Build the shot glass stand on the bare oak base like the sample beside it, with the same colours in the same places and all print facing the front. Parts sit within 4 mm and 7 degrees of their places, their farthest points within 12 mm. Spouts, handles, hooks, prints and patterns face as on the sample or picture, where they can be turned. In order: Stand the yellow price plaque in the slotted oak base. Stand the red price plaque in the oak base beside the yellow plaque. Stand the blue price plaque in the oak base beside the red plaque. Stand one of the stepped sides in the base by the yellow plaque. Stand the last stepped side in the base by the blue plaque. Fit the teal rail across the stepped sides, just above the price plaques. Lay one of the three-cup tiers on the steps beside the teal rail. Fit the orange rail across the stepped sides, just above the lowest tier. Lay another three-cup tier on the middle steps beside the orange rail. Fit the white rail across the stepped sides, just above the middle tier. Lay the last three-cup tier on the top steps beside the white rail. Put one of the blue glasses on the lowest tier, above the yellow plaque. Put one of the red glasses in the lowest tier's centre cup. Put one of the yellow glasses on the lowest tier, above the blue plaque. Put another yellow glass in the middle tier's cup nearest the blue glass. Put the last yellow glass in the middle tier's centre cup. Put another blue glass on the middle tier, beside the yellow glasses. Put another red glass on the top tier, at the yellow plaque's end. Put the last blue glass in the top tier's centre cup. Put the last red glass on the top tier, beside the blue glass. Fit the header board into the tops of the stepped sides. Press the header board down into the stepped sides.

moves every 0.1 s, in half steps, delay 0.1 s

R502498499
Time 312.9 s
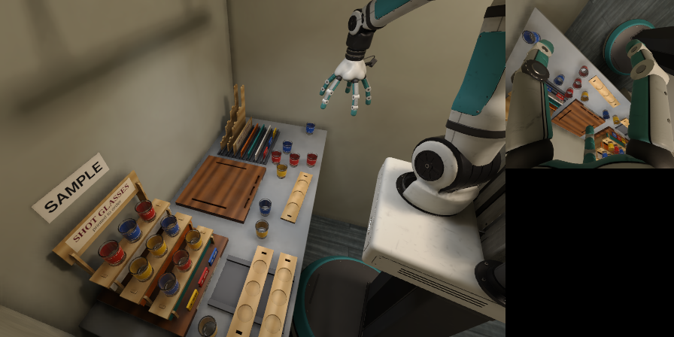C544 R580606452500600500453500412158t500410647i585472647m553573647r447573647l415472647e600500363

Ri502499499l498499499
Ri510497495l490497495
R500500500i519494489l481494489
Ri518494489l482494489
Ri516495489l484495489
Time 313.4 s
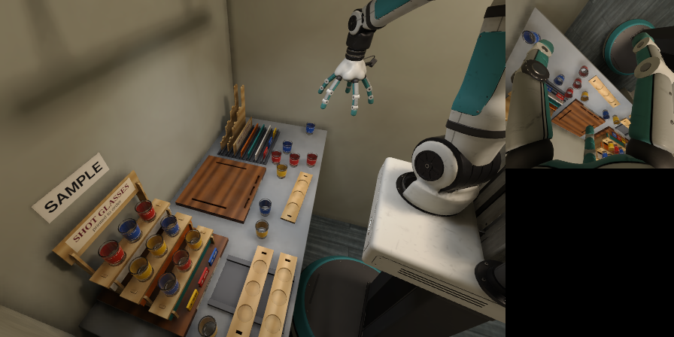C544 R580606453500600500453500412158t500410647i600467639m553573647r447573647l400467639e600500363

Ri513496490l487496490
hold
hold
Rt500496498m499499500r501499500
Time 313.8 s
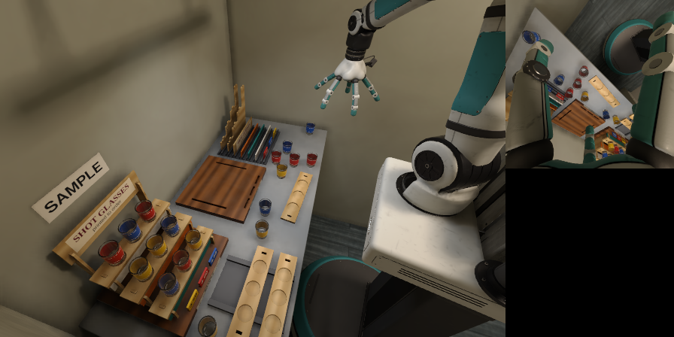C544 R580606453500600500453500412158t500409646i613463629m553573647r447573647l387463629e600500363

Rt500503500m496495501r504495501
Rt500510503m488483506r512483506
Rt500533508m488483505r512483505
Rt500533507m488483504r512483504
Rt500533504m488483502r512483502
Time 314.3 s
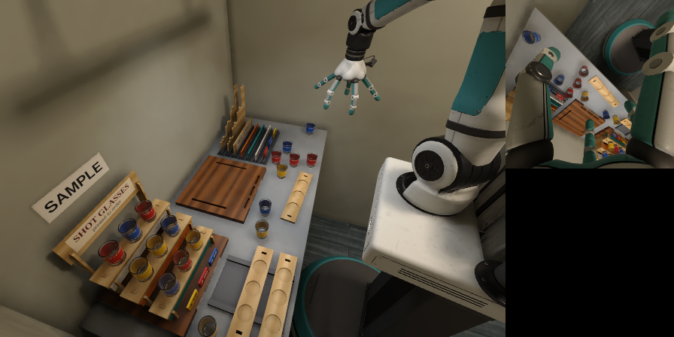C544 R580606453500600500453500412120t500435653i613463629m541556652r459556652l387463629e600500363

Rt500533499m488483501r512483501
Rt500533496m488483500r512483500
Rt500531493m488483498r512483498
Rm489485497r511485497
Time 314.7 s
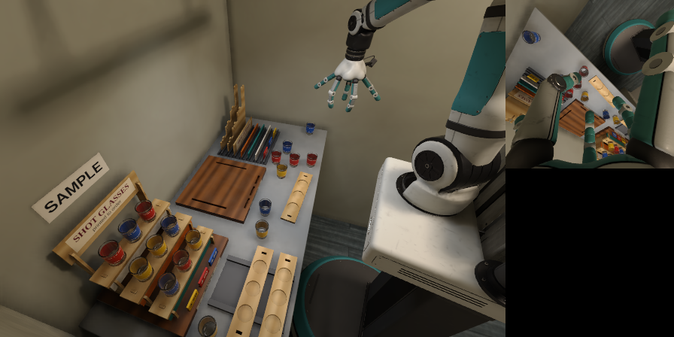C544 R580606453500600500453500412062t500474650i613463629m527537652r473537652l387463629e600500363

Rm490486497r510486497
Rm491488498r509488498
Rm492489498r508489498
Rm492489497r508489497
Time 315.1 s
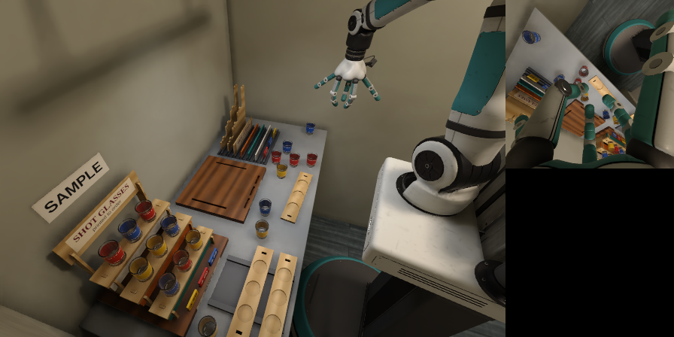C544 R580606453500600500453500412031t500483647i613463629m516522649r484522649l387463629e600500363

Rm494491497r506491497
R502498499
hold
hold
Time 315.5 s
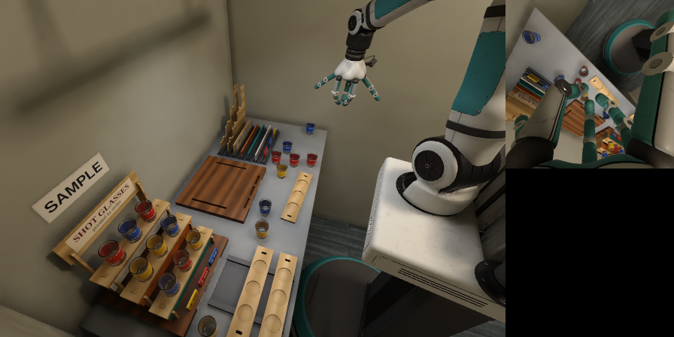C544 R580606452500600500453500412018t500483647i613463629m510513647r490513647l387463629e600500363

R487492497t500501500m499500500r501500500
R470488498m499500500r501500500
R449486498
R431486497
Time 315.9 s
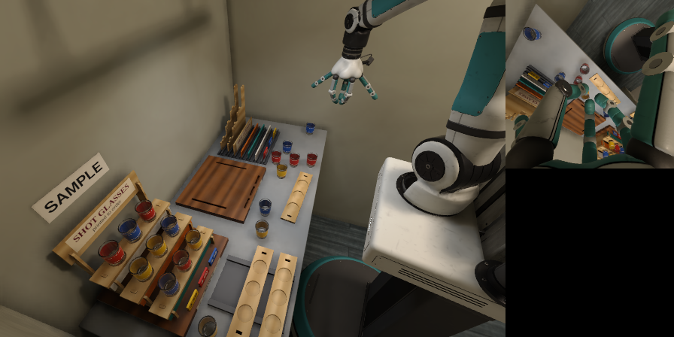C544 R573604452500600500453500412016t500484647i613463629m509513647r491513647l387463629e599500363

R416488498
R411492498
R412496497
R421500497
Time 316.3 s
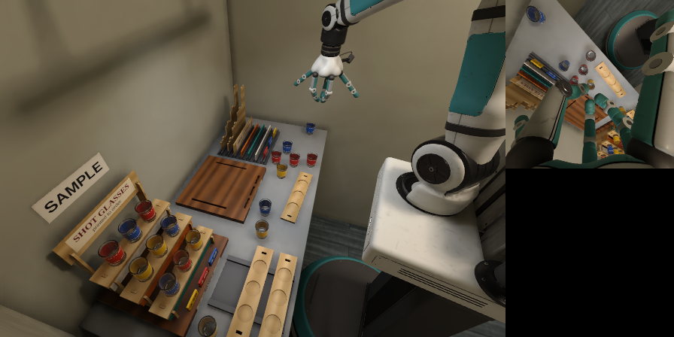C544 R554602452501600500453500412016t500484647i613463629m509513647r491513647l387463629e594501366

R435504499
R448510499
R468514498
R483516498
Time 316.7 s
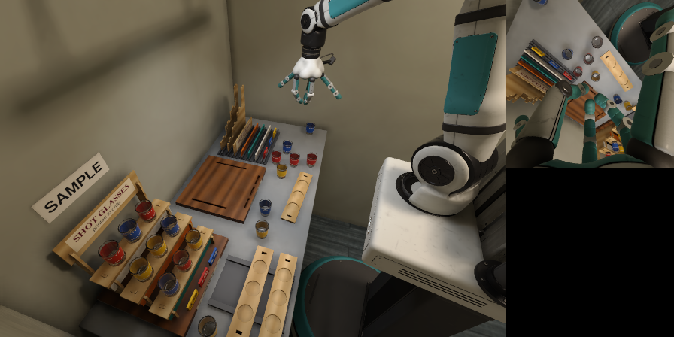C544 R542604452501600500453500412016t500484647i613463629m509513647r491513647l387463629e589503370

hold
R502502499
hold
hold
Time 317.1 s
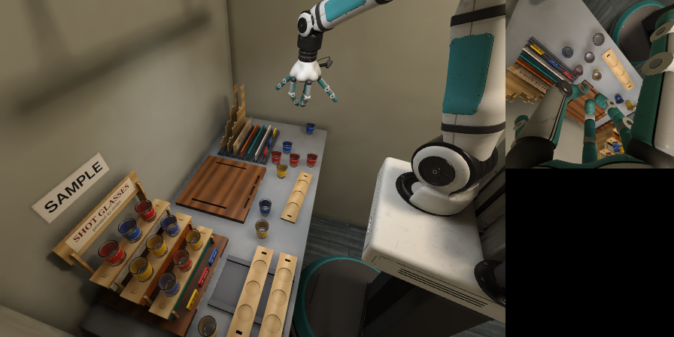C544 R541606452500600500453500412016t500484647i613463629m509513647r491513647l387463629e589503371

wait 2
B501496500
B506485500
B511470500
B516458500
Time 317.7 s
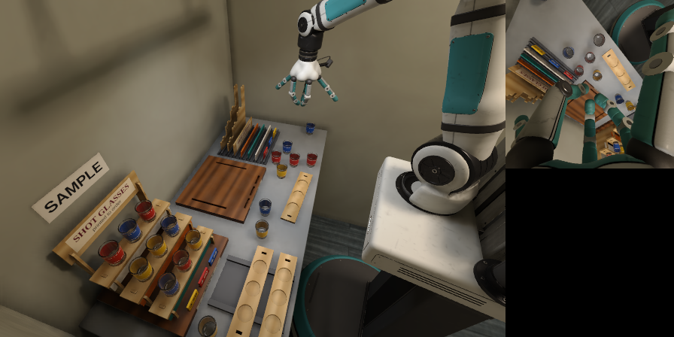C544 R541605455500600501453501412016t500484647i613463629m509513647r491513647l387463629e589503378

B518452500
B518452501
B515459501
B510471500
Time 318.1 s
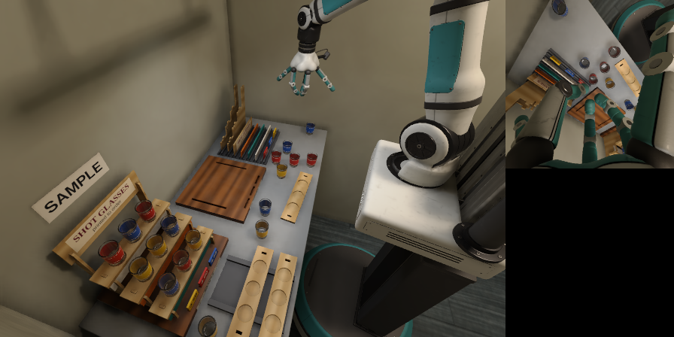C544 R544606478500600500453500412016t500484647i613463629m509513647r491513647l387463629e592503399

B504487500
hold
hold
hold
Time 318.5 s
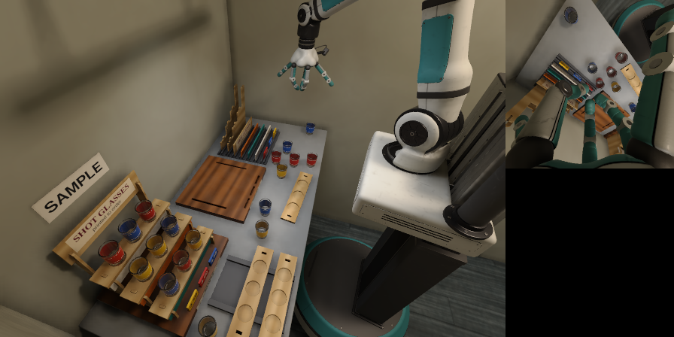C544 R545606483500600500453500412016t500484647i613463629m509513647r491513647l387463629e593503402

hold
hold
hold
hold
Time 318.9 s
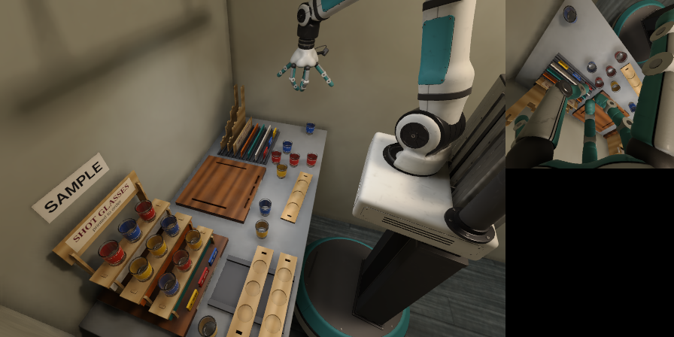C544 R545606483500600500453500412016t500484647i613463629m509513647r491513647l387463629e593503403

hold
R502502499
R502514499e500516500
R502530499e500532500
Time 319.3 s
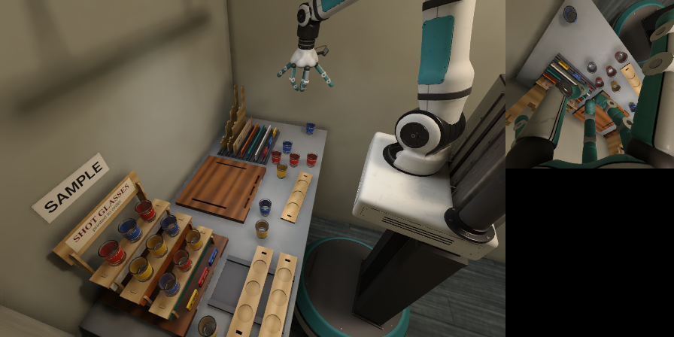C544 R545607483500600500453500412016t500484647i613463629m509513647r491513647l387463629e593504403

R502538499e500540500
R502536499e500540500
R502528499e502534499
R503512500
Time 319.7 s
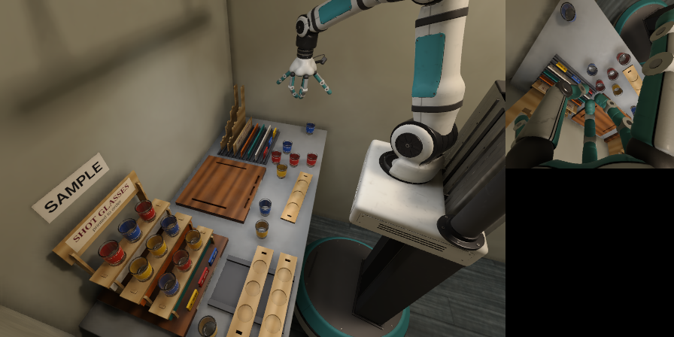C544 R545616483500600500453500412016t500484647i613463629m509513647r491513647l387463629e593513403

hold
hold
R503500497
hold
R502500499
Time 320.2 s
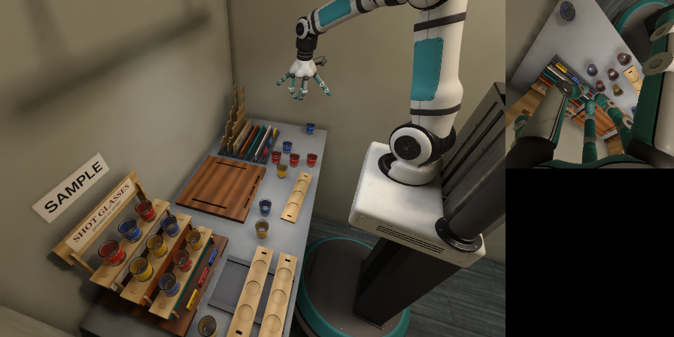C544 R545616483500600500453500412016t500484647i613463629m509513647r491513647l387463629e593513403

R497504503500506500500
R493508508500514500500
R490518513500522500500
R487526516500530500500
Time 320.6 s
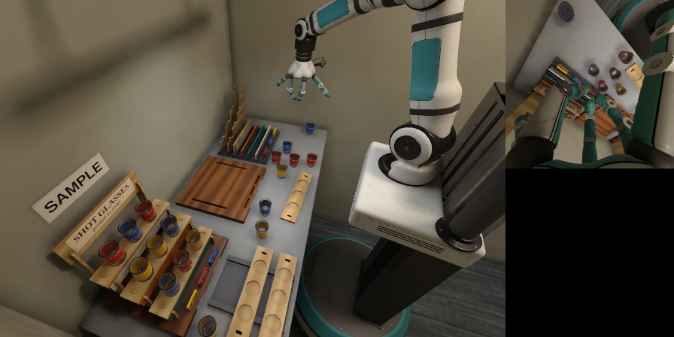C544 R544618485500600500445500417016t500484647i613463629m509513647r491513647l387463629e591514405

R484534518500534500500
R481536521501536502500
R481538521501536502500
R482538519500536500500
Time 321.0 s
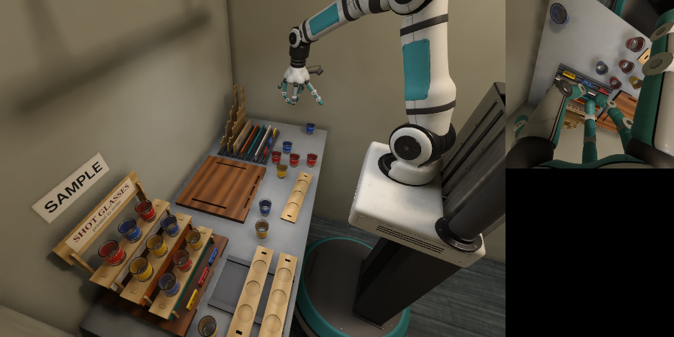C544 R539626490500600500424500435016t500484647i613463629m509513647r491513647l387463629e587518412

R482540519500536500500
R481540521501536502500
R482540519501536502500
R482540519500536500500
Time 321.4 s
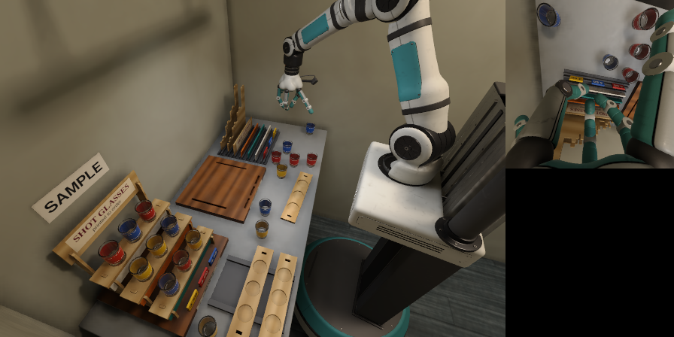C544 R535636494500600500409500458016t500484647i613463629m509513647r491513647l387463629e582523419

R482542519500536500500
R482544522501536502500
R482544522501536502500
R482544519500538500500
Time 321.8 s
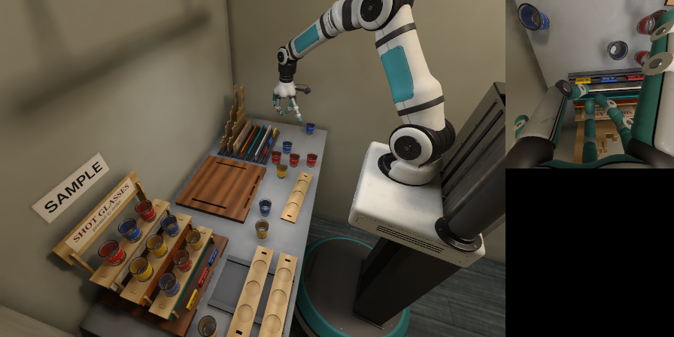C544 R530646499500600500401500485016t500484647i613463629m509513647r491513647l387463629e577530426

R482546519500538500500
R481548521501536502500
R482550519501534502500
R484550518502532499500
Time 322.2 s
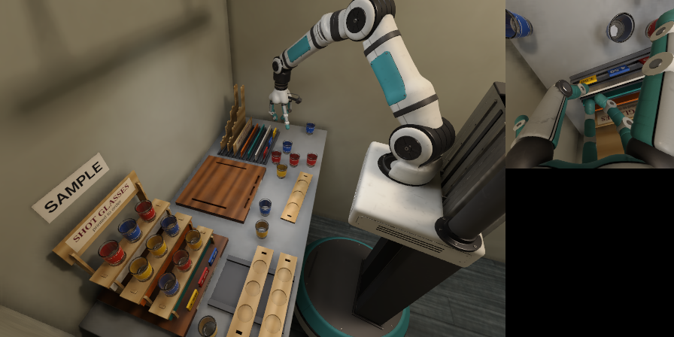C544 R526657504500600499401500513016t500484647i613463629m509513647r491513647l387463629e572538433

R484548515502528499500
R487544513501524502500
R493536508501516502500
R497526503501508502500
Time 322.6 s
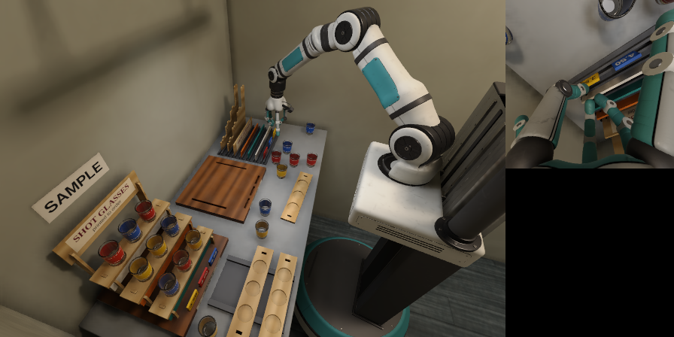C544 R523667507500600500405500531016t500484647i613463629m509513647r491513647l387463629e569545437

R498512501501504502500
R502502499
hold
hold
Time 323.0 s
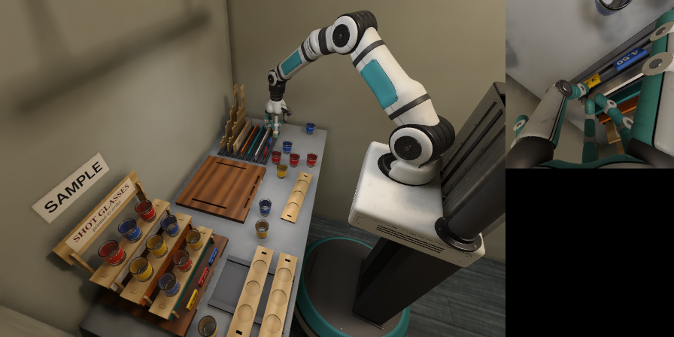C544 R523669507500600500406499533016t500484647i613463629m509513647r491513647l387463629e568546438

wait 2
R502516499
R503534500
R503534500
R500524500
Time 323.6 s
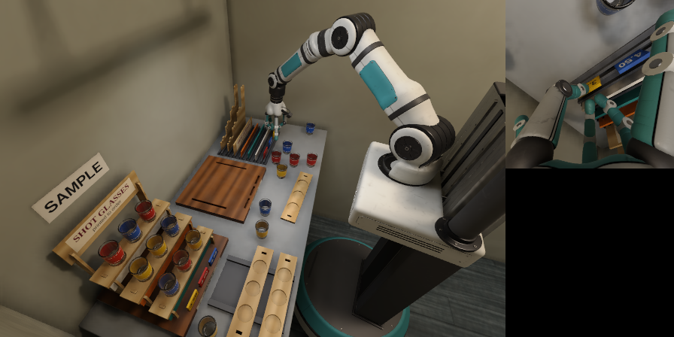C544 R523674507500600500405500533016t500484647i613463629m509513647r491513647l387463629e567549440

R502516499
R502510499
hold
hold
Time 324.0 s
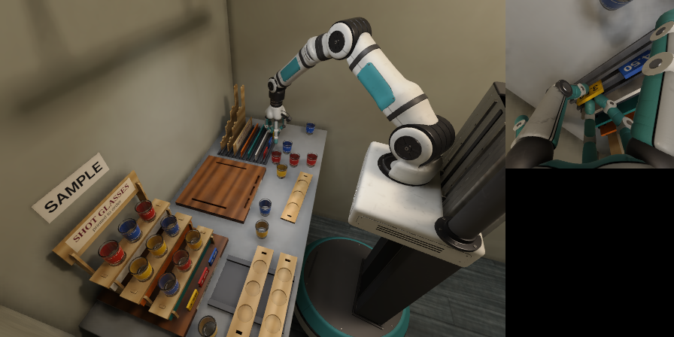C544 R523678508500600500405500533016t500484647i613463629m509513647r491513647l387463629e567551440

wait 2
R500500497t500502500m499498500r501498500
Rt500505500m497496500r503496500
Rt500505500m497496500r503496500
Rt500506500m497495500r503495500
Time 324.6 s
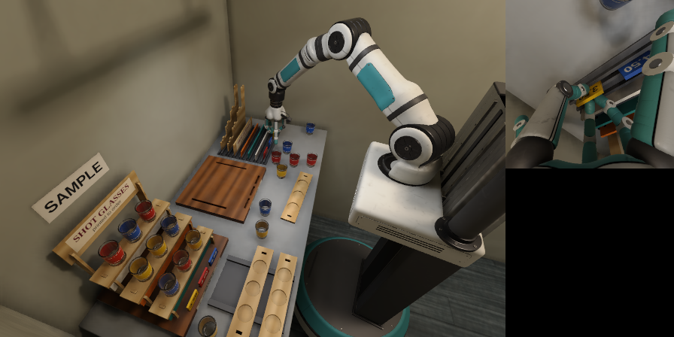C544 R523678507500600500405499533011t500487647i613463629m508511647r492511647l387463629e567551440

Rt500506500m497495500r503495500
R502496499t500501500m496495500r504495500
Rt500508495i499500501m495494495r505494495l501500501
R502496499t500520485i496501504m488485486r512485486l504501504
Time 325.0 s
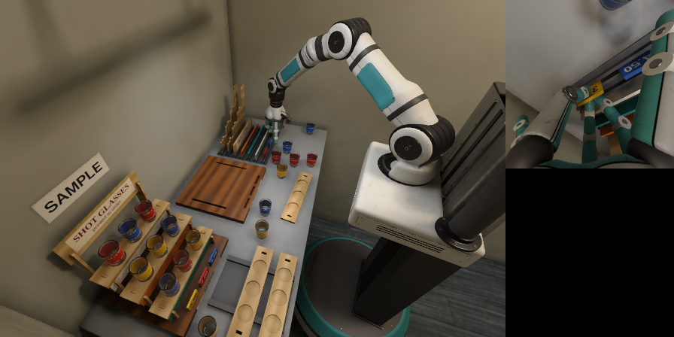C544 R523677507500600500405499533006t500489648i613463629m507508649r493509649l387463629e567551440

R502480499t500531474i494502505m483478477r517478477l506502505
R501458494t500532473i493502506m482476476r518476476l507502506
R495438475i494502505l506502505
R488430453499500498500t500530475i494502505l506502505
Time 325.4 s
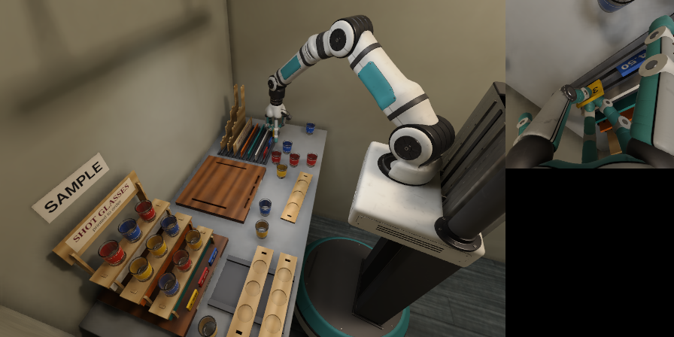C544 R523672507499600500406499533002t500492646i607465634m506508646r494508646l393465634e568546437

R478438428i494502505l506502505
R472452409i494502504l506502504
R471464400
R471474397
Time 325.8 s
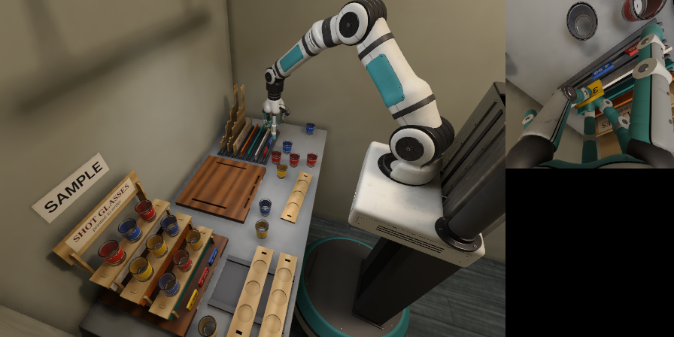C544 R518659490500600500405500533002t500492646i600467640m506508646r494508646l400467640e568534425

R470482396i496501502m483476478r517476478l504501502
R470486396i495502503l505502503
R470490396
R470492396i495502503l505502503
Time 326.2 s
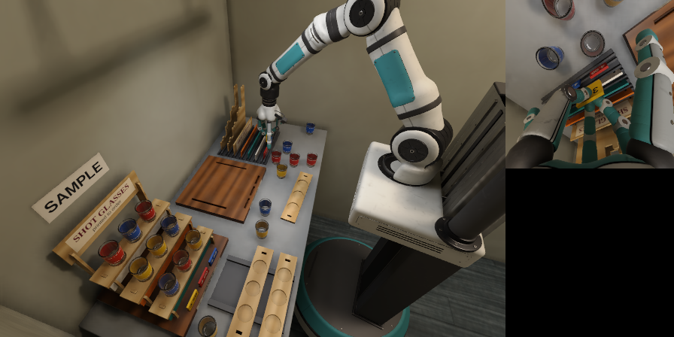C544 R511656467500600500405500533002t500492646i596469642m506508646r494508646l404469642e567526413

R470496396
R470498396
R470502396
R470506396
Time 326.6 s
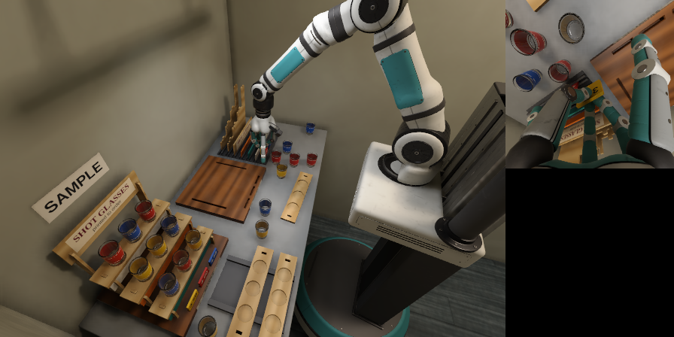C544 R503656444500600500406500533002t500492646i592470644m506508646r494508646l408470644e566523402

R470510396
R471512397
R469516399
R472520399
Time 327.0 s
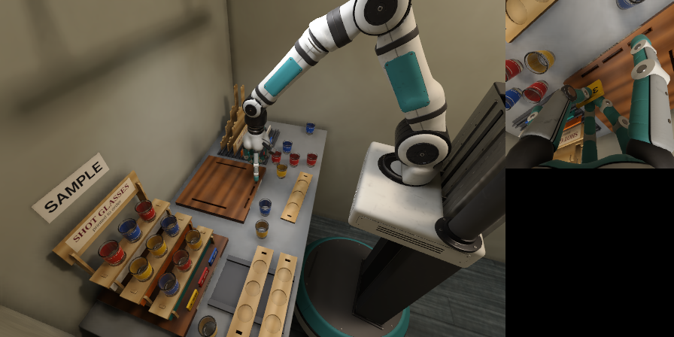C544 R496658420500600501406500533002t500492646i592470644m506508646r494508646l408470644e562523393

R473526403
R474534411
R479538427t500530474i499500500l501500500
R486540447
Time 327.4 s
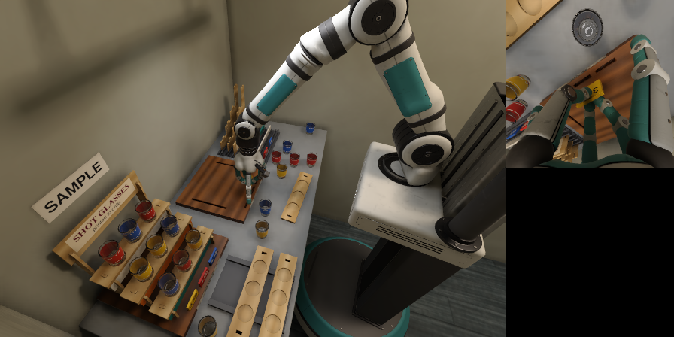C544 R490665400501600500405500533002t500492646i592470644m506508646r494508646l408470644e555527386

R493536469
R497528487i498501501m483477478r517477478l502501501
R502514496
R502502499
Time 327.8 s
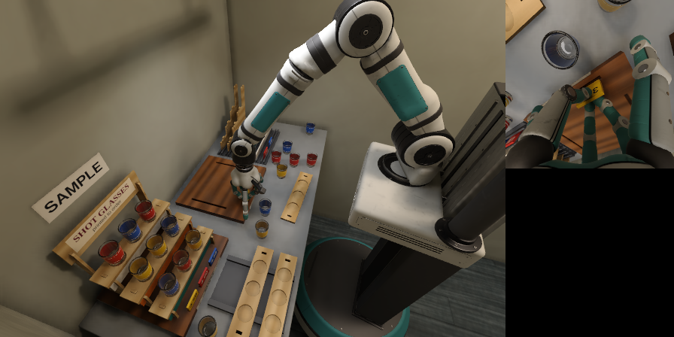C544 R488673393501600500406500533002t500493645i590471645m506508646r494508646l410471645e550530385

hold
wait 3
R504498502
hold
R503496503
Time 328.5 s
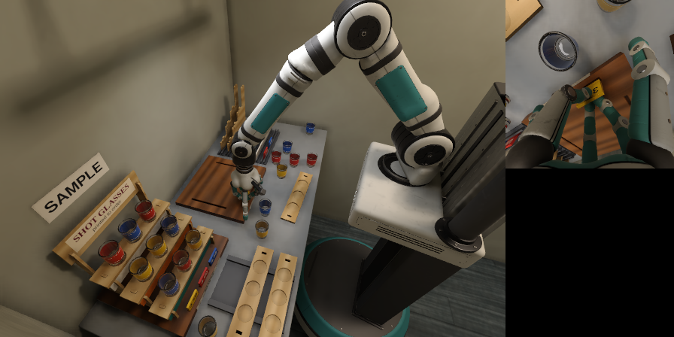C544 R488673393500600500405500533002t500493645i589471645m506508646r494508646l411471645e550530385

hold
R503498500
hold
R503502500501500502500
R503506500502498506500
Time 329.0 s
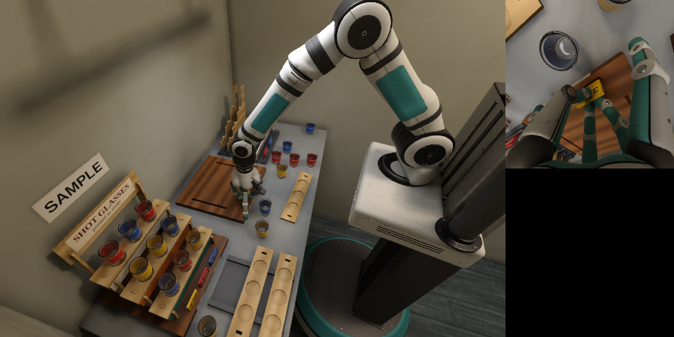C544 R488673393500600500405500533002t500493645i589471645m506508646r494508646l411471645e550530385

R506510501501498507500
R504510502
R504508502
R502504499
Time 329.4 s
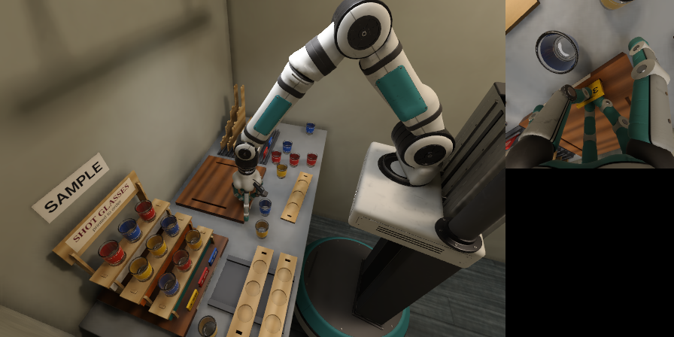C544 R488675394497600501405497532002t500493645i589471645m505508646r494508646l411471645e550530385

R502502496
R503502500
R503504503t500531473
R503508500
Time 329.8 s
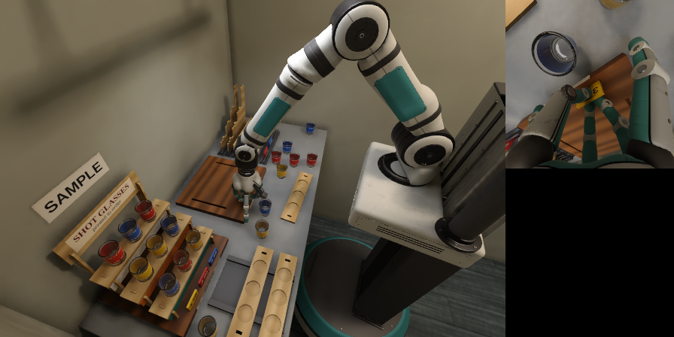C544 R488676393497600501405497532002t500493645i589471645m505508646r494508646l411471645e549531385

R503508500
R503506500
hold
R501500502
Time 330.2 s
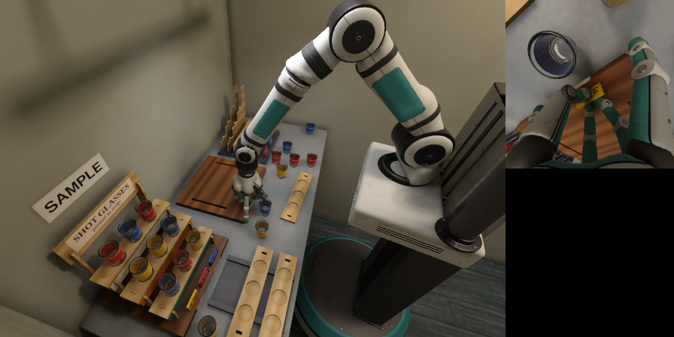C544 R488678393497600501405497532002t500493645i589471645m505508646r494508646l411471645e548532385

hold
hold
R503498500t500524481m487482485r513482485
R503496500t500509495m495493496r505493496
Rt500499500m500501500r500501500
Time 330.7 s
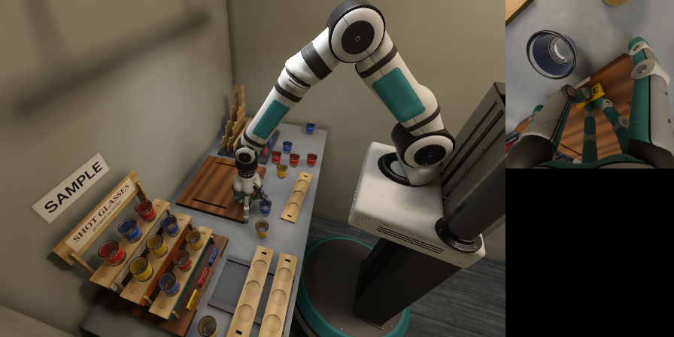C544 R488678393497600501405497532003t500492646i589471645m506508647r494508647l411471645e548532385

hold
Rt500500499m500500499r500500499
Rt500500499m500500499r500500499
Rt500498499m501502499r499502499
Rt500496499m502503499r498503499
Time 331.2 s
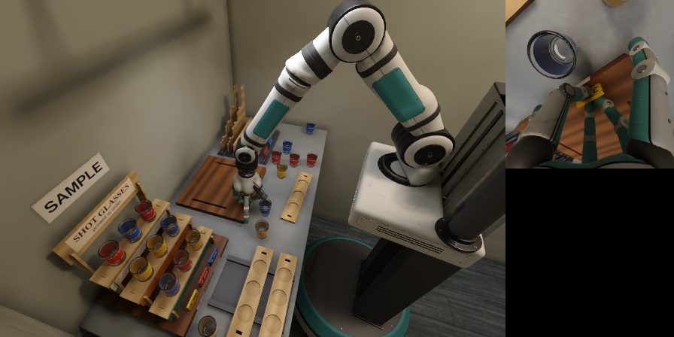C544 R488678393497600501405497532008t500489646i589471645m507510647r493510647l411471645e548532385

hold
R503494500i507498496l493498496
R503478500t500498501i513496492m501501501r499501501l487496492
R505460506i513496492l487496492
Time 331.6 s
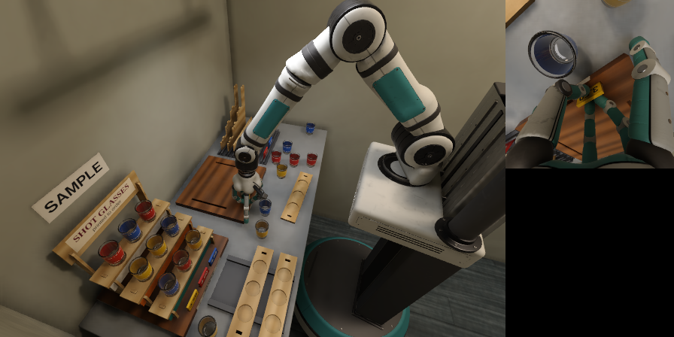C544 R488676393497600501405497532014t500486645i594470643m509513646r491513646l406470643e549531385

R512448534i513496492l487496492
R519448565i510496493l490496493
R526458589i509497493l491497493
R532472600500500497500i507498494l493498494
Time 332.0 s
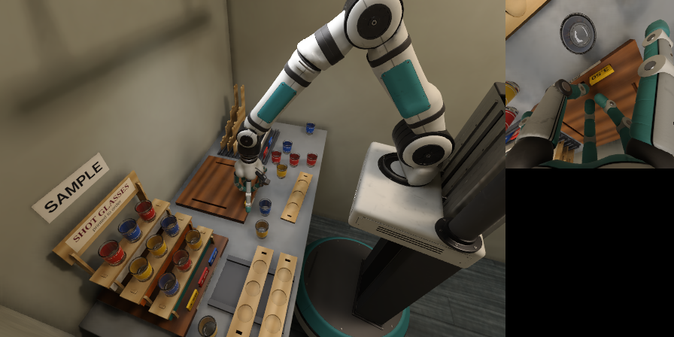C544 R492666406496600500405497532016t500485646i608465634m509513647r491513647l392465634e557525390

R533482604
R532488606i503499497l497499497
R532492606
R532494606502500499500
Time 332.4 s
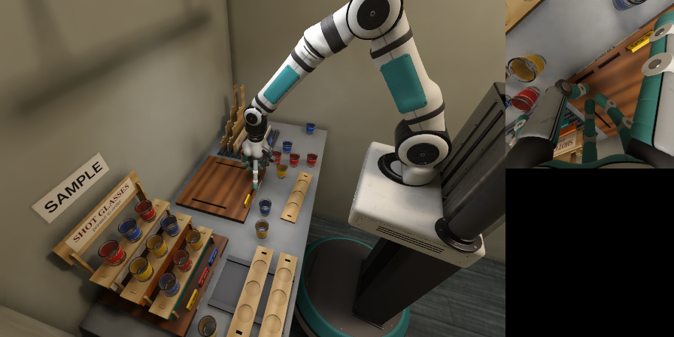C544 R498663429498600500405498532016t500485646i612464630m509513647r491513647l388464630e561525399

R535498606
R535502606502502499500
R532506603502502499500
R530508597
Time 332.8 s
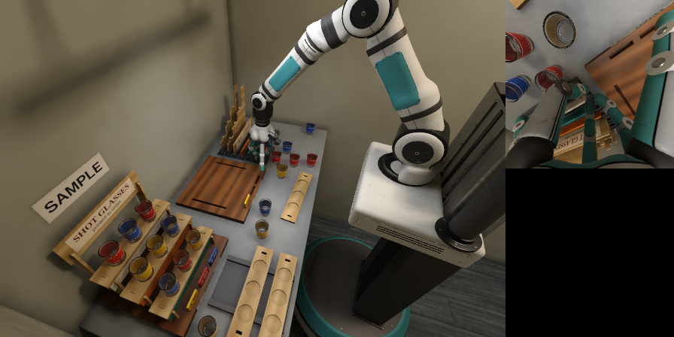C544 R505664452499600500405499532016t500485646i613464629m509513647r491513647l387464629e563528410

R527512584502500499500
R521514568
R514516546
R509516526
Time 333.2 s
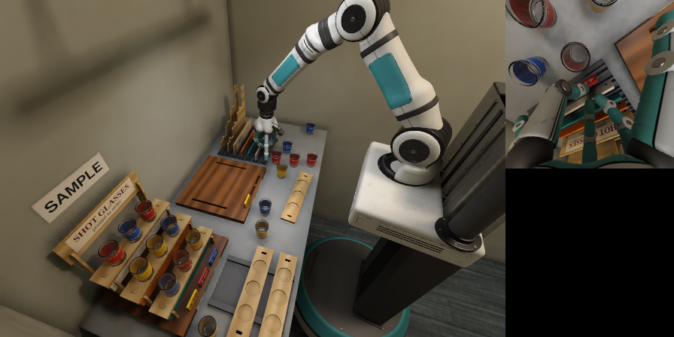C544 R510667468499600500405499532016t500485646i613464629m509513647r491513647l387464629e563533418

R506510511
R503502503500500500500
R502498499
hold
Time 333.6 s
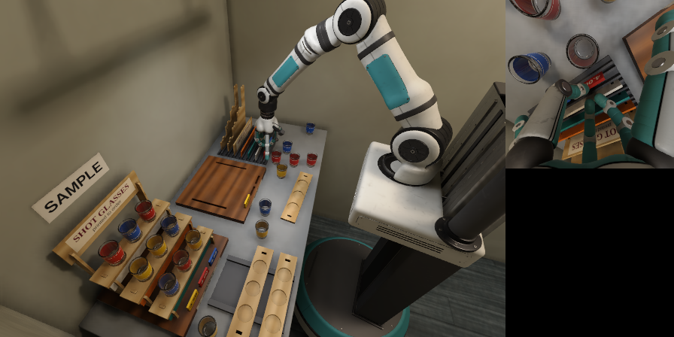C544 R510669469499600500405499532016t500485646i613464629m509513647r491513647l387464629e563534420

hold
hold
hold
R500498497
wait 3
R503518500
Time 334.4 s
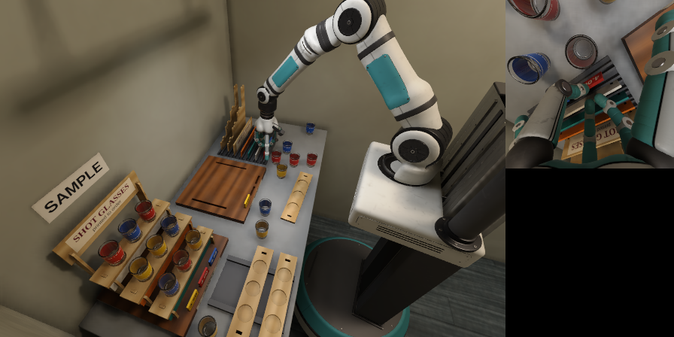C544 R510669469499600500405499532016t500485646i613464629m509513647r491513647l387464629e563534419

R503536500
R501534502
R501524502
R502516499
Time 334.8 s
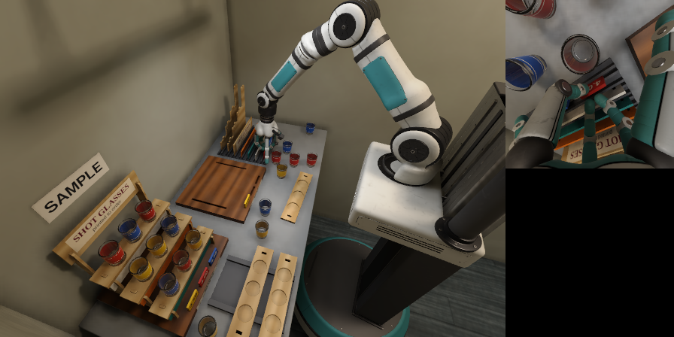C544 R510675469500600500405500532016t500485646i613464629m509513647r491513647l387464629e560537422

R503510497
hold
R503500500
hold
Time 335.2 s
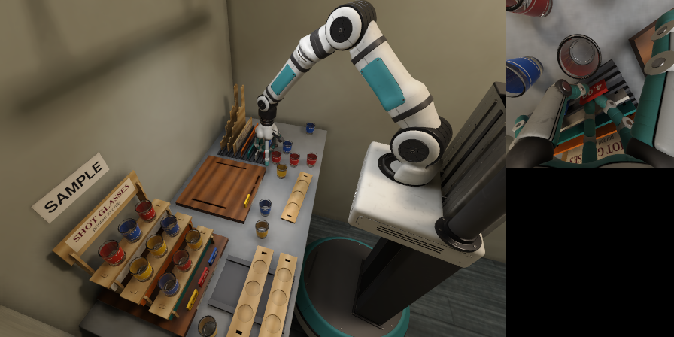C544 R510677469499600500405499532016t500485646i613464629m509513647r491513647l387464629e560538422

hold
R502500499t500501501m499498500r501498500
Rt500504501m497495500r503495500
hold
Rt500506500m496495500r504495500
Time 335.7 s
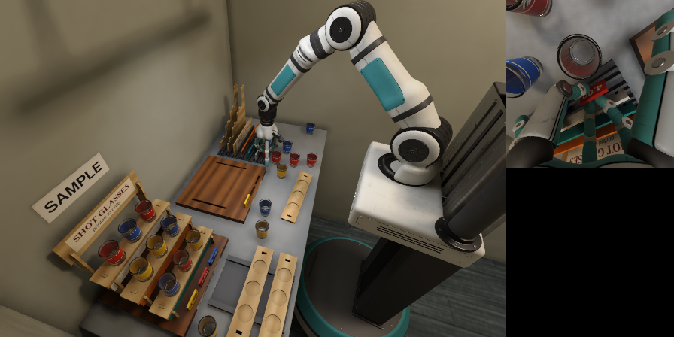C544 R510678469499600500405499532011t500487647i613464629m508511647r492511647l387464629e559538423

Rt500506499m496495499r504495499
Rt500501499m495494501r505494501
Rt500513492i498501502m492490492r508490492l502501502
R502494499t500525482i495501505m485481482r515481482l505501504
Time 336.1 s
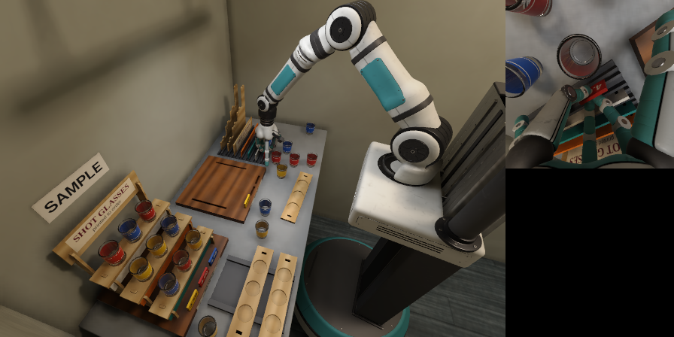C544 R510678469499600500405499532005t500489648i613464629m507508650r493508650l387464629e560538422

R502480499t500533472i494502505m481475472r519475472l506502505
R502464499t500531473i494502505m482476474r518476474l506502505
R500446487t500531475i494502505m481474475r519474475l506502505
R493432472t500529476i494502505m482474475l506502505
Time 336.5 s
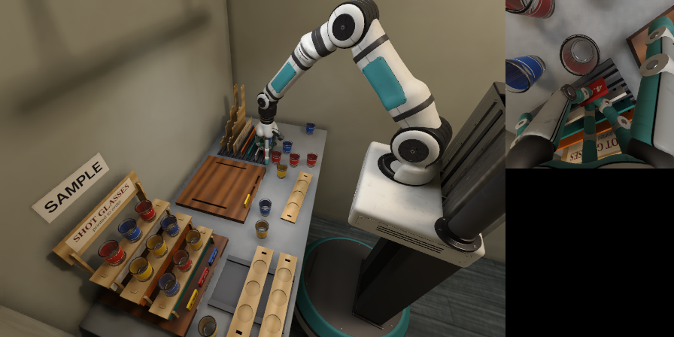C544 R510672468499600500405499532002t500493645i606466635m505508647r494508647l393465634e562534419

R486438445i494502504l506502504
R480454421i494502504l506502504
R477470411499500498500i494502504l507502504
R476482406i493502504l507502504
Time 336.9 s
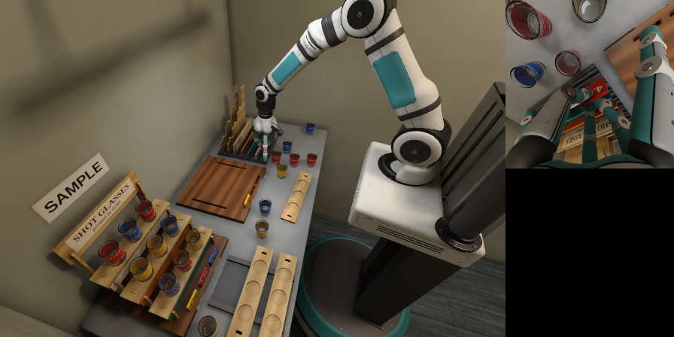C544 R506661455499600501405499532002t500493645i600468640m505508647r494508647l400468639e565526409

R476494406i493502504l507502504
R476502406l506502503
R477510405i496501502l505502503
R477516408
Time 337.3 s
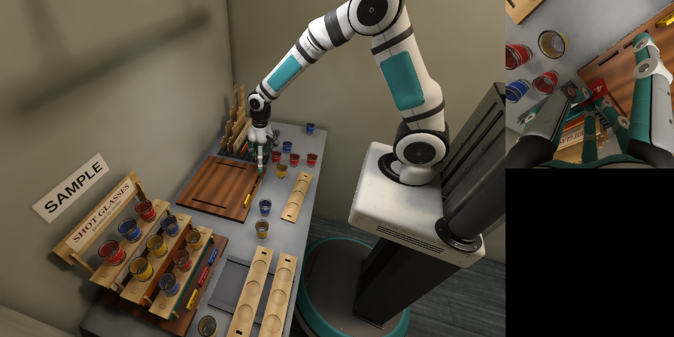C544 R500660434500600501405500532002t500493645i593470644m505508647r494508647l408470643e563524399

R478524415
R481530423i498501501l502500501
R486534439
R492536458
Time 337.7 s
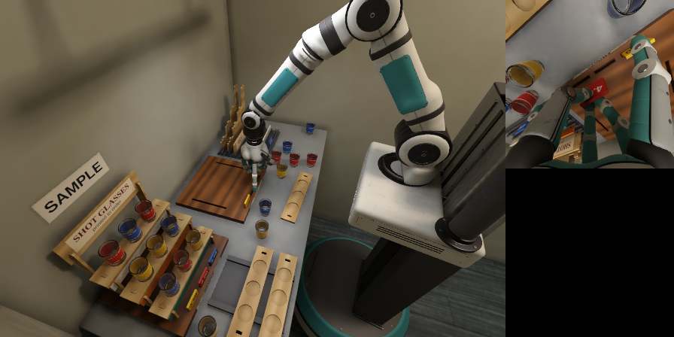C544 R495666416500600501405500532002t500493645i591471645m505508647r494508647l410471645e557526394

R495530475
R498524488
R500512497
hold
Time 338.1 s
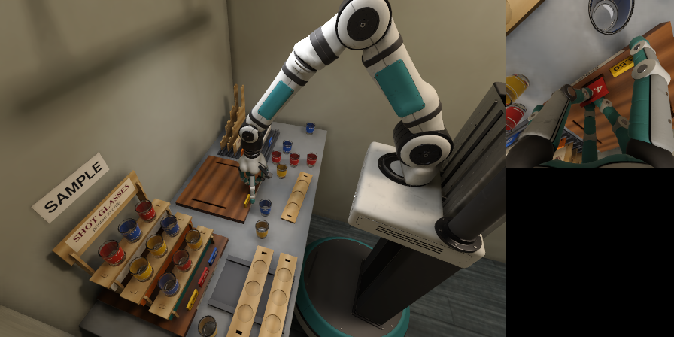C544 R494673411500600500405500532002t500493645i590471645m505508647r494508647l411471645e553529393

hold
hold
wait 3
R503498503
hold
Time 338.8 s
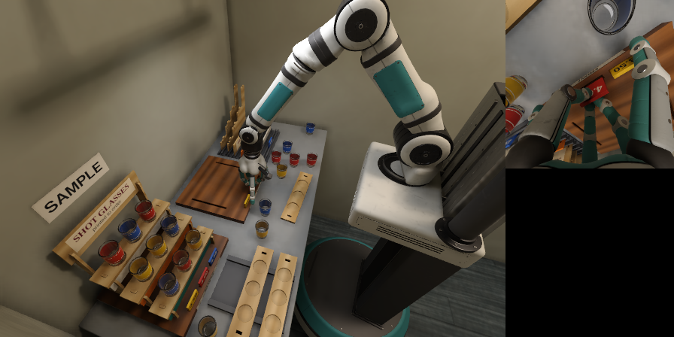C544 R494673411500600500405500532002t500493645i590471645m505508647r494508647l411471645e553529393

hold
hold
R504506499501500507500
R506512498503498513500
R506512501503498510500
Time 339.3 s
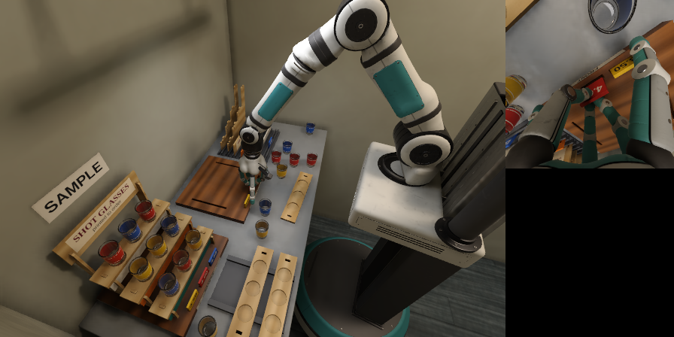C544 R494674411497600501405497532002t500493645i590471645m505508647r494508647l411471645e554528393

R504510502
R503506500
R502502499
R502502499
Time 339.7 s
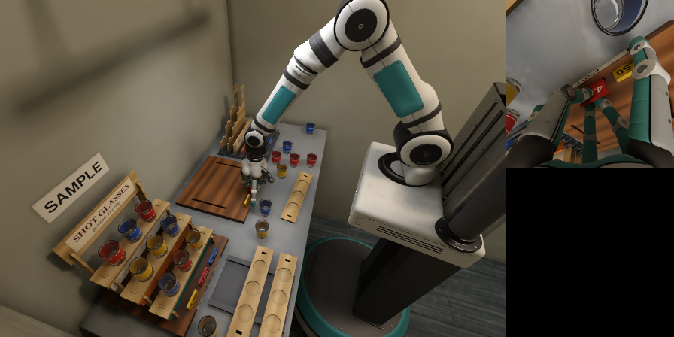C544 R494676411494600502405493531002t500493645i590471645m505508647r494508647l411471645e553529393

R503504500
R504506502
R504508502
R503508500
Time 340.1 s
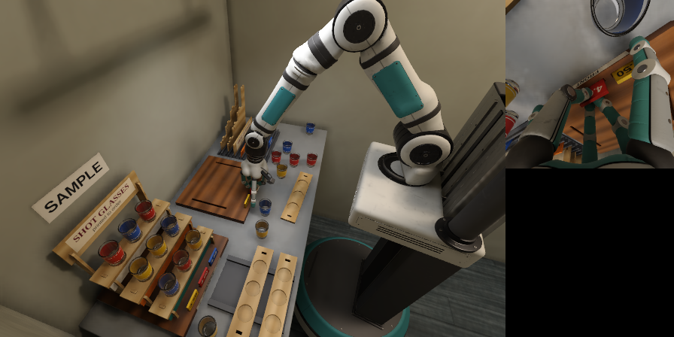C544 R494677411494600502405493531002t500493645i590471645m505508647r494508647l411471645e552530394

R503504500t500529476i499500500m481474476r519474475
R503500500
hold
hold
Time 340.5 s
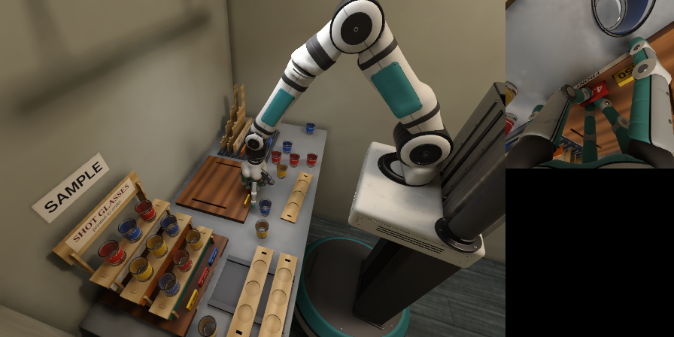C544 R494678411493600502405493531002t500493645i589471645m505508647r494508647l411471645e552530394

Rt500516489m490486489r511486489
R503496500t500499500m500499500r500499500
Rm500501500r500501500
hold
Rt500500499m500500499r500500499
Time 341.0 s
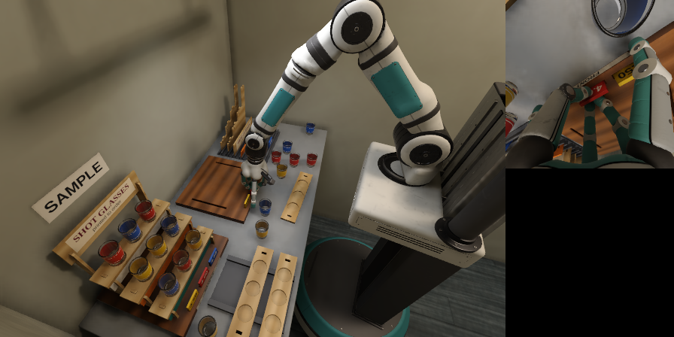C544 R494678411494600502405493531007t500490646i589471645m507510648r493510648l411471645e552530394

Rm500500499r500500499
Rt500496499i502500499m502503499r498503499l498500499
Rt500494500i511496494m502503499r498503499l488496493
Rt500493501i516495491l487496492
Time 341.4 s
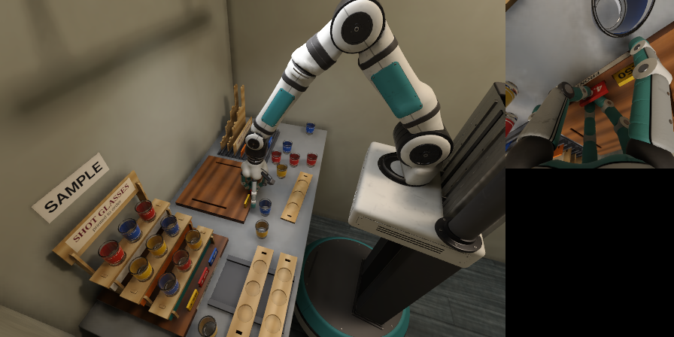C544 R494678411494600502405493531012t500487645i591471644m508512647r492512647l409470644e552530394

R503494500t500497502l487496492
R503480500i512496491m501500500l488496492
R504464505i509497492l491497493
R508446522i508497493l492497493
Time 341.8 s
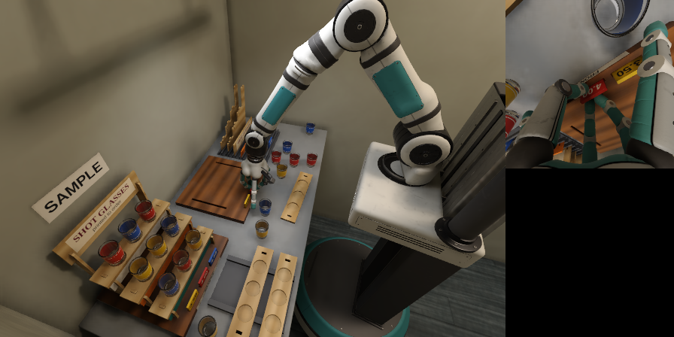C544 R494674411493600502405493531016t500484647i607465634m509513647r491513647l392465633e554528393

R514436543497500500500l496499496
R521444568l498499498
R527460587496500498500l495499495
R528474595494500499500
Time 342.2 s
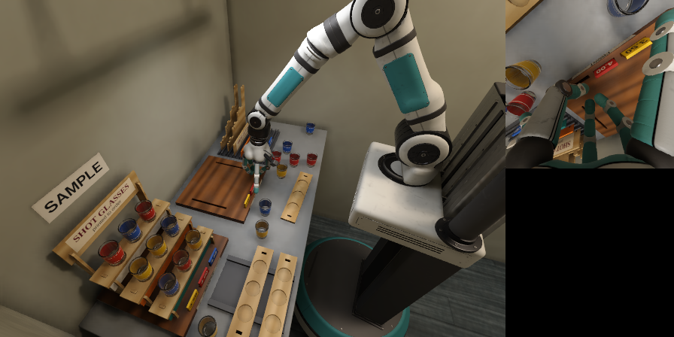C544 R498663425494600499405494532016t500484647i613463629m510513647r491513647l392465634e563523397

R528484598494500499500
R531490598496500498500
R531494598496502498500
R529500600494502499500
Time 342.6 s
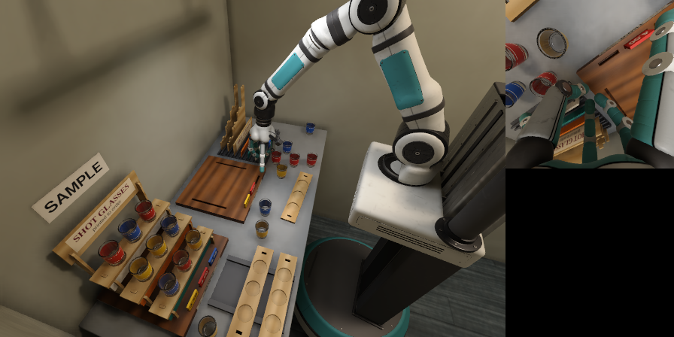C544 R505660446494600495405496532016t500484647i613463629m510513647r491513647l392465633e566525408

R531504598494500499500
R531506598496500498500
R530508597497500500500
R530514594497500500500
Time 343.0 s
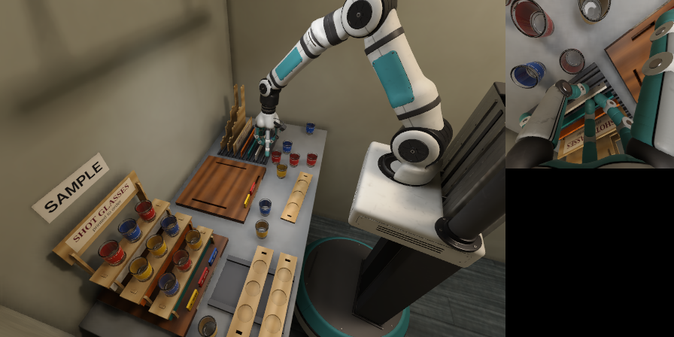C544 R511662468495599490405498532016t500484647i613463629m510513647r491513647l392465633e567531420

R528516588497500500500
R522518572497500500500
R517518556497500500500
R512518537
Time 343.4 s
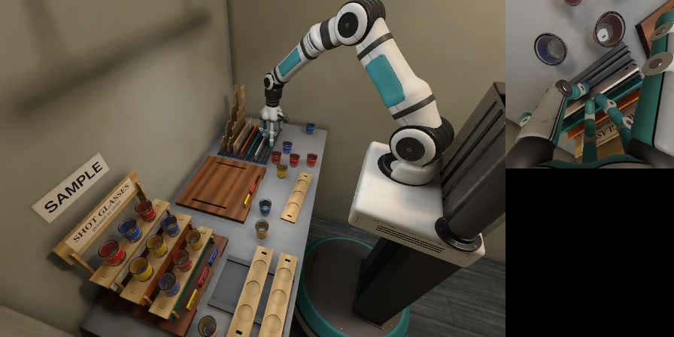C544 R516666485495599487405500532016t500484647i613463629m510513647r491513647l392465633e567539430

R508516522
R505508509
hold
hold
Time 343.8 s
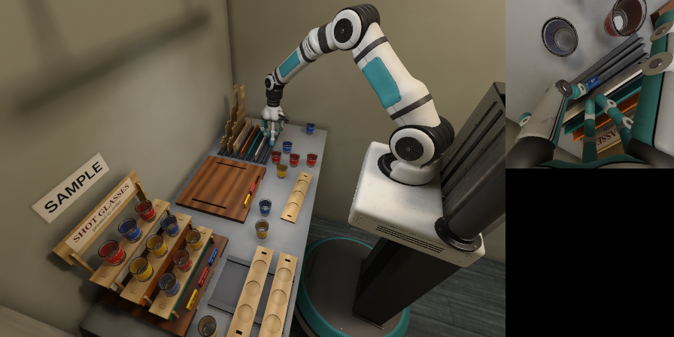C544 R517669488495599487405500532016t500484647i613463629m510513647r491513647l392465633e567542433

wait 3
R500498497
hold
R500498497
hold
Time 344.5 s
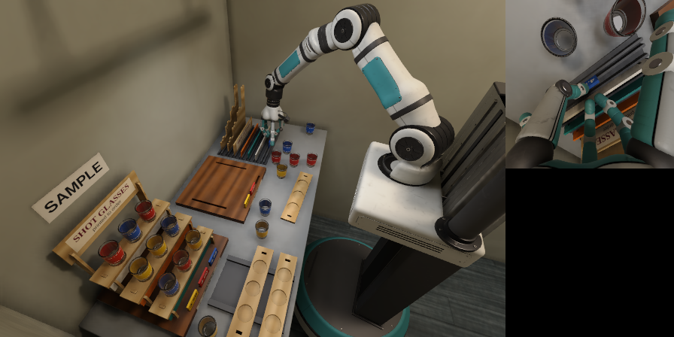C544 R516669487495599488405500532016t500484647i613463629m510513647r491513647l392465633e567542432

hold
R502518499
R502536499
R500536500
R501524502
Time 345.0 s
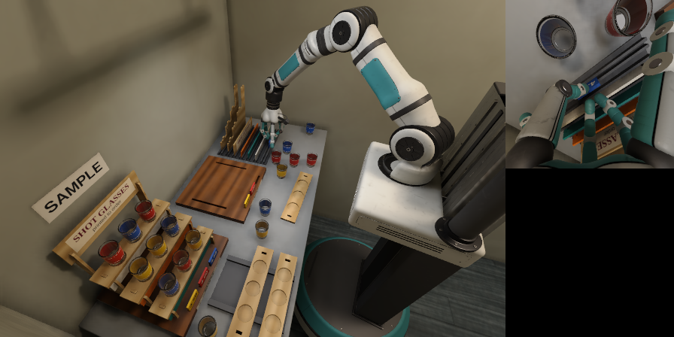C544 R516674487496599487405500532016t500484647i613463629m510513647r491513647l392465633e565545434

R502516499
R503510497
hold
R502500499
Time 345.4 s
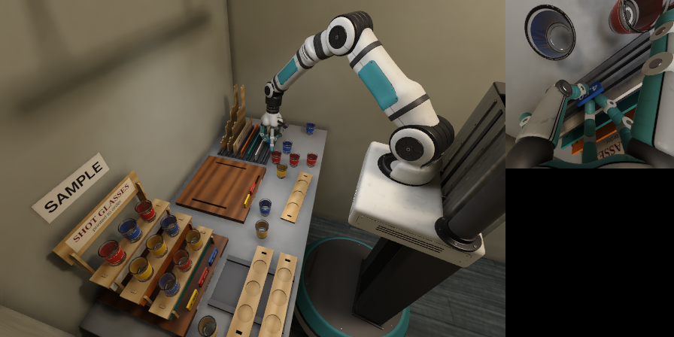C544 R516678487495599488405500532016t500484647i613463629m510513647r491513647l392465633e564546435

hold
hold
R502500499t500502500m498498500r501498500
Rt500505500m497496500r503495500
Rt500505500m497496500
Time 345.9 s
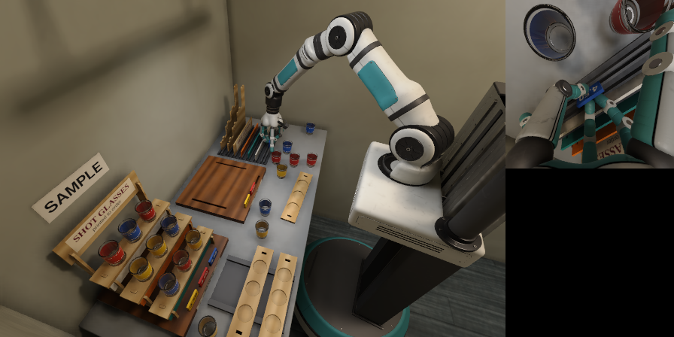C544 R516678488495599488405500532014t500485647i613463629m509512647r491513647l392465633e564547435

Rt500506500m496495500r503495500
R502496499t500506499m496495499r504495499
Rt500501500m496495501r504495501
Rt500513492i498501502m492490492r508490492l497499497
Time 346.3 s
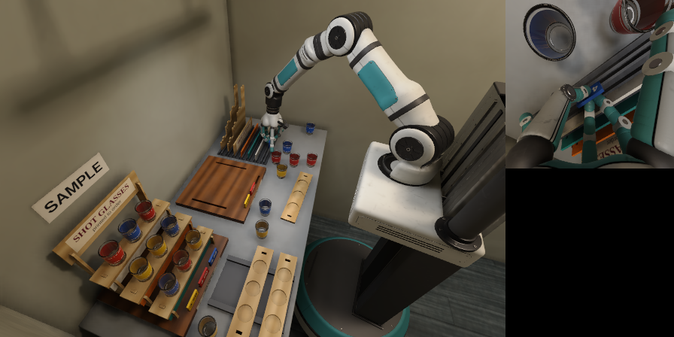C544 R516678488495599488405500532006t500490648i613463629m507509648r493509648l392465633e564546435

R502496499t500525481i495502505m486481482r515481482l500499500
R502482499t500533471i494502505m481475472r519475472l503501502
R502462496t500531473i494502505m482476475r518476475l505501504
R496444480i494502505m482475476r518475476l506502504
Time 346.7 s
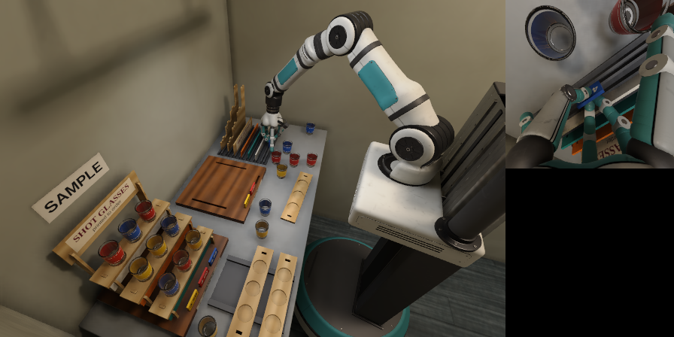C544 R516675487495599487405500532002t500492645i608465634m505508647r494508647l394465635e565544434

R490434459t500530475i494502505l506502505
R483442434t500529476i494502505l505502504
R478456415i494502504l506502504
R474470405i497501502l502501502
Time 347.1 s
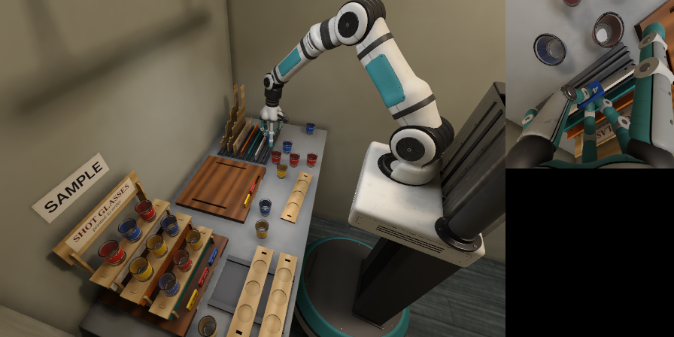C544 R513663477495599488405499532002t500493645i602467639m505508647r494508647l399467640e567534423

R475480402497500500500
R475490402i497501501l501500500
R475498402
R473506401t500530475i497501502l501500500
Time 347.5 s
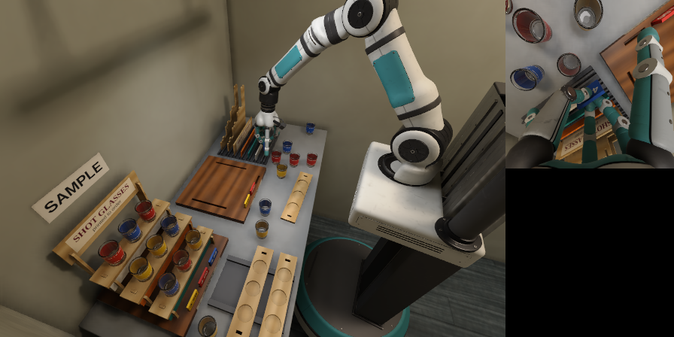C544 R507659455496599487405500532002t500493645i597468641m505508647r494508647l403468642e566527412

R475512402i495502503l503501502
R475520409i494502503l504502502
R477528418i497501501
R484536436i498501501l502501501
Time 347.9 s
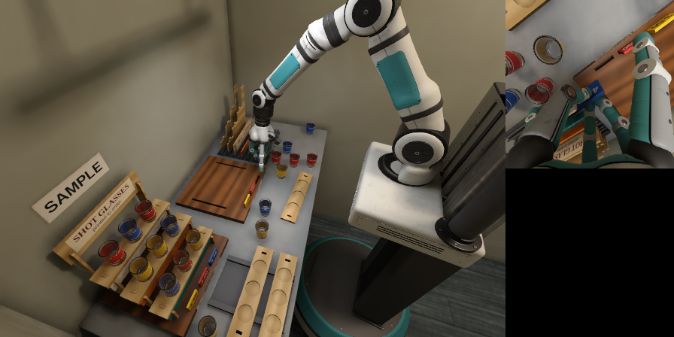C544 R501663434496599487405500532002t500493645i592470644m505508647r494508647l406470643e562526405

R491540454i498501501l503501501
R495534475
R500526490
R502514499
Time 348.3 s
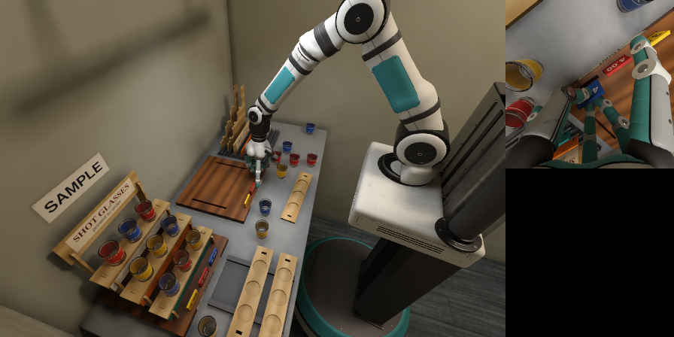C544 R499672425496599487405500532002t500493645i590471645m505508647r494508647l410471645e557530404

hold
R503498500
hold
hold
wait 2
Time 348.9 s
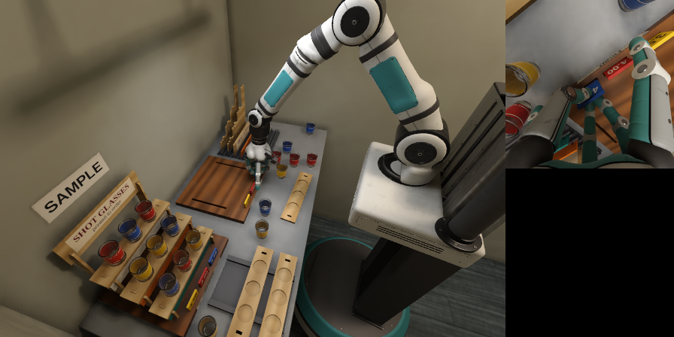C544 R499673425496599487405500532002t500493645i589471645m505508647r494508647l410471645e557530404

R503498503
hold
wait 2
R504504499502500506500
R506510498503500513500
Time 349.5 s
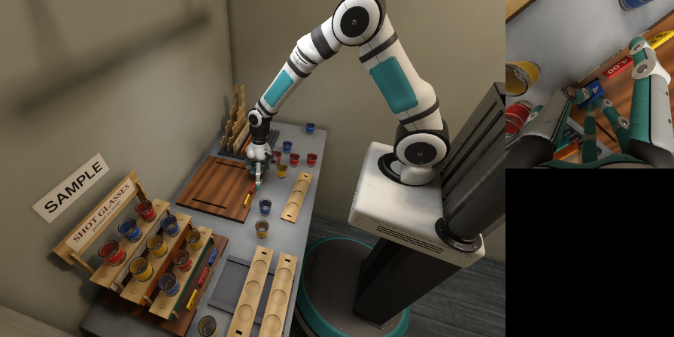C544 R499673425495599487405499532002t500493645i589471645m505508647r494508647l410471645e557530404

R506512501
R504510502
R503506500501500502500
R500504497
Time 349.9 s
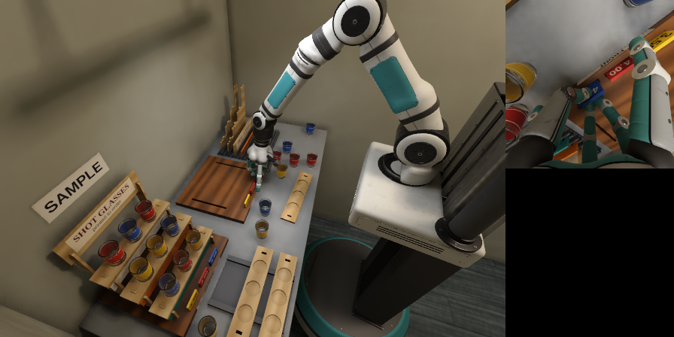C544 R499676425490599488406494532002t500493645i589471645m505508647r494508647l410471645e557530405

R502502499
R503504500
R504506502
R503508500
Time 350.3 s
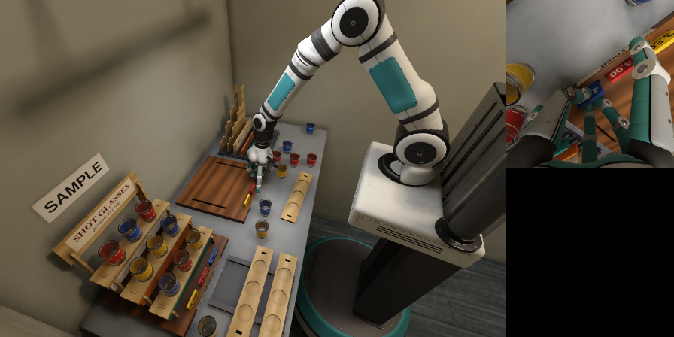C544 R499677425489599489406494532002t500493645i589471645m505508647r494508647l410471645e556531405

R503506500
R503504500t500530474m482475477r518475477l501500500
hold
hold
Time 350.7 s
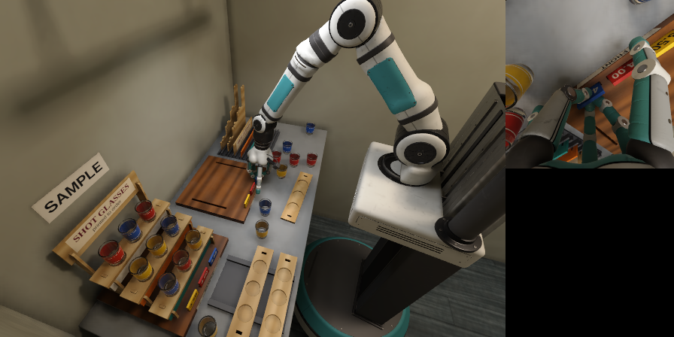C544 R499678425489599489406494532002t500493645i589471645m505508647r494508647l411471645e555531405

hold
Rt500517489m490486490r510486490
R503496500t500499500m500499500r500499500
Rm500501500r500501500
Rm500500499r500500499
Rt500501499m500500499r500500499
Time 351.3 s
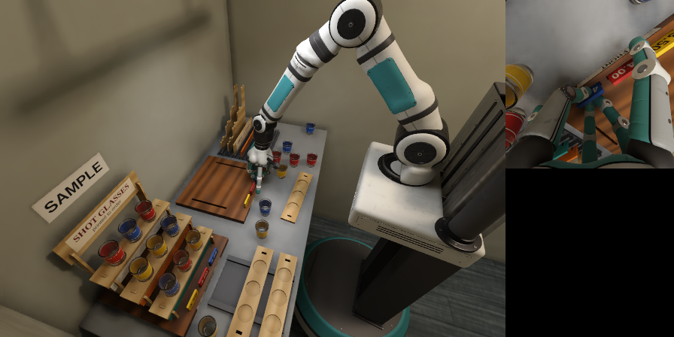C544 R499678425489599489406494532006t500490646i589471645m507510648r493510648l411471645e556531405

Rt500500499i502499499m500501499r500501499l498499499
Rt500496499i503499499m502503499r498503499l497499499
Rt500494500i513496493m502503499l489496494
Rt500494501i513496492l487496492
R503494500t500497501i512496492m501501500l484495490
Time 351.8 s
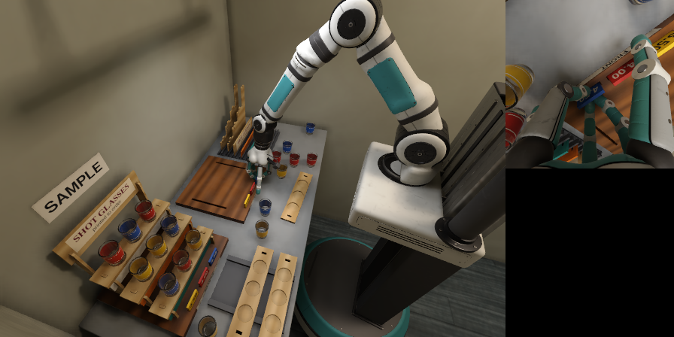C544 R499678425489599489406494532013t500486645i597469642m508512646r491512647l405469642e556531405

R503480500i509497493l486496490
R501462502i510497492l490497492
R499442511501500502500i508497493l494498495
R496428524
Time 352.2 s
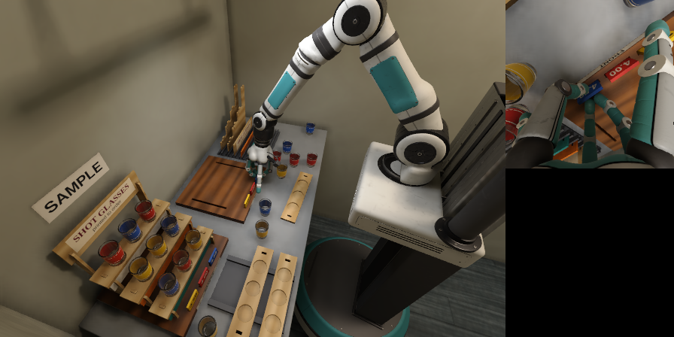C544 R499672425489599489405493532016t500484646i609465633m509513647r491513647l390465632e560527403

R486432550504500505500
R478444575508500507500i502499498
R475456587508502507500
R475462590506502508500
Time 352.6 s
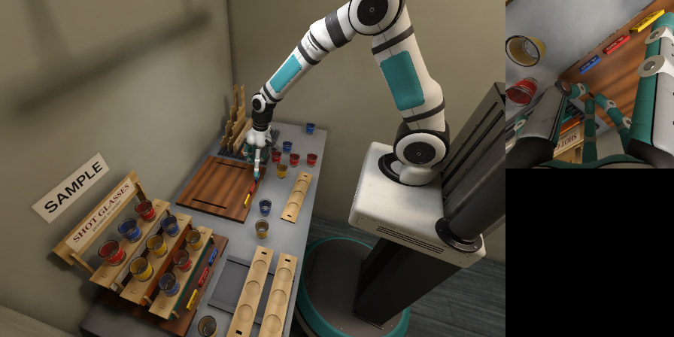C544 R495659438486599493406489532016t500484646i611464631m509513647r491513647l387464629e565525405

R475468593506502508500i501500499
R473470594509500508500
R473472594509500508500
R475476593509502508500
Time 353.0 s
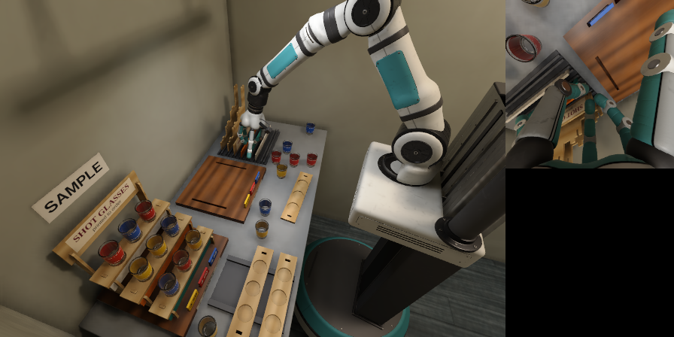C544 R489652459480598498407482532016t500484646i613463629m509513647r491513647l388464630e564528412

R474476595509502508500
R474478595509502508500
R473478594509502508500
R473480594510502510500
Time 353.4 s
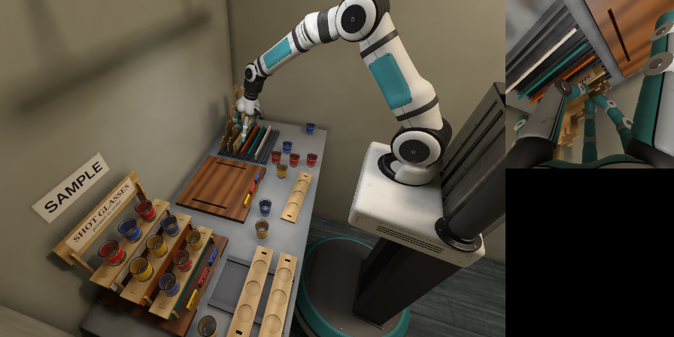C544 R482647480475597504409475532016t500484646i613463629m509513647r491513647l388464630e562534420

R473480594509502511500
R474484588508500509500
R482504564507500505500
R491528536505500503500
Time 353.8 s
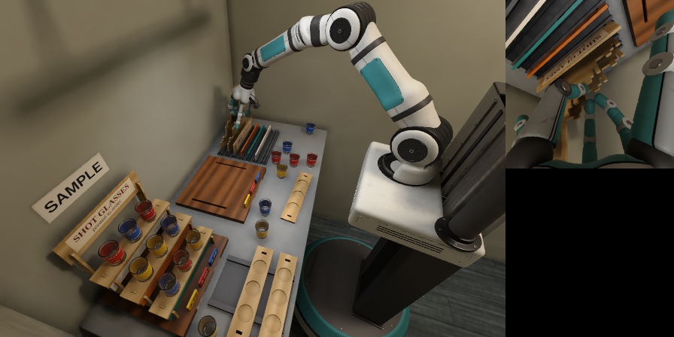C544 R476644500469594510411467531016t500484646i613463629m509513647r491513647l388464630e560543428

R497546515
R501554504
R502550499
R503542497
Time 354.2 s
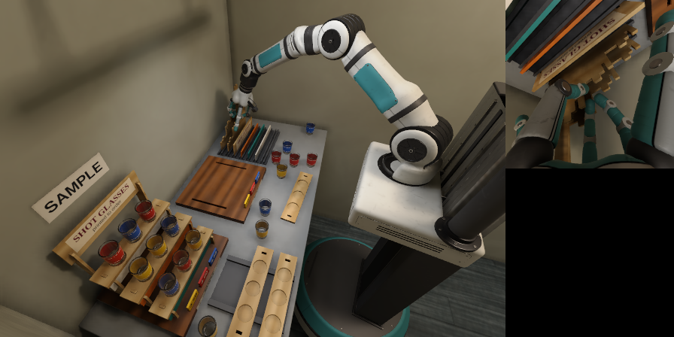C544 R475655504468594511411466530016t500484646i613463629m509513647r491513647l388464630e557549431

R503530497
R503522497
hold
R502502499
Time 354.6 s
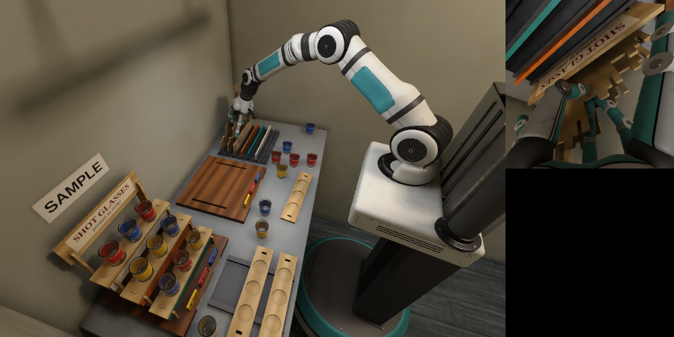C544 R475661503468594511411466530016t500484646i613463629m509513647r491513647l388464630e556551432

hold
R502498499
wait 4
R500496497
hold
R502498499
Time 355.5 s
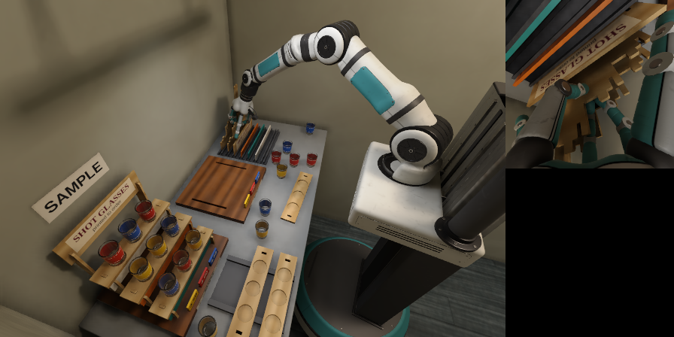C544 R475661503468594511411466530016t500484646i613463629m509513647r491513647l388464630e556551432

hold
Rt500503500m498497500r502497500
R502500499t500504500m497496500r503496500
Rt500504500m497496500r503496500
Rt500504501m497495500r503495500
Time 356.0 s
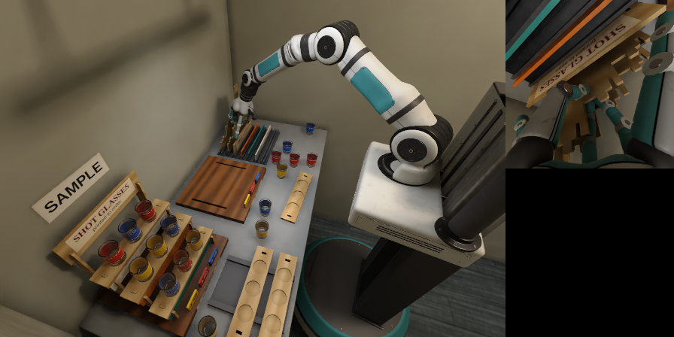C544 R475661503468594511411466530009t500487646i613463629m507510647r493510647l388464630e556551432

Rt500504500m497495499r504495499
Rt500499500m497495500r505494501
Rt500507495i499500501m495494495r505494495
Rt500520486i496501504m488485487r512485486l503501503
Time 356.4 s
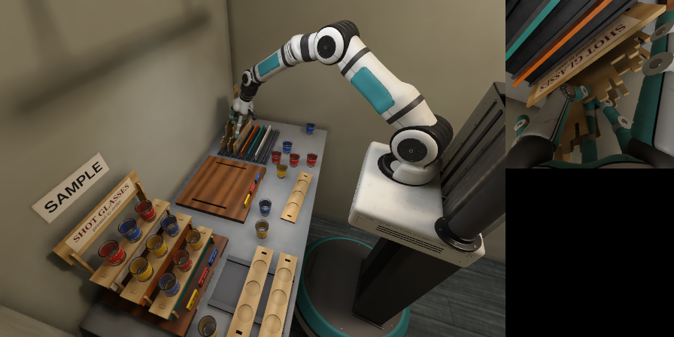C544 R475661503468594511411466530005t500488647i613463629m507507648r494507649l388464630e556551432

R503488500t500530476i494502505m482478477r517478475l506502505
R503466500t500531475i494502506m482476476r518476475l506502505
R502440499i494502505l506502505
R502414499t500528477i494502505l506502505
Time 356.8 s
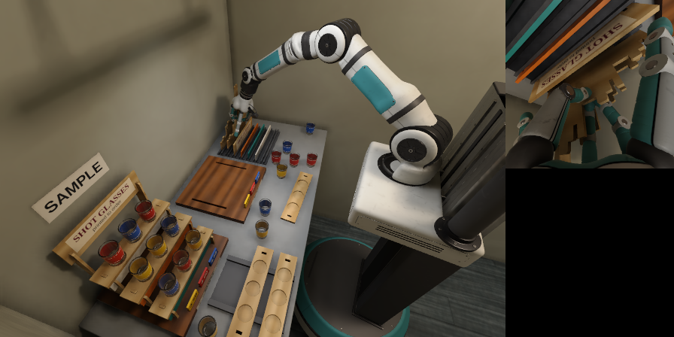C544 R475655503468594511411466530001t500491645i607465635m505507646r494507646l394466635e557548430

R502398499i494502505l506502505
R502390499i494502504r518477477l506502504
R502388499
R502388499
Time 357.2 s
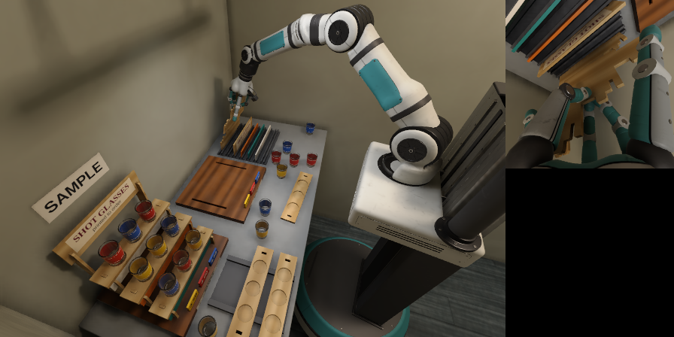C544 R475632503468594511411466530001t500491645i599468640m505507646r494507646l401468640e562539426

R502386499i496501502l504501503
R502388499i495502503l506502503
R502390496
R498396488500496500500i495502503l501500500
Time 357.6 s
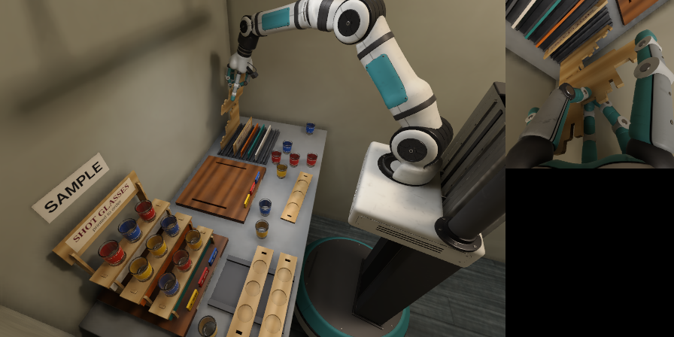C544 R475608503468594511411466530001t500491645i595469642m505507646r494507646l406470643e565534422

R494424467502486499500l502501501
R487472433503474497500l504501502
R481508413505466496500
R480526408503462495500
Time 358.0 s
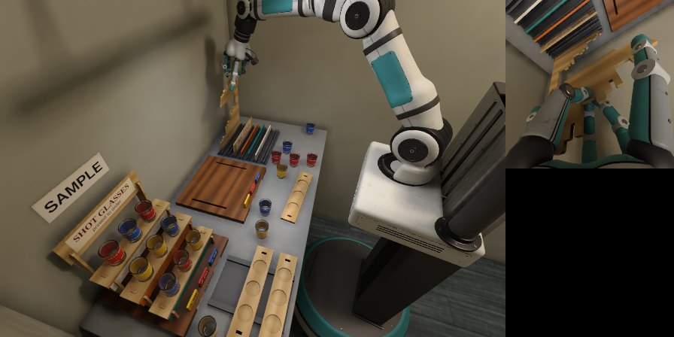C544 R472599490468594508407467513001t500491645i592470644m505507646r494506646l409471645e566529416

R481532410503462495500
R482536409503462497500
R482536409503462497500
R482538409503462495500
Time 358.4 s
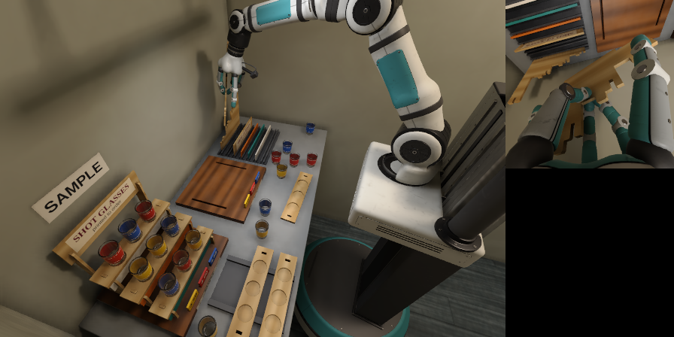C544 R467608470469595501406470485001t500491645i592470644m505507646r494507646l410471645e566525409

R481540410505462496500
R481542410503462497500
R481544410502464496500
R481546410503464495500
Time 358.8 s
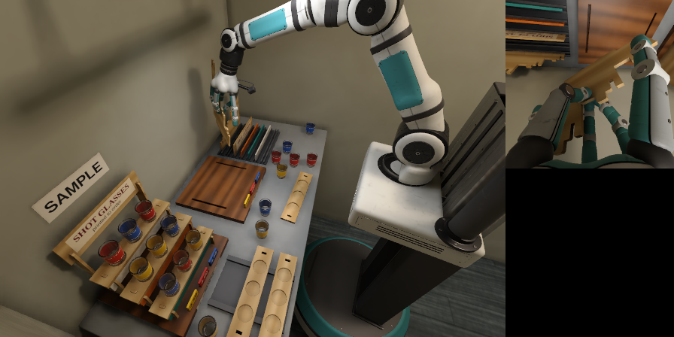C544 R463618449473596496413474457001t500491645i592470644m505507646r494506646l410471645e563525403

R482548411505462496500
R482548411503462497500
R481548410503464497500
R481550410505464496500
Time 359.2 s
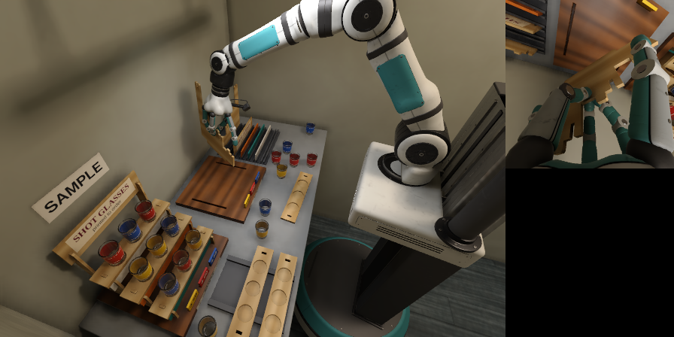C544 R458629429478597492428478434001t500491645i592470644m505507646r494507646l410471645e558527398

R482550411505462496500
R482552411503462497500
R483556413502464496500t499528477i499500500r519478477
R483556416503466497500
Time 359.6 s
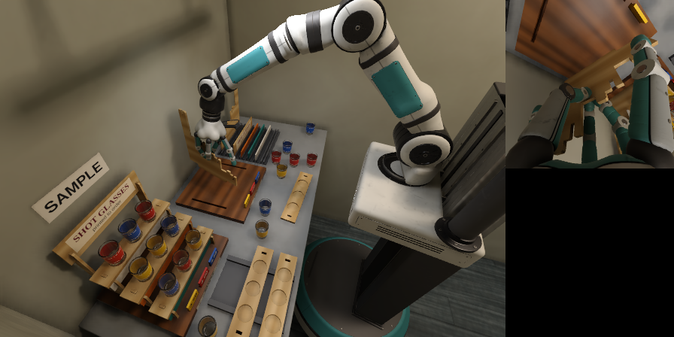C544 R454642409484598489449483415001t500491645i591471645m505507646r494507646l410471645e550531392

R484552426503468497500
R486546439502474499500t499528477i498500501
R493540457502482499500
R497530474500488500500
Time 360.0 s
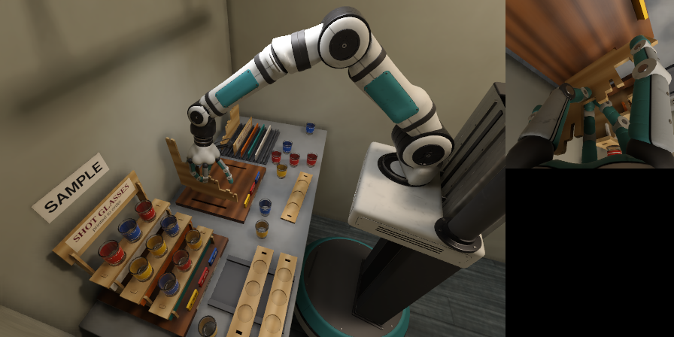C544 R450653395489599489467485407001t500491645i590471645m505507646r494507646l410471645e543537388

R500518487500494500500
R502506496
hold
hold
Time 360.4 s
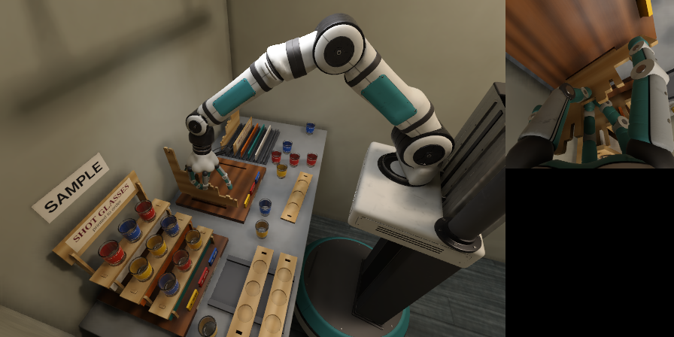C544 R450656393489599488470486406001t500491645i589471646m505507646r494507646l410471645e542539387

hold
Rt499528477m483476476r518478478
R503496503t499528477
R504496505t499528477
Rt499528477
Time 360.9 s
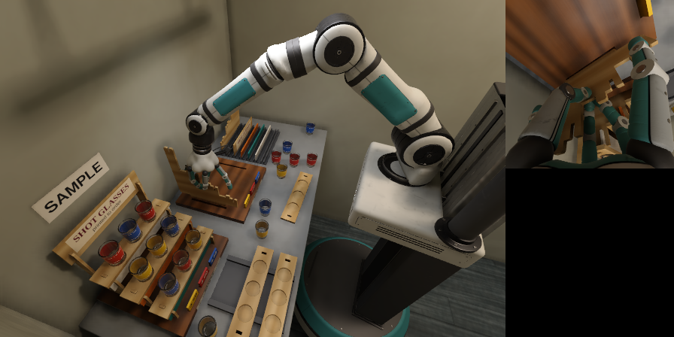C544 R450656394489599488469486406001t500491645i589471646m505507646r494507646l410471645e542539387

Rt499528477
Rt499528477
Rt499528477
R503500500498500501500t499528477
R503508500494498502500t499528477
R503512500493498501500t498528477
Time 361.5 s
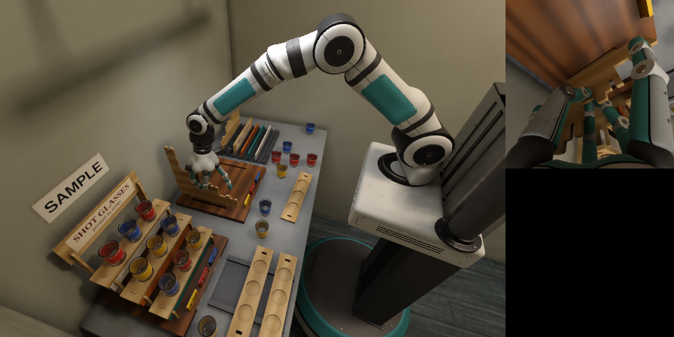C544 R450657394489598486470484406001t500491645i589471646m505507646r494507646l410471645e542539388

R503510500t498528477
R503506500t498528477r519479478
R503506500t498528477
R504506502t498528477
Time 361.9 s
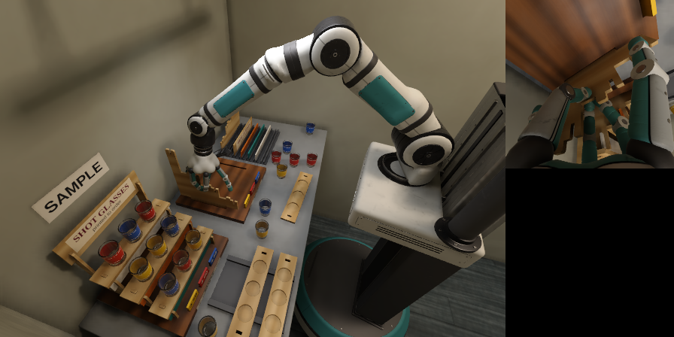C544 R450659394489598485470482406001t500491645i589471646m505507646r495507646l410471645e541540388

R504504502t498528477
R503504500t498528477
R503504500t498528477
Rt498528477m482476476
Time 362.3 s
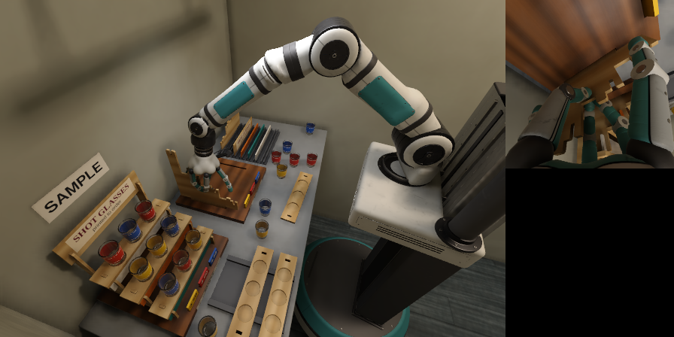C544 R450660394489598485470482406001t500491645i589471646m505507646r495507646l410471645e540541389

Rt498528477
Rt498528477
R504506499t498528477
R504512499t498528477
R503516500t498528477
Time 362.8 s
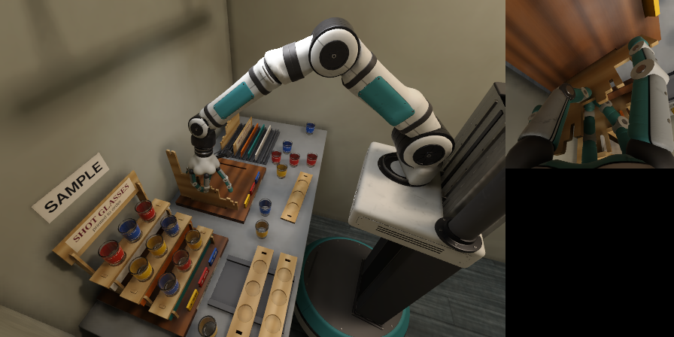C544 R450660394489598485470482406001t500492645i589471646m505507646r494507646l410471645e540541389

R503518500t498528478
R504518499t498528478m483475476
R506516501t498528478
R506514501t498528478
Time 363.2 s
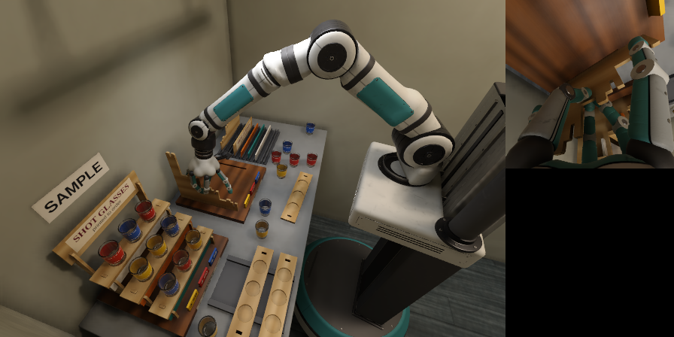C544 R450662394489598485470482406001t500492644i589471646m505507646r495507646l410471645e539542389

Rt498528478
Rt498527478
Rt498527478m482475475
Rt498527478
R504508499t499515490m490486489r510488490
R503502500t500500501m500499500r500499500
R503498500500500500500t500499500m501500500r500501500
hold
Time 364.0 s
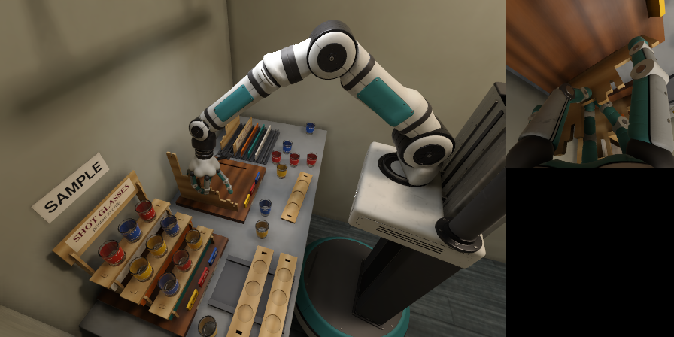C544 R450662394489598485470482406004t500491645i589471646m506508647r494508647l410471645e539542389

Rt500500499m500500499r500500499
Rt500499499r500500499
Rt500497499m501502499r499502499
hold
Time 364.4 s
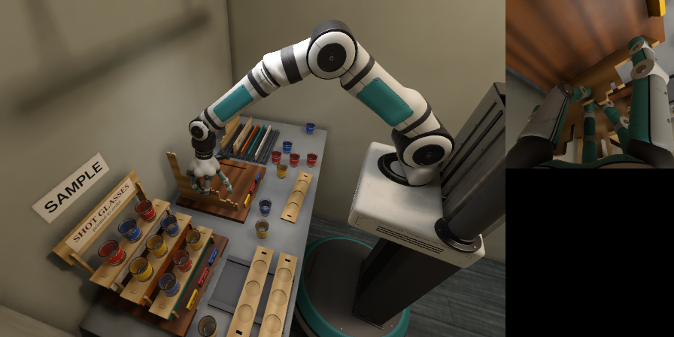C544 R450663394489598485470482406008t500488645i589471646m507510647r492510647l410471645e539542389

hold
Rt500498501i511497494m501502500r499502500l490497494
R504488502t500499502i516495490l485495491
R503470500t500498502i517495489l481494488
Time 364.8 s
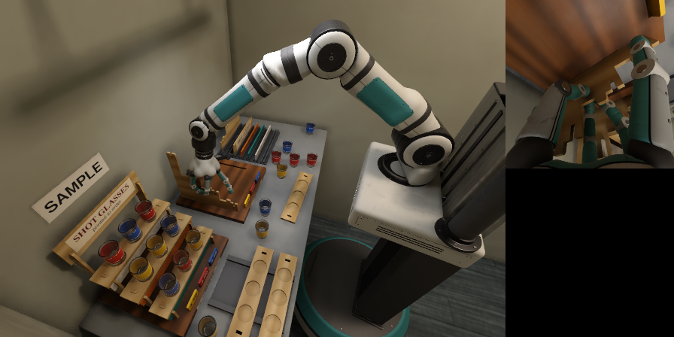C544 R450662394489598485470482406013t500486645i597468642m508512646r492512646l404469641e540541389

R503444500i513496491r499501500l486495490
R501420502i510497492m501501500l491497492
R504416515500506500500l495498495
R509426539500516500500i503499497
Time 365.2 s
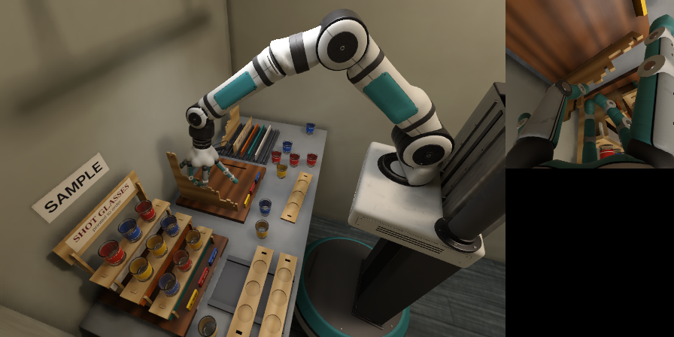C544 R450647395488598485469482407015t500485646i610464632m509512646r491512646l390464631e545535388

R513444564499524498500i504499497
R514466581499532498500l499500499
R515482588499536498500i503499497
R515488591499536498500
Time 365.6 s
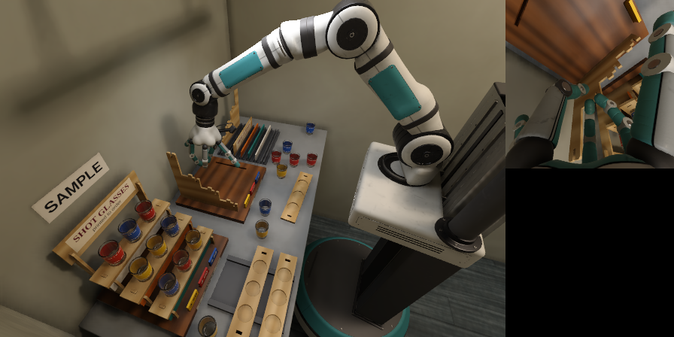C544 R453639411486598487448482417015t500485646i613464629m509513646r491513646l388463629e550532394

R516490590499536498500
R516494590499536498500
R516494590500536497500
R516496590500536497500
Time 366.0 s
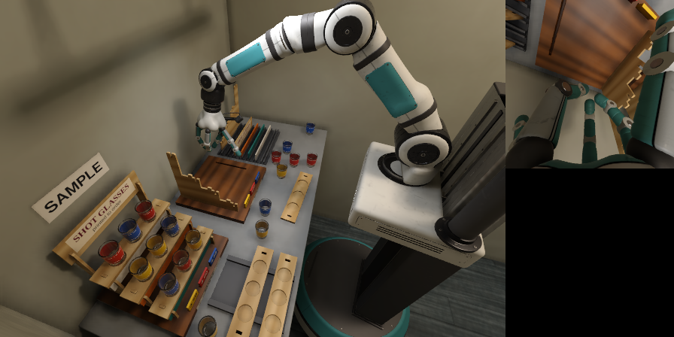C544 R455637431485598490427482434015t500485646i613463629m509513646r491513646l388463629e551533401

R515496588500536500500
R516498590500536500500
R516498590499538498500
R516500590499538498500
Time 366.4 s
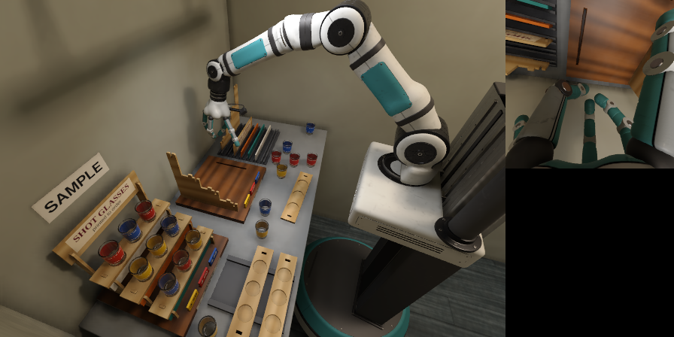C544 R458637451483598494411483458015t500485646i613463629m509513646r491513646l388463629e551537409

R516500590500536497500
R515500591502536499500
R513502590500536500500
R515504588499536498500
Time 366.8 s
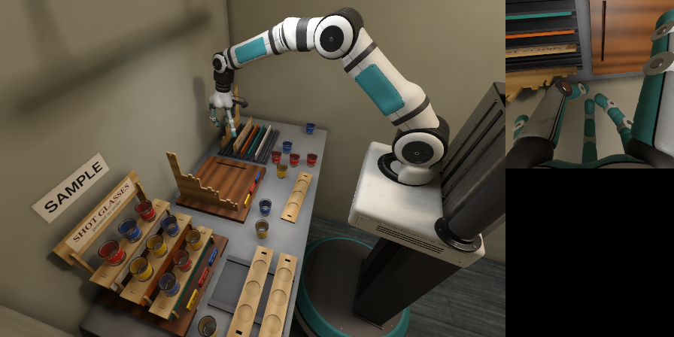C544 R461638471484599498403484484015t500485646i613463629m509513646r491513646l388463629e551543417

R516506590499536498500
R516506590502536499500
R515508588502536499500
R514512587500536500500
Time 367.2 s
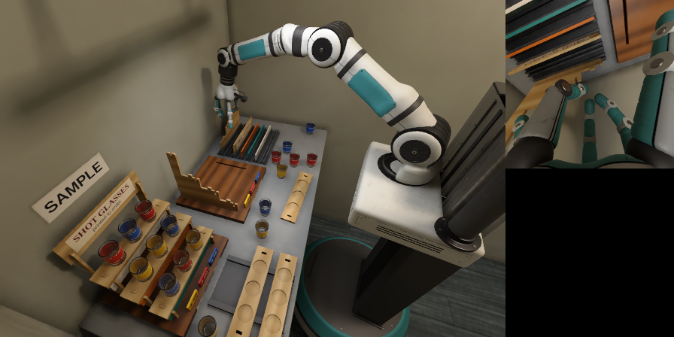C544 R464639491485599502402485512015t500485646i613463629m509513646r491513646l388463629e549553426

R513522580499532498500
R512534565499528498500
R510548544502518499500
R507558518503508500500
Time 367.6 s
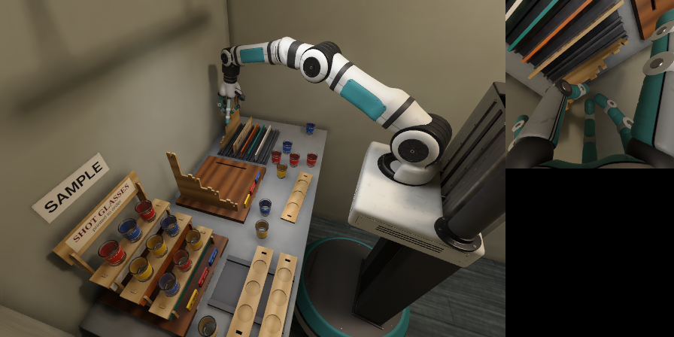C544 R466647506487599504406487532015t500485646i613463629m509513646r491513646l388463629e548567434

R501558502
R500550497
R500540497
R503528497
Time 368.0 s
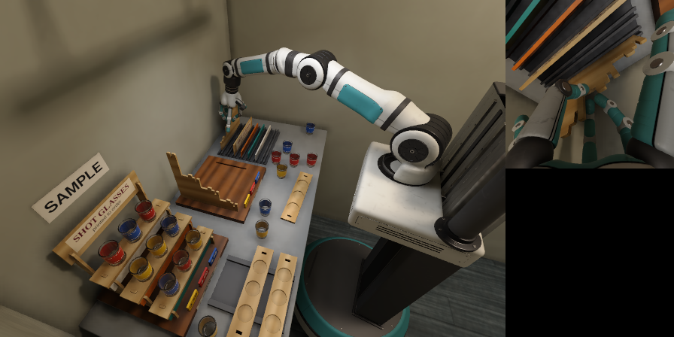C544 R466659507487599505406486533015t500485646i613463629m509513646r491513646l388463629e546572435

R503516497
hold
R502498499
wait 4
R503498497
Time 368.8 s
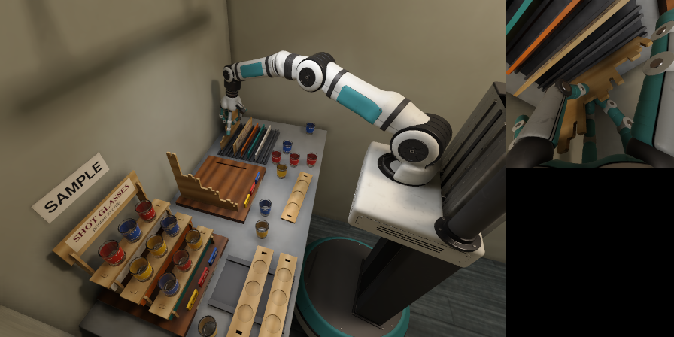C544 R466661506487599505406486533015t500485646i613463629m509513646r491513646l388463629e546573435

hold
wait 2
R502500499t500503500m499498500r502498500
Rt500504500m498497500r503497500
R502498499t500504500r503496500
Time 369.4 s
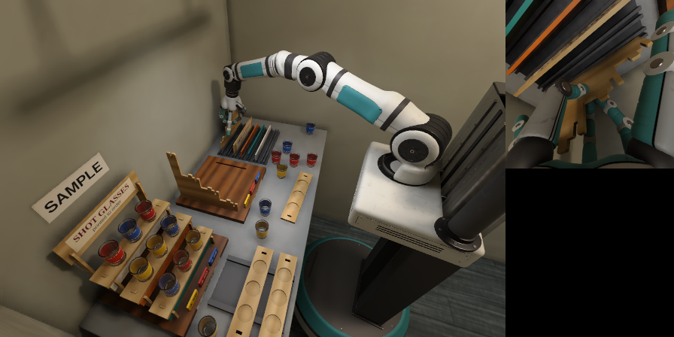C544 R466662506487599505406486533014t500486646i613463629m509512646r491512646l388463629e546573435

R500496497t500504500m497497500r503496500
Rt500504500m497497500r503496500
R502496499t500504500m497496500r503495500
Rt500499500m497496500r500499499
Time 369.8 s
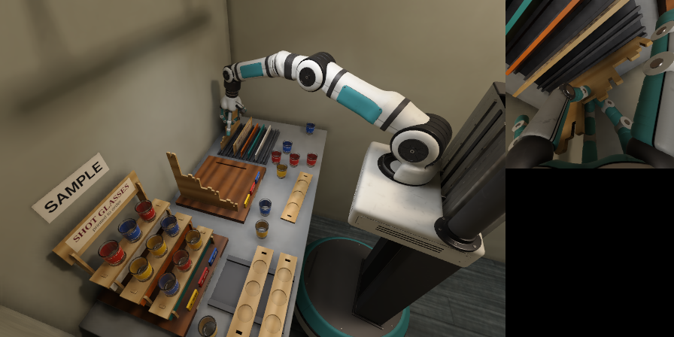C544 R466661506487599505406486532007t500490647i613463629m507510647r493509648l388463629e546573435

R503496500t500507496i499500501m496495496r505493495l501500501
R504480499t500520486i495502504m489486488r512485487l503501503
R502460496500498500500t500531475i494502505m484478478r518477478l505502504
R496442485500490500500t500531473i494502505m483477477r519475476l506502505
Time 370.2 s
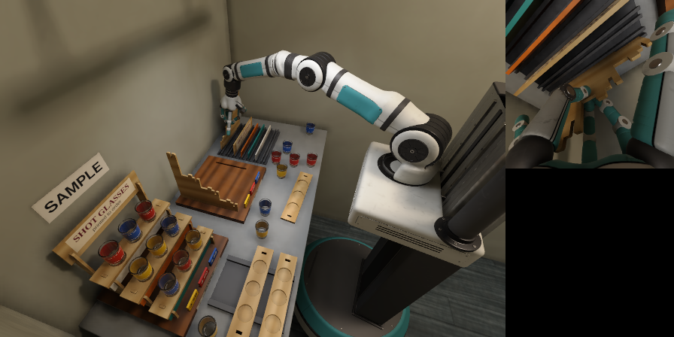C544 R466659506487599505406486532003t500491646i610464631m506508646r494508647l389464630e547570435

R491434474500480500500t500530474i494502505m484477478l506502505
R488444460503472500500t500530476i494502505l506502505
R488460453503466500500t500529476i494502505l506502504
R488472450502464499500i494502504l506502504
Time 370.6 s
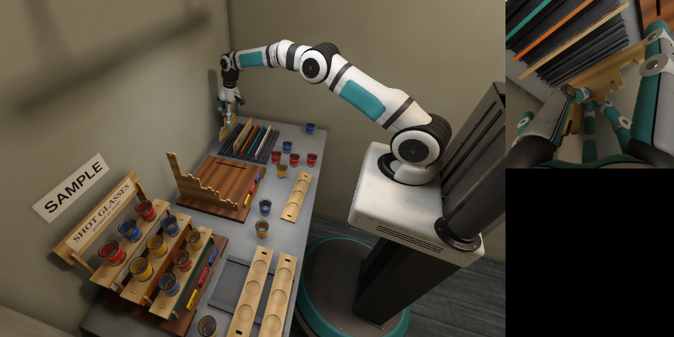C544 R464647500486599504402486516002t500492645i604466637m505507646r494507646l396466636e547561430

R491480454502464499500i494502504m484478479l506502504
R492486452502464499500i494502504l507502504
R493488454502464499500i493502504l507502504
R496490454502464499500l507502504
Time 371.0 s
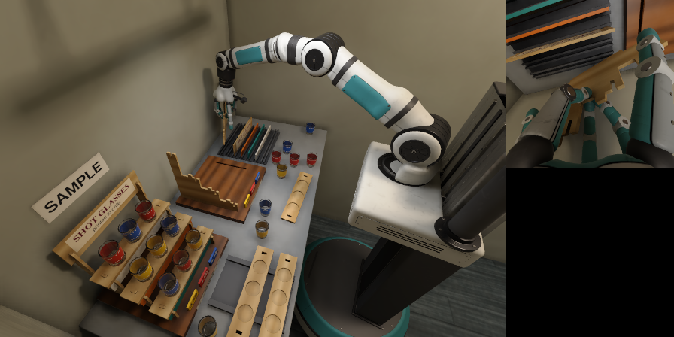C544 R461643489486599501402487488002t500492645i597469641m505507646r494507646l403469641e547555426

R498494453502464499500
R499494454502464499500i497501501r518475476l505502503
R502496455502464499500
R503498453502464499500i497501501
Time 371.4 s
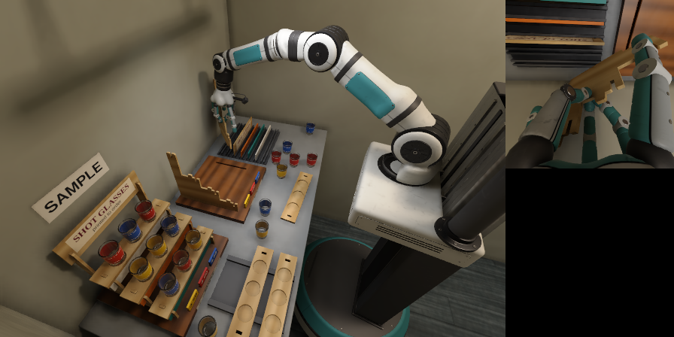C544 R460642479488599499409488461002t500492645i592470644m505507646r494507646l410471644e547550421

R506500454503466500500
R508502452501466502500
R511504453500464500500
R512506457502464499500
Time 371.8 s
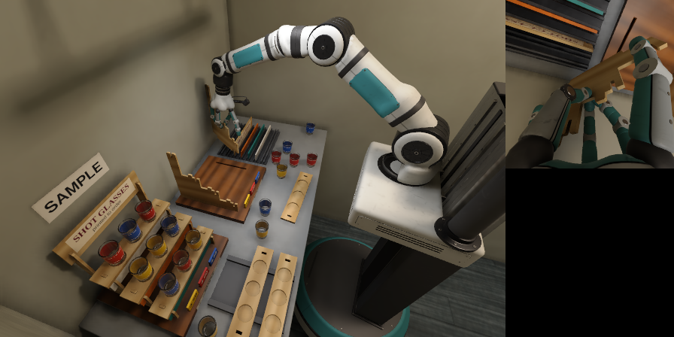C544 R461643468488599497422489438002t500492645i590471645m505507646r494507646l411471645e548545417

R513508456502464499500
R515510455502464499500
R517512455502464499500
R519516456502466499500
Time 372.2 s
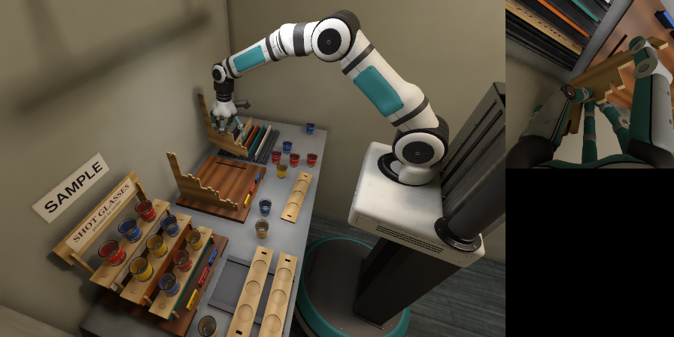C544 R464646459490599495442490419002t500492645i590471645m505507646r494507646l411471645e550541412

R518520459503468500500
R518524465502472499500
R516524472500478500500m485478480r519475475
R512524480500484500500
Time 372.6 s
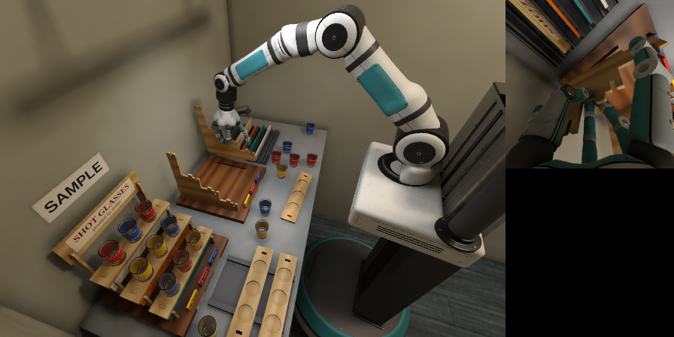C544 R467651450492600494463492408002t500492645i590471645m505507646r494507646l411471645e550538410

R508522491
R505514496500496500500
R503502500
hold
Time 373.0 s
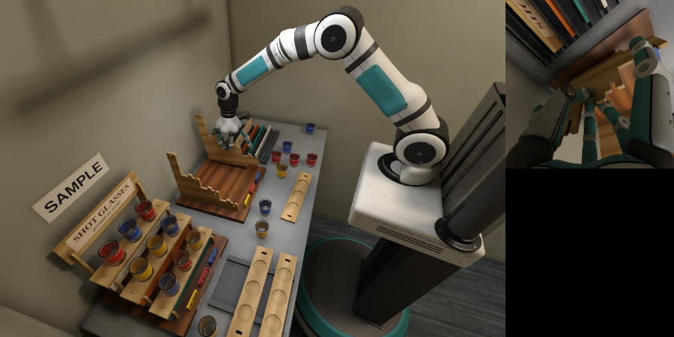C544 R469656448493600494469492405002t500492645i590471645m505507646r494507646l411471645e549539409

hold
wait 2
R503498503
hold
hold
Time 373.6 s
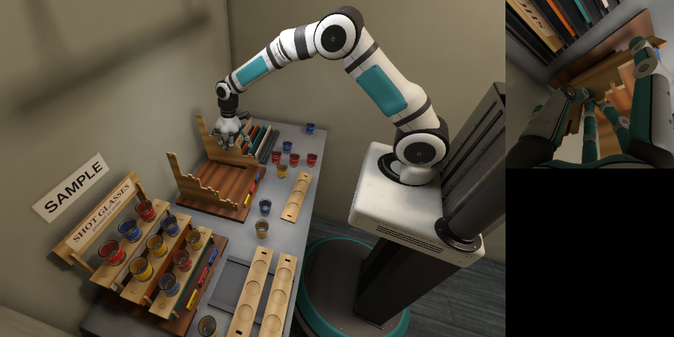C544 R469656448493600494469492405002t500492645i590471645m505507646r494507646l411471645e549539410

hold
R503500500503500507500
R504502499503500513500
R506502498503500516500
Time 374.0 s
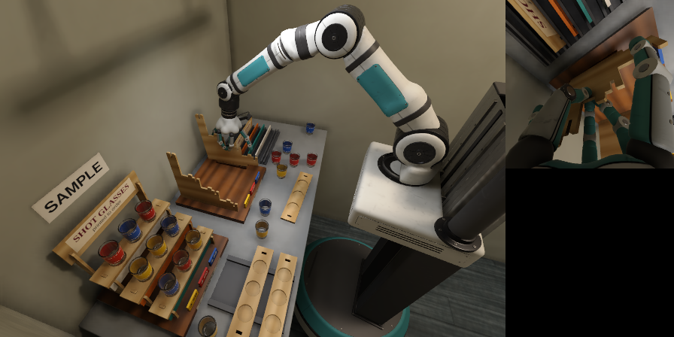C544 R469656448488599495469492405002t500492645i590471645m505507646r494507646l411471645e551538409

R504504499504500515500
hold
hold
Rm485479481r519474474
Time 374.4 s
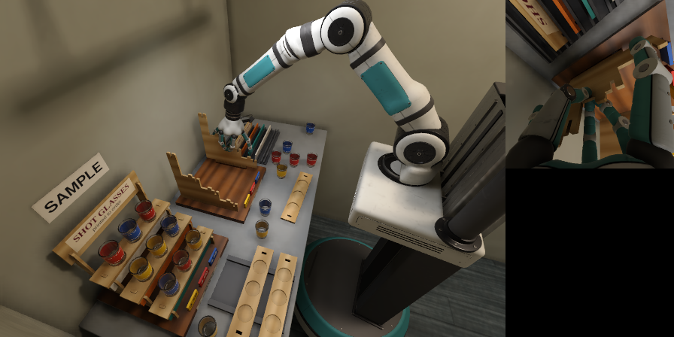C544 R469657448482598497469492405002t500492645i590471645m505507646r494507646l411471645e552536409

hold
R503498500
R503502500
R503506500
R503506500
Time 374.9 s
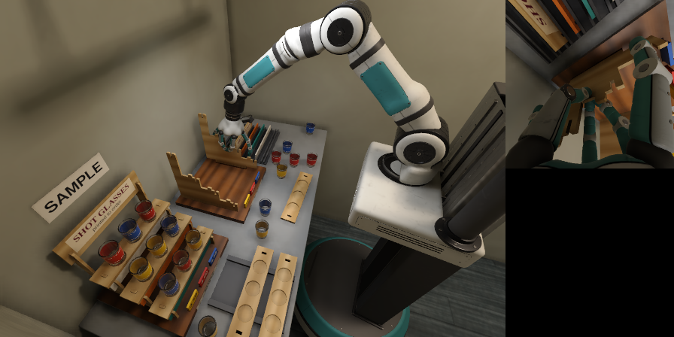C544 R469658448482598497469492405002t500492645i590471645m505507646r494507646l411471645e552536409

R503506500500500503500
R503506500
R503504500
R503504500
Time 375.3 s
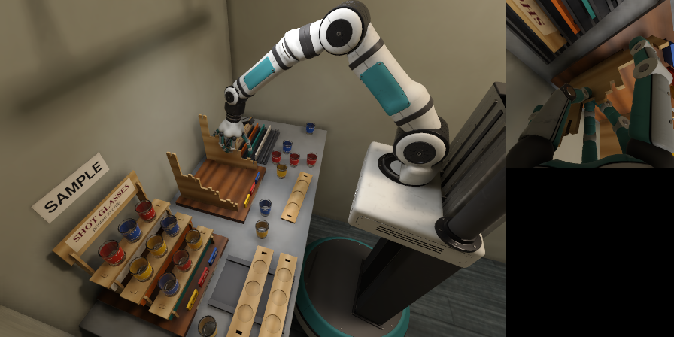C544 R469659448481598497470491405001t500492645i590471645m505507646r494507646l411471645e552537409

hold
hold
R503510500
R503516500
R504518499
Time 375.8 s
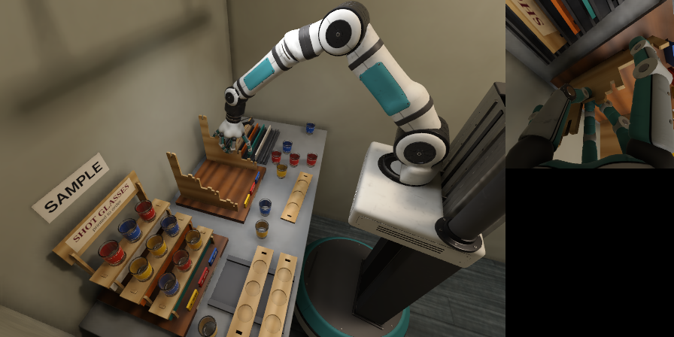C544 R468660448481598497470491405001t500492645i590471645m505507646r494507646l411471645e551537410

R504518499
R504518499m486479482r519474473
R504516499
hold
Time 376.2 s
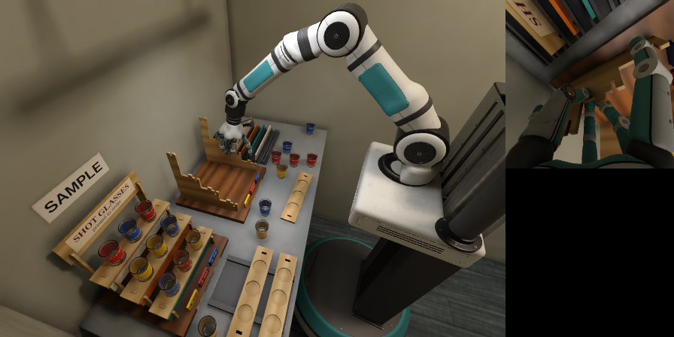C544 R469662448480598497470491405001t500492645i590471645m505507646r495507646l411471645e551538410

hold
R503506500t500516489m493489492r511485488
R503500500500500500500t500500501m500499500r500499500
R503498500t500499500m500501500r499500500
Rr500500499
Rt500500499m500500499r500500499
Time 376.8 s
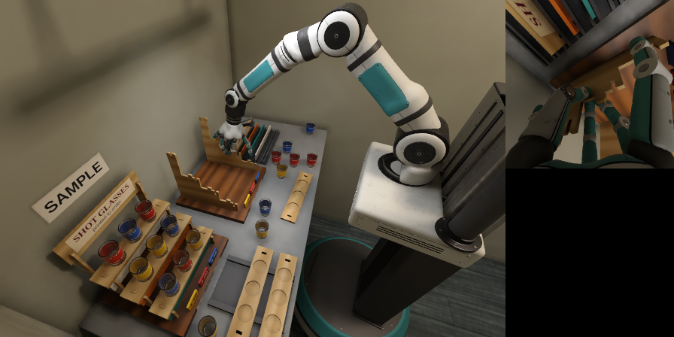C544 R469662448480598497470491405006t500490647i590471645m507509647r493509647l411471645e551538410

Rt500500499m500500499r500500499
Rt500496499i502500499m502503499r498503499l498499499
Rt500490500i511496494m504506500r496507500l488496493
Rt500485500i516495491m506509500r494509500l487496492
R503496500t500486501m508511501r492511501l487496492
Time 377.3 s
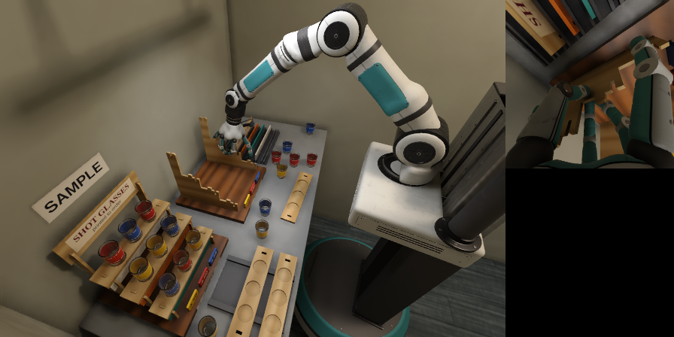C544 R469662448480598497470491405016t500483646i595469642m509513646r491513646l406469643e551538410

R503480500t500488501i512496491m508511501r492511501l488496492
R503458500t500490501i508497493m508511501r492511501l491497493
R503432500t500489500i507498494m508510500r493510500l492497493
R503414500t500489500m508510500r493510500l495498495
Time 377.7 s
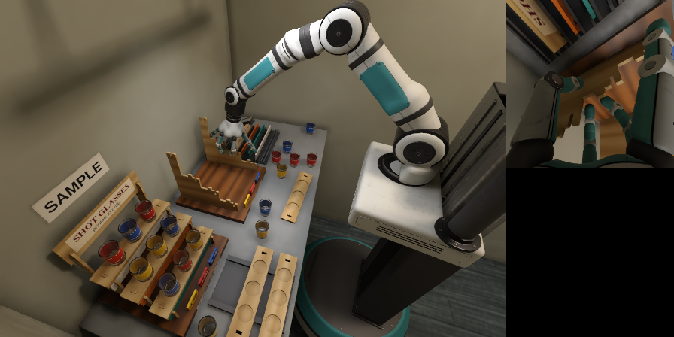C544 R469656448480598497470491405046t500468647i609464632m518525647r482525647l392465634e554534408

R503400500t500488500m507510500r493510500
R503398500500502500500t500488500i501500499m507510500r493510500
R506418511499508498500t500488500m507510500r493510500
R511446520497518497500t500489500m507510500r493510500
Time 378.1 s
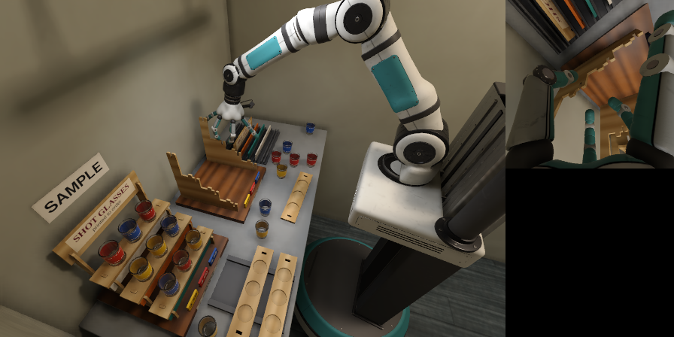C544 R469635448480598498468491406074t500454647i612464630m526536647r474536647l388464629e561527404

R514480530497528497500t500491500m506509500r493509500
R517506537497532497500l499500500
R520518538496534495500
R520518538497536497500
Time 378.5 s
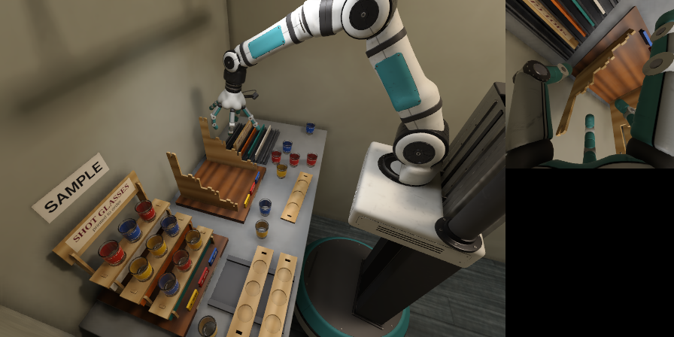C544 R472632455483598500449491415097t500444647i613464629m533545647r467546647l387463629e561528407

R519520539497536497500
R520522538497536497500
R519522539497536497500
R519522539496536495500
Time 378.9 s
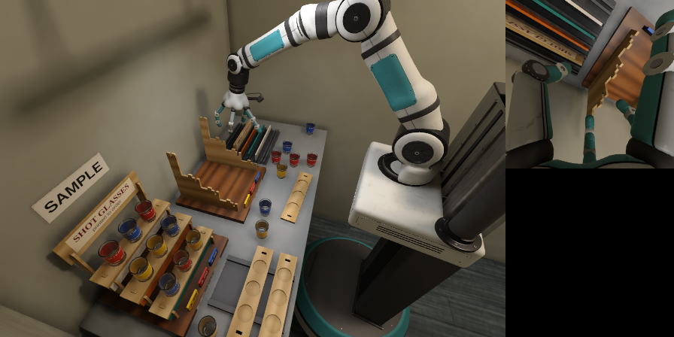C544 R476637464485599502427490433098t500443647i613464629m533546647r466546647l387463629e560530411

R519524536496536495500
R520524538497536497500
R520526538497536497500
R519524539497536497500
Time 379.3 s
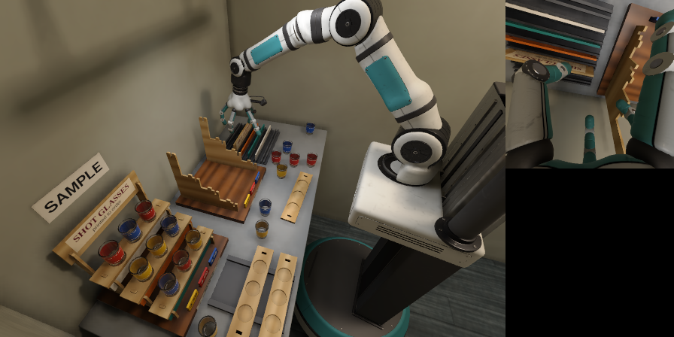C544 R480643472489599502411491456098t500443647i613464629m533546647r466546647l387463629e558535416

R520526538497536497500
R519526536497534497500
R517528537498534494500
R519530539498536494500
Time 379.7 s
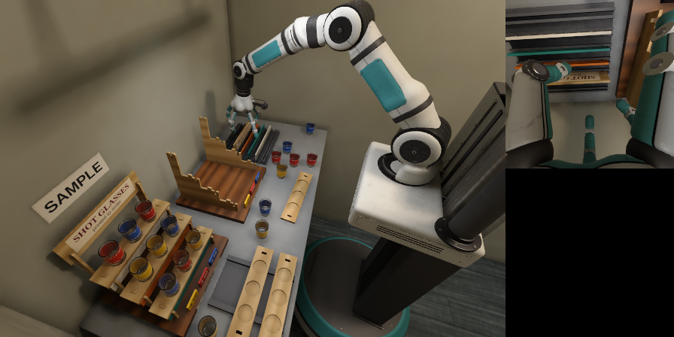C544 R484649481493600503402493482098t500443647i613464629m533546647r466546647l387463629e557540421

R520530538497536497500
R520530538497536497500
R519530536497534497500
R516532533497532497500
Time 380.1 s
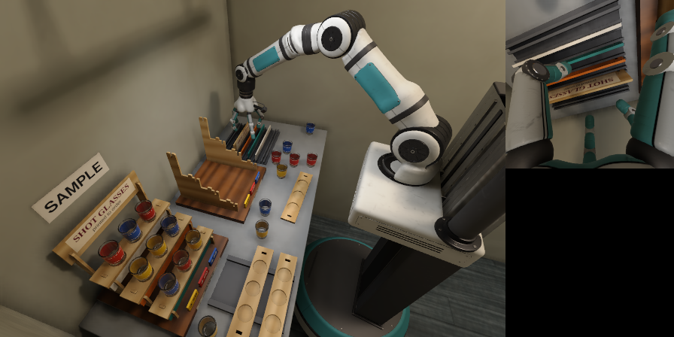C544 R487656489497600501401497510098t500443647i613464629m533546647r466546647l387463629e555547427

R514530530497528497500
R512528524499524498500
R511524517499516498500
R508520509499510498500
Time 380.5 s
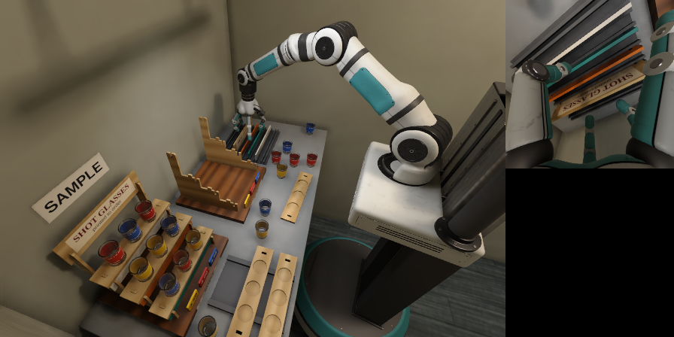C544 R490663495499600500405499530098t500443647i613464629m533546647r466546647l387463629e554553432

R504510505
hold
R502498499
hold
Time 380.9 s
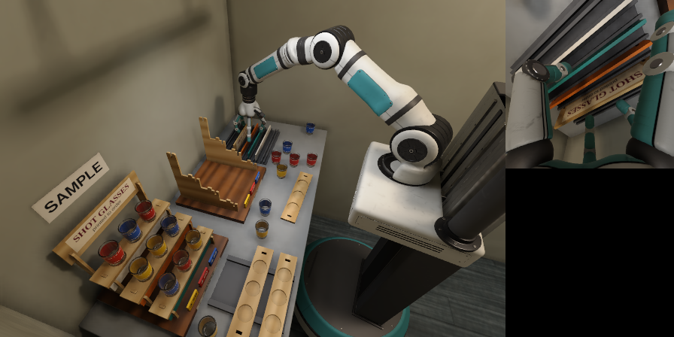C544 R491665496500600500405500532098t500443647i613464629m533546647r466546647l387463629e554554432

hold
hold
hold
R500498497
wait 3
Rt500498500i498500501m504505500r497505500
Ri485504511l512504510
Rt500498500i483505513l517505513
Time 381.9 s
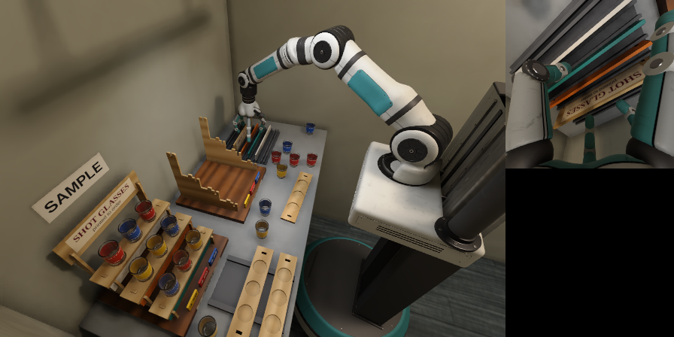C544 R491665496500600500405500532102t500442647i611464630m535548647r465548647l387463629e554554432

Ri483506512l517505513
Ri483506510l513504508
Ri488504506l509503505
Rl505502502
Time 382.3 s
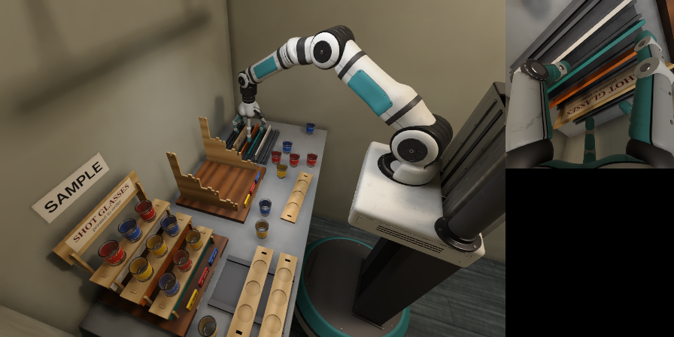C544 R491665496500600500405500532107t500441647i591471644m537551647r463551647l406469643e554554432

Rl505502502
Rl505502502
Ri499500500
Rl503501501
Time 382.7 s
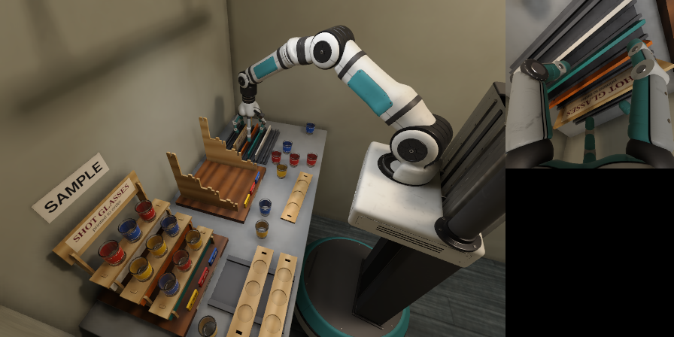C544 R491665496500600500405500532107t500441647i586472646m537551647r463551647l412472646e554554432

hold
R502502499
R502512499
R500524500
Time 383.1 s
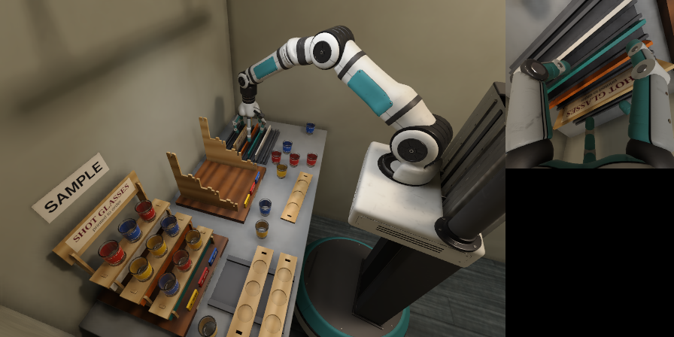C544 R491667496500600500405500532107t500441647i586472646m537551647r463551647l414472647e553555432

R498530501
R498532501
R497532500
R499530498
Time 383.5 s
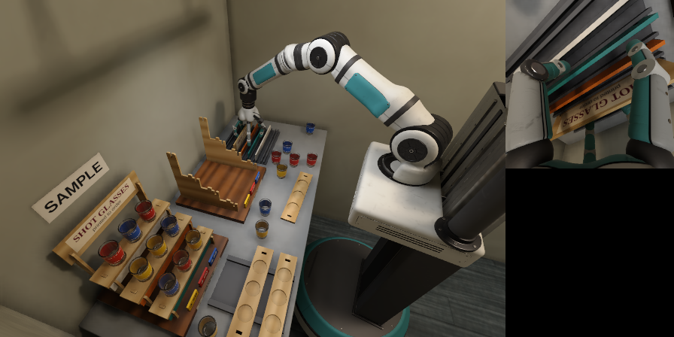C544 R490674497500600499405500532107t500441647i586472646m537551647r463551647l414472647e552560434

R502528499
R503522500
R506512498
R507502497
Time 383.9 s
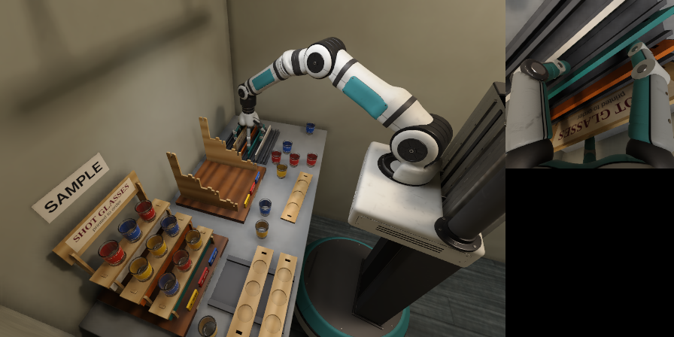C544 R490679496500600499405500532107t500441647i586472646m537551647r463551647l414472647e551562435

R506498498
hold
hold
hold
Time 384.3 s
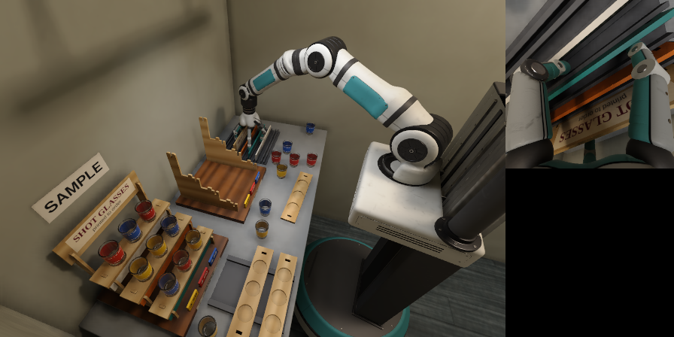C544 R491679496500600500405500532107t500441647i586472646m537551647r463551647l414472647e551562435

Rt500506500
Rt500523500
Rt500523500
Rt500518500
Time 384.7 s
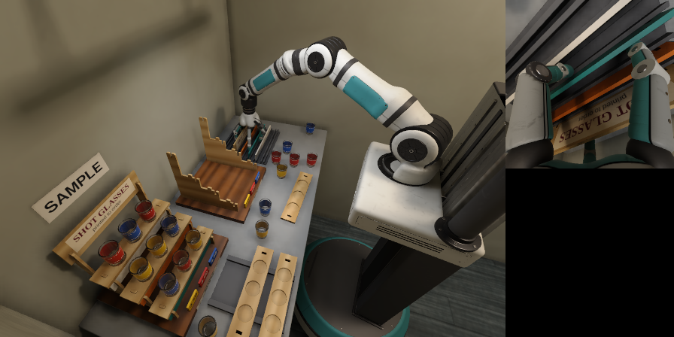C544 R491679496500600500405500532098t500455648i586474647m537551647r463551647l414473647e551562435

Rt500522496l500498500
Rt500530490i500496500l500496499
R498498501501500502500t500531489i500493500l500493499
Rt500531488i500489499l500489498
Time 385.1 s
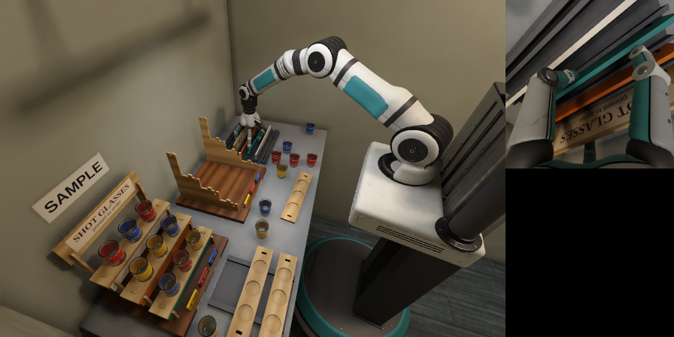C544 R491679496500600499405501533095t500459649i586477647m537551647r463551647l415477647e551562435

R496500501t500531488i501485498l499485497
Rt500532487i502485497l497485497
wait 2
R496482501
R496462501
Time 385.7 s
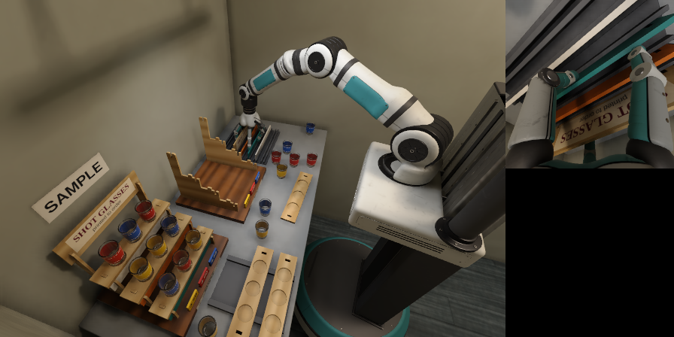C544 R491678496501600499405501533095t500459649i586476648m537551647r463551647l414476647e551561435

R495434497
R495412491
R499406473t500508496i500494498l500494499
R497408458t500512493i500489497l500489498
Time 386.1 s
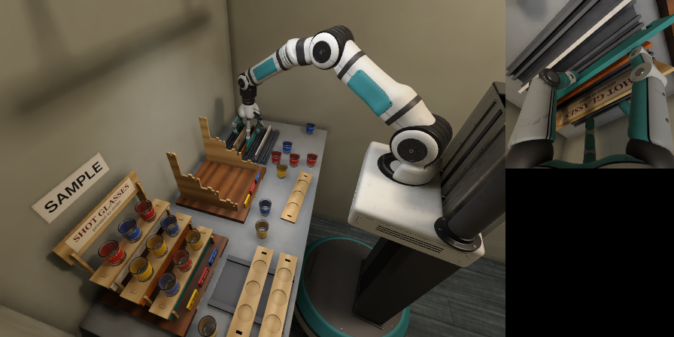C544 R490662493499600500405499532095t500460649i585477648m537551647r463551647l414477647e554550430

R492416442500500497500t500515492i502485495l500486496
R489428429t500519491l499485496
R489444416497500497500t500527489i502485496l498485496
R487458408t500531488i502485497l497485496
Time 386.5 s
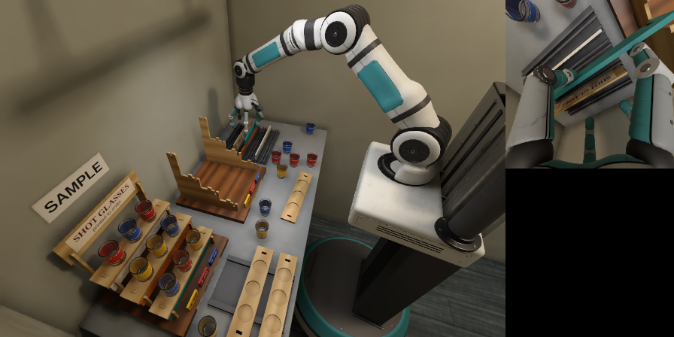C544 R488646478501600500405501532097t500457647i586474645m537551647r463551647l415474646e557538419

R484470405499500498500
R485480402499500498500
R485492399497500497500
R485500399
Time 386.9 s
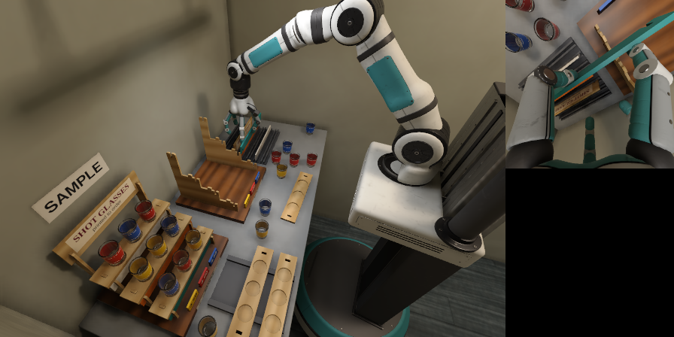C544 R484642456502600500406502533096t500457648i585474646m537551647r463551647l415474646e558531409

R486508400499500498500
R487516402499500498500
R486524403
R487532408499500498500
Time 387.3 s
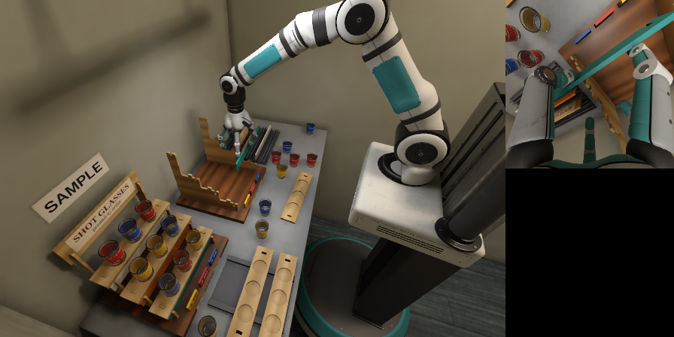C544 R480646434504600499406504533096t500457648i585474646m537551647r463551647l415474646e557528400

R488540415497500497500
R489546424
R492548442
R497546461
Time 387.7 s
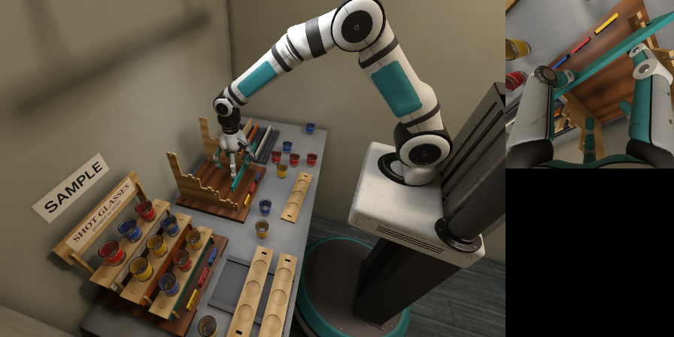C544 R477656418505600499406505533096t500457648i585474646m537551647r463551647l415474646e551531394

R501538479
R501528492
R502514499
hold
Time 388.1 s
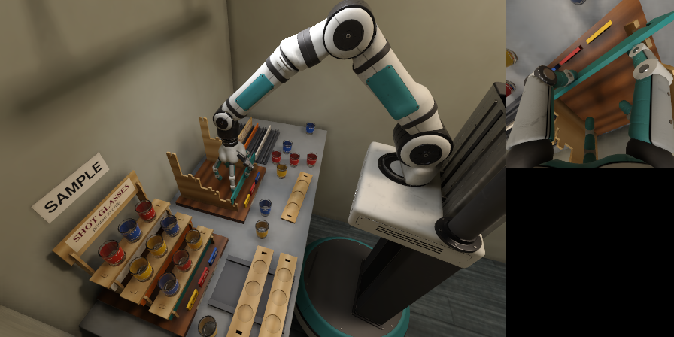C544 R477663415505600498406505533096t500457648i585474646m537551647r463551647l415474646e548534394

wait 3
R504498502
R505498503
hold
hold
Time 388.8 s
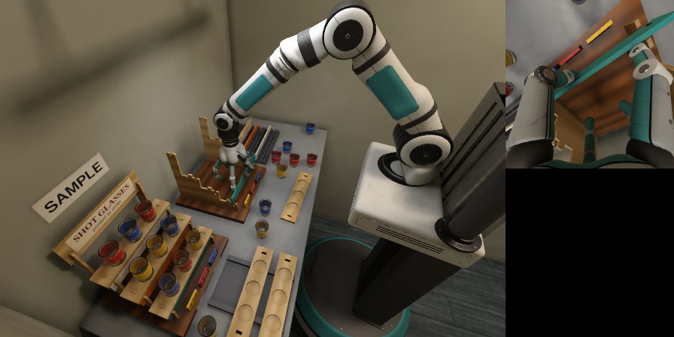C544 R477663415505600498406505533096t500457648i585474646m537551647r463551647l415474646e549533394

hold
R500502500
R502506499
R502514499
R503520500
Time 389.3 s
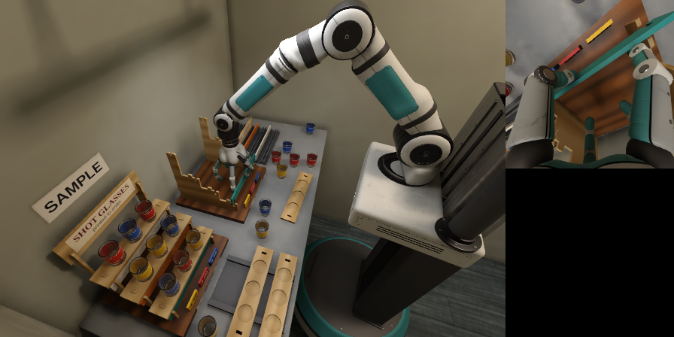C544 R477664415505600498406505533096t500457648i585474646m537551647r463551647l415474646e547534394

R503520500
R503520500
R501518502
R500516503
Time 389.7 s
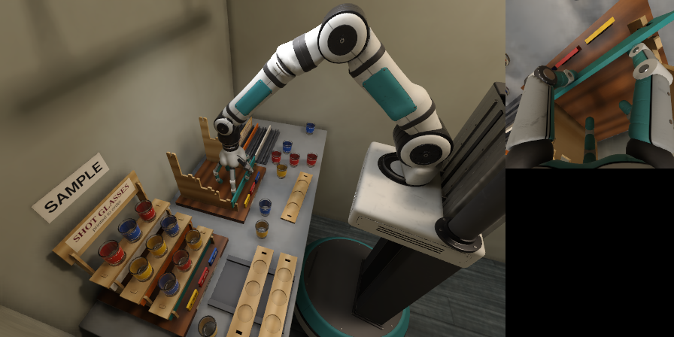C544 R477668415505600498406506533096t500457648i585474646m537551647r463551647l415474646e545537395

R505510503
R508504504i500497501l502497502
R507502505i497496502l506496503
R502500509i495494502l509494504
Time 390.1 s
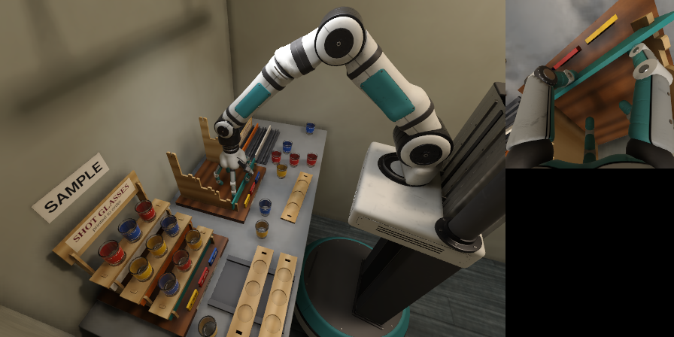C544 R478670415506600498406506533095t500459648i586476647m537551647r463551647l415477647e545537395

R499500508i495487501l507487502
R501500507i496487500l503486500
R500502503i498486499l498485497
R498502501
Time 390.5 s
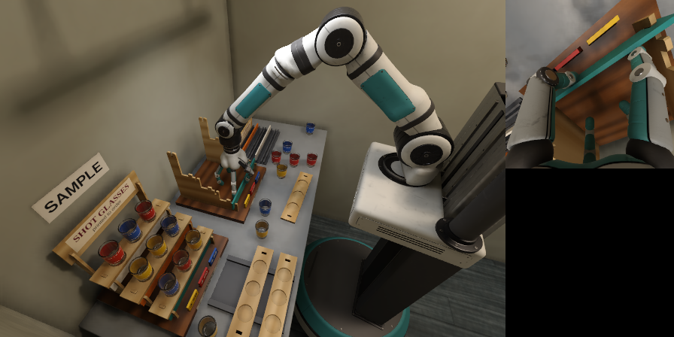C544 R478670415506600498406506533094t500460647i586477648m537551647r463551647l418478649e545537395

hold
R500502503
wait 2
Rt500507497i501494498l496492497
Rt500469500i504489495l494487495
Rt500468500i503486495l496485495
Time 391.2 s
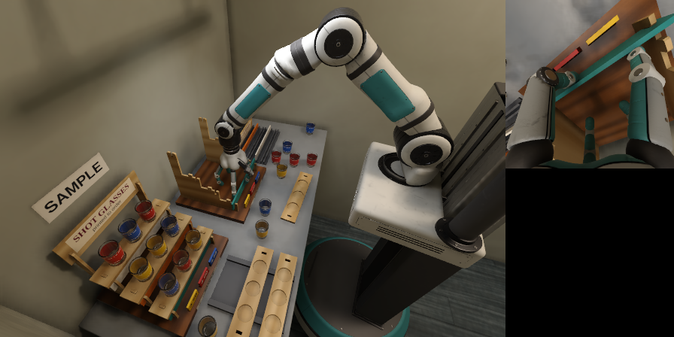C544 R478671415506600498406506533096t500458647i585476648m537551647r463551647l417477648e545538395

Rt500468498i503485494l495485494
Rt500479496l494486493
Rt500495499i501491498l492489494
Rt500503501i499497501l492494496
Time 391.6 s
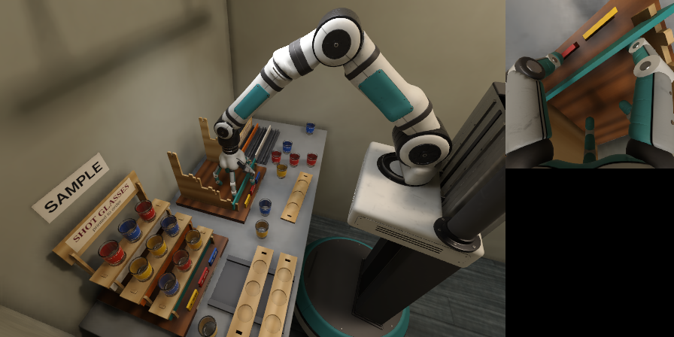C544 R476671415505600499406505533120t500422646i586466644m537551647r463551647l415467645e545538395

hold
hold
Rt500503500i500509502l505508504
Ri501514502l507514506
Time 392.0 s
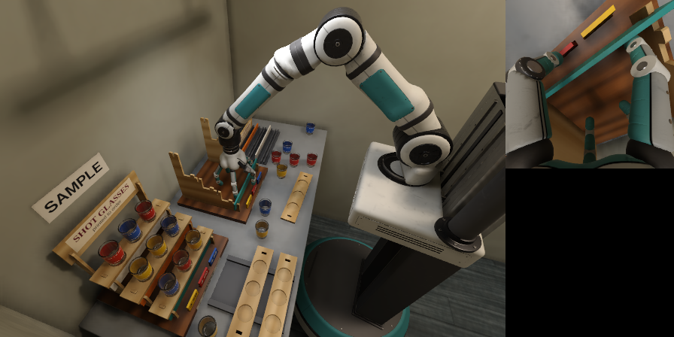C544 R477671415505600498406505532116t500427647i585466645m537551647r463551647l410465643e545537395

Ri501514502l506516505
R501498502i500503501l504506503
R498496501t500501500i499496500l500497500
R497490503i499494500l499493499
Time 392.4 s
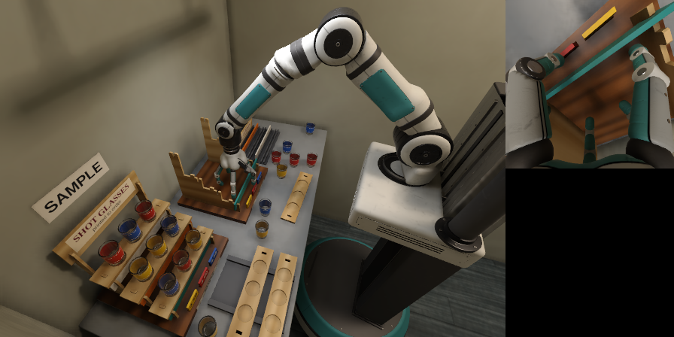C544 R477671415505600498406505533115t500429647i586478647m537551647r463551647l416479648e545538395

R503480500501500504500
R510470500502500506500
R514464499502500506500l499499499
R513468497502500506500
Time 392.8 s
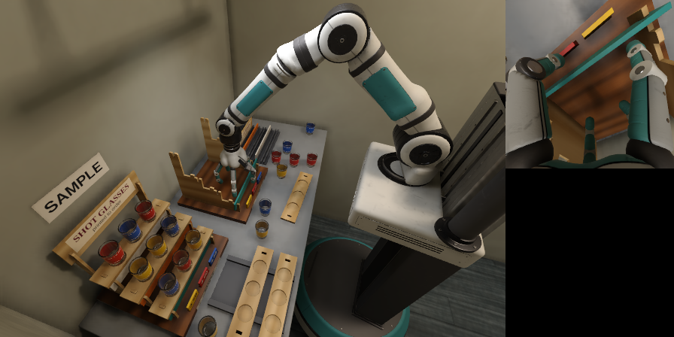C544 R478667415502600499406502533115t500430647i586473647m537551647r463551647l415473647e549533394

R517480496501500504500
R521492494
R515500496
R507504499
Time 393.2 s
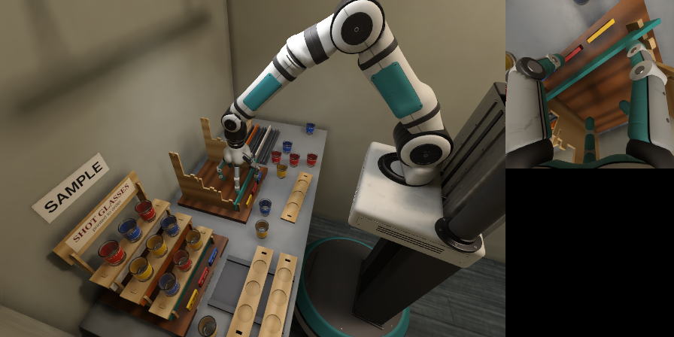C544 R481663414500600500405500533114t500430647i586473647m537551647r463551647l414473647e552530393

R504508502
R501510502
R501510502
R503510500
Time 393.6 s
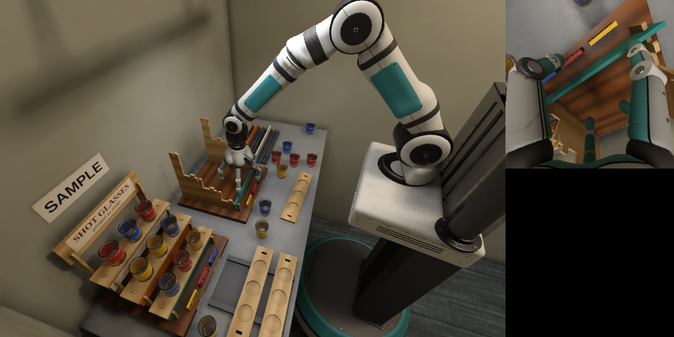C544 R481665414500600500405500533114t500430647i586473647m537551647r463551647l414472646e551531393

R503514500l501500500
R504516502l503500501
Ri500499499l505501502
Ri500499499l508503504
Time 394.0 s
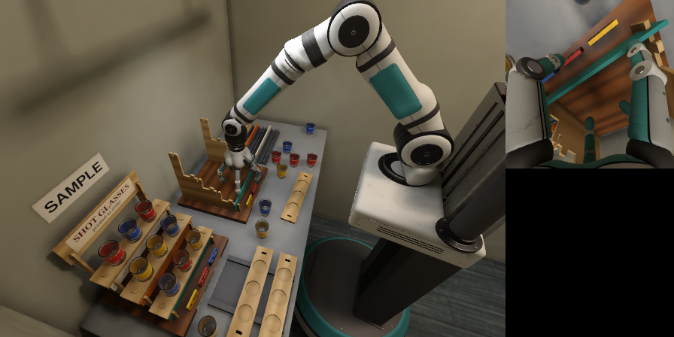C544 R481666414501600502406500533114t500430647i587472647m537551647r463551647l411471645e550532393

Ri500498498l511505505
Ri498499499l513506506
R504512499i497500500l514507506
R504516499i497501502l515507506
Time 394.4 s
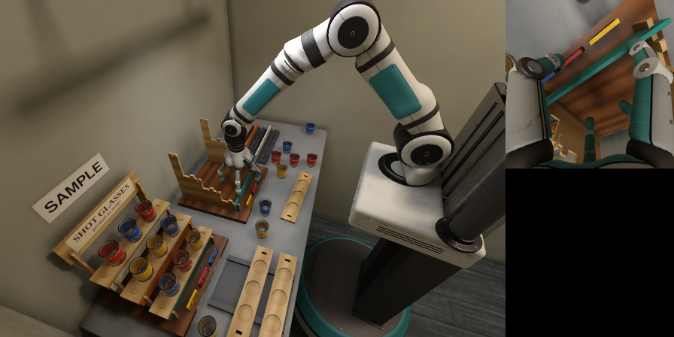C544 R481666414502600503406501533115t500430647i586471645m537551647r463551647l412471646e550532393

R504520499i497502503l516508506
Ri494504505l516507505
Rl499499499
R503504500i496504503l493496496
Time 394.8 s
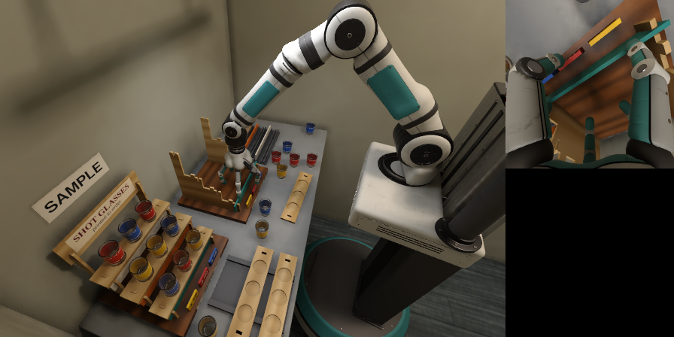C544 R481669414501600501406501533115t500430647i585472647m537551647r463551647l422476650e549533394

Ri498504501l488493494
Ri499503500l485491492
R504506502i504501497l484492491
R503510500i506500496l496498498
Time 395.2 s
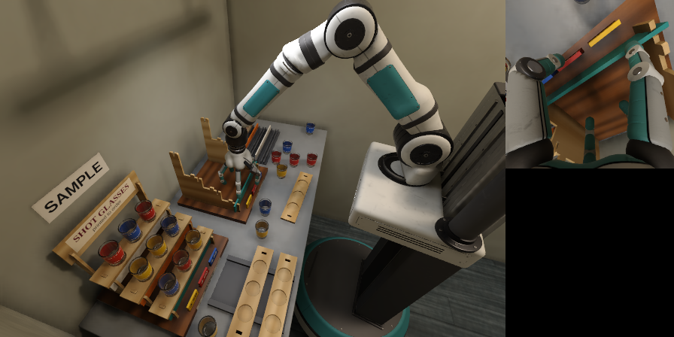C544 R481669414500600499405501532114t500430647i585473648m537551647r463551647l410469644e549533394

R503512500i506499495l504503503
R503512500i503499497l509505506
Ri498499501l511507507
R502506499i492499505l513509507
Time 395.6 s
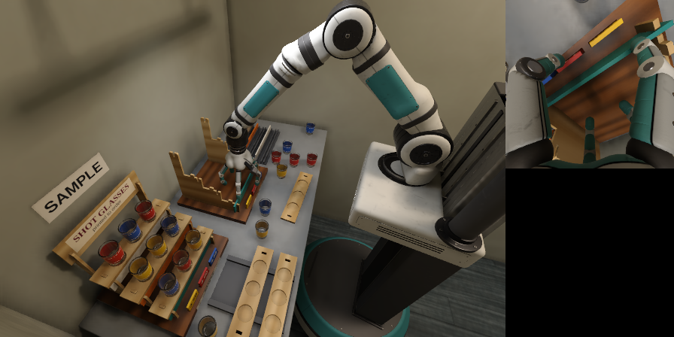C544 R481670414500600499406501533115t500430647i591472642m537551647r463551647l407467642e548534395

R501498502500500500500i492497505
Ri491497505
Ri491497505
R502504499i488501505
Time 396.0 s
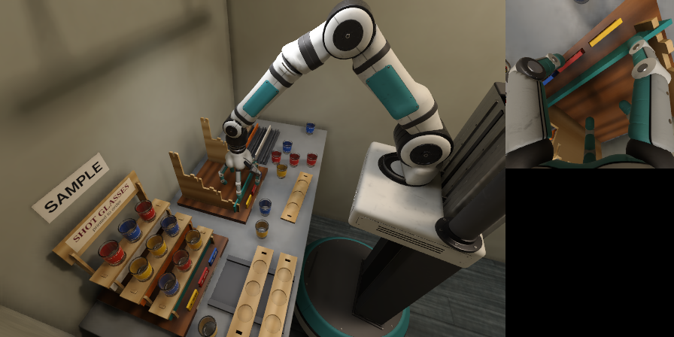C544 R481670414501600499406501534114t500430647i588469646m537551647r463551647l411469645e548534395

Ri487505505
Ri503506499
R498502501i511510495l508507504
R497508500501496504500i511511495l508507504
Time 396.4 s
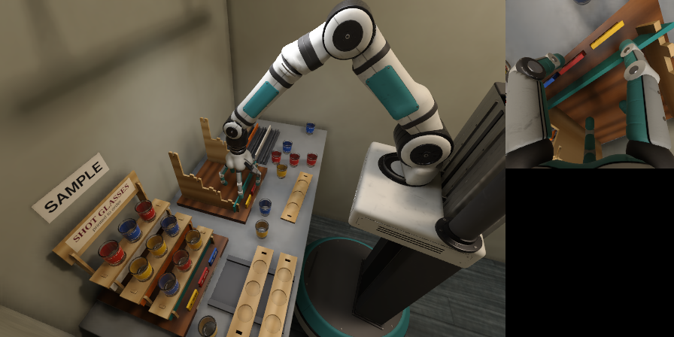C544 R482671414501600499406502534115t500430647i581469648m537551647r463551647l415471647e548534395

R496510498502494506500i511510495
R496504498i507510496
Ri502507499l504506502
Ri495504503
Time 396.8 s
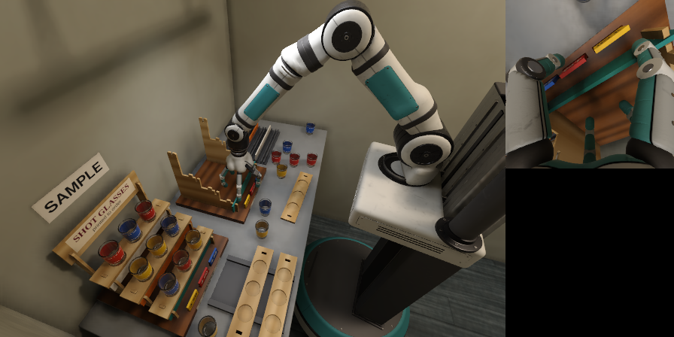C544 R482673414500600500405500531114t500430647i592476643m537551647r463551647l419472649e548534394

hold
hold
hold
Ri494493503
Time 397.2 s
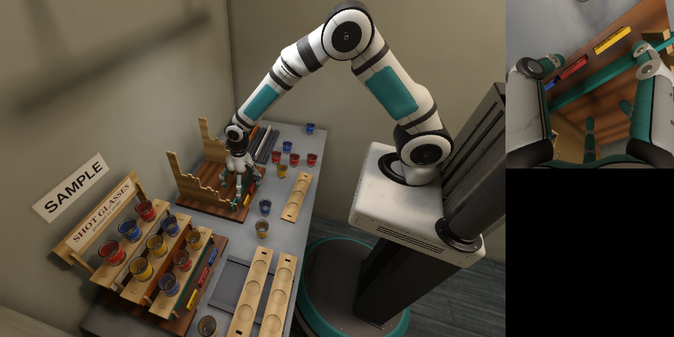C544 R482672414499600500405499531114t500430647i589477645m537551647r463551647l420474650e548534394

Ri491489503
Ri490488503
Ri498497500
R500500500i503504499
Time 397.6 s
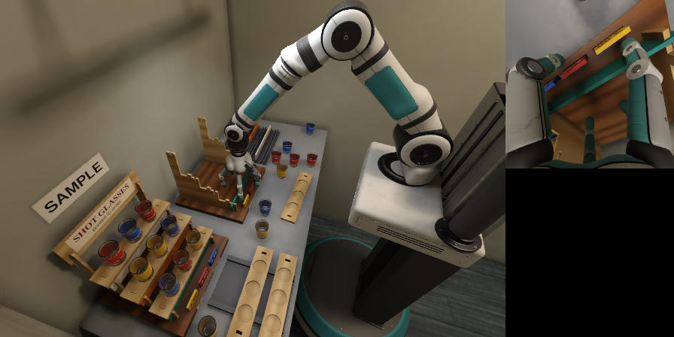C544 R481672414499600500405499531114t500430647i580466648m537551647r463551647l420474650e548534394

R501504502
R501504502i504504499
hold
hold
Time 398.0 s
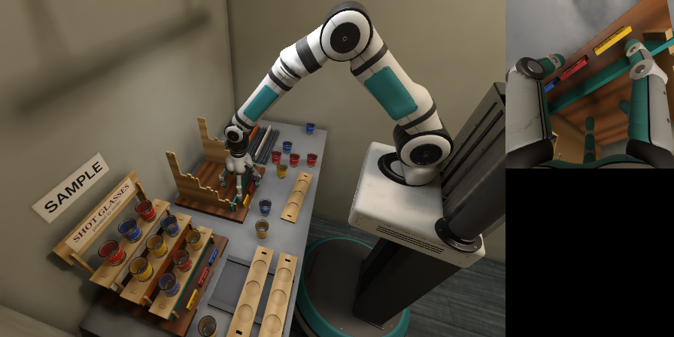C544 R481673414499600500405499531114t500430647i585472647m537551647r463551647l421475650e547535395

R501502502
R501506502
hold
R503500500
hold
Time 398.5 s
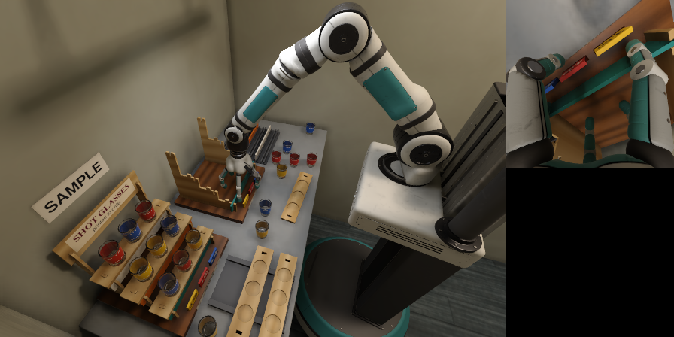C544 R481674414499600500405499531114t500430647i586472647m537551647r463551647l421475650e547535395

hold
R501502502
R501506502500500500500
hold
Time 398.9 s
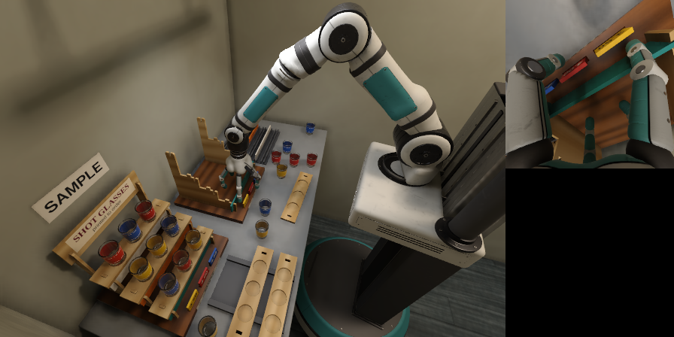C544 R481675414499600500405499532114t500430647i586472647m537551647r463551647l421476650e546536395

hold
hold
R503502500
R503506500
hold
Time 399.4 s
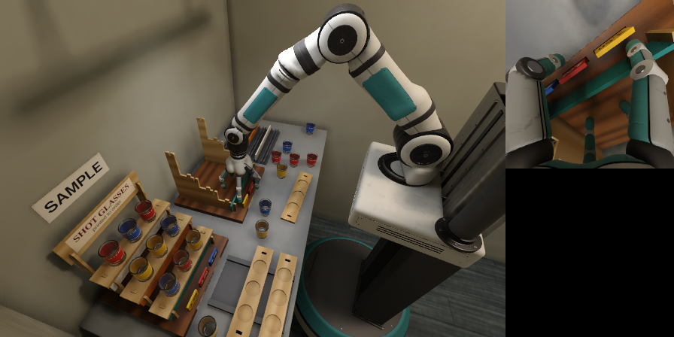C544 R481676414499600500405499531114t500430647i586472647m537551647r463551647l422476650e546536395

hold
hold
R503488500
R503478500
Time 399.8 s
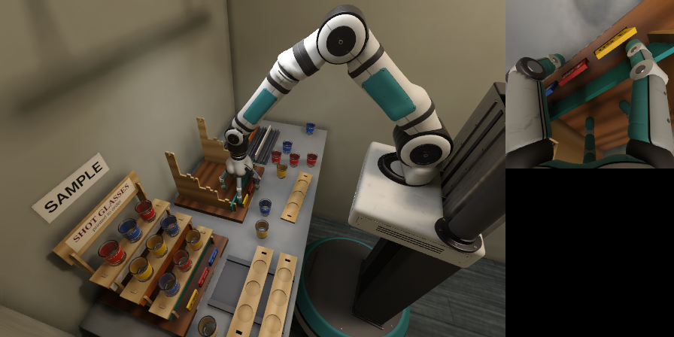C544 R481676414499600500405499531114t500430647i586472647m537551647r463551647l422477650e546536395

R503474500
R503474500
R503474500
R503476500
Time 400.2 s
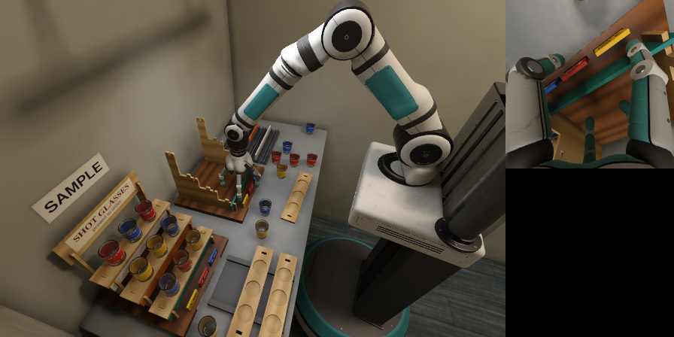C544 R481671414499600500405499531114t500430647i586472647m537551647r463551647l422477651e549533394

R501474502
R503476500
R503484500
hold
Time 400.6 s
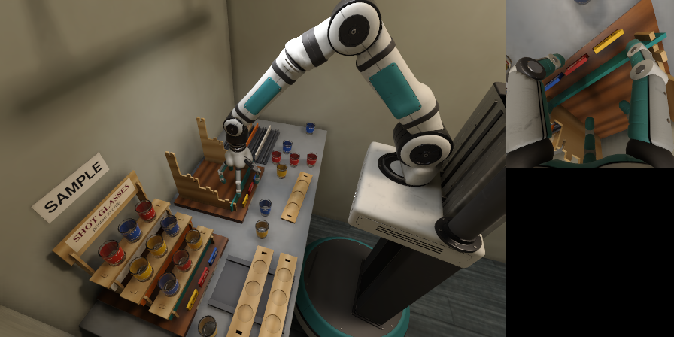C544 R481666414499600500405499531114t500430647i586472647m537551647r463551647l422478651e551531393

hold
hold
R507490487i527491482m498497500r501498500l465486478
R512482470t500504500m496494500r503495500
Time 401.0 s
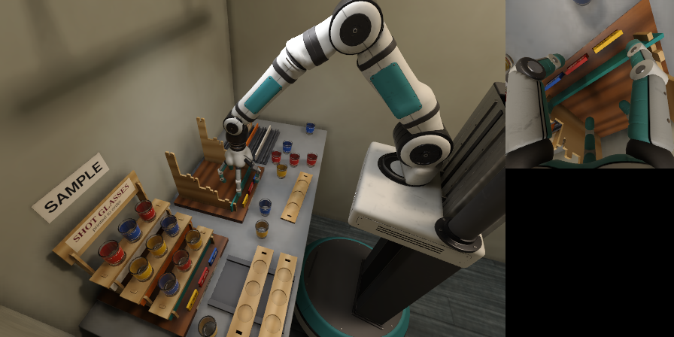C544 R482665413499600500405499531114t500430647i590471645m537551647r463551647l417476649e552530393

R517480445t500507500m494492500r505492500
R523484424t500508500m493491500r507491500l488495490
R528488410t500506500m493490500r507491500
R530490404t500504500m494492500r507491500
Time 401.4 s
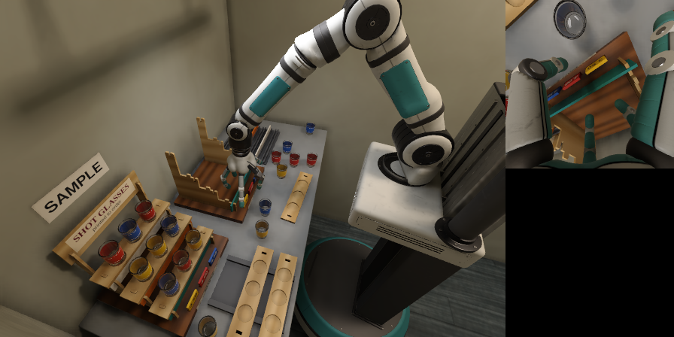C544 R486662397499600501405499531094t500438647i612463629m530541647r470542647l388464629e556525385

R531494402t500505500m497496500r503496500
R530496404t500508500m498497500r503496500
R530498404t500510500
R530500401t500511500
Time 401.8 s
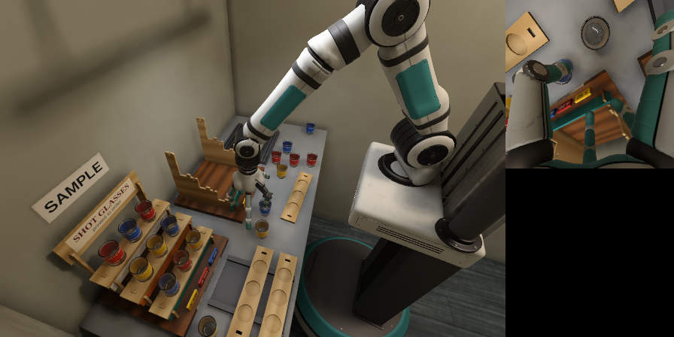C544 R492661375499600501405499531080t500446647i612463629m526536647r474536647l388464629e560522376

R530500401t500501499r501498499
R531502402499502498500t500509498i498501502m495493498r505493498l502501502
R531504402t500502500i501500500m500499500r500500499l499500500
R530506404t500505500m501501500r499501500
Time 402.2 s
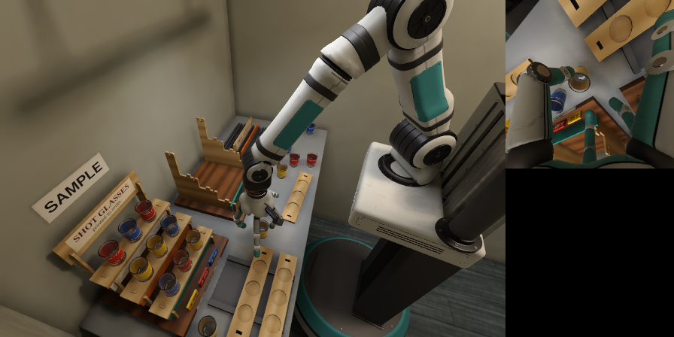C544 R499662353500600501405499532068t500454646i612463630m524532646r477532646l388464630e563521366

R530510404t500502501
R530512404t500502500
R530514404
R530516404
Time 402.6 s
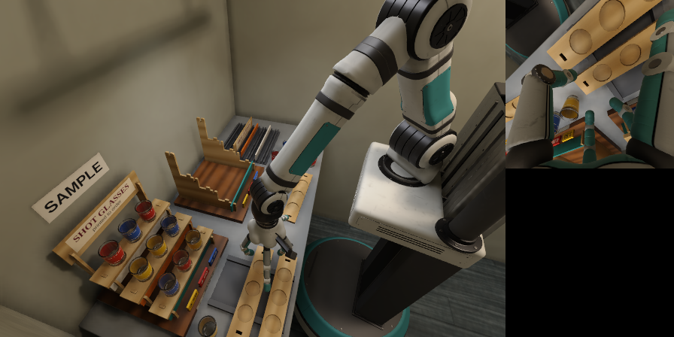C544 R505665331500600501405499532072t500456647i613463629m526536646r475535646l387463629e563523357

R528522408
R526526417
R520530432
R517532451
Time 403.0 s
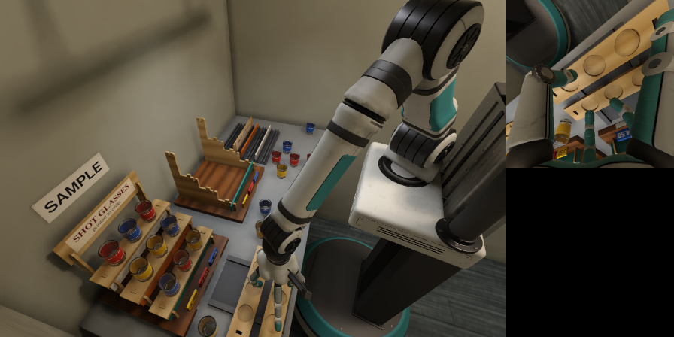C544 R510671313500600501405499532072t500456647i613463629m526536646r475535646l387463629e562527346

R512530470
R507524487
R502512496
hold
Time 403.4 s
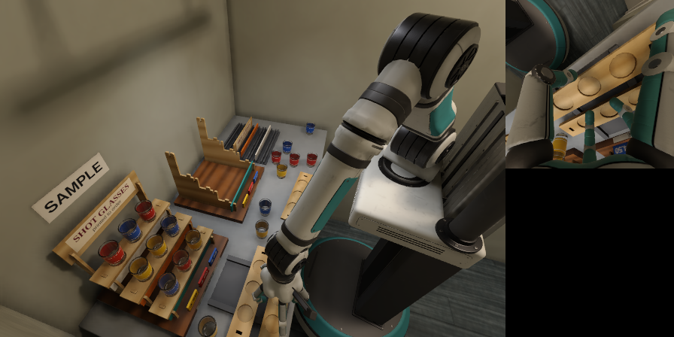C544 R511677308500600501405500532072t500456647i613463629m526536646r475535646l387463629e560531342

R501498502
hold
R501500502t500502500m499499500r501499500
R501510502t500505500m497496500r503497500
R501520502
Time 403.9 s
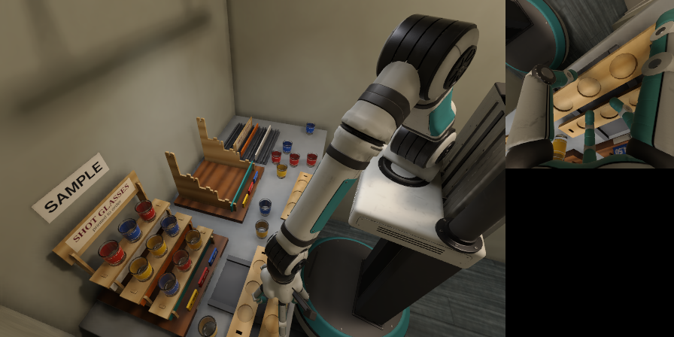C544 R511678308500600500405500532069t500458647i613463629m525535646r475534646l387463629e559531342

R500524500t500505500r502497500
R501522502t500505500m497496500r502496500
R501514502t500505500r502496500
R501506502t500501500m500499500r499500500
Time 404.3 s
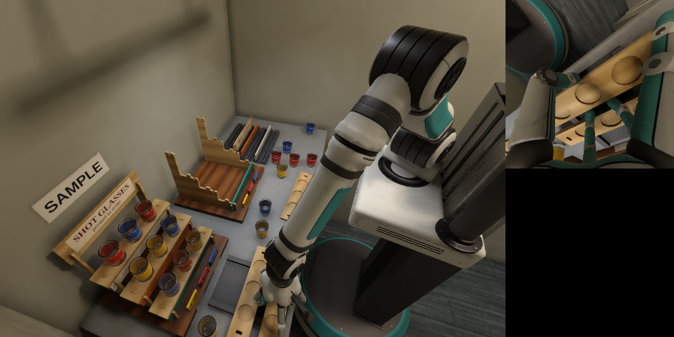C544 R511682308500600500405500532061t500462647i613463629m522531647r478531646l387463629e557534340

Rt500513495i498501502m494491497r506491497l502500502
Rt500526487i495502504m488481491r513482491l505501504
Rt500535480i494502505m483474485r518474485l506502505
Rt500533481i494502505m485475486r515475486l506502505
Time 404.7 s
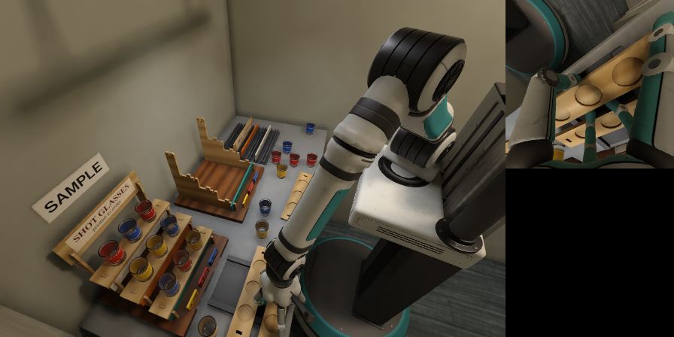C544 R511683308500600500405500532054t500465646i609465632m518530645r483531645l391464633e557534340

Rt500534481i494502505m488474487r511473487l506502505
Ri494502505m493474489r506474489l506502505
Ri494502505m494473489r505473489l506502505
R501496502t500533482i494502504m495473489r504473489l506502504
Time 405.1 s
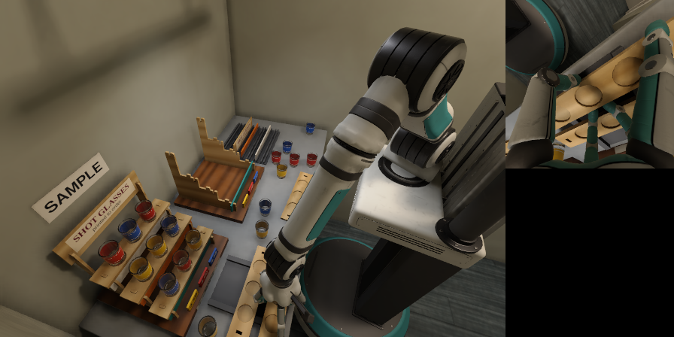C544 R511683308500600500405500532052t500465646i605466636m515530645r486530644l395466636e557534340

R503480503i494502504m496472488r503472488l506502504
R502462506t500534481i494502504
R495444525i494503504m497472488r502472489l506503504
R486434550
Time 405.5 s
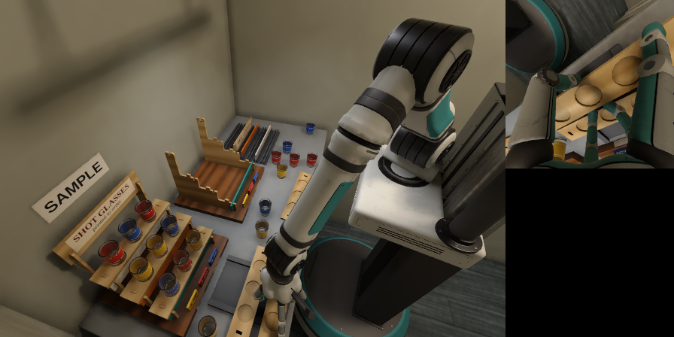C544 R511676310500600500405500532052t500465646i603465637m515530645r486530644l398465638e560530344

R478440572i494503504m498472488r501471489l506504504
R475452587t500534481i494503504m498472489r500471489l506504504
R473460594i494503504m498472489r499471489l506504504
R473466597500500500500i494503504m499472489r498471489l506504504
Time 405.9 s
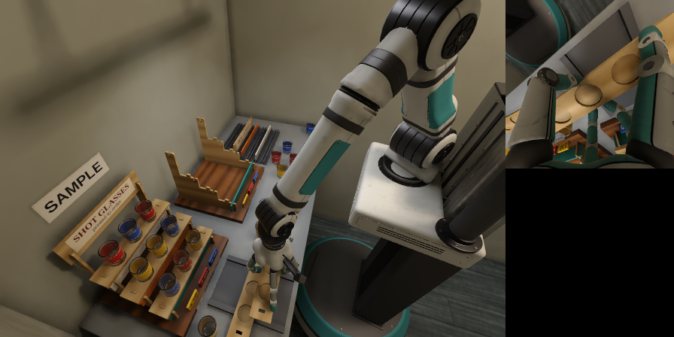C544 R505664328500600500405500532052t500464646i599467639m517529645r486530644l401466640e564523356

R473472600i493502504r497471490l506504504
R471476601
R470478599i493502504m499472489r495470490l506505504
R470480599
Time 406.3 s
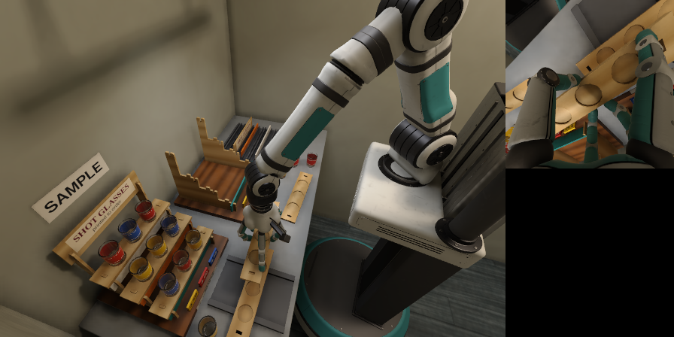C544 R498659350500600499405500532053t500464646i596468641m518529645r486530645l404466641e564520366

R471484601i493503504m500473489r494469489
R472486602
R474486601
R473486600m500473489r493469489l504504503
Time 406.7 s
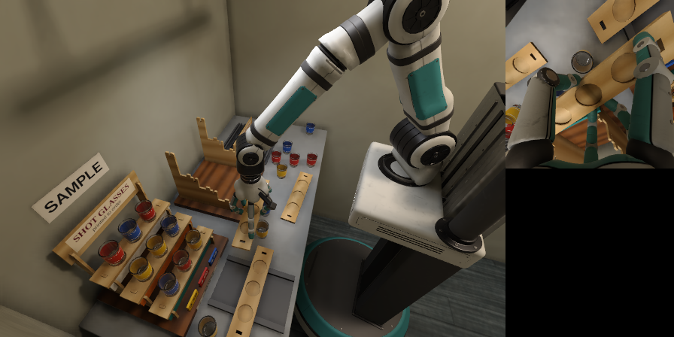C544 R491656373500600499405500532053t500464646i594469643m519528646r485530645l405466642e563520375

R471490601
R471490601m501473489r492469489
R471492601
R471494601m501473489r491468489l503504502
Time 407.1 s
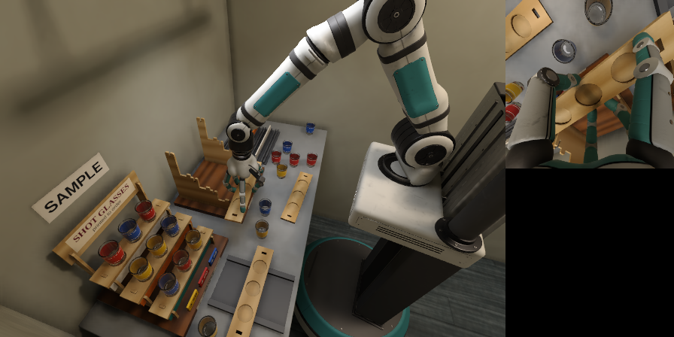C544 R485655395500600499405500532053t500464646i594469643m519528646r484530645l405466642e559523384

R473498600
R477504589
R485524558
R494542528
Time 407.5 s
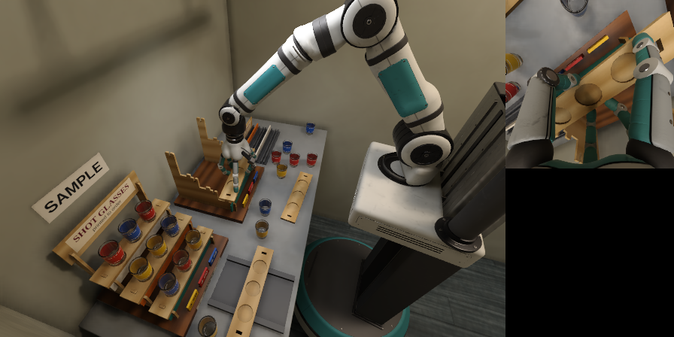C544 R479657413500600499405500532054t500464646i593470643m520528646r482529646l405465642e554528392

R499542508501498502500
R501530502
R504514499m501473489l504506503
hold
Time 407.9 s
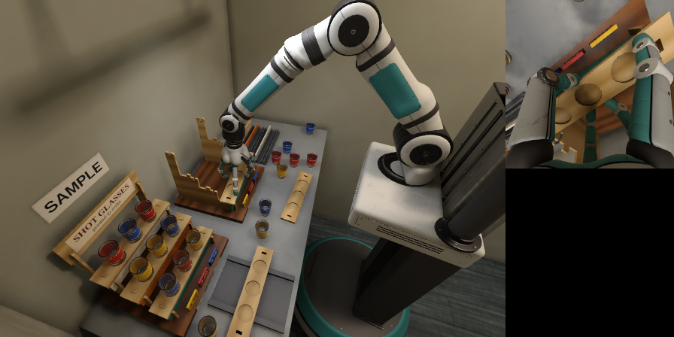C544 R479664414500600500405500531054t500464646i593470643m520528646r482529646l406465642e550531394

R503498500
hold
hold
R501500502497504500500
R501504504493506501500
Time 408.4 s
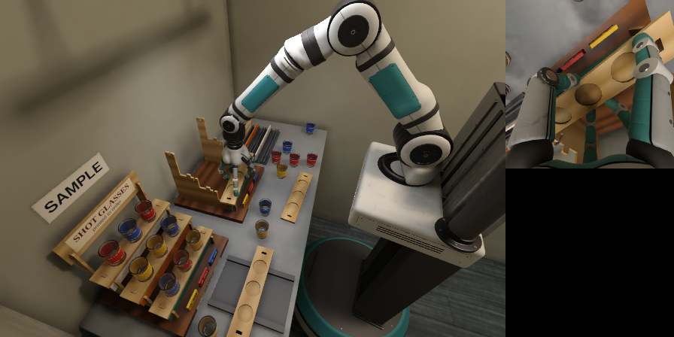C544 R479664414499600499405500532054t500464646i593470643m520528646r482529646l406465642e550532394

R501504507491506502500
R499504506491506502500
R501506502494504502500
R503506500
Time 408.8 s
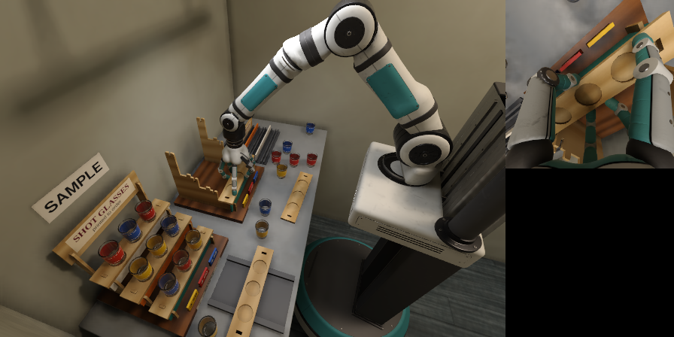C544 R478666415498600493407501536054t500463646i593470643m521528646r482529646l406465642e549533396

R503502500
R503502497
R502502496m502473489r493469489
R502502496
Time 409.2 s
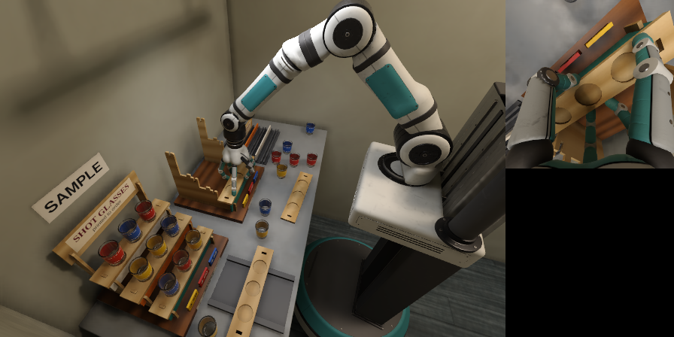C544 R478667415498600493407500536055t500464646i593470643m521528646r481529646l406465642e549533396

hold
R503500500
R504502502
R503506503
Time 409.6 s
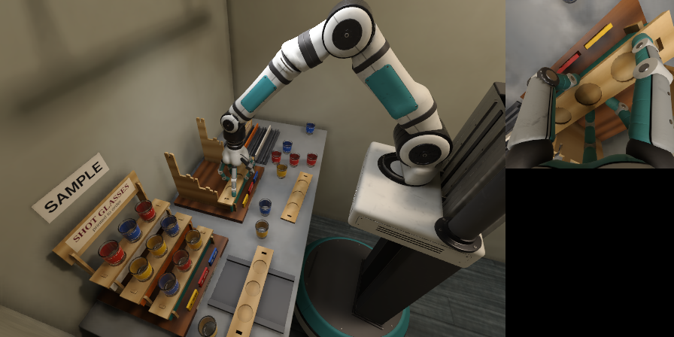C544 R478667414498600493407501536056t500464646i593470643m522528646r479530646l406466642e549534396

R503508503m499473489r496468487
R503506500
R503502500
hold
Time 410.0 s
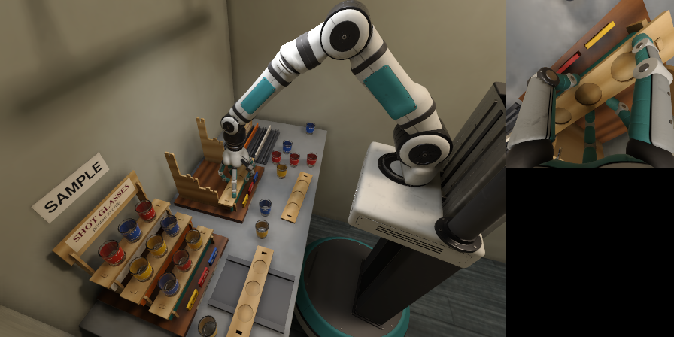C544 R478669414498600493407501536056t500463646i593470643m522527646r479530646l406466642e548534396

hold
R503502500
R503504500
R502506499
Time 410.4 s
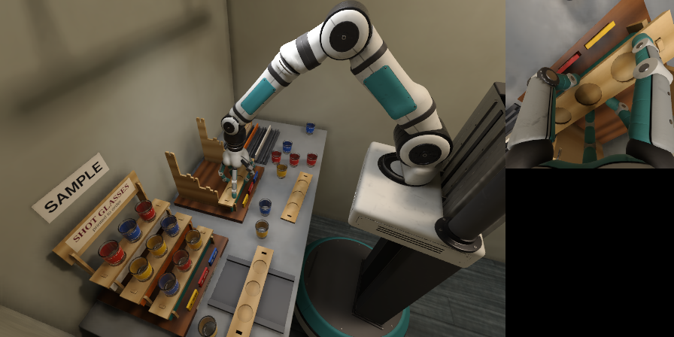C544 R478670415498600493407500536056t500463646i593470643m522527646r479530646l406466642e548535397

R502508499
R502508496
R501508494m498474490r497468487
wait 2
R501508494
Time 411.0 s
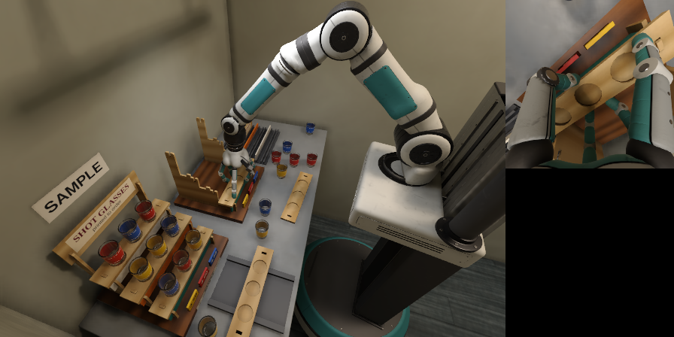C544 R478670414498600492407501536056t500463646i593470643m522527646r478529646l406465642e548535397

R501510494
R501510492
R500510490
hold
Rt500535481m482478486r519475485
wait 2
R499510493i496501502m490475488r508474488
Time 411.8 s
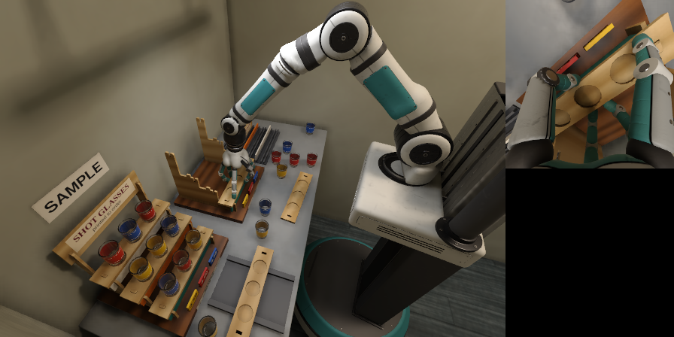C544 R478670414498600491407501536051t500464646i593470643m514529644r488530644l406466642e547535397

R498510491m494474488r503473489
R498510491r501473489
R498510491m490477489r508475489
R498510491
hold
R498510491
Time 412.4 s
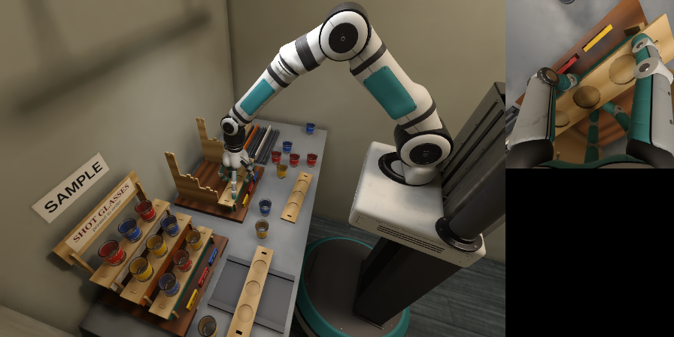C544 R478670413498600491407501536050t500464646i593470643m512529644r489530644l406466642e547535397

hold
Rt500526488i497501501m492483492r505481492l503503502
R500504497503500500500t500509497i499500501m498494498r502493498l501501501
R501500502500500500500t500499500i500500501m501500500r499500500l500501500
R501500502i500500501r499500500l500501500
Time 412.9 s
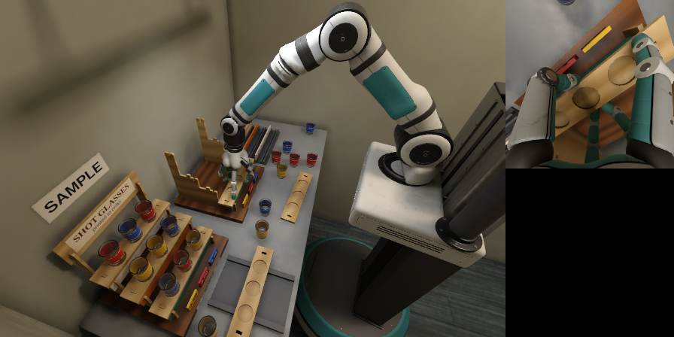C544 R478670413498599490407502536051t500463646i593470643m511530644r490531644l405465642e547536397

R503500500i499500500m501500500r499500500l500501500
Rt500500499i501500499m501500500r499500500
Rt500498500m502502500r498502500
Rt500494500i504499497m508506501r491506501l495501498
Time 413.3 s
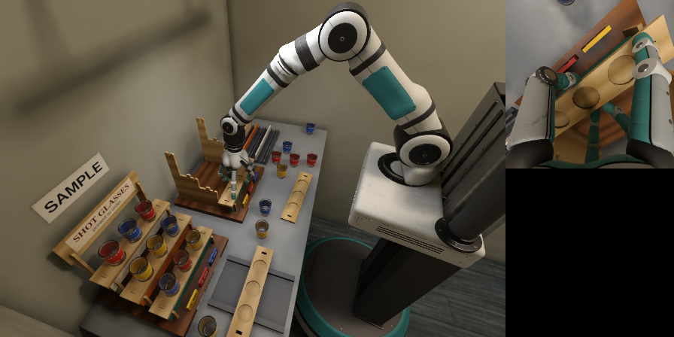C544 R478670413498599490407502536055t500461646i594469643m512531644r489532644l405465642e547535397

Rt500493501i511496492m511508502r487506502l487500492
Rt500495501i513496491m511504502r488503502l485500491
R501494502t500499500i512496491r493500501l487500491
R501480502t500501500i508498494m504499501r497499501l490498491
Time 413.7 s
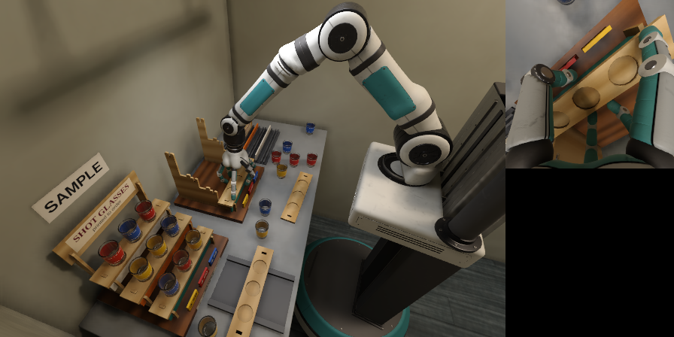C544 R478670413498600490407502536072t500455647i605466635m523537646r477537646l393465634e547535397

R504462505i506498495l495498496
R505444525r499499500
R505436547502500499500
R507436569
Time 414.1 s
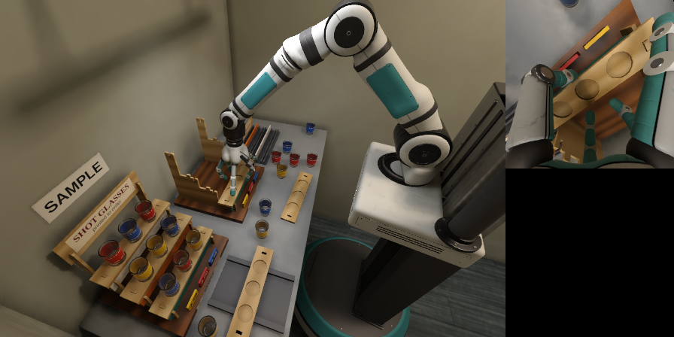C544 R478661417498600491407501536072t500456646i612464630m526536647r475536647l388464630e552531397

R506442583503498500500
R506450590503498500500
R507456595504498499500
R507464597
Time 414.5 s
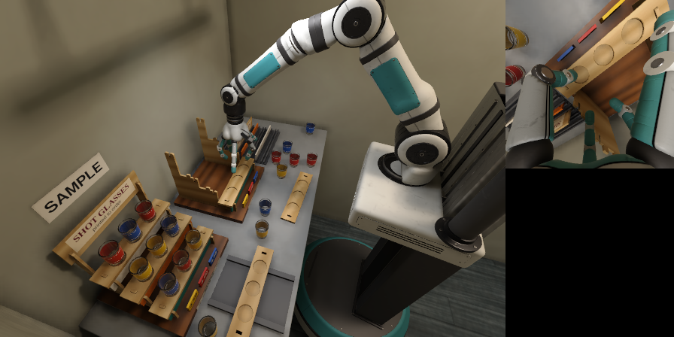C544 R479649435498600493406501535072t500456646i612463630m526536647r475535646l387463629e556530403

R508470599504500499500
R509476601
R508480602504498499500
R508490602
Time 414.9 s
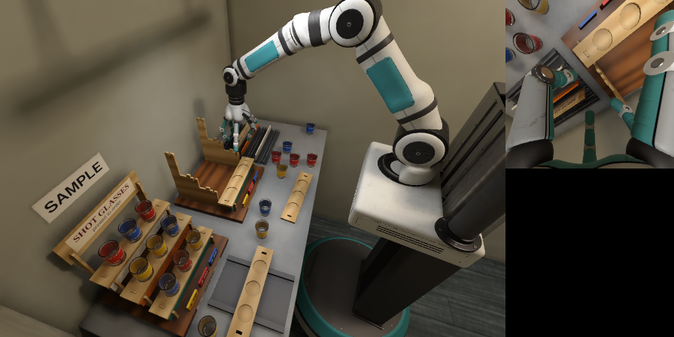C544 R480643457499600495406501535072t500456646i612463630m526536647r474535646l387463629e556534412

R508498602504498499500
R507510600
R507524597506500501500
R506542590
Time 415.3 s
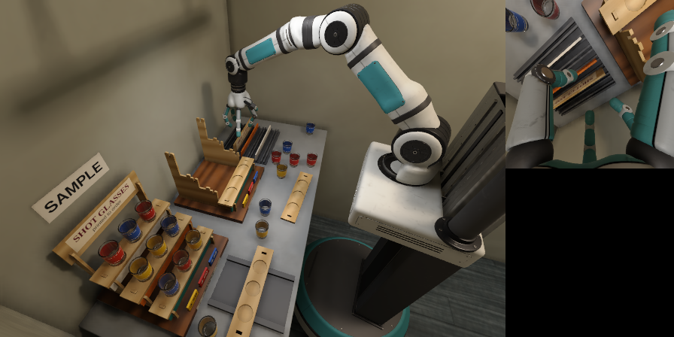C544 R481644480500600497406501533072t500456646i612463630m526536647r474535646l387463629e554544423

R507556579503498500500
R506572562503498500500
R504580546
R503576526
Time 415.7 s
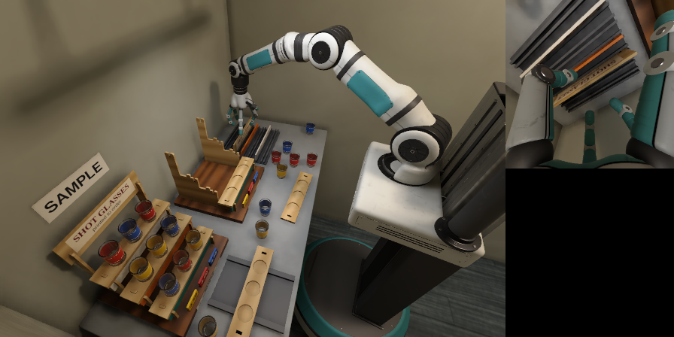C544 R482658496500600499405501533072t500456646i612463630m526536647r474535646l387463629e550559432

R503564513503500500500
R501548504
R501534502
R502516499
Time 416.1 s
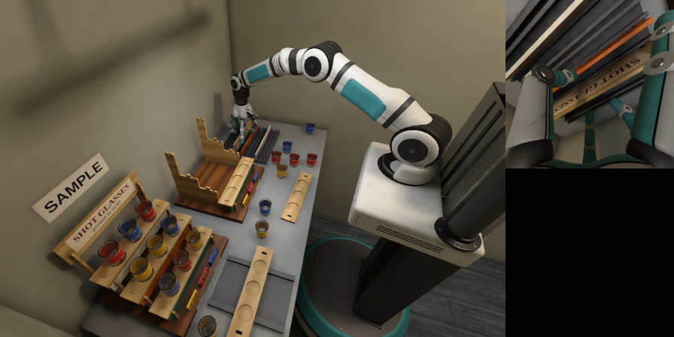C544 R482672499500600500405500533072t500456646i612463630m526536647r474535646l387463629e549566435

hold
hold
hold
hold
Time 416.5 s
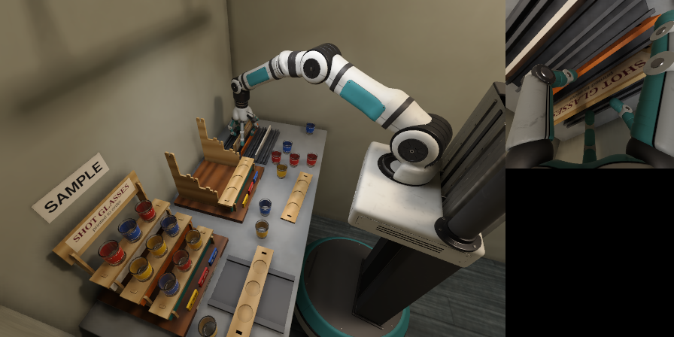C544 R482673499500600500405500533072t500456646i612463630m526536647r474535646l387463629e549566435

hold
hold
R500498497
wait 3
Rt500485500i497501502m495492502r505493502l503501502
Ri484505512l516505512
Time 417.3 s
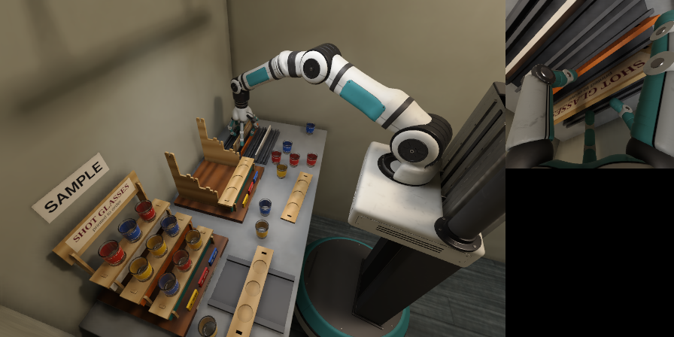C544 R482673499500600500405500533072t500454647i612464630m525535647r475535647l388464629e548566435

Rt500487500i483506512m494492501r505492501l517505513
Ri482506511m493490499r507490499l518506512
Ri484505509m493490498r507490498l517505509
Rl512504506
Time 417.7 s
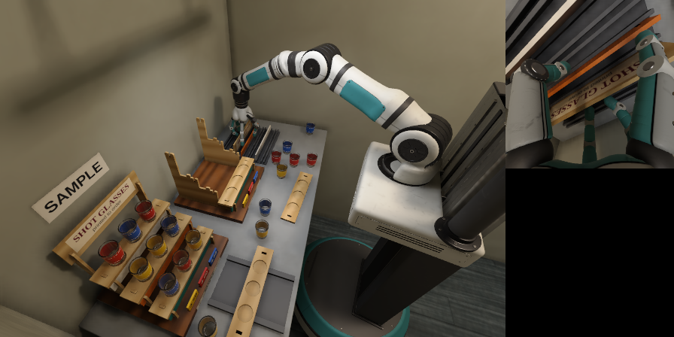C544 R482673499500600500405500533063t500441647i592470643m517524648r482524647l407470643e548566435

hold
hold
hold
R498512501
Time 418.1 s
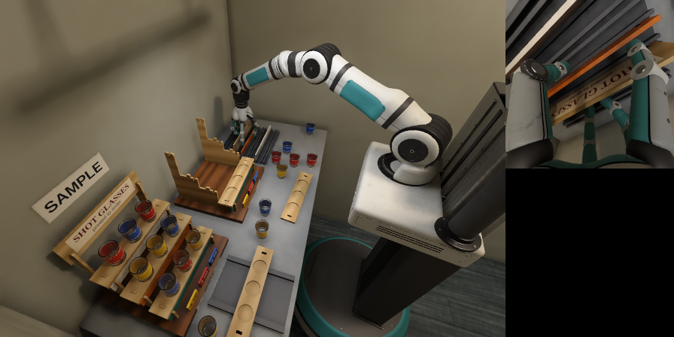C544 R482673499500600500405500533056t500441647i586472647m515520647r485520646l414472646e548566435

R494524502
R497528500
R502522499
R506512498
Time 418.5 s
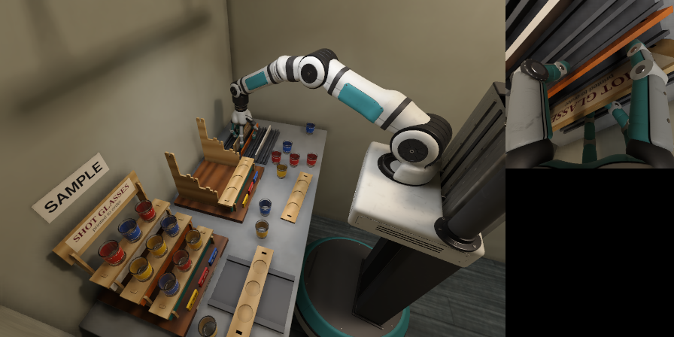C544 R481679499500600500405500533056t500441647i586472647m514520647r485520646l414472647e547571436

R509504498
hold
hold
hold
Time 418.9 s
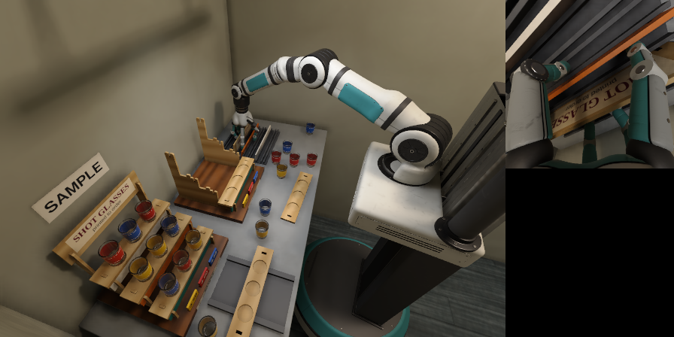C544 R482680499500600500405500533056t500441647i585472647m514520647r485520646l414472647e548570436

Rt500523500
hold
Rt500521500
Rt500517498
Rt500525495i500496499l500496499
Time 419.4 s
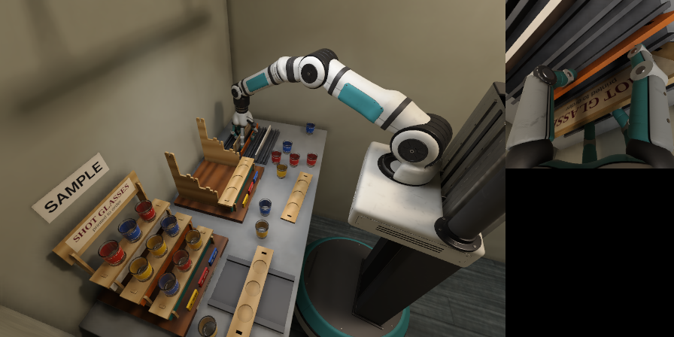C544 R482679499500600500405500533046t500456648i585475647m514520647r485520646l414475647e548570436

Rt500528492i501493498l500493499
Rt500531489i501490497l500489498
Rt500534485i502486496l499486498
Rt500534484i503485496l498485497
hold
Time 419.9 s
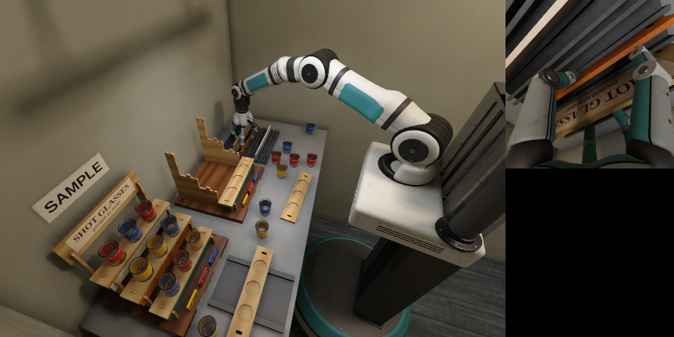C544 R483679499501600500405501533044t500460649i585477646m514520647r485520646l415477647e548571436

hold
R496480501
R496460501
R495432497
R492414491
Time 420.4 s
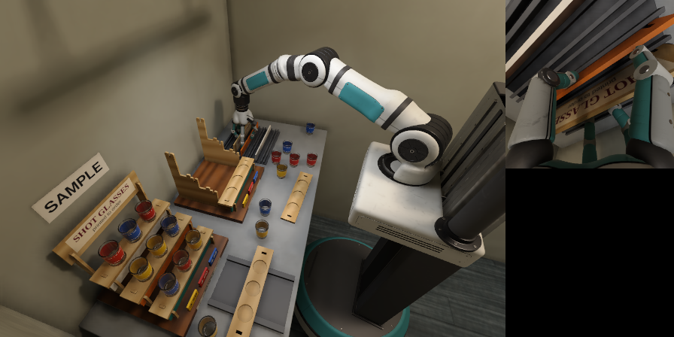C544 R482674499501600500405501533043t500460648i585477646m514520647r485520646l415478647e548566434

R495408478t500509496i499491500l500490499
R494408464t500513494i496488501l499485498
R488412448t500517492i494487502l498485497
R484422436499500498500t500524489i494487501l497485496
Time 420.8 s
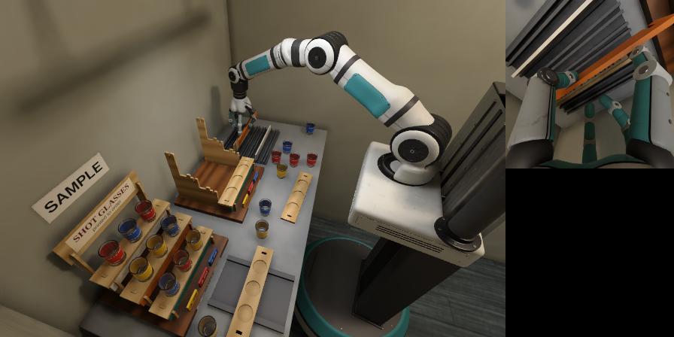C544 R480655493500600500405500533045t500457648i585475647m514520647r485520646l414474647e551552428

R479436424t500532486i497486500l498485496
R476448416499500498500t500533485i501485497
R475458412497500497500
R475466409
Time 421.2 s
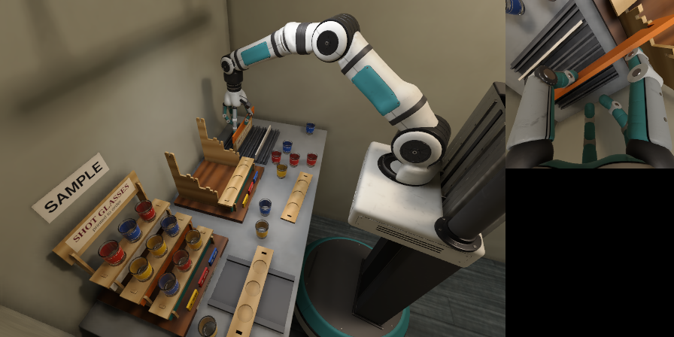C544 R475642476501600500405501533045t500458647i583477649m514520647r485520646l414474647e551542418

R473476406499498498500
R473484403500498497500
R473494403
R474500405497500497500
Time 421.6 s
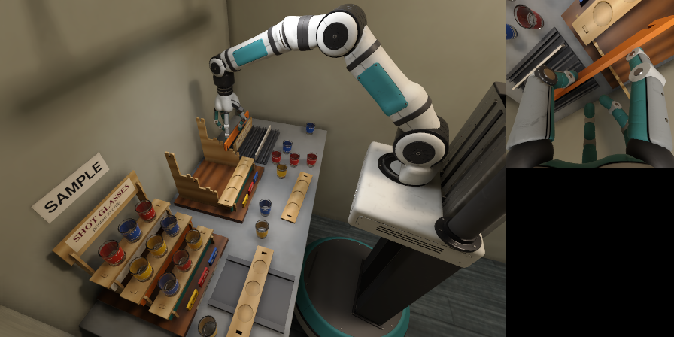C544 R469637455503600500405503532044t500458647i583477649m514520647r485520646l414474647e550537407

R474508405
R476516406
R477524411499500498500
R478530420
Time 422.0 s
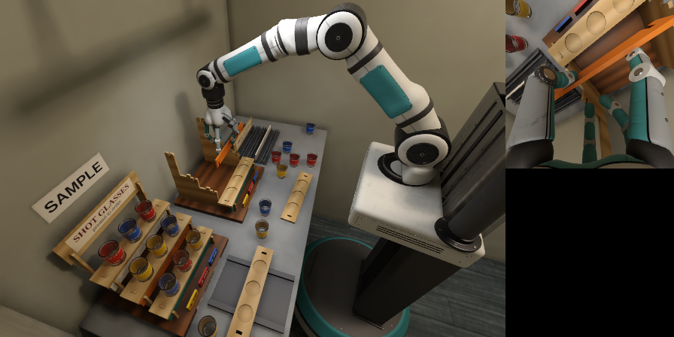C544 R463640434505600499405505532044t500458647i583477649m514520647r485520646l414474647e547537399

R484536439
R490538456
R495534475497500500500
R498524488
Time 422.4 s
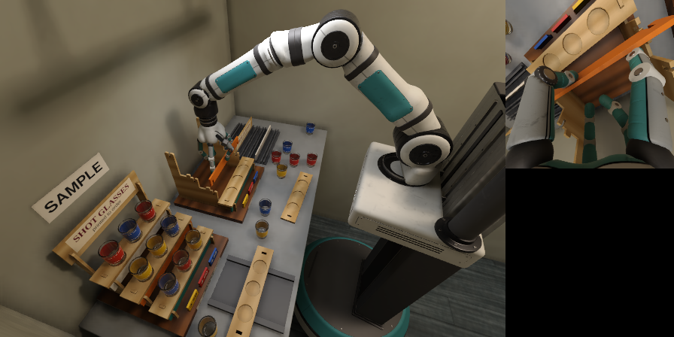C544 R459649421505600499405506532044t500458647i583477649m514520647r485520646l414474647e543540396

R502512499
R503502500
hold
hold
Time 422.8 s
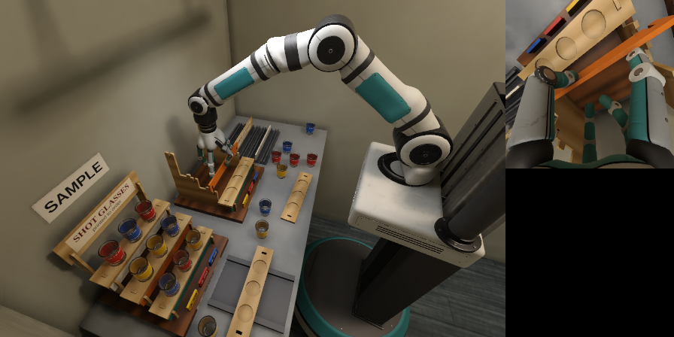C544 R459651420506600498405506532044t500458647i583477649m514520647r485520646l414474647e542541396

hold
hold
R504498505
hold
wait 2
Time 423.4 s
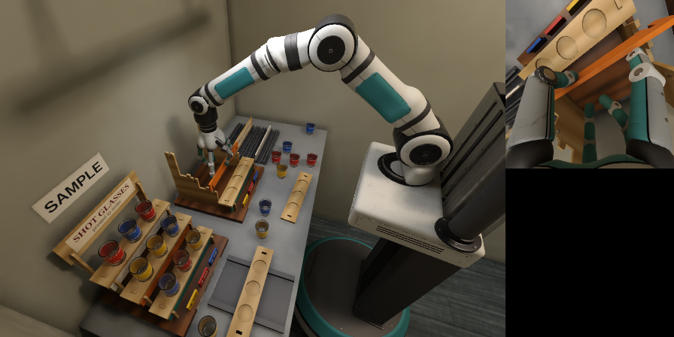C544 R459651421506600498405506532044t500458647i583477649m514520647r485520646l414474647e542541396

R503502497503498503500
R503506497503496507500
R503514497
R504520499
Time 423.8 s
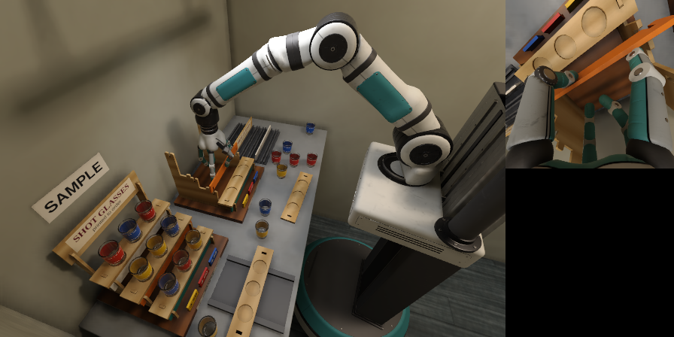C544 R459653420502600500405502530044t500458647i583477649m514520647r485520646l414474647e543540396

R503522500
R503520500
R500518500t500513499i505492496l501496500
R498516501t500519498i507488494l501494500
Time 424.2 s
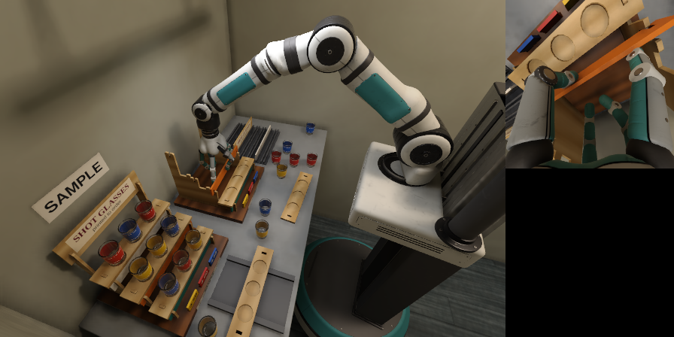C544 R459657420503600499405503530044t500458647i583477649m514520647r485520646l414474646e541542396

R504510502t500522497i506485494l502492500
R508506504t500526494i509483493l502491500
R505502506t500532488i512482492l502488499
R501502507t500534485i511483493l501486498
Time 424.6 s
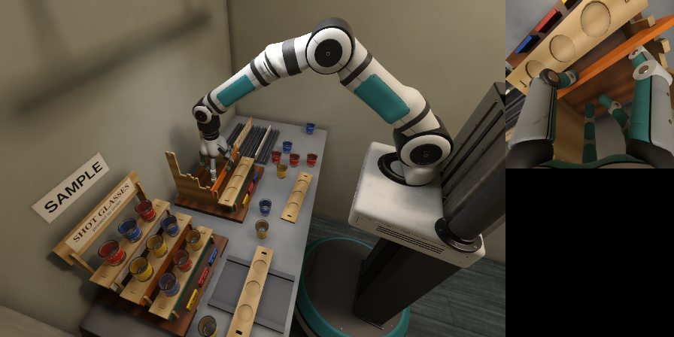C544 R459659421503600500405503531044t500459650i584477647m514520647r485520646l415476648e541542396

R502502506
R504502505
R501504502t500511494i502492499l498493498
R500506500t500513492i500488499l498490497
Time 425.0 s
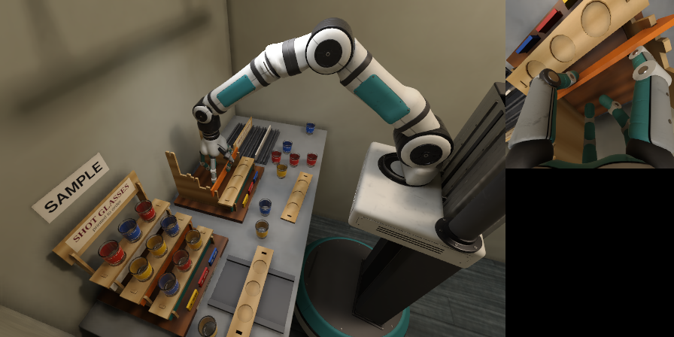C544 R459659421503600500405503531044t500459649i585477647m514520647r485520646l415476647e541543397

Rt500515491i499486499l497486496
Rt500522489i500486499l497485496
Rt500529487i501485498l497485496
Rt500531487i502485497
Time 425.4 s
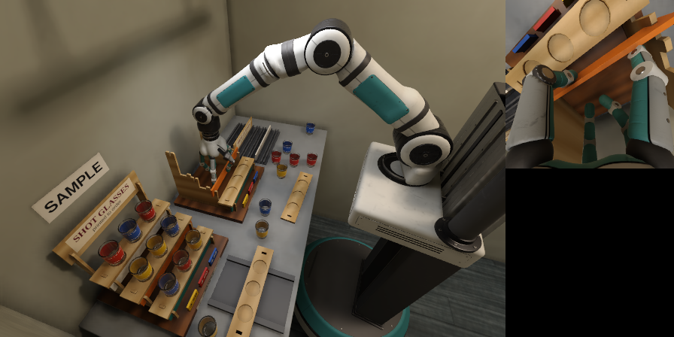C544 R459660421503600499405503530045t500457646i585475648m514520647r485520646l414474646e541543397

R503500500
R503506497
R502512496
R502516496
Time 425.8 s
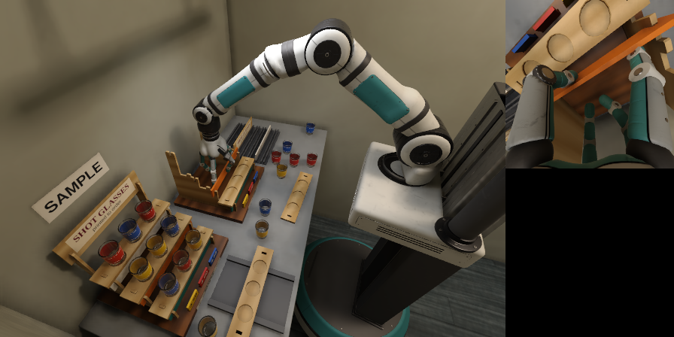C544 R459660421503600499405503530045t500458646i585476648m514520647r485520646l413474646e540543397

R502518496501500502500i502493497l502497501
R502520496i504489495l503495502
R502520499501500502500i503485495l505492502
R497516500i505484494l506487501
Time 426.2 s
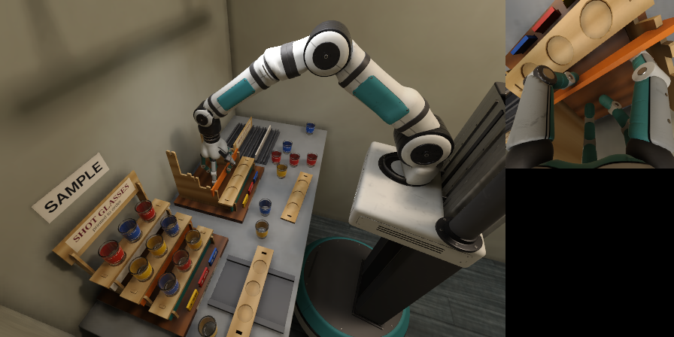C544 R460662420504600499405503530043t500461645i585479647m514520647r485520646l413477647e539544397

Ri508484494l505487500
Ri509483494l504487499
R499508498
hold
R499510498504498502500
R499512498507498502500
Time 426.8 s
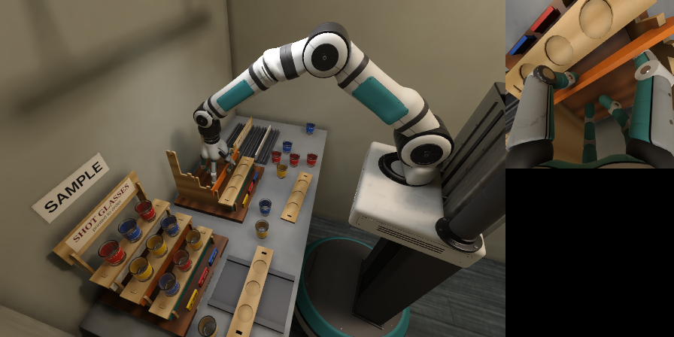C544 R460663421504600500405504531043t500460645i587478646m514520647r485520646l414477647e539545397

R499512498
R499512498
R499512498
hold
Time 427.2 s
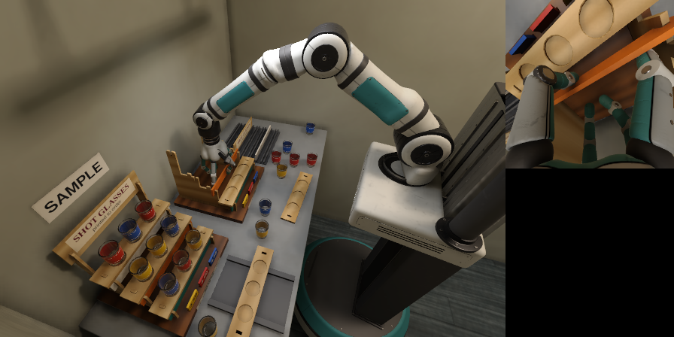C544 R460664421504600502405503531043t500460645i590478645m514520647r485520646l414477647e539545396

hold
R499512498506498501500
R499514498508498501500
R499514498
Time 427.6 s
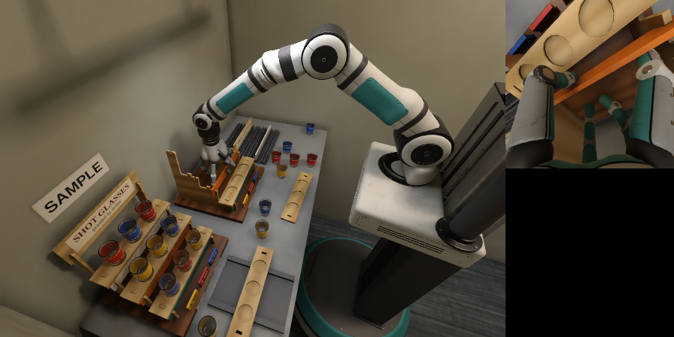C544 R460664421505600504405504531043t500460645i591478644m514520647r485520646l415477647e538546396

R497514497
hold
hold
hold
R499512498507498502500
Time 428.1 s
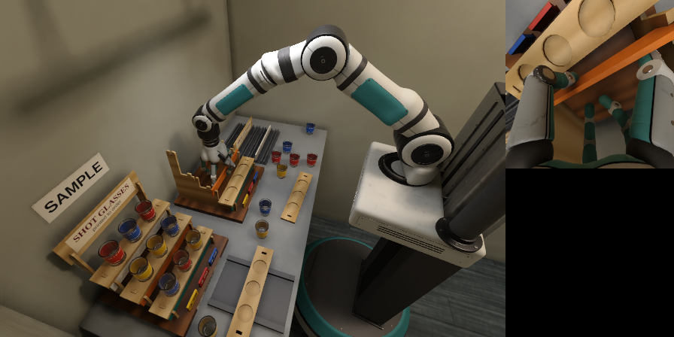C544 R460665421505600504405504531043t500460645i592477644m514520647r485520646l414477647e538546396

R499514498510498500500
R499516498
R499516498
hold
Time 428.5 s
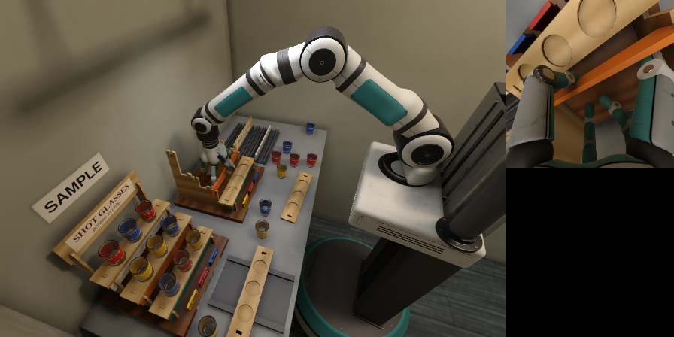C544 R459666421507600507405504531043t500460645i593477643m514520647r485520646l415477647e537547395

hold
hold
R499512498507498502500
R500514500511498501500
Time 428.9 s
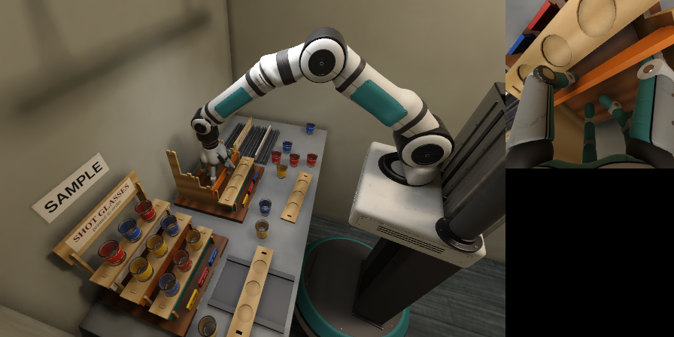C544 R459666421507599508405504532043t500460645i593476643m514520647r485520646l415477647e537547395

R499514498
R499514498
hold
hold
R500514500507498502500
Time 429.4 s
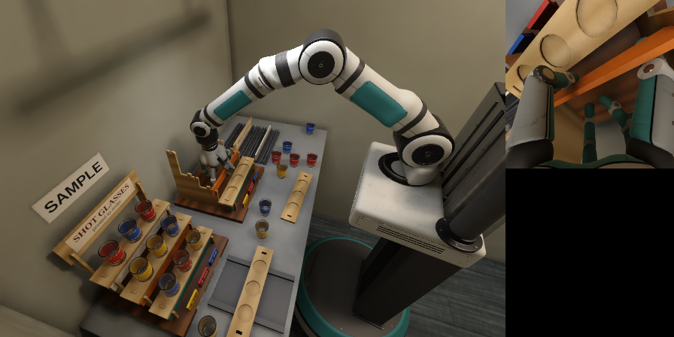C544 R459667421508599510405504532043t500460645i594476643m514520647r485520646l415477647e536548394

R500516500511498501500
R500516500
R502512499
hold
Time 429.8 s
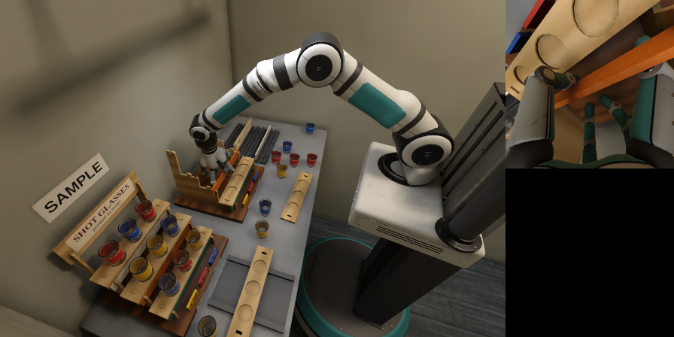C544 R459669421509599515405504532041t500463645i594473642m514520647r485520646l415476647e535549393

hold
Rt500505498i493499504l501496499
Rt500487500i490500503l501494498
Rt500482499
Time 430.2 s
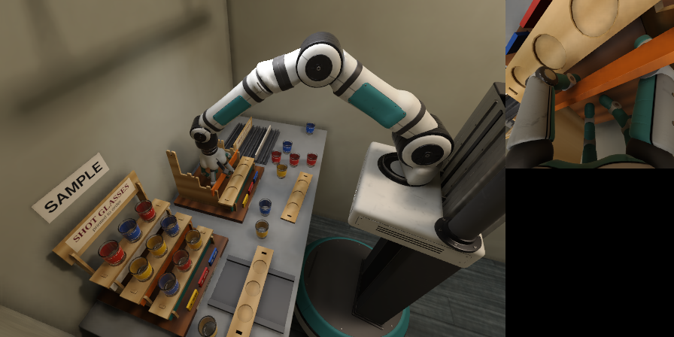C544 R459670420508599515405503532041t500463645i593473643m514520647r485520646l415477647e535549393

Rt500479499i497498500l500495499
Rt500496500i505497498l499497499
Rt500506501i506497497l498497498
Rt500509502l497498498
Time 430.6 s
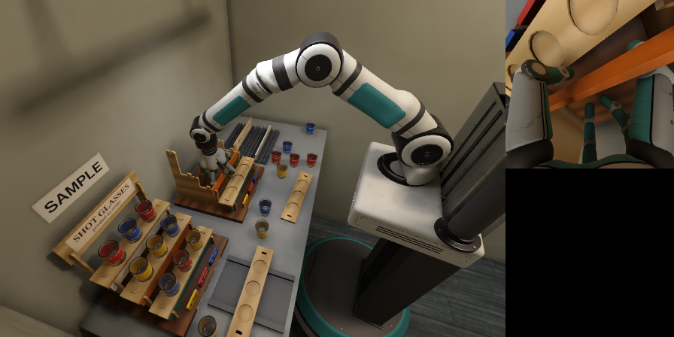C544 R458670421507599515405502531050t500451644i588473645m514520647r485520646l416473646e535548393

hold
Ri499498500l498496498
Ri496498501l500496499
Ri494499501
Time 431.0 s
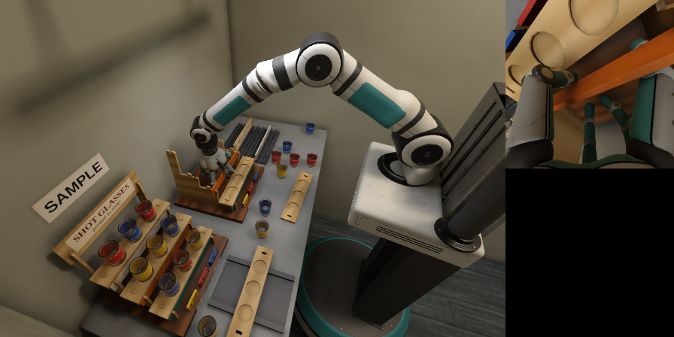C544 R459670421507599515405502531044t500459645i585474645m514520647r485520646l416474645e535548393

Rl501496499
Rt500494501i491501502l510502502
Ri486501503l514502503
Ri482500504
Ri480499503l508500502
Ri483498501l506500501
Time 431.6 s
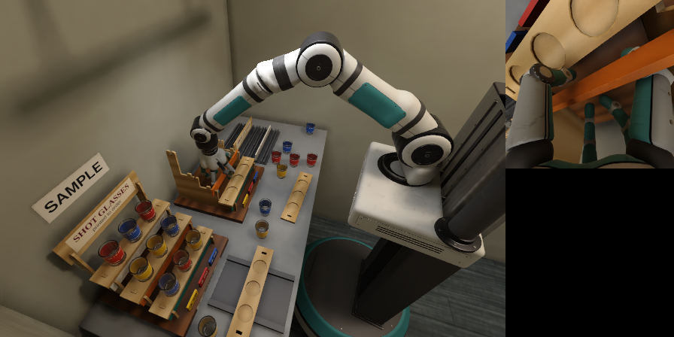C544 R459670420508599515405502531048t500454646i571477648m514520647r485520646l427477647e536548393

Ri490497499l507501500
Ri499498497l507501500
hold
Ri515501497
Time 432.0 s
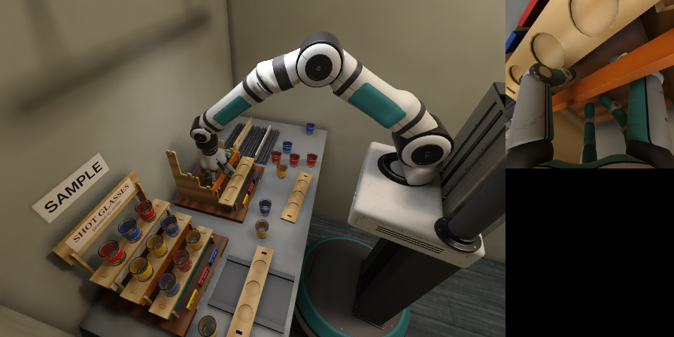C544 R459670421508599515405502532048t500453646i559478647m514520647r485520646l434478648e536548393

Ri521501497
Rt500499501i522502496
Ri517500496
Rt500498501i503499500
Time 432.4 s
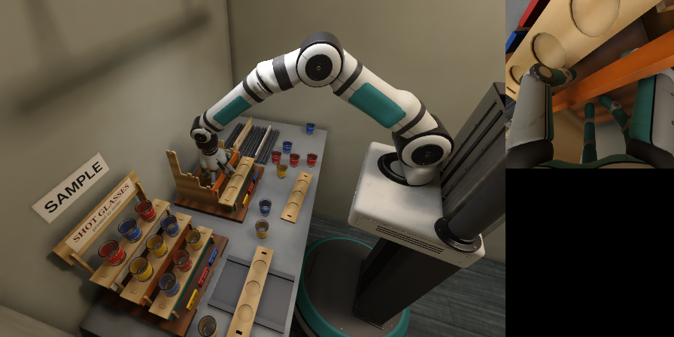C544 R459670421508599515405502531047t500454647i579480644m514520647r485520646l436478648e536548393

R503496500t500497500i491498502
R503484500t500496500i486498503
R501468502497500503500i478497503
R503450503488500507500i477496502
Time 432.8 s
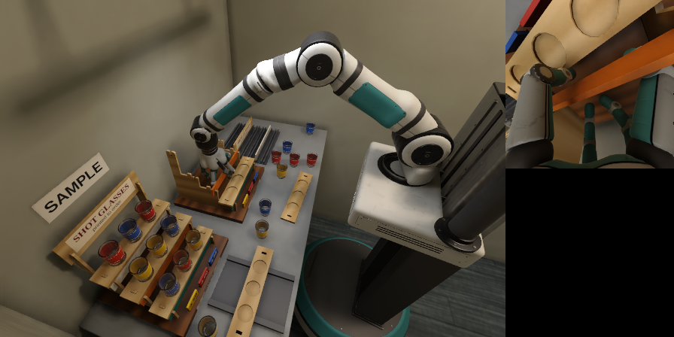C544 R459668420507599515405502531049t500451647i573479646m514520647r485520646l436478648e537547393

R504440502480500511500t500501499i478495501
R508430494482500510500t500502499i486496500
R509428480485500507500t500503500i501498500
R512448454i519500499
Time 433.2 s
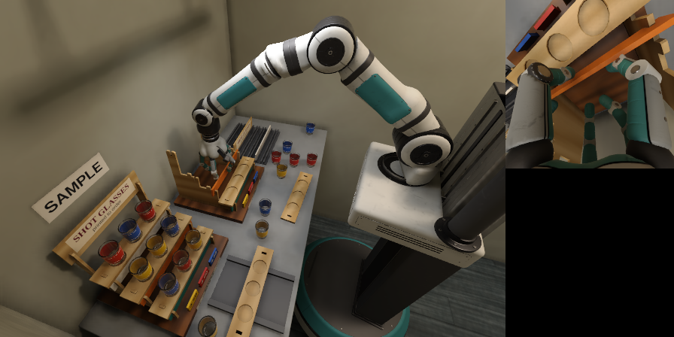C544 R459654419501600503405500532049t500452646i550476647m514520647r485520646l436478648e544538394

R514474435i522503499
R511492432i516502499
R507498445i504501499
R504502461497500500500i499500500
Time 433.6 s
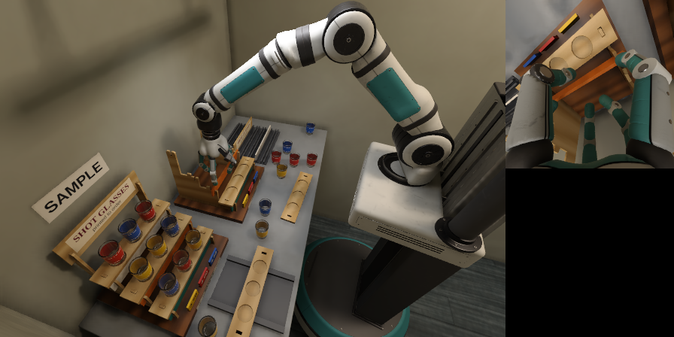C544 R461649406500600501405500532048t500453647i571478647m514520647r485520646l436478648e547533388

R504502473
R504500486i498500500
R502498496i499500500
hold
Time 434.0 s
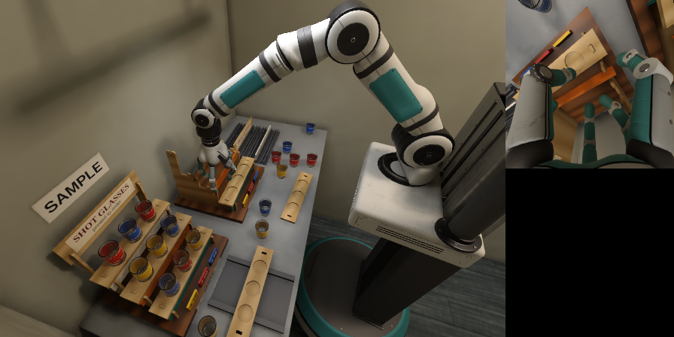C544 R462650401500600500405500532048t500453647i569478646m514520647r485520646l436478648e547533387

hold
Rt500511500i505498501m495493500r505494500l488497499
Rt500513504i513496498l484496497
Rt500513503i519494495l481495495
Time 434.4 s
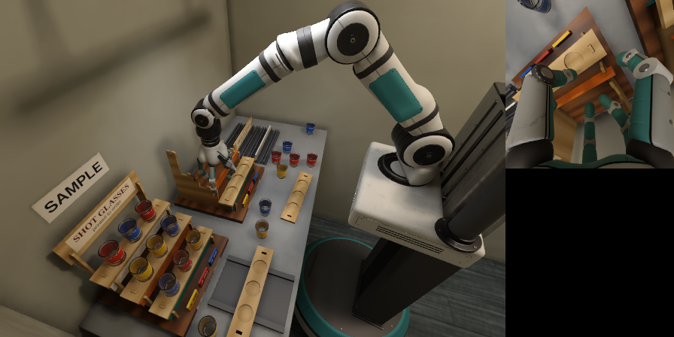C544 R462650401500600500405500532037t500461648i573476647m512516647r488516647l428476647e547533387

Rt500516501i519494493r502497500l481494494
Rt500519497i519494492l481494492
Ri516495492l482494491
Ri513496493l485495492
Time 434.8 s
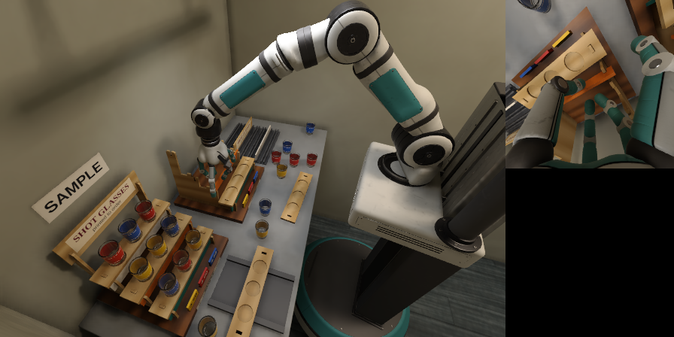C544 R462650401500600500405500532019t500481648i595469639m510513647r490514647l406469639e547533387

Ri510497495l489497494
Ri507497496l492498496
Ri506498497l494498496
Ri506498496l494498496
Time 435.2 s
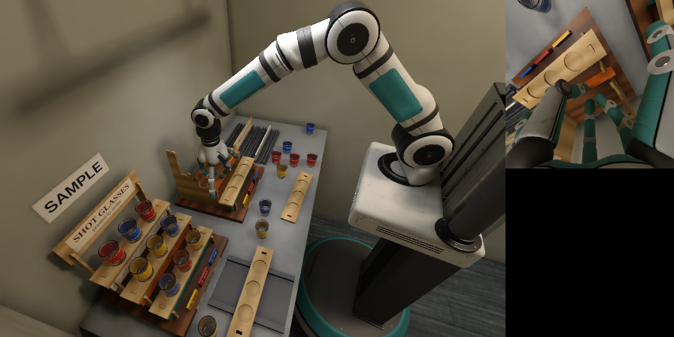C544 R462650401500600500405500532017t500484647i606466633m509513647r490513647l394466633e547533387

Ri506498496l494498496
R504500502
R504514505
R505528506
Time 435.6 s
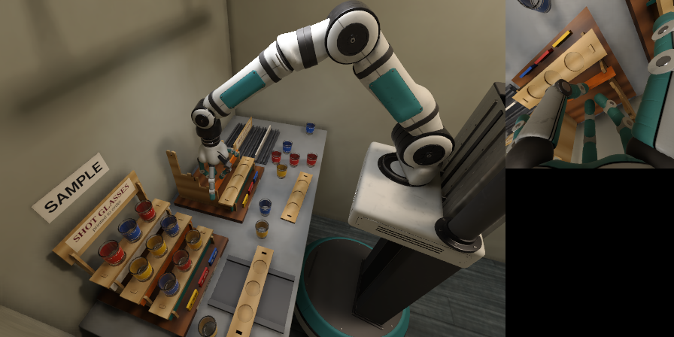C544 R462652401500600500405500532017t500484647i611464629m509513647r490513647l389464630e547534387

R504532505
R501524502
R503516500
R504510499
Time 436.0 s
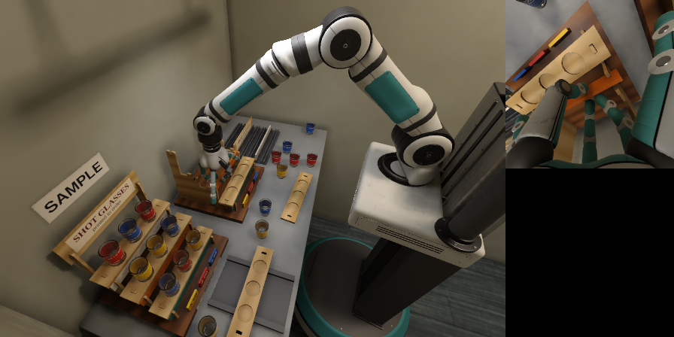C544 R462658401500600500405500532017t500484647i611464629m509513647r490513647l389464629e544536388

R503504500
hold
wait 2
R503500500t500504500i501500500m498497500r502497500l499499500
Rt500505500m497496500r503496500
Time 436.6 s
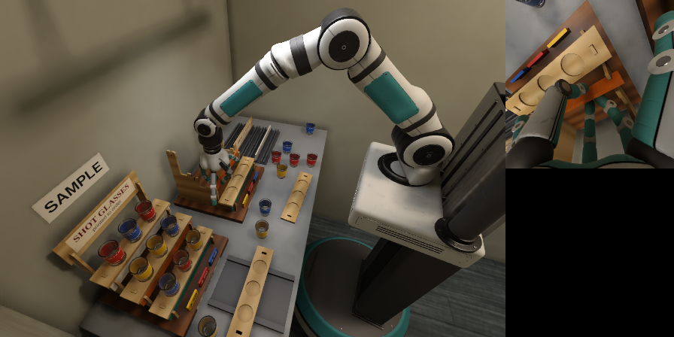C544 R462658401500600500405500532017t500484647i611464629m509513647r490513647l389464629e544537388

Rt500506500m497496500r503496500
R503496500t500506500m497496500r503495500
Rt500506500m497495500r503495500
Rt500501499m499499499r504495499
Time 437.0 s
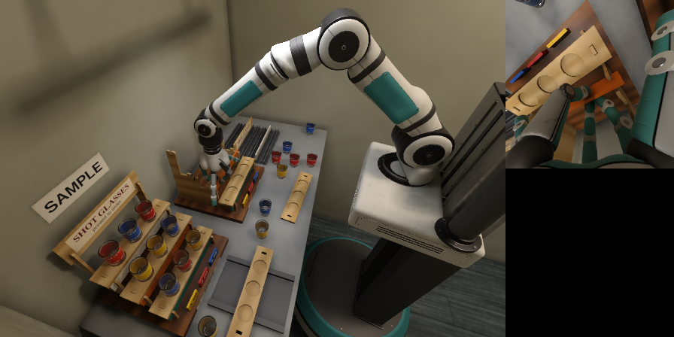C544 R462659401500600500405500532007t500490648i612464629m507510648r493510648l387463629e544536388

Rt500508495i499500501m495494495r505494495l501501501
Rt500520485i496501504m488484486r512485486l504502504
R503498503t500531475i494502505m483477478r517477477l506502505
R504496505t500532473i494502505m482476477r518476476l506502505
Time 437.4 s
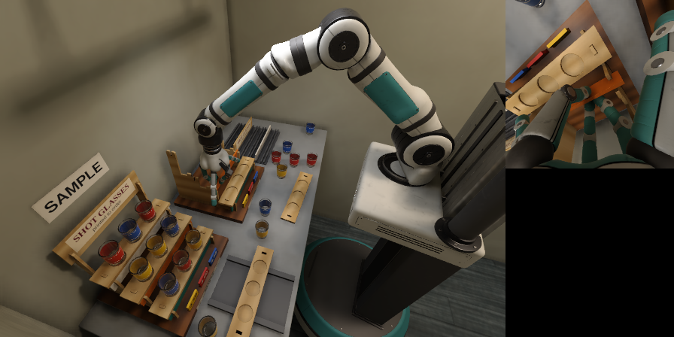C544 R462659401500600500405500532003t500491646i611464631m506508646r494508647l389464631e544537388

R504498505t500531474i494502505r517477478l506502505
R504500505i494502505l506502505
R504502505i494502504l506502505
R504506505i494502504l506502504
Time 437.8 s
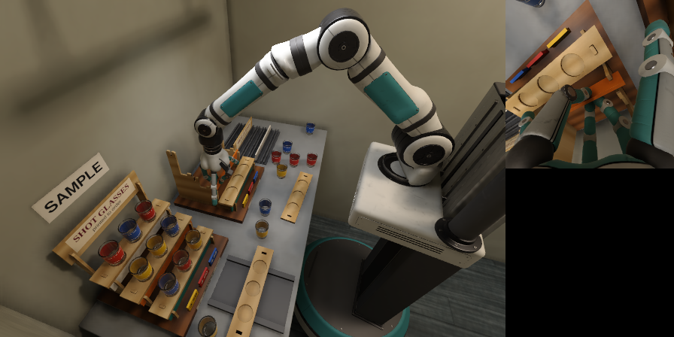C544 R462659402500600500405500532002t500492646i604466637m506508646r495508646l396466637e544537388

Ri494502504
Rt500530475i493502504r516476478
Ri493502504l504501502
Rl505502503
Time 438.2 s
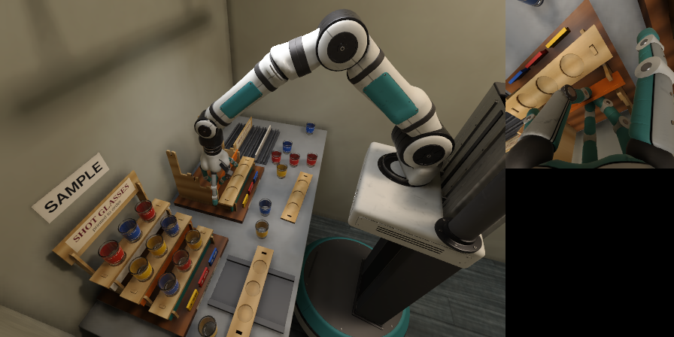C544 R462660402500600500405500532002t500492646i596469642m506508646r495508646l402468640e543537388

Ri495502502l506502503
R504502502
R503504500i497501502l504501502
R502506499l504501502
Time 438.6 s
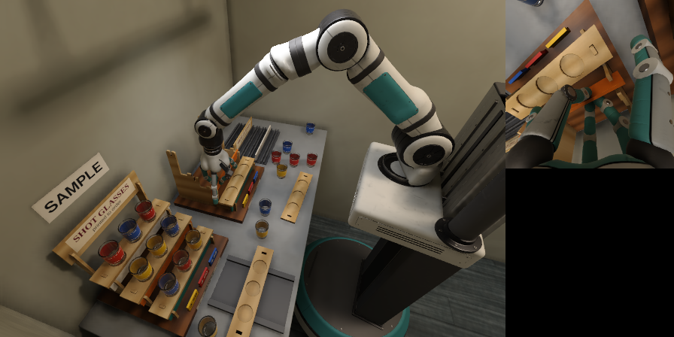C544 R462660402500600500405500532002t500492646i590471644m506508646r495508646l408470644e543537388

R502504496
R501504494
R501502494
R501502494
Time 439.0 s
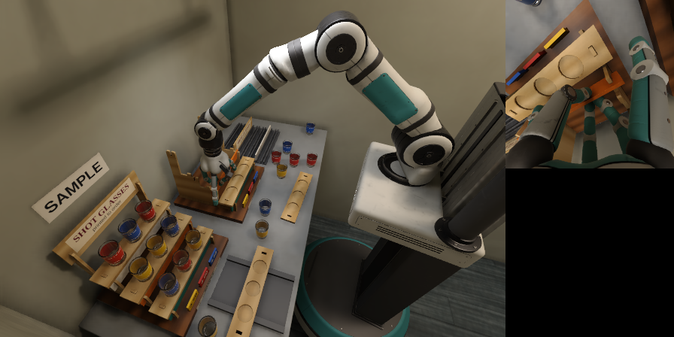C544 R462661401500600500405500532002t500492646i590471645m505508646r494508646l411471645e543538388

R501500494i501500499
hold
hold
Ri499500500
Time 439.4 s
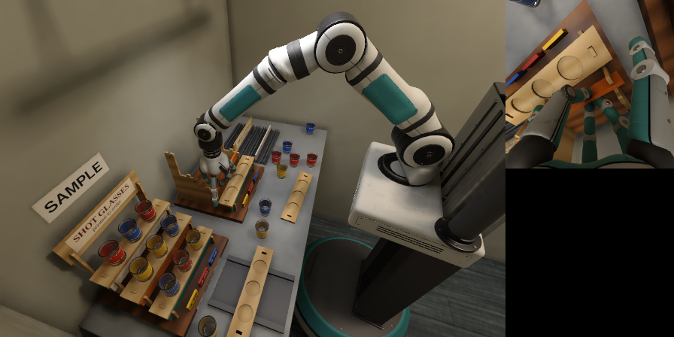C544 R461662400500600500405500532002t500492646i590471645m505508646r494508646l411471645e542538387

hold
R502500499
R502504499
R503506497
R503506497
hold
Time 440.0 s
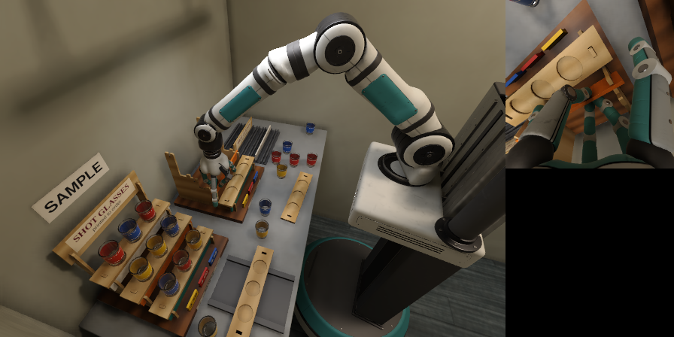C544 R461662400500600500405500532002t500492646i589471645m505508646r494508646l411471645e542538387

hold
R503500500t500522484m488482486r512482485
R503498500500500500500t500507496m496494496r504494496
Rt500499500m500501500r499500500
hold
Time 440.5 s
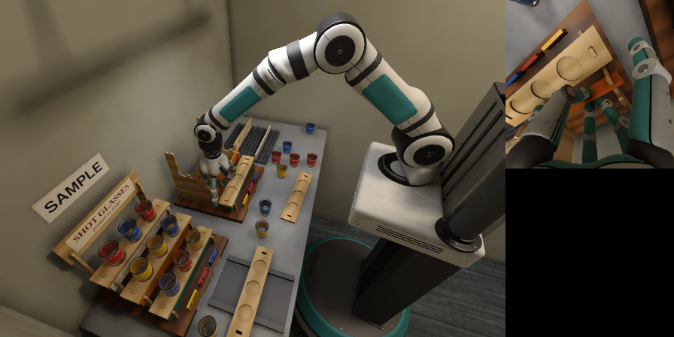C544 R461662400500600500405500531004t500491646i589471645m506509646r494509647l411471645e542538387

Rt500500499m500500499r500500499
Rt500500499m500500499r500500499
R503498503t500497499m502502499r499502499
Rt500496499m502503499r498503499
Rm501502500
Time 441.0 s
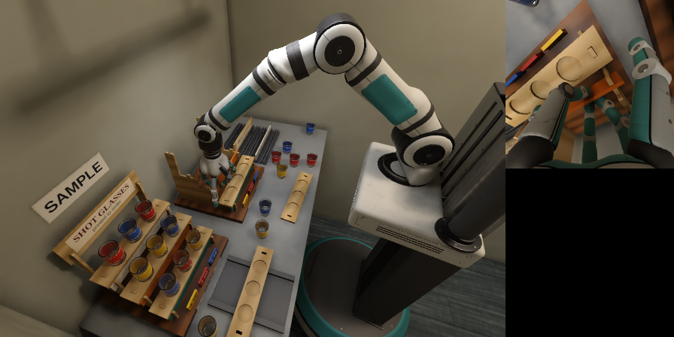C544 R461663400500600500405500531010t500488645i589471645m508511646r492511646l411471645e542538387

R503494500t500497500i509497495r499502500l491497495
R503480500t500498501i513496492m501501501l487496492
R507466502i513496492r500500501l484495490
R525458515t500499501i512496492r500500501l487496491
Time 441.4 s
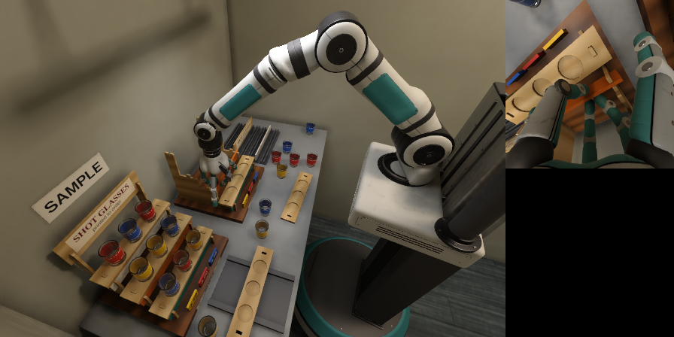C544 R462659400500600500405500531015t500485646i599468639m509512646r491513646l400468639e544537387

R545460533i513496491l490497492
R561480546l492497493
R568504548i506498495l494498495
R556524537500500500500i502499498
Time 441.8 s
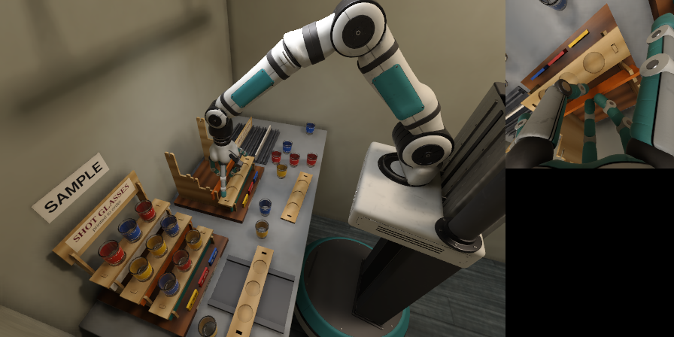C544 R473655409500600500405500531015t500484646i612464630m509513646r491513647l389464631e552529390

R539532525
R521532516i503499497
R512524508i503499497
R507512502
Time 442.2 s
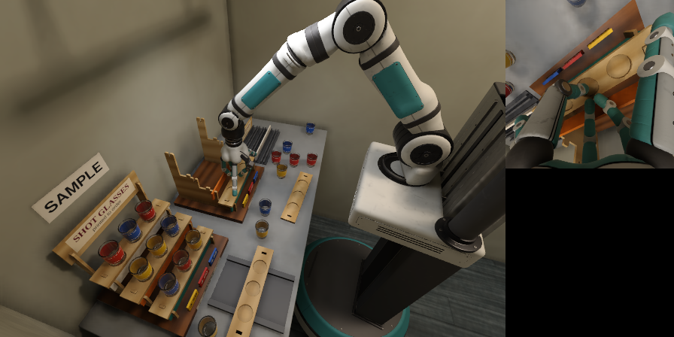C544 R479662413500600500405500531015t500484646i611464631m509513646r491513647l387463629e552530393

R503502500
hold
hold
R503506500t500501500i501500498m499499500r501498500
R506512501t500504500m498496500r503496500
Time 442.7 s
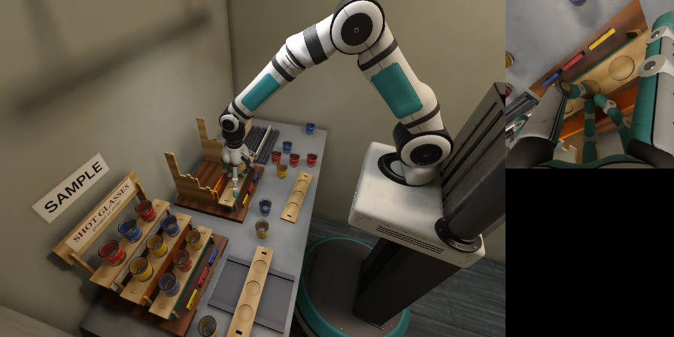C544 R479662413500600500405500531015t500484646i611464631m509513646r491513647l387463629e551531393

R506514501
R503512500m499498500r501499499
R501510502t500507496i503499498m496495496r505494496l502501502
R501508502t500501500i504499496m499499500r501499500l499500500
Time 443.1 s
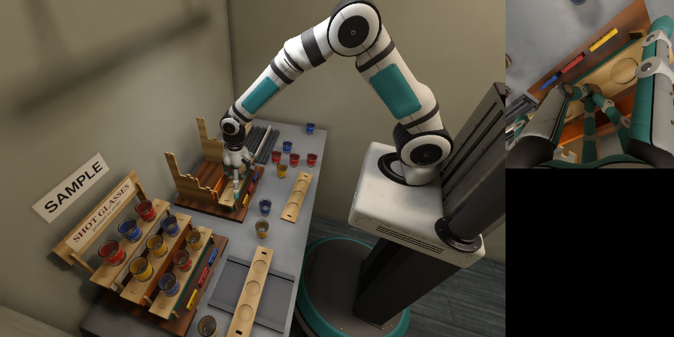C544 R479666413500600500405500531008t500488646i609465633m508509647r493509647l387463629e550532393

R502506499t500503498m497498498r502497498l500500501
R503504497t500508495i499500501m494494495r506494495l504501503
R503504497t500516490i494502505m489488490r510488490l506502505
R502504499t500513491i494502505m490489491l506502505
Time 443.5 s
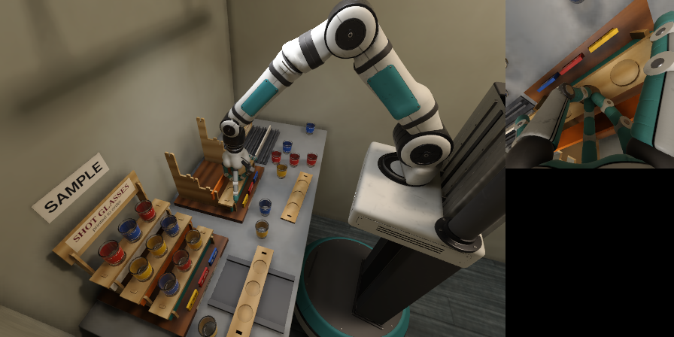C544 R479667413500600500405500531000t500494643i612464630m506506644r494506644l390464632e549533393

R502504499t500505497i494502505m494495496r506494496l506502505
R502504499t500499501i494502505m497500500r503500500l506502505
Rt500495502i494502504m500503501r501503501l506502504
R503504497t500496502i494502504l506502504
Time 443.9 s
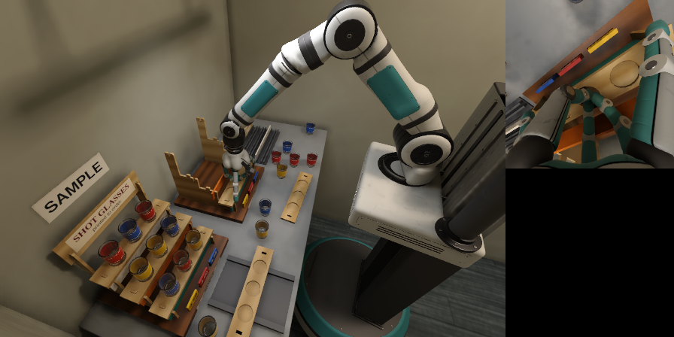C544 R479668412500600500405500532000t500493644i604466637m506505644r494504644l397466637e548533393

Ri497501502r501503501
Rt500502500m498500500r503501500l501500501
Rt500505498m496497498r505498498l499500499
R502506499t500503499i503499498m497499499r504499499l496499497
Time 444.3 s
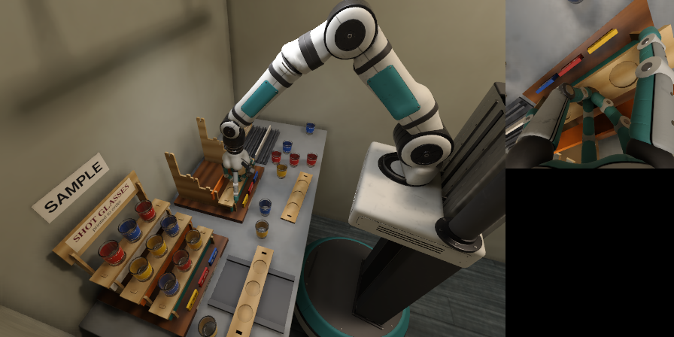C544 R479668412500600500405500532000t500493644i600468640m506506644r493505644l401468640e548533393

R502508499t500497501i509497493m500503501r501503501l491497493
Rt500494502i511496491m502506502r499507502l488496490
Rt500493503i510497491m502506503r499508503l489496492
R504502499t500492503i506498494m502507503r498509503l494498495
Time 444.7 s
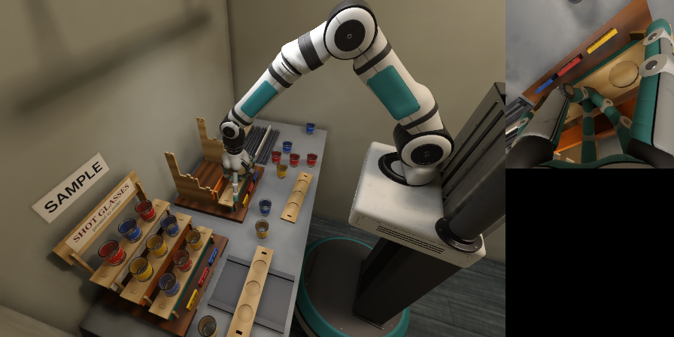C544 R479668412500600500405500532001t500492644i609465632m507506644r493505644l390464631e548533393

R504492502t500491504m502507504r498509504
R504476502t500492504m503507504r498509504l499500499
R503464500t500494503i501500500m503506503r500503502
R503474500t500500501i500500501m501501501r500499500
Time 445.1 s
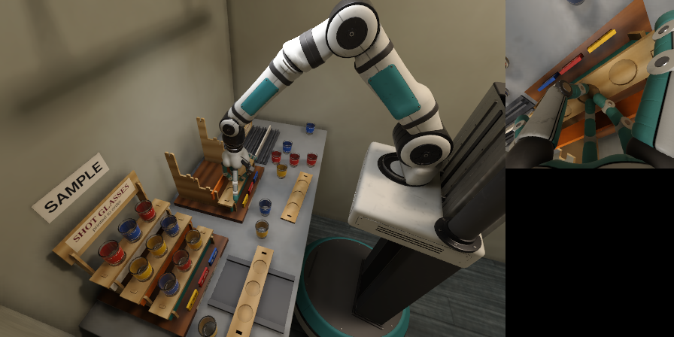C544 R479664412500600500405500531017t500483648i613464629m509513648r491514648l388464629e551531392

Rt500503499i500500501m499498499r501497499
hold
hold
R506492485t500500499m501500499r499500499
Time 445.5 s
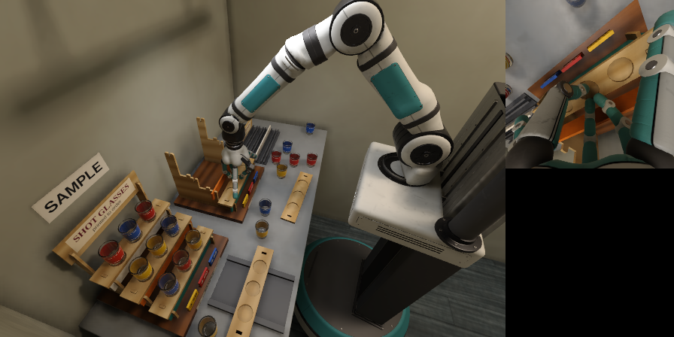C544 R479663412500600500405500531013t500486647i612464630m508512647r492512647l387464629e551531392

R508486465t500496500i501499499m503503500r497503500
R510488440t500492500m505506500r495506500
R514492422t500489500m506509500r494509500
R515494408t500489500i501500499m507510500r493510500
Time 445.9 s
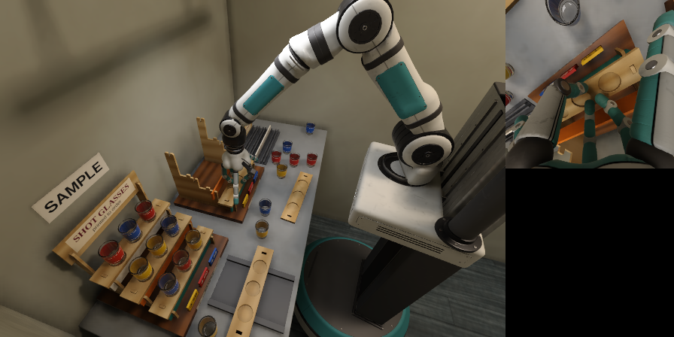C544 R481661400500600501405500532025t500479647i612463630m512516647r488516647l387464629e553528386

R516496402t500489500m507510500r493510500
R516496399t500489500m508510500r492510500
R518500398t500488500m507510500r493510500
R516502399t500488500m508510500r492510500
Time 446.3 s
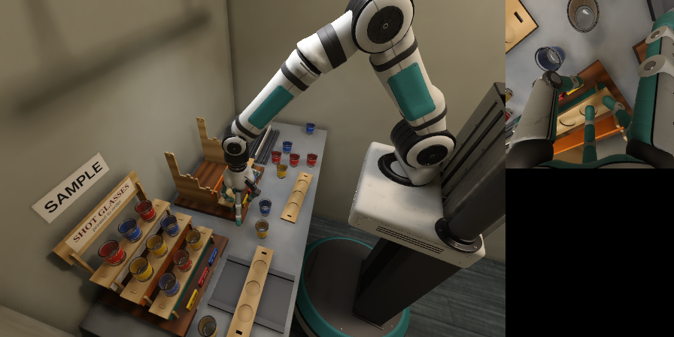C544 R484661377500600501405500532053t500465647i611464631m520527646r480528646l387464629e555525377

R516502399t500491500i502499498m506508500r494508500
R516504399
R516506399
R517508401i501500499
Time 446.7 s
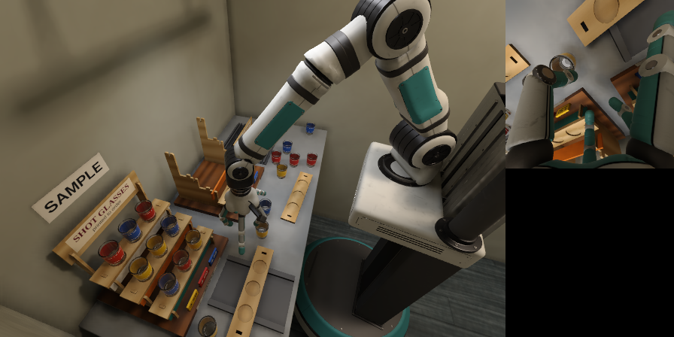C544 R487662355500600501405500532071t500456647i613463629m526535647r474535646l387464629e556525367

R517510401498502501500
R517514401
R516518402
R514522406
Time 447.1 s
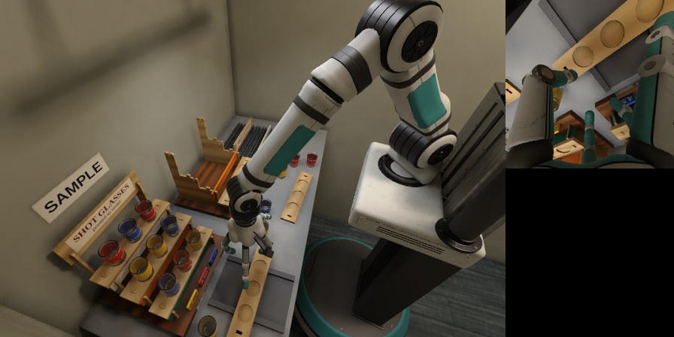C544 R490666332499600501405499533072t500456647i611464631m526535647r474535646l387464629e555528357

R515528413i502499498
R513532430
R510532448
R506530469i501500499
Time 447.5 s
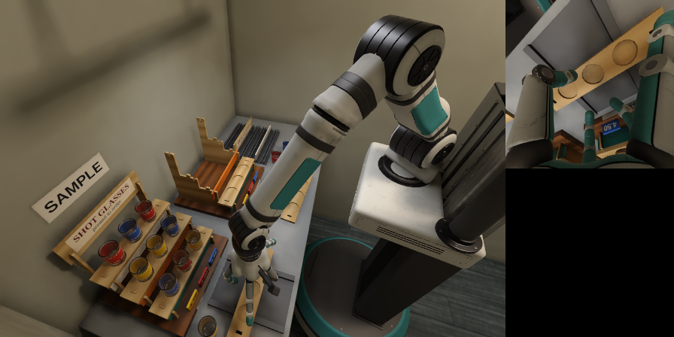C544 R492673316500600501405499533072t500456647i613463629m526535647r474535646l387464629e553534348

R503524487
R503514497
hold
hold
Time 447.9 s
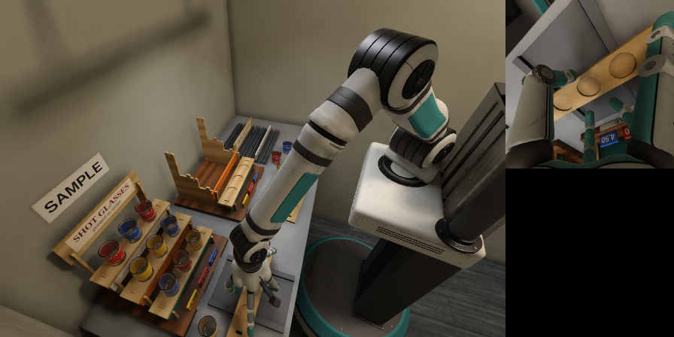C544 R492677315500600500405499532072t500456647i611464631m526535647r474535646l387464629e551536346

Ri502499498
R501500502t500502500m499499500r501499500
R501510502t500505500m497496500r503496500
R503520500t500505500i501500499
R503524500t500505500m497496500r503496500
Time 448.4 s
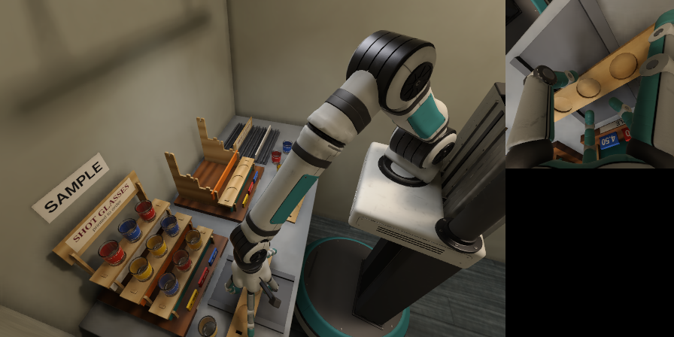C544 R493679315500600500405500532065t500460647i613463629m524533647r476533646l387464629e550537345

R503522500t500505500m497496500r503496500
R501514502t500505500m497496500r503496500
R501504502t500507498i501500499m497495499r503495499l501500501
R501500502t500520491i498500501m491486494r509486494l502501502
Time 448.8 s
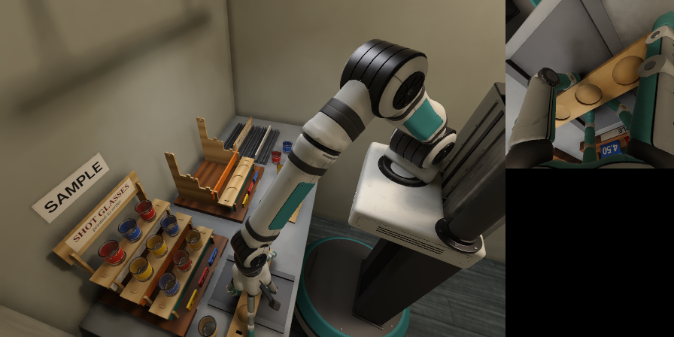C544 R492683315500600500405499532059t500462647i611464631m522531647r478531647l387464629e548539344

R503500500t500532482i496501504m485477487r515477487l505501504
Rt500534480i494502505m483474485r516474485l506502505
Rt500534481i494502505m485473485r514473486l506502505
Ri494502504m491472487r509473487l506502505
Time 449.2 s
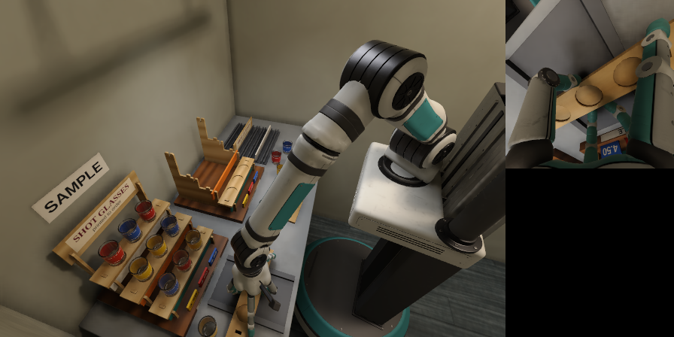C544 R492683314500600500405499532052t500465645i605466636m514531645r485530645l393465634e548540344

Rt500533482i494502504m494472488r507473488l506502505
Rm496471488r506472488l506502504
R501494502i494503504r505472488l506502504
R501480502i494503504m497471488l506502504
R501460504i494503504m498470488r504472488l506502504
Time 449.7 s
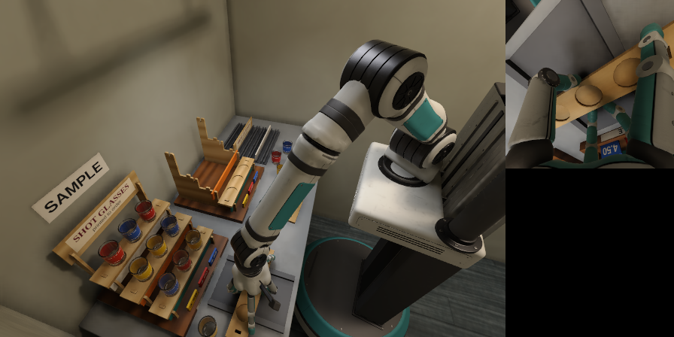C544 R492682315500600500405500532052t500465646i601466638m514530645r484529645l397466637e549539345

R497436518i494503504m499470488l506502504
R493420536t500534481i494504504m500470489r504472489l506502504
R487422560i494504504m501470489r503473489l506502504
R479432579m502470489l506502504
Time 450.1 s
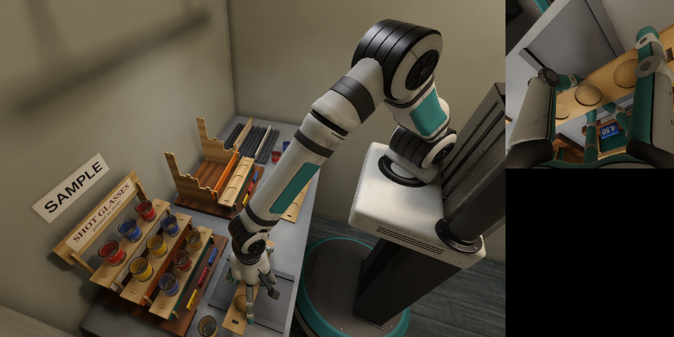C544 R491668320499600500405499532052t500464646i597466641m514530645r483529645l401467639e555530352

R477442589i495504503r503472489l507502504
R475450593m503469489r502472489
R473458597m504469489l507503504
R474464598i495504503m505469489r501472489l507503504
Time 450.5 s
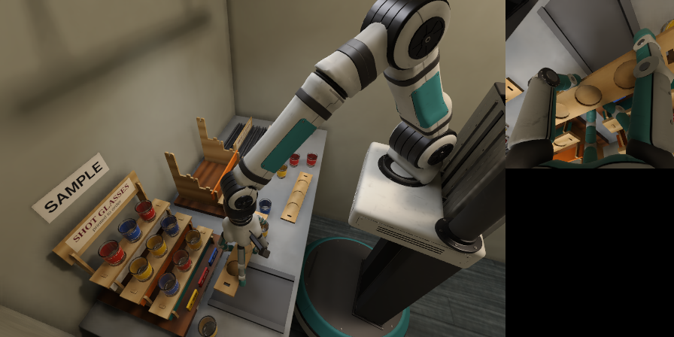C544 R485656340499600500405500532052t500464646i595467642m514530645r482529645l404468641e558524363

R473468600
R474470601m506468489r501472489l506502503
R472474602
R474476601i495505503m507468489r500473489
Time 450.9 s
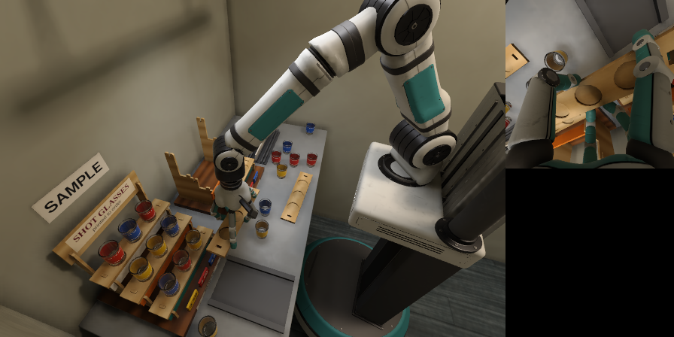C544 R479650362500600500405500532053t500464646i594466642m515530645r482528646l406469643e558523372

R472478602500498500500
R474482604m508468488r500473489
R474484604
R472484602m509467488r499473489
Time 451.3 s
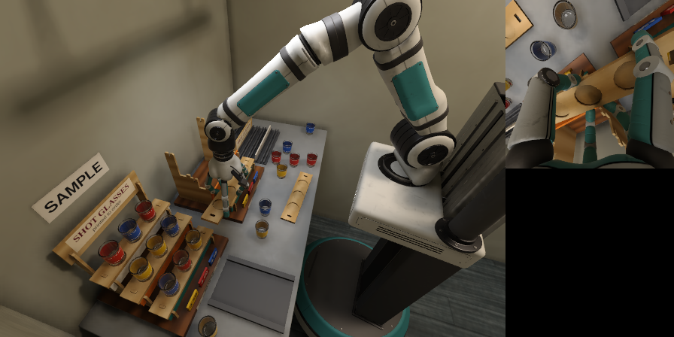C544 R472646385500600499405500531053t500464646i593466643m516530645r481528646l407469643e556525381

R472486602
R474490604
R474494601
R476500594
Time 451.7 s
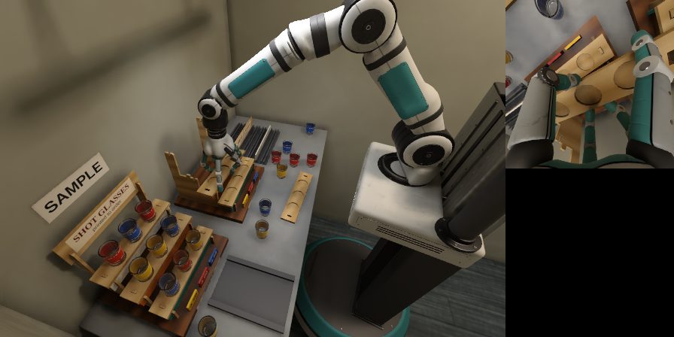C544 R465644408500600499405500532054t500464646i593466643m516530645r480528646l407469643e551530390

R485522564
R494540531
R499540508m509468488r499473489
R501530502
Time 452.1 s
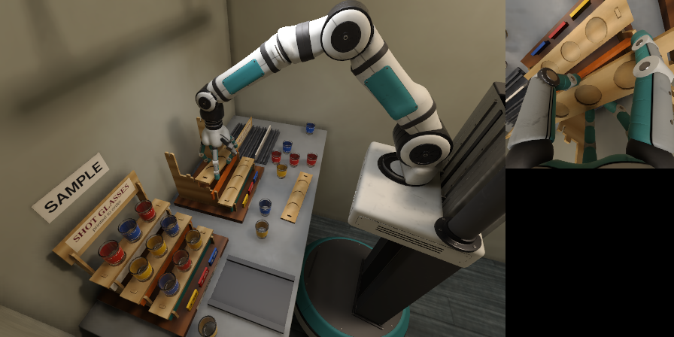C544 R462650419500600499405500531054t500464646i593466643m517530645r480528646l407469643e546536395

R503516500
hold
hold
R502500499504496499500
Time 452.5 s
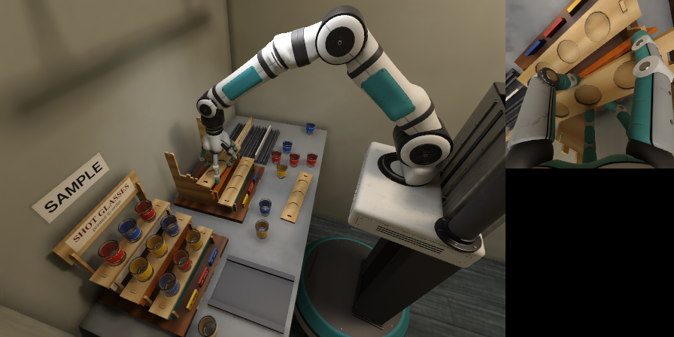C544 R462653420500600500405500532054t500464646i593466643m518530645r480528646l407469643e546537395

R499504498506494498500
R497504497507492497500
R499504498509492498500
R502506499
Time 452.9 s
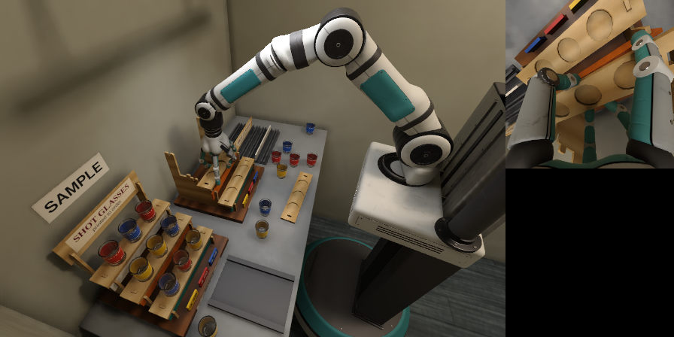C544 R461654419502600505404500527054t500464646i593466643m518530646r480528646l407469643e544538393

R503506500m508468489r499472489
R503504503
R504502505
hold
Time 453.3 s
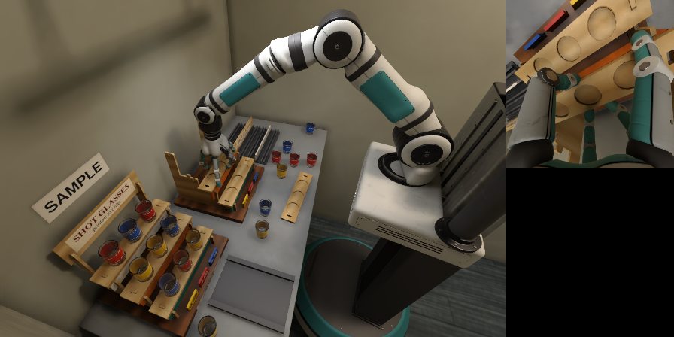C544 R461655419502600507403500526055t500464646i593466643m520530646r479527646l407469643e544538393

R504500505
hold
R504498502
R503502500
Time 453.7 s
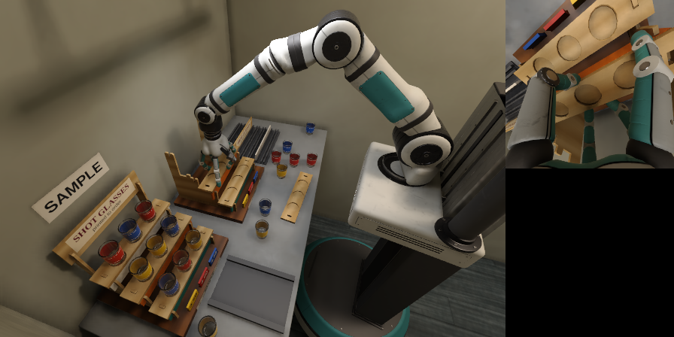C544 R461656420502600507403500526056t500463646i593466643m521530647r479527646l408469643e544538394

R503506500m504468487
R503508500
R503508500
hold
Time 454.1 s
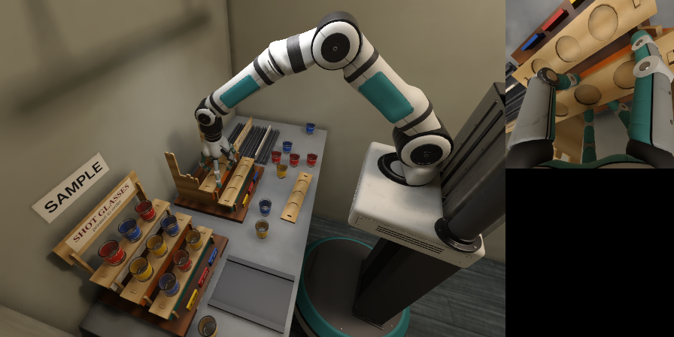C544 R461658420502600506403500526056t500463646i593466643m522530647r478527646l408469643e543539394

hold
Rm503468487r501473489
hold
Rt500528487i497504502m500475491r505480492
Rt500510497i499501501m499493498r501493498l501500501
R503496500500500500500t500499500i500500501m501500500r499500500l500500501
Ri500501500m501500500r499500500l501500500
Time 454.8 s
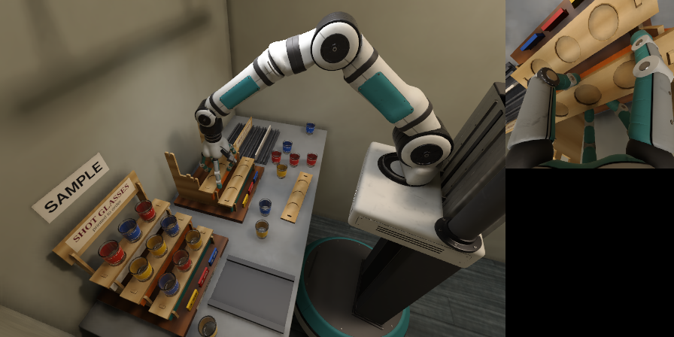C544 R461658419502600507403500526058t500462647i593466643m521531647r479528646l407469643e543539394

Ri500501500m502500500r499500500l500500499
Rt500500499i501500499m502500500r499500500l499500499
Rt500498500i500501500m503501500r497502500l500501500
Rt500494500i506500497m505504500r495506500l493498497
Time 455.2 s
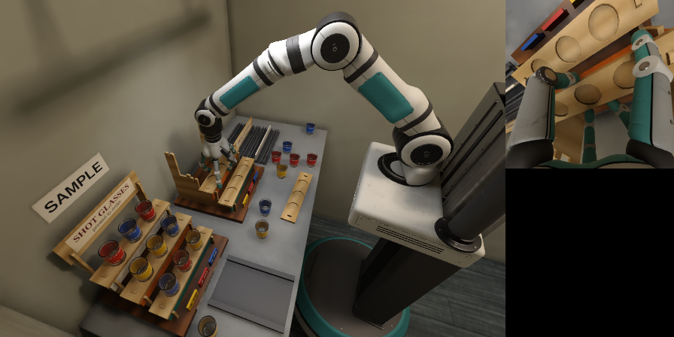C544 R461658420502600507403500526062t500460646i594465642m523533647r477530646l407469643e543539394

Rt500494500i510500494r495507500l488496492
Rt500497500i513500492r498505500l485495490
R501494502i514498490m501501500r500502500l488496491
R501480502l491498493
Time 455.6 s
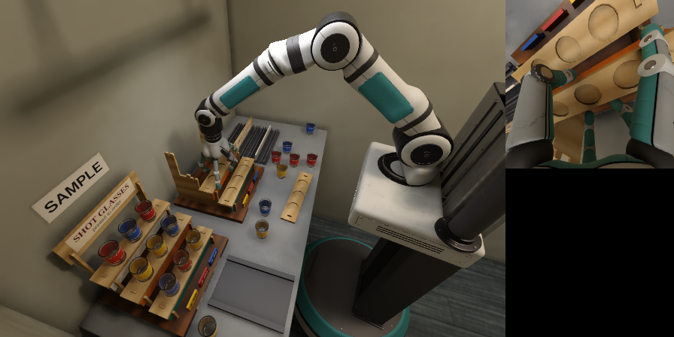C544 R461658420502600507403500526073t500455646i606465635m527536647r474536646l393465634e543539394

R507464505i507498494m499500500l495499496
R525452518l497499497
R545452533498502501500
R560464552
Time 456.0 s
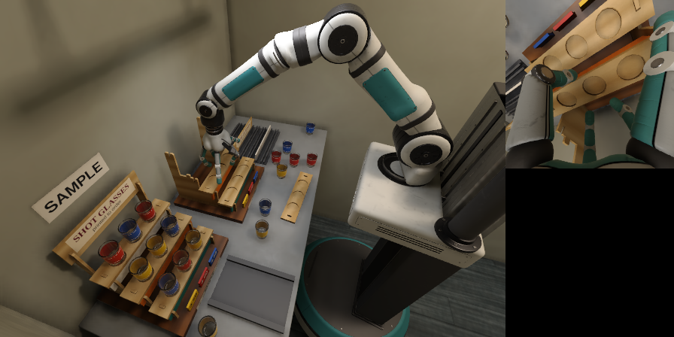C544 R466649423501600507404500526073t500456646i612463629m526536647r474536646l389464631e549533394

R570482567497502500500l497499497
R571496574497502500500l496499496
R567504577497502500500l496499496
R563510580498502501500
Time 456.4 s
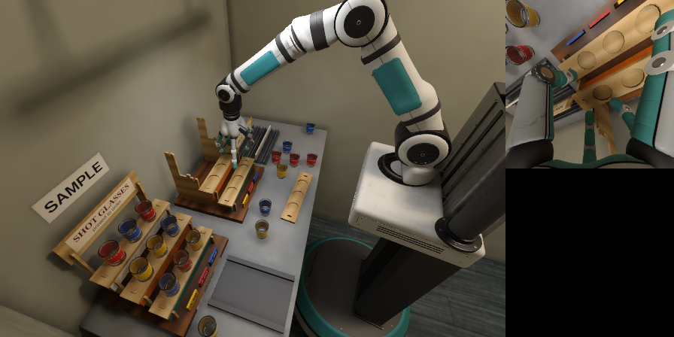C544 R480647439501600504404500528073t500456646i612463629m526536647r474536646l389464631e557528400

R558514584498502501500
R552518586498502501500
R546522589497504500500l496499496
R539526589
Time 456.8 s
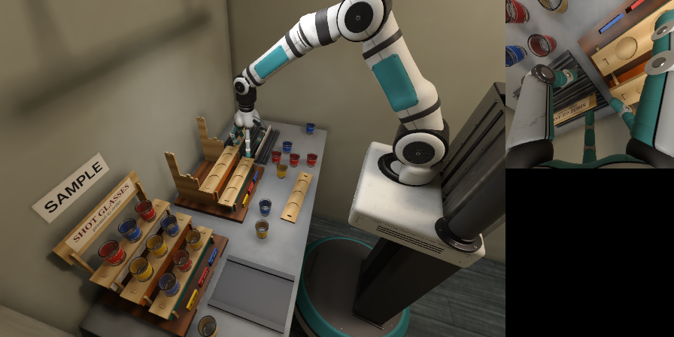C544 R492651458500600502405500530073t500456646i612463629m526536647r474536646l390464632e560530410

R533528592500502500500
R528534591500502500500
R523538589498502501500l497499497
R517540584498502501500
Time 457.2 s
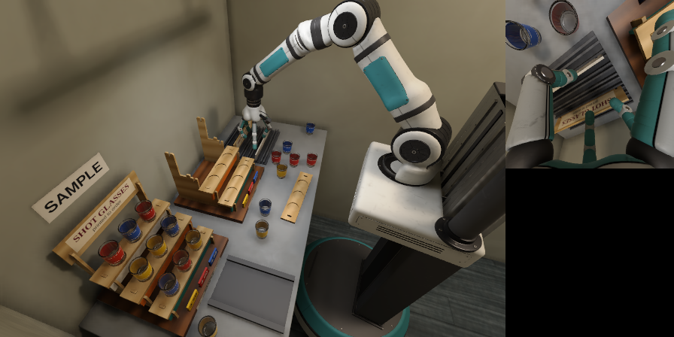C544 R498659478500600501405500531073t500456646i612463629m526536647r474536646l389464631e559538421

R513542577
R508544561501502502500
R504542543
R502534524
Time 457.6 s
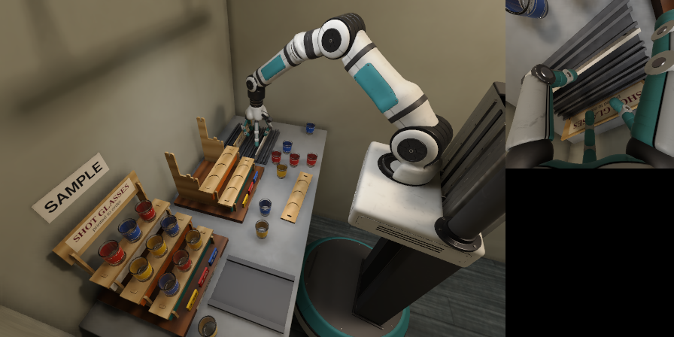C544 R499669492500600500405500532073t500456646i612463629m526536647r474536646l388464630e557548431

R503526510
R503512503
R502502499500500500500
hold
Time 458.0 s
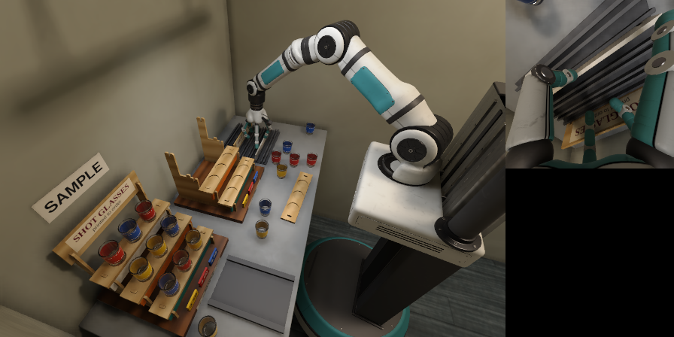C544 R499673493500600500405500532073t500456646i612463629m526536647r474536646l388464630e556551432

R502498499
hold
hold
hold
R500498497
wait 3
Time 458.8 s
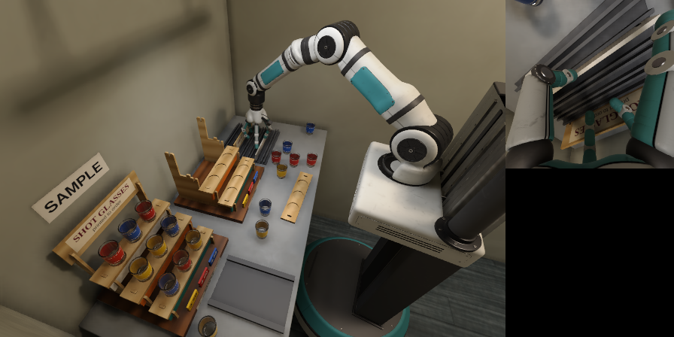C544 R499673493500600500405500532073t500456646i612463629m526536647r474536646l388464630e556551432

Rt500485500i496502503m495492501r505493502l496499496
Ri483506513l508503507
Ri483506512m494492501r506492501l515505512
Ri483505511m493490499r507490499
Ri485505508m493490498r507490498
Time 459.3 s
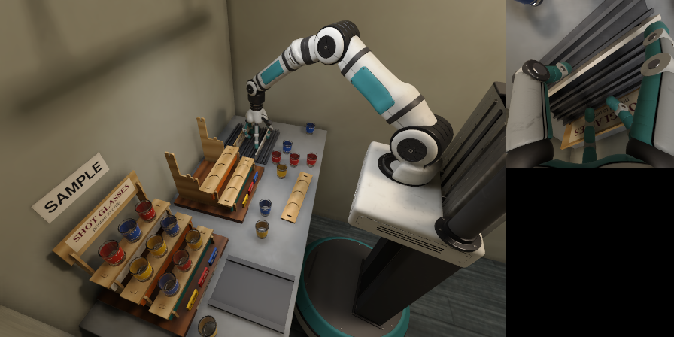C544 R499673493500600500405500532070t500442647i598468640m521529648r479529648l397467638e556551432

hold
Rm497496499
Rr502498500
hold
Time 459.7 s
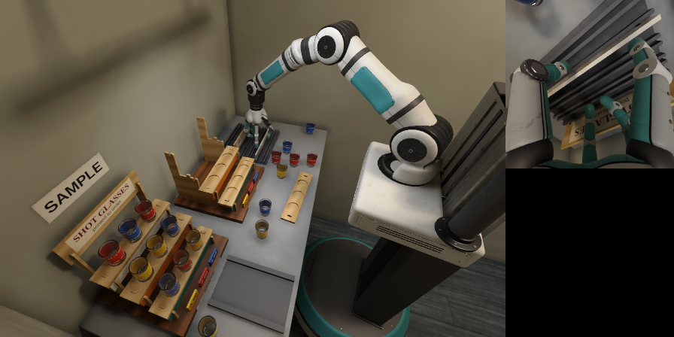C544 R499673493500600500405500532057t500441646i586472646m515520646r485520647l405469643e556551432

hold
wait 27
R497512500
R496526501
R497530500
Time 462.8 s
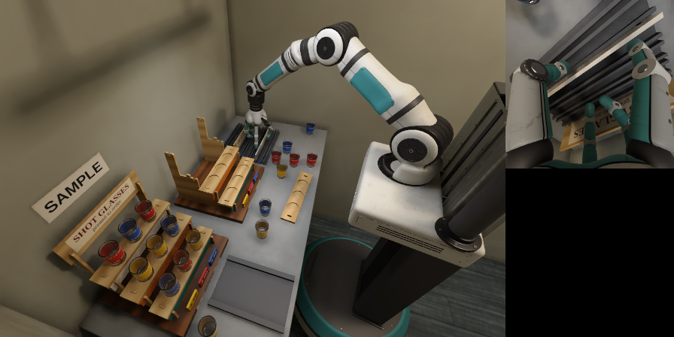C544 R498676493500600500405500532056t500441646i586472646m515520646r486520647l405469643e555553433

R500522500
R506512498
R509502498
R506498498
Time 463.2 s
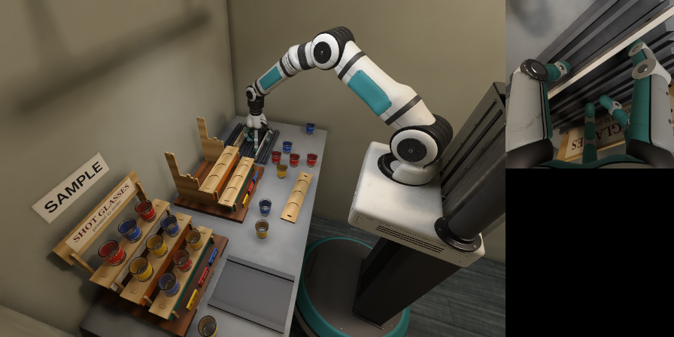C544 R499679493500600500405500532056t500441646i586472646m515520646r486520647l405470643e555555434

Rl493496495
hold
Rl494496495
Rt500511500
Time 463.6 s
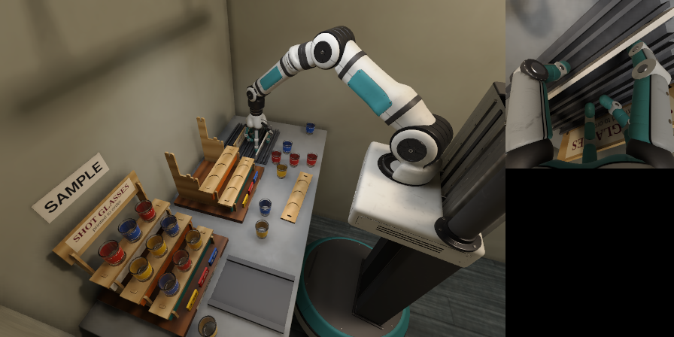C544 R499679493500600500405500532056t500441646i586472646m515520646r486520647l401469641e555555434

R504498499500502500500t500523500
Rt500523500
Rt500516500
Rt500524497i499498501
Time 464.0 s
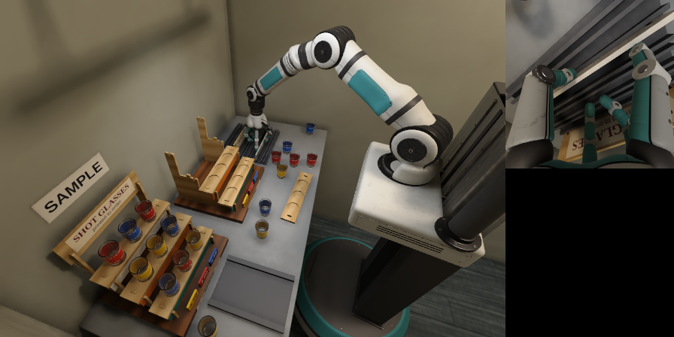C544 R499679493500600500405500532047t500455648i586474646m515520646r486520647l400472640e555555434

Rt500524496i498496501
Ri498493501l498493498
Rt500521494i498489499l498489497
Rt500520494i498486498
Ri499486497
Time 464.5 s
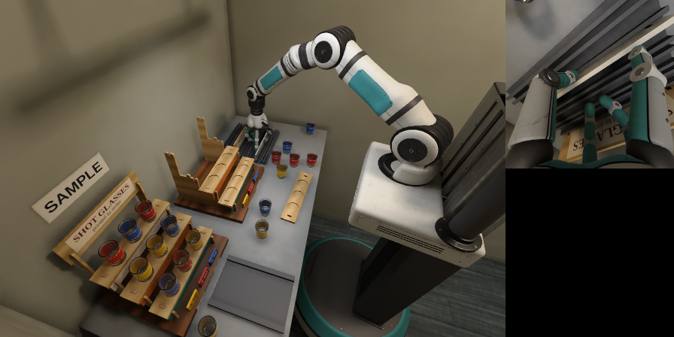C544 R500679493501600500405501532045t500458650i586476647m515520646r486520647l400475641e555555434

hold
hold
R498480501
R497458497
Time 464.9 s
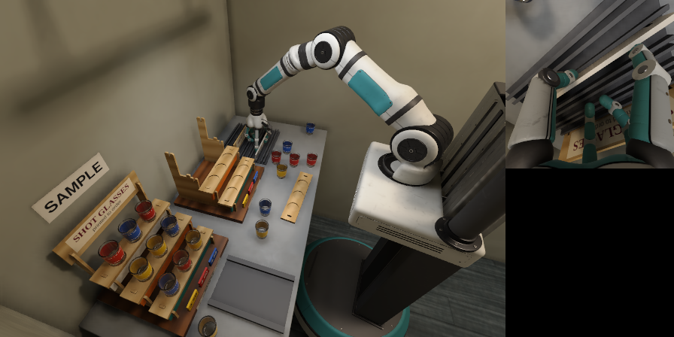C544 R500679493501600500405501532045t500457650i585475647m515520646r486520647l400474641e555554434

R495434484
R489420465
R483420441500500500500
R475428425499500498500
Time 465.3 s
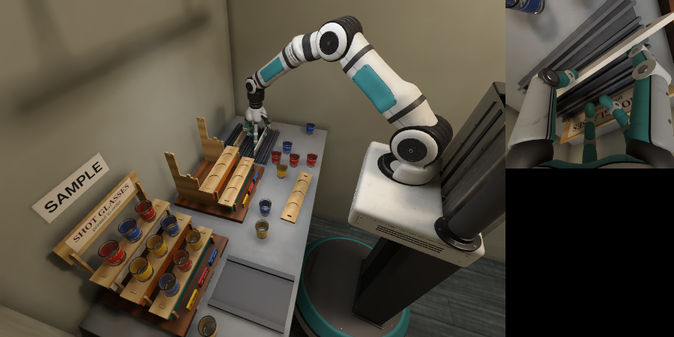C544 R498665488500600500405500533046t500457650i585475647m515520646r486520647l400474641e558543426

R468438416
R463444414499500498500
R458450413497500497500
R453454414
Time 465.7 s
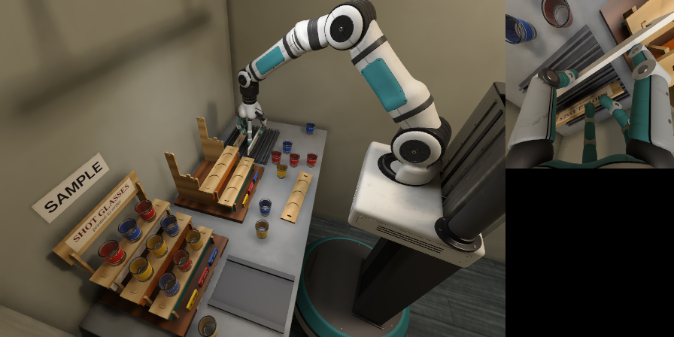C544 R490651469501600500405501533046t500457650i585475647m515520646r486520647l400474641e557535415

R445460416499498498500
R442464419499498498500
R434466422
R429468426499500498500
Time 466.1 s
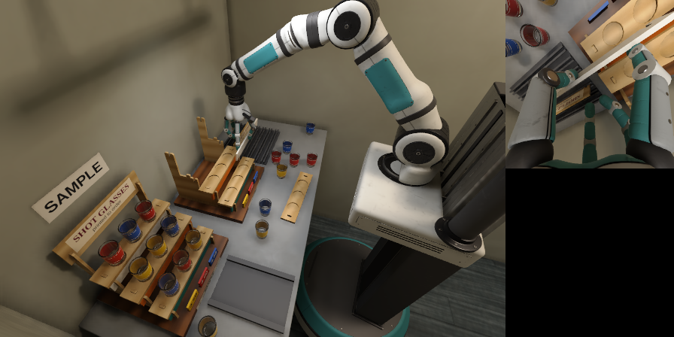C544 R477643451503600499405503532046t500457650i585475647m515520646r486520647l400474641e554533406

R425474430
R421478435499500498500
R418482440499498498500
R419488447499498498500
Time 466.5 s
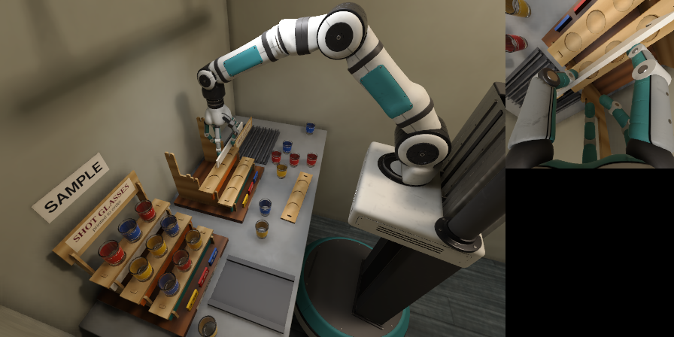C544 R460638436504600499405504532046t500457650i585475647m515520646r486520647l400474641e544540401

R429498457
R444504469
R462510482498500501500
R478514489
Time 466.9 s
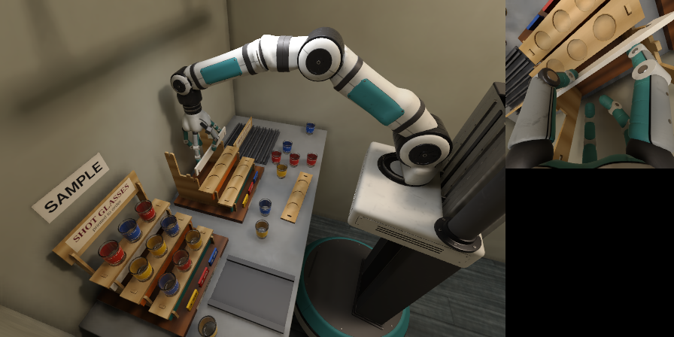C544 R444638427505600499405505531046t500457650i585475647m515520646r486520647l400474641e535551399

R492508496
hold
hold
R504498502
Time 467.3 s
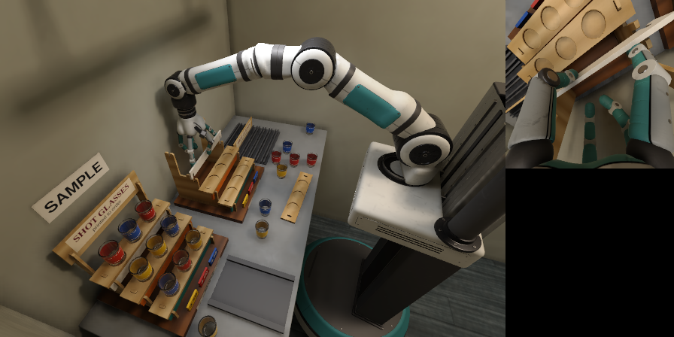C544 R442640426505600498405505531046t500457650i585475647m515520646r486520647l400474641e534553399

hold
hold
hold
R504498502
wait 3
R503502500497500497500
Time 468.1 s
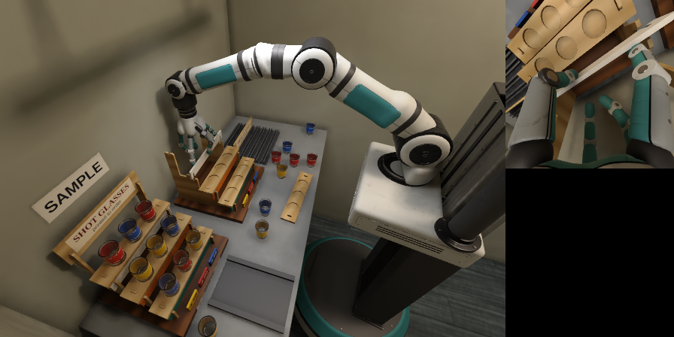C544 R442640426505600498405505531046t500457650i585475647m515520646r486520647l400474641e534553399

R501506502497500493500
R501508502
R501506502499500498500
R503508500
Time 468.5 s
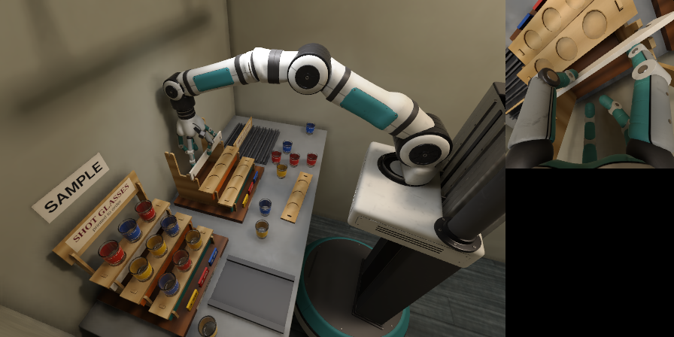C544 R442642426509600497405509531046t500457650i585475647m515520646r486520647l400474641e532557399

R504512502
R506514501
R503514500
R503512500i501497500
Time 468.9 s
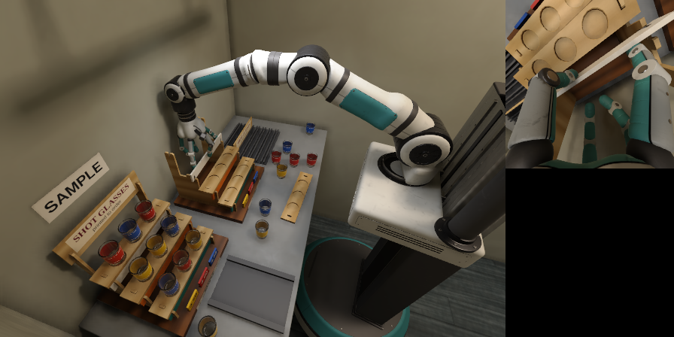C544 R442645426509600496405509531046t500457650i585475647m515520646r486520647l400474641e532558400

Ri502495500
Ri500493500
Ri501488499
Ri502485497
R503508500i503485496
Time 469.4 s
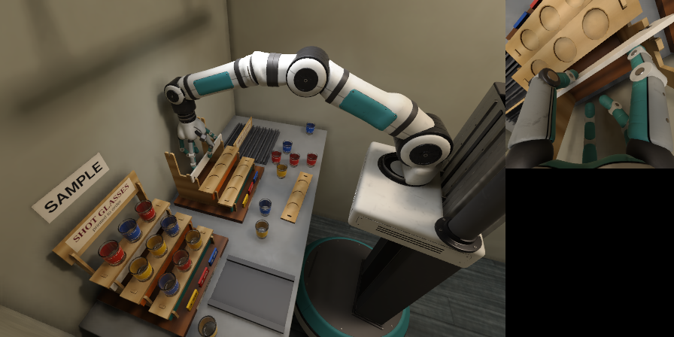C544 R442645426509600496405510530045t500458650i585476648m515520646r486520647l400474641e532558400

R503514500
R503516500
R503516500
R503514500
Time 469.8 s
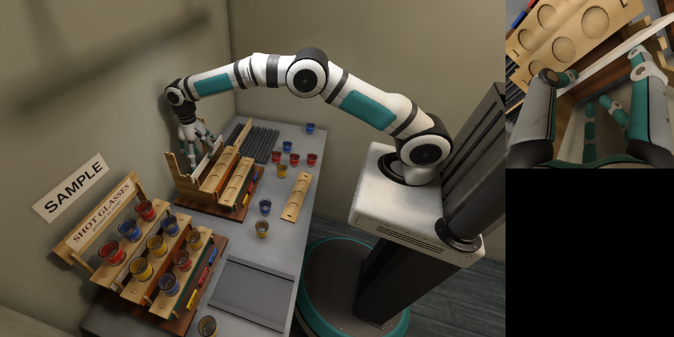C544 R442647426509600496405510531045t500457650i585475647m515520646r486520647l400474641e531559400

R503512500
Ri500496499
Ri500493499
Ri500490498
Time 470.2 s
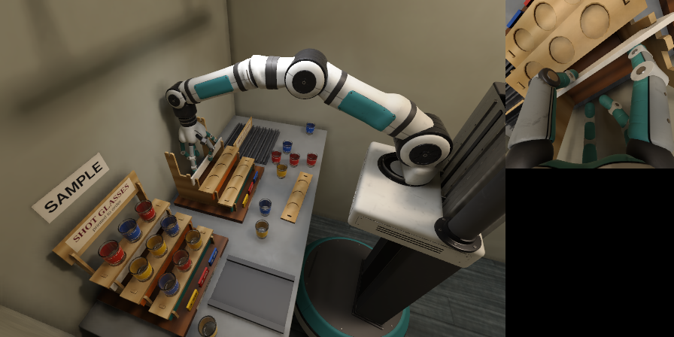C544 R442649426509600496405510531045t500458650i586476647m515520646r486520647l400474641e531560400

Ri500486497
Ri501485497
R503504500i502485497
R503508500503500500500
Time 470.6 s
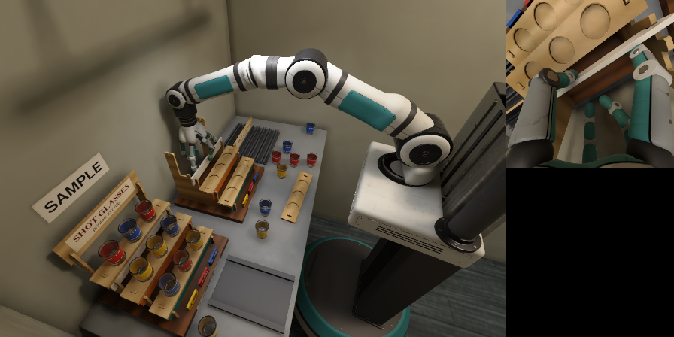C544 R442649426509600496405510531045t500458650i586476646m515520646r486520647l400474641e531559400

R503510500
R503512500
R504514502
R504514502
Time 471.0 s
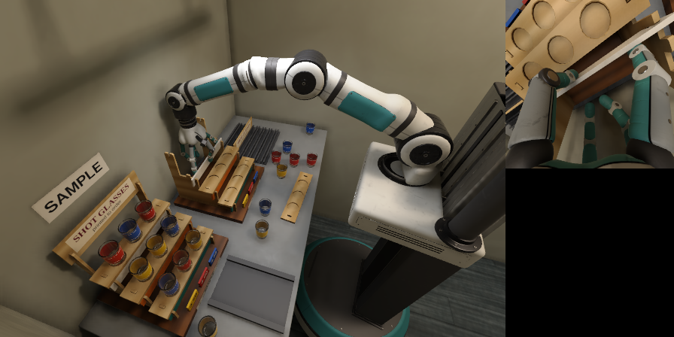C544 R442651426509600497405510531045t500458650i586476647m515520646r486520647l400474641e531561400

hold
hold
Rt500500499i497498499l506496502
Rt500472499i492499502l508496503
Rt500468499i492499502
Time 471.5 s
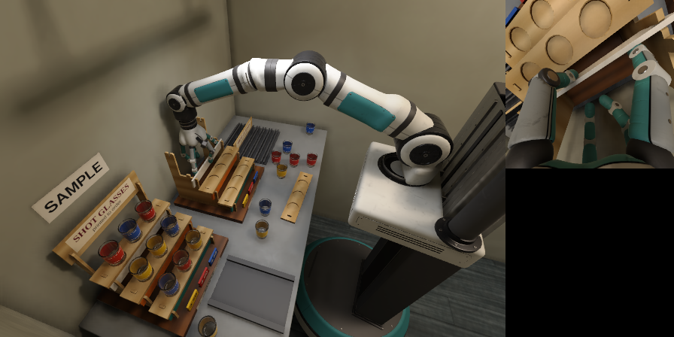C544 R442652426509600497405510531046t500456650i586476646m515520646r486520647l401474641e530561400

Rt500467497i495499501l504497501
Rt500483496i502498499l499497499
Rt500498498i505498497l498497498
R504498499500502500500t500505500i506497497l497496498
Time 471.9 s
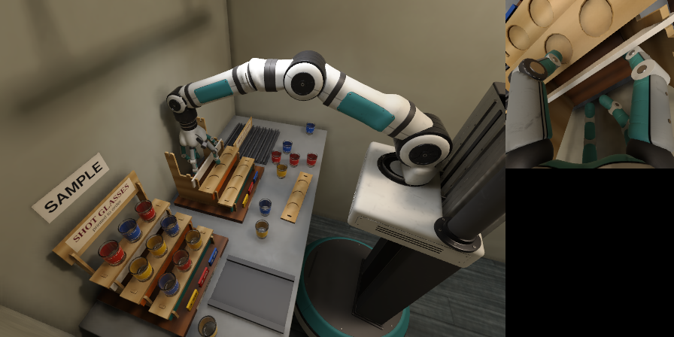C544 R442653426509600497405509530069t500421647i580476648m515520646r486520647l406473643e531560400

hold
hold
hold
R501486502t500509499i529489484m512516500r488516500l482491487
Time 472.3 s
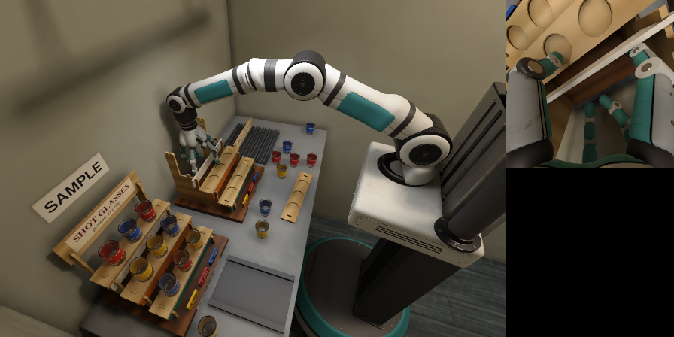C544 R442653426509600497405509530066t500427647i584475645m515520646r486520647l405473642e531561400

R497474503t500512499
R500464503t500514499
R510458500t500513500
R532450495t500512500
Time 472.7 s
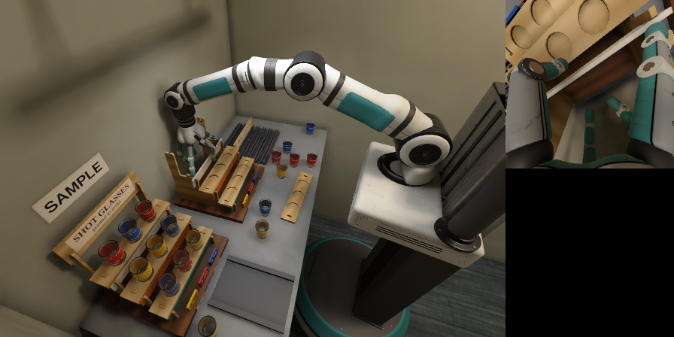C544 R441647426509600497405509531081t500440646i610465632m525535646r475534647l389464631e531559400

R558454489t500512500
R583472484500502503500t500503499m498498499r501498499
R596494481500504503500t500501500m500501500r500501500
R600508481501504502500t500502500m500501500
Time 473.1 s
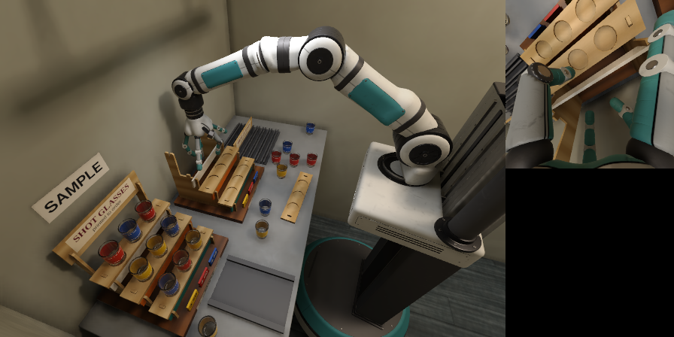C544 R455640423507600497406508532075t500451646i612464630m526535646r474535647l387464629e544539397

R602516479501504502500t500504500m499498500r501498500
R603522481t500514497i498500502m493490497r507490497l503501503
R603524481500504500500t500501500i500500499m501500500r499500500l500499500
R602528479500504500500t500500501m502503501
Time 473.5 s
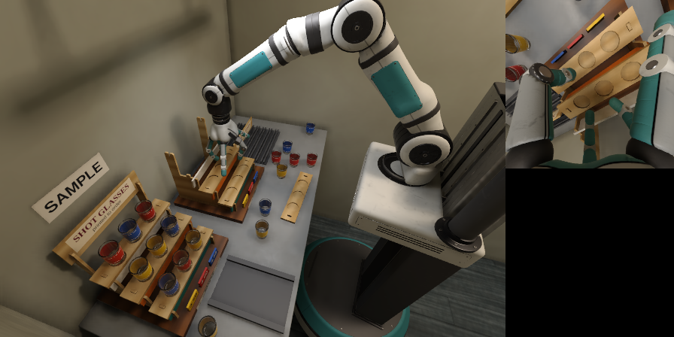C544 R477645419505600498406506535063t500458645i612464630m523531645r477531646l388464630e557526393

R600530481501504502500
R600534481l499500499
R599534482500502503500i501500500
R596536481500504503500i500500501r500501500
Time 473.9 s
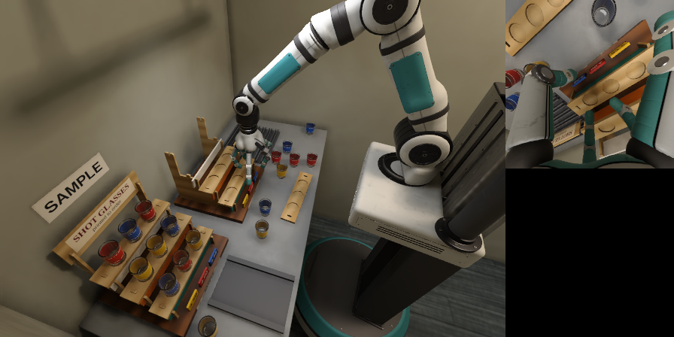C544 R498652414504600499407504537073t500455647i612464629m526536647r474535647l388463630e568519391

R597538480i500499500
R596542481500504500500i499500500
R594544483501504502500
R590544481501502502500i503499497
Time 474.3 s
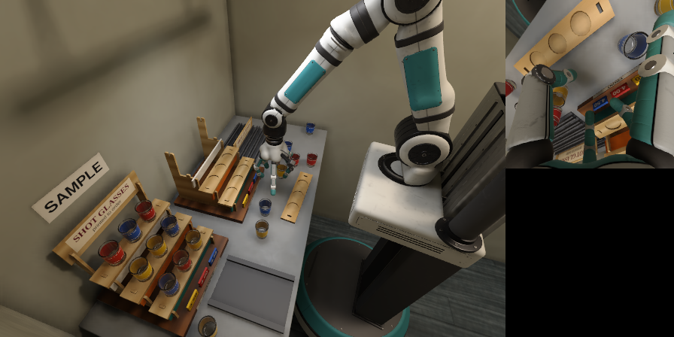C544 R519661410502600499408502540073t500455647i610464631m526536647r474536647l389464631e574516390

R584544483501502502500i504499496l498499498
R570544487i504499496
R555540489500502500500i504499497
R536532494500502500500i502499498l499500499
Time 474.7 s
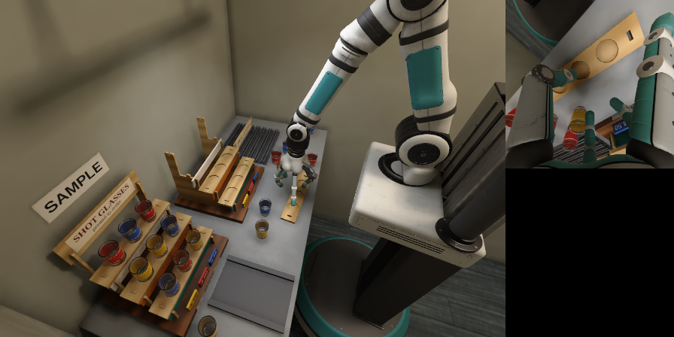C544 R536671407501600500409501541073t500455647i610464632m526536647r474536647l388463630e574516391

R522524498i503499497
R512514498i501500499
hold
hold
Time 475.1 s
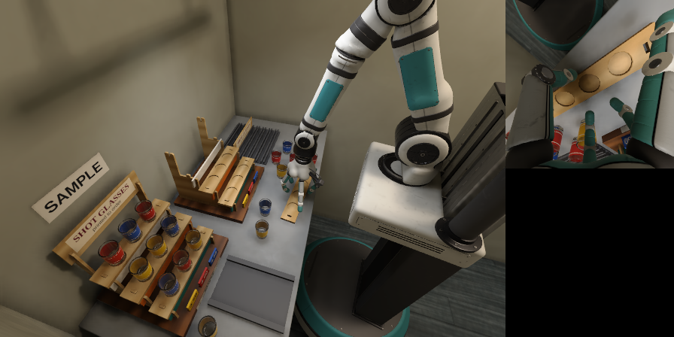C544 R540676406501600500409501542073t500455647i613463629m526536647r474536647l389464631e571518393

Rl498499498
hold
hold
R501500502l499500499
R498500501
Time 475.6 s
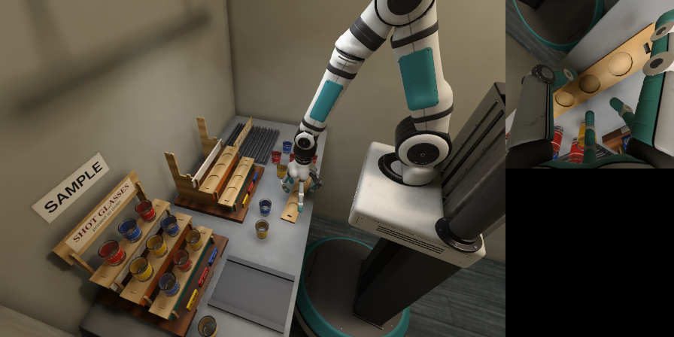C544 R540676406501600500409501542073t500455647i613464629m526536647r474536647l387463629e571518393

hold
hold
hold
R503522500t500504500m498497500r502497500
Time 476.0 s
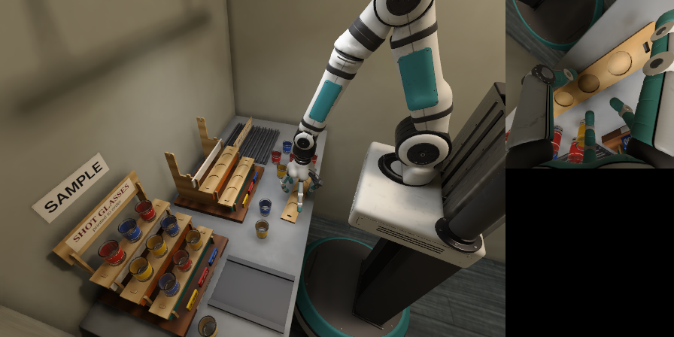C544 R539676406501600500409501542073t500455647i613464629m526536647r474536647l389464631e571518393

R503544500t500506500m497496500r503496500
R503542500m497496500r503496500
R501528502t500506500m497496500r503496500
R503514500t500506500m497496500r503496500
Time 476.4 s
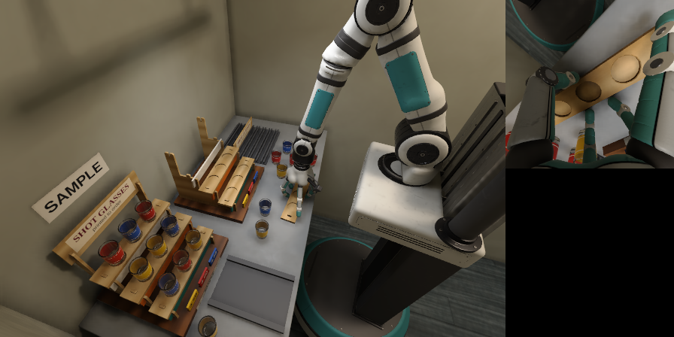C544 R539685406501600500409501542063t500461647i613464629m523532647r477532647l389464631e562523396

R503506500t500501500m497496500r503496500
Rt500508497i499500501m496495498r504495498l499500499
Rt500521491i495501504m489485494r511485494l501500501
Rt500533482i494502505m483477487r517477487l504501504
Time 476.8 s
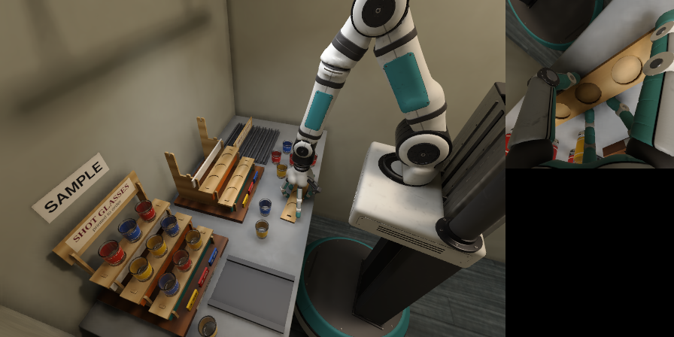C544 R539685406500600500409500542058t500463646i612464630m521530646r479530646l389464631e562523396

Rt500534481i494502505m483475486r517475486l507502505
R503504500500500500500t500534481i494502505m487475487r513475487l507502506
Ri494502505m493474489r507474489l506502505
Ri494502505m496473489r504473489l506502504
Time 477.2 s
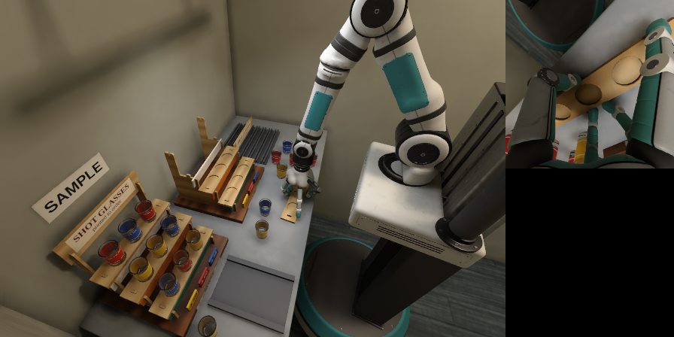C544 R539685406501600500409501542051t500465645i605466636m514530644r487530644l396466637e562524396

Ri494502504l504501503
Ri494502504m497473489r503472489
Ri494502504m498473489r502472489l504501503
Ri507498495l493498495
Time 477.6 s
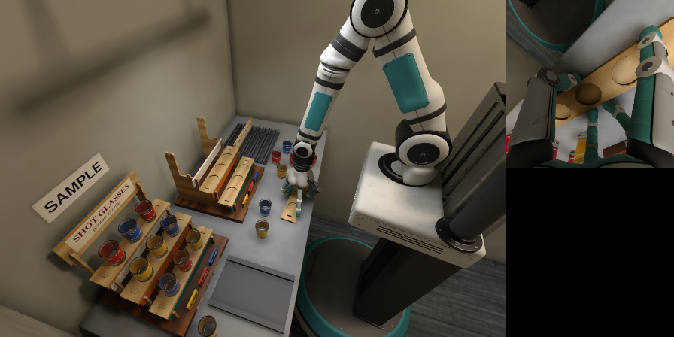C544 R539685406501600500409501542051t500464646i600467639m514529644r486529644l399467639e562524396

Ri512496490l490497491
Ri514496488l490497492
Ri511496489l491497492
Ri503499497l495498496
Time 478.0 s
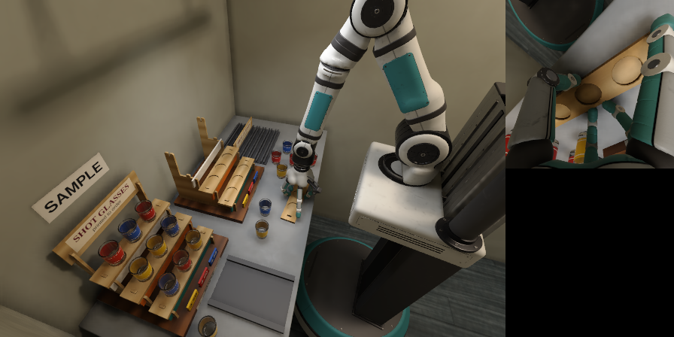C544 R539685406501600500409501542051t500464646i613463629m514529644r486529644l392464633e562524396

Ri498500502l498500498
hold
hold
hold
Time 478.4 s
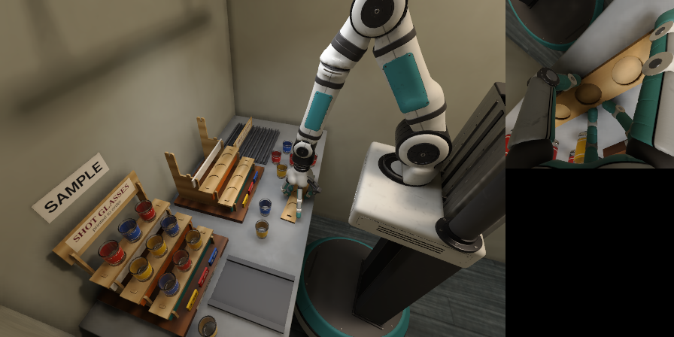C544 R539685406501600500409501542051t500464646i611463630m514529644r486529644l390464631e562524396

hold
R503484500
R501460502
R488436504
R472416507
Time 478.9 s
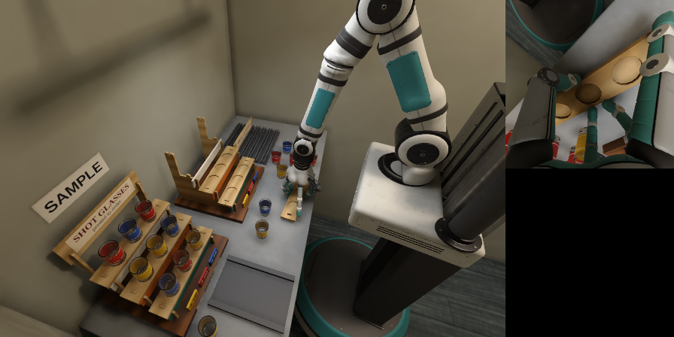C544 R539679406501600500409501542050t500465645i611463631m514529644r486529644l390464631e569519393

R454410509500498500500
R439414514
R429420517500498500500
R421426517500496500500
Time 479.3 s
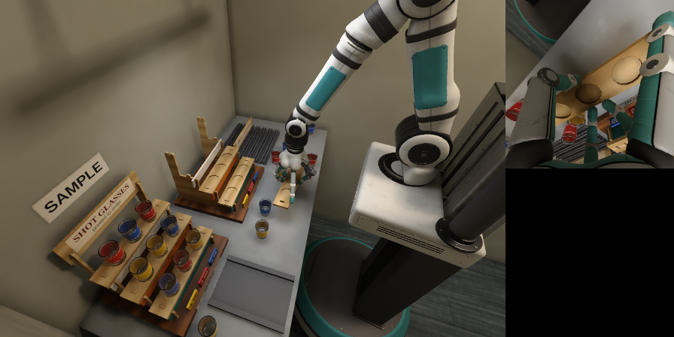C544 R527660408501600500409500541050t500465645i611463631m514529644r486529645l390464631e580513387

R417432518
R414436518498498501500
R413440519498496501500
R411442521
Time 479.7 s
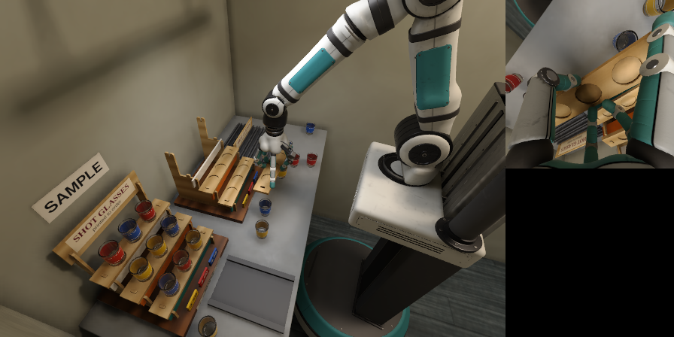C544 R508646412500600500408501539050t500465645i611463631m514529644r486529645l390464631e577514387

R410444519500498500500
R408446520500496500500
R408448520
R408448520501496502500
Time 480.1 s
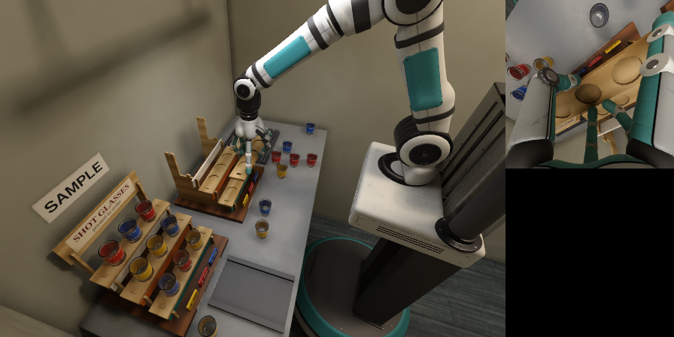C544 R487634417501600500407501536050t500465645i611463631m514529644r486529645l390464631e568519390

R407450522
R406454520498498501500
R404456521498496501500
R404456521
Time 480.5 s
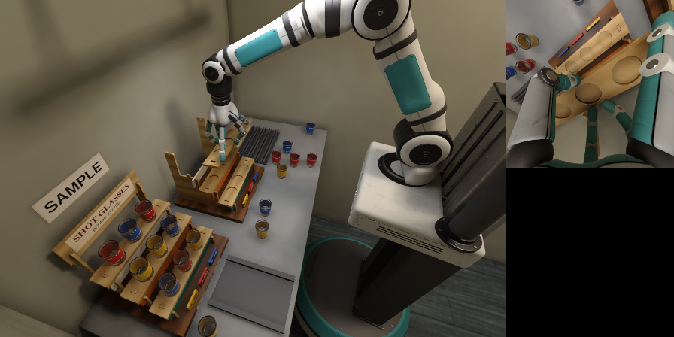C544 R466623421501600499406502534050t500465645i611463631m514529644r486529645l390464631e555528393

R410464519501496502500
R417472518
R443508513
R477560506
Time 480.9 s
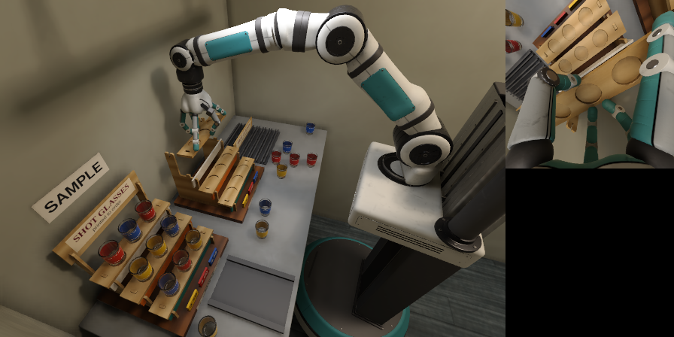C544 R446617425502600500405502532050t500465645i611463631m514529644r486529645l390464631e542541396

R498584501
R504580502
R504562502
R504544502
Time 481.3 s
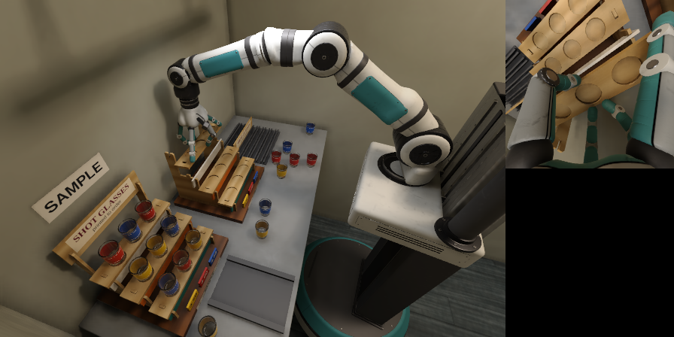C544 R445635425501600500405501532050t500465645i611463631m514529644r486529645l390464631e539546397

R503524500
hold
hold
hold
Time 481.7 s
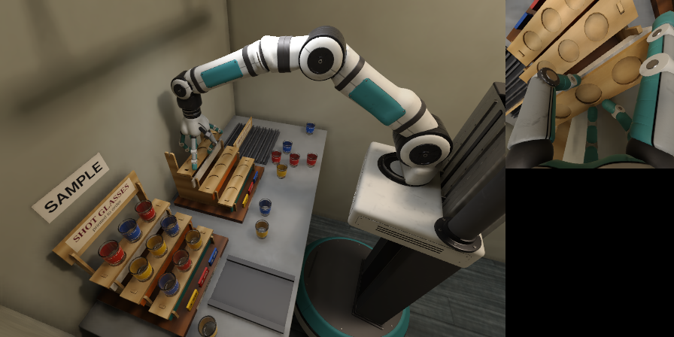C544 R445640425501600500405501532050t500465645i611463631m514529644r486529645l390464631e538547397

hold
hold
R504496502
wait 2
R504498502501498502500
R506508501503500507500
R506514501504500512500
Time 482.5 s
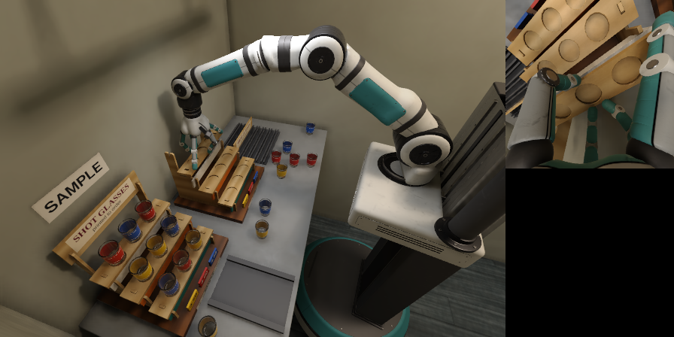C544 R445640425500600501405500531050t500465645i611463631m514529644r486529645l390464631e539545397

R506512501505500509500
R504508502
R503504500
R502500499
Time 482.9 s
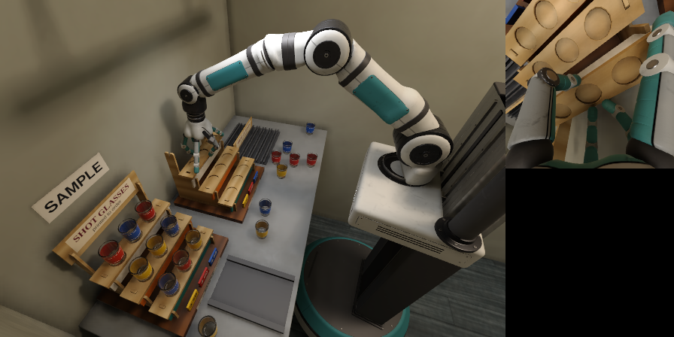C544 R445643425495600503405494531050t500465645i611463631m514529644r486529645l390464631e540543397

hold
R500500497
R502498499
R503498500
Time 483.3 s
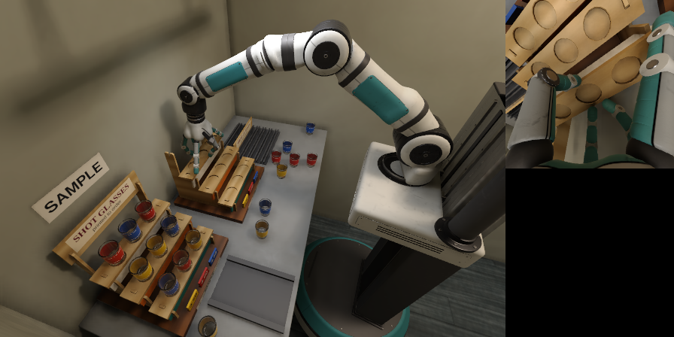C544 R445643425495600503405494531050t500465645i611463631m515529645r485529645l390464631e540544396

R504500502
R504504502
R504508502
R504508502
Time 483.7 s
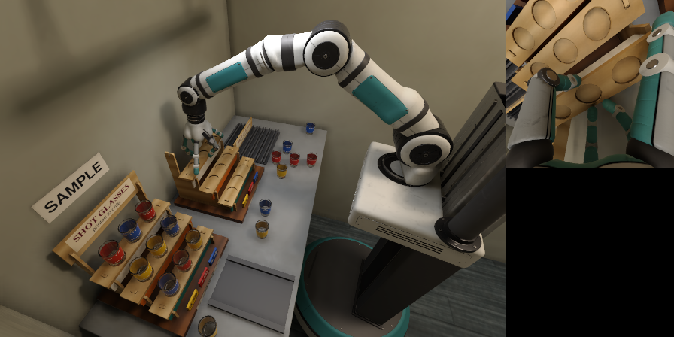C544 R445644425495600503405494531050t500466645i611463631m515529645r485529645l390464631e540544397

R504504502
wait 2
Rt500517493m496487495r504487495
R503498500t500501500m499500500r500500501
Rt500499500m500501500r500501500
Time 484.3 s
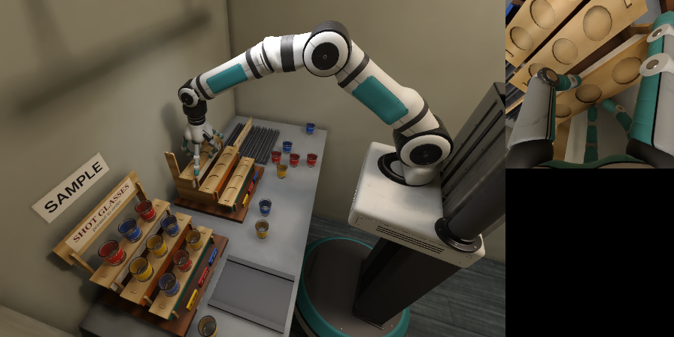C544 R445645425495600503405494531051t500465645i611463631m515530645r485530645l390464631e540544397

R503498500m501501500r499501500
Rt500499500
Rm502501500r498501500
Rt500495500m505505500r495505500
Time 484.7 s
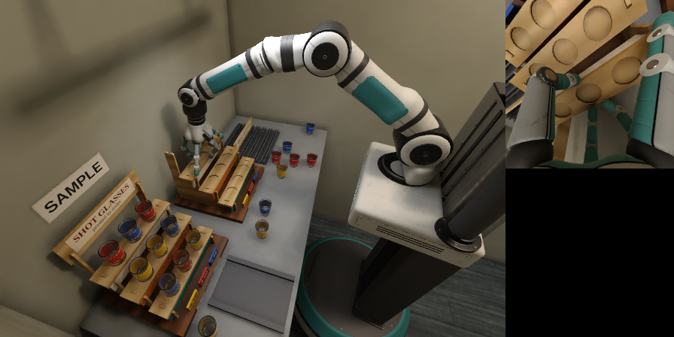C544 R445645425495600503405494531054t500463645i611463631m515531645r485530645l390464631e540544397

Rt500491501i501500499m507505501r492506501l499499499
Rt500493501m508504502r492505501l498499498
R504496502r494502501
R504486502i501500499m504501501
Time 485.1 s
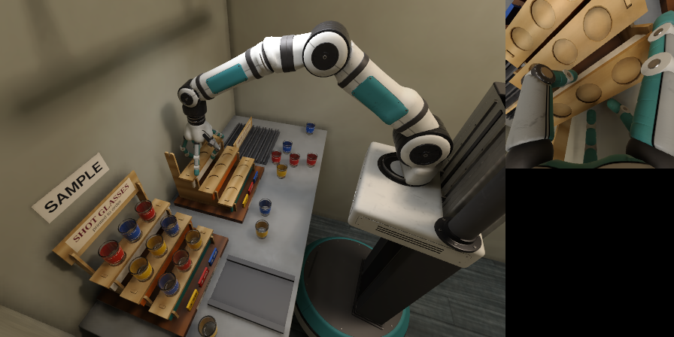C544 R445645425495600503405494531070t500456646i612463630m523535646r477536646l388464630e540544397

R503476500i501500499r498500500
R503466500
R503464500m501500500
R503476500r499500500
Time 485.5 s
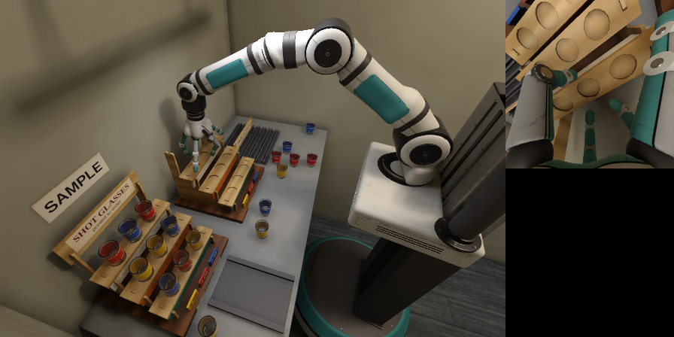C544 R445639425495600503405494531071t500456646i612463629m525535647r475535646l388463629e541542396

hold
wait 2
Rm501501500
Rt500494502i496501503m504506502r496506502l503501503
Rt500480504i488504510m513518504r487518504l512504509
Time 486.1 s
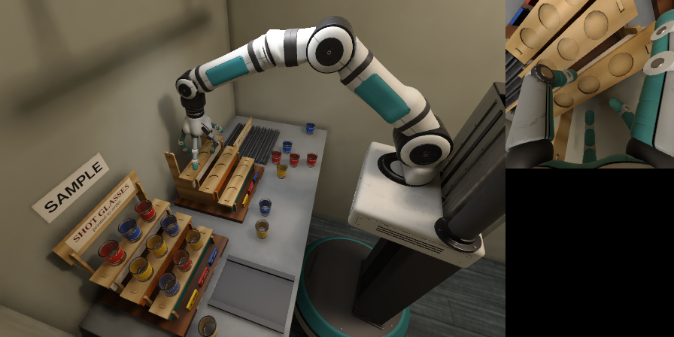C544 R445638425495600503405494531074t500455647i612463630m526536647r474536647l388464630e541542396

Rt500466503i479507515m521529502r478530502l521507515
Rt500461498i477508514m523531498r477531498l523508514
Rt500473497m516522496r484522496l517506510
Rt500485497
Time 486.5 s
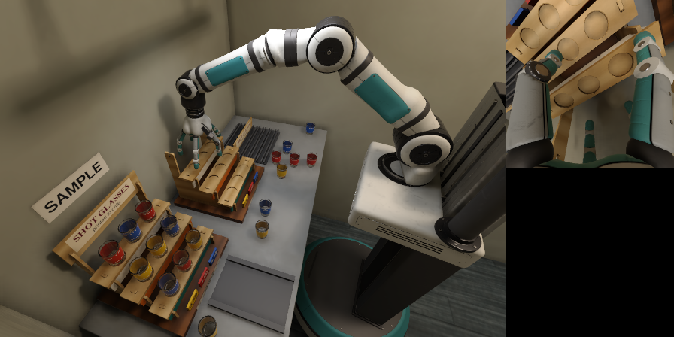C544 R445638425495600503405494531154t500414648i589471645m550568648r450568648l410471645e541542396

Rl504501502
Rt500499499
R506496501t500503500i497501501m499499500r501499500l502501500
R516494492t500506500i494502501m497496500r503496500l505502500
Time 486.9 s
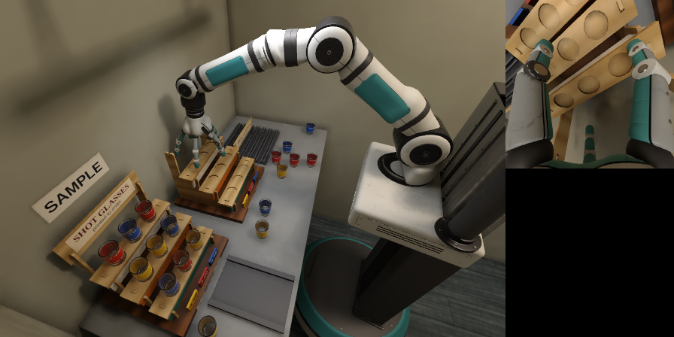C544 R446638425495600503405494531158t500410647i586472646m552572647r448572647l415472647e542541396

R532492482t500509500i491503501m495493500r505493500l508503500
R555494466t500510500i489503500m494492500r506492500l510503500
R572500455499500498500t500509499i490503499m494492499r506491499l510503499
R581508447497500497500t500507499i490503499m494492499r507491499l510503499
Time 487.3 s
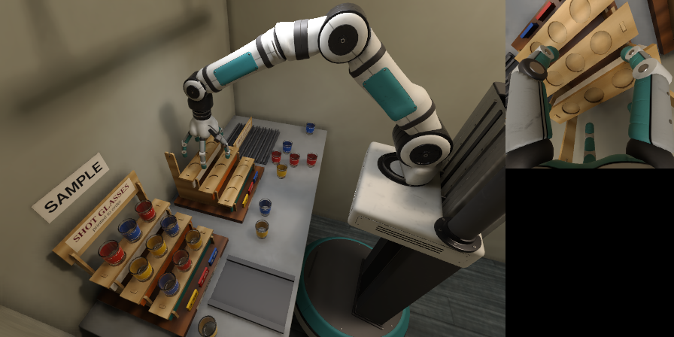C544 R456638418495600503405494532139t500422647i574476647m545563647r454563647l426476647e549532392

R587514445t500506500i491503500m494492500r507491500l510503500
R588518444497500497500t500506500i490503500m494491500r507491500l510503500
R587520445t500506500i489504500m493491500r507491500l511503500
R585524446497500497500t500507500i489504500m493491500r507491500l511504500
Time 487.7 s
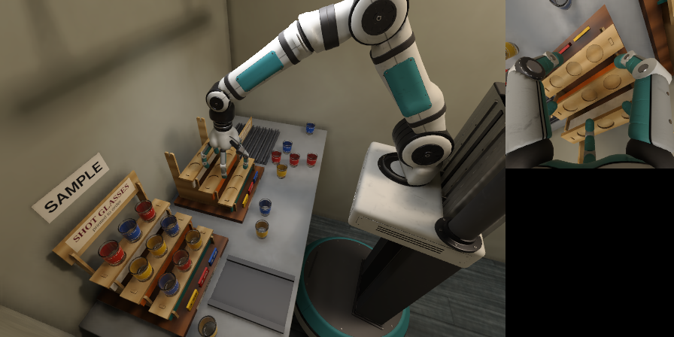C544 R475642405496600502405496532117t500430647i562480647m538553647r463552646l437480647e560523387

R585528446t500508500i489504500m493491500r507491500l511504500
R585532446497500497500t500509500i489504500m493490500r507490500l511504500
R582538449t500509500i488504500m493490500r507490500l512503500
R576544451499500496500t500509500i489503500m493490500r507490500l512503500
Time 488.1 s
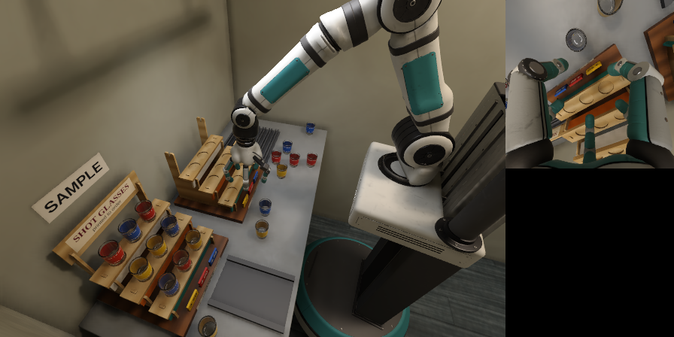C544 R493650393498600501405498532092t500440647i550484647m530542647r470541646l450484647e568518382

R568550457t500509500i489503500m494491500r503495500l511503500
R552552468t500509500i495501500m497496500r503496500l505502500
R536548478t500510500i495501500m498496500r502497500l504502500
R521540488t500511500i498501500m499498500
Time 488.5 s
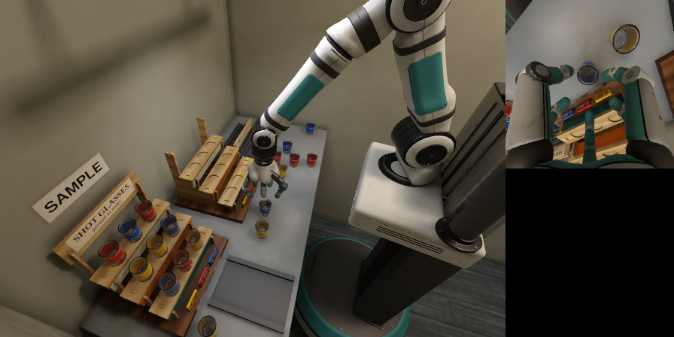C544 R505661386500600501405499532074t500451647i541487647m525535647r475535646l459487647e567518380

R512530496t500504499i493503498m495493498r504495498l508502498
R504514499t500514495i478507492m486482492r513481492l522507492
R503502500t500502500i500500501m500501500r500500501l500500501
Rt500507499i495501499m497496499r503496499l505502499
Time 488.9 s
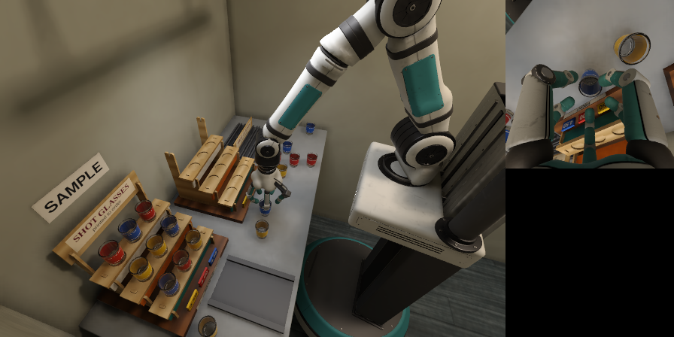C544 R506665385500600501405500532047t500463644i527491643m516523643r483523643l473491643e565519380

Rt500496503i512496504m507510504r493510504l488496504
Rt500498501
R501500502
R501502502
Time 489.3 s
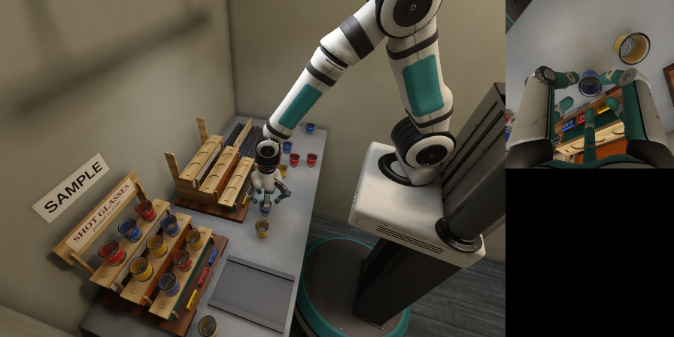C544 R506665385500600501405500532064t500460646i538488647m523532646r477532646l462488647e565519380

R503504500m501501500
R503504500
R503504500
R503504500
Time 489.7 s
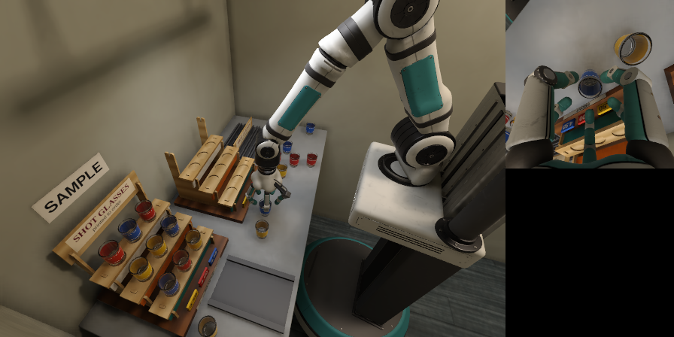C544 R506667385500600501405500532065t500459646i539487647m524533646r476533647l461487647e564520380

R503504500
R503504500
hold
hold
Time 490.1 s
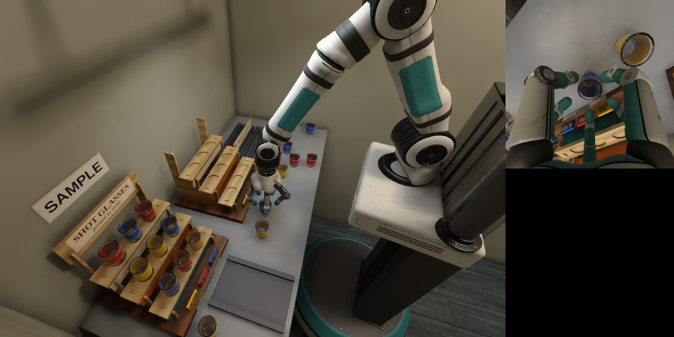C544 R506668385500600500405500532065t500459646i539487647m524533646r476533647l461487647e563520380

hold
R501506502t500503500i496501500m498497500r502497500l504501500
R501516502t500504500i495502500m497496500r503496500l505502500
R501524502t500504500i495502500l505502500
R504530502t500504500i495502500m497496500r503496500l505502500
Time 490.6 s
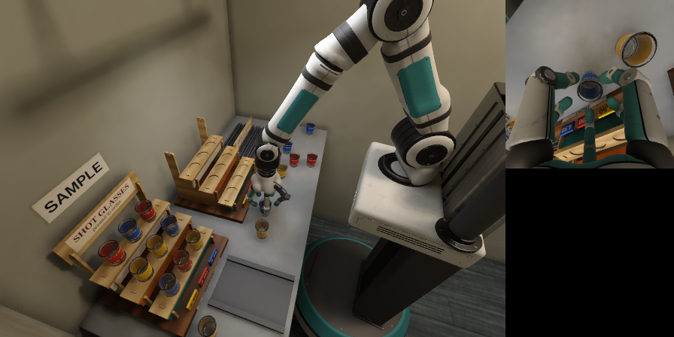C544 R505670385500600500405500532059t500462646i535488647m522530646r478530647l465488647e560522380

R504524502t500504500i495502500m497496500r503496500l505502500
R503514500t500504500i495502500m497496500r503496500l505502500
R503506500t500504500i495502500m497496500r503496500l505502500
Rt500504500i495502500m497496500r503496500l505501500
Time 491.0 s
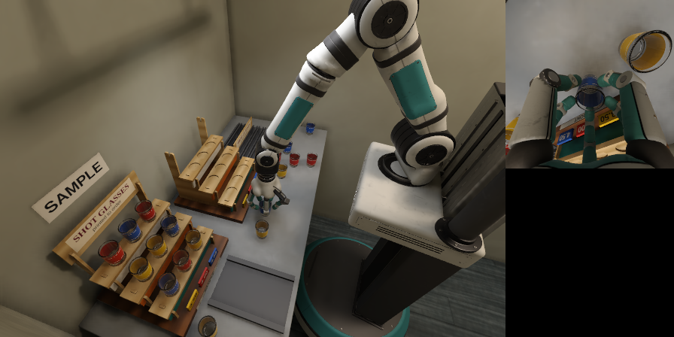C544 R506675385500600500405500532049t500467646i530490647m519526647r481526647l470491647e557524381

Rt500504500i495501500m497496500r503496500l505501500
R503494500t500504500i495501500m497496500r503496500l505501500
R501480502t500504501i499500500m501500500r503496500l501500500
R497460503t500502499i495502498m497496498r503497498l505502498
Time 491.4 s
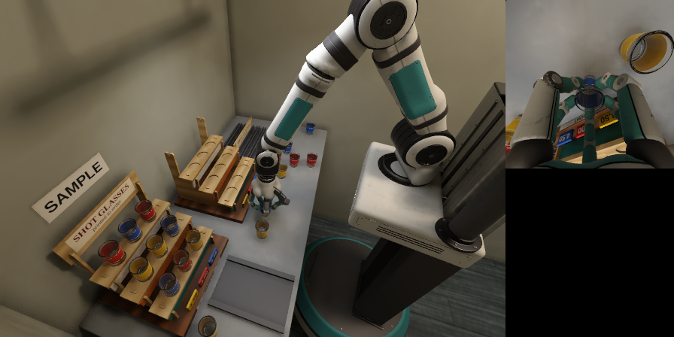C544 R506675385500600500405500532042t500471647i527491648m517524647r483523647l473491648e558523381

R484438508t500506497i489504495m494491495r506492495l511504495
R466426515t500510494i483506491m490486492r509487492l517505491
R444428523499500498500m490487493
R427438531
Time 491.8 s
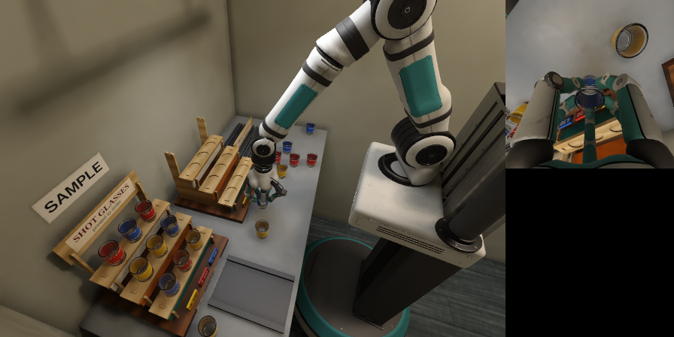C544 R500661387500600500405500532039t500472646i526492647m517522646r484522646l474492647e564520381

R420452534t500509496
R418464533
R426480529
R441494525
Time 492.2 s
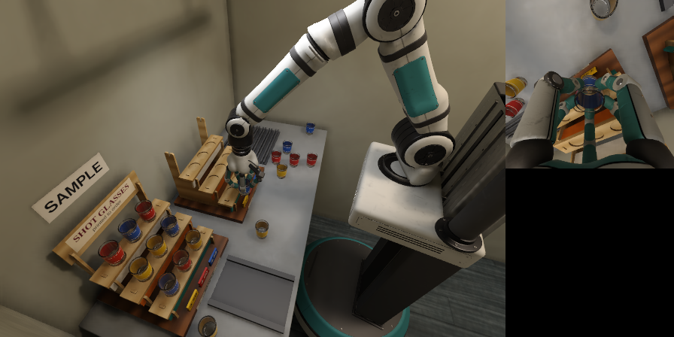C544 R482652394501600500405501532039t500472646i526492646m516522646r484522646l474492646e558524384

R463508517
R482514510
R494508505
hold
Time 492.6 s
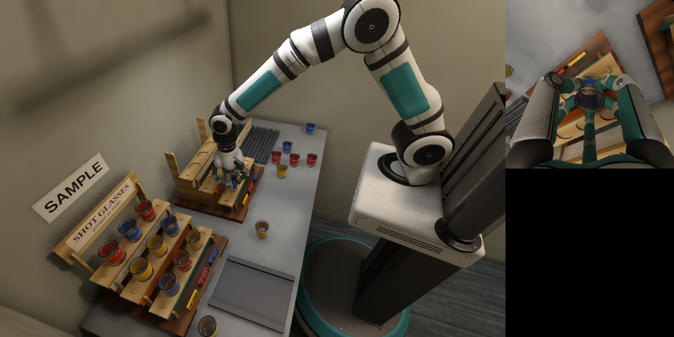C544 R474654397501600500405501532039t500472646i526492646m516522646r484522646l474492646e553528385

R503498500
hold
hold
hold
R503506500
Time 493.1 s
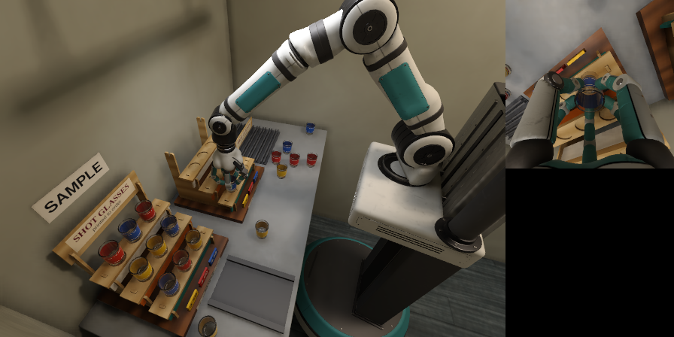C544 R474654397500600500405500532039t500472646i526492646m516522646r484522646l474492646e553528385

R502514499501500502500
R502514499
R503510500
R504508502
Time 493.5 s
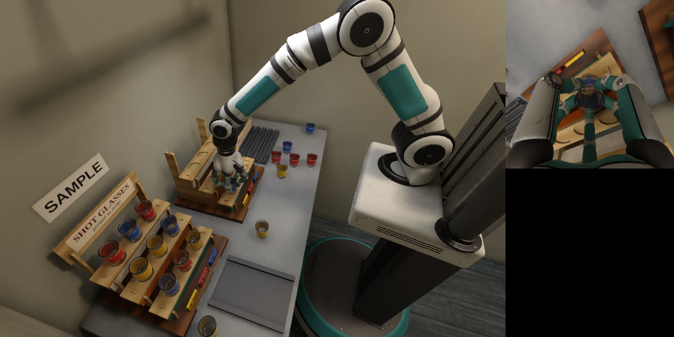C544 R474657397500600501405500532039t500472646i526492646m516522646r484522646l474492646e551529385

R503504500
R503500500
hold
hold
Rt500507497i488504495m492491495r508491495l512503495
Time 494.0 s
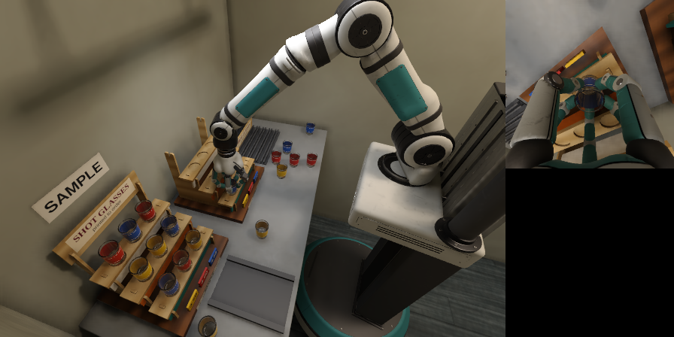C544 R474658397500600501405500532040t500471646i526491647m516523646r484522646l473491647e551529385

R503496500t500502499i496501498m497497498r503497498l504501498
Rt500499500i501500500m501500500r500501500l499500500
R503496500m501500500
Rt500499500m500501500r500501500
R503494500i501500500m500501500r499500500l499500500
R503480500t500497500i503499500m501502500r498502500l497499500
R505464503t500493500i508497499m505506499r495507499l492497499
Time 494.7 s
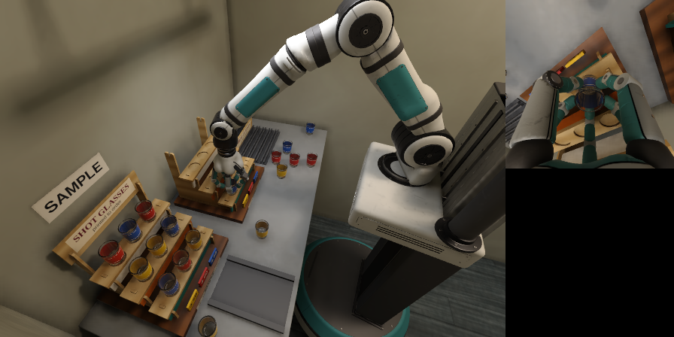C544 R474657397500600501405500532044t500470646i528491647m517524647r482524647l472491647e552529385

R519452520500502500500t500490501i510497500m506508500r494509500l490496500
R534452542500506500500i509497500
R549466561500508500500
R561486572500510500500
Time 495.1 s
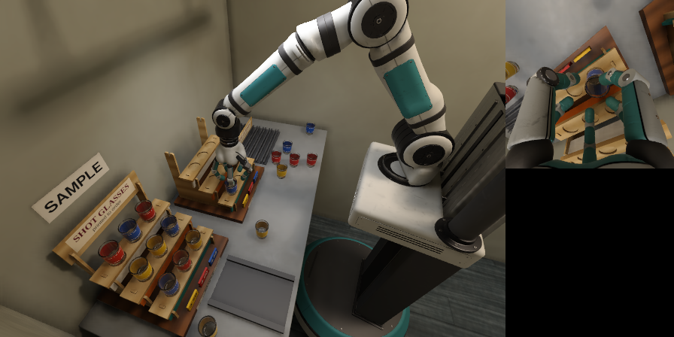C544 R479648403499600501406499534062t500460647i537488647m523531646r477532646l463488647e560523387

R563498578500510500500m501501500l499500500
R563506578499510498500
R563512578499510498500
R563516578500510500500
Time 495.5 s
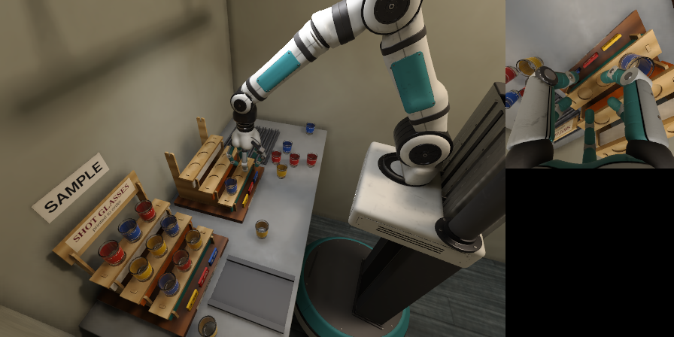C544 R492648420500600500409500541065t500460647i539487647m524533647r476533647l461487647e566520394

R563520578502510499500
R563522575502510499500
R562526573500510500500
R561528575500510500500
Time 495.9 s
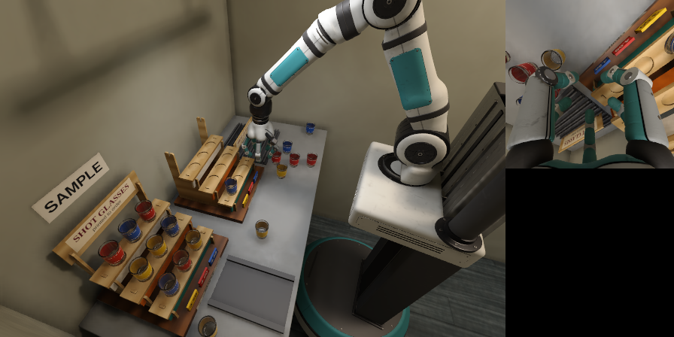C544 R505653437500600500412500548065t500460647i539487647m524533647r476533647l461487647e569520401

R558530571502510499500
R553530565503508500500
R544528552501506502500
R536526541500506500500
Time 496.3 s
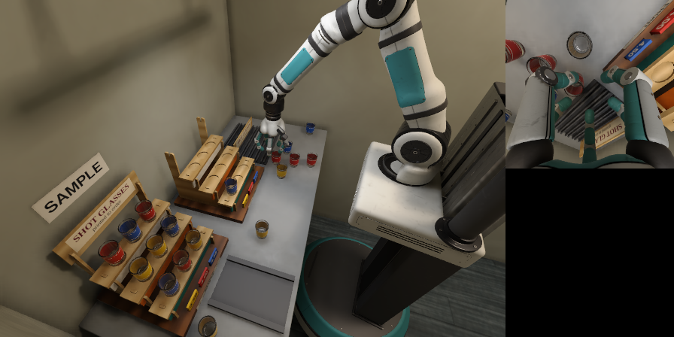C544 R517660452500600500416500554065t500460647i539487647m524533647r476533647l461487647e571523409

R524524527
R514520514502502499500
R507510505
hold
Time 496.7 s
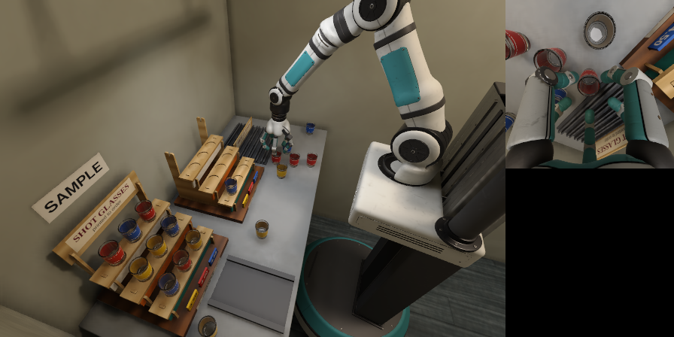C544 R522665457500600500417500556065t500460647i539487647m524533647r476533647l461487647e570525412

R501498502
hold
R502500499t500503500i498501500m499499500r501499500l502501500
R502514499t500506500i495502500m497496500r503496500l505502500
R502532499
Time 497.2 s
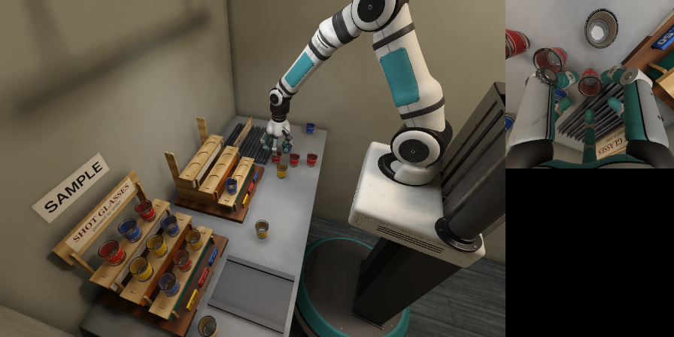C544 R522667457500600500417500556062t500462647i537488647m523532647r477532647l463488647e569526413

R503538500t500506500i495501500m497496500r503496500l505502500
R503534500t500506500i495501500m497496500r503496500l505502500
R502524499t500506500i495501500m497496500r503496500l505501500
R502514499t500506500i495502500m497496500r503496500l506501500
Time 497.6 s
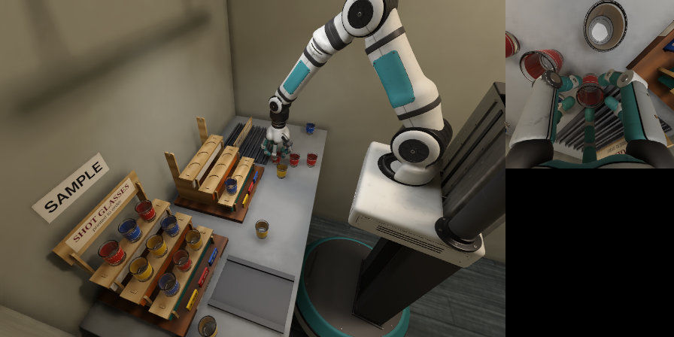C544 R522675457500600500417500556049t500470647i532490647m520527647r480527647l469490647e566530416

Rt500506500i495502500m497496500r503496500l506501500
Rt500506500i495502500m497496500r503496500l505502500
Rt500501500i495502500m499498500r503496500l505502500
R502496499t500500499i499500500m500500499r500500499l506502500
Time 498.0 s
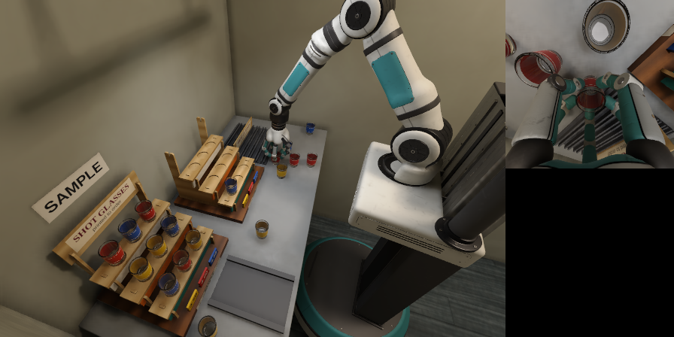C544 R522675457500600500417500556042t500474648i528491647m518525647r482524647l474491647e565530417

R502480499t500505498i495501498m497496498r503496498l505502498
R496460495t500510496i489503495m493491495r507491495l509503495
R482440481500494500500t500514494i483505492m490486493r510486493l514505492
R468428464500490500500i483505492m490485493r510485493l515505492
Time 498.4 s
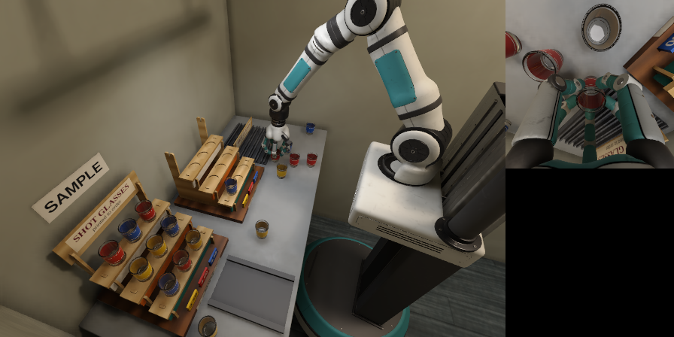C544 R520667456500600500416500555040t500475647i527491647m517524646r483524647l475492647e568526412

R453430448500486500500
R440440435500482500500i485505493
R432454429498480501500
R429462429498480501500
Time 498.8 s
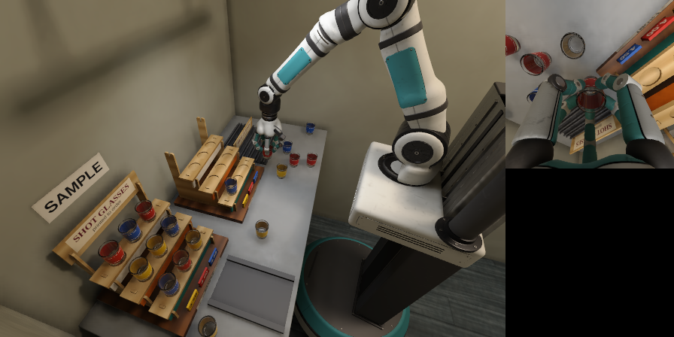C544 R507654442500600500410500544039t500475647i526492647m517524647r483523647l476492647e569521402

R429470426500480500500
R428476424500478500500
R428486424498478501500
R432494429498480501500
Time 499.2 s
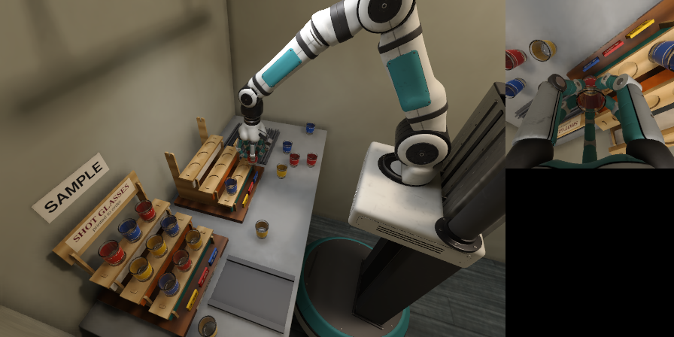C544 R490650425500600501404500528039t500475647i526492647m517524647r483523647l476492647e563522395

R442504439498484501500
R455512451498488501500
R473518470498492501500
R486520486498494501500
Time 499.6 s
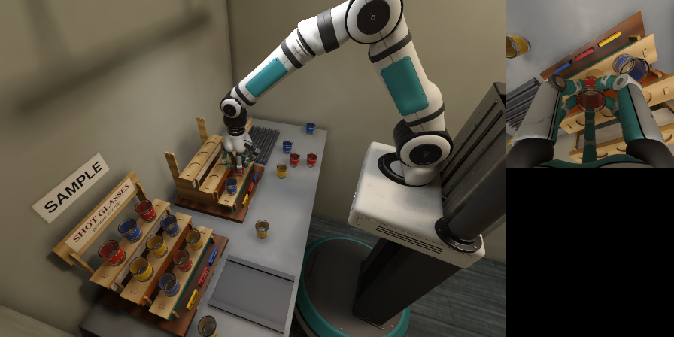C544 R480652414500600500402500519039t500475647i526492647m517524647r483523647l476492647e557526392

R496512495
hold
hold
R506504501t500512495i485506492
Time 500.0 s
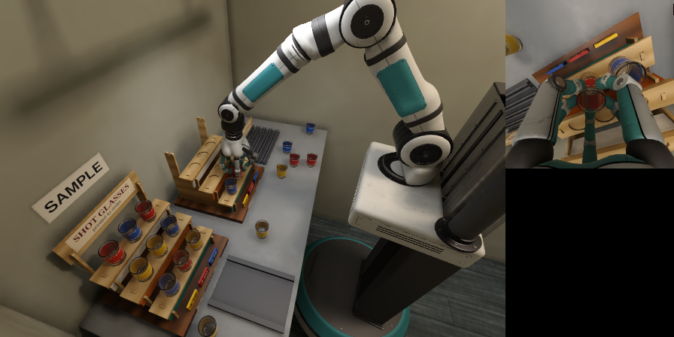C544 R479654414500600500402500518039t500475647i526492647m517524647r483523647l476492647e555527392

R506510501499500498500
R506512501
R504510502
R504508502
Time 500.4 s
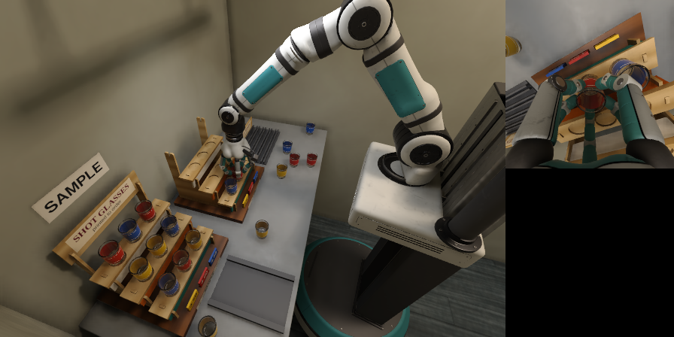C544 R480657414501600499402501518039t500475647i526492646m517524647r483523647l476492647e554528392

R503506500
hold
hold
hold
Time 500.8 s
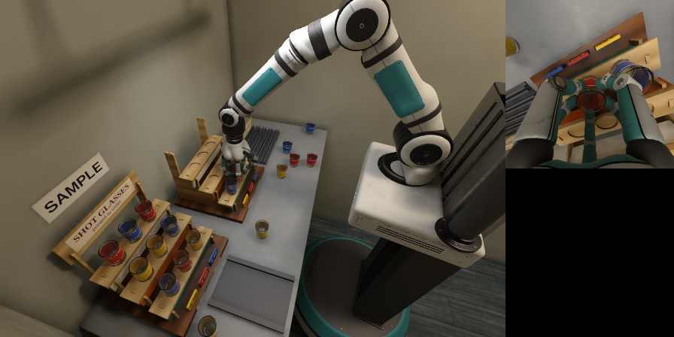C544 R480658413501600499402501518039t500475647i526492646m517524647r483523647l476492647e553529393

R503496500t500506498i492503497m496492497r505493497l507503497
R503494500t500499500i499500500m500499500r500499500l501500500
Ri501500500m500501500r500501500l499500500
Rm500501500r500501500
Rt500500499i501500499m500501499r500501499l499500499
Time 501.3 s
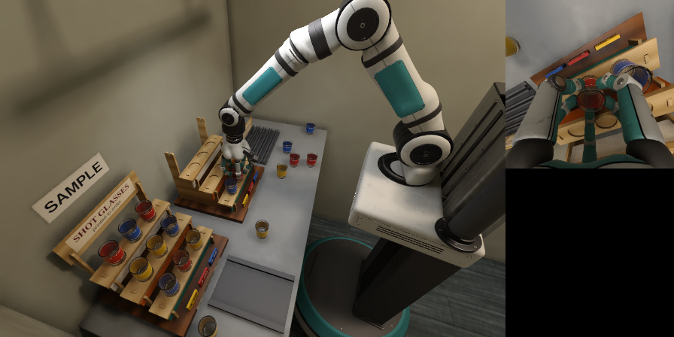C544 R480658413501600499402501518043t500474647i528491647m518526647r482525647l474491647e554528392

R503494500t500499499m501500499r499500499
R503478500t500495499i504499499m503503499r497503499l495498499
R508460504t500490500i507497500m506506500r495506500l492498500
R535454515t500488500i510496500m507508500r494508500l490497500
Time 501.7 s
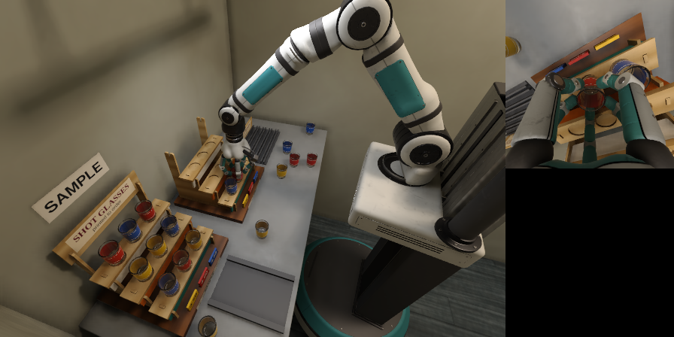C544 R480655413501600499402501518048t500471646i530491646m519527646r481527647l472491646e556526392

R565458530t500490500i509497500m505507500r495507500l491497500
R587478540i505498500m503504500r498503500l494498500
R598500544t500498500m500501500
R601518545m499499500
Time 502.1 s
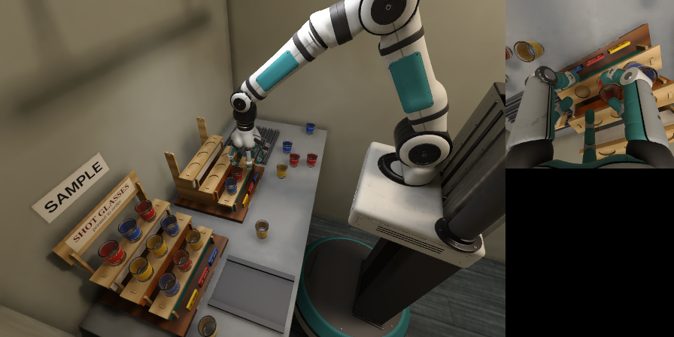C544 R494648420500600499402500518067t500460646i539487646m525535646r476534647l462488646e568519393

R599528543501500502500
R594536542
R587540537
R572542532502500499500
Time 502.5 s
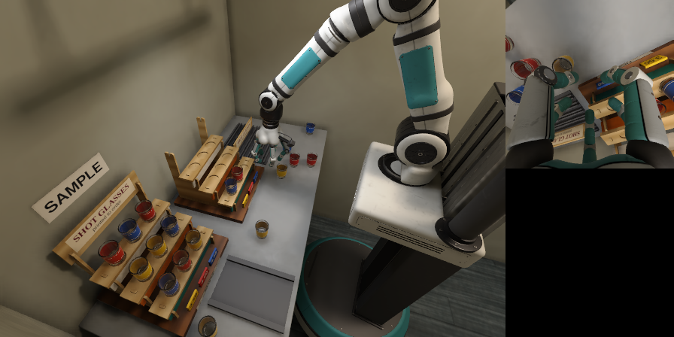C544 R515655430499600499402499517066t500459646i539487646m524534646r476533647l461487646e575517397

R556540524
R535536515
R518528506
R508514501
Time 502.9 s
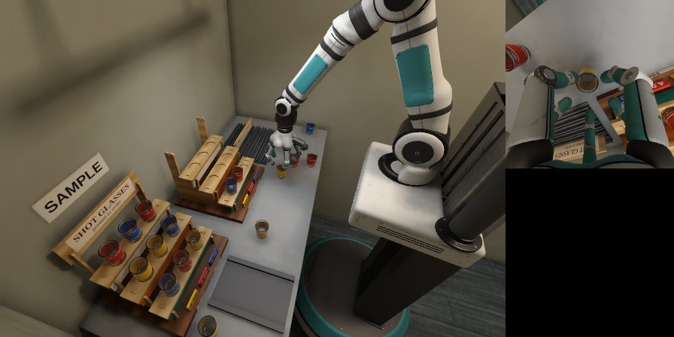C544 R525664434500600500402500517066t500459646i539487646m524533646r476533647l461487646e574519401

R503504500
hold
hold
hold
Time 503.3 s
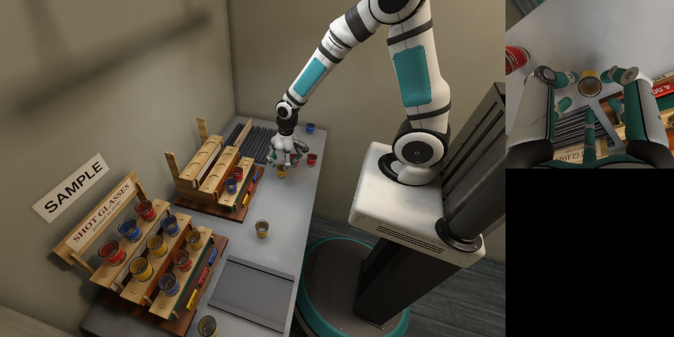C544 R526665434500600500402500518066t500459646i539487646m524533646r476533647l461487646e573519401

hold
hold
R502498499
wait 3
R503516500t500503500i498501500m498498500r502497500l503501500
R503532500t500504500i496501500m498496500r503496500l504501500
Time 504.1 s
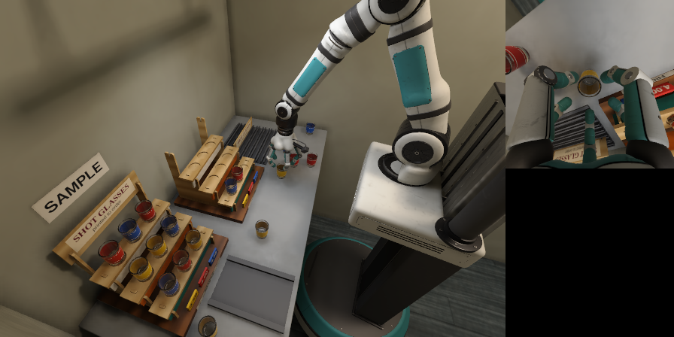C544 R526667434500600500402500518065t500460646i539487646m524533646r476533647l462488646e572520402

R501538502t500504500m498496500r503496500
R501534502t500504500i496501500m498496500r503496500l504501500
R503524500t500504500i496502500m497497500r503496500l504501500
R503514500t500504500i496502500m497497500r503496500l504501500
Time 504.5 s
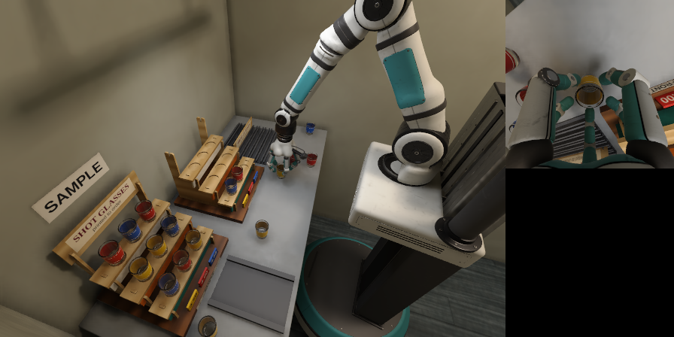C544 R526674434500600500402500518054t500465646i534489646m521529646r480528647l466489646e567523405

R503506500t500504500i496502500m497497500r503496500l504502500
Rt500504500i496501500m497496500r503496500l504502500
R502498499t500504500i496501500r503496500l504502500
R502496499t500504500i496501500m498496500r503496500l504501500
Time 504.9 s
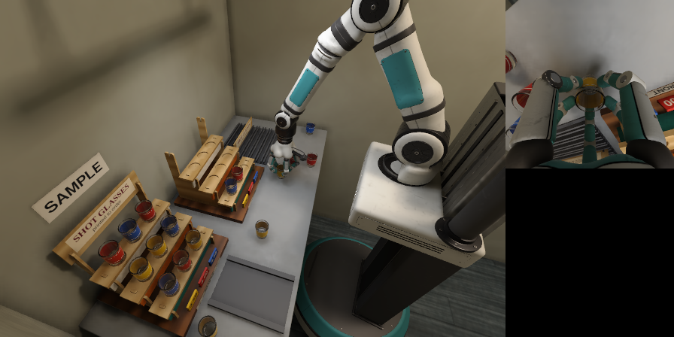C544 R526675434500600500402500518044t500470646i530490646m518525646r483524647l471491646e567524406

R500482500t500504500i496501500m498496500r503496500l504501500
R497464500t500499500i496501500m497496500r500499499l504501500
R485446497t500502499i498501499m498498499r502497498l502500499
R466434496t500506497i493503496m495494496r506492495l508502496
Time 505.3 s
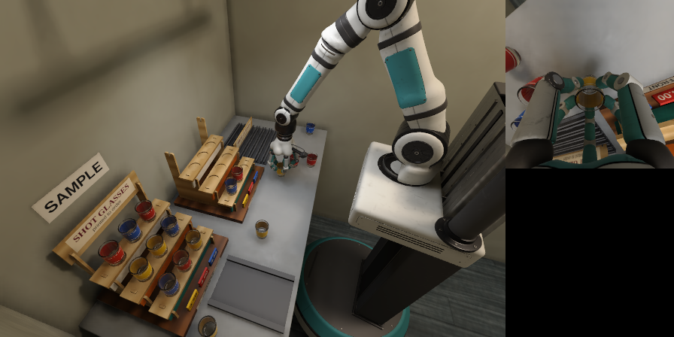C544 R524668434500600500402500518042t500470647i528491647m517523647r483523647l473491647e570521402

R444434494t500511496i488505494m492489494r509488494l513504494
R427440492t500512495i486505493m491488493r510486493l515505493
R417452493m492488494
R413462491r509487493
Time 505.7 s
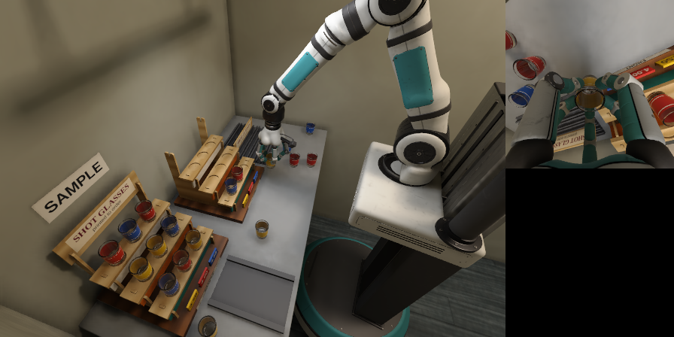C544 R508656432500600500402500518039t500472646i527491646m516522646r485521646l474492646e570519398

R414472490
R417480490
R430490493
R444500494
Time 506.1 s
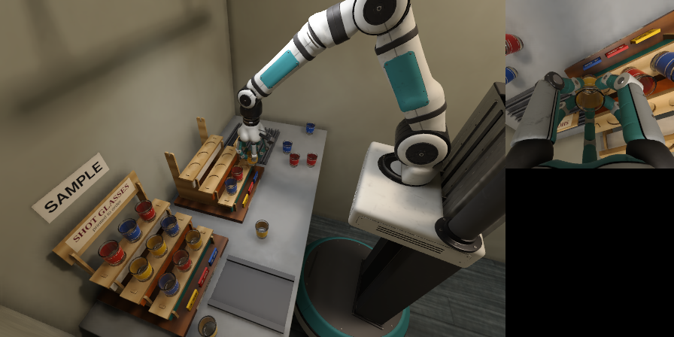C544 R490651430500600500402500518039t500472646i527491646m516522646r485521646l474492646e562524398

R465510498
R482514500
R494508499
hold
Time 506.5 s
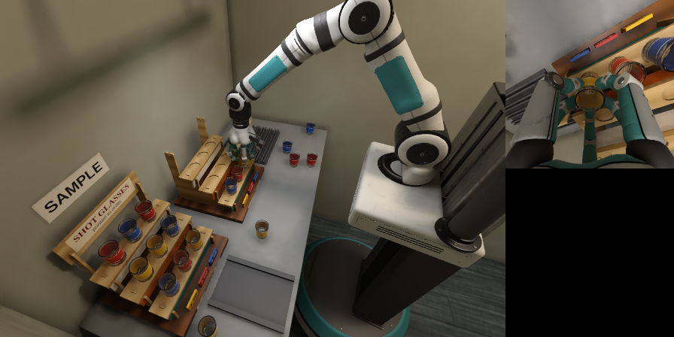C544 R484654430500600500402500518039t500472646i527491646m516522646r485521646l474492646e557527398

hold
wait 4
R503496503
hold
hold
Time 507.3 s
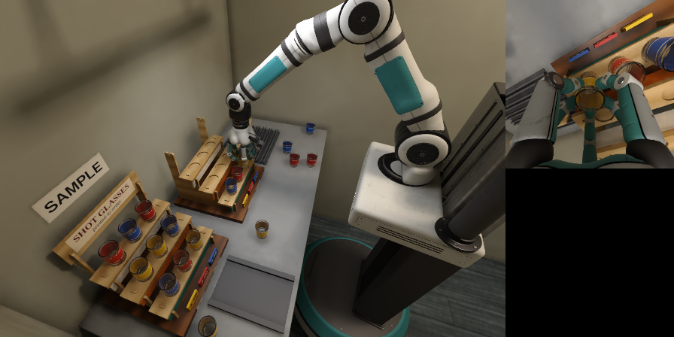C544 R484654430500600500402500518039t500472646i527491646m516522646r485521646l474492646e557527398

R503498500
hold
R503502500
R503510500
R503514500
R503512500
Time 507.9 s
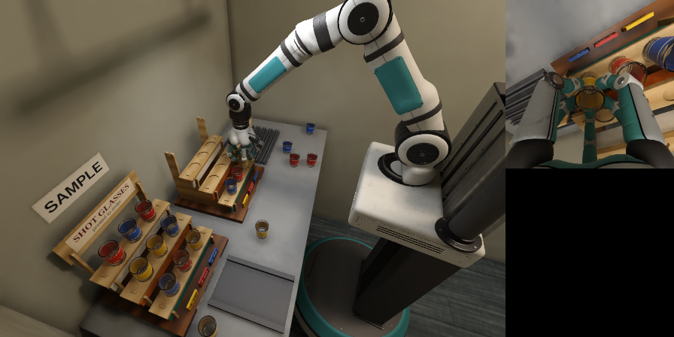C544 R484656430500600500402500518039t500472646i527491646m516522646r485521646l474492646e557528399

R503510500
R504506502
R503502503
R501500502
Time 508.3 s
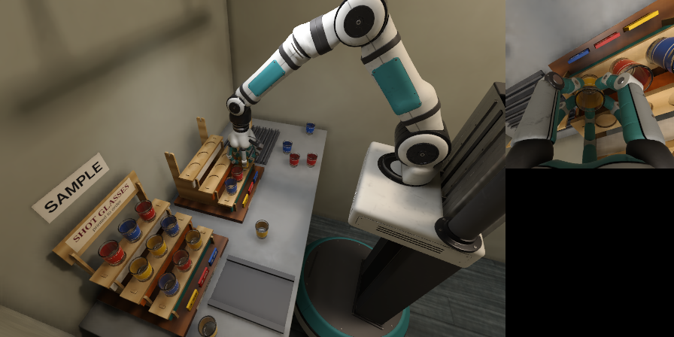C544 R484658430500600500402500518039t500472646i527491646m516522646r485521646l474492646e556529399

hold
Rm493488494r508487494l514503494
hold
Rt500506498i493502497m496494497r504493497l507502497
R503494500t500501500i499500500m499500500r501500500l500501500
Rt500499500i501500500m500501500r500501500l499500500
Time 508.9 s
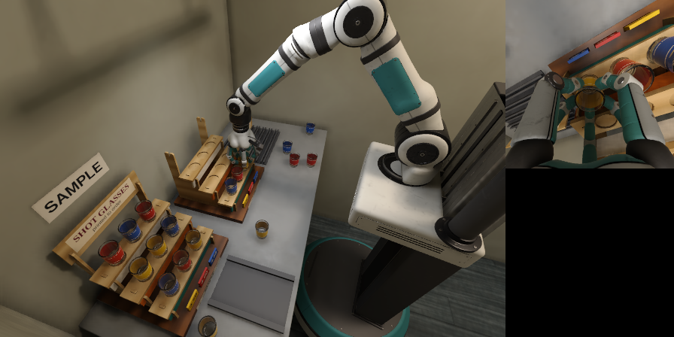C544 R484658430500600500402500518039t500472646i527491646m517522646r484521647l474492646e556529399

Rm500501500r500501500
Rt500499499i501500499m501500499r499500499l500500499
Rt500499499m501501499r499500499l499499499
R503488500t500495500i505499500m503504500r497504500l495498500
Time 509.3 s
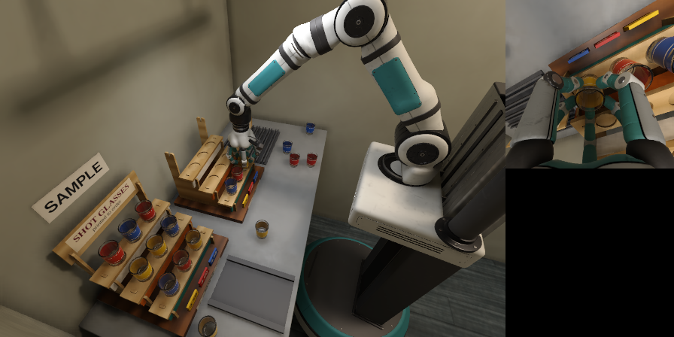C544 R484658430500600500402500518043t500470646i528490646m517524646r483523647l472491646e556529399

R503470500t500491500i509497500m505507500r494509499l491497500
R507456487t500490501i510497501m506508501r493509500l490497501
R514450460t500494500i507498501r495507500
R520460432t500497500
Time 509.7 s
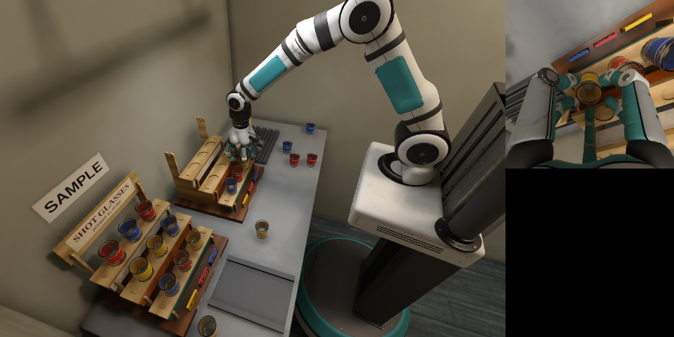C544 R485651428500600500402500518061t500461646i537488646m522531646r478531646l464489646e561524396

R525480410
R527498400
R527508400
R529516402
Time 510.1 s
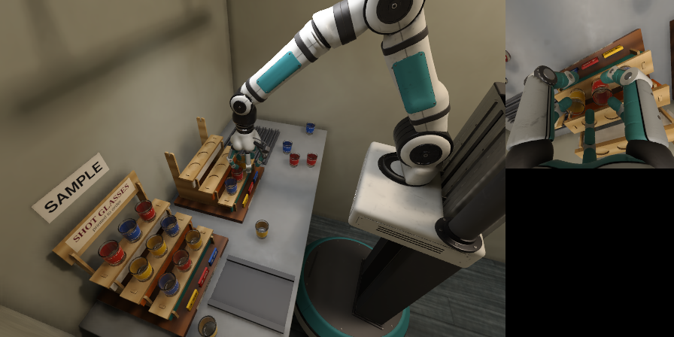C544 R490648407500600500402500518065t500459646i539488647m524533647r476533646l461488647e566519387

R529520402
R527524403
R526526405
R527530406
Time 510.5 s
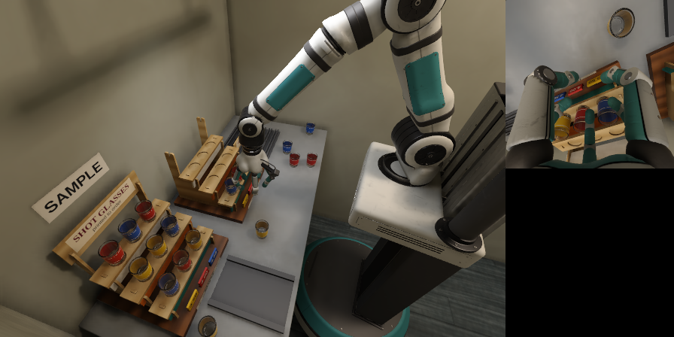C544 R495653386500600501402500518065t500459646i539488647m524533647r476533646l461488647e567518379

R525534410
R522534423
R519532438
R516528456
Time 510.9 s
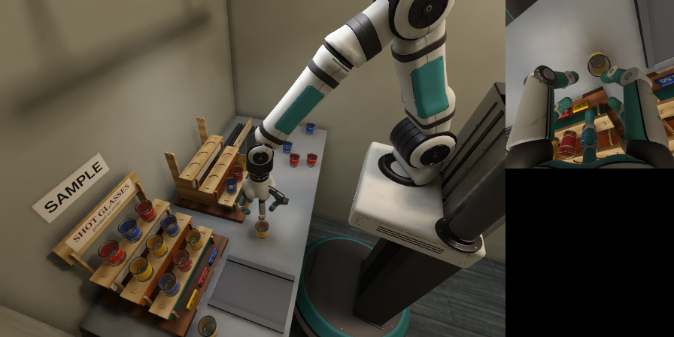C544 R500661367500600501402500518065t500459646i539488647m524533647r476533646l461488647e565519372

R510524471
R506516485
hold
hold
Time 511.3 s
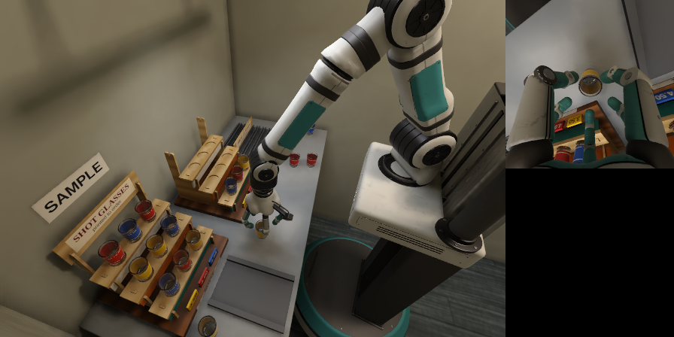C544 R502665361500600500402500518065t500459646i539488647m524533647r476533646l461488647e562521370

hold
R501516502t500503500i497501500m498497500r502498500l504501500
R500532503t500504500i495501500m497496500r503496500l505501500
R501538502t500504500m497496500l505501500
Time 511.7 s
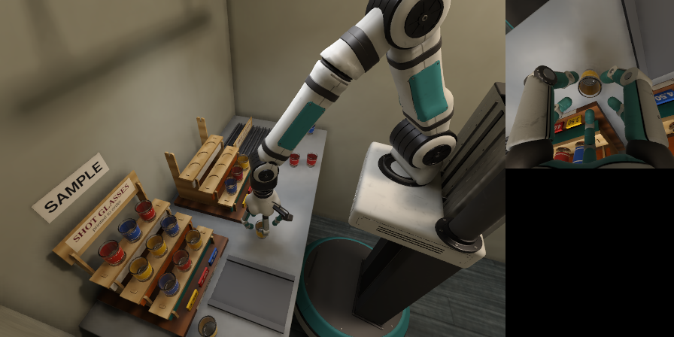C544 R502668361500600500402500518063t500461646i538488647m523532647r477532646l463488647e559523370

R501532502t500504500i495502500m497496500r502496500l505501500
R503524500t500504500i495502500m497496500r502496500l505502500
R503514500t500504500i495502500m497496500r502496500l505502500
R504506502t500504500i495502500m497496500r503496500l505502500
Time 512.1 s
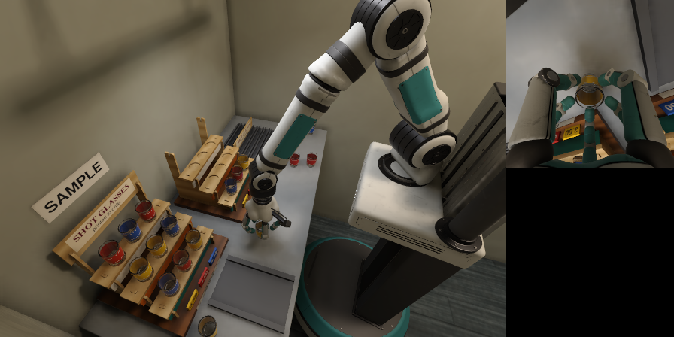C544 R501675361500600500402500518052t500466646i532490647m520527647r480527646l469490647e555526369

Rt500504500i495502500m497496500r503497500l505502500
R503498500t500504500i495502500m497496500r503497500l505502500
R503494500t500504500i495501500m497496500r503496500l505502500
R501480502t500504500i500500499m499499499r503496500l501500499
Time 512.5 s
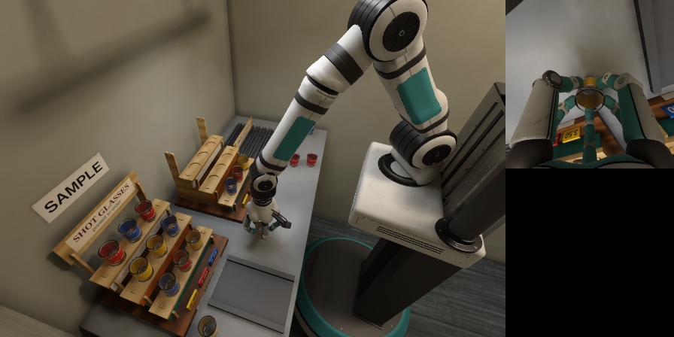C544 R502675361500600500402500518043t500470646i527491647m517523647r483524647l473491647e555526369

R497462503500502500500t500501499i496501498m498497498r502498499l504501498
R482440507t500505497i490503495m494492495r505493496l510503495
R464428513500502500500t500509496i484505493m490487493r508489493l516505493
R448426524500504500500t500510496i483506493m490486493r509488493l517505493
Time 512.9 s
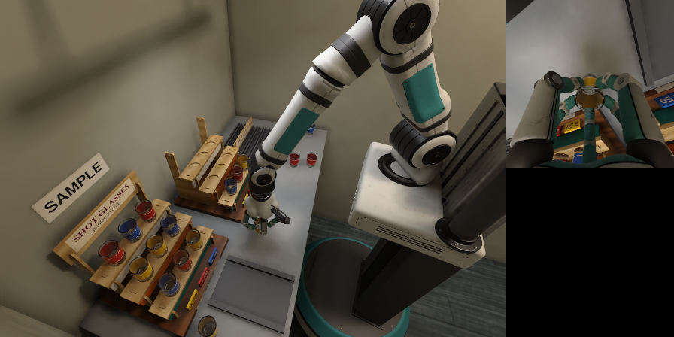C544 R498666362500600500402500518040t500471646i527491646m517522646r483523646l474492647e561522371

R436428532500506500500m490487493
R431434538
R428442545500504500500
R429448552500506500500l516506492
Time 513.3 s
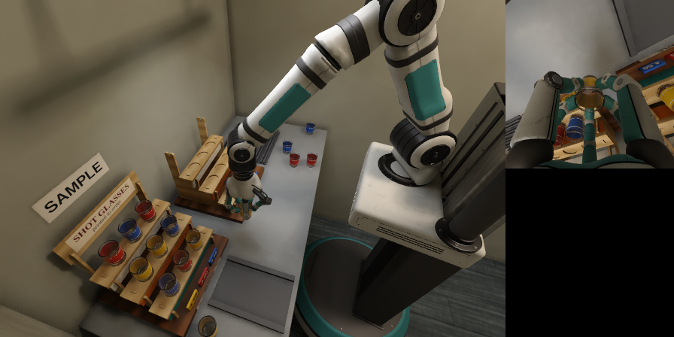C544 R484651370500600500402500522039t500472646i526492647m516522646r484522646l474491647e560522375

R431452561500506500500
R435458569501506502500
R440464575501508502500
R448472578501508502500
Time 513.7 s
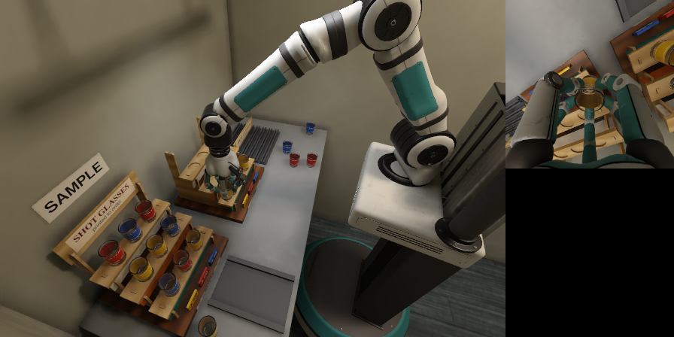C544 R468641384500600500404500526039t500472646i526492647m516522646r484522646l474492647e554526380

R453484579500506500500
R464498570500504500500
R476508556501504502500
R488516536
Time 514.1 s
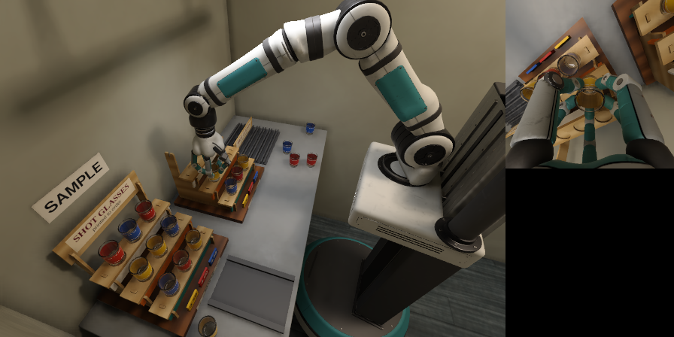C544 R458639400501600499405501531039t500472646i526492647m516522646r484522646l474492647e548532386

R497520518
R499512506
hold
hold
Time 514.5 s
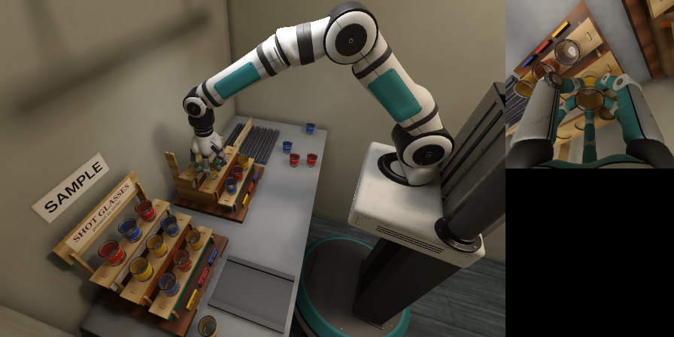C544 R457643403500600500405500531039t500472646i526492647m516522646r484522646l474492647e547534388

hold
R503506500499500498500i483504492m491488494r509489494
R503514500
R503514500
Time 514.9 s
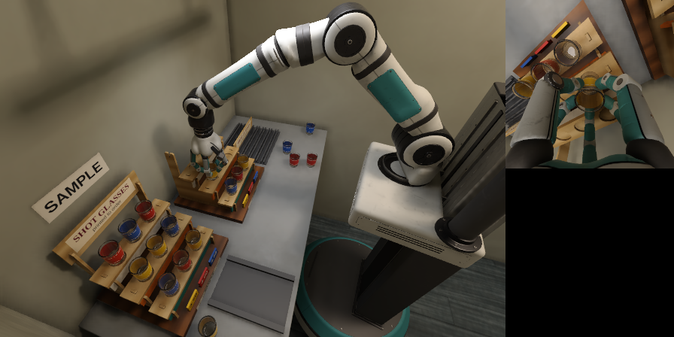C544 R457645403501600500405501531039t500472646i526491647m516522646r484522646l474492647e546535388

R503510500
R503508500
R503504500
R503500500
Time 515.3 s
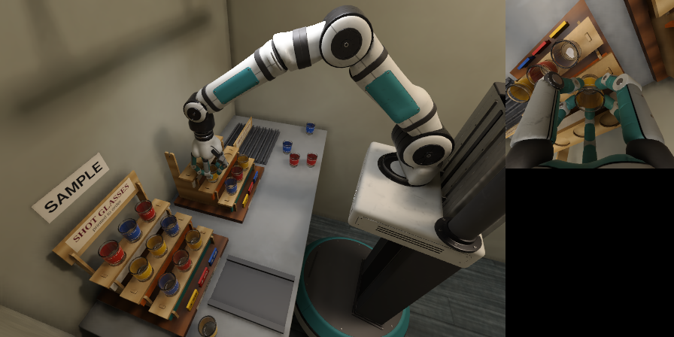C544 R457647403501600500405501531039t500472646i526491647m516522646r484522646l474492647e545535388

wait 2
Rt500505498i492503497m495494497r505494497l508502497
R501496502t500499500i499500500m500499500r500499500l501500500
Ri501500500m500501500r500501500l499500500
R503496500m500501500r500501500
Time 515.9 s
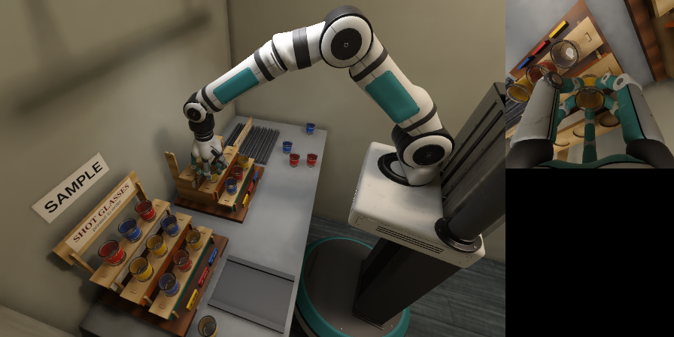C544 R457647403501600500405501531042t500470646i528491647m517523647r483523647l473491647e545535388

Rt500499500m500501500r500501500l499500500
R503494500i501500500m501501500r499501500
R504480502t500495499i505498499m503504499r497504499l495498499
R505462496t500491500i510496499m505507499r495507499l490497499
R506452472t500490501i511496500m506509500r494508500l489496500
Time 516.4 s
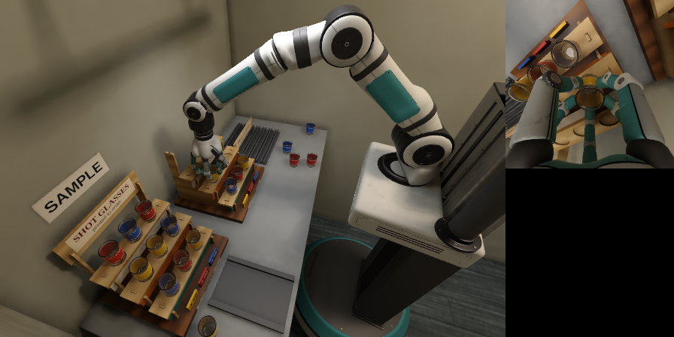C544 R457644403501600500405501531048t500468646i530490647m519525647r482526646l471491647e546534387

R506452444t500494501i507497500l492497500
R507468420i503499500
R509488403t500499500
R509502397
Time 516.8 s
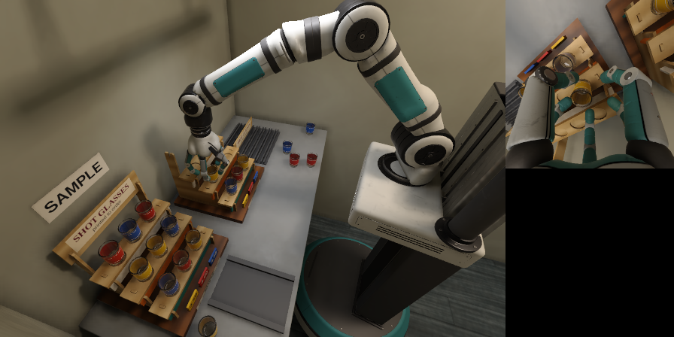C544 R458636389501600500405501531064t500460647i538487647m524533647r477532646l461487646e550530380

R511508399
R509512400
R509514400
R509518400
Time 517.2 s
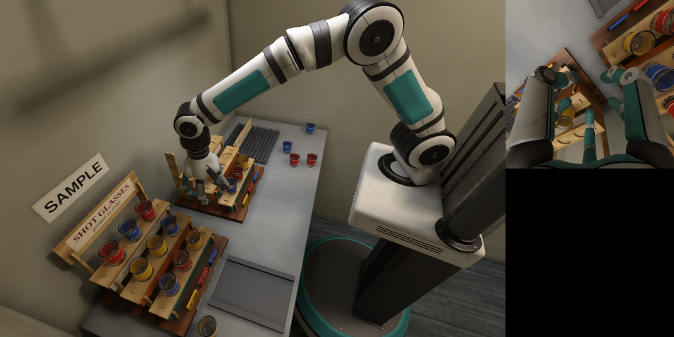C544 R459639366501600500405501531065t500459647i538487646m524533647r476533646l461487646e550530371

R509520400
R509522400
R510524402
R510526402
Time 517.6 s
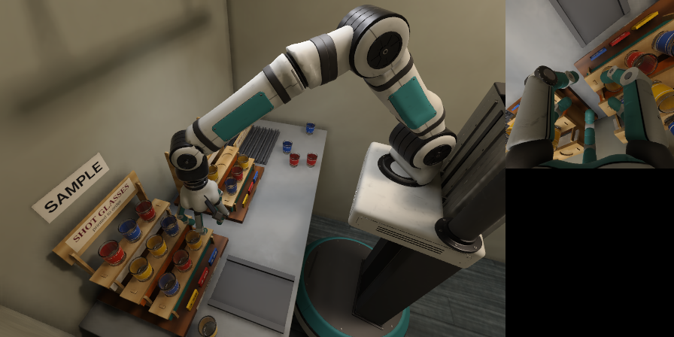C544 R461644344501600500405501531065t500459647i538487646m524533647r476533646l461487646e548533362

R509526403
R509528403
R509528403500500503500
R509530403
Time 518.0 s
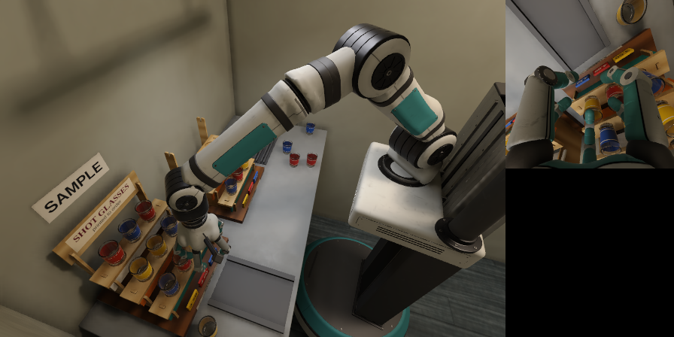C544 R462650322501600500405501531065t500459647i538487646m524533647r476533646l461487646e545539352

R510532404
R509534410
R509534416
R509532428
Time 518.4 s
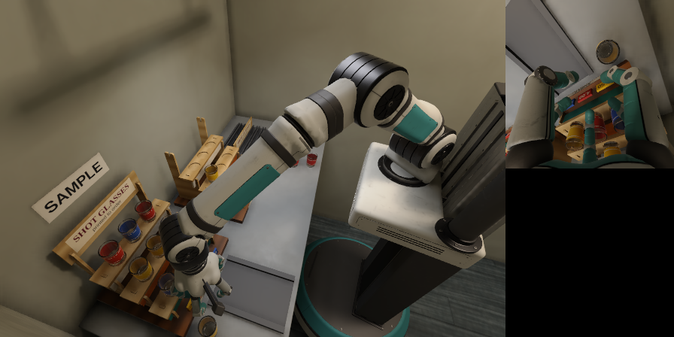C544 R463658301500600501405500531065t500459647i538487646m524533647r476533646l461487646e543548341

R506528444
R504522463
R504518479
R504508492
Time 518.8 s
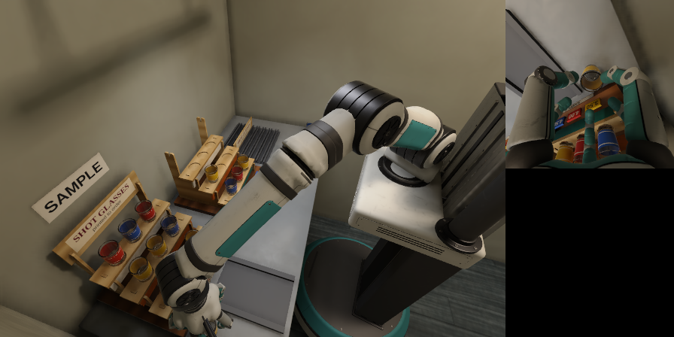C544 R464664290500600500405500531065t500459647i538487646m524533647r476533646l461487646e542554336

R503502497
hold
hold
R503514500t500502500i499501500m499498500r501499500l501500500
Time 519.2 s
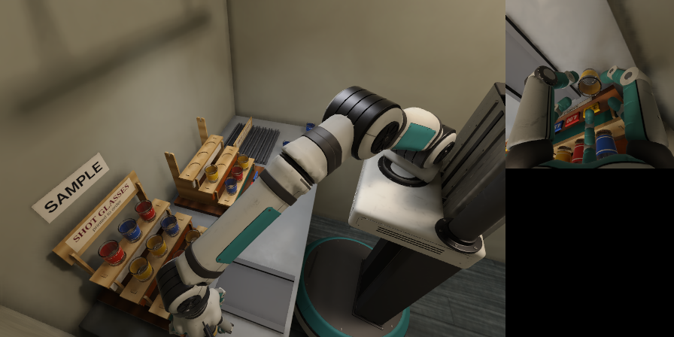C544 R464665289500600500405500531065t500459647i538487646m524533647r476533646l461487646e541555336

R504530502t500505500i496502500m497496500r503496500l504501500
R504536502t500505500
R503532500t500505500i495501500m497496500r503496500l504502500
R503524500t500505500i495501500m497496500r503496500l504502500
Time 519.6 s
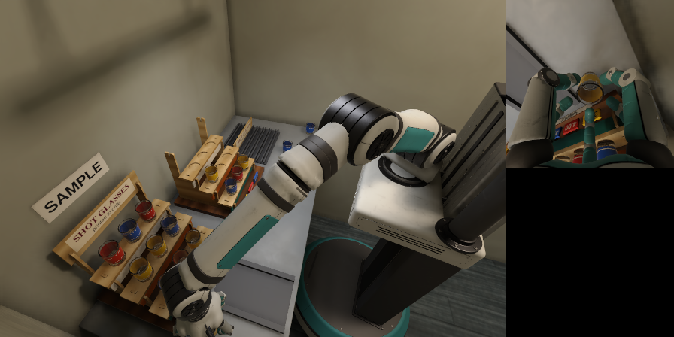C544 R464673289500600500405500531056t500464647i535489646m522529647r479529646l465488646e540558335

R503514500t500505500i495501500m497496500r503496500l504502500
R504506502t500505500i496502500m497496500r503496500l504501500
Rt500505500i496502500m497496500r503496500l504501500
Rt500505500i496502500m497496500r503496500l504501500
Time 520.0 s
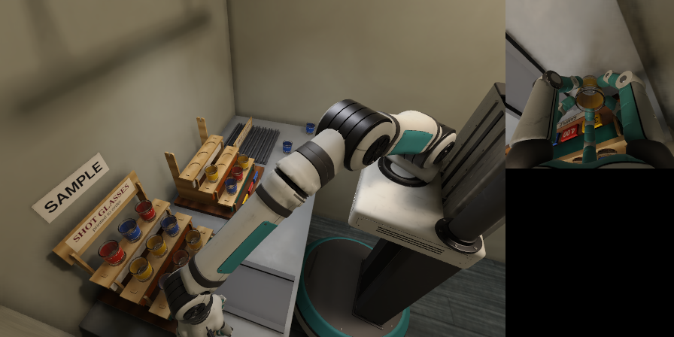C544 R464675289500600500405500531045t500470647i530490647m518525647r482525646l469490646e539560335

R501494502t500505500i495501500m497496500r503496500l504501500
R502478506t500501500i495501500m499499500r501498500l504501500
R503460516t500500499i499500500r500500499l504501500
R502444540t500503499i498501499m498497499r501498499l501500500
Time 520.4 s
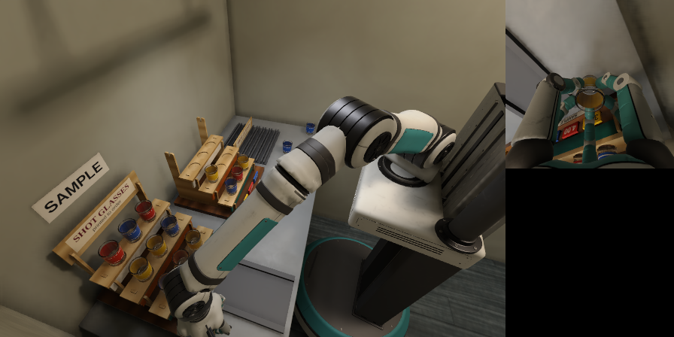C544 R464671290500600500405500531042t500472647i527491647m517524648r483524647l472491647e540556336

R500434564500498500500t500507498i493502497m494492497r505493497l506502498
R500430580t500511496i487504494m491487494r509488495l511504495
R502432586500496500500t500513494i484505492m489485491r511486492l515505492
R502434591m490486492
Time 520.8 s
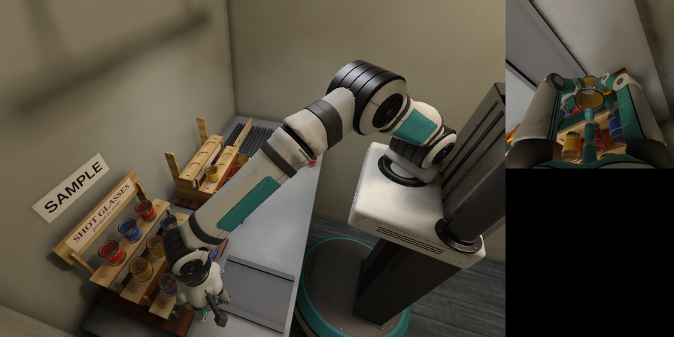C544 R464657306499600499404500530039t500473647i526491646m516523647r484522647l473491646e544543346

R502436594502498499500
R502440594502498499500t500512495m490486492l514504494
R502442594500496500500r509487493
R501444597
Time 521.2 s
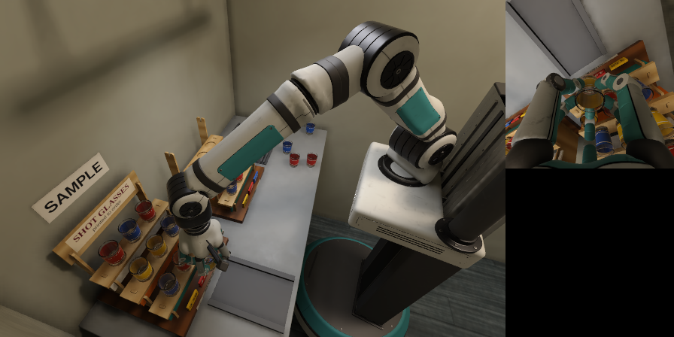C544 R464644327500600499404500527039t500473647i526491646m516522647r484522646l473491646e550533357

R500444598502498499500
R500448598502496499500
R501450600
R502452601501498502500
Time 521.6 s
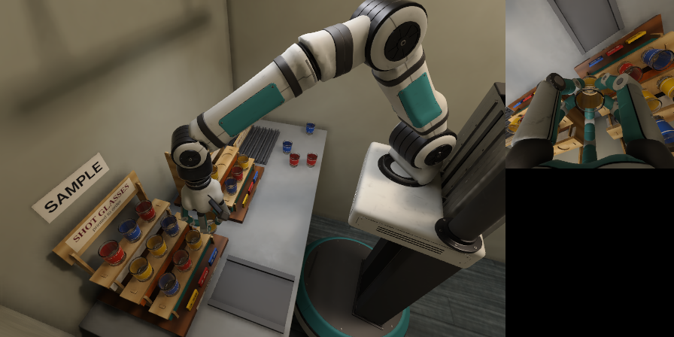C544 R463633349500600499403500525038t500473647i526491646m516522647r484522646l473491646e554527367

R502454601501496502500
R501458602502496499500
R500462605
R500466605500498500500
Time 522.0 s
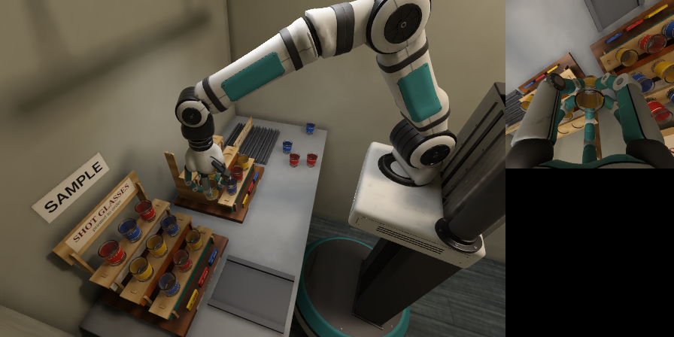C544 R463624372500600500403500523038t500473647i526491646m516522647r484522646l473491646e558523375

R502470607500496500500
R501480610
R501490610503496500500i486506493m491486492
R502504607
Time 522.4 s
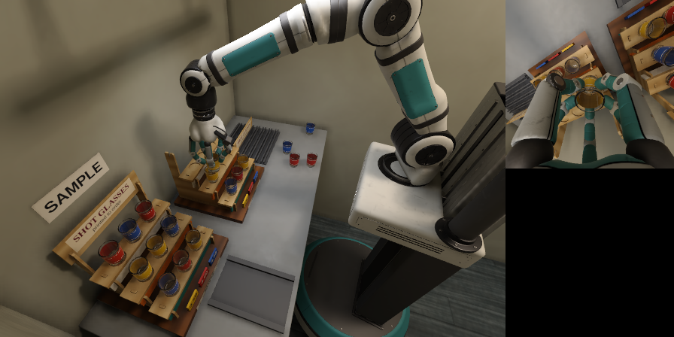C544 R463620396500600500402500520038t500473647i526491646m516522647r484522646l473491646e558524383

R501520602500498500500
R499544591500498500500
R501566574501498502500
R503572549501498502500
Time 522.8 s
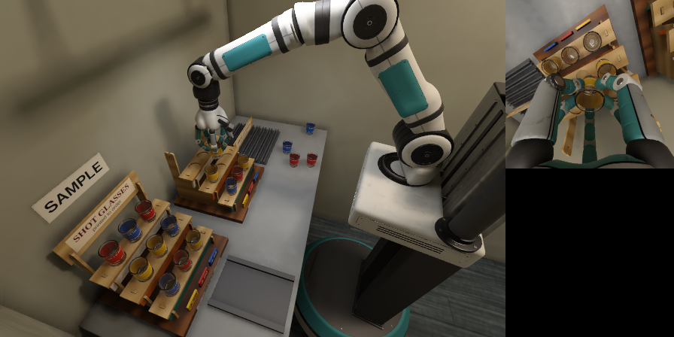C544 R462630416500600499402500518038t500473647i526491646m516522647r484522646l473491646e554528391

R503566526
R503552510
R504538505
R504518502
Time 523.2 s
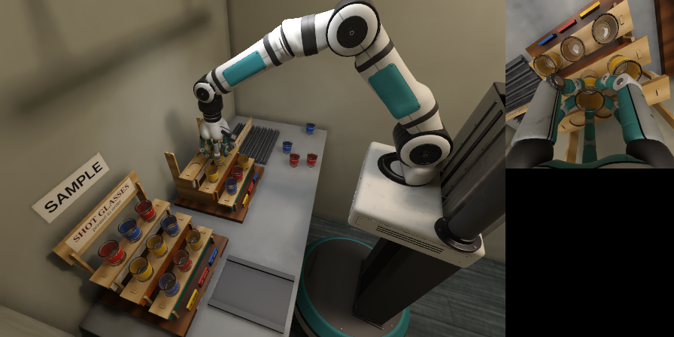C544 R462642419500600500402500518038t500473647i526491646m516522647r484522646l473491646e549532394

R503504500
hold
hold
R503504500502500499500
R504510499503500497500
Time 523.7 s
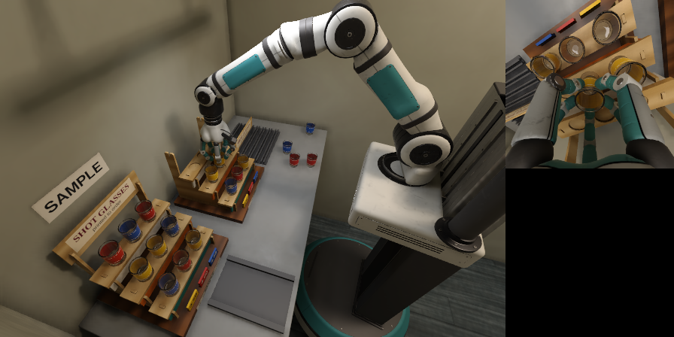C544 R462643419500600500402500518038t500473647i526491646m516522647r484522646l473491646e549533394

R503514497
R503512500
R504508502
R504504502
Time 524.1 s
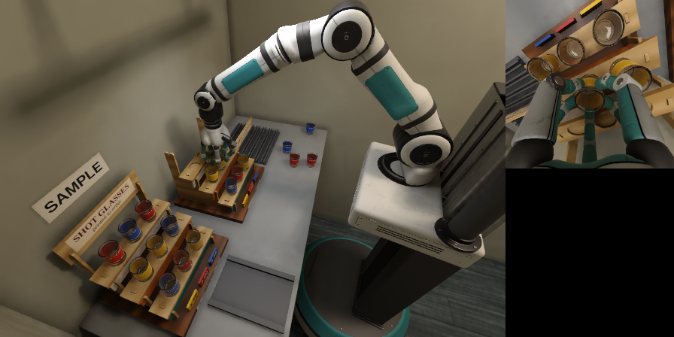C544 R462646419501600501402501518038t500473647i526491646m516522647r484522646l473491646e548534394

hold
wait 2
Rt500506498i493503497m496492497r505493497l508502497
R503494500t500501500i499500500m500499500r500499500l501500500
Rt500499500i501500500m500501500r500501500l499500500
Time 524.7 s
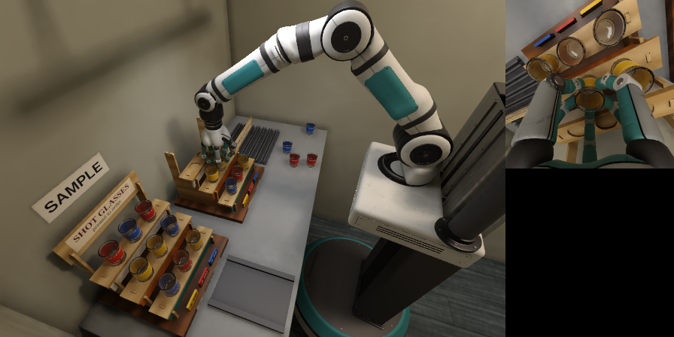C544 R462647419501600501402501518040t500473647i526491646m517523647r484523647l473491646e548534394

Rm500501500r500501500
Rt500499499i501500499r500500499l499500499
R503496500m501500499r499500499
R503480500t500495499i505499499m503504499r497503499l495498499
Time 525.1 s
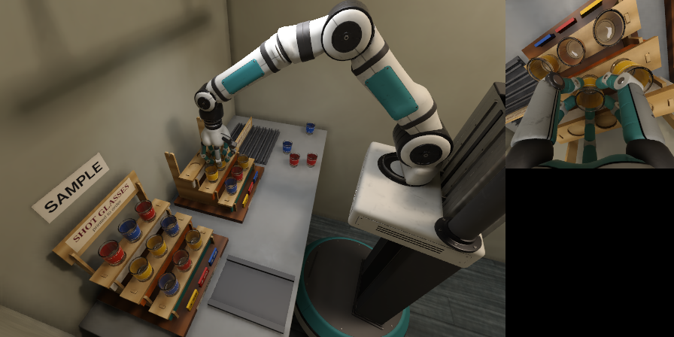C544 R463646419501600501402501518043t500471647i528491646m517524647r483524647l471491646e548534394

R507460505t500491500i508497500m505507499r494507500l492497500
R526450520t500489500i510497501m506508500r494509500l489496501
R550452536l492497501
R571470553l496499500
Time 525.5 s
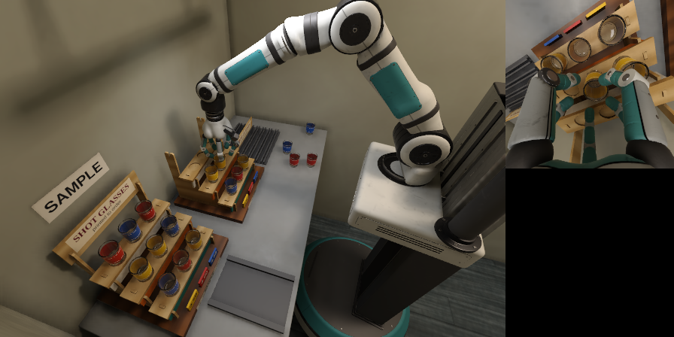C544 R468637423501600501402501518062t500461647i537488647m523531647r477532646l462487646e554528394

R582492562l499500500
R586510564
R583516564500500500500
R584522563
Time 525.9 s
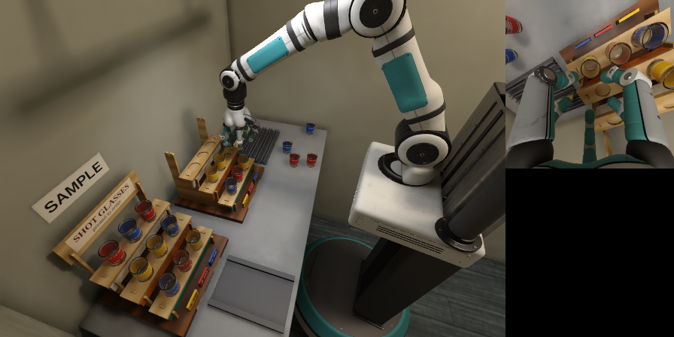C544 R486638437501600501402500518065t500459647i538488647m524533647r476533646l461487646e564523398

R584526563500500500500
R584528563
R583530561500500500500
R580532561
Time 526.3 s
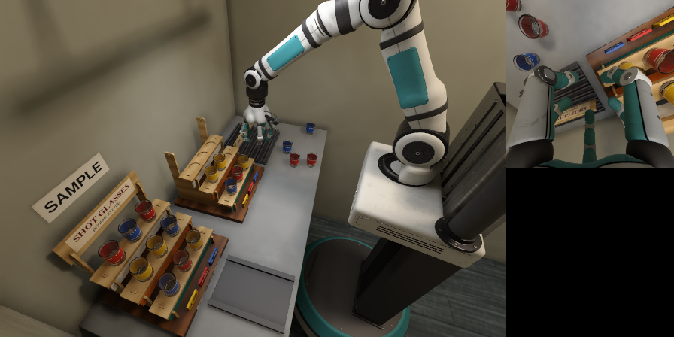C544 R504645451500600500402500518065t500459647i538488647m524533647r476533646l461487646e570521403

R580534561500500500500
R580538561
R579540559
R577542556
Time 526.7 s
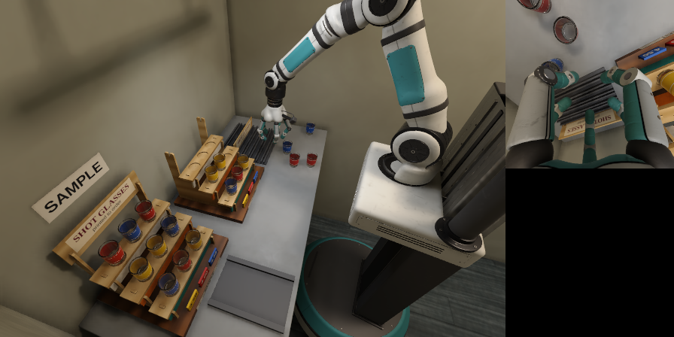C544 R521653464500600500402500518066t500459647i538488647m524533647r476533646l461487646e574522411

R571540553
R561538543500500500500
R548534533
R530528522
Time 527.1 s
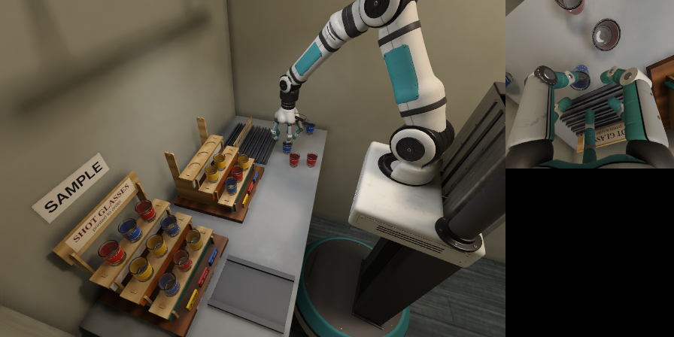C544 R534662474500600499402500518066t500459647i538488647m524533647r476533646l461487646e577525419

R519522513
R509510505
hold
R502498499
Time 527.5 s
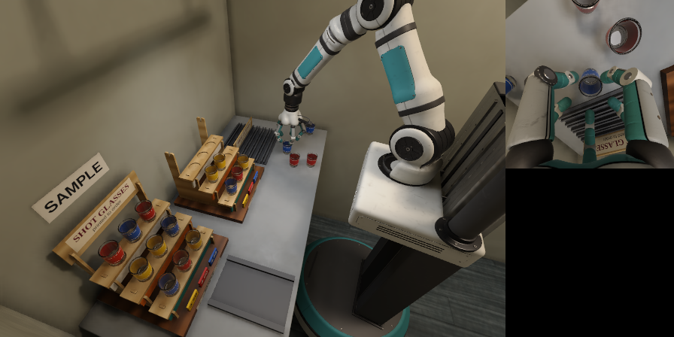C544 R537665476500600500402500518066t500459647i538488647m524533647r476533646l461487646e576527421

hold
hold
hold
R500498497
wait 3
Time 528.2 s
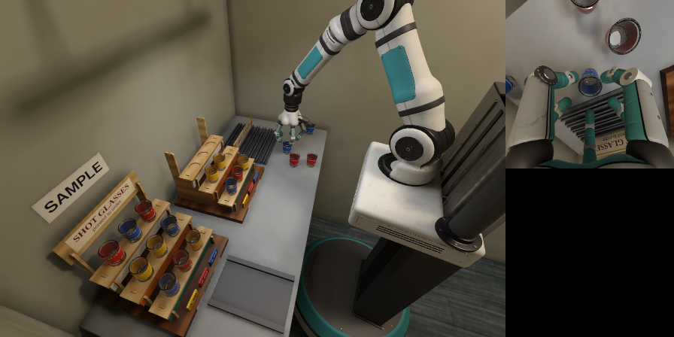C544 R536665476500600500402500518066t500459647i538488647m524533647r476533646l461487646e576527421

R502516499t500503500i496501500m498497500r502498500l503501500
R500534497t500505500i495502500m497496500r502496500l504501500
R500538497i495502500m497496500r502496500l504501500
R502534499t500505500i495502500m497496500r502496500l504501500
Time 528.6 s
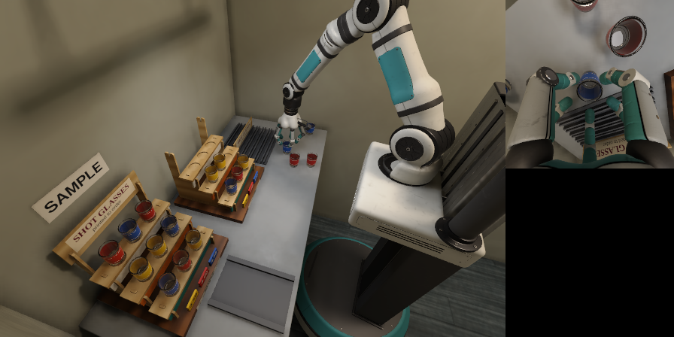C544 R536671476500600500402500518058t500463647i534489647m522530647r478530646l464488646e574530424

R503524500t500505500i495502500m497496500r503497500l504501500
R503514500t500505500i495502500m497496500r503497500l504502500
R502506499t500505500i494502500m497495500r503497500l504502500
Rt500505500i494501500m497495500r503497500l504502500
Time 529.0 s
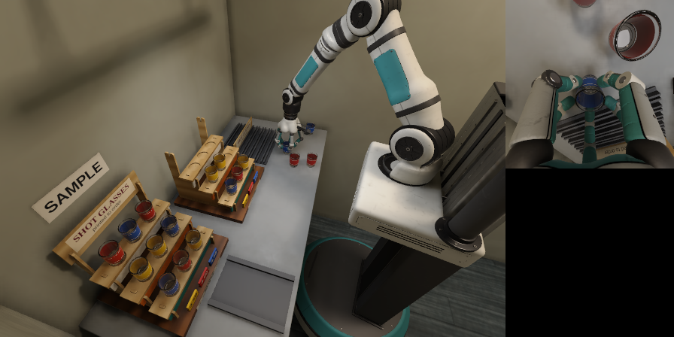C544 R536675476500600500402500518048t500469647i529491647m518525647r481527646l468490646e573532426

Rt500505500i494501500m497495500r502496500l504501500
R502494499t500505500i494502499m496495499r502496500l505501500
R500480497t500499500i499500499m499499499r502496500l500499500
R496462495t500502499i496501498m497497498r501498499l503501499
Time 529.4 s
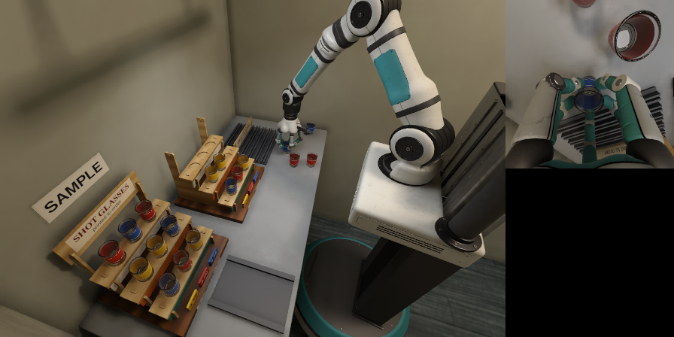C544 R536674476500600500402500518041t500472647i525492647m516523647r482524647l470490647e573531425

R480442488t500507497i490503496m494492496r505494497l509503496
R463430476t500512495i485505493m491487493r508490494l515505493
R443430464t500512494i484506492m491486492r510488493l516506492
R429436457t500511495l516505493
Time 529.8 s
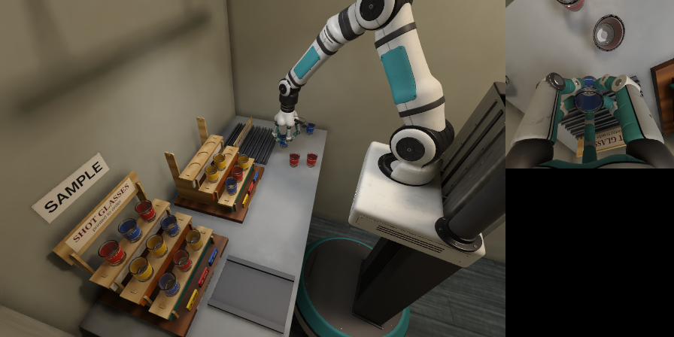C544 R528660471500600500402500518039t500474646i524492646m515522646r483523646l472491646e574525416

R422444455i485505493m491486493r509488494l515505494
R421450453r508488494
R418456450
R418460450
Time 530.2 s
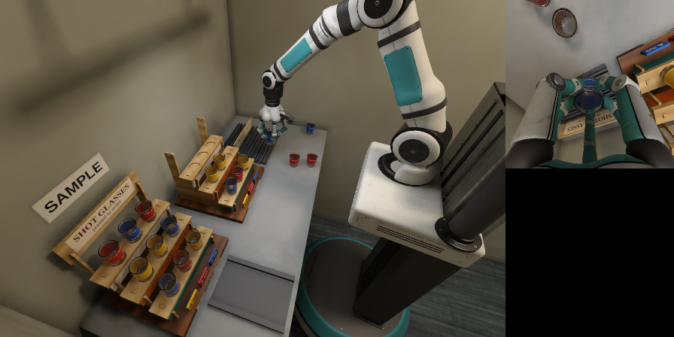C544 R510649460500600500402500518039t500474646i524492646m515522647r483523646l472491646e571523409

R417466449
R414468448
R414472448
R416476450
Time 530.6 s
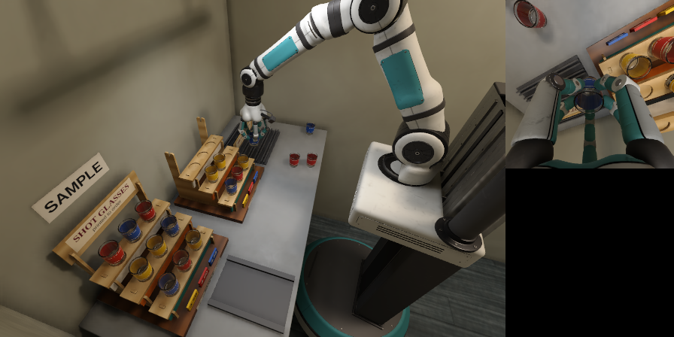C544 R491642449500600500402500518039t500474646i524492646m515522647r483523646l472491646e564525404

R417482452
R420486452
R432494457
R447502466m492485493
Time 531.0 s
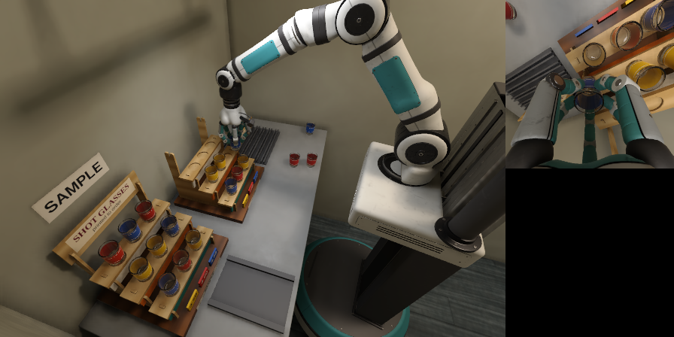C544 R473640438501600500402501518039t500474646i524492646m515522647r483523646l472491646e555530401

R465510479
R482516491
R495510497
hold
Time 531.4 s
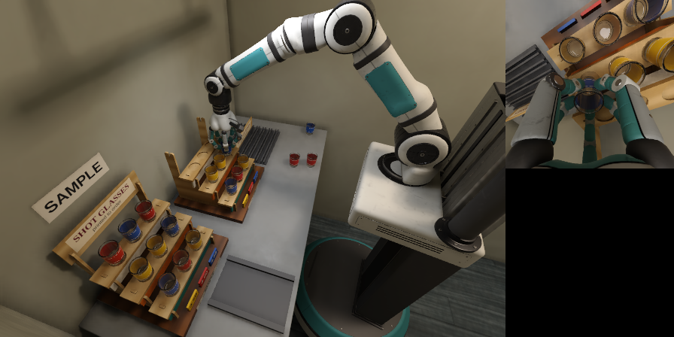C544 R468643435500600500402500518039t500474646i524492647m516522647r483523646l472491646e551533400

hold
hold
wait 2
R504498502
R504496505
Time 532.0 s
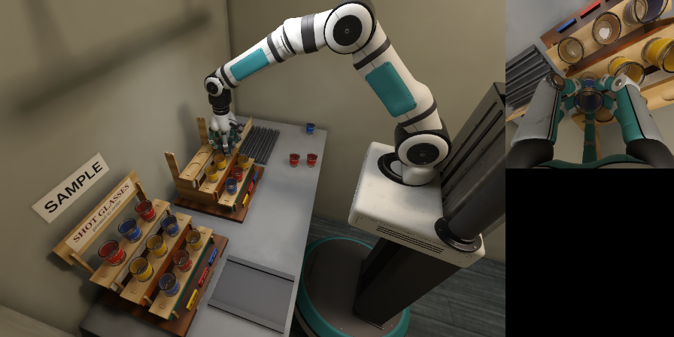C544 R468643435500600500402500518039t500474646i524492647m516522647r483523646l472491646e551533400

R503496503
Ri485506493r507487494l514505494
hold
hold
R504506499498500501500
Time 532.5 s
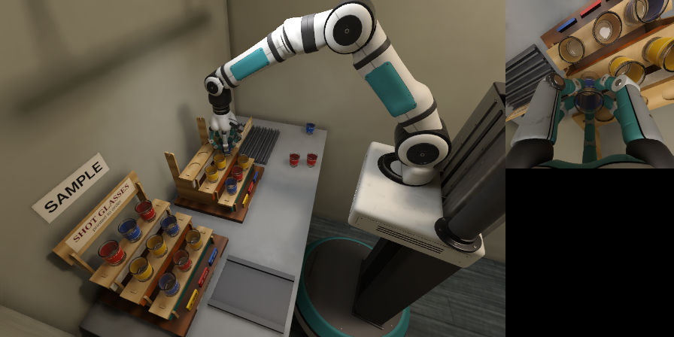C544 R468643435500600500402500518039t500474646i524492647m516522647r483523646l472491646e551533400

R505514496
R503516497
R502512499
R503508500
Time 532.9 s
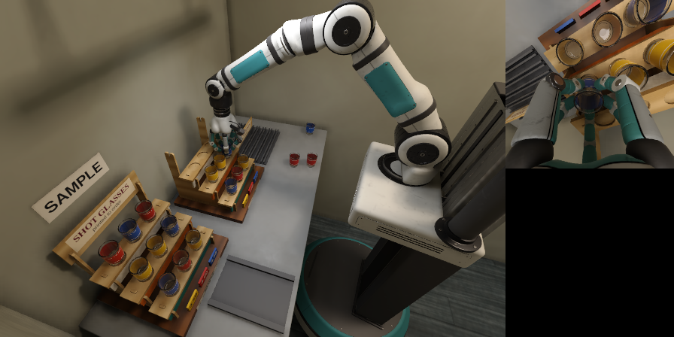C544 R468646435500600499402500518039t500474646i524492647m516522647r483523646l472491646e550534401

R504506502
hold
hold
R503498500t500508497i489505495m494489495r506490496l511504496
R503496500t500503499i496502499m498496499r502497499l504501499
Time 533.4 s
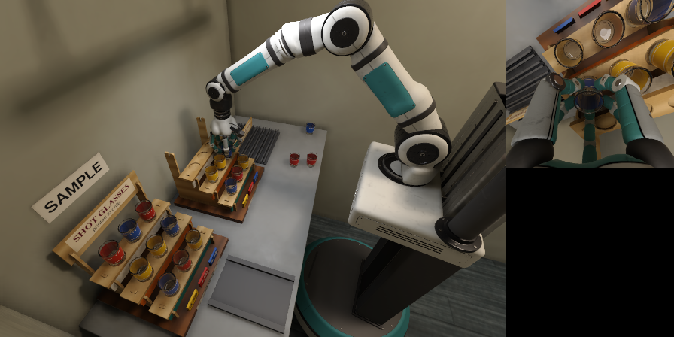C544 R468647435500600499402500518040t500473647i525492647m516522647r483524646l471491647e550534401

Rt500499500i501500500m500501500r500501500l499500500
hold
Rm500500499r499500499
R501494502t500499499i501500499m501500499r499500499l499500499
R503480500t500497500i503499500m502502500r498502500l497499500
R507462502t500492500i509497500m505507500r496506501l493498500
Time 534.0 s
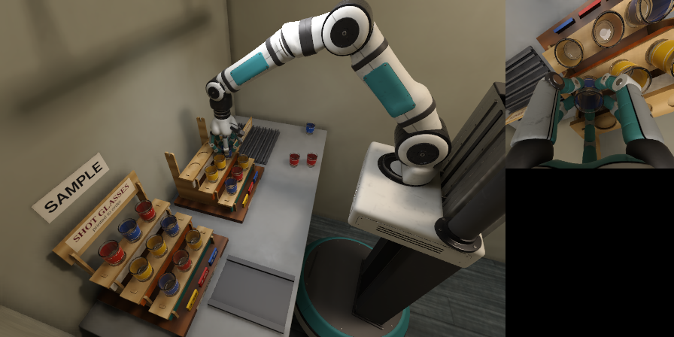C544 R468646435500600499402500518043t500471646i526491647m517523647r482525646l470491646e551533401

R529450507500502500500t500490501i512496500m506509500r494508501l491497501
R554450513500506500500t500491500m506508499r494508500l492497500
R579470518500508500500m504505500r497504500
R594494524500510500500m502502500l499499500
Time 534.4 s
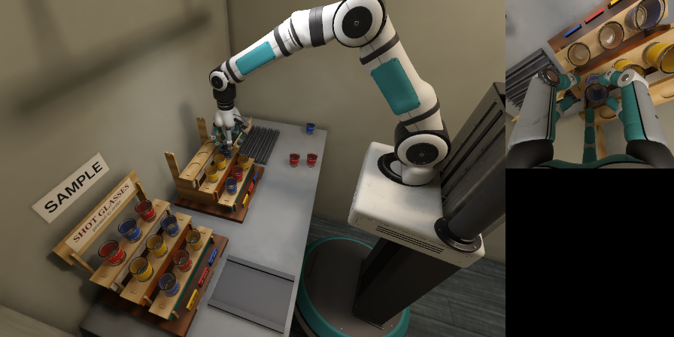C544 R476637437499600500402499521063t500461647i537488647m523532646r476533647l461488647e560525399

R600514525500512500500t500499500
R599522523499510498500
R597528521499510498500
R596532523502510499500
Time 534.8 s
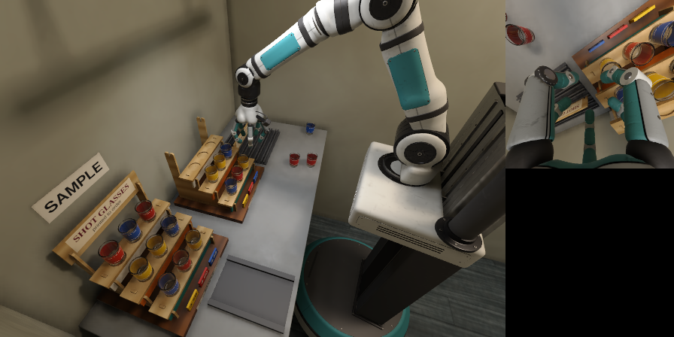C544 R497640442499600499404500528065t500460647i538487647m524533647r476533647l461487647e571519399

R596536523502510499500
R594538521502510499500
R593540522500510500500
R590544522500510500500
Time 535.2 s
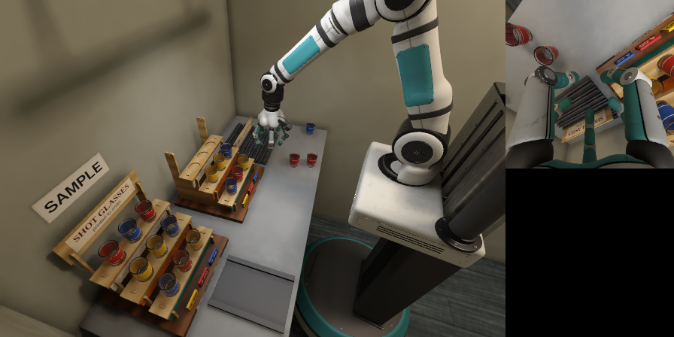C544 R518649446499600500407499536065t500460647i538487647m524533647r476533647l461487647e578517401

R586546520502510499500
R579544518500508497500
R565540514499506498500
R552536510500506500500
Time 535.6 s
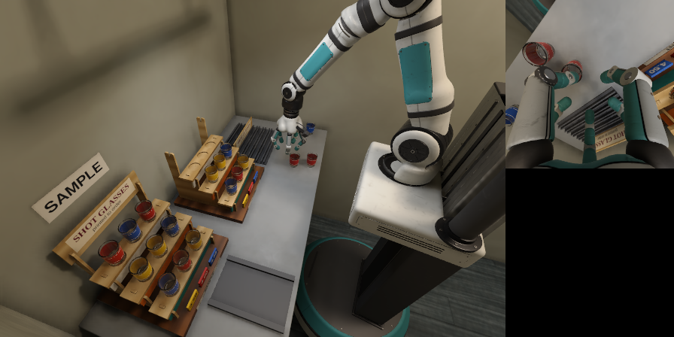C544 R536659451500600499409500542065t500460647i538487647m524533647r476533647l461487647e581517406

R536530507
R521522504502502499500
R510512502
R503502500
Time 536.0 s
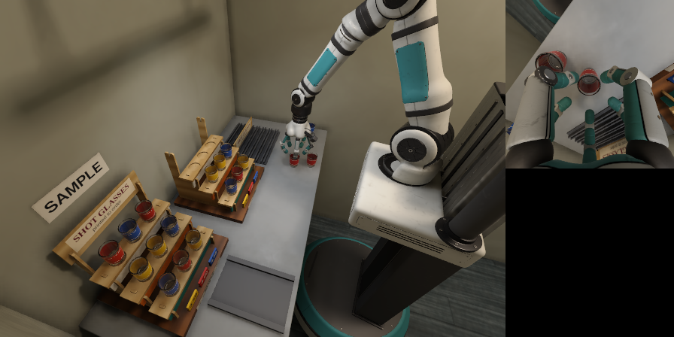C544 R542665452500600500410500544065t500460647i538487647m524533647r476533647l461487647e580519409

R502498499
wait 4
R502498499
hold
hold
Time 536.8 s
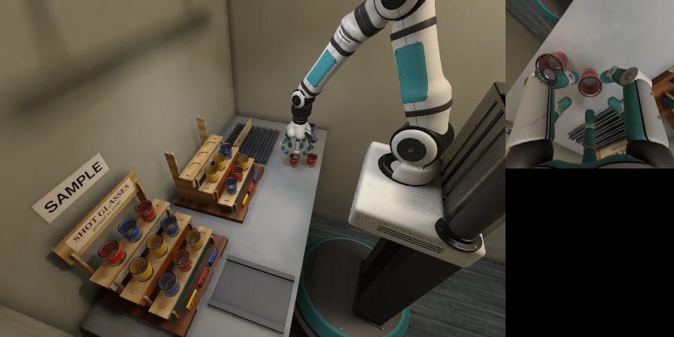C544 R542665452500600500410500544065t500460647i538487647m524533647r476533647l461487647e580519409

R502516499t500502500i498501500m499499500r501499500l502501500
R500534500t500505500i495502500m497496500r503496500l505502500
R500538500
R503534500t500505500i495502500m497496500r503496500l505502500
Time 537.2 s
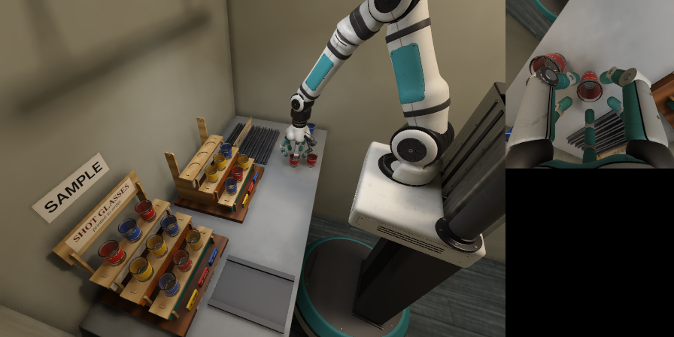C544 R542671452500600500410500544059t500463647i535489647m522530647r478531647l464488647e577522412

R503524500t500505500i495502500m497496500r503496500l505502500
R503514500t500505500i495502500m497496500r503496500l505502500
R502506499t500505500i495502500m497496500r503496500l505502500
Rt500505500i495502500m497496500r503496500l505501500
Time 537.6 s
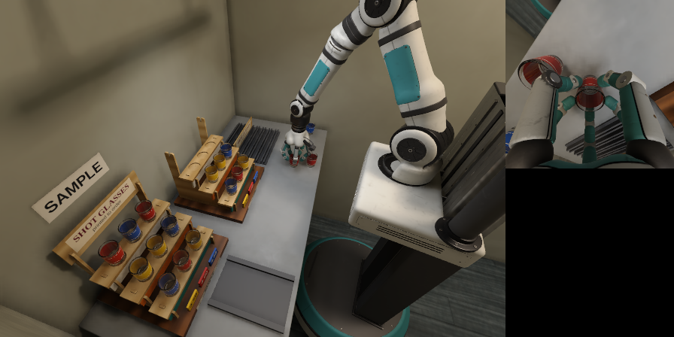C544 R542675452500600500410500544048t500469647i530491647m519526647r481526647l470490647e575524415

Rt500505500i495501500m497496500r503496500l505501500
R502496499t500505500i495501500m497496500r503496500l505501500
R500480500t500500499i497501500m499500500r503496500l503501500
R495460497t500504498i494502497m496495497r503495497l506502497
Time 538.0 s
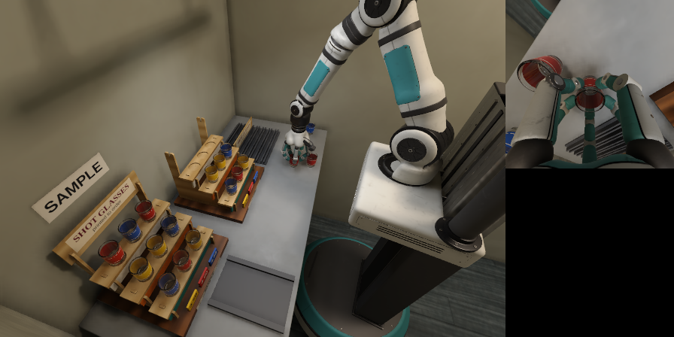C544 R542674452500600500410500544042t500472647i527492648m518524648r483524647l473491648e576523414

R477442488t500508496i488504494m493490494r507491494l511504494
R458430480500502500500t500512495i484505492m490486492r509487492l516505492
R440428474
R428432468500502500500r509488494
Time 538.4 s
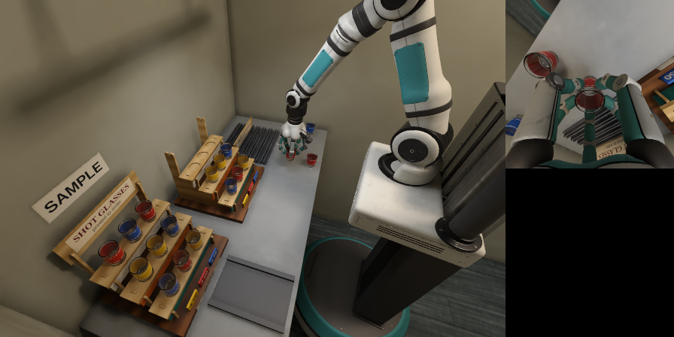C544 R533660448500600500411500545039t500473646i525492646m517522646r483522646l474492646e579518404

R421438466498504501500m491488494
R418440466498504501500
R417444464
R416448463500504500500
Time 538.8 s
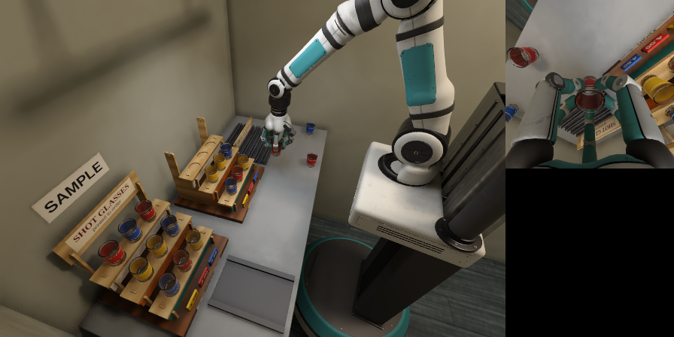C544 R514647441500600500412500547039t500473646i525492646m517522646r483522646l474492646e577516398

R416452463
R416454463498504501500
R413456463
R412458461500504503500
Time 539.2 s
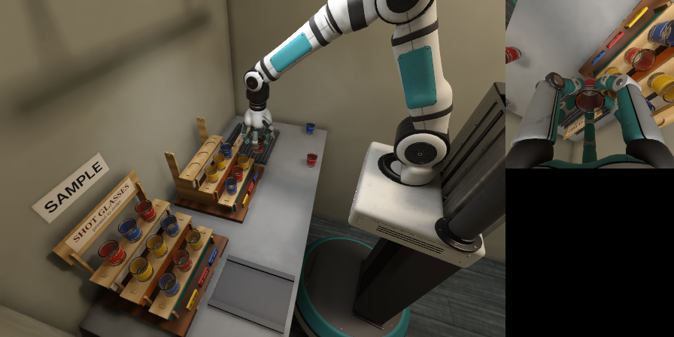C544 R495637432501600500413501550039t500473646i525492646m517522646r483522646l474492646e571518395

R410460462
R410462462498502501500
R410466462498504501500
R409470461500504500500
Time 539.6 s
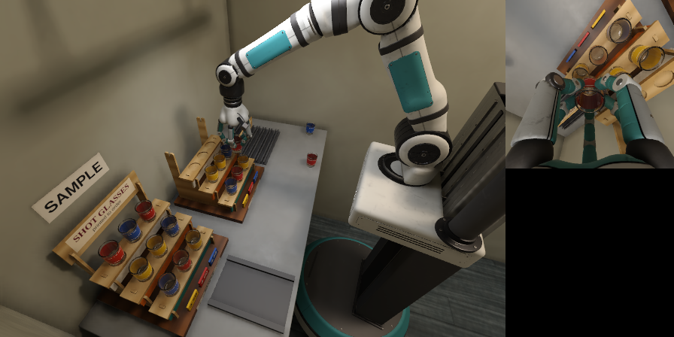C544 R474629423500600500415500552039t500473646i525492646m517522646r483522646l474492646e561523393

R409472461500504500500
R409478461500504503500
R410488462500504503500
R413498463
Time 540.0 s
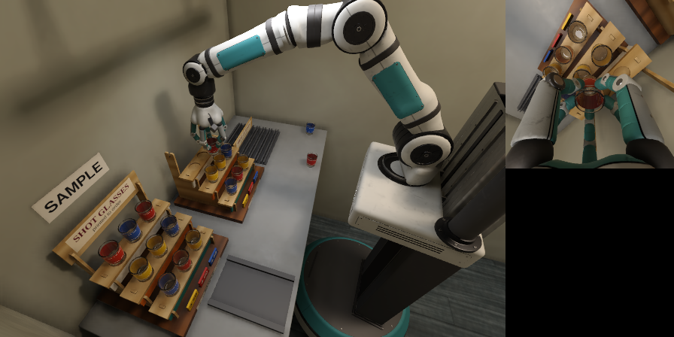C544 R453625414500600500416500555039t500473646i525492646m517522646r483522646l474492646e548533391

R429512470498502501500
R448524478
R471528487501502502500
R491524495
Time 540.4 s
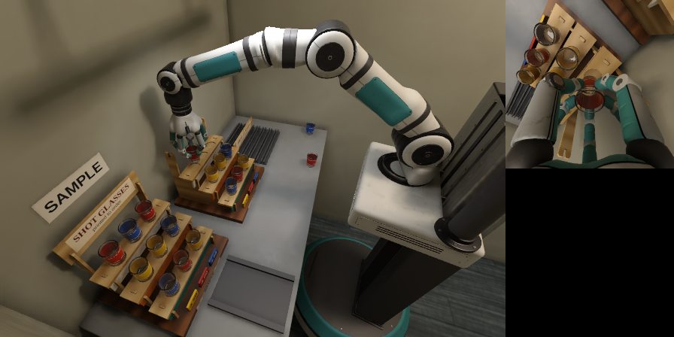C544 R441630409501600500417501556039t500473646i525492646m517522646r483522646l474492646e538544390

R500512500
Rr510489494l515503493
R501498502498500501500
R503498500
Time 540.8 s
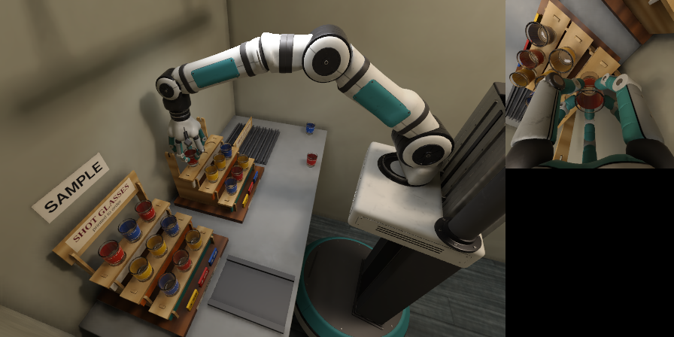C544 R440631409500600500417500556039t500473646i525492646m517522646r483523646l474491646e538544390

hold
R504498502
R504506502
R504514499
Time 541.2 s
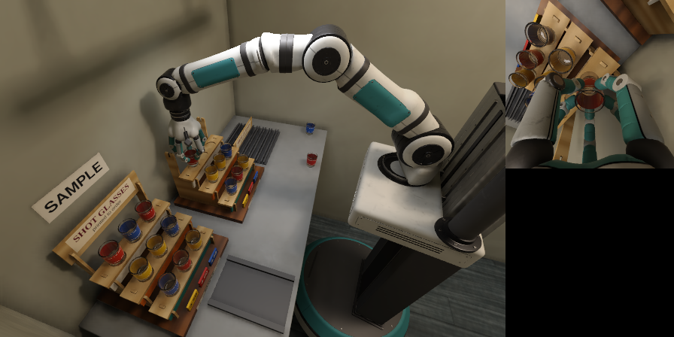C544 R440632409500600500417500556039t500473646i525492646m517522646r484523646l474491646e538544390

R504514499
R503510500
R501506502
R503504500498500501500
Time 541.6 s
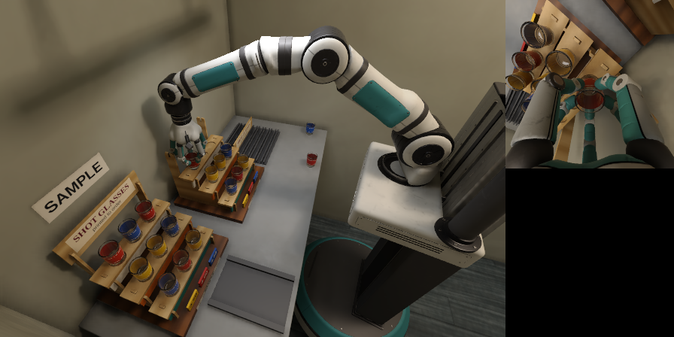C544 R440636408500600500417500556039t500473646i525492646m517522646r484523646l474491646e537545390

hold
R504498502
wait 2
R503496500t500505498i492503497m495494497r505494497l508502497
Rt500501500i499500500m500499500r500499500l501500500
Rt500499500i501500500m500501500r500501500l499500500
R503496500m500501500r500501500
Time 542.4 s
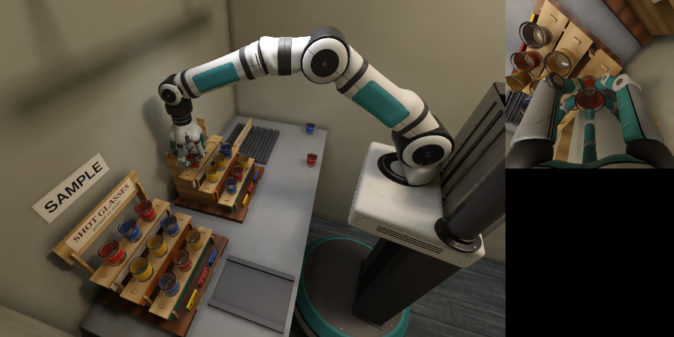C544 R440636408500600499417500556042t500472647i527491647m518524647r483524647l472491647e537545390

Rt500499499i501500499m500501499r500501499l499500499
R503494500t500499500m501501500
R503478500t500495500i505498500m503504500r497504500l496498500
R507458505t500491500i509497500m505507500r495507500l492497500
R529450523t500489500i511496500m506508500r493509500l490496500
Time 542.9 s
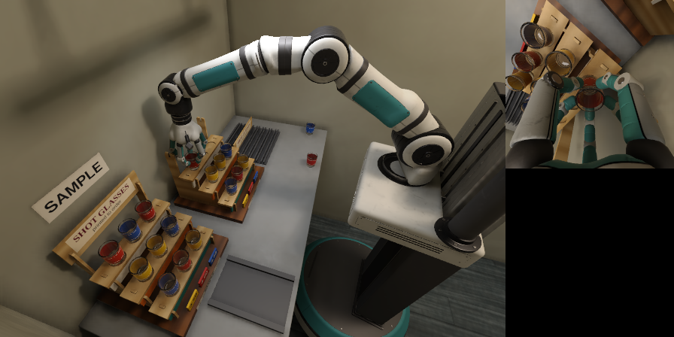C544 R440633408500600499417500556048t500469646i529491647m519526647r481526646l470491646e538544390

R555454543i508497500m504506500r495506500
R574468559502502499500r498503500
R584486566
R585500567
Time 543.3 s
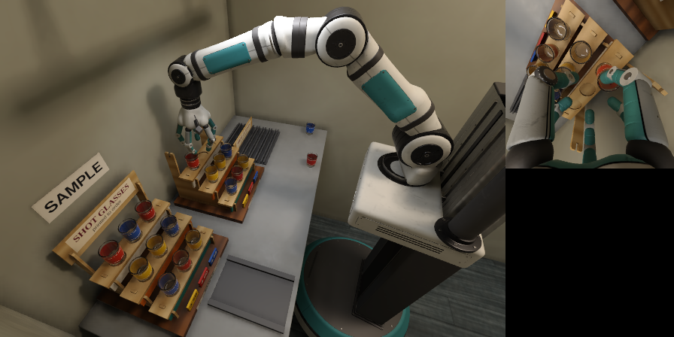C544 R452625418500600500418500557065t500459646i538487647m524533647r476533646l462487646e549533394

R587506569502502499500
R587512569
R585514567503500500500
R585516567503500500500
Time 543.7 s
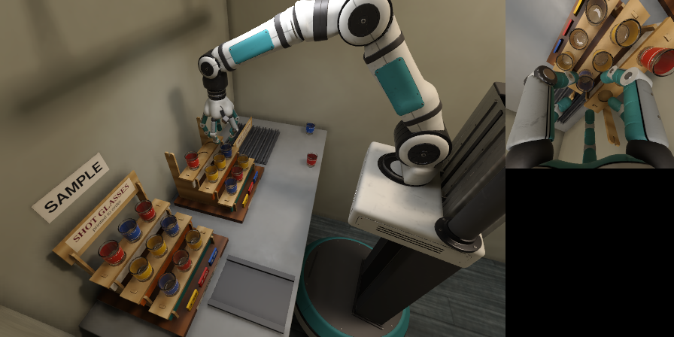C544 R471627434500600500418500558066t500459646i539487647m524533647r476533646l461487646e560525398

R585516567503502497500
R585518567
R585520567502502499500
R585522567
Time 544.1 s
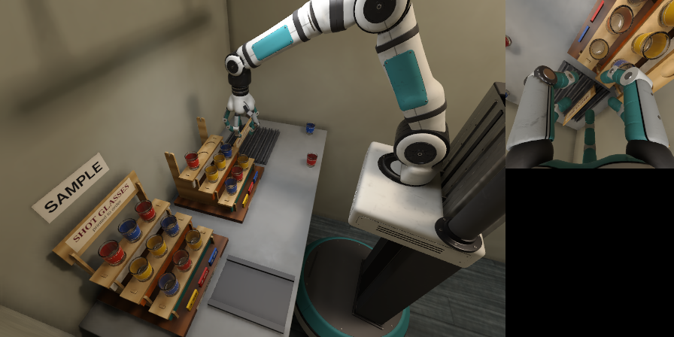C544 R490631448500600502419499558066t500459646i539487647m524533647r476533646l461487646e568521401

R585524567502502499500
R583524567504502499500
R583524567
R584526566
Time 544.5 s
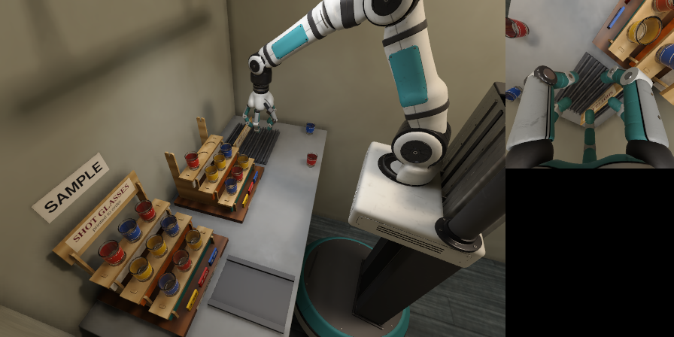C544 R508637463501600504420498559066t500459646i539487647m524533647r476533646l461487646e574520406

R584526566502502499500
R584528566503502497500
R583528564
R583528564
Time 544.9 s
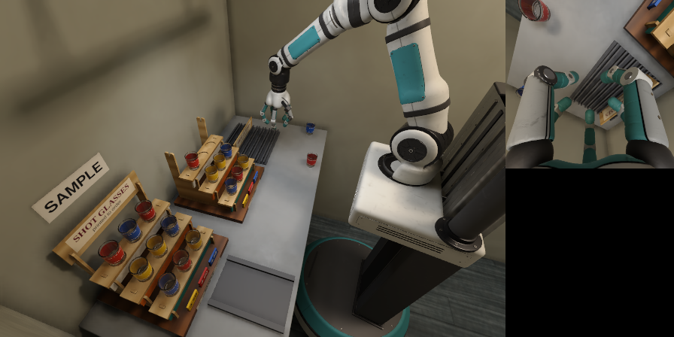C544 R526643478501600504420498560066t500459646i539487647m524533647r476533646l461487646e579521413

R583530564502502499500
R581532565504502499500
R581532565
R582532562
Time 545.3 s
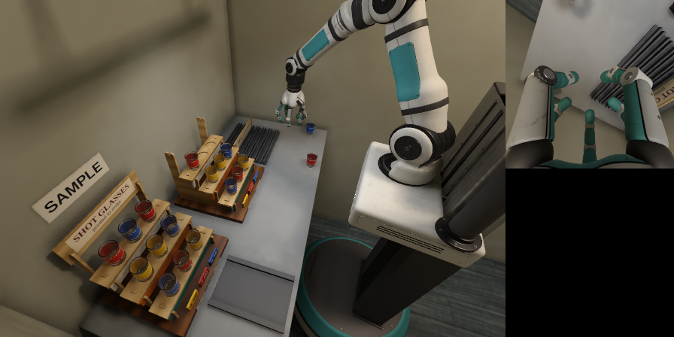C544 R544651493502600506421498561066t500459646i539487647m524533647r476533646l461487646e583524422

R580532564502502499500
R578534561503502497500
R574534556
R565532548503502500500
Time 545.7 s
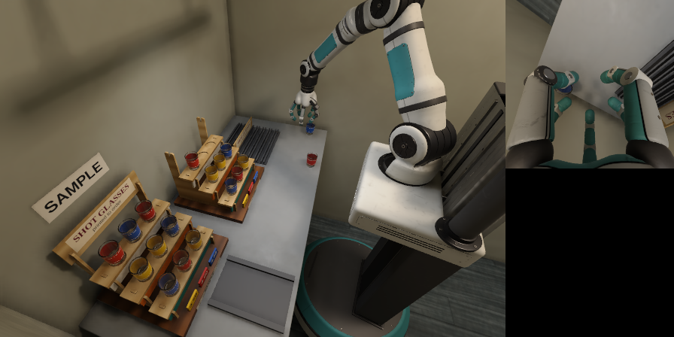C544 R561658507502600507421498561066t500459646i539487647m524533647r476533646l461487646e588530432

R550528539503502500500
R534524526
R521518514502500499500
R509508505
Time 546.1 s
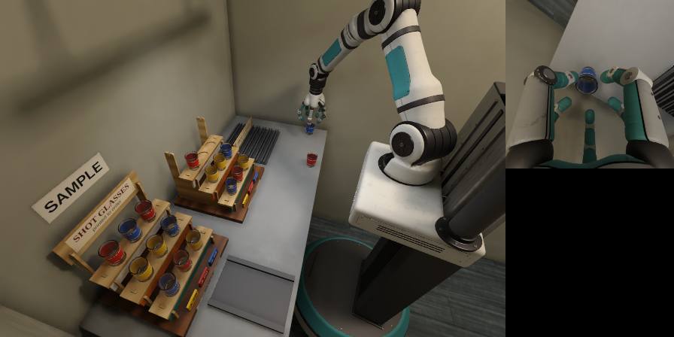C544 R571665515502600507421497562066t500459646i539487647m524533647r476533646l461487646e591534438

R503500500
hold
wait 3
R502496496
hold
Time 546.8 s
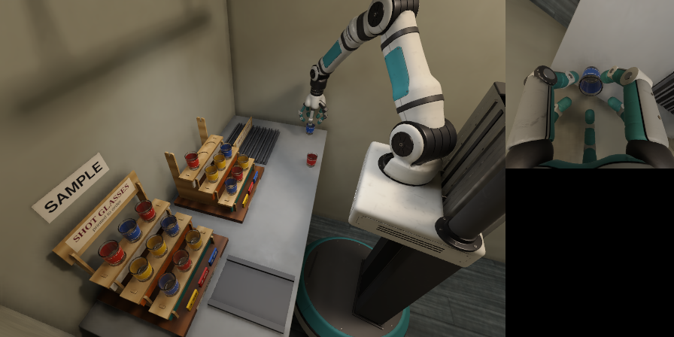C544 R572666515503600508422497562066t500459646i539487647m524533647r476533646l461487646e591535438

hold
hold
R502516499t500503500i497501500m498497500r501498500l502501500
R500532500t500505500i495502500m497496500r502497500l504501500
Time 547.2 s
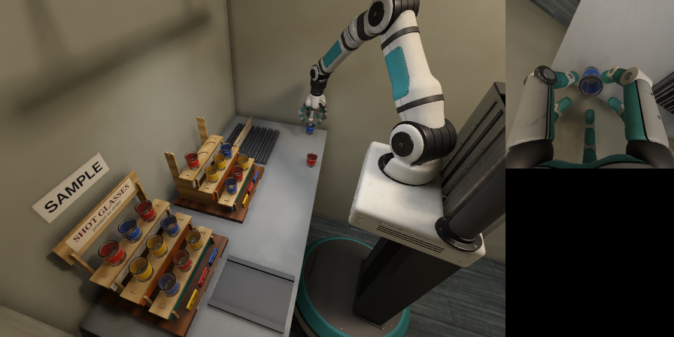C544 R572667515503600508422497562065t500460646i538487647m524533647r476533646l461487646e591535438

R500538497m497496500
R500534497t500504500i495502500m497496500r502497500l504501500
R500524497t500504500i495501500m497496500r502497500l504502500
R502514496t500504500i495501500m497496500r502497500
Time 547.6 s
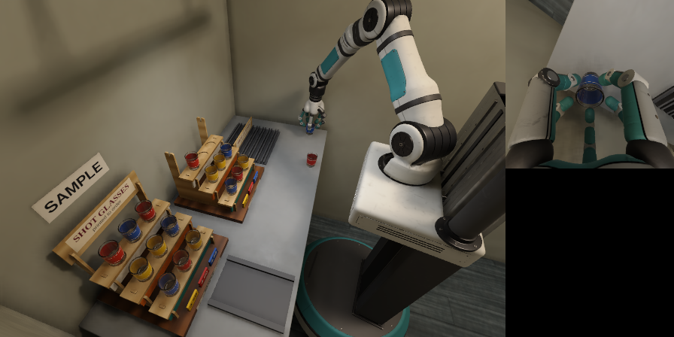C544 R572675515503600508422497562054t500465646i533490647m520528647r479529646l466489646e590539442

Rt500504500i495501500m497496500r502497500l504502500
R502500499t500504500i495502500m497496500r502497500l504501500
Rt500504500i495502500m497496500r502497500
R500496497t500504500i495502500m497496500r502497500l504501500
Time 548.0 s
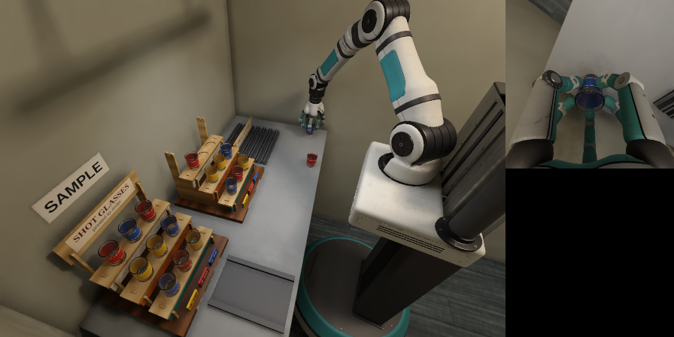C544 R572675515503600508422497562045t500470646i527491647m517524647r481526646l470490646e590540442

R498480494t500504501i495502500m497496500r502497501l504501501
R491462492500498500500t500505500i500500499m500499499r502497500l499500500
R471446477500496500500t500499500i500500499r503496500l499500500
R450438461500492500500t500504498i493503497m496493497r503496498l507502497
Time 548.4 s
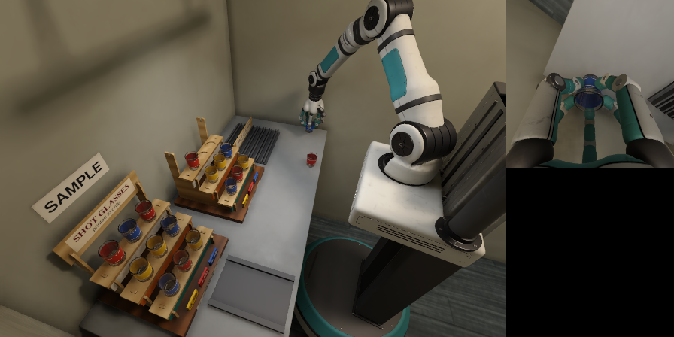C544 R569669513502600508421497561042t500472648i526491647m517523647r482525647l470490647e589535438

R433440449500490500500t500508496i486505495m492488495r506491495l513504495
R426446444500490500500t500513494i482506492m489485492r509488493l517506493
R422450442500488500500
R421452441500488500500
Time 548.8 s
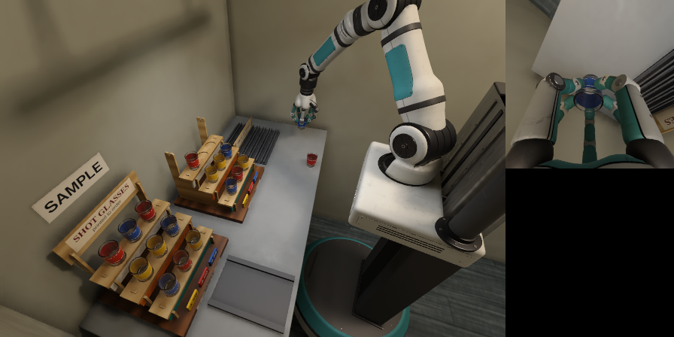C544 R553657502502600509416497554039t500473646i524492647m515522647r483523646l472491646e584527427

R420456439500488500500
R420460439498488501500
R418460440498488501500
R418460440498488501500
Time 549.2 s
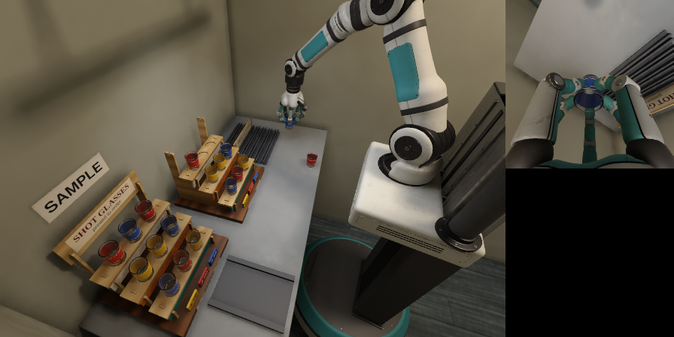C544 R534648488502600509411497546039t500473646i524492647m515522647r483523646l472491646e580523417

R418464440498488501500
R418464440500488500500
R420466439500488500500
R418468438498488501500
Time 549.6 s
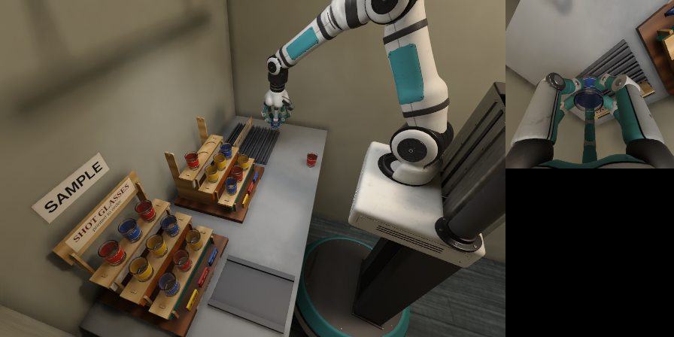C544 R516640475501600509407498538039t500473646i524492647m515522647r483523646l472491646e575521409

R417468439500488503500
R418470440498488501500
R418470440498488501500
R417472439500488500500
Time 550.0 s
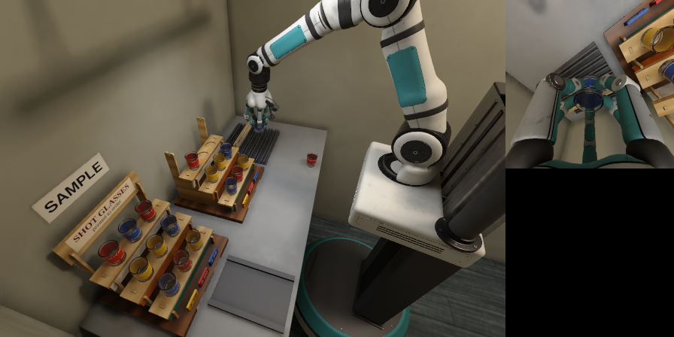C544 R497634461500600509404497529039t500473646i524492647m515522647r483523646l472491646e570522404

R417474439500488500500
R417476439498488501500
R417478439500488503500i485507492r508487493l515504493
R417480439500488503500
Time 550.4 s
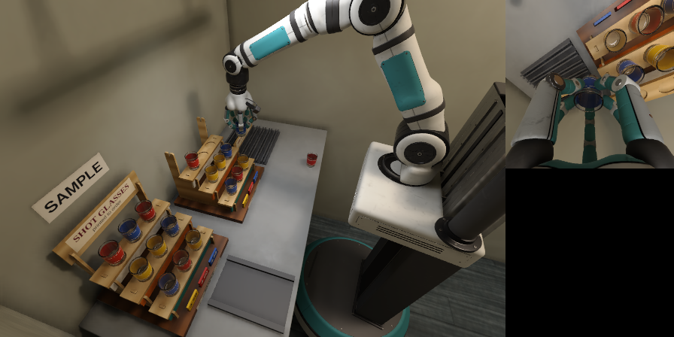C544 R478629448499600509402497520039t500473646i524492647m515522647r483523646l472491646e562525400

R416482437500486500500
R415486440500486500500m492485492r509488493
R418492440498488501500
R422498442498488501500
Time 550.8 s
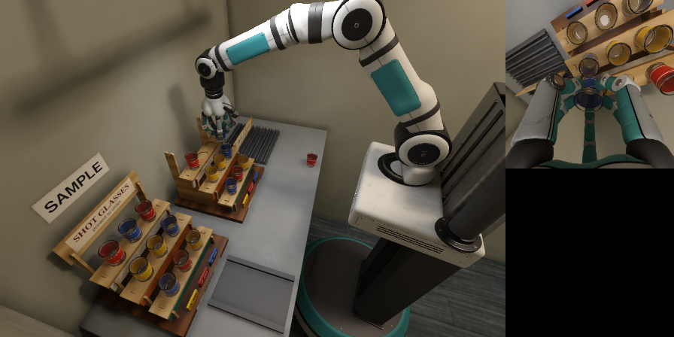C544 R458626434499600508401498510039t500473646i524492647m515522647r483523646l472490646e551532397

R434506451500490503500
R450516464500492503500
R470520478
R487522490500498500500i484506492m492486493l514506494
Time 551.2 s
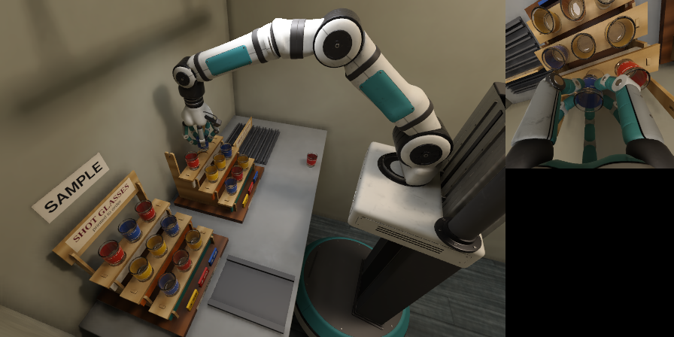C544 R446630425498600508400497504039t500473646i524492647m515522647r483523646l472490646e543539394

R496512495
hold
hold
hold
hold
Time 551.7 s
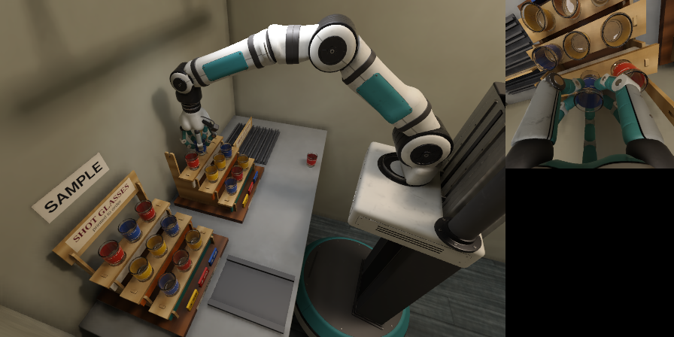C544 R445631424498600508400497504039t500473646i524492647m516522647r483523646l472491646e542540394

R504498502
R504498505
R505498506
hold
hold
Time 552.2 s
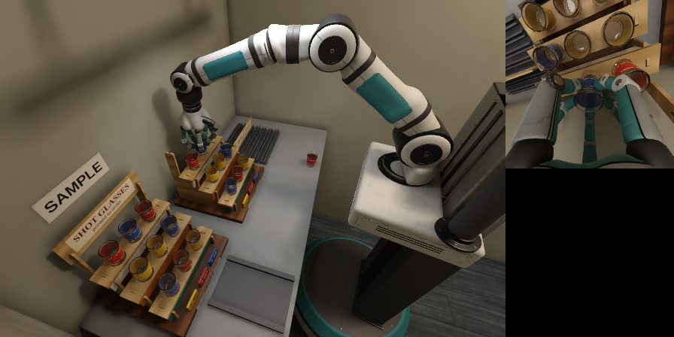C544 R446632425498600508400498504039t500473646i524492647m516522647r483523646l472491646e542540394

hold
R503504497
R503512495502500499500
R502514496i485507493l515504494
R502510499
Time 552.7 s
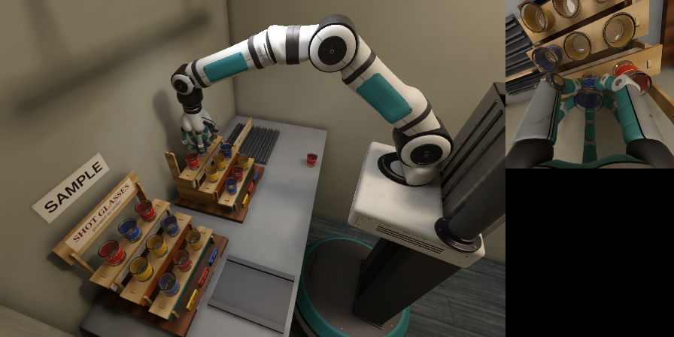C544 R446634424499600509400498504039t500473646i524492647m516522647r483523646l472491646e541541394

R504506502
R504504502
hold
hold
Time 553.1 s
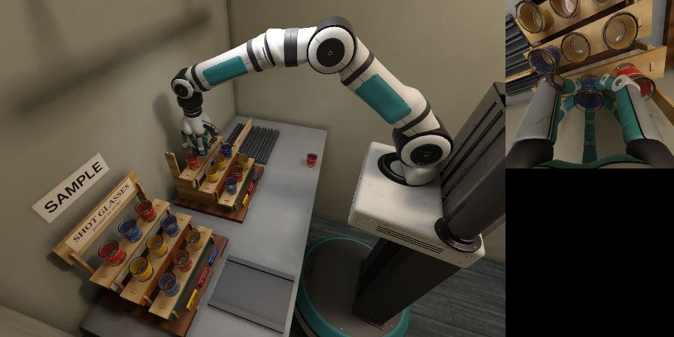C544 R446636424498600509400498504039t500473646i525492647m516522647r483523646l472491646e541541394

hold
Rt500506498i492503497m496493497r504494497l507502498
R504494502t500499500i499500500m500499500r500499500l501500500
Ri501500500m500501500r500501500l499500500
hold
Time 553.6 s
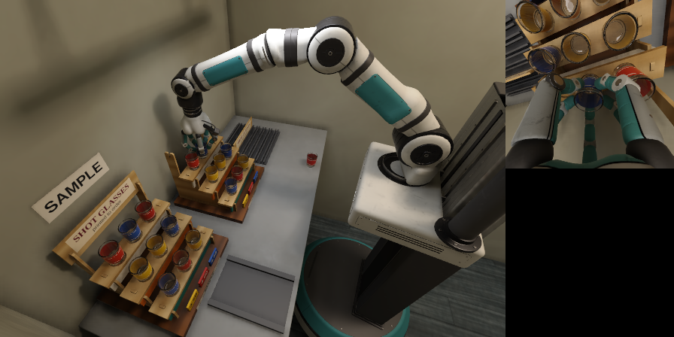C544 R446635424498600509400498504042t500472647i526491648m516523647r483524646l471490647e541541394

R503498500t500500499i501500499m500501499r500501499l499500499
R503494500t500499499m501500499r499501499
R503478500t500495500i505499500m503504500r497504500l495498500
R508460501t500491500i510497499m506508499r494507500l492497500
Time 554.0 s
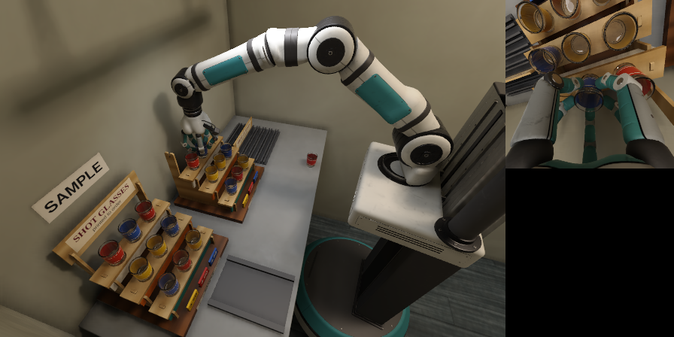C544 R446634424499600509400498504045t500470646i527491647m518524647r482526646l469490646e542541394

R535450508t500489501i512496500m507509500r493508501l490497501
R565452517t500492500i509497500l493498500
R590470522497500500500r498503500l497499500
R603494525m501501500r500501500
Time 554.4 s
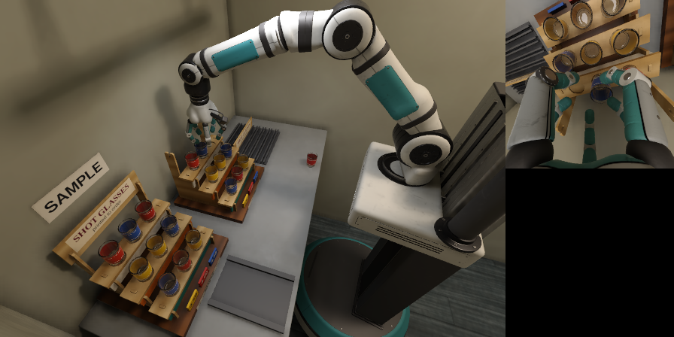C544 R458625427498600508400498504066t500460647i538487647m524533646r475534647l461487646e552530394

R607510527497500500500r501499500
R607518527
R605524525497500497500
R605526525497500497500
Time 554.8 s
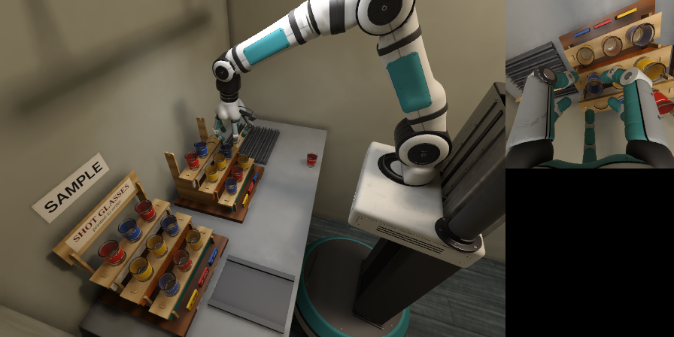C544 R481629433498600507400498504065t500459646i539487647m524533646r476533647l461487646e566520394

R605530525497500500500
R604532524497500500500
R603534525
R603534525497500497500
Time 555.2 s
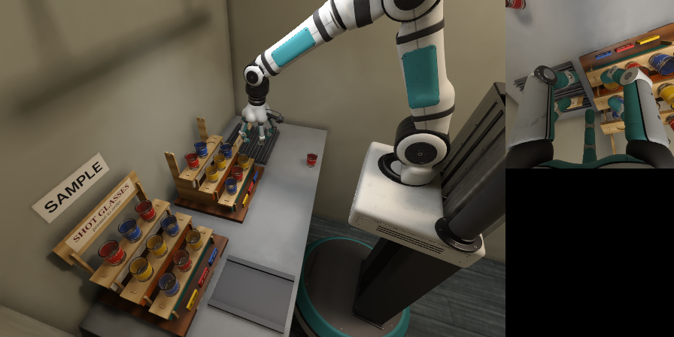C544 R504636438498600505400498504065t500459646i539487647m524533646r476533647l461487646e578515394

R603536525
R600538525
R601540523497500500500
R600542522
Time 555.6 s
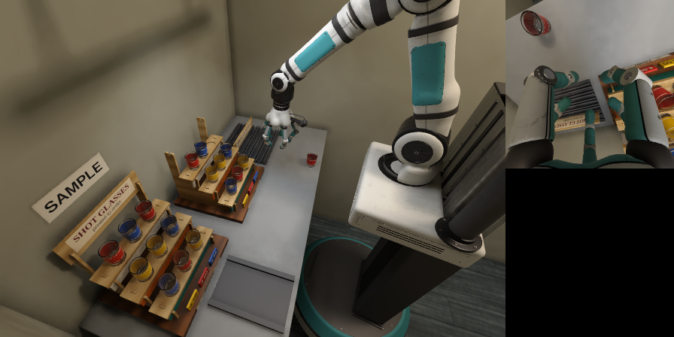C544 R526645443499600503400499504065t500459646i539487647m524533646r476533647l461487646e585513395

R599544523499502498500
R597544524499502498500
R594546524499500498500
R589546521499500498500
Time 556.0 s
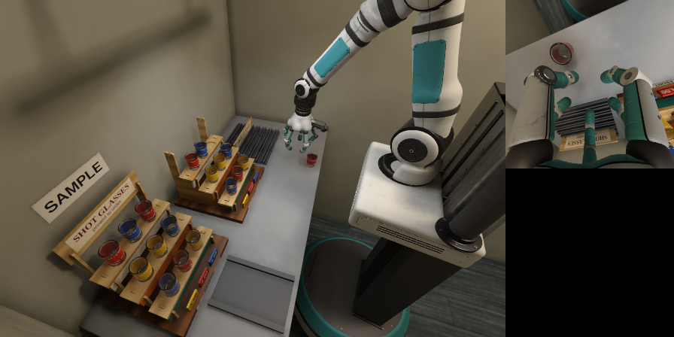C544 R547655449499600501400499504065t500459646i539487647m524533646r476533647l461487646e589513400

R575542516499500498500
R560536513
R543530509
R525522505
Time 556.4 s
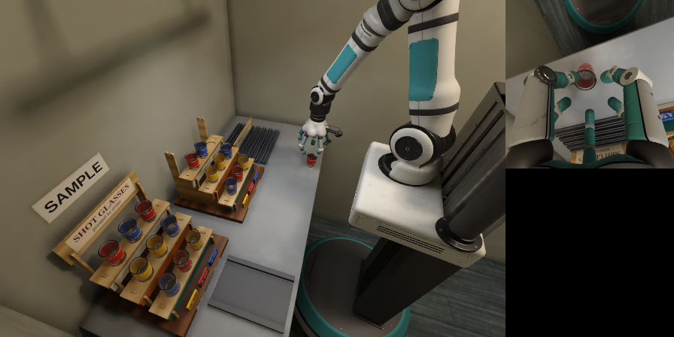C544 R561664452499600500400499504065t500459646i539487647m524533646r476533647l461487646e590515406

R513512503
hold
hold
hold
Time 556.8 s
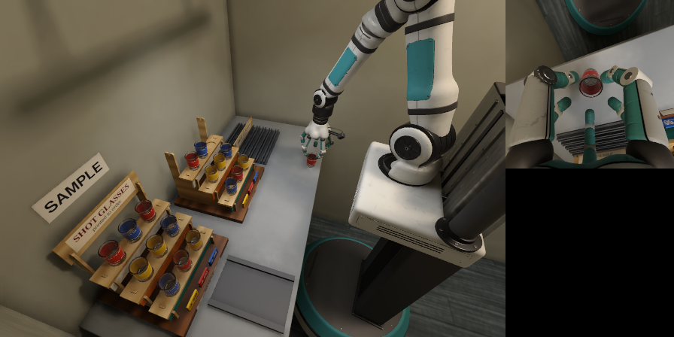C544 R562666452500600500400500504065t500459646i539487647m524533646r476533647l461487646e589515407

hold
hold
R499498498
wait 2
R502500499
hold
R502502499t500501500i498501500m499499500r501499500l501501500
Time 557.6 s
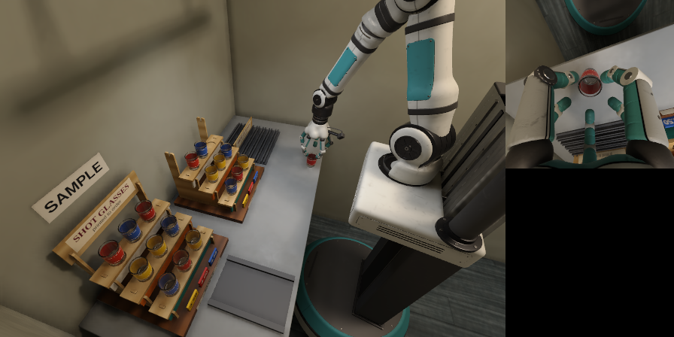C544 R562666452500600500400500504065t500459646i539487647m524533646r476533647l461487646e589515407

R502516499t500504500i495502500m497496500r503496500l504502500
R502530499
R500536500t500504500i495502500m497496500r503496500l504501500
R500534500t500504500i495502500m497496500r503496500l504501500
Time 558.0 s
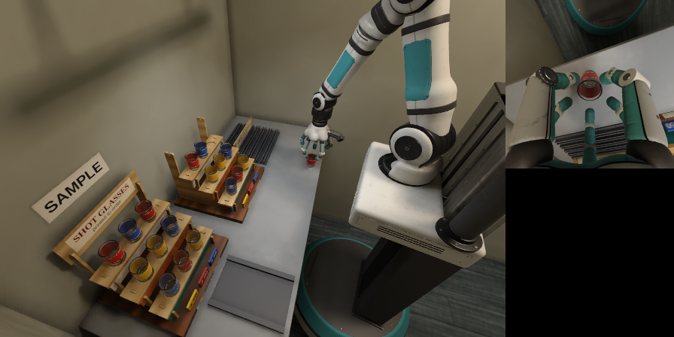C544 R562670452500600500400500504058t500463646i535489647m522530646r479530647l464488646e586518412

R502526499t500504500i495502500m497496500r503496500l504501500
R503516500t500504500i495501500m497496500r503496500l504501500
R503506500t500504500i495501500m497496500r503496500l504501500
Rt500504500i495501500m497496500r503496500l504501500
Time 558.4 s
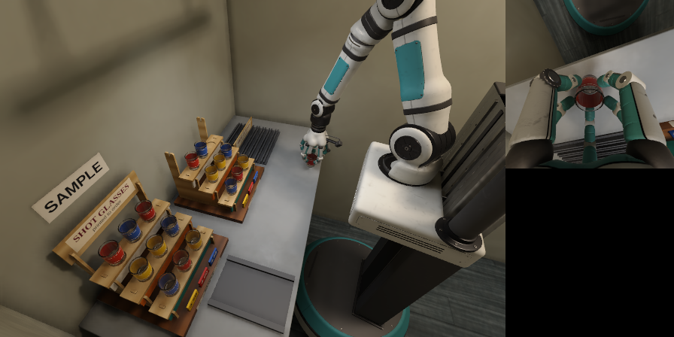C544 R562675452500600500400500504048t500467646i529491647m519525647r482525647l468490646e584520415

Rt500504500i495502500m497496500r503496500l504501500
R500496500t500504500i499500500m497496500r500499500l504502500
R499480498t500504500m499498500l504502500
R493462498t500502499i495502498m498497498r503496498l503501499
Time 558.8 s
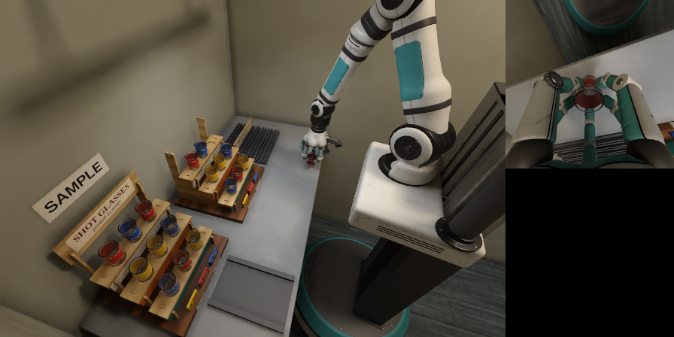C544 R562675452500600500400500504041t500471647i527491648m516523647r483523647l471491647e585520414

R473446496t500505497i488504495m494492495r507490495l508502496
R449436495t500509496i483506493m491487493r510486493l513504494
R430432493t500510495i483506492m490487492r511486492l514505493
R418436492t500510496m491487493
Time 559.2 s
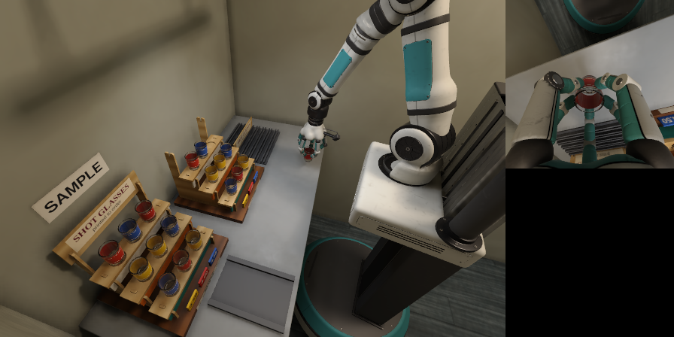C544 R553663451500600501400500504038t500472646i525491647m515521646r484522646l473491646e587515404

R413442491
R411446492498500501500
R410450491i485507492
R408452492
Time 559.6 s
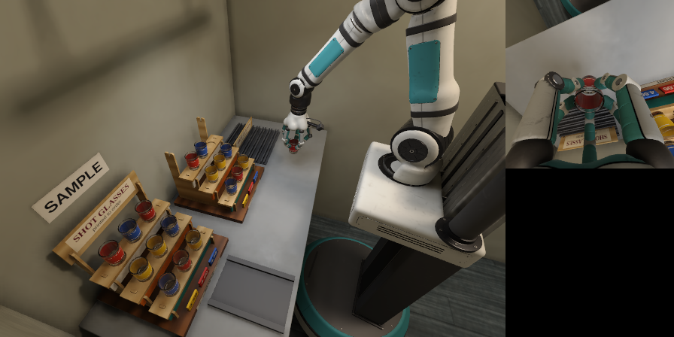C544 R534650449500600500400500504038t500472646i525491647m515521646r484522646l473491646e584514399

R408454492
R407454490
R406456492
R406458492
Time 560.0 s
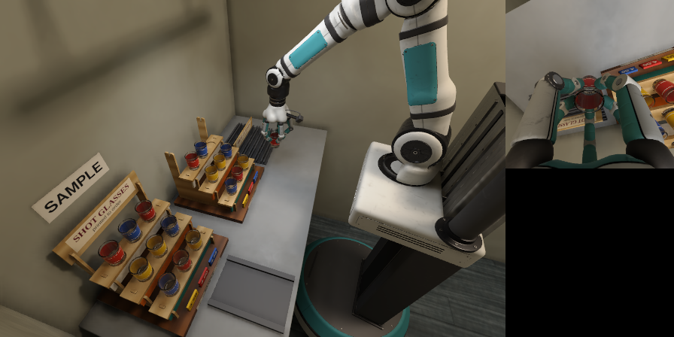C544 R513640447500600500400500504038t500472646i525491647m515521646r484522646l473491646e577517399

R404462490
R404464490
R403466491
R403468491
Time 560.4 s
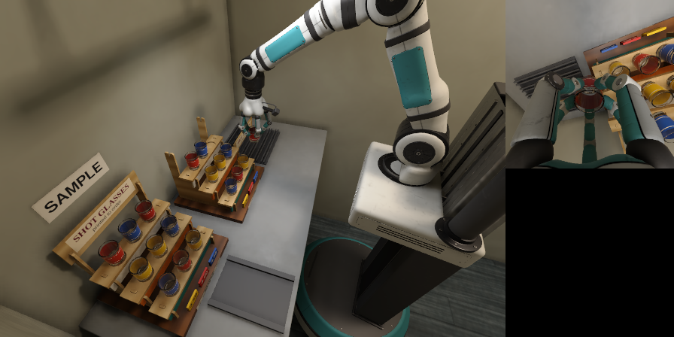C544 R491632445500600500400500504038t500472646i525491647m515521646r484522646l473491646e567522400

R402472490
R402476490
R403482491
R408490492
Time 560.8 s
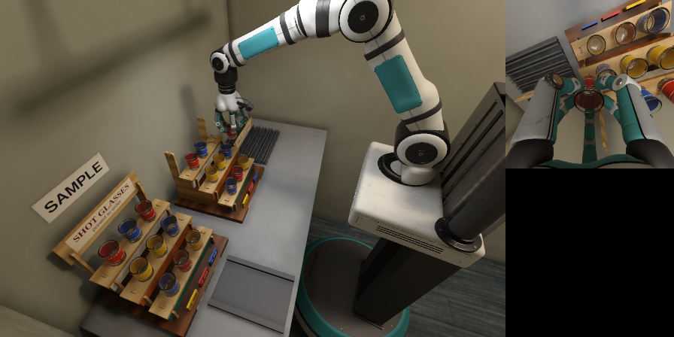C544 R468627442500600500400500504038t500473646i525491647m515521646r484522646l473491646e553532402

R424504495
R442516495
R466522496
R486522499
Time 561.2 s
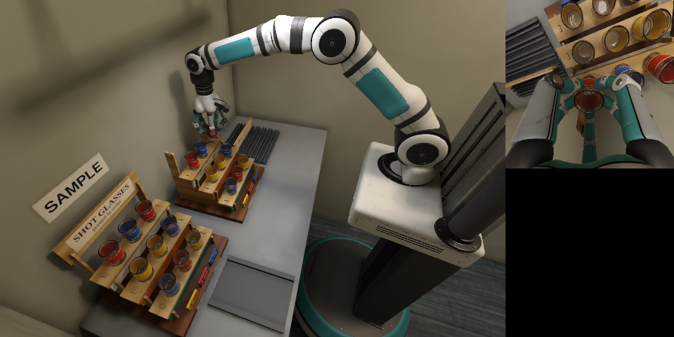C544 R452629441501600500400501504038t500473646i525491647m515521646r484522646l473491646e543542403

R497512500
R501502502
hold
hold
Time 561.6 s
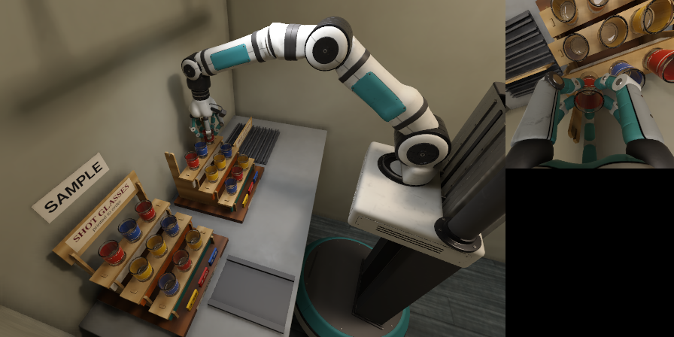C544 R451632441500600500400500504038t500473646i525491647m515521646r484522646l473491646e543543403

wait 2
R506496501
Ri485508493m493487494r511488493l513506494
R504498502
hold
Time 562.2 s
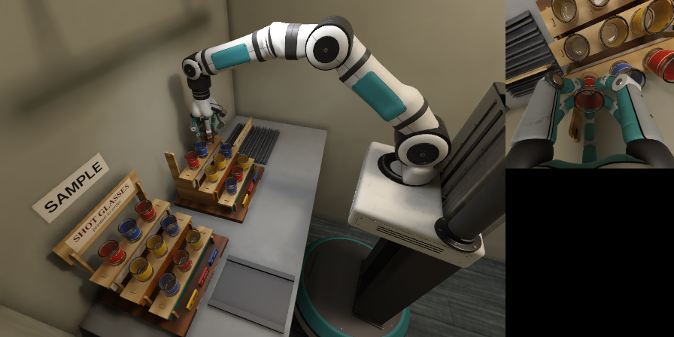C544 R451631441500600500400500504038t500473646i525491647m516522646r484522646l473491646e543543403

hold
R503506500m491487493r510487493
R504514499498500501500
R504514499
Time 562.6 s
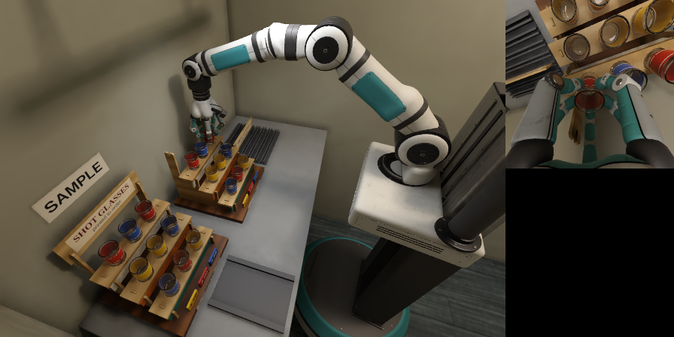C544 R451633441500600500400500504038t500473646i526491647m516522646r485523646l473492646e543543404

R503510500
R503508500
R503504500
R503500500
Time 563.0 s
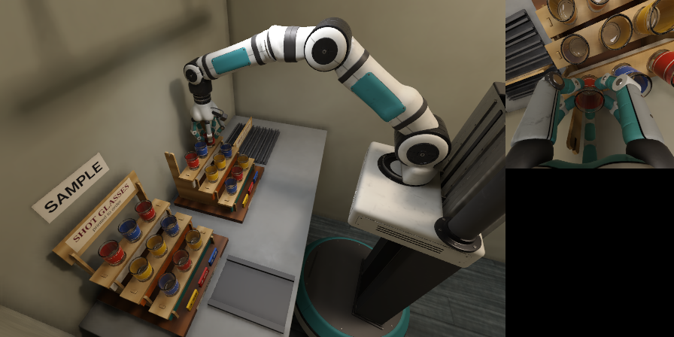C544 R451636441499600499400499504038t500473646i526491647m516522646r484523646l473492646e542544404

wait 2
Rt500504498i492504496m495493497r505493497l507502497
R503496500t500501500i499500500m500499500r500499500l501500500
Rt500499500i501500500m500501500r500501500l499500500
Rm501501500r500501500
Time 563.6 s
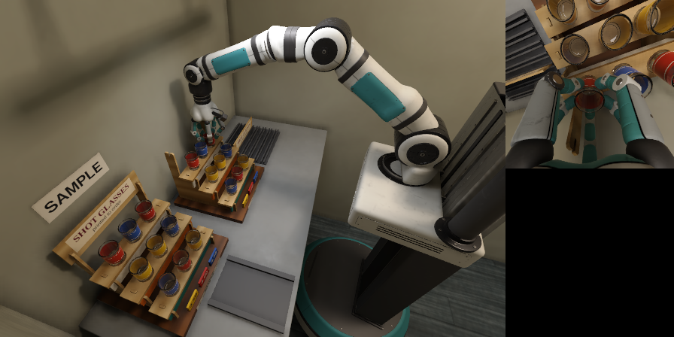C544 R451636441499600499400499504040t500472646i526491647m516522647r484523647l472491646e542544404

R504496502t500499499i501500499r500501499l499500499
Rm501500499
R503492500t500495500i505499500m503504499r497504499l495498500
R503488500t500491501i510497500m505508500r494507500l492497501
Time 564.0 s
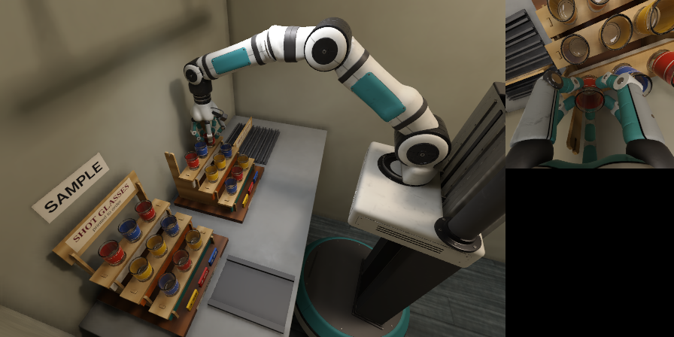C544 R451635441499600499400500504043t500471645i528491647m518524647r483525646l471491646e542544404

R503482500t500489501i511497500m506509500r493508500l490497501
R503480500
R503486500t500496500i504499500l497499500
hold
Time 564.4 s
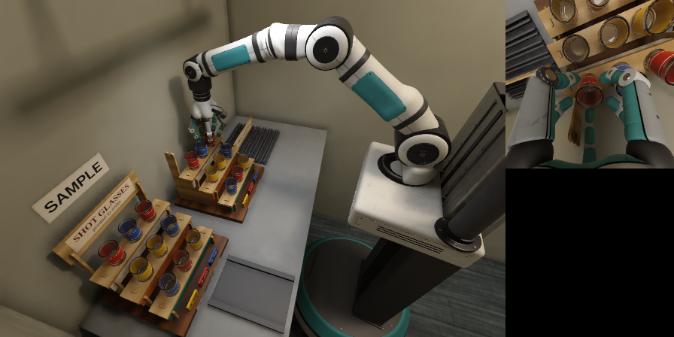C544 R451632441499600499400499504064t500460647i538488647m523532647r477532646l462488647e543543403

hold
hold
R504492502
R504480502e498484501
R503464500e497468503
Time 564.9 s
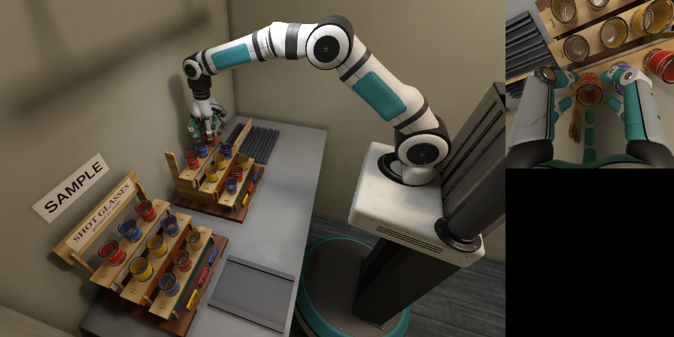C544 R451630441499600499400499504066t500459646i539488647m524533647r476533646l462488646e543541403

R503452500e498460501
R503450500e498462501
R503454500e498462501
R503468500e496466501
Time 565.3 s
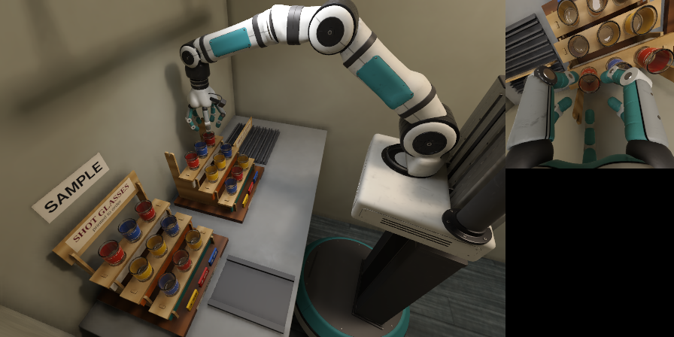C544 R451620441499600499400499504066t500459646i539488647m524533647r476533646l462488646e543532403

R504486502e496482501
R504496502
hold
hold
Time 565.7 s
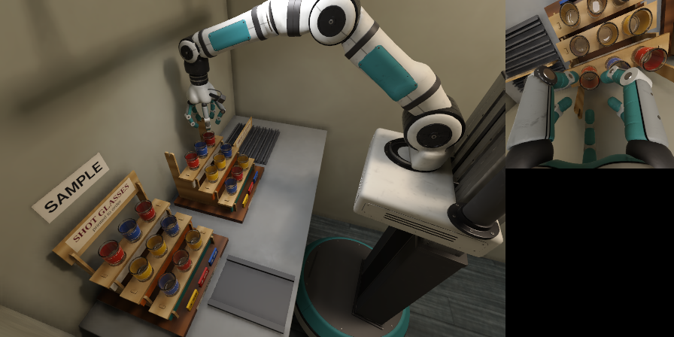C544 R451618441500600499400500504066t500459646i539488647m524533647r476533646l462488646e543529404

R503496500
R504496502t500498500i502499500m501501500r499501500l498499500
R512492506500504500500t500495500i505498500m503504500r497504500l495498500
R526486513500510500500t500492500i508497500m505507500r495507500l492497500
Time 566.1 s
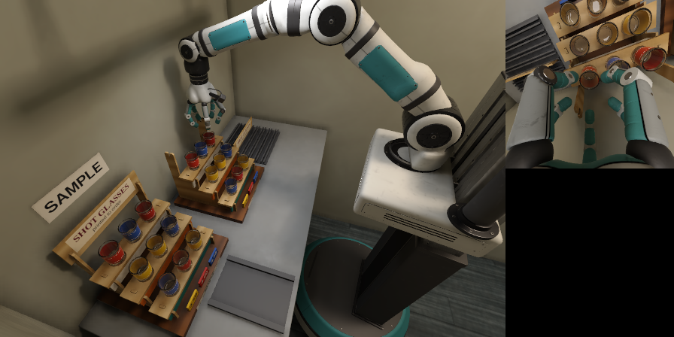C544 R452618441500600499400500505068t500457646i540487647m525534647r475534646l460487646e544528404

R545496527500518500500t500490500i510497500m507509500r494509500l490497500
R563512539500524500500t500489500i511497500m507510500r493509500l489496500
R572528550500530500500t500488500i512496500m507510500r493510500l488496500
R571536556500534500500t500488500i512496500m507510500r493510500l488496500
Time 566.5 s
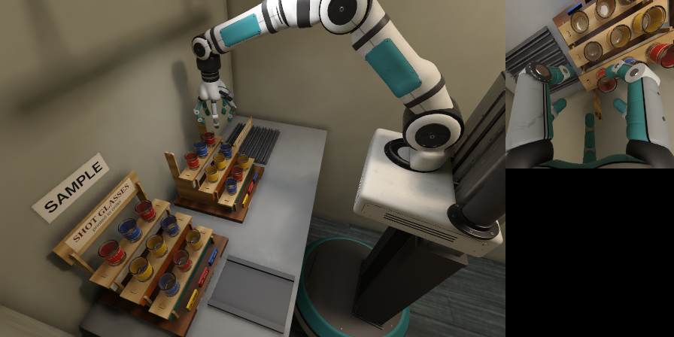C544 R464620449499600500403499523094t500445646i552483647m532544647r468544647l448483647e550523406

R568542561500534500500t500488500i512496500m507510500r493510500l488496500
R562546563500532500500t500489500i511496500m507510500r493510500l488496500
R557550567500532500500t500489500i511496500m507510500r493510500l489496500
R553552568502532499500r495507500
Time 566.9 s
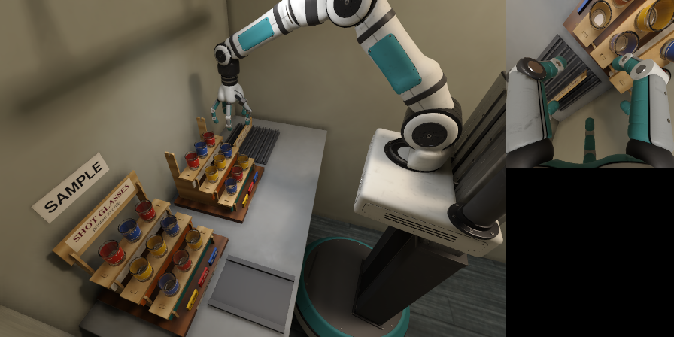C544 R477631463499600499412499547122t500431647i565479647m540556647r460556647l434479647e554523413

R547554570502532499500
R541554570500532500500i502500499
R535558572500530500500l499500500
R531560573500530500500
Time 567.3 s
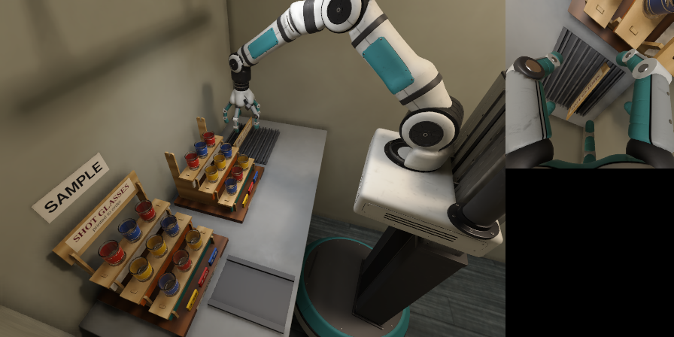C544 R486644479500600500426500567131t500427647i570477647m543560647r457559647l431477647e554530422

R527560568502528499500
R522558562502524499500
R515552550501518502500
R510546538501514502500
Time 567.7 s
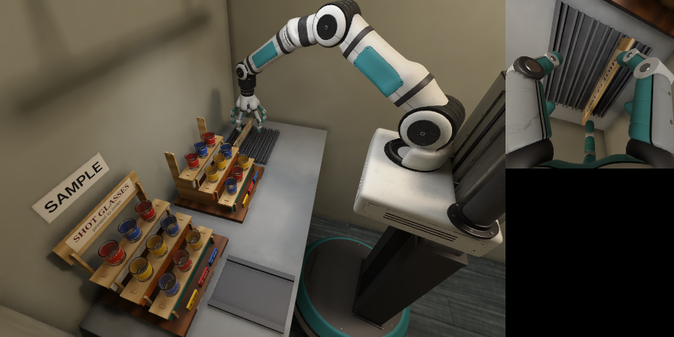C544 R490657493500600499439500579131t500427647i570478646m543560647r457559647l430477647e553541432

R506536521
R505528509500504500500
R503514503
hold
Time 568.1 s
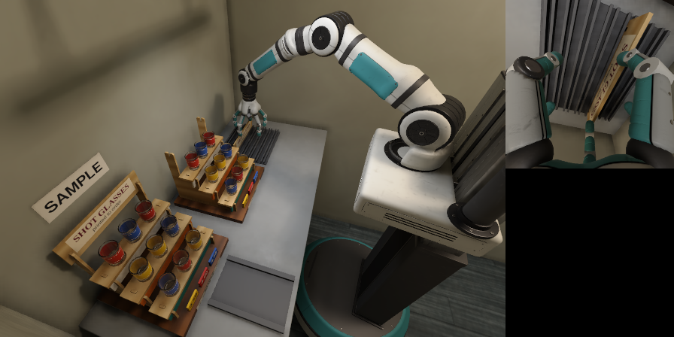C544 R491664496500600499443501582131t500427647i570478646m543560647r457559647l430477647e552546434

R500496500503500500500
hold
hold
hold
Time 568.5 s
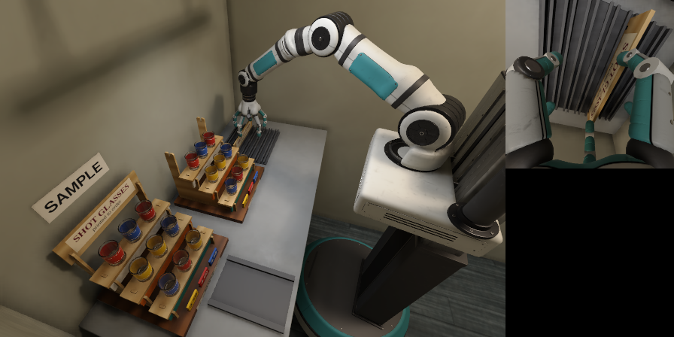C544 R491663496500600500443500582131t500427647i570478646m543560647r457559647l430477647e552546434

hold
hold
R500498497
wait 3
Rt500498500i498500502m496494501r501499501l498499500
hold
Rm496494501
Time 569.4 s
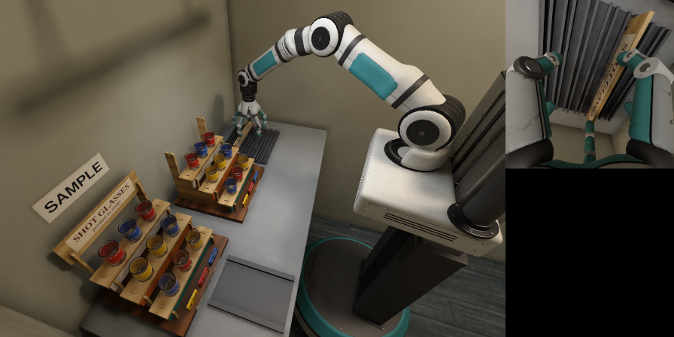C544 R491663496500600500443500582130t500426647i570477647m542558647r457559647l430477647e552546434

Ri501500501m497495500r500500501l499500500
Ri502499500m497496500r499501501
Ri503499500
Ri503499500m498497500r498502500
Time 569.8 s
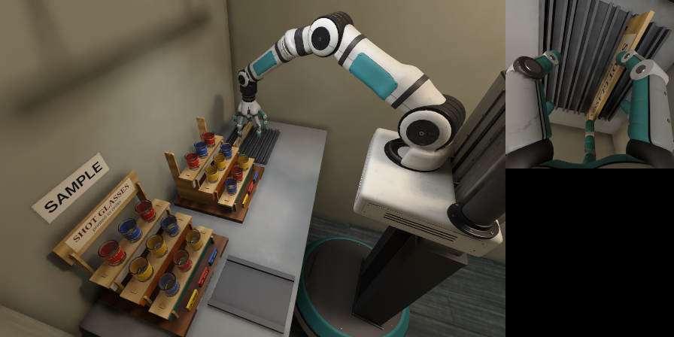C544 R491663496500600500443500582126t500425647i570477648m537551648r457560648l428477647e552546434

Rr498502500
Ri503499500m499498499r498502500
Rm499499499r498502500
Ri503499500m499499499r498502500
Rr499502500
Ri503499500m499499500r499502500
Rr499502500
Ri503499500r498502500
Ri503499500r498502500
Rr498502500
Ri503499499r498503499
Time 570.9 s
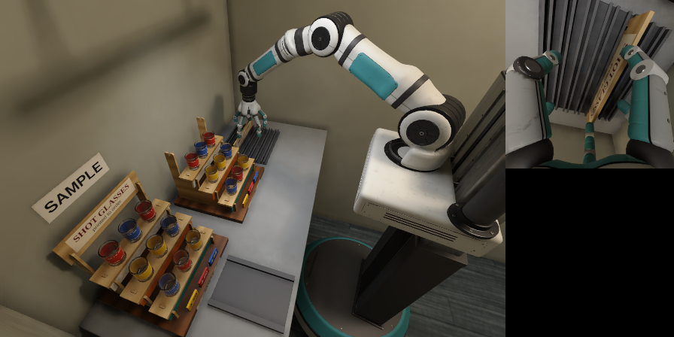C544 R491663496500600500443500582129t500425647i581474648m535548647r451568648l428477647e552546434

Ri504499499
Rr498503499
hold
Ri503499499
Rr499501500
Rr499501500
Rr499501500
R503500497r499502500
R507516497
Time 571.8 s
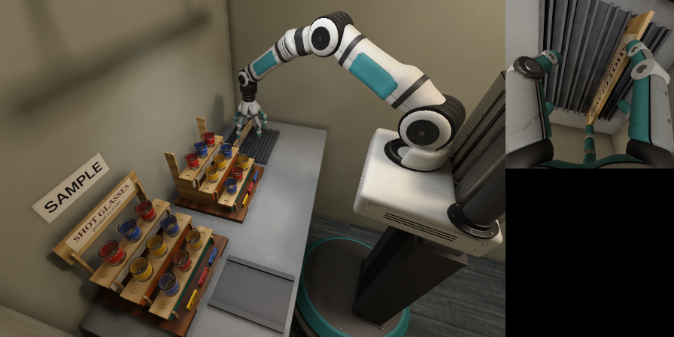C544 R491664496500600500443500582133t500424647i585472647m535548647r448572647l428477647e552546434

R510534497
R509536498
R502526499
R497512500
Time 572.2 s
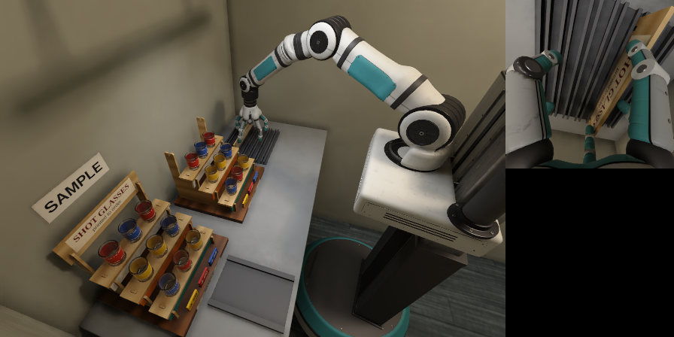C544 R492671495500600500443500582134t500424647i585472646m535548647r447573647l428477647e551550435

R496504501
hold
hold
hold
Rm492488501
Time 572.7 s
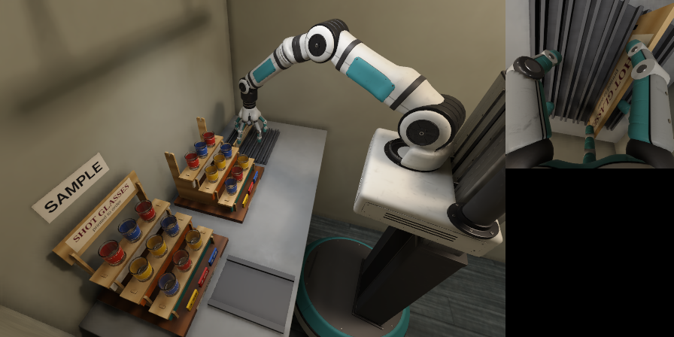C544 R491671496500600500443500582134t500424647i585472646m535548647r447573647l428477647e550551436

Rm495494504
Rm492489501
Rm489484496
Rm489484496
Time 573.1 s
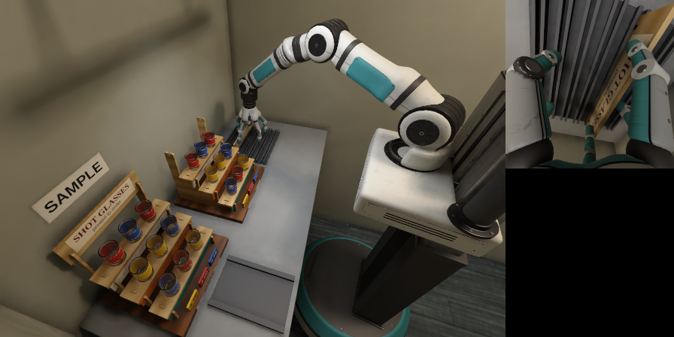C544 R491671496500600500443500582125t500424647i585472647m527538649r447572647l428477647e550551436

Rm489484495r500501499
Ri502503500m489485495r502503498
Ri503506500m489485495r503505498
Ri505508500r504508497
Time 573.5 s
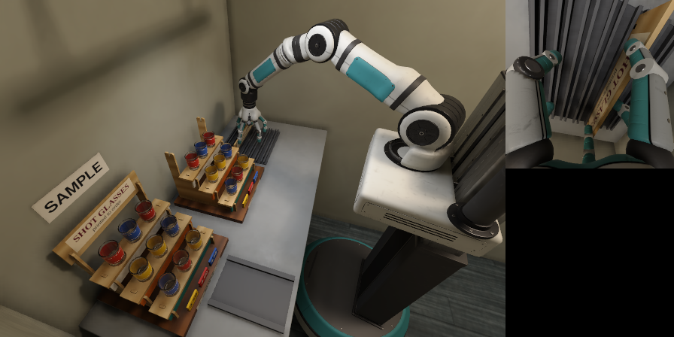C544 R491671496500600500443500582122t500425647i584470647m526535648r446570647l428477647e550551435

Ri506510499r504511497
Ri507511498r504513497
hold
R502496499
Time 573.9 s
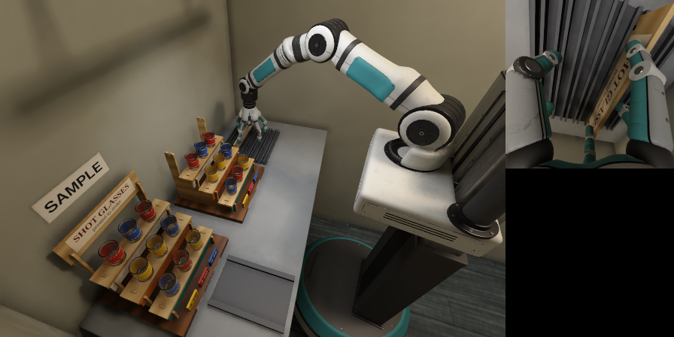C544 R491671496500600500443500582125t500425647i585473647m527538648r447574646l428477647e550551436

R502480499
R502460499500500500500
R499436496
R500416490
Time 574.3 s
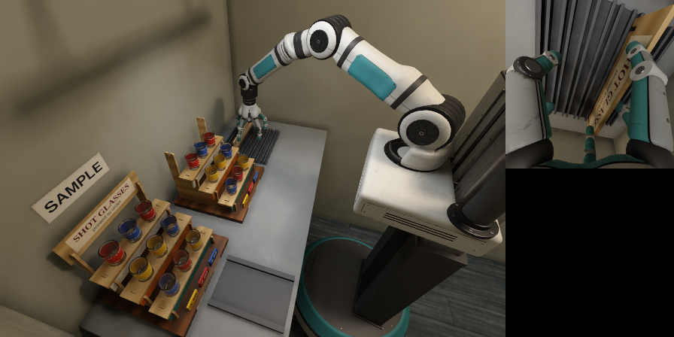C544 R491664495500600500443500582126t500425647i585474647m526538648r447574646l428477647e552546434

R499404480
R496402470
R492406458
R490410449
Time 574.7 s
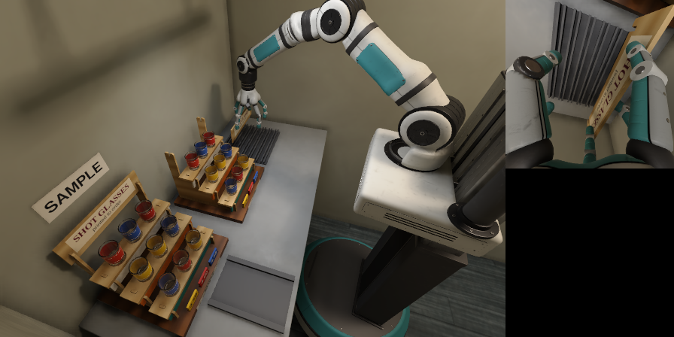C544 R490643489500600500443500582126t500425647i585474647m526538648r447574646l428477647e556532427

R486416442
R483420434
R478426428
R474434426
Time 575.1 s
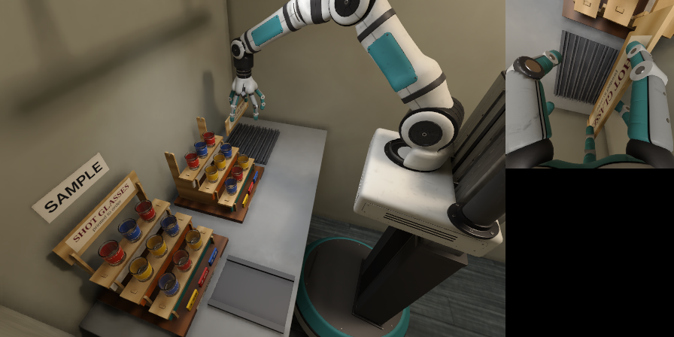C544 R486626475500600500443500582126t500425647i585474647m526538648r447574646l428477647e559521416

R467440424
R463444422500500503500
R457450422
R453454423
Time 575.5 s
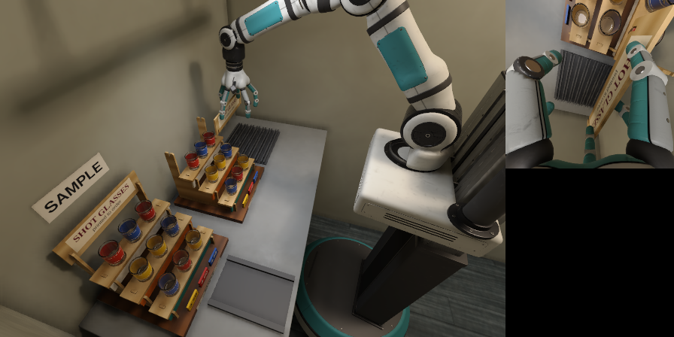C544 R477614458499600501443499582126t500425647i585474647m526538648r447574646l428477647e559515407

R445460426
R441466427
R435472429
R430476433
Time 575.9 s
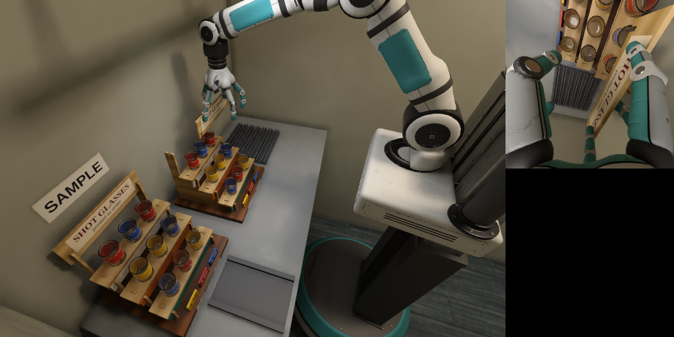C544 R463606441499600501443499582126t500425647i585474647m526538648r447574646l428477647e554517401

R428484437501498502500
R429492444
R439500457
R452506469
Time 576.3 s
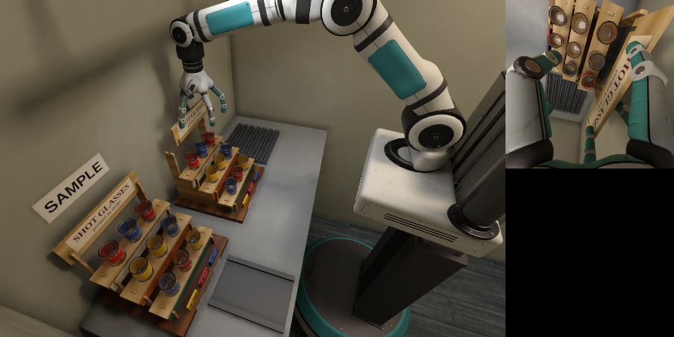C544 R447605429499600502442498581126t500425647i585474647m526538648r447574646l428477647e544525397

R469512481
R483516488
hold
R503500500500500503500
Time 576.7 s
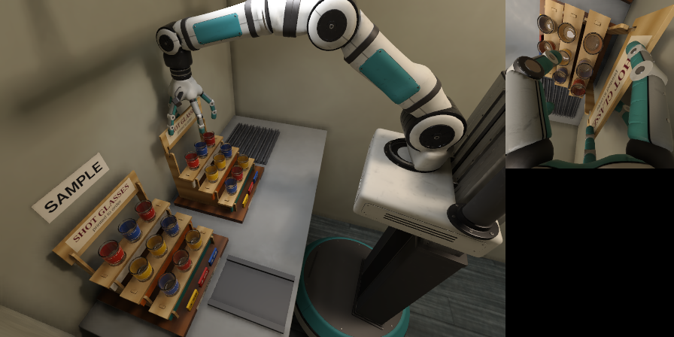C544 R442608426499600501442498581126t500425647i585474647m526538648r447574646l428477647e540530397

hold
hold
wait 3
R503498503
hold
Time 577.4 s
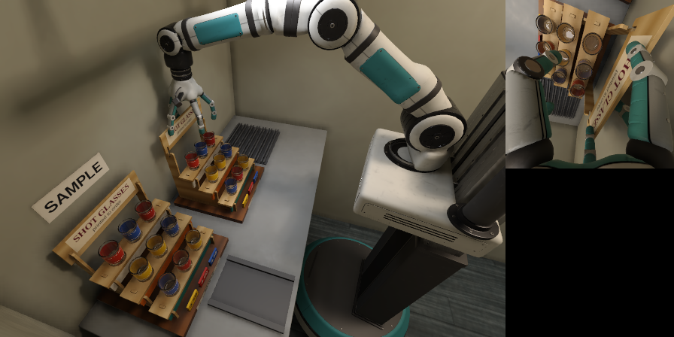C544 R442608426498600501442498581126t500425647i585474647m526538648r447574646l428477647e541529397

R504498502
hold
hold
R503500500497500500500
R502502499496498498500
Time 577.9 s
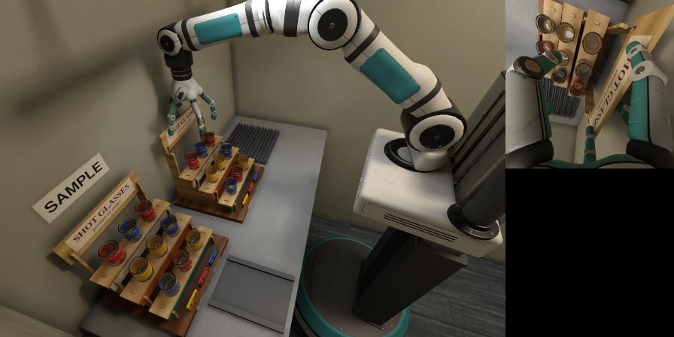C544 R442608426498600501442498581126t500425647i585474647m526538648r447574646l428477647e540529397

R502504499
R504504499
R504508499
R503512500
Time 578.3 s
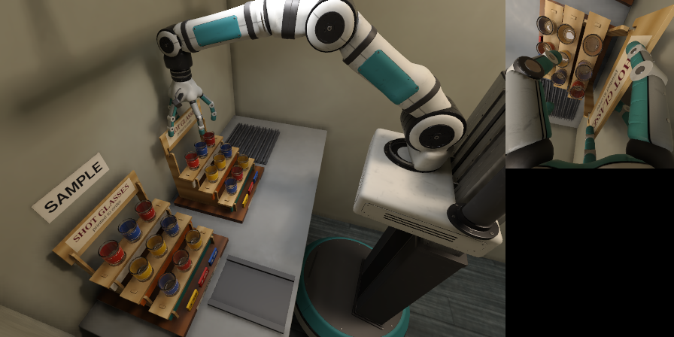C544 R442609426499600499441500581126t500425647i585474647m526538648r447574646l428477647e540530397

R504516502
R504516502
R504514502
hold
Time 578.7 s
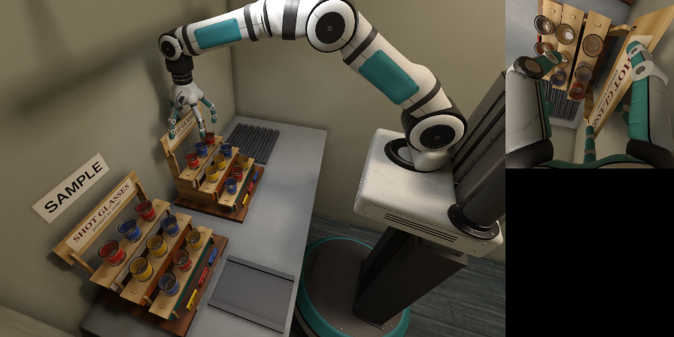C544 R442612426498600500441499581126t500425647i586474647m527539648r447574646l428477647e539531397

hold
hold
R504508502
R504512502
R504516502
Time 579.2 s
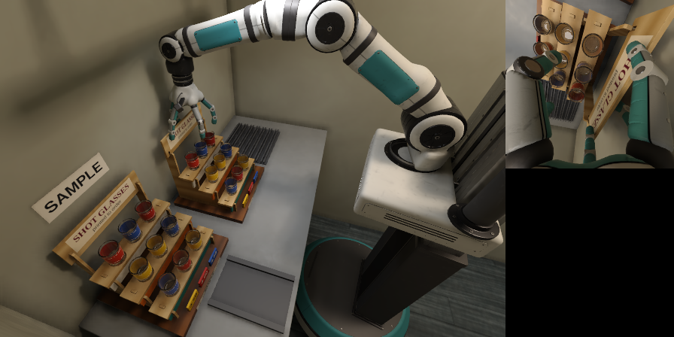C544 R442613426498600500441499581126t500425647i586474647m527539648r447574646l428477647e539531397

R504518502
R504518502
R503516500
R503512500
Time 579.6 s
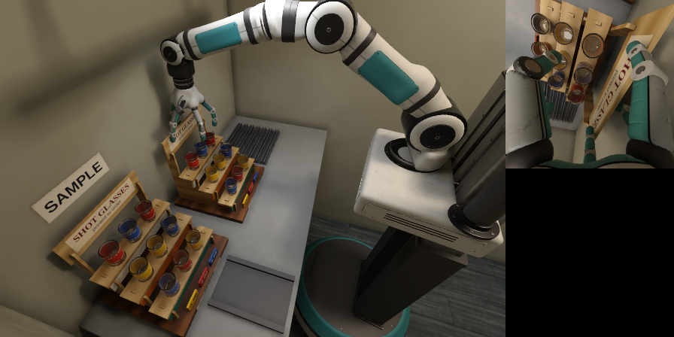C544 R442615426498600500441499581127t500425647i585474647m527538648r447575646l428477647e539532397

Ri500498499r501497501
Ri501496499r502495502
Ri501496498r503494502
Ri503498498r504496502
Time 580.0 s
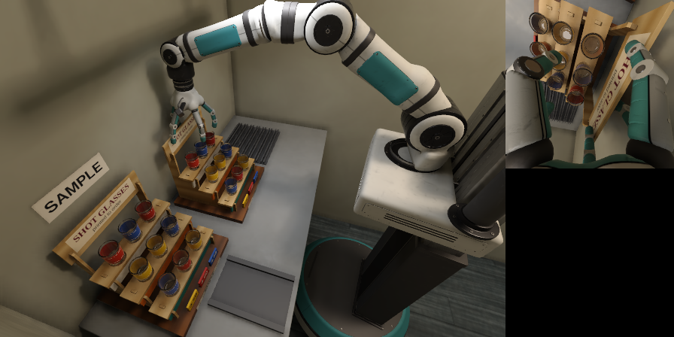C544 R441616426498600500441499581123t500425647i584470647m526535648r446571647l428477647e539532397

R509500498499502498500i505502498r505501501
R509500498499504498500i507506498r505506499
R509500498499504498500
Ri502505501r498505498
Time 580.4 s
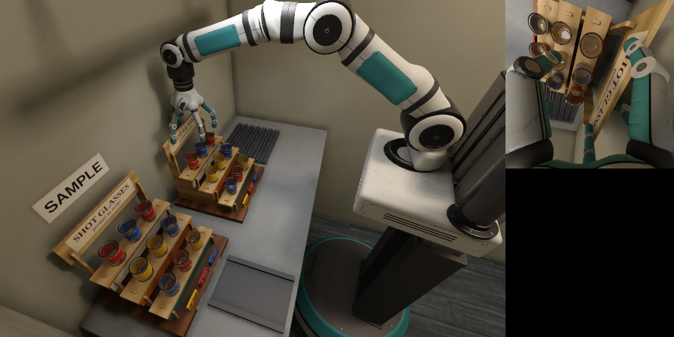C544 R442616426498600500443499582121t500425647i584469646m527535648r449570648l428477647e539531397

R506502498499502498500i504508501r495506497
R506502501496502498500i504511501r492508496
R506504501i507512499r493508495
Ri509512497r496507497
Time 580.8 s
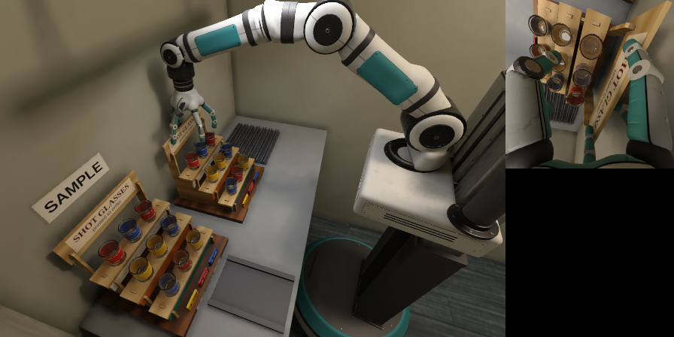C544 R442616425498600499443500582126t500425647i583470648m526536648r444575645l428477647e539532398

Ri510511495r501503499
hold
Ri503501498m503504500
Ri504502499m511516501
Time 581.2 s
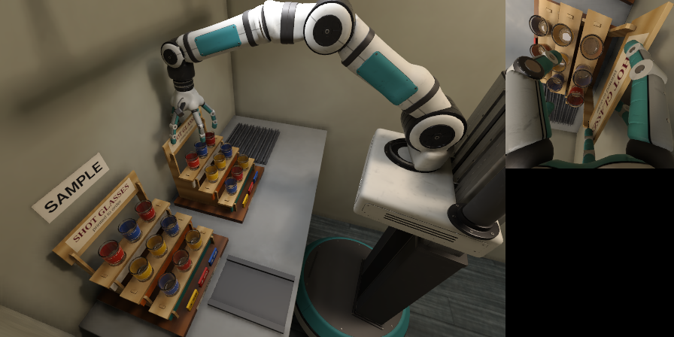C544 R442616425498600499442500581128t500425647i584471647m526537648r442576644l428477647e539532398

Ri505502499m511517501
Ri505503499m511517500r502500501
Ri505504499m508511499
Ri504505500m503504499
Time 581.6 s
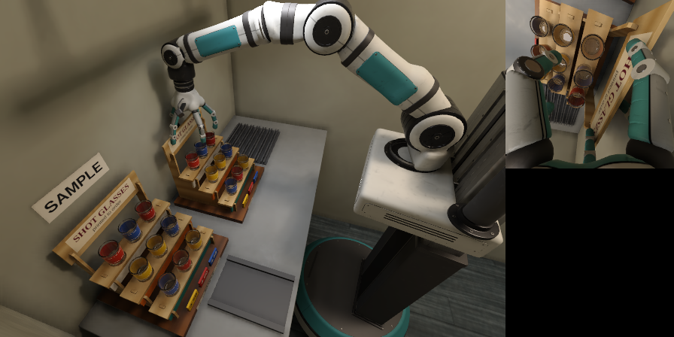C544 R442617425499600498443501582142t500425647i586471646m538554649r444578644l428477647e539532398

Ri503505500m501500500
Ri502506500m499498500
Ri501505499
Ri505504497
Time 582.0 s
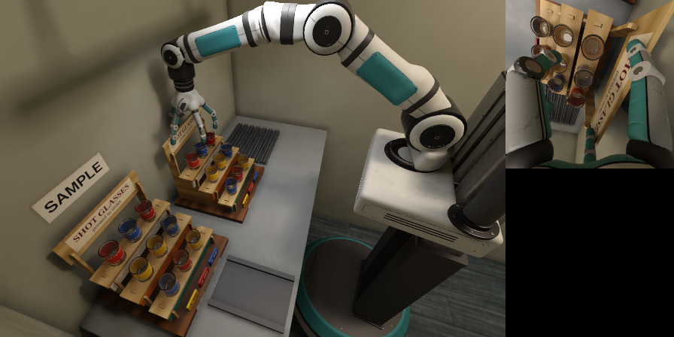C544 R442617425499600498443501582143t500424647i586472647m540555648r445577645l428477647e539532398

Ri507502496
Ri506503496
Ri505502497
R503496500i503503498
R504494499i502503500
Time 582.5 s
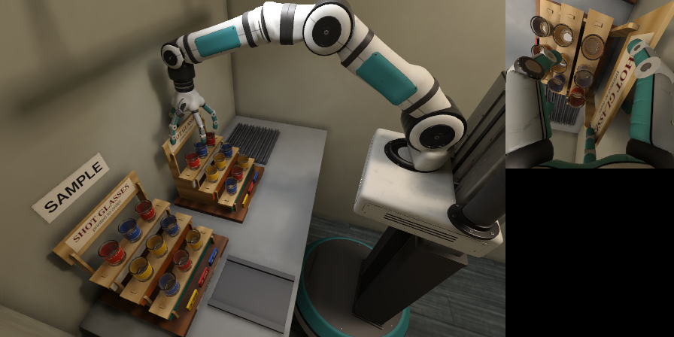C544 R442617425499600498443501582143t500424647i587472645m540555648r445577645l428477647e539532398

R507488499500500500500i498503503
R506474501i494504505
R501460502500498500500i493502505
R500454503i496499502
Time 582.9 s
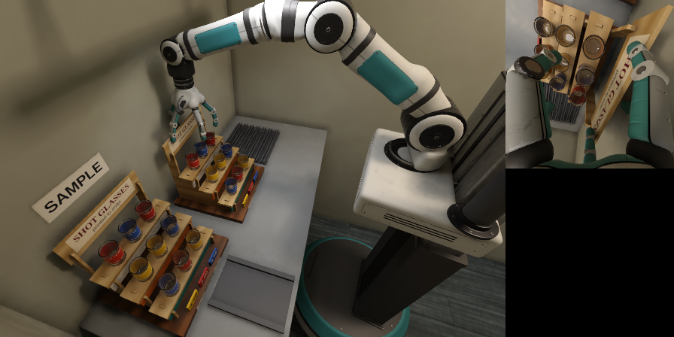C544 R443612425499600498442501581143t500424647i583475649m540555648r445577645l428477647e539531397

R498456501i501497499
R494472505i503497497r501499500
R489490506m500500499
R491502505i503499498m501501499
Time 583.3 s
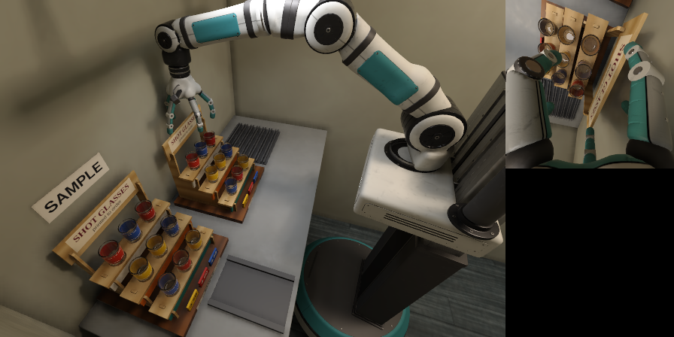C544 R441606426500600498442501581142t500425647i584473647m539555648r446576645l428477647e538533398

R495502504
hold
R501498502m502502499
Rm504504498
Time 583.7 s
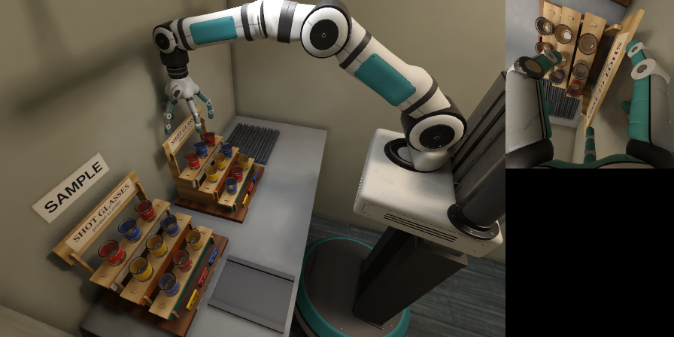C544 R440607426499600498442501581141t500425647i585472646m539554647r446576645l428477647e537534398

Rm505505497
Rm496493499
Rm489484500
hold
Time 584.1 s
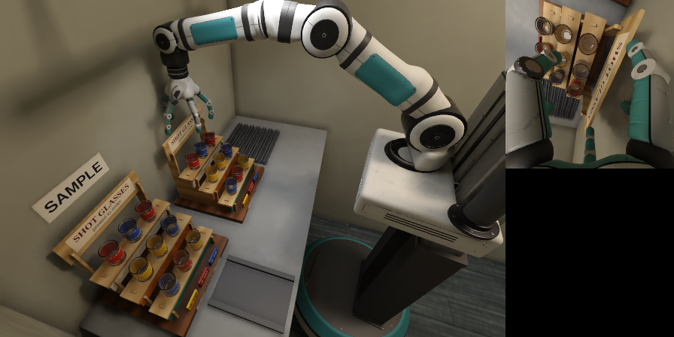C544 R439607426499600498442501581137t500425647i586472646m536549646r446576645l428477647e537534398

Rm492488500
hold
hold
hold
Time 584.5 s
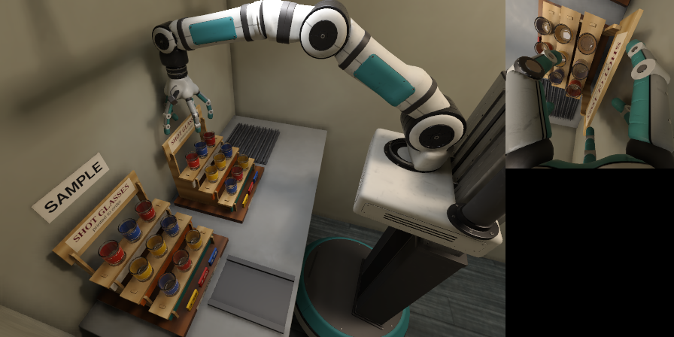C544 R439607426499600498442501581128t500425647i586472646m528537647r446576645l428477647e537534398

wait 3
R506502501
R507504499
R507504499
R504506499
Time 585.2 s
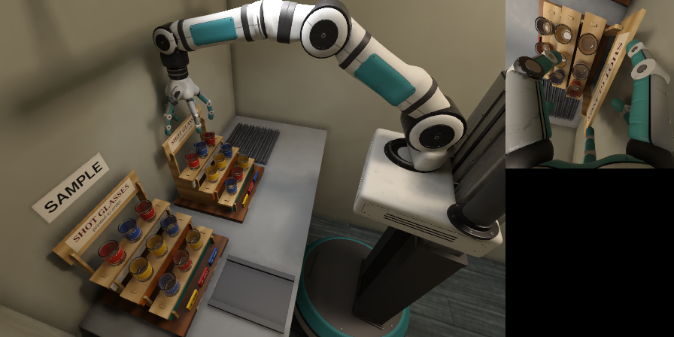C544 R440608426500600498442501581128t500425647i586472646m528537647r446576645l428477647e538533398

R503506500
R504506502r501500500
R506506501
R506508501
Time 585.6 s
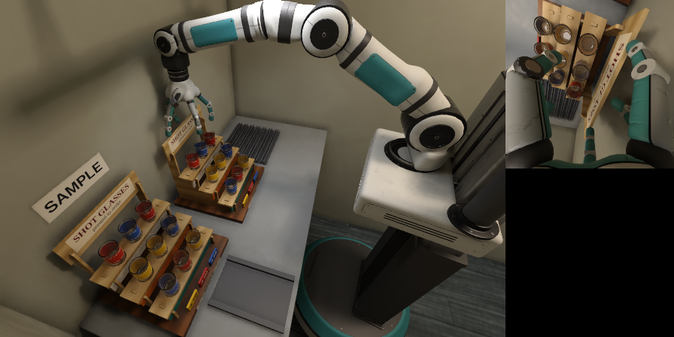C544 R440609426499600499442500581128t500425647i586472646m528537647r446577645l428477647e538533398

hold
hold
hold
hold
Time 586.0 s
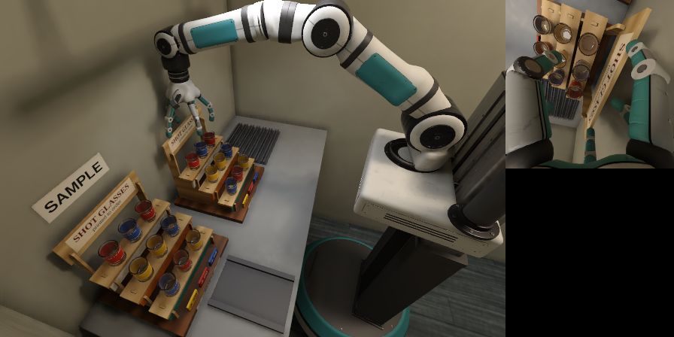C544 R440610426499600500442499581128t500425647i586472646m528537647r446578644l428477647e538533397

R504506502494502499500
R504506502493504501500
R504508502493504501500r501498502
R506508501493502501500
Rr501497502
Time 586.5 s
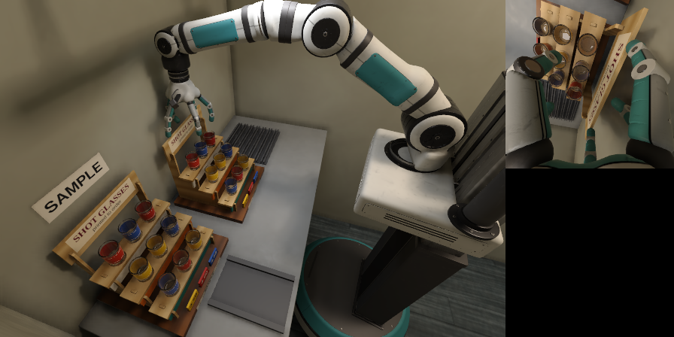C544 R440610426499600499443500582129t500425647i586472646m528537647r446579644l428477647e538533398

R505508503
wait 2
R504510502
R506512501
R504514499493502501500
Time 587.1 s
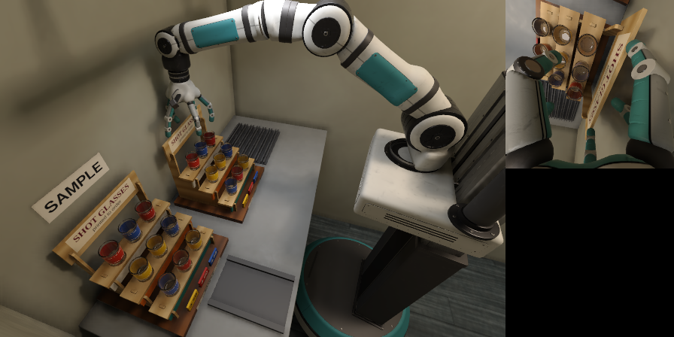C544 R440610426498600499443500582129t500425647i586472646m528537647r445579644l428477647e538533397

R504516499
R506516501492502499500
R507514502
hold
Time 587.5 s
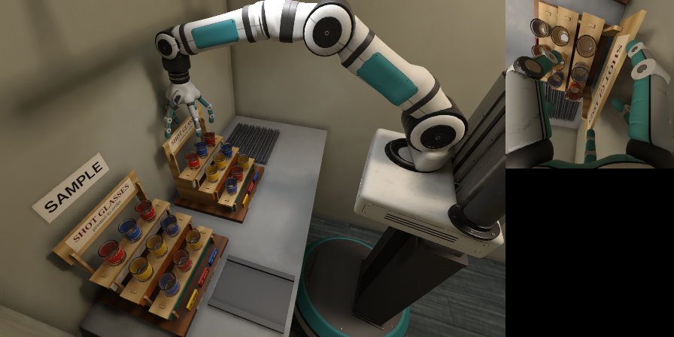C544 R440610425498600500444499583131t500425647i586472646m528537647r444581643l428477647e538533397

hold
R507514502
R506516501
R506518501489500499500
R506520501
R507520502
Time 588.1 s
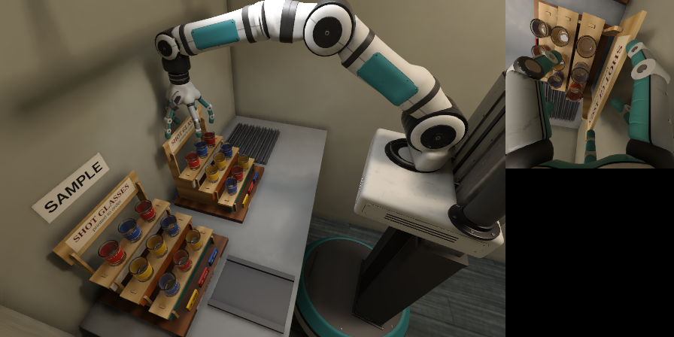C544 R440610425498600500444499583132t500425647i586472646m528537647r443582642l428477647e538533397

hold
hold
R507518502
R507520502
R504522502486500499500
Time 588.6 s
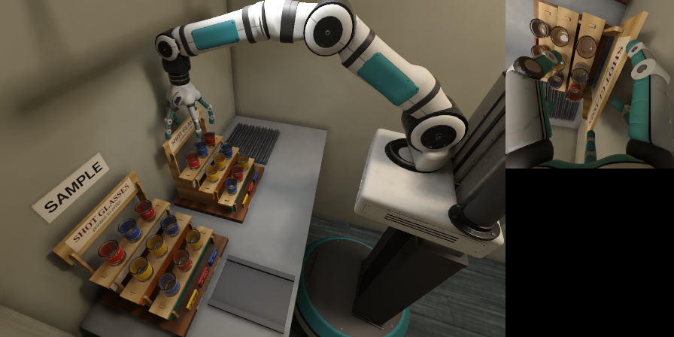C544 R440611425498600501444498583132t500425647i586472646m528537647r443583642l428477647e538532397

R504520502
hold
Ri499501501
hold
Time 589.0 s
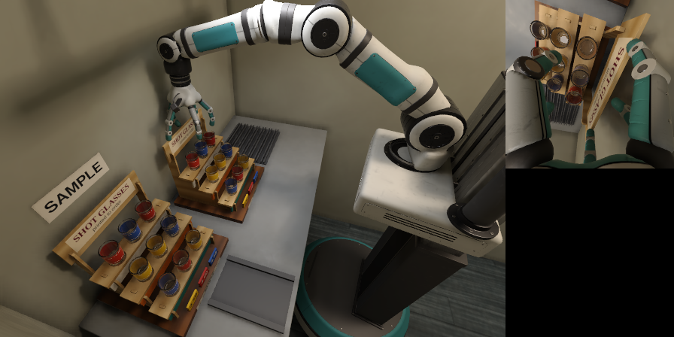C544 R440613425498600497444502583131t500425647i586472646m528537647r444580643l428477647e538533398

hold
R503500500499498498500
R501496502502496499500
R500496503502498499500i498500500
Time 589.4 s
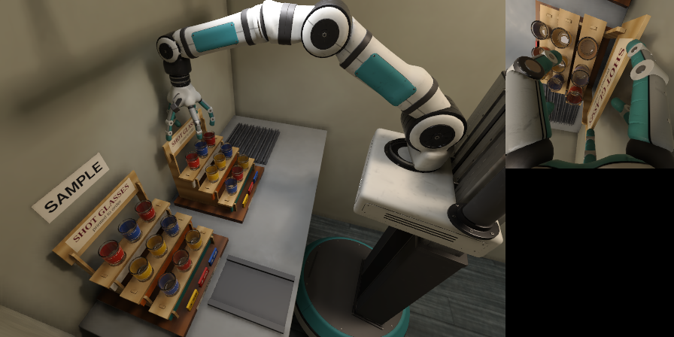C544 R440613425499600498443501582129t500425647i586472647m528537647r445578644l428477647e538534398

R500498503r503497502
R500502503500500500500i498499500r503498501
R503506503i499500500r504498502
R504510502502498499500i500500501
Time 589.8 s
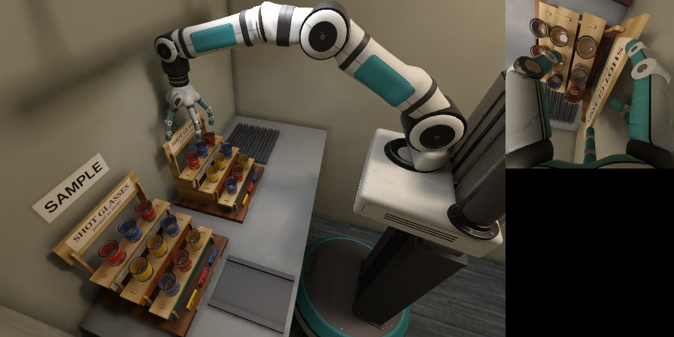C544 R439613425499600498443501582128t500425647i585471646m528537647r446577645l428477647e537534398

R503512500i500502501
R503512500
hold
R503510500499500498500
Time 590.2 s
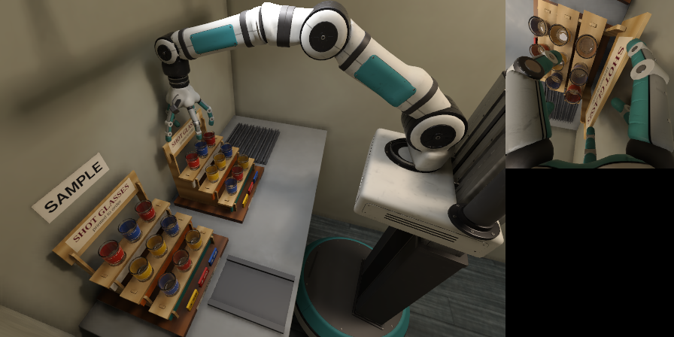C544 R439613425499600500443500582128t500425647i587472646m528537647r447577646l428477647e537535397

Ri498502501
Ri497502501
R506506501i496503501
R507502499499500498500i495503501
R507486499498500501500
R510468500501500504500
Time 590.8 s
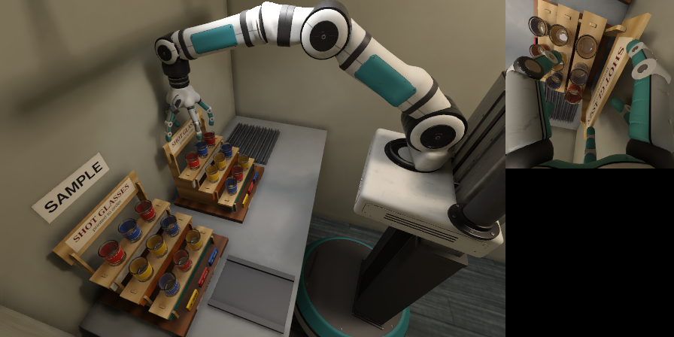C544 R440613425499600500443499582128t500425647i585473646m528537647r447577646l428477647e538533397

R525450495502500509500i503498500
R546442486503500510500i504498500
R553458486502500509500
R532484492
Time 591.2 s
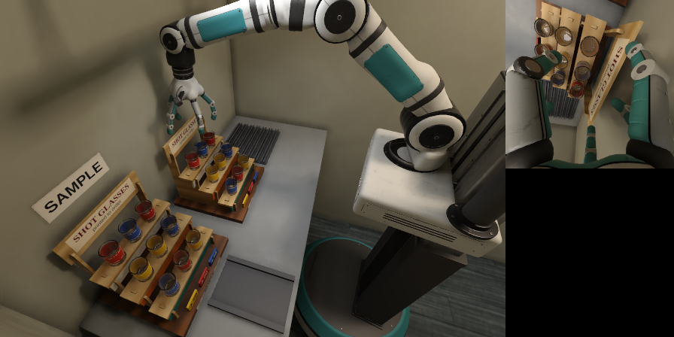C544 R446603423492600502443494582126t500425647i586472647m528537647r449575647l428477647e548520394

R507498499500500500500i499500500
hold
hold
hold
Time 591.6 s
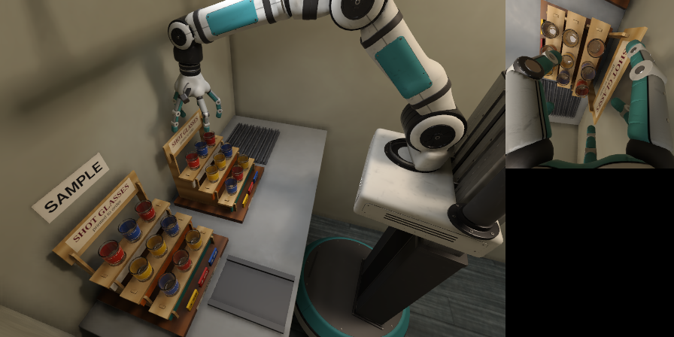C544 R447603423492600502443494582126t500425647i585473647m528537647r450575647l428477647e549519394

R536490491501500504500
R569486480503500510500
R588484472504500512500
R590490471504500512500
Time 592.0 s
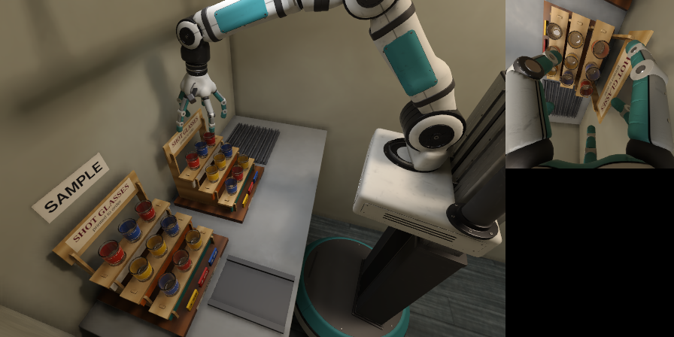C544 R457601420487599504443489582126t500425647i585472647m528537647r450575647l428477647e562508390

R581496476503500510500
R566498480502500509500
R550498485501500507500
R535498489501500504500
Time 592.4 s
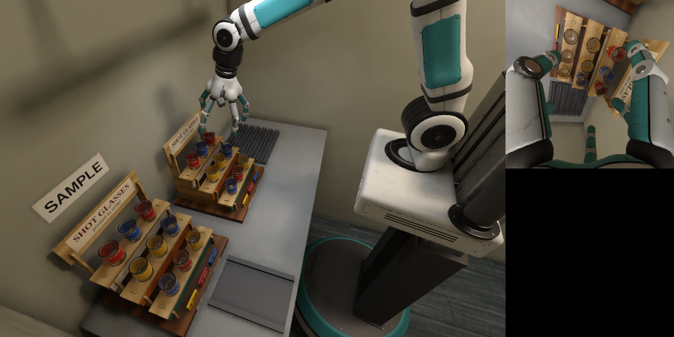C544 R472600414479597506445483581126t500425647i585472647m528537647r450575647l428477647e578500385

R520498496
hold
hold
hold
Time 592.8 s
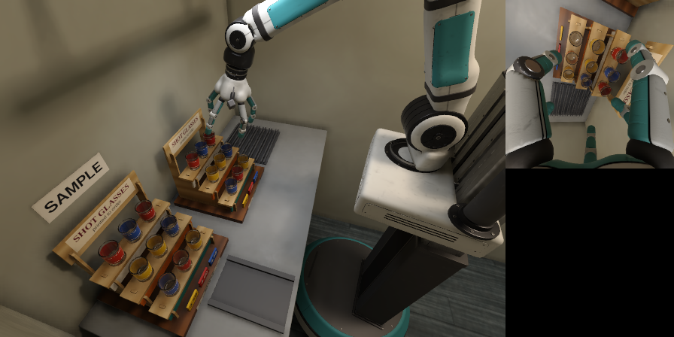C544 R476600413477597507445482581126t500425647i585472647m528537647r450575647l428477647e580499384

hold
hold
hold
hold
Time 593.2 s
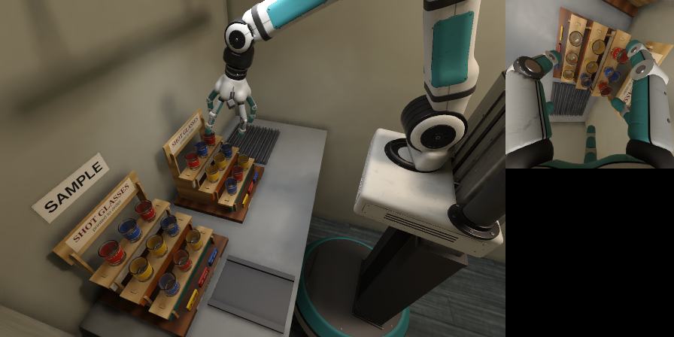C544 R476600413478597507445482581126t500425647i585472647m528537647r450575647l428477647e580499384

hold
hold
hold
hold
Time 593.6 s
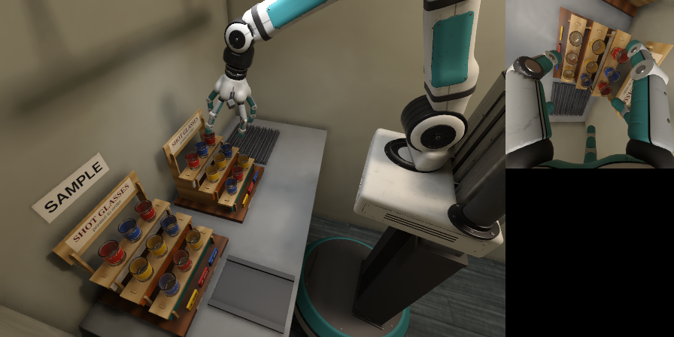C544 R475600413478597507445482581126t500425647i585472647m528537647r450575647l428477647e580499384

done
